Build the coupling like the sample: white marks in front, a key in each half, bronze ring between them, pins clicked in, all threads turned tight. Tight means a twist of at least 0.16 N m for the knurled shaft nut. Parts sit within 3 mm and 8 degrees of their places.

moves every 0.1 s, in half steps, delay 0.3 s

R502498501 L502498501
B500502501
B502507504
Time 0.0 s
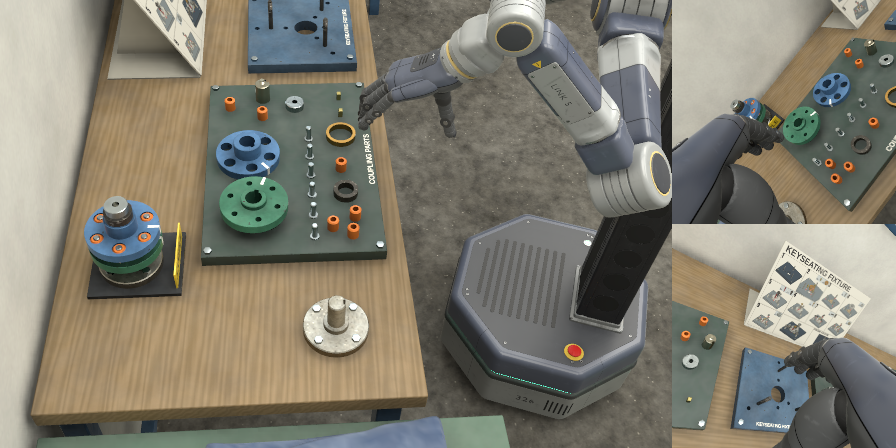C549 R525678564500600500404500529096t515488623i521606624m504606625r487607622l472604602e604681549 L532686458500600500596500471096t515512623i521394624m504394625r487393622l472396602e608690436

B504515508
B505522511
B506529515
B507535518
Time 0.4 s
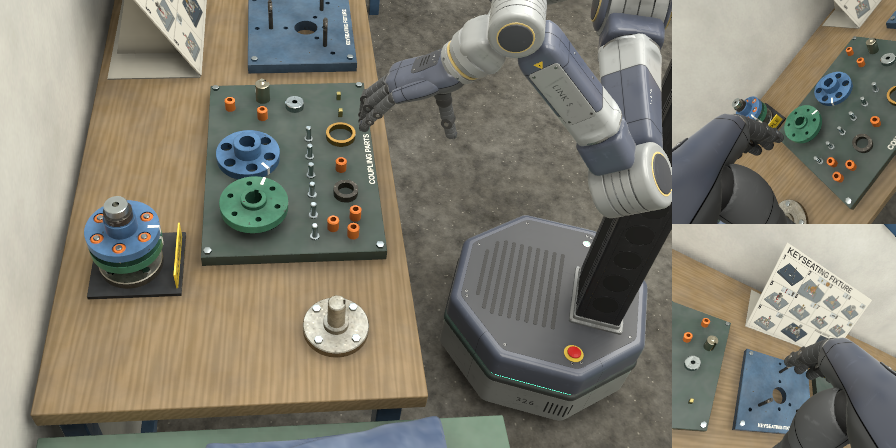C549 R524677562500600500404500529096t515488623i521606624m504606625r487607622l472604602e603680547 L532686456500600500596500471096t515512623i521394624m504394625r487393622l472396602e608690434

B509541521
L504498501 B510546524
B510550526
R502500501 B510553527
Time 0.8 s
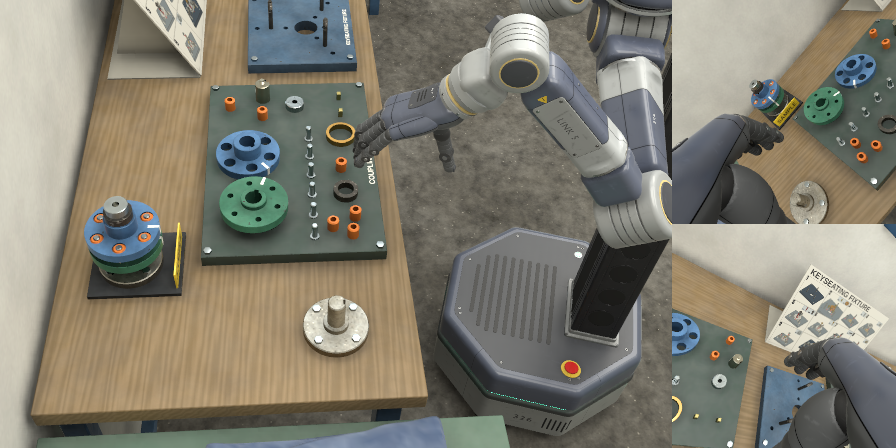C549 R516678542500600500403500524096t515488623i521606624m504606625r487607622l472604602e597680534 L530686437500600500597500476096t515512623i521394624m504394625r487393622l472396602e607690421

B511555529
B512556530
B512557530
B511557530
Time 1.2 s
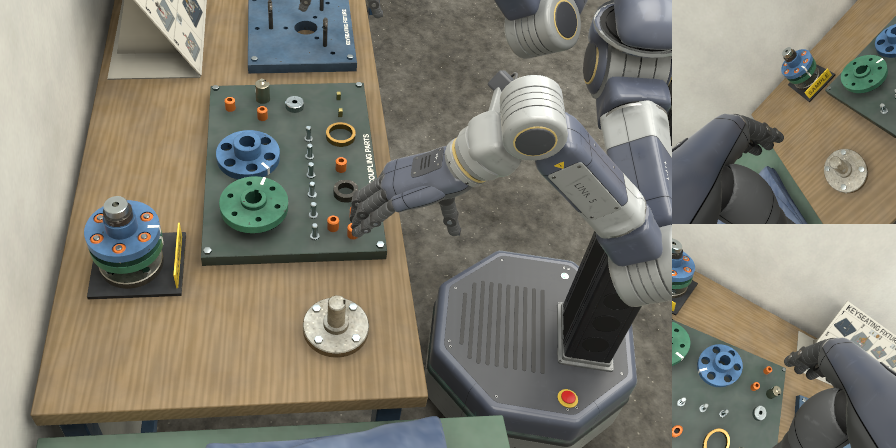C549 R507678511500600500401500516096t515488623i521606624m504606625r487607622l472604602e588680510 L529686407500600500599500484096t515512623i521394624m504394625r487393622l472396602e607690398

B511556529
B511554528
B511551526
B510546524
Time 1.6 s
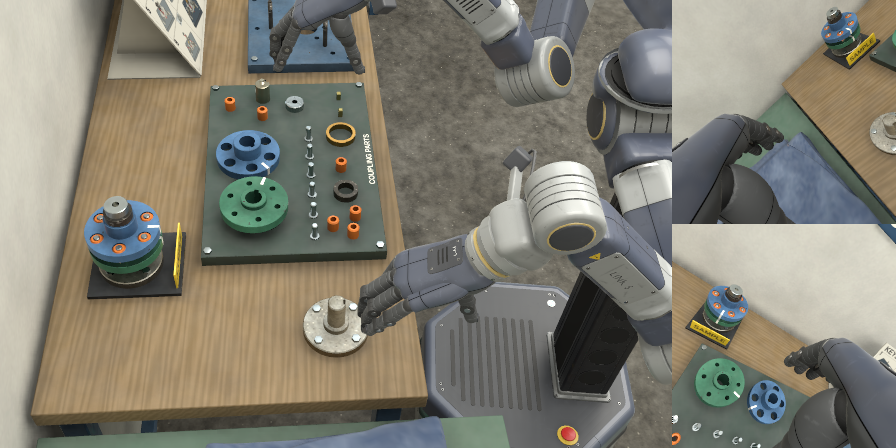C549 R499678474500600500400500506096t515488623i521606624m504606625r487607622l472604602e580680481 L531686373500600500600500494096t515512623i521394624m504394625r487393622l472396602e609690371

B509541522
B507536519
B506530515
B505523512
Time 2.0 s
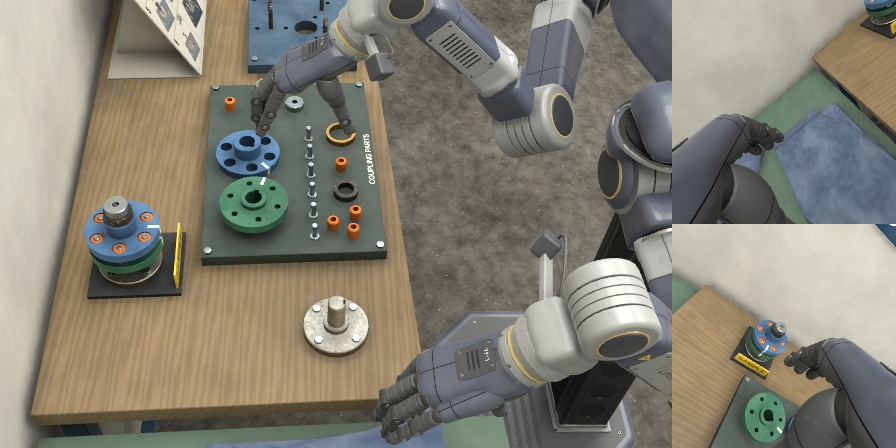C549 R495678442500600501400500498096t515488623i521606624m504606625r487607622l472604602e575681454 L535686343500600501600500502096t515512623i521394624m504394625r487393622l472396602e613690348

B504516509
B502509505
hold
hold
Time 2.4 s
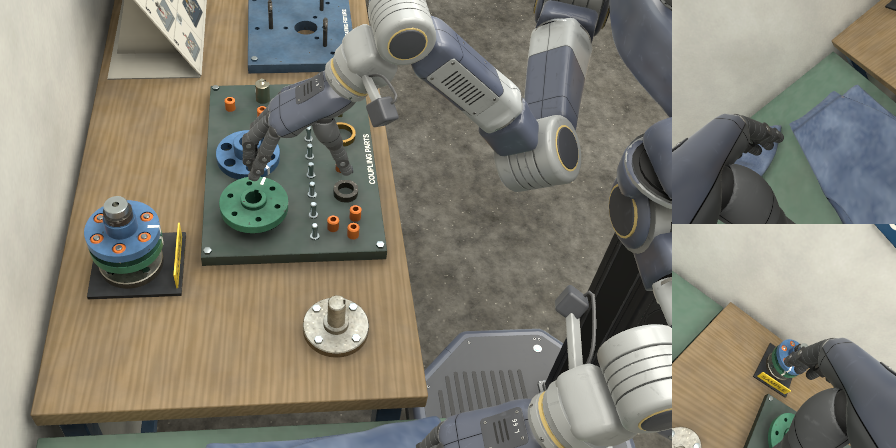C549 R494678424500600501400500494096t515488623i521606624m504606625r487607622l472604602e574681438 L539686327500600501600500506096t515512623i521394624m504394625r487393622l472396602e617690334

hold
hold
hold
hold
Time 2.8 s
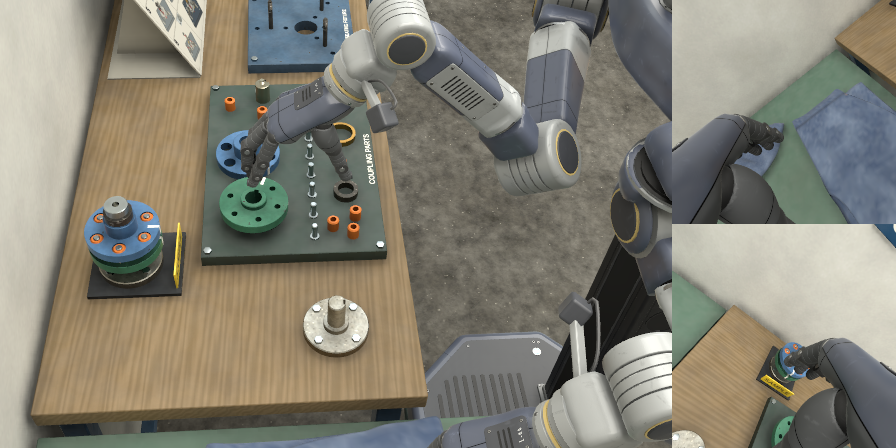C549 R494678422500600500400500493096t515488623i521606624m504606625r487607622l472604602e573681436 L539686326500600500600500507096t515512623i521394624m504394625r487393622l472396602e617690331

hold
hold
hold
R503492503e500492500 L502490501e500492500
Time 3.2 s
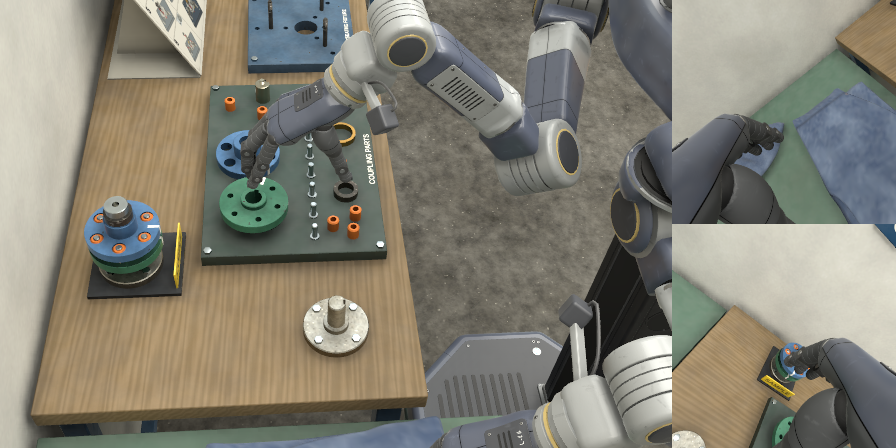C549 R494678422500600500400500493096t515488623i521606624m504606625r487607622l472604602e574680436 L539686325500600500600500507096t515512623i521394624m504394625r487393622l472396602e617690331

R502476501e500476500 L502476501e500478500
R502460501e498462501 L502462501e498464501
R503454503e498456501 L503452503e498456499
R503454503e498456501 L503454503e498456499
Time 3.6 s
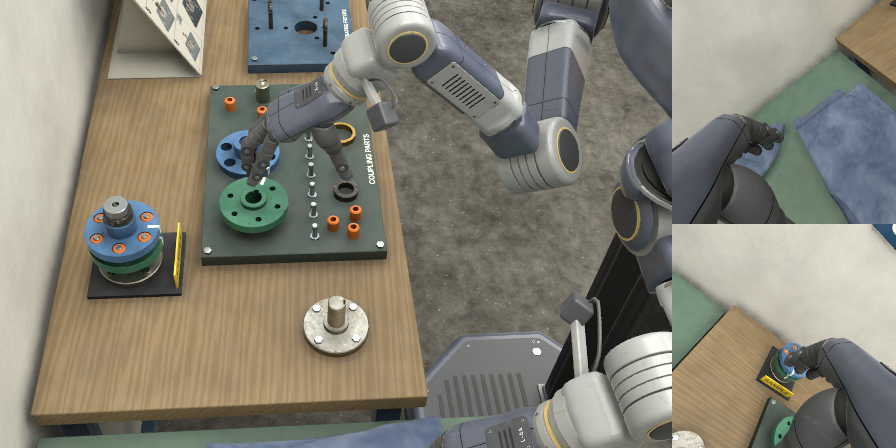C549 R494676422500600500400500493096t515488623i521606624m504606625r487607622l472604602e574680436 L539685326500600500600500507096t515512623i521394624m504394625r487393622l472396602e617689331

R502462501e500462500 L501462504e500464500
R501478502e502476499 L501478504e501478502
hold
L502498501
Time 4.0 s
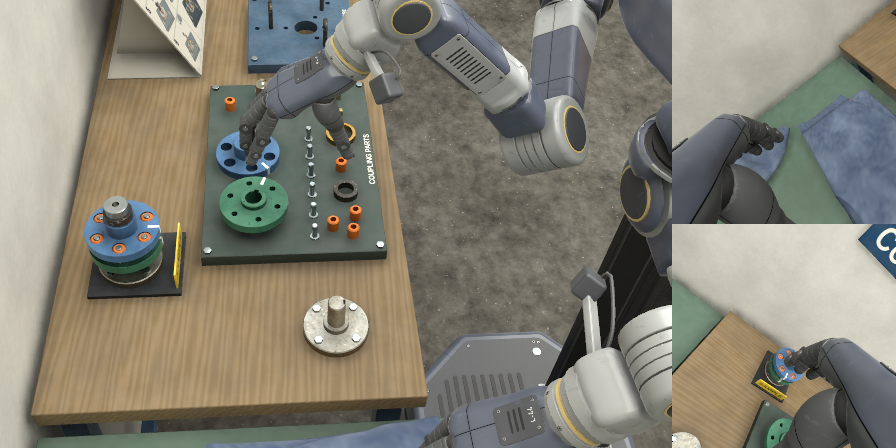C549 R494666422500600500400500493096t515488623i521606624m504606625r487607622l472604602e573671436 L539675326500600500600500507096t515512623i521394624m504394625r487393622l472396602e617680331

hold
hold
hold
R502512522 L493506512503508503500
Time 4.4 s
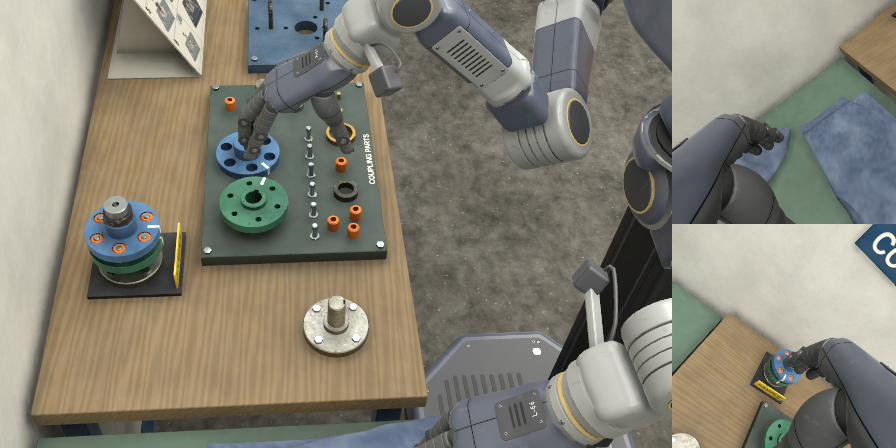C549 R494665422500600500400500493096t515488623i521606624m504606625r487607622l472604602e574668436 L539674326500600500600500507096t515512623i521394624m504394625r487393622l472396602e617678331

R500528544 L482514524505516505500
R495546566 L472522533508524508500
R493558581 L464528541511532509500
R493562587 L460532544513534509500
R493562587e499546519 L460532542513534511500
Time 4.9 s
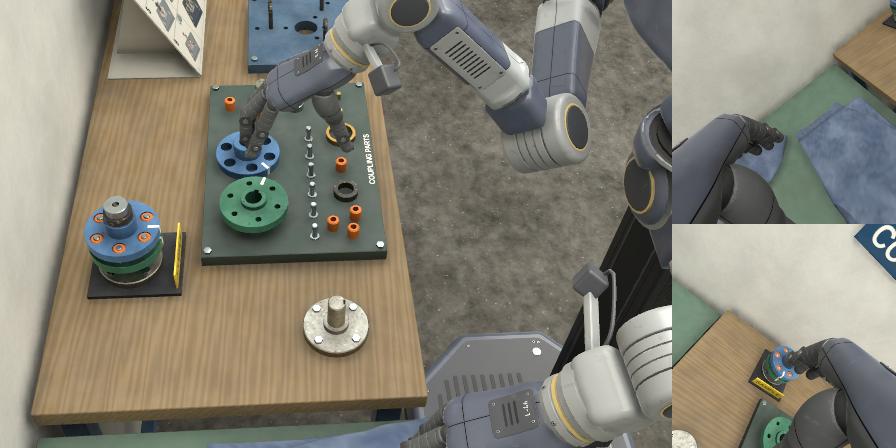C549 R494668426500600500400500493096t515488623i521606624m504606625r487607622l472604602e574671436 L537675328499600503600501501096t515512623i521394624m504394625r487393622l472396602e616680332

R495562586 L462532542511534511500
R496562584 L462532544511534511500
R492562585 L460532544513534511500
R493562587 L460532542513534511500
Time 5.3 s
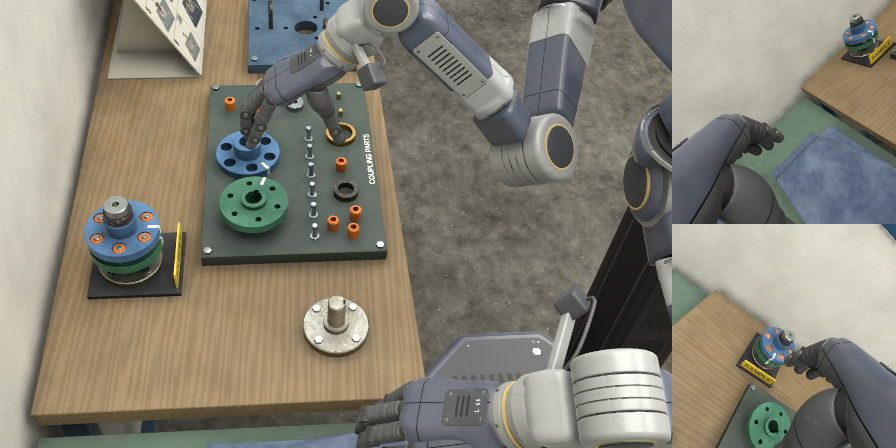C549 R492682444500600500400500493096t515488623i521606624m504606625r487607622l472604602e573683440 L528682337493599513597510476096t515512623i521394624m504394625r487393622l472396602e609688334

R493562587e491538527 L460532542511532509500e463516510
R493562587e491534527 L460532544511532509500e463512508
R495562586e488534530 L460530542511534511500
R494562585e486534533 L460530542513534511500
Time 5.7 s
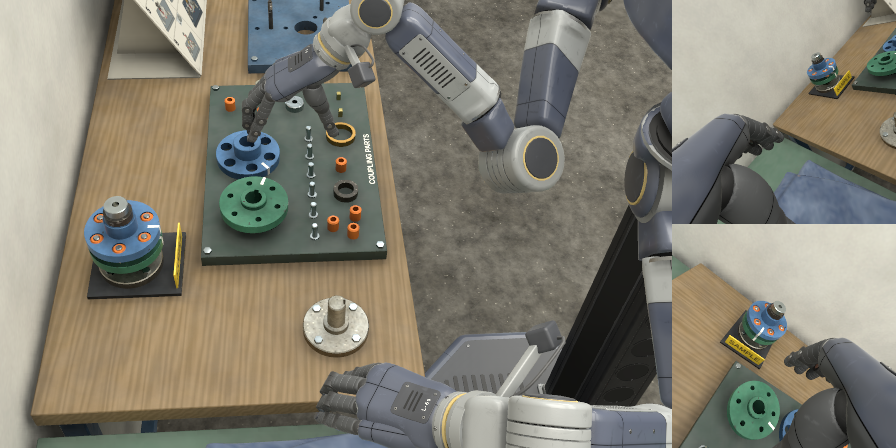C549 R490696463500600500400500493096t515488623i521606624m504606625r487607622l472604602e571693446 L518690347490596525586521453096t515512623i521394624m504394625r487393622l472396602e601694337

R494562585e485532535 L460532542513534511500
R493560581e485528535 L458534543511534511500
R497548565e489522528 L458532543511532511500
R498532546 L462530542511532509500
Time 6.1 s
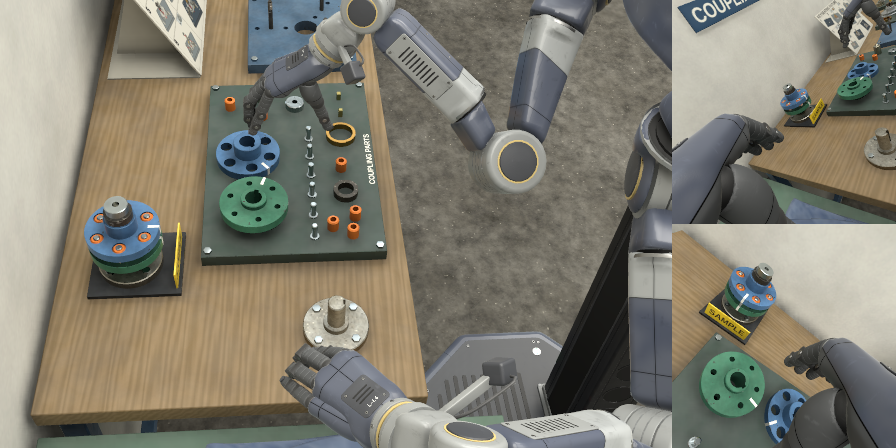C549 R488710482500600500400500493096t515488623i521606624m504606625r487607622l472604602e569700453 L509697356491593537569532435096t515512623i521394624m504394625r487393622l472396602e592696340

R500514523 L472522533508526508500
L479514522506518507500
L491506513
hold
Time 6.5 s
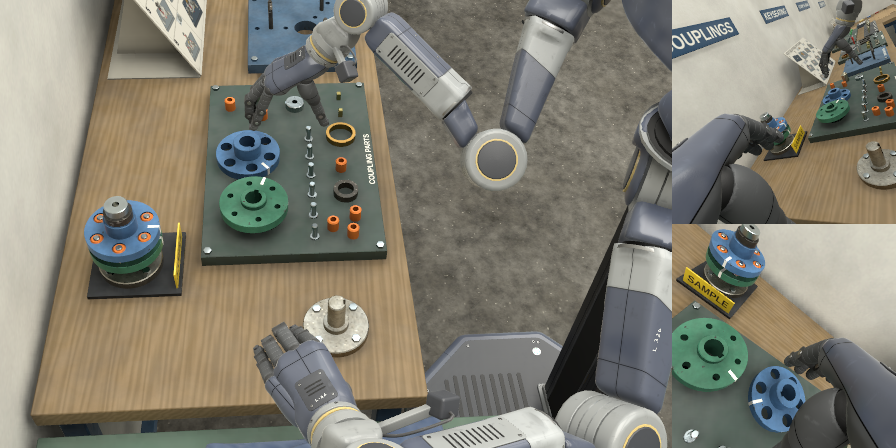C549 R487721496500600500400500493096t515488623i521606624m504606625r487607622l472604602e566705459 L499705366495588547547544423096t515512623i521394624m504394625r487393622l472396602e579696343

L503498503500500500500
hold
hold
L502498501
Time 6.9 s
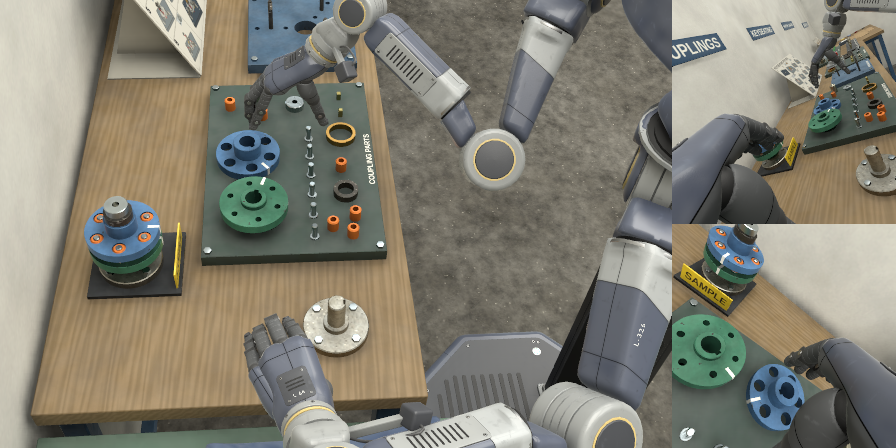C549 R487722497500600500400500493096t515488623i521606624m504606625r487607622l472604602e566706460 L496707369496587550540547421096t515512623i521394624m504394625r487393622l472396602e575695345

hold
R503498503
L505496503
hold
R503500503
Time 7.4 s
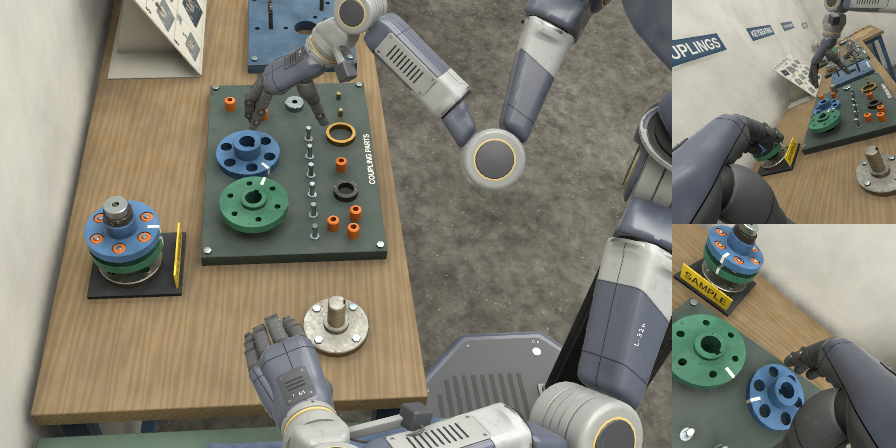C549 R487722497500600500400500493096t515488623i521606624m504606625r487607622l472604602e566706460 L496707369497586550540547421096t515512623i521394624m504394625r487393622l472396602e575695345

hold
hold
Re501510512
Re504532536
Re504544553
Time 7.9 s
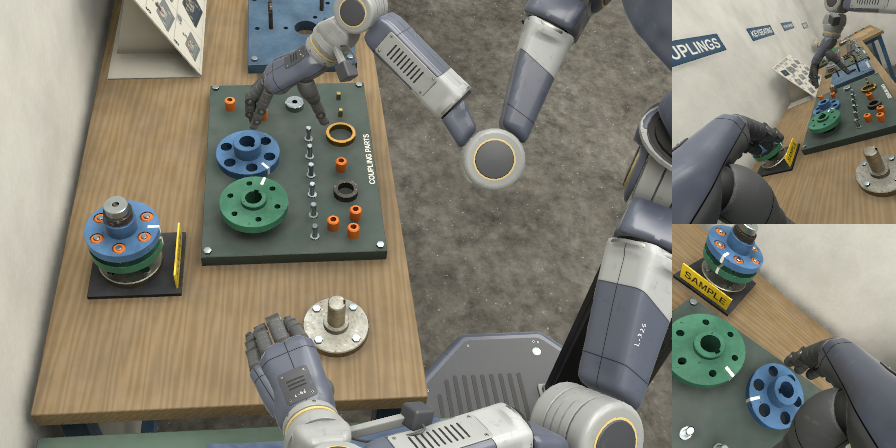C549 R487722497500600500400500493096t515488623i521606624m504606625r487607622l472604602e566706460 L496707369497586550540547421096t515512623i521394624m504394625r487393622l472396602e575695345

Re503542557
Re503536557 L503498503
Re503530557
Re501526556
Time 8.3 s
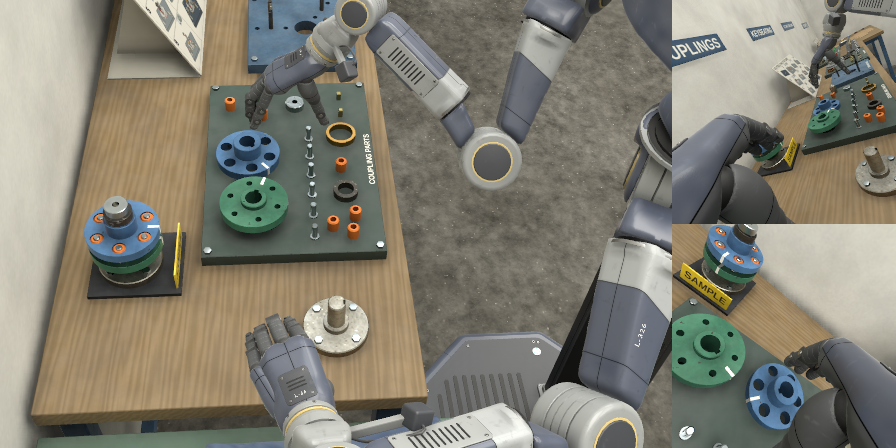C549 R487722497500600501400500493096t515488623i521606624m504606625r487607622l472604602e567712467 L496707369497586550540547421096t515512623i521394624m504394625r487393622l472396602e575695345

Re500522552
Re499518550
R501498502e499514548
Re498512546
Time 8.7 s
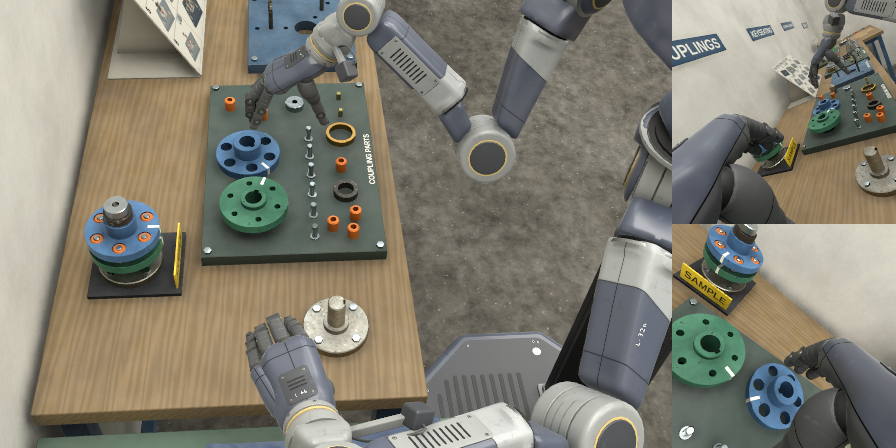C549 R487721497500600501400500493096t515488623i521606624m504606625r487607622l472604602e568719479 L497707369496586550540547421096t515512623i521394624m504394625r487393622l472396602e575695345

hold
hold
hold
Re500502506
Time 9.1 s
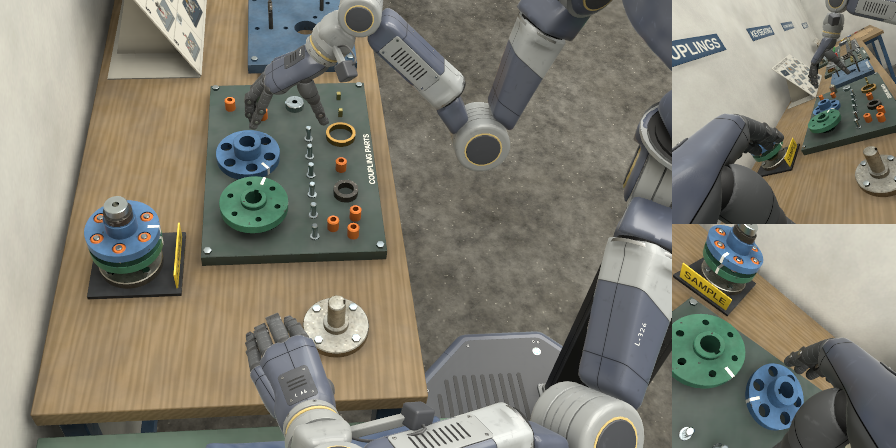C549 R487722497500600501400500493096t515488623i521606624m504606625r487607622l472604602e568722490 L497707369497586550540547421096t515512623i521394624m504394625r487393622l472396602e575695345

R501496502499500502500
R499492502e494500510
R494486500499500504500e489500513
R489482499498500507500e488498518
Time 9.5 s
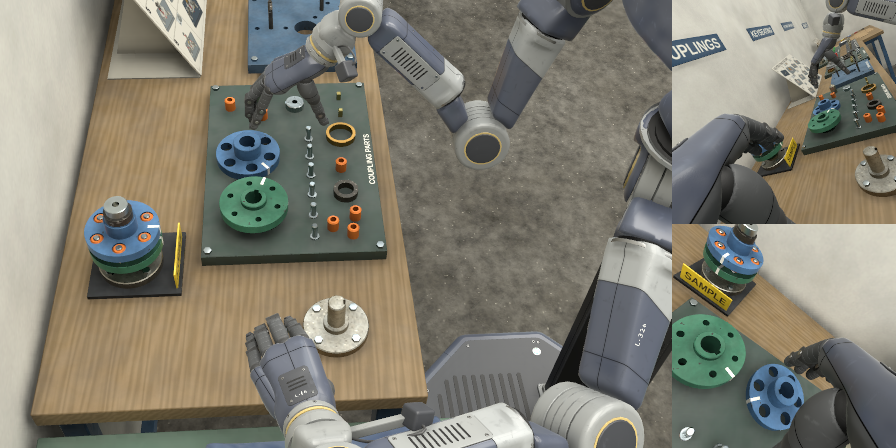C549 R487721497500600500400500493096t515488623i521606624m504606625r487607622l472604602e568723492 L497707369497586550540547421096t515512623i521394624m504394625r487393622l472396602e575695345

R489478499498500507500e485498523
R489474499498500507500e483496529
R487474499498500509500e485496535
R489476499498498509500e486496539
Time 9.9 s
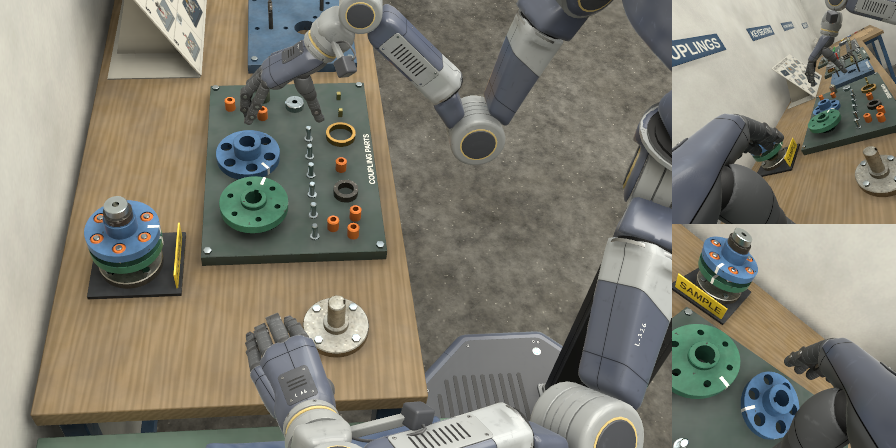C549 R485718496496600499400496493096t515488623i521606624m504606625r487607622l472604602e566723495 L497707369497586550540547421096t515512623i521394624m504394625r487393622l472396602e575695345

R493482498e485496545
R496486499499500504500e488494549
R498492501e493494550
R502500501500498500500e495494551
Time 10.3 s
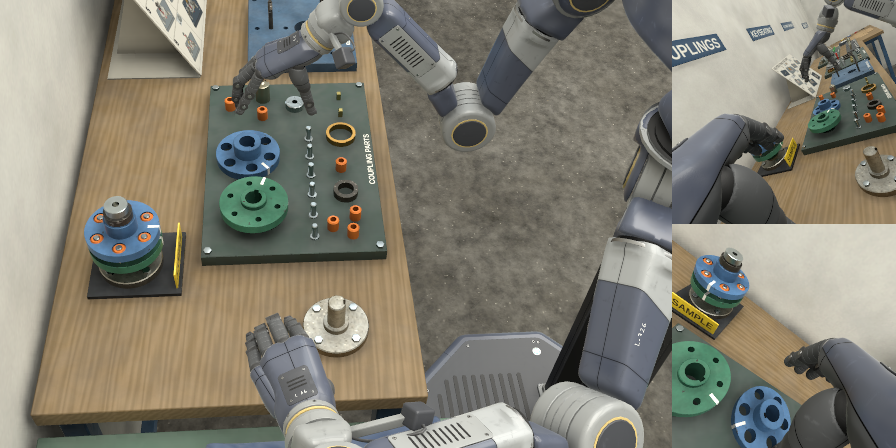C549 R482713495491600498401491493096t515488623i521606624m504606625r487607622l472604602e563722502 L497707369497586550540547421096t515512623i521394624m504394625r487393622l472396602e575695345

R507508502501498498500e498494552
R509514504501500496500e502494551
R512518505500500494500e504494546
R516522506500500494500e508494543
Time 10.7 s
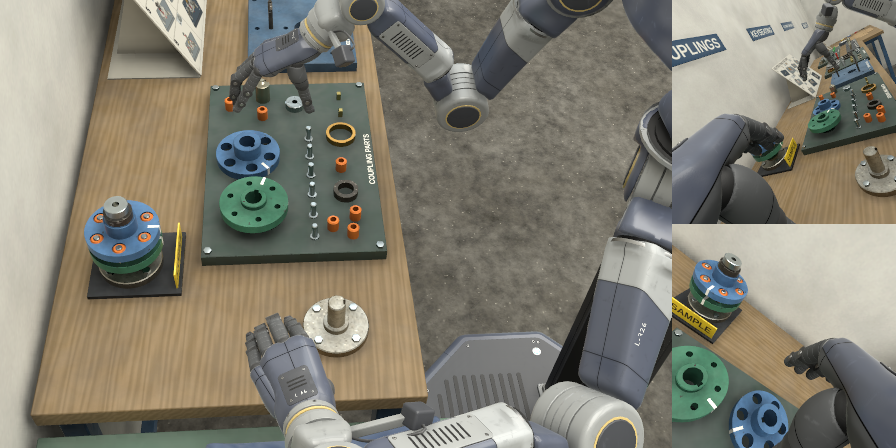C549 R481712495490600499401490492096t515488623i521606624m504606625r487607622l472604602e562721513 L497707369497586550540547421096t515512623i521394624m504394625r487393622l472396602e575695345

R518524505500500494500e511494539
R517524508500500492500e509494533
R515520508500502492500e507494525
R512516505500502494500e505496519
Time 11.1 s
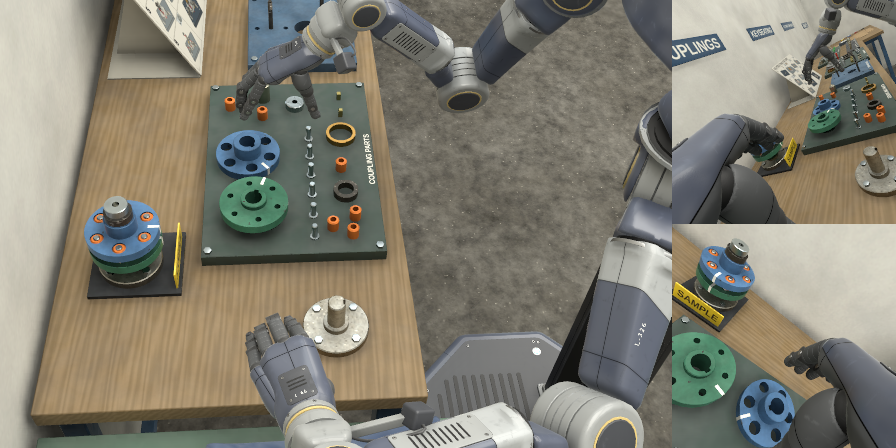C549 R484717496495600500400495492096t515488623i521606624m504606625r487607622l472604602e563720524 L497707369497586550540547421096t515512623i521394624m504394625r487393622l472396602e575695345

R509510504e503498512
R505504503e500498506
hold
hold
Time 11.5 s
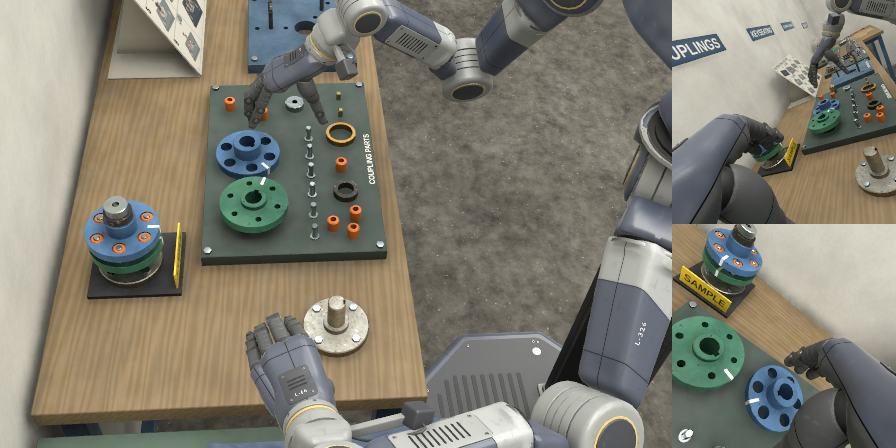C549 R487721497500600500400500493096t515488623i521606624m504606625r487607622l472604602e565719530 L497707369497587550540547421096t515512623i521394624m504394625r487393622l472396602e575695345

hold
Re495492512
Re493480535
R502498501e490470553
Re487462559
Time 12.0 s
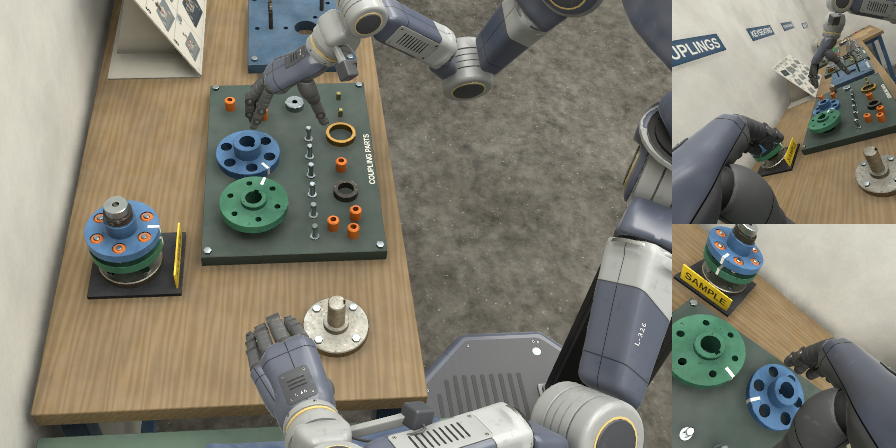C549 R487722497500600500400500493096t515488623i521606624m504606625r487607622l472604602e565719531 L497707369497587550540547421096t515512623i521394624m504394625r487393622l472396602e575695345

Re487456559
Re485450560
Re485444558
Re484438556
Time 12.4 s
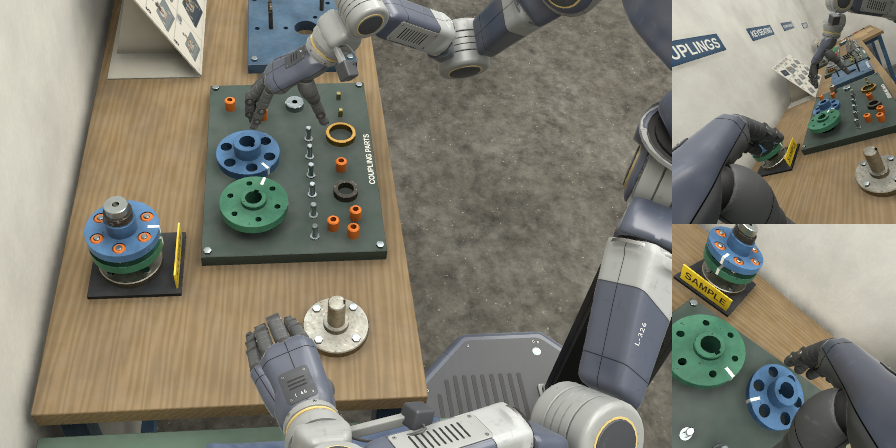C549 R487721497500600500400500493096t515488623i521606624m504606625r487607622l472604602e564713541 L497707369497587550540547421096t515512623i521394624m504394625r487393622l472396602e575695345

Re483432552
R502500501e482428547
Re483422544
Re481418536
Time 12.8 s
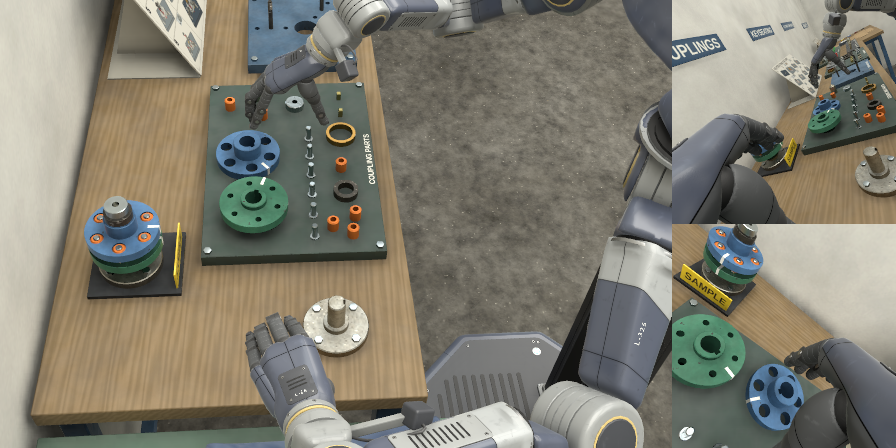C549 R487721497500600500400500493096t515488623i521606624m504606625r487607622l472604602e561701554 L497707369497586550540547421096t515512623i521394624m504394625r487393622l472396602e575695345

Re481414530
Re481414522
Re481410515
Re483424507
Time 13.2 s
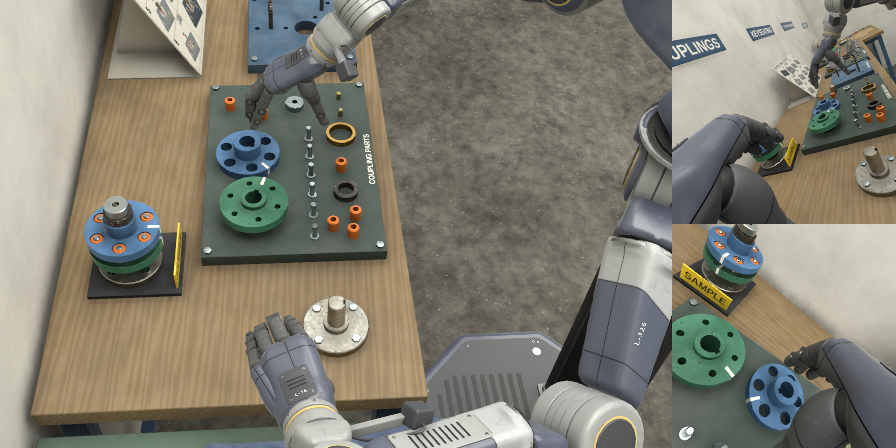C549 R487722497500600500400500493096t515488623i521606624m504606625r487607622l472604602e557684564 L497707369497587550540547421096t515512623i521394624m504394625r487393622l472396602e575695345

hold
R502498499500500500500
hold
hold
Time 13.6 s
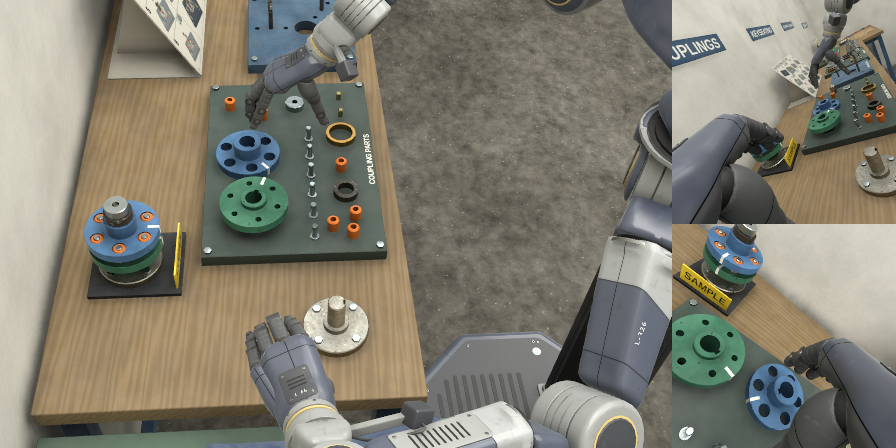C549 R487722497500600500400500493096t515488623i521606624m504606625r487607622l472604602e554665568 L497706369497587550540547421096t515512623i521394624m504394625r487393622l472396602e575695345

hold
Rr500498500
Ri501500500m501500500r500475500l501490505
Ri502500500m502500500r501445484l504460505
R502500501i502500500r502441459l507438483
Rr502462446l506448457
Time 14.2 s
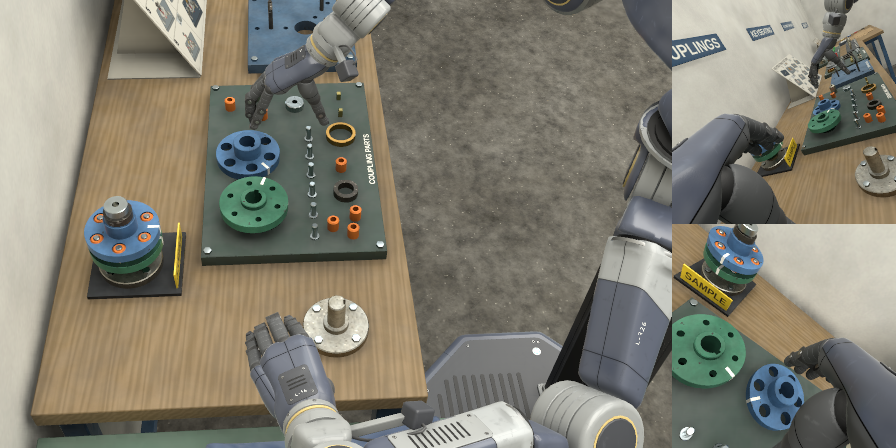C549 R487722497500600500400500493096t515488623i521606624m504606625r487607622l472604602e553664568 L497707369497587550540547421096t515512623i521394624m504394625r487393622l472396602e575695345

Rr502487462l503476456
Rl500497473
Rr500500496l500500493
R502496499t500504501i501496501m500496500l500500496
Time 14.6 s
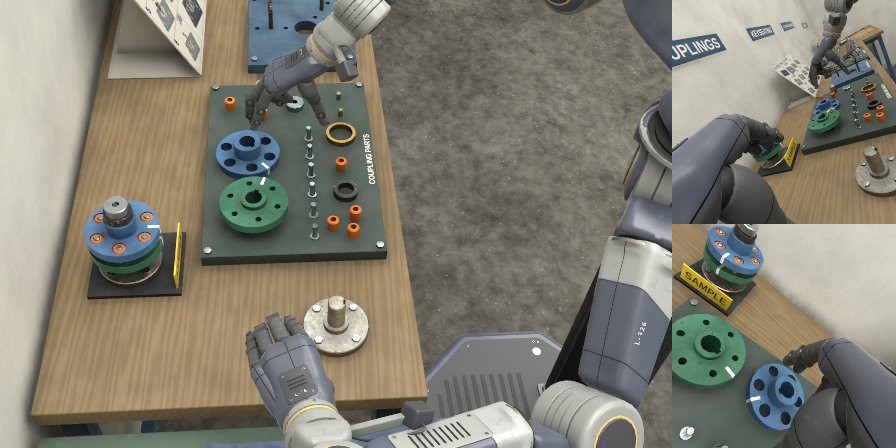C549 R487722497500600500400500493096t515488623i523606624m506606625r489541583l478542587e554665568 L497707369497587550540547421096t515512623i521394624m504394625r487393622l472396602e575695345

R498484494500496500500t500507502i500493502r500500498
R494476487501490498500t500524504i500486503m500488501r500500497l501500497
R488486478503478495500t500501500i500500501m500499500r501500500l501501499
R485502469503466495500r500500501
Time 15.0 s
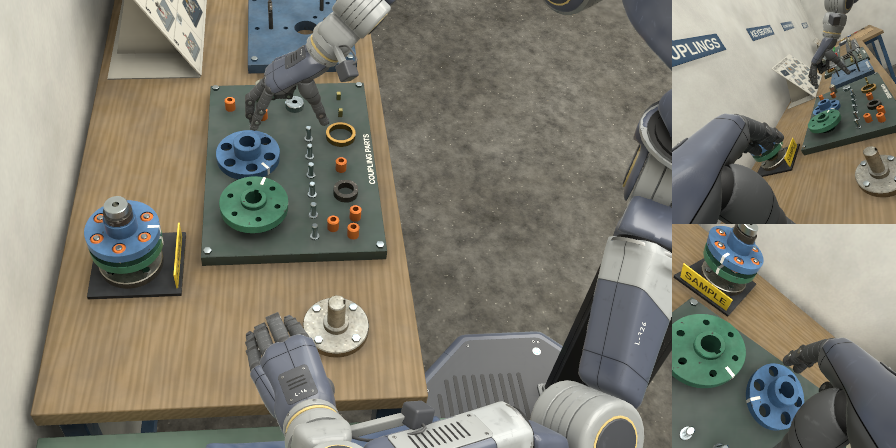C549 R487721497500600500400500493096t515489623i523605625m506606625r490540567l478538562e553664568 L497707369497587550540547421096t515512623i521394624m504394625r487393622l472396602e575695345

R482510465503464495500t500489498e474488482
R482514464505464495500e468490475
R482514464505462495500
R482514464503462495500
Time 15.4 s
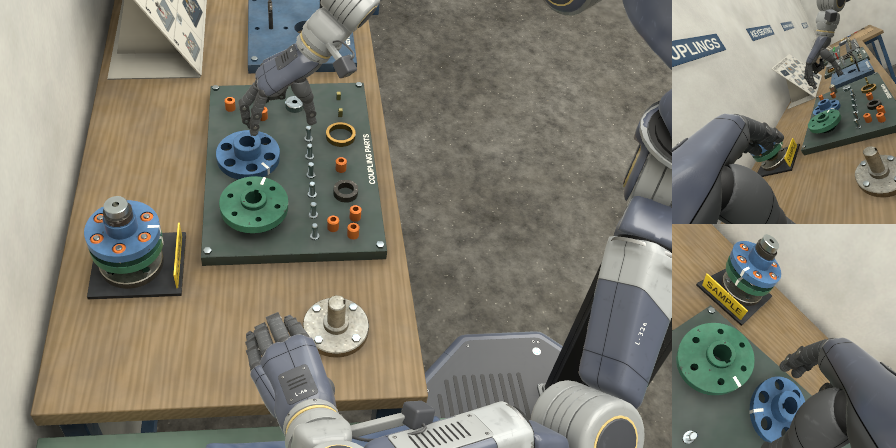C549 R484719492503600502403503477088t515497625i524599626m506601626r491540566l479539559e550662565 L497707369497587550540547421096t515512623i521394624m504394625r487393622l472396602e575695345

R482516464503464495500
R482516464505464495500
R482514464505464495500
R481514462503462495500
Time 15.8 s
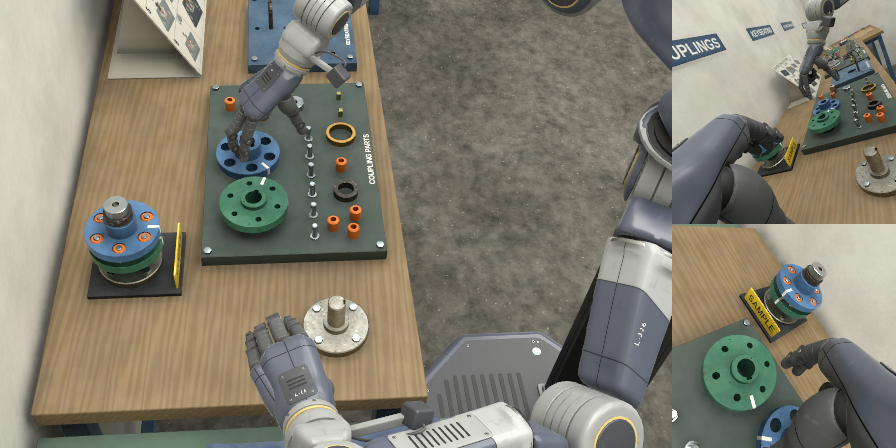C549 R480722484506600507413509451095t515492624i524601625m506602625r490540566l479539559e543661559 L497707369497587550540547421096t515512623i521394624m504394625r487393622l472396602e575695345

R481516462503462495500
R482516465505464495500
R485516469505464495500e471512448
R488522472503466495500e476512451
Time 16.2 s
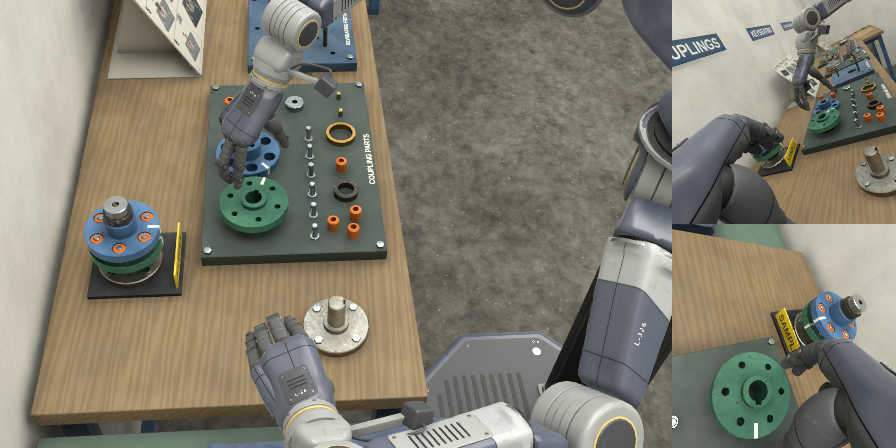C549 R475726475508599512431514429095t515492624i524601625m506602625r490540566l479539559e536664551 L497707369497587550540547421096t515512623i521394624m504394625r487393622l472396602e575695345

R491528482501480498500e483516461
R495530489500492500500e491518474
R499520496
hold
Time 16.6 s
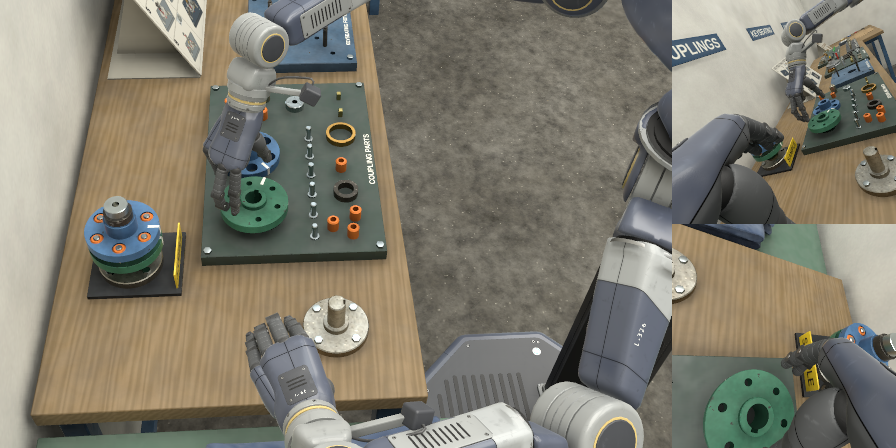C549 R471731468509598517454520413095t515492624i524601625m506602625r490540566l479539559e529667539 L497707369497587550540547421096t515512623i521394624m504394625r487393622l472396602e575695345

hold
hold
R503516503
R505536505
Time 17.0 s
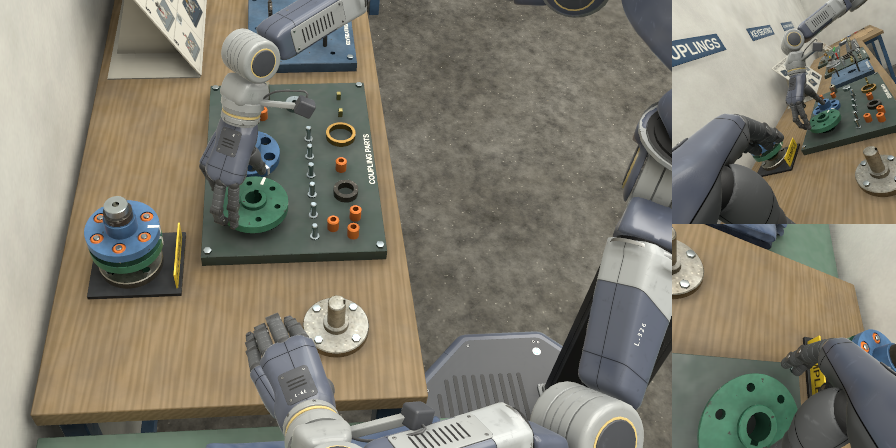C549 R470735466509598518457520412095t515492624i524601625m506602625r490540566l479539559e529670536 L497707369497587550540547421096t515512623i521394624m504394625r487393622l472396602e575695345

R505542505
R503536503
R502520501
hold
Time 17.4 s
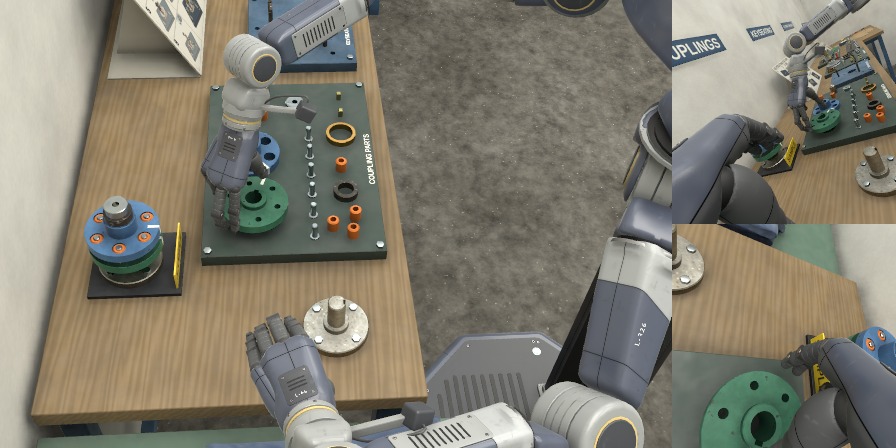C549 R470738467509598518457520412095t515492624i524601625m506602625r490540566l479539559e529672536 L497707369497586550540547421096t515512623i521394624m504394625r487393622l472396602e575695345

hold
hold
R502500501
Rt500505500i500495500m500495500
hold
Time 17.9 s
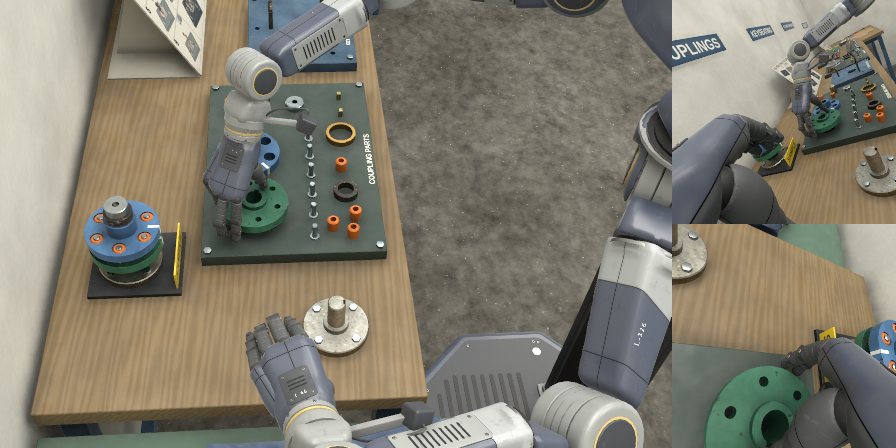C549 R471744467509598518457520412095t515492624i524601625m506602625r490540566l479539559e530675536 L497707369497587550540547421096t515512623i521394624m504394625r487393622l472396602e575695345

Ri500496500m500495500
Rt500505500i500496500m500495500
Rt500506500i500496500m500495500
Rt500506500i500496500m501495500
Rt500507500i500496500m501495500
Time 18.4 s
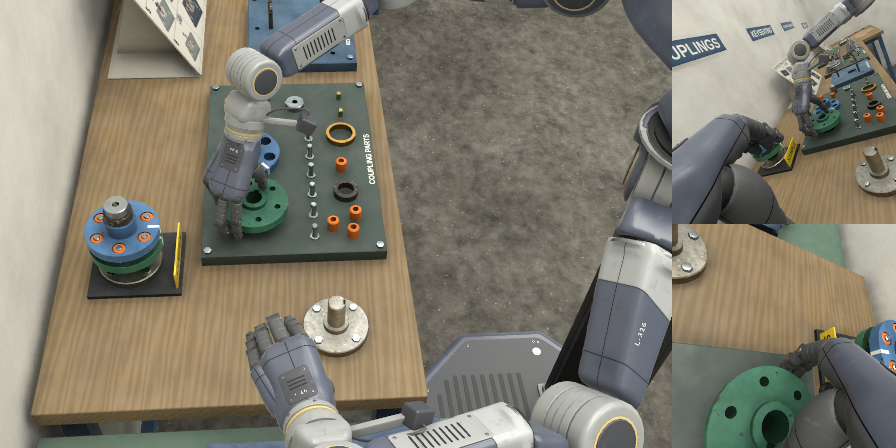C549 R471744467509598518457520412086t515496624i524596626m506597625r490540566l479539559e530675536 L497707369497587550540547421096t515512623i521394624m504394625r487393622l472396602e575695345

Rt500503501i500501500m501500500
Rt501521501i499492501m500491500r500500499l500500499
Rt502541496i499482500m499482497r500500497l500500497
Rt504555489i498473498m499474495
R502500501500500500500r500500497
Rt504553488i498473498m500474495r500500497l501501498
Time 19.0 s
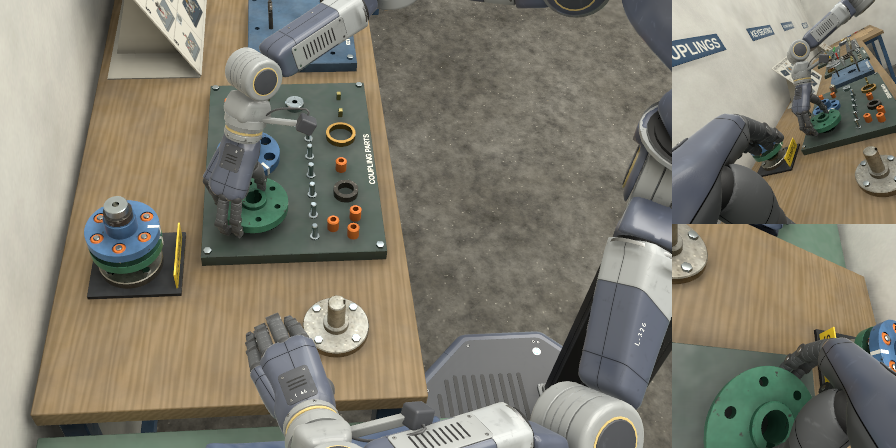C549 R471744467509598518457520412077t515500624i524592626m507592625r490540566l479539559e530675536 L497707369497587550540547421096t515512623i521394624m504394625r487393622l472396602e575695345

Rl501501498
Rr500500497l501501498
Rm499474495r500500497l500500498
R502490499
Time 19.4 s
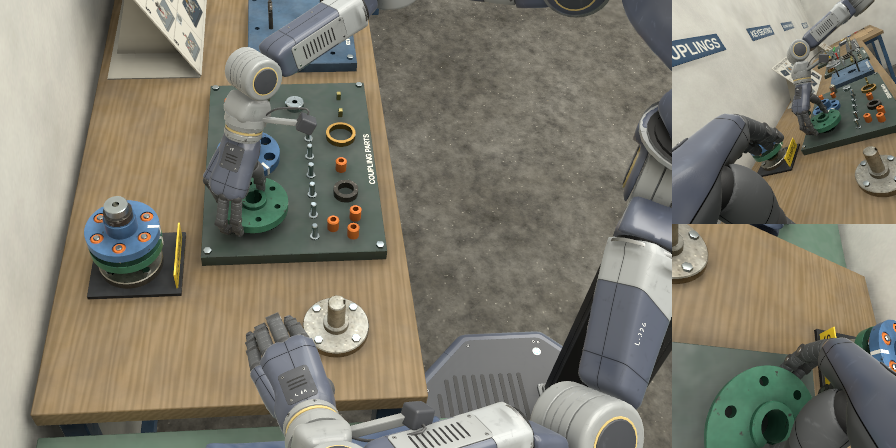C549 R471744467509598518457520412075t515502625i524591626m506591625r490540562l479540556e529675535 L497707369497587550540547421096t515512623i521394624m504394625r487393622l472396602e575695345

R503470497r500501497l500500498e494480500
R508454490500506500500
R515448479501516502500
R525448468501524502500r499501499l500501499
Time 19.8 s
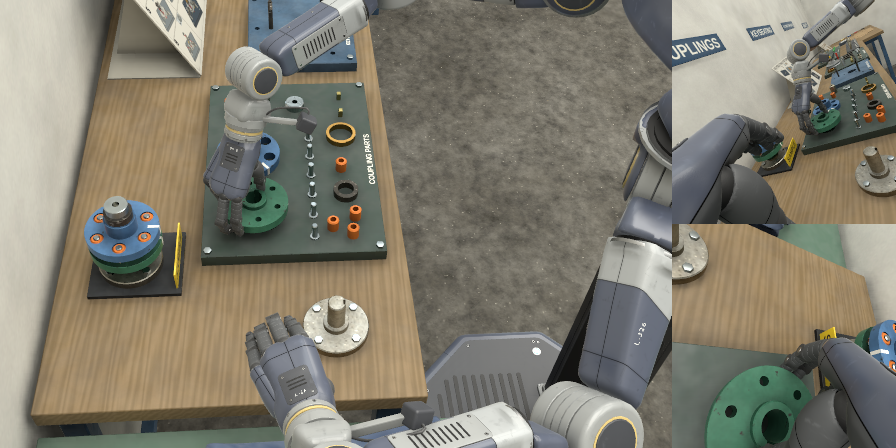C549 R471744467509598518457520412075t515502624i523592626m506592625r490540559l479540553e530675536 L496707369497587550540547421096t515512623i521394624m504394625r487393622l472396602e575695345

R532458458500532500500
R534470451502538499500
R536476449502538499500r500502499e484472473
R534474449500538500500e483472467
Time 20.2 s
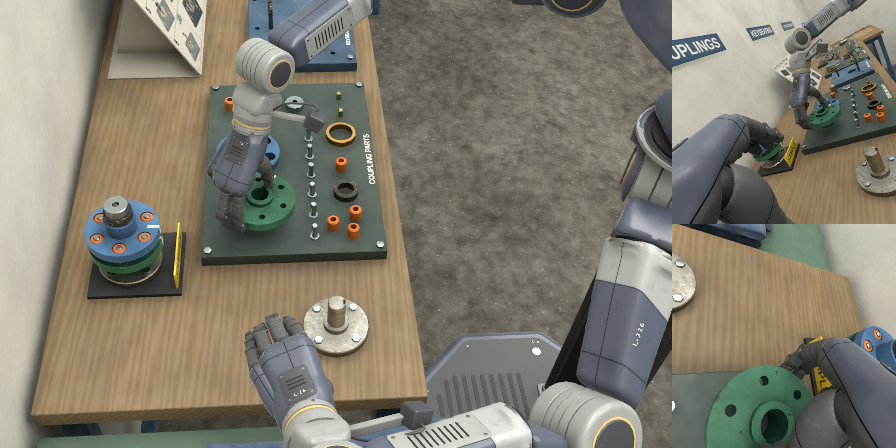C549 R474735461511598516445519419075t515502624i523592626m506592625r490541557l479541552e529669537 L496706369497587550540547421096t515512623i521394624m504394625r487393622l472396602e575696345

R536476451501538498500e484476463
R539476452501538498500e485482459
R537476453501538498500e485484454
R537476453499538498500e485484446
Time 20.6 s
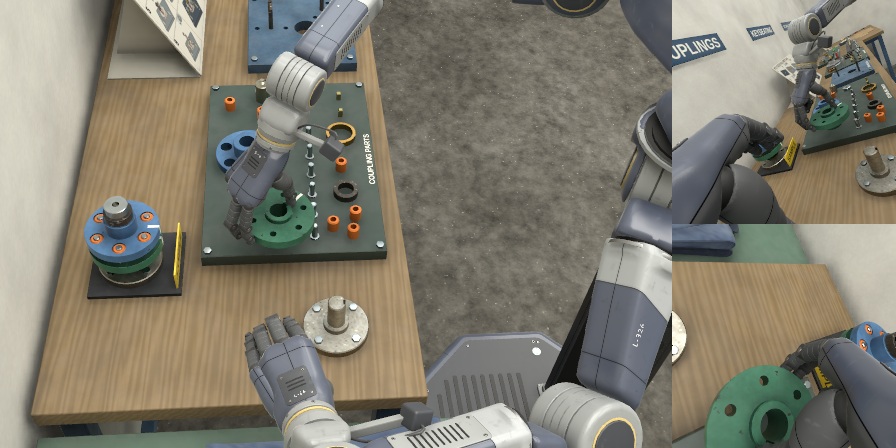C549 R481732451514598513427519435075t515503625i523592626m506592625r490543556l478542551e526664533 L496707369497586550540547421096t515512623i521394624m504394625r487393622l472396602e575696345

R536476451500538500500e486486442
R537476453502538499500e487484439
R537476453501538498500e490488434 Le496498499
R537474453499538498500e495490435
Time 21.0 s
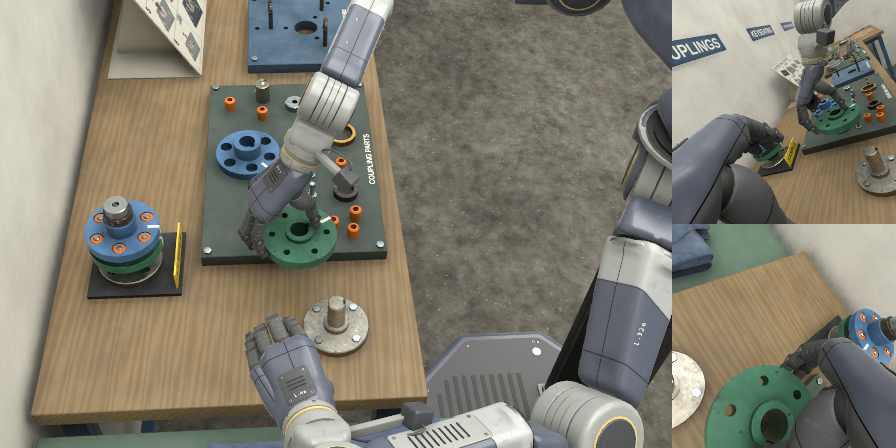C549 R490728439518598508410520462075t515503625i523592626m506592625r490543556l478542551e523660523 L496707369497586550540547421096t515512623i521394624m504394625r487393622l472396602e575695345

R537476453499538498500e498492432
R536482459501538498500e501496435
R530484465500534500500e504502439
R522500475500524500500e505506457
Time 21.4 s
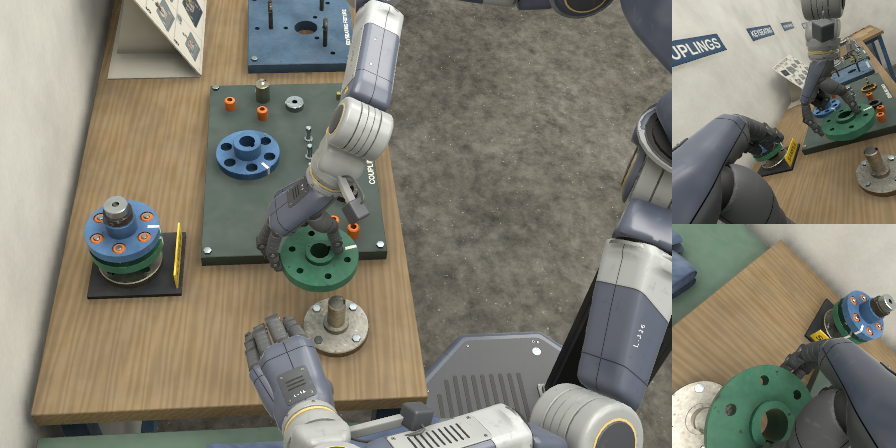C549 R497725427520598502403520489075t515503625i523592626m505592625r490543556l478542551e521658509 L496707369497586550540547421096t515512623i521394624m504394625r487393622l472396602e575695344

R513516486499512498500e504508470
R507520496t502551489i499472498e503512487
Re501506496
hold
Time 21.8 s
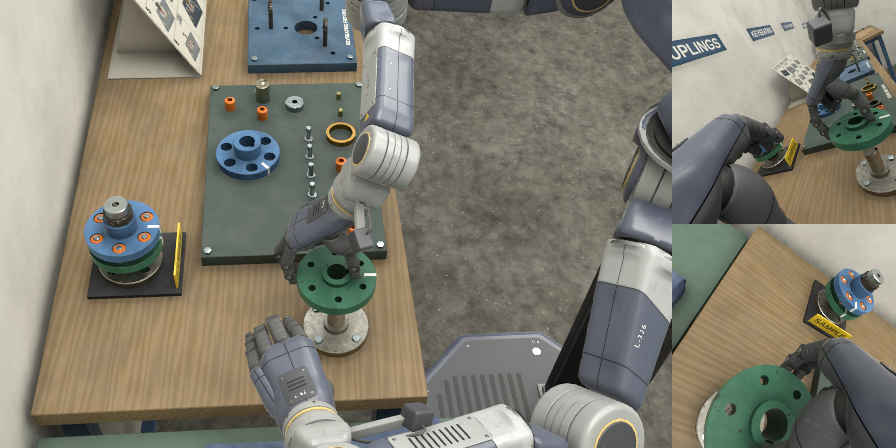C549 R503726419520598498403520511075t516503625i523592626m505592625r490543556l478542551e521658497 L497707369497586550540547421096t515512623i521394624m504394625r487393622l472396602e575695345

hold
hold
hold
hold
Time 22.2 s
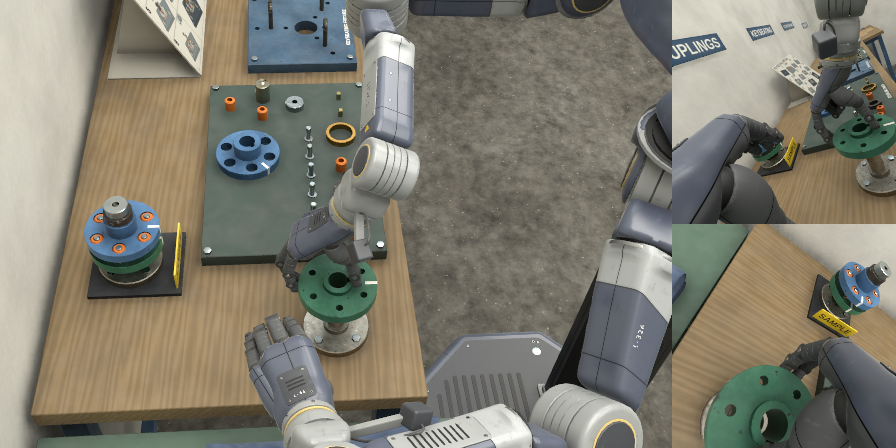C549 R503729419520598498403520512075t515503625i524592626m506592625r490543556l478542551e522660495 L496707369497586550540547421096t515512623i521394624m504394625r487393622l472396602e575696345

R503490503
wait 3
R503498503496498499500
R502504506495498497500
R502504506
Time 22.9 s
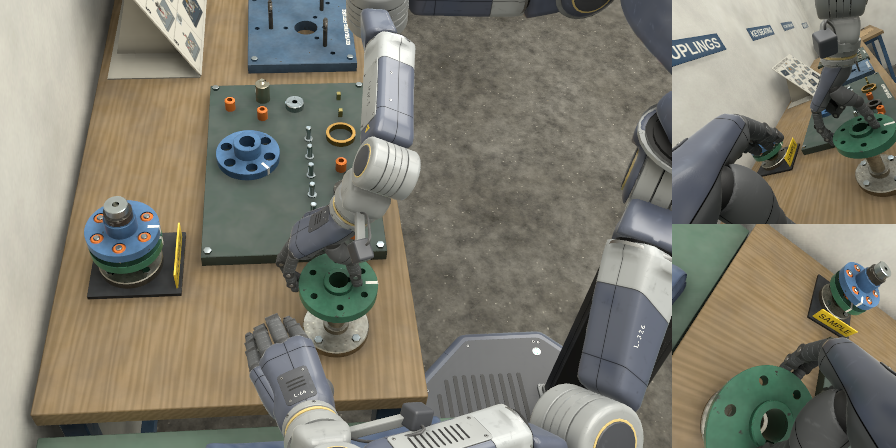C549 R503729419520598498403520511075t515503625i524592626m506592625r490543556l478542551e522660495 L496707369497586550540547421096t515512623i521394624m504394625r487393622l472396602e575696345

R501500504
R502498501
R502496501
hold
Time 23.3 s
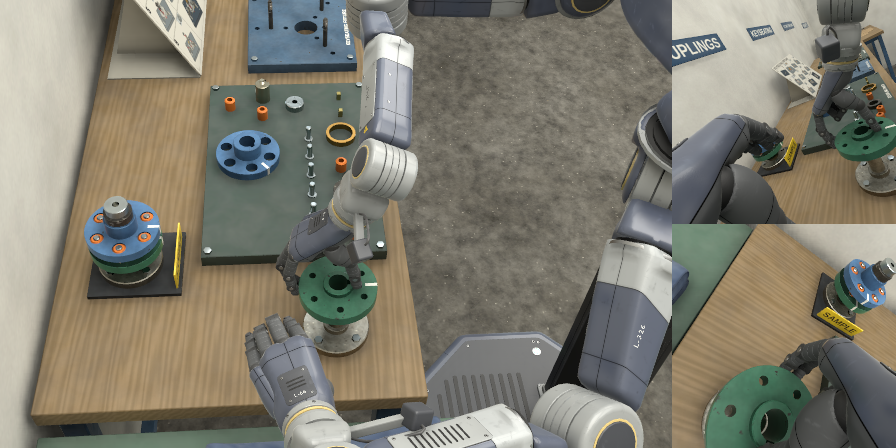C549 R503731419521598497403521510075t515503625i524592626m506592625r490543556l478542551e521662497 L496707369497586550540547421096t515512623i521394624m504394625r487393622l472396602e575696345

hold
hold
R503504503e501504496
R503520503e501508498
R503528503e503516495
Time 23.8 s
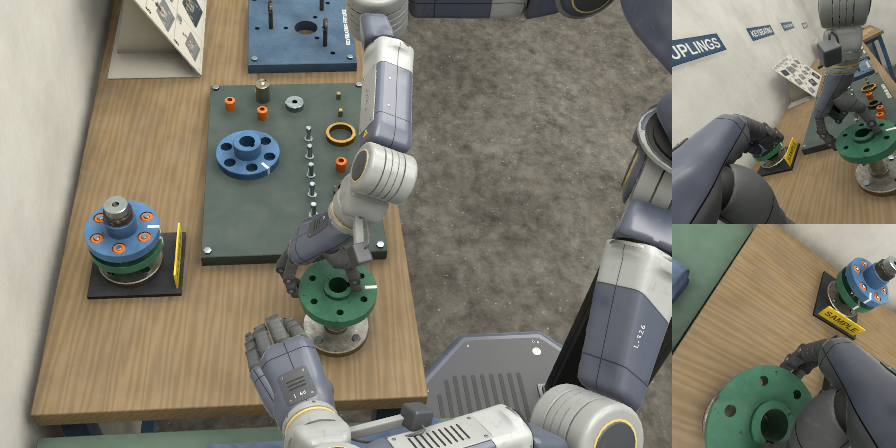C549 R503732419521598497403521510075t515503625i524592626m506592625r490543556l478542551e522663496 L496707369497586550540547421096t515512623i521394624m504394625r487393622l472396602e575696345

R503528503e503520497
R502526501e503516497
R503520503e503514495
R503506503e501506498
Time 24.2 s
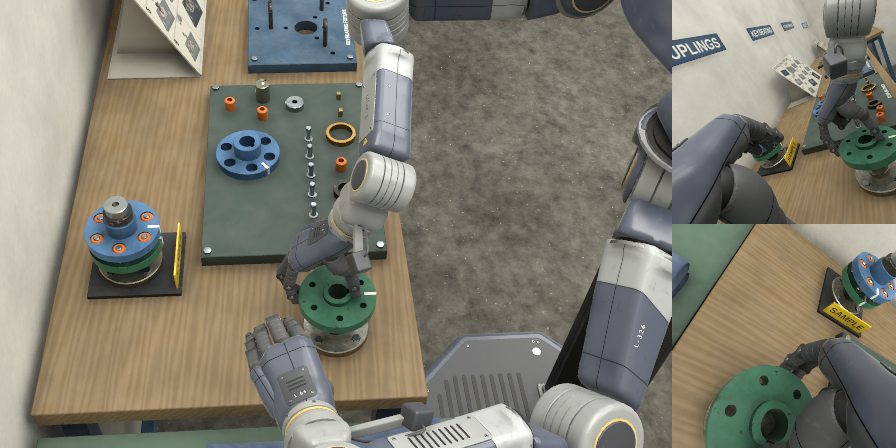C549 R503738419521598497403521510075t515503625i524592626m506592625r490543556l478542551e522665496 L496707369497586550540547421096t515512623i521394624m504394625r487393622l472396602e575695345

R503496503e500500500
Re499498498
hold
R502500501498500501500t502540494i499479499m500479497
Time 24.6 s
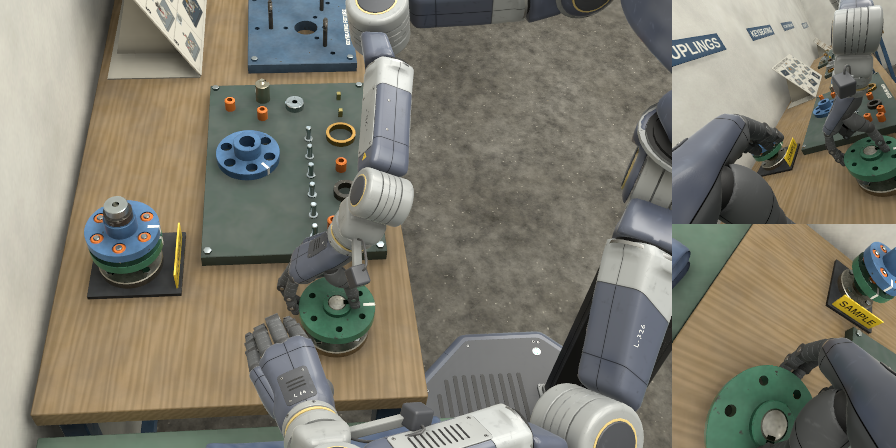C549 R503744419521598497403521510075t515503625i524592626m506592625r490543556l478542551e523668495 L496707369497586550540547421096t515512623i521394624m504394625r487393622l472396602e575695345

Rt500514501i500493501m500493500
Rt500499500i500501500m500501500
Rt500498500i500502500m500502500
Rt500497500i500503500m500503500
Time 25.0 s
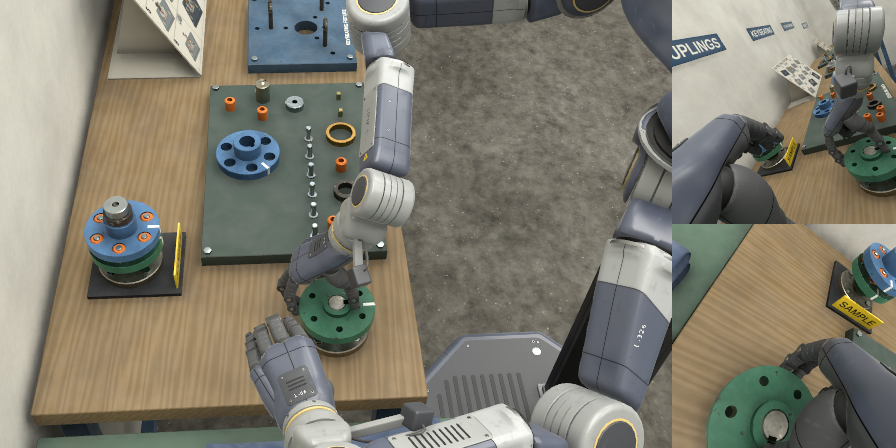C549 R503744419520598496403520510075t514502624i524592626m506592625r490543556l478542551e523668495 L497707369497586550540547421096t515512623i521394624m504394625r487393622l472396602e575695345

Rt501497500i500504500m500504500
Rt501489499i500508500m500510500r500498504l500499502
Rt501492499m500507500r500499504l500498505
Ri500503500m500504500r500498507l500499504
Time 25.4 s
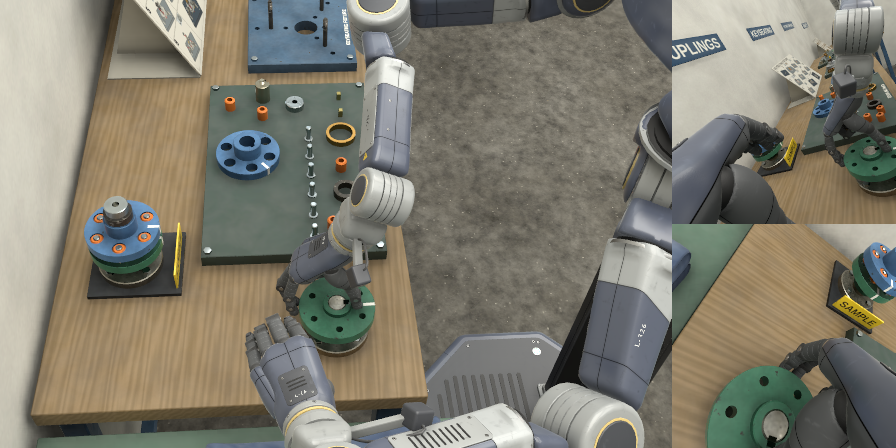C549 R503744419520598496403521510082t514499624i524596626m506595625r490543556l478542551e523668495 L497707369497586550540547421096t515512623i521394624m504394625r487393622l472396602e575695345

Rt500501500
R503496503r500500503l500500502
R503480503r500500502
R502462501r500500502
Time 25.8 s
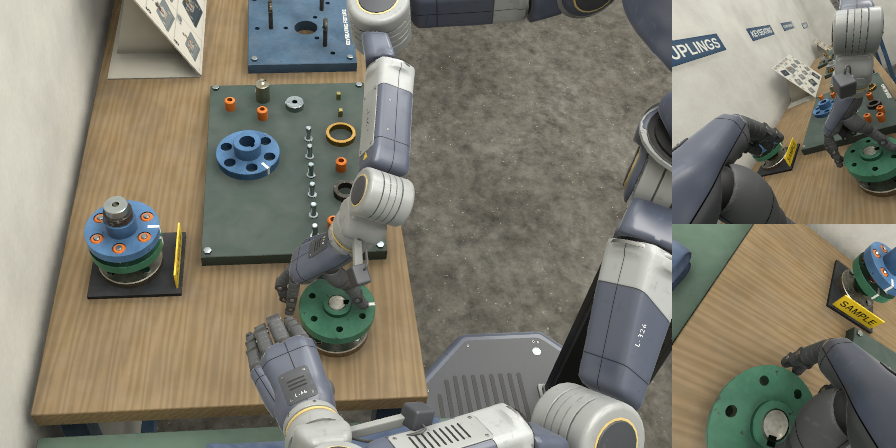C549 R503744419520598496403521510096t515490624i524603625m506603625r490541562l478540555e523668495 L497707369497586550540547421096t515512623i521394624m504394625r487393622l472396602e575695345

R501458504r500500502l501500502e496478501
R503464503r500500502e496474501
R502478501e498486501
hold
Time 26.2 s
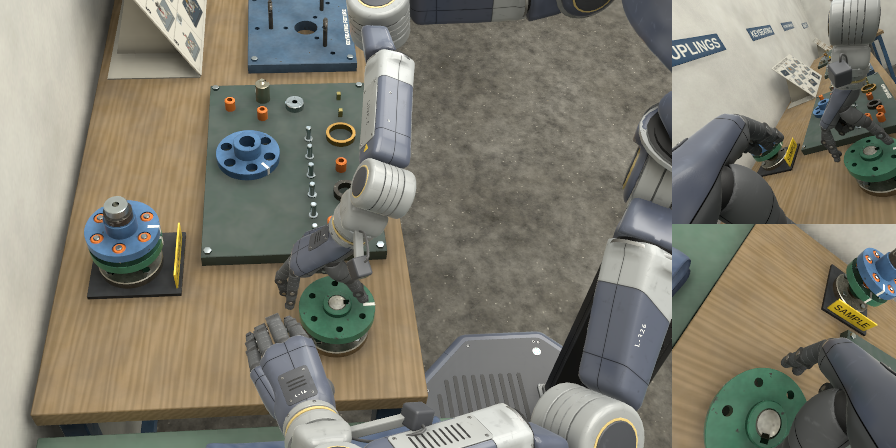C549 R504739419520598496403521510096t515491624i524603625m506603625r490541565l478540557e522667496 L497707369497586550540547421096t515512623i521394624m504394625r487393622l472396602e575695345

Rl500499501
hold
hold
Ri498500500m500493500
Rt500498500i496502499m499471494
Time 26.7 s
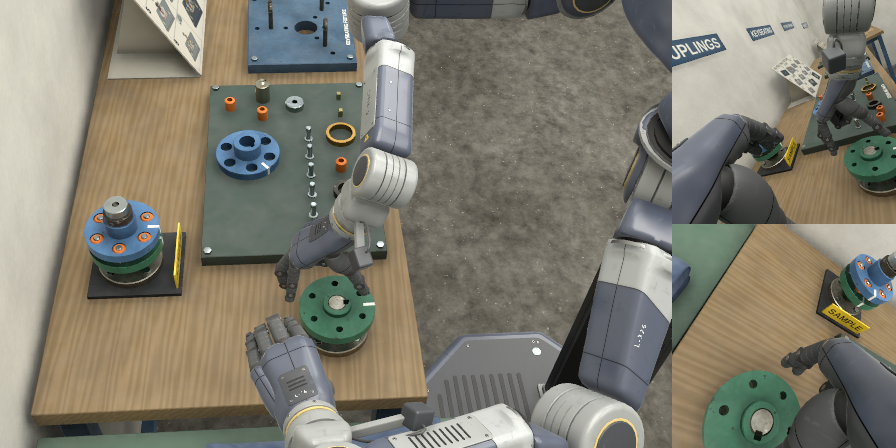C549 R504735419520598496403521510096t515491624i524603625m506603625r490541566l478539559e522663496 L497707369497586550540547421096t515512623i521394624m504394625r487393622l472396602e575696345

R501498504t500497500i493503499m499448473
Rt500497499i493503498m500452456
Rm501472461
R502498501m501492479
Rm501498493
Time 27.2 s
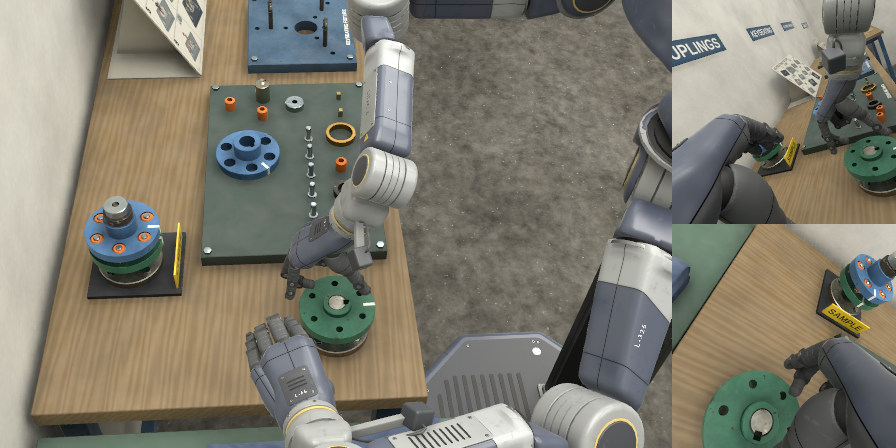C549 R504735419520598496403521510078t515489623i519604625m505560610r490541566l478539560e522663496 L497707369497586550540547421096t515512623i521394624m504394625r487393622l472396602e575696345

Rm500499494
Rm500500495
Rm500500497
hold
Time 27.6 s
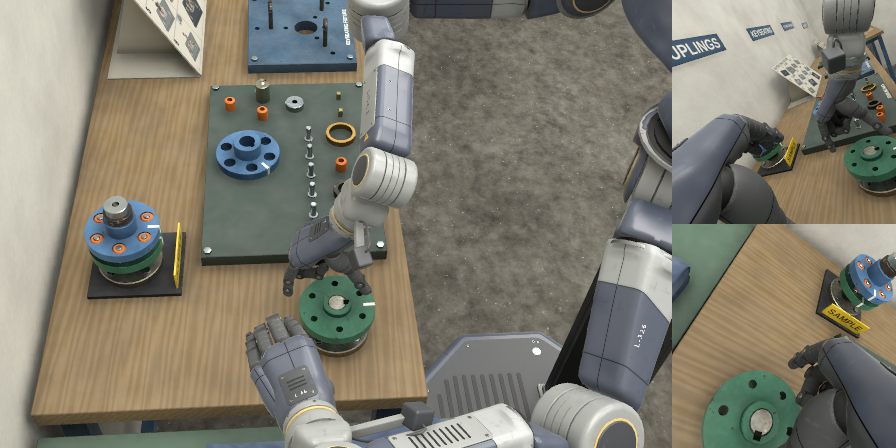C549 R504735419520598496403521510071t515488623i515606623m506544578r490541566l478539560e522663496 L497707369497586550540547421096t515512623i521394624m504394625r487393622l472396602e575696345

R502490508t500514502i500485502
R503474520t500518502i500481502
R504472545501498502500i500484501
R505488578501496504500t500511500i500488500e495486574
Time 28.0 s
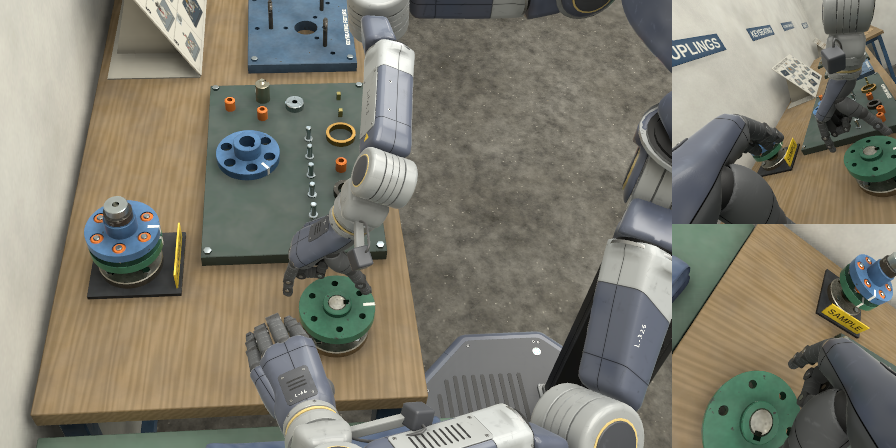C549 R504735419520598496403521510071t515488623i515605623m506544574r490541566l478539560e522663496 L497707369497586550540547421096t515512623i521394624m504394625r487393622l472396602e575696345

R507504600502496506500t500511500i500488500e500492591
R508508606502496506500t500513500i500488500e507498595
R510510605501496504500t500511500i500488500e514494598
R510510603501496504500t500509500i500488500e522494596
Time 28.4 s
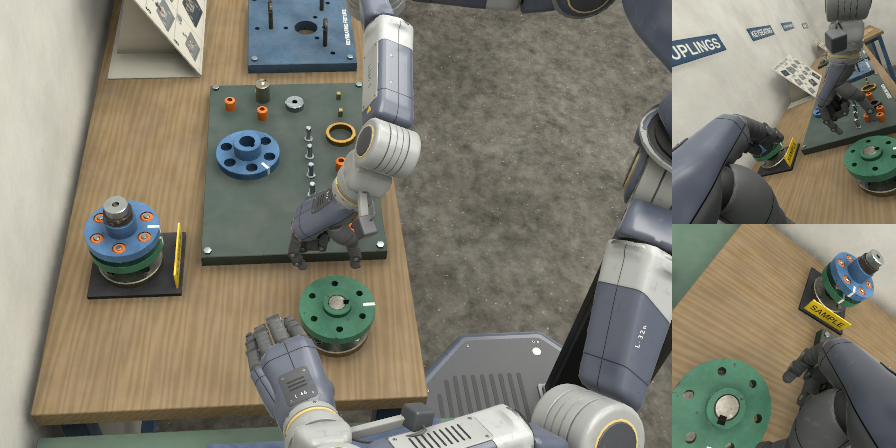C549 R504731431518598497402518508041t515508625i515584625m506544574r490541566l478539560e521661506 L497707369497586550540547421096t515512623i521394624m504394625r487393622l472396602e575695345

R508508604502496506500t500509500i500493500e530494595
R508508604500496506500t500510500i500495500e539490597
R508508604499496504500t500505499i500494499e547486597
R506508604501496504500t502519494i503478493m500500497r500500498l501501498e554482591
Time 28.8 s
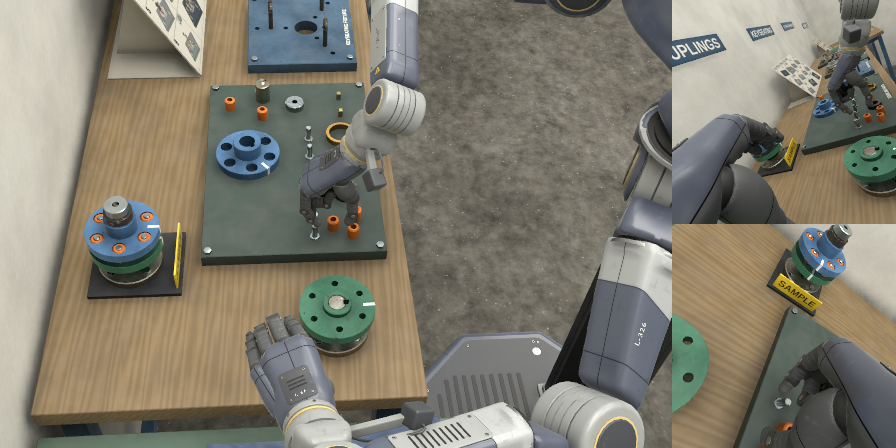C549 R506733455514599498401514505020t515521625i515568626m506544574r490541566l478539560e524660528 L497706369496586550540547421096t515512623i521394624m504394625r487393622l472396602e575695345

R506508604502496506500t501506499i501494499m500500499r500500499l501500500e563484586
R508508604502496506500t501517495i502487495m500500498r500500498l500500498e570480582
R508510604501496504500t499492503i498512504m500500502r500500501l500500501e577476576
R508510604501496504500l500500501e583476568
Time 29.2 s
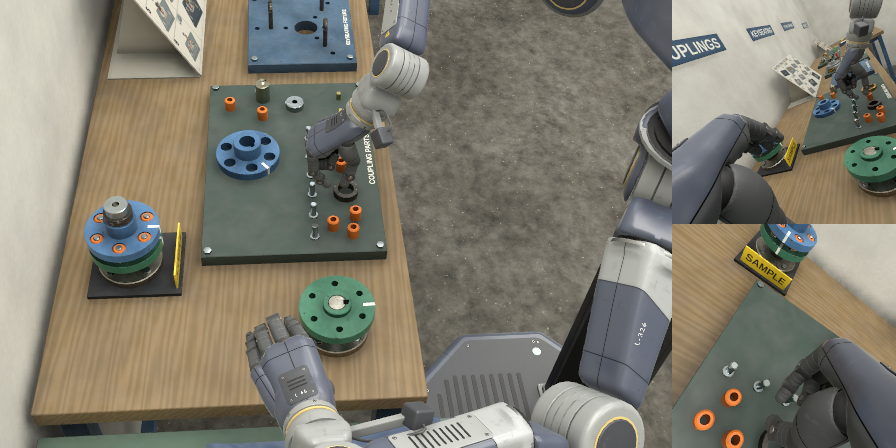C549 R507735478510599498401510502000t516535622i517554622m506544573r490541565l479539559e535656550 L497707369497586550540547421096t515512623i521394624m504394625r487393622l472396602e575695345

R508508604502496506500e587476559
R507508602500496506500e588472550
R506508604500496506500e588470540
R508510604501496504500e581470530
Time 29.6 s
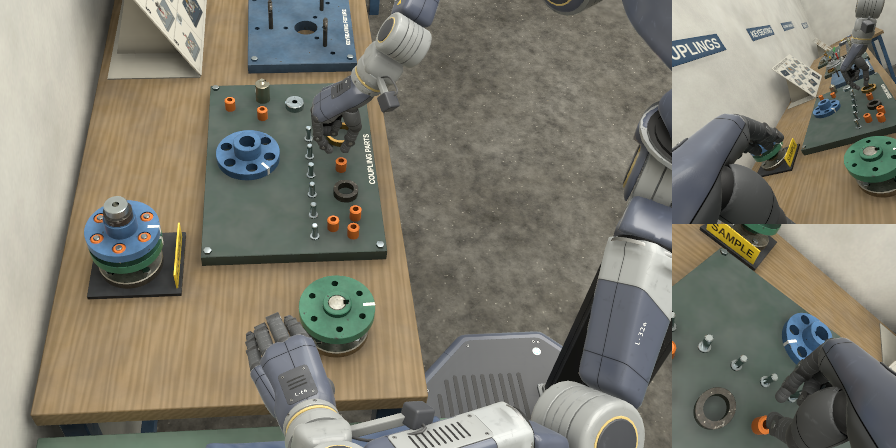C549 R508738501507600499400507499006t515532624i516562625m506544574r490540566l479539559e552652567 L497707369497586550540547421096t515512623i521394624m504394625r487393622l472396602e575695345

R509510601501496504500e572470520
R506510598502496506500e564476514
R505518578e544490511
R504530545499500502500e521516507
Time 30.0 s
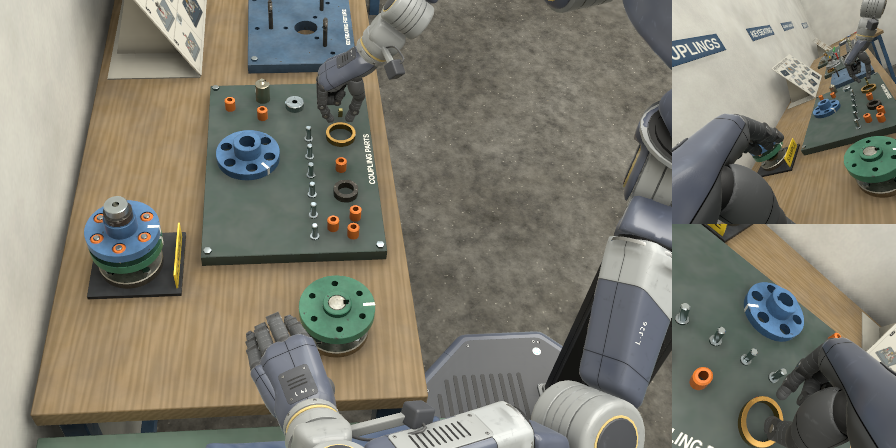C549 R509740523503600500400503496010t515529625i515564626m506544575r490541566l479539559e572645577 L497707369497587550540547421096t515512623i521394624m504394625r487393622l472396602e575695345

R503528518
R502514506
hold
hold
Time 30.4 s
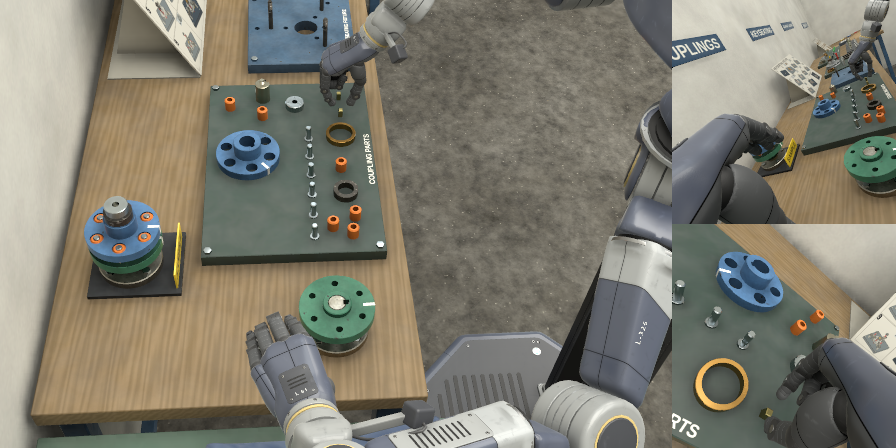C549 R510745538500600500400500494010t515529625i515564626m506544575r490541566l479539559e583644579 L497707369497587550540547421096t515512623i521394624m504394625r487393622l472396602e575695345

hold
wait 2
R499498498
hold
hold
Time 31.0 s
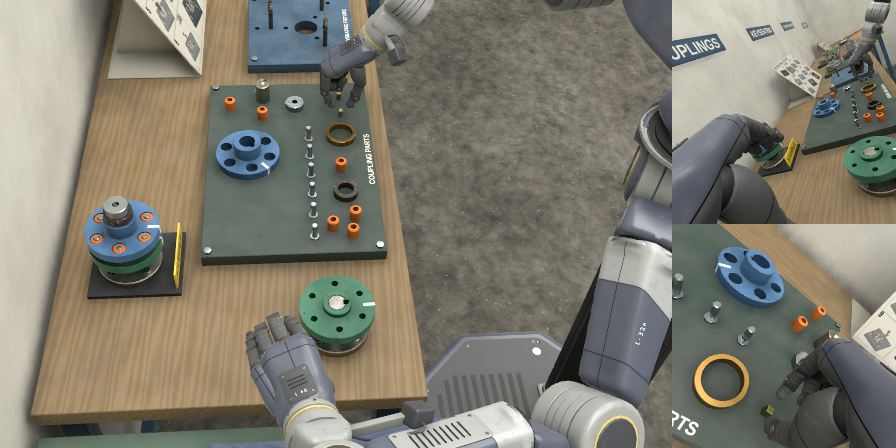C549 R510746538500600500400500494010t515529625i515564626m506544575r490541566l479539559e583645580 L497706369497587550540547421096t515512623i521394624m504394625r487393622l472396602e575695345

hold
R502510501
R501518502500498500500
R500520500
R501518498
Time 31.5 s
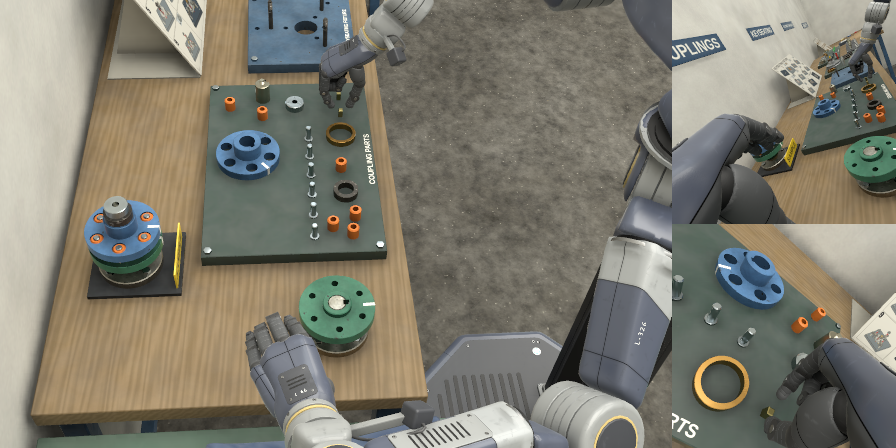C549 R510746538500600500400500494010t515529625i515564626m506544575r490541566l479539559e583645580 L497707369497587550540547421096t515512623i521394624m504394625r487393622l472396602e575695345

R502510499
R502502501
hold
hold
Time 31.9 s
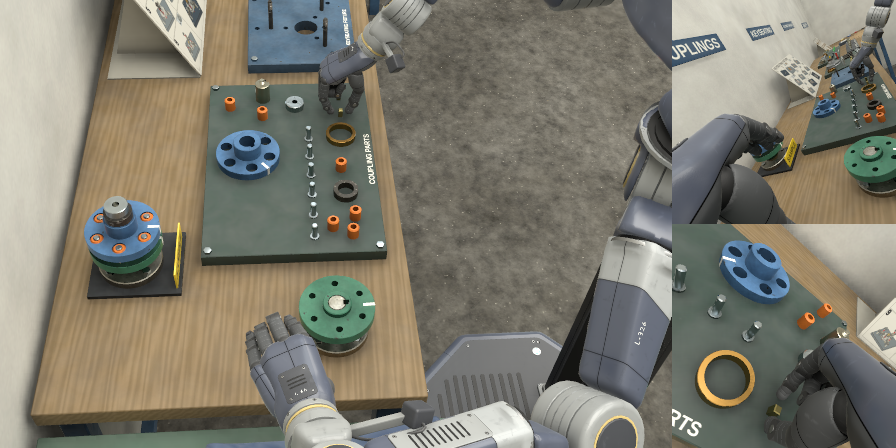C549 R509750538500600500400500493010t515529625i515564626m506544575r490541566l479539559e582650580 L497707369497587550540547421096t515512623i521394624m504394625r487393622l472396602e575695345

Rt500506500i500495500
hold
Rt500506500i501494500
Rt500506500i501494500
Rt500505500i501494500
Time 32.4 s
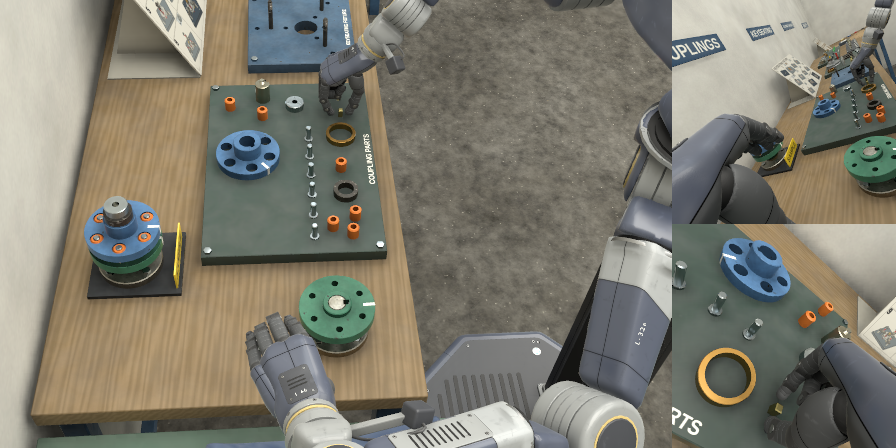C549 R509750538500600500400500493008t515530625i515563626m506544575r490541566l479539559e583650580 L497707369497587550540547421096t515512623i521394624m504394625r487393622l472396602e575695345

Rt500500499i501494500
Rt500505498i500496498
Rt501510497i501492497m500500498r500500498l500500498
R502496499t501514496i501491496m500500497r500500497
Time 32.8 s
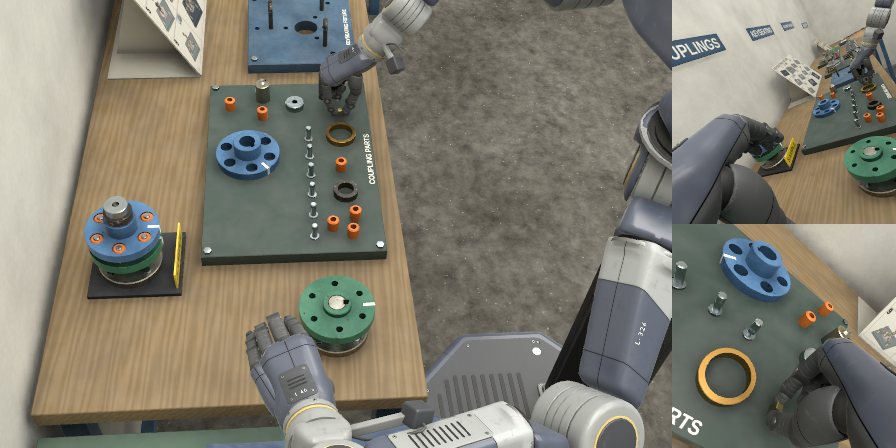C549 R510750538500600500400500493000t515536625i516557626m506544574r490541566l479539559e583650580 L497707369497587550540547421096t515512623i521394624m504394625r487393622l472396602e575695345

R502480499i502490496m500500497l501500497
R501460498m500500497r500500497
R503452487t501511496i502489496m500500497r500500497l501501497
R502452470m500500497
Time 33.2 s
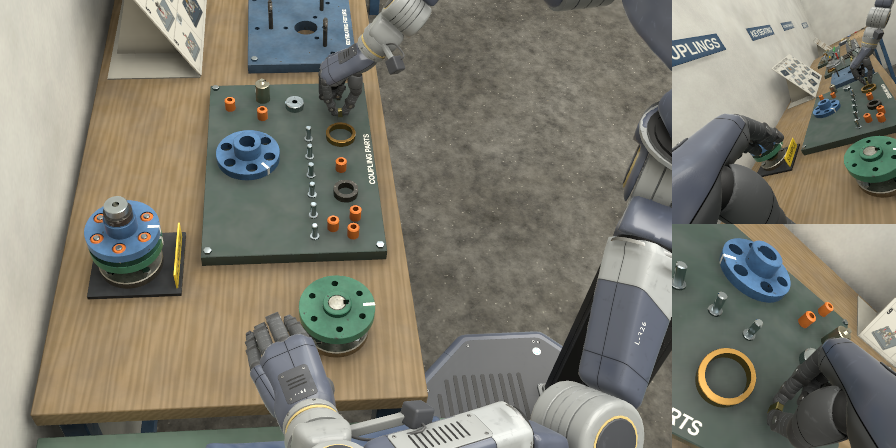C549 R510750538500600500400500493000t515537625i516555626m506544573r490541565l479539558e583650580 L497707369497587550540547421096t515512623i521394624m504394625r487393622l472396602e575695345

R503464441m500500497r500500497l500500498e473486493
R503478414t502510497m500500497l500500498e459520495
R504484399m500500497r500501497l500500498e443542489
R504486395e428544480
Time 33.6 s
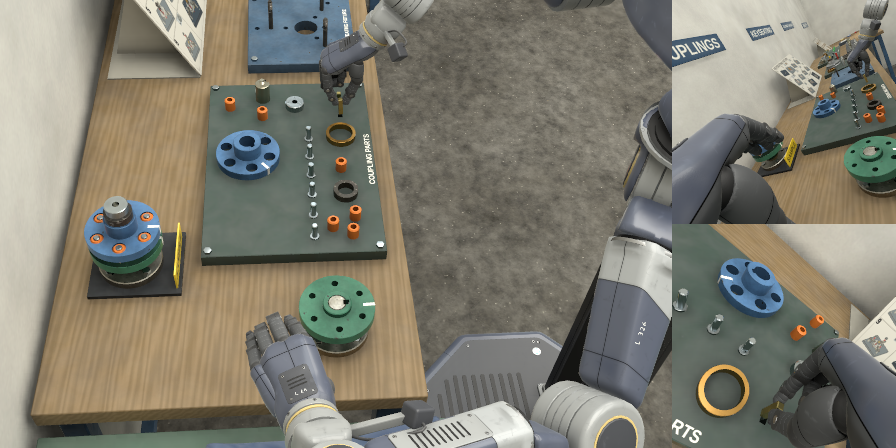C549 R509741535500600500400500493000t515538624i516555626m506544569r490540561l479540555e582641579 L497707369497587550540547421096t515512623i521394624m504394625r487393622l472396602e575695345

R504488395m500500497r500501498l500501498e418540473
R504488395e410544458
R504488393500498500500m500501498r499501498e407544449
R502488396e405538433
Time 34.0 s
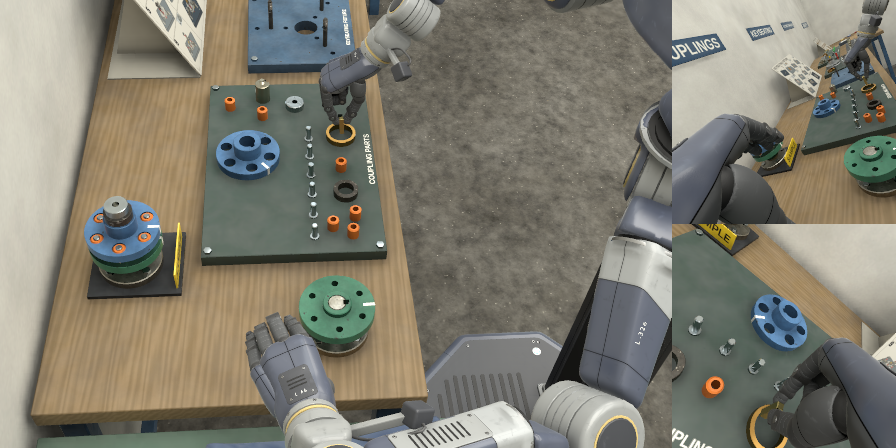C549 R510737516500600500400500494000t515537624i516555626m506544566r490541558l479540553e570648577 L497707369497587550540547421096t515512623i521394624m504394625r487393622l472396602e575695345

R502488396e406530422
R502486396e414532414
R504486395e423530407
R505488397e431522399
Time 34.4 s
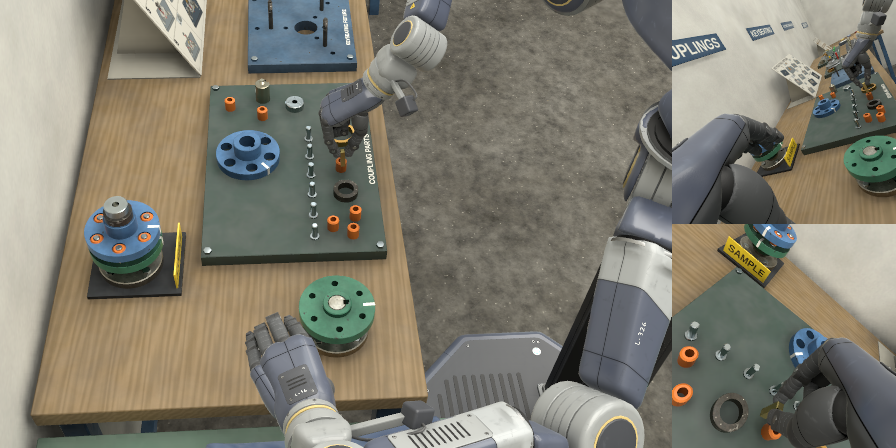C549 R510734490500600500400500493000t515537624i516555626m506545563r490542556l478541551e550657566 L497707369497587550540547421096t515512623i521394624m504394625r487393622l472396602e575695345

R505486397e440514394
R504486395e451514395
R504488395e462516392
R504488395e470506392
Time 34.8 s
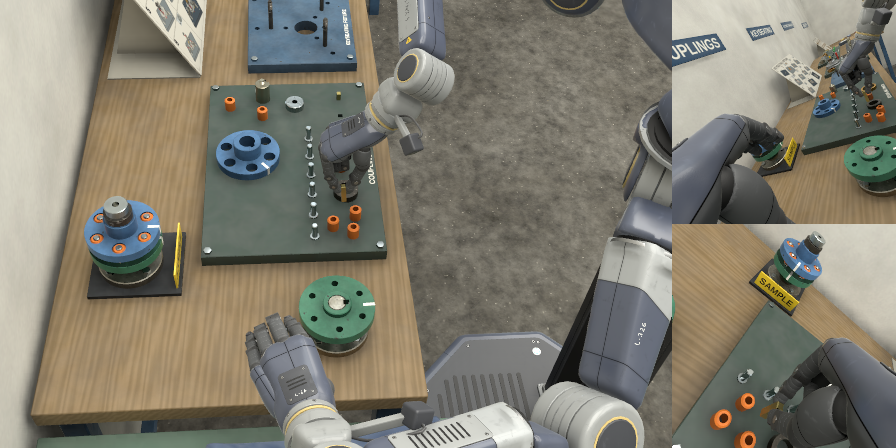C549 R510731466500600500400500493000t515537624i516555626m506545563r490542556l478541551e532663545 L497707369497587550540547421096t515512623i521394624m504394625r487393622l472396602e575695345

R505486397
R504486399
R504494408e497506407
R504502422e503500418
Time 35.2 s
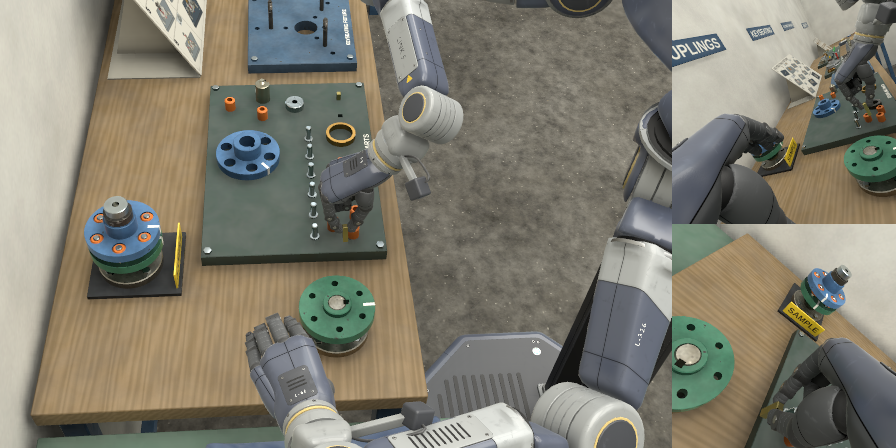C549 R511729443501600500400501493000t515537624i516555626m506545563r490542556l478541551e523665521 L497707369497587550540547421096t515512623i521394624m504394625r487393622l472396602e575695345

R503516451499498502500
R503526481
R501520498
hold
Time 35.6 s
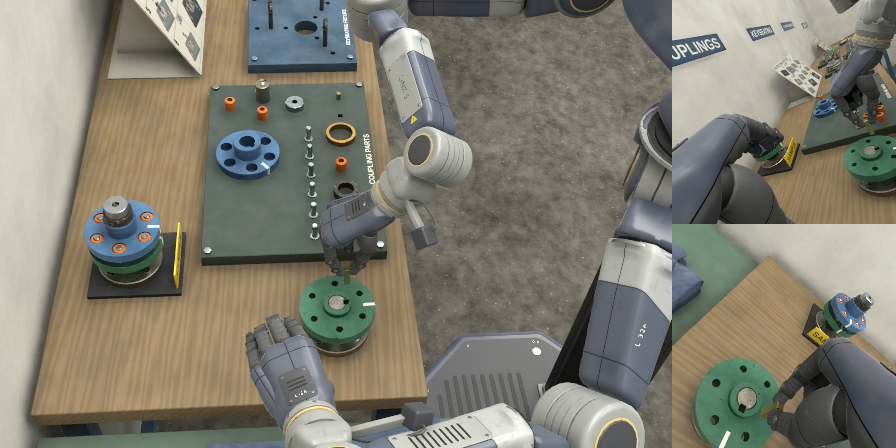C549 R511728422501600500400501493000t515537624i516555626m506545563r490542556l478541551e522666500 L497707369497587550540547421096t515512623i521394624m504394625r487393622l472396602e575695345

hold
hold
hold
hold
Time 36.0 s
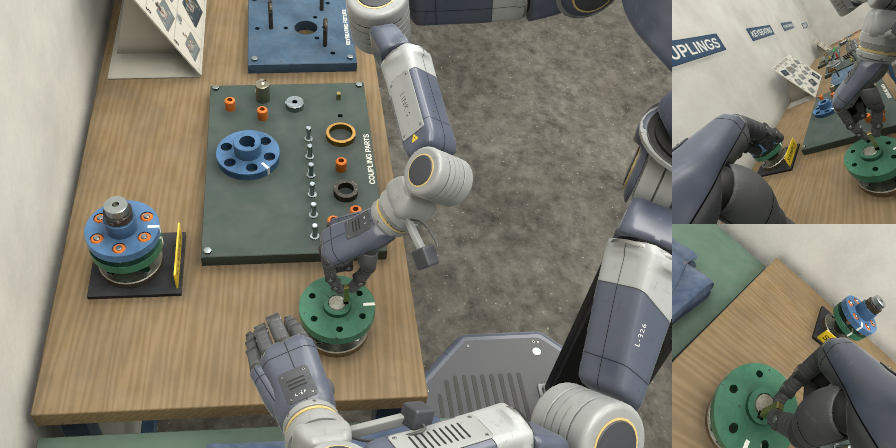C549 R511732419500600500400500492000t515537624i516555626m506545563r490542556l478541551e522668497 L497707369497587550540547421096t515512623i521394624m504394625r487393622l472396602e575695345

hold
R504498505
hold
hold
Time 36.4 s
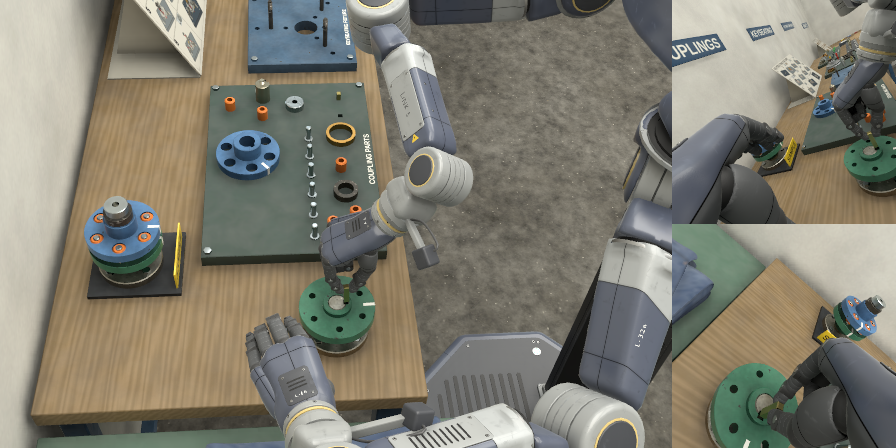C549 R511732419500600500400500492000t515537624i516555626m506545563r490542556l478541551e522668497 L497707369497586550540547421096t515512623i521394624m504394625r487393622l472396602e575695345

hold
R502500501501504502500
R504502501502508506500
R504502501502508508500
R504502501502508508500
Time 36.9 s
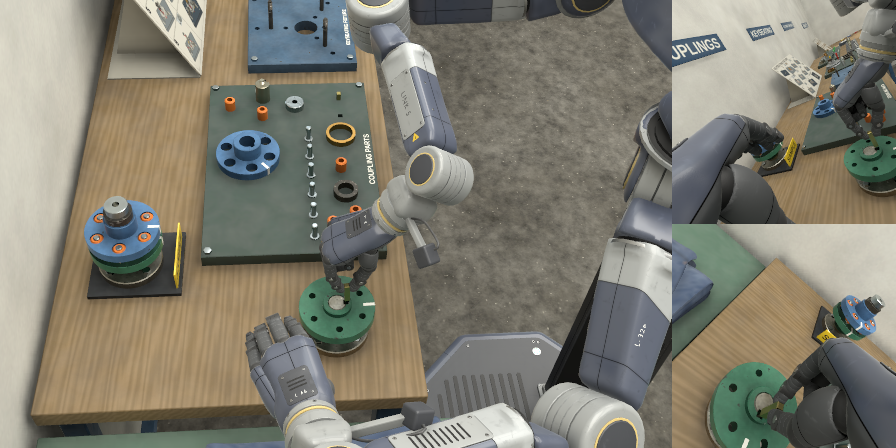C549 R511732419500600500400500492000t515537624i516555626m506545563r490542556l478541551e522668498 L497707369497586550540547421096t515512623i521394624m504394625r487393622l472396602e575695345

R504502501502506506500
R502504501
R501504504
R501504504
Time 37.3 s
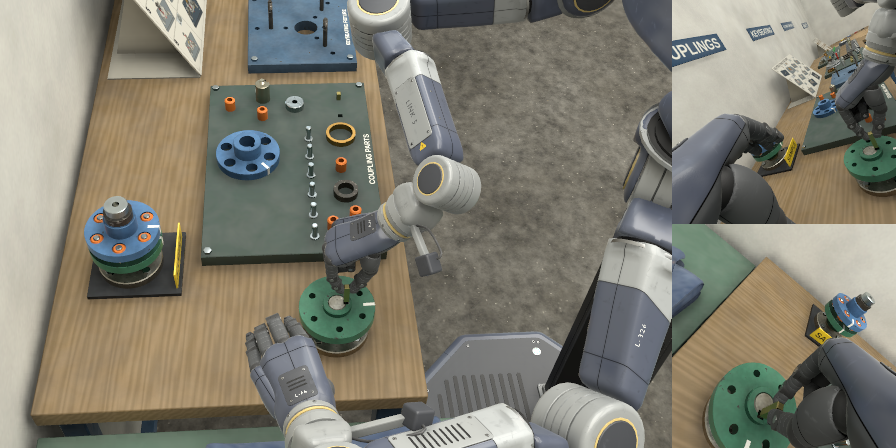C549 R511732419496600501400496497000t515537624i516555626m506545563r490542556l478541551e523669494 L497707369497586550540547421096t515512623i521394624m504394625r487393622l472396602e575695345

R502504501
R502504501
hold
hold
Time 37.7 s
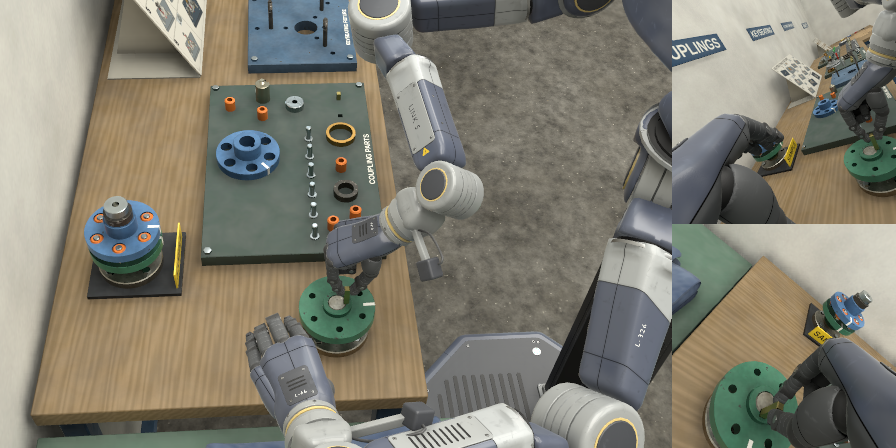C549 R511734419494600502400494499000t515537624i516555626m506545563r490542556l478541551e523670494 L497707369497586550540547421096t515512623i521394624m504394625r487393622l472396602e575695345

hold
R501506502
R501514502
R503518503
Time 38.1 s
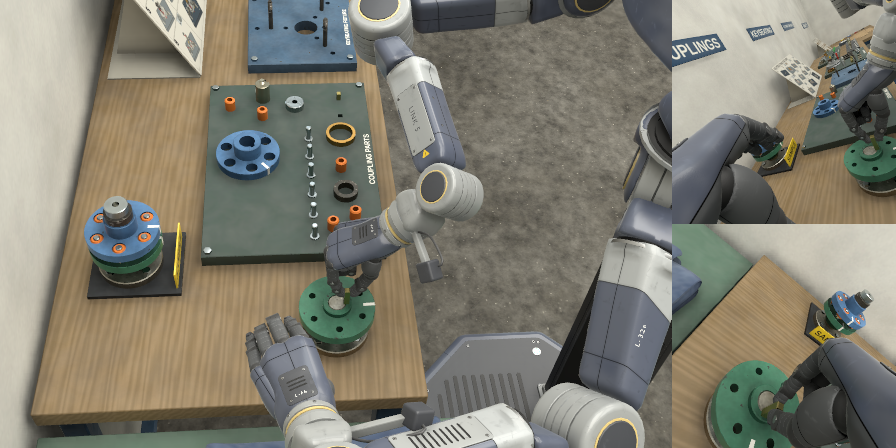C549 R511734419494600502400494499000t515537624i516555626m506545563r490542556l478541551e523670493 L497707369497586550540547421096t515512623i521394624m504394625r487393622l472396602e575695345

R503516503
R502508501
Re499494496
hold
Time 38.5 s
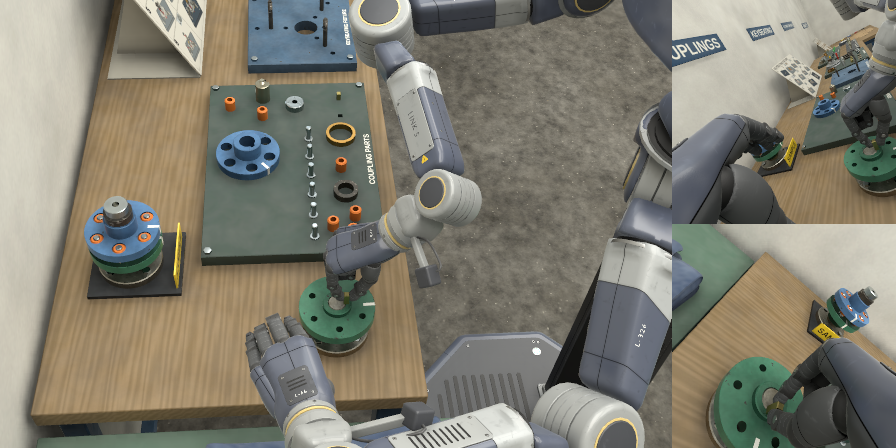C549 R511738419494600502400494499000t515537624i516555626m506545563r490542556l478541551e524672493 L497707369497586550540547421096t515512623i521394624m504394625r487393622l472396602e575695345

hold
Rt502508498i501492497r500501500l500501500
Rt501503499i501497499
Rt500499500i500501500r500499500l500499500
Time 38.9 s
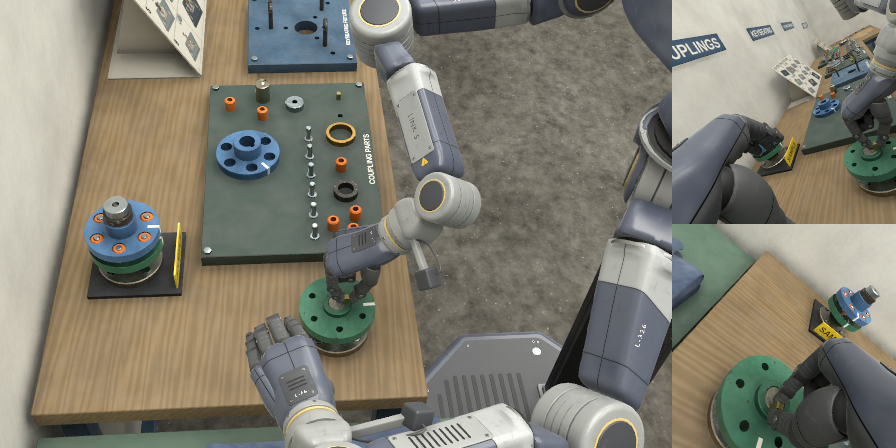C549 R511738419494600502400494499000t515537624i516555626m506545563r490542556l478541551e524671493 L497707369497586550540547421096t515512623i521394624m504394625r487393622l472396602e575696345

Rt500498500i500502500r500499500l500499500
Rt500497500i499503500
Rt500496500i499504500
Rt500494500i499508500m500498503r500499504l500500503
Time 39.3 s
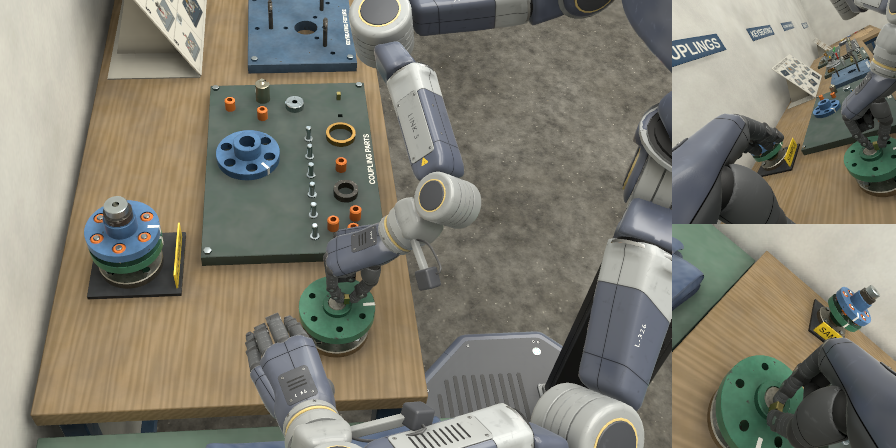C549 R511738419494600502400494499000t515536625i516557626m507545563r490542556l478541551e524671493 L497707369497586550540547421096t515512623i521394624m504394625r487393622l472396602e575695345

Ri499506500m500498505l501499503
Rm500499508r500499507l501499506
Rl501500504
Rm500500504r500500504l500500503
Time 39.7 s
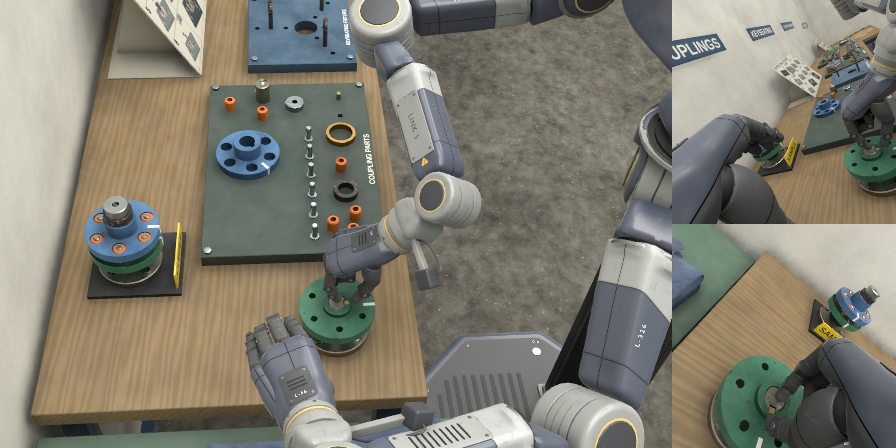C549 R511738419494600502400494499008t515531625i516562626m507544565r490541558l478540552e524671493 L497707369497586550540547421096t515512623i521394624m504394625r487393622l472396602e575695345

Rm500500502r500500502l500500502
R503496503m500500502r500500502
R501478504
R498460509m500501502l501500501
R492460531499508498500
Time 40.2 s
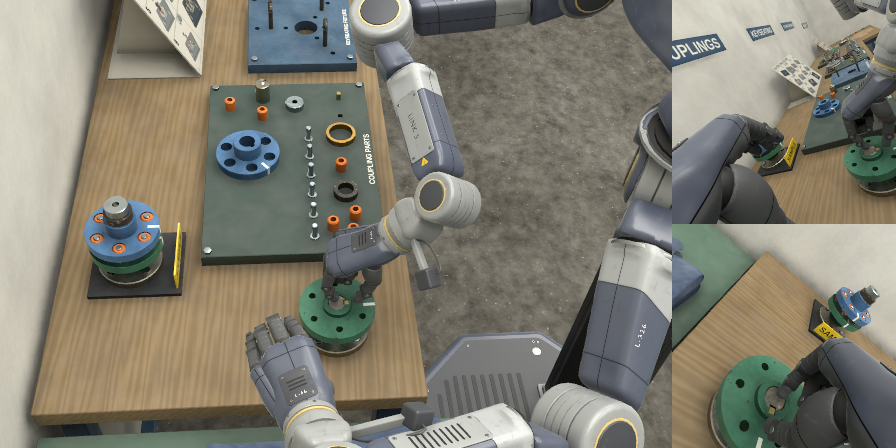C549 R511738419494600502400494499010t515529625i515565626m507543572r490540564l478540558e524671493 L497707369497586550540547421096t515512623i521394624m504394625r487393622l472396602e575695345

R485470558499516498500e491484544
R478490579497520497500e494494562
R475512590497522497500e499506571
R473522592499524496500e503512572
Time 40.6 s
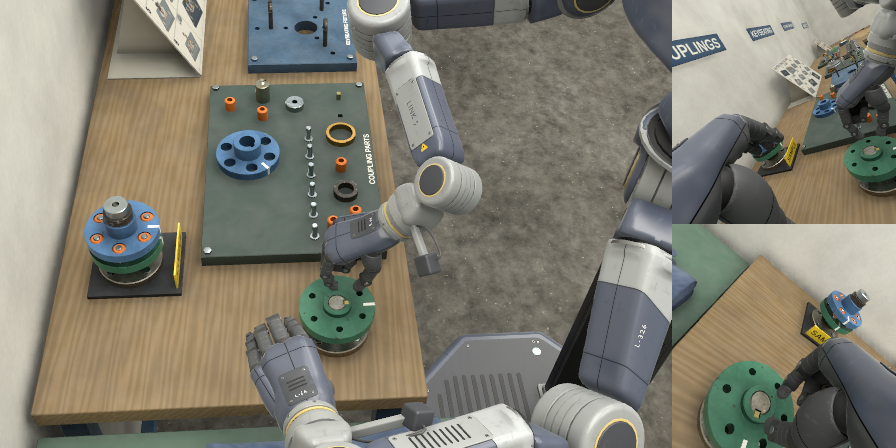C549 R510732422494600502400494501011t515529625i515565626m507544574r490540566l479540559e523669496 L497707369497586550540547421096t515512623i521394624m504394625r487393622l472396602e575695345

R473524592499524496500e507512573
R475524590499522496500e512512573
R478524585499522496500e514508565
R483530565499518498500
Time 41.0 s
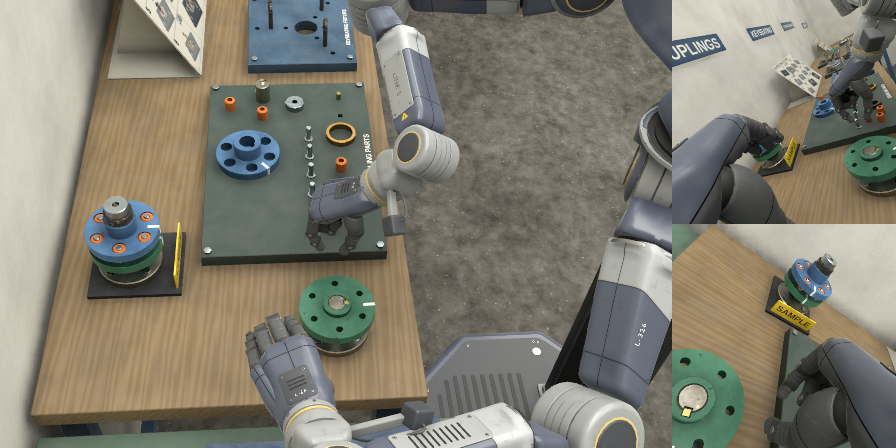C549 R505733440497600501402497518011t515529625i515565626m507544574r490540566l479540559e522669511 L497707369497587550540547421096t515512623i521394624m504394625r487393622l472396602e575695345

R488536541500510500500
R496540522500504500500
R501540510500502500500
R501538504
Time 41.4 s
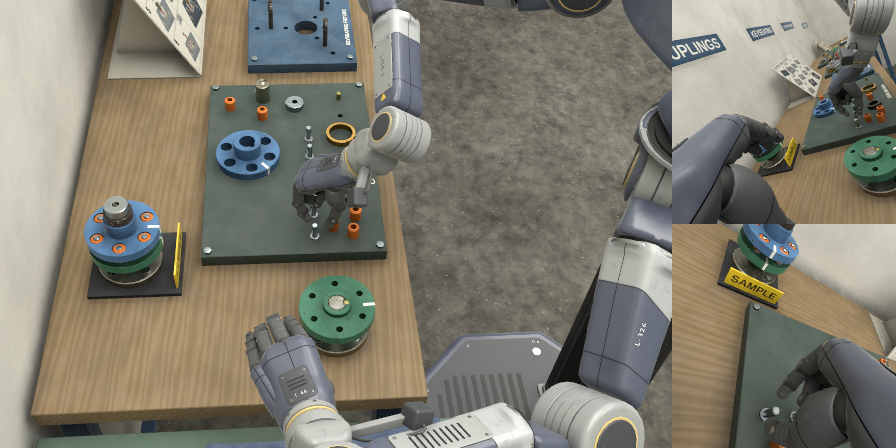C549 R500739458500600500406500534011t515529625i515565626m507544574r490540566l479540559e525672525 L497707369497586550540547421096t515512623i521394624m504394625r487393622l472396602e575695345

R501532502
R502518501e500506494
Re496494495
hold
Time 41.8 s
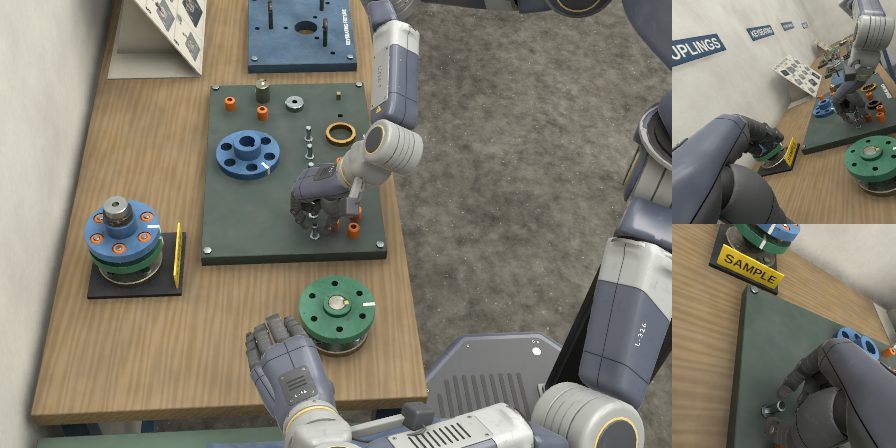C549 R499748461500600500407500536011t515529625i515565626m507544574r490540566l479540559e527677527 L497707369497586550540547421096t515512623i521394624m504394625r487393622l472396602e575695345

hold
R501500502
R499500502
R499498504
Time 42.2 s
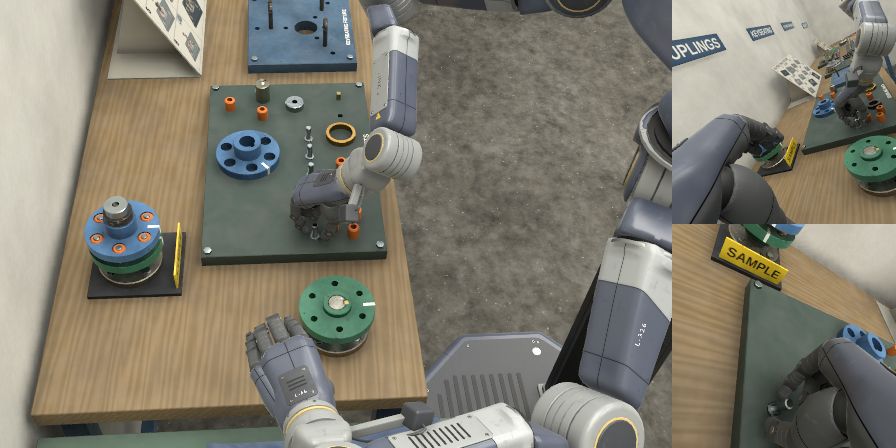C549 R499751460500600500407500536011t515529625i515565626m507544574r490540566l479540559e527677526 L497707369497586550540547421096t515512623i521394624m504394625r487393622l472396602e575695345

hold
hold
hold
Rt500506500i501494500
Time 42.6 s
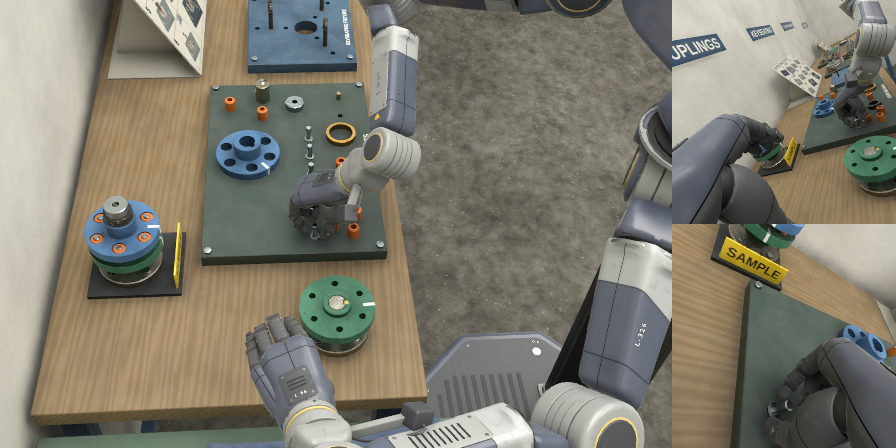C549 R498751461500600500407500536011t515529625i515565626m507544574r490540566l479540559e527677526 L497707369497586550540547421096t515512623i521394624m504394625r487393622l472396602e575695345

hold
Rt500506500i501493500
Rt500505500i500493500
Rt500501500i500494500
Rt500502499
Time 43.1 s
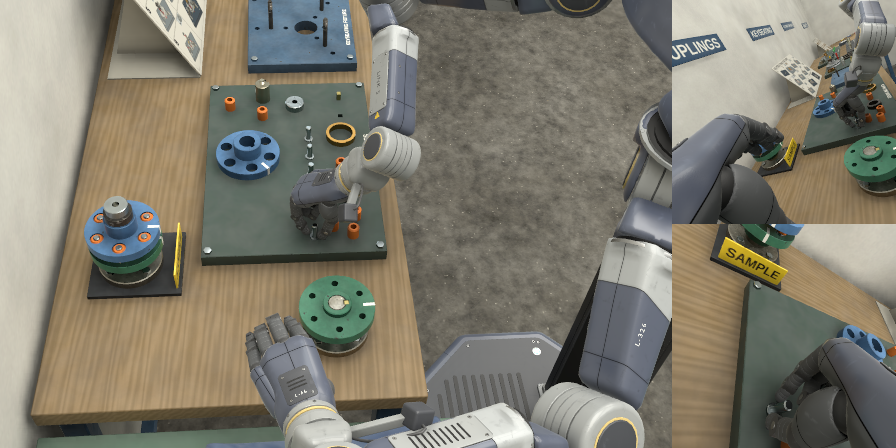C549 R498750461500600500407500535004t515533625i516560626m507544574r490540566l479540559e527677526 L497707369497586550540547421096t515512623i521394624m504394625r487393622l472396602e575695345

Rt501507497i501494497m500500499r500500499
Rt501512496i502491496m500500497r500500497l500500498
R502500501t501514496i502489495
Rm500500497r500500497l501500497
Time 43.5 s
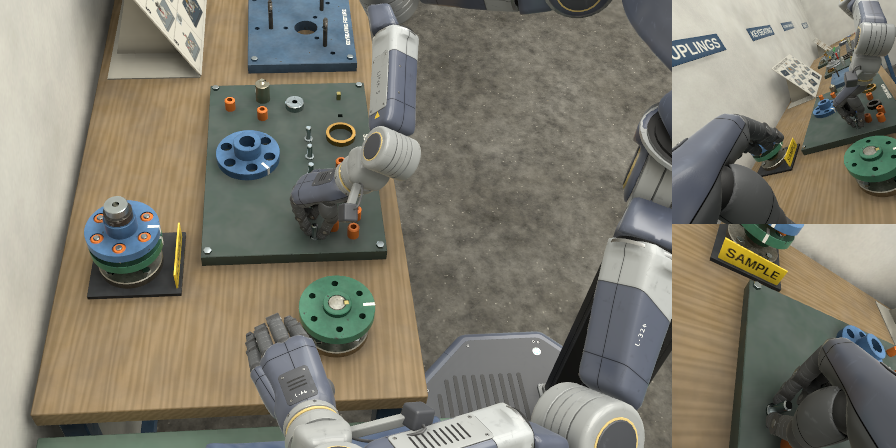C549 R498750461500600500407500535001t515534625i516556627m507544574r490540566l479540559e527677526 L497707369497586550540547421096t515512623i521394624m504394625r487393622l472396602e575695345

R502488501i502488496m500500497r500500497
R502470501m500500497l501500498
R503456495500498500500t502511496m500500497r500500497l500500498
R505452482500492500500
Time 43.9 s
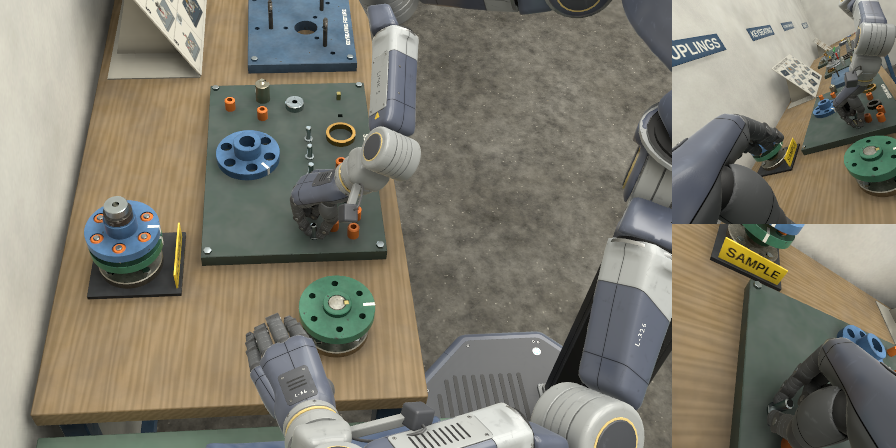C549 R499750461500600500407500535000t515536624i516556626m507544571r490540563l479540556e527677526 L497707369497586550540547421096t515512623i521394624m504394625r487393622l472396602e575695345

R512456461500484500500m500500497r500501497l500500498e487476477
R519460435500474500500e485478461
R525462416500466500500m500500497r500501498l500501498e485480446
R526466412500464500500e487482445
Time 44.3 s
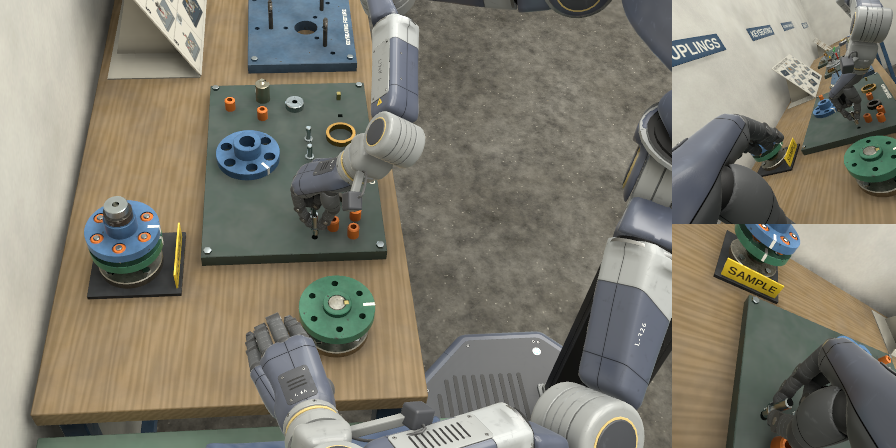C549 R499742459500600500406500533000t515536624i517556626m507544568r490540560l479540554e526674526 L497707369497587550540547421096t515512623i521394624m504394625r487393622l472396602e575695345

R525472416498466501500m500501498r500501498e490484449
R520478428498468501500e494486456
R515496450500476500500t502511497m500501498r499501499l500501499
R510518475
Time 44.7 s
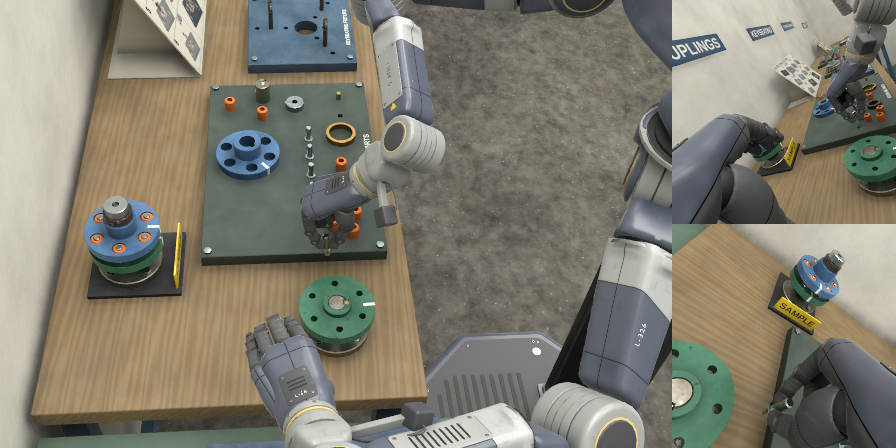C549 R504734439500600500400500507000t515536624i517556626m507544564r490541557l479541552e522669516 L497707369497586550540547421096t515512623i521394624m504394625r487393622l472396602e575695345

R506524492498498501500
R504512499r500501499
hold
hold
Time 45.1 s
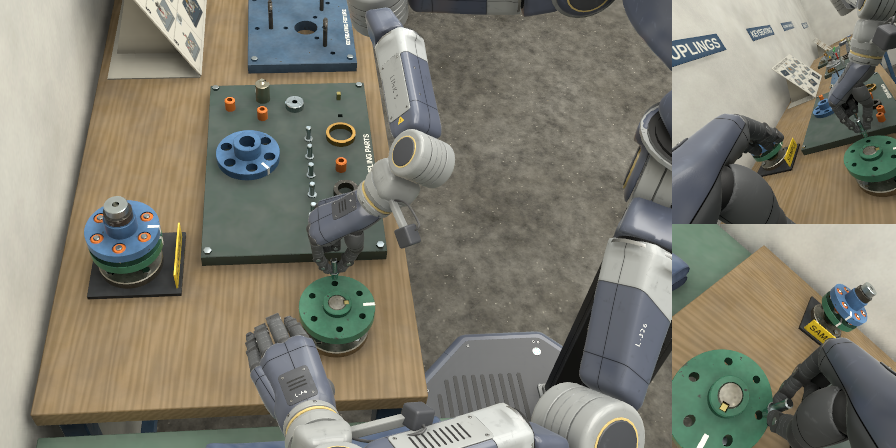C549 R507735429500600501400500493000t515536624i517556626m507545562r490542556l478542551e522668508 L497707369497587550540547421096t515512623i521394624m504394625r487393622l472396602e575695345

R503504503502500506500
R505506503503500512500
R507506502
R504506501
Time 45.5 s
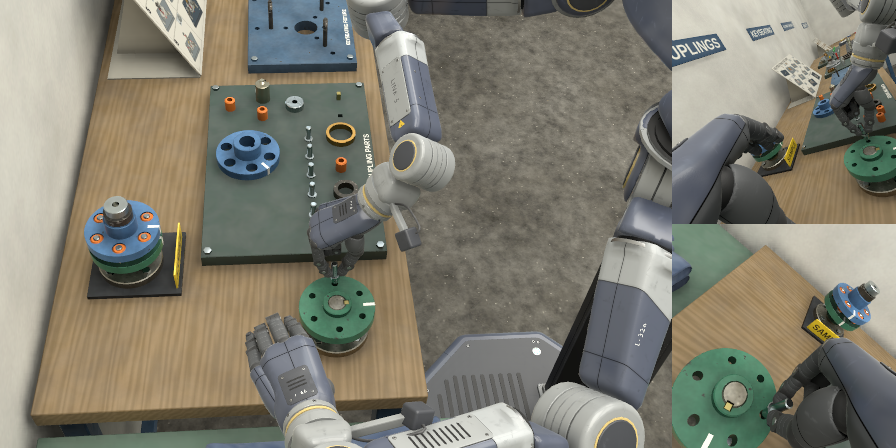C549 R507735429499600500400499493000t515536624i517556626m507545562r490543556l478542551e522669508 L497707369497586550540547421096t515512623i521394624m504394625r487393622l472396602e575695345

R502506501
R501506502
hold
R503500503
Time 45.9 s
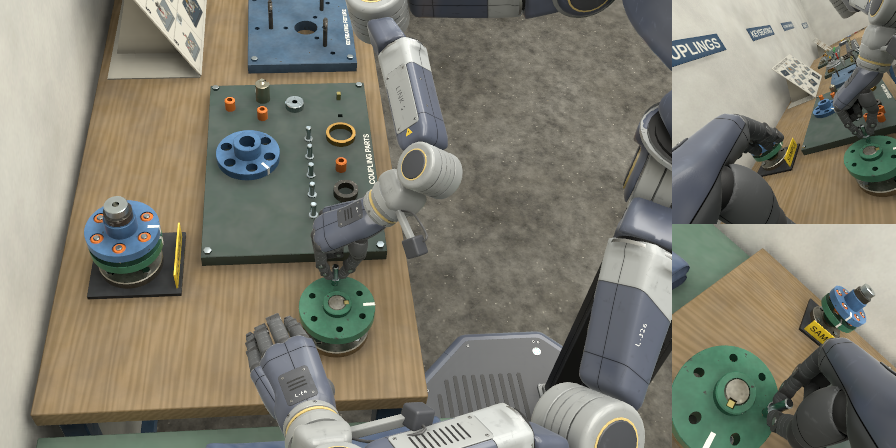C549 R507737429495600501400495493000t515536624i517556626m507545562r490543556l478542551e522670506 L497707369497586550540547421096t515512623i521394624m504394625r487393622l472396602e575695345

hold
hold
R501514502
R501526504e501508498
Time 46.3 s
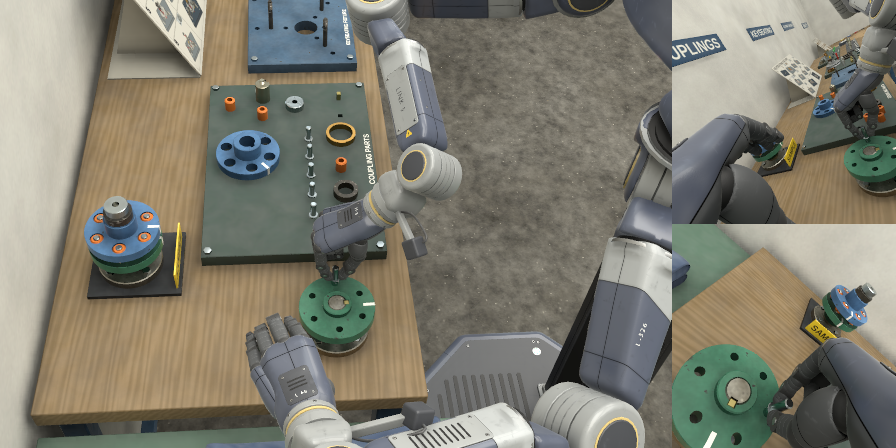C549 R507738429495600501400495493000t515536624i517556626m507545562r490543556l478542551e522671506 L497707369497586550540547421096t515512623i521394624m504394625r487393622l472396602e575695345

R503532503e502510493
R503534503
R502532506
hold
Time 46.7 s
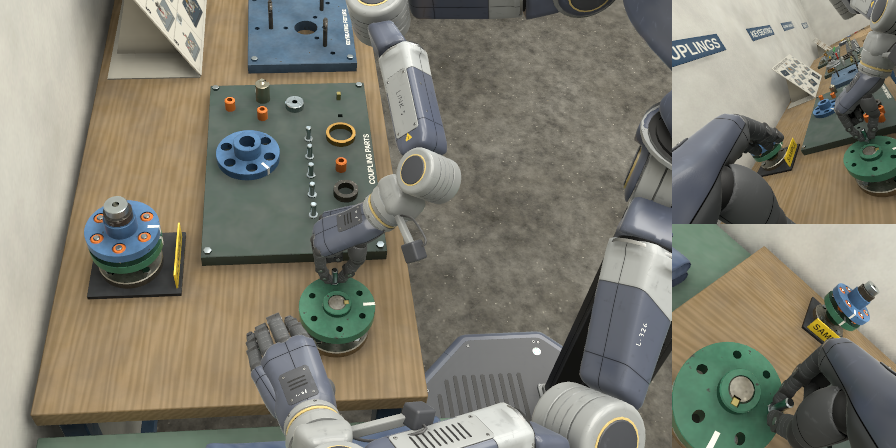C549 R507740429494600501400494493000t515536624i517556626m507545562r490543556l478542551e522671506 L497706369496587550540547421096t515512623i521394624m504394625r487393622l472396602e575695345

R501520504502500499500
R501510504
R503502503
R503496503
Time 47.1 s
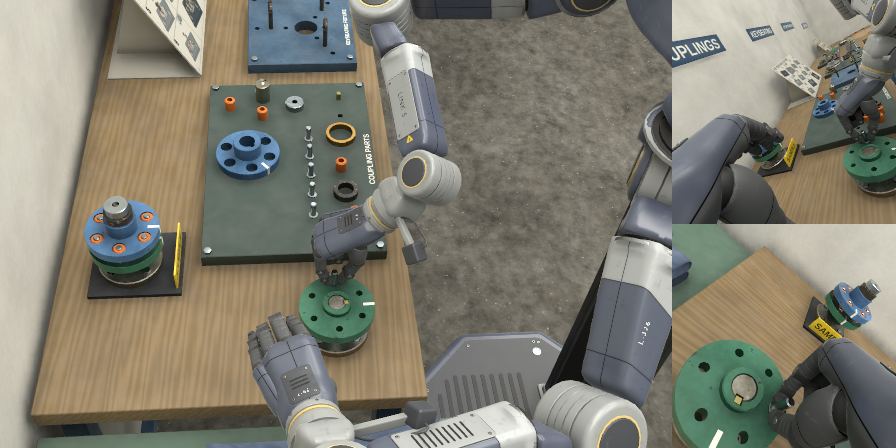C549 R507741429494600500400494493000t514537624i517556626m507545562r490543556l478542551e523672506 L497706369496587550540547421096t515512623i521394624m504394625r487393622l472396602e575695345

R503496503
Rt501510497i501490496
Rt500507498i500494498m500500501r500500501
R503496503t500505498i500495498m500499502r500500502l501500501
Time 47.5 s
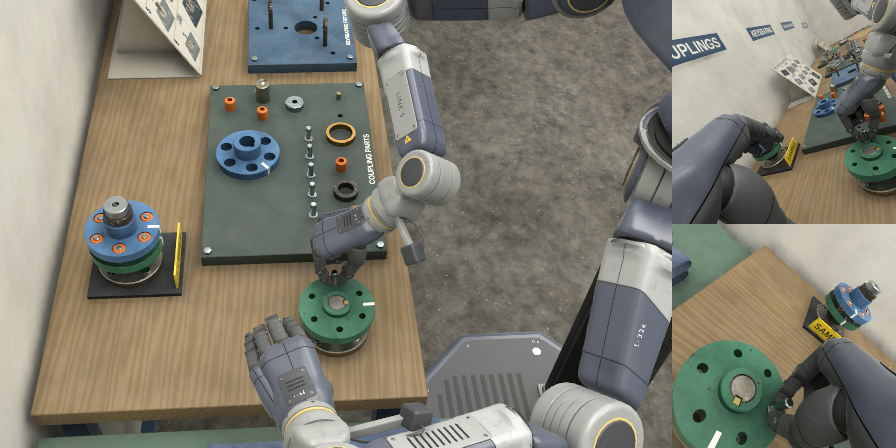C549 R507741429495600501400495493000t515536624i517556626m507545562r490543556l478542551e522672506 L496707369497586550540547421096t515512623i521394624m504394625r487393622l472396602e575695345

Rt500504499
Rt500501500i500498500m500500499r500500499l500499500
Rt500499500i501500500l500500499
Rt500498500i500502500
Rt500497500i500503500
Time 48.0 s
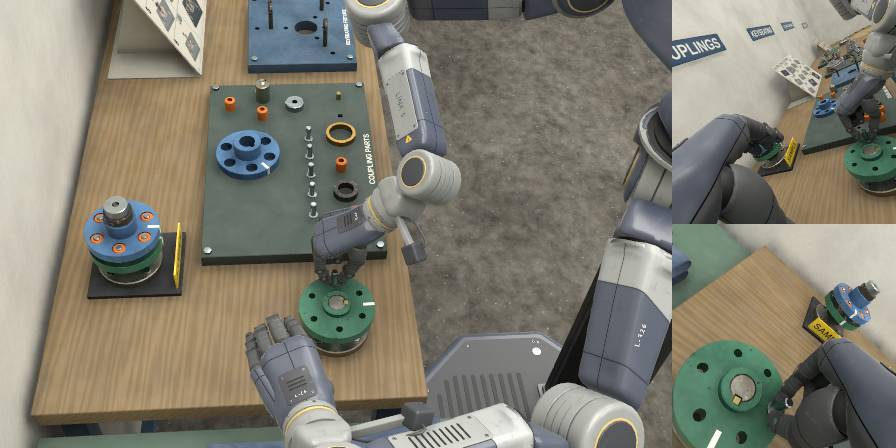C549 R507740429494600501400495493000t515535624i516557626m507544564r490542557l479542552e522672506 L497707369497586550540547421096t515512623i521394624m504394625r487393622l472396602e575695345

Rt500496500i499504500
Rt500495500i499507499m500499505r500499504l500500503
Ri499505499m500499504l500499503
Rm499499508r500498507l501498506
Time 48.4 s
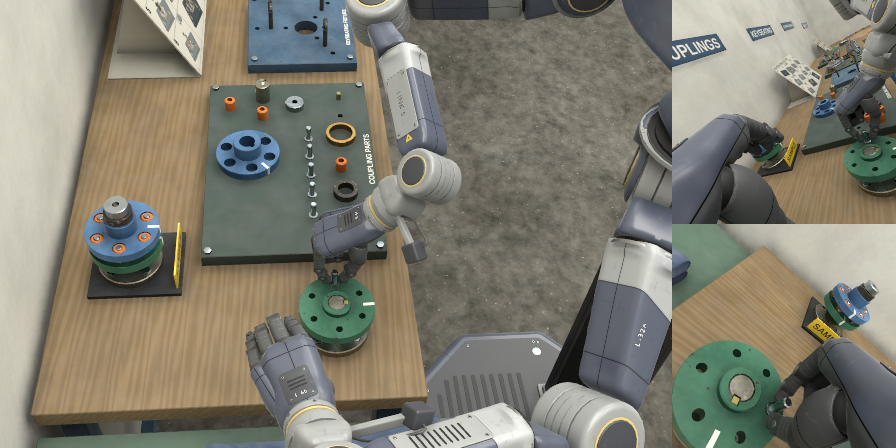C549 R507740429494600501400494493005t515533624i516559626m507545562r490542556l478542551e522672506 L497707369497586550540547421096t515512623i521394624m504394625r487393622l472396602e575695345

Rm499500505r500499505l500499503
R502496501r500500504l500500503
R502476501m500500502r500500502l500500502
R502454506m500500502r500500502e494472508
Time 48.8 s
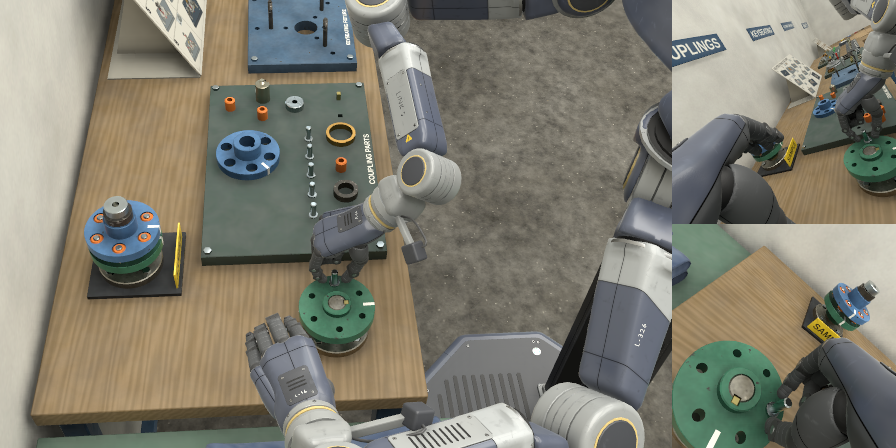C549 R507740429494600501400494493011t514529624i515565625m506544569r490540561l478540556e522672506 L497707369497586550540547421096t515512623i521394624m504394625r487393622l472396602e575695345

R498440521500496500500m500500502r500500502e493460527
R495440541499492498500m500500502l501500501e496460553
R488470570499486496500m500500502e506476590
R482506592501478496500m500500502e519490615
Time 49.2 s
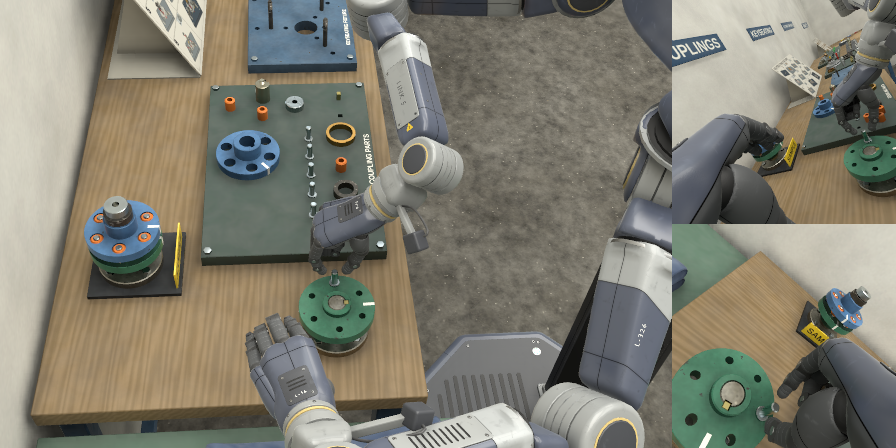C549 R507733430494600501400494492011t515529624i515565625m506544572r490540565l478540558e522669507 L497707369497586550540547421096t515512623i521394624m504394625r487393622l472396602e575695345

R480526601501476496500l500499501e532494624
R480532601499476496500e543492621
R481532598499478496500e550488609
R483532596499478496500e555484595
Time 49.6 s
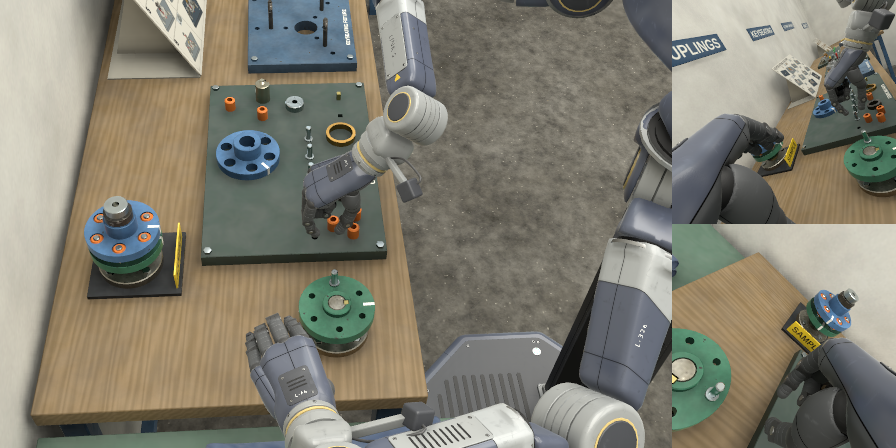C549 R503730446497600501402497479011t515529624i515565625m506543574r490540566l479540559e523663525 L497707369497586550540547421096t515512623i521394624m504394625r487393622l472396602e575695345

R486534576499482498500e546492568
R490538553499488498500e529502538
R495544528e515518517
R499544513500498500500e507530502
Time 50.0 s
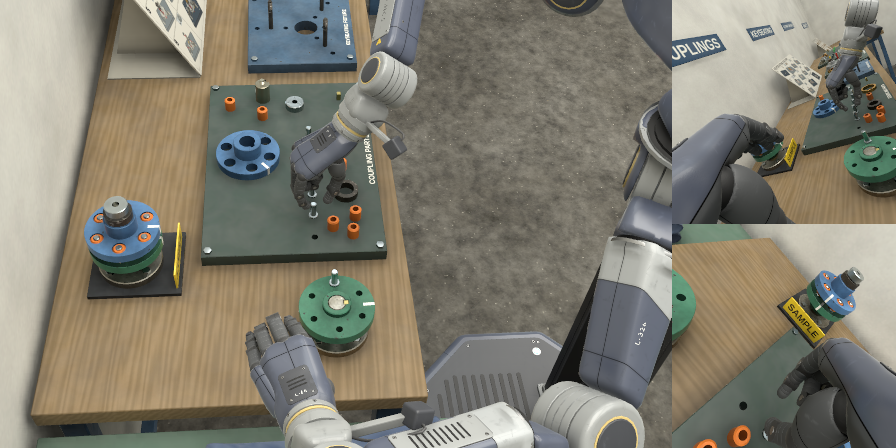C549 R499737467499600500407500463011t515529624i515565625m506543574r490540566l479539560e534660549 L497707369496586550540547421096t515512623i521394624m504394625r487393622l472396602e575695345

R501542504e500530494
R501536502
R502520501
hold
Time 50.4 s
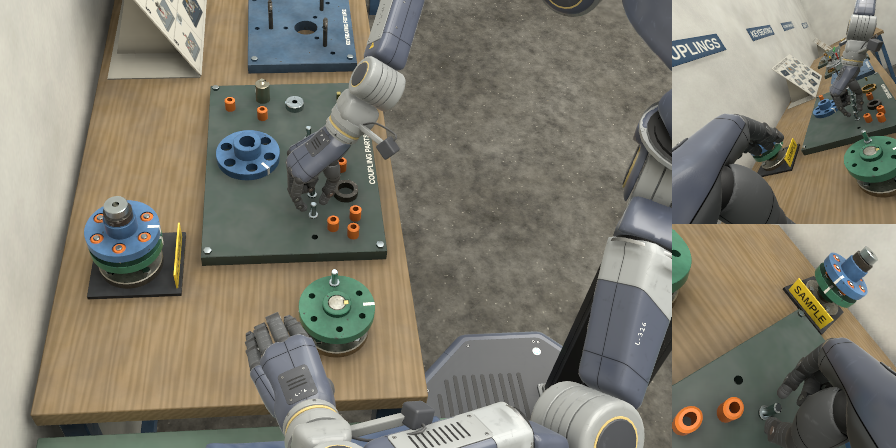C549 R498747473500600500409500459011t515529624i515565625m506543574r490540566l479539560e539664555 L497706369497587550540547421096t515512623i521394624m504394625r487393622l472396602e575695345

hold
hold
R500498500
R498498499
hold
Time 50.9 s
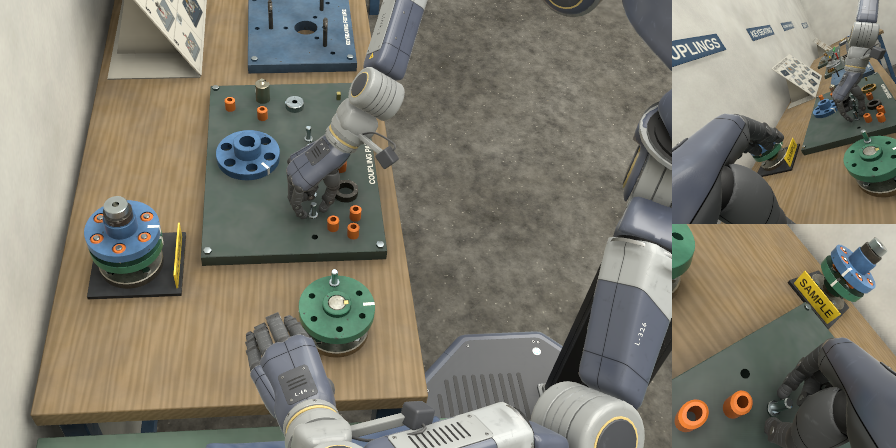C549 R498751473500600500409500459011t515529624i515565625m506543574r490540566l479539560e539667554 L497707369497587550540547421096t515512623i521394624m504394625r487393622l472396602e575695345

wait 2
Rt500505500i500495500
hold
Rt500505500i500495500
Rt501505500i501495500
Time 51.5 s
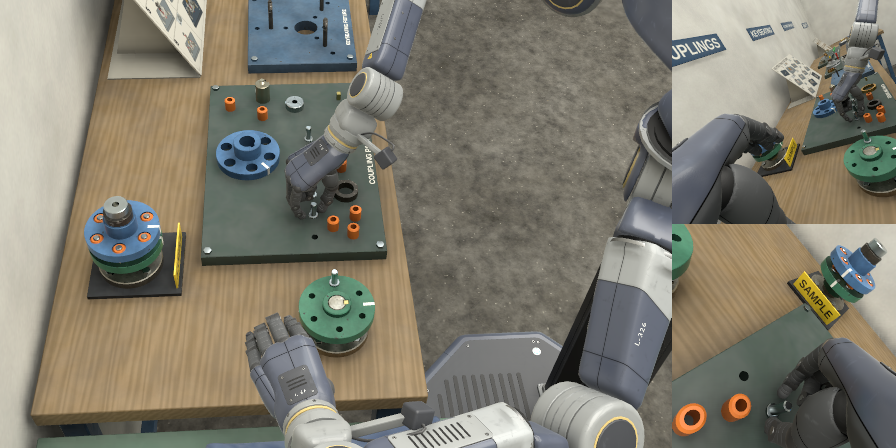C549 R497750472500600500409500459011t515529624i515565625m506543574r490540566l479539560e539667554 L497707369497587550540547421096t515512623i521394624m504394625r487393622l472396602e575695345

Ri501495500
Rt500499500i500495500
R501500502t500499500i500495500
Rt500505499i500497499
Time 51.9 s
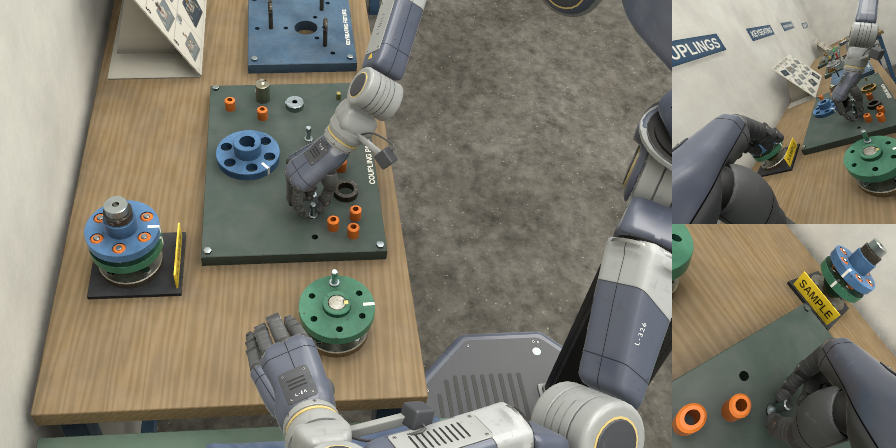C549 R497750472500600500409500459003t515534625i516560626m506543574r490540566l479539560e539667554 L497707369497587550540547421096t515512623i521394624m504394625r487393622l472396602e575695345

Rt501511497i501494497m500500498r500500498l500500498
Rt502516495i502491496m500500497r500500497l501500497
R502488501i502490496m500500497
R502468499t501513496m500500497r500500497l501501497
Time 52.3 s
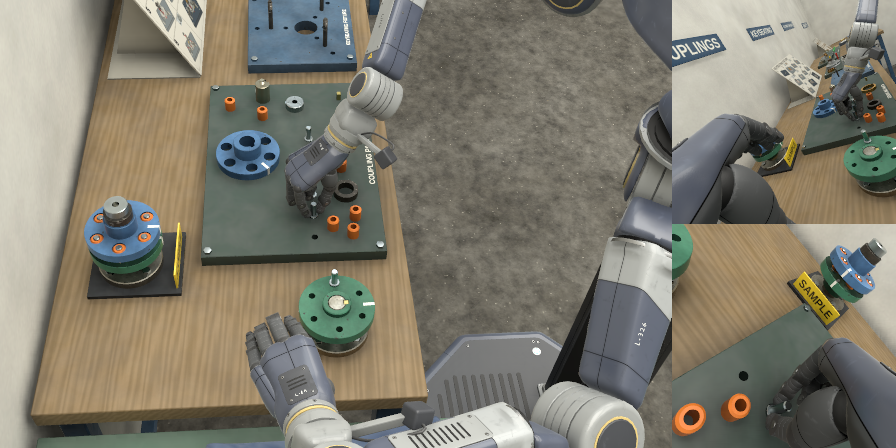C549 R497750472500600500409500459002t515533625i516555626m506543574r490540566l479539560e539667554 L497707369497587550540547421096t515512623i521394624m504394625r487393622l472396602e575695345

R501454489t501512496m500500497r500500497
R503450472501504502500m500500497l500500498
R504456445501506502500i501489496m500500497r500500497l500500498e466486458
R504464416499508502500e451498426
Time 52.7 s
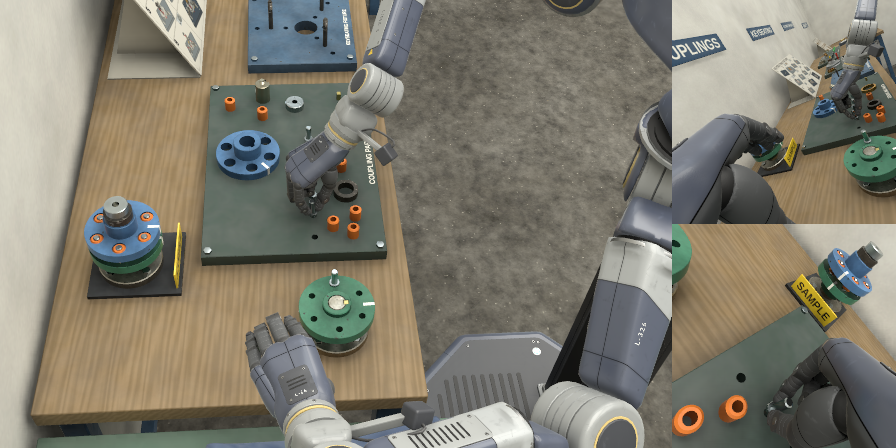C549 R497747472500600500409500459000t515536624i516556625m506544571r490540563l479539556e539665554 L497707369497587550540547421096t515512623i521394624m504394625r487393622l472396602e575695345

R505468397499510504500t501511497m500500497r500501497l500501498e447512407
R506470393501512504500e451512395
R504470395501512504500e459508389
R505470397499510504500i502489496m500500497r499501498l500501499e468500393
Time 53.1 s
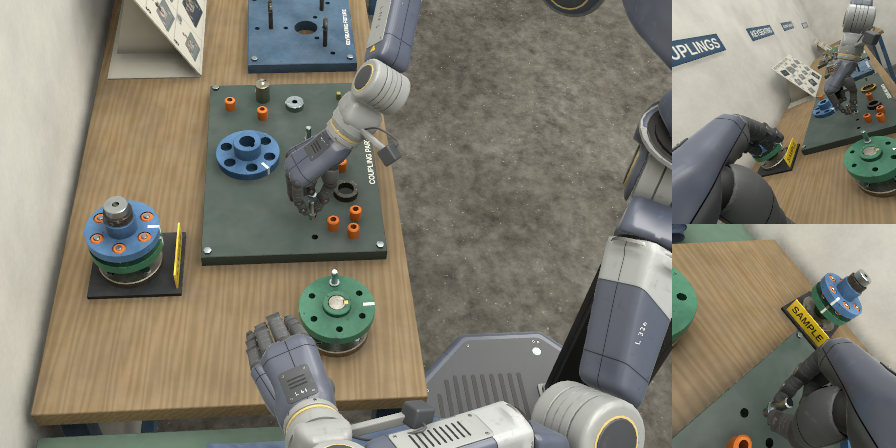C549 R497738460499600500407499463000t515536624i516556625m506544567r490540559l479540554e532662545 L497706369497587550540547421096t515512623i521394624m504394625r487393622l472396602e575695345

R505478405499510504500e480504396
R505492420499508504500e490508410
R504512445499506502500e497512437
R501528473m500501499r500501499l500501499
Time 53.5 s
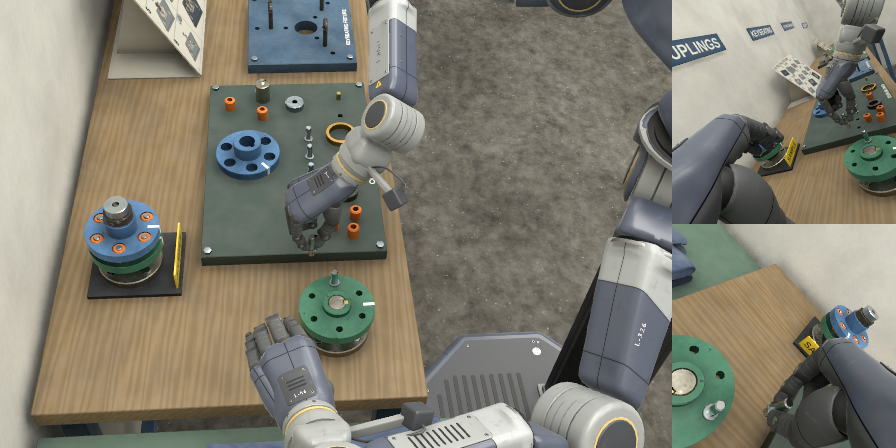C549 R498732436496600500404496471000t515536624i516556625m506544565r490541557l479541552e523664522 L497707369497587550540547421096t515512623i521394624m504394625r487393622l472396602e575695345

R502528493
R502514501
hold
hold
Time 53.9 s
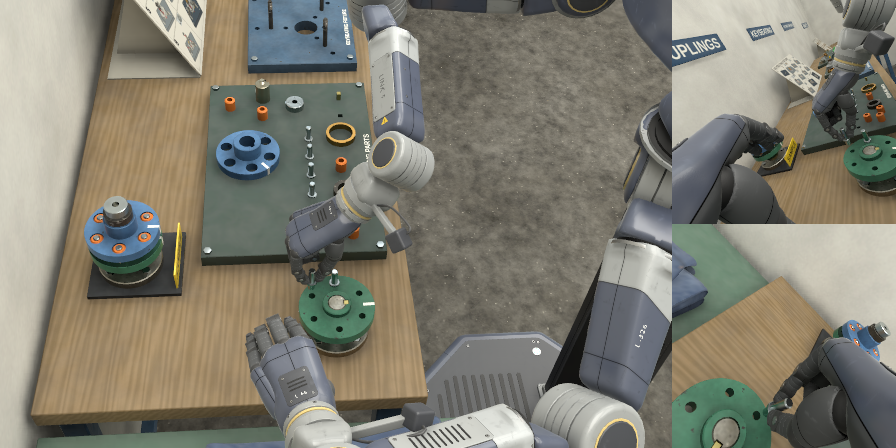C549 R498734423495600501403495476000t515536624i516556625m506544563r490542556l478542551e521666507 L497707369497586550540547421096t515512623i521394624m504394625r487393622l472396602e575695345

hold
R502502501497500497500
R503504503496500495500
R501506504
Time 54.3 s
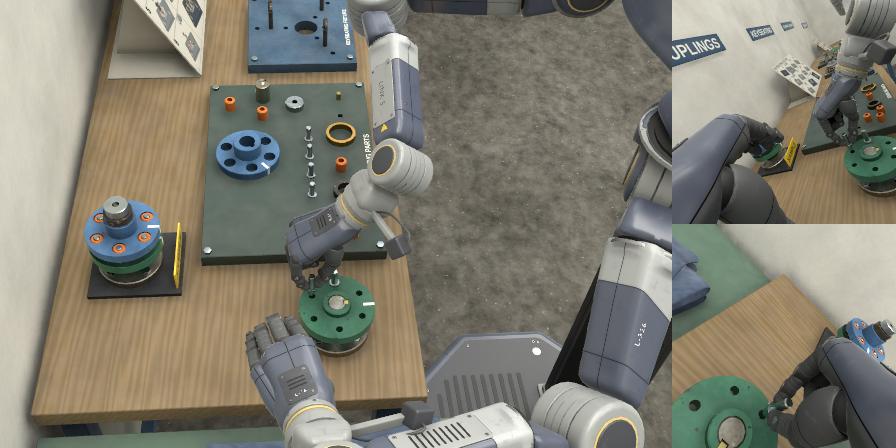C549 R498736423494600500403495476000t515536624i516556625m507545562r490543556l478542551e522668506 L497707369497587550540547421096t515512623i521394624m504394625r487393622l472396602e575695345

R501506504
R502506501
R502504501
hold
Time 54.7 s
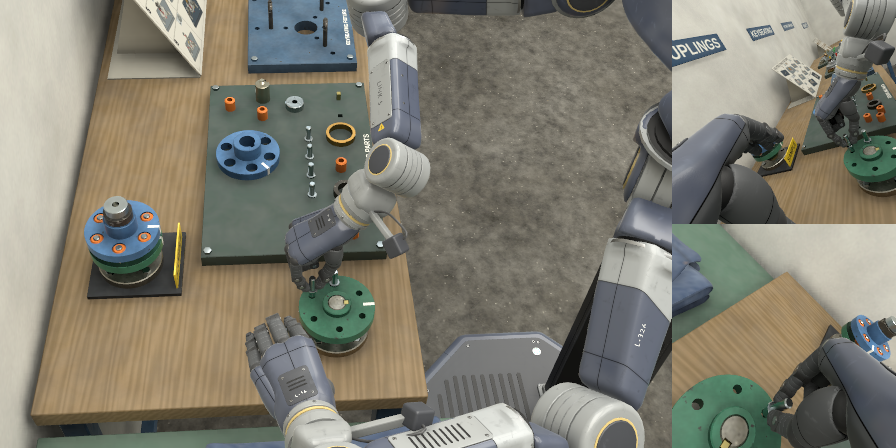C549 R498737423497600499403497476000t515536624i516556625m507545562r490543556l478542551e522669507 L497707369497586550540547421096t515512623i521394624m504394625r487393622l472396602e575695345

hold
R501514504
R501526504
R501532504e503512495
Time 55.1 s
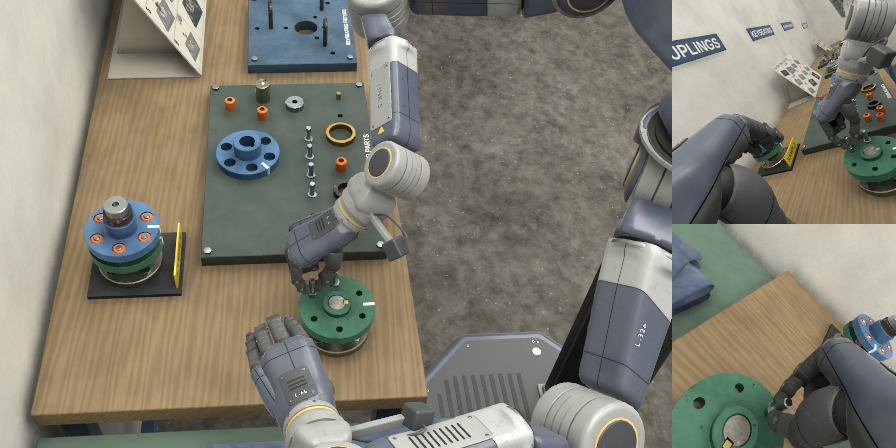C549 R498738423497600499403497476000t515536624i516556625m507545562r490543556l478542551e522669507 L497707369497586550540547421096t515512623i521394624m504394625r487393622l472396602e575695345

R501534504
R501528504
hold
R502518506
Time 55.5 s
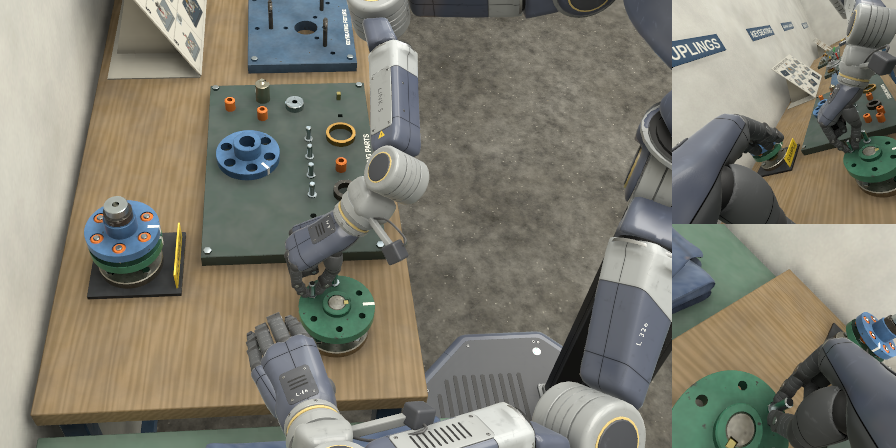C549 R498740423496600498403496475000t515536624i516556625m507545562r490543556l478542551e522671507 L497706369496587550540547421096t515512623i521394624m504394625r487393622l472396602e575695345

R502510506
R501502504
R503496503
R504494505
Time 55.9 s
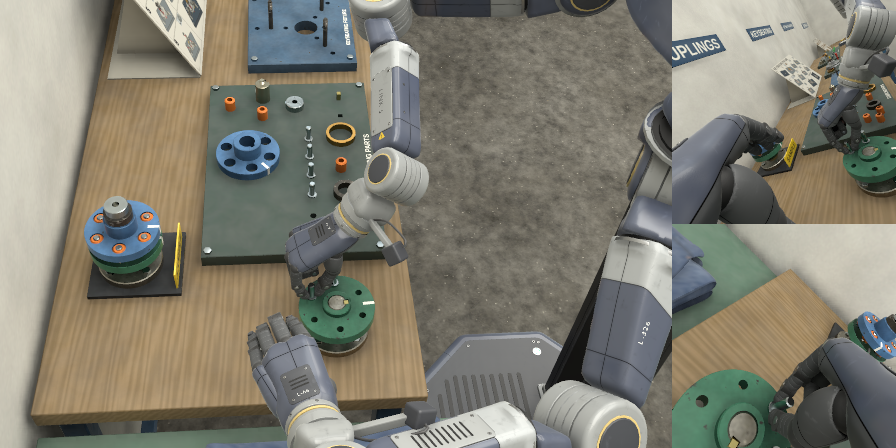C549 R498741423496600498403496475000t514537624i516557625m507545562r490543556l478542551e522671507 L497706369496587550540547421096t515512623i521394624m504394625r487393622l472396602e575695345

R503496503500500500500
R503496503
hold
Rt501509497i501492497
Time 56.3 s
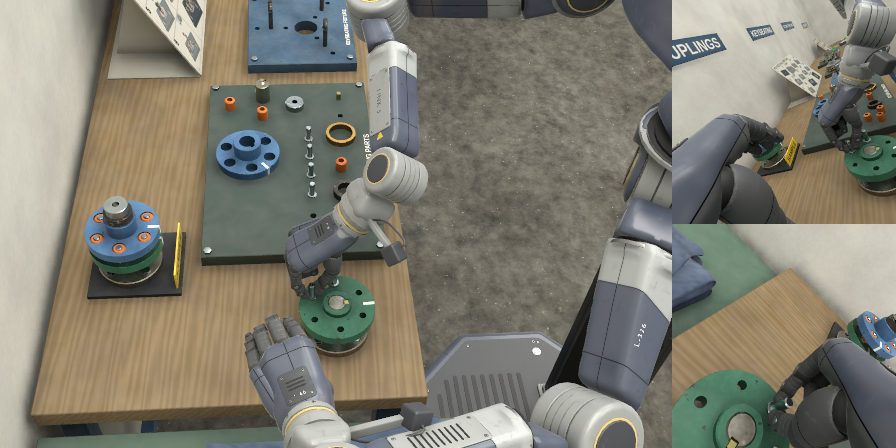C549 R498741423497600499403497476000t515537624i516556625m507545562r490543556l478542551e522671507 L496707369497586550540547421096t515512623i521394624m504394625r487393622l472396602e575695345

Rt500503499i500497499
Rt500499500i500501500
Rt500498500i500502500
Rt500497500i500503500
Rt500496500i499504500
Rt500494500i499506500m500499505r500500503l500498503
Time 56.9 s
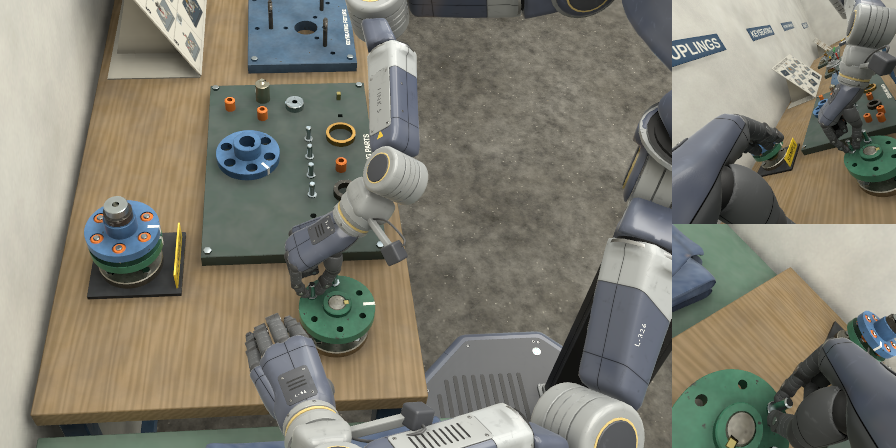C549 R498740423497600499403497476001t515536624i516558626m507545562r490543556l478542551e522671507 L497707369497586550540547421096t515512623i521394624m504394625r487393622l472396602e575695345

Rm500499504r500499503l501497505
Rm500499508r500498507l500499503
Rm500500505r500499504l501499505
R502494501m500500503
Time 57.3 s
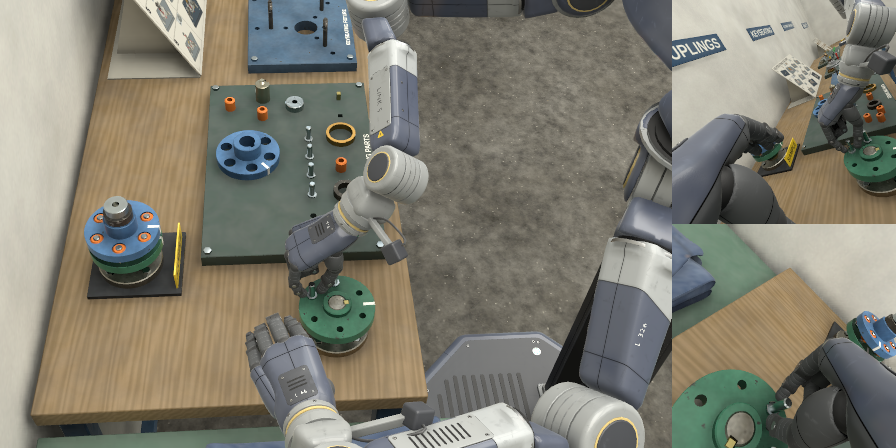C549 R498740423497600499403497476007t514531625i515562626m507545563r490542556l478542551e522671507 L497707369497586550540547421096t515512623i521394624m504394625r487393622l472396602e575695345

R502476501m500500502r500500502l501499504
R502454506m500500502r500500502e495474504
R501440518500502500500r500500502e494464516
R502438537500508500500m500500502r500500502l500500501e496466532
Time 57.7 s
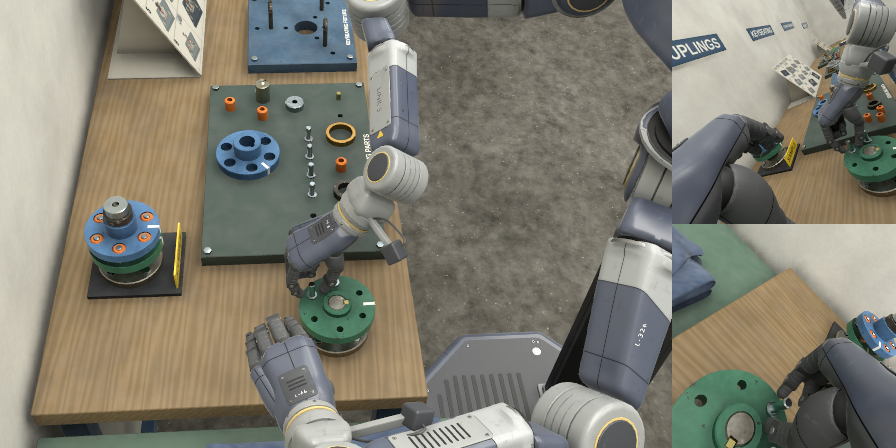C549 R498740423497600499403497476011t514528624i515565626m507544570r490541562l478539557e522670507 L497707369497586550540547421096t515512623i521394624m504394625r487393622l472396602e575695345

R501462564499518498500m499500502e501478548
R500494589499526498500e506496561
R499512602499530498500r500499501e512506565
R499520604501530498500m500500501e516512566
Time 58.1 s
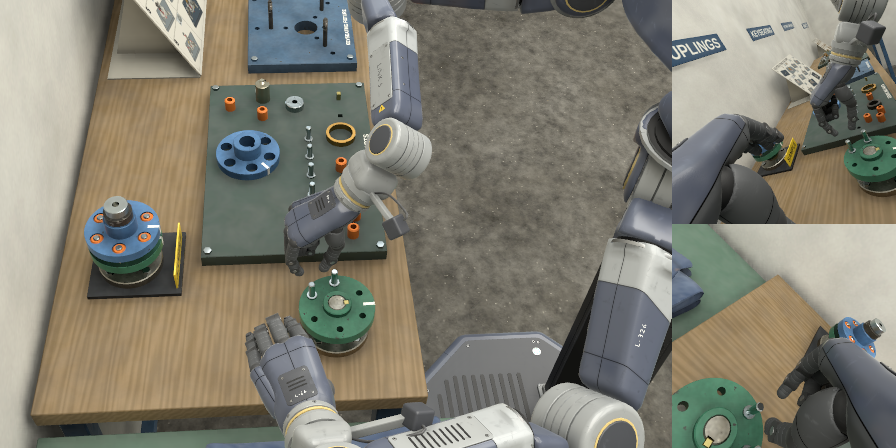C549 R498728427497600499402497478011t514528624i515565626m507543572r490541564l479539559e521664511 L497707369497586550540547421096t515512623i521394624m504394625r487393622l472396602e575695345

R499522604501530498500e520512567
R499522602502530499500e523508568
R499522602500528500500e529510567
R499522602499528498500e533508566
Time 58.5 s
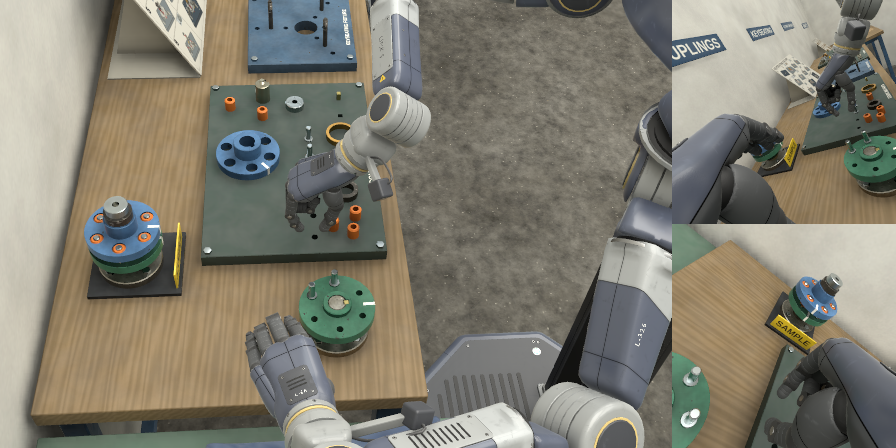C549 R498729448498600499400498500011t514528624i515565626m506543574r490540566l478539560e524664526 L497707369497586550540547421096t515512623i521394624m504394625r487393622l472396602e575695345

R498522600501530498500e533508561
R500526591501528498500e533510551
R500532562502518499500
R502534531
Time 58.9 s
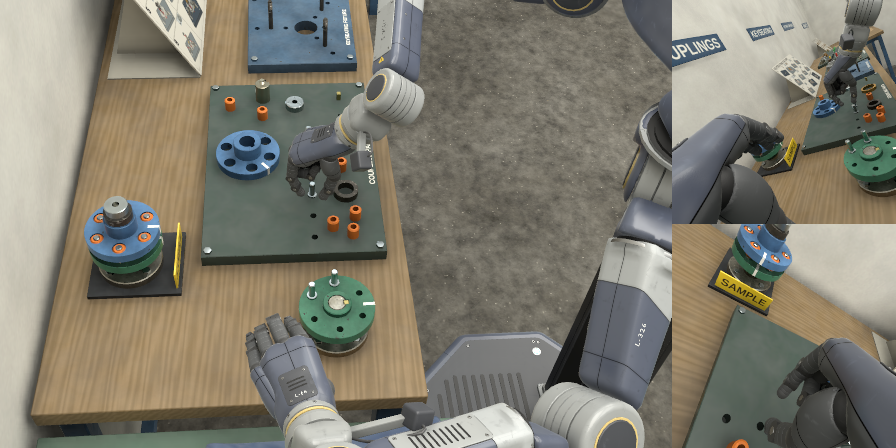C549 R497734470499600499402499522011t514528624i515565626m506543574r490540566l478539560e530666542 L497707369497586550540547421096t515512623i521394624m504394625r487393622l472396602e575695345

R501522510500502500500
R501506502
hold
hold
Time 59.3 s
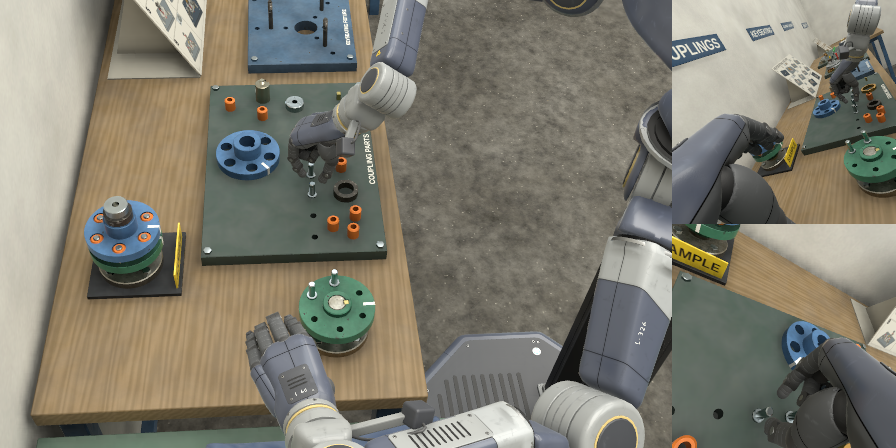C549 R497741484500600500406500535011t514528624i515565626m506543574r490540566l478539560e536669550 L497706369497587550540547421096t515512623i521394624m504394625r487393622l472396602e575695345

R502516501
R501534502
R501538502e497514490
R501532502e498512492
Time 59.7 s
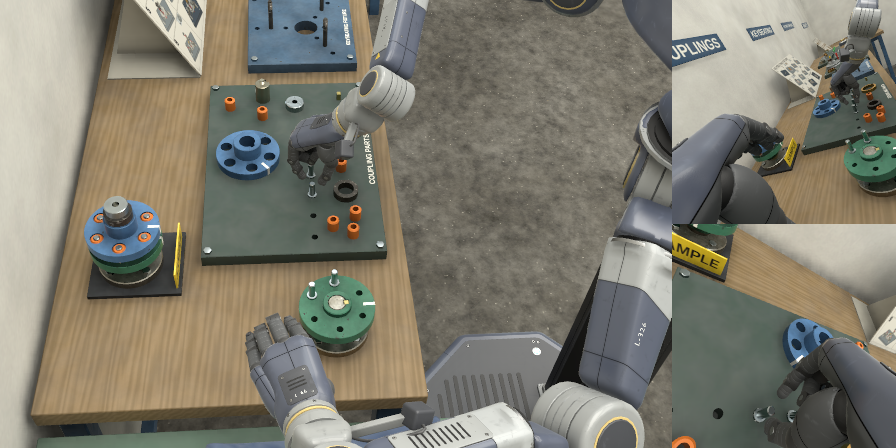C549 R497742484500600500407500536011t514528624i515565626m506543574r490540566l478539560e536670550 L497707369497587550540547421096t515512623i521394624m504394625r487393622l472396602e575695345

R501518502
hold
hold
hold
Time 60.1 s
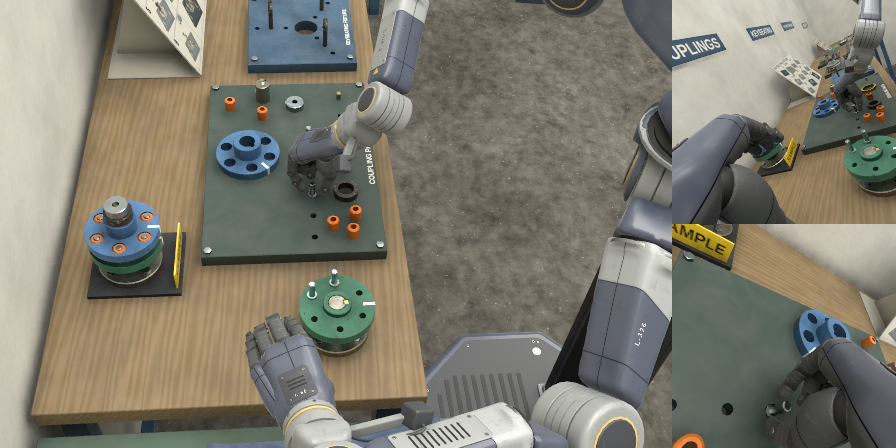C549 R497750485500600500407500536011t514528624i515565626m506543574r490540566l478539560e536673548 L497707369497587550540547421096t515512623i521394624m504394625r487393622l472396602e575695345

Rt500505500i500494500
hold
Rt501505500i501494500
Rt501505500i501494500
Rt501505500i501494500
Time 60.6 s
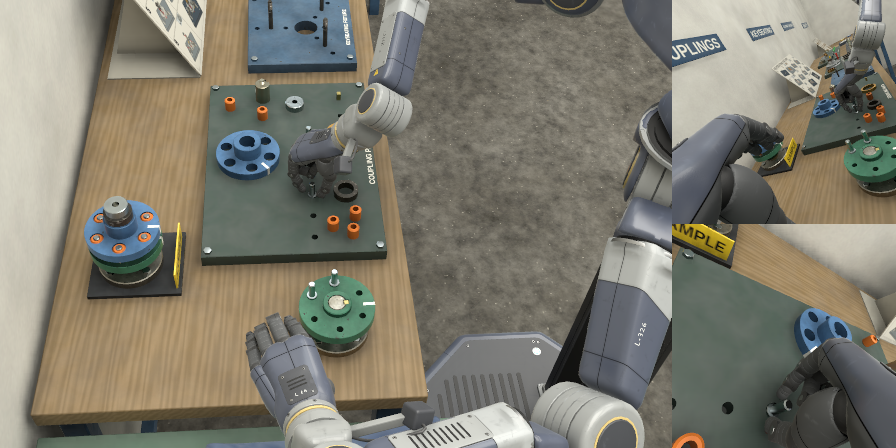C549 R497751485500600500407500536008t515530625i515563626m506543574r490540566l478539560e536674548 L497707369497587550540547421096t515512623i521394624m504394625r487393622l472396602e575695345

Rt500500499i501494500
Rt500503499i500496499
Rt501508497i501492496m500500498r500501498l500500498
Rt501514496i501490495m500500497r500500497l501500497
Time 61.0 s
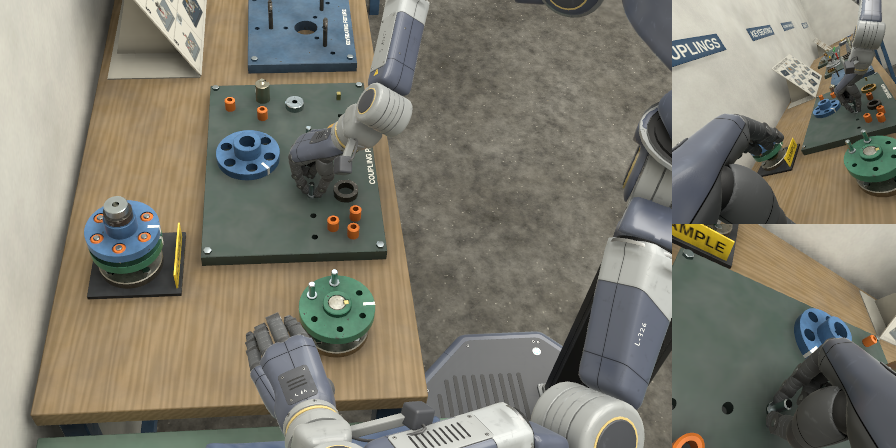C549 R497750485500600500407500536001t515534625i516557626m506543574r490540566l478539560e536674548 L497707369497587550540547421096t515512623i521394624m504394625r487393622l472396602e575695345

Ri502489496m500500497r500500497
R502488499m500500497r500500497l501501497
R502468499t501511497i502489496m500500497r500500497
R506456490m500500497r500500497l501500498
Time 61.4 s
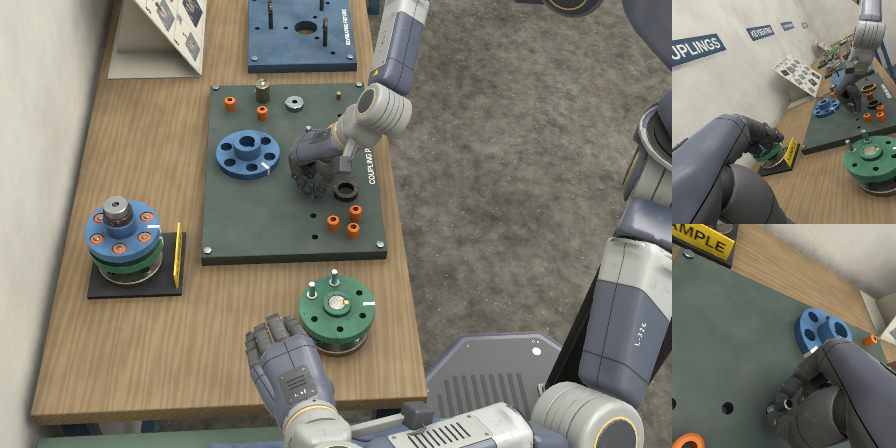C549 R497751485500600500407500536000t515535624i516556625m506543572r490540564l479539558e536674548 L497707369497587550540547421096t515512623i521394624m504394625r487393622l472396602e575695345

R512452474500498500500m500500497r500500497l500500498e483478482
R521460447e470488458
R528470420501496502500m500500497r500501497l500500498e463504431
R534478404501496502500e459510412
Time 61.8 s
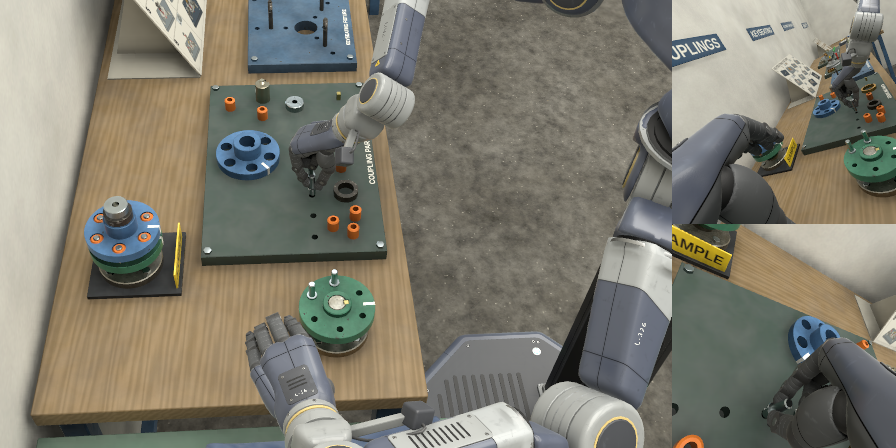C549 R498744483500600500407500536000t515536624i516556626m506544569r490540560l479540555e536672549 L497707369497587550540547421096t515512623i521394624m504394625r487393622l472396602e575695345

R535480401502496501500t502511496m500500497l500501498
R537480401502496501500
R537480401501496502500m500501498r500501499e478508398
R535482401499496502500e486504396
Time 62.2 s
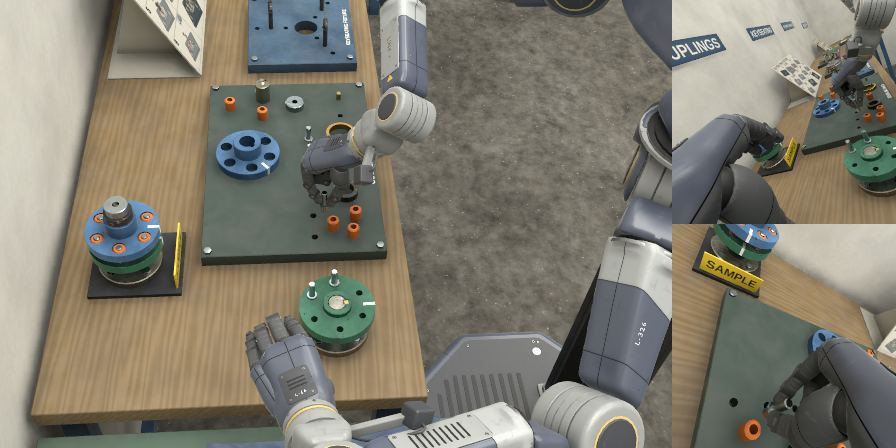C549 R502738467499600500406499533000t515536624i516556626m506544566r490541558l479540553e528671535 L497707369497587550540547421096t515512623i521394624m504394625r487393622l472396602e575695345

R534480404501496504500e492500396
R535484408501496502500m500500499r499501499l500501499e500496401
R532488412499494502500
R524504435
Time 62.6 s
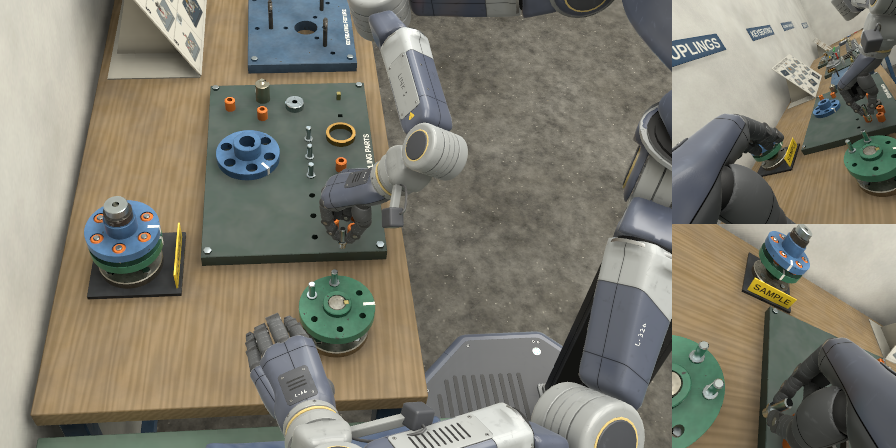C549 R511733442497600501405497530000t515536624i516556626m506545564r490542557l478541551e523673512 L497707369497587550540547421096t515512623i521394624m504394625r487393622l472396602e575695345

R514524469
R506524490
R502512499
hold
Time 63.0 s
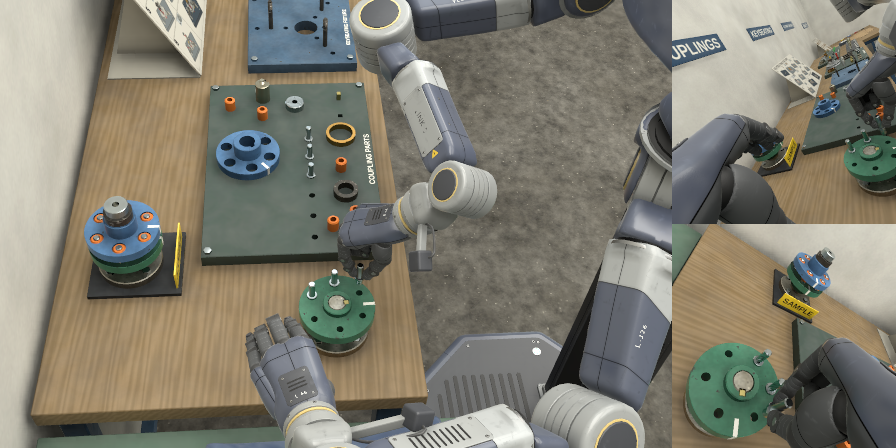C549 R517733425496600502404496527000t515536624i516556626m506545563r490542556l478542551e524673492 L497707369497586550540547421096t515512623i521394624m504394625r487393622l472396602e575695345

hold
hold
R501500504501500502500
R500504506
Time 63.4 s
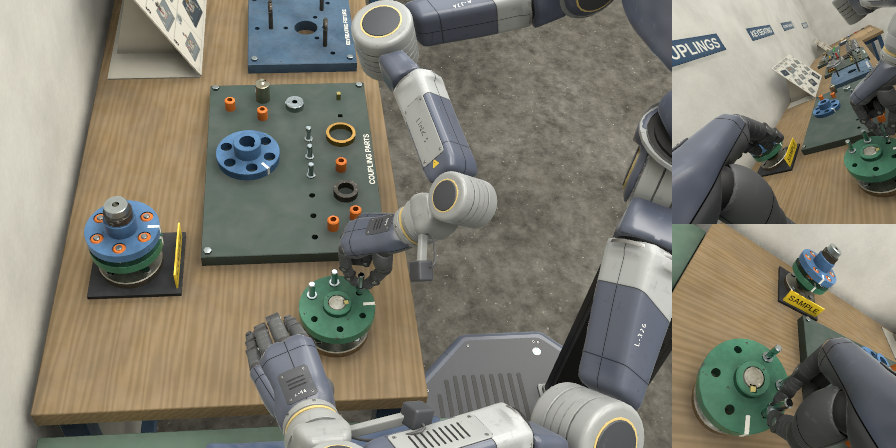C549 R517736424496600501404496527000t515536624i516556626m506545563r490542556l478542551e525675491 L497707369497587550540547421096t515512623i521394624m504394625r487393622l472396602e575695345

R502504506
R501502504
R501504502
R501504502
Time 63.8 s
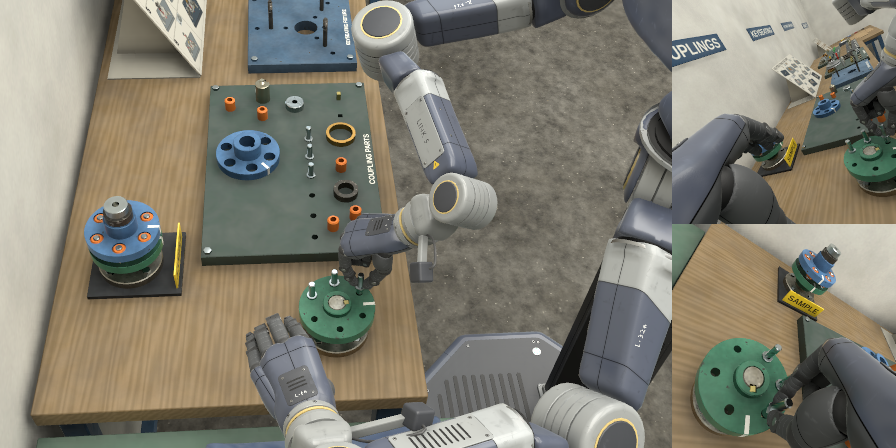C549 R516736425495600502404495527000t515536624i516556626m506545563r490542556l478542551e525676491 L497707369497586550540547421096t515512623i521394624m504394625r487393622l472396602e575695345

R502504501
R503504503
hold
hold
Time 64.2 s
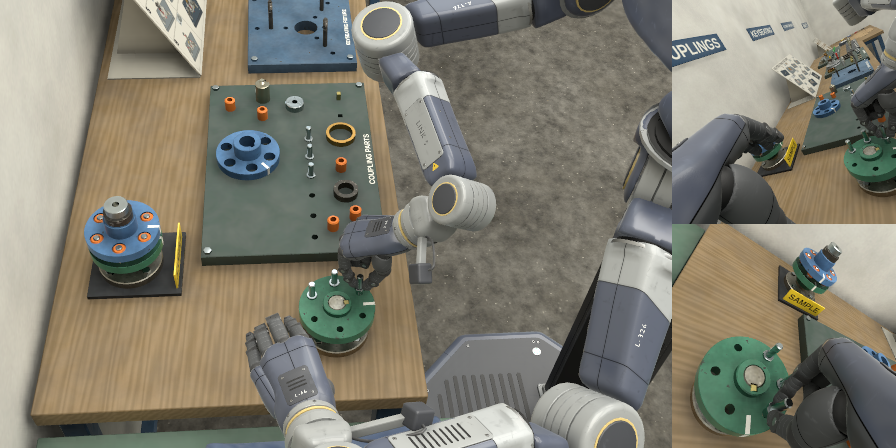C549 R516737425495600502404495527000t515536624i516556626m506545563r490542556l478542551e525676491 L497707369497586550540547421096t515512623i521394624m504394625r487393622l472396602e575695345

hold
R502512501
R502526501e503506495
R503532503502500499500
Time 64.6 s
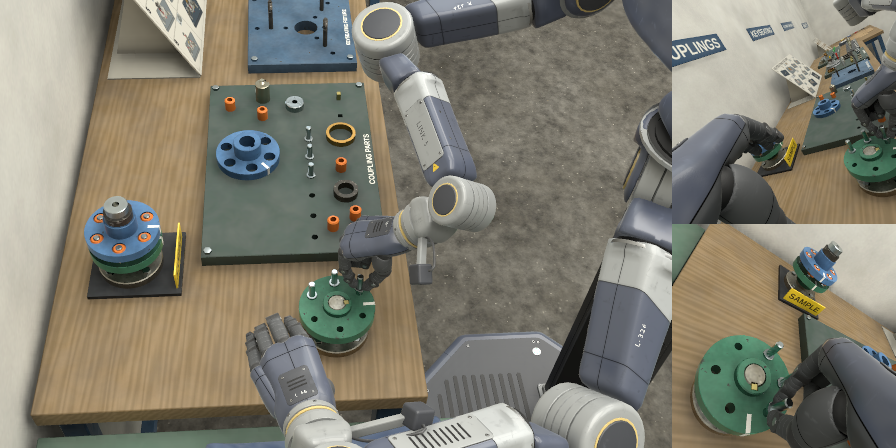C549 R516738425495600502404495527000t515536624i516556626m506545563r490542556l478542551e525677491 L497707369497586550540547421096t515512623i521394624m504394625r487393622l472396602e575695345

R504534505502500499500
R504534505
R502526506
R501518504
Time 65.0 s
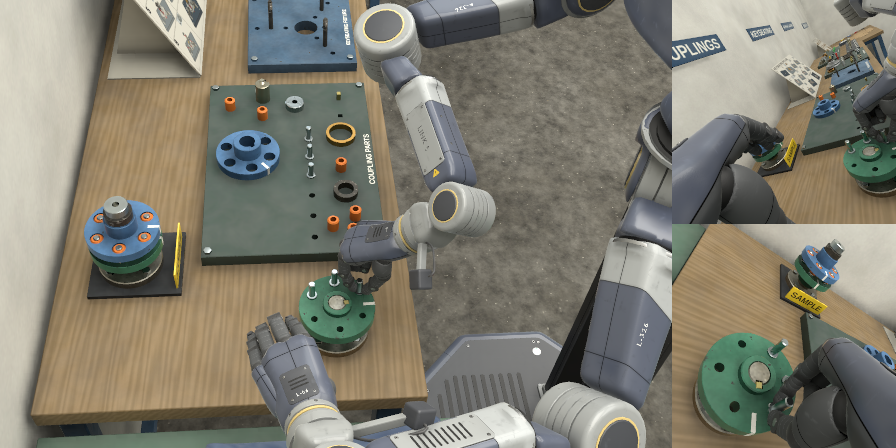C549 R516740425494600502404494527000t515536623i516556625m506545563r490542556l478542551e526677491 L497706369496586550540547421096t515512623i521394624m504394625r487393622l472396602e575695345

R501508504
R503500503
R503494503
hold
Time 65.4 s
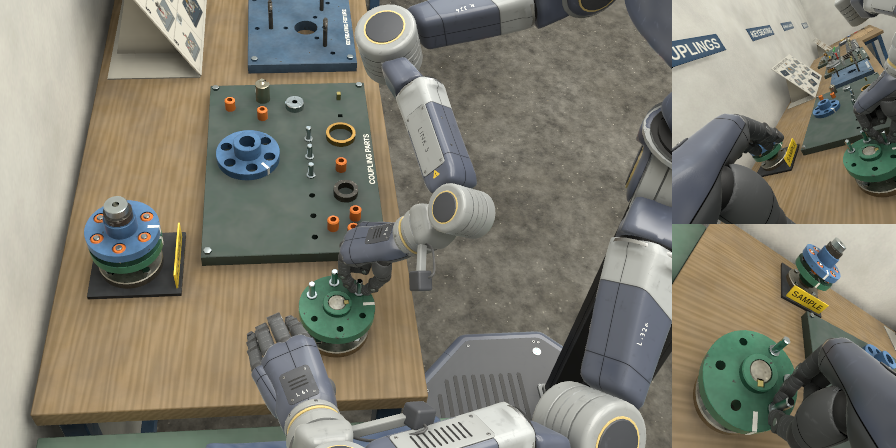C549 R516741425495600502404494527000t515536623i516556625m506545563r490542556l478542551e526678491 L497707369496587550540547421096t515512623i521394624m504394625r487393622l472396602e575695345

R503494503
hold
hold
R502496501t500508498i501491497r500501500
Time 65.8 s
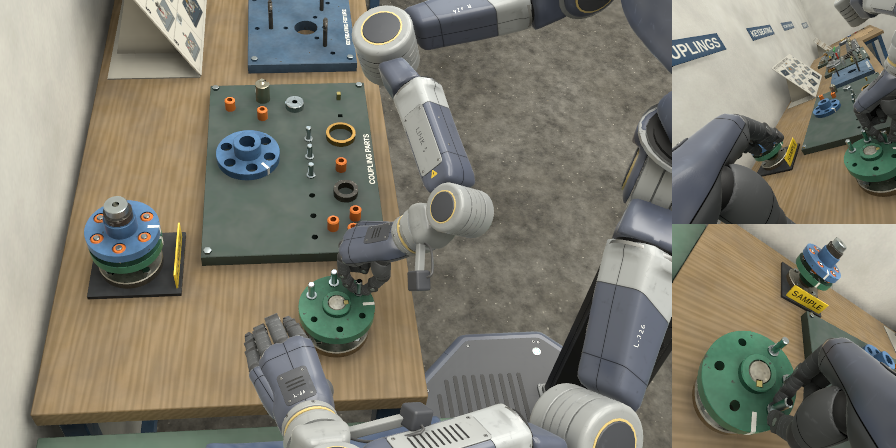C549 R516741425495600502404495527000t515536624i516556625m506545563r490542556l478542551e526678491 L496707369497586550540547421096t515512623i521394624m504394625r487393622l472396602e575695345

Rt500503499i500497499r500501500
Rt500499500i500501500r500499500
Rt500498500i500502500r500499500
Rt500497500i500503500
Rt501496500i500504500
Rt500496500i499506500m500499505r500499502l500499503
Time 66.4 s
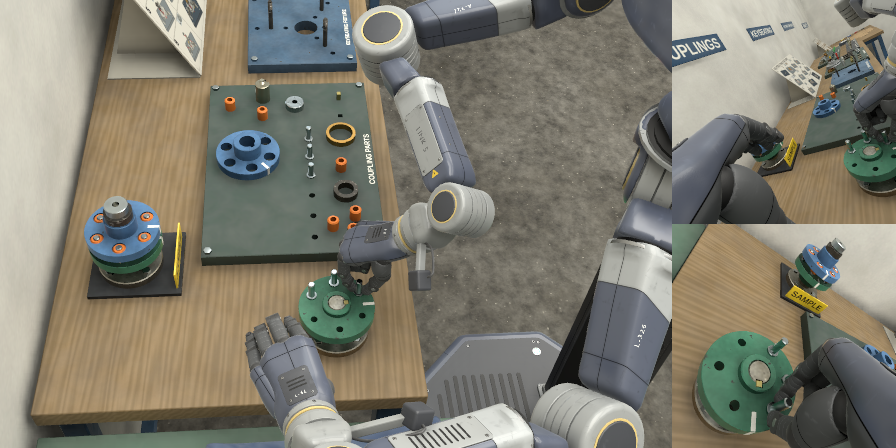C549 R516740425495600502404495527001t515535624i516557626m506545563r490543556l478542551e526678491 L497707369497586550540547421096t515512623i521394624m504394625r487393622l472396602e575695345

Rm500499504r500499506
Rm500499508l501498506
Rt500499501l501499503
R503494503m500501504r500500502
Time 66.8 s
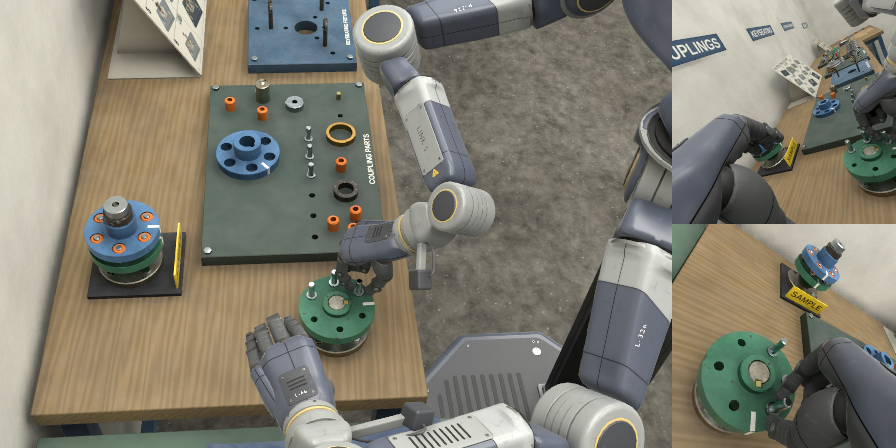C549 R516740425495600502404495527008t515531624i516563626m506544565r490541557l478541552e526677491 L497707369497586550540547421096t515512623i521394624m504394625r487393622l472396602e575695345

R503474503t500499500m500500502r500500502l500500502
R500452506m500500502r500500502e492474502
R493444527500496500500m500500502r500500502e485466529
R486450556499494498500m500500502r500500502l500500502e483470561
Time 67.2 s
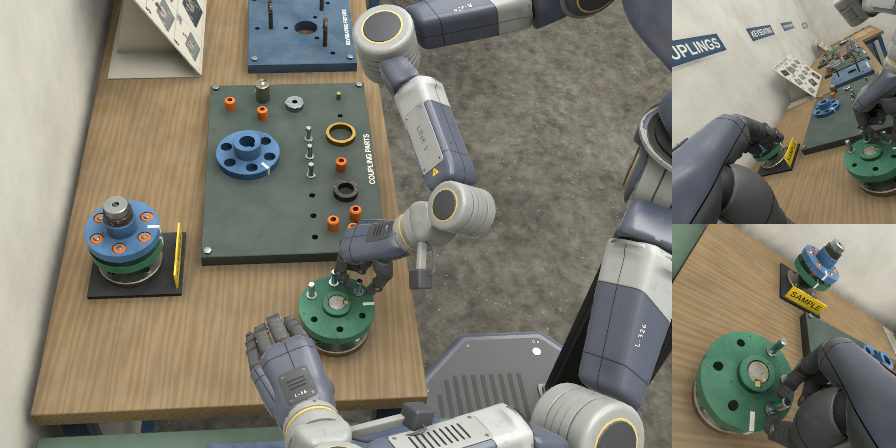C549 R516739425495600502404495527010t515529625i515565626m506544571r490541562l478540556e526677491 L497707369497586550540547421096t515512623i521394624m504394625r487393622l472396602e575695345

R479476582499492498500e486482593
R473502599499490498500r500500502e495490611
R471514605499490498500l501500501e507494623
R473514605499490498500e517490624
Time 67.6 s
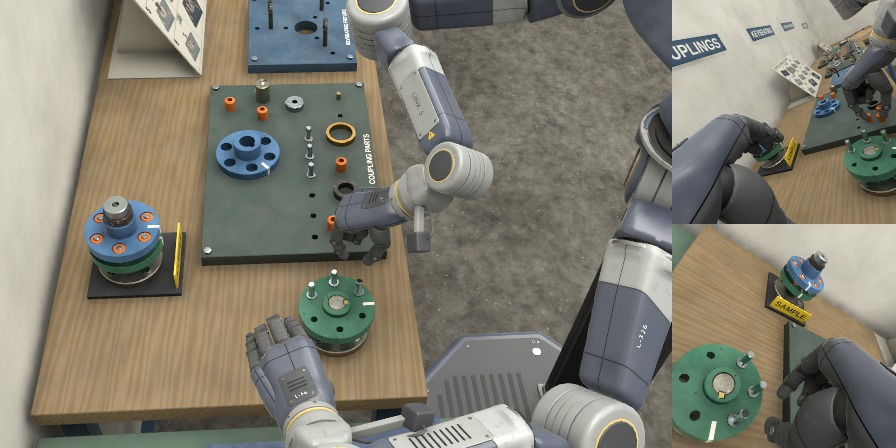C549 R514728433496600502403495524011t515529624i515565626m506543574r490541565l478540558e523671498 L497707369497586550540547421096t515512623i521394624m504394625r487393622l472396602e575695345

R473516605499488498500e529486623
R473516605499488498500e541482619
R471514605499490498500e552480612
R471514605499490498500e560476606
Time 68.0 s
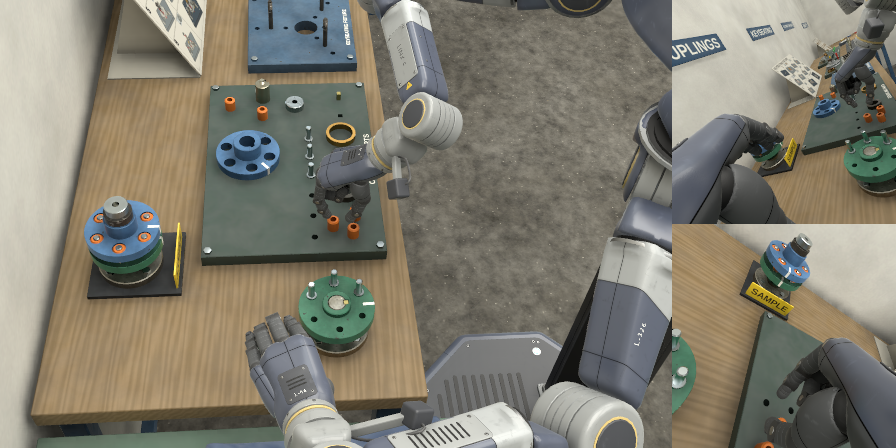C549 R508731456497600501401497516010t515529624i515565626m506543574r490541566l479540560e524669524 L497707369497586550540547421096t515512623i521394624m504394625r487393622l472396602e575695345

R471516605499490498500e566472598
R474518602499490498500e568474583
R478524585499492498500e558486561
R483532561499494498500e539496537
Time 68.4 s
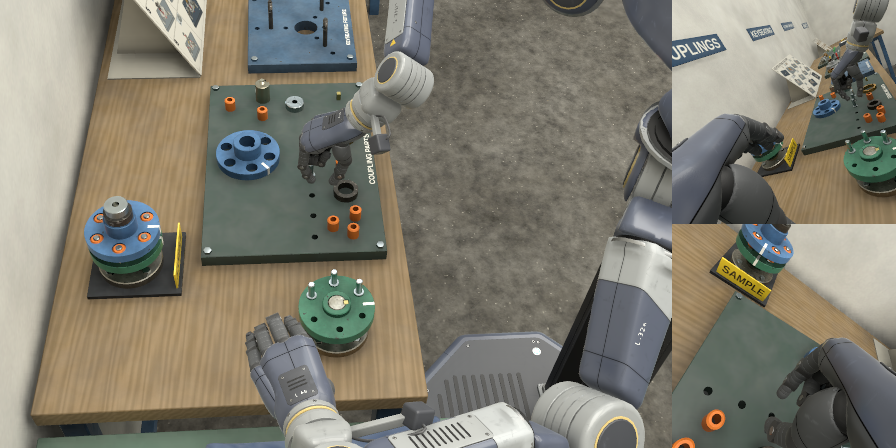C549 R501735479499600501400499508010t515529624i515565626m506543574r490541566l479540560e535664550 L497707369496586550540547421096t515512623i521394624m504394625r487393622l472396602e575695345

R491538534500496500500e518512514
R498542515e507524502
R501544504
R501538502
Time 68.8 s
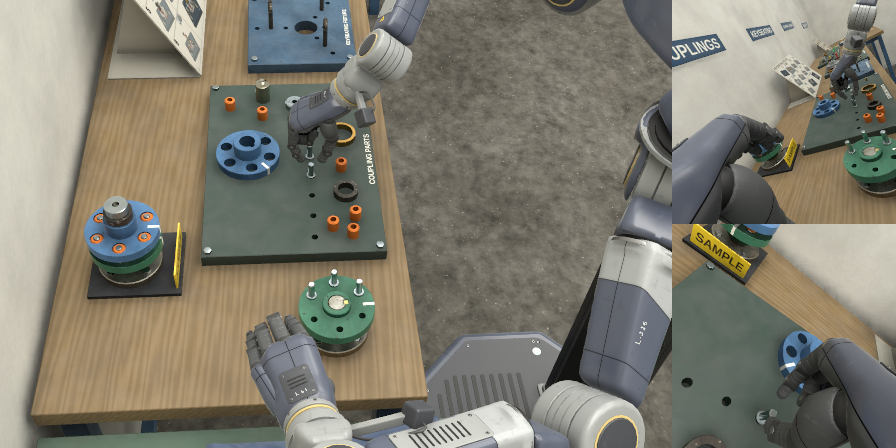C549 R496741496500600500400500502010t515529624i515565626m506543574r490541566l479540560e548661564 L497706369497587550540547421096t515512623i521394624m504394625r487393622l472396602e575695345

R502522499
hold
hold
hold
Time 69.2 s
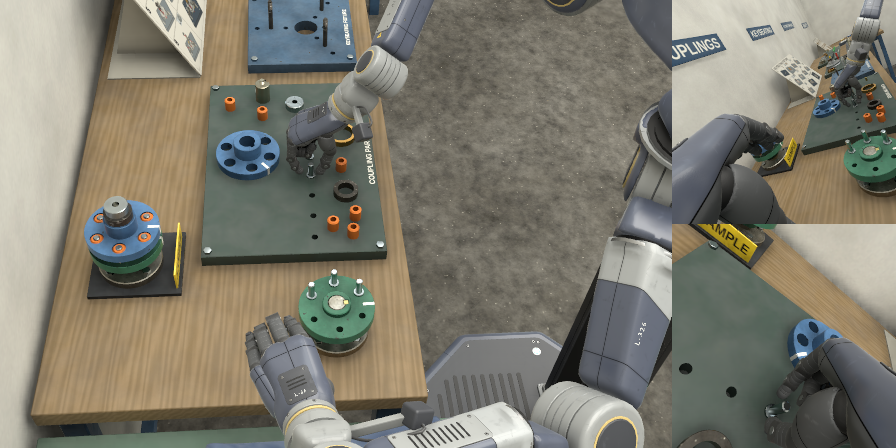C549 R496750496500600500400500501010t515529624i515565626m506543574r490541566l479540560e549667564 L497707369497587550540547421096t515512623i521394624m504394625r487393622l472396602e575695345

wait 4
Rt500504500i500494499
hold
Rt500504500i501494500
Rt500504500i500496500
Ri500496500
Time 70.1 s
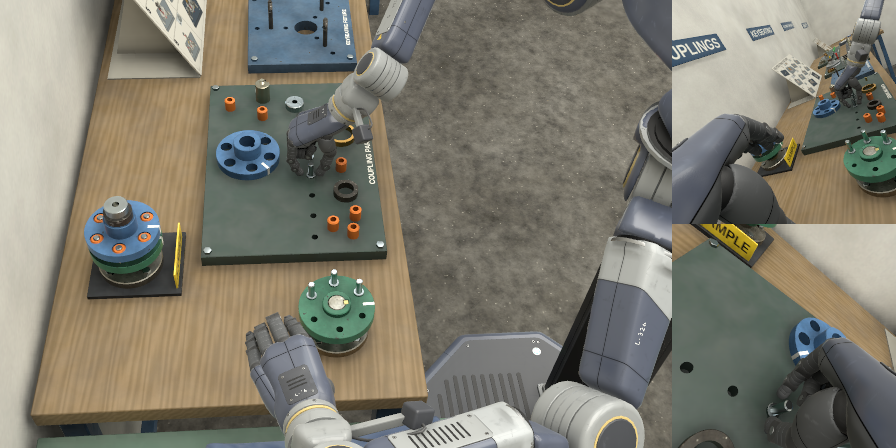C549 R496750496500600500400500501009t515529624i515564626m506543574r490541566l479540560e549668564 L497707369497587550540547421096t515512623i521394624m504394625r487393622l472396602e575695345

Rt500504500i501495500
Rt500499500i500497500
Rt500504499i500496499r500500499l500500499
Rt501509497i501493497m500500497r500500497l500500498
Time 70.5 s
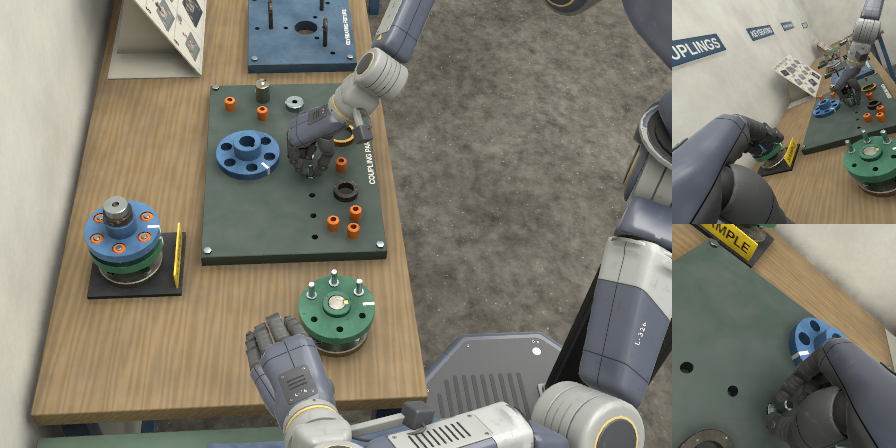C549 R496750496500600500400500501002t515534624i516557625m506543574r490541566l479540560e549668564 L497707369497587550540547421096t515512623i521394624m504394625r487393622l472396602e575695345

Rt502513496i502490496l500500497
R502488499m500500497r500500497
R502470499t501512497i502489496m500500497r500500497l501501498
R502456491m500500497r500500497l501501498e492470500
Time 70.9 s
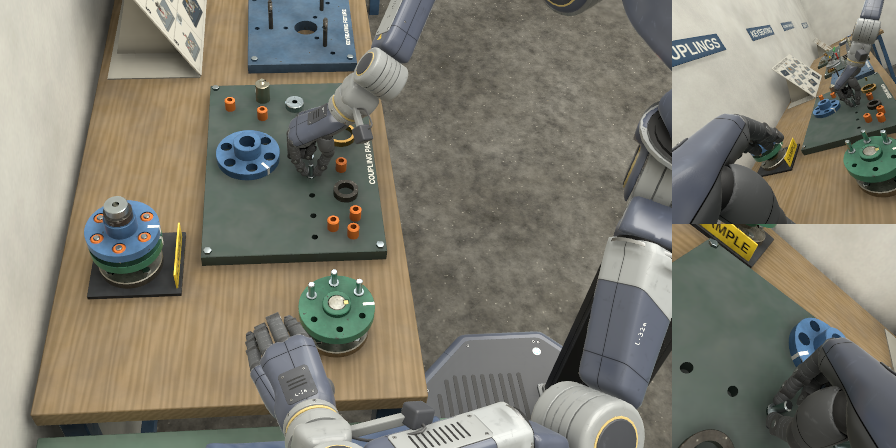C549 R496750496500600500400500501000t515534624i516555626m506543574r490541565l479540559e549668564 L497707369497587550540547421096t515512623i521394624m504394625r487393622l472396602e575695345

R503452474500502500500m500500497r500500497l501501498e480476489
R505458449500506500500e462492469
R505466420501508502500m500500497r500501497l500500498e440504442
R505474403501508502500e430512420
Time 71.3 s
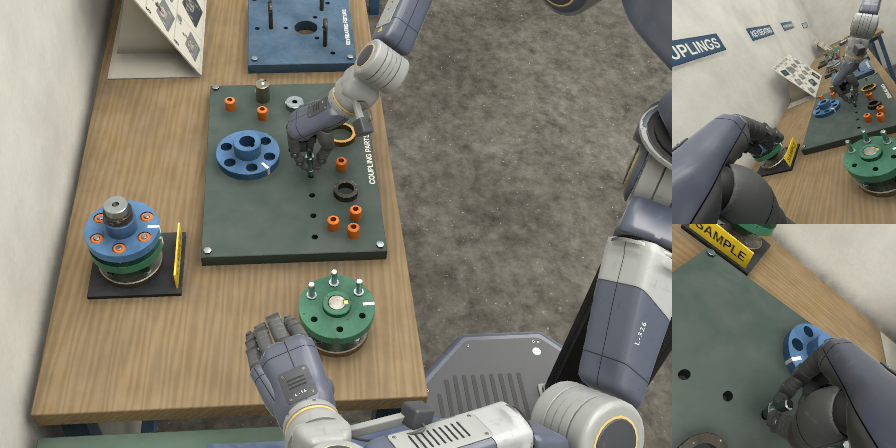C549 R496745495500600500400500501000t515536624i516555625m507543569r490541562l479540556e549664564 L497707369497587550540547421096t515512623i521394624m504394625r487393622l472396602e575695345

R505476399501508502500e434516410
R507476398501508502500t502511496m500500497r500501498l500500498e441514406
R508476400501510502500e448514394
R508476400501510502500e456508392
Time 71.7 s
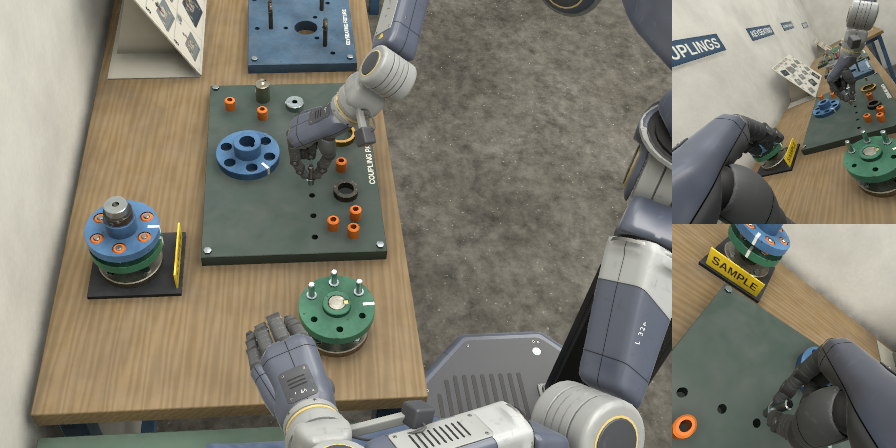C549 R496737479499600500400499507000t515536624i516555625m507543566r490541559l479541553e537664553 L497707369497587550540547421096t515512623i521394624m504394625r487393622l472396602e575695345

R507474398501508502500m500501499r499501499l500501499e465506389
R507474398501508502500e475502393
R508476400499508502500e484498390
R506476401499510502500e493496392
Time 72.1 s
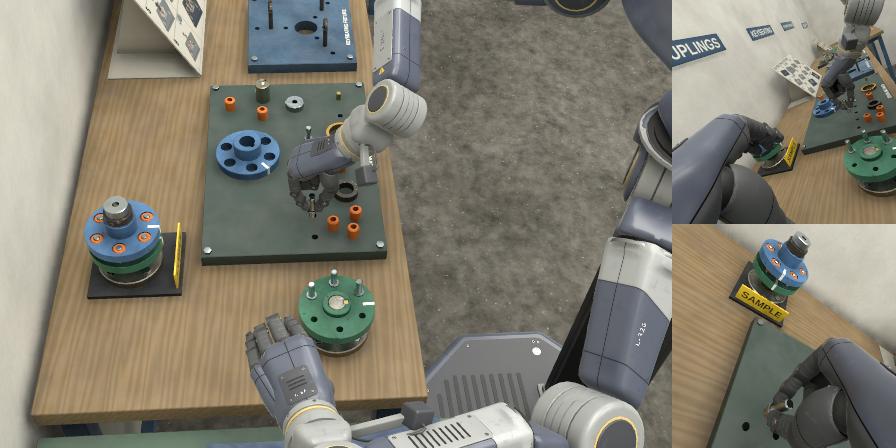C549 R497732457498600501401498514000t515536624i517555625m507544563r490542557l478541552e525667530 L497707369497587550540547421096t515512623i521394624m504394625r487393622l472396602e575695345

R506474401501510502500e502496387
R508484407501508502500e510496394
R508500417499508502500e517500404
R505516436499506502500
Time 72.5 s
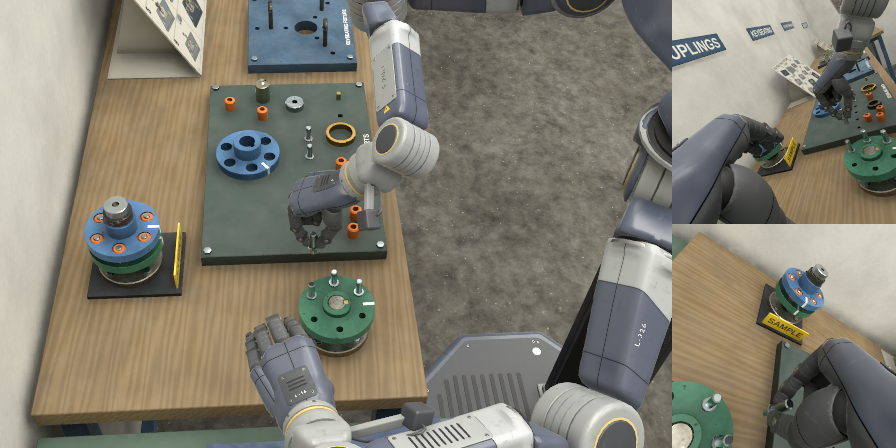C549 R498727434497600501402497521000t515536624i517555625m507545563r490543556l478542551e521667505 L497707369497587550540547421096t515512623i521394624m504394625r487393622l472396602e575695345

R504532462
R502542483
R501540496
R502530501
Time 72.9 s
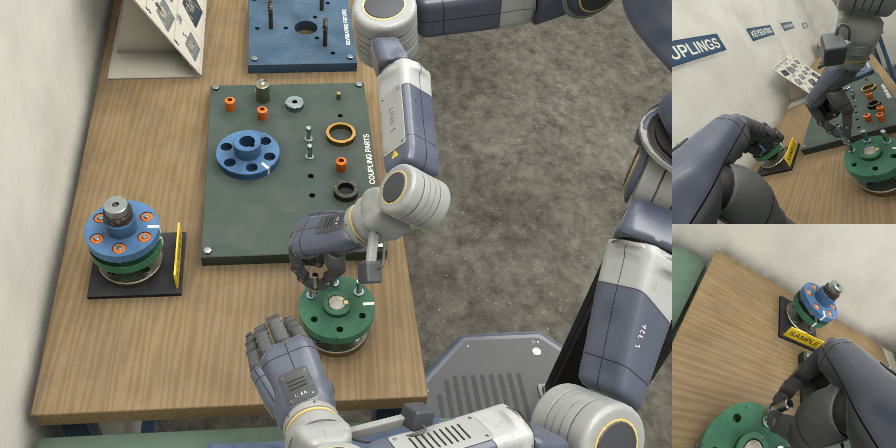C549 R499727415496600502404495527000t515536624i517555625m507545563r490543556l478542551e525667485 L497707369497586550540547421096t515512623i521394624m504394625r487393622l472396602e575695345

hold
R502500501
hold
hold
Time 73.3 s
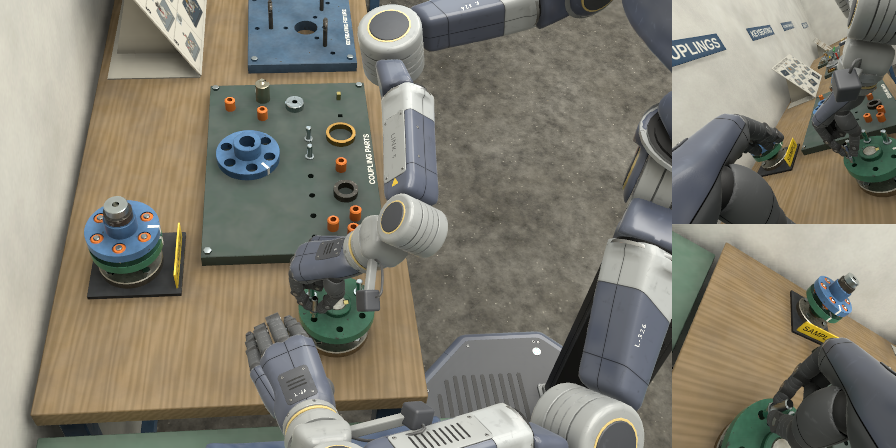C549 R499735412496600502404495527000t515536624i517555625m507545563r490543556l478542551e527672482 L496707369497587550540547421096t515512623i521394624m504394625r487393622l472396602e575695345

hold
hold
R501498504
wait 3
R501502504
R501506504502502499500
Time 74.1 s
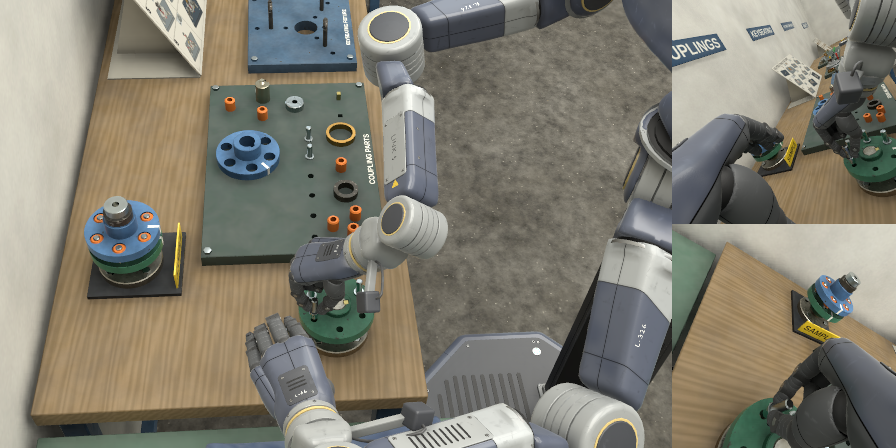C549 R499735412496600502404495527000t515536624i517555625m507545563r490543556l478542551e527672482 L497707369497586550540547421096t515512623i521394624m504394625r487393622l472396602e575695345

R501506502
R502506501
R502506501
R503504503
R503502503
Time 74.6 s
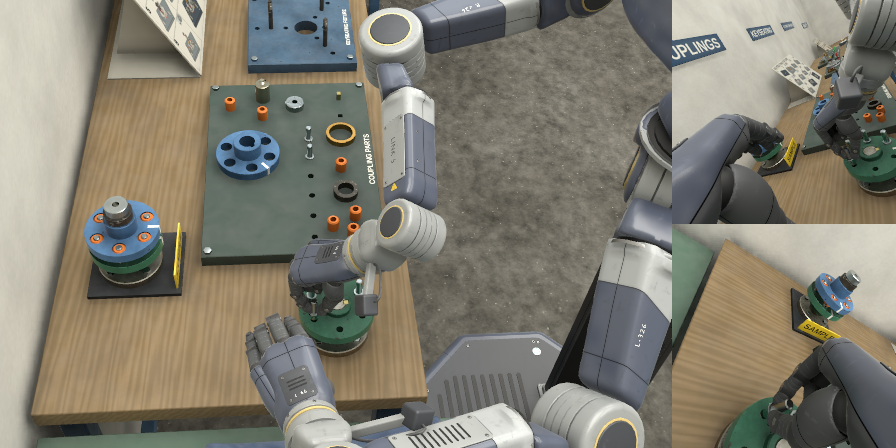C549 R499737412496600503404495528000t515536624i517555625m507545563r490543556l478542551e527672481 L497707369497586550540547421096t515512623i521394624m504394625r487393622l472396602e575695345

hold
Rt503511497
hold
hold
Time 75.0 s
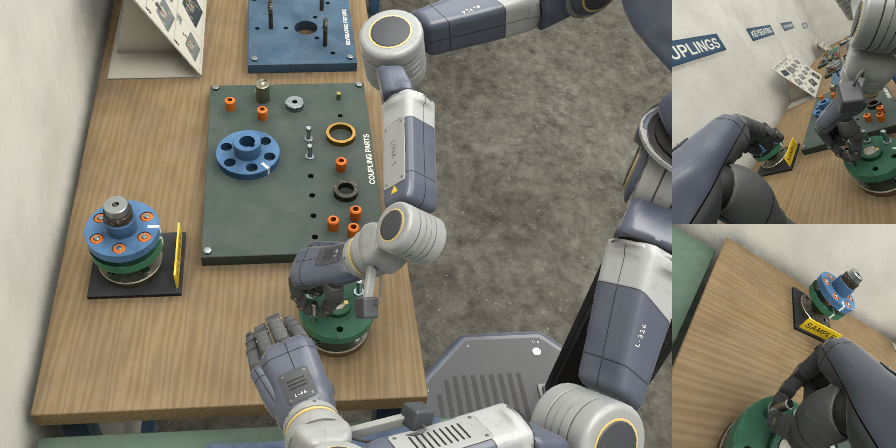C549 R499738412496600503404495528000t515536624i517555625m507545563r490543556l478542551e527673481 L497707369497586550540547421096t515512623i521394624m504394625r487393622l472396602e575695345

hold
hold
R502500501
hold
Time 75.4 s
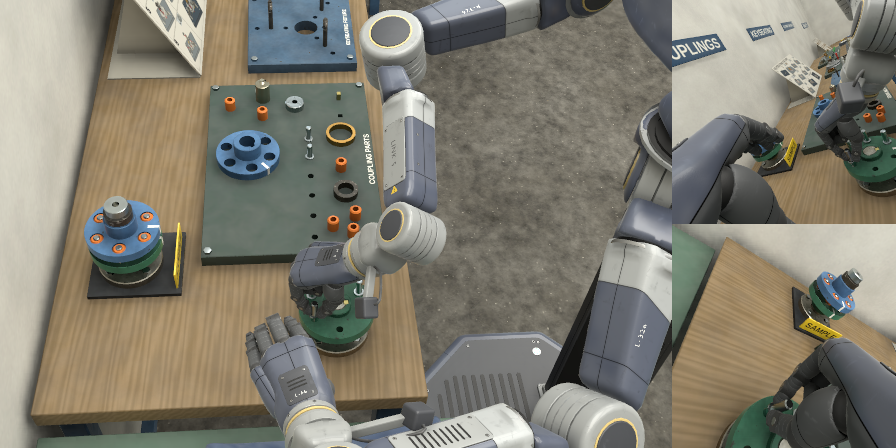C549 R499738412496600503404495528000t516536624i517555625m507545563r490543556l478542551e527673481 L497707369497586550540547421096t515512623i521394624m504394625r487393622l472396602e575695345

hold
hold
R501514504
R501526504e503508497
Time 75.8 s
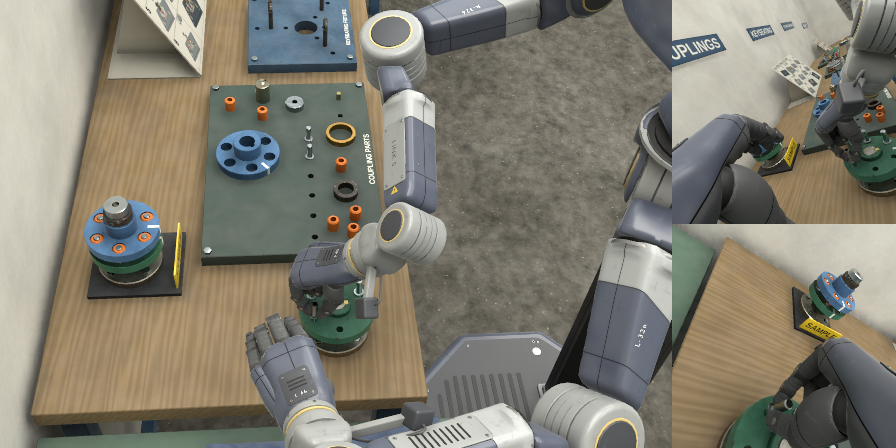C549 R499738412496600503404495528000t516536624i517555625m507545563r490543556l478542551e527673481 L497707369497586550540547421096t515512623i521394624m504394625r487393622l472396602e575695345

R503532503e505510495
R503534503e507514494
R504534505t500511496
Rt500508497i501492497
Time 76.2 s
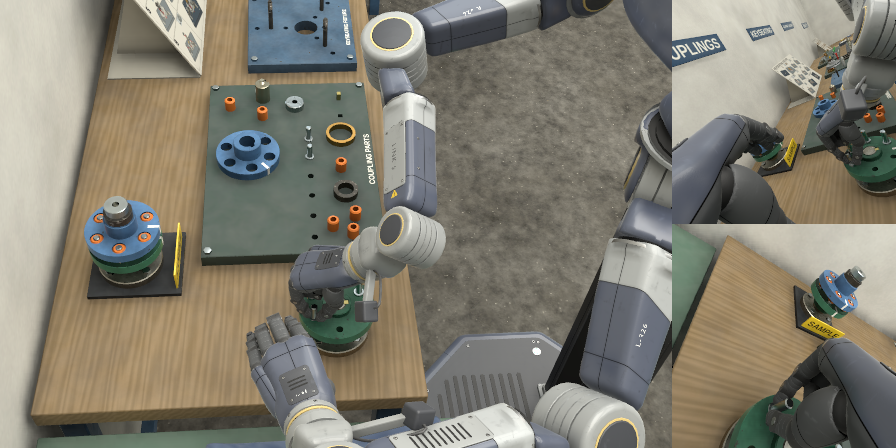C549 R499740412495600502404495527000t516536624i517555625m507545563r490543556l478542551e528673481 L497706369496587550540547421096t515512623i521394624m504394625r487393622l472396602e575695345

R501518504t500509497i501490496
R501510504t501510497i502489496
R503500503
R503494503
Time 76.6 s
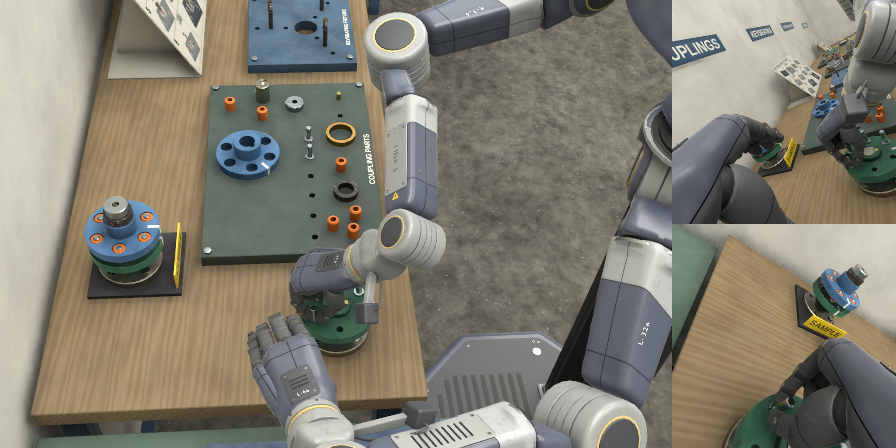C549 R499741412495600502404495527000t516537623i516556625m507545563r490543556l478542551e528674480 L497706369496587550540547421096t515512623i521394624m504394625r487393622l472396602e575695345

R503494503
hold
hold
Rt500506498i500495498
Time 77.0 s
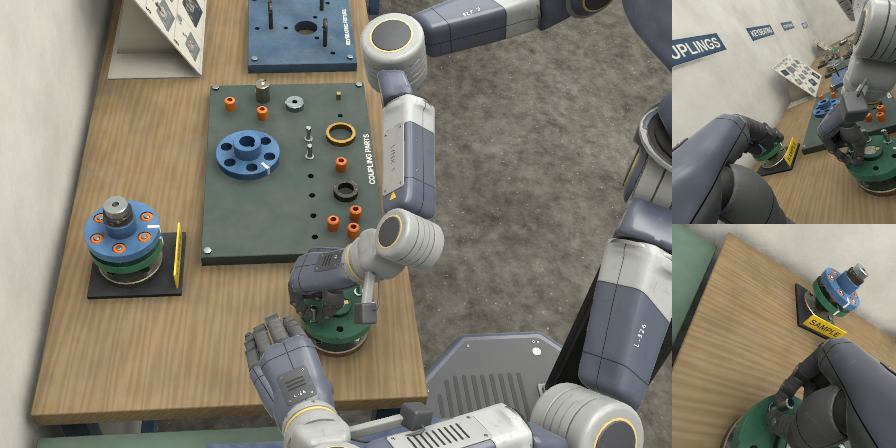C549 R499741412496600503404496528000t516536624i517556625m507545563r490543556l478542551e528674481 L496707369497587550540547421096t515512623i521394624m504394625r487393622l472396602e575695345

Rt500499500i500499500
Rt500498500i500501500
Rt500497500i500502500
Rt500496500i500504500
R502498501t500495500i499507500m500500502r500499502l500499501
Rt500497500m500497504r500498504l501497503
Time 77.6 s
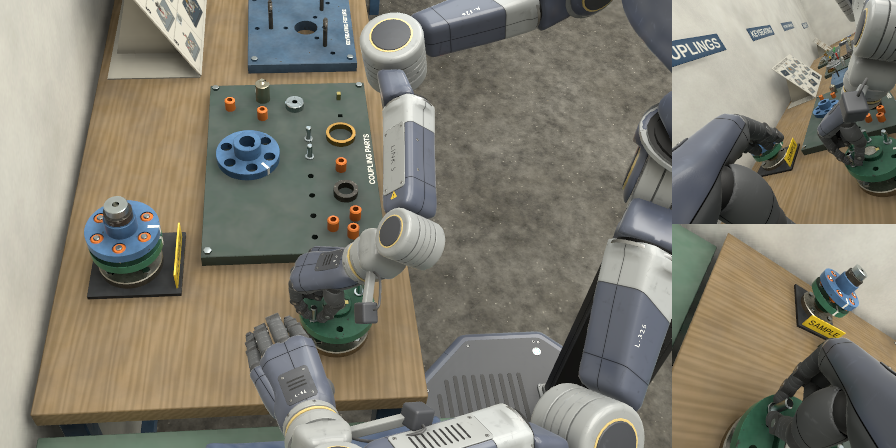C549 R499740412496600503404495528002t516534624i516557626m507545563r490543556l478542551e528674481 L497707369497586550540547421096t515512623i521394624m504394625r487393622l472396602e575695345

Rm500499507r500499503l500499504
Rm500500504r500499506l501499503
Rt499499501m500500503
R503486503m500500502r500499505l500501503
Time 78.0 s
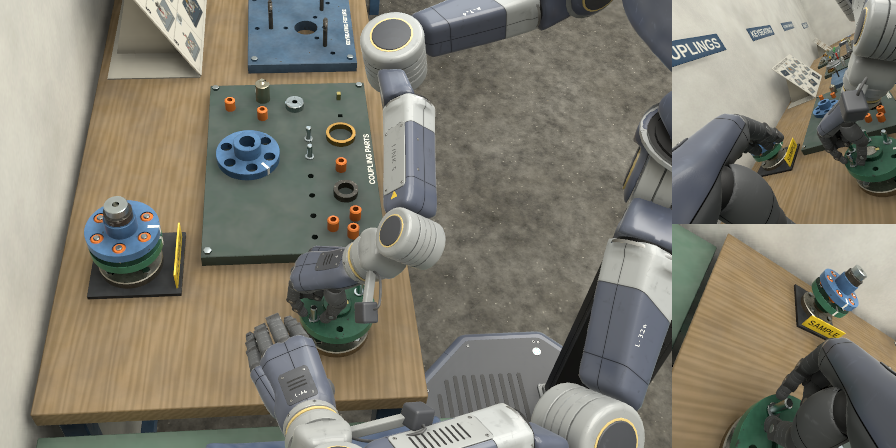C549 R499740412496600503404495528009t516530624i516564626m507543566r490541559l478540553e528674481 L497707369497586550540547421096t515512623i521394624m504394625r487393622l472396602e575695345

R503464503r500500502l500500503
R500446515500496500500m500500502r500500502l500500503
R498440538499492498500m499500502e477464546
R498454567499490498500m499500502l501500501
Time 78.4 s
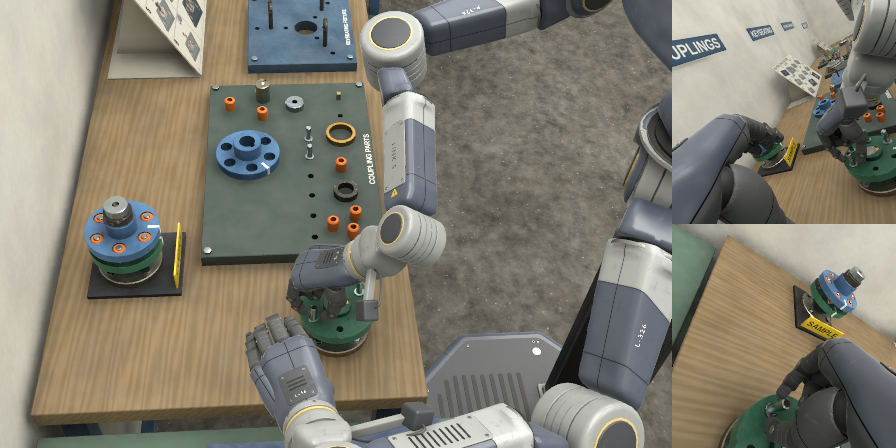C549 R499738412496600503404495528010t515529625i516565626m507543570r490540565l478540557e527673481 L497707369497586550540547421096t515512623i521394624m504394625r487393622l472396602e575695345

R499484594499484498500m500500502
R498506604499480498500m500501502e487500618
R497514609499480498500l500499501e498496621
R496512607500482500500e509494622
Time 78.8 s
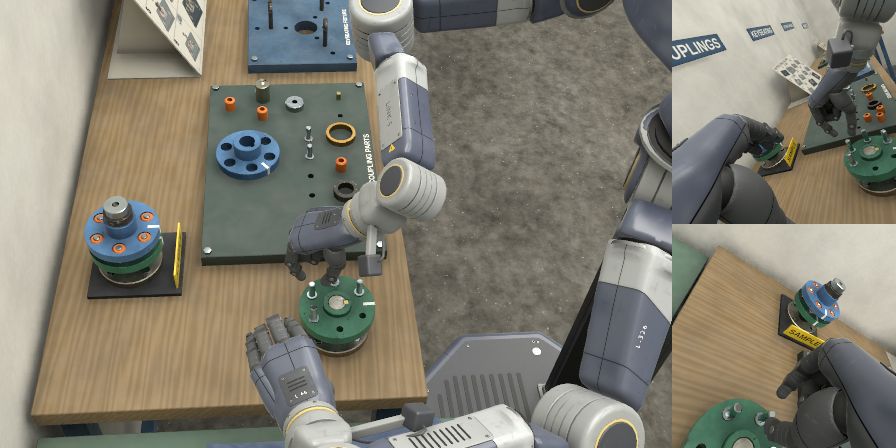C549 R499728423497600502402496521010t515529625i516565626m506543572r490540566l478540559e523667491 L497707369497586550540547421096t515512623i521394624m504394625r487393622l472396602e575695345

R498512606499482498500e520494619
R498512606499480498500e531488622
R496512607499480498500e543486621
R497512609499482498500e555482616
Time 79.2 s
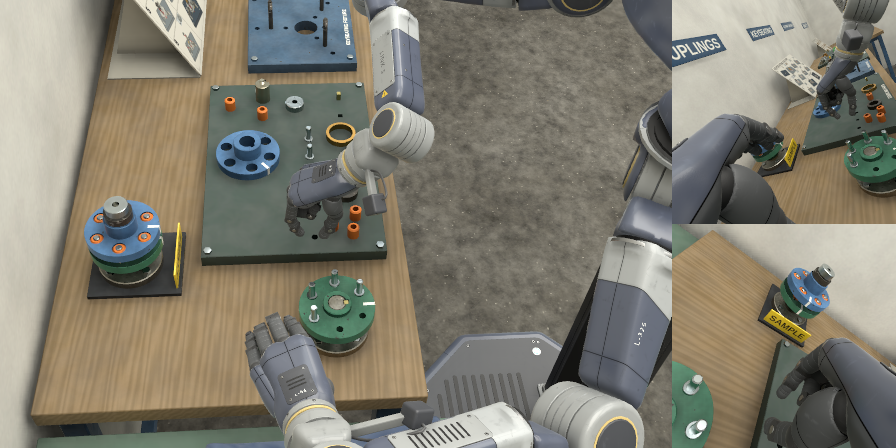C549 R498730446497600501400497506011t515529625i516565626m506543574r490540566l478539560e522667518 L497707369497586550540547421096t515512623i521394624m504394625r487393622l472396602e575695345

R497514609499482498500e565480609
R496512607500480500500e573474600
R496512607500480500500e578470588
R497512609499482498500e578462574
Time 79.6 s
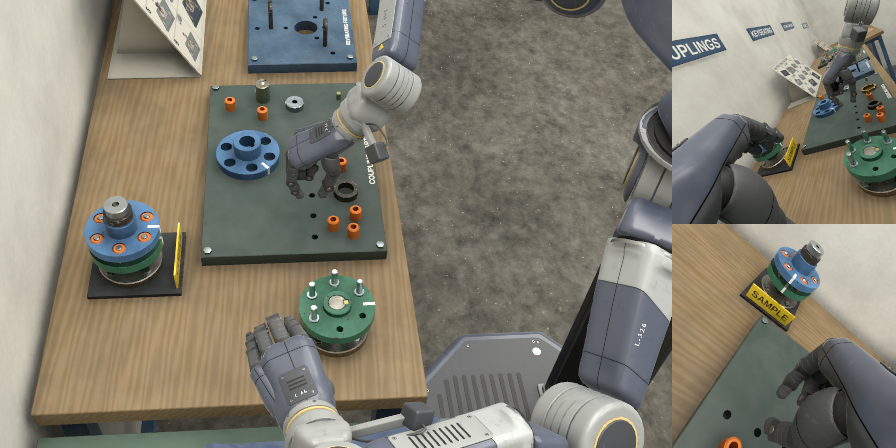C549 R497733470498600500400498491011t515529625i516565626m506543574r490540566l478539560e532663545 L497707369497586550540547421096t515512623i521394624m504394625r487393622l472396602e575695345

R496512607499482498500e577458560
R495516595499484498500e562460543
R498526575499486498500e537472521
R499534550500490500500e520494511
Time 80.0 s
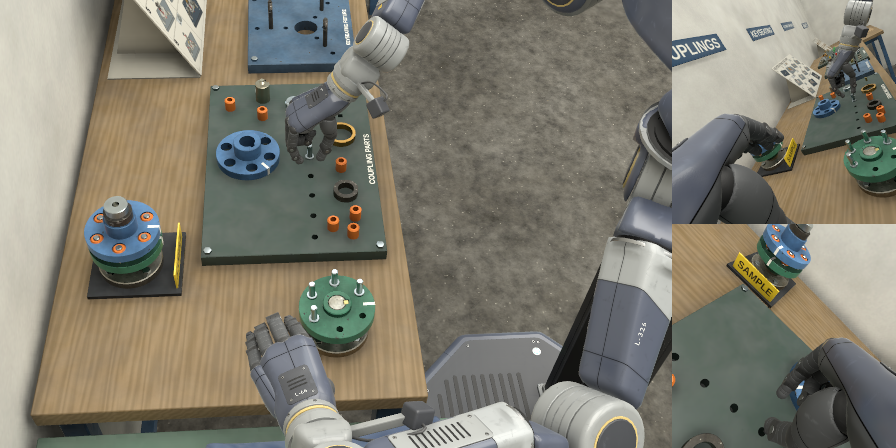C549 R496736493499600500403499476011t515529625i516565626m506543574r490540566l478539560e549656565 L497707369497586550540547421096t515512623i521394624m504394625r487393622l472396602e575695345

R499540525
R500542508
R502540501
R504530499500500500500
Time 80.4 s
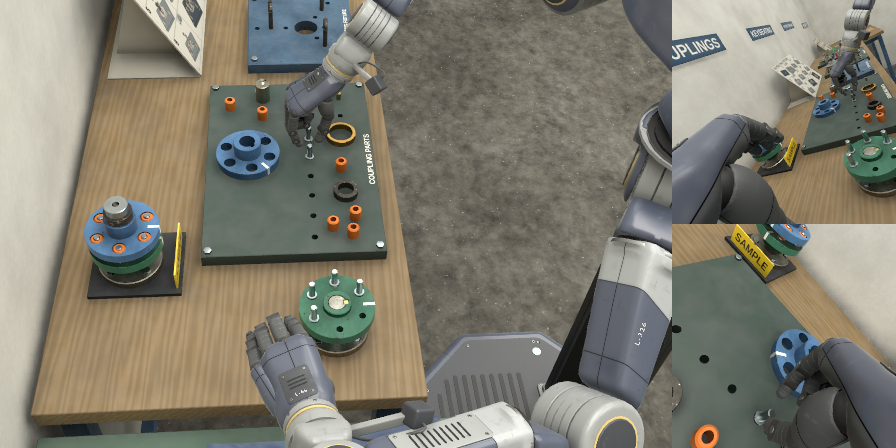C549 R495743508500600500406500467011t515529625i516565626m506543574r490540566l478539560e560651572 L497707369497587550540547421096t515512623i521394624m504394625r487393622l472396602e575696345

hold
hold
R502498499
hold
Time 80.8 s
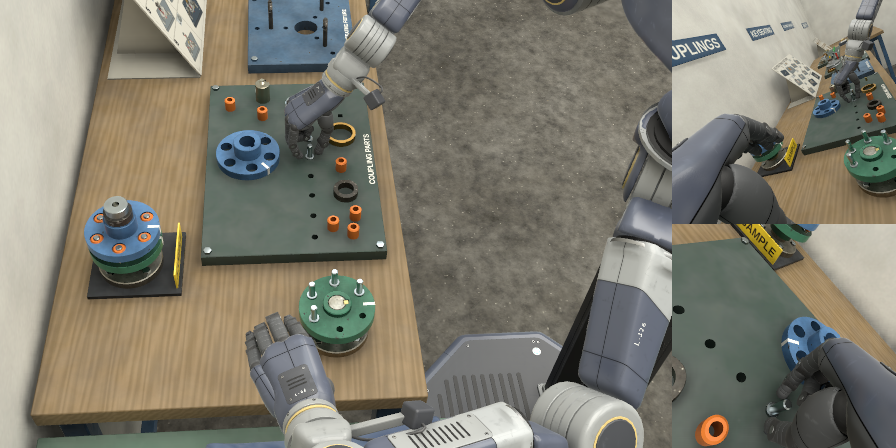C549 R495751508500600500406500467011t515529625i516565626m506543574r490540566l478539560e560659572 L497707369497587550540547421096t515512623i521394624m504394625r487393622l472396602e575696345

hold
hold
R500498500
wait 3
Rt500507500i500495500
hold
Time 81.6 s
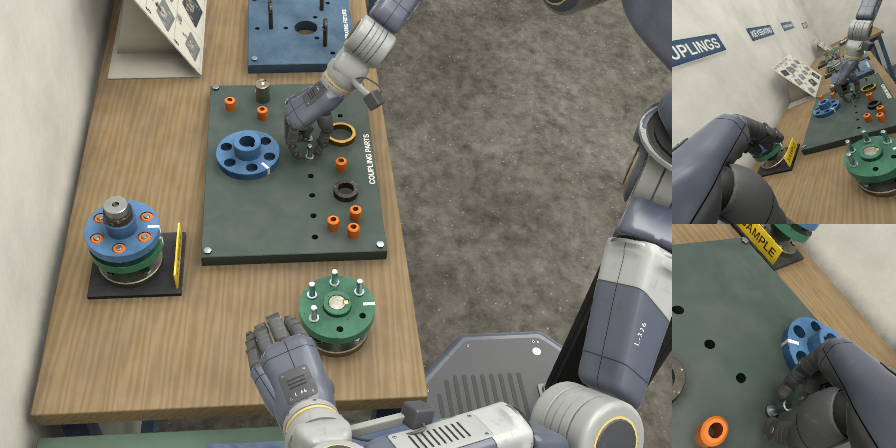C549 R495750508500600500406500467011t515529625i516565626m506543574r490540566l478539560e560659572 L497707369497587550540547421096t515512623i521394624m504394625r487393622l472396602e575696345

Rt500507500i500494500
Ri500494500
R502500499t500501499i500494500
R502500499i501494500
Rt501506499i501497499
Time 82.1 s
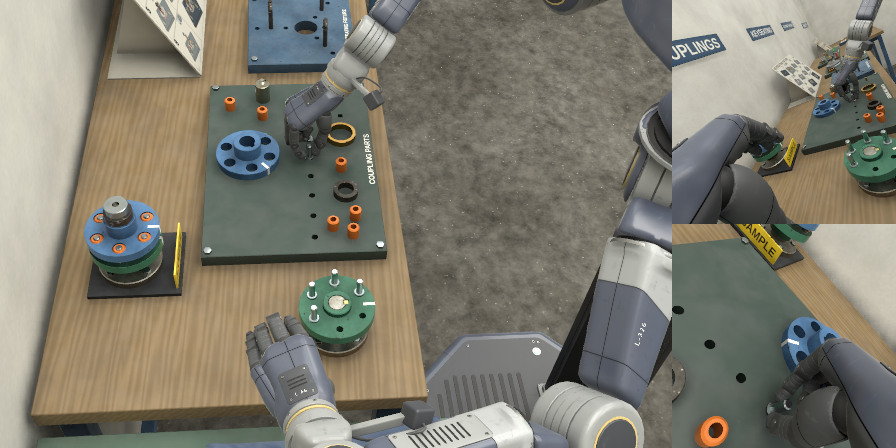C549 R495750508500600500406500467003t515534625i516559626m506544574r490540566l478539560e560659572 L497707369497587550540547421096t515512623i521394624m504394625r487393622l472396602e575696345

Rt501511497i501493497m500500499r500500499l501501499
Rt502516496i502490496m500500497r500500497l501501497
Ri502488495
R502488499m500500497r500500497l501500497
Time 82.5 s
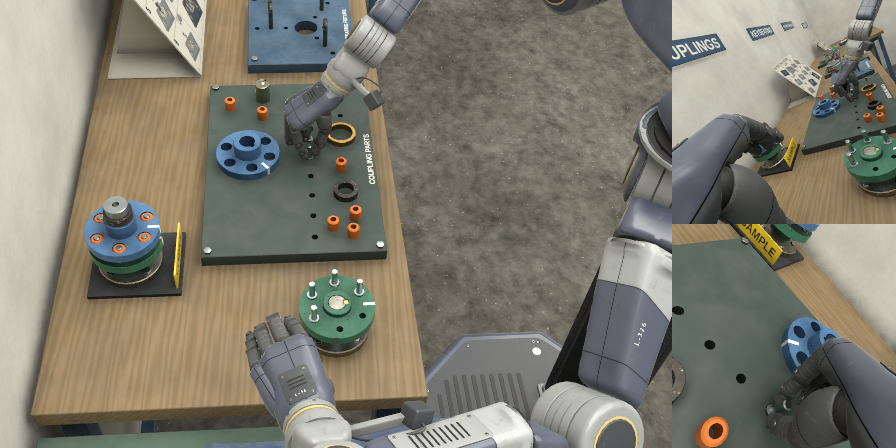C549 R495750508500600500406500467001t515534625i516556626m506544574r490540566l478539560e560659572 L497707369497587550540547421096t515512623i521394624m504394625r487393622l472396602e575696345

R501470498m500500497r500500497l501500498
R504458491m500500497l500500498
R508454477m500500497r500500497l500500498e487468491
R514460453e478484487
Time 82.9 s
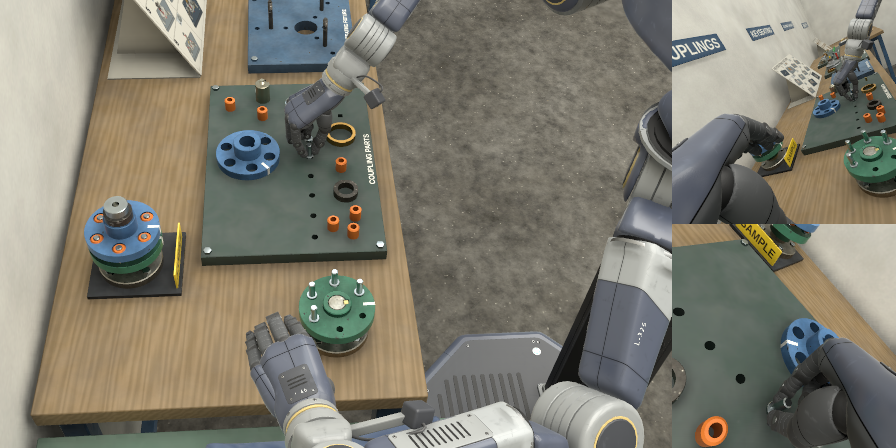C549 R495749508500600500406500467000t515536625i516556626m506544571r490540563l479539556e560659572 L497707369497587550540547421096t515512623i521394624m504394625r487393622l472396602e575696345

R519470424m500500497r500501497l500501498e468516480
R522478407499500502500e455532471
R525482402e446534461
R525480402m500500497r500501498l500501498e438530449
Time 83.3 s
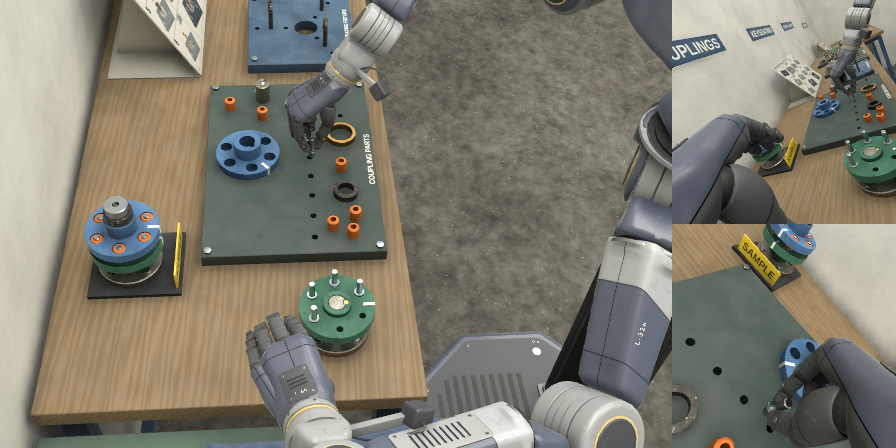C549 R497740500500600500406500467000t515536625i516556626m506544567r490540560l479540554e558653571 L497706369496587550540547421096t515512623i521394624m504394625r487393622l472396602e575695345

R527480403e435528437
R527480403501500502500e435526431
R525480404m500501499r500501499e437522420
R527482401e439516413
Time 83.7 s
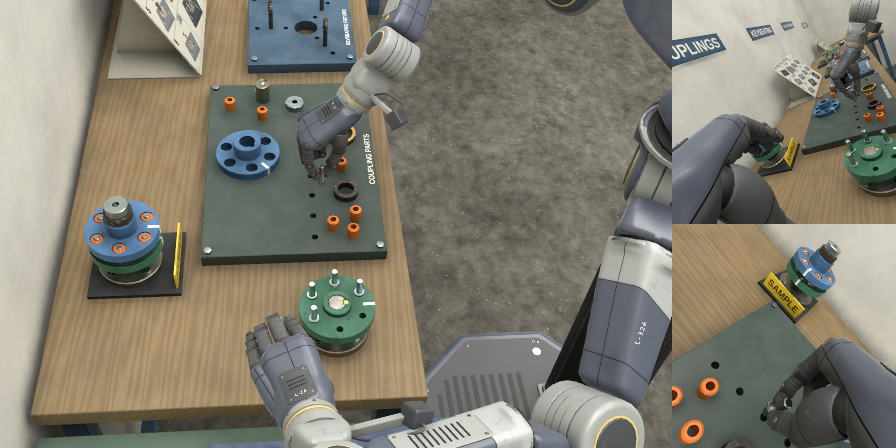C549 R502736478499600500406499467000t515536625i516556626m506544564r490542557l478541552e547660563 L497707369497587550540547421096t515512623i521394624m504394625r487393622l472396602e575695345

R525482402499500502500e446514407
R525480404e453510405
R525480404e462510398
R525480404e470506396
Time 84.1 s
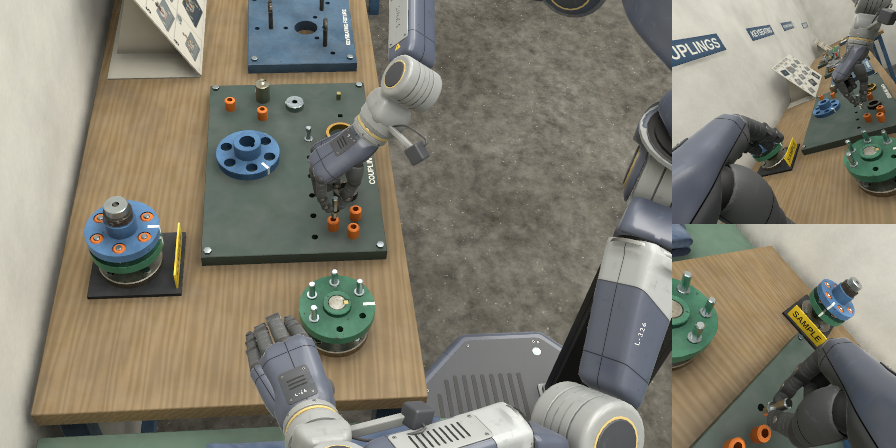C549 R507732459498600500406498467000t515536625i516556626m506545563r490542556l478541551e532665546 L497707369497587550540547421096t515512623i521394624m504394625r487393622l472396602e575695345

R525480404499500502500e478504396
R527486408e487504398
R524496413e495508406
R518508431e502512425
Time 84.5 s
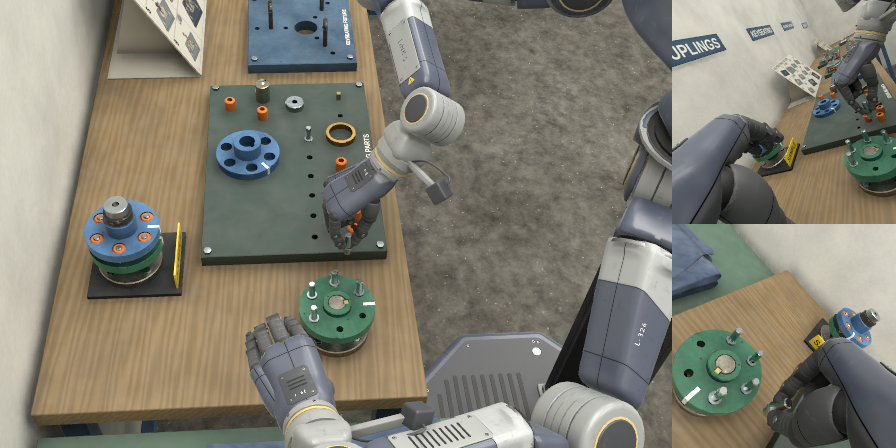C549 R512727434497600500405497467000t515537625i516556626m506545563r490543556l478541551e523666523 L497707369497587550540547421096t515512623i521394624m504394625r487393622l472396602e575695345

R513526457499498502500e505514451
R509538479
R504540493498500501500
R502528499
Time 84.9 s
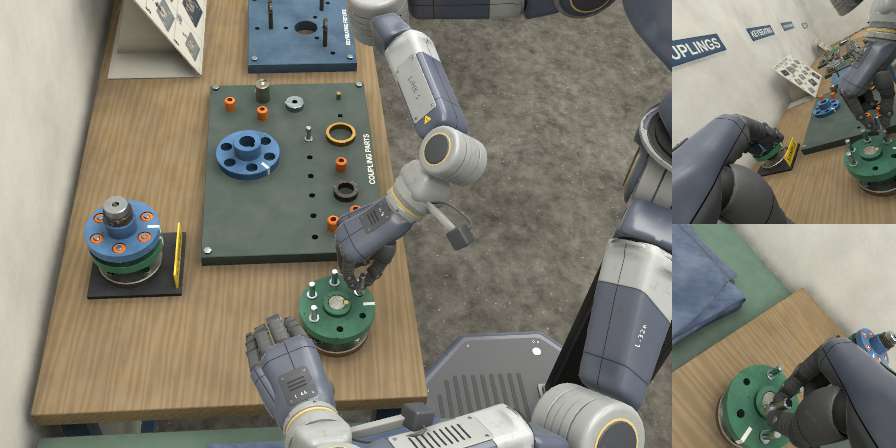C549 R517728416496600500406496467000t515537625i516556626m506545563r490543556l478541551e522668502 L497707369497586550540547421096t515512623i521394624m504394625r487393622l472396602e575695345

R502512501
hold
hold
hold
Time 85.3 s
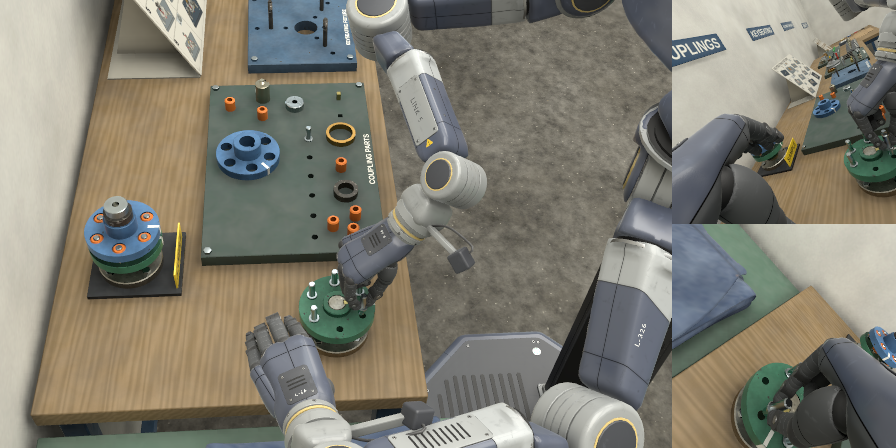C549 R517735414496600499406496467000t515537625i516556626m506545563r490543556l478541551e523672499 L497707369497587550540547421096t515512623i521394624m504394625r487393622l472396602e575695345

hold
R501498504
R502498506
hold
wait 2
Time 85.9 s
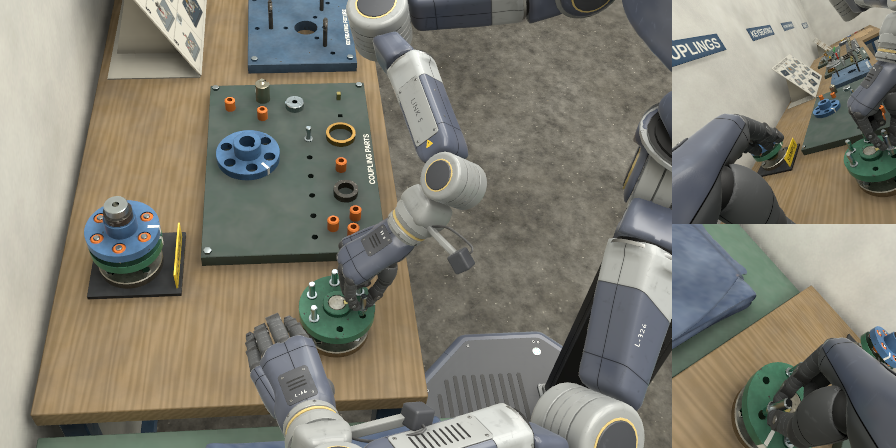C549 R517735414496600499406495467000t515537625i516556626m506545563r490543556l478541551e523673499 L497707369497586550540547421096t515512623i521394624m504394625r487393622l472396602e575695345

R502500501501500496500
R504504499502500491500
R502504499
R502504501
R502504501
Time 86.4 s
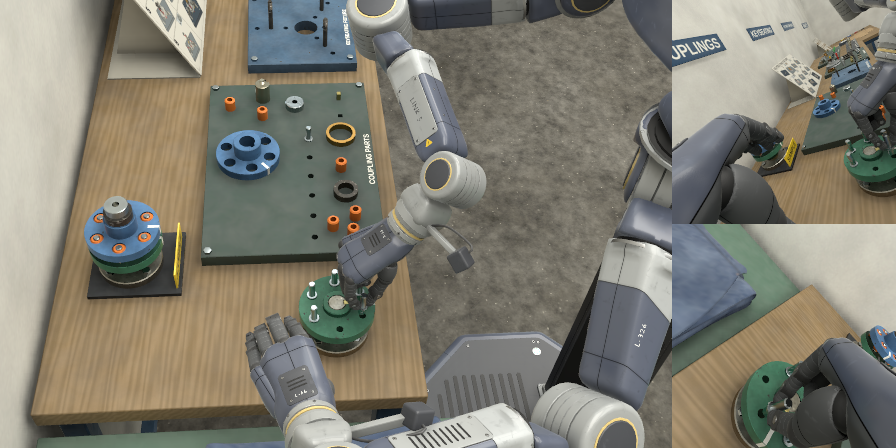C549 R517736415497600499406497467000t515537625i516556626m506545563r490543556l478541551e523673499 L497707369497586550540547421096t515512623i521394624m504394625r487393622l472396602e575695345

R502504501t503513496
R502504501
hold
R501500504
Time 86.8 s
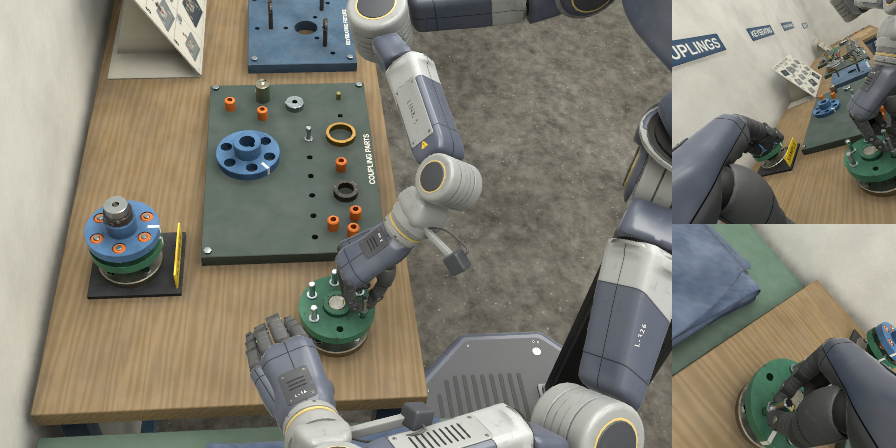C549 R517737414500600500406500467000t515537625i516556626m506545563r490543556l478541551e523673499 L497707369497586550540547421096t515512623i521394624m504394625r487393622l472396602e575695345

R501500504
hold
R502500501
hold
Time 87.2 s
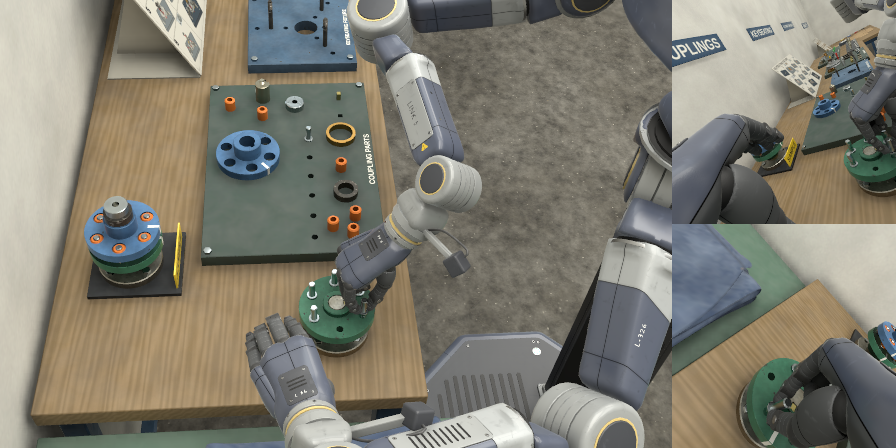C549 R517738414499600500406499467000t515536625i516556626m506545563r490543556l478541551e523674499 L497707369497586550540547421096t515512623i521394624m504394625r487393622l472396602e575695345

hold
R502500501
hold
hold
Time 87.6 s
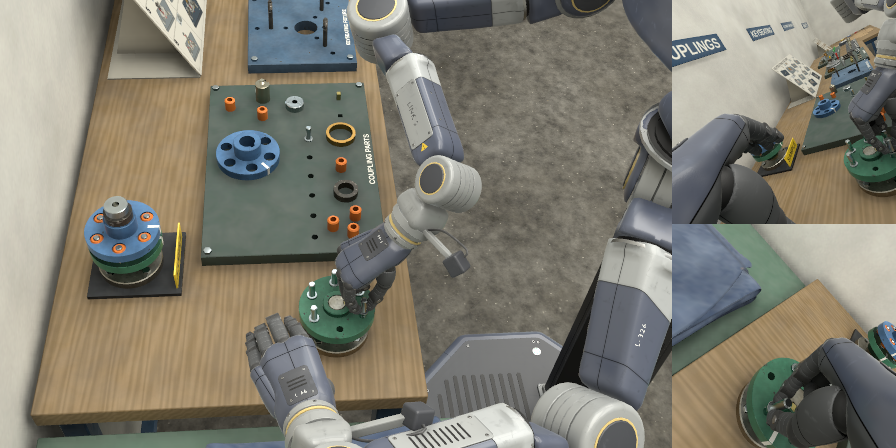C549 R517738414499600500406499467000t515536625i516556626m506545563r490543556l478541551e523674499 L497707369497586550540547421096t515512623i521394624m504394625r487393622l472396602e575695345

R502514501e501500496
R503526503
R501530504
R501534504
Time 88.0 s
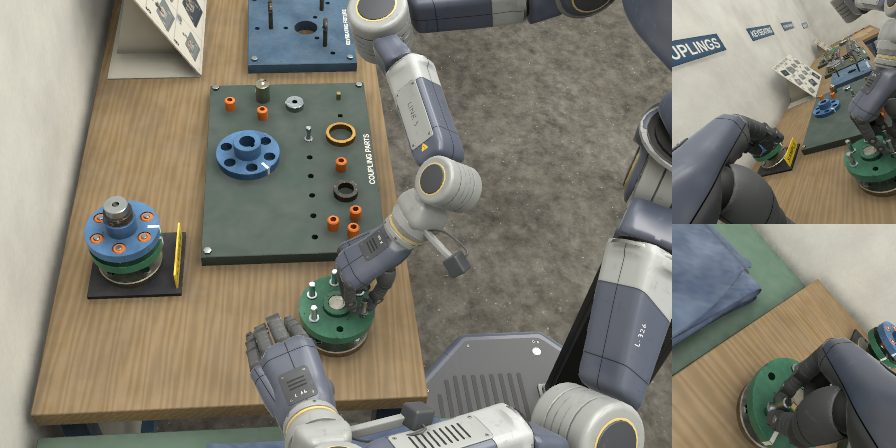C549 R517738414499600500406499467000t515536625i516556626m506545563r490543556l478541551e523674499 L497707369497586550540547421096t515512623i521394624m504394625r487393622l472396602e575695345

R503528503t501513496
hold
R501518504
R501510504
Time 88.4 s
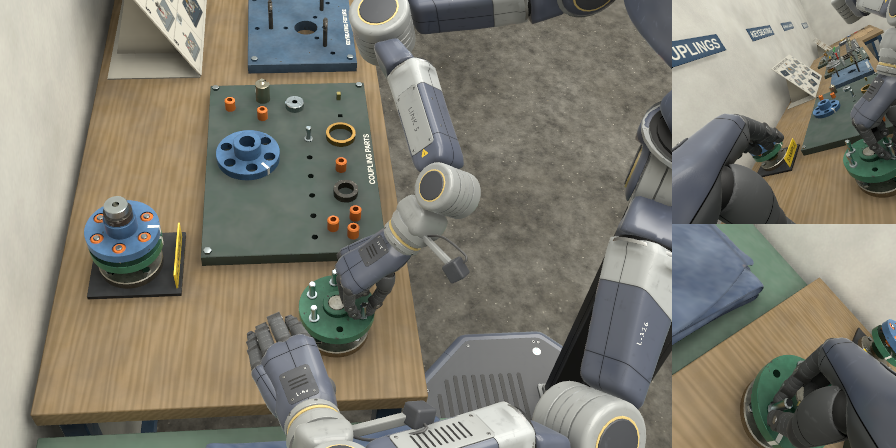C549 R517741414499600499406499467000t515537625i516556625m506545563r490543556l478541551e524675499 L497706369496587550540547421096t515512623i521394624m504394625r487393622l472396602e575695345

R503502503
R503496503
R505494503
hold
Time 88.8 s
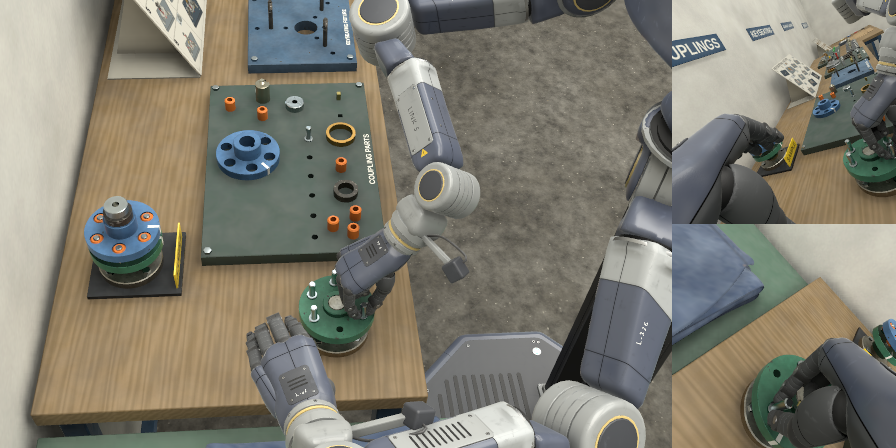C549 R517741414500600499406499467000t514537625i516556625m506545563r490543556l478541551e524675499 L497707369497586550540547421096t515512623i521394624m504394625r487393622l472396602e575695345

hold
hold
Rt501510497i501490497
Rt500503499i500497499
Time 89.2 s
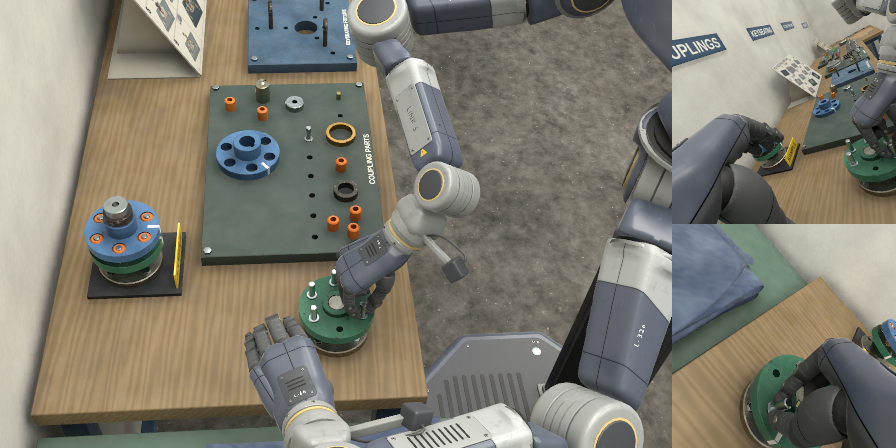C549 R517740414500600500406500467000t514537625i516557626m506545563r490543556l478541551e524675499 L496707369497586550540547421096t515512623i521394624m504394625r487393622l472396602e575695345

Rt500499500i500501500
Rt500498500i500502500
R501498502t500497500i500503500
Rt501496500i500504500
Rt501493500i499506500m500498503r500500503l500500503
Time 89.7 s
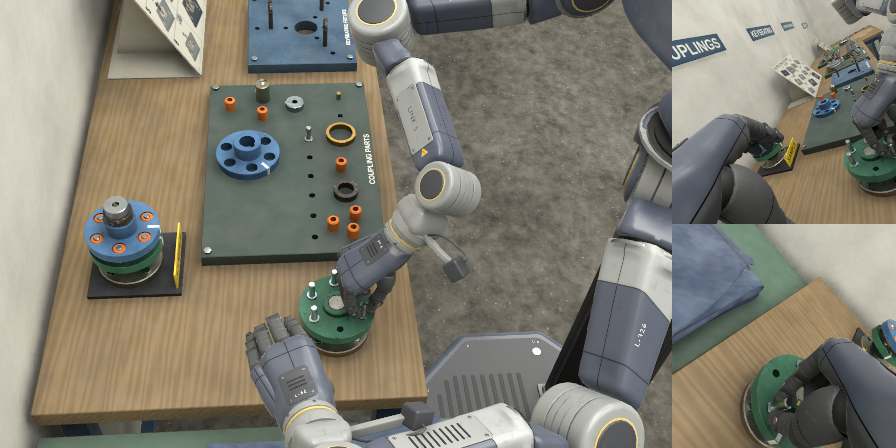C549 R518740414500600500406499467000t514536625i516558626m506545563r490543556l478541551e524675499 L497707369497586550540547421096t515512623i521394624m504394625r487393622l472396602e575695345

Rt501495500m500497505r500499504l500499503
Rm500500506r500498507l501498506
Rm500500504r500499504l501499504
Ri500500499r500500504l500500503
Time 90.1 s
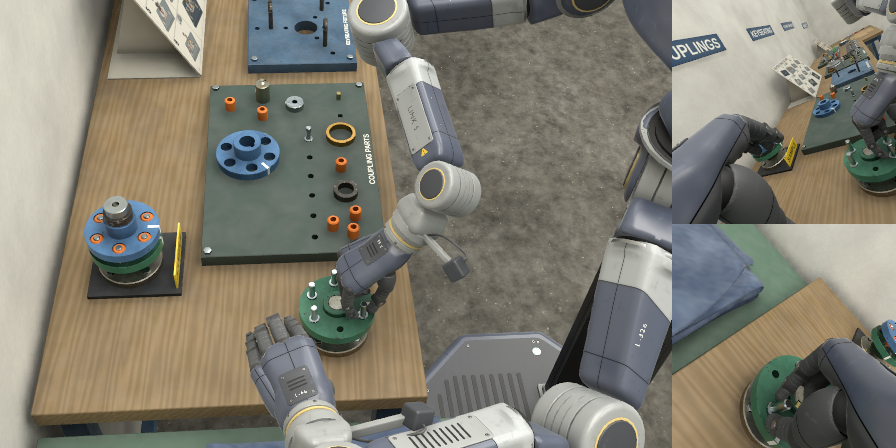C549 R518740414499600500406499467007t515531625i516562626m506544563r490542557l478541551e524675499 L497707369497586550540547421096t515512623i521394624m504394625r487393622l472396602e575695345

Rm500500502r500500502l500500502
R503494503m500500502r500500502
R503474503m500500502r500500502e496482499
R500452506m500500502r500500502l500500501e491470507
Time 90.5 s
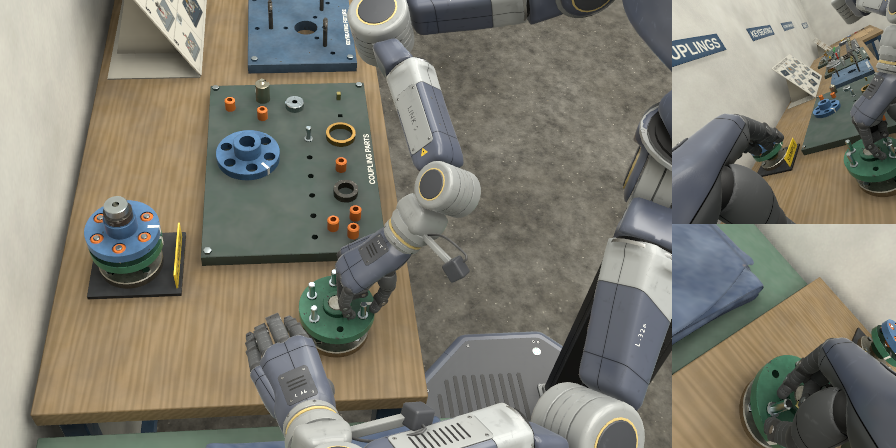C549 R518740414499600500406499467011t515529625i515565625m506543569r490541563l478540557e524675499 L497707369497586550540547421096t515512623i521394624m504394625r487393622l472396602e575695345

R496438524500496500500m500500502r500499501e490466525
R492438548500492500500m500500502e491468556
R486464576500488500500m500500502l501499501e496478592
R481494598500484500500m500501502e507486616
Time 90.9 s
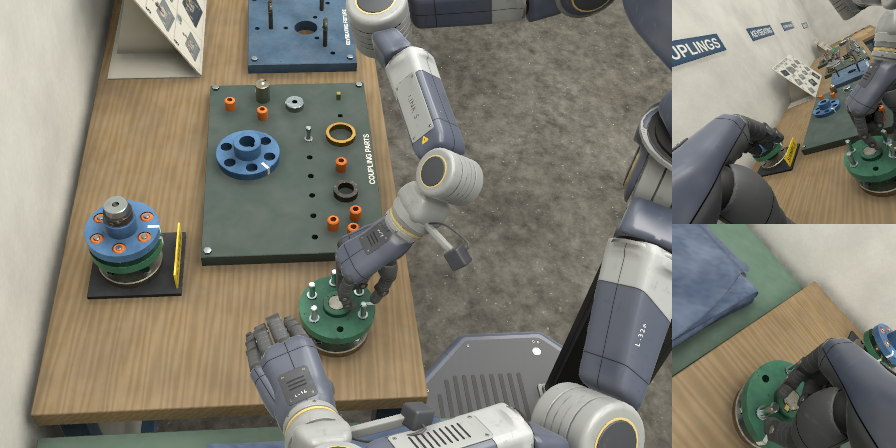C549 R517735415499600500406499467011t515528625i515565625m507543571r490541566l478540559e523672499 L497707369497586550540547421096t515512623i521394624m504394625r487393622l472396602e575695345

R478508608500482500500e520488627
R478510608500482500500e534488623
R479512605500482500500e545486620
R479512605499482498500e556480613
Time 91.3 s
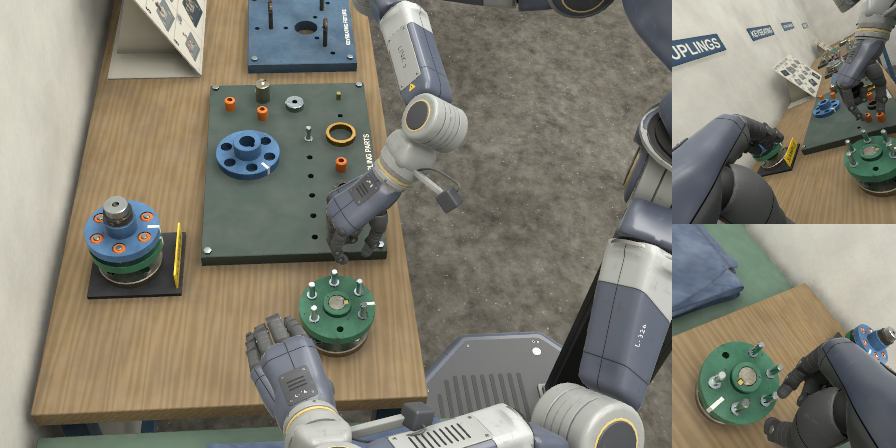C549 R513727433499600500410499457011t515528625i515565625m507543574r490540566l479539560e522666518 L497707369497586550540547421096t515512623i521394624m504394625r487393622l472396602e575695345

R480512607499484498500e565472607
R478512608500484500500e567460592
R478512608500482500500
R477510606502482499500
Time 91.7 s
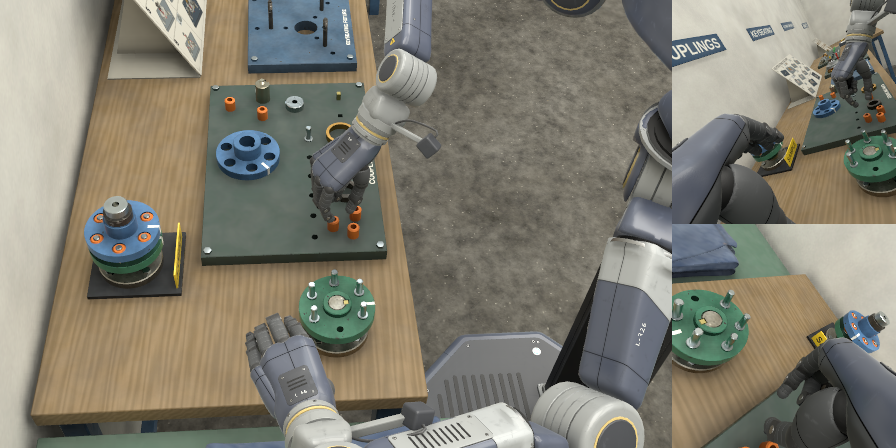C549 R508730456500600499416500445011t515528625i515565625m507544574r490540566l479539560e532663546 L497707369497586550540547421096t515512623i521394624m504394625r487393622l472396602e575695345

R479510605502482499500e552430540
R480512603500482500500e538414519
R479510591500486500500e527434509
R479506576501488502500e538498525
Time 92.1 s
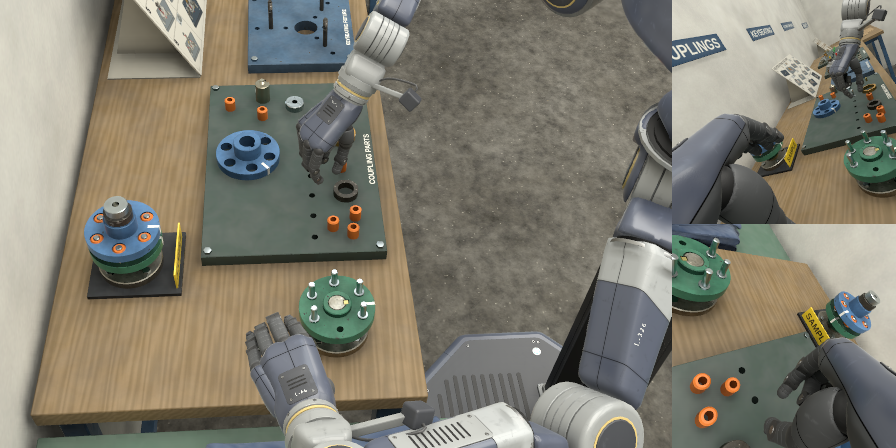C549 R503733480500600500425500434011t515528625i515565625m507544574r490540566l479539560e548652564 L497706369497587550540547421096t515512623i521394624m504394625r487393622l472396602e575696345

R485508573500488500500e558566544
R486510585500486500500e573598548
R482512594500482500500e565588534
R486522578500484500500
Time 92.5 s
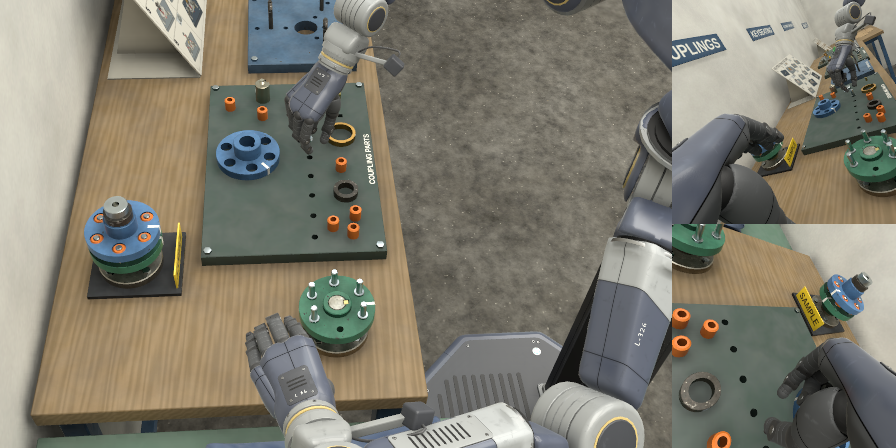C549 R499735497500600500431500428011t515528625i515565625m507544574r490540566l479539560e557642569 L497707369497586550540547421096t515512623i521394624m504394625r487393622l472396602e575695345

R490532553500488500500
R493540529
R499544513
R502544506e494524493
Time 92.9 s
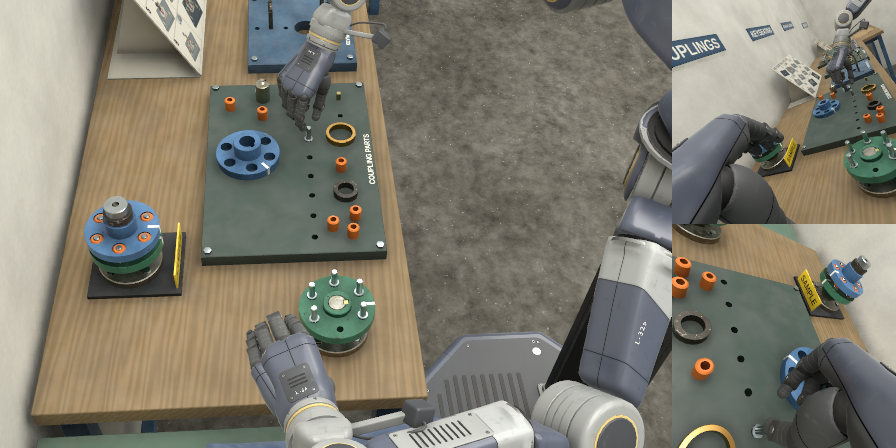C549 R495739517500600500440500420011t515528625i515565625m507544574r490540566l479539560e571660577 L497706370496587550540547421096t515512623i521394624m504394625r487393622l472396602e575696345

R502536501
R502520499
R502506499
hold
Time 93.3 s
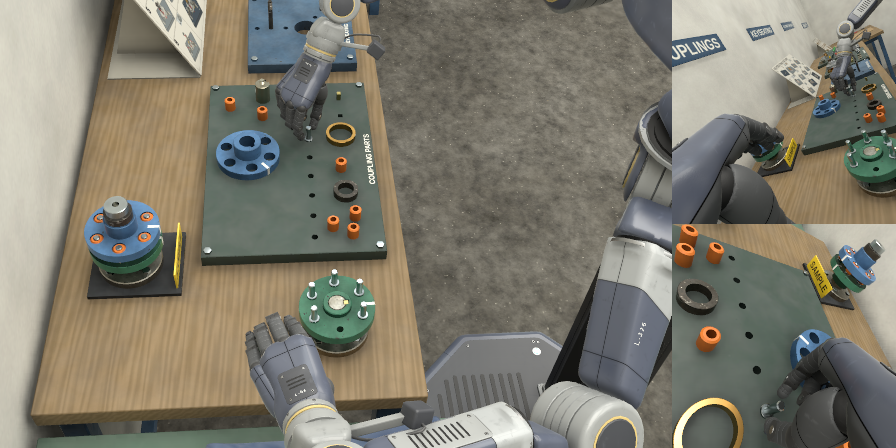C549 R494749520500600500441500419011t515528625i515565625m507544574r490540566l479539560e571668576 L497706369497587550540547421096t515512623i521394624m504394625r487393622l472396602e575695345

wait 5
R500498500
hold
R502498499
hold
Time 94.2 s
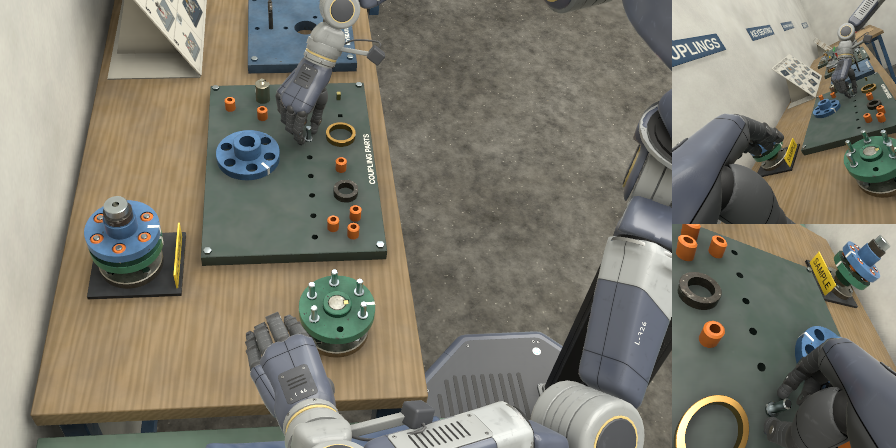C549 R494751520500600500441500419011t515528625i515565625m507544574r490540566l479539560e571670576 L497707369497587550540547421096t515512623i521394624m504394625r487393622l472396602e575695345

hold
R504500499
hold
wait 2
R502498499t500506499i500496500
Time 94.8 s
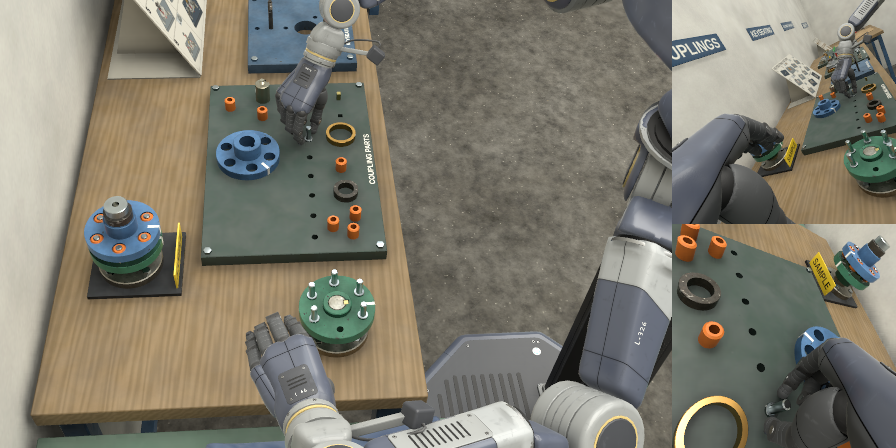C549 R494750520500600500441500419011t515528625i515565625m507544574r490540566l479539560e571670576 L497707369497587550540547421096t515512623i521394624m504394625r487393622l472396602e575695345

hold
Rt500506500
Rt500504500i500496500
Rt500501500i500496500
Rt500498500i500496500
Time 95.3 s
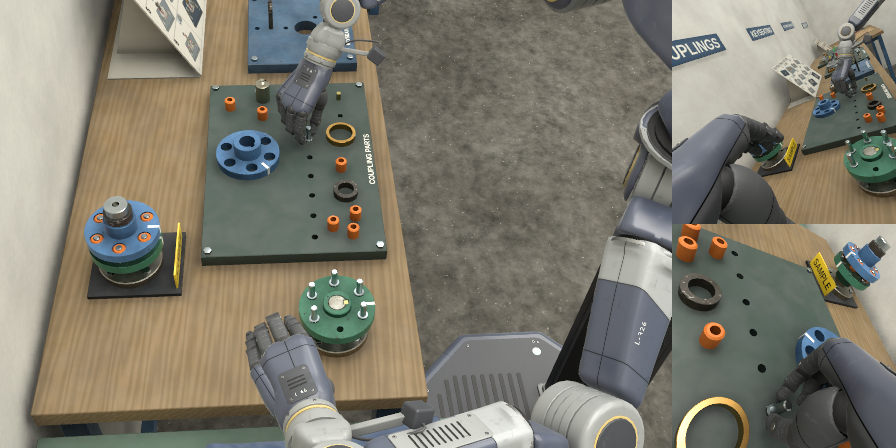C549 R494750520500600500441500419005t515533624i515562625m507544574r490540566l479539560e571670576 L497707369497587550540547421096t515512623i521394624m504394625r487393622l472396602e575695345

Ri501496500
Ri501496500
Ri500496500
Ri500495500
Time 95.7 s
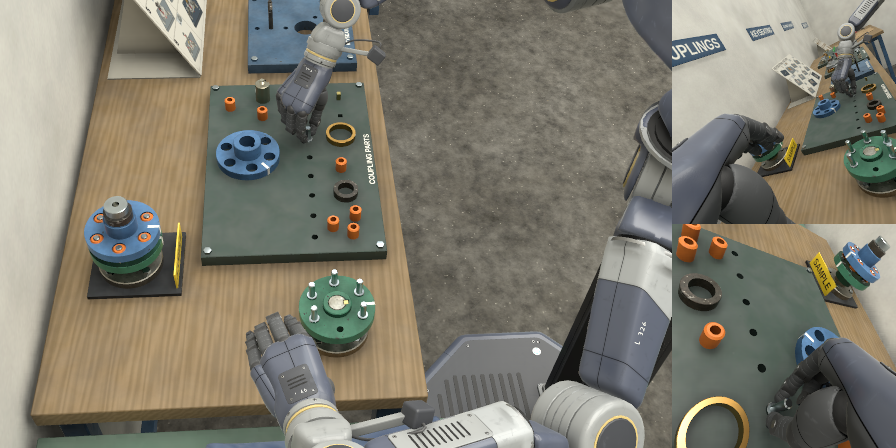C549 R494750520500600500441500419003t515533625i516558625m507544575r490540566l479539560e571670576 L497707369497587550540547421096t515512623i521394624m504394625r487393622l472396602e575695345

Rt500505499i500498499
Rt501509498i501494497m500500498r500500498l500501498
Rt501513496i502490495m500500497r500500497l500500497
Rm500500497l501500497
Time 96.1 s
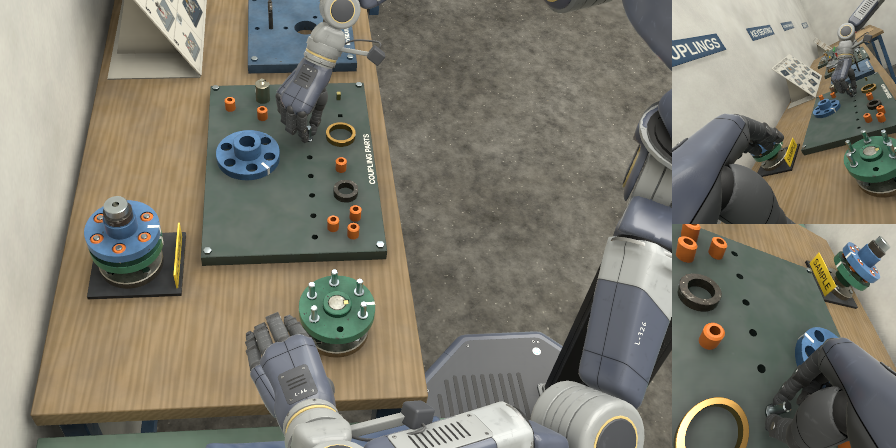C549 R494750520500600500441500419003t515532625i516555626m507544575r490540566l479539560e571670576 L497707369497587550540547421096t515512623i521394624m504394625r487393622l472396602e575695345

R502488499i502489496m500500497r500500497l501500497
R502468499m500500497r500500497
R503454489m500500497r500500497l500500498
R508452469500506500500t501510497m500500497r500500497l500500498e488452503
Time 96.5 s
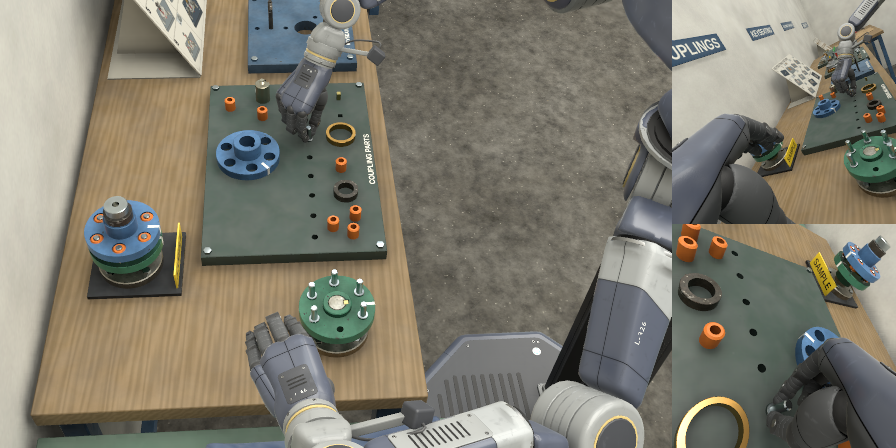C549 R494751520500600500441500419000t515535624i516555625m507544572r490540563l479539557e571670576 L497707369497587550540547421096t515512623i521394624m504394625r487393622l472396602e575695345

R509460444500512500500e472438497
R511474418501518502500m500500497r500501497l500501498e443422480 Le496500501
R513482409501520502500e420398460
R515484419498518501500m500500497l500501498e427416452
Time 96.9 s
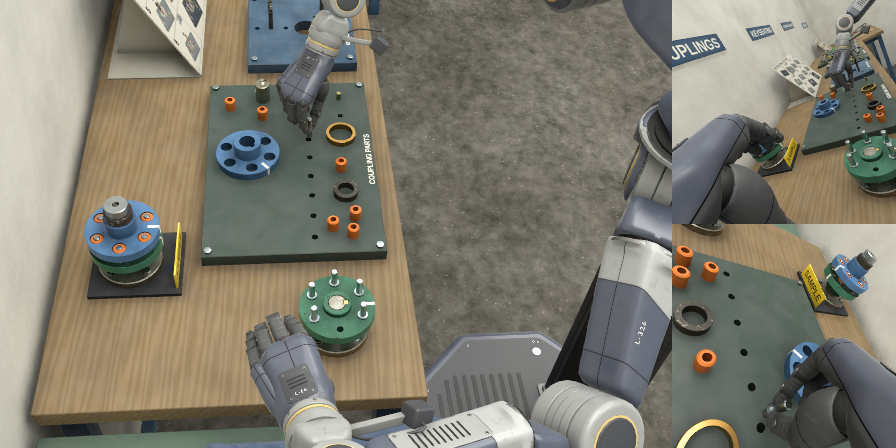C549 R495741515500600500438500421000t515535624i516554625m507544568r491540560l479539554e570663577 L497706369497587550540547421096t515512623i521394624m504394625r487393622l472396602e575695345

R514486430498516499500m500500497r499501499e454474469
R515488427498518499500e474538488
R514484415498522501500e472576487
R513480403499524502500m500501499r500502499l500501499e456582468 Le498500501
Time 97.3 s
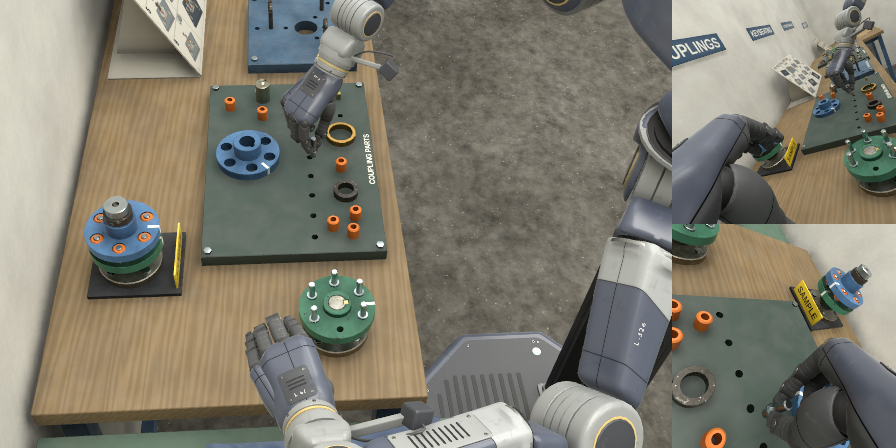C549 R497737497499600501429500430000t515535624i517554625m507544565r491541557l479540552e556644569 L496707369497587550540547421096t515512623i521394624m504394625r487393622l472396602e575695345

R513478397501526502500e440570446
R515480394501526502500e430556428
R515480394499524502500e428542412
R515480394499524502500e429530399
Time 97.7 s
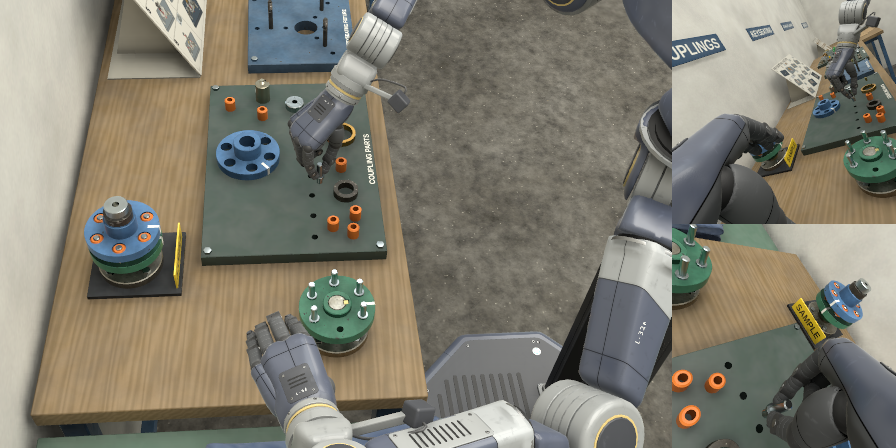C549 R500734477499600500418499442000t515535624i517554625m507545563r490542556l478541551e549656565 L497706369496587550540547421096t515512623i521394624m504394625r487393622l472396602e575695345

R517480396501524502500e433524386
R517482396501524502500e443518377
R517482396500524500500e456512369
R517480396500524500500e468504368
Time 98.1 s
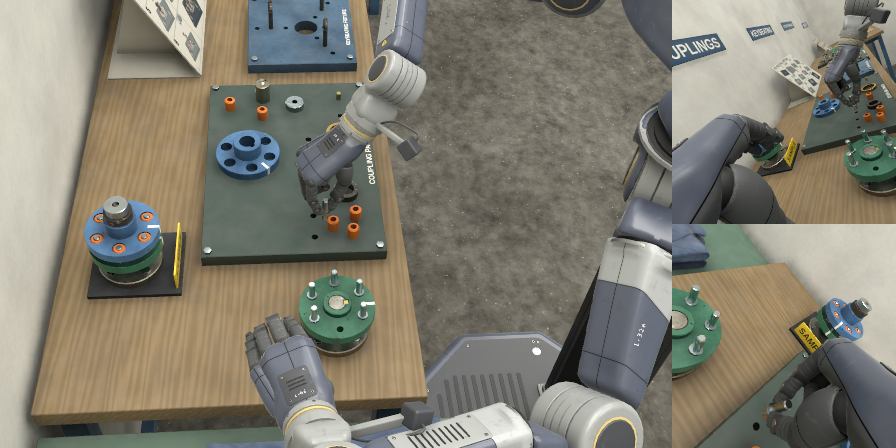C549 R503729453498600500409498459000t515535624i517554625m507545562r490543556l478541551e533666546 L497707369497587550540547421096t515512623i521394624m504394625r487393622l472396602e575696345

R517480396499524502500e481502370
R516484400499524502500e496504371
R514498409501524502500e507502380
R515516425501520502500
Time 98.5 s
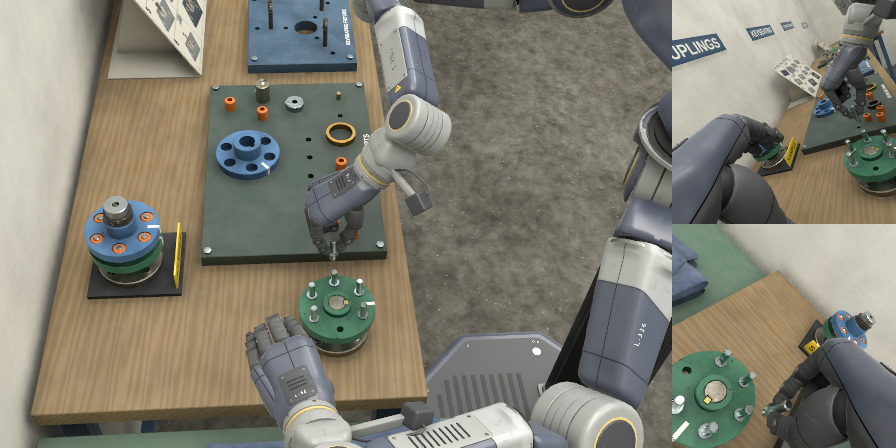C549 R506725429498600500403498476000t515535624i517554625m507545562r490543556l478541551e523669518 L497707369497587550540547421096t515512623i521394624m504394625r487393622l472396602e575695345

R512530451
R506540476498502501500
R502542491
R501536498
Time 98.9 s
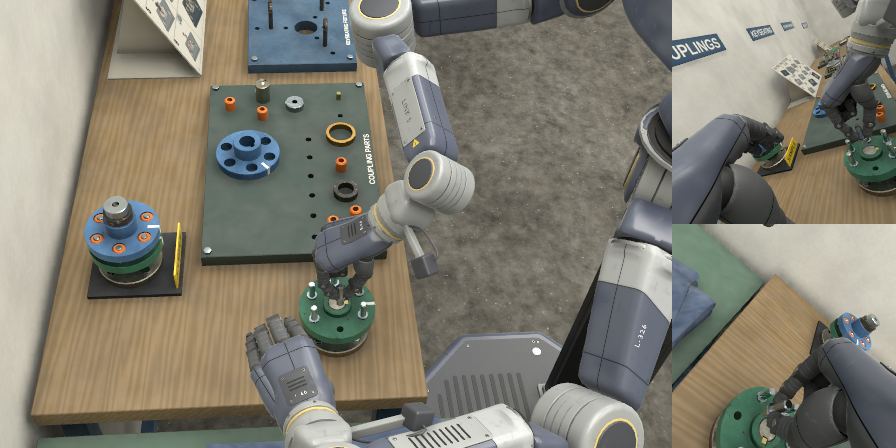C549 R508726412497600501400497492000t515535624i517554625m507545562r490543556l478541551e524670491 L497707369497586550540547421096t515512623i521394624m504394625r487393622l472396602e575695345

R502518501
hold
hold
hold
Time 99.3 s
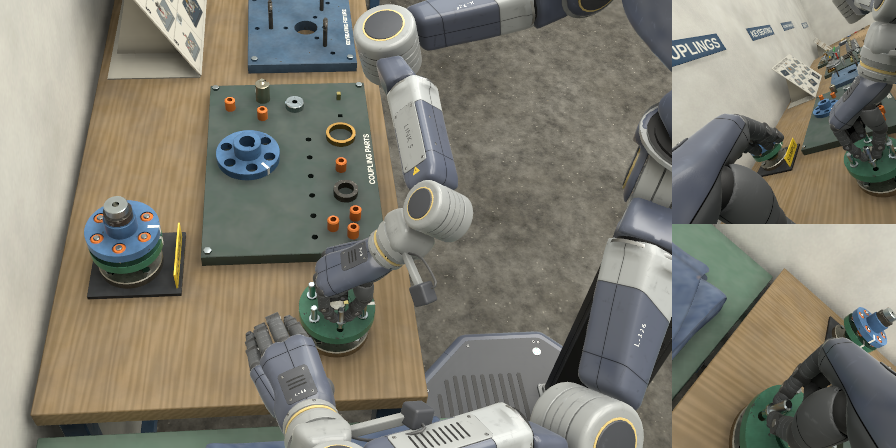C549 R509735408497600501400497493000t515535624i517554625m507545562r490543556l478541551e526675487 L496707369497587550540547421096t515512623i521394624m504394625r487393622l472396602e575696345

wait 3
R503500503
hold
hold
R501502502
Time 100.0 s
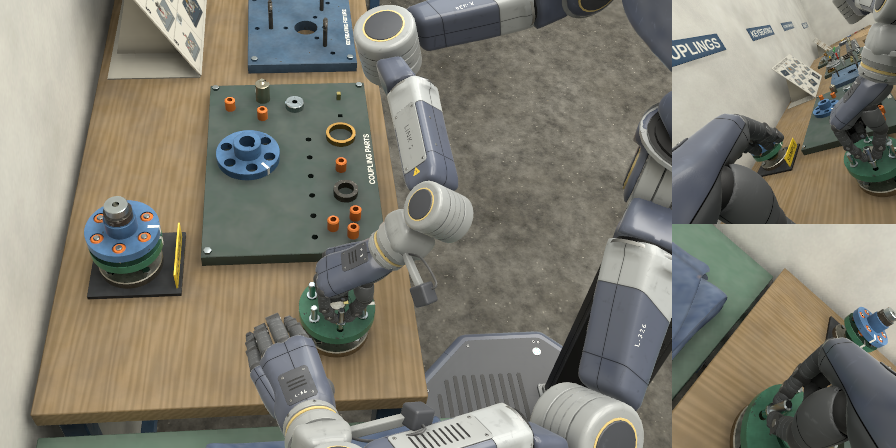C549 R509735408496600500400497493000t515535624i517554625m507545562r490543556l478541551e526675487 L497707369497586550540547421096t515512623i521394624m504394625r487393622l472396602e575696345

R499504502501500498500t502511497e499496498
R501506504e499496498
R502506501
R502506501
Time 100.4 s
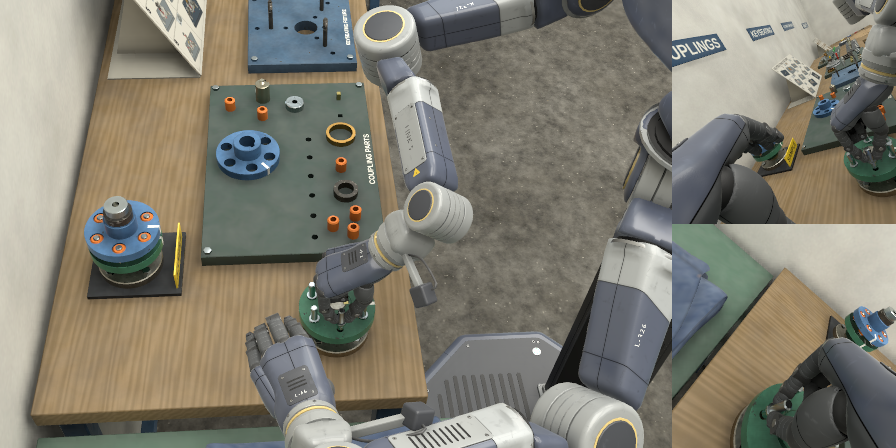C549 R509736408497600501400497493000t515535624i517554625m507545562r490543556l478541551e526675488 L497707369497586550540547421096t515512623i521394624m504394625r487393622l472396602e575695345

R501504502
hold
R503500503
hold
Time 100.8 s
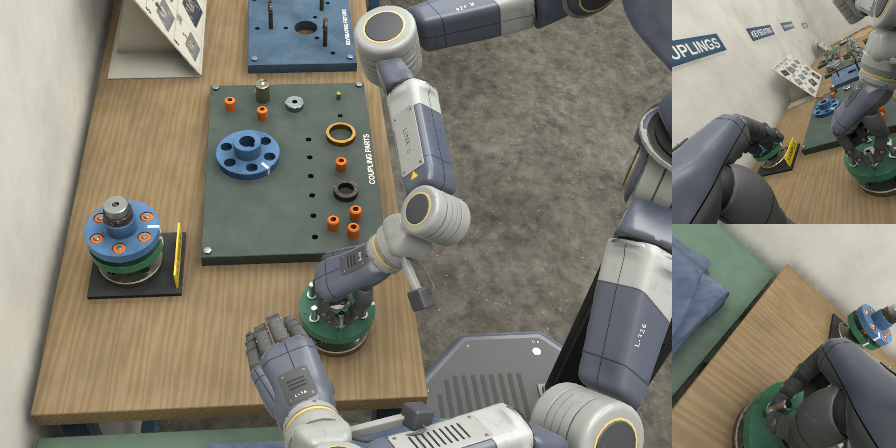C549 R509737408498600501400498492000t515535624i517554625m507545562r490543556l478541551e526675487 L497707369497586550540547421096t515512623i521394624m504394625r487393622l472396602e575695345

hold
R501512502
R501524504
R504532505i502490497
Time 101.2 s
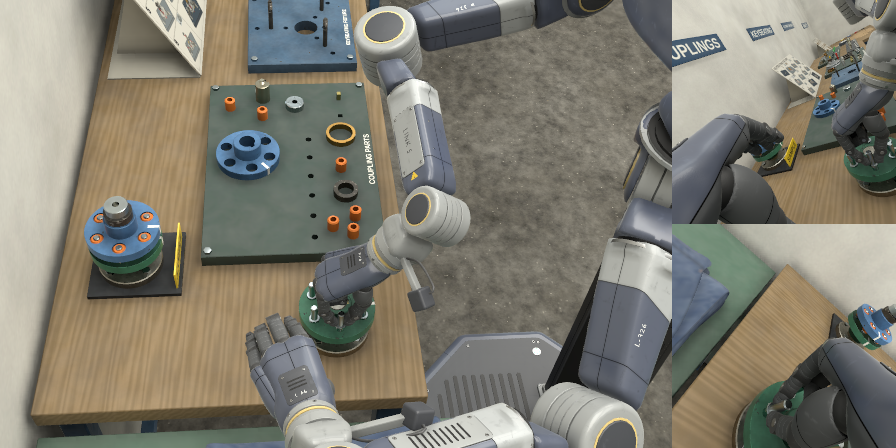C549 R509738408498600501400498492000t515535624i517554625m507545562r490543556l478541551e526676487 L497707369497586550540547421096t515512623i521394624m504394625r487393622l472396602e575695345

R503534503
R503530503500500500500
hold
R501518504
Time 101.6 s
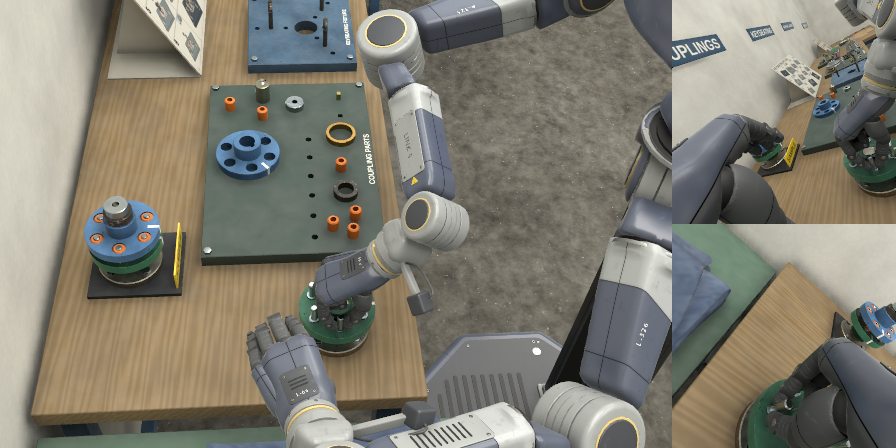C549 R509741408497600501400497493000t515535624i517555625m507545562r490543556l478541551e527677487 L497706369496587550540547421096t515512623i521394624m504394625r487393622l472396602e575695345

R503508503
R502500501e499494496
R502494501e497490497
R504494501
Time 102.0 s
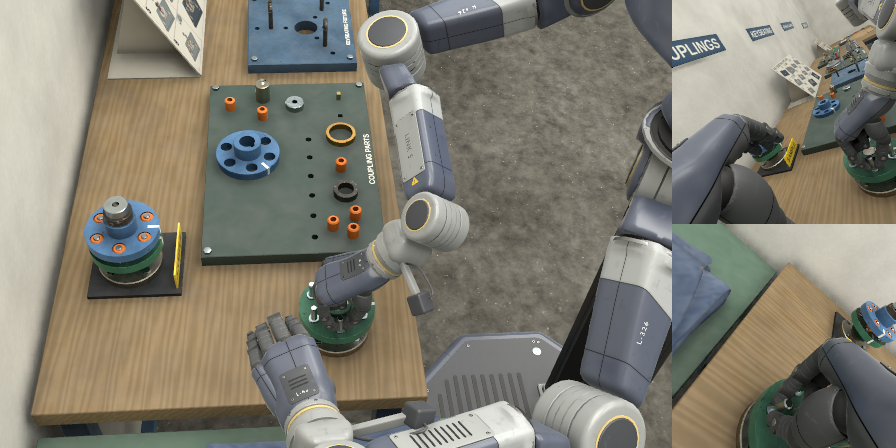C549 R508741408497600500400497493000t515535624i517555626m507545562r490543556l478541551e527678487 L497707369496587550540547421096t515512623i521394624m504394625r487393622l472396602e575695345

R504494501
hold
hold
Rt500508498i500492497
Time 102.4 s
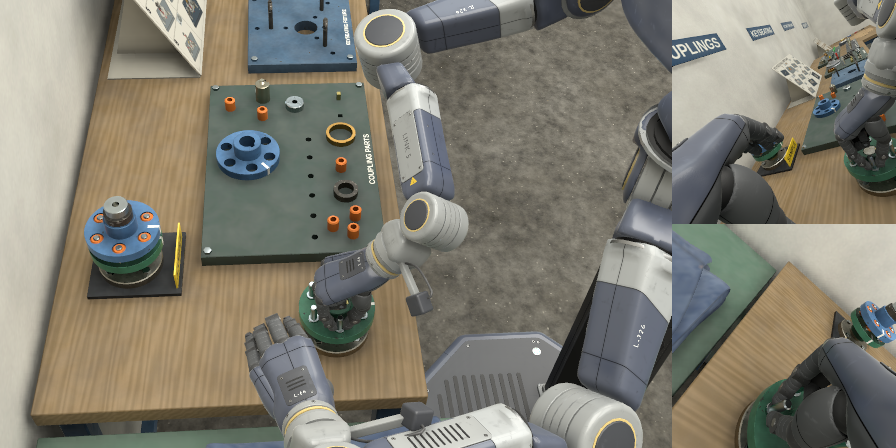C549 R508740408497600501400497493000t515535624i517555626m507545562r490543556l478541551e526677487 L496707369497586550540547421096t515512623i521394624m504394625r487393622l472396602e575696345

Rt500503499i500497499
Rt500499500i500501500
Rt501498500i501502500
Rt500497500i500503500
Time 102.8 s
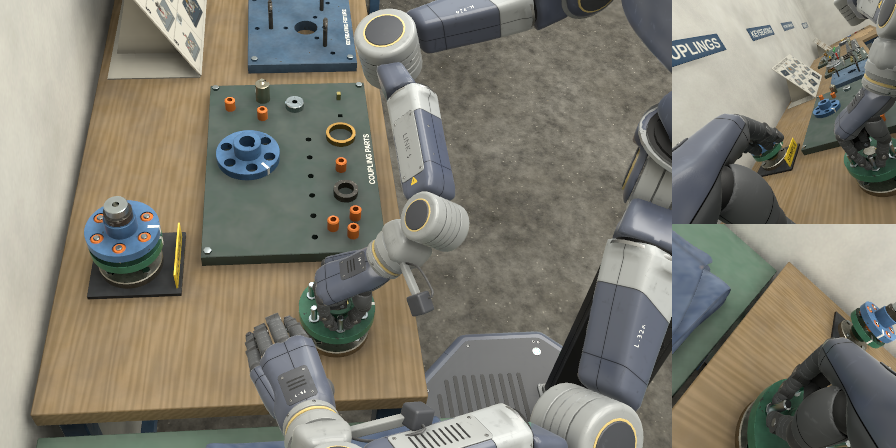C549 R509740408497600501400497493000t515535624i517555626m507545562r490543556l478541551e526677487 L497707369497586550540547421096t515512623i521394624m504394625r487393622l472396602e575696345

Rt501496500i500504500
Rt500496500i499508500m500499505r500500503l500499503
Rt500498500i499506500m500499504r500499504
Ri498504500m500499508r500498507l501498506
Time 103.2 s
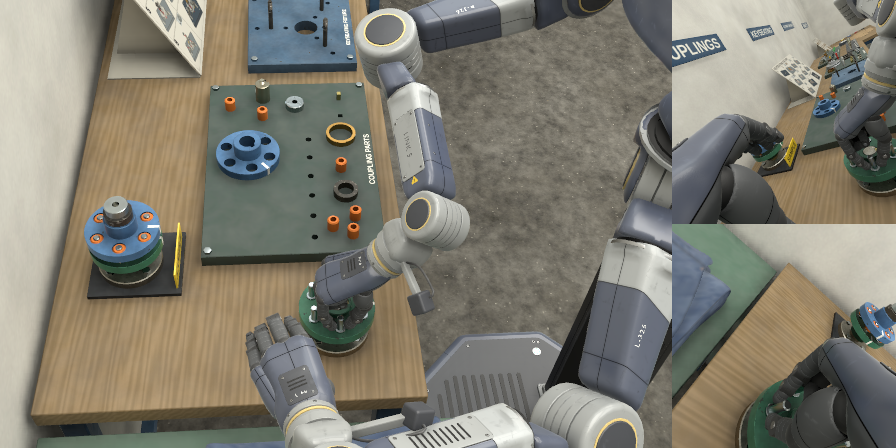C549 R509740408497600501400497493005t515532624i517558626m507545562r490543556l478541551e526676487 L497707369497586550540547421096t515512623i521394624m504394625r487393622l472396602e575696345

Rm499500504l500499503
R503496503m499501504r500500503
R503482503m500500502r500500502l500500502
R501466502m500500502r500500502
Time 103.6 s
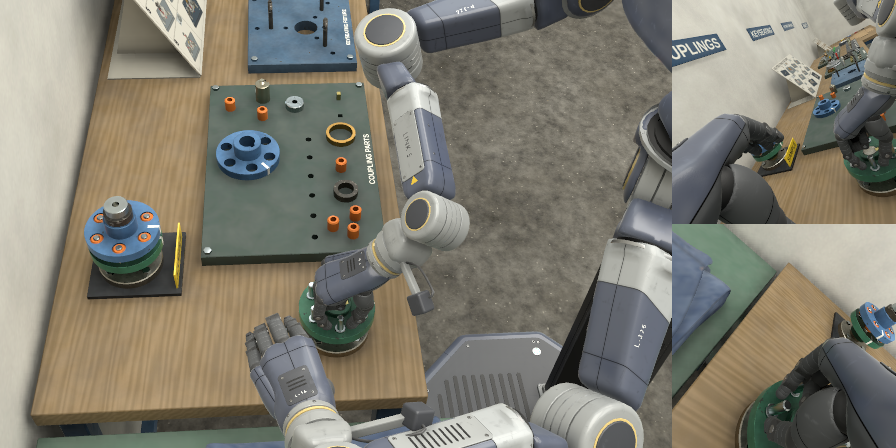C549 R509740408497600501400497493010t515529624i516564626m507544567r490542560l478540554e526676487 L497707369497586550540547421096t515512623i521394624m504394625r487393622l472396602e575696345

R501460502m500500502
R502464501m500500502r500499501l501500502
R501478504m500500502r500499501
hold
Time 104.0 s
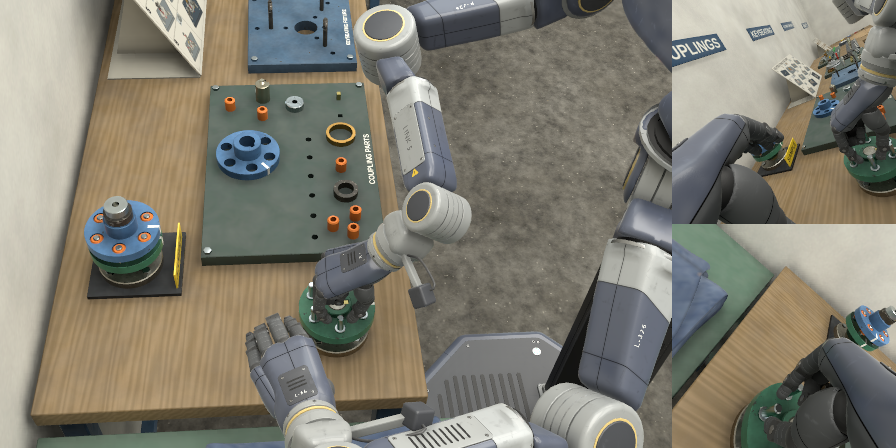C549 R509735408497600501400497493011t515529624i515564626m506544572r490541565l478539558e526675487 L497707369497586550540547421096t515512623i521394624m504394625r487393622l472396602e575696345

hold
R502500501
hold
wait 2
R502500501
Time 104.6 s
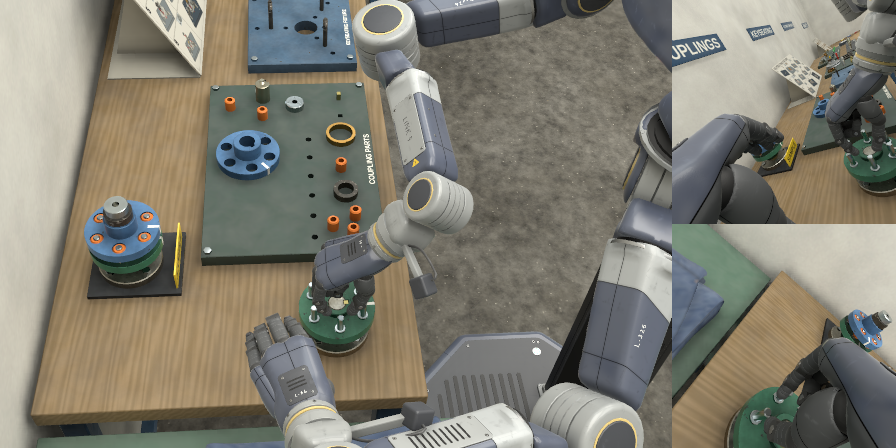C549 R508731408497600501400497493011t515529624i515564626m506544574r490540566l479539559e525673488 L497707369497586550540547421096t515512623i521394624m504394625r487393622l472396602e575696345

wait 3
R502482516t500493500i500507500
R504470536t500484500i500516500e488482532
R503482570t500478500i500523500e486488562
R502502597t500483500e488502592
R501512610499500498500i500509499e496510605
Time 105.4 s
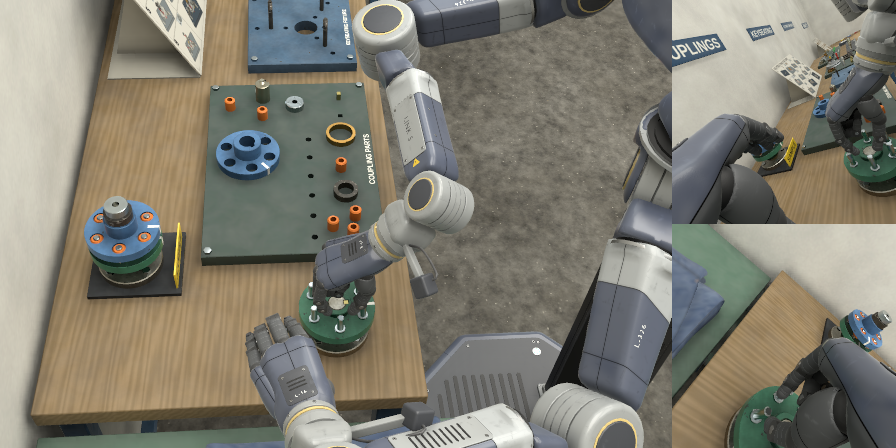C549 R509731408497600501400497493011t515529624i515565626m506544574r490540566l479539559e525673489 L497707369497586550540547421096t515512623i521394624m504394625r487393622l472396602e575696345

R502514612e504508607
R503514609e513504606
R503514609e521500606
R503514609e530498610
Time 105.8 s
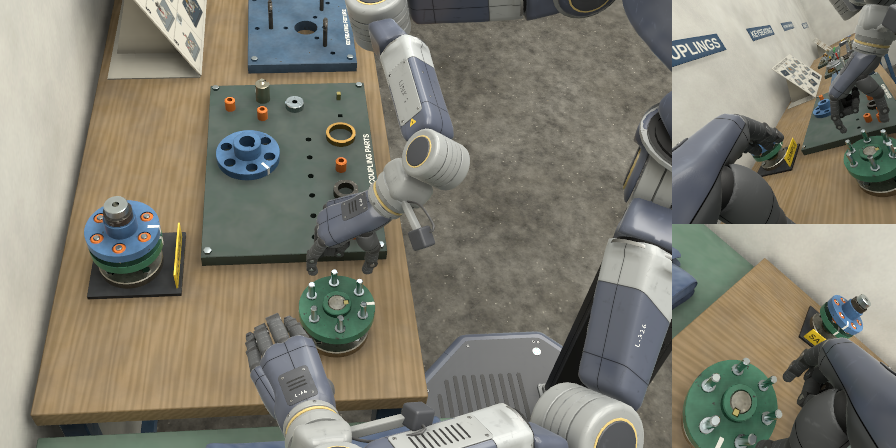C549 R509729428498600500400498493044t515507625i515588626m506544574r490540566l479539559e523672507 L497707369497586550540547421096t515512623i521394624m504394625r487393622l472396602e575696345

R503514609e539490612
R502514612499500498500e552488608
R502514612e563482607
R502512612e571476601
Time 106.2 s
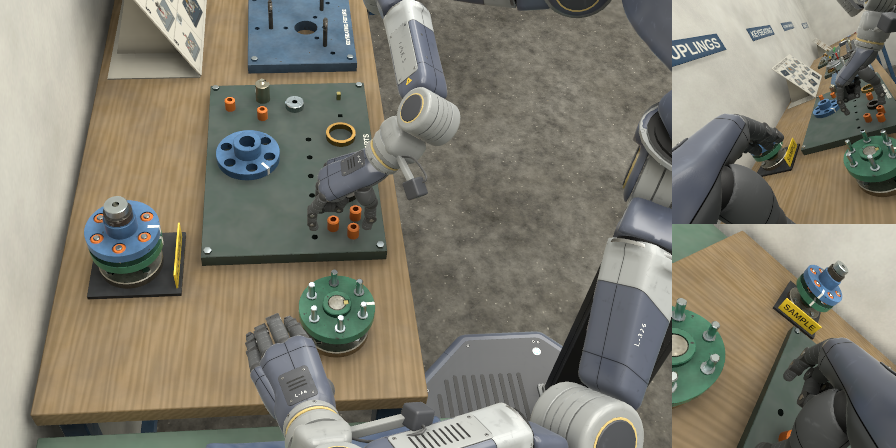C549 R509733452498600500400498493046t515505625i515588625m506544574r490540566l479539559e527673532 L497707369497586550540547421096t515512623i521394624m504394625r487393622l472396602e575696345

R501512610e577468593
R503514609
R501514610501500498500
R502514612e592456564
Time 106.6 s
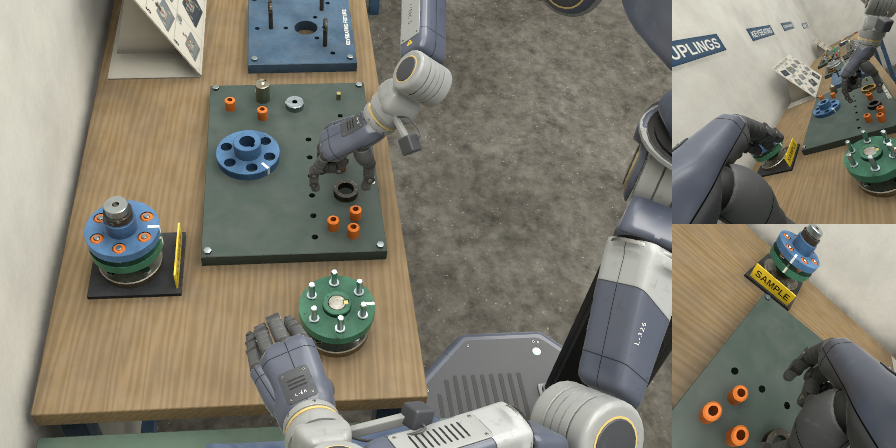C549 R509736477498600500400498492046t515505625i515588625m506544574r490540566l479539559e541669556 L497707369497586550540547421096t515512623i521394624m504394625r487393622l472396602e575695345

R501514610e588454550
R500514608e583454539
R502518599e569460527
R502528568
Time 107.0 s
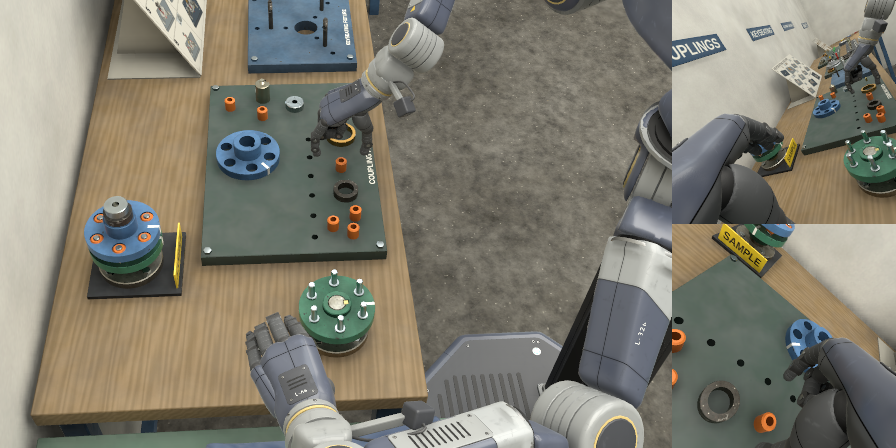C549 R510739501500600500400500492046t515505625i515588625m506544574r490540566l479539559e562660573 L497706369497586550540547421096t515512623i521394624m504394625r487393622l472396602e575695345

R501534533
R501522512
hold
hold
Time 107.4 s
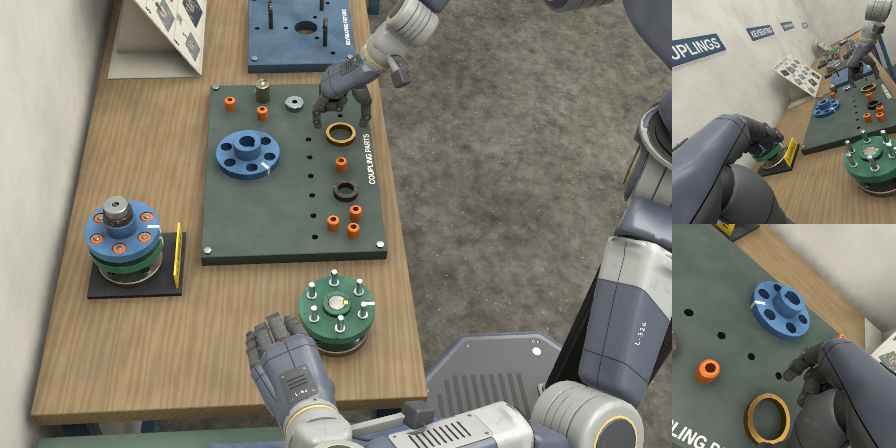C549 R510744521500600500400500492046t515505625i515588625m506544574r490540566l479539559e577654579 L497707369497587550540547421096t515512623i521394624m504394625r487393622l472396602e575696345

hold
hold
hold
R499498498
hold
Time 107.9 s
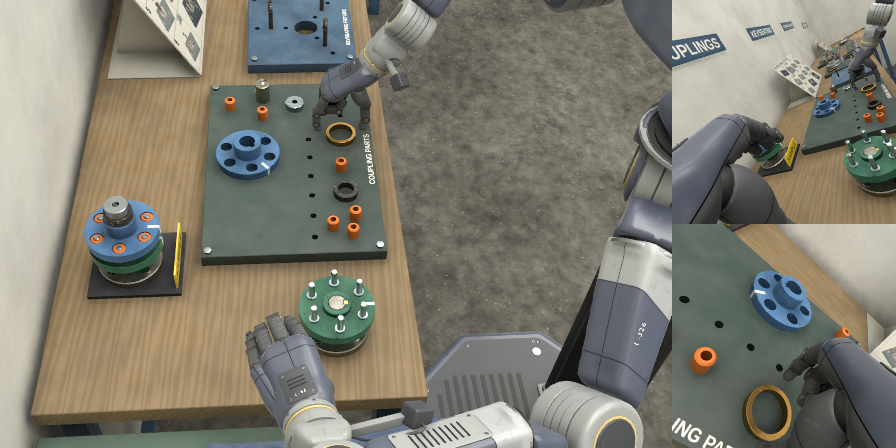C549 R510747523500600500400500492046t515505625i515588625m506544574r490540566l479539559e578656579 L497707369497587550540547421096t515512623i521394624m504394625r487393622l472396602e575696345

hold
hold
R502508501
R502516501
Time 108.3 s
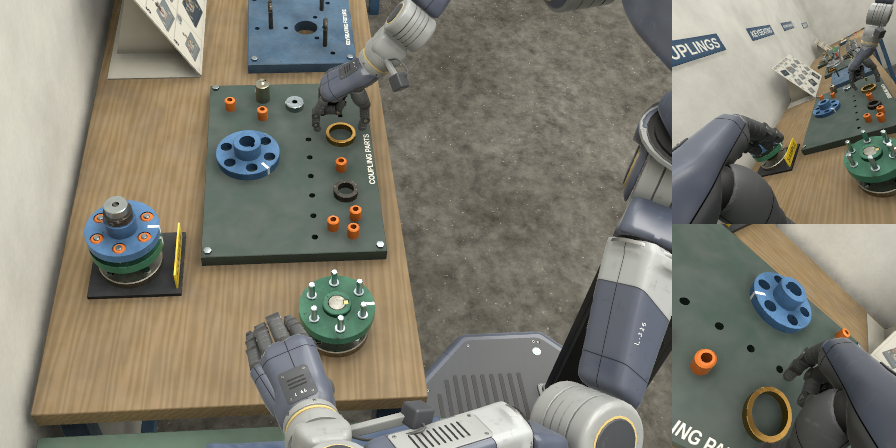C549 R509747522500600500400500492046t515505625i515588625m506544574r490540566l479539559e577656579 L497707369497587550540547421096t515512623i521394624m504394625r487393622l472396602e575696345

R502518499
R502516501
hold
hold
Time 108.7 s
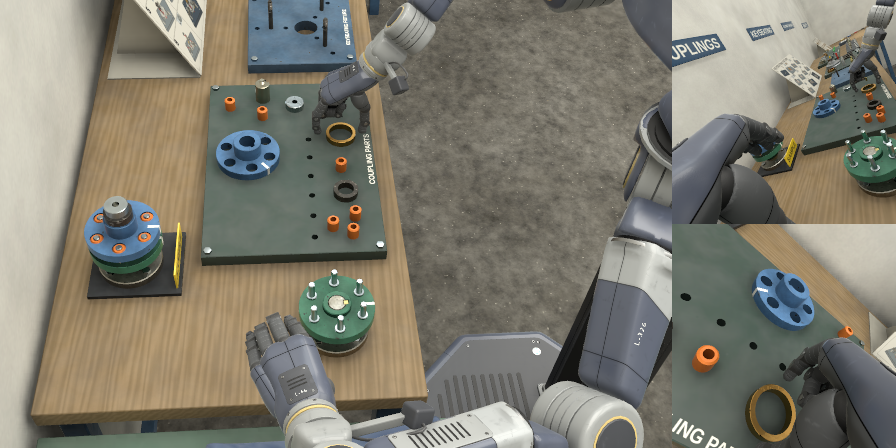C549 R510749522500600500400500492046t515505625i515588625m506544574r490540566l479539559e578658579 L497707369497587550540547421096t515512623i521394624m504394625r487393622l472396602e575696345

hold
Rt500504500i500494500
hold
Rt500504500i500494500
R502500499t500503500i500495500
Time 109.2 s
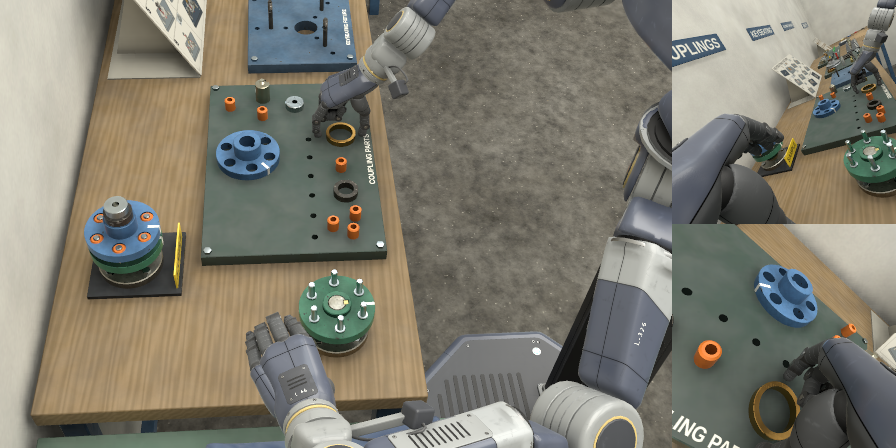C549 R510751523500600500400500492046t515505625i515588625m506544574r490540566l479539559e578660579 L497707369497587550540547421096t515512623i521394624m504394625r487393622l472396602e575696345

Rt500503500i500495500
Rt500503500i500495500
Rt500499500i500499500
Rt500503500i500496500
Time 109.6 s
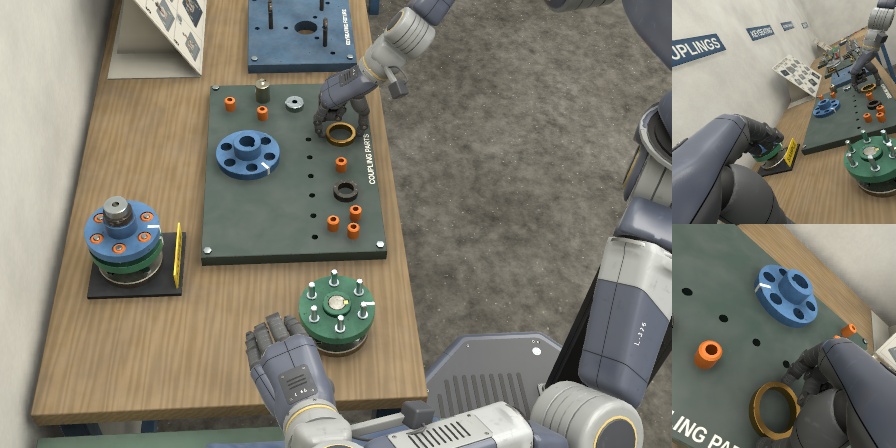C549 R510751523500600500400500492037t515510625i515580625m506544574r490540566l479539559e578660579 L497707369497587550540547421096t515512623i521394624m504394625r487393622l472396602e575696345

Rt501508499i501492499m500500497r500501498l500500498
Rt501512499i501489499r500500497
R501488498m500500497l501500497
R502468491t500512499i501487499m500500497r500500497
R500458471m500500497r500500497l501500498
R501462437i501488498m500500497r500500497l500500498e453490488
R501470413t500513499m500500497r500500497l500500498
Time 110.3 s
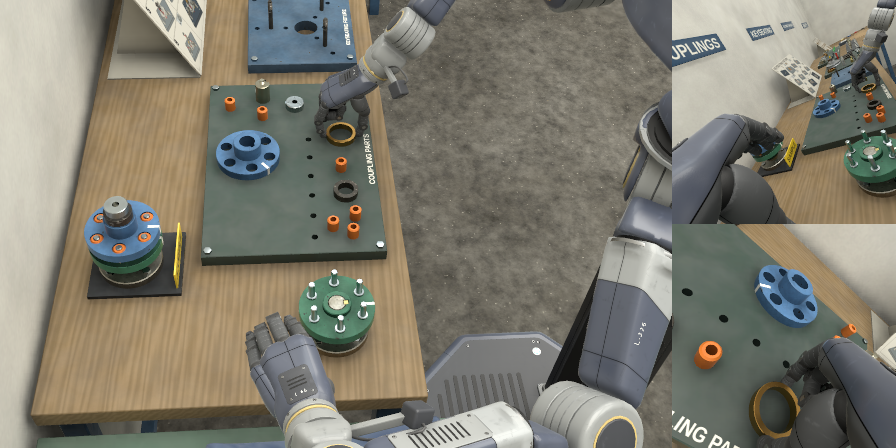C549 R510750522500600500400500492034t515512624i515578625m506544571r490540563l479539557e578660579 L497707369497587550540547421096t515512623i521394624m504394625r487393622l472396602e575696345

R498478403
R500482401t501513499m500500497r500501497l500501498e416536457
R502482400500498500500e413532447
R502482400m500500497l500501498e415532438
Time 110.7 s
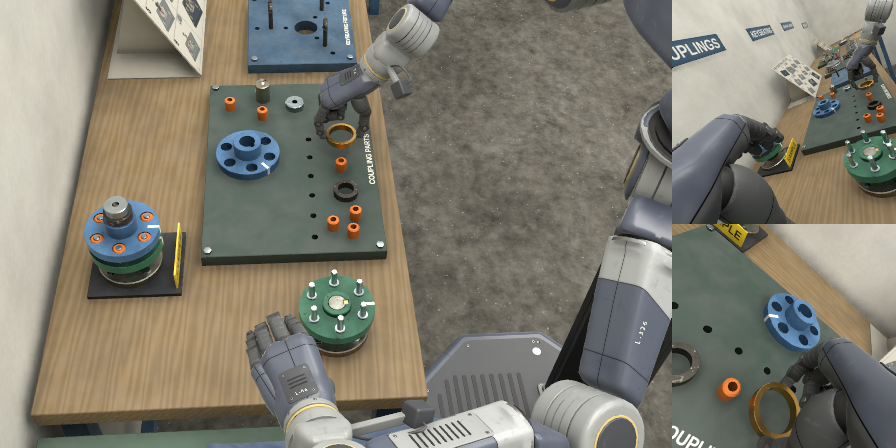C549 R509742510500600500400500492034t515511624i515577625m506544567r491540560l479539554e569658576 L497706369496587550540547421096t515512623i521394624m504394625r487393622l472396602e575695345

R502482400e415530426
R501482398498498501500m500501498r499501499l500501499e421526418
R499484399e428520412
R500482401e435516406
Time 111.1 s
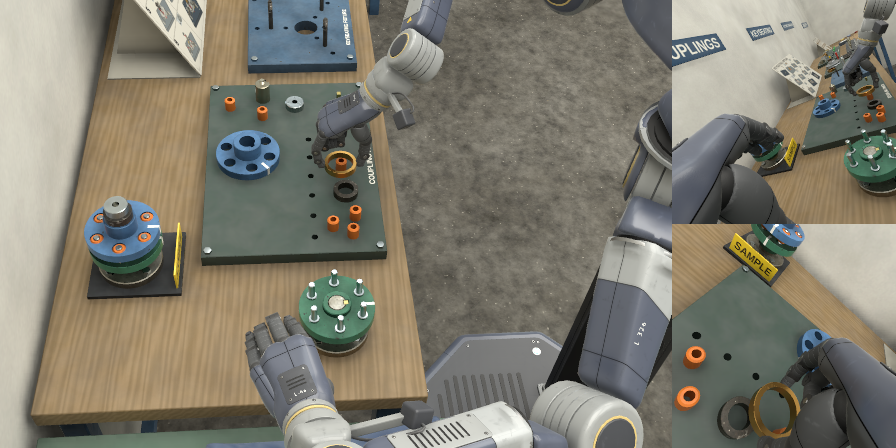C549 R509738488500600501400500492034t515511624i515577625m506544564r491541557l479540552e550666565 L496707369497587550540547421096t515512623i521394624m504394625r487393622l472396602e575695345

R502482402r500502499e443514399
R502482400e452510399
R500482401500498500500e460504399
R500482402e469502403
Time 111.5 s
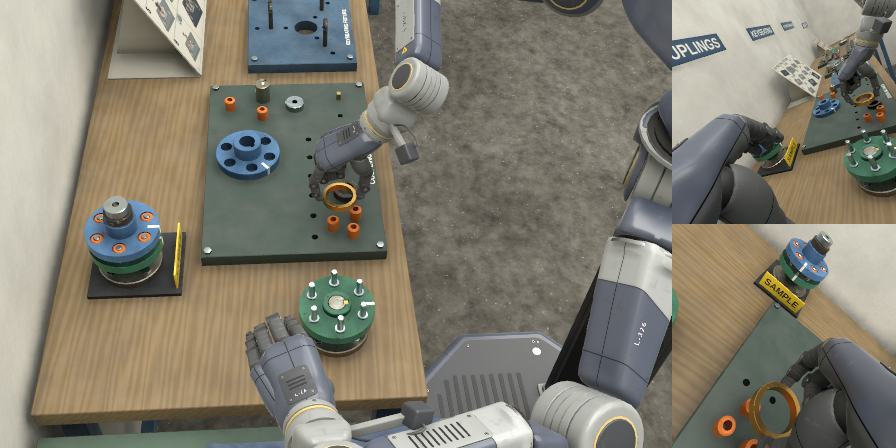C549 R508735465500600500400500491035t515511624i515577625m506545562r490542557l478541551e534671546 L497707369497587550540547421096t515512623i521394624m504394625r487393622l472396602e575695345

R500482402e477500403
R500484402498498501500e486496402
R501486406e493494405
R502498423
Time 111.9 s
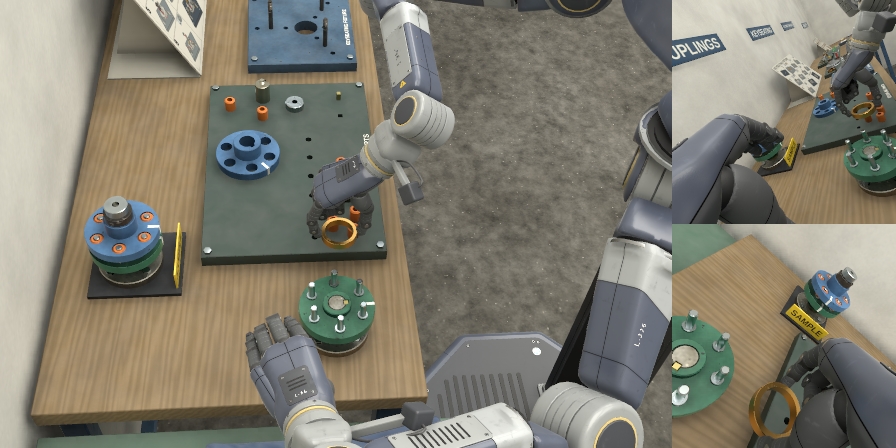C549 R508731442500600500400500490035t515511624i515577625m506545562r490543556l478541551e525672523 L497707369497587550540547421096t515512623i521394624m504394625r487393622l472396602e575696345

R501518450
R501532475
R502538493
R502528501
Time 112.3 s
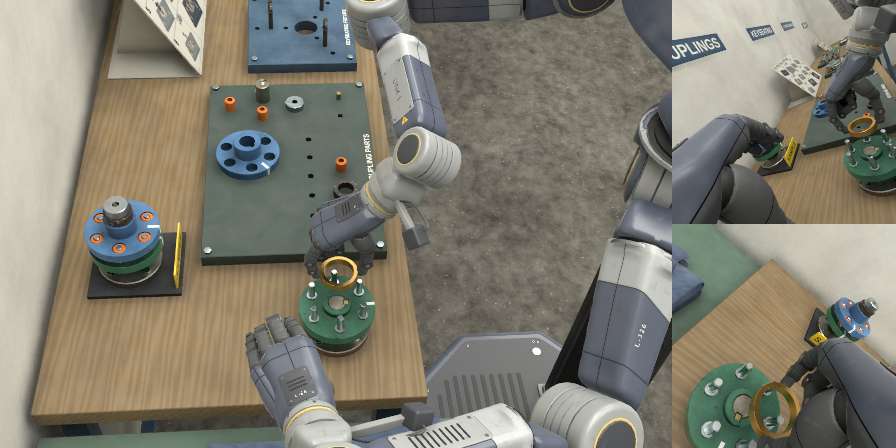C549 R508729422500600500401500490035t515511624i515577625m506545562r490543556l478541551e523672503 L497707369497586550540547421096t515512623i521394624m504394625r487393622l472396602e575696345

R501512504
hold
hold
hold
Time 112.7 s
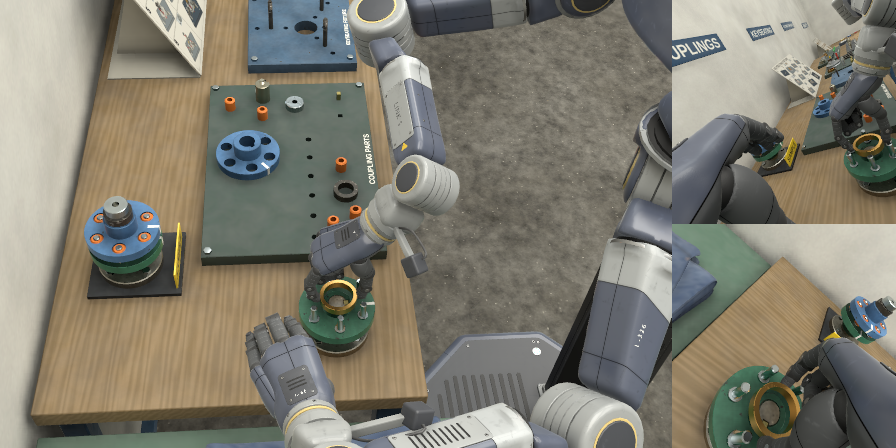C549 R508737418500600500401500489035t515511624i515577625m506545562r490543556l478541551e524676499 L497707369497587550540547421096t515512623i521394624m504394625r487393622l472396602e575696345

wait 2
R504498505
hold
R501498504
hold
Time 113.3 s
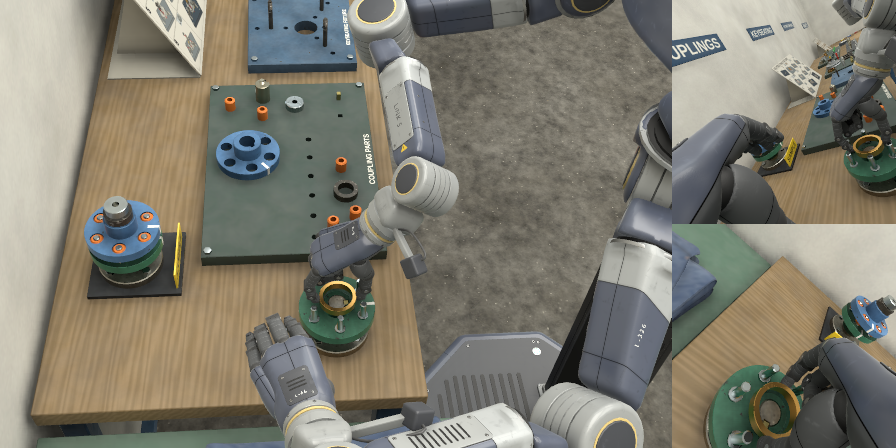C549 R507737418500600500401500489035t515511624i515577625m506545562r490543556l478541551e524676499 L497707369497586550540547421096t515512623i521394624m504394625r487393622l472396602e575696345

hold
R502502499
R502504499502500501500
R502506501e500496494
R501506502e499496498
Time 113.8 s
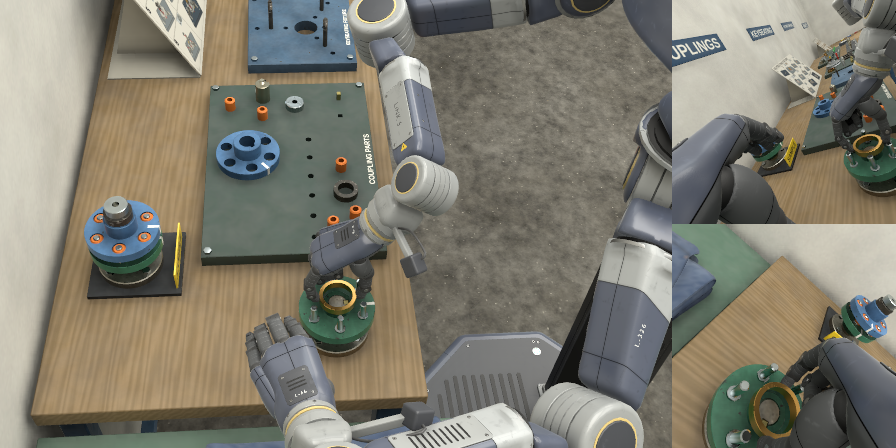C549 R507737419500600500401500489035t515511624i515577625m506545562r490543556l478541551e524676500 L497707369497586550540547421096t515512623i521394624m504394625r487393622l472396602e575696345

R501506502
R503506503
R503508503
R502508501
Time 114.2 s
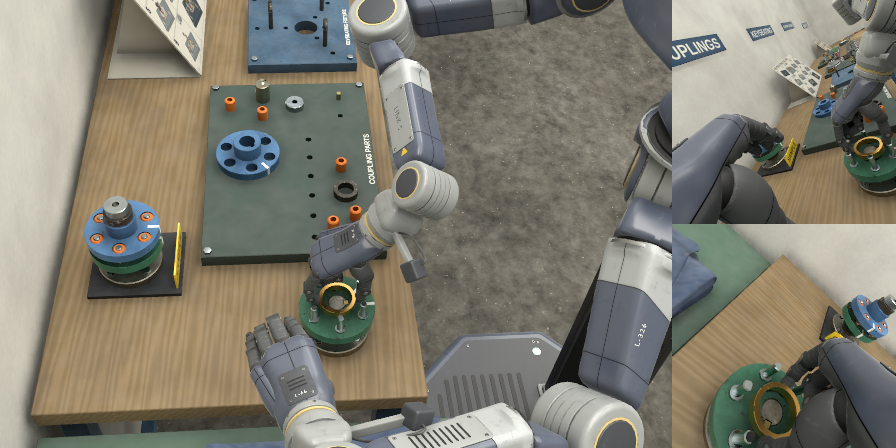C549 R507739418500600501401500489035t515511624i515577625m506545562r490543556l478541551e524676499 L497707369496586550540547421096t515512623i521394624m504394625r487393622l472396602e575695345

R502504501
hold
hold
Rt501510499i501491499
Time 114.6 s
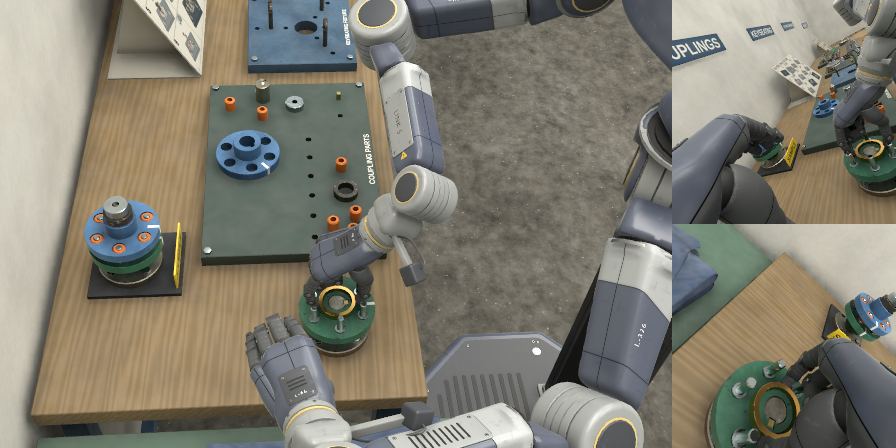C549 R507741418500600501401500489035t515511624i515577625m506545562r490543556l478541551e524677498 L497707369497586550540547421096t515512623i521394624m504394625r487393622l472396602e575695345

Rt500503500i500497500
Rt500499500i500501500
Rt500498500i500502500
R501500502t500497500i500503500
Rt500496500i500504500
Rt500495500i500508500m500499505r500498504l500499502
Rt500498500m500498507r500499503l500498505
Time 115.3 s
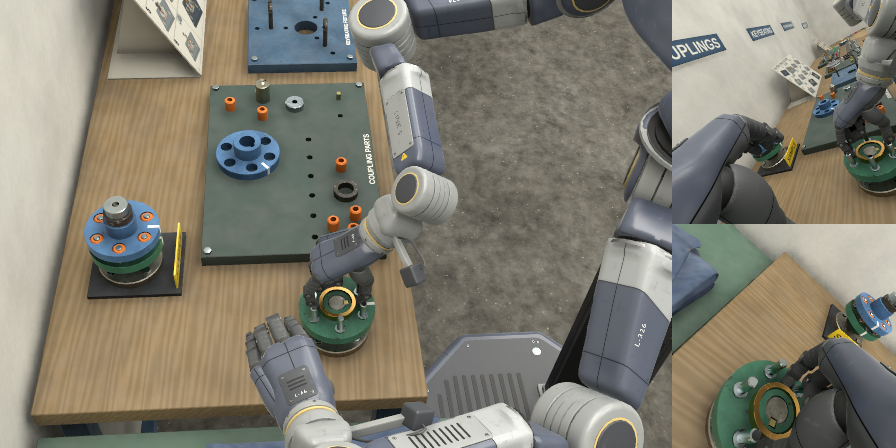C549 R507741418500600501401500489038t515509624i515579625m506545562r490543556l478541551e524677498 L497707369497586550540547421096t515512623i521394624m504394625r487393622l472396602e575695345

Rm500499508r500498507l500499504
Rt500501500m500500506r500500504
R503494503m500500505r500500504l500500502
R503478503r500500502
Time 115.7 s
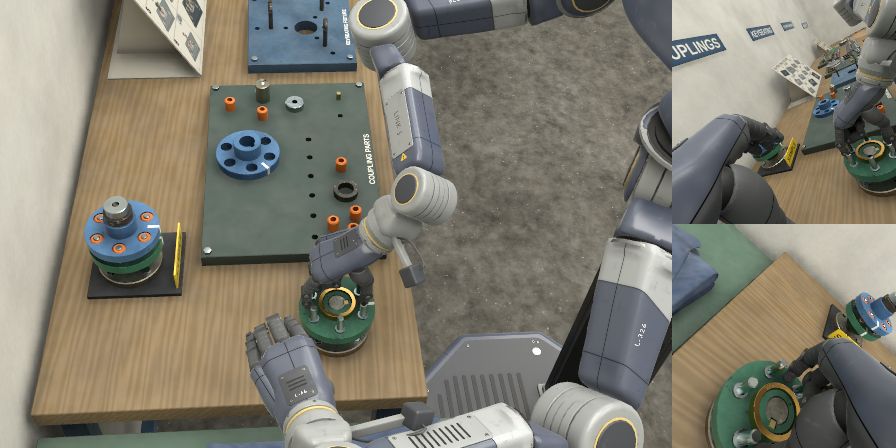C549 R507741418500600501401500489045t515505624i515587625m506543568r490542559l478540554e524677498 L497707369497586550540547421096t515512623i521394624m504394625r487393622l472396602e575695345

R502462501r500500502
R502458501l501500502
R501460502r500500502e494480502
R501476502r500499501e496484499
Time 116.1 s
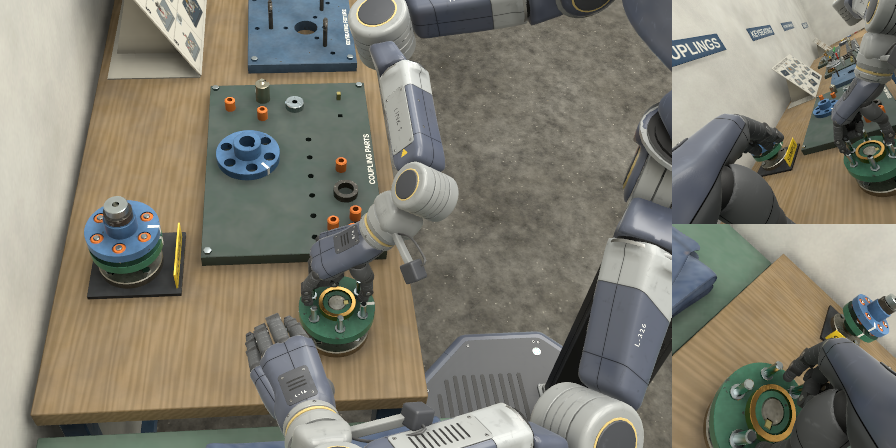C549 R507738418500600501401500490045t515506624i515587625m506543574r490541564l478540557e524677499 L497707369497586550540547421096t515512623i521394624m504394625r487393622l472396602e575695345

Rr500499501l500499501e498492501
hold
hold
R503500503
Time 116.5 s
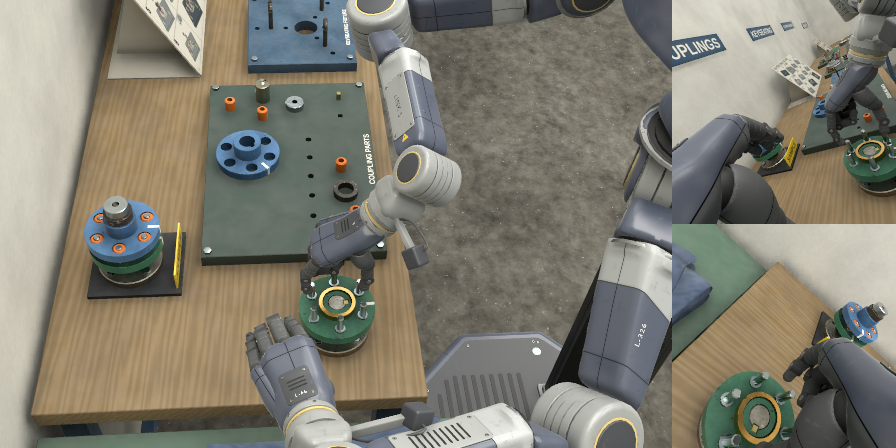C549 R507731418500600501401500489045t515506624i515587625m506543574r490541566l479540559e523673499 L497707369497586550540547421096t515512623i521394624m504394625r487393622l472396602e575696345

hold
R502490508498498501500t500508500i500492500
R504476515498496501500t500511500i500488500
R508480537500492500500t500511500i500488500
R513500569500482500500t500509500i500490500e499498579
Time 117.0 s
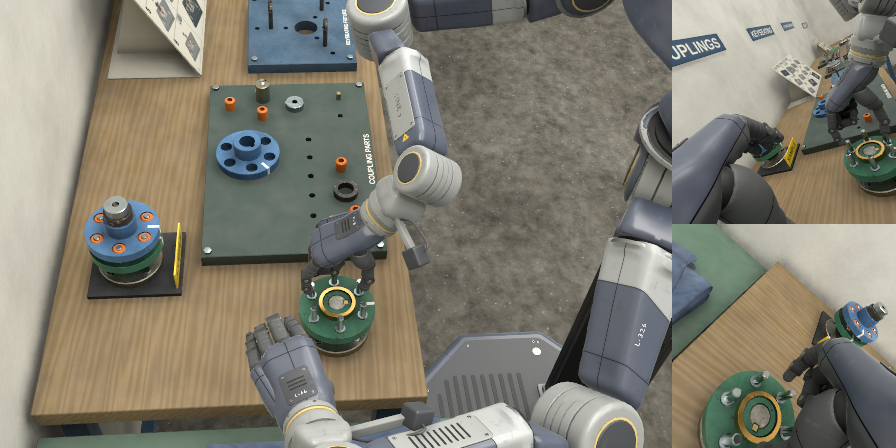C549 R507731418500600501401500489044t515506624i515587625m506543574r490540566l478539559e523673499 L497707369497586550540547421096t515512623i521394624m504394625r487393622l472396602e575695345

R516518589500476500500t500508500i500495500e506500604
R518524595500476500500t500499500e516504612
R518526595499476498500t500504499i500492499m500500499r500500499l501500499e527500613
R517526593499476498500t500500499i500499500m500500501r499500500l501500500e536494615
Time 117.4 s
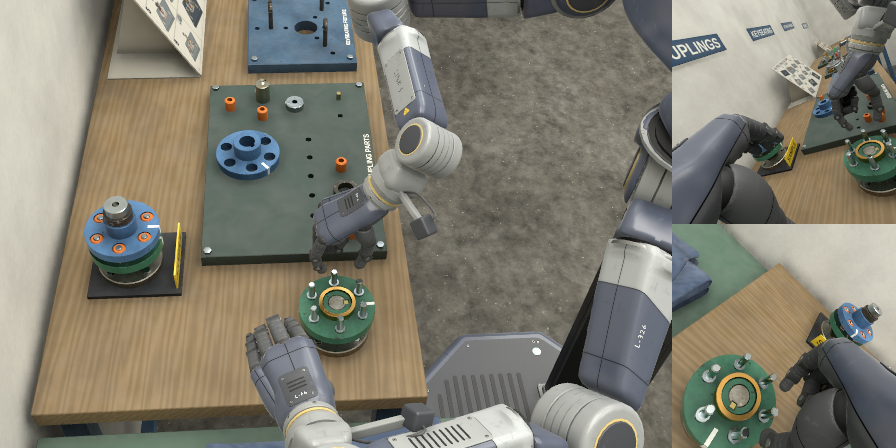C549 R509730429499600500402499479024t515519625i515573626m506543574r490540566l478539559e523672510 L497707369497586550540547421096t515512623i521394624m504394625r487393622l472396602e575695345

R517526591500476500500t500506499i500496499m500501500r500500499e544490608
R517528586500476500500t500501500i500502500m500500501r500500501l500500501e550484600
R514532567500480500500
R508534537
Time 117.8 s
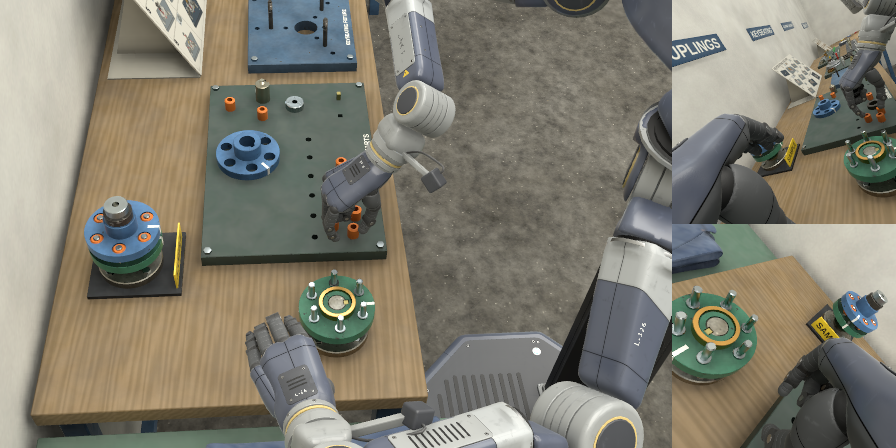C549 R513736450500600500408500461019t515522624i515569625m506543574r490540566l479539559e528671535 L497707369497586550540547421096t515512623i521394624m504394625r487393622l472396602e575695345

R504528515
R501514504
hold
hold
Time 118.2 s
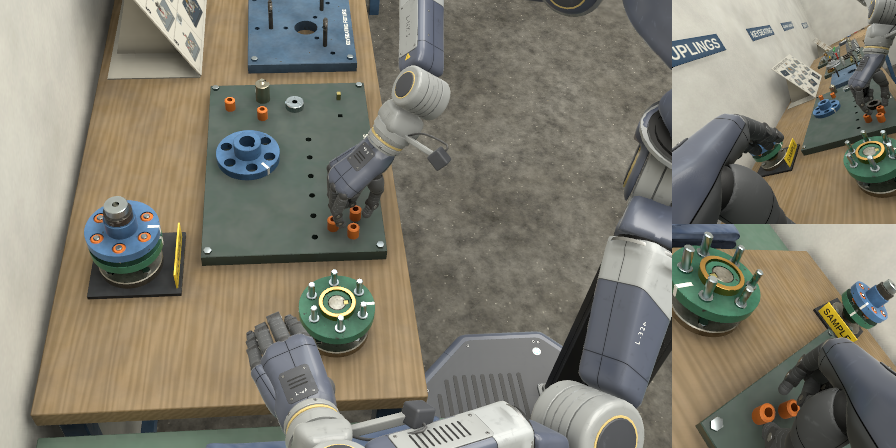C549 R515743462500600500413499451018t515523624i515570625m506543574r490540566l479539560e538671551 L497706369496587550540547421096t515512623i521394624m504394625r487393622l472396602e575695345

hold
R501508502
R498518501
R500520500
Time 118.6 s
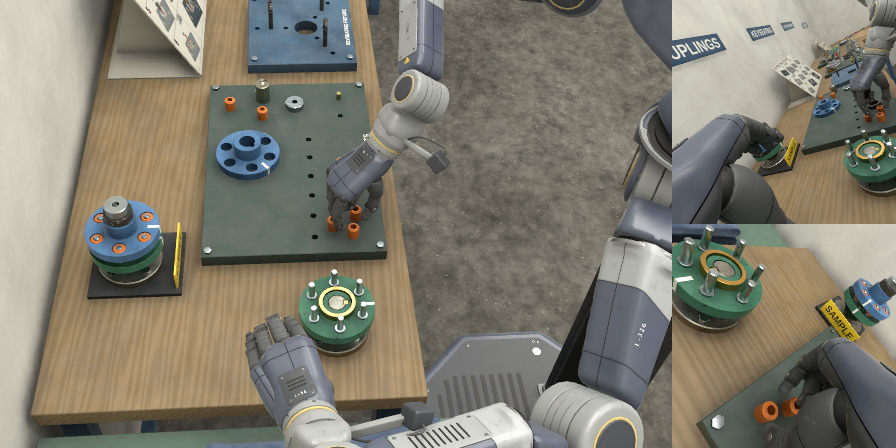C549 R515744462500600500413500451018t515523624i515570625m506543574r490540566l479539560e538672551 L497707369497586550540547421096t515512623i521394624m504394625r487393622l472396602e575695345

R502518499
R502510501
hold
hold
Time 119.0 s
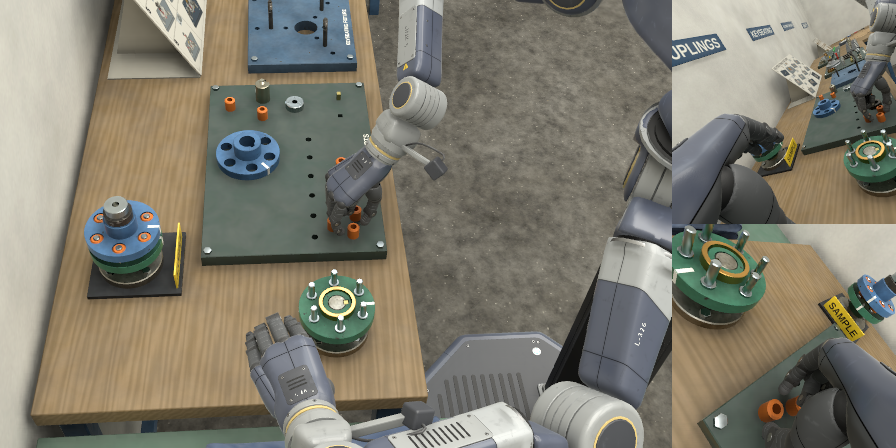C549 R515748461500600500413500451018t515523624i515570625m506543574r490540566l479539560e538674551 L497707369497587550540547421096t515512623i521394624m504394625r487393622l472396602e575695345

hold
Rt500504500i500496500
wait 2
Rt500503500i500496500
Ri500496500
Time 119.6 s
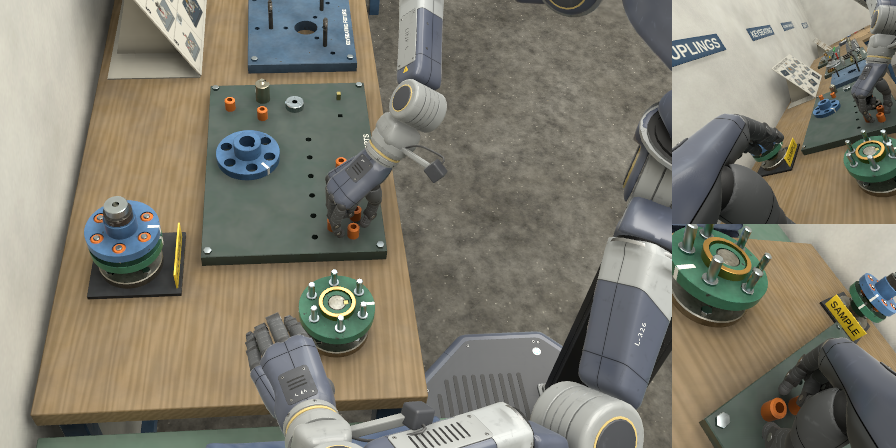C549 R515748462500600500413500451018t515523624i515570625m506543574r490540566l479539560e539675551 L497707369497587550540547421096t515512623i521394624m504394625r487393622l472396602e575695345

Rt500503500i500496500
Rt500503500i500496500
Rt500503500i500496500
Rt499500500i500499500
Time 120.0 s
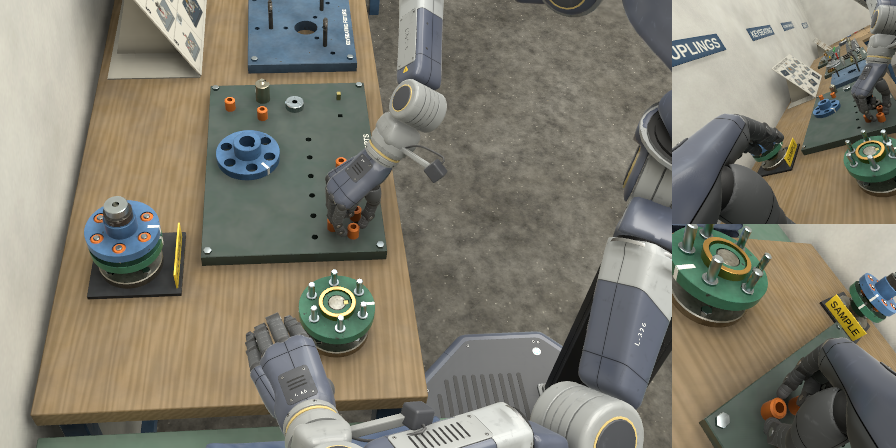C549 R515748462500600500413500451011t515528624i516564625m506543574r490540566l479539560e539675551 L497707369497587550540547421096t515512623i521394624m504394625r487393622l472396602e575695345

Rt500504499i501495498m500500499r500500498l500500499
Rt501509498i502491497m500500497r500500497l501500497
Rt501511497i501490497
R502490499t501512497i501490497m500500497r500500497l501501497
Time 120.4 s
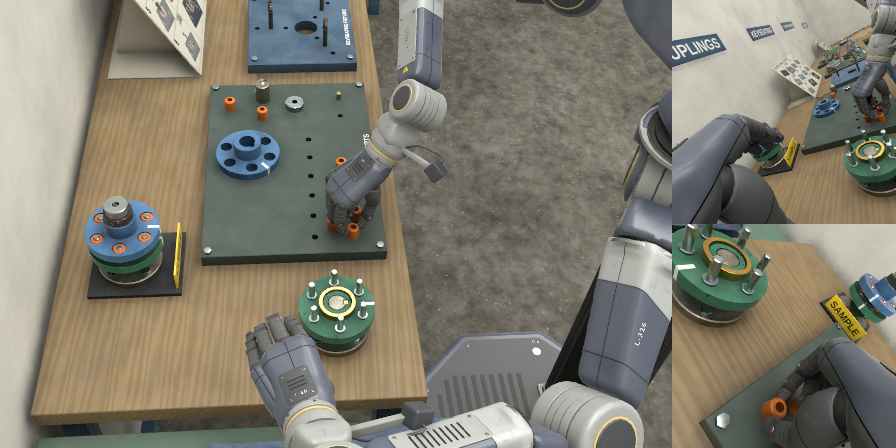C549 R515748462500600500413500451008t515529624i515562626m506543574r490540566l479539560e539675551 L497707369497587550540547421096t515512623i521394624m504394625r487393622l472396602e575695345

R501472496m500500497r500500497l501500497
R497456480500506500500m500500497r500500497e477478477
R490450455500518500500m500500497r500500497l500500498e460490447
R484448436500526500500e453502420
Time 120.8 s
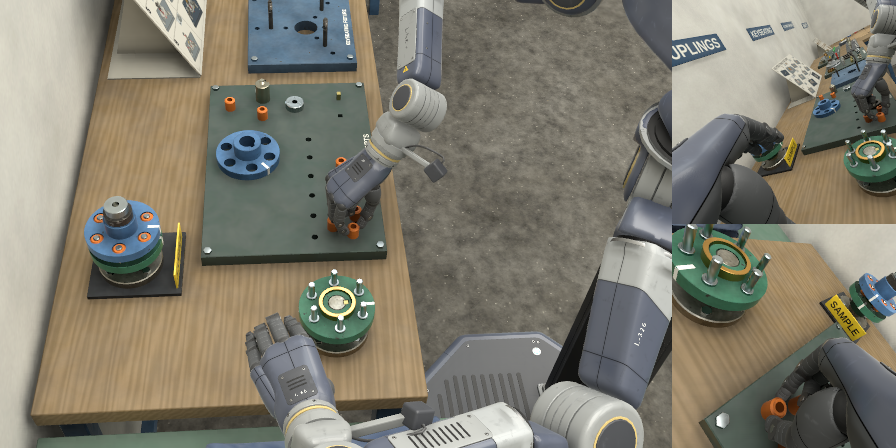C549 R515748461500600500413500452007t515530624i516561625m507543571r490540563l479539557e539675551 L497707369497587550540547421096t515512623i521394624m504394625r487393622l472396602e575695345

R482450426500530500500m500500497r500501497l500501498e453504403
R481452422500530500500e457498396
R483452422500530500500m500500497r500501498l500501498e465494394
R485458430500530500500e476494397
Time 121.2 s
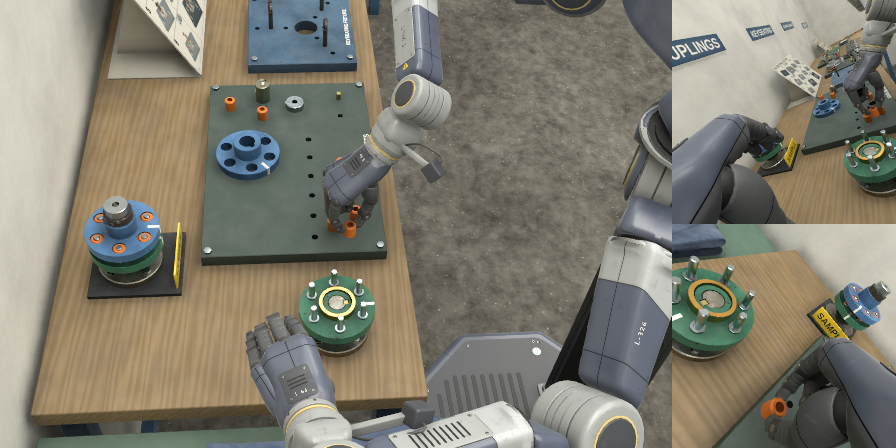C549 R512737452500600500407500462007t515531624i516561625m507544568r490540560l479539554e531672541 L497707369497587550540547421096t515512623i521394624m504394625r487393622l472396602e575695345

R488472441500526500500m500501498r499501498l500501499e486494411
R491492459501518502500
R497514480
R498522494498502501500m500501499r500502499l500501499
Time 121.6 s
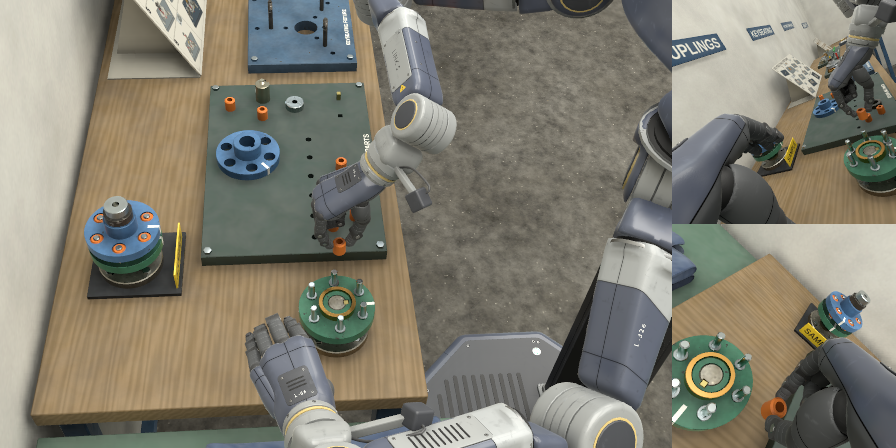C549 R508727435501600500401501485007t515531624i516561625m507544565r490541557l479540552e523672518 L497707369497587550540547421096t515512623i521394624m504394625r487393622l472396602e575695345

hold
hold
hold
hold
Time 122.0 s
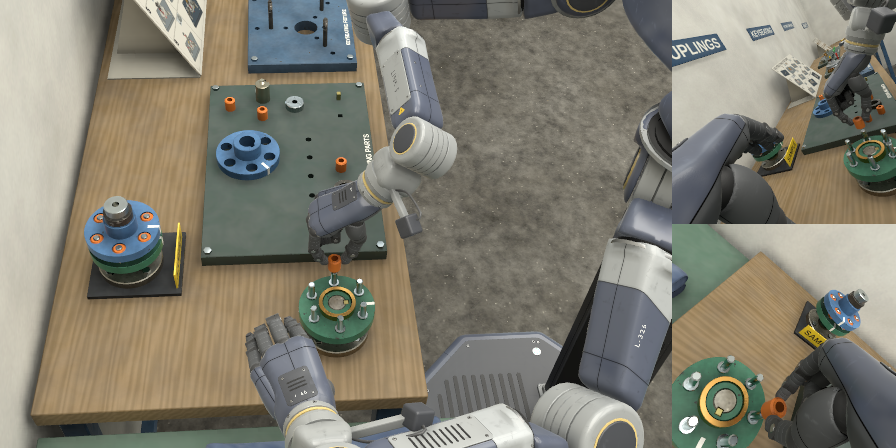C549 R506729429500600500400500493007t515531624i516561625m507545564r490542556l478541551e523673509 L497707369497586550540547421096t515512623i521394624m504394625r487393622l472396602e575695345

R505502503
R505506503
R503508503
R503506503
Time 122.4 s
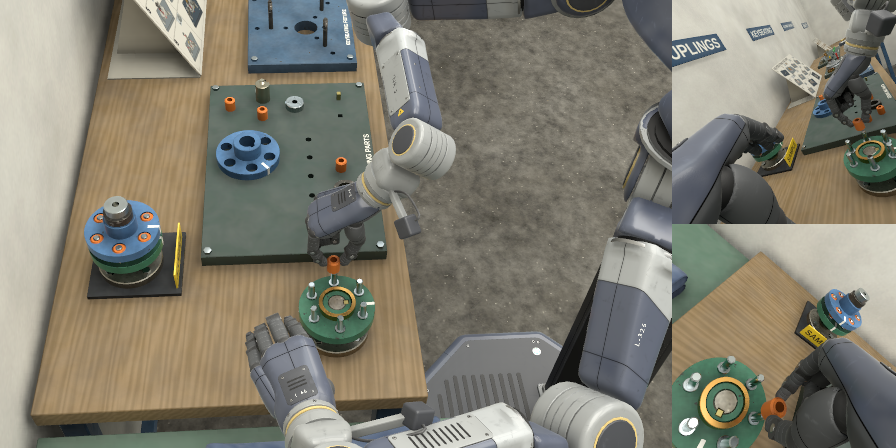C549 R506729429500600500400500493008t515531624i516561625m507545563r490543556l478542550e523673509 L497707369497586550540547421096t515512623i521394624m504394625r487393622l472396602e575695345

R503506503
R502504501
R501502502
hold
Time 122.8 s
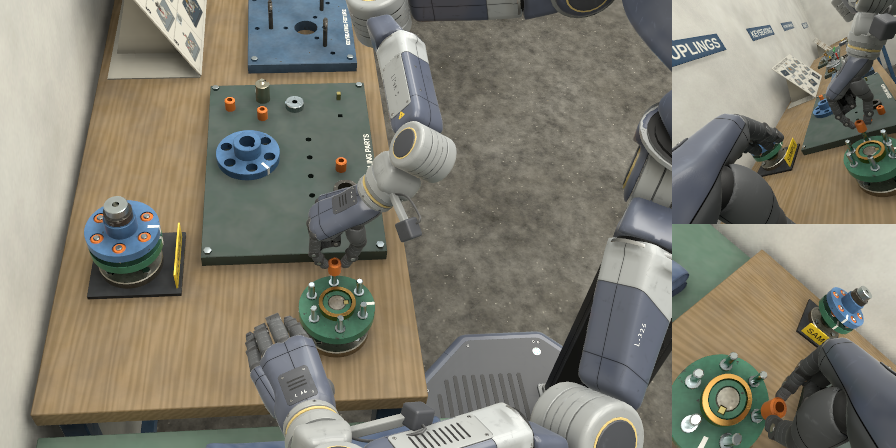C549 R506731429500600500400500493008t515531624i516561625m507545563r490543556l478542550e523674509 L497707369497586550540547421096t515512623i521394624m504394625r487393622l472396602e575695345

hold
hold
R502510501
R502522501
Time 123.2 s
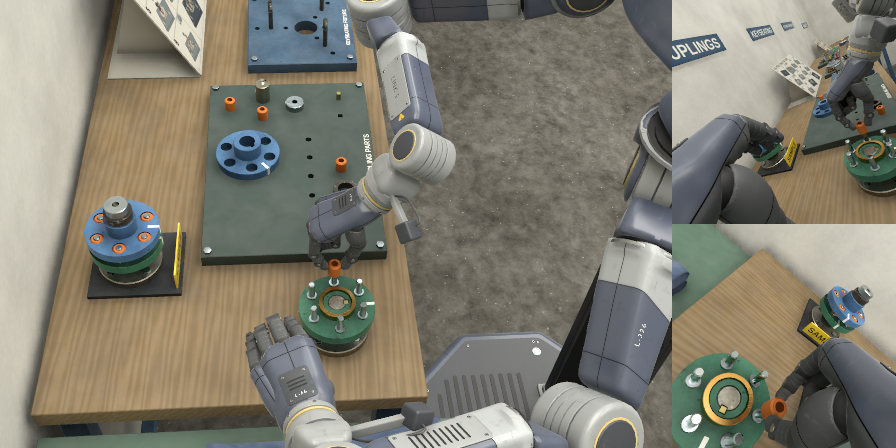C549 R506732429500600500400500493008t515531624i516561625m507545563r490543556l478542550e523674509 L497707369497586550540547421096t515512623i521394624m504394625r487393622l472396602e575695345

R502528501
R503524503e501506498
R503514503
R502502501
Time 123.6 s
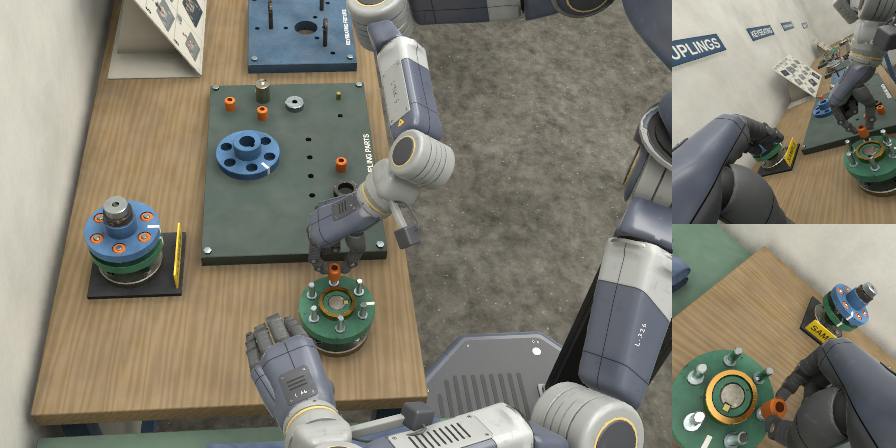C549 R506735429500600500400500493008t515531624i516561625m507545563r490543556l478542550e524676509 L497707369497586550540547421096t515512623i521394624m504394625r487393622l472396602e575695345

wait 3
Rt501508498i501492498
Rt500503499i500497499
Rt500499500i500501500
Rt500498500i500502500
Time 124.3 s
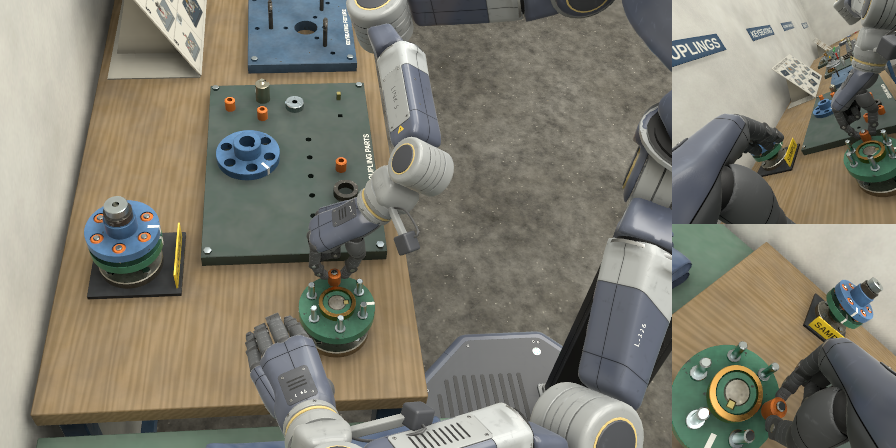C549 R507737429500600500400500493008t515531624i515561625m507545563r490543556l478542550e524677509 L497707369497586550540547421096t515512623i521394624m504394625r487393622l472396602e575696345

Rt500497500i500503500
Rt500496500i500504500
Rt500495500i499506500m500498503r500498504l500498504
Rm500499504l500499503
Ri500504500m500498508r500498507l501498506
Rm500498505r500500504l500499503
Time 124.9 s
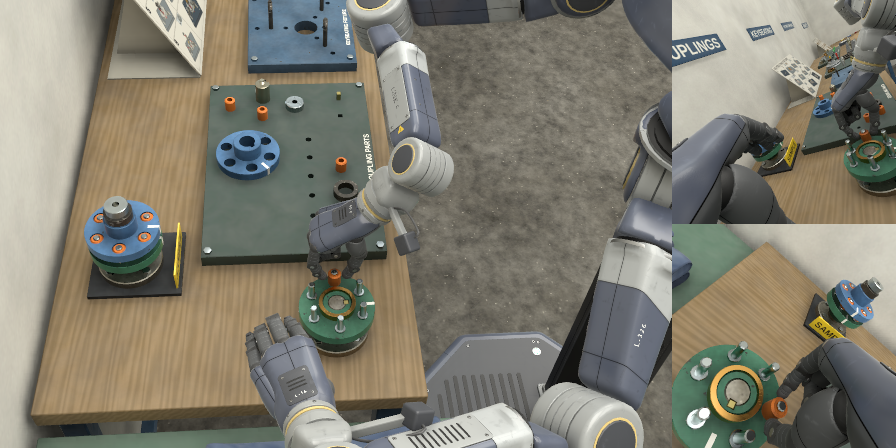C549 R507738429500600500400500493014t515526624i515565625m507545563r490543556l478542550e524677509 L497707369497586550540547421096t515512623i521394624m504394625r487393622l472396602e575696345

R501496502m500498504r500500502
R501480504m499501504r500500502l500500502
R502464508
R502460529500504500500m500501502r500500502
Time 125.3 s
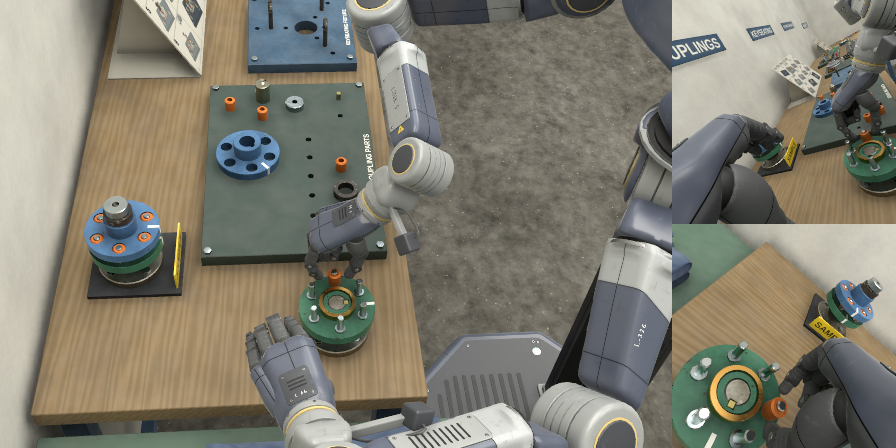C549 R507738429500600500400500493018t515524624i515570625m507543570r490541562l478540556e524677509 L497707369497586550540547421096t515512623i521394624m504394625r487393622l472396602e575696345

R503468555500512500500m500501501r500500502l501500502e499484542
R500492577500516500500m500500501e506496559
R501518587500518500500e514510567
R502530591500518500500r500499501e521516569
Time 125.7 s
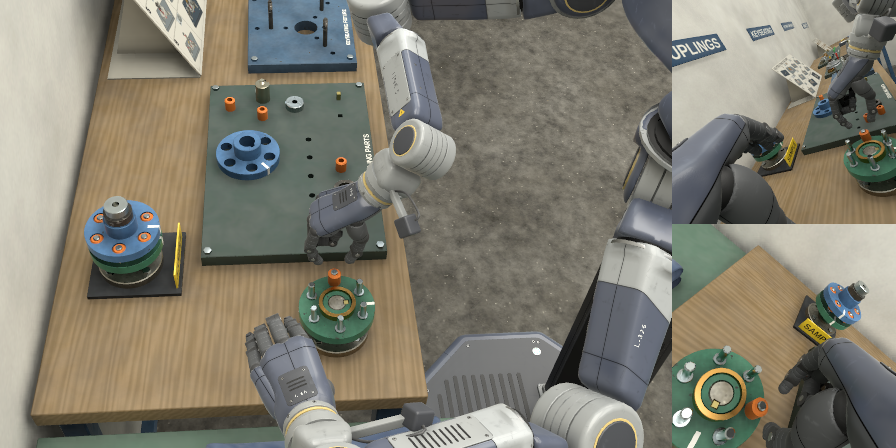C549 R507731433500600500400500496019t515524624i515571625m506543574r490541564l478540558e523675511 L497707369497586550540547421096t515512623i521394624m504394625r487393622l472396602e575696345

R502530589500518500500e523514570
R502532582500518500500e526514563
R502534574502516499500e527516553
R501534549502510499500e520514534
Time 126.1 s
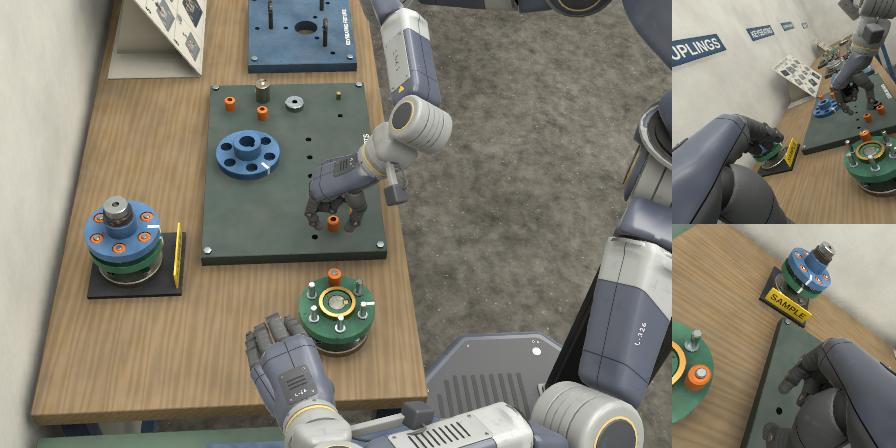C549 R506734452500600500400500509019t515524624i515571625m506543574r490540566l479539559e526676526 L497707369497586550540547421096t515512623i521394624m504394625r487393622l472396602e575695345

R502532522e510512514
R502520508e505508503
Re502502499
hold
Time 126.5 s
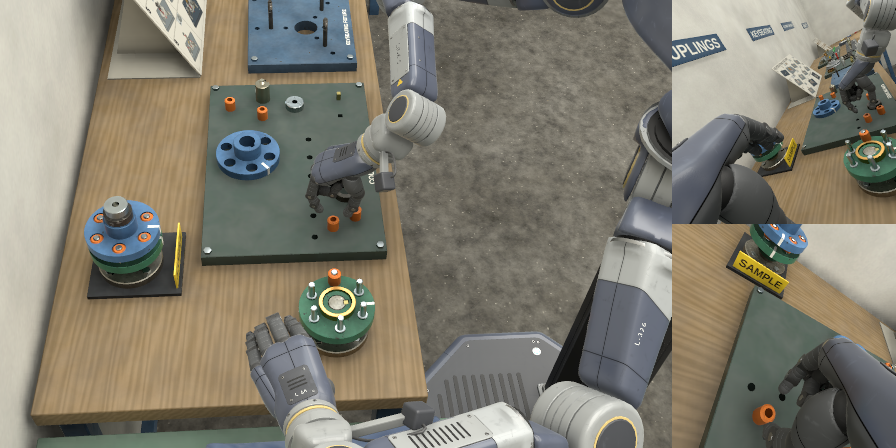C549 R506741465500600500402500519019t515524624i515571625m506543574r490540566l479539559e532679538 L497707369497586550540547421096t515512623i521394624m504394625r487393622l472396602e575696345

hold
R501510502
R499520502
R499522502
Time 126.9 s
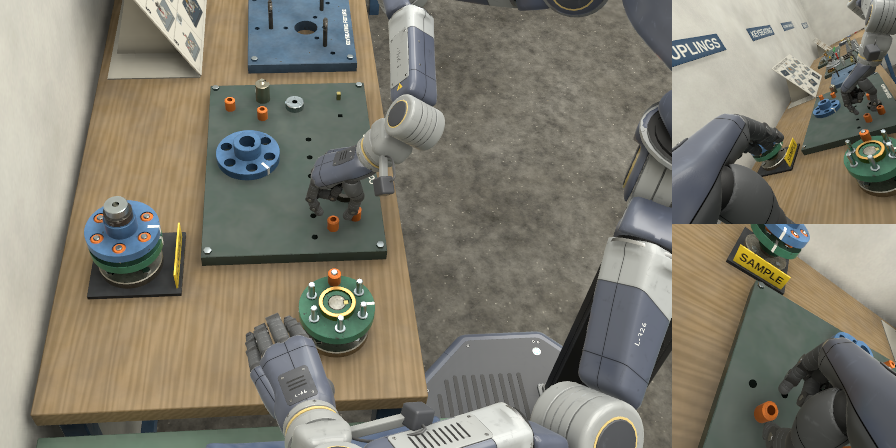C549 R507744465500600500402500519019t515524624i515571625m506543574r490540566l479539559e532680538 L497707369497586550540547421096t515512623i521394624m504394625r487393622l472396602e575695345

R501518502
R502510501
hold
hold
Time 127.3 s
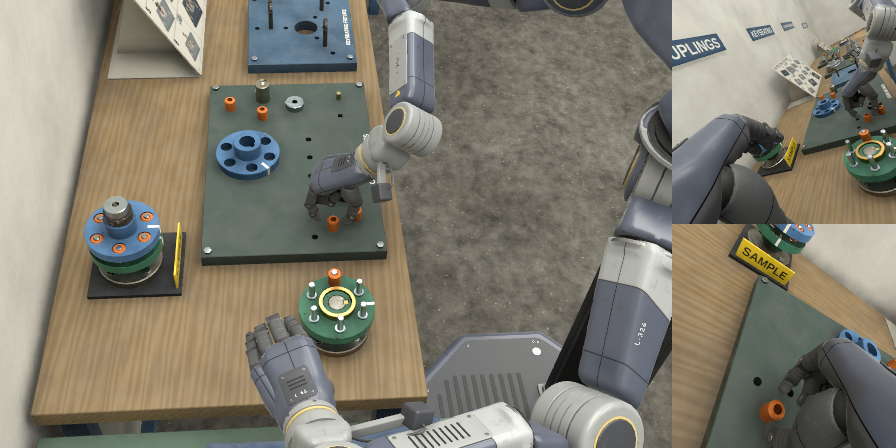C549 R506748466500600500402500519019t515524624i515571625m506543574r490540566l479539559e533681538 L497707369497586550540547421096t515512623i521394624m504394625r487393622l472396602e575695345

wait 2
Rt501504500i500495500
hold
Ri500495500
Rt500503500i500495500
Rt500503500i500495500
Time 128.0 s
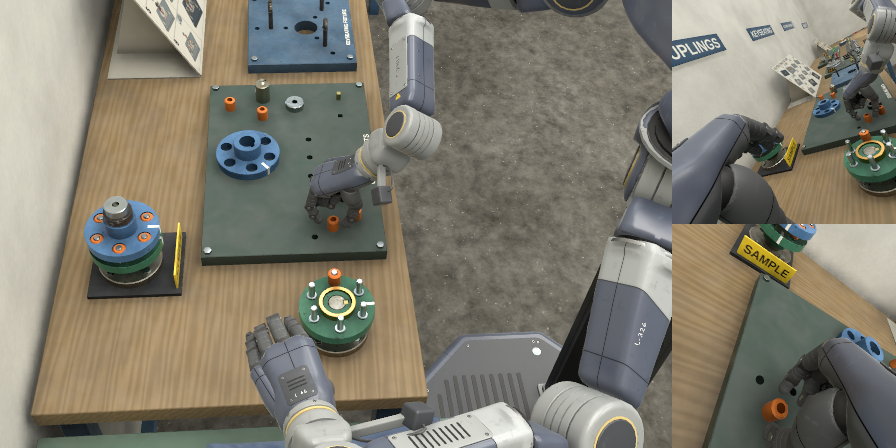C549 R506749465500600500402500519018t515524624i515570625m506543574r490540566l479539559e533682538 L497707369497586550540547421096t515512623i521394624m504394625r487393622l472396602e575695345

Rt500503500i500495500
Rt499503500i500495500
Rt500501500i500498499
Rt500505499i501494498m500500499r500500499l500500499
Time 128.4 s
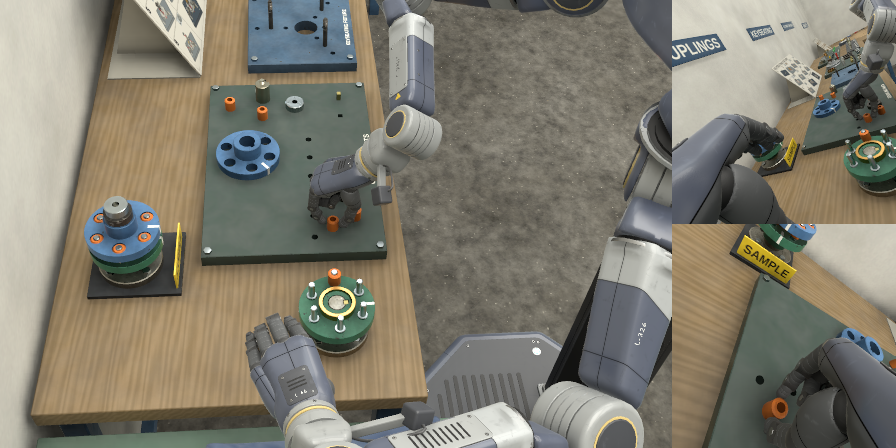C549 R506749465500600500402500519011t515528624i515564626m506543574r490540566l479539559e533682538 L497707369497586550540547421096t515512623i521394624m504394625r487393622l472396602e575695345

Rt501509497i501491496m500500497r500500497l500500497
R499488498t501511497i501490497
R500466492t501511497i502490497m500500497r500500497e488482495
R496452472500496500500t501511497m500500497r500500497l501501498e480476479
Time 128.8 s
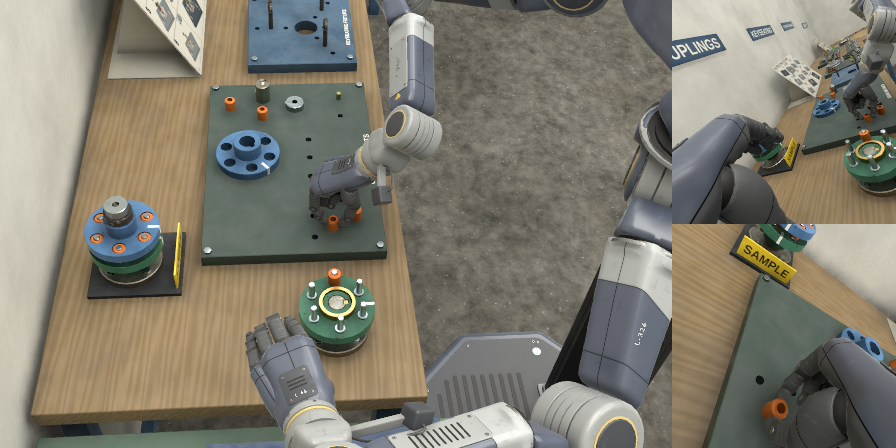C549 R506749465500600500402500519008t515529624i516561625m506543574r490540566l479539559e533682538 L497707369497586550540547421096t515512623i521394624m504394625r487393622l472396602e575695345

R490450441500488500500m500500497r500500497l501501498e473480454
R487452416500484500500m500500497r500500497l501501498e469482432
R487456408500484500500m500500497r500500497l500500498e470478427
R485456407498484501500e475476424
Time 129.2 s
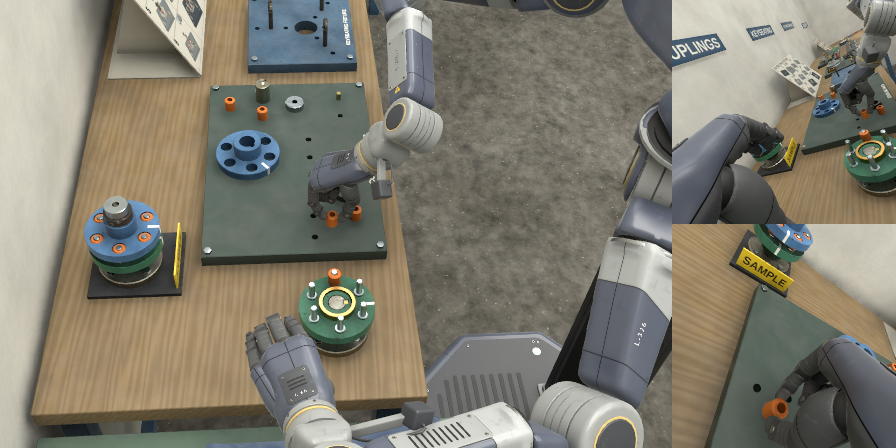C549 R505742462500600500402500517007t515530624i516560625m506544571r490540562l479540556e531679535 L497707369497587550540547421096t515512623i521394624m504394625r487393622l472396602e575695345

R485456407498484501500m500500497r500501497l500500498e480476427
R486460412498484501500e486478427
R486466419500484500500m500500497l500501498e492482432
R489486439500486500500e496490449
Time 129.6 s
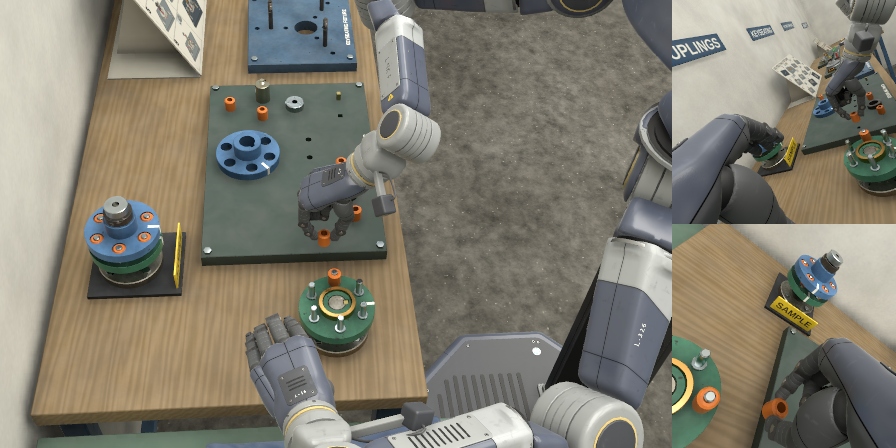C549 R502732442500600500400500505007t515530624i516560625m506544567r490540559l479540553e524674520 L496707369497587550540547421096t515512623i521394624m504394625r487393622l472396602e575695345

R497514466m500501498r499501499
R499522490
R502512501
R501502504499500502500t502511497r500502499
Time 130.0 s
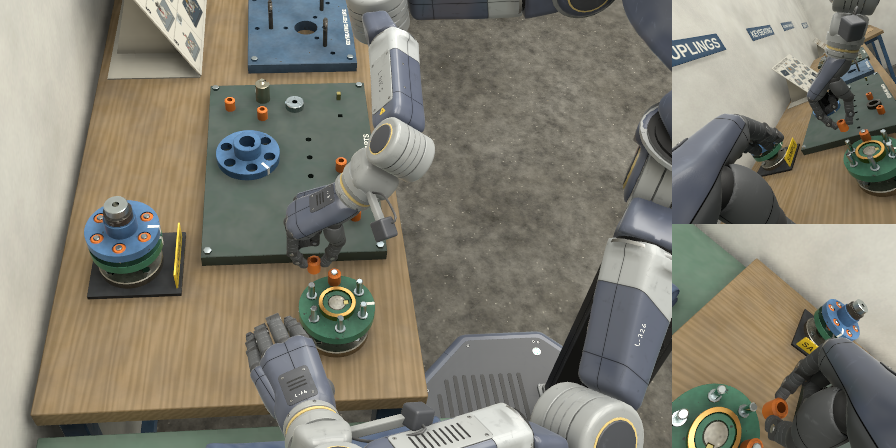C549 R498726424501600501400501493007t515530624i516560625m506544564r490541557l478541551e522670505 L497707369497586550540547421096t515512623i521394624m504394625r487393622l472396602e575696345

hold
hold
R502502501
R500506500502500499500
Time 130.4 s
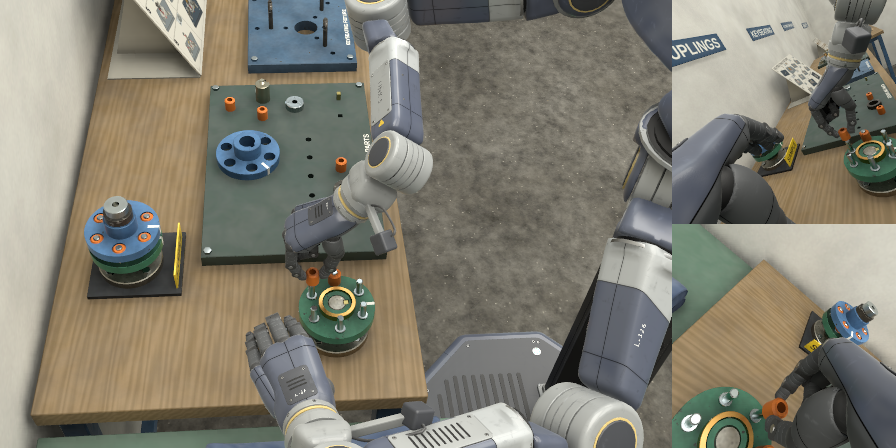C549 R498729423500600500400500493007t515530624i516560625m506545563r490542556l478541551e523672504 L497707369497587550540547421096t515512623i521394624m504394625r487393622l472396602e575696345

R501508502
R501506502
R502506501
R503506503
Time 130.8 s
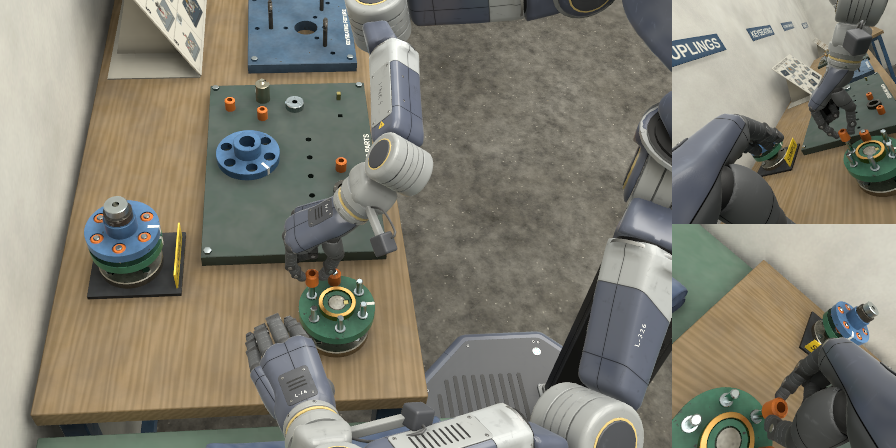C549 R498730422500600501400500493007t516530624i516560625m506545563r490543556l478541551e523672503 L497707369497586550540547421096t515512623i521394624m504394625r487393622l472396602e575696345

hold
hold
hold
R502510501
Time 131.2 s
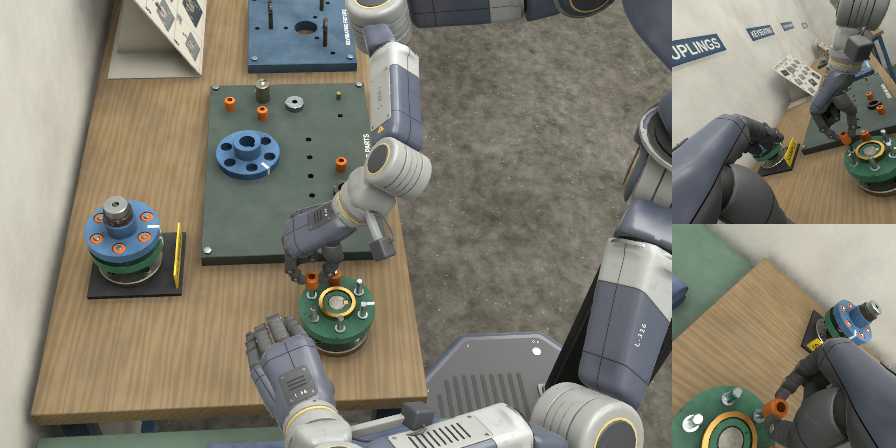C549 R498732423500600501400500493007t516530624i516560625m506545563r490543556l478541551e523673503 L497707369497586550540547421096t515512623i521394624m504394625r487393622l472396602e575696345

R502522501
R502526501
R502524501
R502514501
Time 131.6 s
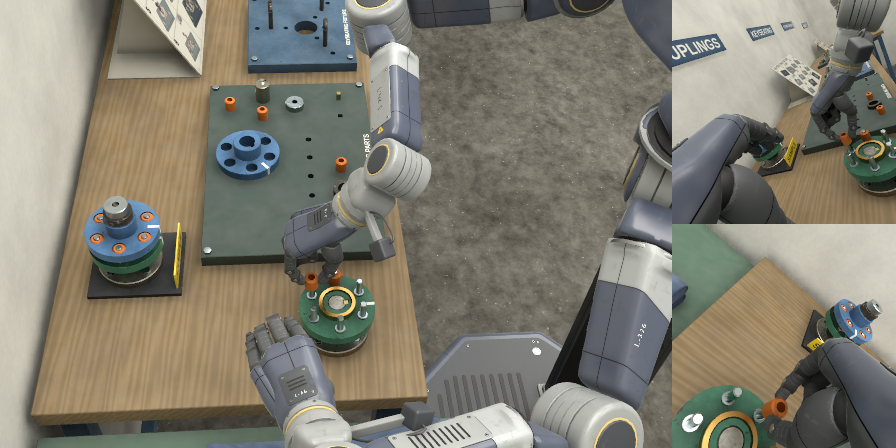C549 R498733423500600501400500493007t516530624i516560625m506545563r490543556l478541551e523674503 L497707369497586550540547421096t515512623i521394624m504394625r487393622l472396602e575696345

hold
hold
Rt501508498i501492498
Rt500503499i500497499
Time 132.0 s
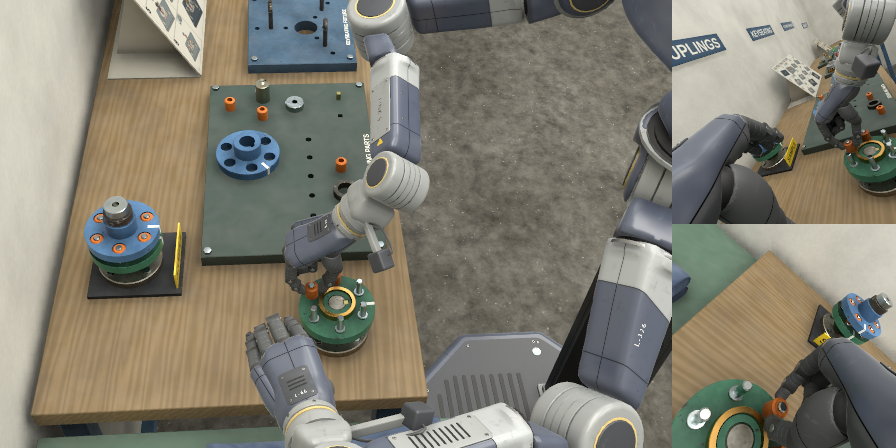C549 R498738423500600501400500493007t516530624i516560625m506545563r490543556l478541551e524677503 L497707369497587550540547421096t515512623i521394624m504394625r487393622l472396602e575696345

Rt500499500i500501500
Rt500498500i500502500
Rt500497500i500503500
Rt500496500i500504500
Rt500495500i500507500m500499505r500498504l500500503
Ri499506500m500499506l500499503
Rm500500507r500498507l501498506
Rm500500506l500499503
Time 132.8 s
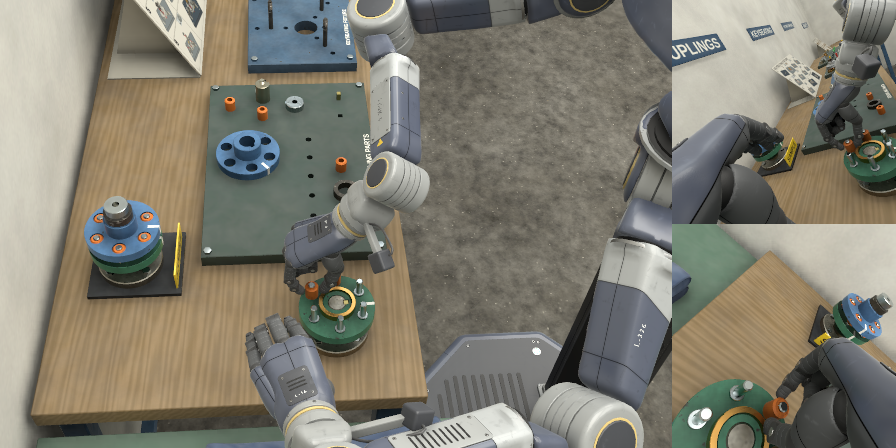C549 R498738422500600501400500493013t516527624i516564625m506545563r490543556l478541551e524677503 L497707369497586550540547421096t515512623i521394624m504394625r487393622l472396602e575696345

R501494502m500500505r500500504l500500503
R501478504r500500502l500500502e496484499
R505460509m500500502r500500502e493474504
R513456532r500500502
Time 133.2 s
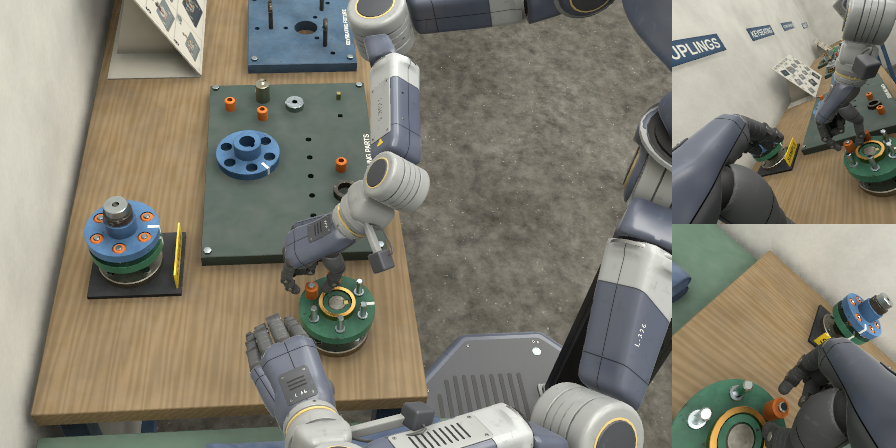C549 R498738422500600501400500493019t516524624i515570625m507544570r490541562l478540556e524677503 L497707369497586550540547421096t515512623i521394624m504394625r487393622l472396602e575696345

R522464558l501500501
R528488579
R533512590e511508584
R536524594l500499501e518508588
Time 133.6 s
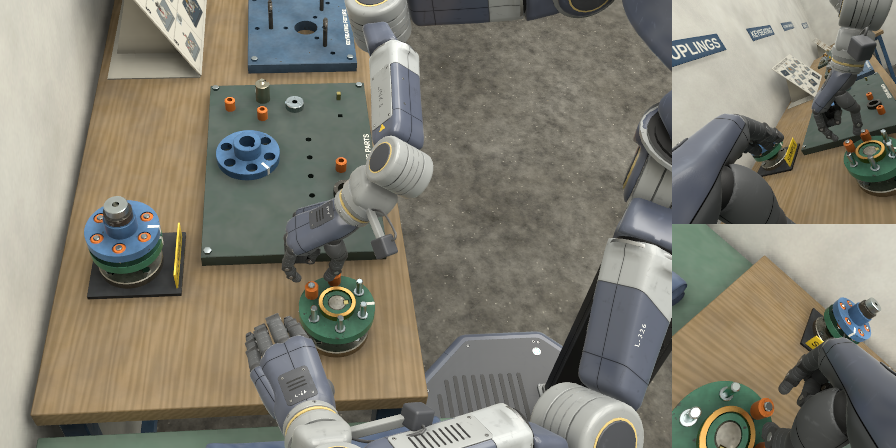C549 R499731425500600501400500493019t516523624i515570625m507543574r490541565l478540558e523673506 L497707369497586550540547421096t515512623i521394624m504394625r487393622l472396602e575695345

R534522592500500500500e524508589
R536522592e531504589
R536524592e539506589
R533524590e545502587
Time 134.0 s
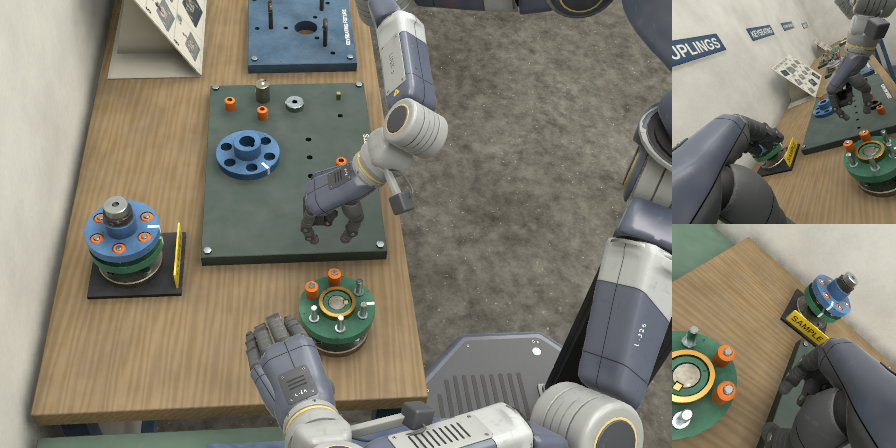C549 R506732444500600501400500493019t516523624i515570625m507543574r490541566l479539559e525674524 L497707369497586550540547421096t515512623i521394624m504394625r487393622l472396602e575695345

R530528581498500499500e548498576
R521532554
R511534526
R505522509
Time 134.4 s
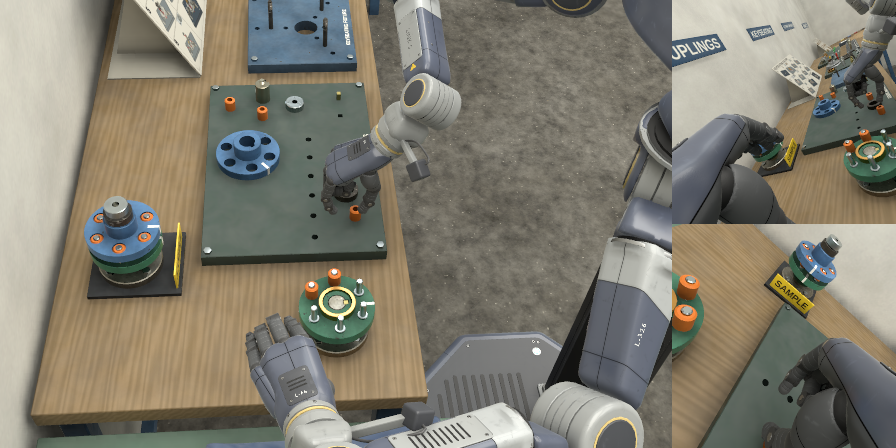C549 R513737464500600500400500493019t516523624i515570625m507543574r490541566l479539560e534675544 L497707369497586550540547421096t515512623i521394624m504394625r487393622l472396602e575696345

hold
hold
hold
R501508502
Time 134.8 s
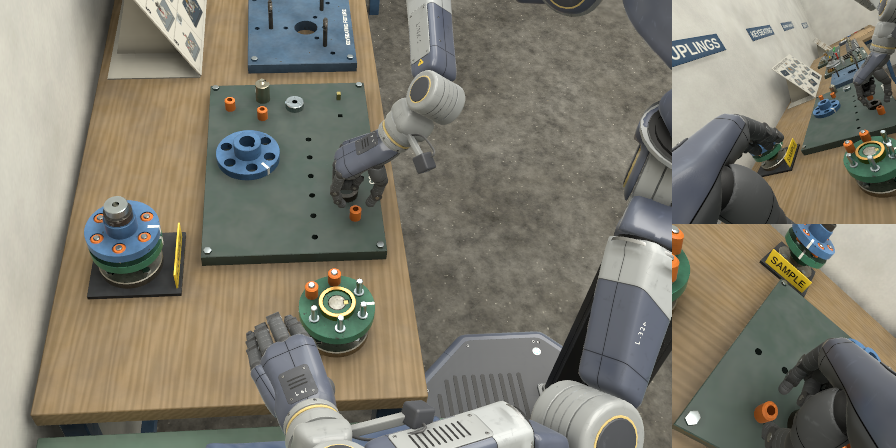C549 R516744472500600499400500493019t516523624i515570625m507543574r490541566l479539560e540676551 L497707369497587550540547421096t515512623i521394624m504394625r487393622l472396602e575695345

R499518502
R501522502
R500518500
R502510499
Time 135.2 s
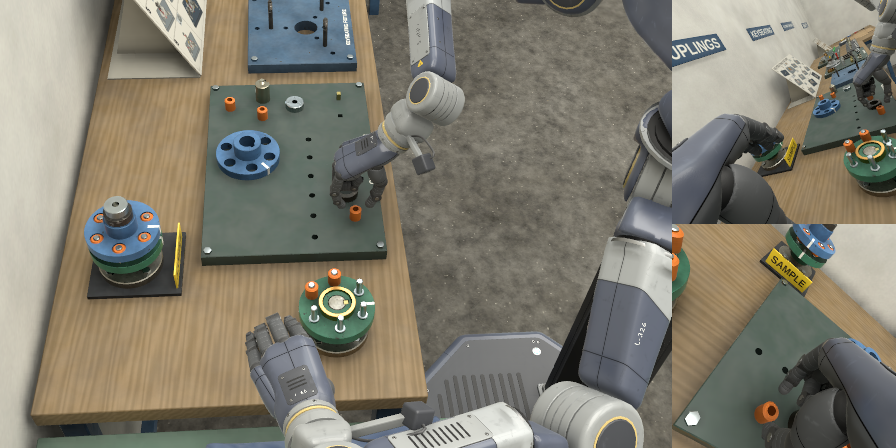C549 R516744472500600500400500493019t516523624i515570625m507543574r490541566l479539560e540677551 L497707369497587550540547421096t515512623i521394624m504394625r487393622l472396602e575695345

R502504501
hold
hold
Rt500503501i500496500
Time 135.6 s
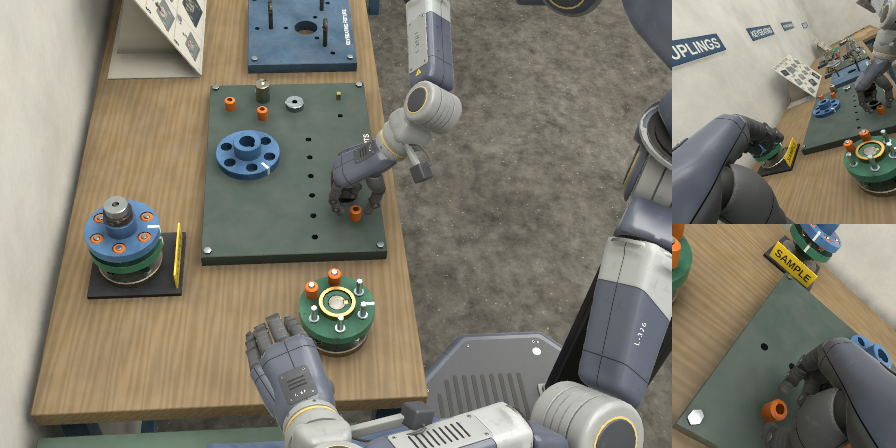C549 R516748471500600500400500493019t516523624i515570625m507543574r490541566l479539560e540679551 L497707369497587550540547421096t515512623i521394624m504394625r487393622l472396602e575695345

Ri500495500
Rt500504500i500495500
Rt499505500i500495500
Rt499505500i500495500
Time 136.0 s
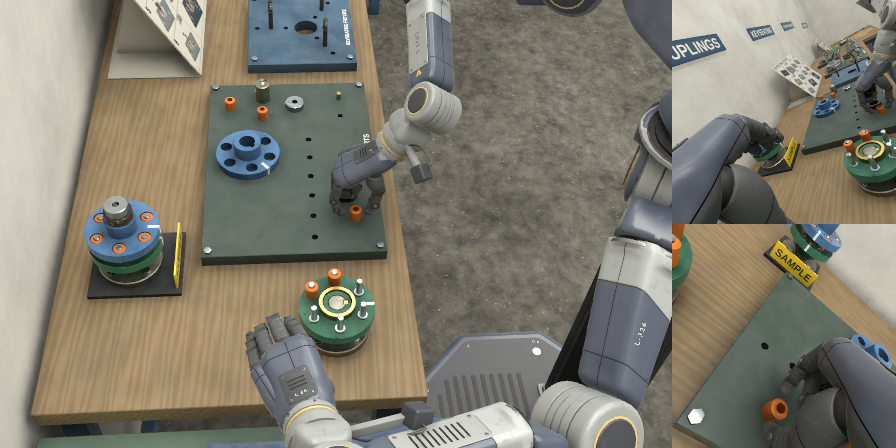C549 R516749472500600500400500493018t516524624i515570625m507543574r490541566l479539560e540679551 L497707369497587550540547421096t515512623i521394624m504394625r487393622l472396602e575695345

Ri500495500
Rt500505500i501494500
Rt501503499i501497499
Rt501508498i501493498m500500498r500500498l500501498
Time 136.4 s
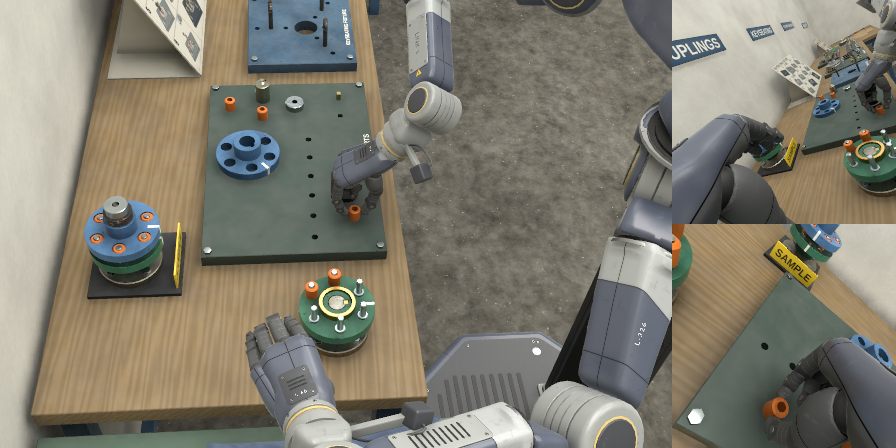C549 R516749471500600500400500493010t515529625i515563626m507543574r490541566l479539560e540679551 L497707369497587550540547421096t515512623i521394624m504394625r487393622l472396602e575695345

Rt501512496i501489496m500500497r500500497l501500497
R502496501m500500497l501501497e495492495
R501480498t501512496i502488496m500500497r500500497l501501497
R501462489m500500497r500500497
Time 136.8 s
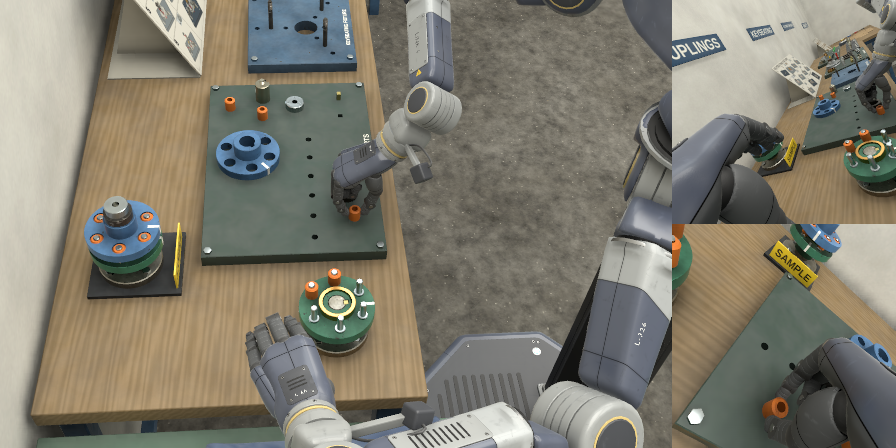C549 R516749471500600500400500493007t515531625i516561626m507544573r490541565l478539559e540679551 L497707369497587550540547421096t515512623i521394624m504394625r487393622l472396602e575695345

R505456464m500500497l500500498
R503456437m500500497r500500497l500500498e459502434
R503460420502500499500e451502414
R503462414m500500497r500501497l500501498e456502406
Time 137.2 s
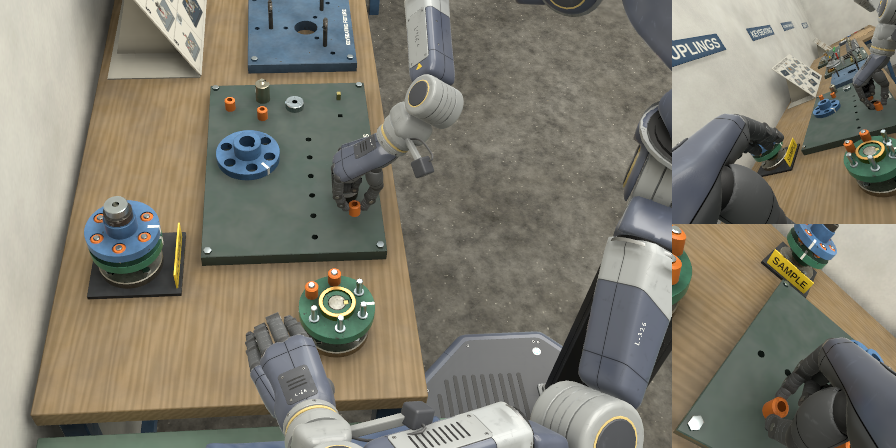C549 R515743469500600499400500493006t515531624i515561625m507544569r490541561l479540555e539677550 L497707369497587550540547421096t515512623i521394624m504394625r487393622l472396602e575695345

R503464414e464500406
R503464414t500512497i502488496m500500497r500501498l500501498e470494407
R504464416e477490407
R503464418e484488411
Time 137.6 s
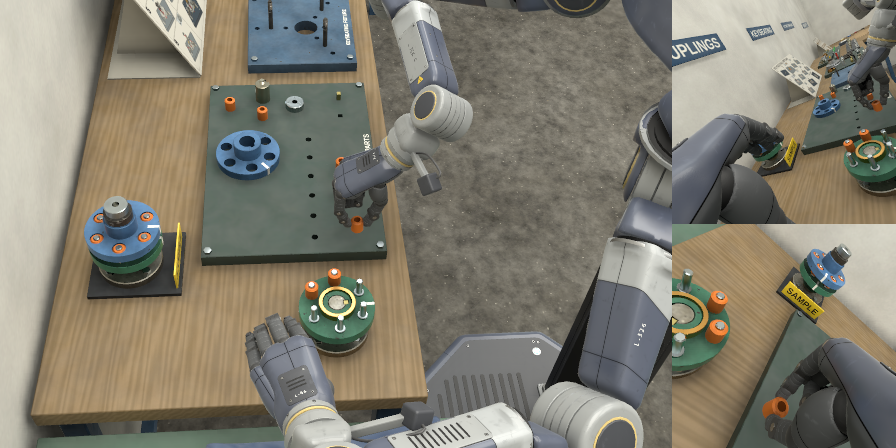C549 R516734451501600501400501493006t515531624i515561625m507544566r490541558l479541553e529678533 L496707369497587550540547421096t515512623i521394624m504394625r487393622l472396602e575695345

R502474425t501512497m500501498r499501499e490488420
R503486437499500502500
R502506462
R500522485
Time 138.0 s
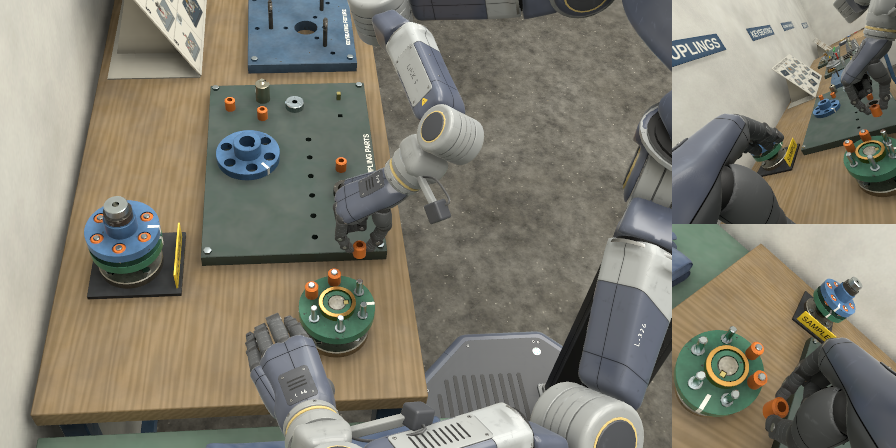C549 R516727432501600501400501493006t515531624i515561625m507544564r490542557l478541551e524676513 L497707369497587550540547421096t515512623i521394624m504394625r487393622l472396602e575695345

R502518499500500500500
R503506503
hold
hold
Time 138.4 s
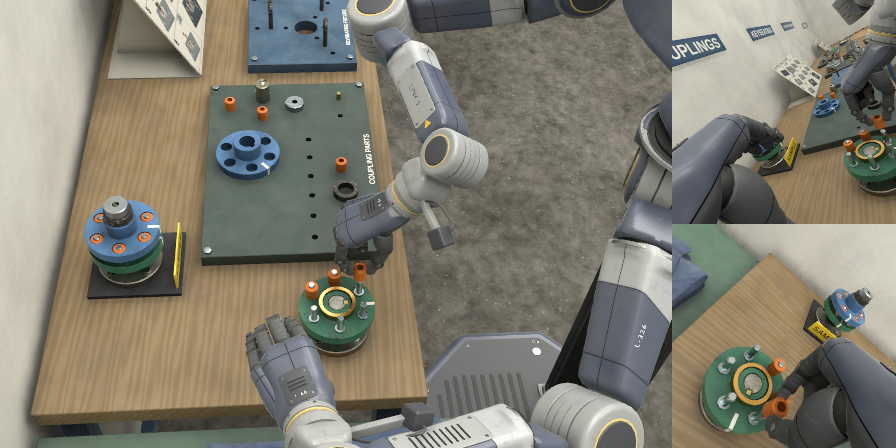C549 R516729424500600501400500493007t515531624i515561625m507545562r490542556l478541551e524676503 L497707369497586550540547421096t515512623i521394624m504394625r487393622l472396602e575696345

R502502501
R502506501499500502500
R503506503
R503506503
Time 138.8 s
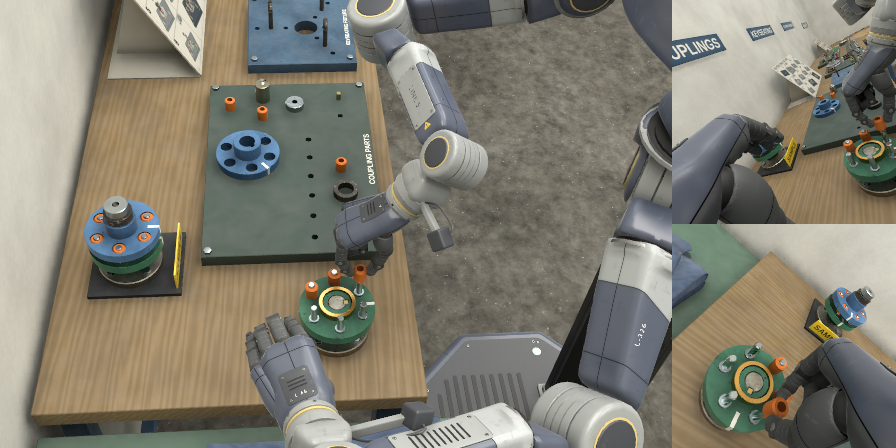C549 R516729425500600501400500493007t515531624i515561625m507545562r490542556l478541551e524676503 L497707369497586550540547421096t515512623i521394624m504394625r487393622l472396602e575696345

R502506501
R502506501
hold
hold
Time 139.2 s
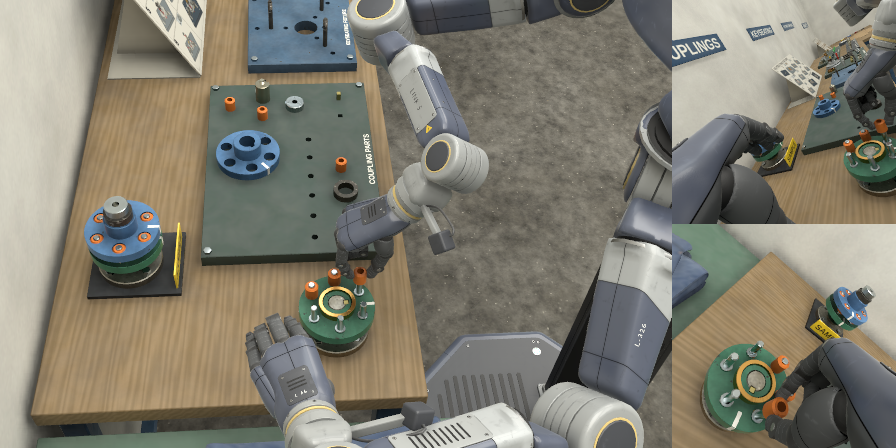C549 R516731425499600500400499493007t515531624i515561625m507545562r490542556l478541551e524677503 L497707369497586550540547421096t515512623i521394624m504394625r487393622l472396602e575696345

hold
R501510502
R501524502
R503526503
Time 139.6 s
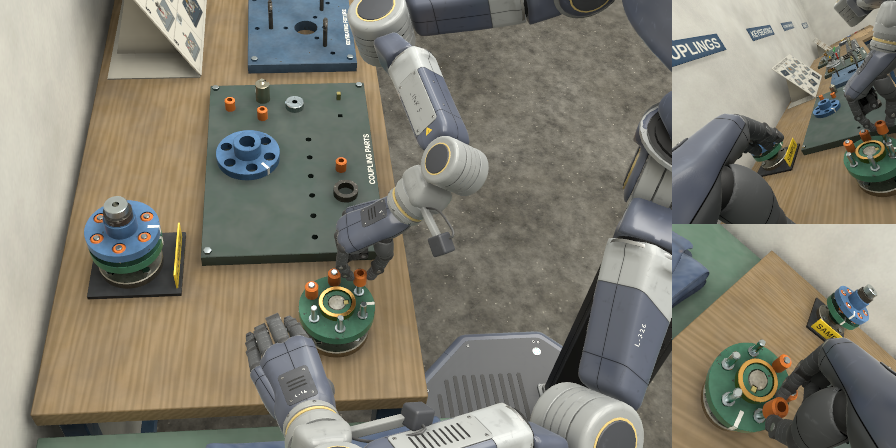C549 R516732424499600500400499493007t515531624i515561625m507545562r490542556l478541551e524678503 L497707369497586550540547421096t515512623i521394624m504394625r487393622l472396602e575695345

R503522503
R502514501e500500500
R501504502
hold
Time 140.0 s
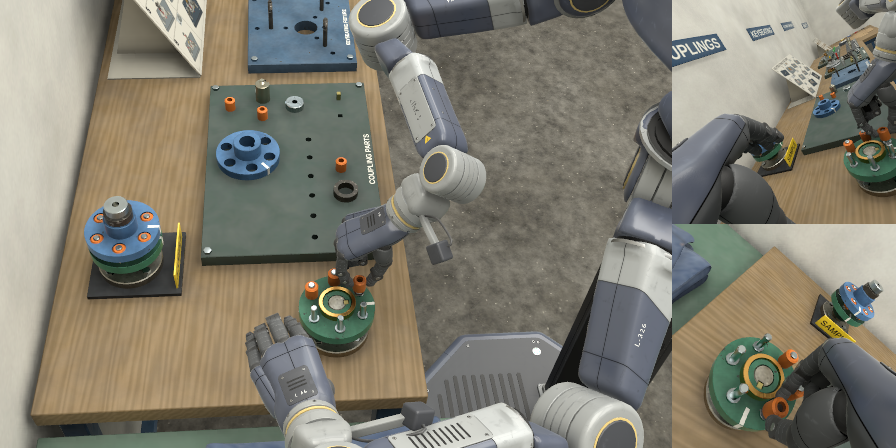C549 R516737425499600500400499493007t515531624i515561625m507545562r490542556l478541551e525680503 L497707369497586550540547421096t515512623i521394624m504394625r487393622l472396602e575695345

hold
Rt501506498i501494498
Rt499500500i500499500
Rt500499500i500502500
Rt500498500i500503500
Rt500497500i500504500
Rt500493500i499508500m500500502r500499502l500499502
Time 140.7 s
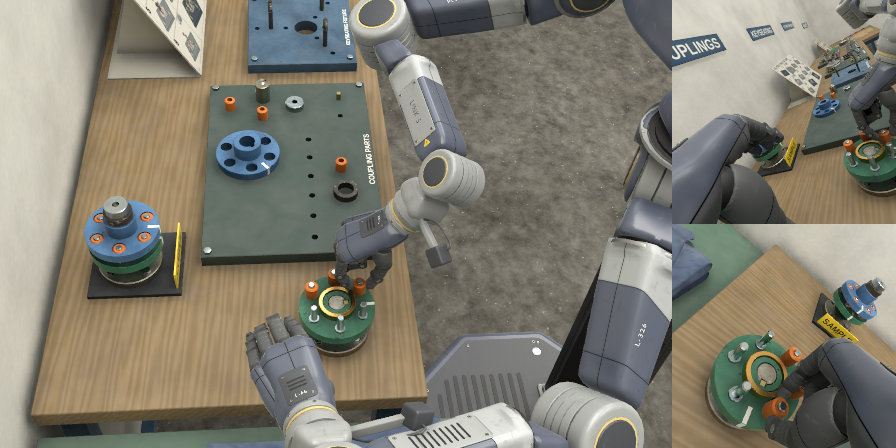C549 R516738425499600500400499493009t515530624i515561625m507545562r490542556l478541551e525680503 L497707369497586550540547421096t515512623i521394624m504394625r487393622l472396602e575695345

Rt500495500i499509500m500500506r501497503l500499504
Ri499508500r500499506l500499503
Ri500505500m499500506r500499504l501499505
Ri500501500m499500505r500500503l501499504
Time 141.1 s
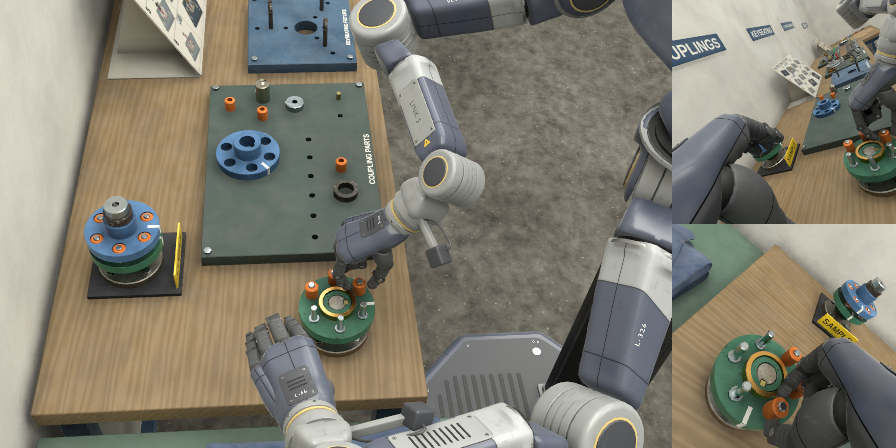C549 R516738425499600500400499493016t515525625i515567625m507545563r490542557l478541552e525680503 L497707369497586550540547421096t515512623i521394624m504394625r487393622l472396602e575695345

R503488503i500499500m500499505r500500502l501499504
R503466503i500498500m500500502r500500502l500500502
R500458523i500498500m500500502r500500502
R496468555i500498500m500500502r500500502l500500501e494484554
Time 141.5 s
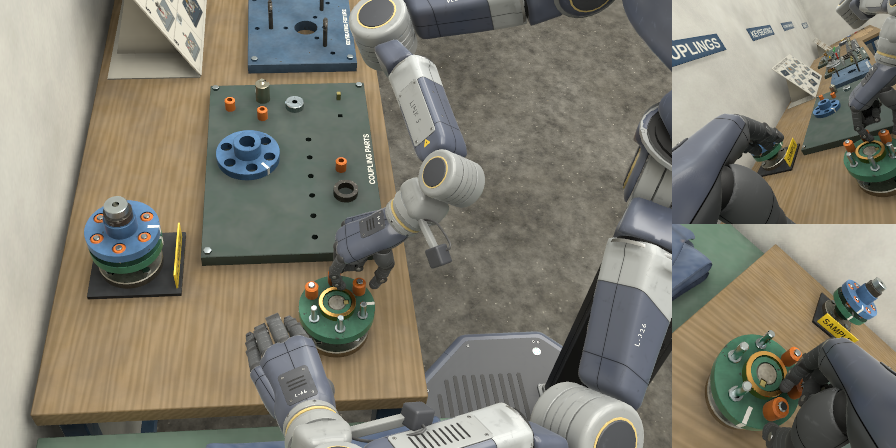C549 R516738425499600500400499493021t515523624i515573625m506545571r490540563l479539558e525680503 L497707369497586550540547421096t515512623i521394624m504394625r487393622l472396602e575695345

R494484583r500500502e499488581
R493500597e510496597
R492510600e520498602
R494512599e529496604
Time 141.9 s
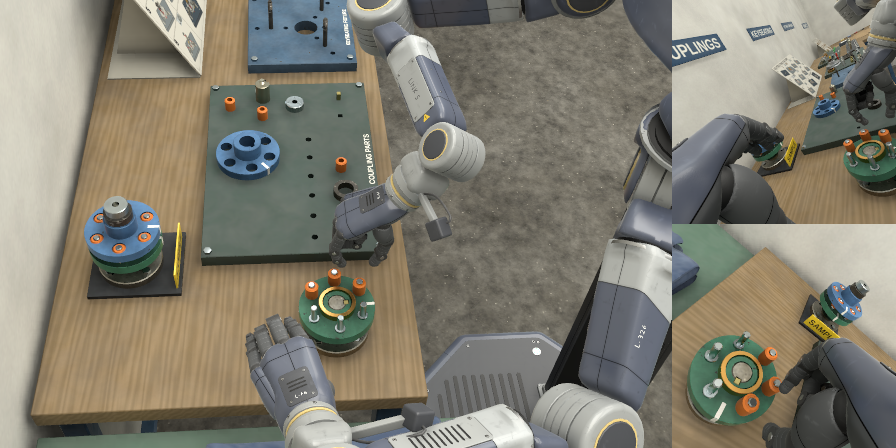C549 R515731432499600500400499493019t515523624i515571625m506544574r490540565l478539559e524677509 L497707369497586550540547421096t515512623i521394624m504394625r487393622l472396602e575696345

R494512599e537492604
R494512599e545488604
R492512600e555484601
R492512600499500498500e564478597
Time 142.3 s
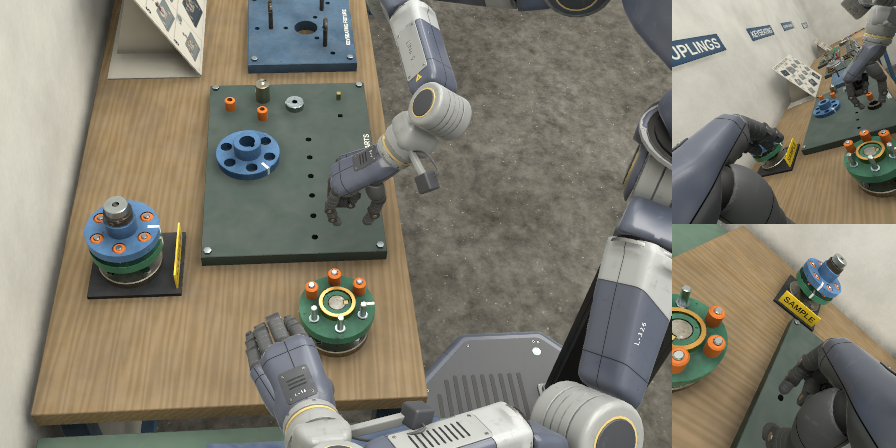C549 R514733454499600500400499493019t515523624i515571625m506544574r490540566l479539560e528676531 L497707369497586550540547421096t515512623i521394624m504394625r487393622l472396602e575695345

R492512600e570472591
R493512602e577466583
R494514599e580466571
R495516595e578468559
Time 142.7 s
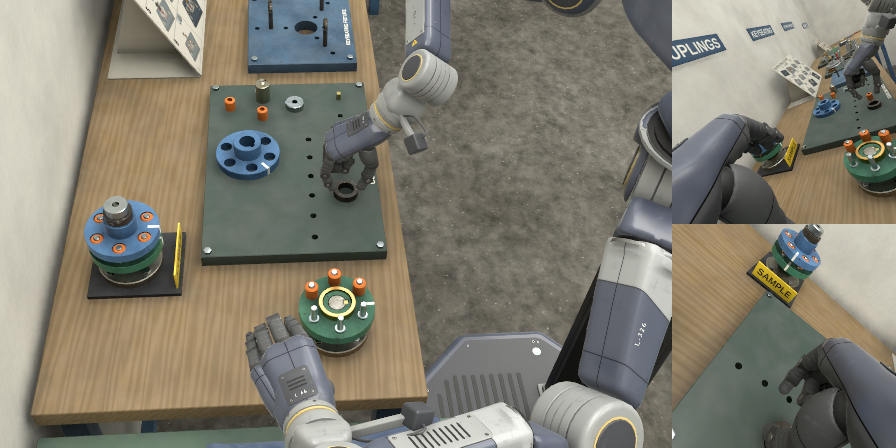C549 R512735473499600500400499493019t515523624i515571625m506544574r490540566l479539560e541673554 L497707369497586550540547421096t515512623i521394624m504394625r487393622l472396602e575696345

R495522574
R497530542
R498528517
hold
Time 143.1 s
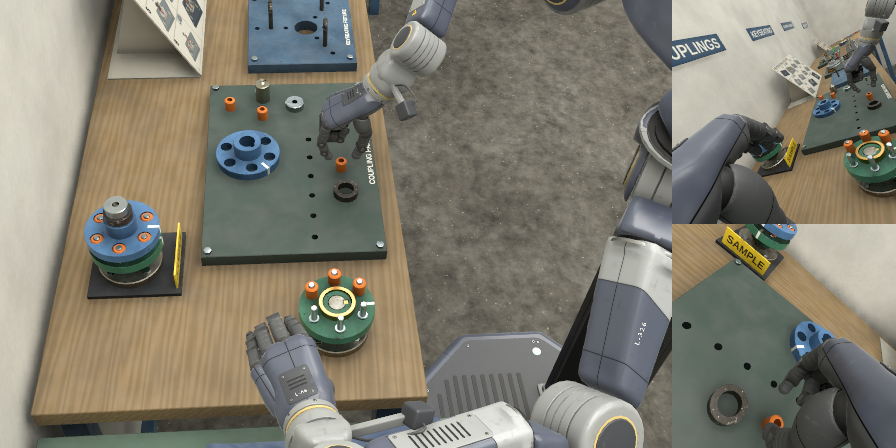C549 R510739497500600500400500493019t515523624i515571625m506544574r490540566l479539560e558665571 L497707369497586550540547421096t515512623i521394624m504394625r487393622l472396602e575695345

hold
hold
R502498501
hold
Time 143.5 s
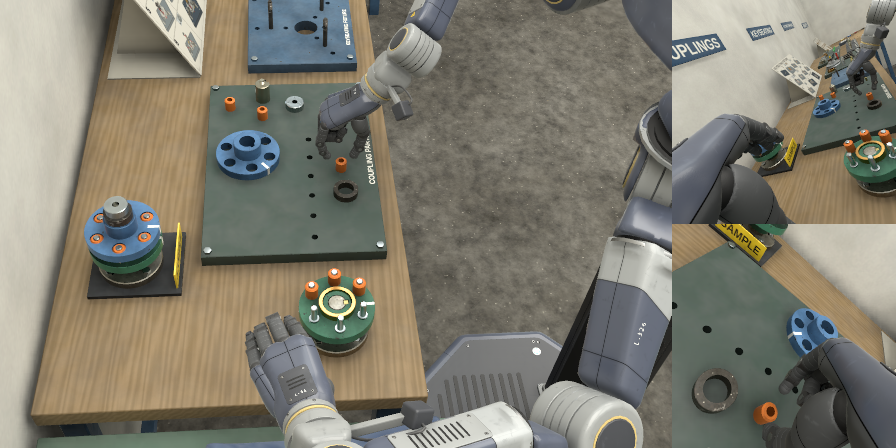C549 R510744501500600500400500493019t515523624i515571625m506544574r490540566l479539560e563667573 L496707369497587550540547421096t515512623i521394624m504394625r487393622l472396602e575696345

R502506501
R502516499
R500520500
R502520501
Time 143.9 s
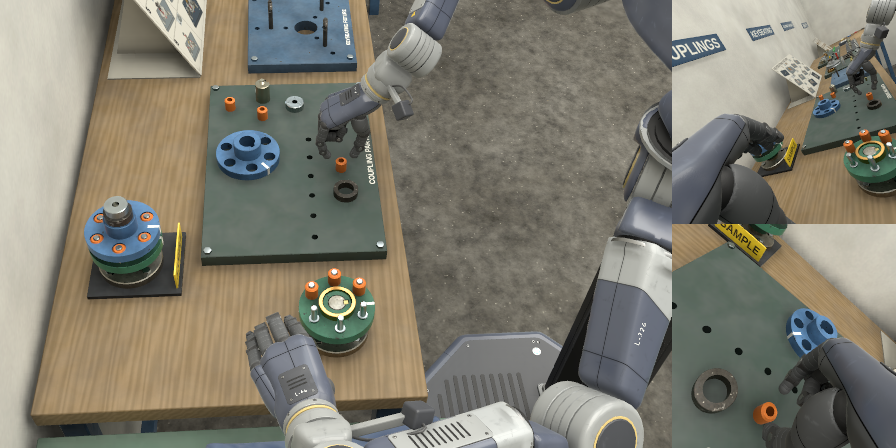C549 R510744501500600500400500493019t515523624i515571625m506544574r490540566l479539560e564667573 L497707369497587550540547421096t515512623i521394624m504394625r487393622l472396602e575696345

R502514501
R501506502
hold
hold
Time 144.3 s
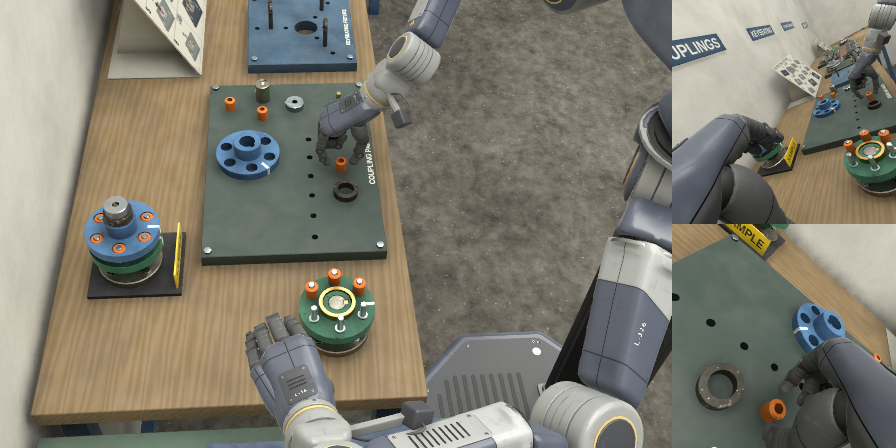C549 R510748501500600500400500493019t515523624i515571625m506544574r490540566l479539560e564670573 L497707369497587550540547421096t515512623i521394624m504394625r487393622l472396602e575696345

hold
hold
hold
R504500499
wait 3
Rt500505500i500495500
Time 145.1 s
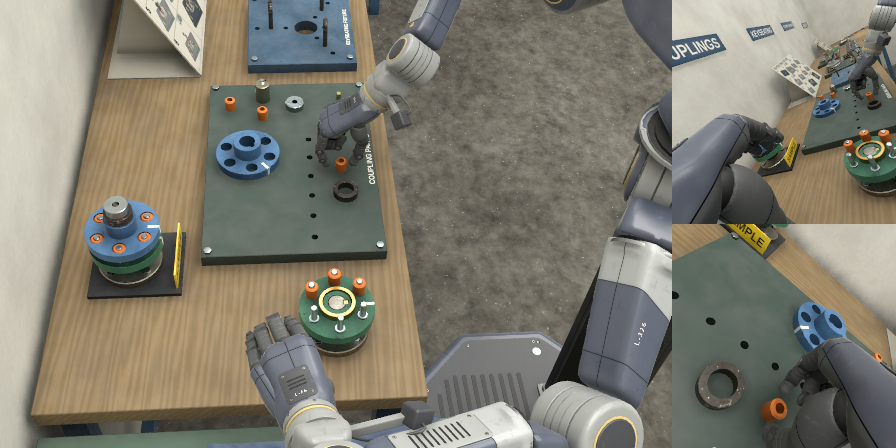C549 R510749501500600500400500493019t515523624i515571625m506544574r490540566l479539560e564671572 L497707369497587550540547421096t515512623i521394624m504394625r487393622l472396602e575696345

hold
Rt500505500i500495500
Rt500505500i500495500
Rt500504500i500495500
Rt500504500i500495500
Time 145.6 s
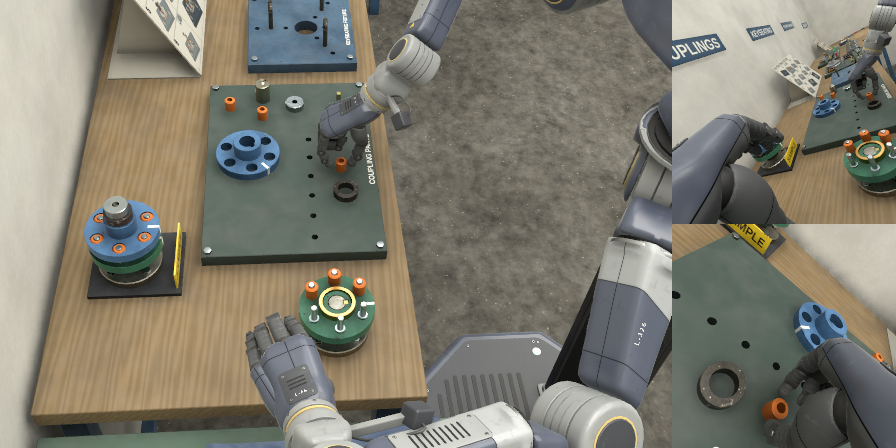C549 R510749501500600500400500493013t515527624i515567625m507544574r490540566l479539560e564671572 L497707369497587550540547421096t515512623i521394624m504394625r487393622l472396602e575696345

Rt500501500i500498500
Rt501505498i501495498m500500499r500500499l500500499
Rt501510497i501491497m500500497r500500497l501500497
Rt501512496i502489496
R501488498t501511497m500500497r500500497e489486497
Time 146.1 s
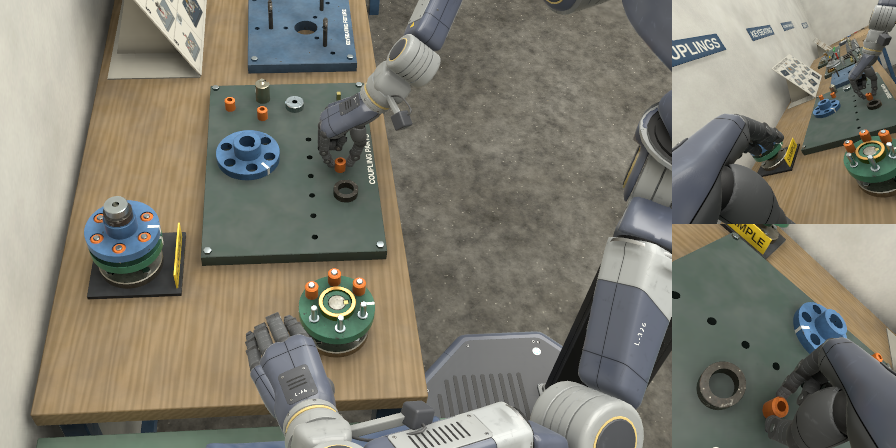C549 R510749501500600500400500493008t515530625i515563626m506544574r490540566l479539560e564671572 L497707369497587550540547421096t515512623i521394624m504394625r487393622l472396602e575696345

R499468490m500500497r500500497l501500497
R497458468m500500497
R495464435m500500497r500500497
R492472411t501511497m500500497r500500497l500500498e420520441
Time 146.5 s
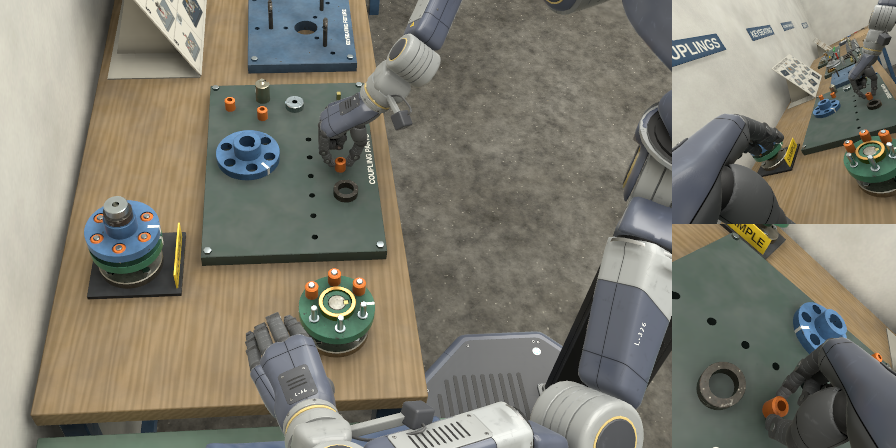C549 R510748500500600500400500493006t515532624i516562625m507544571r490540563l479539557e563670572 L497706369497587550540547421096t515512623i521394624m504394625r487393622l472396602e575695345

R490476401e411518425
R490476401m500500497r500501498l500501498e419522416
R491478401e428522410
R494478402m500500497r500501499e435514406
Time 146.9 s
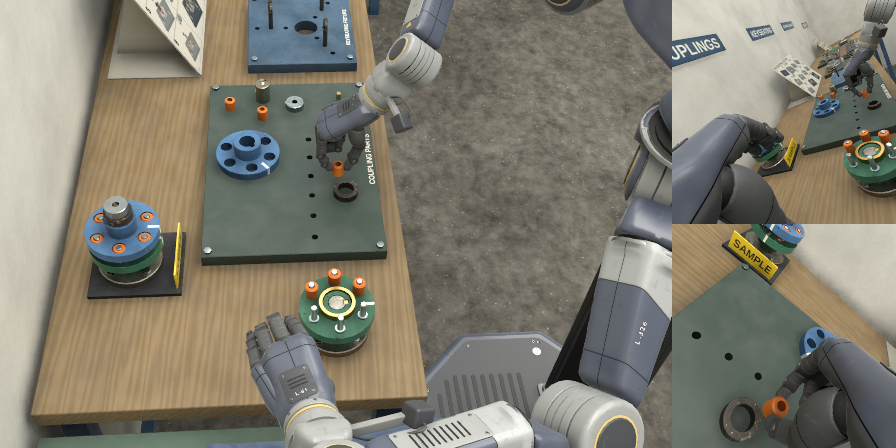C549 R508741490500600499400500493007t515532624i516561625m507544568r490540560l479539555e552670565 L497706369497587550540547421096t515512623i521394624m504394625r487393622l472396602e575695345

R492478403r499501499l500501499e442506402
R491478401e450502400
R491478401e458498400
R490476403m500501499r500501499l500501499e468496397
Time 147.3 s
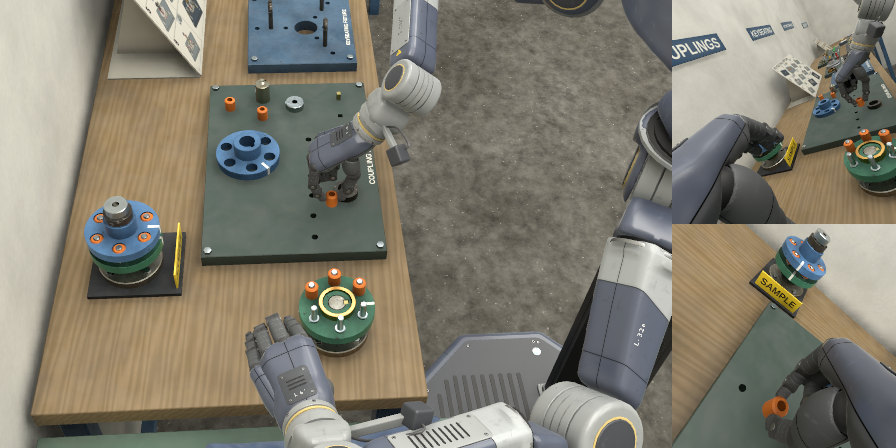C549 R505735465500600500400500493007t515532624i516561625m507544565r491541558l479540552e535674546 L497707369497587550540547421096t515512623i521394624m504394625r487393622l472396602e575695345

R490476403501500502500e474492399
R492476403e483490399
R492476403r500502499e490488403
R492482409e497488407
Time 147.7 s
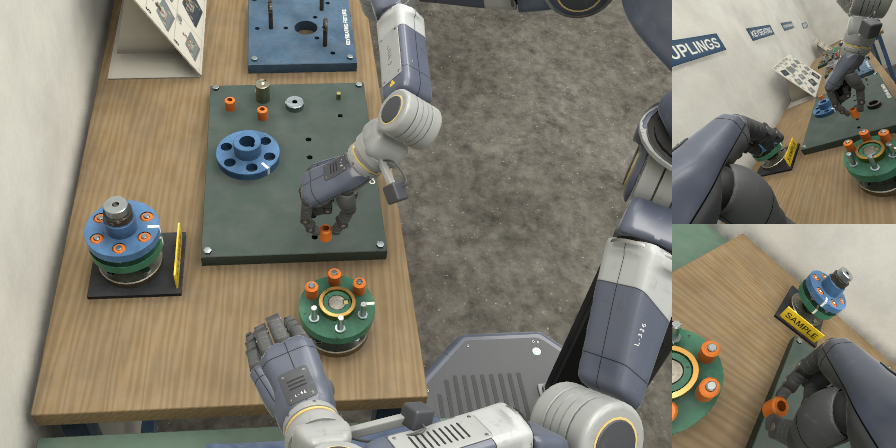C549 R503730443500600500400500493007t515532624i516561625m507545563r490541557l478541552e525674523 L497707369497587550540547421096t515512623i521394624m504394625r487393622l472396602e575695345

R492488417e504494418
R494502439e508500438
R498522471e507508471
R500526494
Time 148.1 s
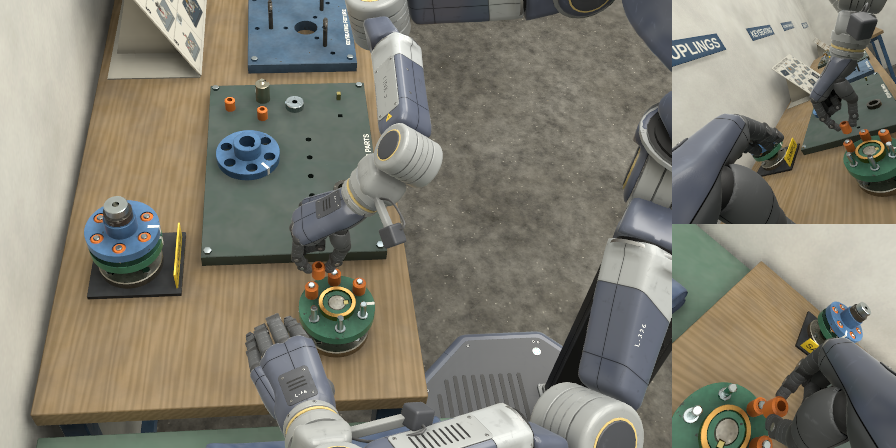C549 R500726421500600501400500493007t515532624i516562625m507545563r490543556l478542551e522671501 L497707369497587550540547421096t515512623i521394624m504394625r487393622l472396602e575696345

hold
hold
R502498501
hold
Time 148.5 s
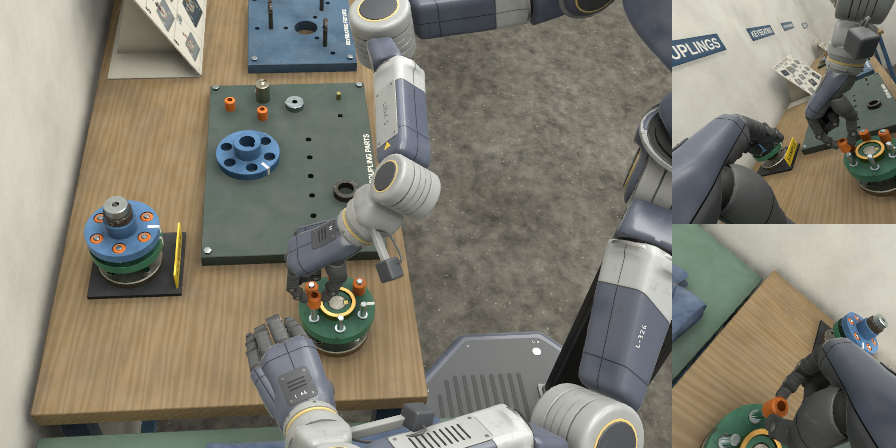C549 R499729412500600501400500493007t515532624i516562625m507545563r490543556l478542551e524672493 L497707369497586550540547421096t515512623i521394624m504394625r487393622l472396602e575696345

R502500501
R503504503
R503508503
R503508503
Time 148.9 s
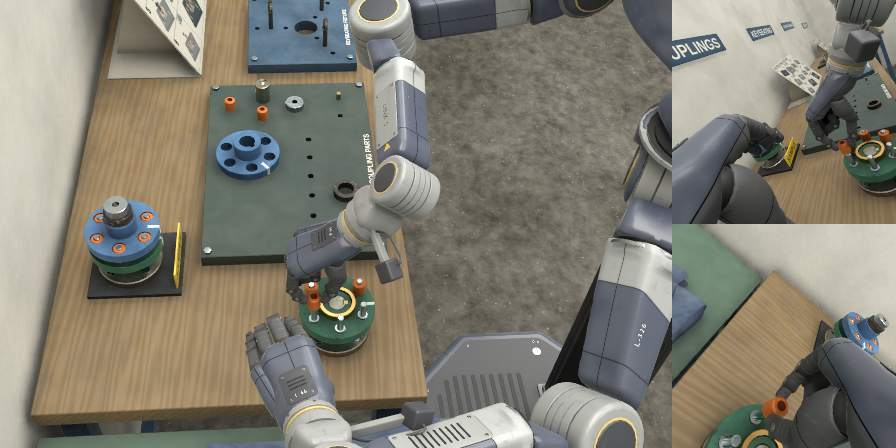C549 R499730412499600500400499493007t515532624i516562625m507545563r490543556l478542551e524672493 L497707369497586550540547421096t515512623i521394624m504394625r487393622l472396602e575696345

R503506503
R502506501
R502504501
hold
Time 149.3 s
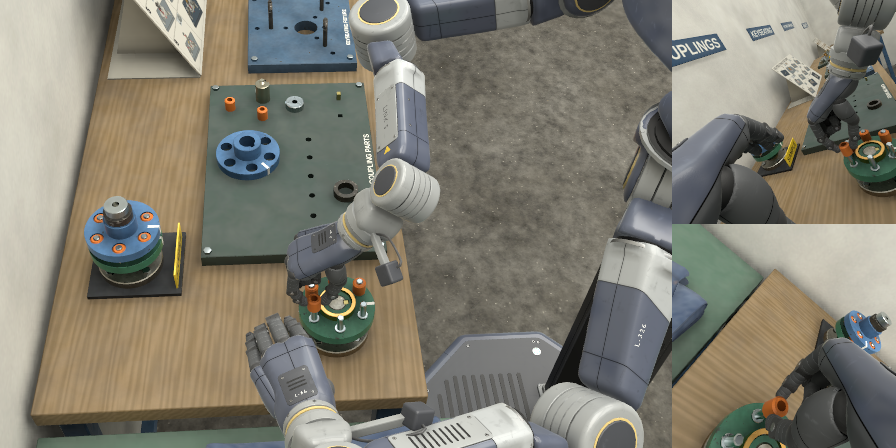C549 R499731412500600500400500493007t515532624i516562625m507545563r490543556l478542551e524673493 L497707369497586550540547421096t515512623i521394624m504394625r487393622l472396602e575696345

hold
R503510503
R503522503
R501526502
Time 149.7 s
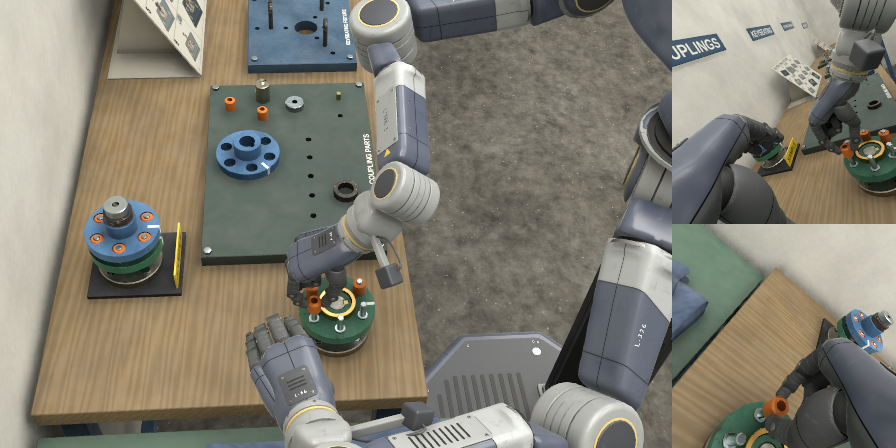C549 R499732412499600500400499493007t515532624i516562625m507545563r490543556l478542551e524674493 L497707369497586550540547421096t515512623i521394624m504394625r487393622l472396602e575696345

R502524501
R502514501
hold
hold
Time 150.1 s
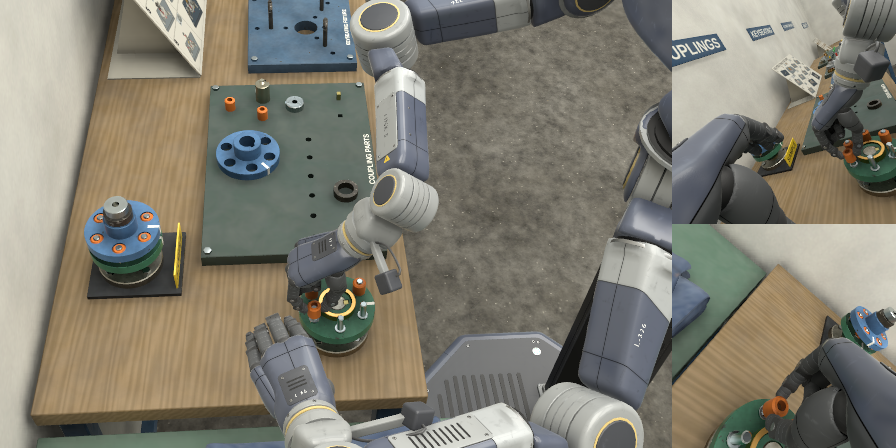C549 R499735412499600500400500493007t515532624i516562625m507545563r490543556l478542551e525676493 L497707369497586550540547421096t515512623i521394624m504394625r487393622l472396602e575696345

Rt501505499i501495499
Rt500499500i500499500
Rt500498500i500501500
Rt500497500i500503500
Rt500496500i500504500
Rt500493500i500506500m500500502r500499502l500499501
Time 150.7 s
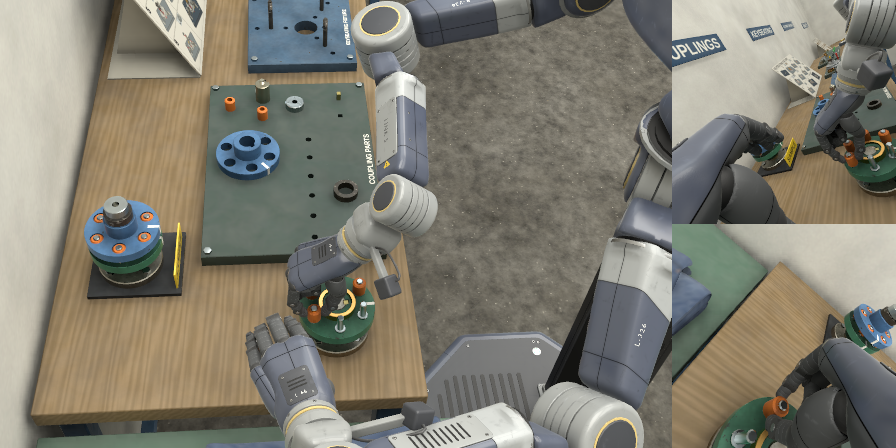C549 R499738412499600500400499493009t515531624i516563625m507545563r490543556l478542551e525677493 L497707369497586550540547421096t515512623i521394624m504394625r487393622l472396602e575695345

Rt501492500m500499506r500496504l501497503
Rt500492501r500499505l500499504
Rm499500506r500499503l500499503
Rt500495501m499500505r500500506l500501504
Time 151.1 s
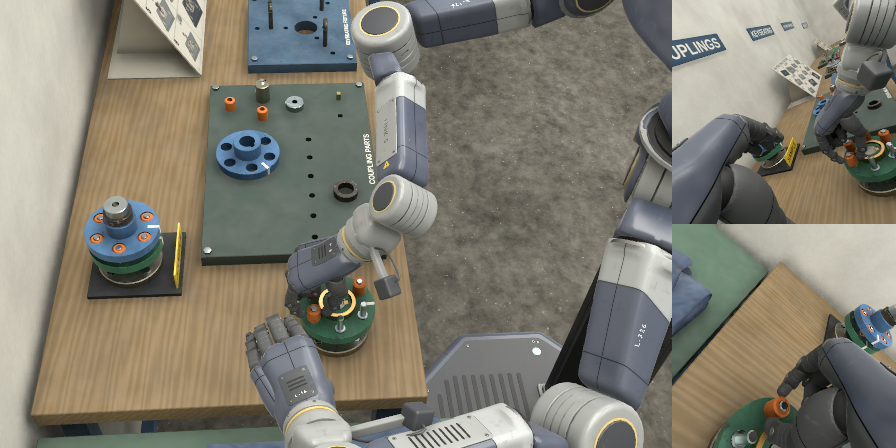C549 R499738412499600500400500493015t515527624i516568625m507545564r490543557l478541551e525677492 L497707369497586550540547421096t515512623i521394624m504394625r487393622l472396602e575696345

R503488503i499501500m500500502l501499504
R501468504m500500502r500499504l501499504e494480502
R496456522499496502500t500501500m500500502r500500502
R488462555501490502500t500503500
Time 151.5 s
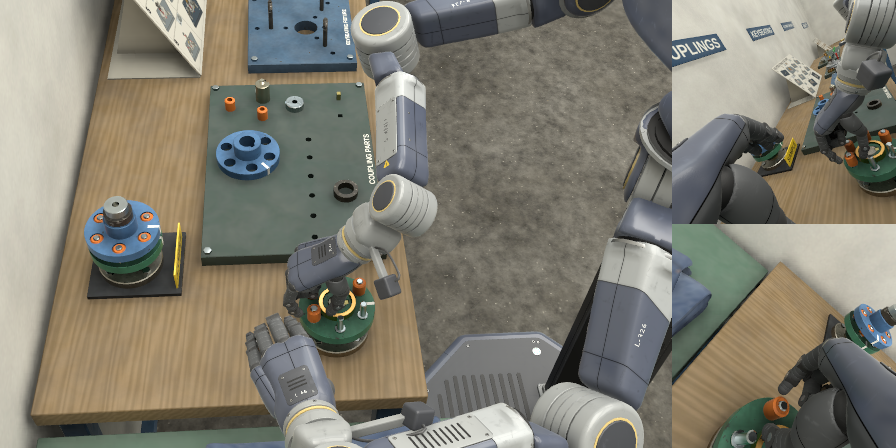C549 R499738412500600500400500493021t515521624i516570625m506544571r490540563l478540556e525677493 L497707369497586550540547421096t515512623i521394624m504394625r487393622l472396602e575696345

R483478583500486500500e490490592
R479494597499482498500t500502500m500500501e497492611
R478504601499480498500e509498616
R480508601500482500500e520502611
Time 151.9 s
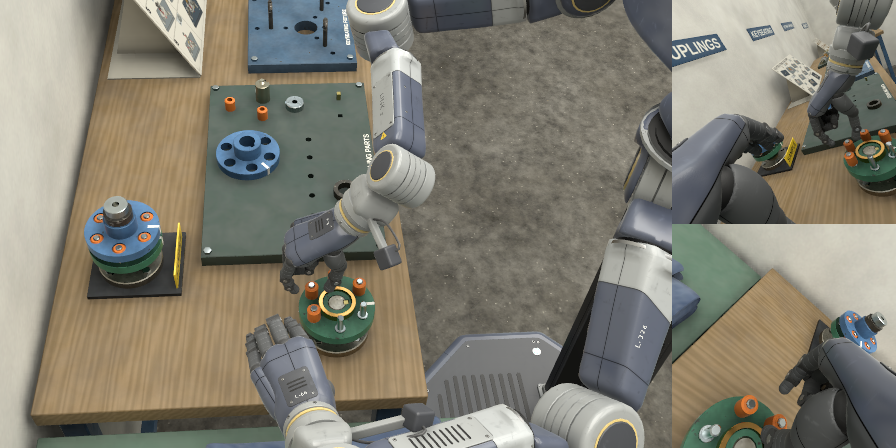C549 R497730420499600500401499488021t515521625i515571625m506544573r490540566l479539559e523673500 L497707369497586550540547421096t515512623i521394624m504394625r487393622l472396602e575695345

R480508601500482500500m500500501e529500606
R480508601500482500500e537494606
R478508601500482500500e545490602
R478508601500482500500e548484593
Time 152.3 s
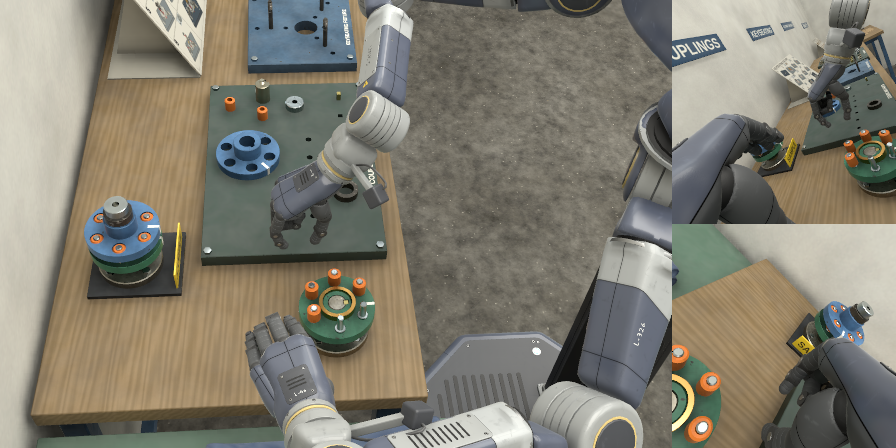C549 R493731442499600500403499474020t515523625i515571625m506544573r490540566l479539559e525672525 L496707369497586550540547421096t515512623i521394624m504394625r487393622l472396602e575695345

R478508601500482500500e552482585
R478506601500482500500e554478576
R478506601500482500500e550472563
R478508601500480500500
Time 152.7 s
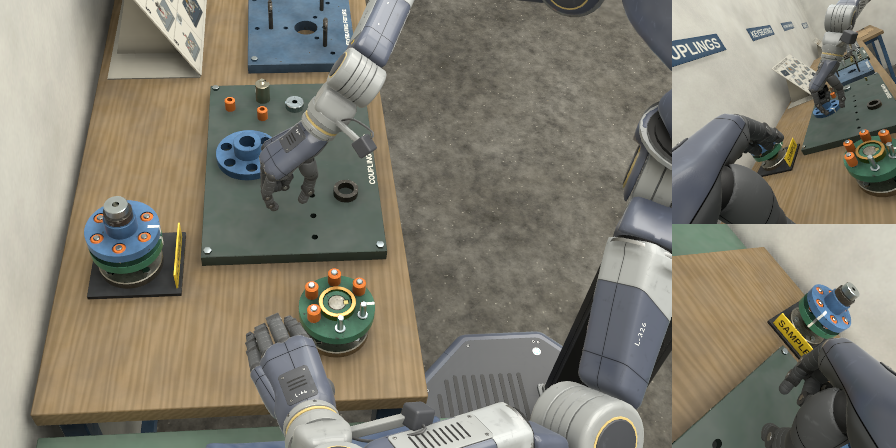C549 R487733464499600500408499461020t515523625i515571625m506544574r490540566l479539559e535670547 L497707369497586550540547421096t515512623i521394624m504394625r487393622l472396602e575695345

R478508601500480500500
R478506601500482500500
R480508601502482499500
R479508599502480499500
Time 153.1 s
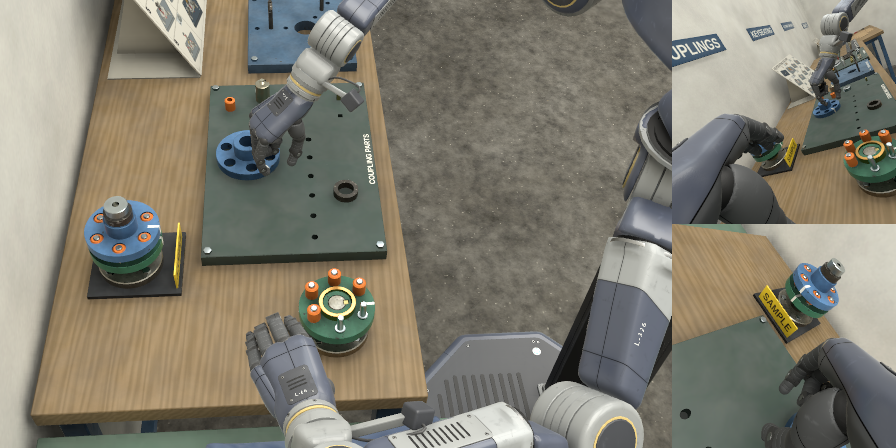C549 R482735487499600500415499448020t515523625i515571625m506544574r490540566l479539559e547665563 L497707369497586550540547421096t515512623i521394624m504394625r487393622l472396602e575696345

R479508599500480500500
R479508599500480500500e527536509
R481508598500480500500e517534502
R480510595500480500500e505530495
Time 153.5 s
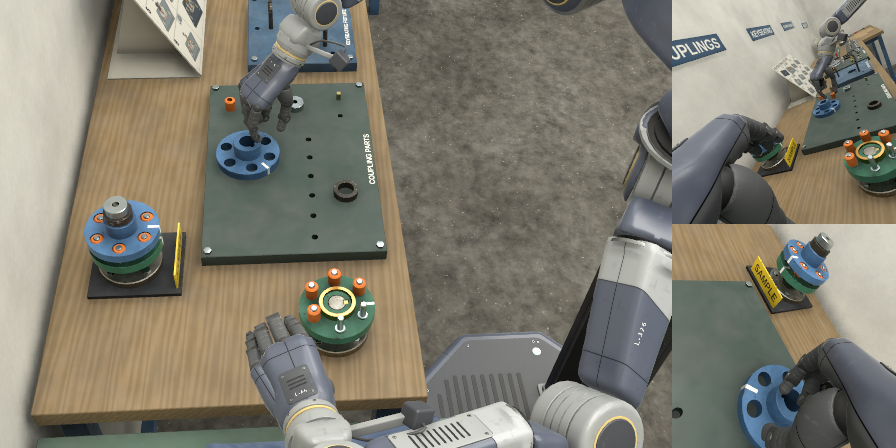C549 R477737509500600500423500436020t515523625i515571625m506544574r490540566l479539559e557664570 L497707369497587550540547421096t515512623i521394624m504394625r487393622l472396602e575696345

R485520575500484500500
R491530542
R497526518502496501500
R501512504
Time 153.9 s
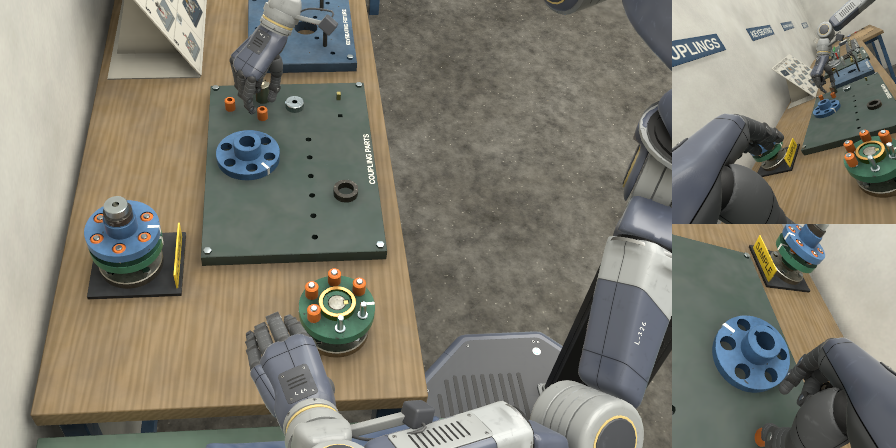C549 R472739531500600499432500426020t515523625i515571625m506544574r490540566l479539559e562672571 L497706369497587550540547421096t515512623i521394624m504394625r487393622l472396602e575695345

hold
hold
hold
R502508501
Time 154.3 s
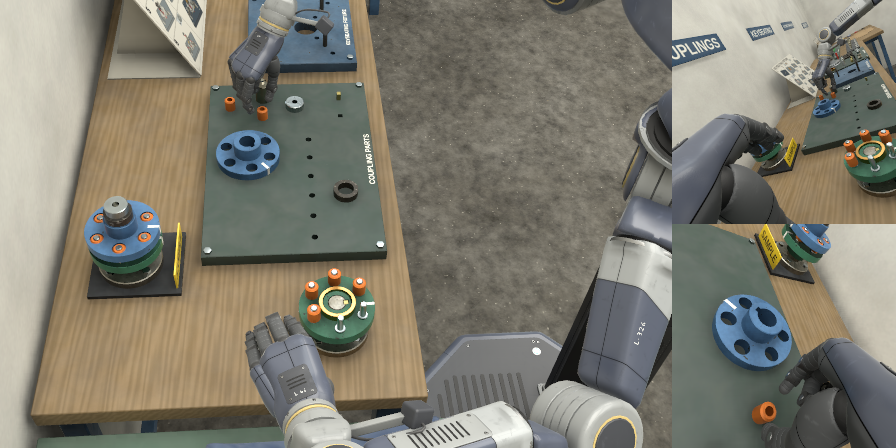C549 R472744534500600500435500424020t515523625i515571625m506544574r490540566l479539559e561676569 L497707369497587550540547421096t515512623i521394624m504394625r487393622l472396602e575695345

R504516499
R504520499
R504518499
R502510499
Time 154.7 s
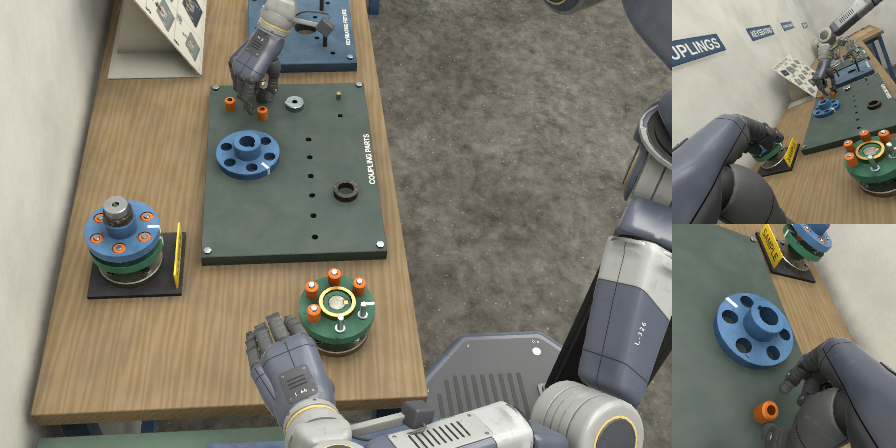C549 R472745534500600500434500424020t515523625i515571625m506544574r490540566l479539559e561677569 L497707369497587550540547421096t515512623i521394624m504394625r487393622l472396602e575695345

hold
hold
hold
Rt500506500i500495500
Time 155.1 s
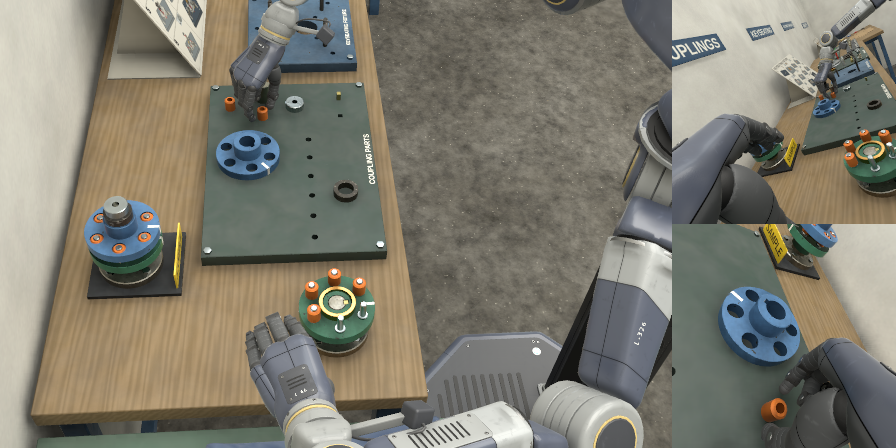C549 R472749534500600500435500424020t515523625i515571625m506544574r490540566l479539559e561679568 L497707369497587550540547421096t515512623i521394624m504394625r487393622l472396602e575695345

hold
Rt500506500i500495500
Rt500505500i501495500
Rt500505500i501495500
Rt500505500i501495500
Rt500501500i500499500
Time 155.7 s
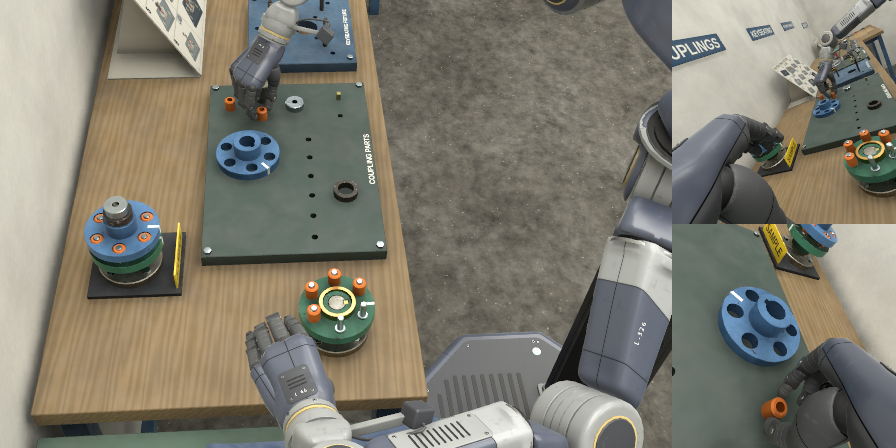C549 R472749534500600500435500424011t515529625i515566625m506544574r490540566l479539559e561679568 L497707369497587550540547421096t515512623i521394624m504394625r487393622l472396602e575695345

Rt500505498i500495498m500500499r500500499
Rt501510497i501491497m500500497r500500497l500500498
Rt501512496i501489496l501500497
R503488497m500500497r500500497
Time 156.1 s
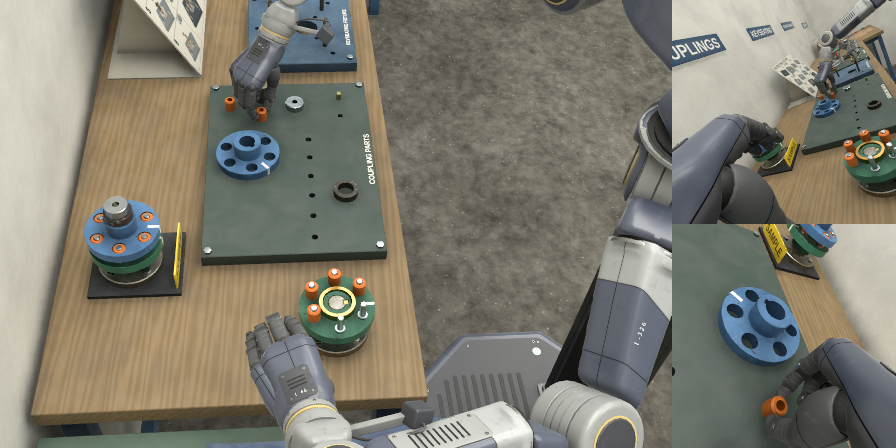C549 R472749534500600500435500424008t515531625i516564626m506544574r490540566l479539559e561679568 L497707369497587550540547421096t515512623i521394624m504394625r487393622l472396602e575695345

R506466492m500500497r500500497l501501497
R513454473m500500497e501468512
R523458442t501511497m500500497r500500497l500500498e501466512
R534468418m500500497r500500497l500500498e500472508
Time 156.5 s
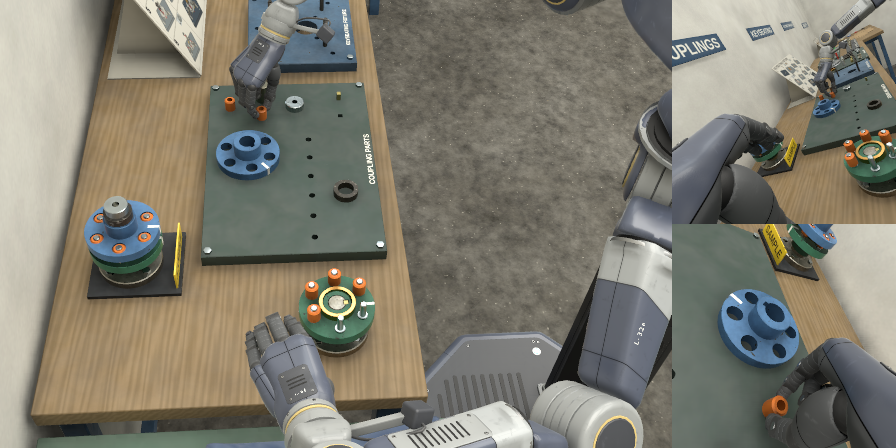C549 R472748534500600500435500424006t515532624i515562625m506544571r490540563l479539557e561679568 L497707369497587550540547421096t515512623i521394624m504394625r487393622l472396602e575695345

R539478406e495476504
R540484402m500500497r500501497l500501498e485474498
R539486400e476468494
R540484402m500500497
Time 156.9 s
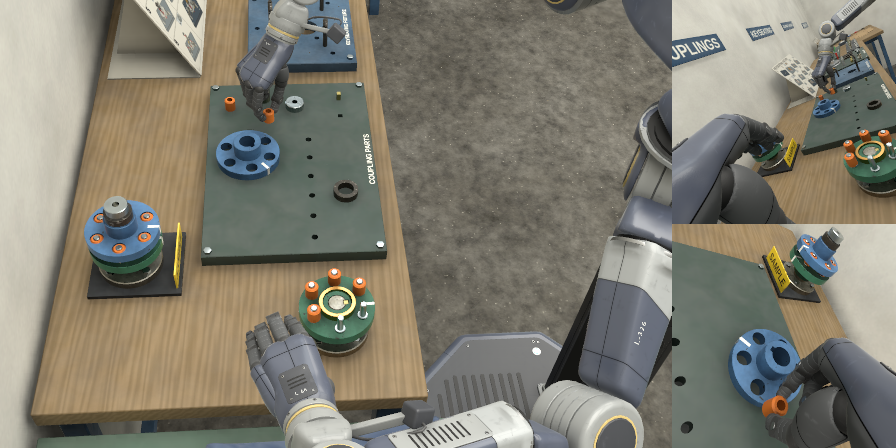C549 R477739520500600500434500424006t515532624i515562625m507544567r491540559l479540554e562672571 L497706369497587550540547421096t515512623i521394624m504394625r487393622l472396602e575695345

R540484402m500501498r499501499l500501499
R540484402
R540484402e452478468
R541486402r500502499e448482460
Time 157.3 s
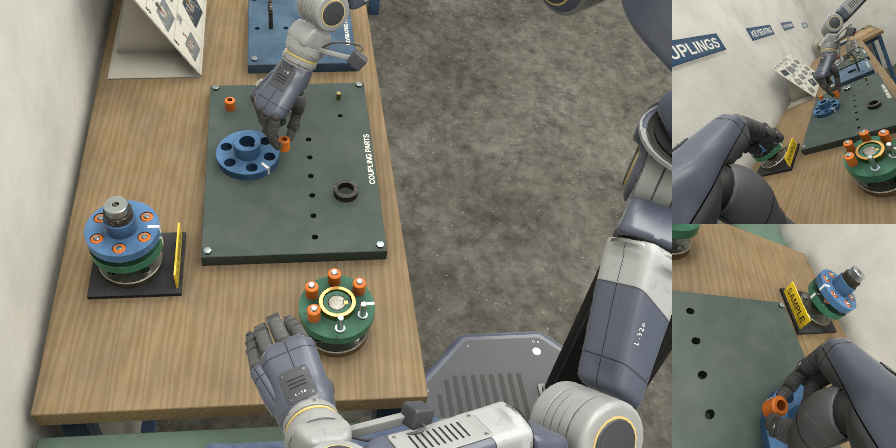C549 R486735498500600500435500424006t515532624i515562625m507544564r491541557l479540552e558665570 L497707369497587550540547421096t515512623i521394624m504394625r487393622l472396602e575696345

R541486402e449496456
R540486402e449508452
R540484402e447510444
R540484402e447512436
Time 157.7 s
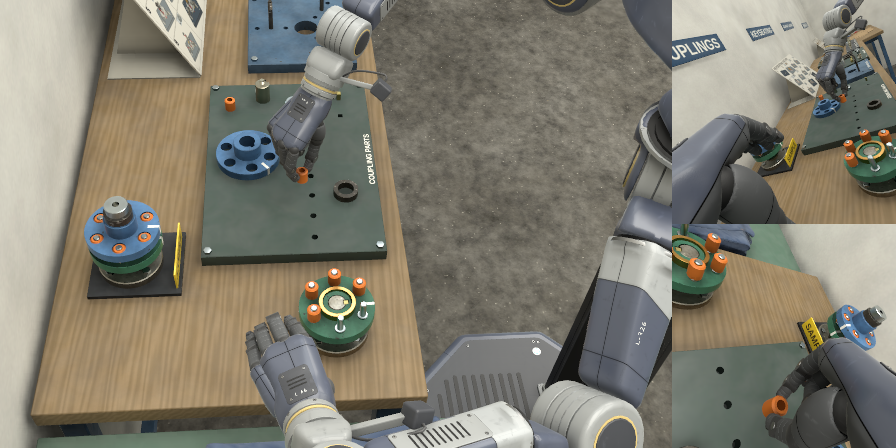C549 R493733478499600500435500424007t515532624i515562625m507545563r490542556l478541551e548660564 L497706369497587550540547421096t515512623i521394624m504394625r487393622l472396602e575695345

R540484402e449516429
R540484404498500501500e454516421
R540486404e457512418
R540486404e460510407
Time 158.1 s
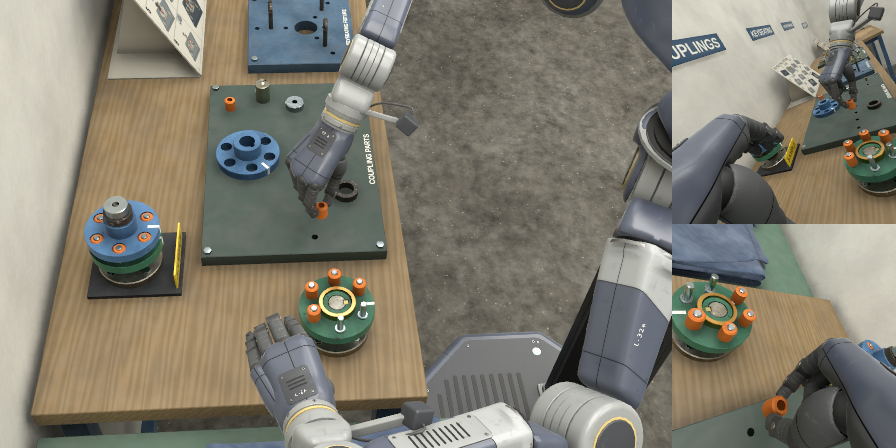C549 R502729453500600500435500424007t515532624i515562625m507545563r490543556l478541551e536662551 L497707369497587550540547421096t515512623i521394624m504394625r487393622l472396602e575696345

R540484404e466506406
R537488409e474506405
R534494418e483506407
R527508439
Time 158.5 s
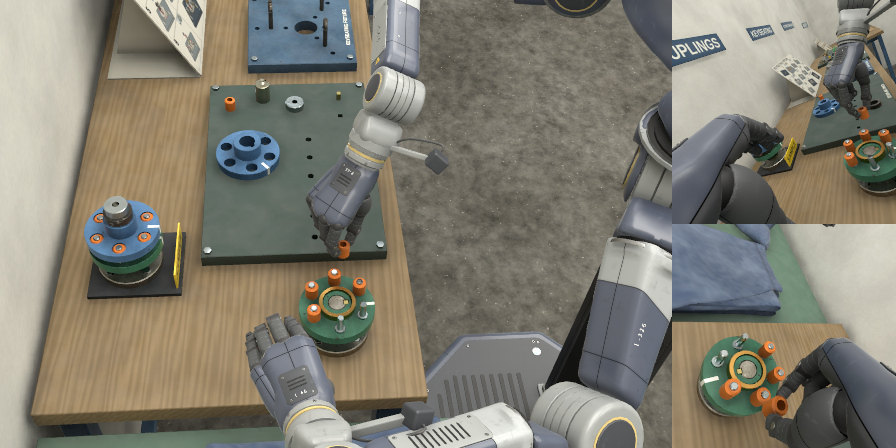C549 R510726434499600500435499424007t515532624i515562625m507545563r490543556l478541551e526665533 L497707369497587550540547421096t515512623i521394624m504394625r487393622l472396602e575696345

R514524469
R506526492
hold
R501502504
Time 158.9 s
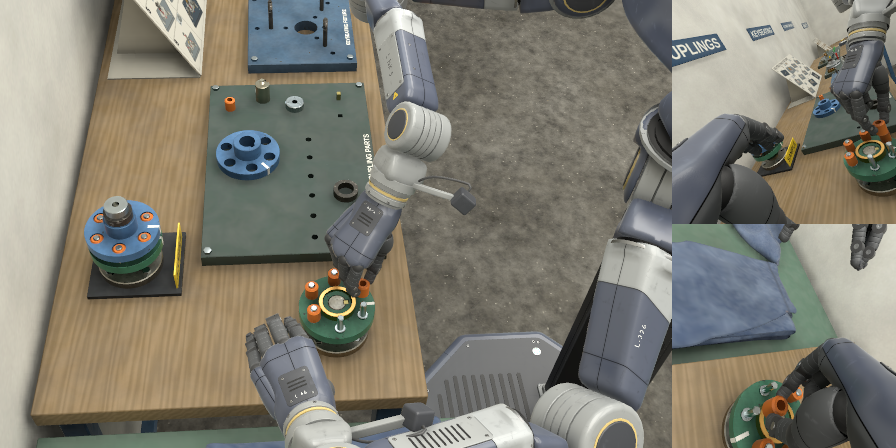C549 R517726415500600500435500424007t515532624i515562625m507545563r490543556l478541551e522666514 L497707369497586550540547421096t515512623i521394624m504394625r487393622l472396602e575696345

hold
hold
R505502503
R505506503502500499500
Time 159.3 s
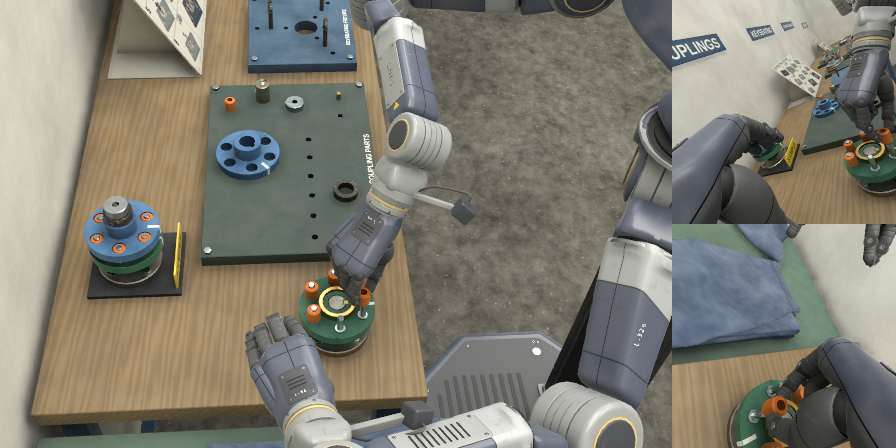C549 R517729414499600500435499424007t515532624i515562625m507545563r490543556l478541551e522669512 L497707369497587550540547421096t515512623i521394624m504394625r487393622l472396602e575696345

R503508503
R502506501
R502506501
R502506501
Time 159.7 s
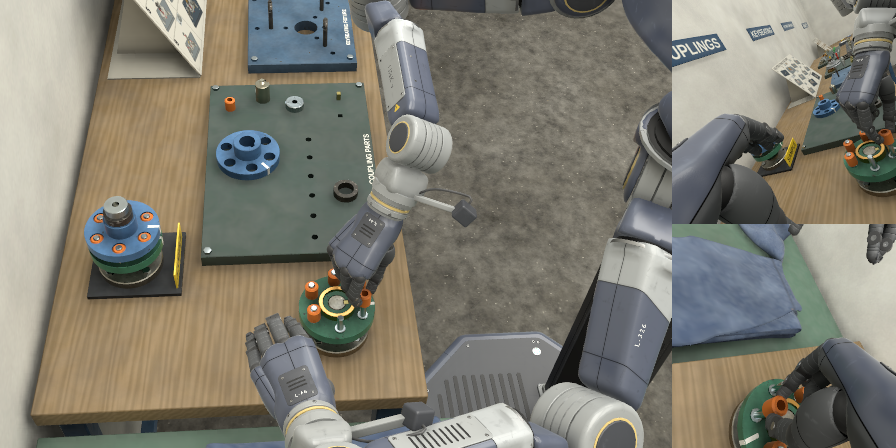C549 R517730414500600500435500424007t515532624i515562625m507545563r490543556l478541551e522669512 L497707369497586550540547421096t515512623i521394624m504394625r487393622l472396602e575696345

hold
hold
hold
R503510503
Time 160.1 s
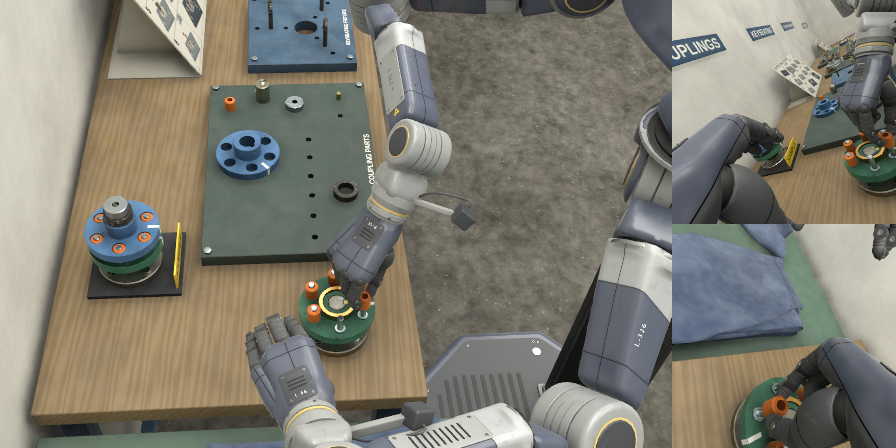C549 R517732414500600501435500424007t515532624i515562625m507545563r490543556l478541551e522670512 L497707369497586550540547421096t515512623i521394624m504394625r487393622l472396602e575696345

R503522503
R501526502e502508493
R501524502
R502514501
hold
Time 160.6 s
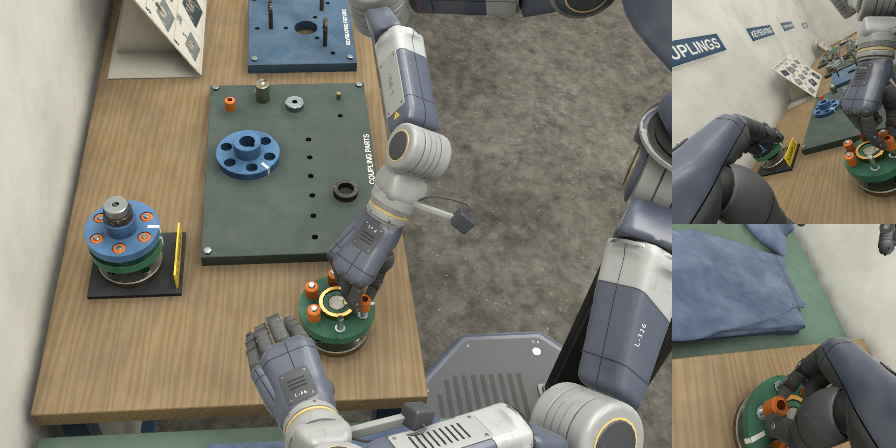C549 R518735414500600501435500424007t515532624i515562625m507545563r490543556l478541551e523672512 L497707369497586550540547421096t515512623i521394624m504394625r487393622l472396602e575696345

hold
Rt500506499i501495499
Rt500499500i500499500
Rt500499500i500501500
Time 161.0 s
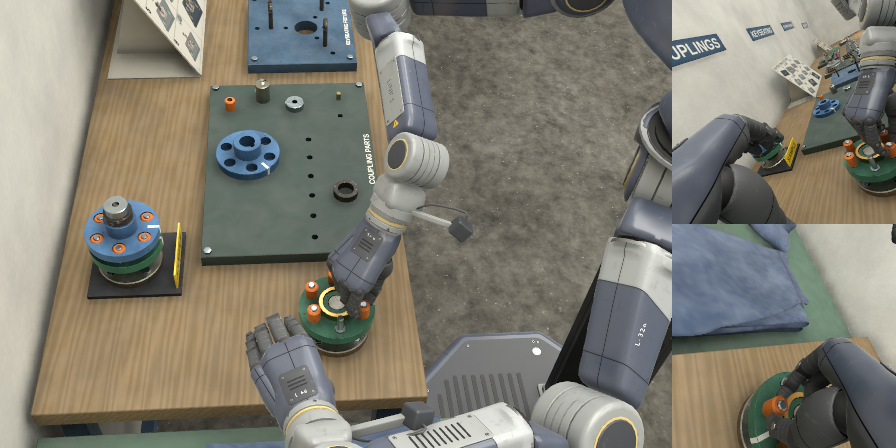C549 R517738414500600501435500424007t515532624i515562625m507545563r490543556l478541551e523673511 L497707369497586550540547421096t515512623i521394624m504394625r487393622l472396602e575695345

Rt500497500i500503500
Rt500497500i500504500
Rt501493500i500506500m500500502r500499502l500499502
Ri500504500m500499506r500496503l500499504
Ri500503500m500498508r500499505l500499503
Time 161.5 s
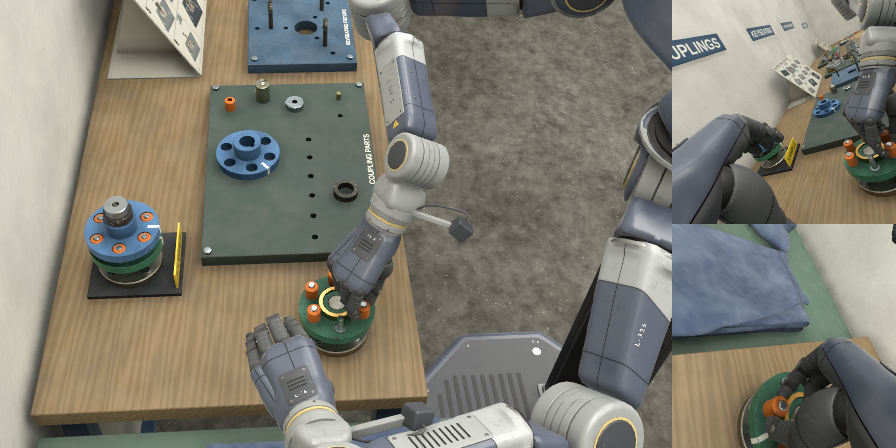C549 R518738414500600501435500424010t515530624i515565625m507545563r490543556l478541551e523673511 L497707369497586550540547421096t515512623i521394624m504394625r487393622l472396602e575695345

Rm500499507r500499503l501499505
Rm500500502r500501505
R501486504m500500502l501499504
R502464506m500500502l500500502
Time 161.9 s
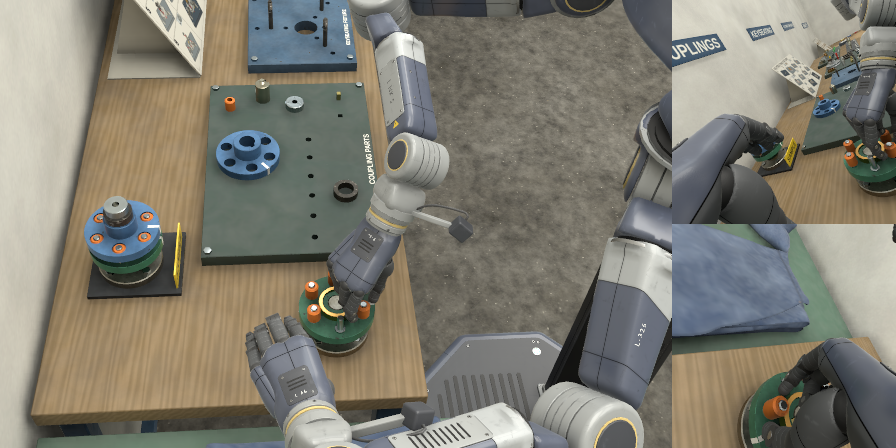C549 R518738414500600501435500424018t515524625i515569625m507544569r490541559l478540554e523673511 L497707369497586550540547421096t515512623i521394624m504394625r487393622l472396602e575695345

R492456523500504500500r500500502
R476466554501510502500m499500502l500500501e501476548
R463480578500512500500e507480573
R457496593500514500500r500499501e516492583
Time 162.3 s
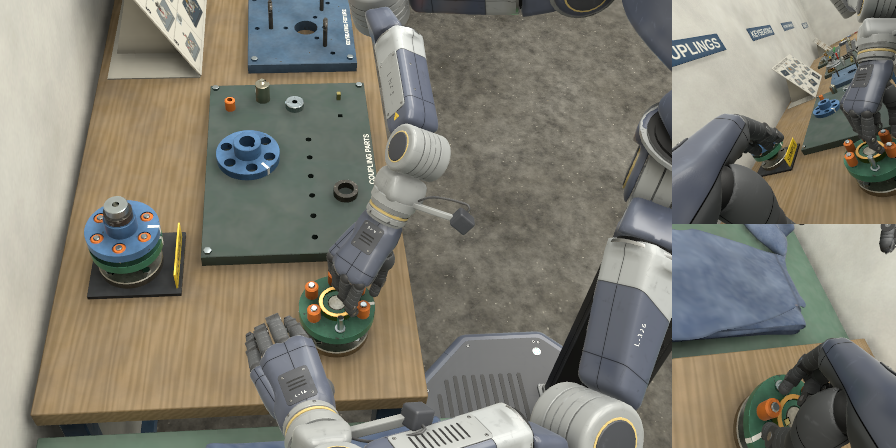C549 R517733415500600500434500425019t515523624i515570625m507543573r490541564l479539559e523671512 L497707369497586550540547421096t515512623i521394624m504394625r487393622l472396602e575695345

R456506597500514500500e525500582
R456508595500514500500e528496579
R456506595500516500500e533496574
R457506595500516500500e536494571
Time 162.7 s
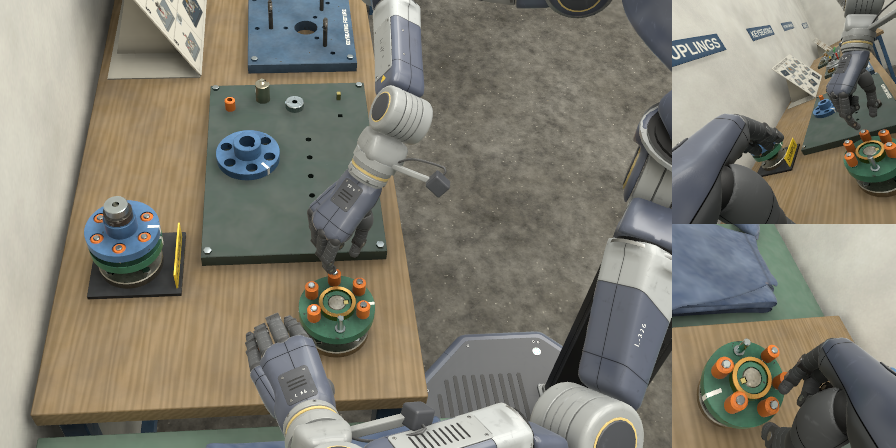C549 R509730432499600500427500432019t515523624i515570625m506543574r490541565l479539560e524667527 L497707369497586550540547421096t515512623i521394624m504394625r487393622l472396602e575696345

R456508595500514500500e536488565
R456508595500514500500
R454506596500516500500
R456506595500516500500e537488546
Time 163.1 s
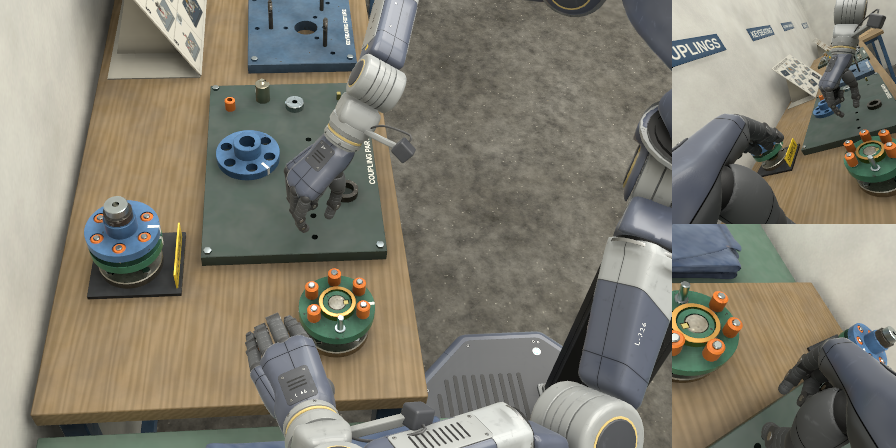C549 R499732453500600500420500440019t515523624i515570625m506543574r490540566l479539560e532666544 L497707369496586550540547421096t515512623i521394624m504394625r487393622l472396602e575695345

R456506595500514500500
R456506595500514500500
R456508595500516500500
R456508595500516500500e528488526
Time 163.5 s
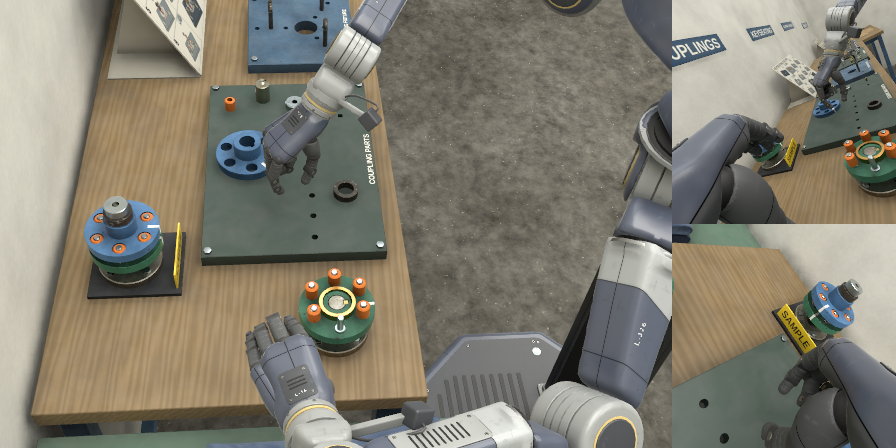C549 R489733472500600500414500449019t515523624i515570625m506543574r490540566l479539560e541664557 L497706369497586550540547421096t515512623i521394624m504394625r487393622l472396602e575695345

R457506595500514500500e522488519
R455504593500514500500e519492516
R455506593500516500500e516496512
R456506595501516502500
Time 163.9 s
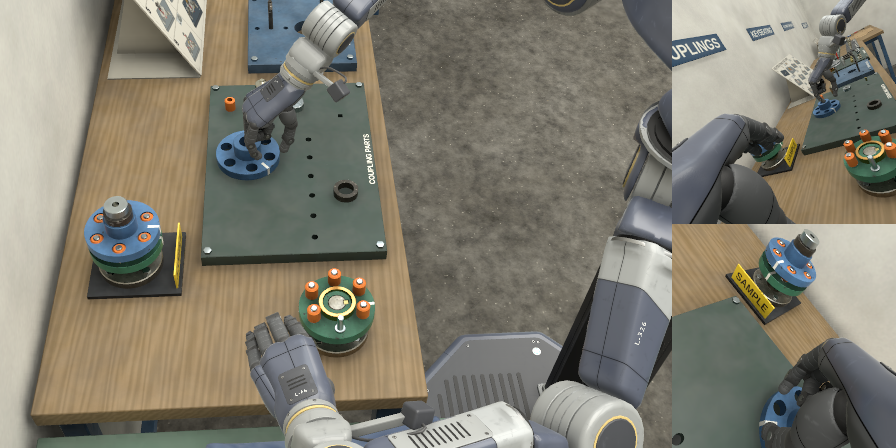C549 R478736496500600500408500461019t515523624i515570625m506543574r490540566l479539560e549662565 L497707369497587550540547421096t515512623i521394624m504394625r487393622l472396602e575695345

R456506595501514502500
R455506593500514500500
R456508591500516500500e497512497
R458510590500516500500e494514493
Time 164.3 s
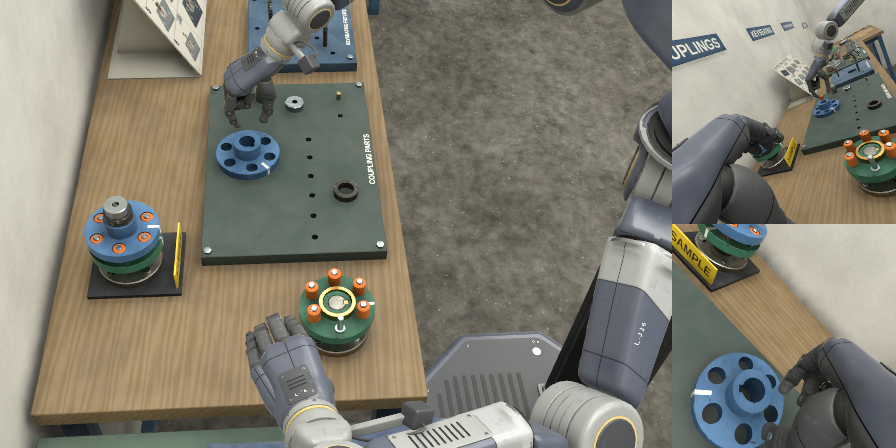C549 R468737517500600500404500471019t515523624i515570625m506543574r490540566l479539560e553661568 L497707369497587550540547421096t515512623i521394624m504394625r487393622l472396602e575695345

R466516572501512502500e493520491
R483528542501506502500
R494528516
R501512504
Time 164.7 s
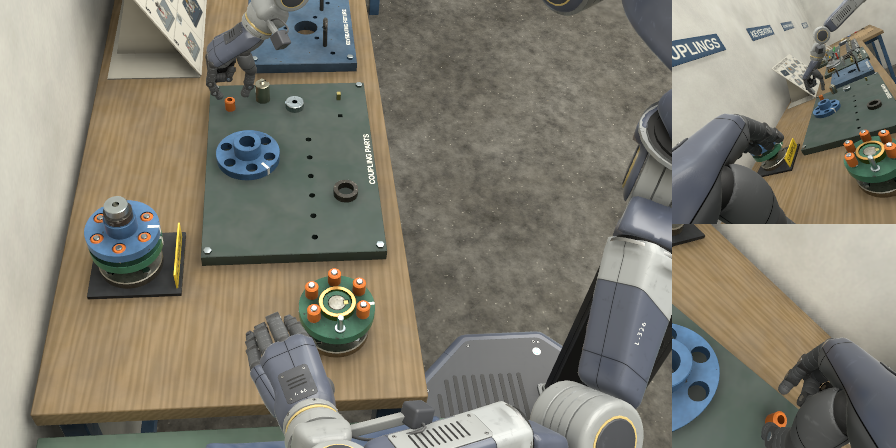C549 R458739537500600499402500483019t515523624i515570625m506543574r490540566l479539560e554665568 L497706369497587550540547421096t515512623i521394624m504394625r487393622l472396602e575695345

hold
R502498499
hold
hold
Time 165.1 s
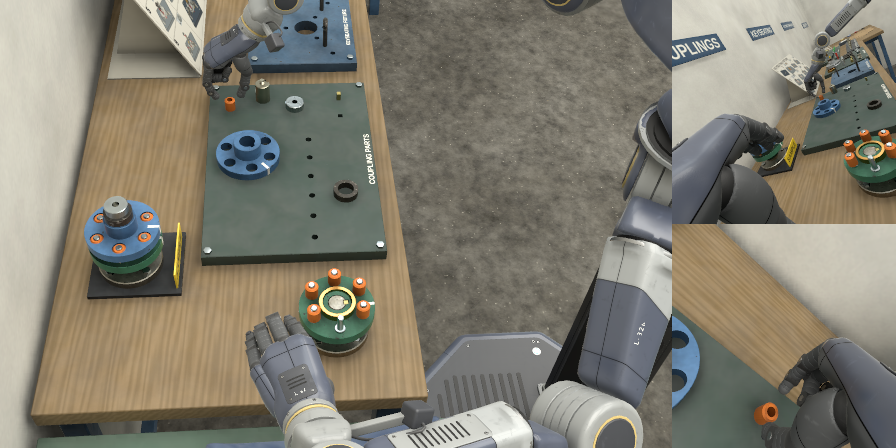C549 R456744541500600500401500484019t515523624i515570625m506543574r490540566l479539560e553669567 L497707369497587550540547421096t515512623i521394624m504394625r487393622l472396602e575696345

hold
R502508501
R504518501
R504520499
R502518499
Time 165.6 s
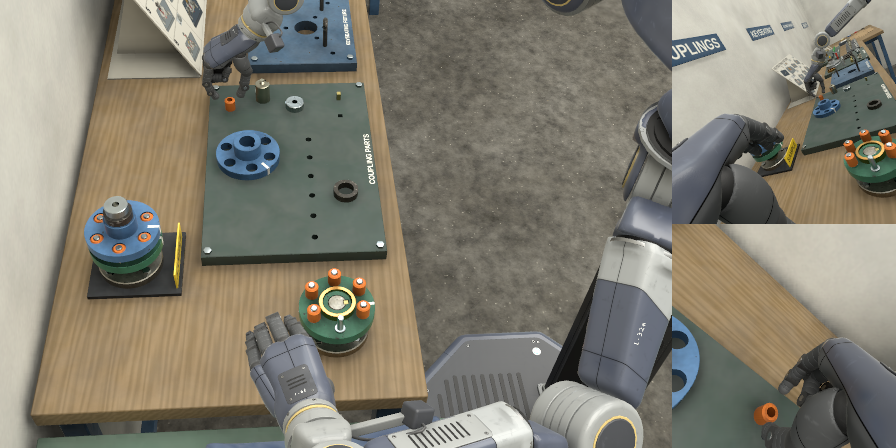C549 R456744541500600500401500484019t515523624i515570625m506543574r490540566l479539560e553669567 L497707369497587550540547421096t515512623i521394624m504394625r487393622l472396602e575696345

hold
R502502499
hold
hold
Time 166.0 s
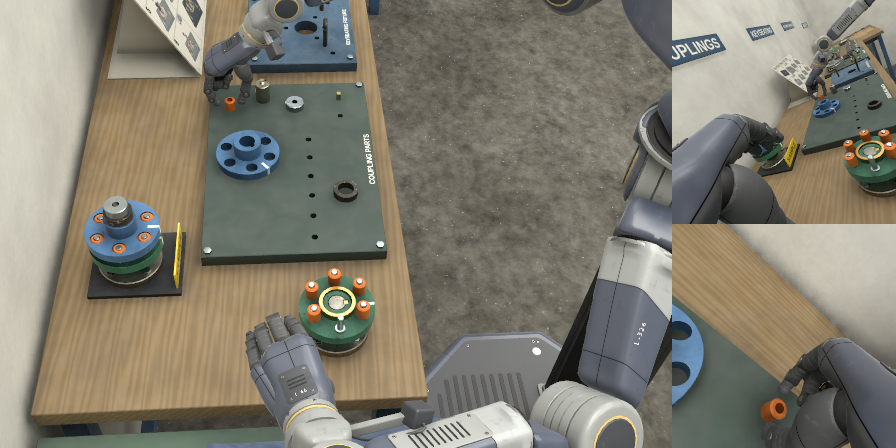C549 R456749541500600500401500484019t515523624i515570625m506543574r490540566l479539560e553672566 L497707369497587550540547421096t515512623i521394624m504394625r487393622l472396602e575696345

Rt500505500i500497500
hold
Rt500505500i500496500
Rt499505500i499496500
Rt499504500
Rt500504500i500496500
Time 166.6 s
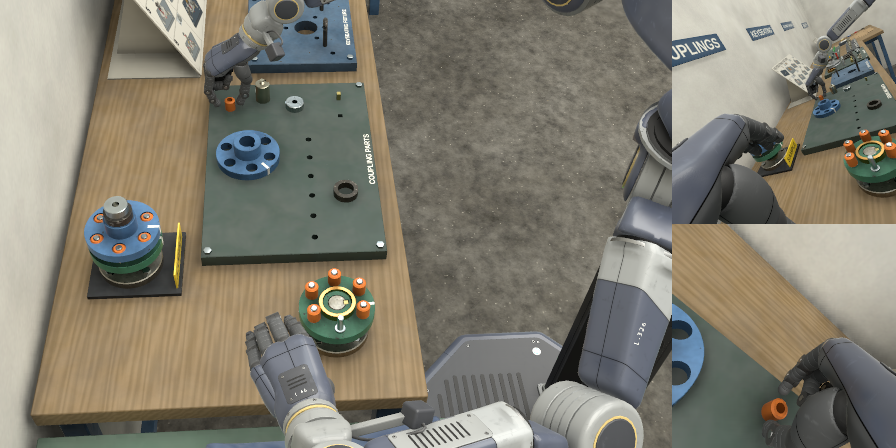C549 R456749541500600500401500484015t516527625i516569625m506543574r490540566l479539560e553672566 L497707369497587550540547421096t515512623i521394624m504394625r487393622l472396602e575696345

Rt500505500i500496500
Rt500505500i500495500
Rt500503499i500497499
Rt501507497i501493497m500500498r500500498l500500498
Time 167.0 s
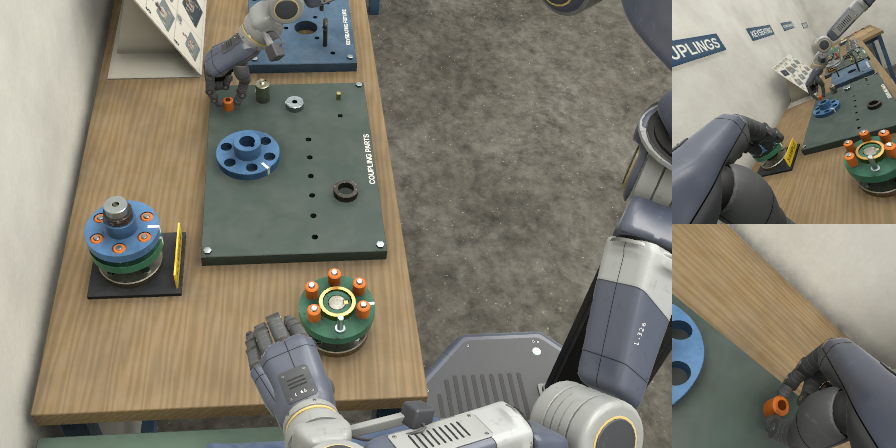C549 R456749541500600500401500484008t515531625i515565625m506543574r490540566l479539560e553672566 L497707369497587550540547421096t515512623i521394624m504394625r487393622l472396602e575696345

Rt501511496i502489496m501500497r500500497l501500497
hold
R502494499m500500497r500500497l501501497
R503476497m500500497r500500497
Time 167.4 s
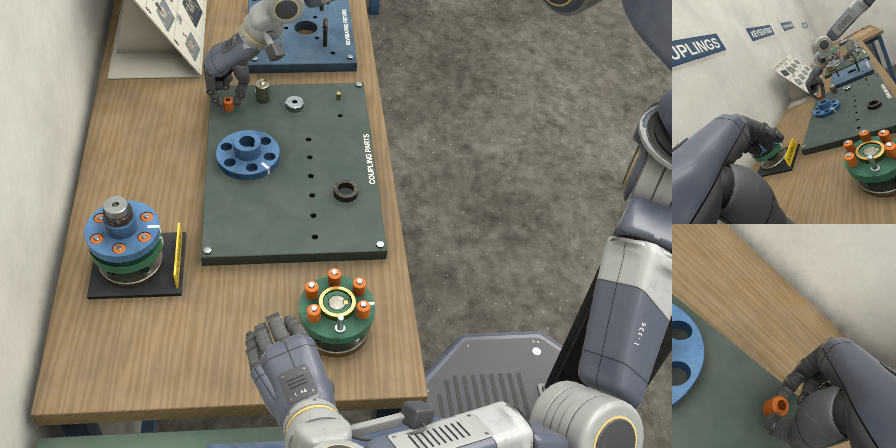C549 R456749541500600500401500484006t515533625i515564625m506543574r490540565l479539559e553672566 L497707369497587550540547421096t515512623i521394624m504394625r487393622l472396602e575696345

R506456492m500500497l500500498
R514444475500502500500m500500497r500500497l500500498e498456509
R522444452e493448506
R532460429m500500497r500501497l500501498
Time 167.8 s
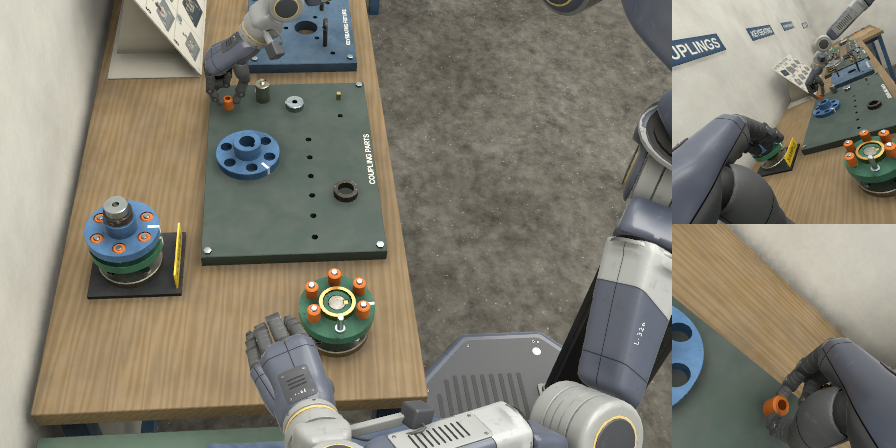C549 R456748541500600500401500484005t515533624i516563625m507544571r490540562l479540556e553671566 L497707369497587550540547421096t515512623i521394624m504394625r487393622l472396602e575696345

R538478411500502500500
R540488404m500500497l500501498
R540490404499502498500r499501499e474488482
R541490406e471492479
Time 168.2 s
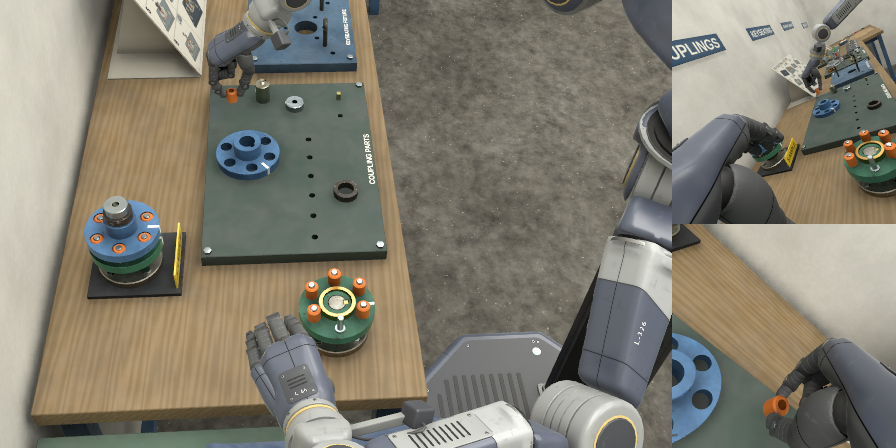C549 R460736530500600500401500485005t515533624i516563625m507544567r491540558l479540553e554661568 L497707369497587550540547421096t515512623i521394624m504394625r487393622l472396602e575696345

R541490406500502500500m500501499r499501499l500501499e468502474
R542490403e464508468
R540490404500502500500e461506465
R541490406e460512459
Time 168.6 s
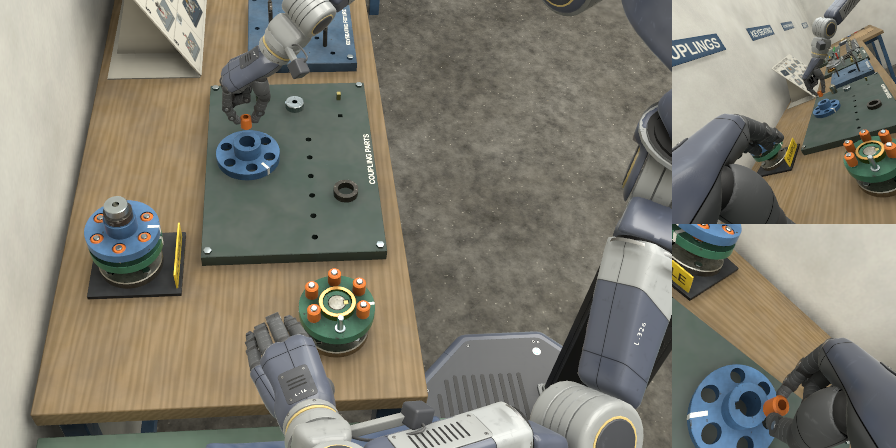C549 R469734509500600500401500486005t515533624i516563625m507544564r490542557l478541552e549658565 L497707369497587550540547421096t515512623i521394624m504394625r487393622l472396602e575696345

R541490406499502498500e459512455
R541490406e454506444
R541490406498502501500e453506436
R541488406e456512429
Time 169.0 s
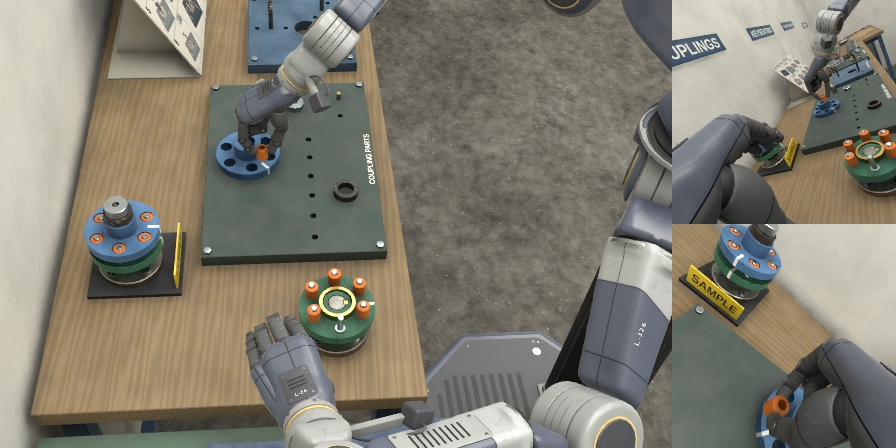C549 R477732488500600501401500487006t515533624i516563625m507545563r490542556l478542551e542660558 L497707369497587550540547421096t515512623i521394624m504394625r487393622l472396602e575696345

R543490405500502500500e457508427
R541490406e460510416
R539490406500502500500e465510410
R541490408500502500500e470508407
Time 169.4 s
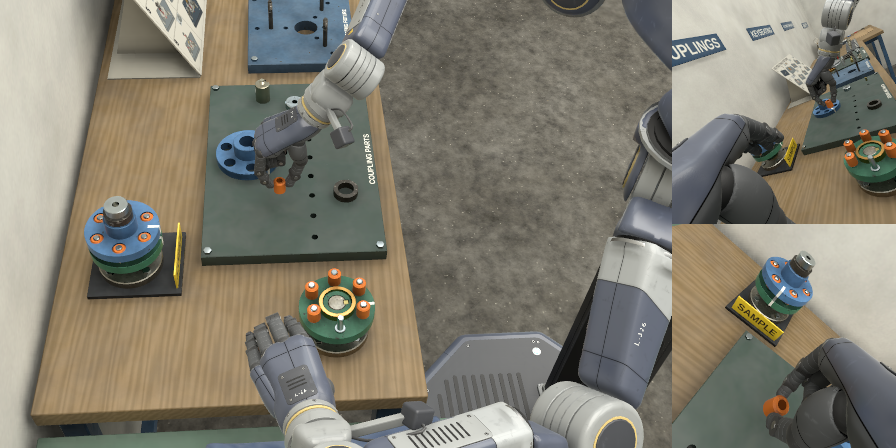C549 R486729466500600500401500489006t515533624i516563625m507545563r490542556l478542551e532662545 L497707369497587550540547421096t515512623i521394624m504394625r487393622l472396602e575695345

R541490408500502500500e476504405
R541490408e483502401
R541488408500502500500e490502403
R541488408e498506401
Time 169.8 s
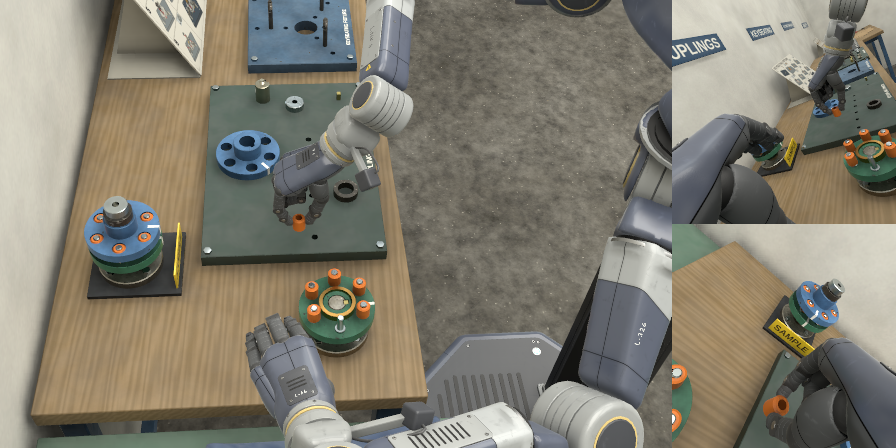C549 R494727445500600501400500491006t515533624i516563625m507545563r490542556l478542551e524664526 L497707369497587550540547421096t515512623i521394624m504394625r487393622l472396602e575695345

R539490408498502501500e505502403
R537498417e511502410
R531504431e514506424
R520518459
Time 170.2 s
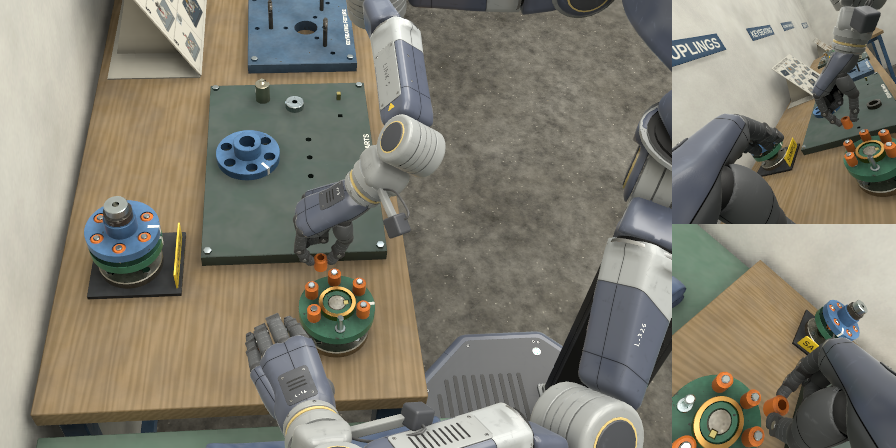C549 R503725424500600501400500492006t515533624i516563625m507545563r490542556l478542551e521664504 L497707369497587550540547421096t515512623i521394624m504394625r487393622l472396602e575695345

R508528485
R504520499
hold
hold
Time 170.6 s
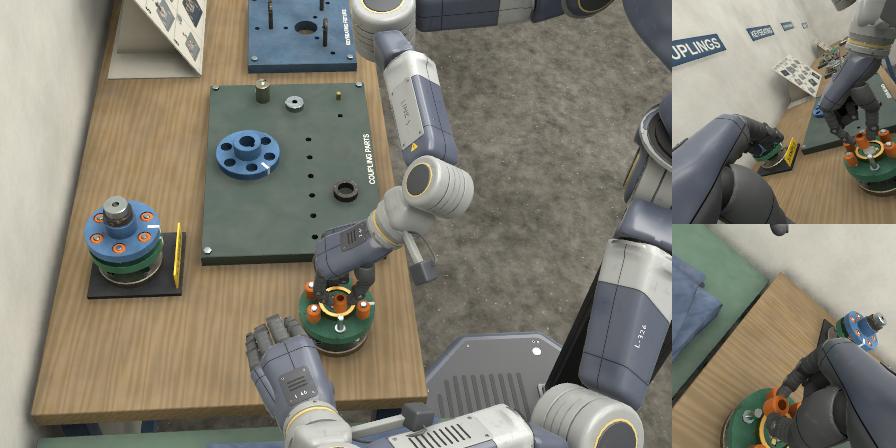C549 R509727408500600500400500493006t515533624i516563625m507545563r490542556l478542551e524665488 L497707369497586550540547421096t515512623i521394624m504394625r487393622l472396602e575696345

hold
R501502502502502501500
R501506504
R503506503
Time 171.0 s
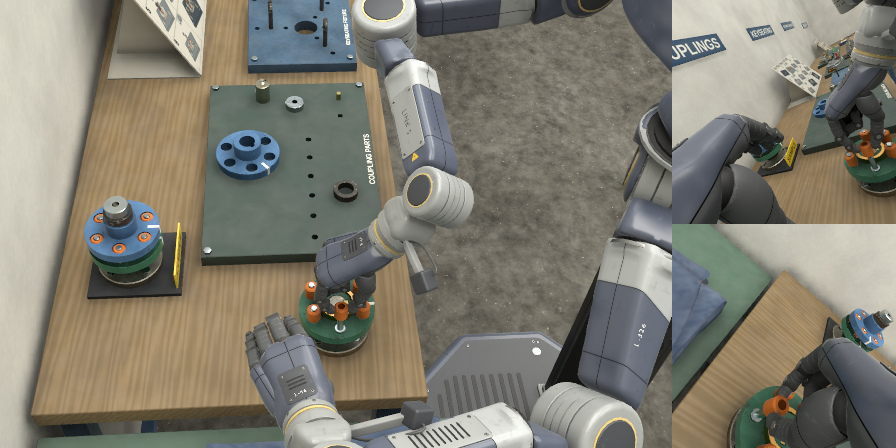C549 R509730408500600500400500493006t515533624i516563625m507545563r490542556l478542551e524667487 L496707369497587550540547421096t515512623i521394624m504394625r487393622l472396602e575696345

R503506503
R503506503
R502506501
Rt502511497r500501499
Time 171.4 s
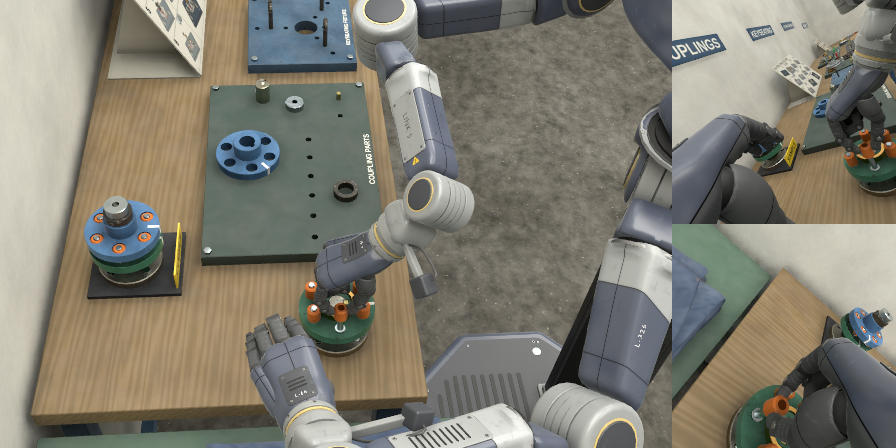C549 R509731408499600501400499494006t515533624i516563625m507545563r490542556l478542551e524668486 L497707369497586550540547421096t515512623i521394624m504394625r487393622l472396602e575696345

hold
hold
R503510503
R501522504
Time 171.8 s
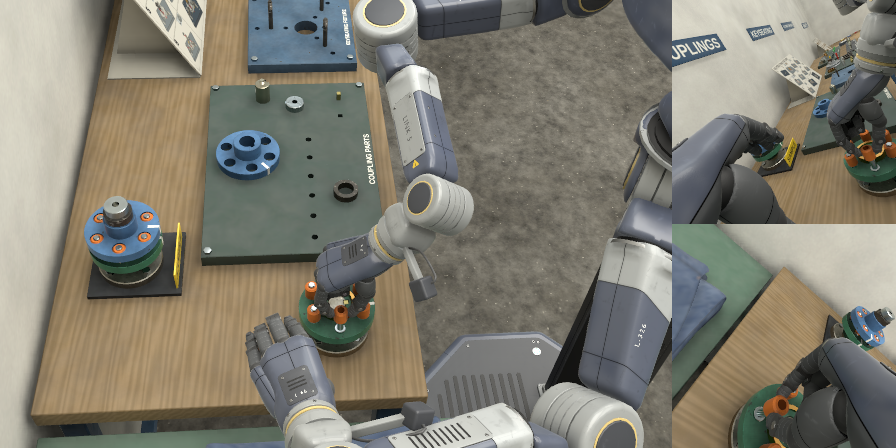C549 R509732408499600501400499494006t515533624i516563625m507545563r490542556l478542551e525668486 L497707369497586550540547421096t515512623i521394624m504394625r487393622l472396602e575696345

R501526502
R502524501e503506495
R502514501
hold
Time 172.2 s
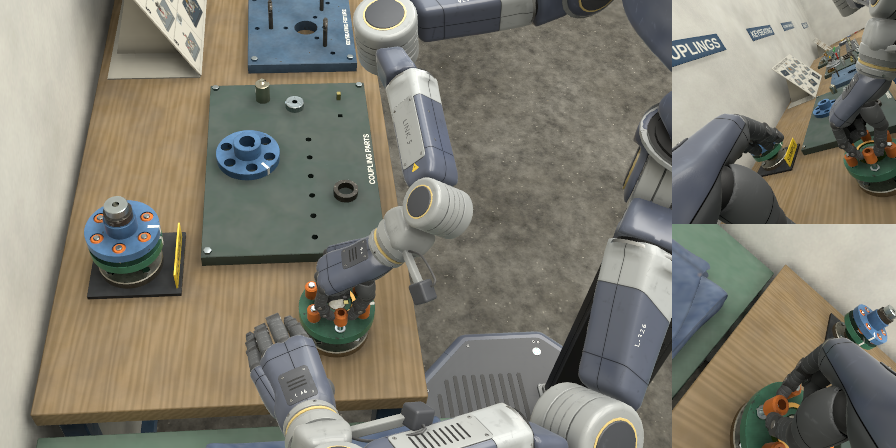C549 R509735408499600501400499493006t516533624i516563625m507545563r490543556l478542551e525670486 L497707369497586550540547421096t515512623i521394624m504394625r487393622l472396602e575696345

hold
Rt501505499i501495499
Rt500499500i500499500
Rt500498500i500501500
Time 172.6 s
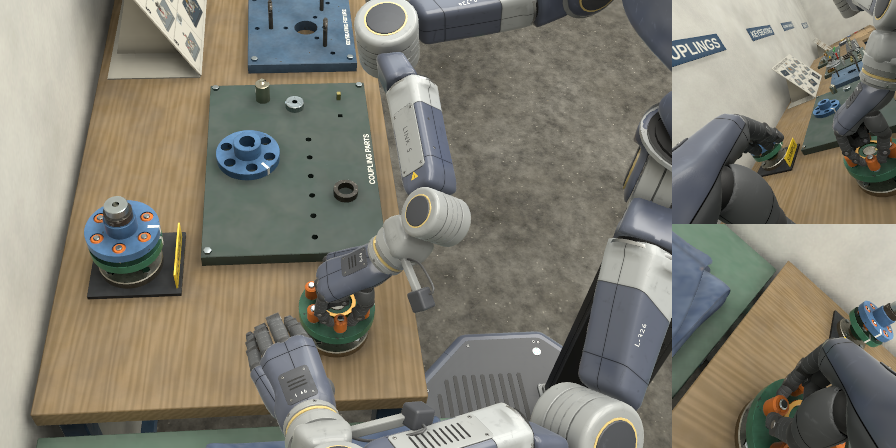C549 R509738408499600501400499493007t515532624i515564625m507545563r490543556l478542551e525671486 L497707369497586550540547421096t515512623i521394624m504394625r487393622l472396602e575696345

Rt500497500i500503500
Rt500497500i500504500
Rt500494500i500505500m500499503r500499502l500499501
Ri500502500m500500506r500498506l501497503
Rt500496500i500501500m500499507r500499504l500499504
Rm500500506r500498504l500499503
Rm500500505r500499505l500501504
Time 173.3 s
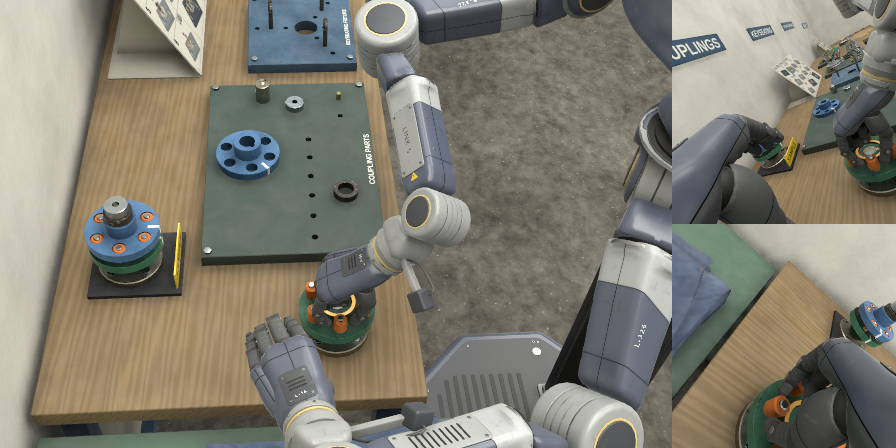C549 R509738408499600501400499493014t515527624i515569625m507544565r490542557l478541551e525671486 L497707369497586550540547421096t515512623i521394624m504394625r487393622l472396602e575696345

R501492502m500500502l501499505
R501480502m499500502r500501503
R503472503r500500502
R503470503
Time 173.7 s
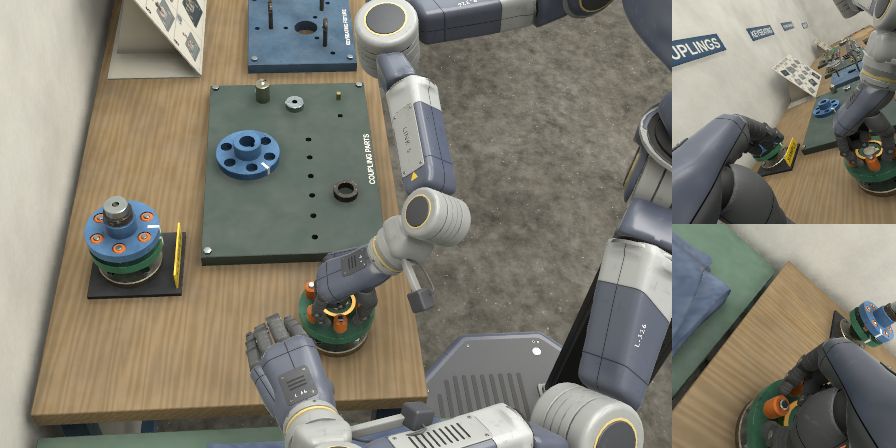C549 R509738408499600501400499493017t515525624i515569625m507544573r490540563l478540556e525671486 L497707369497586550540547421096t515512623i521394624m504394625r487393622l472396602e575696345

R502478501m500500501r500500501
R502490501
hold
hold
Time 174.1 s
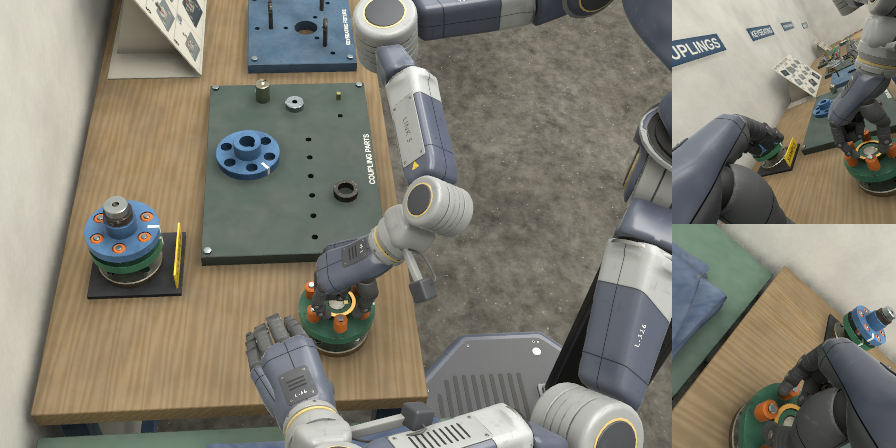C549 R509732408499600501400499493017t515525624i516569625m506543574r490540566l479539559e525669486 L497707369497586550540547421096t515512623i521394624m504394625r487393622l472396602e575696345

Ri499501500
Rt500496501i500506502m500500504
Rt500485502i502517503m499503521
Rt500473501i505527501m498525543
Rt500469498i507525498m498550545
Rt500477496i506519496m501558527
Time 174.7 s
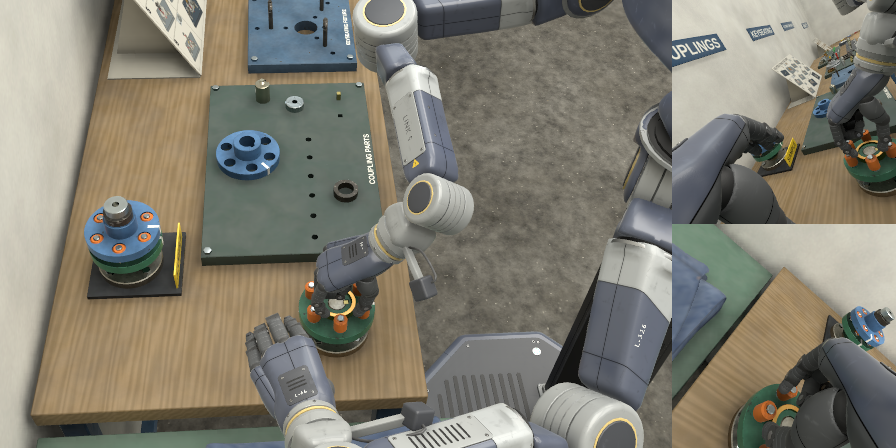C549 R509732408499600501400499493021t515523625i515573626m506543577r490540566l479539560e524668486 L497707369497586550540547421096t515512623i521394624m504394625r487393622l472396602e575696345

Rt500488497m502537507
Rm502519500
hold
hold
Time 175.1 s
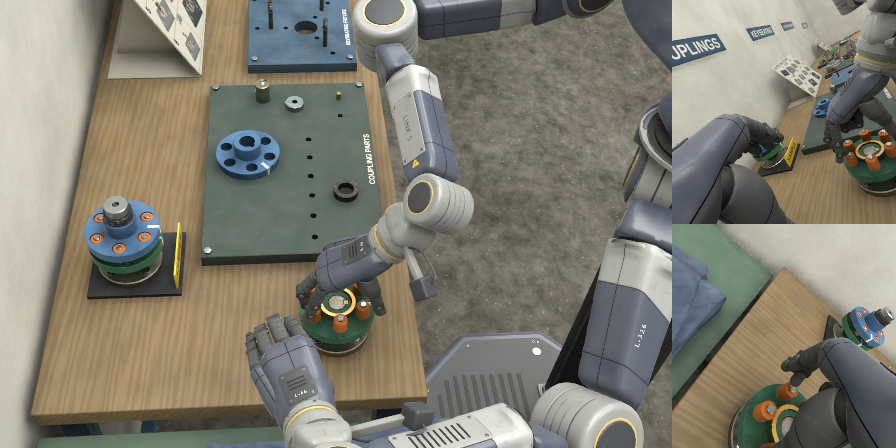C549 R509732408499600501400499493086t515492624i522598627m504587625r490540566l479539560e524668486 L497707369497586550540547421096t515512623i521394624m504394625r487393622l472396602e575696345

R497482513t500504501i501499500m500495500
R491468527500502500500t500512502i501491500m500488500
R477476558500506500500t500513501m500488500e486484554
R465494584500508500500t500513500m500488500e486494576
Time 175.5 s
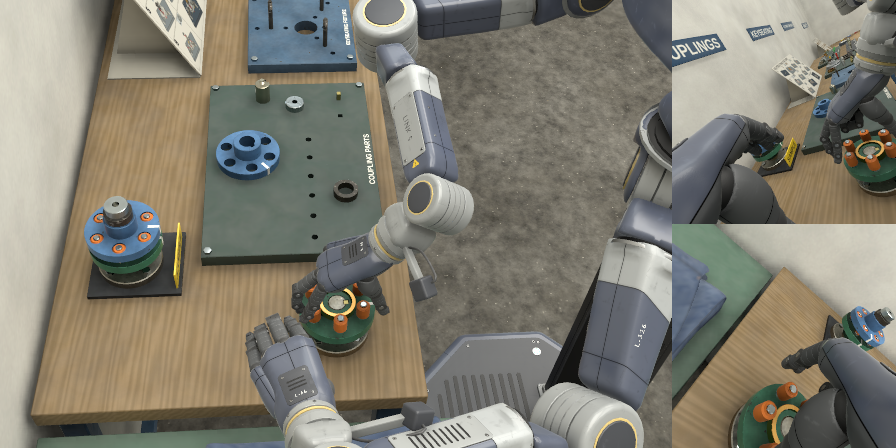C549 R509732408499600501400499493096t515488623i523601626m506606625r490540566l479539560e524668486 L497707369497586550540547421096t515512623i521394624m504394625r487393622l472396602e575696345

R462504595500510500500t500510500i500493499m500490500e490498584
R462508597500510500500t500503500i500499500m500497500e496502584
R460506596500510500500t500508500i500495500m500495500r500500498l500500498e501498587
R462506595500510500500t500502500i500497500m500498500r500501500l501500500e507498585
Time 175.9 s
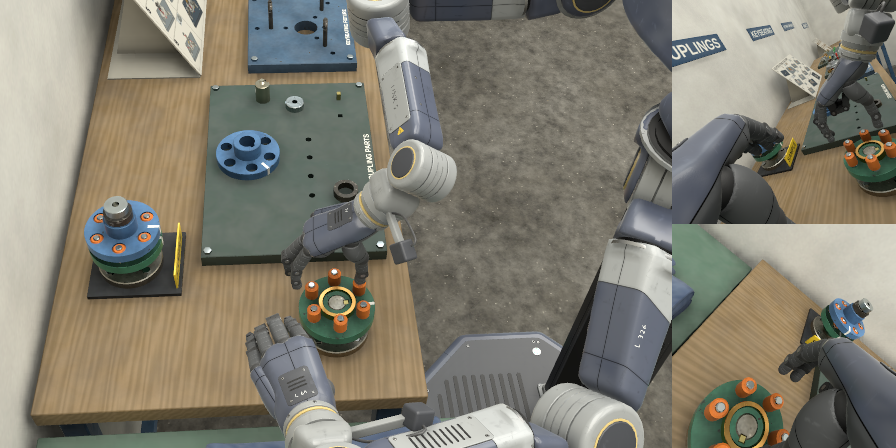C549 R503728422499600501400499498074t515503624i524592626m506591625r490540566l479539560e522666498 L497707369497586550540547421096t515512623i521394624m504394625r487393622l472396602e575696345

R462506595500510500500t500503500i500499500r500500499e512498582
R462506595500508500500t500499500i500499500r500500501l500500501e518500580
R460506596500508500500i500499500e522496579
R460506596500510500500e524494574
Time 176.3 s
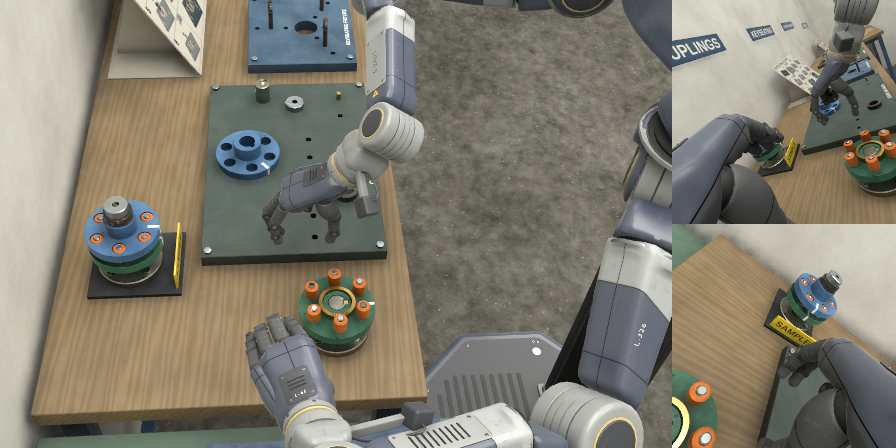C549 R494730443499600501400499506062t515509625i524586626m506586625r490540565l479539559e522665517 L497707369497586550540547421096t515512623i521394624m504394625r487393622l472396602e575696345

R462506595500510500500e527494567
R462506595500510500500e530494564
R460506596500510500500e534496563
R460506596500510500500e534498555
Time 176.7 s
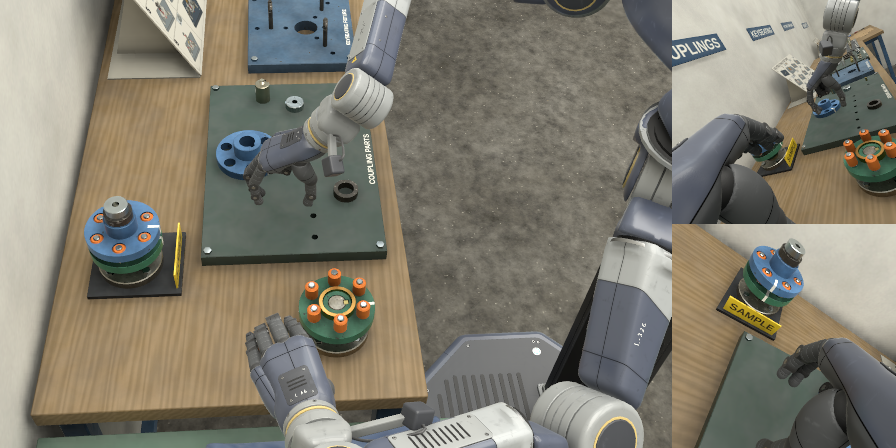C549 R485731464500600501401500513063t515508625i524586626m506586625r490540566l478539560e527665535 L497707369497586550540547421096t515512623i521394624m504394625r487393622l472396602e575696345

R462506595500510500500e535500551
R460506596498510501500e533494545
R461508594498510501500
R466510586500508500500
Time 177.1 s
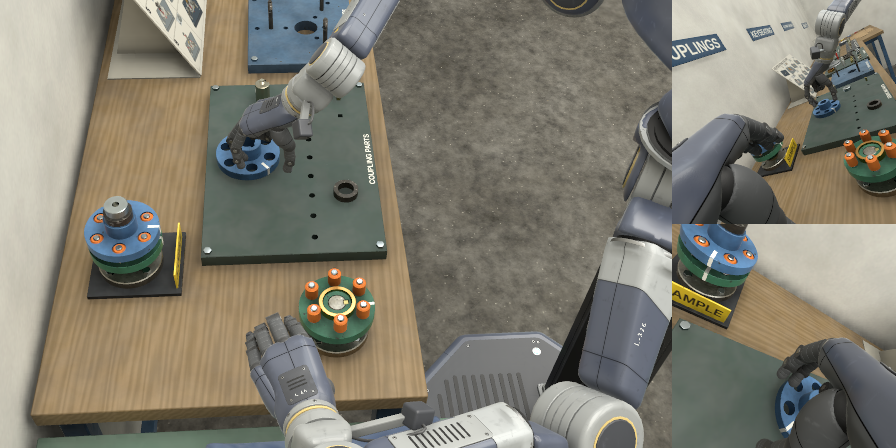C549 R476733485500600501402500520063t515508625i524586626m506586625r490540566l478539560e534664549 L497707369497586550540547421096t515512623i521394624m504394625r487393622l472396602e575695345

R478522558500506500500
R491530527
R498522509
hold
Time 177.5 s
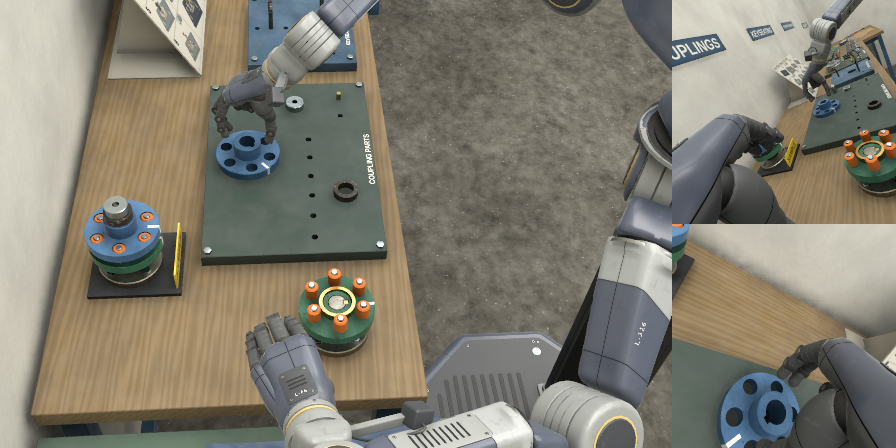C549 R468735505501600500404501527063t515508625i524586626m506586625r490540566l478539560e541664558 L497707369497587550540547421096t515512623i521394624m504394625r487393622l472396602e575695345

hold
R502498501
R502500501e495496495
R501512502e494502493
R501522502e496512493
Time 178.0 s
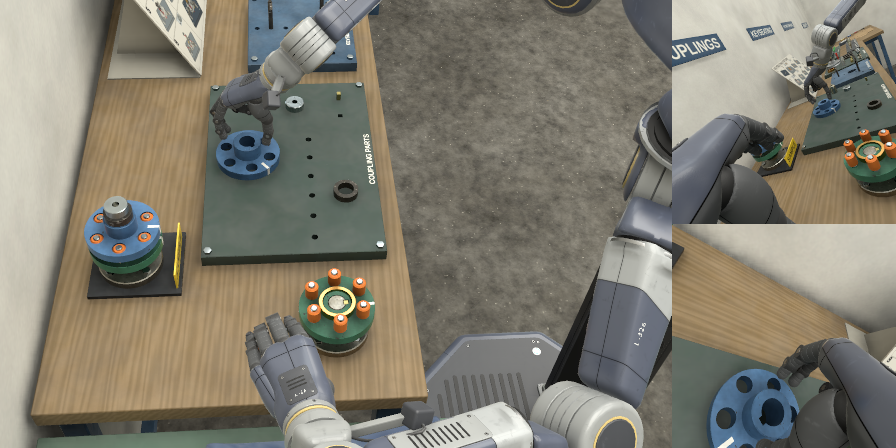C549 R467739507500600500404500528063t515508625i524586626m506586625r490540566l478539560e543666558 L497707369497587550540547421096t515512623i521394624m504394625r487393622l472396602e575695345

R502526501e498516494
R504524501e498516494
R502514501e496508495
hold
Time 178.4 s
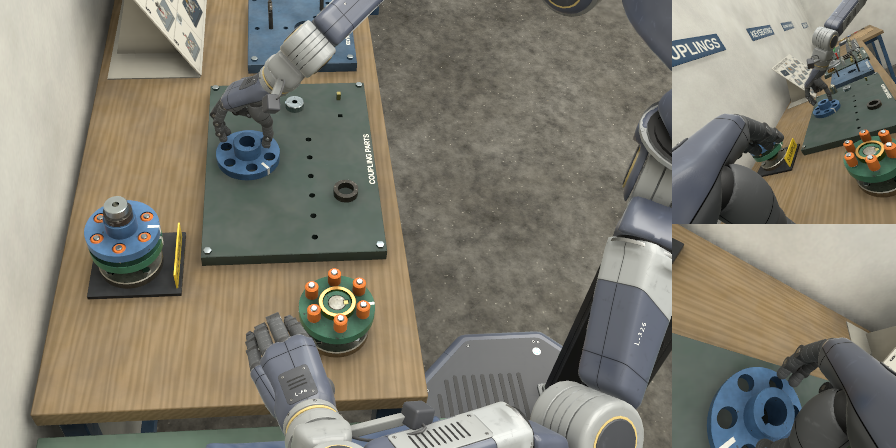C549 R467742507500600500404500528063t515508625i524586626m506586625r490540566l478539560e542667558 L497707369497587550540547421096t515512623i521394624m504394625r487393622l472396602e575695345

hold
hold
Rt500504500i500496500m500495500
hold
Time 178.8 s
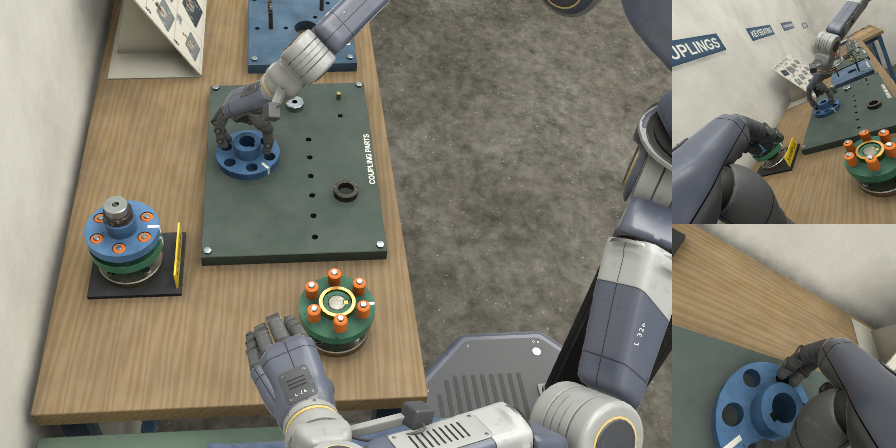C549 R467746507500600500404500528063t515508625i524586626m506586625r490540566l478539560e542669557 L497707369497587550540547421096t515512623i521394624m504394625r487393622l472396602e575696345

Rt500504500i500496500m500495500
Rt500504500i500496500m500495500
Rt500504500i500495500m500495500
Rt500504500i500495500m500495500
Rt500499500i500495500m500495500
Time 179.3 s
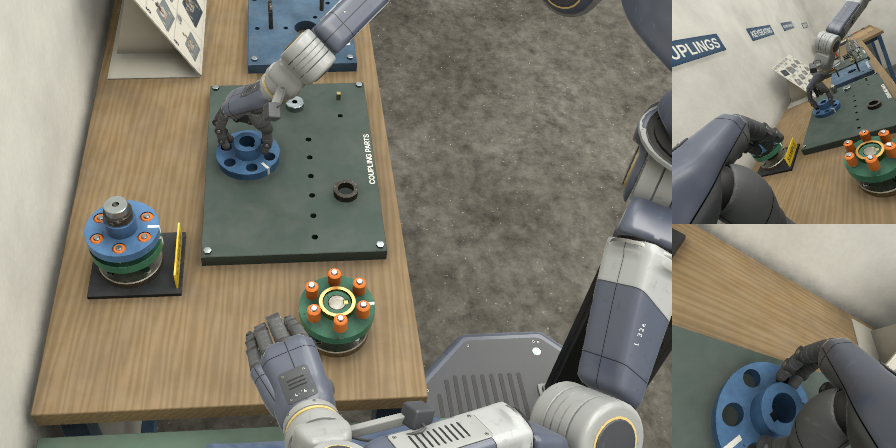C549 R467746507500600500404500528055t515512625i524582626m506581625r490540566l478539560e542669557 L497707369497587550540547421096t515512623i521394624m504394625r487393622l472396602e575696345

Ri500494500m500495500
Ri500494500m500499500
Rt500502500i500498500m500499500
Rt501516498i499493498m500493498r500500499l501500499
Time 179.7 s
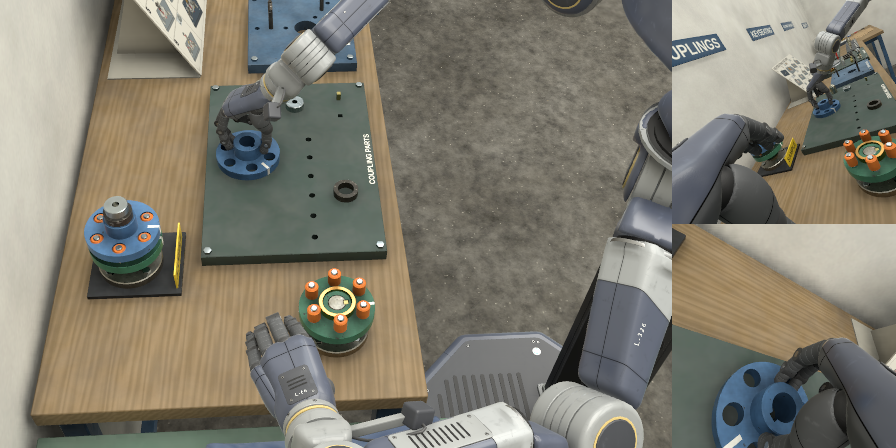C549 R467746507500600500404500528047t515514625i524576626m506576626r490540566l478539560e542669557 L497707369497587550540547421096t515512623i521394624m504394625r487393622l472396602e575696345

Rt502531493i498486496m500486495r500500497l501500497
Rt503539488i498480494m500481492
Rt503537489r500500497l501500497
R502488499t503538488i498478494m499479493r500500497l501500498
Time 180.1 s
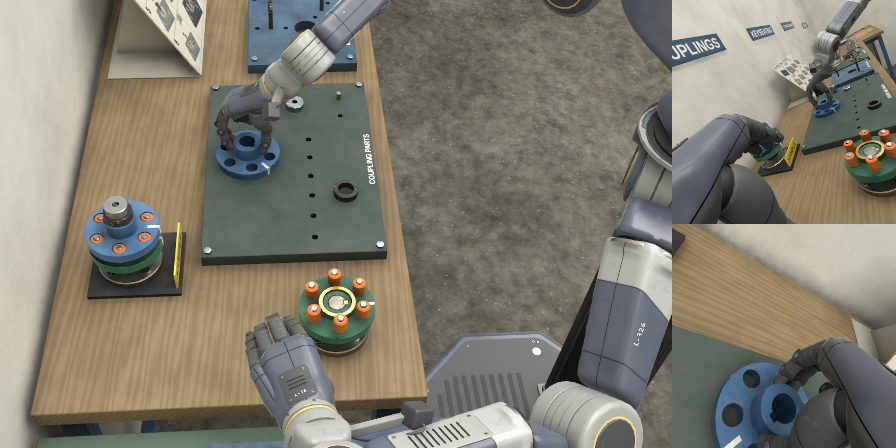C549 R467746507500600500404500528045t515514625i524573626m506574626r490540566l479539559e542669557 L496707369497587550540547421096t515512623i521394624m504394625r487393622l472396602e575696345

R503468497l500500498
R508452483501496502500i497479494r500500497l500500498
R519448464501488502500
R533448437500482500500t503539488r500501497l500501498e487480489
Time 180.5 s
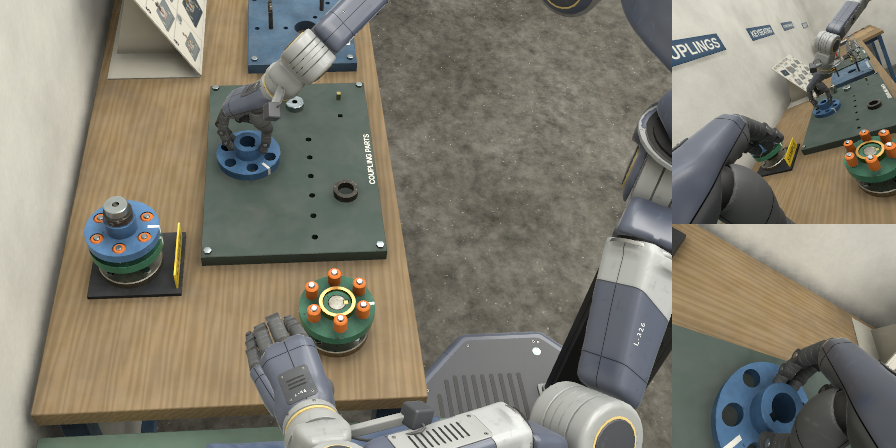C549 R467745507501600500404501528042t515516624i525572625m506573625r490540562l479539556e542669557 L496707369497587550540547421096t515512623i521394624m504394625r487393622l472396602e575696345

R539456417501476502500e481480482
R543468407501472502500e474484472
R545474407500472500500r499501498l500501498e473490468
R545472409499472498500e472490464
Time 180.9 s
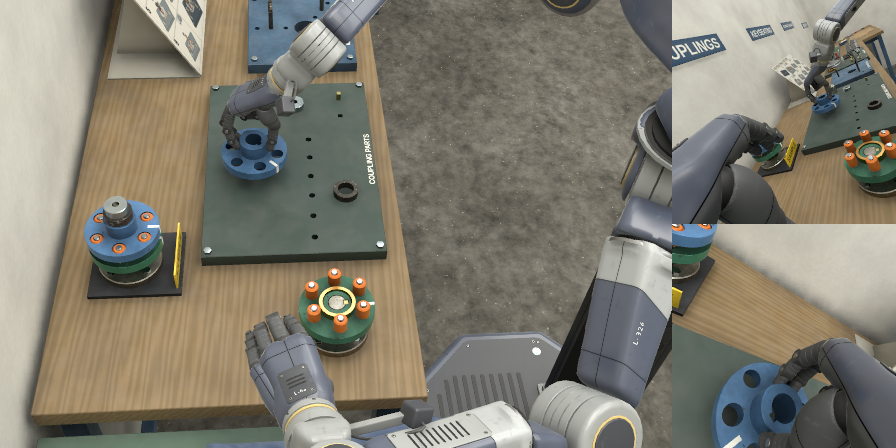C549 R472736497500600500402500518042t515516625i524572625m505573626r490540559l479540553e541665557 L497706369497587550540547421096t515512623i521394624m504394625r487393622l472396602e575696345

R545472407498472499500e470490460
R545474409498472501500r500502499l500501499e471496456
R545472409500472500500e470494452
R547472408500472500500e469488448
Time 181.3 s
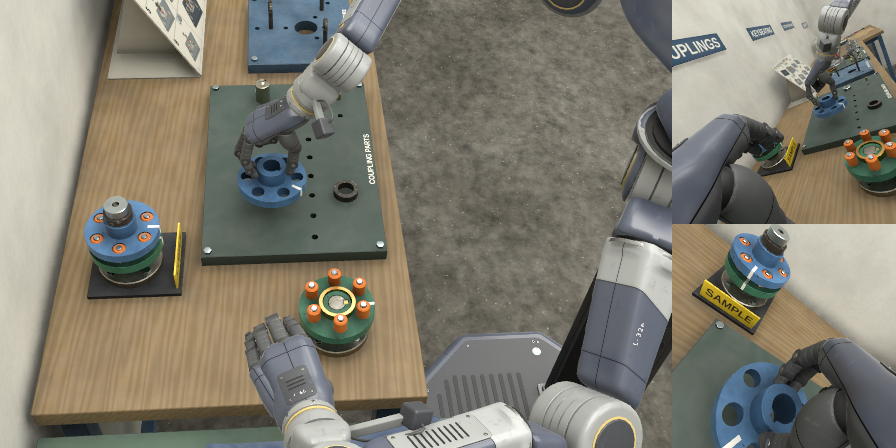C549 R481731476500600500400500496042t515516625i524572625m505573626r490541556l478541551e536662551 L496707369497587550540547421096t515512623i521394624m504394625r487393622l472396602e575696345

R545474407500472500500e470488442
R545474407498474501500e472492437
R545472409498474501500e476494436
R546472411500472500500e478490435
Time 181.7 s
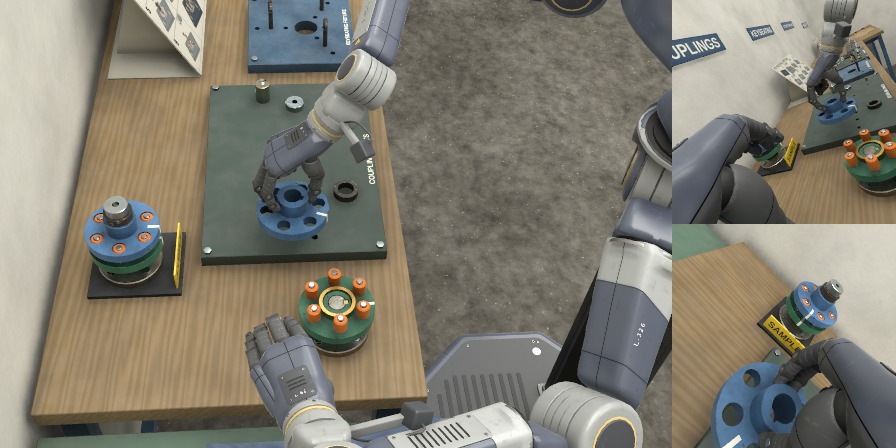C549 R491727455500600500403500474042t515516625i524572625m505573626r490543556l478542550e529661541 L496707369497587550540547421096t515512623i521394624m504394625r487393622l472396602e575696345

R546474411500472500500e481492431
R543476416498472501500e486498435
R537482423498474501500e490498442
R528498445498482501500e494500456
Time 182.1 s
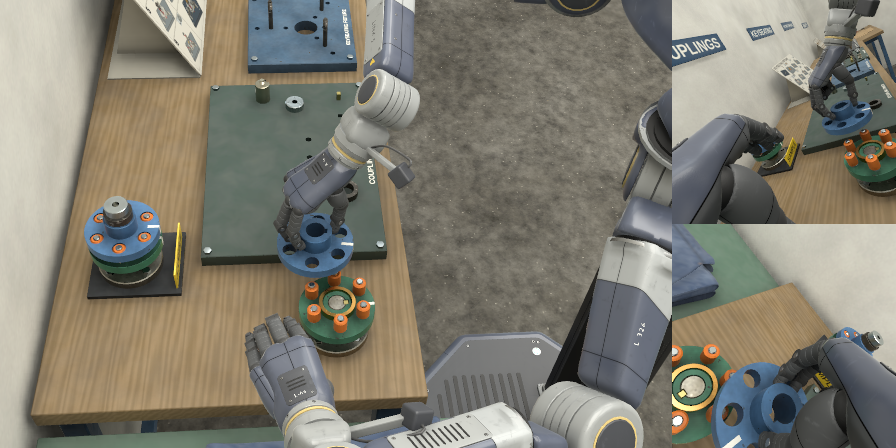C549 R500723434500600501411500455042t515516625i524572625m505573626r490543556l478542550e523659526 L496707369497587550540547421096t515512623i521394624m504394625r487393622l472396602e575695345

R517516472e498512471
R507518494e500512485
R503506503500500500500
hold
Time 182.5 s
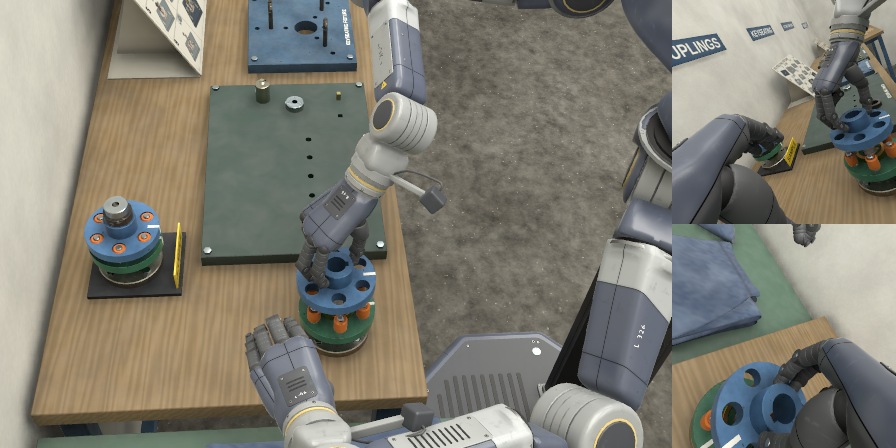C549 R507723418500600500419500441042t515516625i524572625m505573626r490543556l478542550e521659514 L496707369497586550540547421096t515512623i521394624m504394625r487393622l472396602e575696345

hold
hold
hold
R503492503
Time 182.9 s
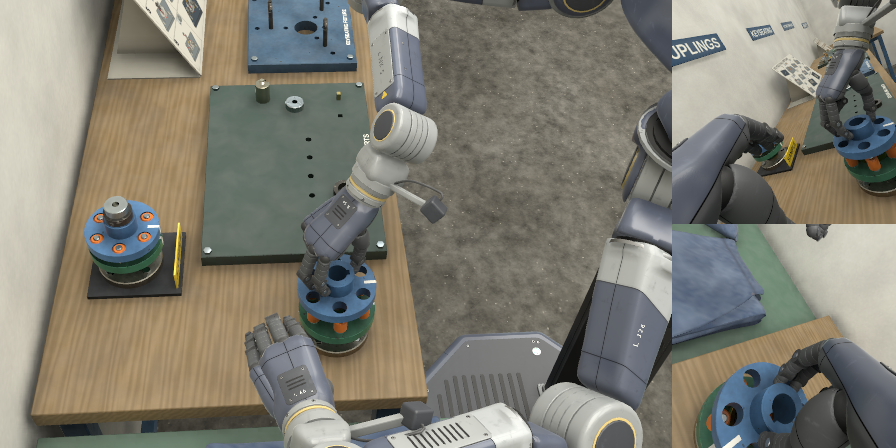C549 R507726418500600500419500441042t515516625i524572625m505573626r490543556l478542550e521661512 L496707369497587550540547421096t515512623i521394624m504394625r487393622l472396602e575696345

hold
hold
R503490503
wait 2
R504500501500498500500
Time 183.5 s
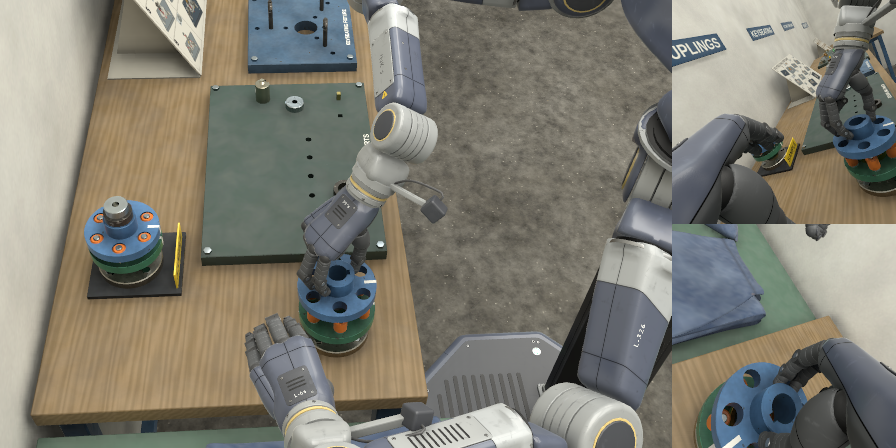C549 R507725418500600500419500441042t515516625i524572625m505573626r490543556l478542550e521661512 L496707369497586550540547421096t515512623i521394624m504394625r487393622l472396602e575696345

R506506498502498501500
R506506498502498501500
R502498501
R503496503
R503496503
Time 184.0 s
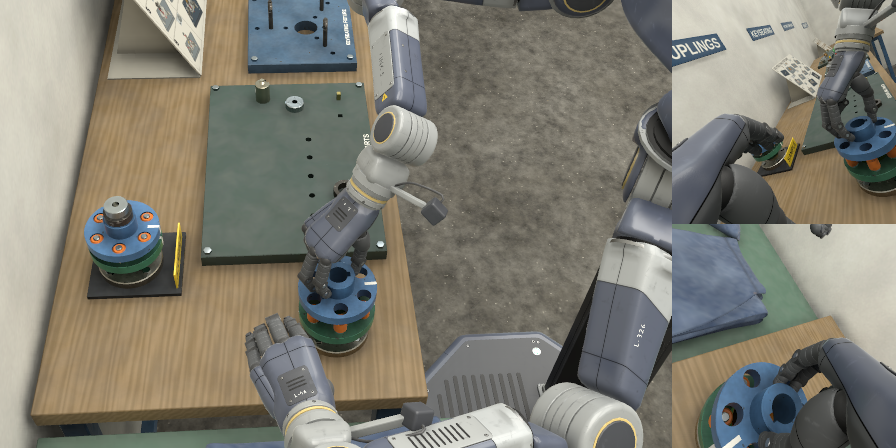C549 R508727418500600501420500440042t515516625i524572625m505573626r490543556l478542550e521662511 L496707369497586550540547421096t515512623i521394624m504394625r487393622l472396602e575696345

R502498501
R502498501
R502502501
R503506503
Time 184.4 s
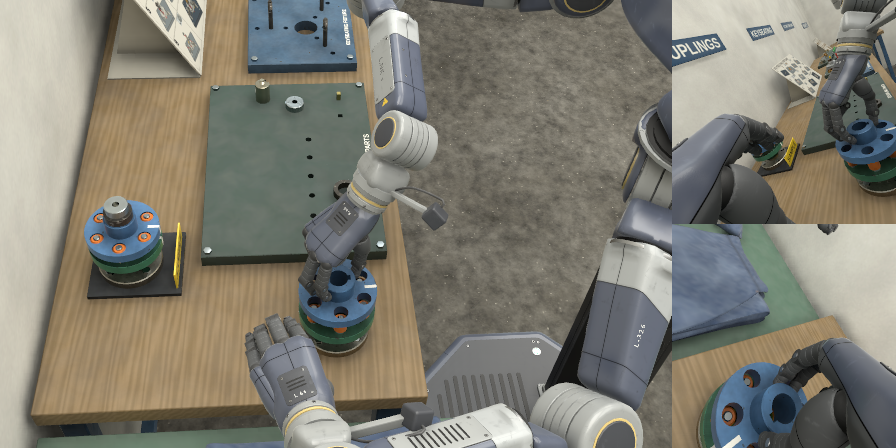C549 R508728418500600501420500440042t515516625i524572625m505573626r490543556l478542550e521663511 L496707369497586550540547421096t515512623i521394624m504394625r487393622l472396602e575696345

R503506503
R503504503t502539487
R502500501
hold
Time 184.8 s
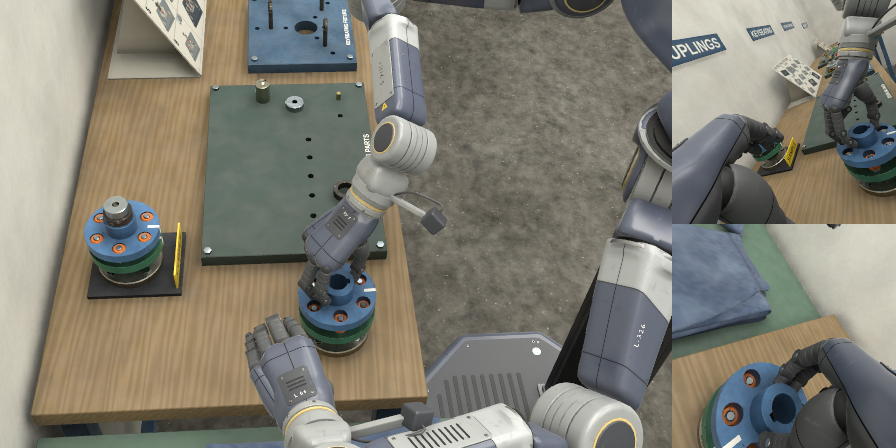C549 R508731418500600501420500440042t515516625i524572625m505573626r490543556l478542550e521664511 L496707369497586550540547421096t515512623i521394624m504394625r487393622l472396602e575696345

hold
R503500503t501530492i498485496m500484494
Rt500510498i499495499m500494498
Rt500499500i500501500m500501500
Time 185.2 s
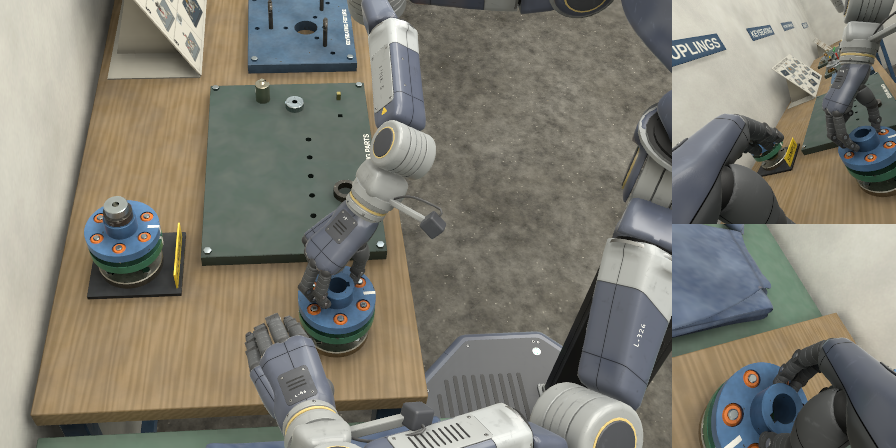C549 R508732418499600501420500440042t515516624i524572625m505573626r490543556l478542550e521665511 L497707369497586550540547421096t515512623i521394624m504394625r487393622l472396602e575696345

Rt500498500i500502500m500502500
Rt500497500i500503500m500503500
Rt500497500i500504500m500504500
Rt500492500i500511500m500511500r500498504l500498504
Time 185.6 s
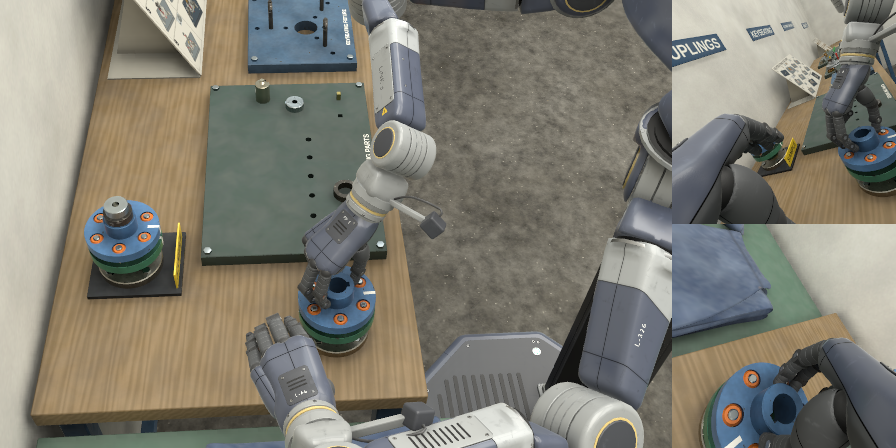C549 R507732418499600501420500440045t515514624i524573625m505574626r490543556l478542550e521666511 L497707369497586550540547421096t515512623i521394624m504394625r487393622l472396602e575696345

Rt500495500i500509500m501509499r500499504l500499503
R502498501t500498500r500498507l501498506
Rr500500504l501499502
R502496501r500500504l500500502
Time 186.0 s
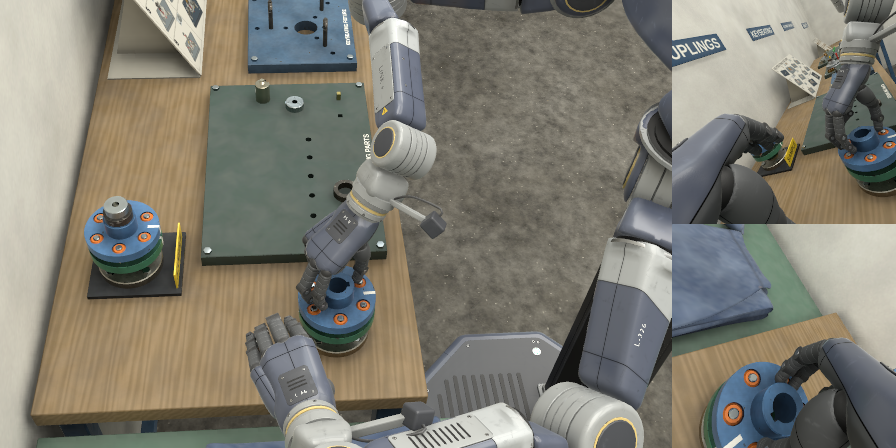C549 R508732418499600501420500440059t515508624i524582626m505582626r490542558l478541552e521665511 L497707369497586550540547421096t515512623i521394624m504394625r487393622l472396602e575696345

R503484503r500500502l500500502e498486501
R503472503r500500502l500500503e498480499
R501468502t501501500l500500502e498482501
R501470502r500499501l501500501e499484502
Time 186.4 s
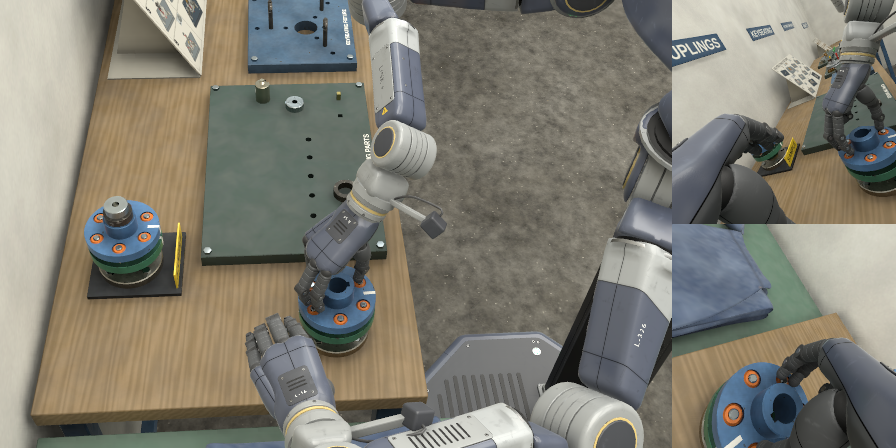C549 R508732418500600501420500440063t514507624i524585625m506586625r490541563l478540556e521665511 L497707369497586550540547421096t515512623i521394624m504394625r487393622l472396602e575696345

R503482503r500499501l501500501
hold
Rr500500501l500499501
hold
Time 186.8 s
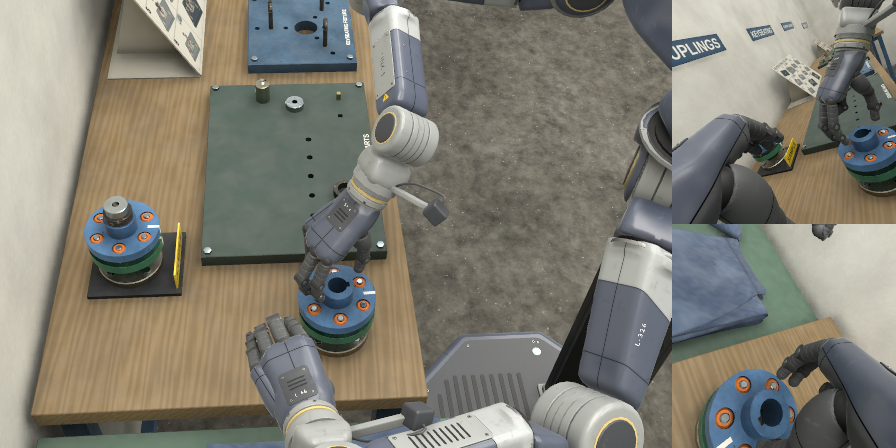C549 R508726418499600501420500440062t515508624i524585625m506586625r490541565l478540559e521661511 L497707369497586550540547421096t515512623i521394624m504394625r487393622l472396602e575695345

R501496504t500504500i500496500m500496500
R498482515500498500500t500511500i500489500m500489500
R494470531500496500500t500510500i499495500m500496500r500500499l500500499
R484480562500490500500t500502500i500498500m500498500r500499500l501500500e508482568
R475498592498484501500t500503500i500497500m500496500r499500500e520488602
R473506605498482499500t500512498i500491499m500492499r500500499l500501499e532496607
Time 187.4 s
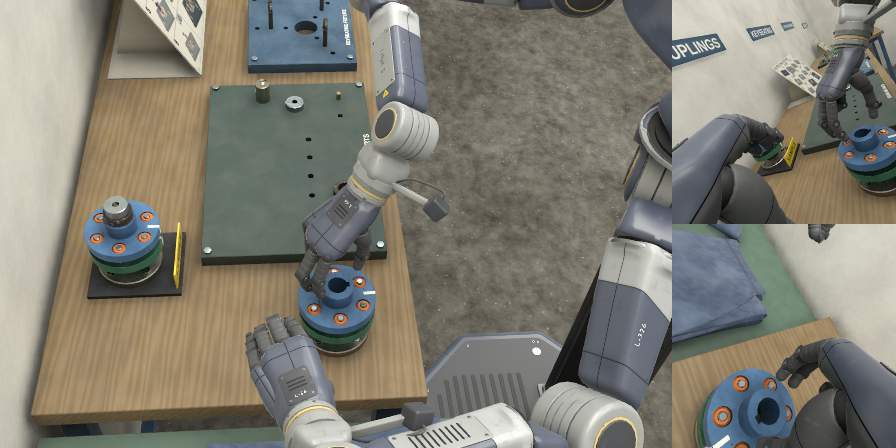C549 R507724419499600501421500439054t515512624i524581625m506581625r490540566l478539560e521660513 L497707369497586550540547421096t515512623i521394624m504394625r487393622l472396602e575695345

R473508607500482500500t500502500i500497500m500498500r500501500l500501500e539494603 Le498494499
R475510604500482500500t500508499i499495499m500496499r500500499e544492594
R474510602499484498500t500495501i500502501m500501501r500500501l500500501e549490586
R472506603500484500500i500502500
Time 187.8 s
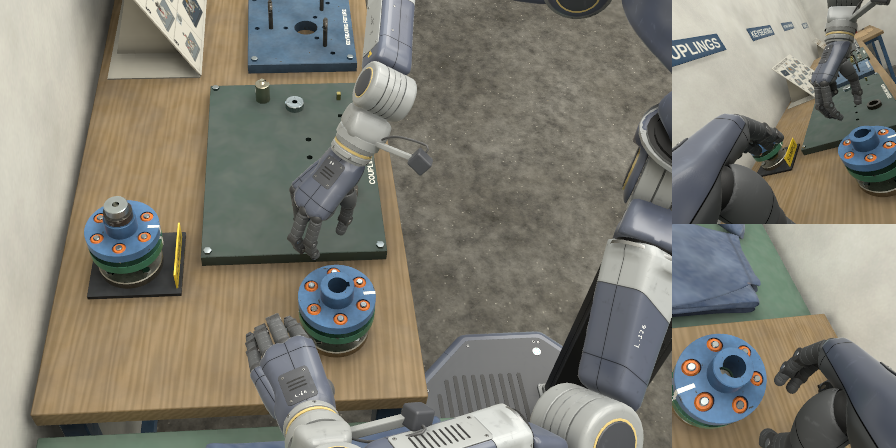C549 R502722436500600501427500431040t515520624i524574625m506575625r490540566l479539559e525657533 L497706369497586550540547421096t515512623i521394624m504394625r487393622l472396602e575695345

R472508603500482500500
R472508603500482500500
R473510605500482500500
R473510605500482500500e551532542
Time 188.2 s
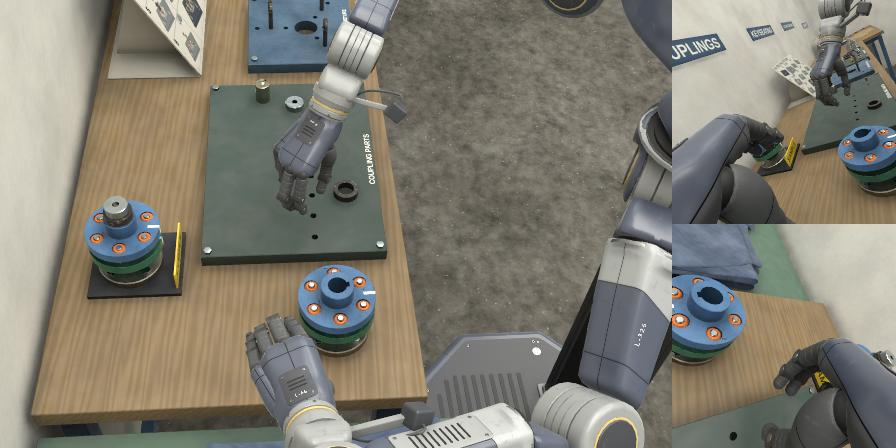C549 R496725459500600500437500422038t515521624i523573626m506574625r490540566l478539560e537655553 L497707369497586550540547421096t515512623i521394624m504394625r487393622l472396602e575696344

R472508603502480499500e544534532
R474508602502480501500e537536523
R474510602500482500500e531534516
R474508602500482500500e521528509
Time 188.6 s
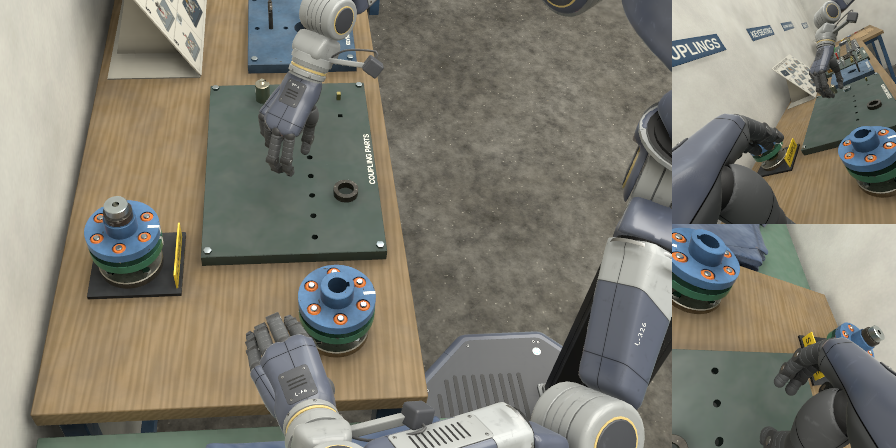C549 R490727482500600500447500415040t515519625i524574625m506574626r490540566l478539560e549660565 L497706369496586550540547421096t515512623i521394624m504394625r487393622l472396602e575695345

R472508603500482500500e509520502
R472510603500482500500
R474510602502482501500
R474510601502482501500e475504484
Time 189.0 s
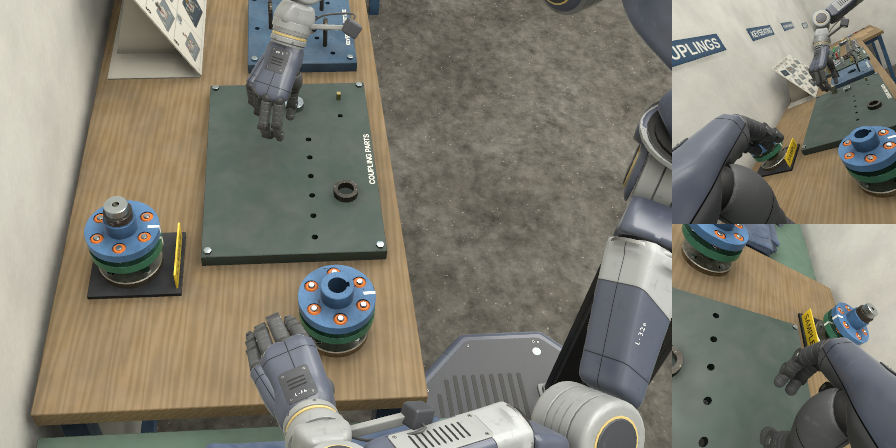C549 R483729505500600500460500408040t515519625i524574625m506574626r490540566l478539560e557667570 L497707369497587550540547421096t515512623i521394624m504394625r487393622l472396602e575695345

R472508601502482499500e462496475
R472508595502482499500e456496467
R476512587500484500500e449496458
R484518564501488502500
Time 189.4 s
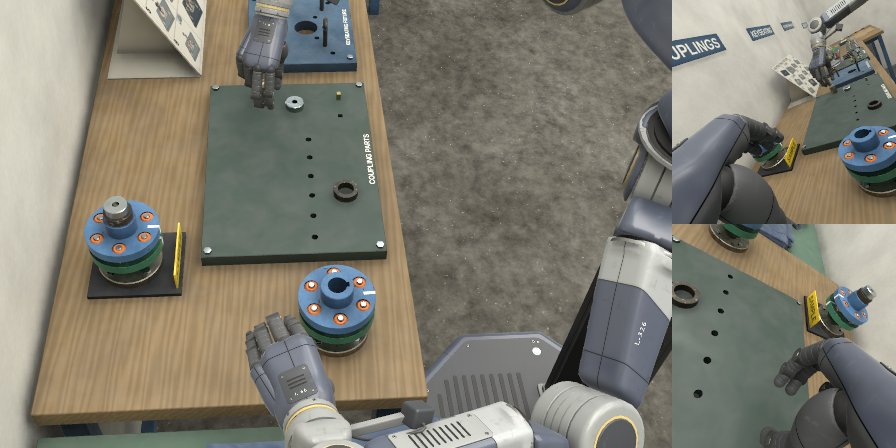C549 R477731528500600500473500404040t515519625i524574625m506574626r490540566l478539560e556670568 L497706369497587550540547421096t515512623i521394624m504394625r487393622l472396602e575695345

R492530538502494501500
R498526517
R502510506
hold
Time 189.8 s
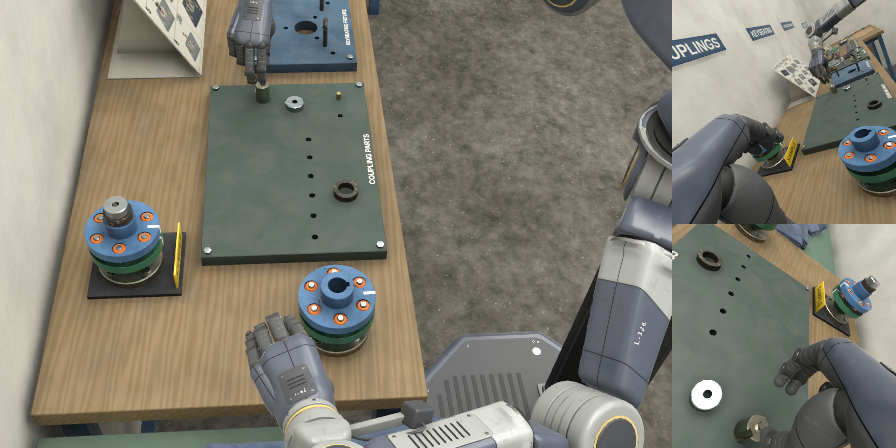C549 R472734546500600499484499401041t515519625i524574625m506574626r490540566l478539560e546670561 L496707369497587550540547421096t515512623i521394624m504394625r487393622l472396602e575695345

hold
hold
hold
hold
R503500497
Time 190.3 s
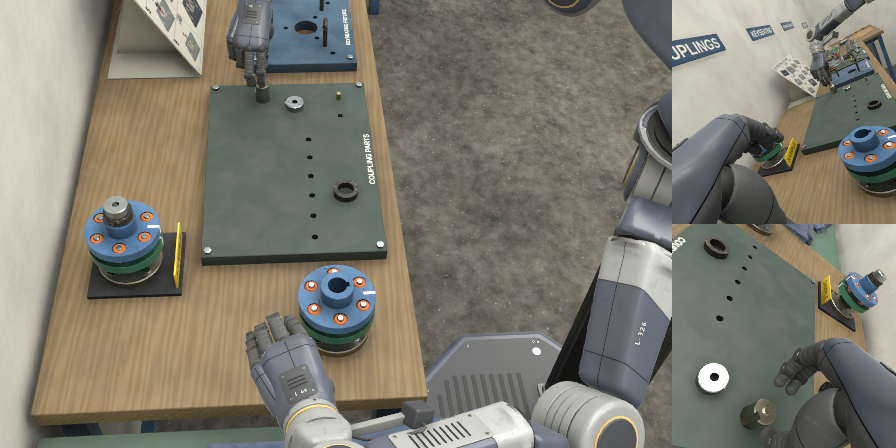C549 R471738549500600500485500401041t515519625i524574625m506574626r490540566l478539560e544671558 L497707369497587550540547421096t515512623i521394624m504394625r487393622l472396602e575695345

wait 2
R504512499
R506526498
R504530499
R504524501
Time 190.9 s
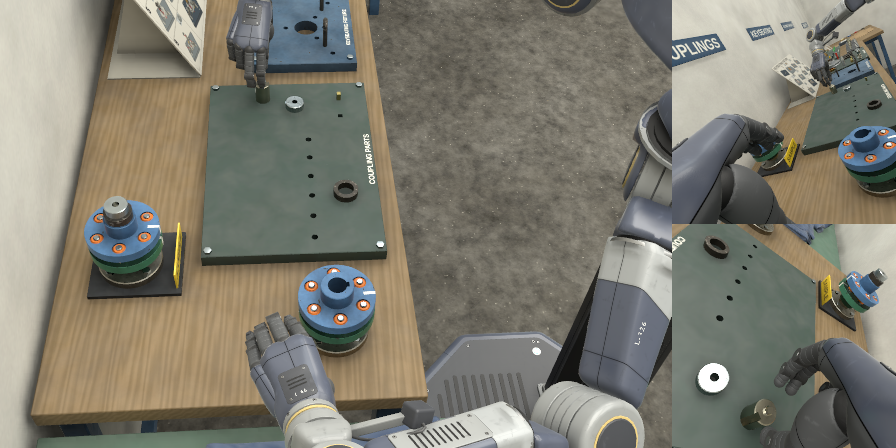C549 R471738549500600500485500401041t515519625i524574625m506574626r490540566l478539560e544672558 L497707369497587550540547421096t515512623i521394624m504394625r487393622l472396602e575695345

R504514499
hold
hold
hold
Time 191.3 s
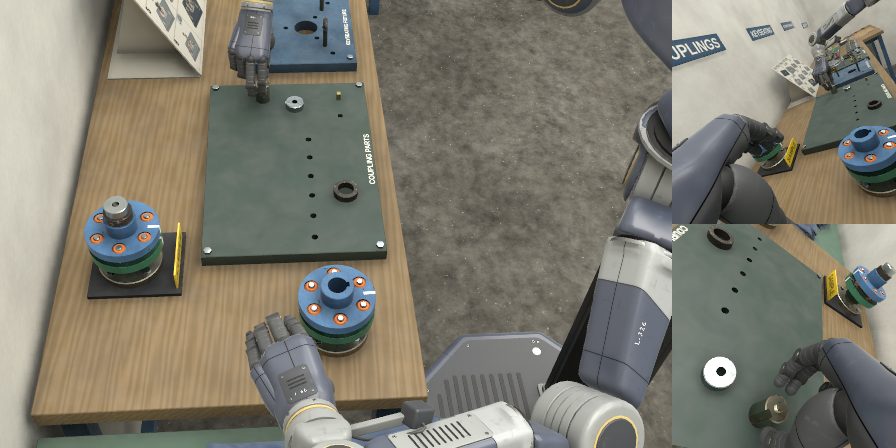C549 R472743549500600500485500401041t515519625i524574625m506574626r490540566l478539560e543675556 L497707369497587550540547421096t515512623i521394624m504394625r487393622l472396602e575695345

Rt500506500i500496500m500494500
hold
Ri500496500m500494500
Rt500505500i500496500m500494500
Rt500504500i500496500m500494500
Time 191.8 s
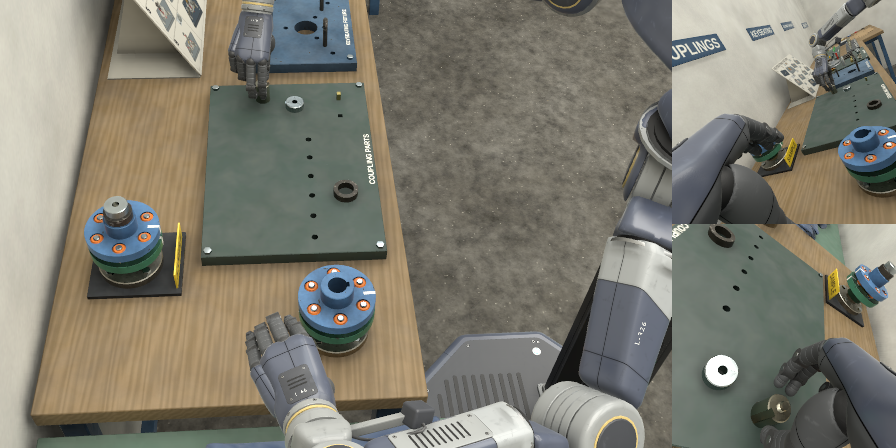C549 R472745548500600500485500401036t515522625i524572625m506572626r490540566l478539560e543675556 L497707369497587550540547421096t515512623i521394624m504394625r487393622l472396602e575695345

Rt499500500i500496500m500494500
Ri500496500m500494499
Ri500496500m500500499
Ri500496500
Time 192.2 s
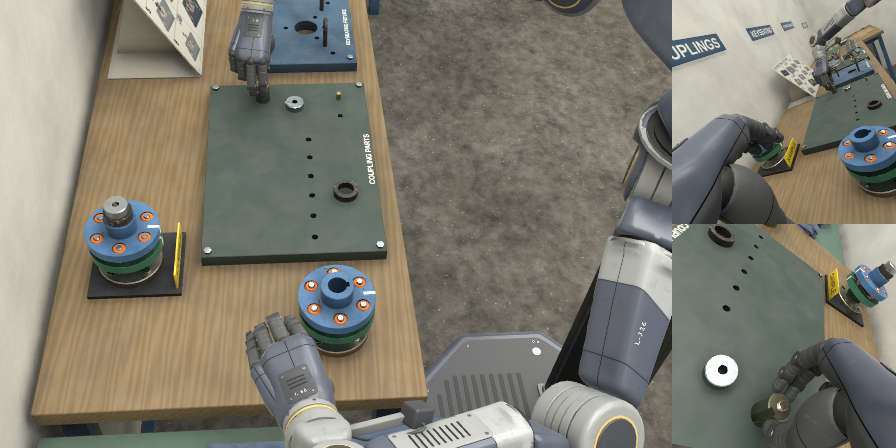C549 R472745549500600500485500401025t515526625i524567625m506564626r490540566l478539560e543675556 L497707369497587550540547421096t515512623i521394624m504394625r487393622l472396602e575695345

Ri500496500
Rt501505499i500499500m500498500
Rt501512497i499496498m500494498r500500498l501500498
Rt502517496i499494498m500493498r500500497
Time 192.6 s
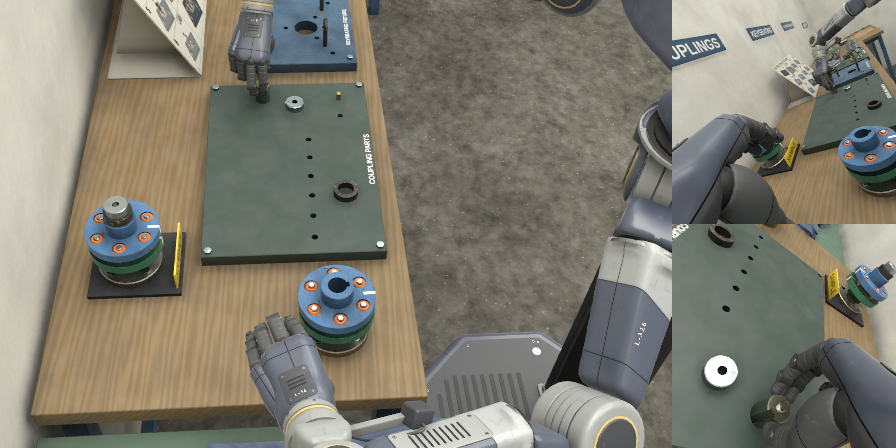C549 R472745548500600500485500401025t515524625i524563625m506564625r490540566l478539560e543675556 L497707369497587550540547421096t515512623i521394624m504394625r487393622l472396602e575695345

Rl501500497
R504488499r500500497
R504470499t501514496m499493497r500500497l501500498
R504454493t501514496i499492497r500500497l500500498
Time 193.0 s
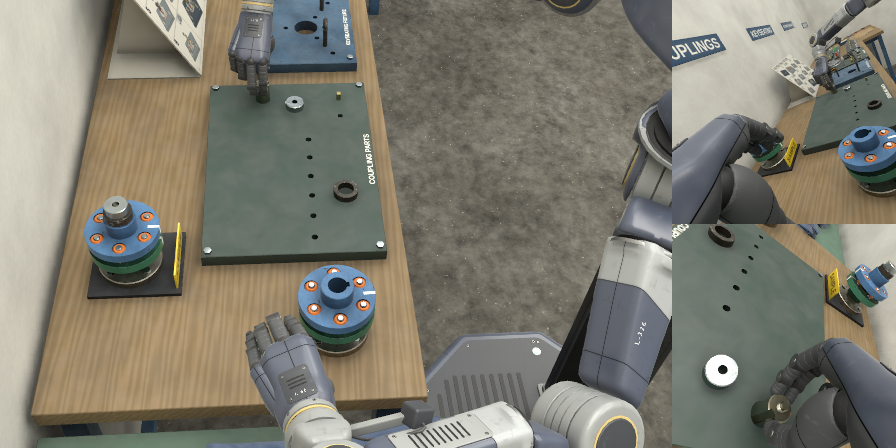C549 R472745549500600500485500401021t515527624i524563625m506563625r490540565l479539558e543675556 L497707369497587550540547421096t515512623i521394624m504394625r487393622l472396602e575695345

R506444484t501516495i498491497m499491496r500500497l500500498
R513450463500504500500t502518495i498490497m500490496l500500498e527478530
R522462436500510500500t502519494r500501497l500501498e539486537
R528474413498514501500l500501498e538496533
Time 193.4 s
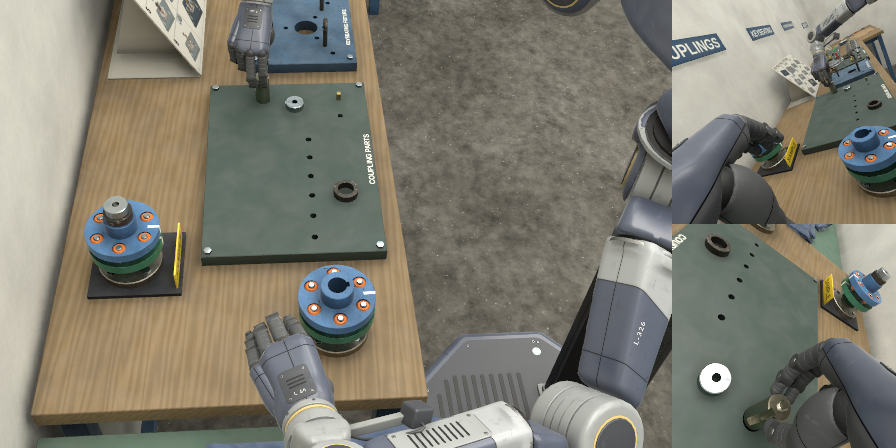C549 R472740548500600500485500401021t515527624i524563625m506563625r490540561l479540556e545673558 L496707369497587550540547421096t515512623i521394624m504394625r487393622l472396602e575695345

R530476405498514501500r500501498l500501498e532496525
R531476400500514500500e521494517
R529478401500514500500r500501499l500501499e511492509
R529478401498514501500e504486505
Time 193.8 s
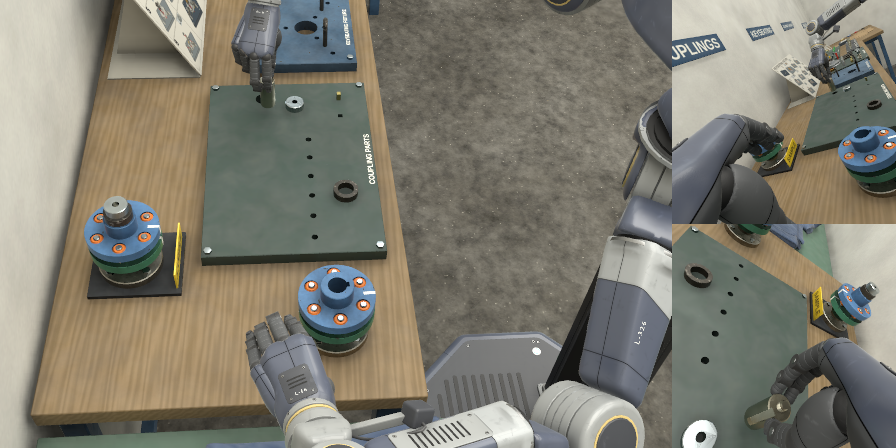C549 R476731533500600500477500403020t515528624i523563625m506563625r490541558l478541553e553670566 L497706369497587550540547421096t515512623i521394624m504394625r487393622l472396602e575695345

R531478402498514501500e496482501
R531478402498514501500r499501499e486478495
R529478403498514501500e476474488
R529478403500514500500e468470482
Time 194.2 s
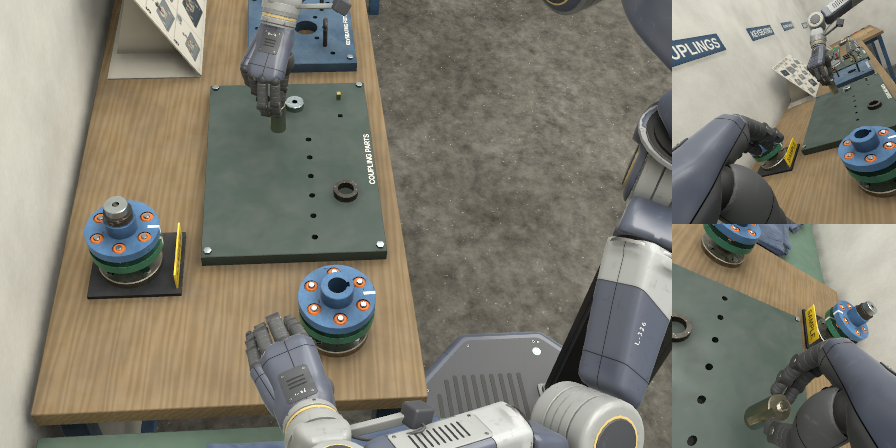C549 R481727513500600500468500405020t515528624i523563625m506563625r490542557l478541552e557667569 L497706369497587550540547421096t515512623i521394624m504394625r487393622l472396602e575695345

R529478403500514500500e463464477
R529480403498514501500e459460472
R530478405498514501500e452456459
R530478405499514498500e450452454
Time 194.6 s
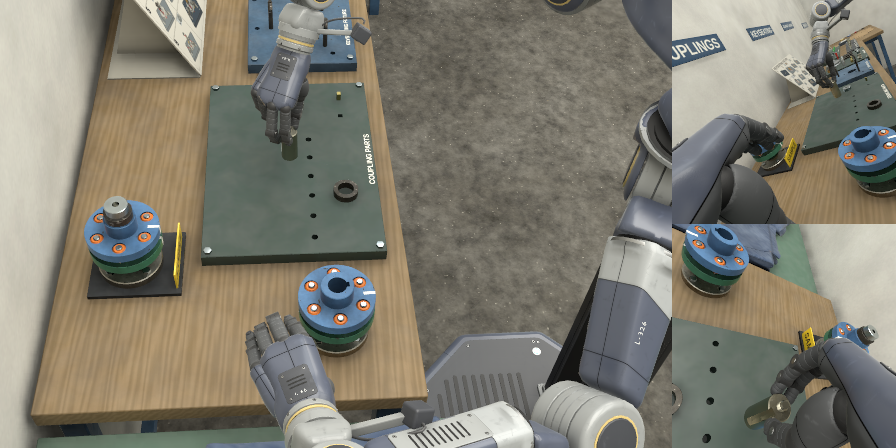C549 R488722489500600501457501410020t515528624i523563625m506563625r490542556l478542551e553661568 L497707369497587550540547421096t515512623i521394624m504394625r487393622l472396602e575695345

R529478403500514500500
R529478403498516501500
R529478403498516501500
R532480404499514498500e451474418
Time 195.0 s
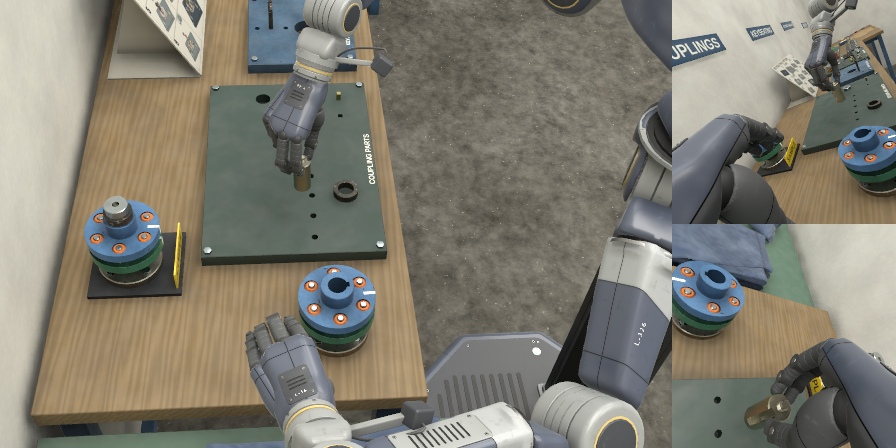C549 R494718467500600501448501415020t515528624i523563625m506563625r490542556l478542551e543651559 L497707369497587550540547421096t515512623i521394624m504394625r487393622l472396602e575695345

R530478405500514500500
R528478405498516501500
R530478405498516501500e466492406
R530482411500514500500e472494406
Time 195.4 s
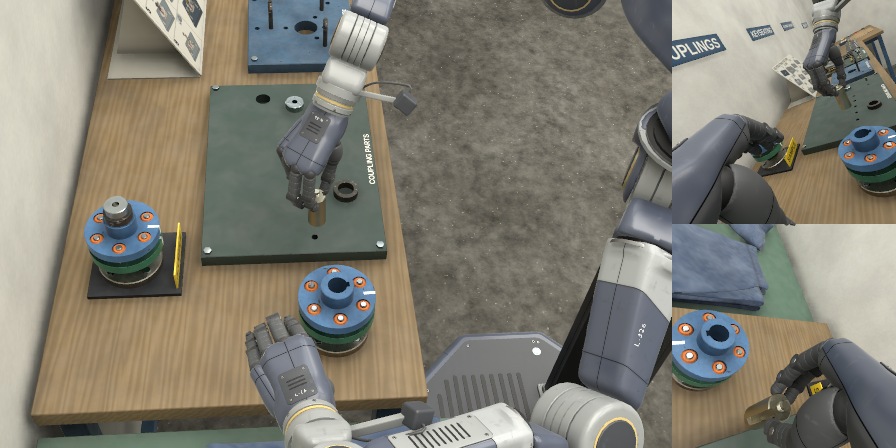C549 R500714445500600501439501421020t515528624i523563625m506563625r490542556l478542551e531644543 L497706369497587550540547421096t515512623i521394624m504394625r487393622l472396602e575695344

R526490420500512500500e480500412
R520504443498510501500e488508433
R511520472t501518495r500501499e493516467
R504522493e496516485
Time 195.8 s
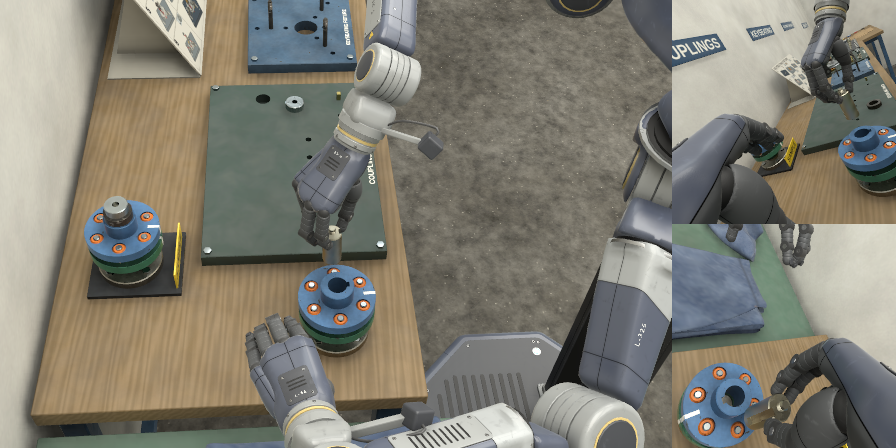C549 R506711424500600501431500428020t515528624i523563625m506563625r490542556l478542551e524641523 L497707369497587550540547421096t515512623i521394624m504394625r487393622l472396602e575695345

R502512501
hold
hold
hold
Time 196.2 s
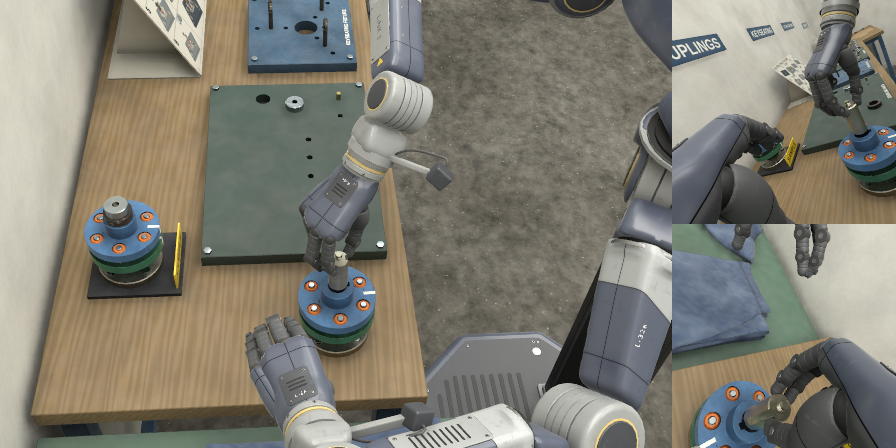C549 R507715418500600500428500430021t515527624i523563625m506563625r490543556l478542551e522644513 L496707369497586550540547421096t515512623i521394624m504394625r487393622l472396602e575695345

R503498503498504501500
R504500505499508502500
R504504505
R503506503
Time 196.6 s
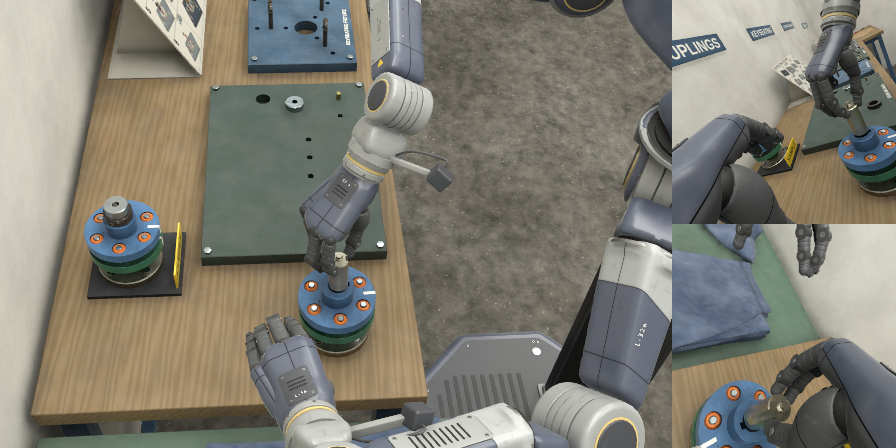C549 R508715417500600500428500430021t515527624i523563625m506562625r490543556l478542551e522644513 L497707369497586550540547421096t515512623i521394624m504394625r487393622l472396602e575695345

R501504504
R501502502
R502502501
hold
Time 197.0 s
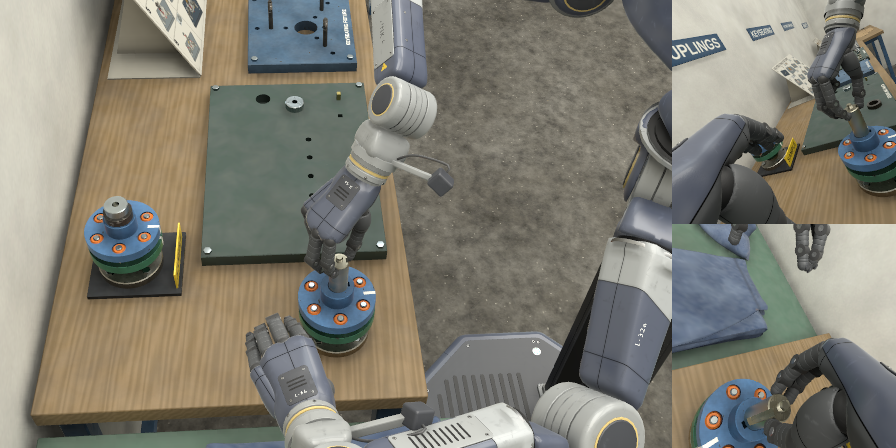C549 R508716418499600499426499433021t515527624i523563625m506562625r490543556l478542551e521645513 L497707369497586550540547421096t515512623i521394624m504394625r487393622l472396602e575695345

hold
R503496503
hold
hold
R501496504
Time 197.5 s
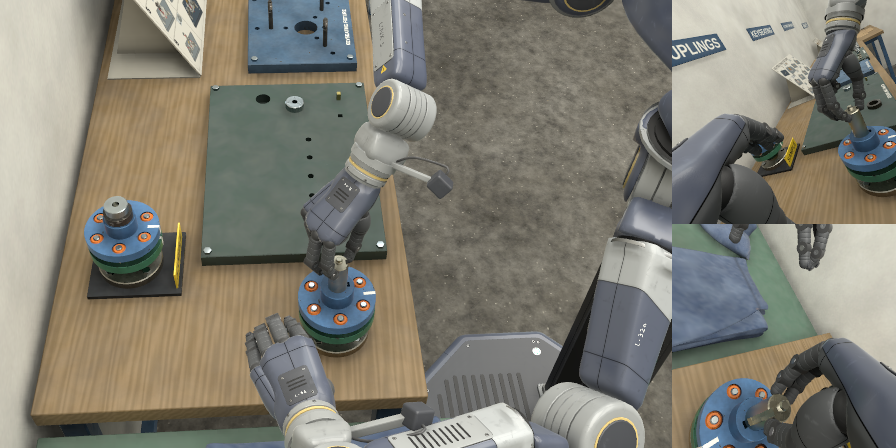C549 R508717418499600500426499433021t515527624i523563625m506562625r490543556l478542551e521646513 L497707369497586550540547421096t515512623i521394624m504394625r487393622l472396602e575695345

R502496506
hold
hold
hold
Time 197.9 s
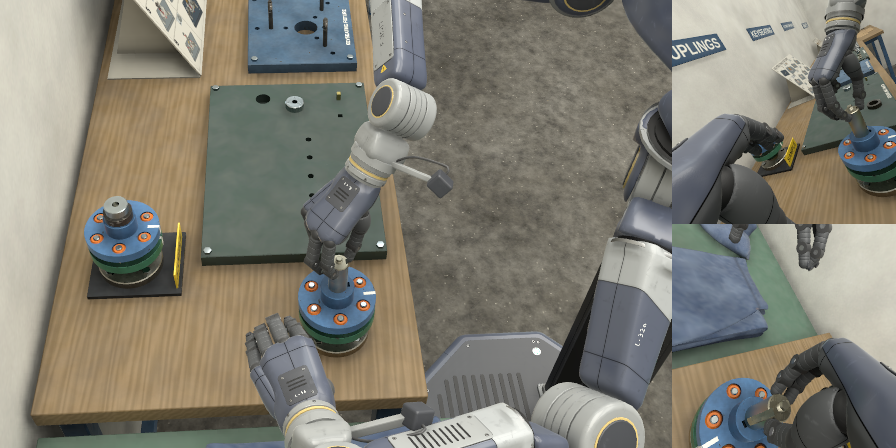C549 R508717418499600500426499433021t515527624i523563625m506562625r490543556l478542551e521646513 L497707369497586550540547421096t515512623i521394624m504394625r487393622l472396602e575695345

R502510501
R502524501
R503530503e498516494
R503530503e498516494
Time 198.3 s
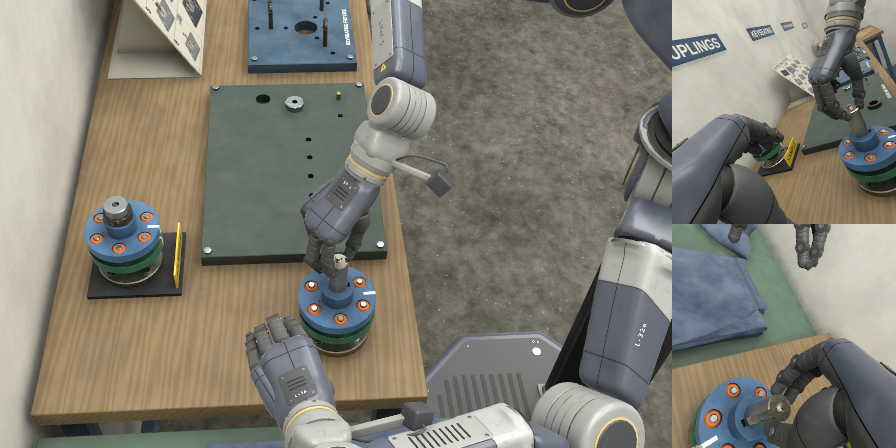C549 R507717418499600499426499433021t515527624i523563625m506562625r490543556l478542551e521646513 L497707369497586550540547421096t515512623i521394624m504394625r487393622l472396602e575695345

R502528501e498516494
R503522503
R503512503
hold
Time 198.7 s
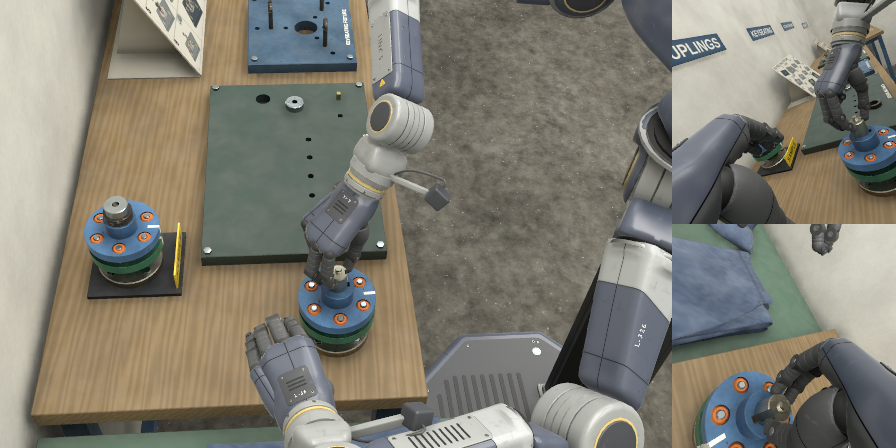C549 R508724418499600499426499432021t515527624i523563625m506562625r490543556l478542551e521649512 L496707369497586550540547421096t515512623i521394624m504394625r487393622l472396602e575695345

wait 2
Rt500509498i499495499m500495498
Rt500499500i500499500m500499500
Rt500499500i500502500m500502500
Rt500498500i500503500m500503500
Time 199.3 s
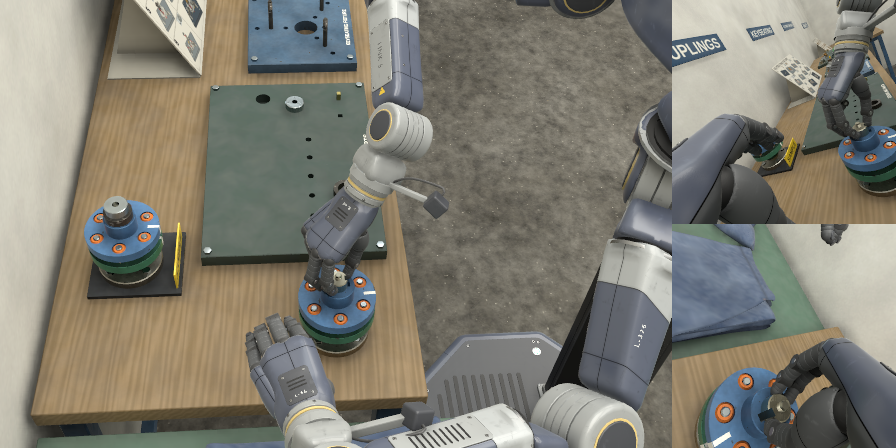C549 R508727418499600499426499433021t515527624i523563625m506562625r490543556l478542551e521651512 L497707369497586550540547421096t515512623i521394624m504394625r487393622l472396602e575696344

Rt500497500i500504500m500504500
Rt500493500i500508500m500509500r500499502l500499502
Rt500494500i500508500m500509500r500497503l500500503
Rm500506500r500498506l500499504
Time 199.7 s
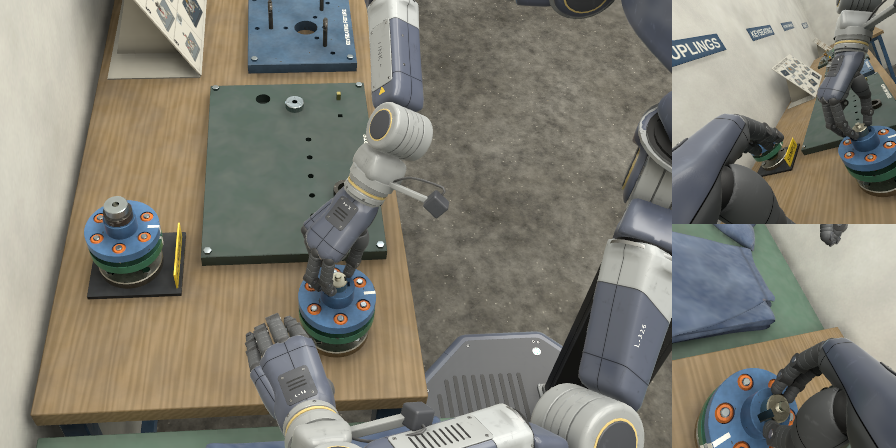C549 R508727418499600499426499433026t515525624i523566626m506565625r490543556l478542551e521651512 L497707369497586550540547421096t515512623i521394624m504394625r487393622l472396602e575696344

Rt500499500r500499504
Rl501497504
R501492502r500500502l501498503
R501478502r500500502l501499503
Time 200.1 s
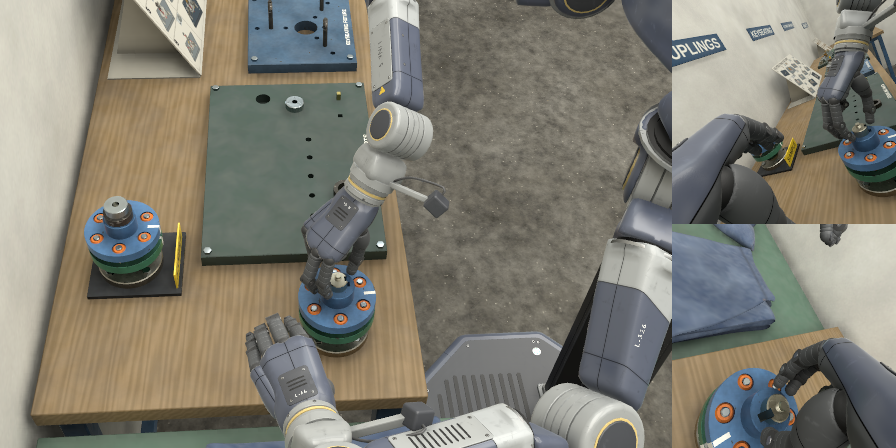C549 R508727418499600499426499433040t515519624i523574626m506574626r490540560l478541555e521651512 L497707369497586550540547421096t515512623i521394624m504394625r487393622l472396602e575696344

R503466503r500500502
R503464503r500500502
R501474502r500500502l500500501
Rr500500502
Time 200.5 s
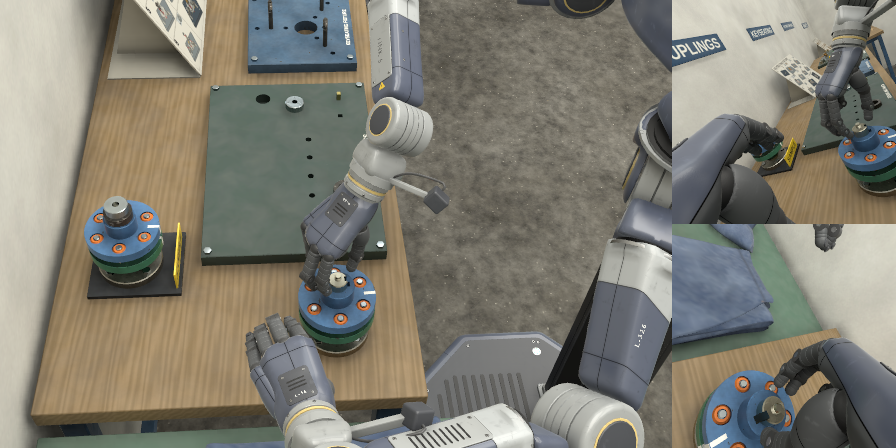C549 R508724418499600499426499433040t515519624i523574626m506574626r490540563l478539558e521650512 L497707369497586550540547421096t515512623i521394624m504394625r487393622l472396602e575696344

hold
hold
hold
hold
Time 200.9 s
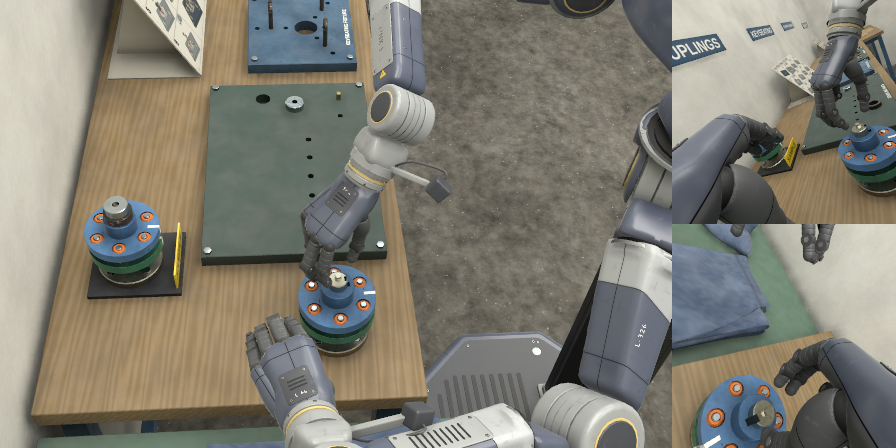C549 R508719418499600499426499433040t515519624i523574626m506574626r490540565l478539559e521647513 L497707369497586550540547421096t515512623i521394624m504394625r487393622l472396602e575696344

Rt500497501i499505501m499496498
Rt500488502i497515502m499482487
R503498503t500477500i495525500m499472469
Rt500474498i494525497m500477460e500494500
Rt501480497i495516496m501488467
hold
Ri498502499m501498493
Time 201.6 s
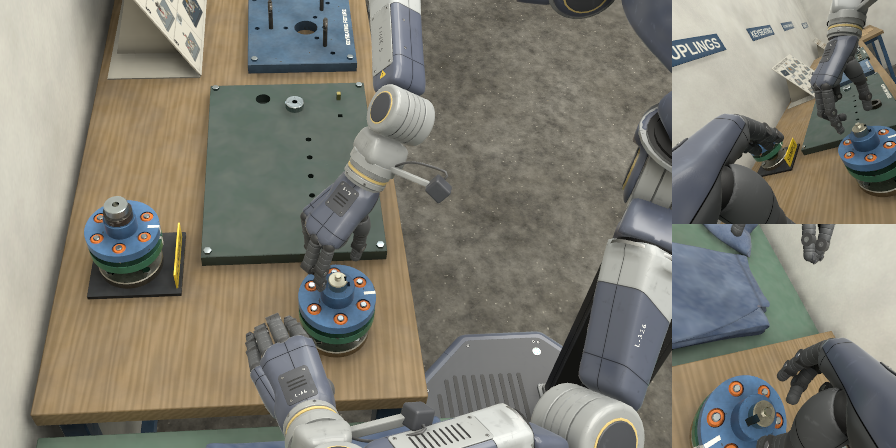C549 R508720418499600499426499433051t515507626i521590628m505555611r490540566l478539560e521647513 L497707369497586550540547421096t515512623i521394624m504394625r487393622l472396602e575696344

Rm500500495
hold
hold
R503496503t499503501i500499500
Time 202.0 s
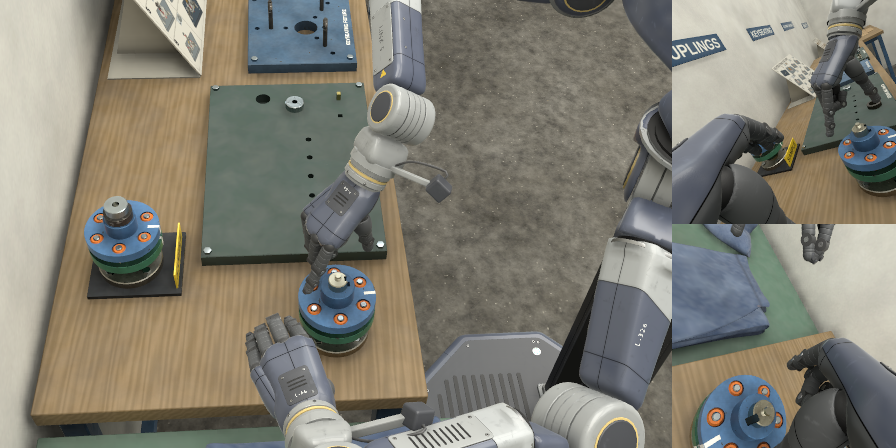C549 R508719418499600499426499433071t515488623i516604624m506543578r490540566l478539560e521647513 L497707369497586550540547421096t515512623i521394624m504394625r487393622l472396602e575695345

R502484514498498501500t499514501i500491501
R503474532498494501500t500516502i500488501
R503486563500488500500t500513500i500492499e514482565
R503508593502482499500t500510499e523486591
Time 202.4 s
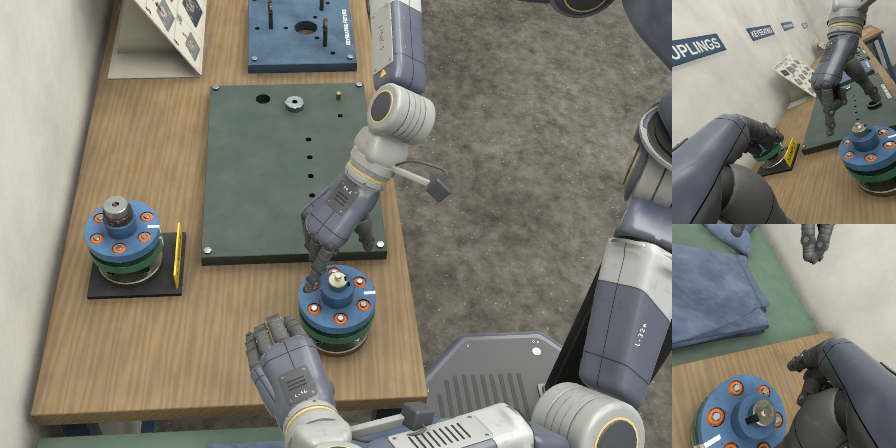C549 R508719419499600499426499432069t515489623i515601625m506544575r490540566l478539560e521647513 L497707369497586550540547421096t515512623i521394624m504394625r487393622l472396602e575695345

R502518605500480500500t500510500i500493499e532494603
R502520607500480500500t500513500i500488500e541496603
R502520607499480498500t500512500i500487500e549490594
R501520603499480498500t500510500i500488500e554484585
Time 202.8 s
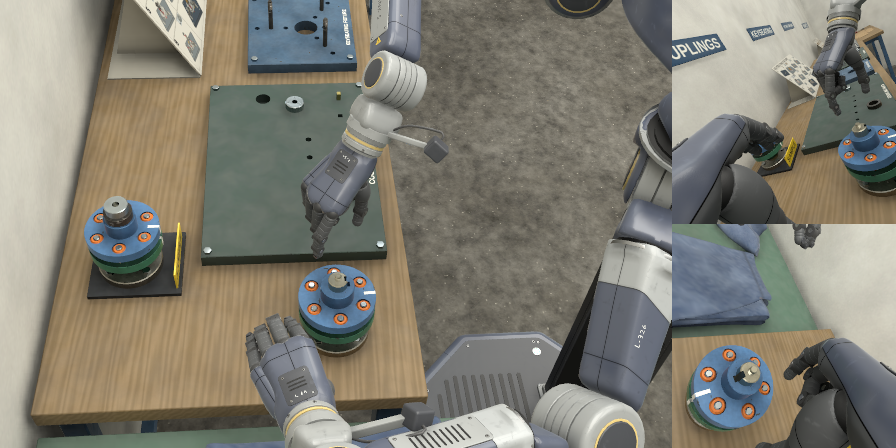C549 R508718434499600499434499425045t515507624i515590625m506544575r490540566l478539560e524643527 L497707369497586550540547421096t515512623i521394624m504394625r487393622l472396602e575696345

R501520603502480499500t500508500i500488500e556484574
R504520605502480499500t500508500i500488500
R502520605500478500500t500508500i500495500
R502522605500478500500t500503500i500496500
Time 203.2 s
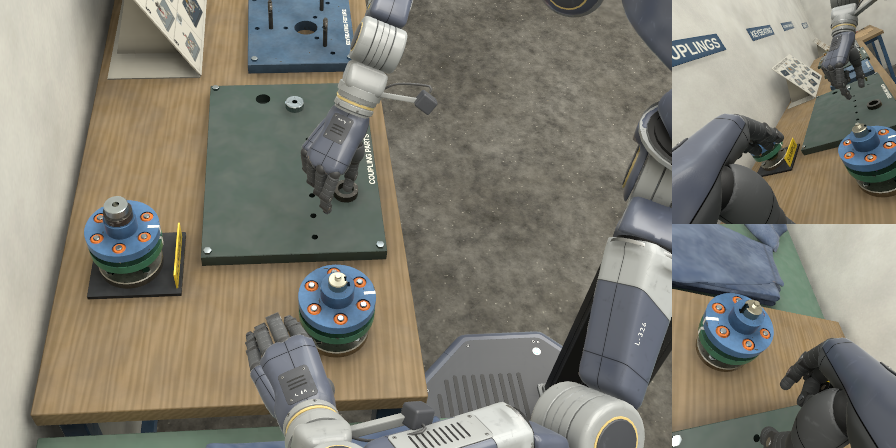C549 R508723457499600499446499416024t515520624i515575625m506544575r490540566l478539560e535641549 L497707369497586550540547421096t515512623i521394624m504394625r487393622l472396602e575695345

R502520605502478499500i500499500
R501520603502478501500t500504499i500493499m500500499l501500499e579566555
R503520603501478502500t500502500i500498500m500500499l501500500e573556540
R503520603500478500500t501507498i501493498r500500499l501500499e564548528
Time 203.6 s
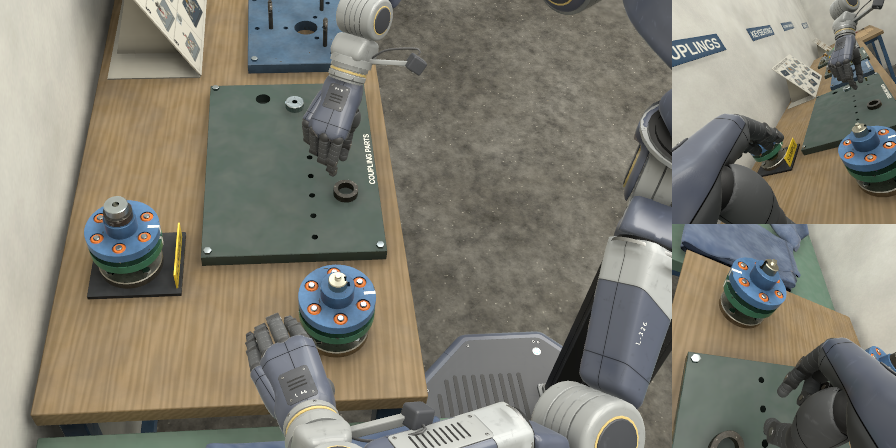C549 R508727481500600499460499409013t515528625i515566626m506544574r490540566l478539560e551645566 L497707369497586550540547421096t515512623i521394624m504394625r487393622l472396602e575695345

R501518603502478499500t500499500i500502500m500500501r500500501l500500501e553540519
R501520603502478499500t500499500e541532512
R501522603502478499500i499504501r500500501e529526507
R501522603502478499500e518516503
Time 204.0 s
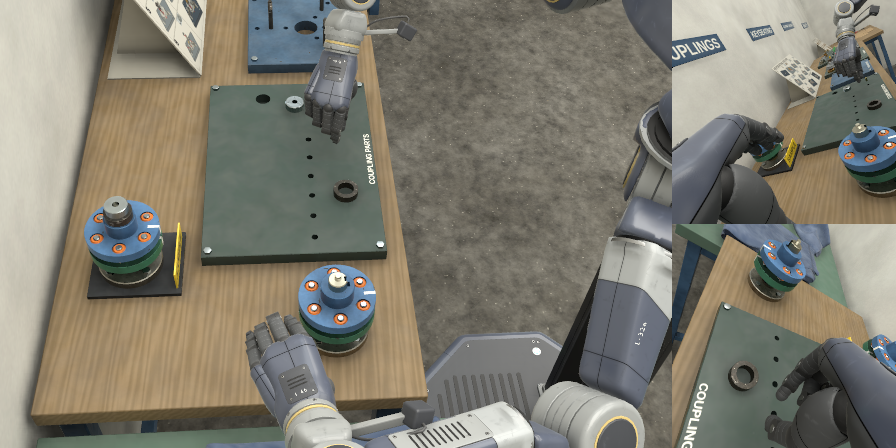C549 R508732504500600499475499403006t516532623i516561624m506544574r490540565l479539559e569658576 L497706369496587550540547421096t515512623i521394624m504394625r487393622l472396602e575695345

R501520603502478501500e511512501
R501520603502480501500l500500499e504514499
R503520601502480499500e493514496
R502524591502480499500e479510493
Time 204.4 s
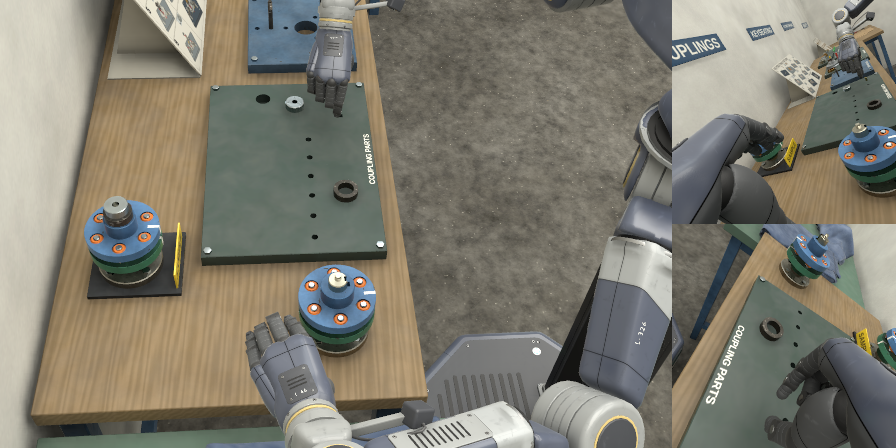C549 R508736527500600499491499400010t515530624i515564625m506544575r490540566l479539560e576664578 L497707369497587550540547421096t515512623i521394624m504394625r487393622l472396602e575695345

R500530560502486499500
R500534531
R503522510
R502506501
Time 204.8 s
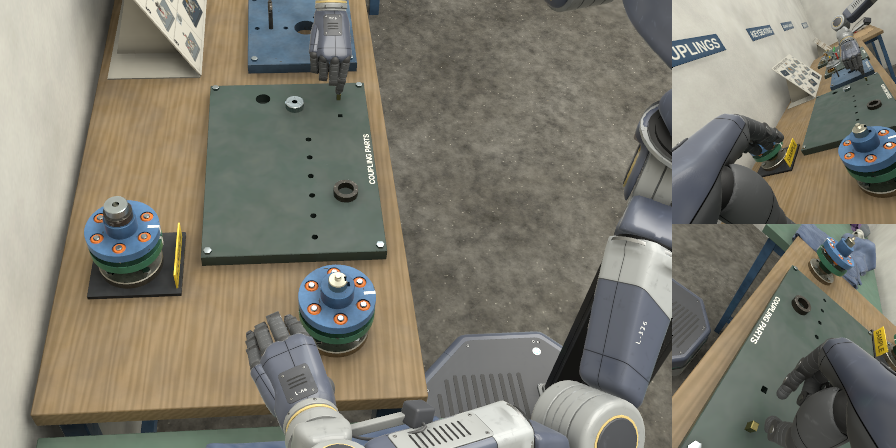C549 R509742548500600500505500400010t515530624i515564625m506544575r490540566l478539559e576667578 L497706369496587550540547421096t515512623i521394624m504394625r487393622l472396602e575695345

R502500499
hold
hold
hold
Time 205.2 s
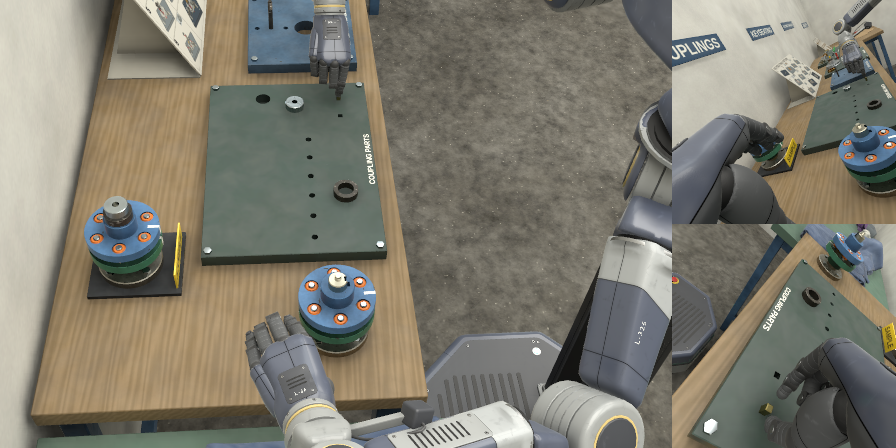C549 R509746550500600500506500400010t515530624i515564625m506544575r490540566l478539559e575670577 L497707369497587550540547421096t515512623i521394624m504394625r487393622l472396602e575695345

R501498498
hold
R501500498
hold
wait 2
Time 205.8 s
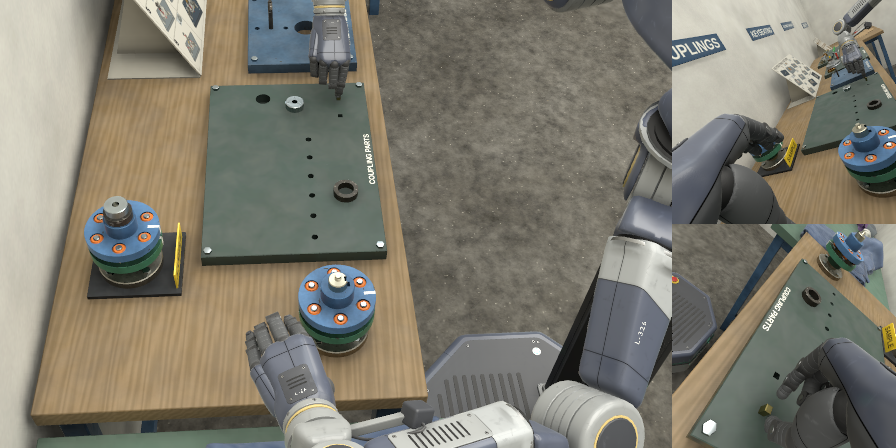C549 R508746550500600500506500400010t515530624i515564625m506544575r490540566l478539559e575670577 L497707369497587550540547421096t515512623i521394624m504394625r487393622l472396602e575695345

R504508499
R506516498
R504518501
R502516501
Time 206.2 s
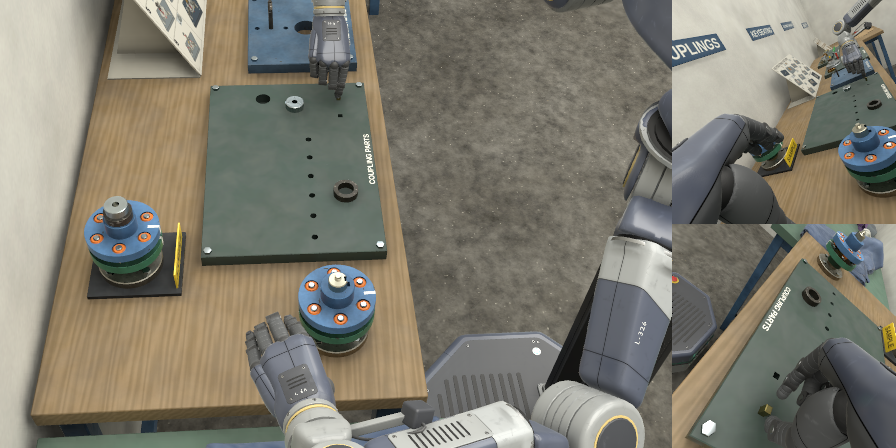C549 R508746550500600500506500400010t515530624i515564625m506544575r490540566l478539559e575670577 L497707369497587550540547421096t515512623i521394624m504394625r487393622l472396602e575695345

R502510499
hold
hold
hold
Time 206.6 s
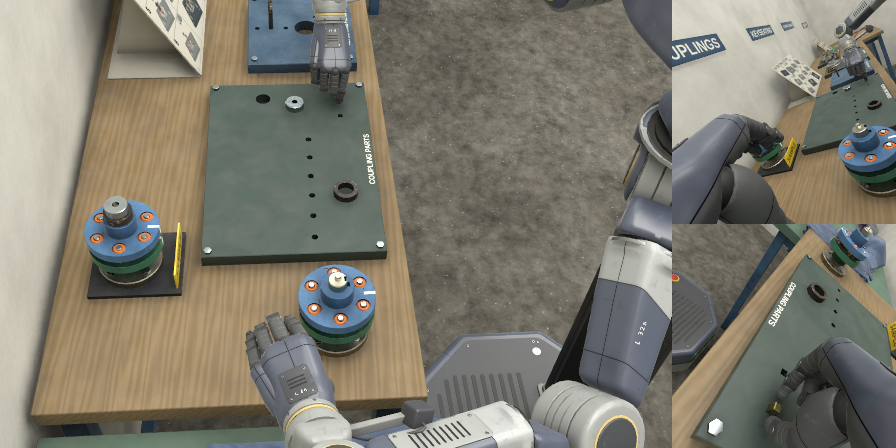C549 R509750550500600500506500400010t515530624i515564625m506544575r490540566l478539559e575673576 L497707369497587550540547421096t515512623i521394624m504394625r487393622l472396602e575695345

Rt500504500i500496500
hold
Ri501495500
Rt500503500i501495500
Rt500503500i501495500
Ri500495500
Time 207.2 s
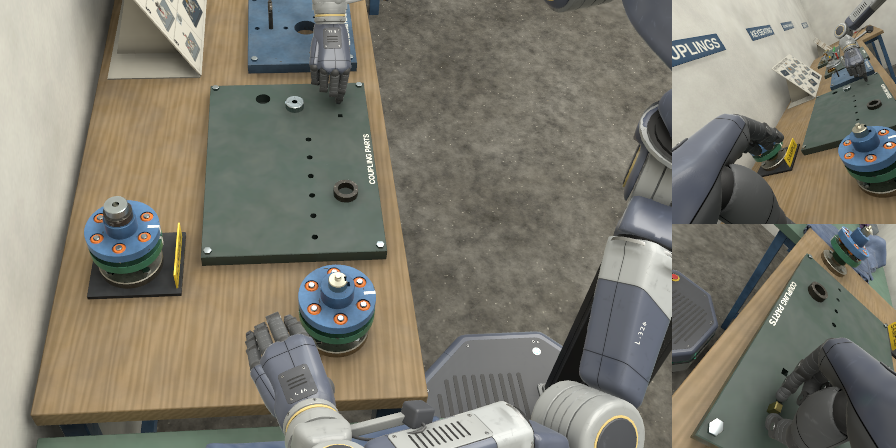C549 R509750550500600500506500400005t515533624i515561625m506544575r490540566l478539559e575673576 L497707369497587550540547421096t515512623i521394624m504394625r487393622l472396602e575695345

Rt500503500i500495500
Rt500501500i500498499
Rt500505499i501495498m500500498r500500498
Rt501509497i502491496m500500497r500500497l501500497
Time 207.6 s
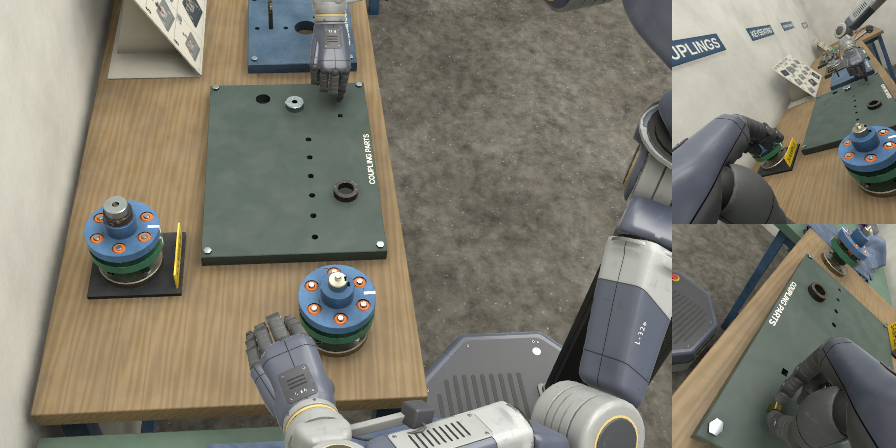C549 R509750550500600500506500400000t515535624i516556626m506544575r490540566l478539559e575673576 L497707369497587550540547421096t515512623i521394624m504394625r487393622l472396602e575695345

R502488499t501510497m500500497
R504468499t501510497i502491497m500500497r500500497l501501497e502480506
R502454493i501491497m500500497r500500497l501501497e504472507
R503450481m500500497e500472506
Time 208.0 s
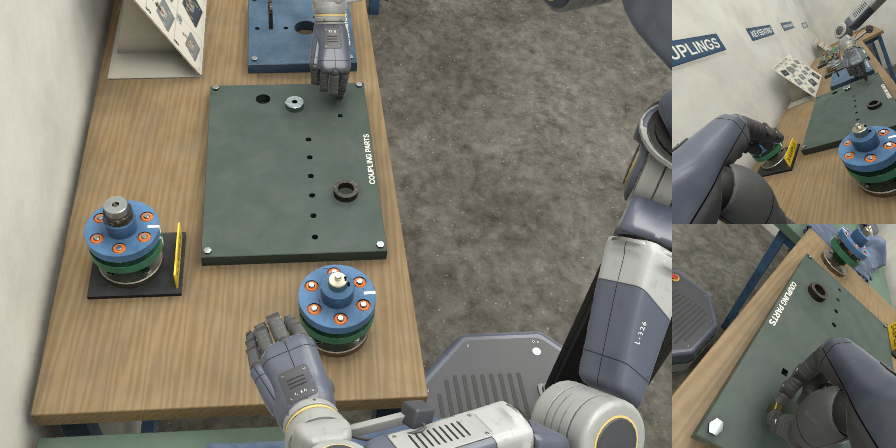C549 R509750550500600500506500400000t515536624i517555625m506544572r490540564l479539558e574673576 L497707369497587550540547421096t515512623i521394624m504394625r487393622l472396602e575695345

R502454456498500501500m500500497r500500497l500500498e499478504
R503464427m500500497l500500498e494482502
R503470406498500501500m500500497r500501497l500500498e489488499
R504474395e480492495
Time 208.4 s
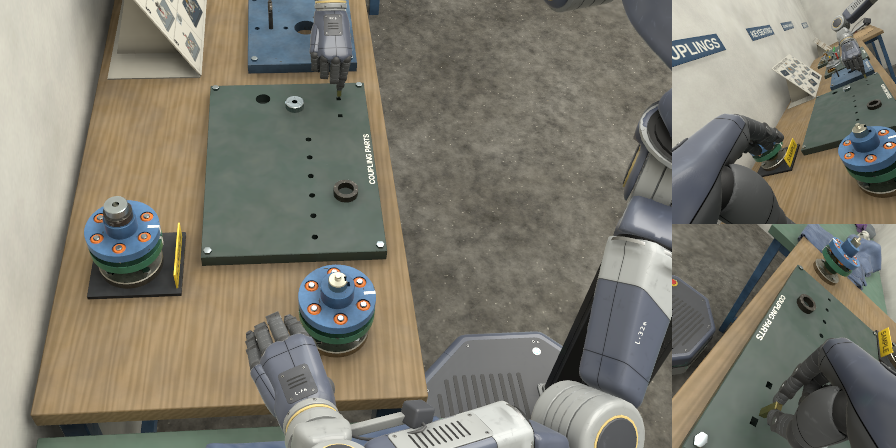C549 R509740547500600500506500400000t515536624i516555625m506544569r490540561l479540554e576667578 L497706369497587550540547421096t515512623i521394624m504394625r487393622l472396602e575695345

R504476395m500500497r500501498l500501499e471494491
R504476395498500501500e468494490
R504476395496500501500e461494486
R504476395m500501498r499501499l500501499e456492483
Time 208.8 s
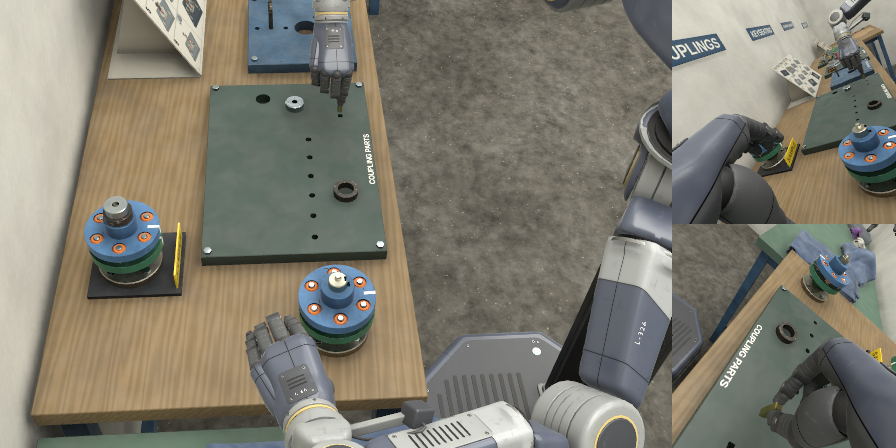C549 R509734525500600499507499400000t515536624i516555625m506544566r490541558l479540552e574664578 L497707369497587550540547421096t515512623i521394624m504394625r487393622l472396602e575695345

R505476397e448492477
R505476397498500501500e443486472
R502476396r500501499e439486467
R504476395496500501500e438486461
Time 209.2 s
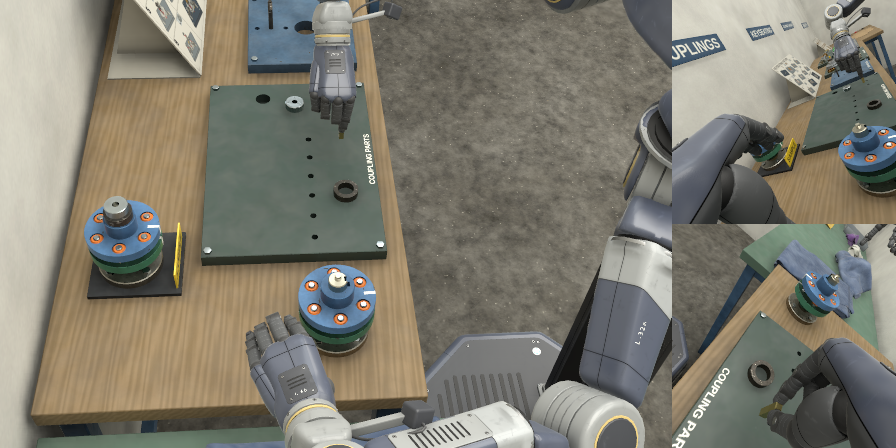C549 R510729502500600498507498400000t515536624i516555625m506545563r490542557l478541551e566662575 L497707369497587550540547421096t515512623i521394624m504394625r487393622l472396602e575695345

R505476397e435482453
R505476397e436484449
R502476396e437484443
R503476398497500503500e440480433
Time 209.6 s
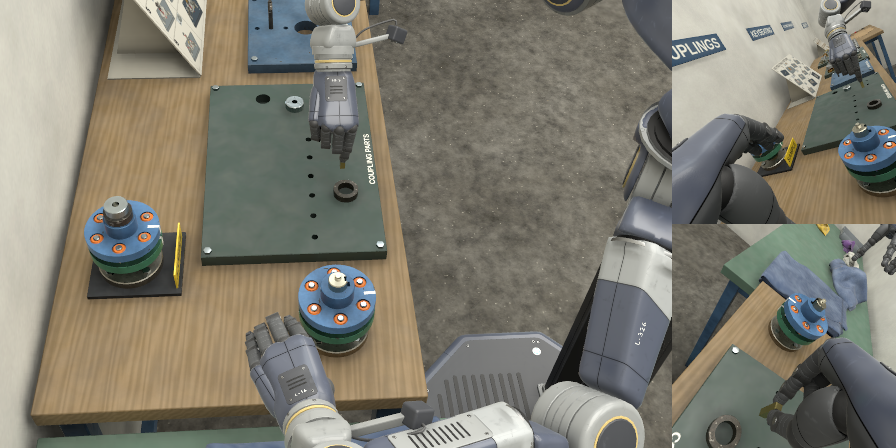C549 R510724478500600497507497400000t515536624i516555625m506545562r490543556l478541551e552658567 L497707369497587550540547421096t515512623i521394624m504394625r487393622l472396602e575695345

R505476397e444482430
R505476397e445486420
R505476397498500501500e450482416
R503476398e457482412
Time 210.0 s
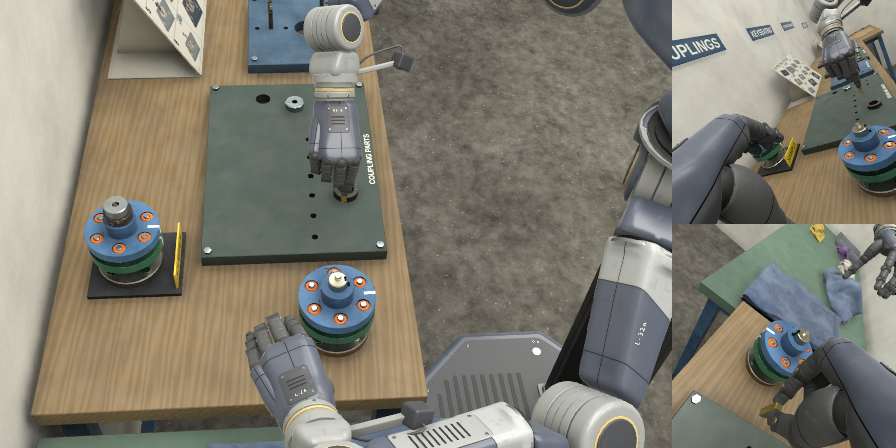C549 R510719455499600496507496400000t515536624i516555625m506545562r490543556l478541551e538654554 L497707369497587550540547421096t515512623i521394624m504394625r487393622l472396602e575695345

R505482403498502501500e467488416
R504486410496502501500e474494420
R502498433
R504520468
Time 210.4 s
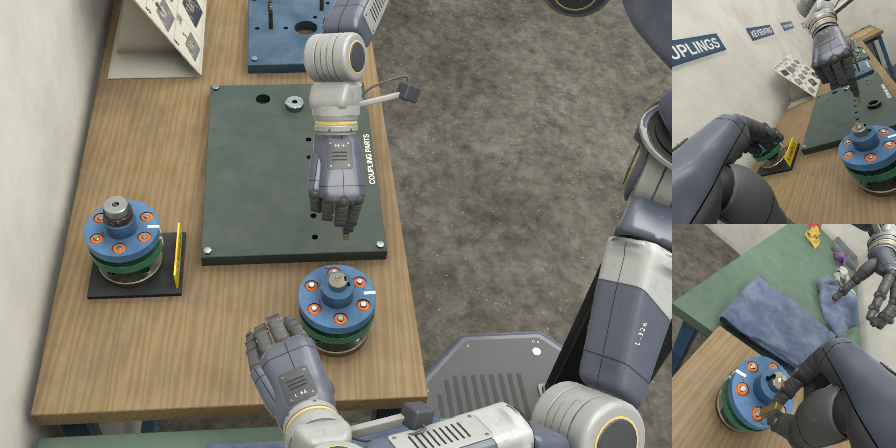C549 R510714431499600496507496400000t515536624i516555625m506545562r490543556l478541551e527649536 L497707369497587550540547421096t515512623i521394624m504394625r487393622l472396602e575695345

R504526493
R502512501
hold
hold
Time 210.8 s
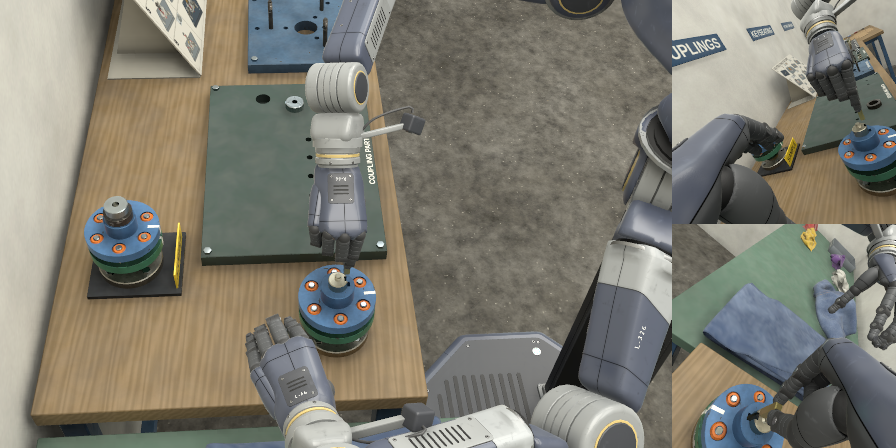C549 R511716419499600495506495400000t515536624i516555625m506545562r490543556l478541551e522649522 L497707369497586550540547421096t515512623i521394624m504394625r487393622l472396602e575696344

R502500501
R502500501502500499500
R504502499506500498500
R504502499
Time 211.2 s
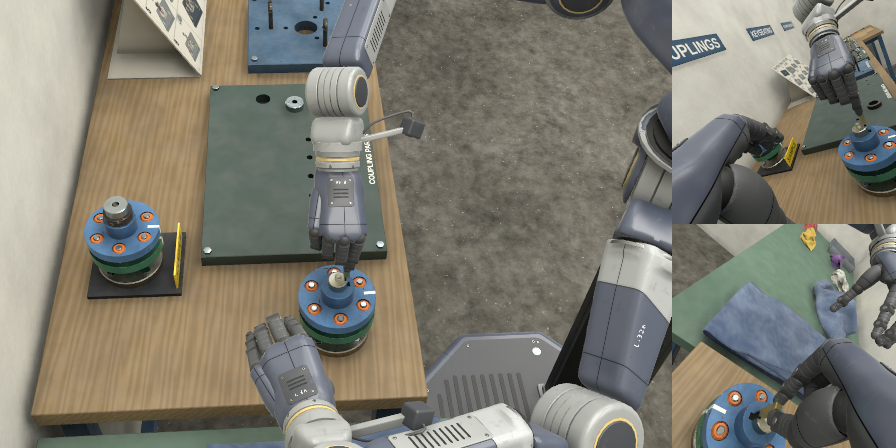C549 R511717419499600494506494400000t515536624i516555625m506545562r490543556l478541551e522651522 L497707369497586550540547421096t515512623i521394624m504394625r487393622l472396602e575696344

R502502501502500499500
R502504501
R502504501
R503504503
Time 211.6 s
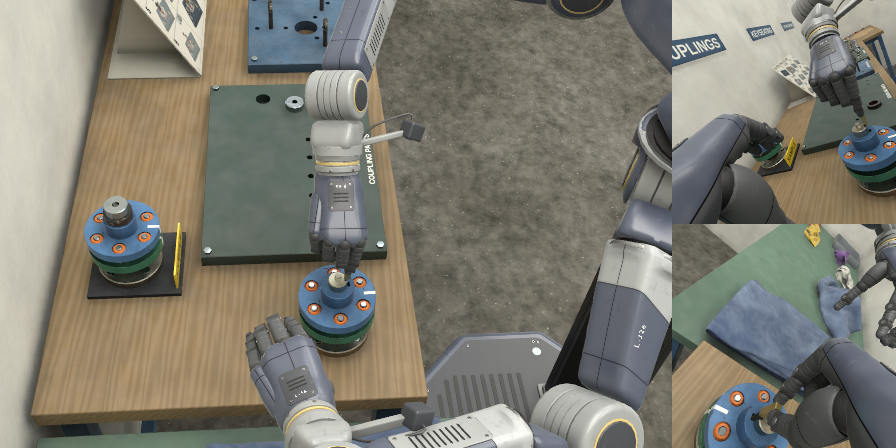C549 R511718418499600497506497400000t515536624i516555625m506545562r490543556l478541551e522650520 L497707369497586550540547421096t515512623i521394624m504394625r487393622l472396602e575696344

R503504503
R503504503
hold
hold
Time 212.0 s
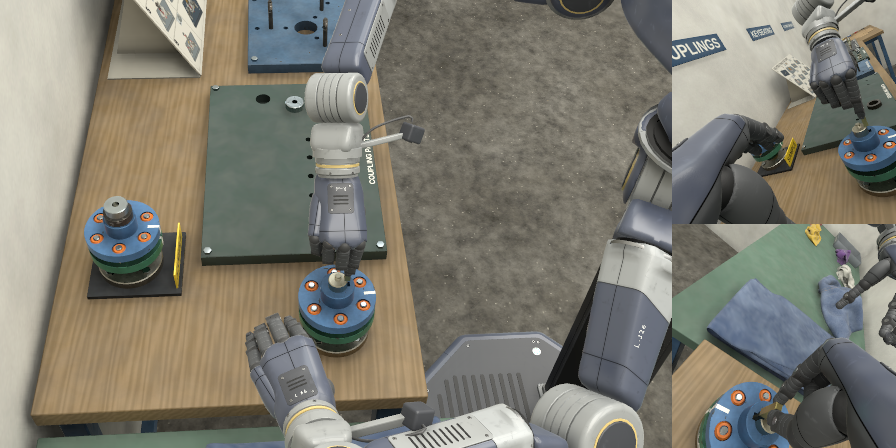C549 R511719418500600497506497400000t515536624i516555625m506545562r490543556l478541551e522651520 L497707369497586550540547421096t515512623i521394624m504394625r487393622l472396602e575696344

R501496502
R501488502
hold
hold
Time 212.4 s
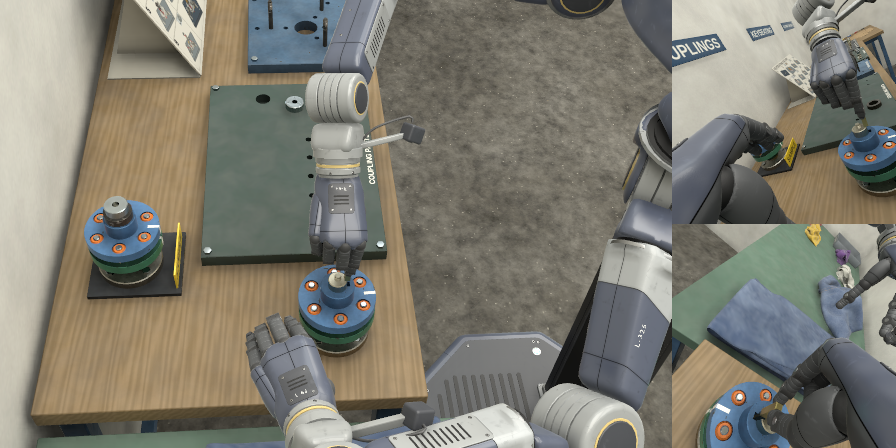C549 R511719418499600497506497400000t515536624i516555625m506545562r490543556l478541551e522651520 L497707369497586550540547421096t515512623i521394624m504394625r487393622l472396602e575696344

hold
hold
R503498503
R504498505
hold
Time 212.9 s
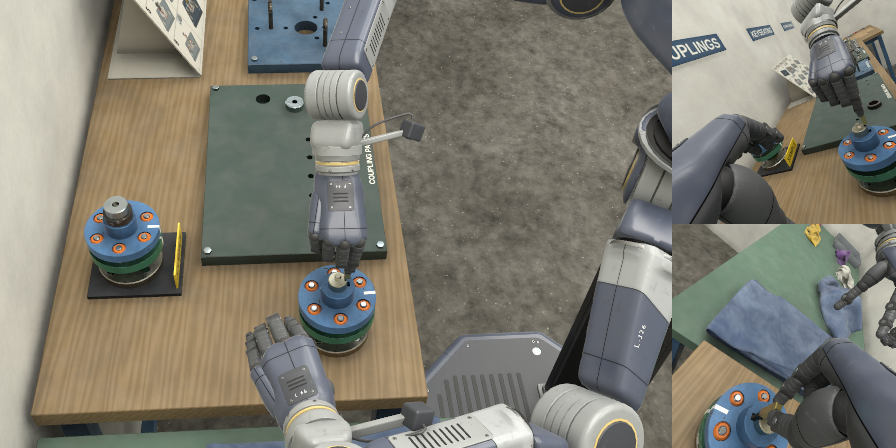C549 R511717418500600497506497400000t515536624i516555625m506545562r490543556l478541551e522650520 L497707369497587550540547421096t515512623i521394624m504394625r487393622l472396602e575696344

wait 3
R502500501
R502504501e499498496
R502506501
R501506502500502500500
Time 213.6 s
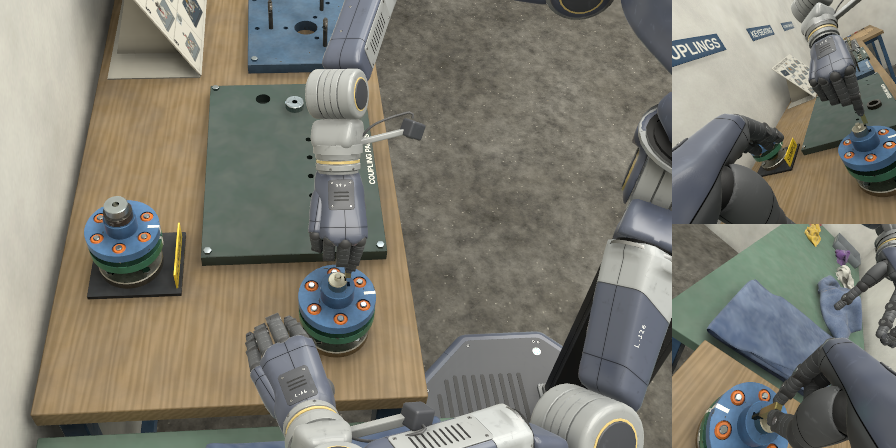C549 R511717419500600497506497400000t515536624i516555625m506545562r490543556l478541551e522650521 L497707369497586550540547421096t515512623i521394624m504394625r487393622l472396602e575696344

R501506504
hold
R502500501
hold
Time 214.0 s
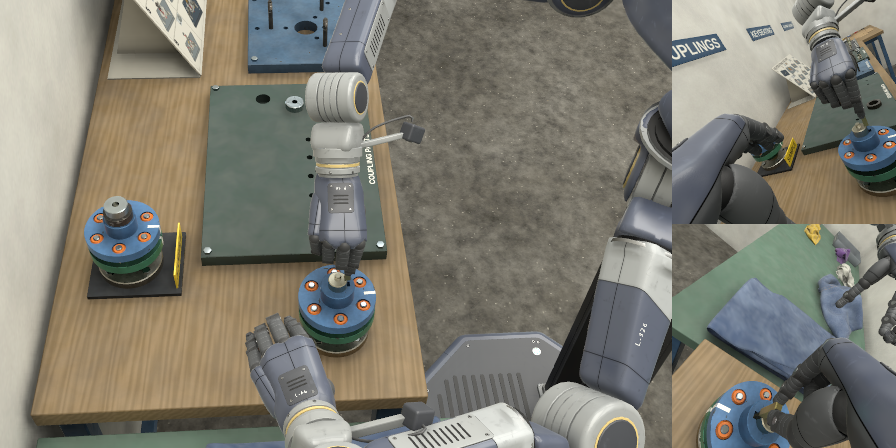C549 R511719419500600497505497400000t515536624i516555625m506545562r490543556l478541551e522650520 L497707369497586550540547421096t515512623i521394624m504394625r487393622l472396602e575695345

hold
R503508503
R503516503
R503520503
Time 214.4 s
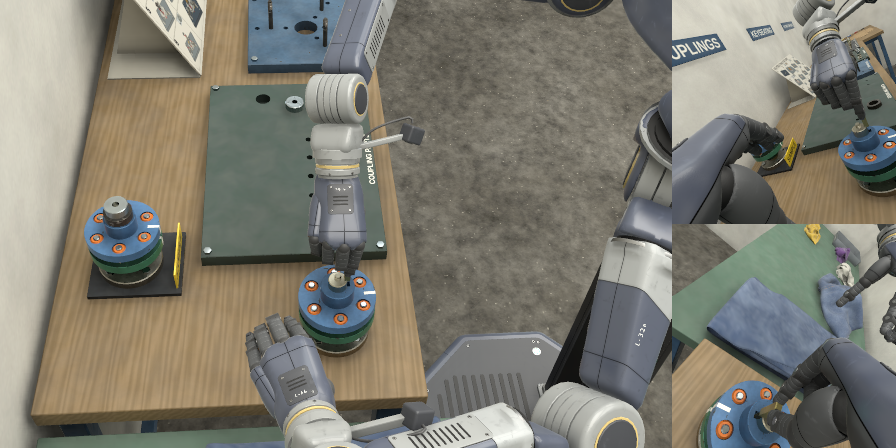C549 R511719419500600497505497400000t515536624i516555625m506545562r490543556l478541551e522650520 L497707369497586550540547421096t515512623i521394624m504394625r487393622l472396602e575695345

R502518501
hold
R503502503
hold
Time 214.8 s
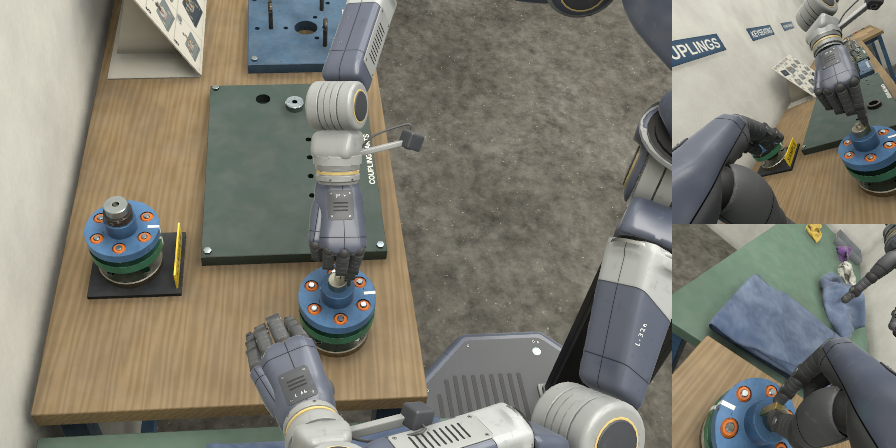C549 R511723419500600497505497400000t515536624i516555625m506545562r490543556l478541551e522652520 L497707369497586550540547421096t515512623i521394624m504394625r487393622l472396602e575695345

hold
Rt502507498i501494498
Rt500503499i500498499
Rt500499500i500501500
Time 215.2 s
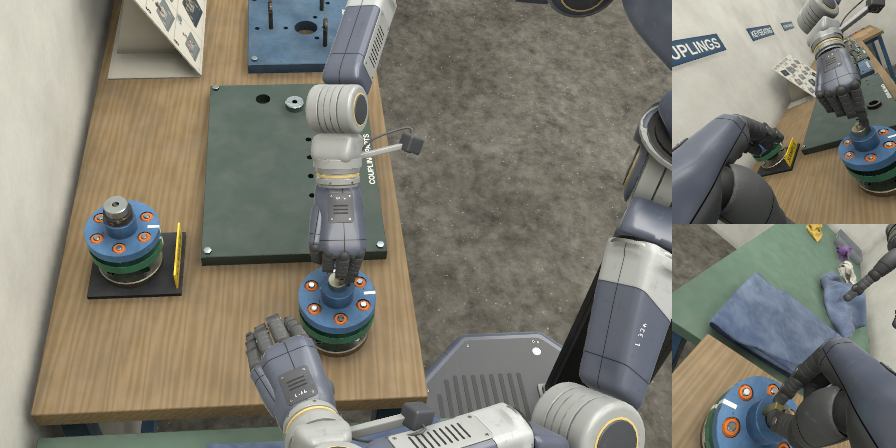C549 R511724419500600497505497400000t515536624i516555625m506545562r490543556l478541551e522653520 L497707369497586550540547421096t515512623i521394624m504394625r487393622l472396602e575695345

Rt500498500i500502500
Rt500496500i500503500
Rt500496500i499504500
Rt500496500i499506500m500499505r500500503l500500503
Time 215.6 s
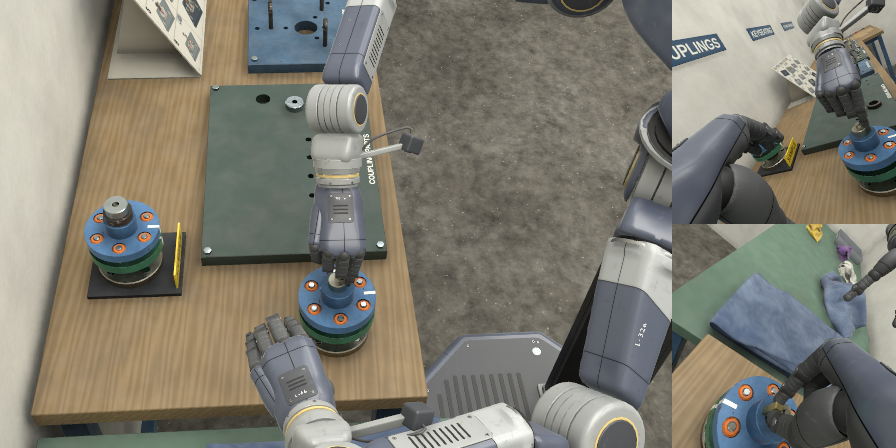C549 R511724419500600497505497400000t515535624i516556626m506545562r490543556l478541551e522653520 L497707369497586550540547421096t515512623i521394624m504394625r487393622l472396602e575695345

Rt500498500m500499504r500499504l500499503
Rm500499508r500498507l501498506
Rm500500505r500499504l500499504
R502496501r500501503
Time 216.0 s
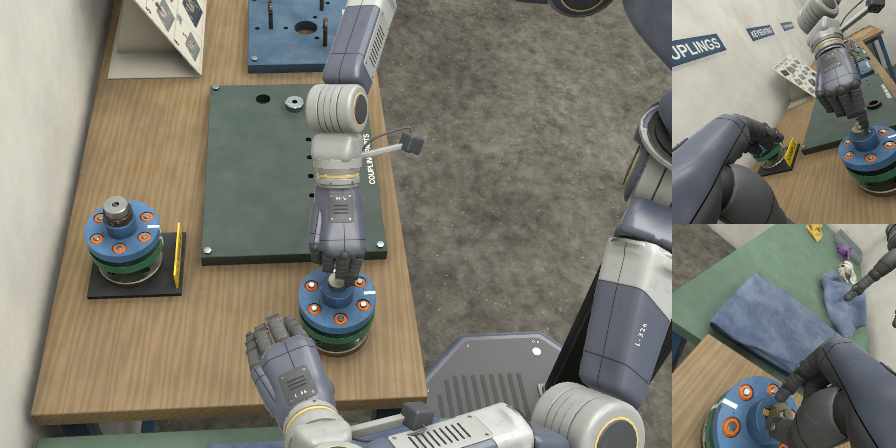C549 R511724419500600497505497400007t515531624i515561625m506544565r490542558l478541552e522653520 L497707369497586550540547421096t515512623i521394624m504394625r487393622l472396602e575695345

R502488501m500500502r500500502l500500502
R502478501m500500502r500500502
R501476502m500500502
R501478504m500500502r500499501l501500501e501490502
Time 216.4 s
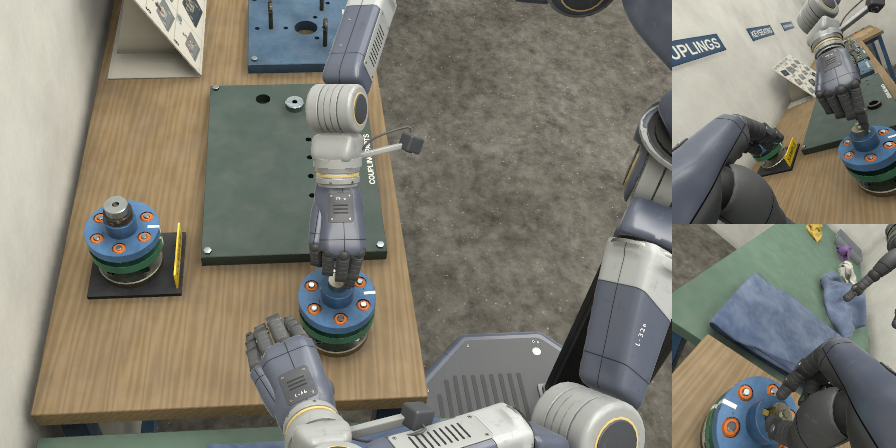C549 R511723419500600497505497400008t515531624i515563626m506544571r490542563l478540557e522653520 L497707369497586550540547421096t515512623i521394624m504394625r487393622l472396602e575695345

R503486503r500499501e501492502
Rm500500502e500500500
Rr500500501l500499501
hold
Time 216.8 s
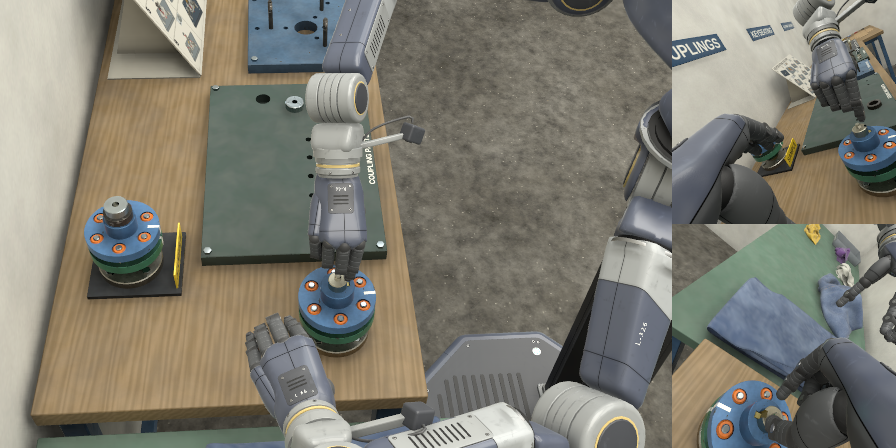C549 R511718419500600497505497400008t515531624i515563626m507544573r490541565l478540559e522651520 L497706369497586550540547421096t515512623i521394624m504394625r487393622l472396602e575695345

R501496504t500495500i500504500
R503480510t500487500i500513500
R502468516500504500500t500482500i500518500e506474513
R502478529500518500500
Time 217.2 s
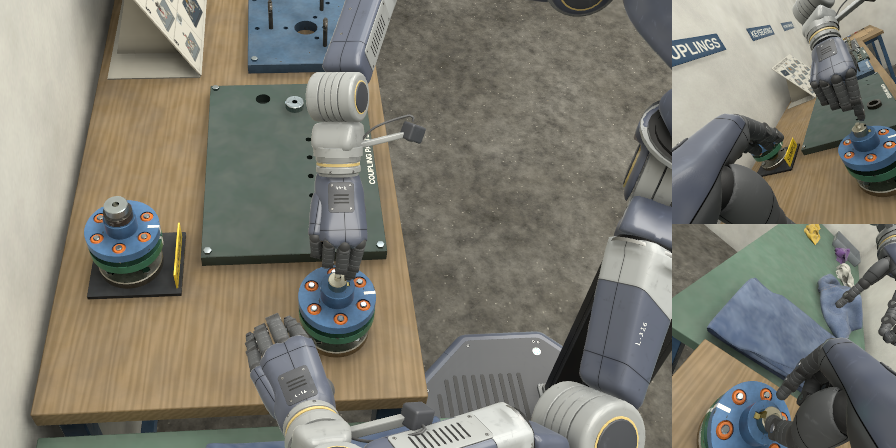C549 R511718419500600497505497400008t515530624i515563626m507544575r490540566l478539560e522650520 L497707369497586550540547421096t515512623i521394624m504394625r487393622l472396602e575695345

R501496541500530500500t500492500
R504512551499534498500
R505522555499536498500
R503524555500538500500e520436511
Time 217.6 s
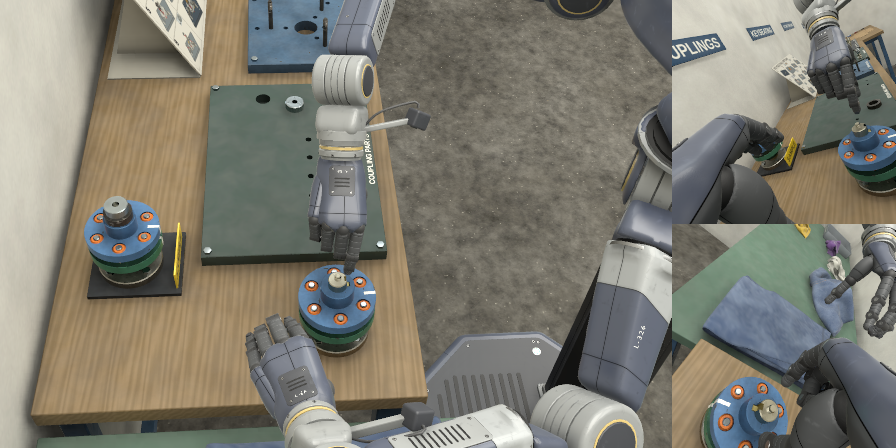C549 R511714423499600497496497400034t515513624i515581626m507544575r490540566l478539560e523645524 L497707369497586550540547421096t515512623i521394624m504394625r487393622l472396602e575696344

R501524556502536499500e517446508
R503522555502536499500e514478519
R505524557500538500500e511504532
R503524557500538500500
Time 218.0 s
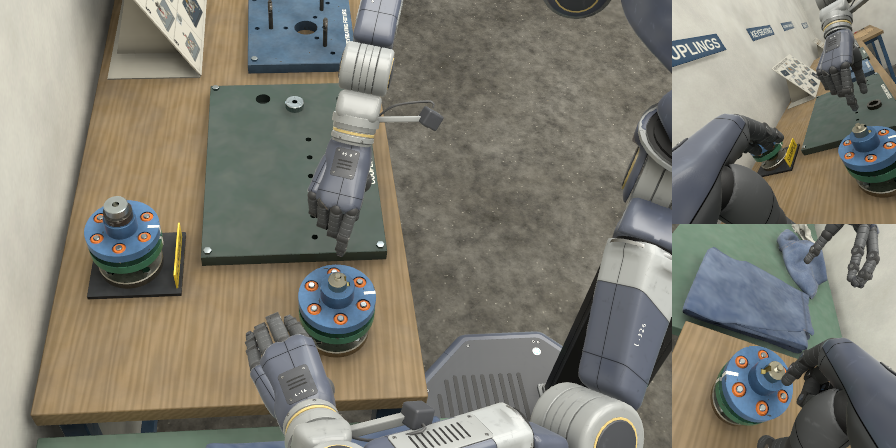C549 R511719435499600498469498405037t515511624i515582625m507544575r490540566l478539560e528633529 L497706369497586550540547421096t515512623i521394624m504394625r487393622l472396602e575696344

R501524556499536498500
R501524556500536500500
R503522555502536499500
R502522553502536499500e514544538
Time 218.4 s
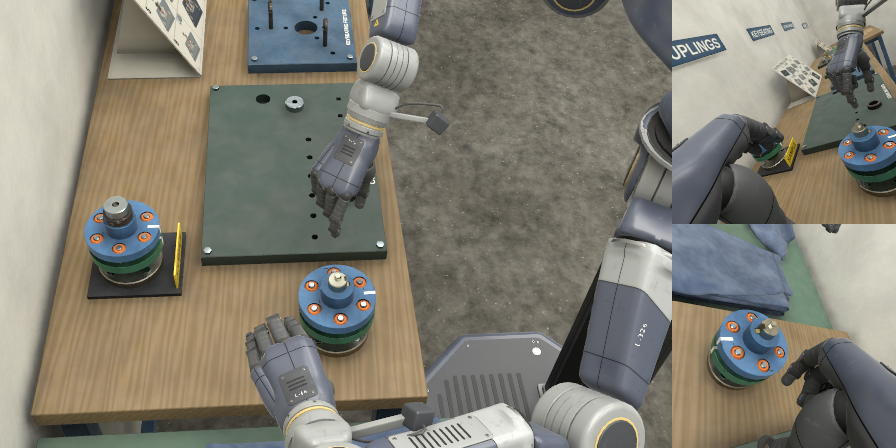C549 R511724447499600498443498418037t515511624i515582625m507544575r490540566l478539560e530633537 L497707369497586550540547421096t515512623i521394624m504394625r487393622l472396602e575695345

R502522553500536500500e518542535
R503524555500536500500e520542534
R503524557502536499500e519538532
R503524555502536499500e517534524
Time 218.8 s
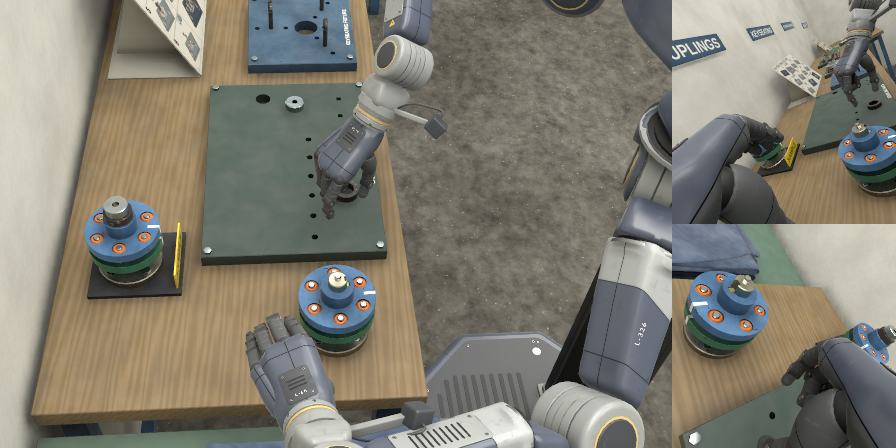C549 R511730459500600499423499436037t515511624i515582625m507544575r490540566l478539560e534644547 L497707369497586550540547421096t515512623i521394624m504394625r487393622l472396602e575695345

R503524555500536500500e519532524
R503524555500536500500
R503524555502536499500
R501526549502536499500
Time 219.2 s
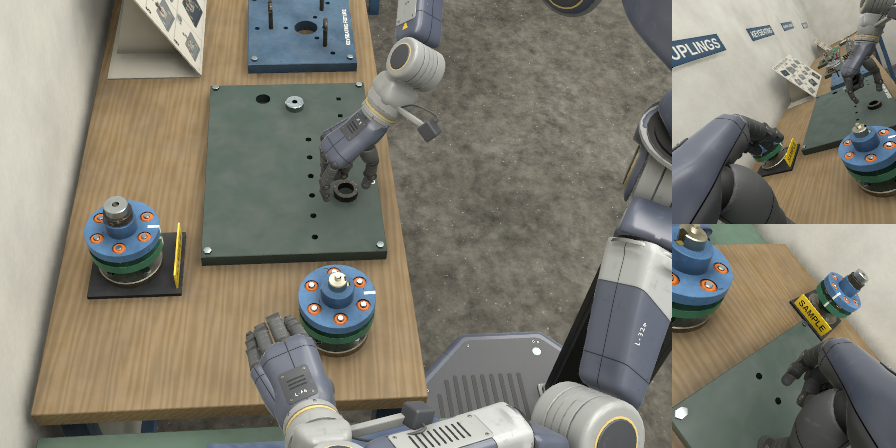C549 R512735471500600499408499460037t515511624i515582625m507544575r490540566l478539560e538653555 L497707369497587550540547421096t515512623i521394624m504394625r487393622l472396602e575695345

R501528543502532499500
R502532531502520499500e508524506
R503534518500508500500e504518501
R502522508e501512498
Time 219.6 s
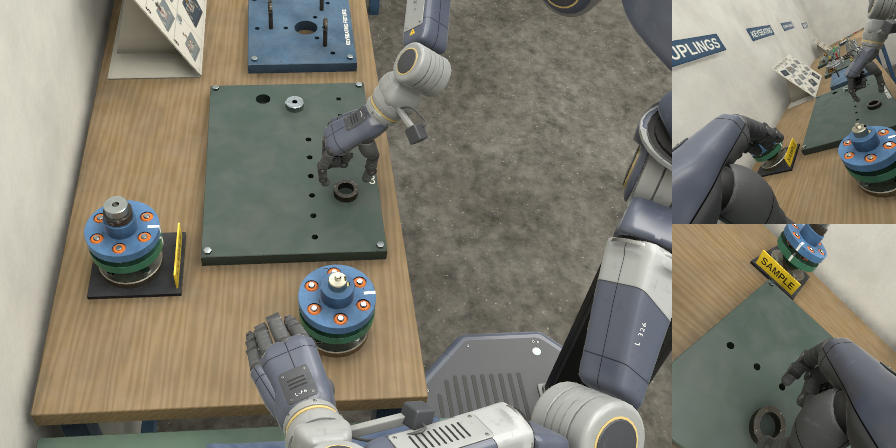C549 R512741483500600500401500487037t515511624i515582625m507544575r490540566l478539560e544661560 L497707369497587550540547421096t515512623i521394624m504394625r487393622l472396602e575695345

Re499504498
hold
hold
hold
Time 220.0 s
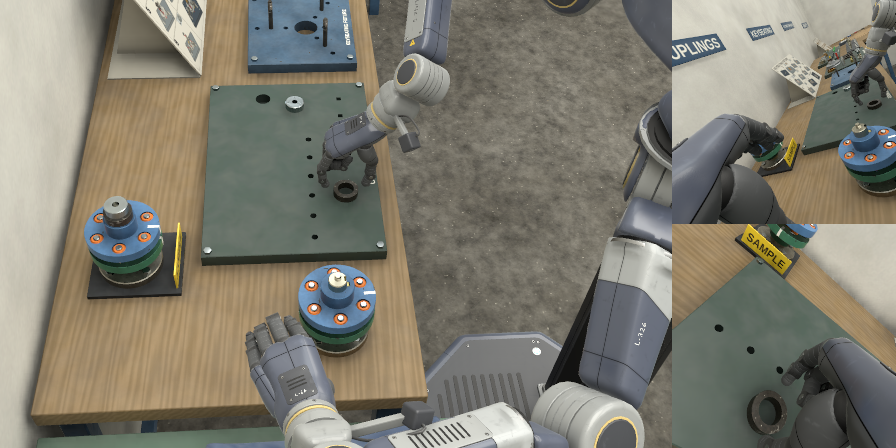C549 R512746486500600500400500494037t515511624i515582625m507544575r490540566l478539560e545665561 L497707369497587550540547421096t515512623i521394624m504394625r487393622l472396602e575695345

R502508501
R501518502
R501520502
R502516501
R502508501
hold
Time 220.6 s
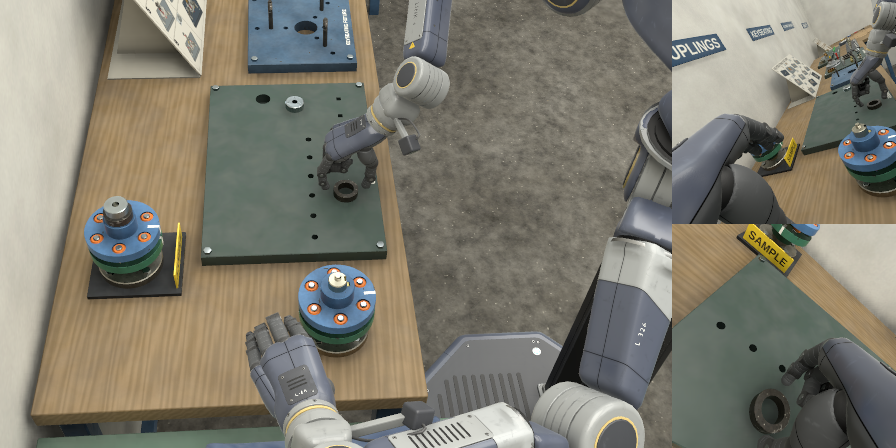C549 R512748486500600500400500493037t515511624i515582625m507544575r490540566l478539560e545667561 L497707369497587550540547421096t515512623i521394624m504394625r487393622l472396602e575695345

hold
Rt500505500i500496500
Rt500506500i500495500
Ri500495500
Rt500504500i500495500
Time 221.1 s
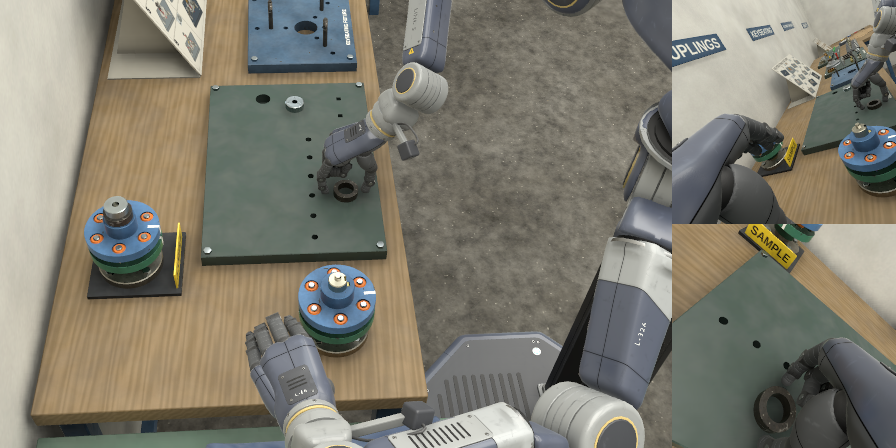C549 R512751486500600500400500493037t515511624i515582625m507544575r490540566l478539560e546668561 L497707369497587550540547421096t515512623i521394624m504394625r487393622l472396602e575695345

Rt500504500i500495500
Ri500495500
Rt500501500i500499500
Rt500505499i500495499m500500498r500500499l501501499
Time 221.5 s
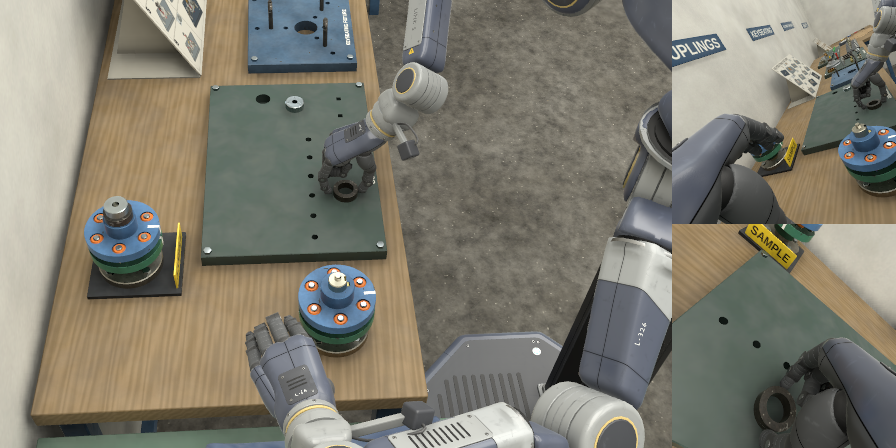C549 R512751486500600500400500493028t515517624i515576626m507544575r490540566l478539560e546668561 L497707369497587550540547421096t515512623i521394624m504394625r487393622l472396602e575695345

Rt501509498i501490498m500500497r500500497l501500497
Rt501511498i501488498m500500497
R502496499i501489498m500500497r500500497l501500497
R501480496t500512499i501488498m500500497r500500497l501500497
R501462487m500500497
R500454461500496500500m500500497r500500497l500500498e470480473
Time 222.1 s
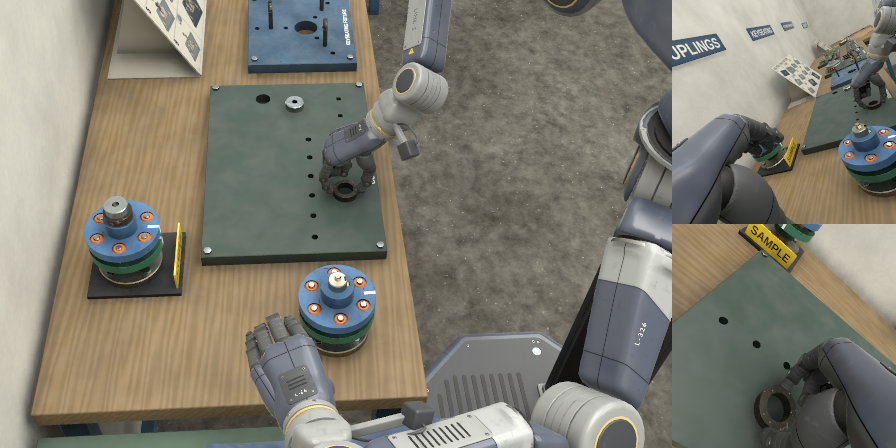C549 R512751486500600500400500493025t515519624i515573625m507544572r490540563l479539557e546668561 L497707369497587550540547421096t515512623i521394624m504394625r487393622l472396602e575695345

R498452432500494500500t501512498m500500497r500500497l500500498e448482448
R498454416500494500500
R497458412500494500500m500500497r500501497l500501498
R498460411500494500500e450496424
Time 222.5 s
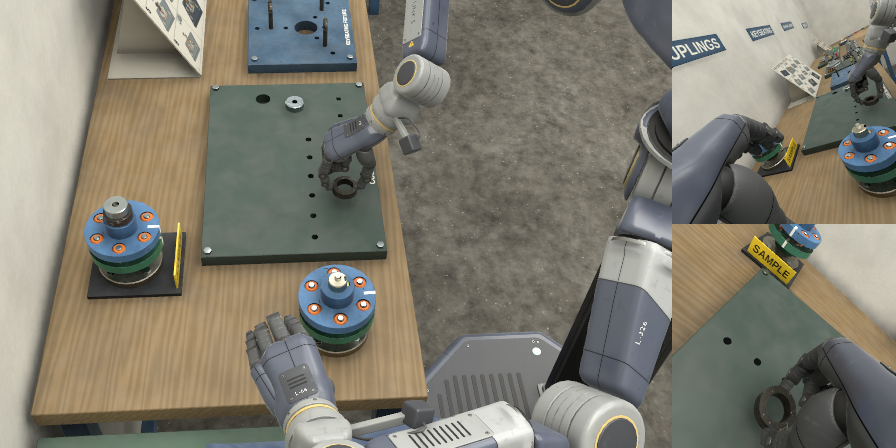C549 R511743480500600500400500492025t515519625i515573625m507544568r490540560l479539554e542665558 L497706369496587550540547421096t515512623i521394624m504394625r487393622l472396602e575695345

R498460411500492500500e455490419
R497458412500492500500m500501498r499501499l500501499e462488421
R497458412500494500500e468490420
R497460412499494502500e473488418
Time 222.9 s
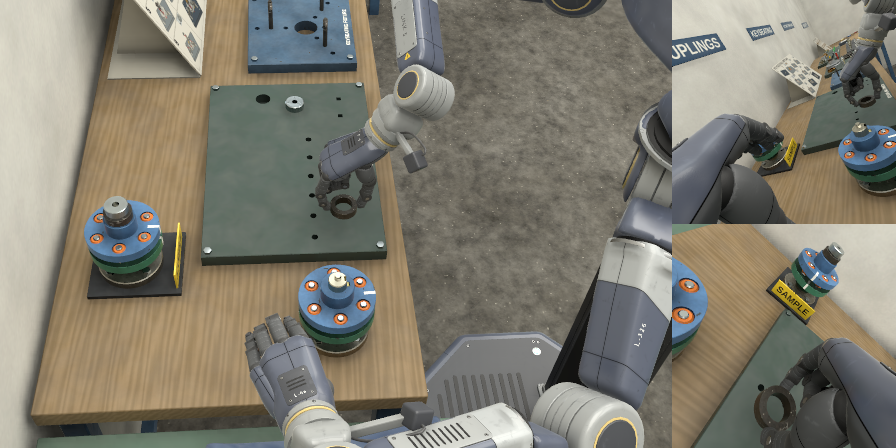C549 R510735462500600500401500488025t515519625i515573625m507544565r490541557l479540552e531665542 L496707369497587550540547421096t515512623i521394624m504394625r487393622l472396602e575695345

R497460414499494502500r500502499l500501499e480490420
R497458414498494501500e486486419
R498462416498492501500e491482422
R498474426500492500500
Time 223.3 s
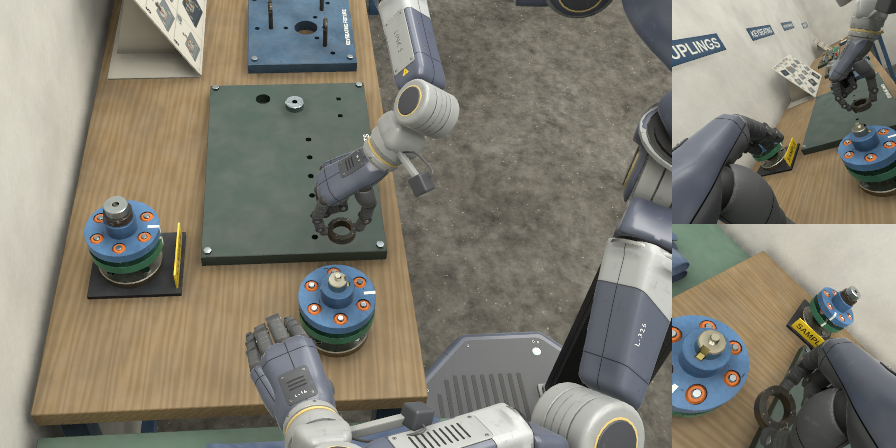C549 R509725440500600500402500482025t515519625i515573625m507545563r490542556l478541551e523662524 L497707369497587550540547421096t515512623i521394624m504394625r487393622l472396602e575695345

R498490440
R499512467498498501500
R502526491
R502518501
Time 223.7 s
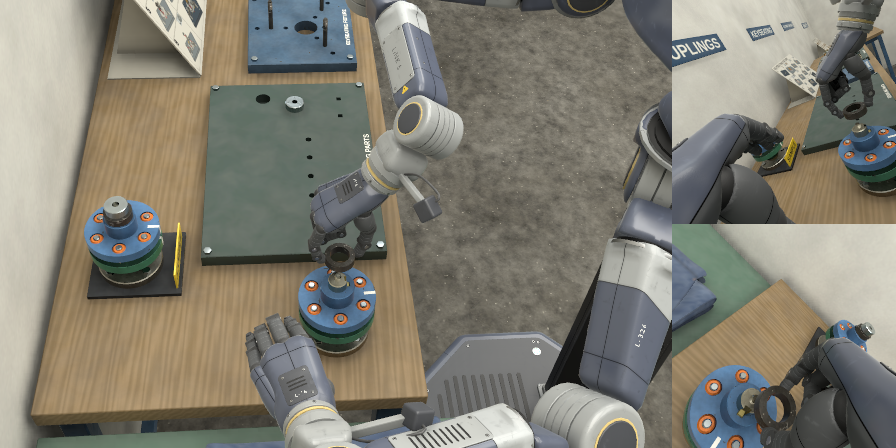C549 R508718421500600500403500477025t515519625i515573625m507545563r490543556l478542550e521659507 L497707369497586550540547421096t515512623i521394624m504394625r487393622l472396602e575695345

hold
R503500503
hold
R501498502
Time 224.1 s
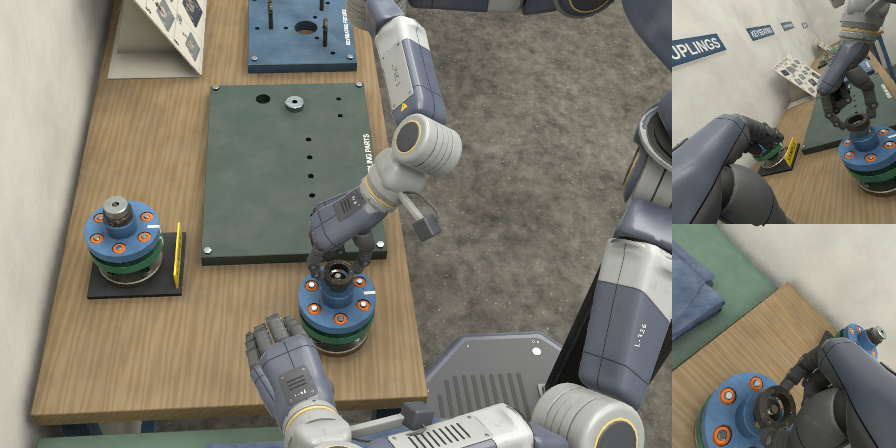C549 R508722418500600500403500476025t515519625i515573625m507545563r490543556l478542550e521662503 L497707369497587550540547421096t515512623i521394624m504394625r487393622l472396602e575695345

hold
R501498504
R501502504
R501504502498500499500
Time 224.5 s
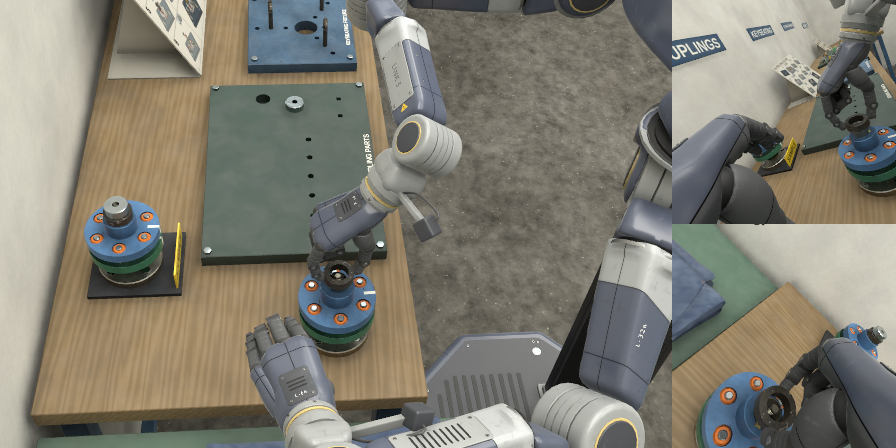C549 R508722418500600500403500476025t515519625i515573625m507545563r490543556l478542550e521662503 L497707369497586550540547421096t515512623i521394624m504394625r487393622l472396602e575695345

R501506502
R501506502500500500500
R503506503
hold
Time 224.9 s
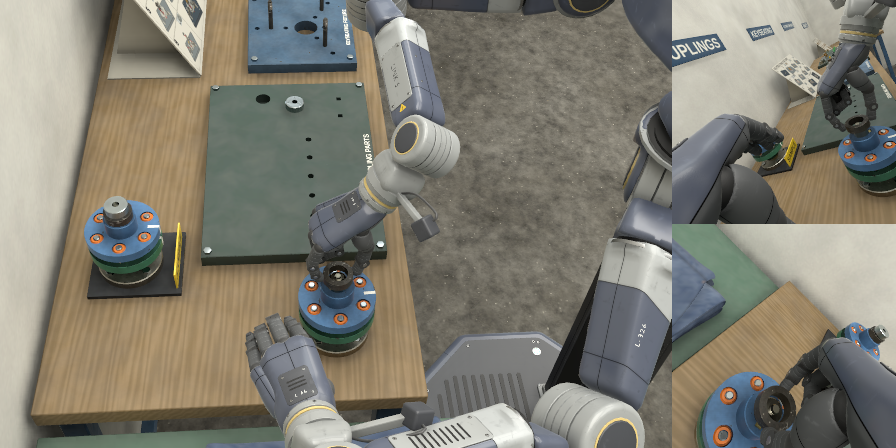C549 R507723418501600499403500476025t515519625i515573625m507545563r490543556l478542550e521662503 L497707369497586550540547421096t515512623i521394624m504394625r487393622l472396602e575695345

hold
R501500502
hold
R502498501
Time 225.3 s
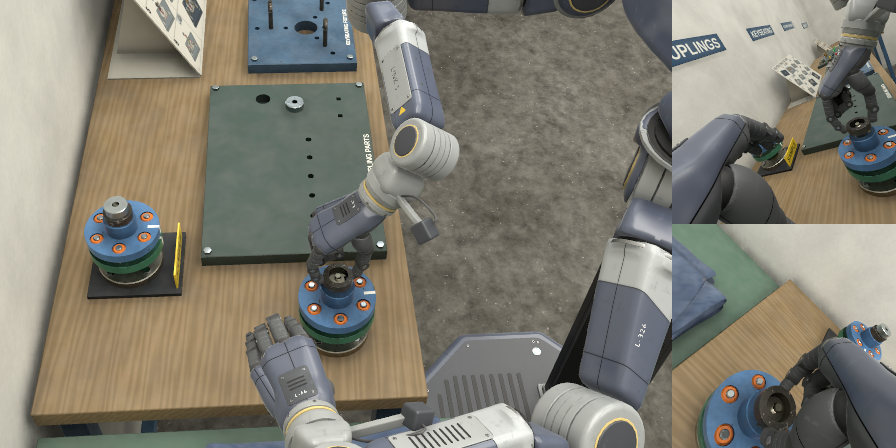C549 R508724419501600499403500476025t515519625i515573625m507545563r490543556l478542550e521663503 L497707369497586550540547421096t515512623i521394624m504394625r487393622l472396602e575695345

hold
R502502501
R502514501e500502500
R503516503
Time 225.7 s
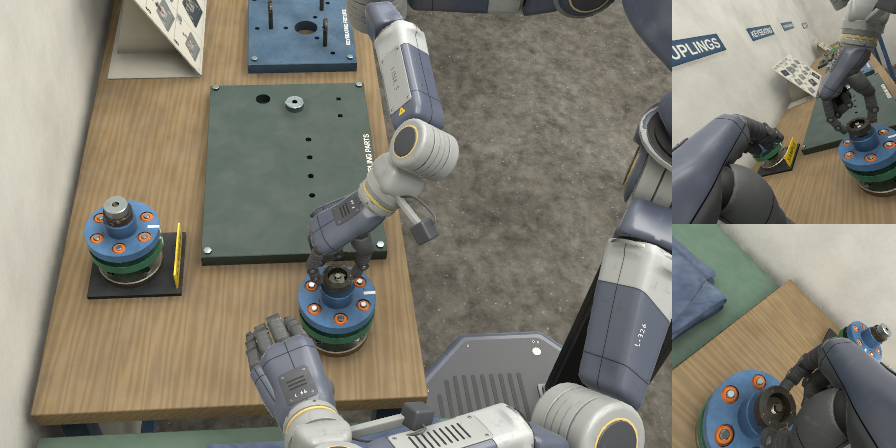C549 R508725418501600499403501476025t515519625i515573625m507545563r490543556l478542550e521663503 L497707369497586550540547421096t515512623i521394624m504394625r487393622l472396602e575695345

hold
hold
hold
R501498502t500506499i501494499
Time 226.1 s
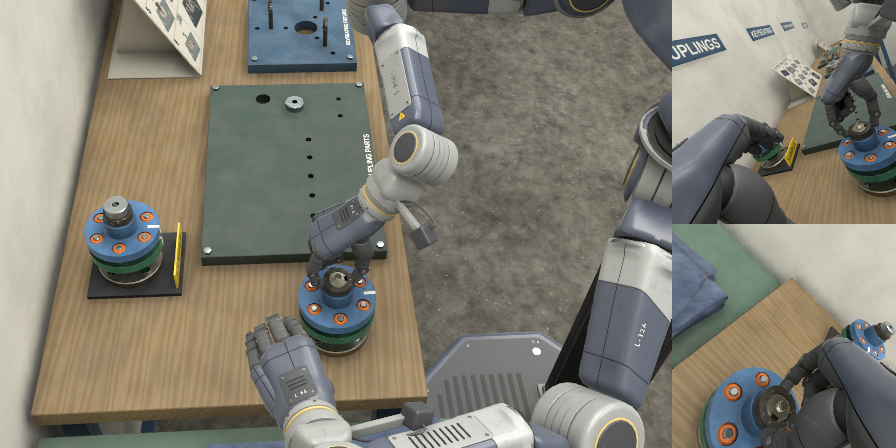C549 R508727418501600499403500476025t515519625i515573625m507545563r490543556l478542550e521664503 L497707369497586550540547421096t515512623i521394624m504394625r487393622l472396602e575695345

Rt499500500i500499500
Rt500499500i500502500
Rt500498500i500503500
Rt500497500i500504500
Rt500493500i500506500m500499503r500499502l500499501
Rt500495500m500499507r500496504l501498505
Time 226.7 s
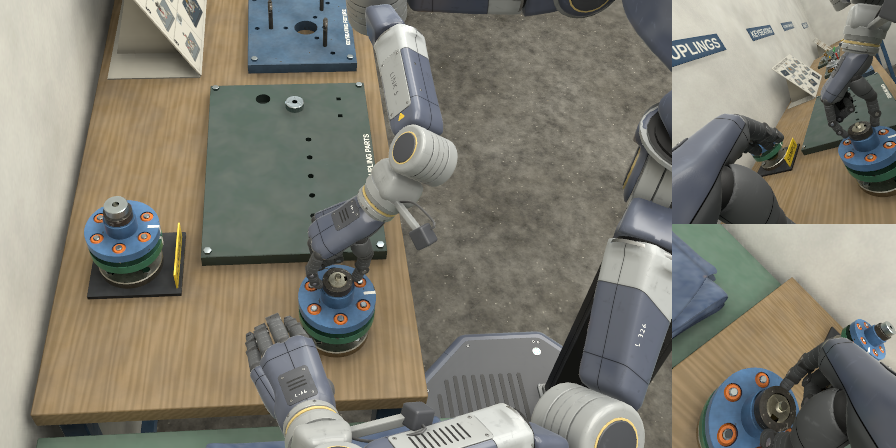C549 R507727418501600499403500476028t514517625i515575626m507545563r490543556l478542550e521664503 L497707369497586550540547421096t515512623i521394624m504394625r487393622l472396602e575695345

Rm500498507r500499505l500499504
Rt501500500m500500506r500499503l501498504
Rm500500505r500501504l501499504
R502492501l501499504
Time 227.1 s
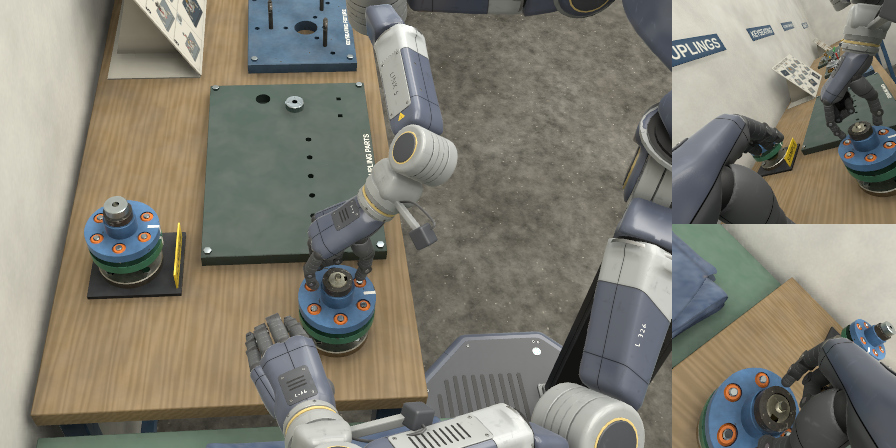C549 R507727418501600499403500476036t514512625i515581625m507544568r490541559l478540553e521664503 L497707369497586550540547421096t515512623i521394624m504394625r487393622l472396602e575695345

R502478501r500501503l500501503
R503468503r500500502l500500502
R503468503
R502476501r500499501
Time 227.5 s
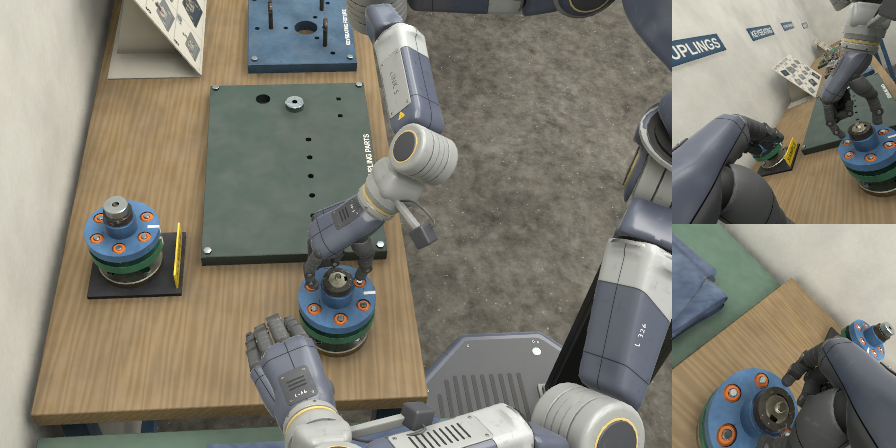C549 R507726418501600499403500476035t515512625i515581625m507543573r490541563l479539558e521664503 L497707369497586550540547421096t515512623i521394624m504394625r487393622l472396602e575695345

R502488501r500499501
hold
hold
Ri501502500m499500501
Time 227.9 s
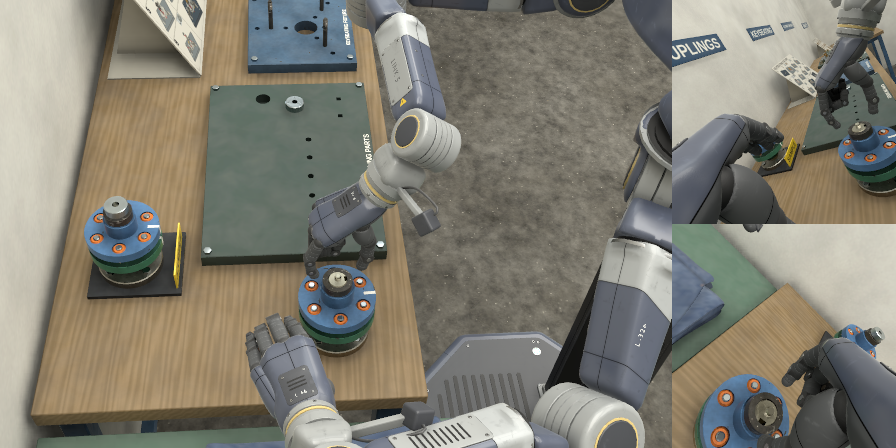C549 R508720418501600499403500476035t515512625i515581625m507543574r490541565l479539559e521661503 L497707369497586550540547421096t515512623i521394624m504394625r487393622l472396602e575695345

Rt500494501i502508501m499501512
Rt500486501i505515501m498513534
Rt500480499i506517500m499544547
Rt500482497i507516498m501558537
Rm502542517
Rm502526502
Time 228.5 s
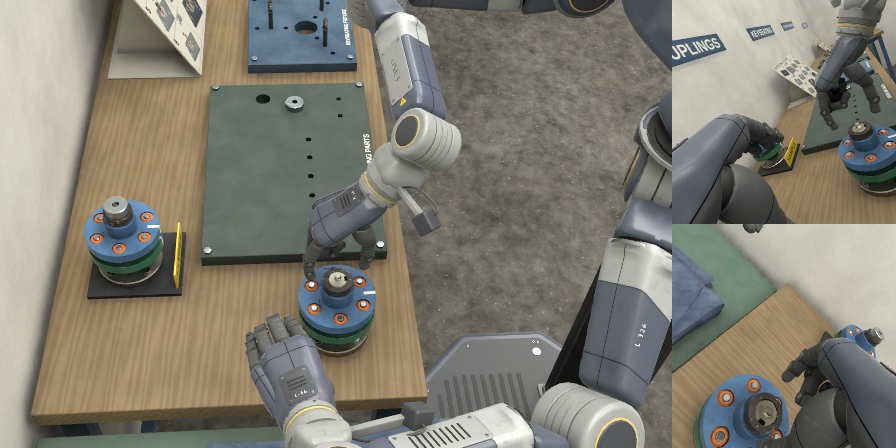C549 R508720418501600499403500476046t515506626i517589627m506544589r490540566l479539560e521661503 L497707369497586550540547421096t515512623i521394624m504394625r487393622l472396602e575695345

hold
hold
hold
hold
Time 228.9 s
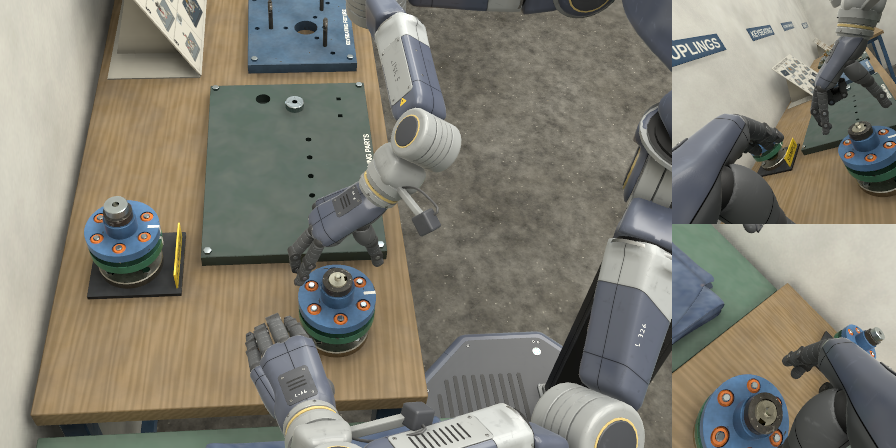C549 R508720418501600499403500476096t515488623i524605625m506600626r490540566l479539560e521661503 L497707369497586550540547421096t515512623i521394624m504394625r487393622l472396602e575695345

R499484513500498500500t500506502i500498501m500497500e499488511
R497472528500494500500t500517502i500489501m500489500e497480536
R493484558500482500500i500489501m500488500e502490574
R488506586500472500500t500512500i500489500m500488500e510500613
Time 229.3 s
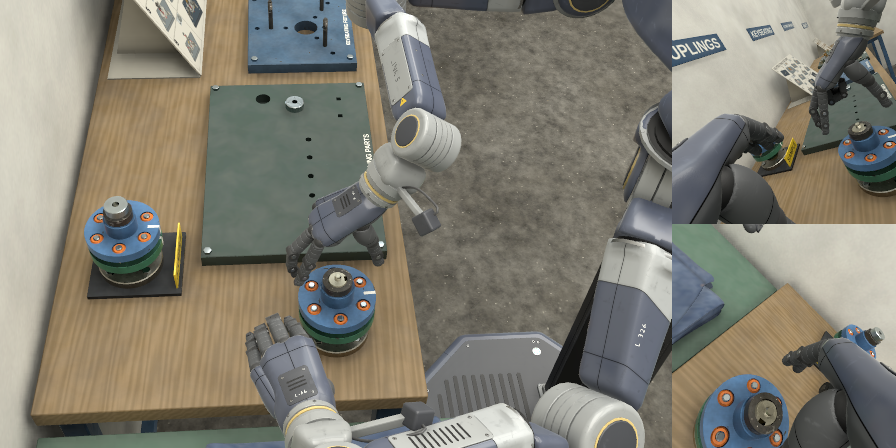C549 R508720419501600499403501476096t515488623i524605625m507606625r490540566l479539560e521661503 L497707369497586550540547421096t515512623i521394624m504394625r487393622l472396602e575695345

R486518599500468500500t500509500i500490500m500488500e522500627
R484520602500468500500t500511500i500490500m500488500e535502627
R486518601500468500500t500506500i500490500m500488500e547502620
R486518599500468500500t500503500i500491500m500495500e557498611
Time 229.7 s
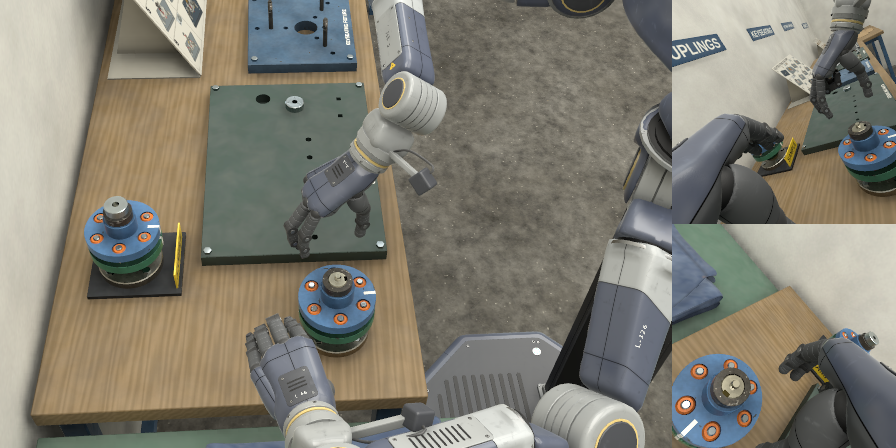C549 R505718433501600500408500461072t515505625i524592626m507592625r490540566l479539560e522659519 L497707369497586550540547421096t515512623i521394624m504394625r487393622l472396602e575695345

R486520599500468500500t500502500i500496500m500495500e563488601 Le498496501
R486522601500468500500i500497500e567484592
R484520602500468500500t500503500e564476576
R482518600500468500500t500502499i500497499
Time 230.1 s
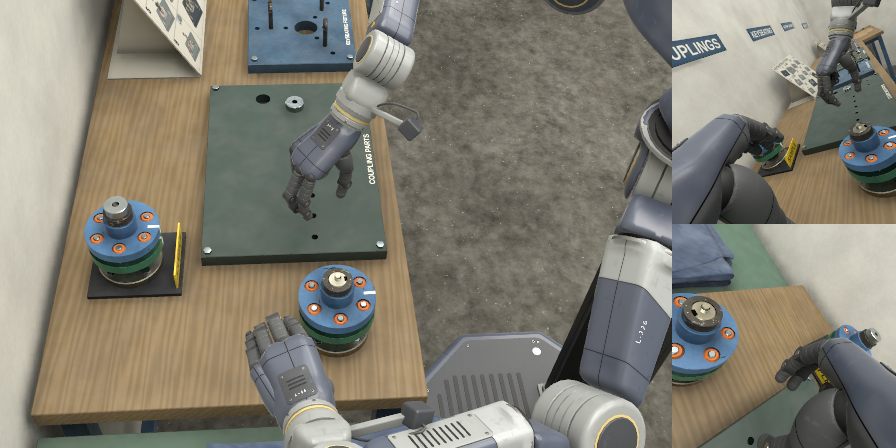C549 R502723455501600500420500439052t515513625i524579626m507580625r490540566l479539560e532658546 L497706369496586550540547421096t515512623i521394624m504394625r487393622l472396602e575694345

R483520598500468500500t500507499i500495499m500496499r500500498l500501498
R485518597501468502500t500501500i500500499m500499500r500500501l501500500
R487520597501468502500i500502500r500500501l500500501
R487520597500468500500m500502500l500500501
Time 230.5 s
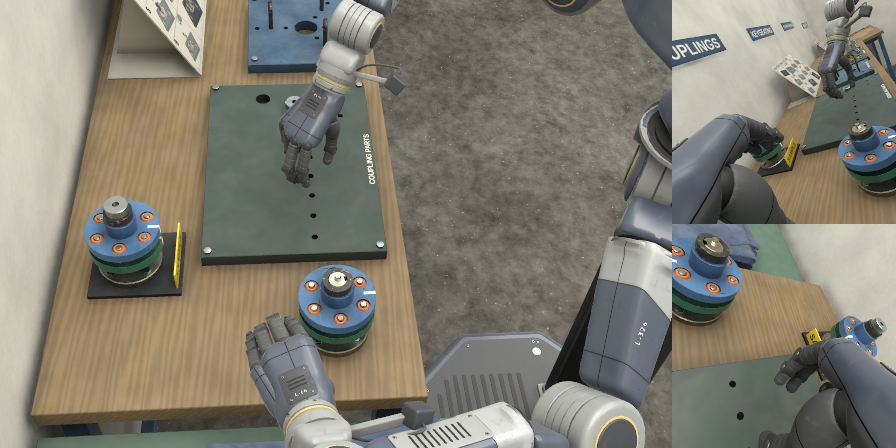C549 R498727474501600500435501424047t515516625i524577626m506578625r490540566l479539560e547654563 L497707369497586550540547421096t515512623i521394624m504394625r487393622l472396602e575695345

R487520597500466500500e537550515
R485520597500466500500e524540506
R486520599501466502500e510532499
R486520599502466501500e498522494
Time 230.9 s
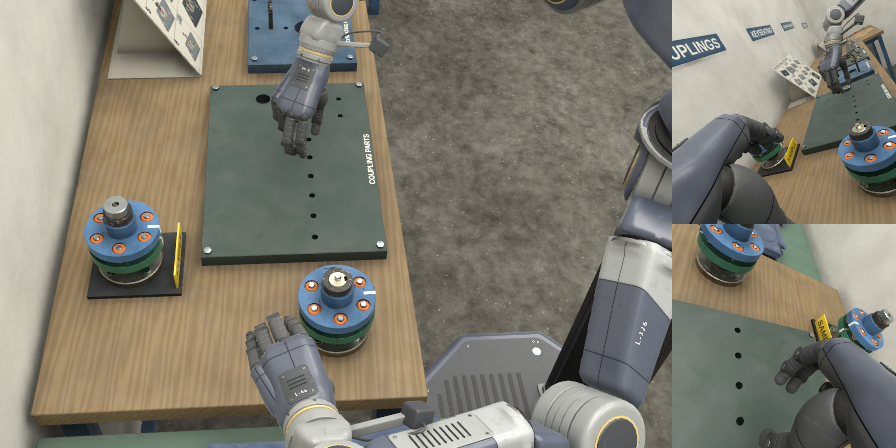C549 R494732499501600499457500410045t515517625i524577625m507577625r490540566l478539560e560663572 L497707369497587550540547421096t515512623i521394624m504394625r487393622l472396602e575695345

R484520600502466501500e484516488
R485520597500466500500e472510483
R487522595500468500500e465508478
R486524587502470501500e458506474
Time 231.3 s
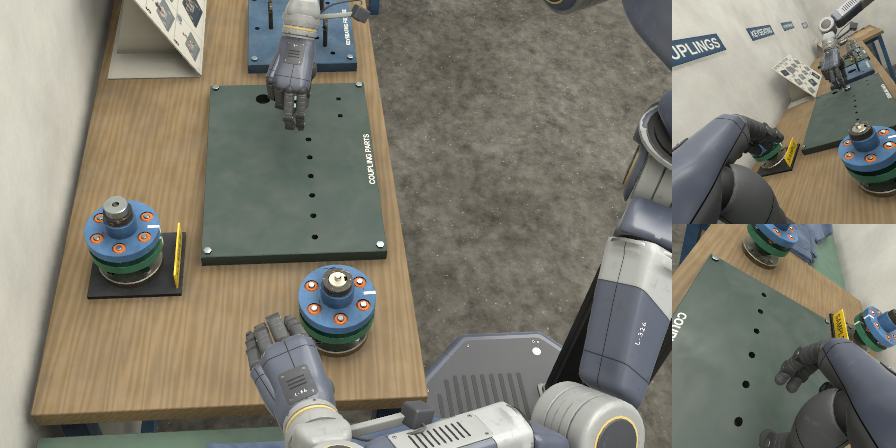C549 R491737521500600500481500402046t515517625i524577625m507578625r490540566l478539559e564671572 L497706369497587550540547421096t515512623i521394624m504394625r487393622l472396602e575695344

R492530560502480501500
R496534530502492499500
R501522510
R502506501
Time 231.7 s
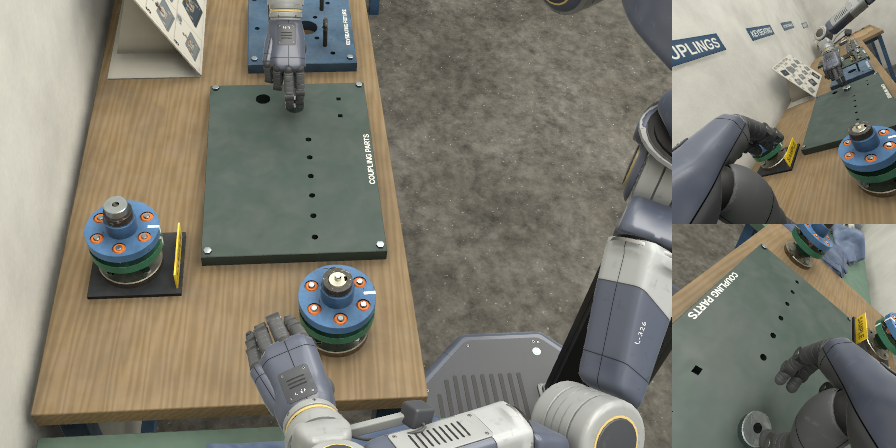C549 R488742541500600499504499400046t515517625i524577625m507578625r490540566l478539559e557673568 L497707369497587550540547421096t515512623i521394624m504394625r487393622l472396602e575695344

R502500501
hold
R502500499
R502506499
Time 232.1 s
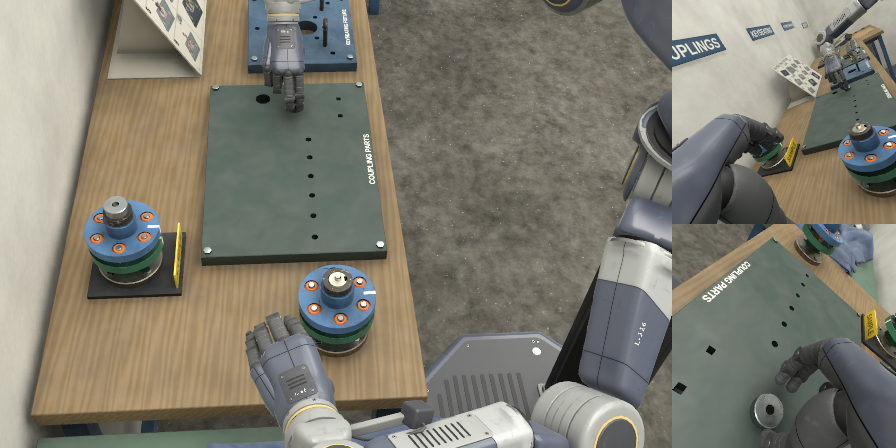C549 R487746543500600500506500400046t515517625i524577625m507578625r490540566l478539559e555675566 L497706369497587550540547421096t515512623i521394624m504394625r487393622l472396602e575695344

R504516499
R504518499
R504516499
R502510499
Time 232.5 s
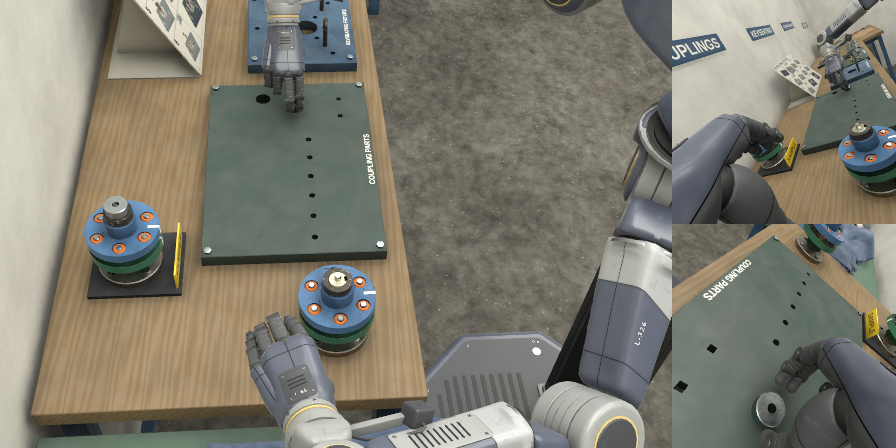C549 R487748543500600500506500400046t515517625i524577625m507578625r490540566l478539559e555675566 L497707369497587550540547421096t515512623i521394624m504394625r487393622l472396602e575695344

R502502499
hold
hold
hold
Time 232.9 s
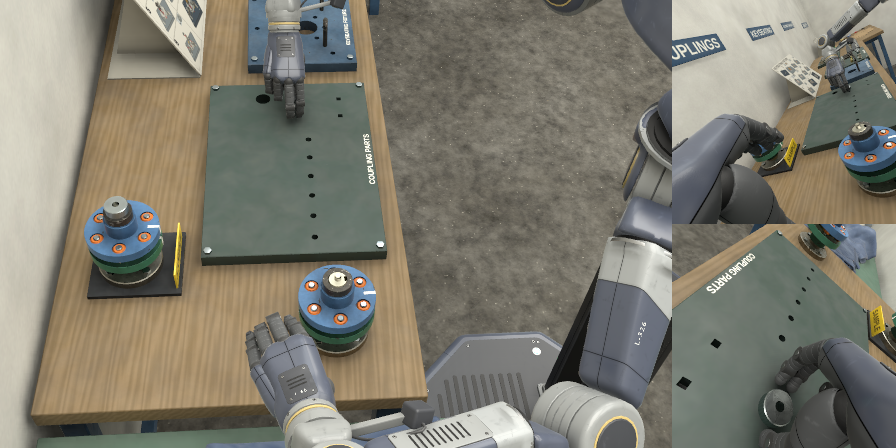C549 R487751543500600500506500400046t515517625i524577625m507578625r490540566l478539559e554678565 L497707369497587550540547421096t515512623i521394624m504394625r487393622l472396602e575695344

hold
hold
R501498498
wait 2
R504500499
hold
Rt500506499i500496500m500495500
hold
Rt500505500i500496500
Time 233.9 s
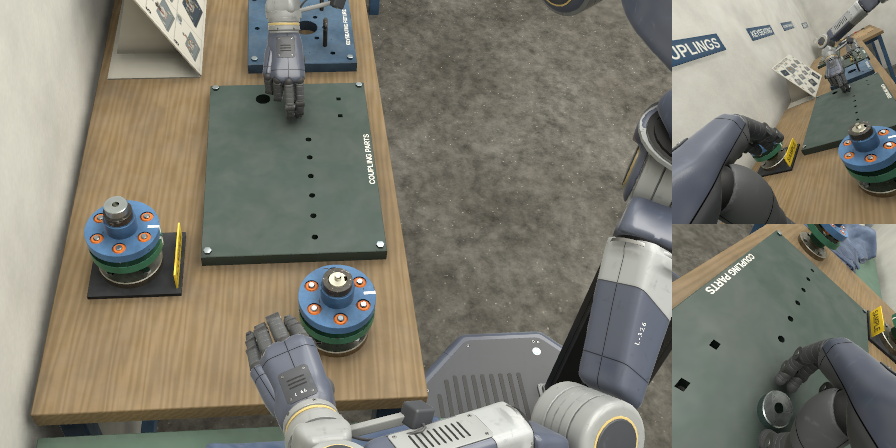C549 R487751543500600500506500400046t515517625i524577625m507578625r490540566l478539559e554678565 L497707369497587550540547421096t515512623i521394624m504394625r487393622l472396602e575695344

Rt500499500i500496500m500495500
R502498499i500496500
Ri500496500m500495500
Ri500496500m500495500
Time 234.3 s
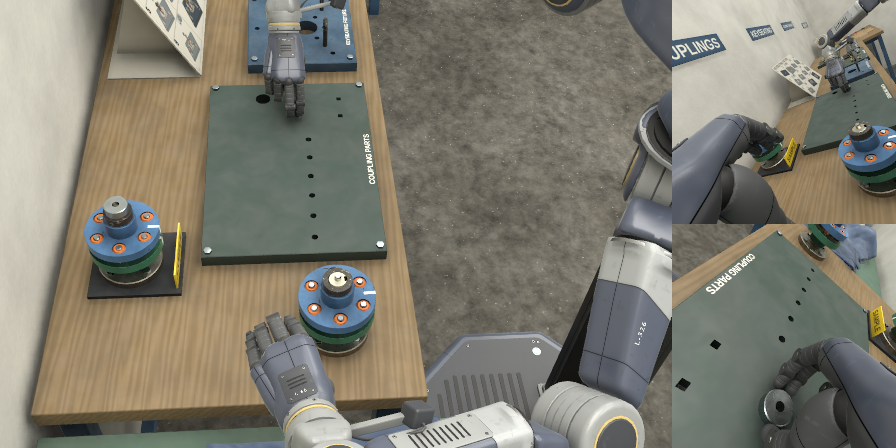C549 R487751543500600500506500400037t515522624i524573625m506573625r490540566l478539559e554678565 L497707369497587550540547421096t515512623i521394624m504394625r487393622l472396602e575695344

Ri500496500m500495500
Ri500496500m500495500
Ri500496500m500501500
Ri500496500
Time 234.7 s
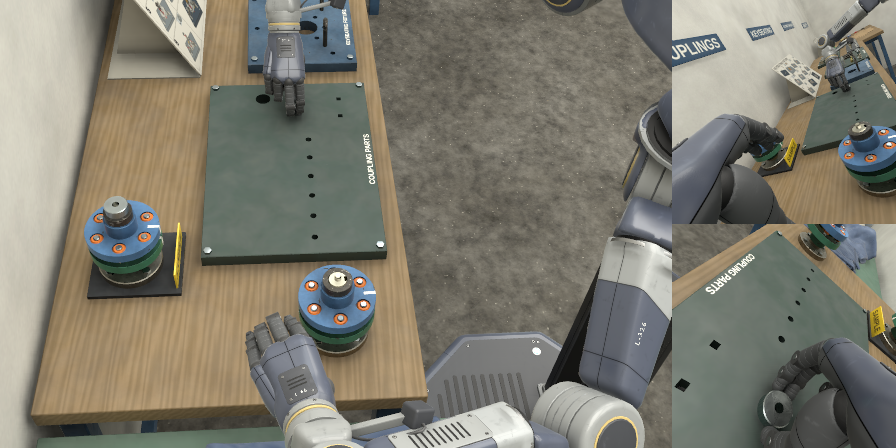C549 R487751543500600500506500400034t515520624i524569625m506568625r490540566l478539559e554678565 L497707369497587550540547421096t515512623i521394624m504394625r487393622l472396602e575695344

Rt500506500i500499500m500497499
Rt501516497i499495498m499492497r500500497l501500498
Rt501518497i499494498m499491497
R503490497501498502500t502517496i499493497r500500497l501500497
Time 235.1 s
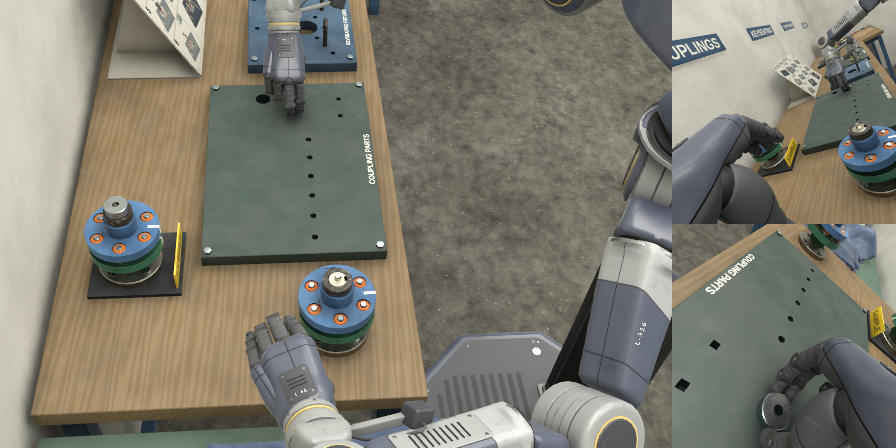C549 R487751543500600500506500400033t515518624i524565625m507567625r490540566l478539559e554678565 L497707369497587550540547421096t515512623i521394624m504394625r487393622l472396602e575695344

R503468489t502518496i499492498m500491497r500500497
R506456469500492500500r500500497l501500498e498474507
R514458436500482500500i498491498r500500497l500500498e488476501
R518466408500474500500t501520495i498489497m500490496r500500497l500500498e481486493
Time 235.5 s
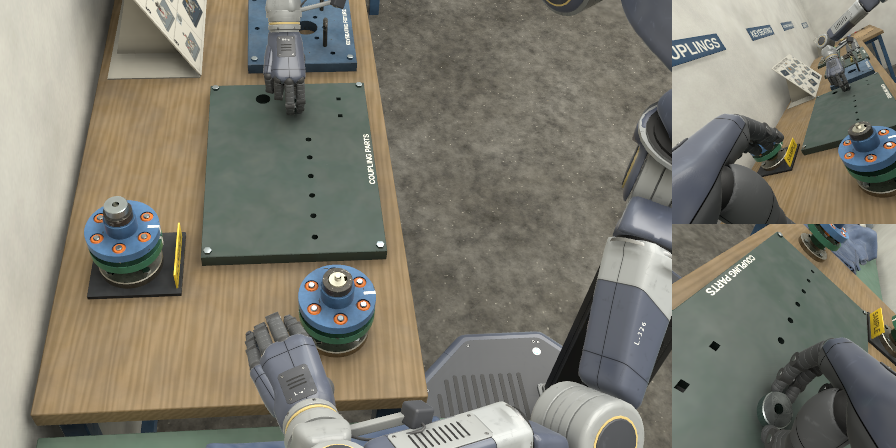C549 R488749542500600500507500400029t515521624i524566625m506564625r490540563l479539557e555677565 L496707369497587550540547421096t515512623i521394624m504394625r487393622l472396602e575695344

R518470400500472500500t502523494m500489496l500500498e475490486
R518472398500472500500t502525493i498488496m500488495r500501497l500501498e469492479
R520474397498472501500l500501498e464490475
R520474399498474499500e460490469
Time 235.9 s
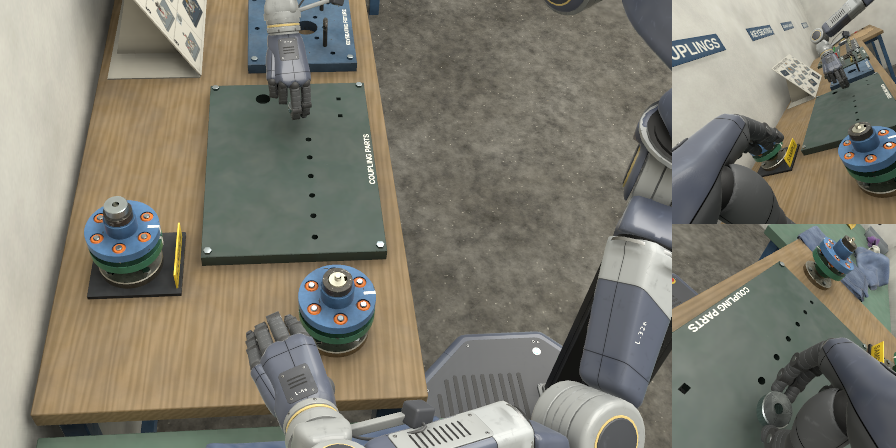C549 R490742530500600500519500402029t515521624i524566625m506564625r490540560l479539555e554673566 L497706369497587550540547421096t515512623i521394624m504394625r487393622l472396602e575695344

R518474400500474500500r499501499l500501499e457488464
R518472400500472500500e453488457
R520472399500472500500e451492449
R520474399498472501500r500501499l500501499e451492443
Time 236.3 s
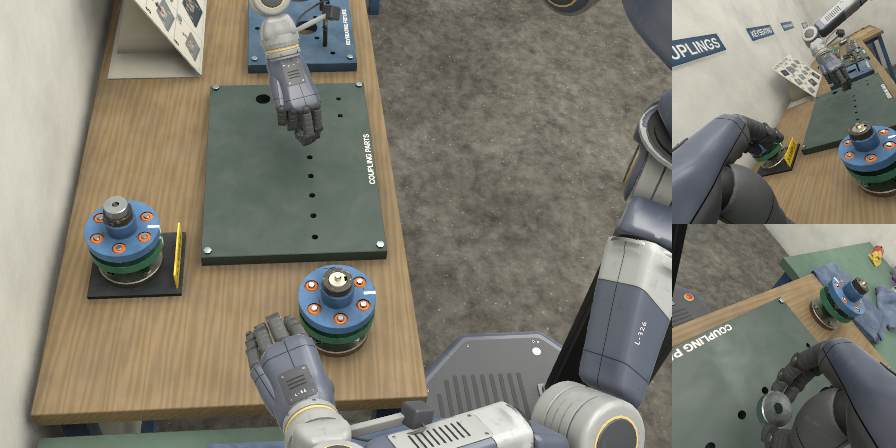C549 R494735504500600500542500409028t515522624i523566625m507564625r490541557l479540552e547670561 L497707369497587550540547421096t515512623i521394624m504394625r487393622l472396602e575695345

R518474400498472501500e452490437
R518472400500474500500e451488428
R519474402500474500500e456492423
R519474402498472501500e458490414
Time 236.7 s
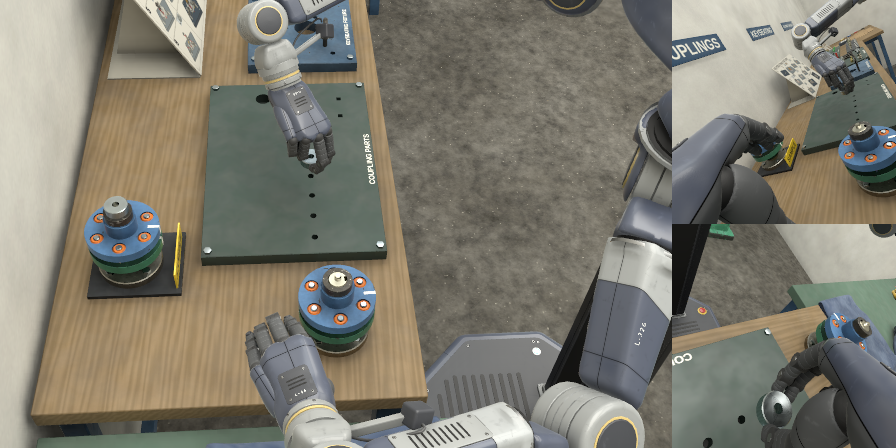C549 R497730481500600500561500421028t515522624i523566625m507564625r490542556l478542551e537668551 L497706369497587550540547421096t515512623i521394624m504394625r487393622l472396602e575695344

R520474399498472501500e462488407
R520472399500472500500e469486401
R519474402500472500500e475486393
R519474402498474501500e481488387
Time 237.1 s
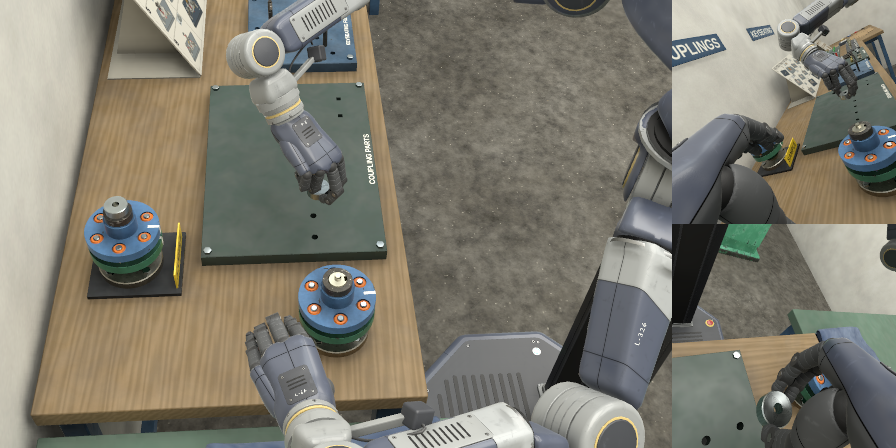C549 R501724458500600500576500435028t515522624i523566625m507564625r490542556l478542551e527665534 L497707369497587550540547421096t515512623i521394624m504394625r487393622l472396602e575695344

R519472402498474501500e493486384
R520476405500474500500e503486375
R518484414501474502500
R514498436499480502500
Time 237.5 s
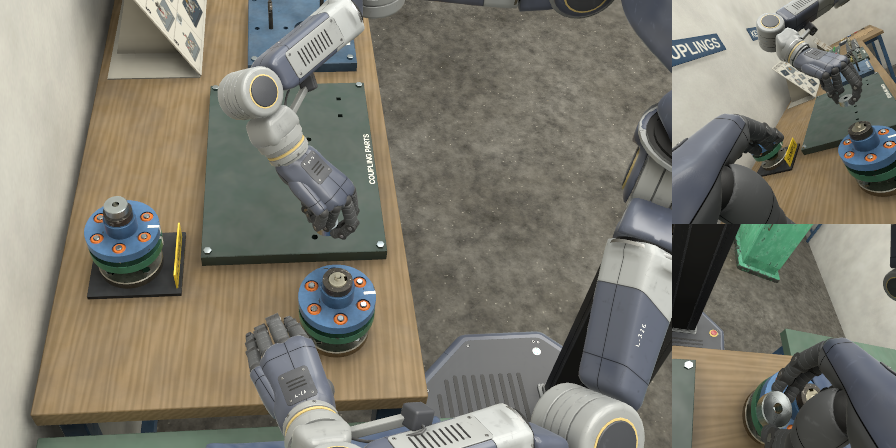C549 R504719435500600500588500453028t515522624i523566625m507564625r490542556l478542551e521662511 L497707369497587550540547421096t515512623i521394624m504394625r487393622l472396602e575695344

R509518466498490501500
R506526490t501524493i499488496r500501500
hold
hold
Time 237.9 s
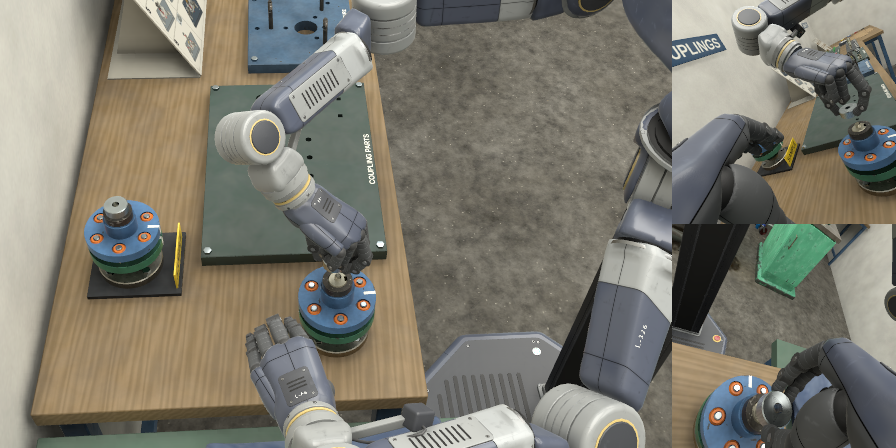C549 R507717418500600500595500468028t515522624i523566625m507564625r490542556l478542551e523660487 L497707369497586550540547421096t515512623i521394624m504394625r487393622l472396602e575695344

hold
hold
hold
hold
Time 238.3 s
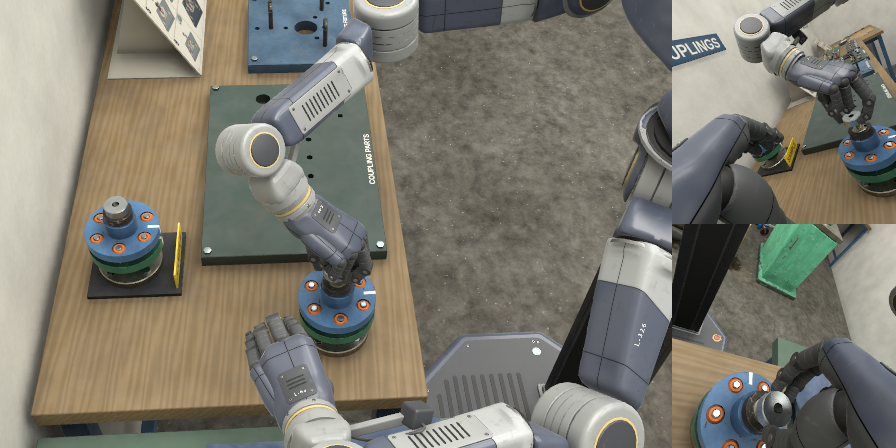C549 R507720418500600500595500469028t515522624i524565625m507564625r490543556l478542551e524662484 L496707369497587550540547421096t515512623i521394624m504394625r487393622l472396602e575695345

R504498505
hold
hold
hold
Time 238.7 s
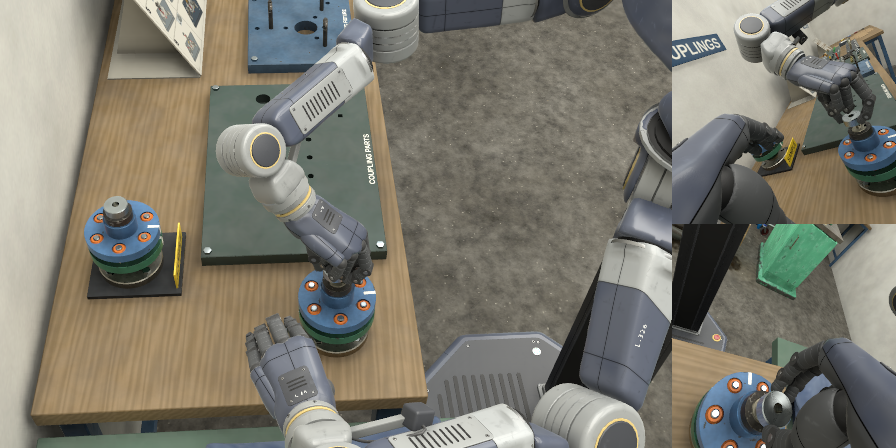C549 R507720417500600500595500469028t515522624i524565625m507564625r490543556l478542551e524662484 L497707369497586550540547421096t515512623i521394624m504394625r487393622l472396602e575695345

R507502502
R509506504
R507504504
R505502503
R502502501
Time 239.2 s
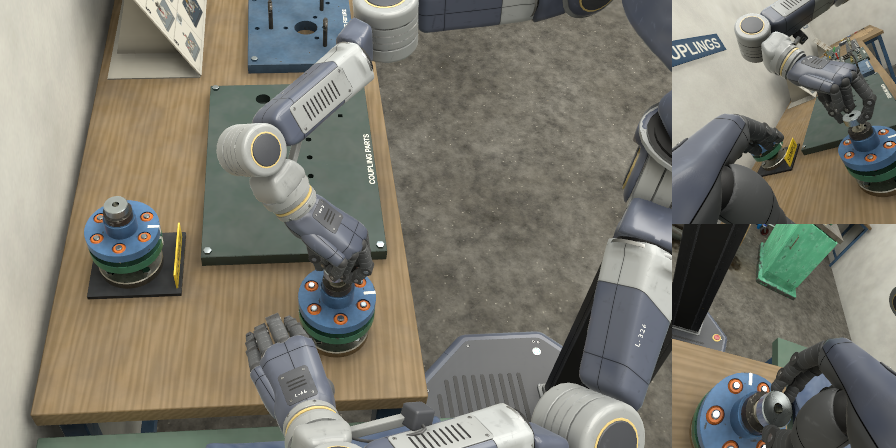C549 R508720418500600500595500469028t515522624i524565625m507564625r490543556l478542551e524662485 L497707369497586550540547421096t515512623i521394624m504394625r487393622l472396602e575695345

R502504501
R503504503
R503504503
Rt503524493
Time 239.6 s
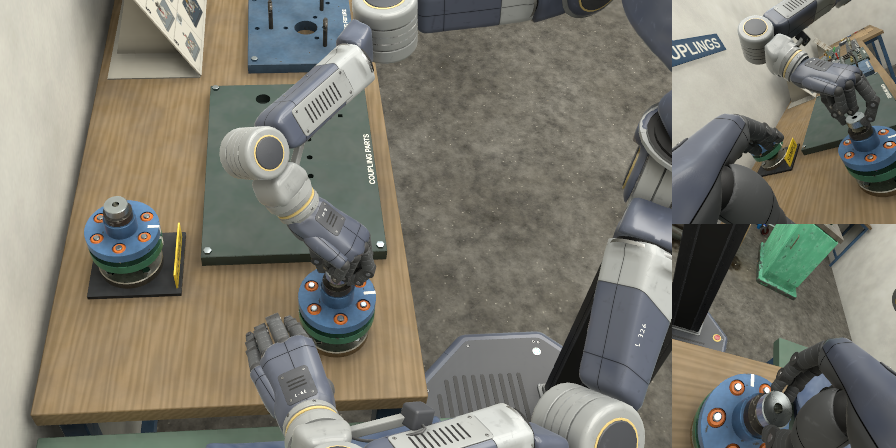C549 R508721418500600500595500468028t515522624i524565625m507564625r490543556l478542551e524663485 L497707369497586550540547421096t515512623i521394624m504394625r487393622l472396602e575695345

R503502503
hold
hold
R501502504t503522494i498490497m499490496
R499500504500504500500t503520495
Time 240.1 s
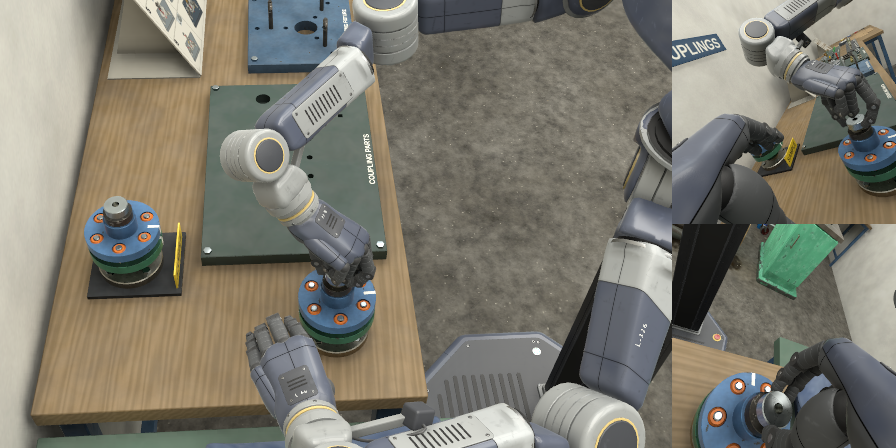C549 R508722418500600500595500469028t515522624i524565625m507564625r490543556l478542551e524663485 L497707369497586550540547421096t515512623i521394624m504394625r487393622l472396602e575695345

R500500506500514500500t503519496i498491498m499491497
R498500507500528500500t503518496e491498534
R498502507501558502500t502517496m500492497
R498502507502588501500
R500502506500602500500t502516497e491498610
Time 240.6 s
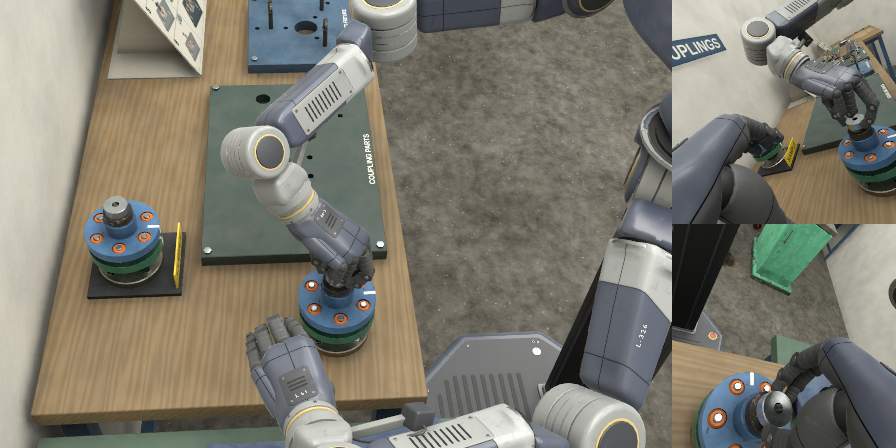C549 R508722418500600499592500462029t515522624i524566625m506564625r490543556l478542551e524664487 L497707369497586550540547421096t515512623i521394624m504394625r487393622l472396602e575695345

R500502506498602501500
R502500506500594500500e502462574
R502502506500584500500i499491497e500436546
R502502506500574500500
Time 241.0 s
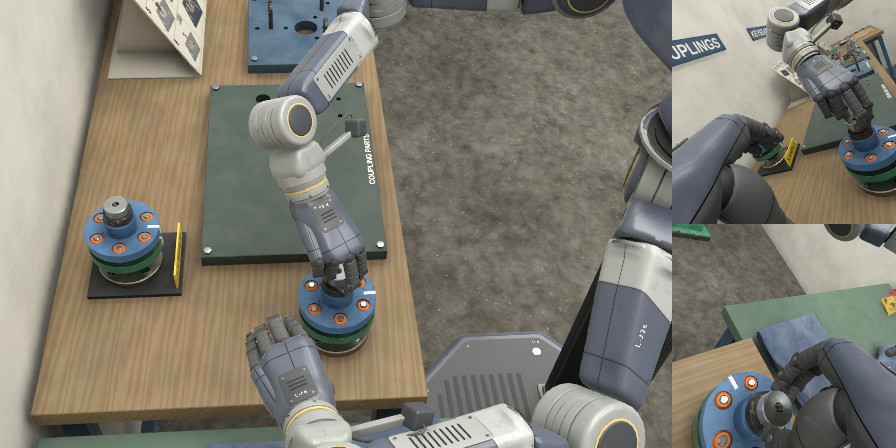C549 R508722418500600500550500414029t515522624i524566625m506565625r490543556l478542551e521664507 L497707369497586550540547421096t515512623i521394624m504394625r487393622l472396602e575695344

R504502505500564500500e504422499
R504502505500556500500
R505502505500552500500
R505502505500552500500e509444464
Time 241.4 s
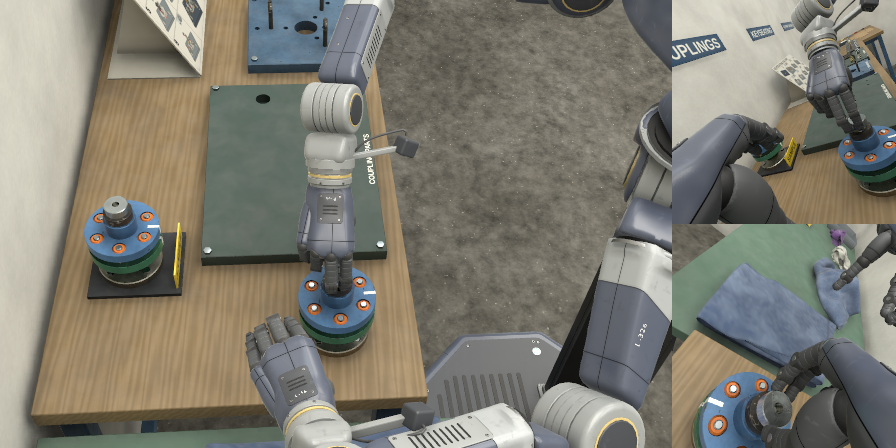C549 R507722418500600500492500400029t515522624i524566625m507565625r490543556l478542551e521651518 L497707369497586550540547421096t515512623i521394624m504394625r487393622l472396602e575695344

R505502505500552500500
R505502505500554500500
R505502505500554500500
R505502505500566500500
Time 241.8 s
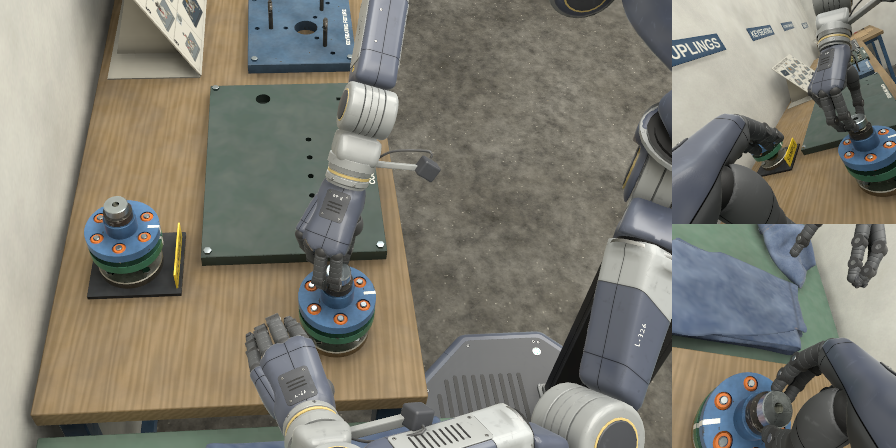C549 R507722418500600500454500411029t515522624i524566625m507565625r490543556l478542551e523636512 L497707369497586550540547421096t515512623i521394624m504394625r487393622l472396602e575695345

R507502502500584500500e500510438
R506502500500596500500
R504502501500600500500e508520409
R504502501500602500500
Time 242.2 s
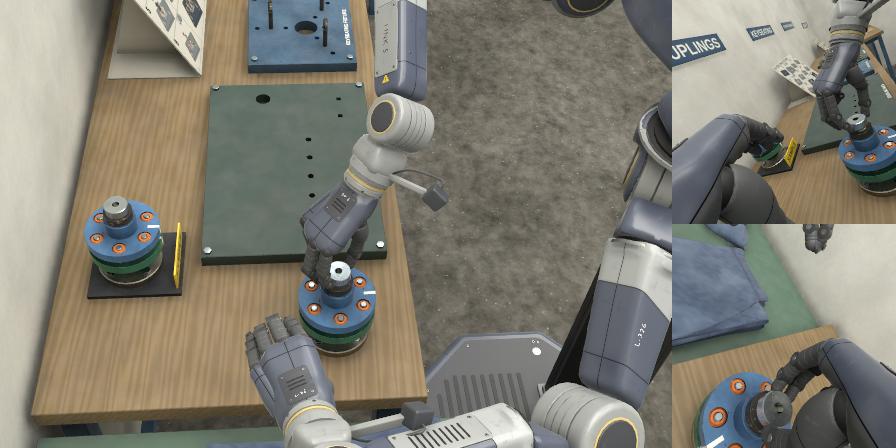C549 R507722418500600500418500442029t515522624i524566625m507565625r490543556l478542551e523634506 L496707369497587550540547421096t515512623i521394624m504394625r487393622l472396602e575695345

R504502501500604500500e518530408
R504502501500604500500
R504502499500602500500e524544421
R504502499499602498500t505516496
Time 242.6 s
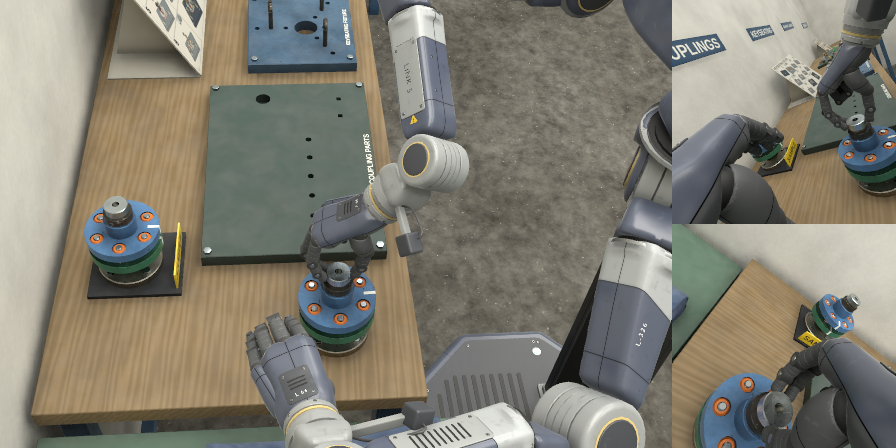C549 R507722419500600500401500514029t514521624i524566625m507565625r490543556l478542551e525638488 L497707369497587550540547421096t515512623i521394624m504394625r487393622l472396602e575695345

R504502499499604498500e531544431
R504502499500580500500
R504500499500538500500
R502500499500510500500
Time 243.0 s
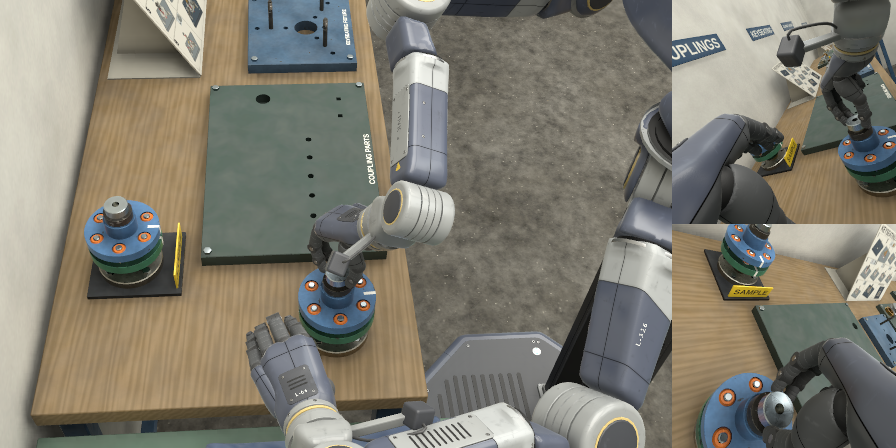C549 R507722419500600500432500573029t513522624i524565625m507565625r490543556l478542551e529646472 L497707369497587550540547421096t515512623i521394624m504394625r487393622l472396602e575695345

hold
hold
R502500499498498501500t502508499i499496499m500496499
R502498499498496501500t499500500i500499500m500499500
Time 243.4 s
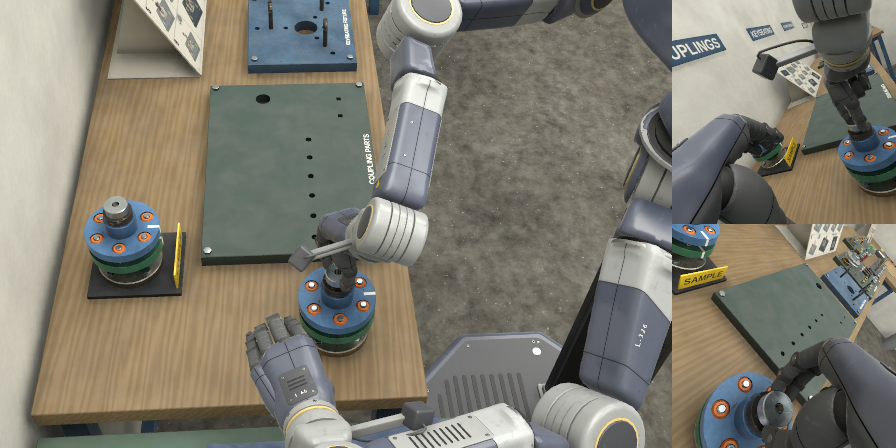C549 R508723419500600501463499593029t515522624i524566625m507565625r490543556l478542551e533650465 L497707369497587550540547421096t515512623i521394624m504394625r487393622l472396602e575695344

R502498499498484501500t500498500i500501500m500501500
R502498499500466500500t500497500i500503500m500503500
R502498499500436500500t500496500i500503500m500504500
R500498500498410501500t500498500e478460548
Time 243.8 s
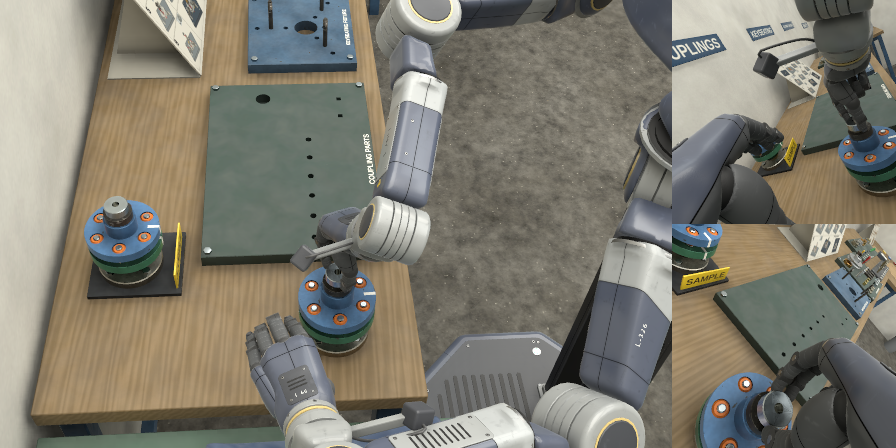C549 R508722419500600500460500592031t514521624i524567625m507566625r490543556l478542551e532650466 L497707369497586550540547421096t515512623i521394624m504394625r487393622l472396602e575695344

R501498502498402501500t500501500
R503498503500400500500i500501500m500500499e479462566
R503498503500400500500
R503498503500400500500i500502500m500502500r500499501l500499501e483472581
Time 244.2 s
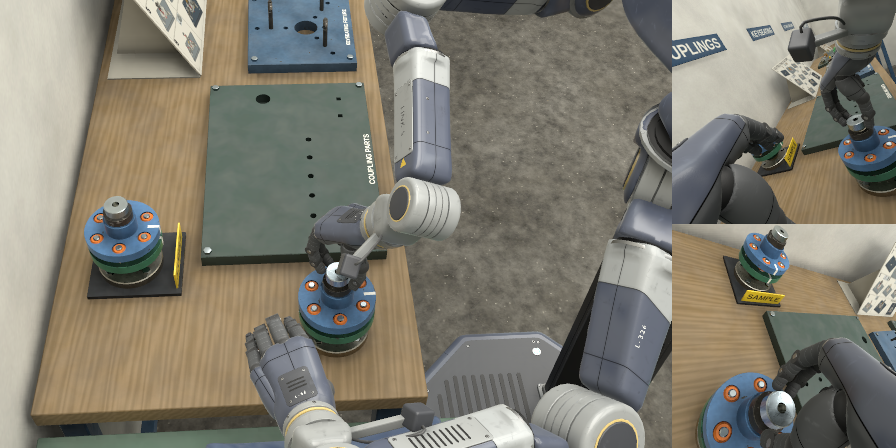C549 R507722418500600500419500558038t514517624i524570625m506570625r490543556l478542551e529644473 L497707369497586550540547421096t515512623i521394624m504394625r487393622l472396602e575695344

R503500503500400500500i500502500m500504500r500500503
R503500503498402501500i500502500r500499504l501498505e490484586
R502498501498404499500m500502500r500497504l501499503
R502498501499408498500i499501500r500498506l501499506e502486560
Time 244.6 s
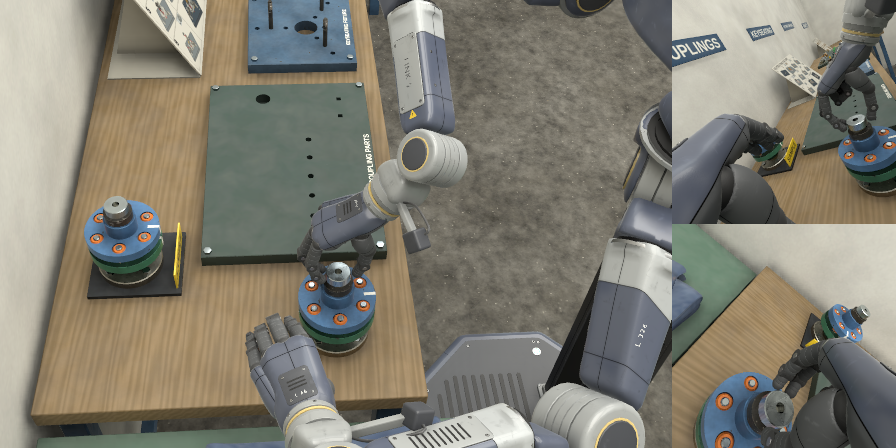C549 R508722418500600501400500494037t514519624i524571625m506570625r490543556l478542551e525636490 L497707369497586550540547421096t515512623i521394624m504394625r487393622l472396602e575695345

R502498501498424499500e506482536
R498496501498440501500l500499504
R498498501498448501500r500500502
R500500500498450501500t501501500
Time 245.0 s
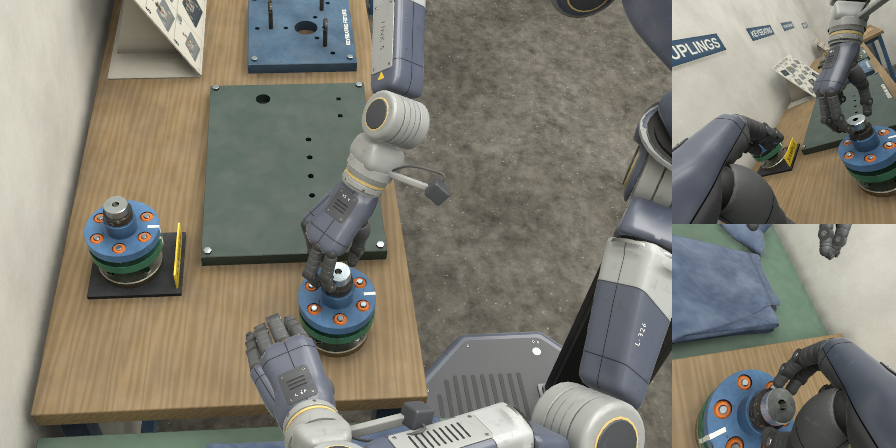C549 R508723419500600501436501423040t514519624i524573625m507574625r490540563l479540557e524633506 L497707369497587550540547421096t515512623i521394624m504394625r487393622l472396602e575695345

R501498502500448500500e485596544
R501498504500444500500e488626541
R501498504498440501500e496628524 Le496504501
R501498502499432502500e502618493
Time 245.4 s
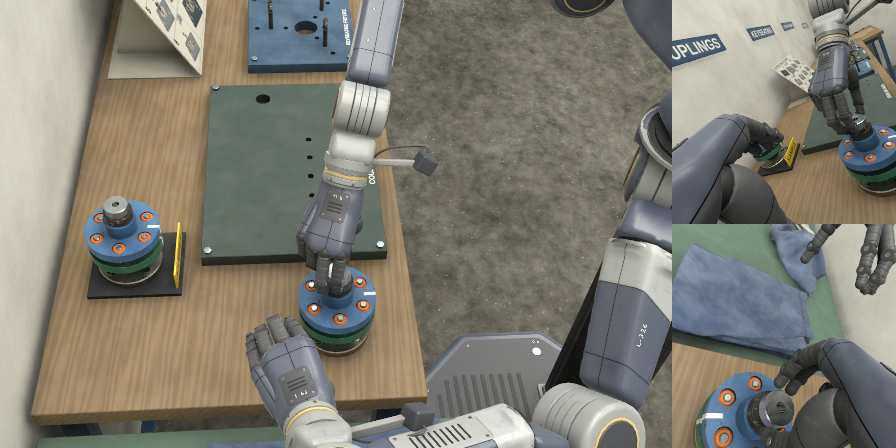C549 R508722418500600500471500404039t515520624i523573625m507574625r490540566l478539559e523637513 L497707369497586550540547421096t515512623i521394624m504394625r487393622l472396602e575695344

R501500502501418502500
R505502503501406502500
R504500501501400502500
R502500501501398502500
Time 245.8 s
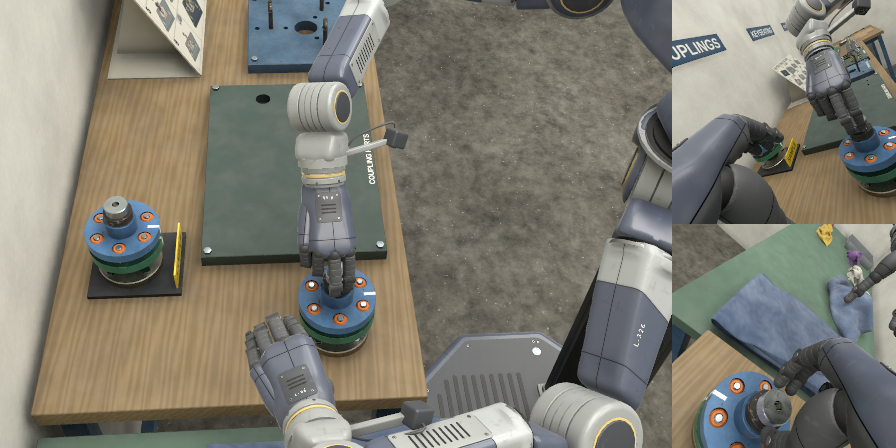C549 R507722418500600500519500402039t515520624i523573625m507574625r490540566l478539559e522663518 L497706369497587550540547421096t515512623i521394624m504394625r487393622l472396602e575696345

R503500503500398500500e510476371
R503498503500416500500
R501494502501454502500
hold
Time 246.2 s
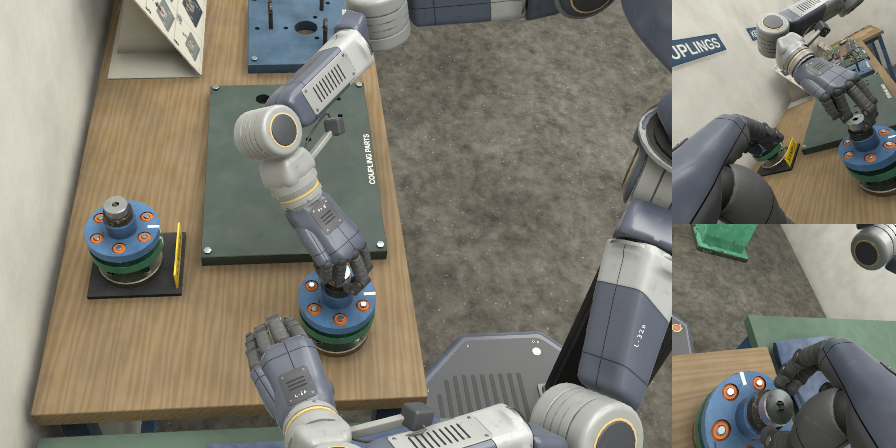C549 R508723418500600500582499442039t515520624i523573625m507574625r490540566l478539559e522669500 L497707369497587550540547421096t515512623i521394624m504394625r487393622l472396602e575696345

hold
R502498506
hold
hold
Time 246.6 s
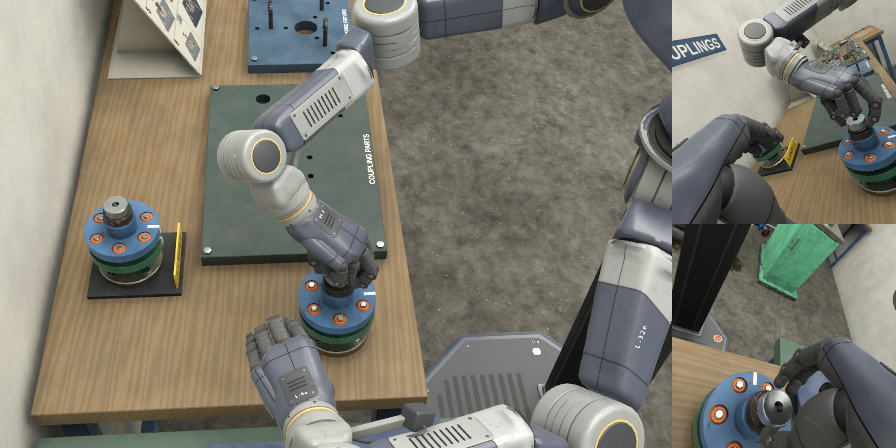C549 R508722418501600500595499469039t515520624i523573625m507574625r490540566l478539559e524665484 L497707369497586550540547421096t515512623i521394624m504394625r487393622l472396602e575696345

hold
Rt500502500i500498500m500498500
R503500503500504500500t500504500i500496500m500496500
R503500503500506500500t500504500i500496500m500496500
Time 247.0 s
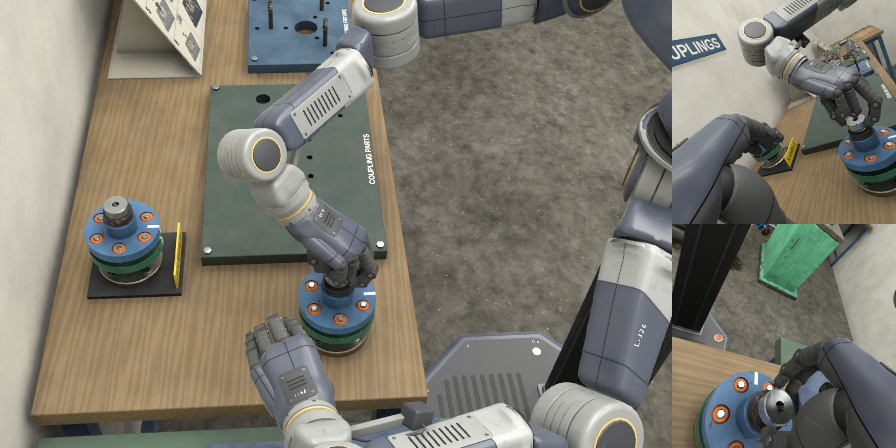C549 R508722418500600500595500469039t515520624i523573625m507574625r490540566l478539559e524665485 L497707369497586550540547421096t515512623i521394624m504394625r487393622l472396602e575696345

R503500503498510501500t500504500i500496500m500496500
R503498503500520500500t500499500i501500500m500496500
R503498503500536500500i500501500m500496500e489500542
R501500502500562500500t500504500i500498500m500499500
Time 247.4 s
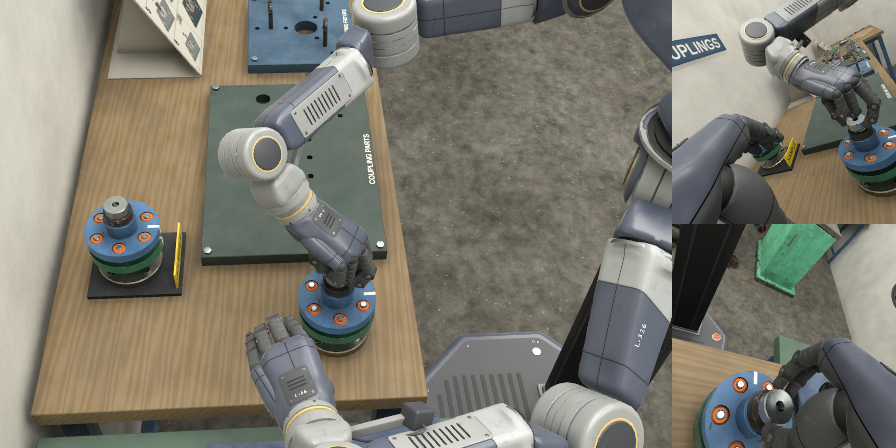C549 R508722418500600500594500466033t515523624i523570625m506570625r490540566l478539559e524665485 L497707369497586550540547421096t515512623i521394624m504394625r487393622l472396602e575696345

R501500504500586500500t501511498i499495499m500497499r500500498l501501498
R501498504498598501500t501517496i499491498m499494497r500500497e496506607
R503498503498600501500t503517496m499492497l501501497
R504496501498594501500t503517496i499490498m500491497r500500497e501464570
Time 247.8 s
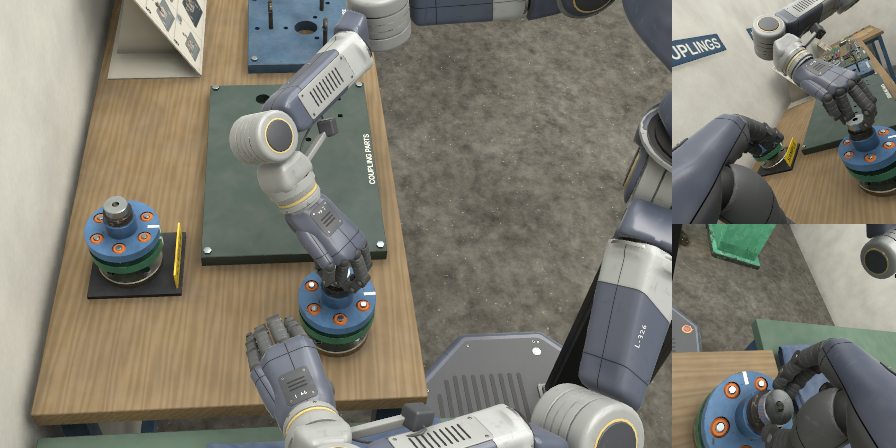C549 R508723418500600501575501434032t514523624i524570625m507569625r490540566l478539559e522666496 L497707369497586550540547421096t515512623i521394624m504394625r487393622l472396602e575696345

R504496501498584501500r500500497l500500498e497412540
R504496501498574501500l500500498e499376502
R502498501500562500500t504517496r500500497l500500498
R504498501500554500500t504514497i498492498m499494498l500501498e509408464
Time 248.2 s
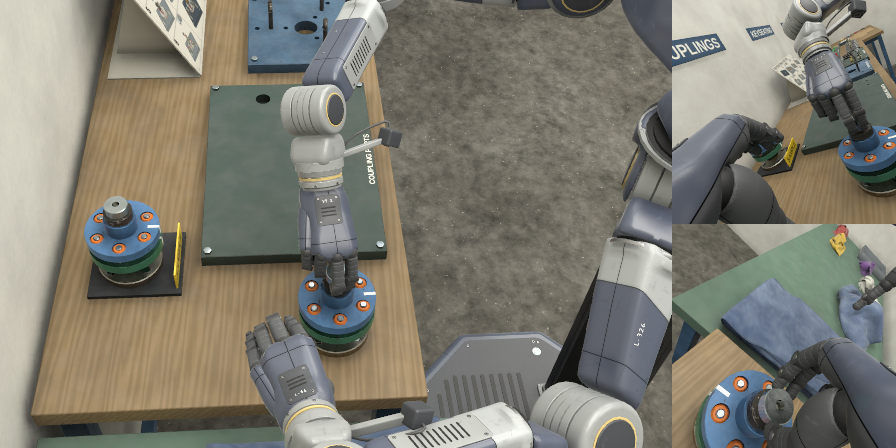C549 R508723418500600500512500401029t514525624i524569625m506568625r490540562l479540556e522664517 L497707369497587550540547421096t515512623i521394624m504394625r487393622l472396602e575696345

R505498503499552498500t504513497i499493498m499495498r500501497l500501498
R504498501498552499500t504515497m500494498l500501498e510448462
R504498501500554500500t504516496i499491498m500493498l500501498
R504498501500556500500t504517496r499501499
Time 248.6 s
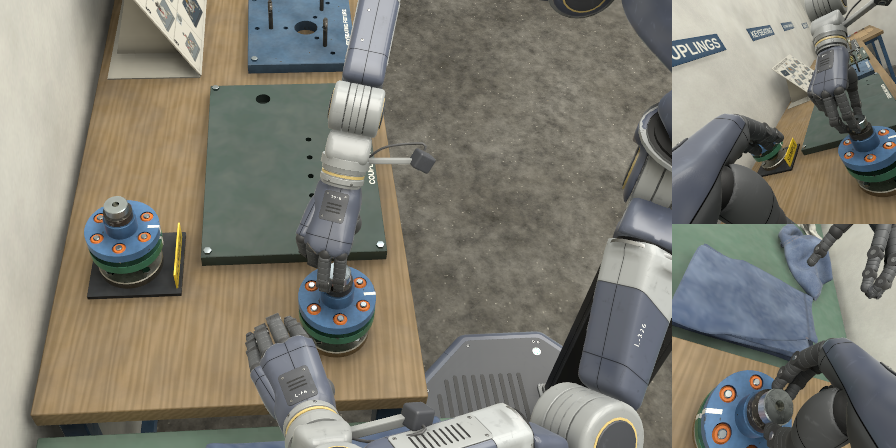C549 R508723418500600501467501406029t514524624i524569625m506568625r490540559l479541554e523639514 L497707369497586550540547421096t515512623i521394624m504394625r487393622l472396602e575696345

R504498499500558500500
R504498499500572500500i498490498r500501499l500500499e499508451
R502498499500590500500
R502498499501600502500e506516417
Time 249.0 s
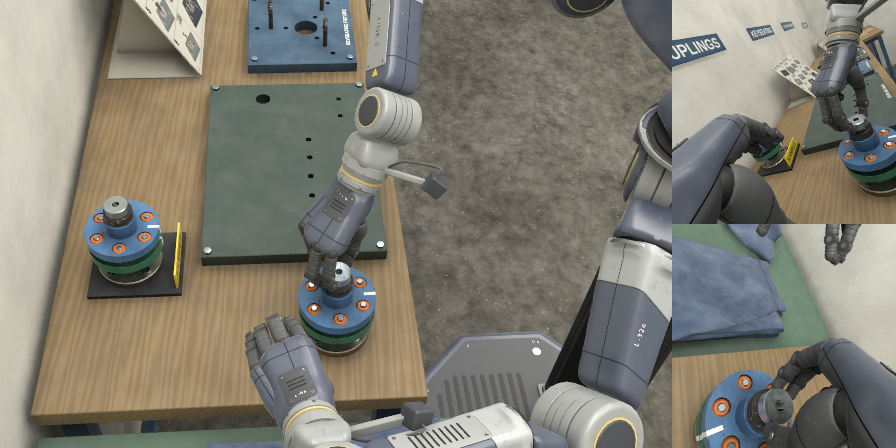C549 R508723419500600500432500427029t514525624i524569625m506568625r490541557l478542552e524631507 L497707369497587550540547421096t515512623i521394624m504394625r487393622l472396602e575695345

R502498499501602502500
R502498499500602500500e515528413
R502498499500602500500
R502498499502602499500e522538421
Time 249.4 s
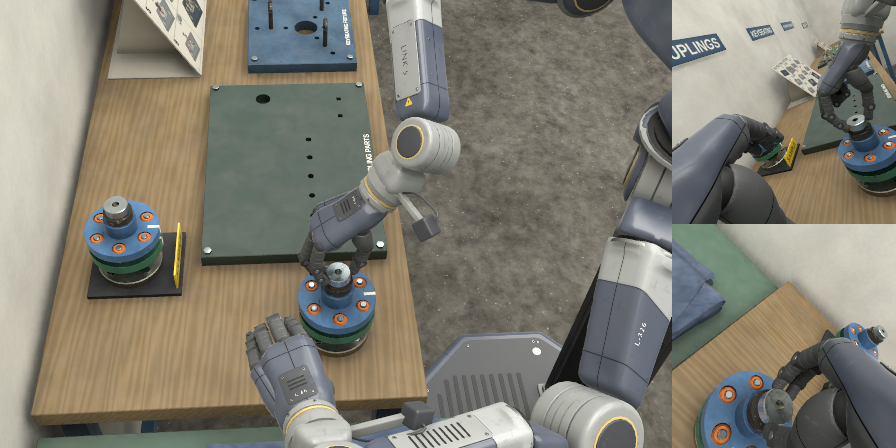C549 R508723419500600500401500485029t514524624i524568626m506567625r490542556l478542551e525633494 L497707369497587550540547421096t515512623i521394624m504394625r487393622l472396602e575695345

R502498501501602498500
R502498501500602500500
R502498501500598500500e527546441
R502498501501564498500t506518495r499501499
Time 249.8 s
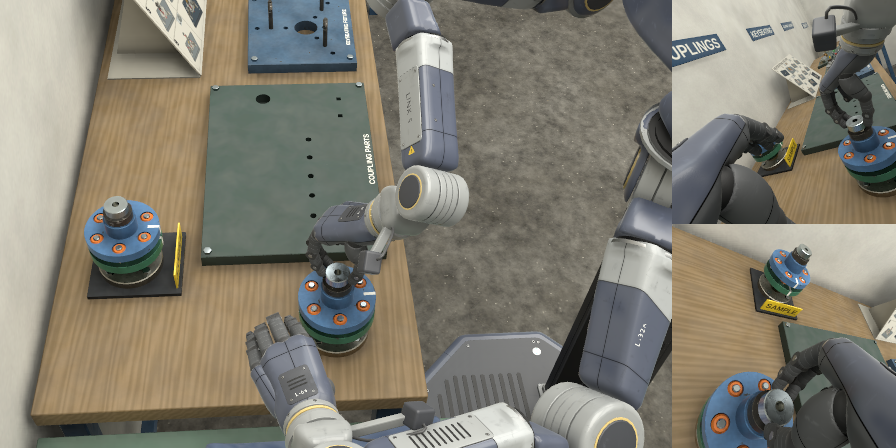C549 R508723418500600500419500558029t513524624i524568626m506567625r490542556l478542551e528640476 L497706369496587550540547421096t515512623i521394624m504394625r487393622l472396602e575695345

hold
hold
hold
Rt503510498i499494498m500496498
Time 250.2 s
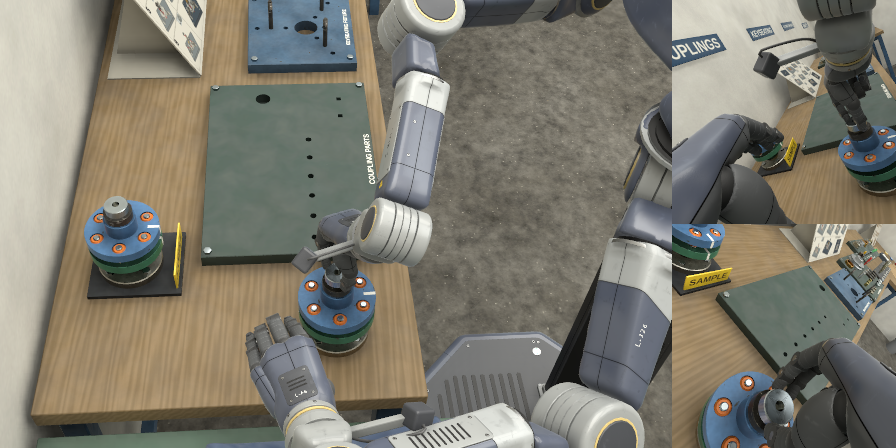C549 R508723418500600500462500593029t514525624i524569626m506568625r490543556l478542551e533648465 L497707369497587550540547421096t515512623i521394624m504394625r487393622l472396602e575695345

R501498502500498500500t500501500i500499500m500499500
R501498504500484500500t500499500i500501500m500501500
R501498504499466498500t500497500i500502500m500503500
R501500504499438498500t500497500i500504500m500504500
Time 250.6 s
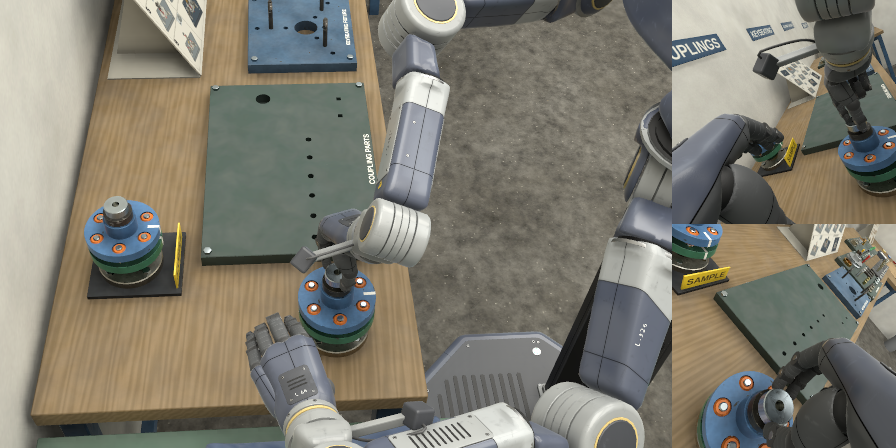C549 R508723418499600500462500592029t514524624i524569626m506568625r490543555l478542551e533648465 L497707369497587550540547421096t515512623i521394624m504394625r487393622l472396602e575695345

R503500503499412498500t500496500i500504500m500504500e478460549
R505498503502402499500t500498500i500504500r500499501l500500501
R505498505502400499500t501499500i500501500r500499504l501499504e481460565
R505500503499400498500r501497505l500499503
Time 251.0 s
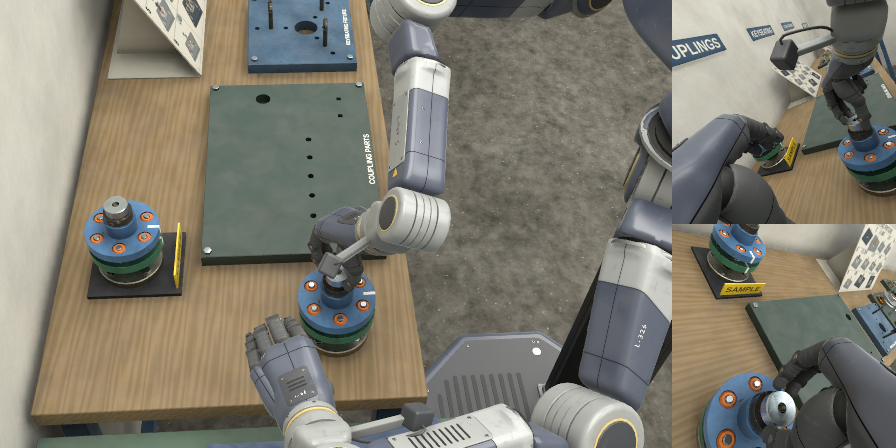C549 R507723418500600500431500573036t514521624i524572626m506572625r490543555l478542551e531645470 L496707369497586550540547421096t515512623i521394624m504394625r487393622l472396602e575695345

R503500503499400498500r500499506l501498505e482472579
R502498501498400501500l500500503
R502498501498402501500r500500502l500500503e490484584
R504500501499404498500r500500502l500500502
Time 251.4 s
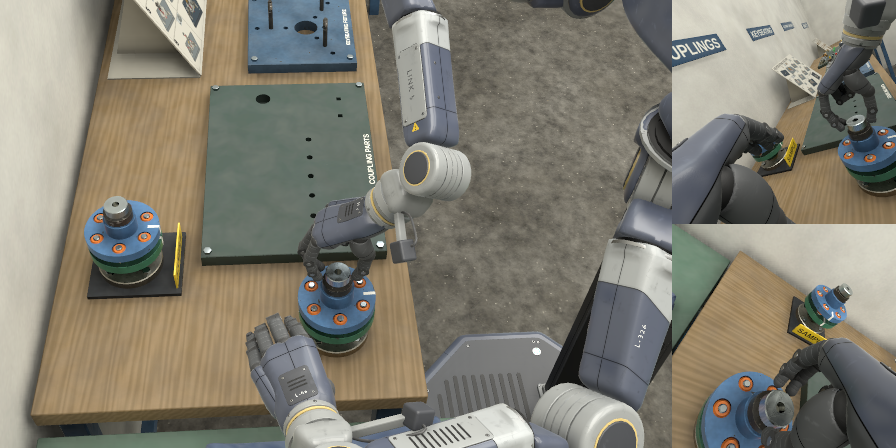C549 R508723418500600500400500504040t514519624i524574626m506574626r490540560l478541554e526636484 L497707369497586550540547421096t515512623i521394624m504394625r487393622l472396602e575696345

R503500503499408498500r500500502e500486562
R502498501498424499500r500500502e506480536
R500496500498442501500r500500502l501500501
R500498500498450501500
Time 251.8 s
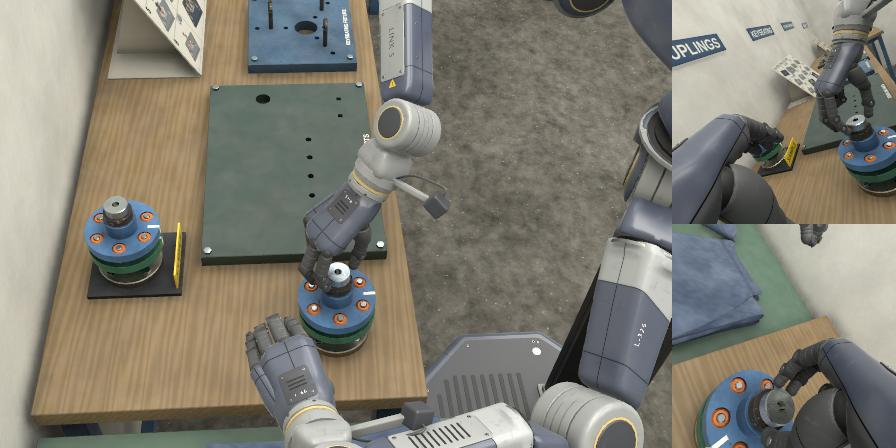C549 R508723418500600501425501434040t514519624i524574626m506574626r490540564l478540558e524632502 L497707369497586550540547421096t515512623i521394624m504394625r487393622l472396602e575695345

R500498500498452501500e483566544
R499498502500448500500l500499501e480606557
R499500504500444500500e486622547
R501500504498440501500e494616522
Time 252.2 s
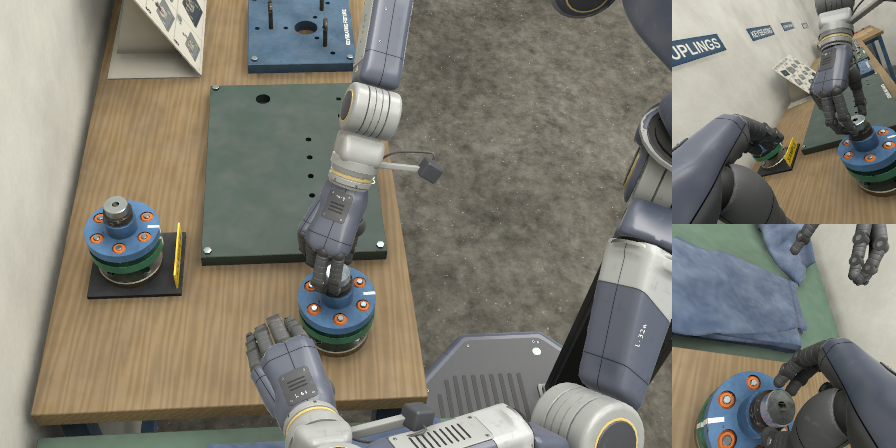C549 R508723418500600501457501410040t514519624i524574626m506574626r490540566l479540559e524631509 L497707369497586550540547421096t515512623i521394624m504394625r487393622l472396602e575695345

R502500501499434502500e501612498
R504498501501420502500e503598466
R502498501501408502500
R503502503500400500500
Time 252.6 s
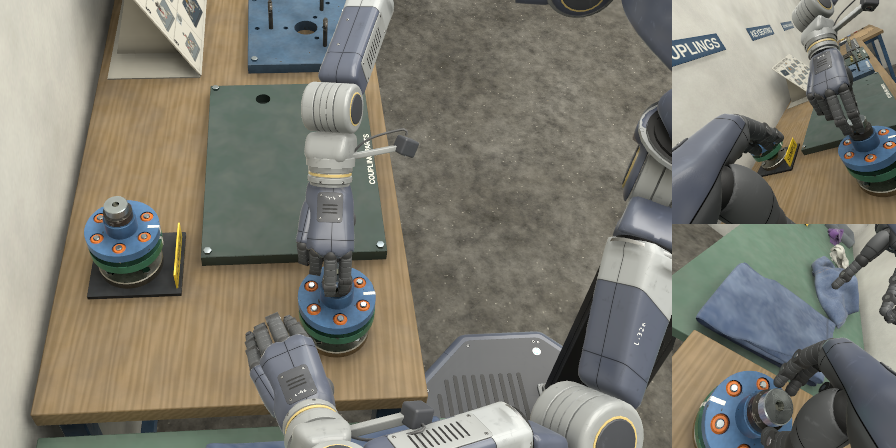C549 R508723418500600500503500400040t514519624i524574626m506574626r490540566l478539560e522655519 L497707369497587550540547421096t515512623i521394624m504394625r487393622l472396602e575695345

R503500503500398500500e500494386
R502500501501398502500
R502498501501412502500e519472379
R503496503501450502500
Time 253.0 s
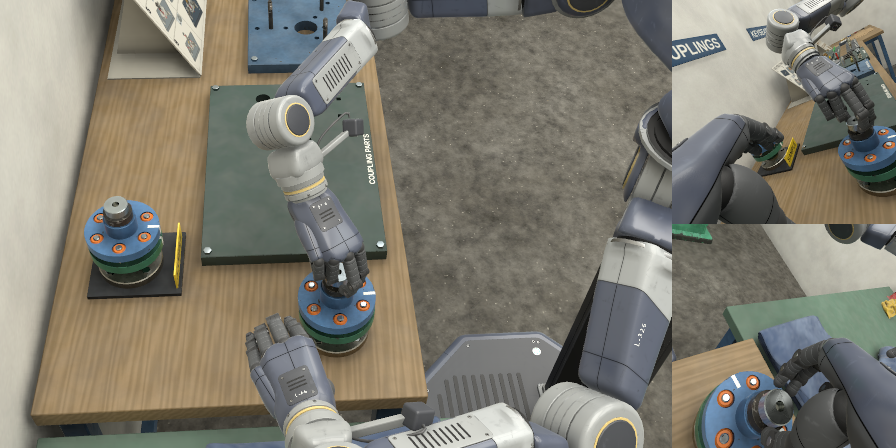C549 R508723418501600500567499426040t514519624i524574626m506574626r490540566l478539560e522669506 L497707369497587550540547421096t515512623i521394624m504394625r487393622l472396602e575695345

R501494504501484502500
hold
hold
hold
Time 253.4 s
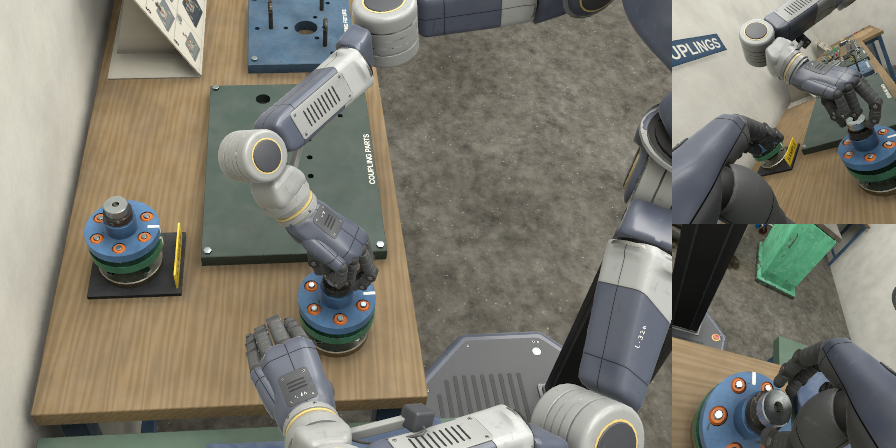C549 R508723418500600499595499469040t514519624i524574626m506574626r490540566l478539560e524665485 L497707369497586550540547421096t515512623i521394624m504394625r487393622l472396602e575695345

hold
R502500501
hold
R501500504
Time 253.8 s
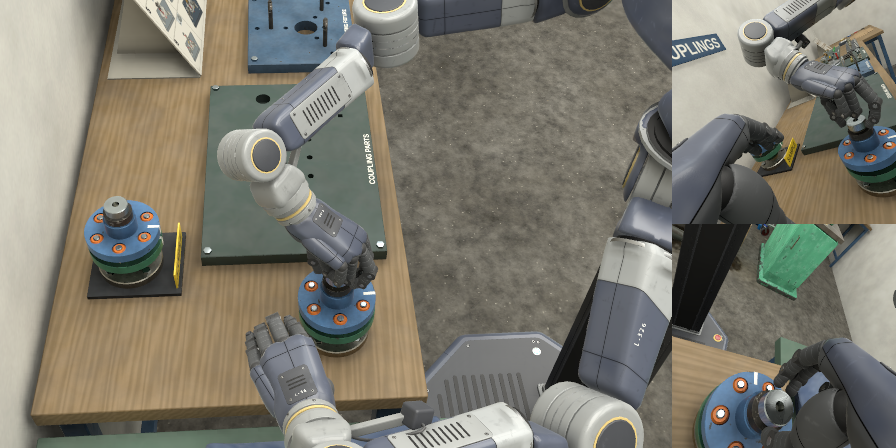C549 R508722418500600500595499469040t514519624i524574626m506574626r490540566l478539560e524664485 L497707369497587550540547421096t515512623i521394624m504394625r487393622l472396602e575695345

hold
R503500503
Rt501502500i500497500m501498500
Rt501505500i500493500m501495500
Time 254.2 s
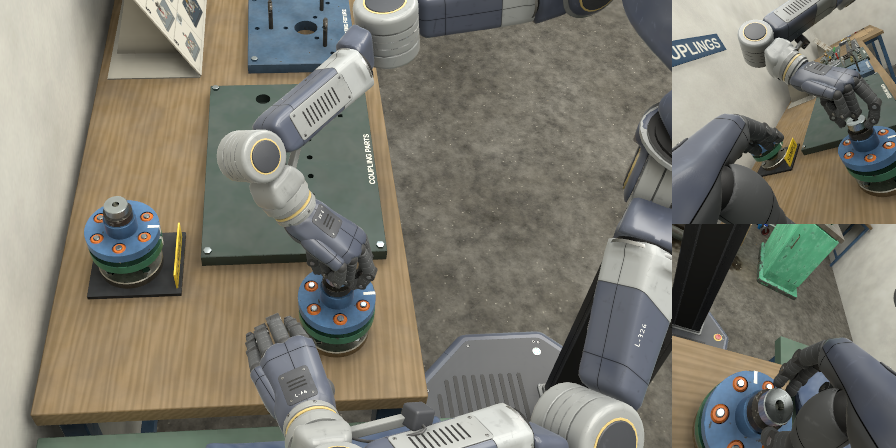C549 R507723418500600500595500469040t514519624i524574626m506574626r490540566l478539560e524664484 L497707369497586550540547421096t515512623i521394624m504394625r487393622l472396602e575695345

R503498503500502500500m500495500
R503498503500504500500t500505500i500493500m500494500
R503498503500508500500t500499500i500499499m500494500
R501498504501518502500t500504499i500495499m500498499
R501500504500530500500t501512498i499493498m500496498r500500498l501500498
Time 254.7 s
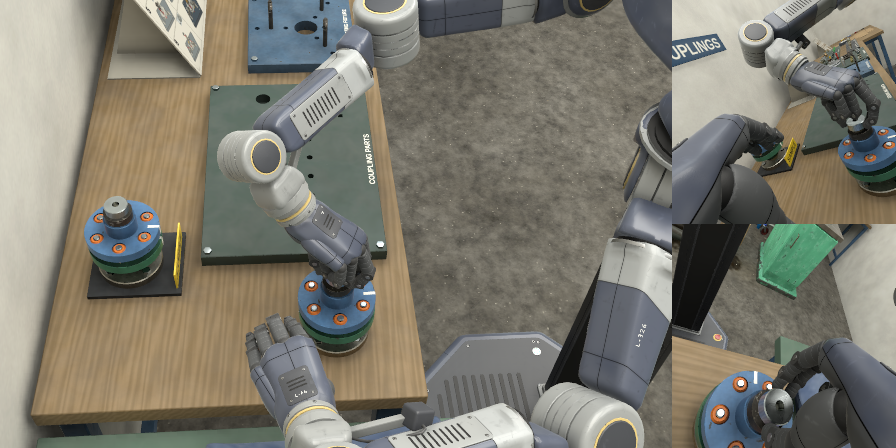C549 R508723418500600500595500468033t515523624i524570626m507570626r490540566l478539560e524665484 L497707369497586550540547421096t515512623i521394624m504394625r487393622l472396602e575695345

R501500504498554501500t502518496i499490498m499494497r500500497e486506568
R501498504499582502500t503518496m499492497l501501497
R501498504500596500500i498490497r500500497
R502498501499600498500r500500497l501500498e501498593
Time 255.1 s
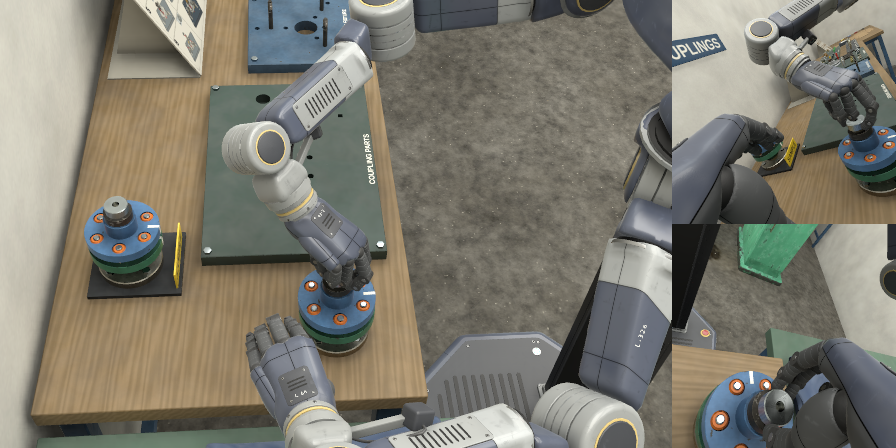C549 R508723418500600500587500451030t514523624i524568626m506568625r490540565l479539559e523666490 L497707369497586550540547421096t515512623i521394624m504394625r487393622l472396602e575695345

R502498501498592501500t504516496i498489497l500500498e502476574
R502498501498582501500r500500497l500500498e499446550
R502498501498574501500
R502498501500566500500t504517496r500501497l500501498
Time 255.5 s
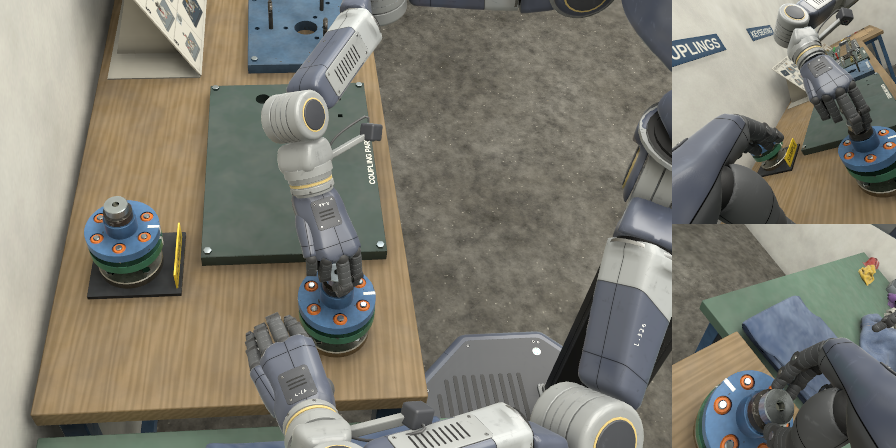C549 R507723418500600501533501406029t514524624i524568626m506567625r490540561l479540556e522666512 L497707369497586550540547421096t515512623i521394624m504394625r487393622l472396602e575695345

R502498501500560500500e501428487
R504498501498558501500e503420474
R504498501498556499500r500501498l500501498e505432465
R504498501499558498500
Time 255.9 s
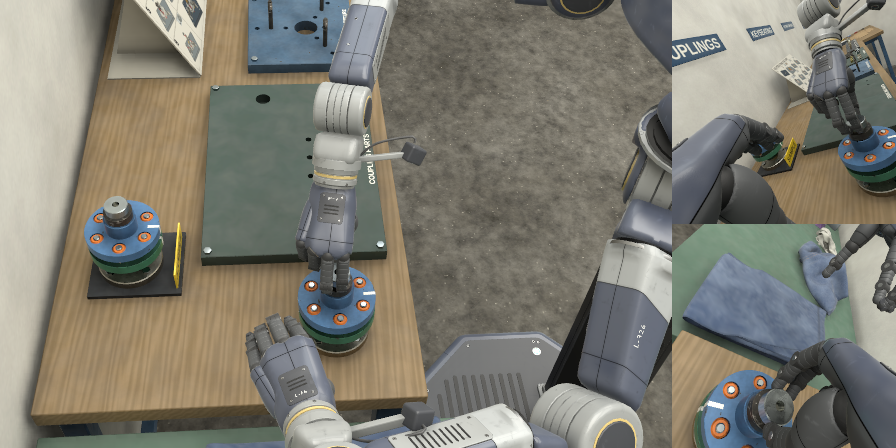C549 R507723418500600501480501402029t515524624i524568626m506567625r490541558l479540553e522653519 L497707369497586550540547421096t515512623i521394624m504394625r487393622l472396602e575696345

R504498501500560500500
R502498501500564500500r499501499e498500463
R502498499499578498500
R502498499500594500500e500512425
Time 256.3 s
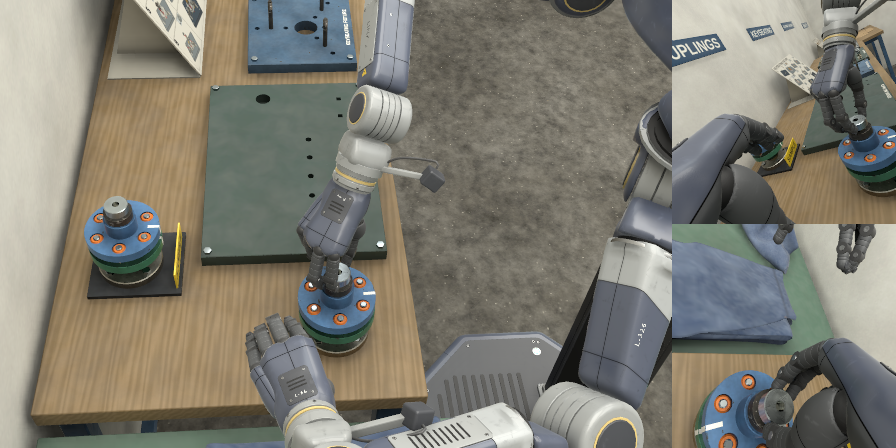C549 R508723418500600501441500419029t514524624i524568626m506567625r490542556l478541551e522639512 L497707369497586550540547421096t515512623i521394624m504394625r487393622l472396602e575695345

R502498499500600500500
R502498499500602500500e510522408
R502498499500602500500
R502498501500602500500e521532409
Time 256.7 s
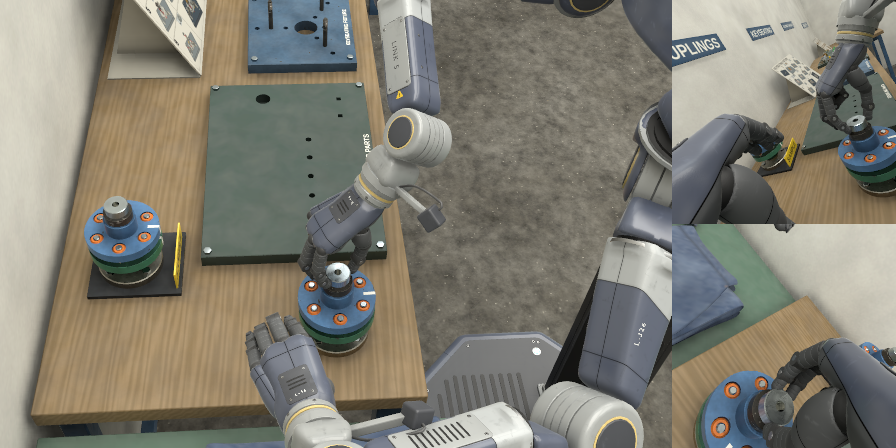C549 R507723418500600500405500469029t514524624i524568626m506567625r490542556l478542551e522640501 L497707369497587550540547421096t515512623i521394624m504394625r487393622l472396602e575696345

R502498501502602499500
R502498501502602499500e529536424
R502498501500602500500
R502498501499594498500t506518495r500501500
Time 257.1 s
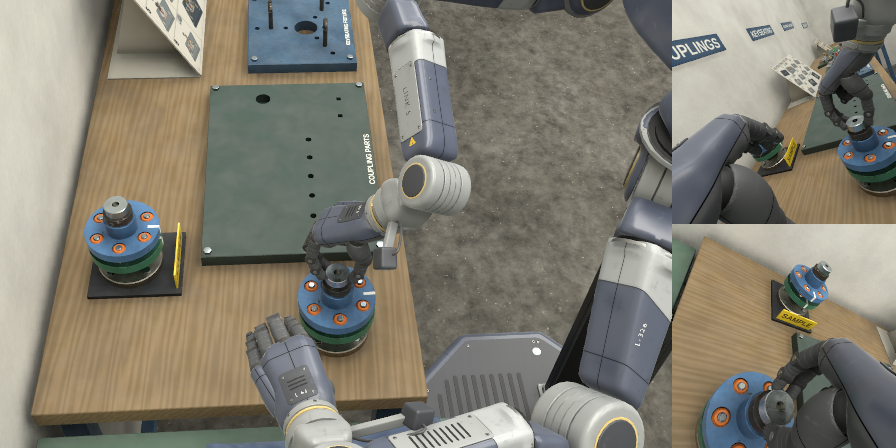C549 R507723418500600499410500543029t513524624i524567626m505567625r490542556l478542551e525645482 L497707369497587550540547421096t515512623i521394624m504394625r487393622l472396602e575695345

R503500503499560498500
hold
hold
Rt505513497i498492498m501495498
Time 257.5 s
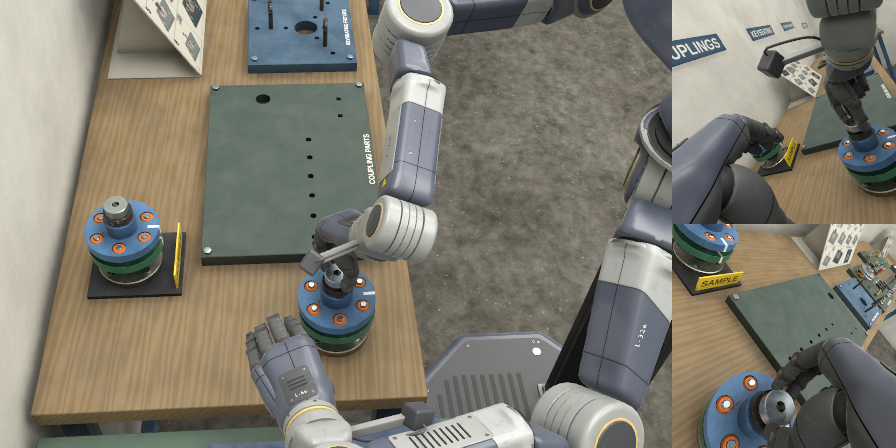C549 R507723418499600500459500591029t513524624i524568626m505567625r490543556l478542551e531653468 L497707369497587550540547421096t515512623i521394624m504394625r487393622l472396602e575696345

R502498501501498498500t501504499i499497499m500498499
R502498501501484498500t500499500i500501500m500501500e499490504
R502498501499466498500t500498500i500502500m500502500
R501498504499438498500t500497500i500503500m500503500
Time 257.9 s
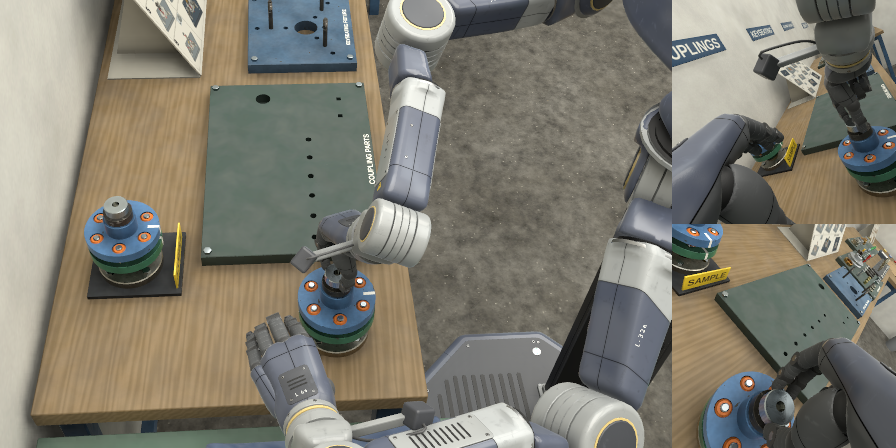C549 R508723418499600500462500592029t514524624i524568626m506568625r490543556l478542551e532654467 L497707369497587550540547421096t515512623i521394624m504394625r487393622l472396602e575696345

R503500503499412498500t500496500i500504500m500504500e474466551
R505500505499402498500
R504500505500400500500t500499500i500503500r500499502l500499501e476464571
R503500503500400500500t501500500i500501500r500497503l500499504
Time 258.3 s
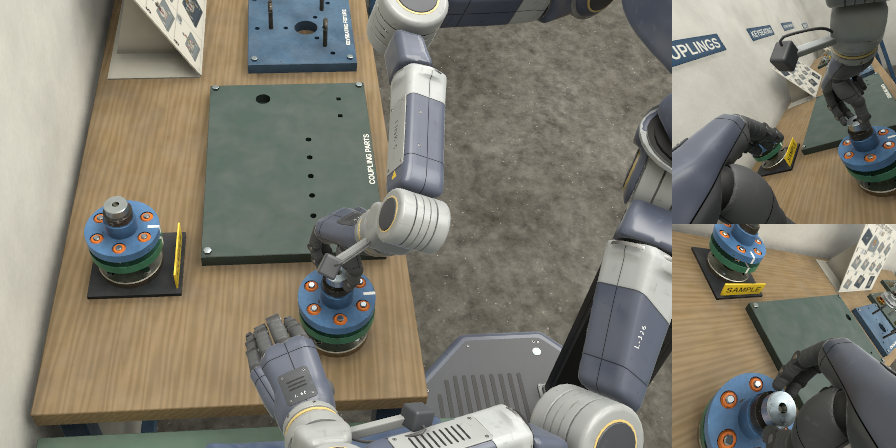C549 R507723418499600500431500573035t514521624i524571626m506571625r490543556l478542551e529651471 L497707369497586550540547421096t515512623i521394624m504394625r487393622l472396602e575696345

R505498503500400500500m501500500r500498506l500499503e482472586
R504498501500400500500r500500505l501499505
R502500501500400500500r500500503e491486588
R502500501499402498500r500500502l500500503
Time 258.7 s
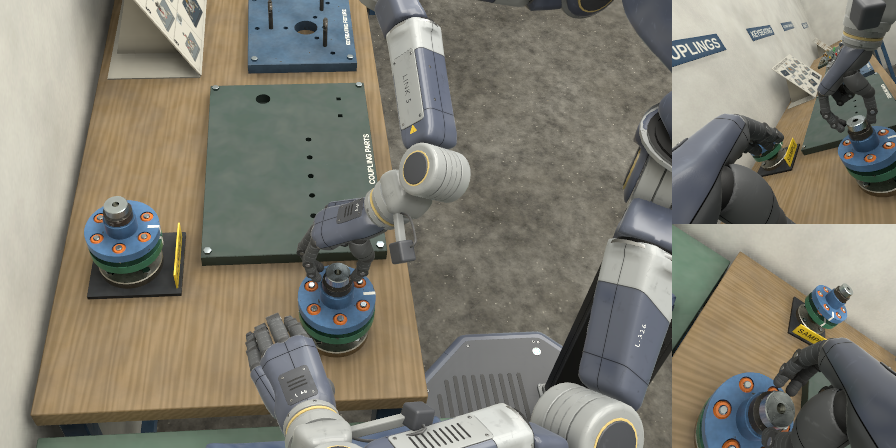C549 R507723418500600500400500504040t514519624i524574626m505574625r490541558l478541553e524643487 L497707369497586550540547421096t515512623i521394624m504394625r487393622l472396602e575696345

R503498503499406498500t501501500r500500502l500500502e503484563
R502498501498422499500r500500502e505482542
R498496501498440499500r500500502
R498496501498448501500l501500501
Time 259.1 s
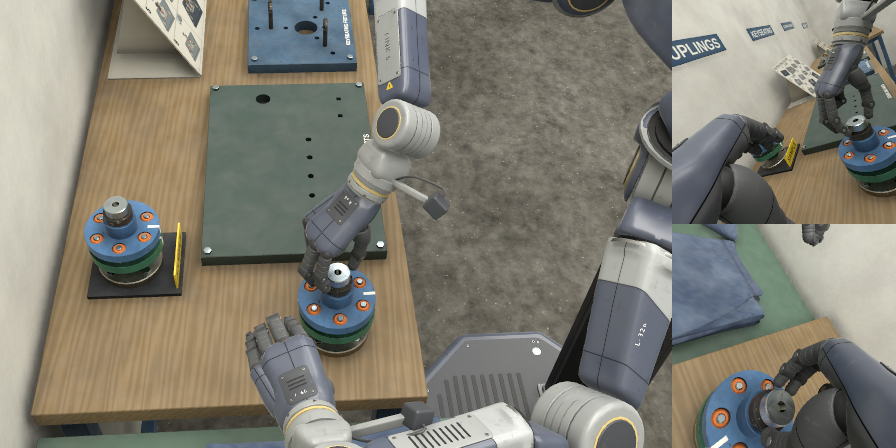C549 R508723418500600501425501434040t514519624i524574626m506574625r490541563l478540557e522639506 L497707369497586550540547421096t515512623i521394624m504394625r487393622l472396602e575695345

R500498500498446501500r500499501
R501500502500444500500e491588536
R501500504500442500500r500500501l500499501e495606526
R503500503498440501500e500606508
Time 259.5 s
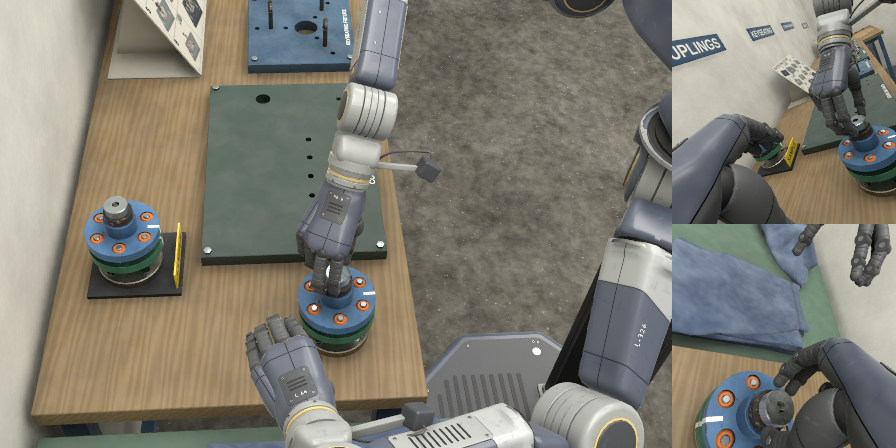C549 R508723418500600500464500407039t515520624i524574626m506574625r490541565l479540559e523638513 L497707369497586550540547421096t515512623i521394624m504394625r487393622l472396602e575695345

R502498501501428502500e505610482
R502498501501414502500
R503502503500404500500
R502500501501398502500
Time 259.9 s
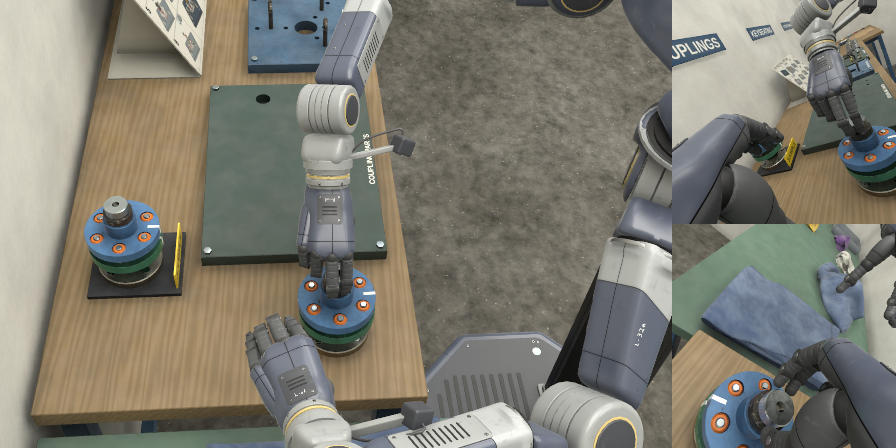C549 R507723418500600500508500400039t515520624i524574626m506574625r490540566l479539560e522659519 L497707369497587550540547421096t515512623i521394624m504394625r487393622l472396602e575696345

R502500501501398502500e503482381
R503498503500400500500
R503496503500426500500e520474397
R503496503501466502500
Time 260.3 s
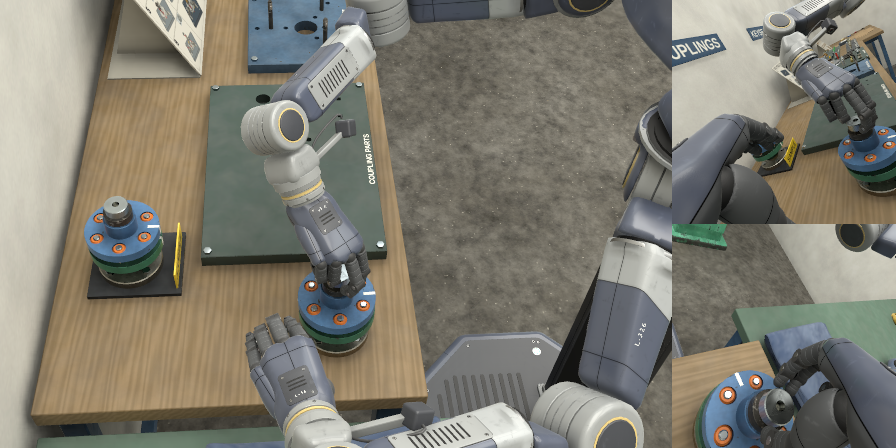C549 R508723418500600500573500432039t515520624i524574626m506574625r490540566l478539560e522670503 L497707369497587550540547421096t515512623i521394624m504394625r487393622l472396602e575695345

hold
hold
hold
hold
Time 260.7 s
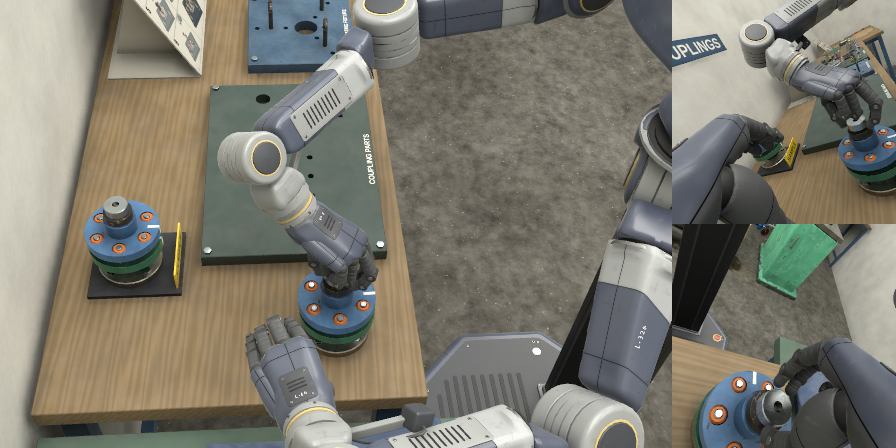C549 R508723417501600500595499469039t515520624i524574626m506574625r490540566l478539560e524665484 L497707369497586550540547421096t515512623i521394624m504394625r487393622l472396602e575695345

R502498501500502500500t500504500i500494500m500495500
hold
R503500503500506500500t500504500i500493500m500495500
R503500503500510500500t500501500i500498499m500495500
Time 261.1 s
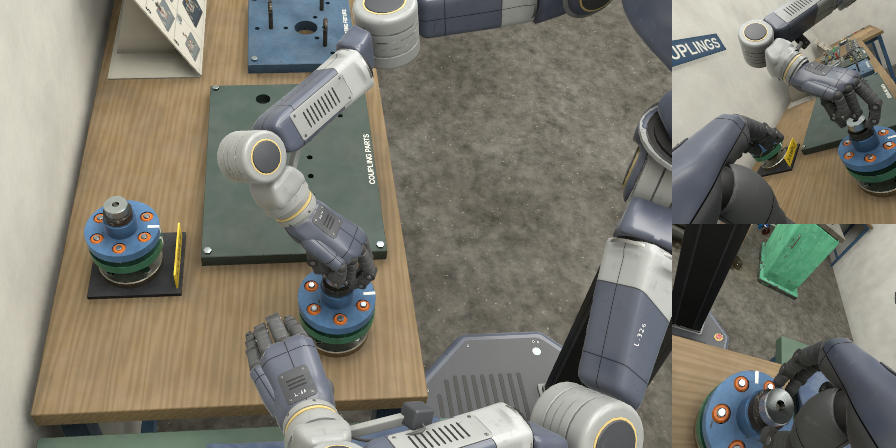C549 R507723418500600500595500469039t515520624i524574626m506573625r490540566l478539560e525665484 L497707369497586550540547421096t515512623i521394624m504394625r487393622l472396602e575695345

R501500504500520500500t500499500m500497500
R501500504500536500500t501506499i499495499m500497499r500500499l500500499
R501500504499564502500t501514497i499492498m500495497r500500497l501500497e485512581
R501498504499588502500t502518496i499490498m499492497
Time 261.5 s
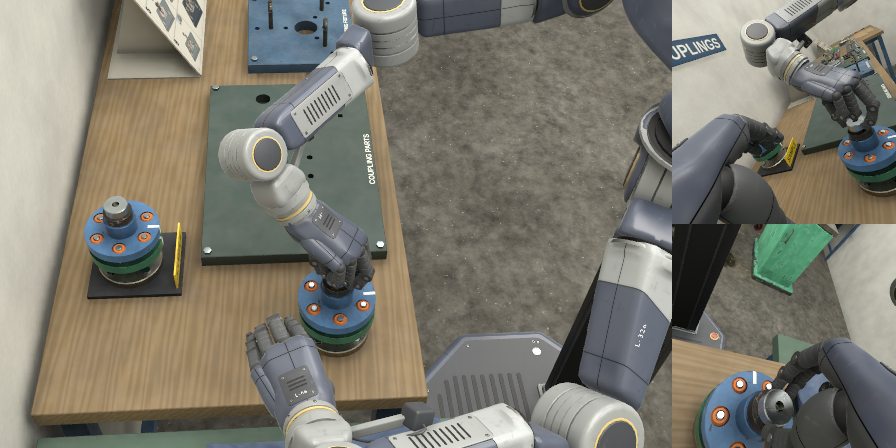C549 R508723418500600500593500463032t515522624i524569626m506568626r490540566l478539560e524665486 L497707369497586550540547421096t515512623i521394624m504394625r487393622l472396602e575695345

R501498504498598501500m499492497r500500497l501501497e496504605
R501498504498600501500r500500497l501501497
R501498502498592501500e500464568
R502498499498584501500r500500497l500500498e497410540
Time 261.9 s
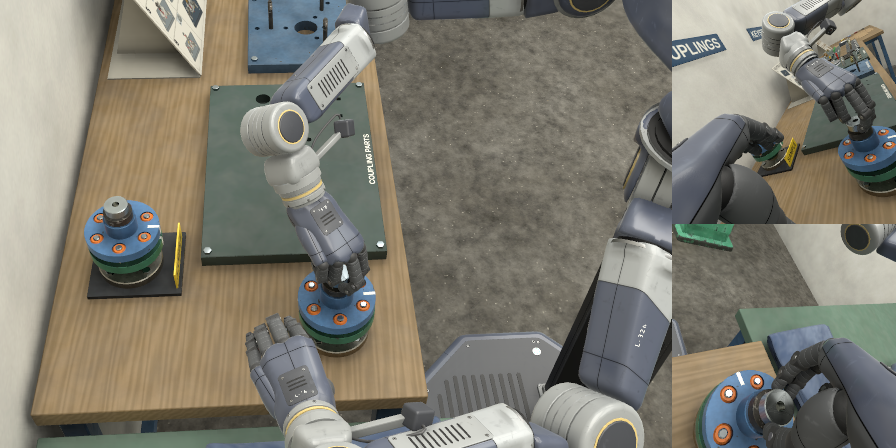C549 R508723418499600501561501421029t514524624i524568625m506568625r490540564l479539557e522668503 L497707369497586550540547421096t515512623i521394624m504394625r487393622l472396602e575695345

R502498501500574500500r500500497l500500498e498378507
R503498503499562498500e503388482
R502498501498554499500r500501497l500501498
R502498501498550501500
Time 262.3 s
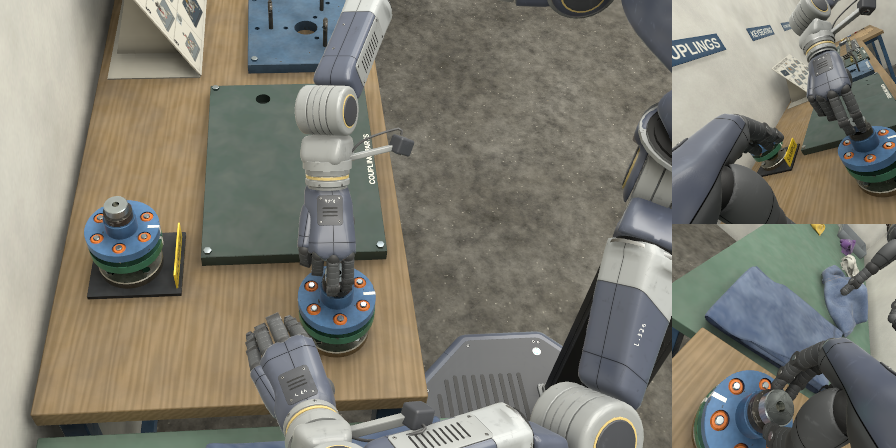C549 R507723418499600501498501400029t515524624i524568625m506567625r490540560l479540554e521657518 L497707369497586550540547421096t515512623i521394624m504394625r487393622l472396602e575696345

R503498503500550500500
R502498501499552498500t503516496i498491498r500501499l500501499
R502498501499554498500
R502498501500556500500
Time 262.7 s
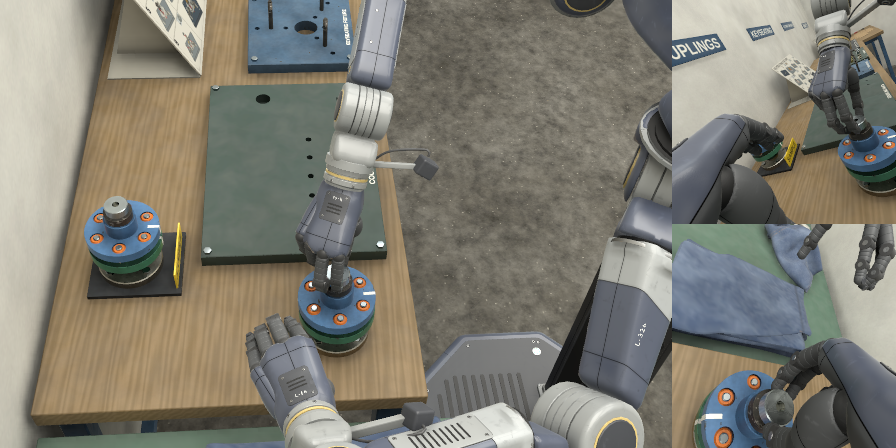C549 R507723418500600500463500407029t514524624i524568625m506567625r490541557l479540552e523636512 L497707369497586550540547421096t515512623i521394624m504394625r487393622l472396602e575695345

R502498501500568500500r499501499
R502498501500588500500e501512437
R502498501500598500500
R502498499501600502500e511518412
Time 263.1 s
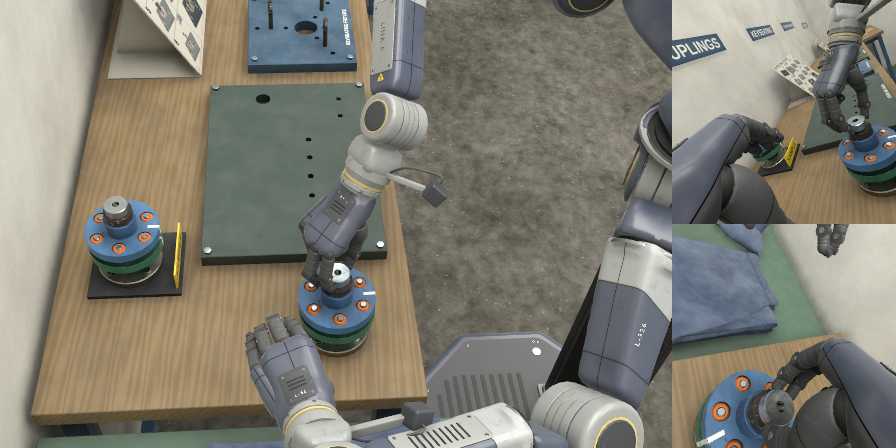C549 R507723418500600500430501429029t515524624i524568626m506567625r490542557l478541551e524631505 L497707369497586550540547421096t515512623i521394624m504394625r487393622l472396602e575695345

R502498499500600500500
R502498501500602500500e519530418
R502498501500602500500
R502498501500600500500e524542427
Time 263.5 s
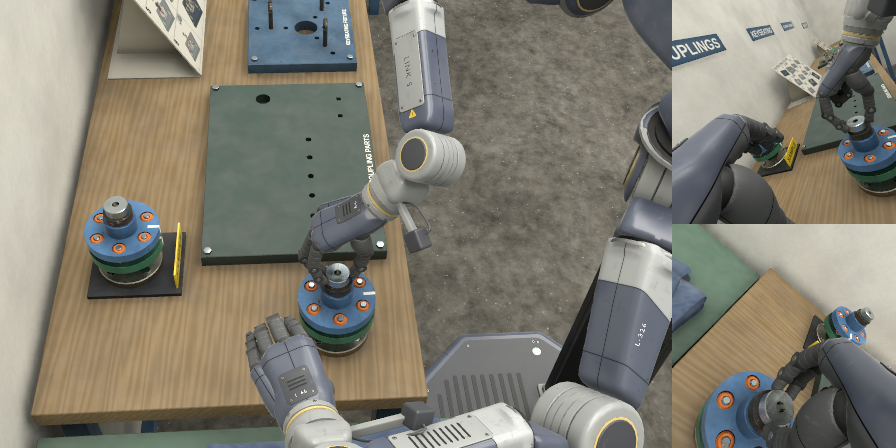C549 R507723418500600500400500501029t514524624i524567626m506567625r490542556l478542551e525634489 L497706369497587550540547421096t515512623i521394624m504394625r487393622l472396602e575695345

R502498501499600498500
R502498501499600498500
R502498501500572500500e523534456
R502498501500530500500
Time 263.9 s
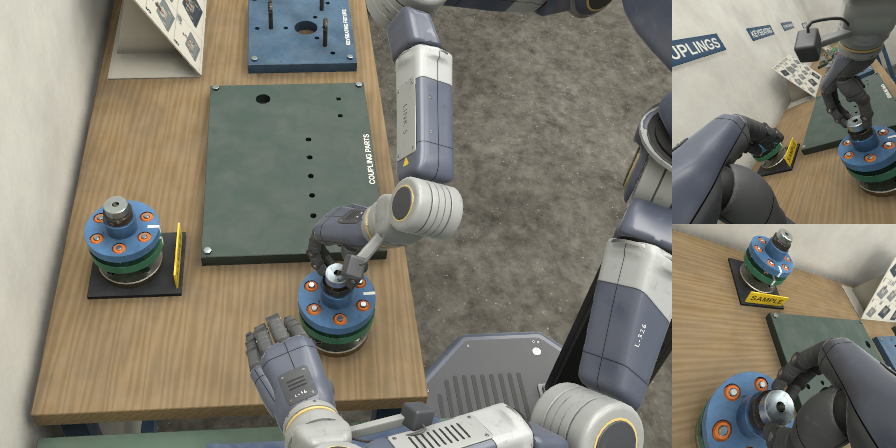C549 R508723418499600500428500570029t514524624i524567626m506567625r490542556l478542551e530642473 L497707369497587550540547421096t515512623i521394624m504394625r487393622l472396602e575695345

hold
hold
hold
hold
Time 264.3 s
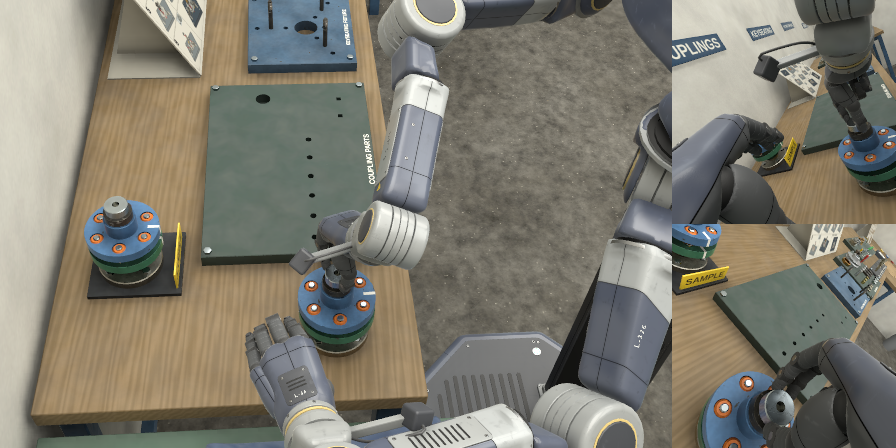C549 R508723418500600501463499593029t514524624i524568626m506567625r490542556l478542551e533649464 L497707369497586550540547421096t515512623i521394624m504394625r487393622l472396602e575696345

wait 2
R500496500t502511498i499494499m500495499
R500496500500496500500t501503500i500499500m500499500
R502498501500482500500t500499500i500501500m500501500
R502498501498466501500t500497500i500502500m500502500
R501498502498438501500t500496500i500503500m500503500
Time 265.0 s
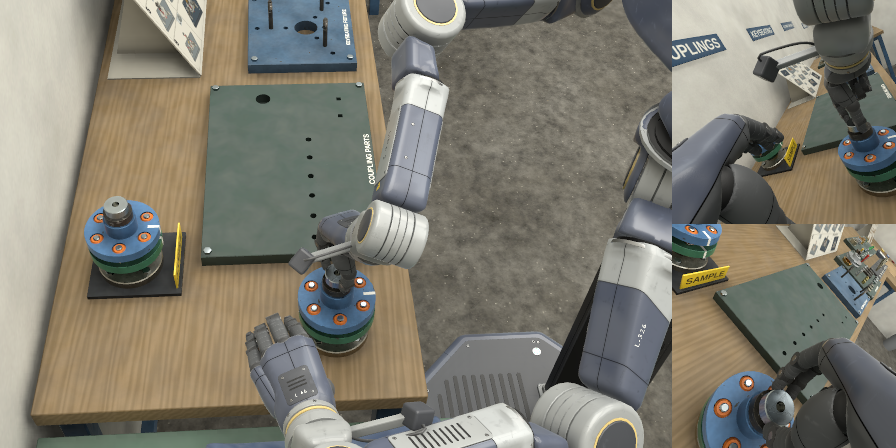C549 R508723418500600500463500593029t514524624i524568626m506568625r490542556l478542551e534649464 L497707369497586550540547421096t515512623i521394624m504394625r487393622l472396602e575696345

R501498502500412500500t500496500i500503500m500503500e478460549
R503498503500402500500t500498500m500503499e479452560
R504498505500400500500i500503500r500499502l500499502
R503500503500400500500r500499504e481464574
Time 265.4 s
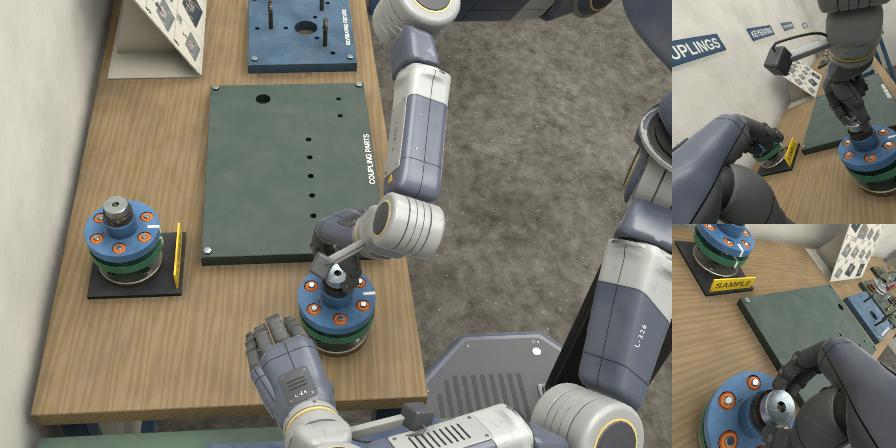C549 R507723418500600500438500579035t514521624i524571626m506571626r490542556l478542551e531645469 L497707369497586550540547421096t515512623i521394624m504394625r487393622l472396602e575696345

R503500503500400500500i500501499m501501500l501498505
R503498503500400500500t501501500r500499506l501499503e487476580
R502498501499402498500
R502498501499404498500r500499505l500500502e493492579
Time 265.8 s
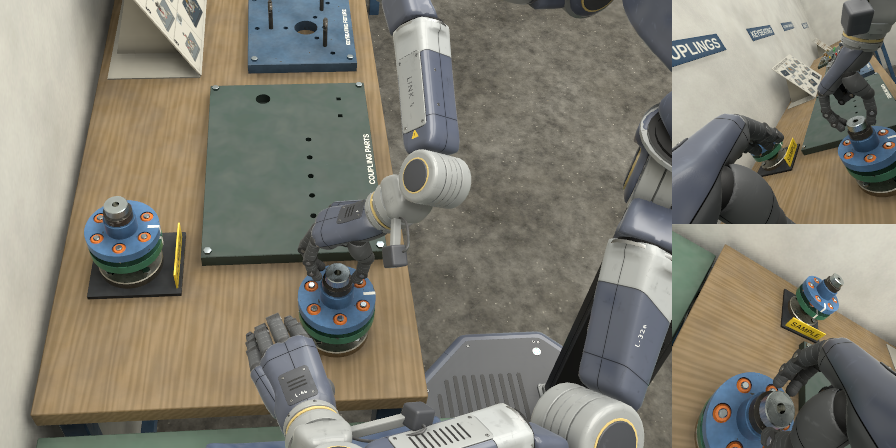C549 R507723418500600500401500514040t514519624i524574626m506574625r490541558l478541553e526636484 L497707369497586550540547421096t515512623i521394624m504394625r487393622l472396602e575696345

R502500501498408499500r500500502e501484558
R502500501498424501500r500500502l500500502e505482534
R500496500498442501500
R498496501498452501500l501500502
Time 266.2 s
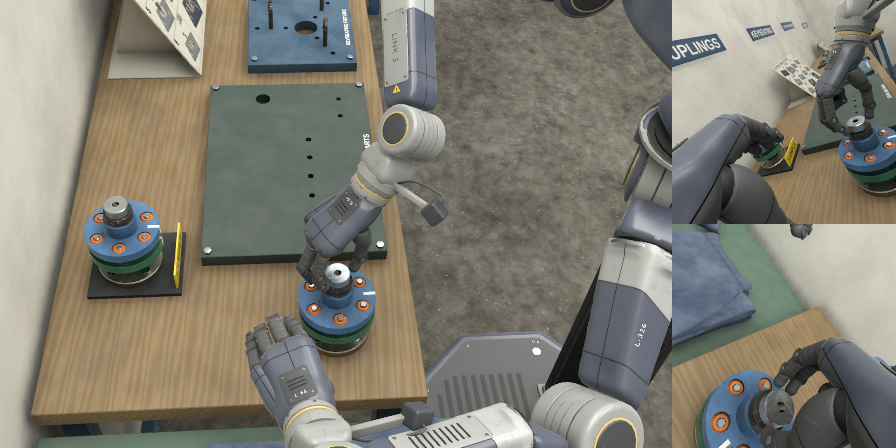C549 R508723418500600501419501442039t515520624i524574625m506574625r490540564l478540556e524632502 L497707369497586550540547421096t515512623i521394624m504394625r487393622l472396602e575695345

R501500502498454501500e483562544
R501500502500450500500e479604553
R501498504500444500500e485628552
R503498503500440500500e495630526
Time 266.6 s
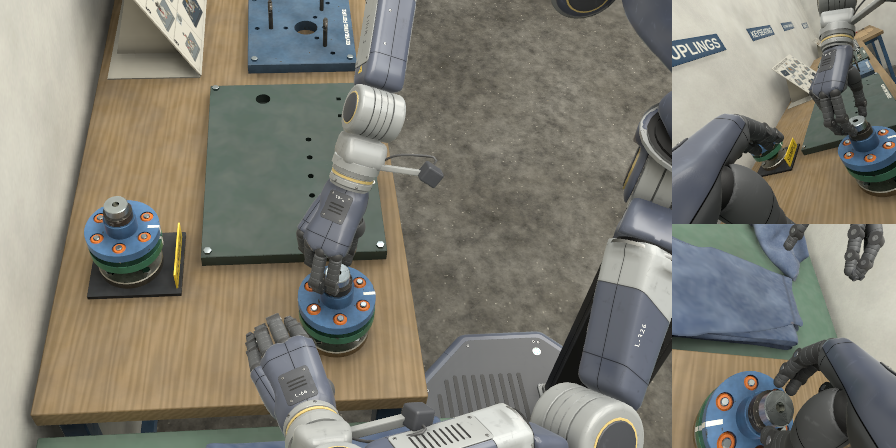C549 R508723418500600501452501412039t515520624i524574625m507574625r490540566l478540558e524631509 L497707369497586550540547421096t515512623i521394624m504394625r487393622l472396602e575696345

R502498501500434500500e502620499 Le498496499
R502502501501420502500e506604467
R502500501501408502500
R501498502500402500500
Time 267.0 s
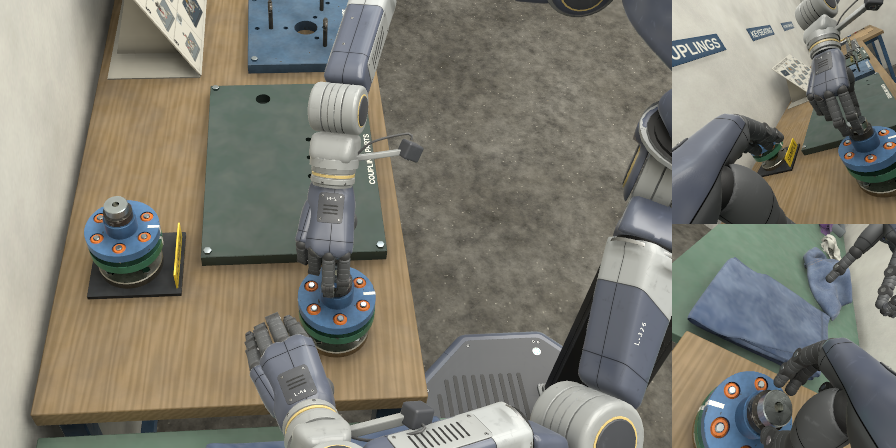C549 R507723418500600500496500400039t515520624i524574625m507574625r490540566l479539559e522655519 L496706369497587550540547421096t515512623i521394624m504394625r487393622l472396602e575695345

R502500501500398500500
R503500503500398500500e512478378
R503498503499408502500
R503496503499446502500
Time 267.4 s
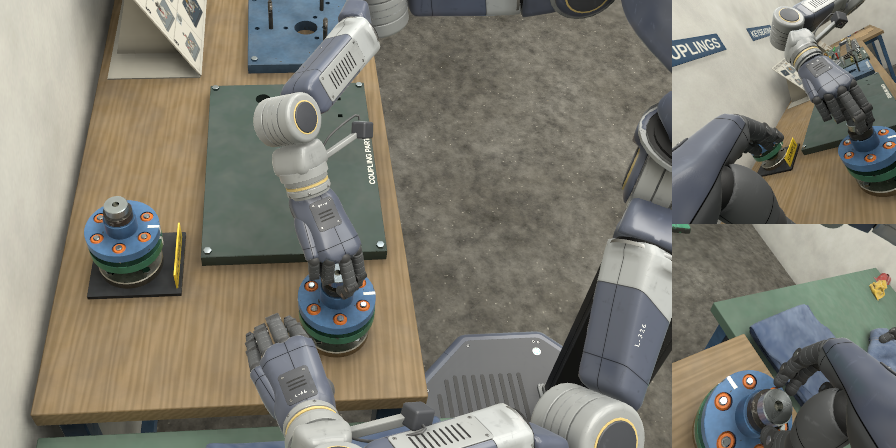C549 R507723418500600500558500419039t515520624i524574625m507574625r490540566l479539559e522670506 L497707369497587550540547421096t515512623i521394624m504394625r487393622l472396602e575695344

R503496503
R500498506502498501500
hold
hold
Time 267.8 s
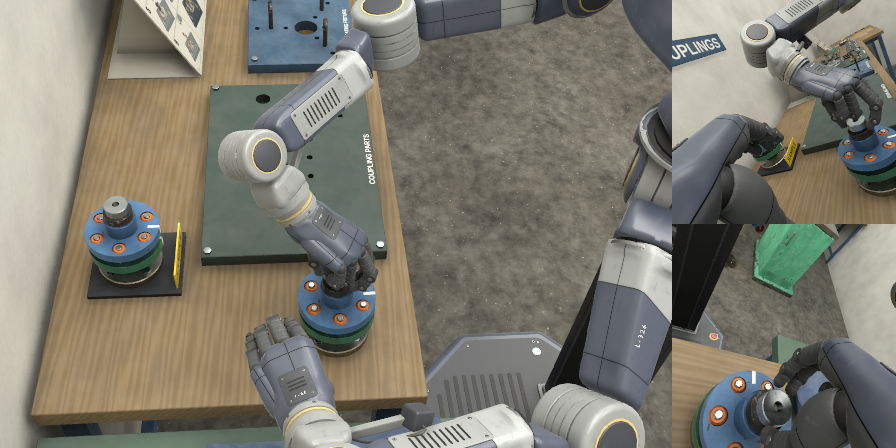C549 R508723417501600499595499468039t515520624i524574625m507574625r490540566l479539559e525667485 L497707369497586550540547421096t515512623i521394624m504394625r487393622l472396602e575695345

R502498501
Rt500501500
Rt500505500i500496500m500495500
R503498503498502501500e498494499
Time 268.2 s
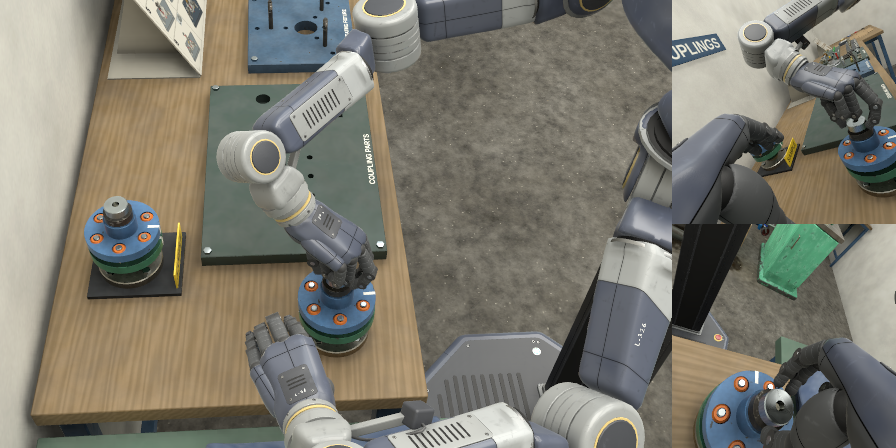C549 R507723418500600500595500469039t515520624i524574625m507574625r490540566l479539559e525666484 L496707369497587550540547421096t515512623i521394624m504394625r487393622l472396602e575695345

R503500503498504501500t500505500i500496500m500495500
R503498503500508500500t500499500i500496500m500495500
R503498503500516500500i500501500m500495500
R502500501500528500500t501506499i499499500m500498499
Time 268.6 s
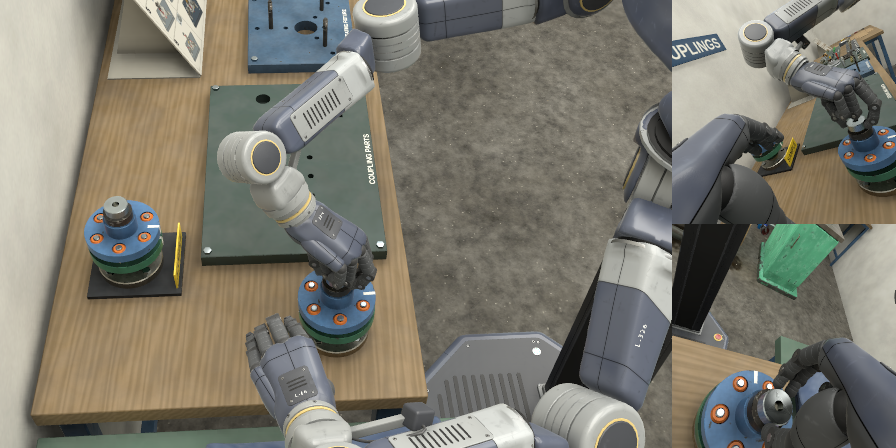C549 R507723418500600500595500468033t515523624i524571625m507570625r490540566l479539559e525666484 L497707369497586550540547421096t515512623i521394624m504394625r487393622l472396602e575695345

R501500504500552500500t501514497i499497499m500497498r500500497l500500498
R502500506500578500500t502518496i499493499m499495498e487512597
R504498505500594500500t502513497i499494499m499495498r500500497l501500497
R503498503498600501500t503513497i499493499m500494498r500500497e498496600
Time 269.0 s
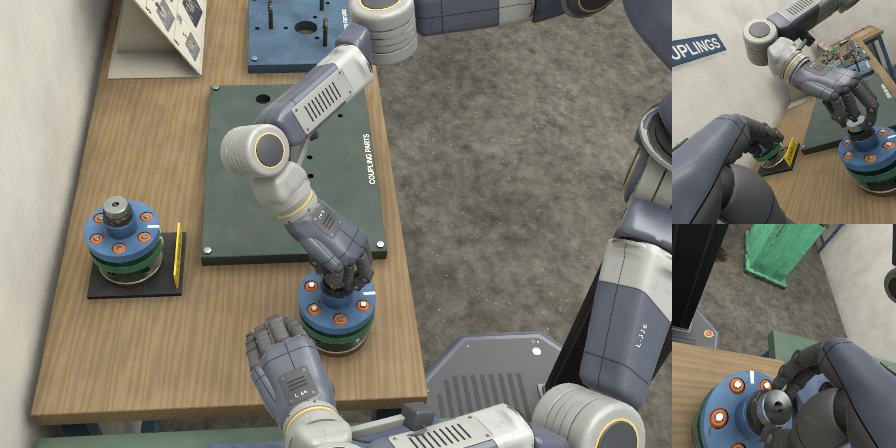C549 R508723418500600500590500456032t515522624i524570625m507568626r490540566l479539559e523667489 L497707369497586550540547421096t515512623i521394624m504394625r487393622l472396602e575695345

R504498501498596501500t504514497i499492498m500493498r500500497l501501498
R506496500498586501500t504515496m500493498r500500497l500500498e498444554
R506498498498578501500i499492498r500500497l500500498e496392522 Le496502501
R504498501500568500500t504516496m500494498l500500498e499378490
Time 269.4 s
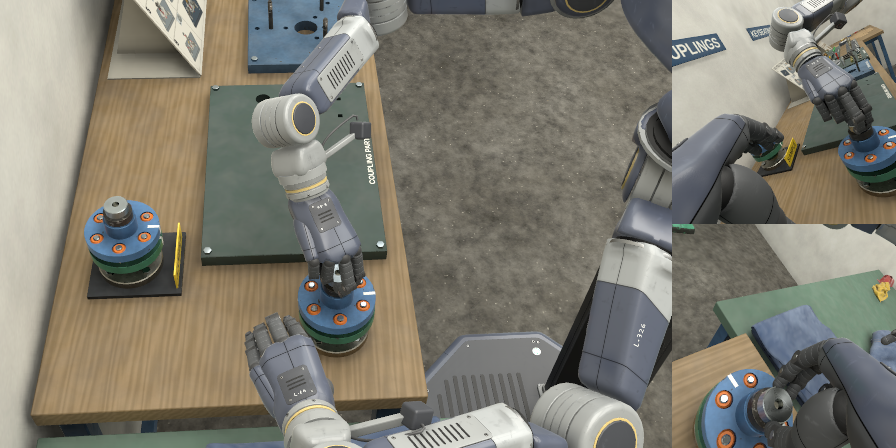C549 R507723418500600501543501410029t514526624i524570625m506568625r490540563l479540556e522668511 L496707369497587550540547421096t515512623i521394624m504394625r487393622l472396602e575695344

R504498501500558500500r500501497l500501498
R504498499500554500500
R504498501500552500500
R506498498498554501500t505517496r500501499l500501498e505466465
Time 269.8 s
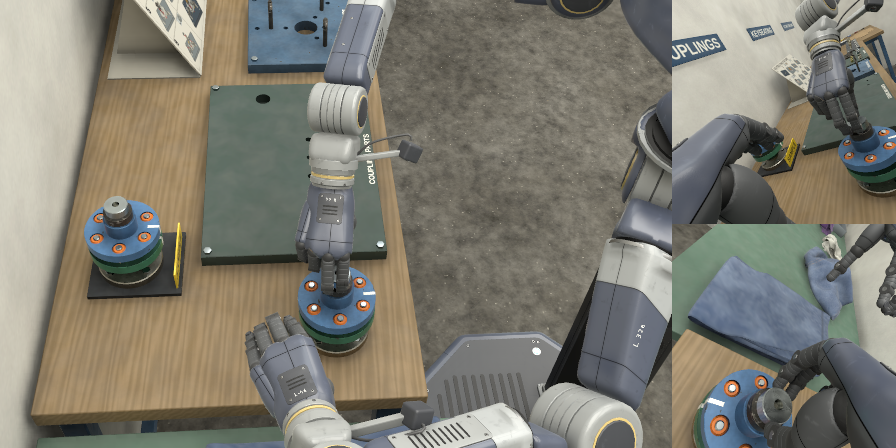C549 R507723418500600501485501401028t514525624i524569625m506567625r490540559l479540554e522648517 L496706369497586550540547421096t515512623i521394624m504394625r487393622l472396602e575696345

R506498498498556501500
R504498499500556500500
R503498497501568502500t505516496r500501499e499504451
R503498497501588502500e502508425
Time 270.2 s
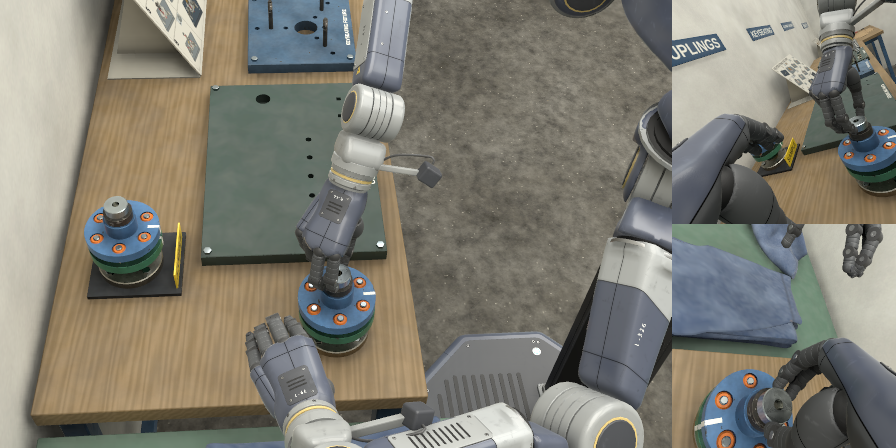C549 R507723419500600500446501416028t514525624i524569625m506567625r490541557l478541552e523635511 L497707369497586550540547421096t515512623i521394624m504394625r487393622l472396602e575695345

R503498497501598502500
R501498496500600500500e510520408
R501498496500600500500
R501498498502600501500e520532407
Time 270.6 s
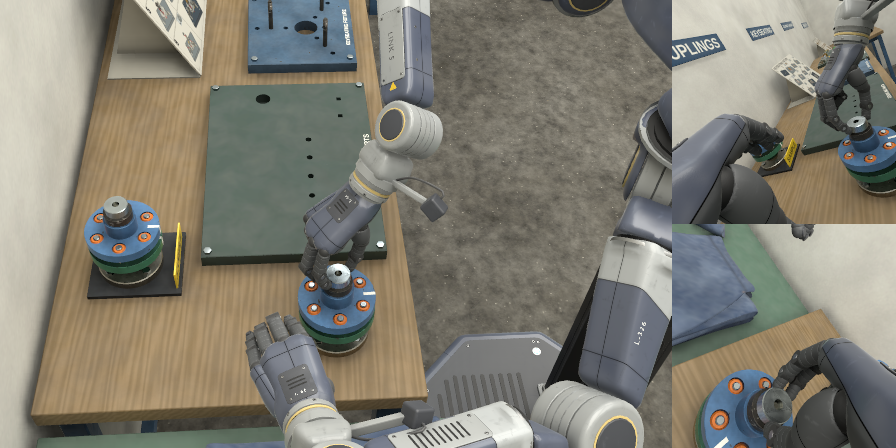C549 R507723419501600500411500455028t514525624i524569625m506567625r490542556l478542551e523636501 L497707369497587550540547421096t515512623i521394624m504394625r487393622l472396602e575695345

R499498498502602501500
R499498498500602500500e525540425
R499498498500600500500
R498498499502600499500
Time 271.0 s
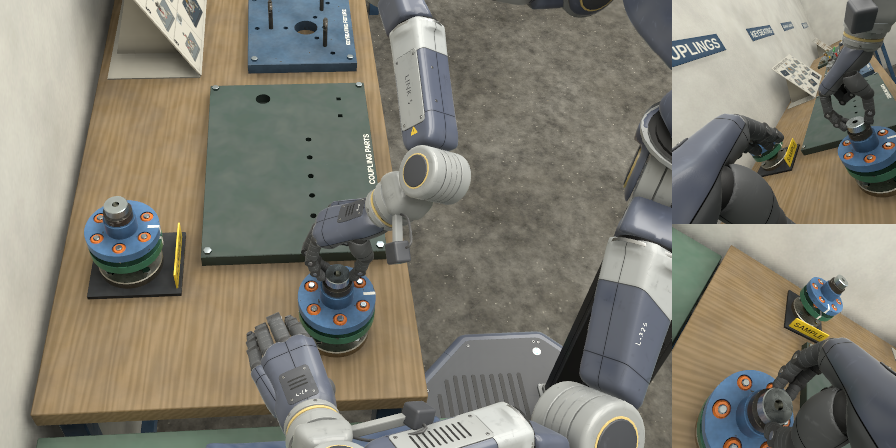C549 R508723419501600499402501520028t514525624i524569625m506567625r490542556l478542551e526641482 L497706369496587550540547421096t515512623i521394624m504394625r487393622l472396602e575695345

R500498500502572499500t507517496r499501500
R501498502501530502500e513510478
hold
hold
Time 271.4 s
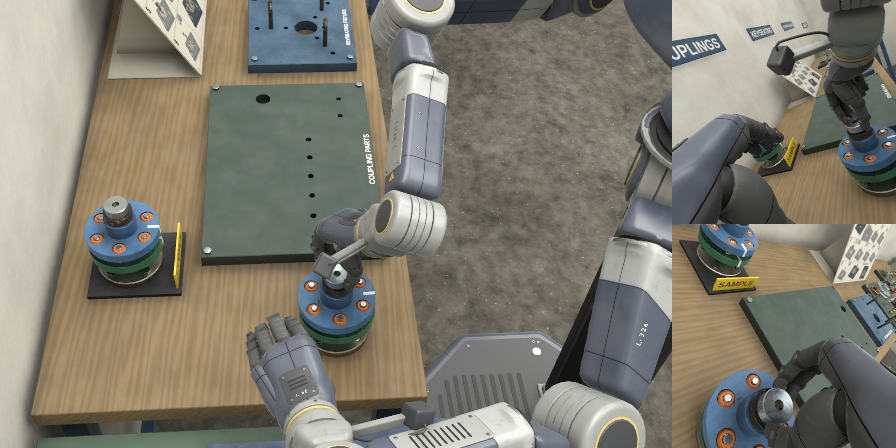C549 R508723418500600500451500587028t513525624i523569625m506567625r490542556l478542551e531650468 L497707369496587550540547421096t515512623i521394624m504394625r487393622l472396602e575695345

Rt505514496m500495498
R496498501500496500500t502507498i499497499m500498499
R498498501500482500500t499500500i500501500m500501500
R498498501500464500500t500498500i500502500m500502500
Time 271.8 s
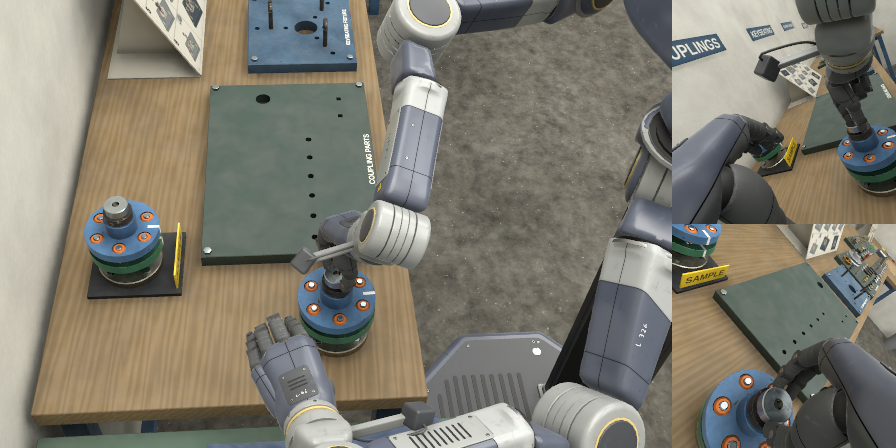C549 R508723418500600500463500593028t515525624i524570625m506567625r489543556l478542551e533651465 L497707369496587550540547421096t515512623i521394624m504394625r487393622l472396602e575695345

R498498501500436500500t500497500i500503500m500503500e484472531
R499498502500412500500t501497500i500503500m500502500
R501496504500402500500i500501500m500502500e476456563
R503496503500400500500i500499500
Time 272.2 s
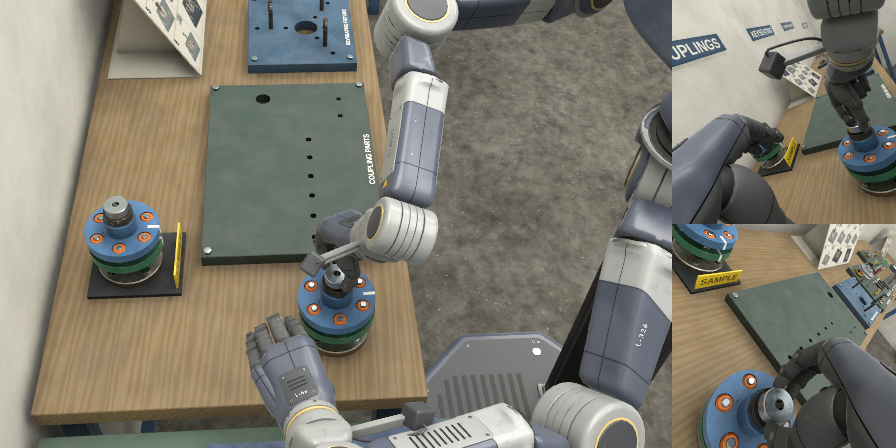C549 R508723418500600500450500587032t513524624i523571625m506570625r489543556l478542551e531650468 L497707369497586550540547421096t515512623i521394624m504394625r487393622l472396602e575695345

R505498503500400500500e479466576
R505500503500400500500
R502498501500400500500e486480585
R502498501500400500500t500499500r500499502l500499501e491480588
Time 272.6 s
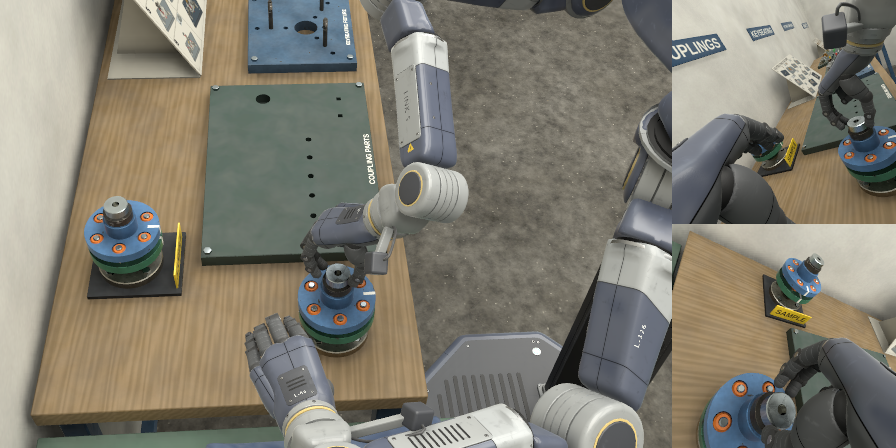C549 R507723418500600500405500533037t515521624i523573625m506572625r489543556l478542551e526641481 L497707369497586550540547421096t515512623i521394624m504394625r487393622l472396602e575695345

R503498503498402501500i500501500m500501500r500500503
R503500503499406498500r500500504l501498505e501486564
R502500501499422498500r500499504l501499504e506480536
R498496499498440501500r500500504
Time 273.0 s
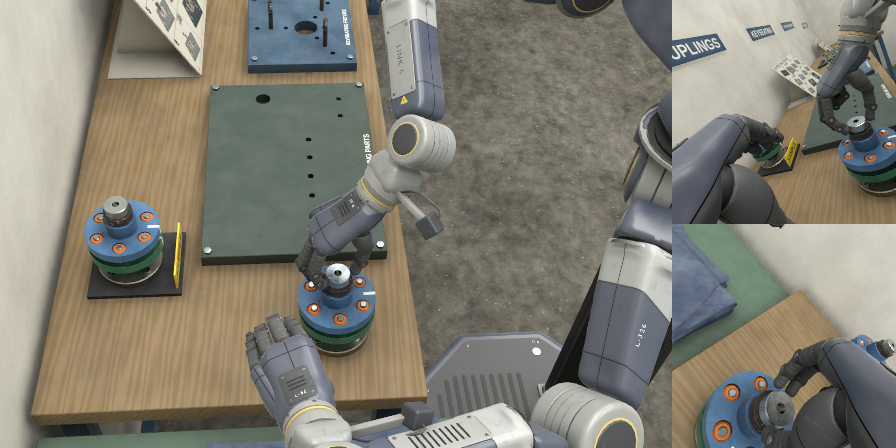C549 R508723418500600501406500466037t515521624i523573625m506572625r489543556l478542551e523636499 L497707369497586550540547421096t515512623i521394624m504394625r487393622l472396602e575695345

R498496499498450501500r501497504l500500502
R500498500498450501500r500498504
R501500502498446501500l500500502e486598547
R501498504500442500500e489630544
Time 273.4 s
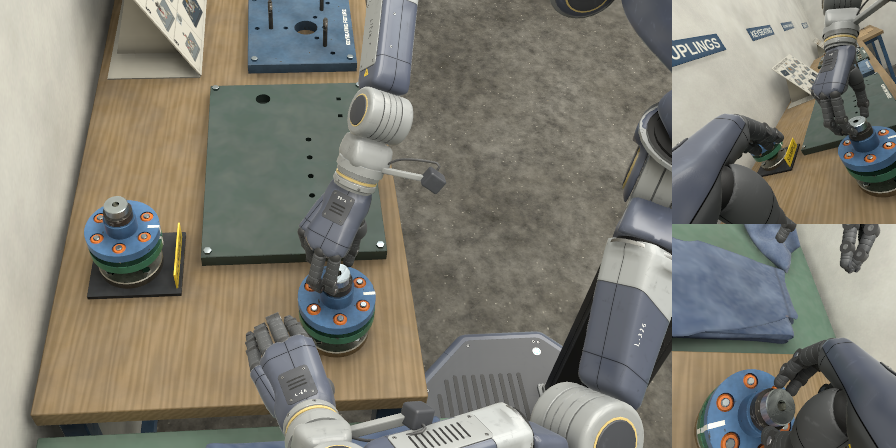C549 R508724418500600501446501416039t515520624i523573625m506573625r490542561l478540555e524633509 L497707369497587550540547421096t515512623i521394624m504394625r487393622l472396602e575696345

R501498504500440500500l501500502e498628517
R502500501500432500500e505614488
R502500501501420502500
R502500501501410502500l500500501
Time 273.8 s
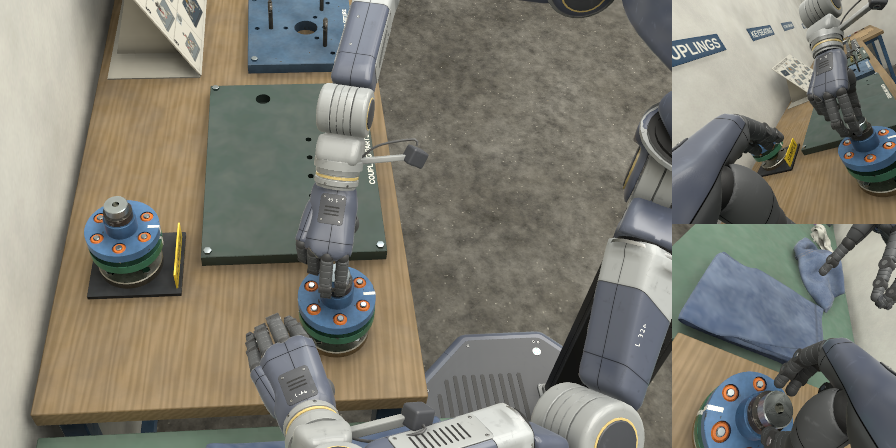C549 R508723418500600500488500401039t515520624i523573625m506573625r490540565l478540557e522652518 L497706369496587550540547421096t515512623i521394624m504394625r487393622l472396602e575695345

R502500501501402502500
R503500503500398500500
R503500503500398500500e513476374
R503498503500414500500
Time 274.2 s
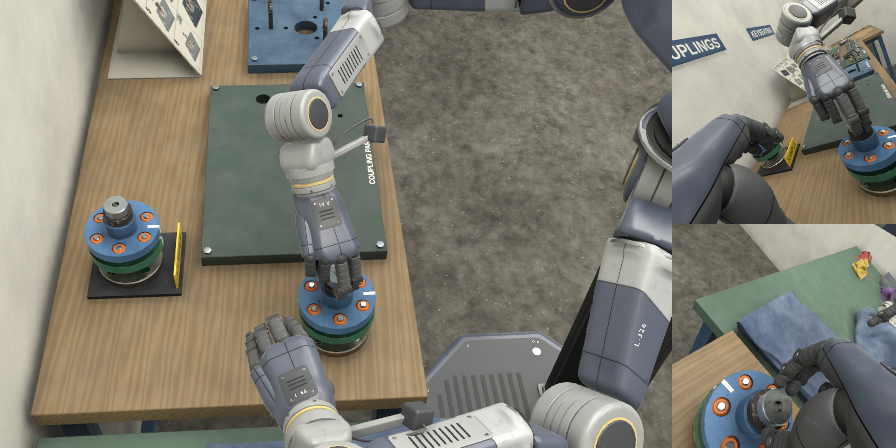C549 R507723418500600500545500411039t515520624i523573625m506573625r490540566l479540559e522669511 L497707369497587550540547421096t515512623i521394624m504394625r487393622l472396602e575696345

R503494503501454502500
hold
R500498506
hold
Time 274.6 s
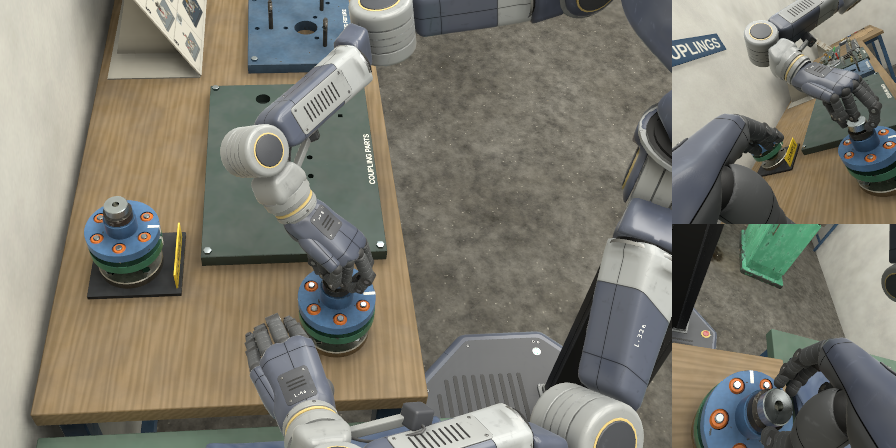C549 R508723418501600500593499464039t515520624i523573625m506573625r490540566l478540559e524666486 L496707369497586550540547421096t515512623i521394624m504394625r487393622l472396602e575695345

hold
hold
hold
R503500503
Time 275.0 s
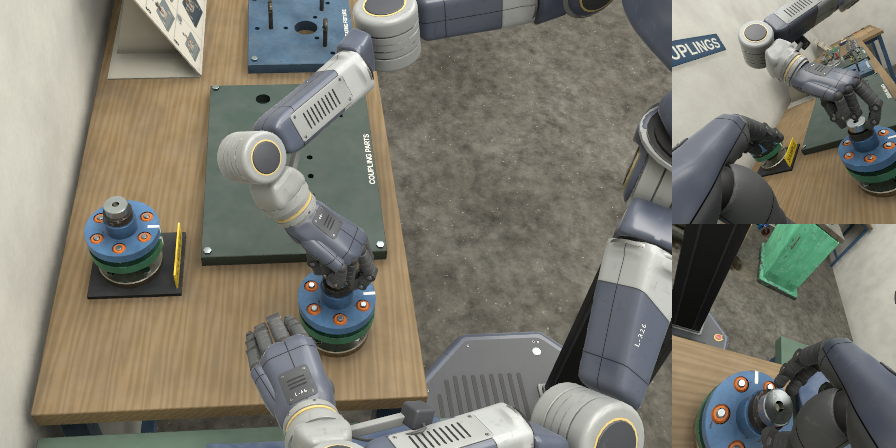C549 R508723418500600500595500469039t515520624i523573625m506573625r490540566l478540559e525666484 L497707369497587550540547421096t515512623i521394624m504394625r487393622l472396602e575696345

hold
hold
hold
hold
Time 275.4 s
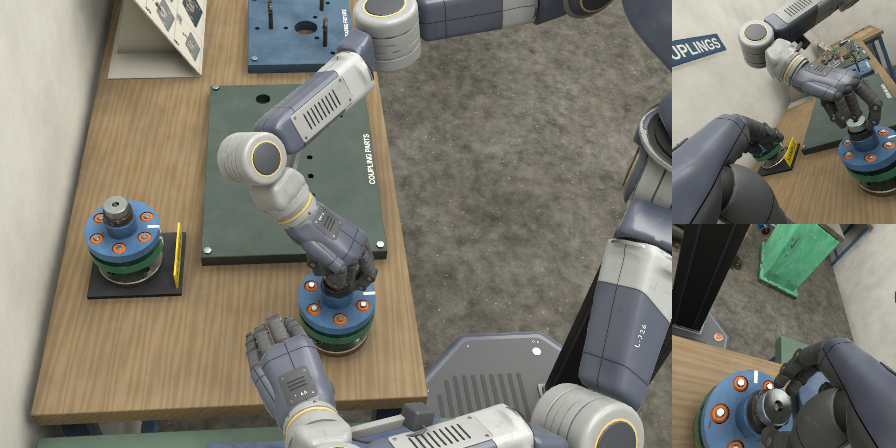C549 R508723418500600500595500469039t515520624i523573625m506573625r490540566l478540559e525666484 L497707369497586550540547421096t515512623i521394624m504394625r487393622l472396602e575695345

Rt500505500i500496500m500496500
R503500503500502500500
R503498503500506500500i500496500m500496500
R503498503498510501500t500499500i500499500m500496500
R503500503498520501500i500501500m500495500e493500529
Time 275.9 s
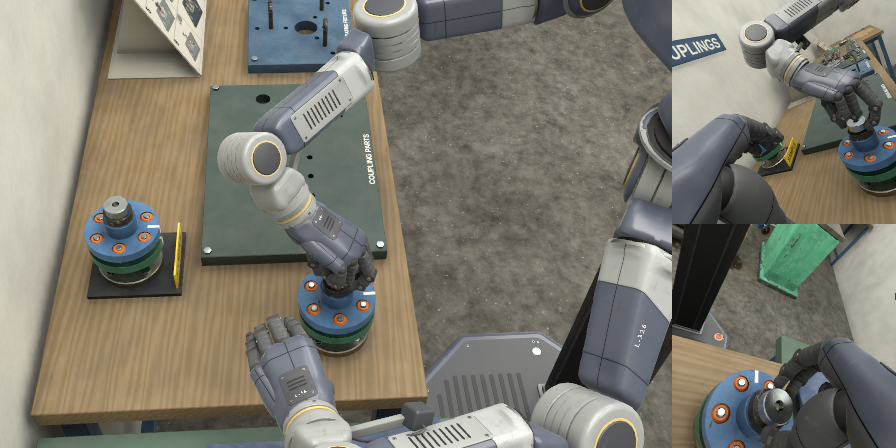C549 R508723418500600500595500468035t515522624i523572625m506572625r490540566l478540559e525666484 L497707369497586550540547421096t515512623i521394624m504394625r487393622l472396602e575695345

R503500503500536500500t501500500m501500500
R501498504500564500500t501508499i500497500m500499499
R501498504500588500500t502513498i500494499m500496498r500500497l501500498e489510603
R502498506500598500500t502518496i499491498m499492497
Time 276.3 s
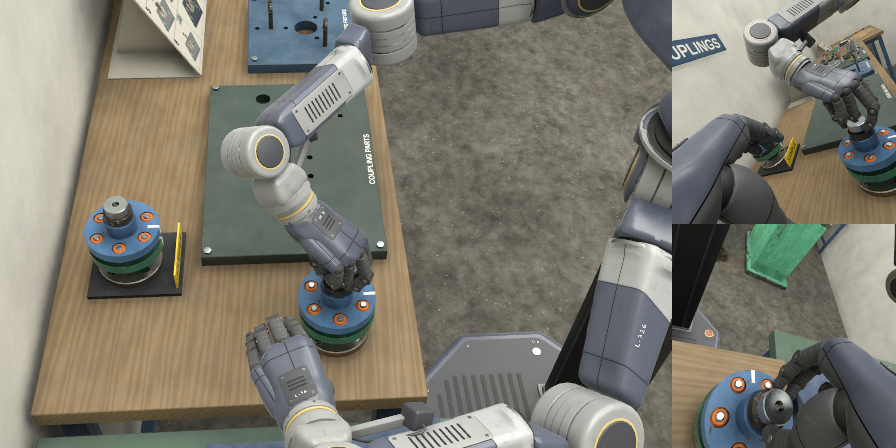C549 R508724418500600500590500457033t514522624i523571625m506568625r490540566l478540559e524666488 L497707369497586550540547421096t515512623i521394624m504394625r487393622l472396602e575695345

R503498503498598501500t503516496l501500497e500490589
R504498501498590501500t504516496i499490498m500491497r500500497e501464570
R506496500498584501500i499491498l501500498e497416542
R506498500498574501500m500492498r500500497l500500498e498382509
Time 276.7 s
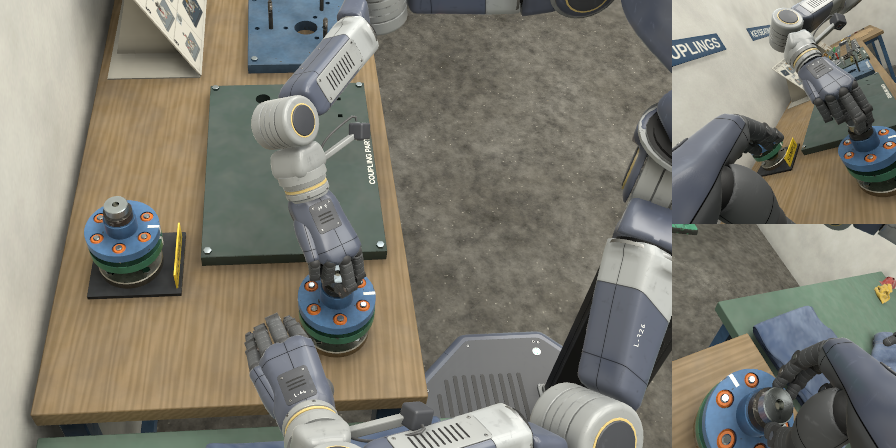C549 R507724418500600501545501410029t513525624i524570625m506568625r490540563l479540557e522668508 L496707369497586550540547421096t515512623i521394624m504394625r487393622l472396602e575696345

R504498501500562500500r500501497l500500498e503388481
R504498501500552500500
R504498501500550500500r500501497l500501498
R504498501500550500500
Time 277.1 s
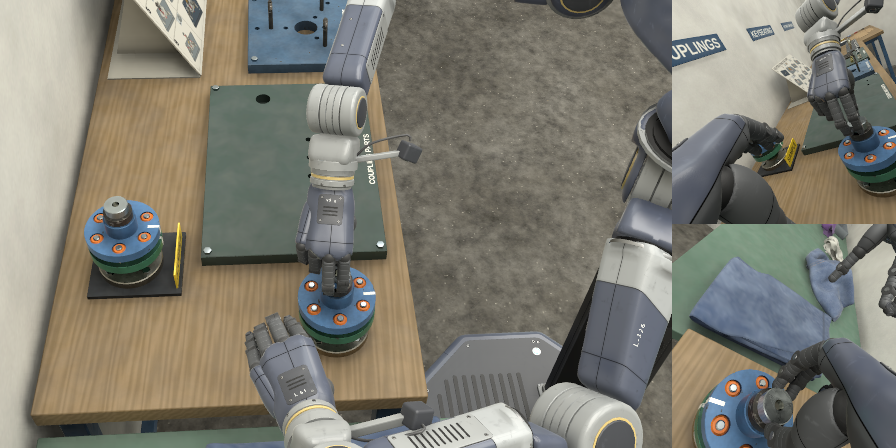C549 R507724418500600500486500401028t513525624i524569625m506567625r490540560l479540555e521651518 L496706369497586550540547421096t515512623i521394624m504394625r487393622l472396602e575696345

R506498500500552500500e506468463
R506498498500554500500r500501499l500501498
R504498499501556502500
R504498499501570502500e499508451
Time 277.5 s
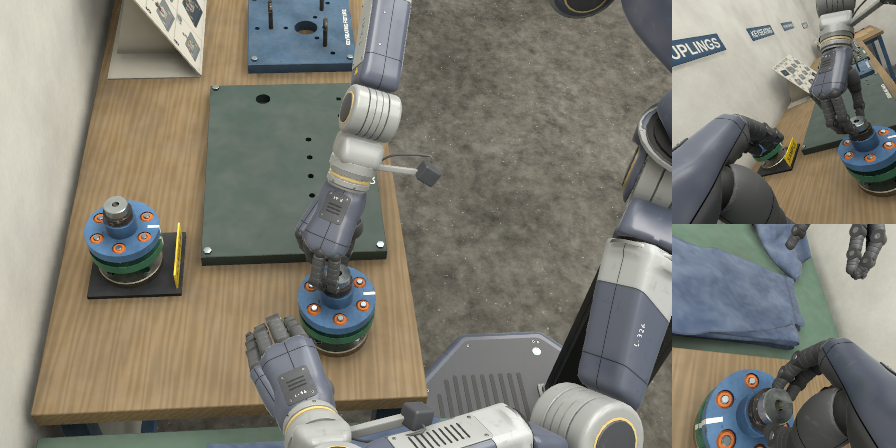C549 R507724419501600500449501414028t513525624i524569625m506567625r490541557l478541552e524634510 L497707369497586550540547421096t515512623i521394624m504394625r487393622l472396602e575696345

R503498497501588502500t505517496r500502499e501510429
R503498497501598502500e506514415
R501498498501600502500
R501498498501600502500e516528408
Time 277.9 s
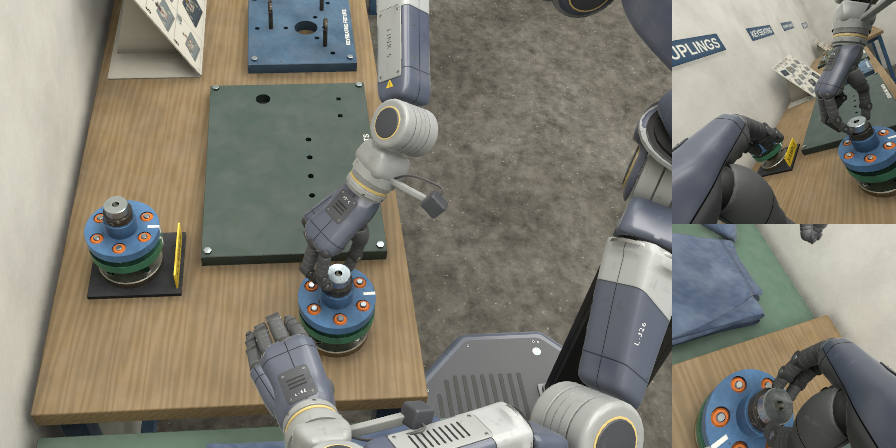C549 R508724419501600500414501449028t513525624i524569625m506567625r490541557l478541551e524633503 L497706369497587550540547421096t515512623i521394624m504394625r487393622l472396602e575695345

R501498498500600500500
R501498498500602500500e523536419
R499498498502602499500
R499498498502600499500
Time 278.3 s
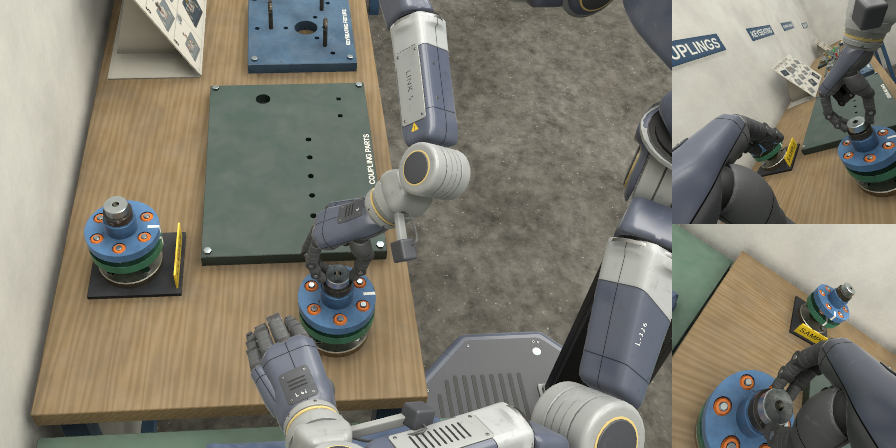C549 R508724419500600499402500522028t513525624i524569625m506567625r490543556l478541551e526638485 L497707369497587550540547421096t515512623i521394624m504394625r487393622l472396602e575695345

R500498500502598499500e530548436
R500498500501566502500
R500498500501526502500
hold
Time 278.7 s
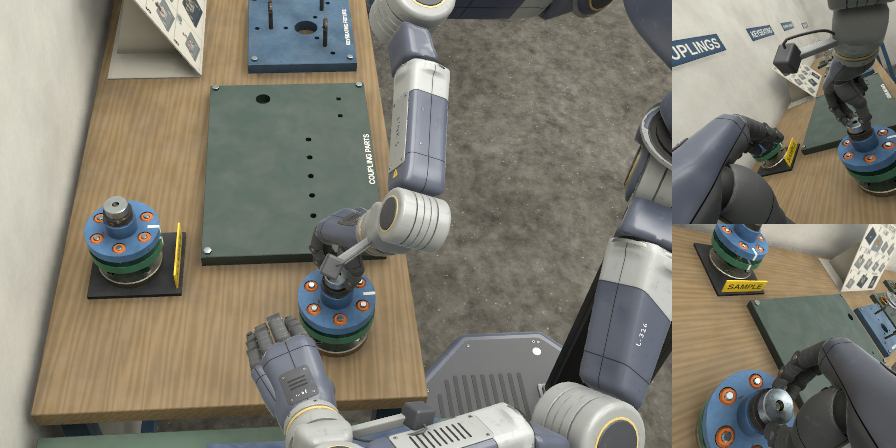C549 R508724418500600500437501578028t513525624i524569625m506567625r490543556l478541551e530647470 L497707369496587550540547421096t515512623i521394624m504394625r487393622l472396602e575695345

Rt506517496m500493498
Rt506515496i499492498m500494498
Rt502506499i499497499m500497499
R500498500500498500500t500499500i500501500m500501500
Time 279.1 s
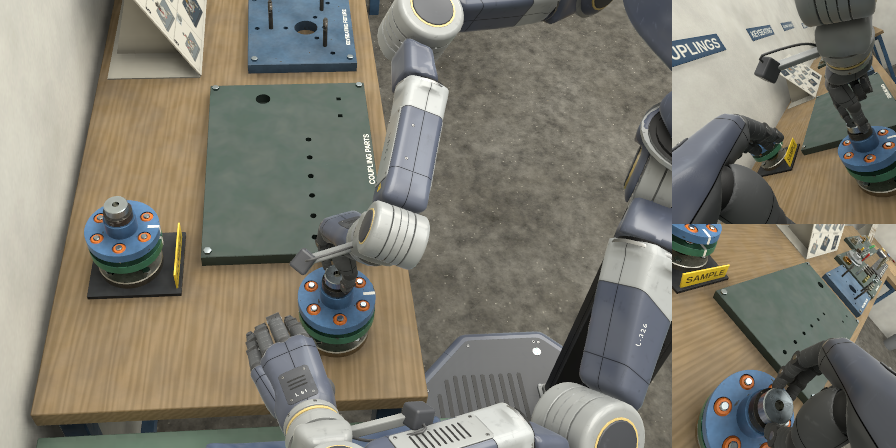C549 R508724418500600500463500593028t513525624i524569625m506567625r490543556l478541551e533650465 L497706369497587550540547421096t515512623i521394624m504394625r487393622l472396602e575695345

R500498500500486500500t500498500i500502500m500502500
R501498502500470500500t500497500i500503500m500503500
R501498502500442500500t500496500i500504500m500503500e485472529
R501496502500414500500i500502500
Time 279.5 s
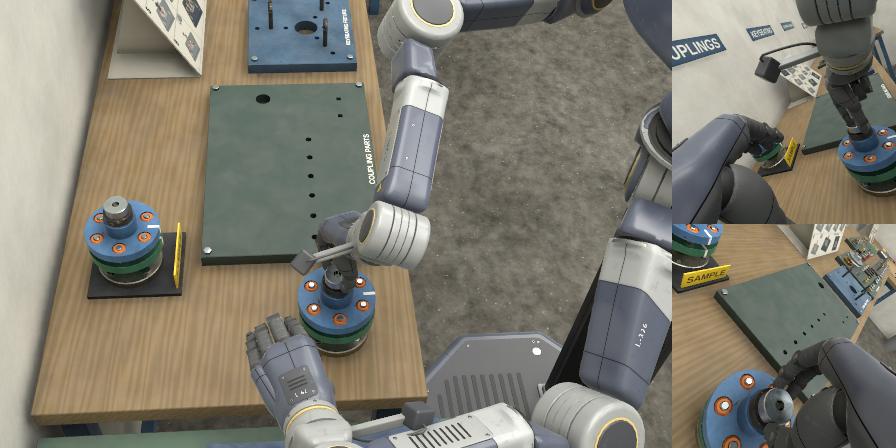C549 R508724418500600500461500592031t513524624i523570625m505568625r490543556l478541551e533650465 L497707369497586550540547421096t515512623i521394624m504394625r487393622l472396602e575695345

R503496503500402500500m500502500e477458558
R503498503500400500500t501499500m500502500r500499502l500499501
R503500503500400500500r500497503l501498505e479466574
R503500503500400500500t502500500m501501500r500499505l500499504
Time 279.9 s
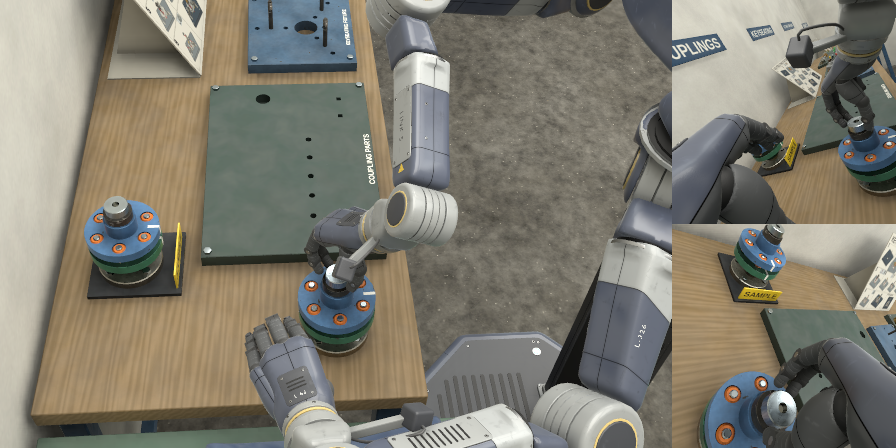C549 R507724418500600500421500561038t513520624i524574625m505572625r490543556l478541551e529645472 L496707369497586550540547421096t515512623i521394624m504394625r487393622l472396602e575695345

R504498501500400500500r500499503l501498504e485474583
R504498501499400498500r500500502l501499504e491478581
R502498501499402498500r500500502l501499504
R502498501498404499500r500500502l500501503e500486566
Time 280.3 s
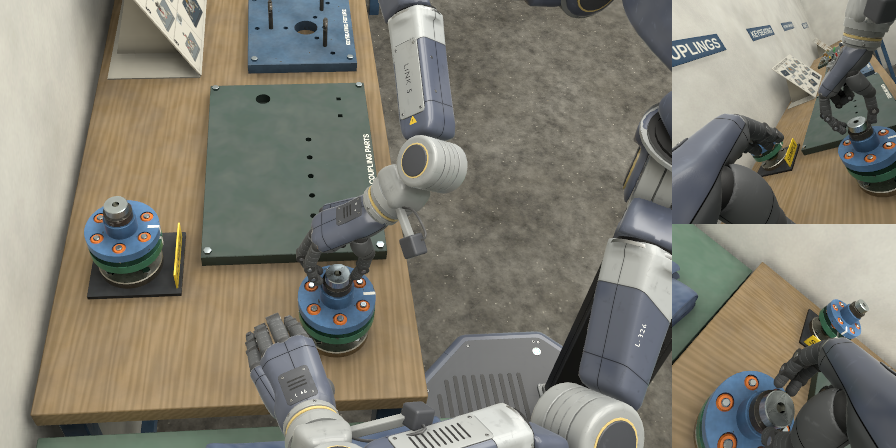C549 R507724418500600501401500488039t514519624i524574625m506574625r490541560l478540555e525637488 L497707369497586550540547421096t515512623i521394624m504394625r487393622l472396602e575695345

R502498501498420499500r500500502l500500502e504480538
R501498502498440501500r500500502l500500501
R500498500498450501500r500500502
R500500500498452501500r500500502e488554539
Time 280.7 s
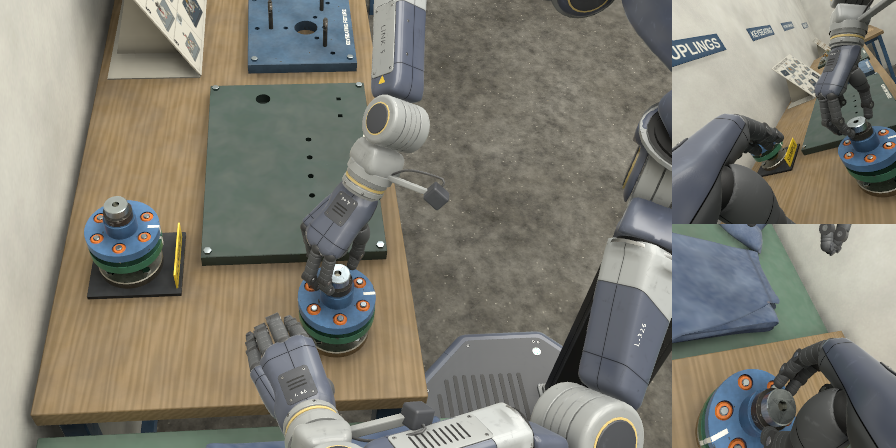C549 R508724418501600501435501424039t515519624i524574625m506574625r490541563l479539559e524632505 L497707369497586550540547421096t515512623i521394624m504394625r487393622l472396602e575695345

R498498501498448501500e483598552
R501498504500444500500r500499501e487624545
R501498504500442500500e497624528 Le498496499
R502498501499438502500e503618503
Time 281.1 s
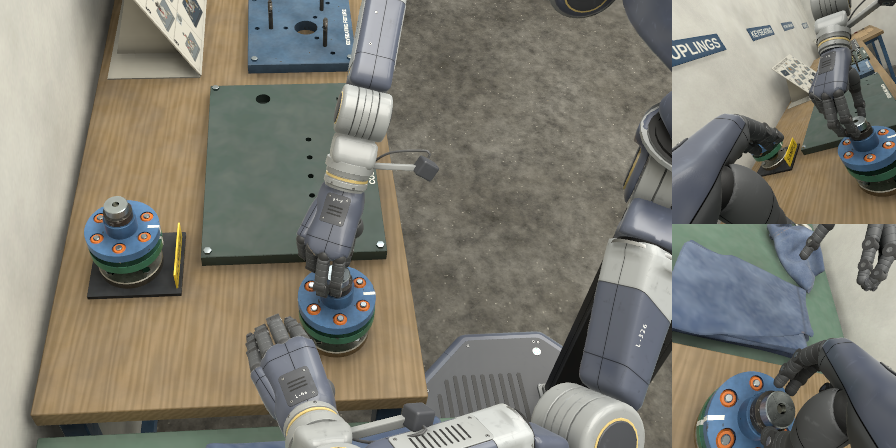C549 R508724418500600500469500405039t515519624i524574625m506574625r490541565l479539559e523636512 L497707369497586550540547421096t515512623i521394624m504394625r487393622l472396602e575695345

R502500501499426502500e507604471
R503504503501412502500
R501500504501404502500
R502498501501400502500
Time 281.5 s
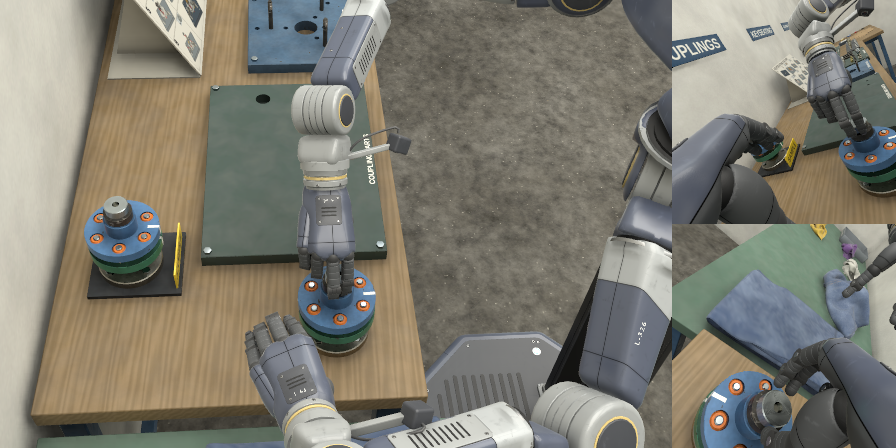C549 R507723418500600500514500401039t515519624i524574625m506574625r490540566l479539559e522662518 L497706369497587550540547421096t515512623i521394624m504394625r487393622l472396602e575695344

R502498501500398500500
R503498503500404500500e517466373
R505496503501438502500
hold
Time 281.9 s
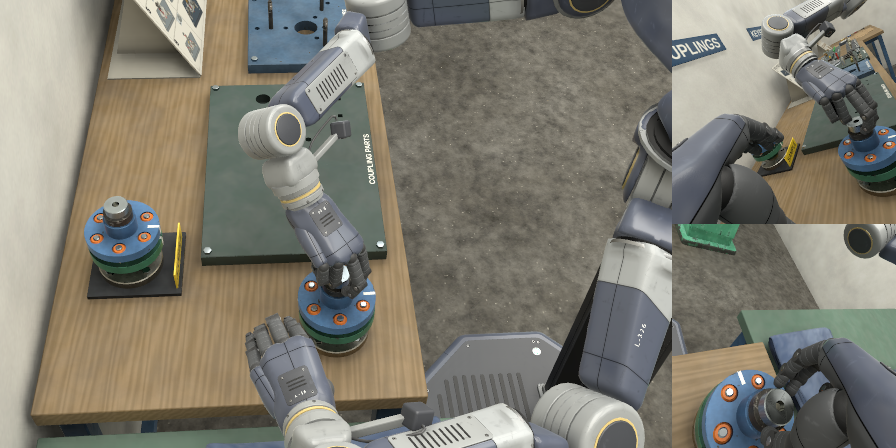C549 R508724418500600500570500429039t515519624i524574625m506574625r490540566l479539559e522671502 L496707369497587550540547421096t515512623i521394624m504394625r487393622l472396602e575695344

R500498506501496502500
R500498506
hold
Rt500503500i500497500m500496500
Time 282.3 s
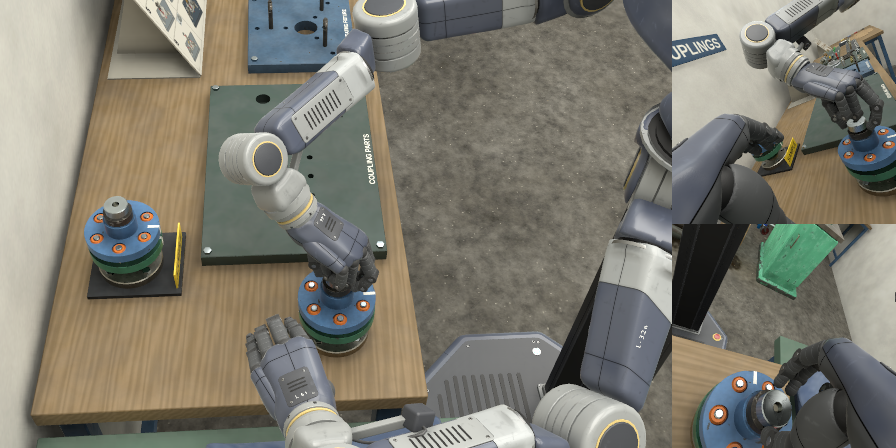C549 R508724418500600500595500469039t515520624i524574625m506574625r490540566l479539559e525666485 L497707369496586550540547421096t515512623i521394624m504394625r487393622l472396602e575695345

R502500499500502500500t500505500i500495500m500495500
R502500499m500495500
R502498499500506500500t500504500i500495500m500495500
R500498500500510500500t500499500i500501500m500495500
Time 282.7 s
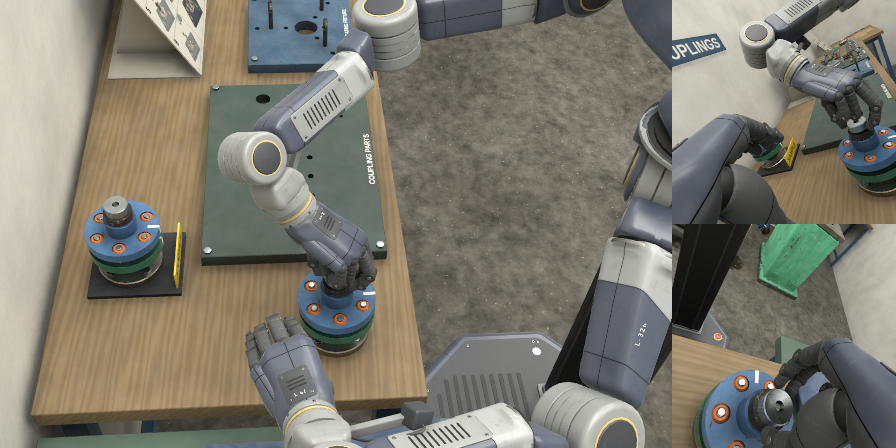C549 R508724418500600500595500469036t515521624i524572625m506572625r490540566l479539559e525666484 L497707369497586550540547421096t515512623i521394624m504394625r487393622l472396602e575695345

R501500502500520500500i500501500m500494500
R501500504501534502500t500506499i499496499m500498499
R500500506501562502500t501513498i499492499m500496498r500501498l500501498e485512583
R500498506500590500500t502519496i499490498m499493496r500500497l501500497
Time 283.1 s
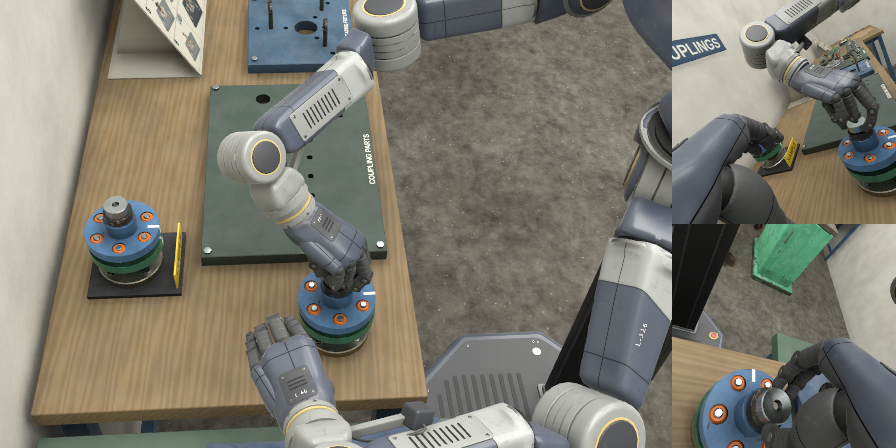C549 R507724417500600500593500463031t515522625i524570626m506567626r490540566l479539559e525666485 L497707369497586550540547421096t515512623i521394624m504394625r487393622l472396602e575695345

R502498506500602500500t503517496l501501497e495508611
R502498506498602501500t504517496i499489498m500491497r500500497l501501497e500490599
R503496503498590501500i498488497m500492498r500500497e499458571
R504498501498576501500m500493498l500500498e495418536
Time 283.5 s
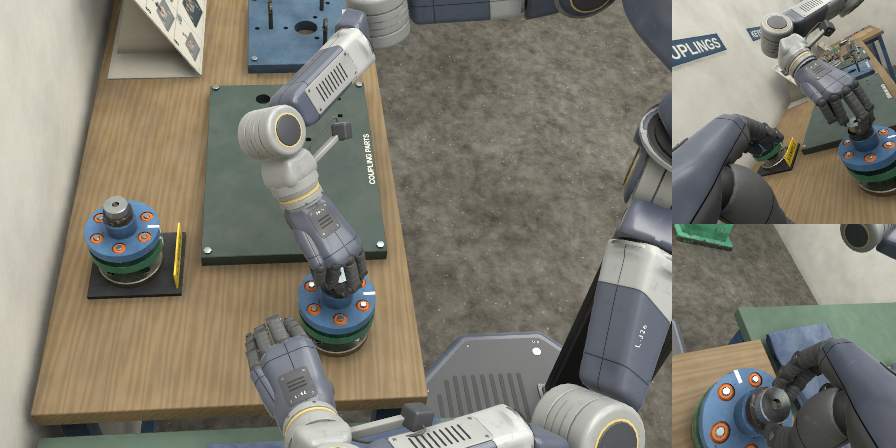C549 R507724417500600501561501421027t513525624i524570626m506565625r490540563l479539557e522669502 L496707369497586550540547421096t515512623i521394624m504394625r487393622l472396602e575695344

R505498503498570501500r500500497l500500498e497388511 Le496500501
R505498503498564501500
R505498503500558500500t505518495i499490497r499501497l500501498e507408471
R504500501499554498500e507428465
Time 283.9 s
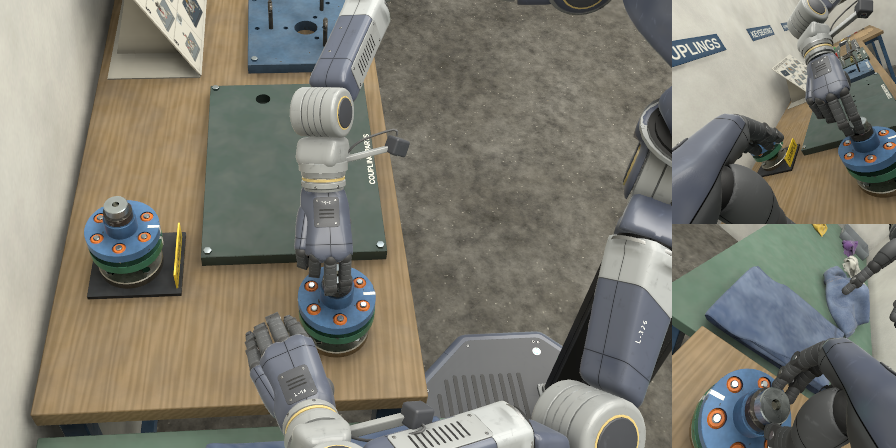C549 R506724418500600501500501400027t513525624i524568626m506563625r491540560l479540554e522659517 L496706369497586550540547421096t515512623i521394624m504394625r487393622l472396602e575694345

R506498500500552500500
R507498502500554500500m500495498r500501499l500501499
R506500500500560500500
R506498498501566502500
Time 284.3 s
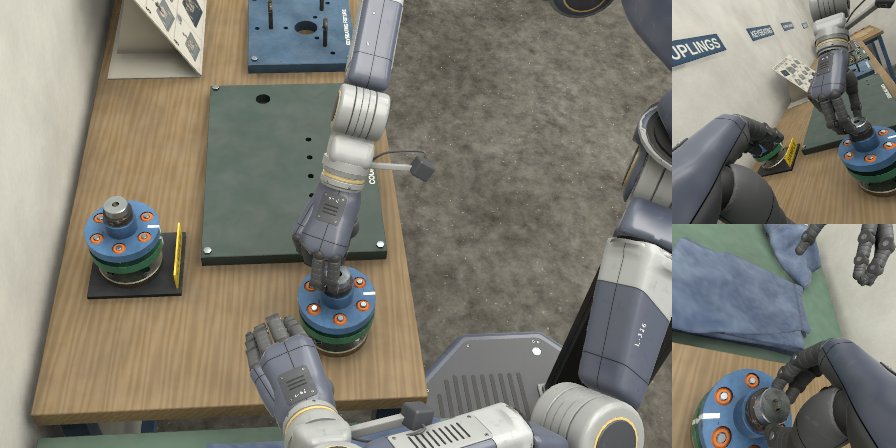C549 R506724418501600500457501410026t513524624i524568625m506563625r490541557l479541552e522639513 L497706369497586550540547421096t515512623i521394624m504394625r487393622l472396602e575695345

R506498498501574502500t506518495r500501499l500500499e498510449
R504498499500590500500e503512427
R503498497500602500500
R503498497501606502500e511526406
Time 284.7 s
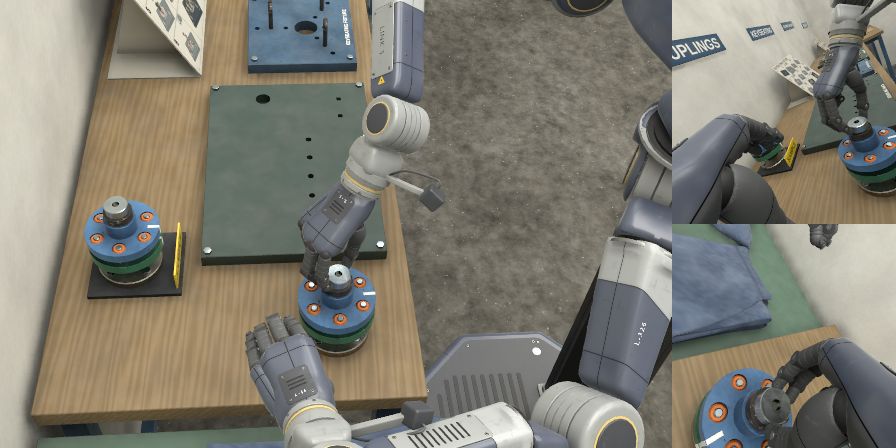C549 R507724419501600500421501439026t513525624i524568625m506564625r490542557l478542551e523635506 L497707369497587550540547421096t515512623i521394624m504394625r487393622l472396602e575695345

R503498497501608502500t508519495r500501500
R503498497501608502500e523536409
R503498497502608501500t514518496
R501498498502608499500e530544421
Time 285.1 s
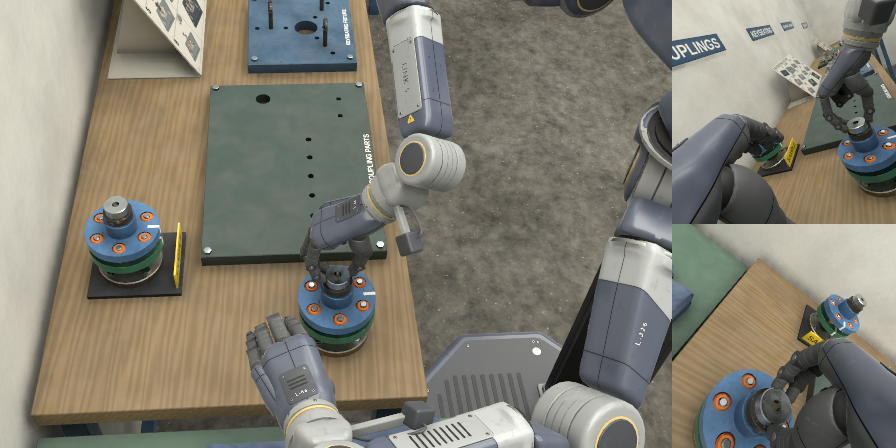C549 R507724419501600500401501511026t510525624i524567625m506564625r490542556l478542551e524639489 L497706369497587550540547421096t515512623i521394624m504394625r487393622l472396602e575695345

R501498498500592500500t516516496i497489497
R499498496501550502500
R495500497501516502500t514509498i498488497
Rm500499500
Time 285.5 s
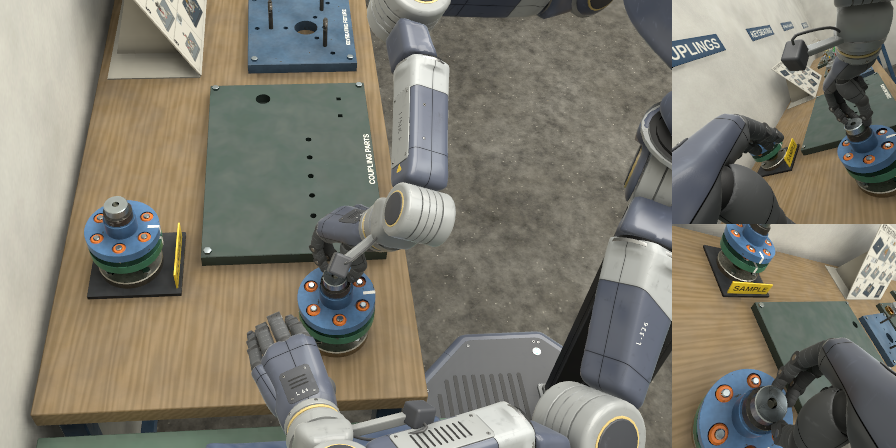C549 R508724419501600500439500579017t508531623i524567625m506559623r490543556l478542551e529647472 L497706369496587550540547421096t515512623i521394624m504394625r487393622l472396602e575695345

Rt507510497i500490498m500497499
R495502497t507510498m500498500
R497502497500500500500t507502500i500497499m500505501r500498502l500500502
R499502496500496500500t507491502i500504500m500514503r500499505l501497505
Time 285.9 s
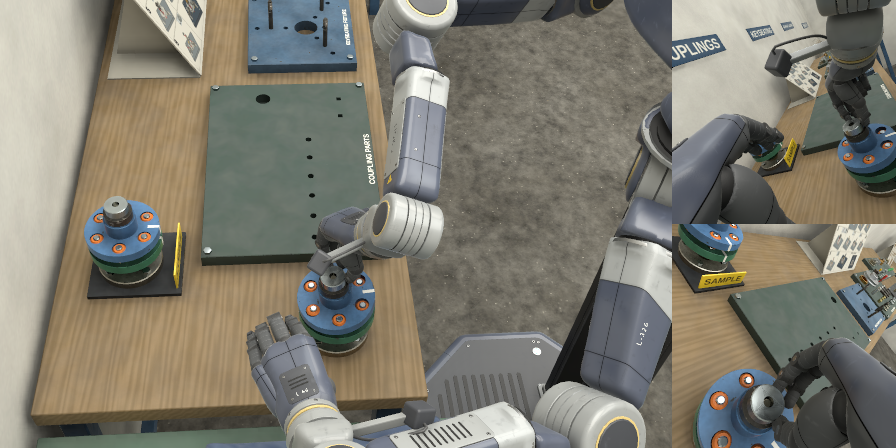C549 R509723419500600500450500587014t509533622i523566625m506558623r490543556l478542551e531650468 L497706369496587550540547421096t515512623i521394624m504394625r487393622l472396602e575695345

R499502498500488500500t507486502i500507500m501516502r500498509l500498506
R500500500500468500500t508485502i500506500m501515502l500499504
R499498502500432500500t506491501i500504500r500499505l500500502e483466538
R501498504500404500500t502497500i500501500m500502500l501500502
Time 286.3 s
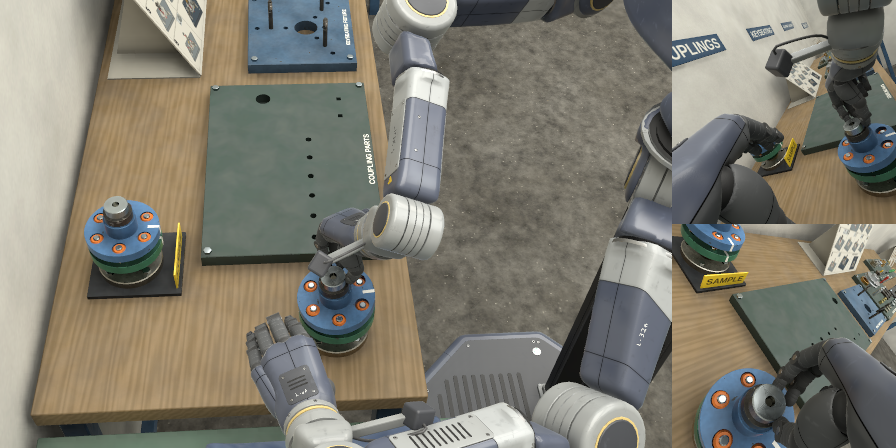C549 R509724419500600500448500585023t510529623i524570625m506564624r490542559l478540554e531650468 L497707369496587550540547421096t515512623i521394624m504394625r487393622l472396602e575695345

R502496506500394500500t499501500e474462573
R502496506500392500500l500500502e479460581
R501498504500392500500
R502500501498410501500l500500501e486480578
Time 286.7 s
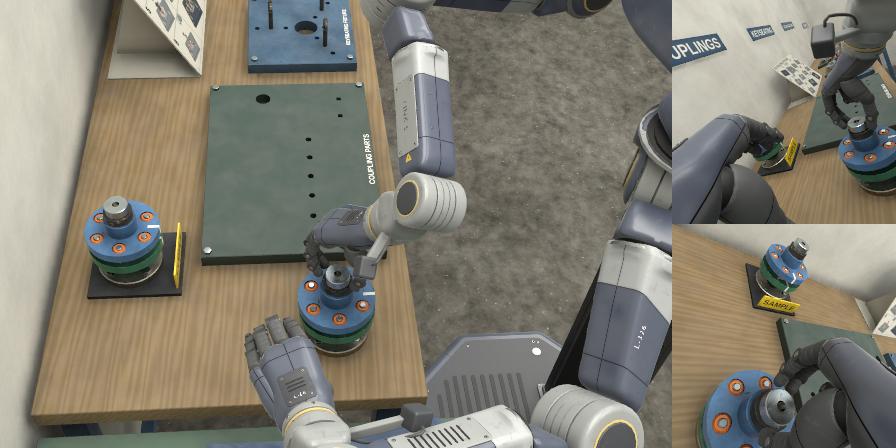C549 R508724418500600500410500544042t516518624i524575625m507575625r490540566l478539558e527644476 L496707369497586550540547421096t515512623i521394624m504394625r487393622l472396602e575695345

R502500501498452501500
hold
hold
hold
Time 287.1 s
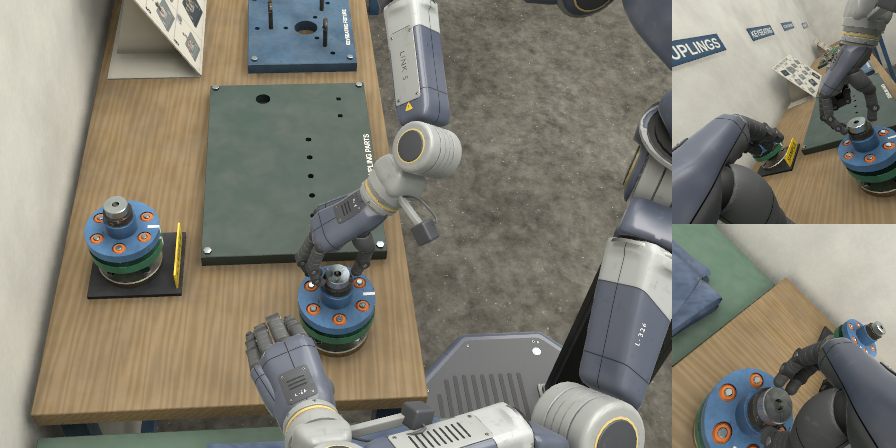C549 R508724419500600500403500475040t515520624i524574625m507574625r490540566l478539559e524637494 L496707369497587550540547421096t515512623i521394624m504394625r487393622l472396602e575695345

R501498502
R499498502
R499500502
R501500502
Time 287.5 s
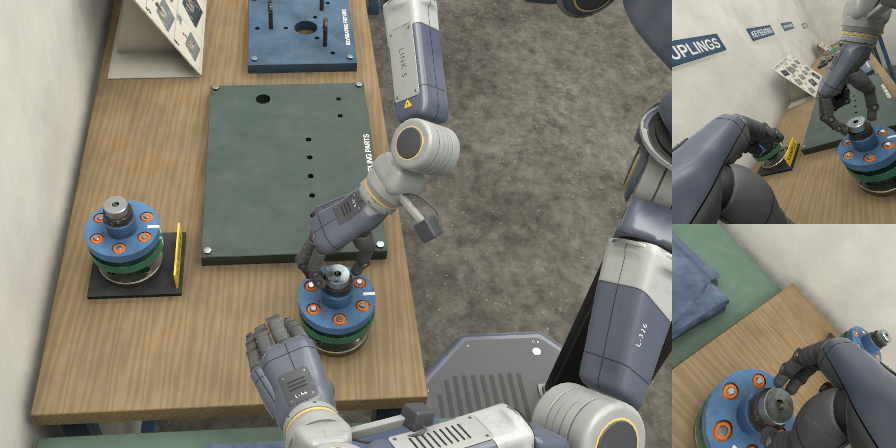C549 R508724419500600500404500473040t515520624i524574625m507574625r490540566l478539559e523636496 L497707369497586550540547421096t515512623i521394624m504394625r487393622l472396602e575695345

hold
hold
Rt500508500i500492500m500492500
Rt500503500i500499500m500499500
Rt501513498i499494499m500495499r500500498l501500499
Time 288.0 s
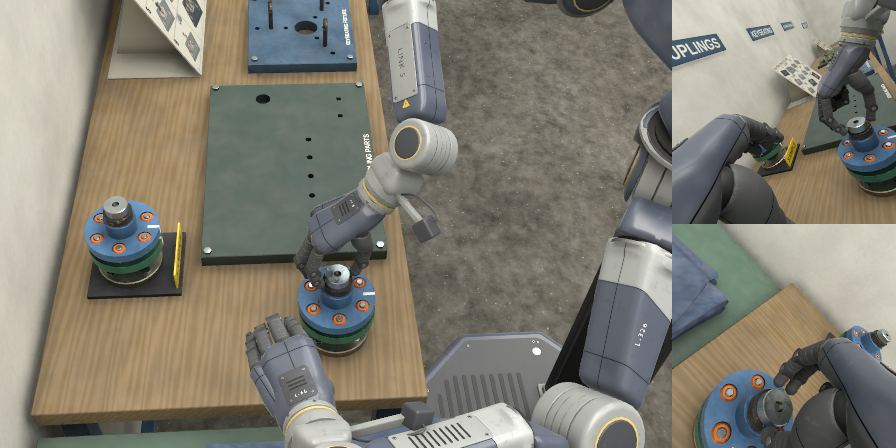C549 R507724419500600500404500473040t515520624i524574625m507574625r490540566l478539559e523637496 L497707369497586550540547421096t515512623i521394624m504394625r487393622l472396602e575695345

Rt502523493i498491497m499492496r500500497l501500497
Rt503530489i498485496m499487495
Rr500500497
R499498502500512500500t503529490i498483496m500488497r500500497l500500498
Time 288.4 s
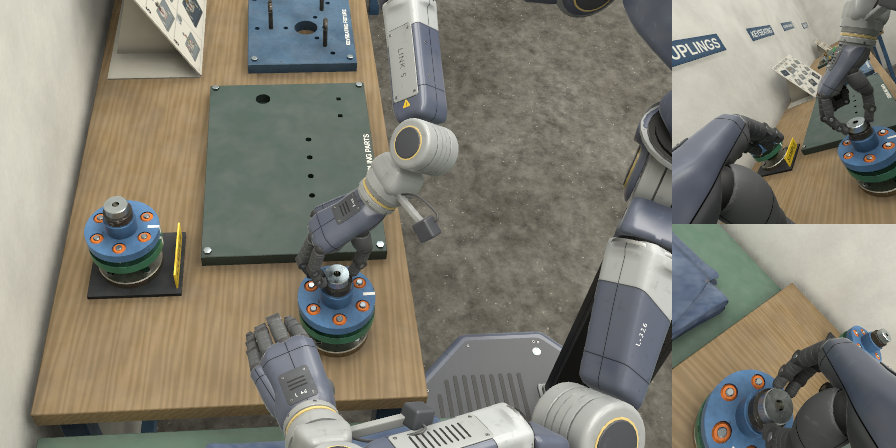C549 R507724419500600500404500473031t515524624i524570625m506570624r490540565l479539559e523637496 L497707369497586550540547421096t515512623i521394624m504394625r487393622l472396602e575695345

R501498502500532500500l500500498
R501498502500544500500r500500497l500501498e506510461
R501498502500546500500t506530489i498485495l500501498
R501498504500554500500m500488495r500501497l500501498
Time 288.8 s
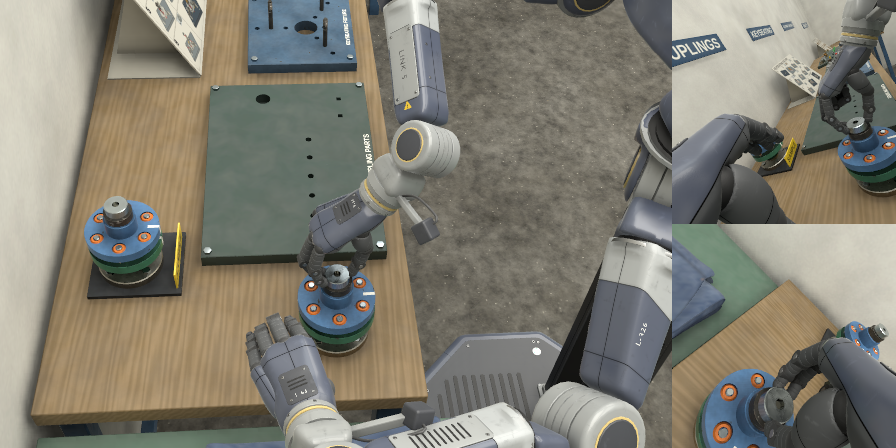C549 R508724419500600500402500480028t514526624i524569625m506568624r490540561l479540556e523637495 L497707369497586550540547421096t515512623i521394624m504394625r487393622l472396602e575695345

R503498503500570500500e513520442
R503498503500560500500t512530489i498486496l500501498
R503498503500530500500t514530489m499487495r499501498
hold
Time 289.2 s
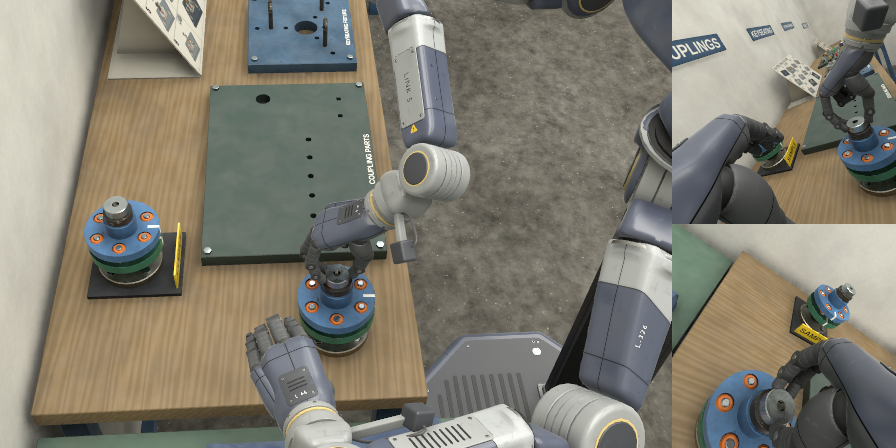C549 R508724418500600500402500519027t508526623i524567625m507568624r491541558l479541553e525640486 L497707369497586550540547421096t515512623i521394624m504394625r487393622l472396602e575695345

hold
Rt516530489i496486496r500502499
hold
R501496502
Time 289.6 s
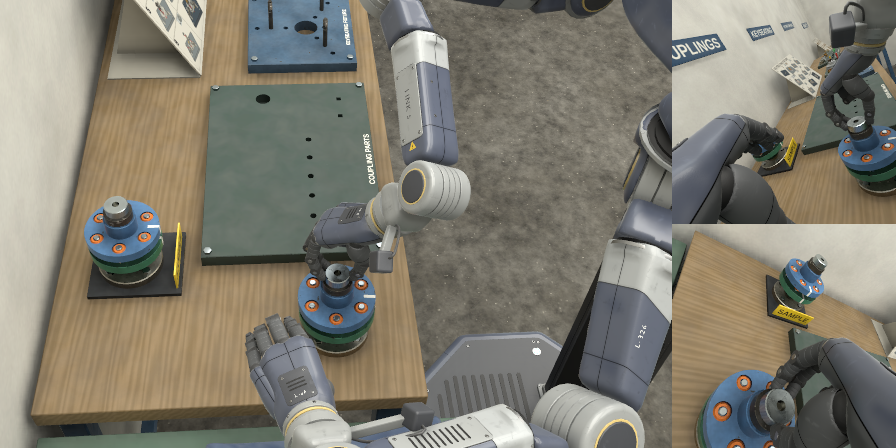C549 R508724419500600500408500539027t508527623i525567625m507568624r490542556l478542551e526642480 L497707369497586550540547421096t515512623i521394624m504394625r487393622l472396602e575695345

Rt516530488
R499496502
hold
hold
Rt516531488i497485495
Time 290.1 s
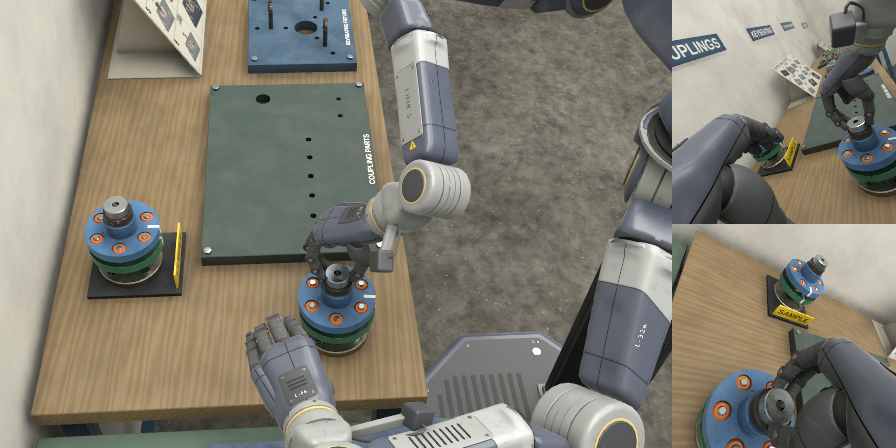C549 R508724419500600500408500538027t510526623i524568625m507568624r490543556l478542551e526642480 L497707369497586550540547421096t515512623i521394624m504394625r487393622l472396602e575695345

R501496502500514500500
R501496502500532500500
R501496502500534500500t517531488i497484495
hold
R499498498t517531488m499491497
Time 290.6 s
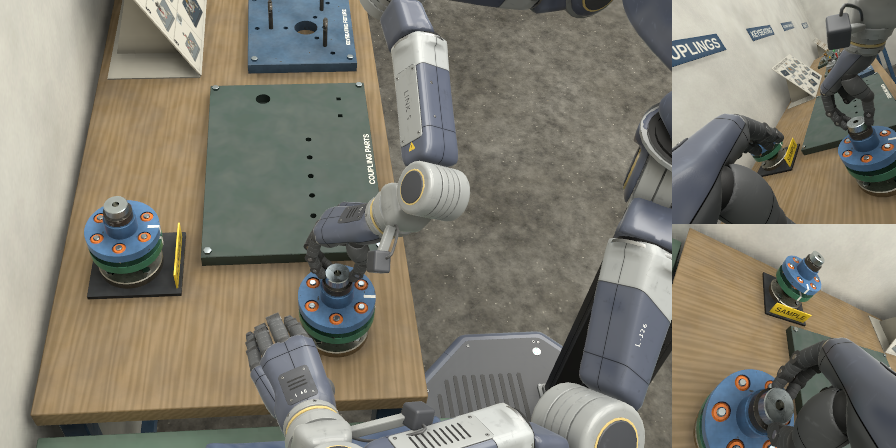C549 R508724419500600500410500544027t511526624i524568625m507568624r490543556l478542551e526642480 L497707369497587550540547421096t515512623i521394624m504394625r487393622l472396602e575695345

hold
hold
Rt509516496i498491498m500496499
R499498498t499500500i500499500m501500500
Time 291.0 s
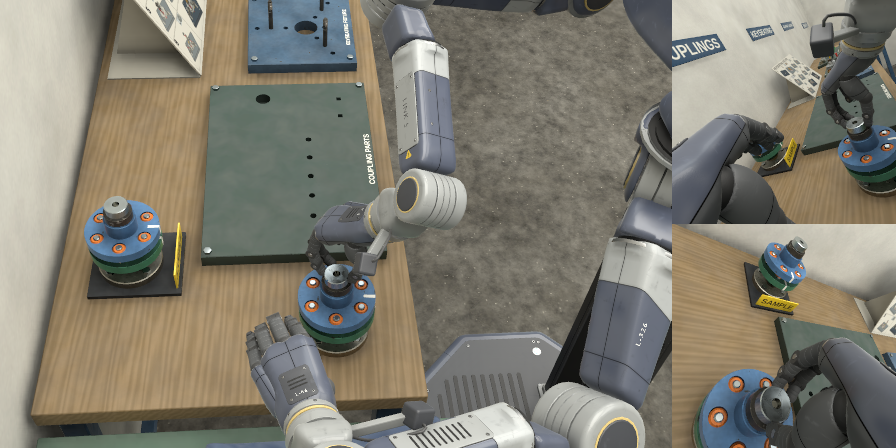C549 R508724419501600500415500553026t513526624i524569625m506565623r490543556l478542551e527644477 L497706369497587550540547421096t515512623i521394624m504394625r487393622l472396602e575695345

Rt500498500i500501500m501502500
Rt501498500i500503500m500503500
Rt502498500i500504500m500504500
Rt503492500i500508500m500508500r500499502l500499501
Rt504483500i500515500m500519501r500496503l500498504
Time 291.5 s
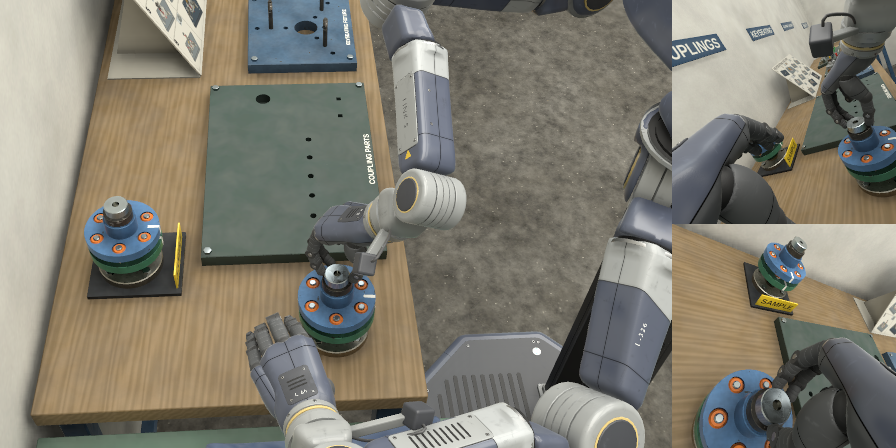C549 R508724419500600500416500554029t510524624i524569625m506566624r490543556l478542551e527644477 L497707369497586550540547421096t515512623i521394624m504394625r487393622l472396602e575695345

Ri499512500m500516501r500499505l500499503
Rt501492500i499507500m500509501r500499503l501499505
Rt500499500r500501505
Rl501499504
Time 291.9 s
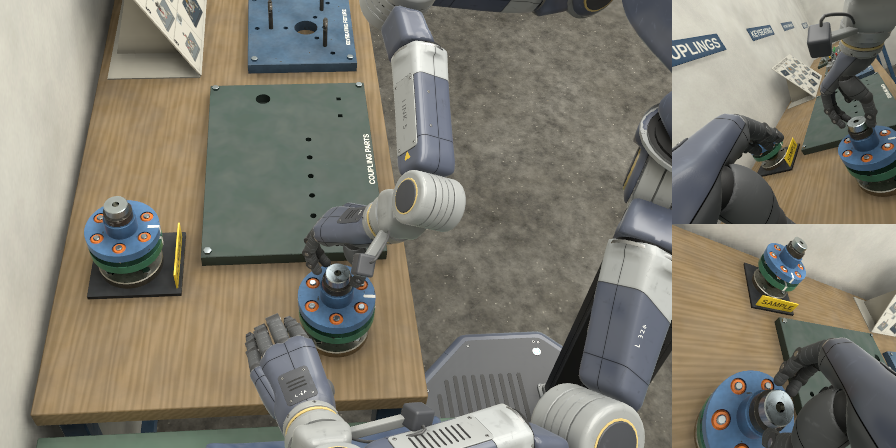C549 R508724419500600500416500554047t513515624i524579625m506576624r490542557l478540553e527644477 L497707369497586550540547421096t515512623i521394624m504394625r487393622l472396602e575695345

Rr500501503
R501508502r500500502
R498526501l500500501e503512489
R498536499
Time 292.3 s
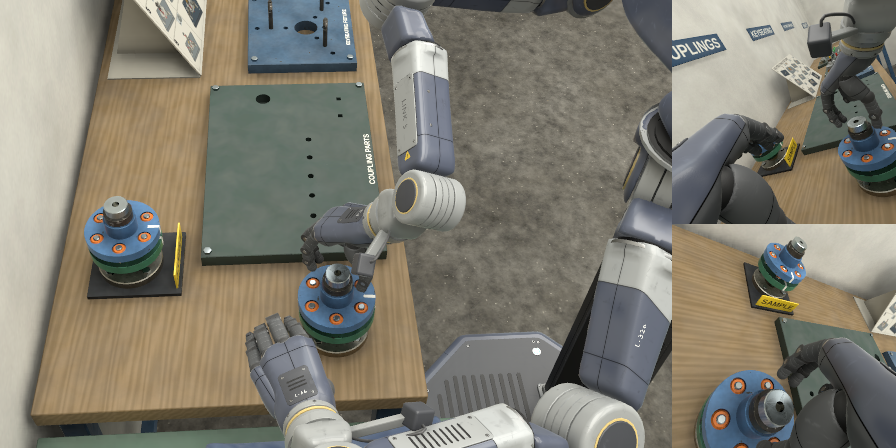C549 R508724419500600500416500554063t515508624i524586625m506585625r490541563l479539558e527644477 L497707369497586550540547421096t515512623i521394624m504394625r487393622l472396602e575695345

R498538501r500499501
R499528502
R501512502
hold
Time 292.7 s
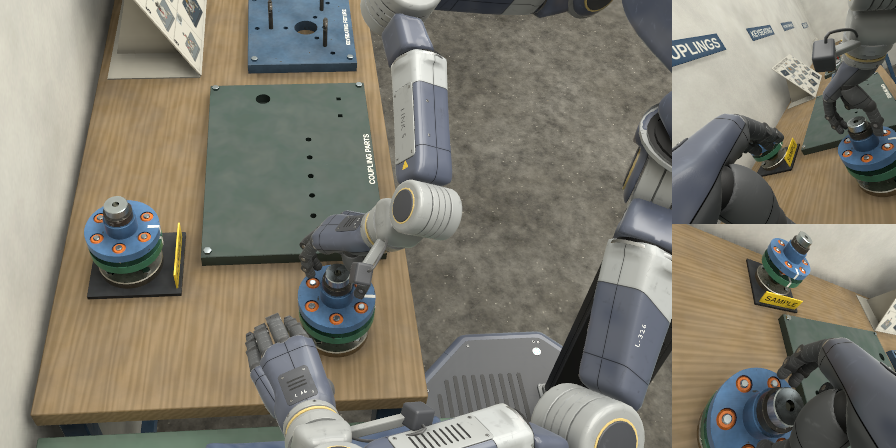C549 R507729418500600500416500554063t515508624i524586625m506585625r490541565l479539559e528647475 L497707369497586550540547421096t515512623i521394624m504394625r487393622l472396602e575695345

Rr500500502
hold
Rt500506500i500495500m500495500
Rr500500501
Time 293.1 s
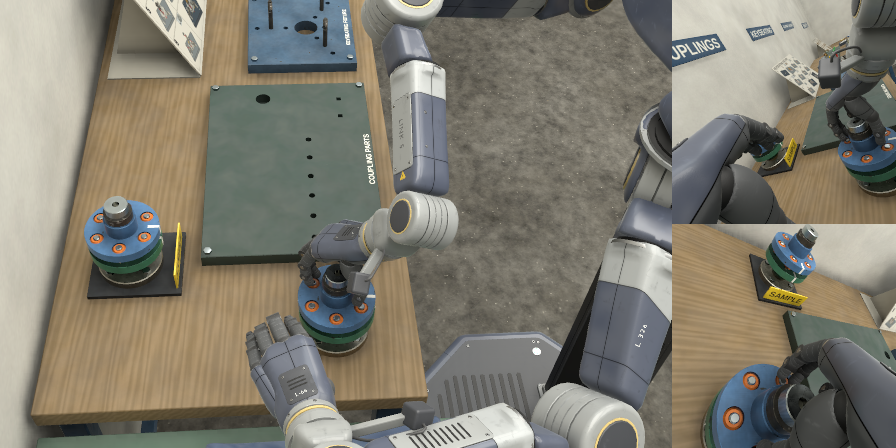C549 R507732418500600500416500554063t515508624i524586625m506585625r490540565l479539560e528649475 L497706369496587550540547421096t515512623i521394624m504394625r487393622l472396602e575695345

Ri500495500m500495500
Rt500504500i500495500m500495500
Rt500499500i500495500m500495500
Ri500495500m500495500
Ri500495500m500495500
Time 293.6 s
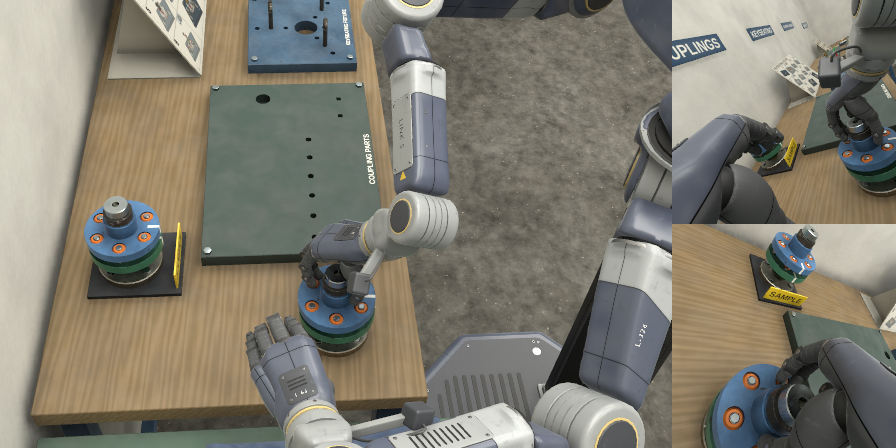C549 R507732418500600500416500554053t515512624i524581625m506581625r490540565l479539560e528649475 L497707369497586550540547421096t515512623i521394624m504394625r487393622l472396602e575695345

Ri500495500m500495500
Ri500495500m501500500
Ri500495500m500501500
Rt501515499i499494499m500493498r499500500l500500499
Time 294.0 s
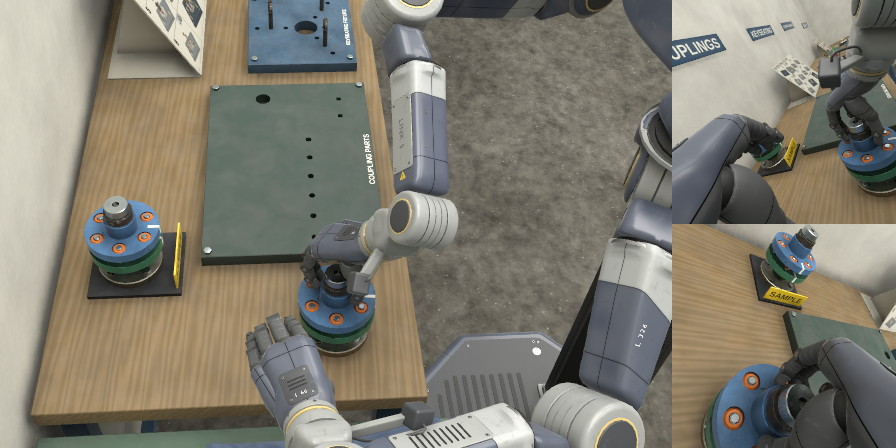C549 R507732418500600500416500554048t515512624i523574625m506575625r490540565l479539560e528649475 L497707369497587550540547421096t515512623i521394624m504394625r487393622l472396602e575695345

Rt502529495i499487497m499486496r500501498l501500497
Rt503540489i498481494m499481493r500500497
Rr500500497
R503500503t504539488i497480494m500479493r500500497l501500497
R505500505r500500497
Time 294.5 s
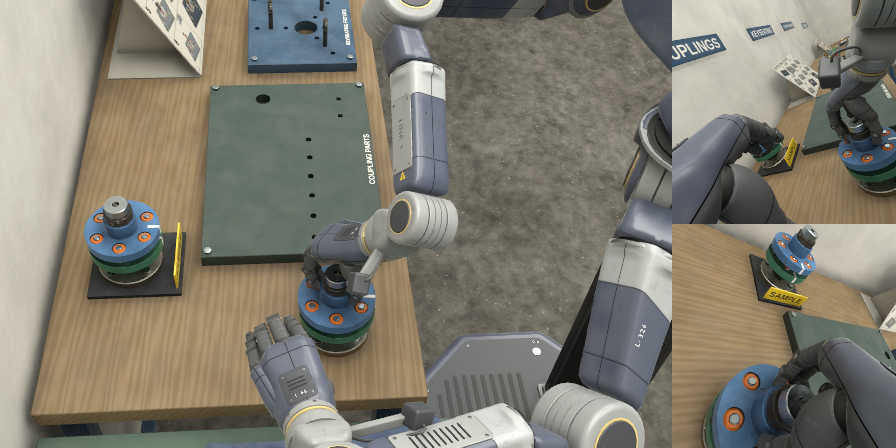C549 R507732418500600500416500554043t515514624i524571625m506573625r490541564l479539558e528649475 L497707369497586550540547421096t515512623i521394624m504394625r487393622l472396602e575695345

R505500505500498500500
R505500505500494500500t503539488r500501497l500500498
R505500505500490500500
R504500505500488500500
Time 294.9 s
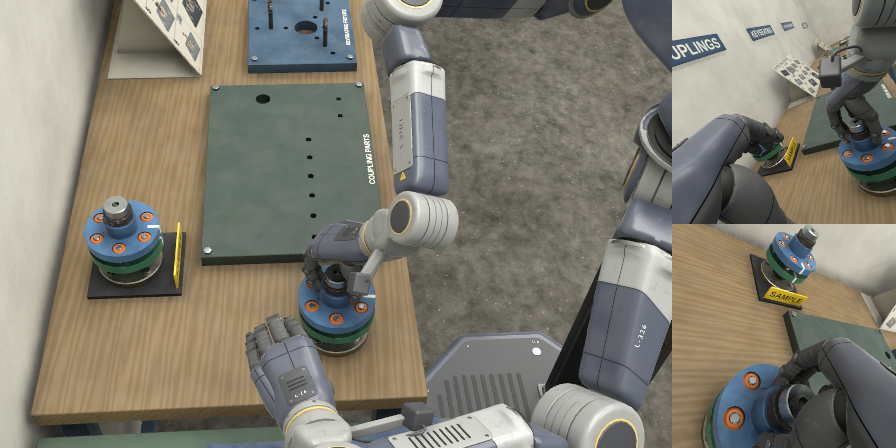C549 R507732418500600500416500554042t515515624i524571625m506573625r490541560l479539555e528649475 L497707369497586550540547421096t515512623i521394624m504394625r487393622l472396602e575695345

R504500505500488500500t501539488r500501498l500501499
R503500503500488500500
R503500503500490500500
Rt499539488m499480493r499501499l500501499
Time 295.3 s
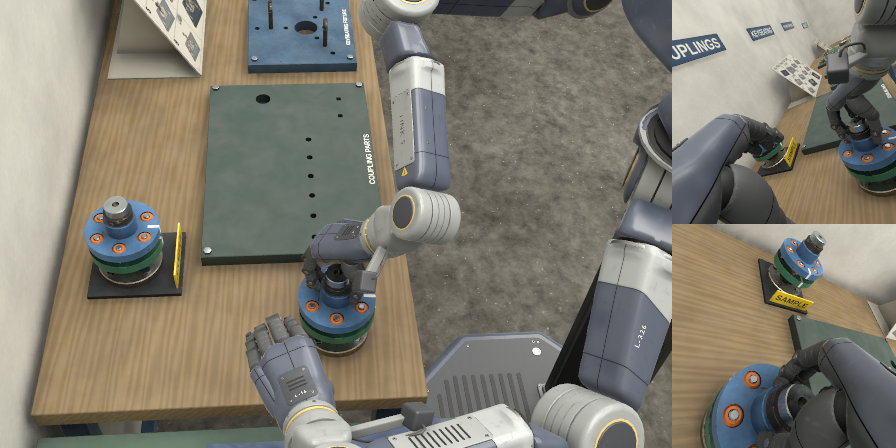C549 R507732418500600500413500549042t517515624i523571625m506572625r490541558l479539553e527649476 L497707369497586550540547421096t515512623i521394624m504394625r487393622l472396602e575695345

hold
hold
R503500503501496502500
R503500503501494502500t497539488l500501499e501494498
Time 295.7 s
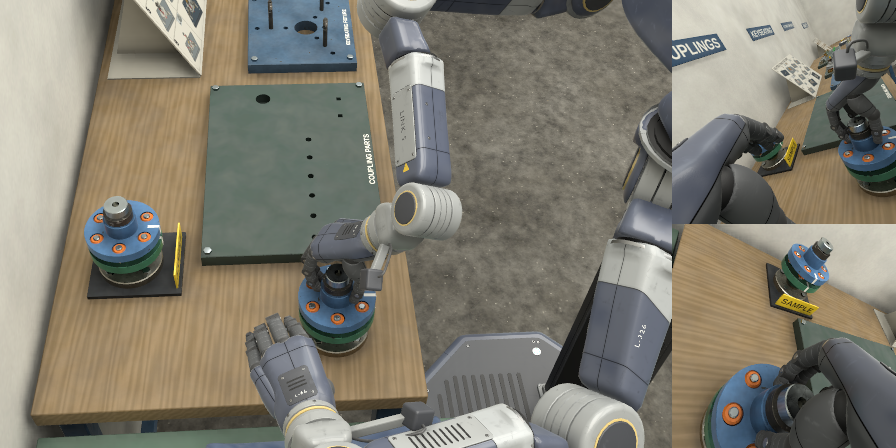C549 R507732418500600500410501543042t518515624i523571625m506572625r490542556l478541552e526648478 L497707369497586550540547421096t515512623i521394624m504394625r487393622l472396602e575695345

R503500503500494500500
hold
hold
Rt496539488i499480494
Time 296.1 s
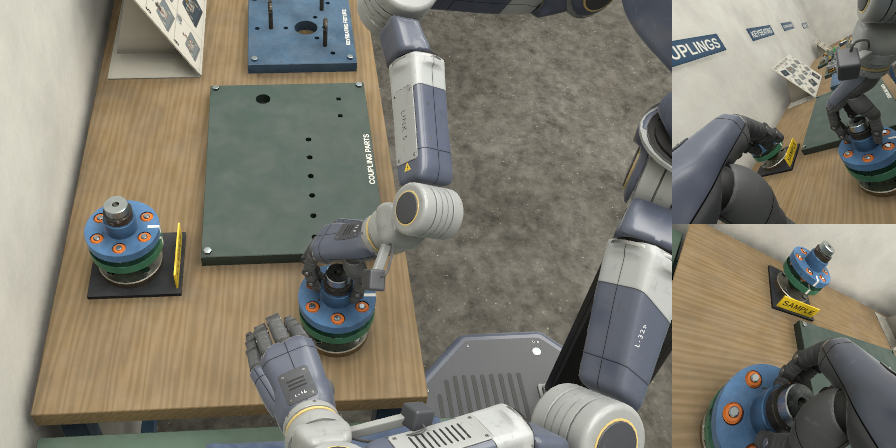C549 R507732418500600500409500541042t518515624i523571625m505572625r490543556l478542551e526647478 L497706369497586550540547421096t515512623i521394624m504394625r487393622l472396602e575695345

hold
hold
hold
hold
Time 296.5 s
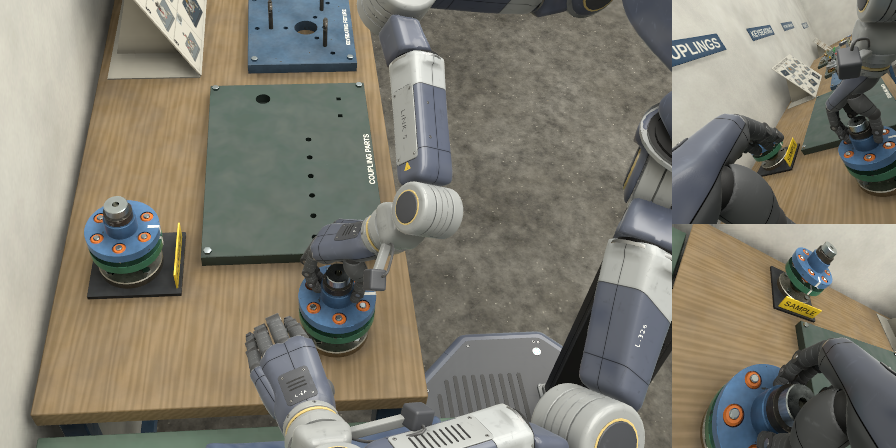C549 R507732418500600500408500540042t516515624i524571625m505572625r490543556l478542551e526647478 L497707369497586550540547421096t515512623i521394624m504394625r487393622l472396602e575695345

hold
hold
hold
hold
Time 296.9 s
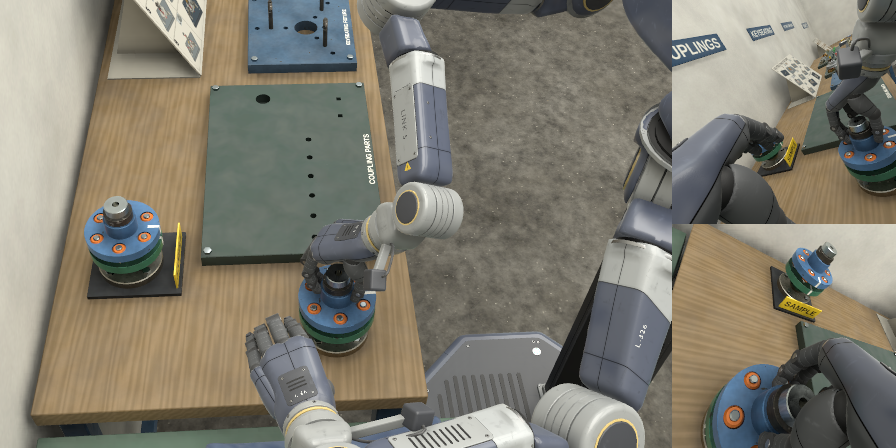C549 R507732418500600500408500540042t515515624i525570625m505573626r490543556l478542551e526647478 L497707369497586550540547421096t515512623i521394624m504394625r487393622l472396602e575695345

hold
hold
Rt498530492i498486496m500484494
Rt499510499i499495499m500494499
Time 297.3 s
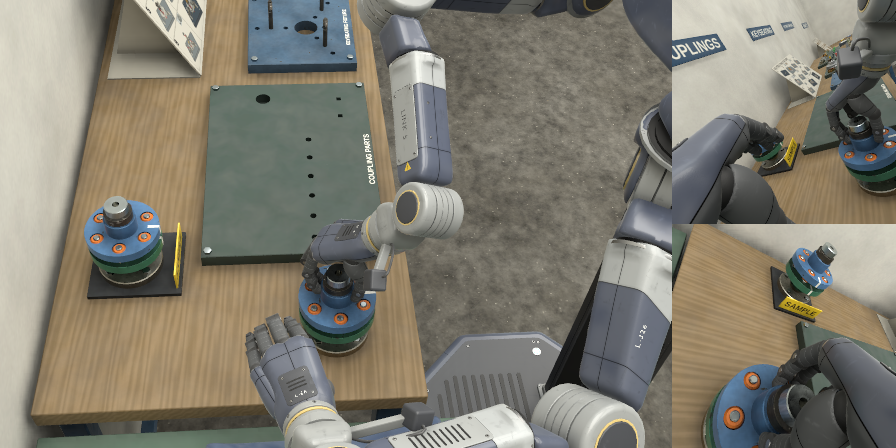C549 R507732418500600500408500540042t515515624i525570625m505573626r490543556l478542551e526647478 L497707369497586550540547421096t515512623i521394624m504394625r487393622l472396602e575695345

Rt500499500i500501500m500501500
Rt500498500i500502500m500502500
Rt500498500i500503500m500503500
Rt499497500i500504500m500504500
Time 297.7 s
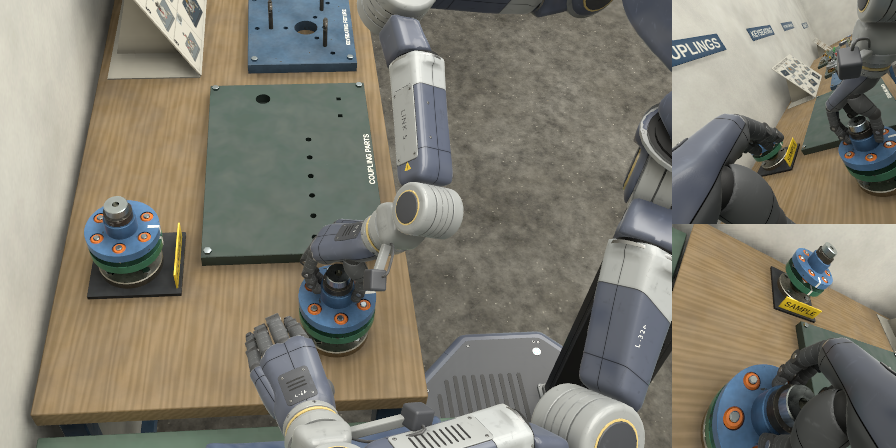C549 R507732418500600500408500540043t515514624i525571625m506573626r490543556l478542551e526647478 L497707369497586550540547421096t515512623i521394624m504394625r487393622l472396602e575695345

Rt500492500i499514500m500511500r500498504l501498504
Rt500493500m500510500r500499504l500499503
Rt500497500i499509500r500498507l501498506
Rt500501500l500499503
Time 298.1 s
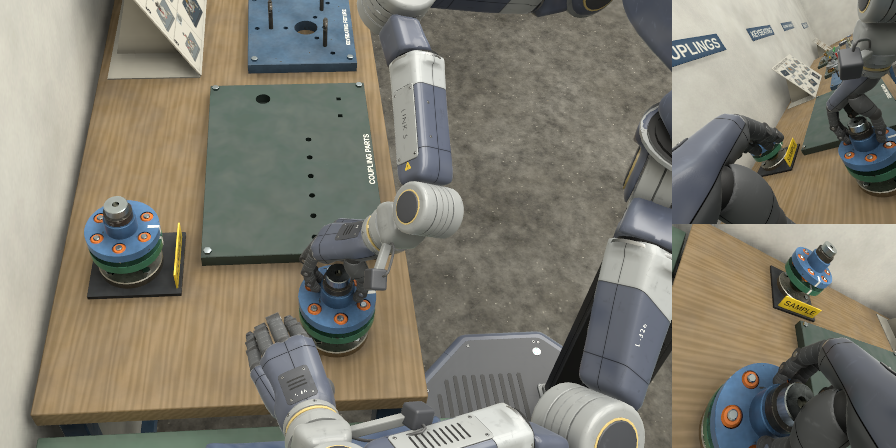C549 R507732419500600500408500540051t515510624i525575625m506577626r490543556l478542551e526647478 L497707369497586550540547421096t515512623i521394624m504394625r487393622l472396602e575695345

R502494501r500500504
R503474503r500500502l500500502
R501450504t500501500r500500502l501500502
R501430502e503460510
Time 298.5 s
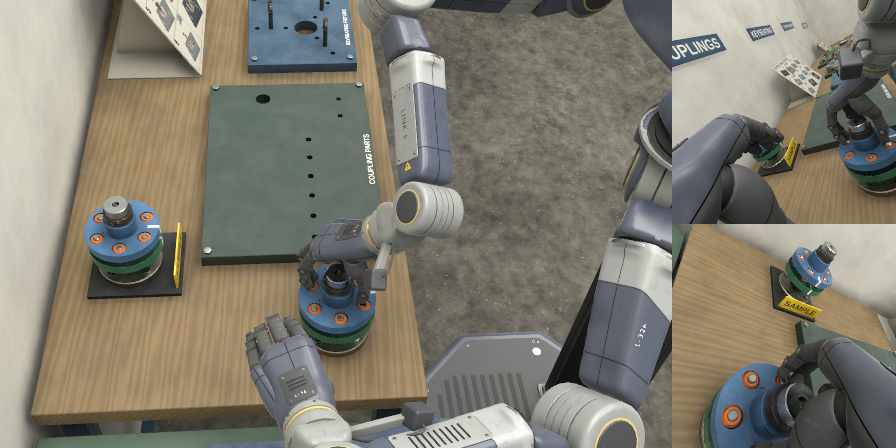C549 R507732419500600500408500540065t515506624i524587626m506586626r490540563l478539556e526647478 L497707369497586550540547421096t515512623i521394624m504394625r487393622l472396602e575695345

R505418505r500500501l501500502e505452511
R524418518r500500501e504450522
R542424532e503450532
R558436546e504454536
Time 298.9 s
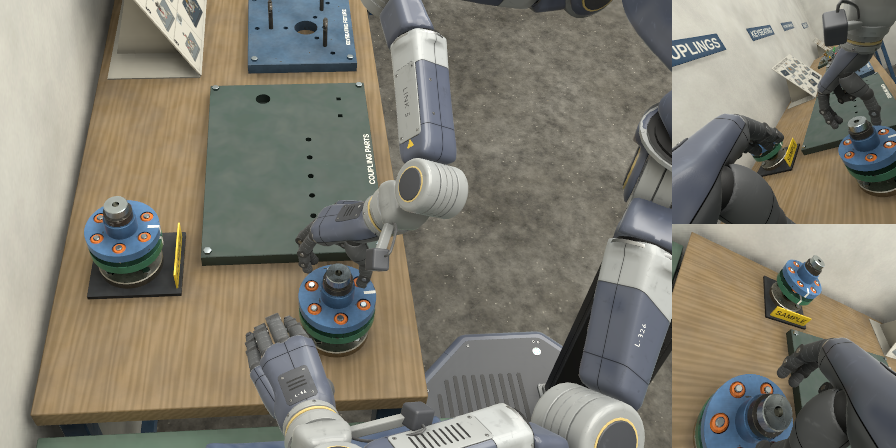C549 R507720419500600500408500540065t515507624i524587626m506586626r490540565l479539558e526641480 L497707369497586550540547421096t515512623i521394624m504394625r487393622l472396602e575695345

R567450556e504458538
R559464548
R542474534
R523486516
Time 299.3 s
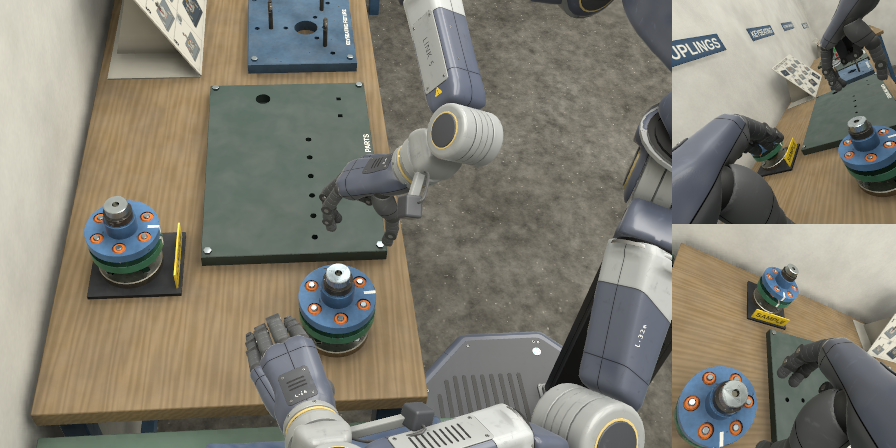C549 R515706425500600500408500540065t515507624i524587626m506586626r490540566l479539560e527630487 L497707369497586550540547421096t515512623i521394624m504394625r487393622l472396602e575695345

hold
hold
hold
hold
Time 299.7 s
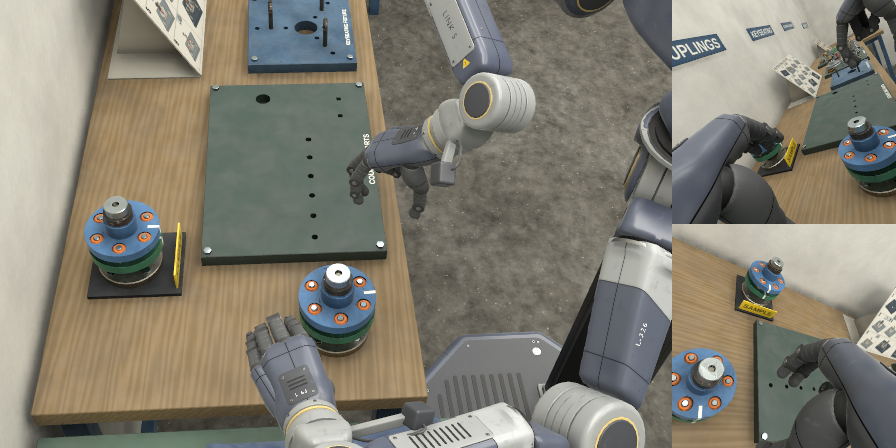C549 R524700432500600500408500540065t515507624i524587626m506586626r490541566l479539560e528625492 L497707369497586550540547421096t515512623i521394624m504394625r487393622l472396602e575695345

hold
R503500503
hold
hold
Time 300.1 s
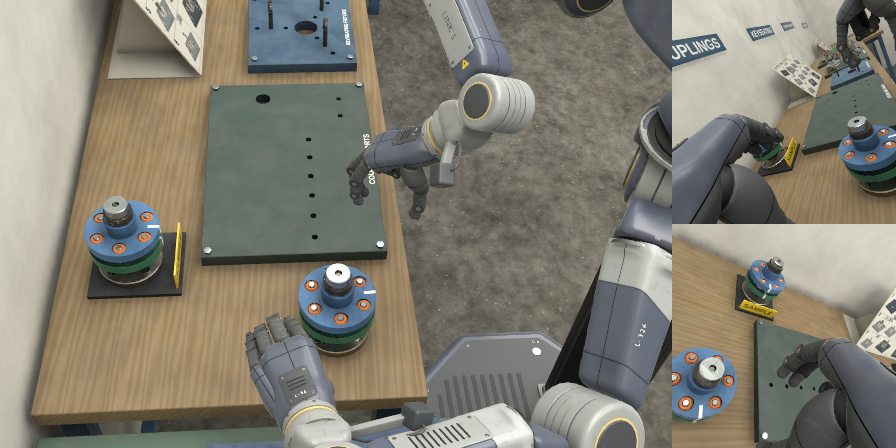C549 R524700432500600500408500540065t515507624i524587626m506586626r490541566l479539560e528625492 L497707369497587550540547421096t515512623i521394624m504394625r487393622l472396602e575695345

hold
hold
hold
hold
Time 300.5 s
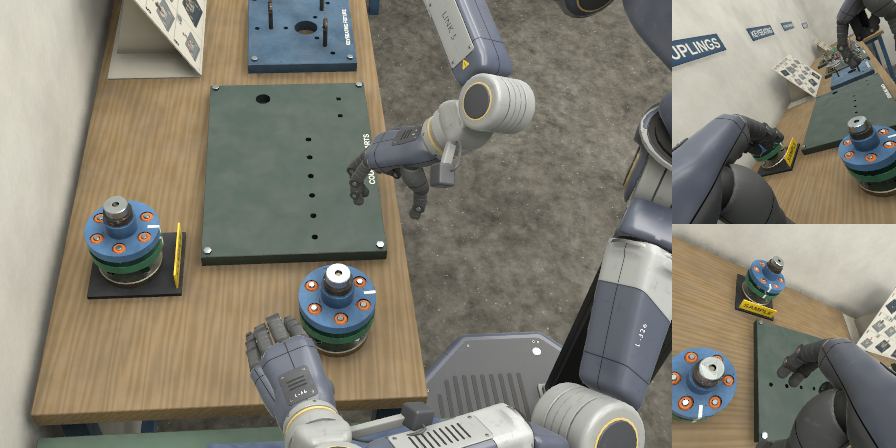C549 R524700432500600500408500540065t515507624i524587626m506586626r490541566l479539560e528625492 L497707369497586550540547421096t515512623i521394624m504394625r487393622l472396602e575695345

done
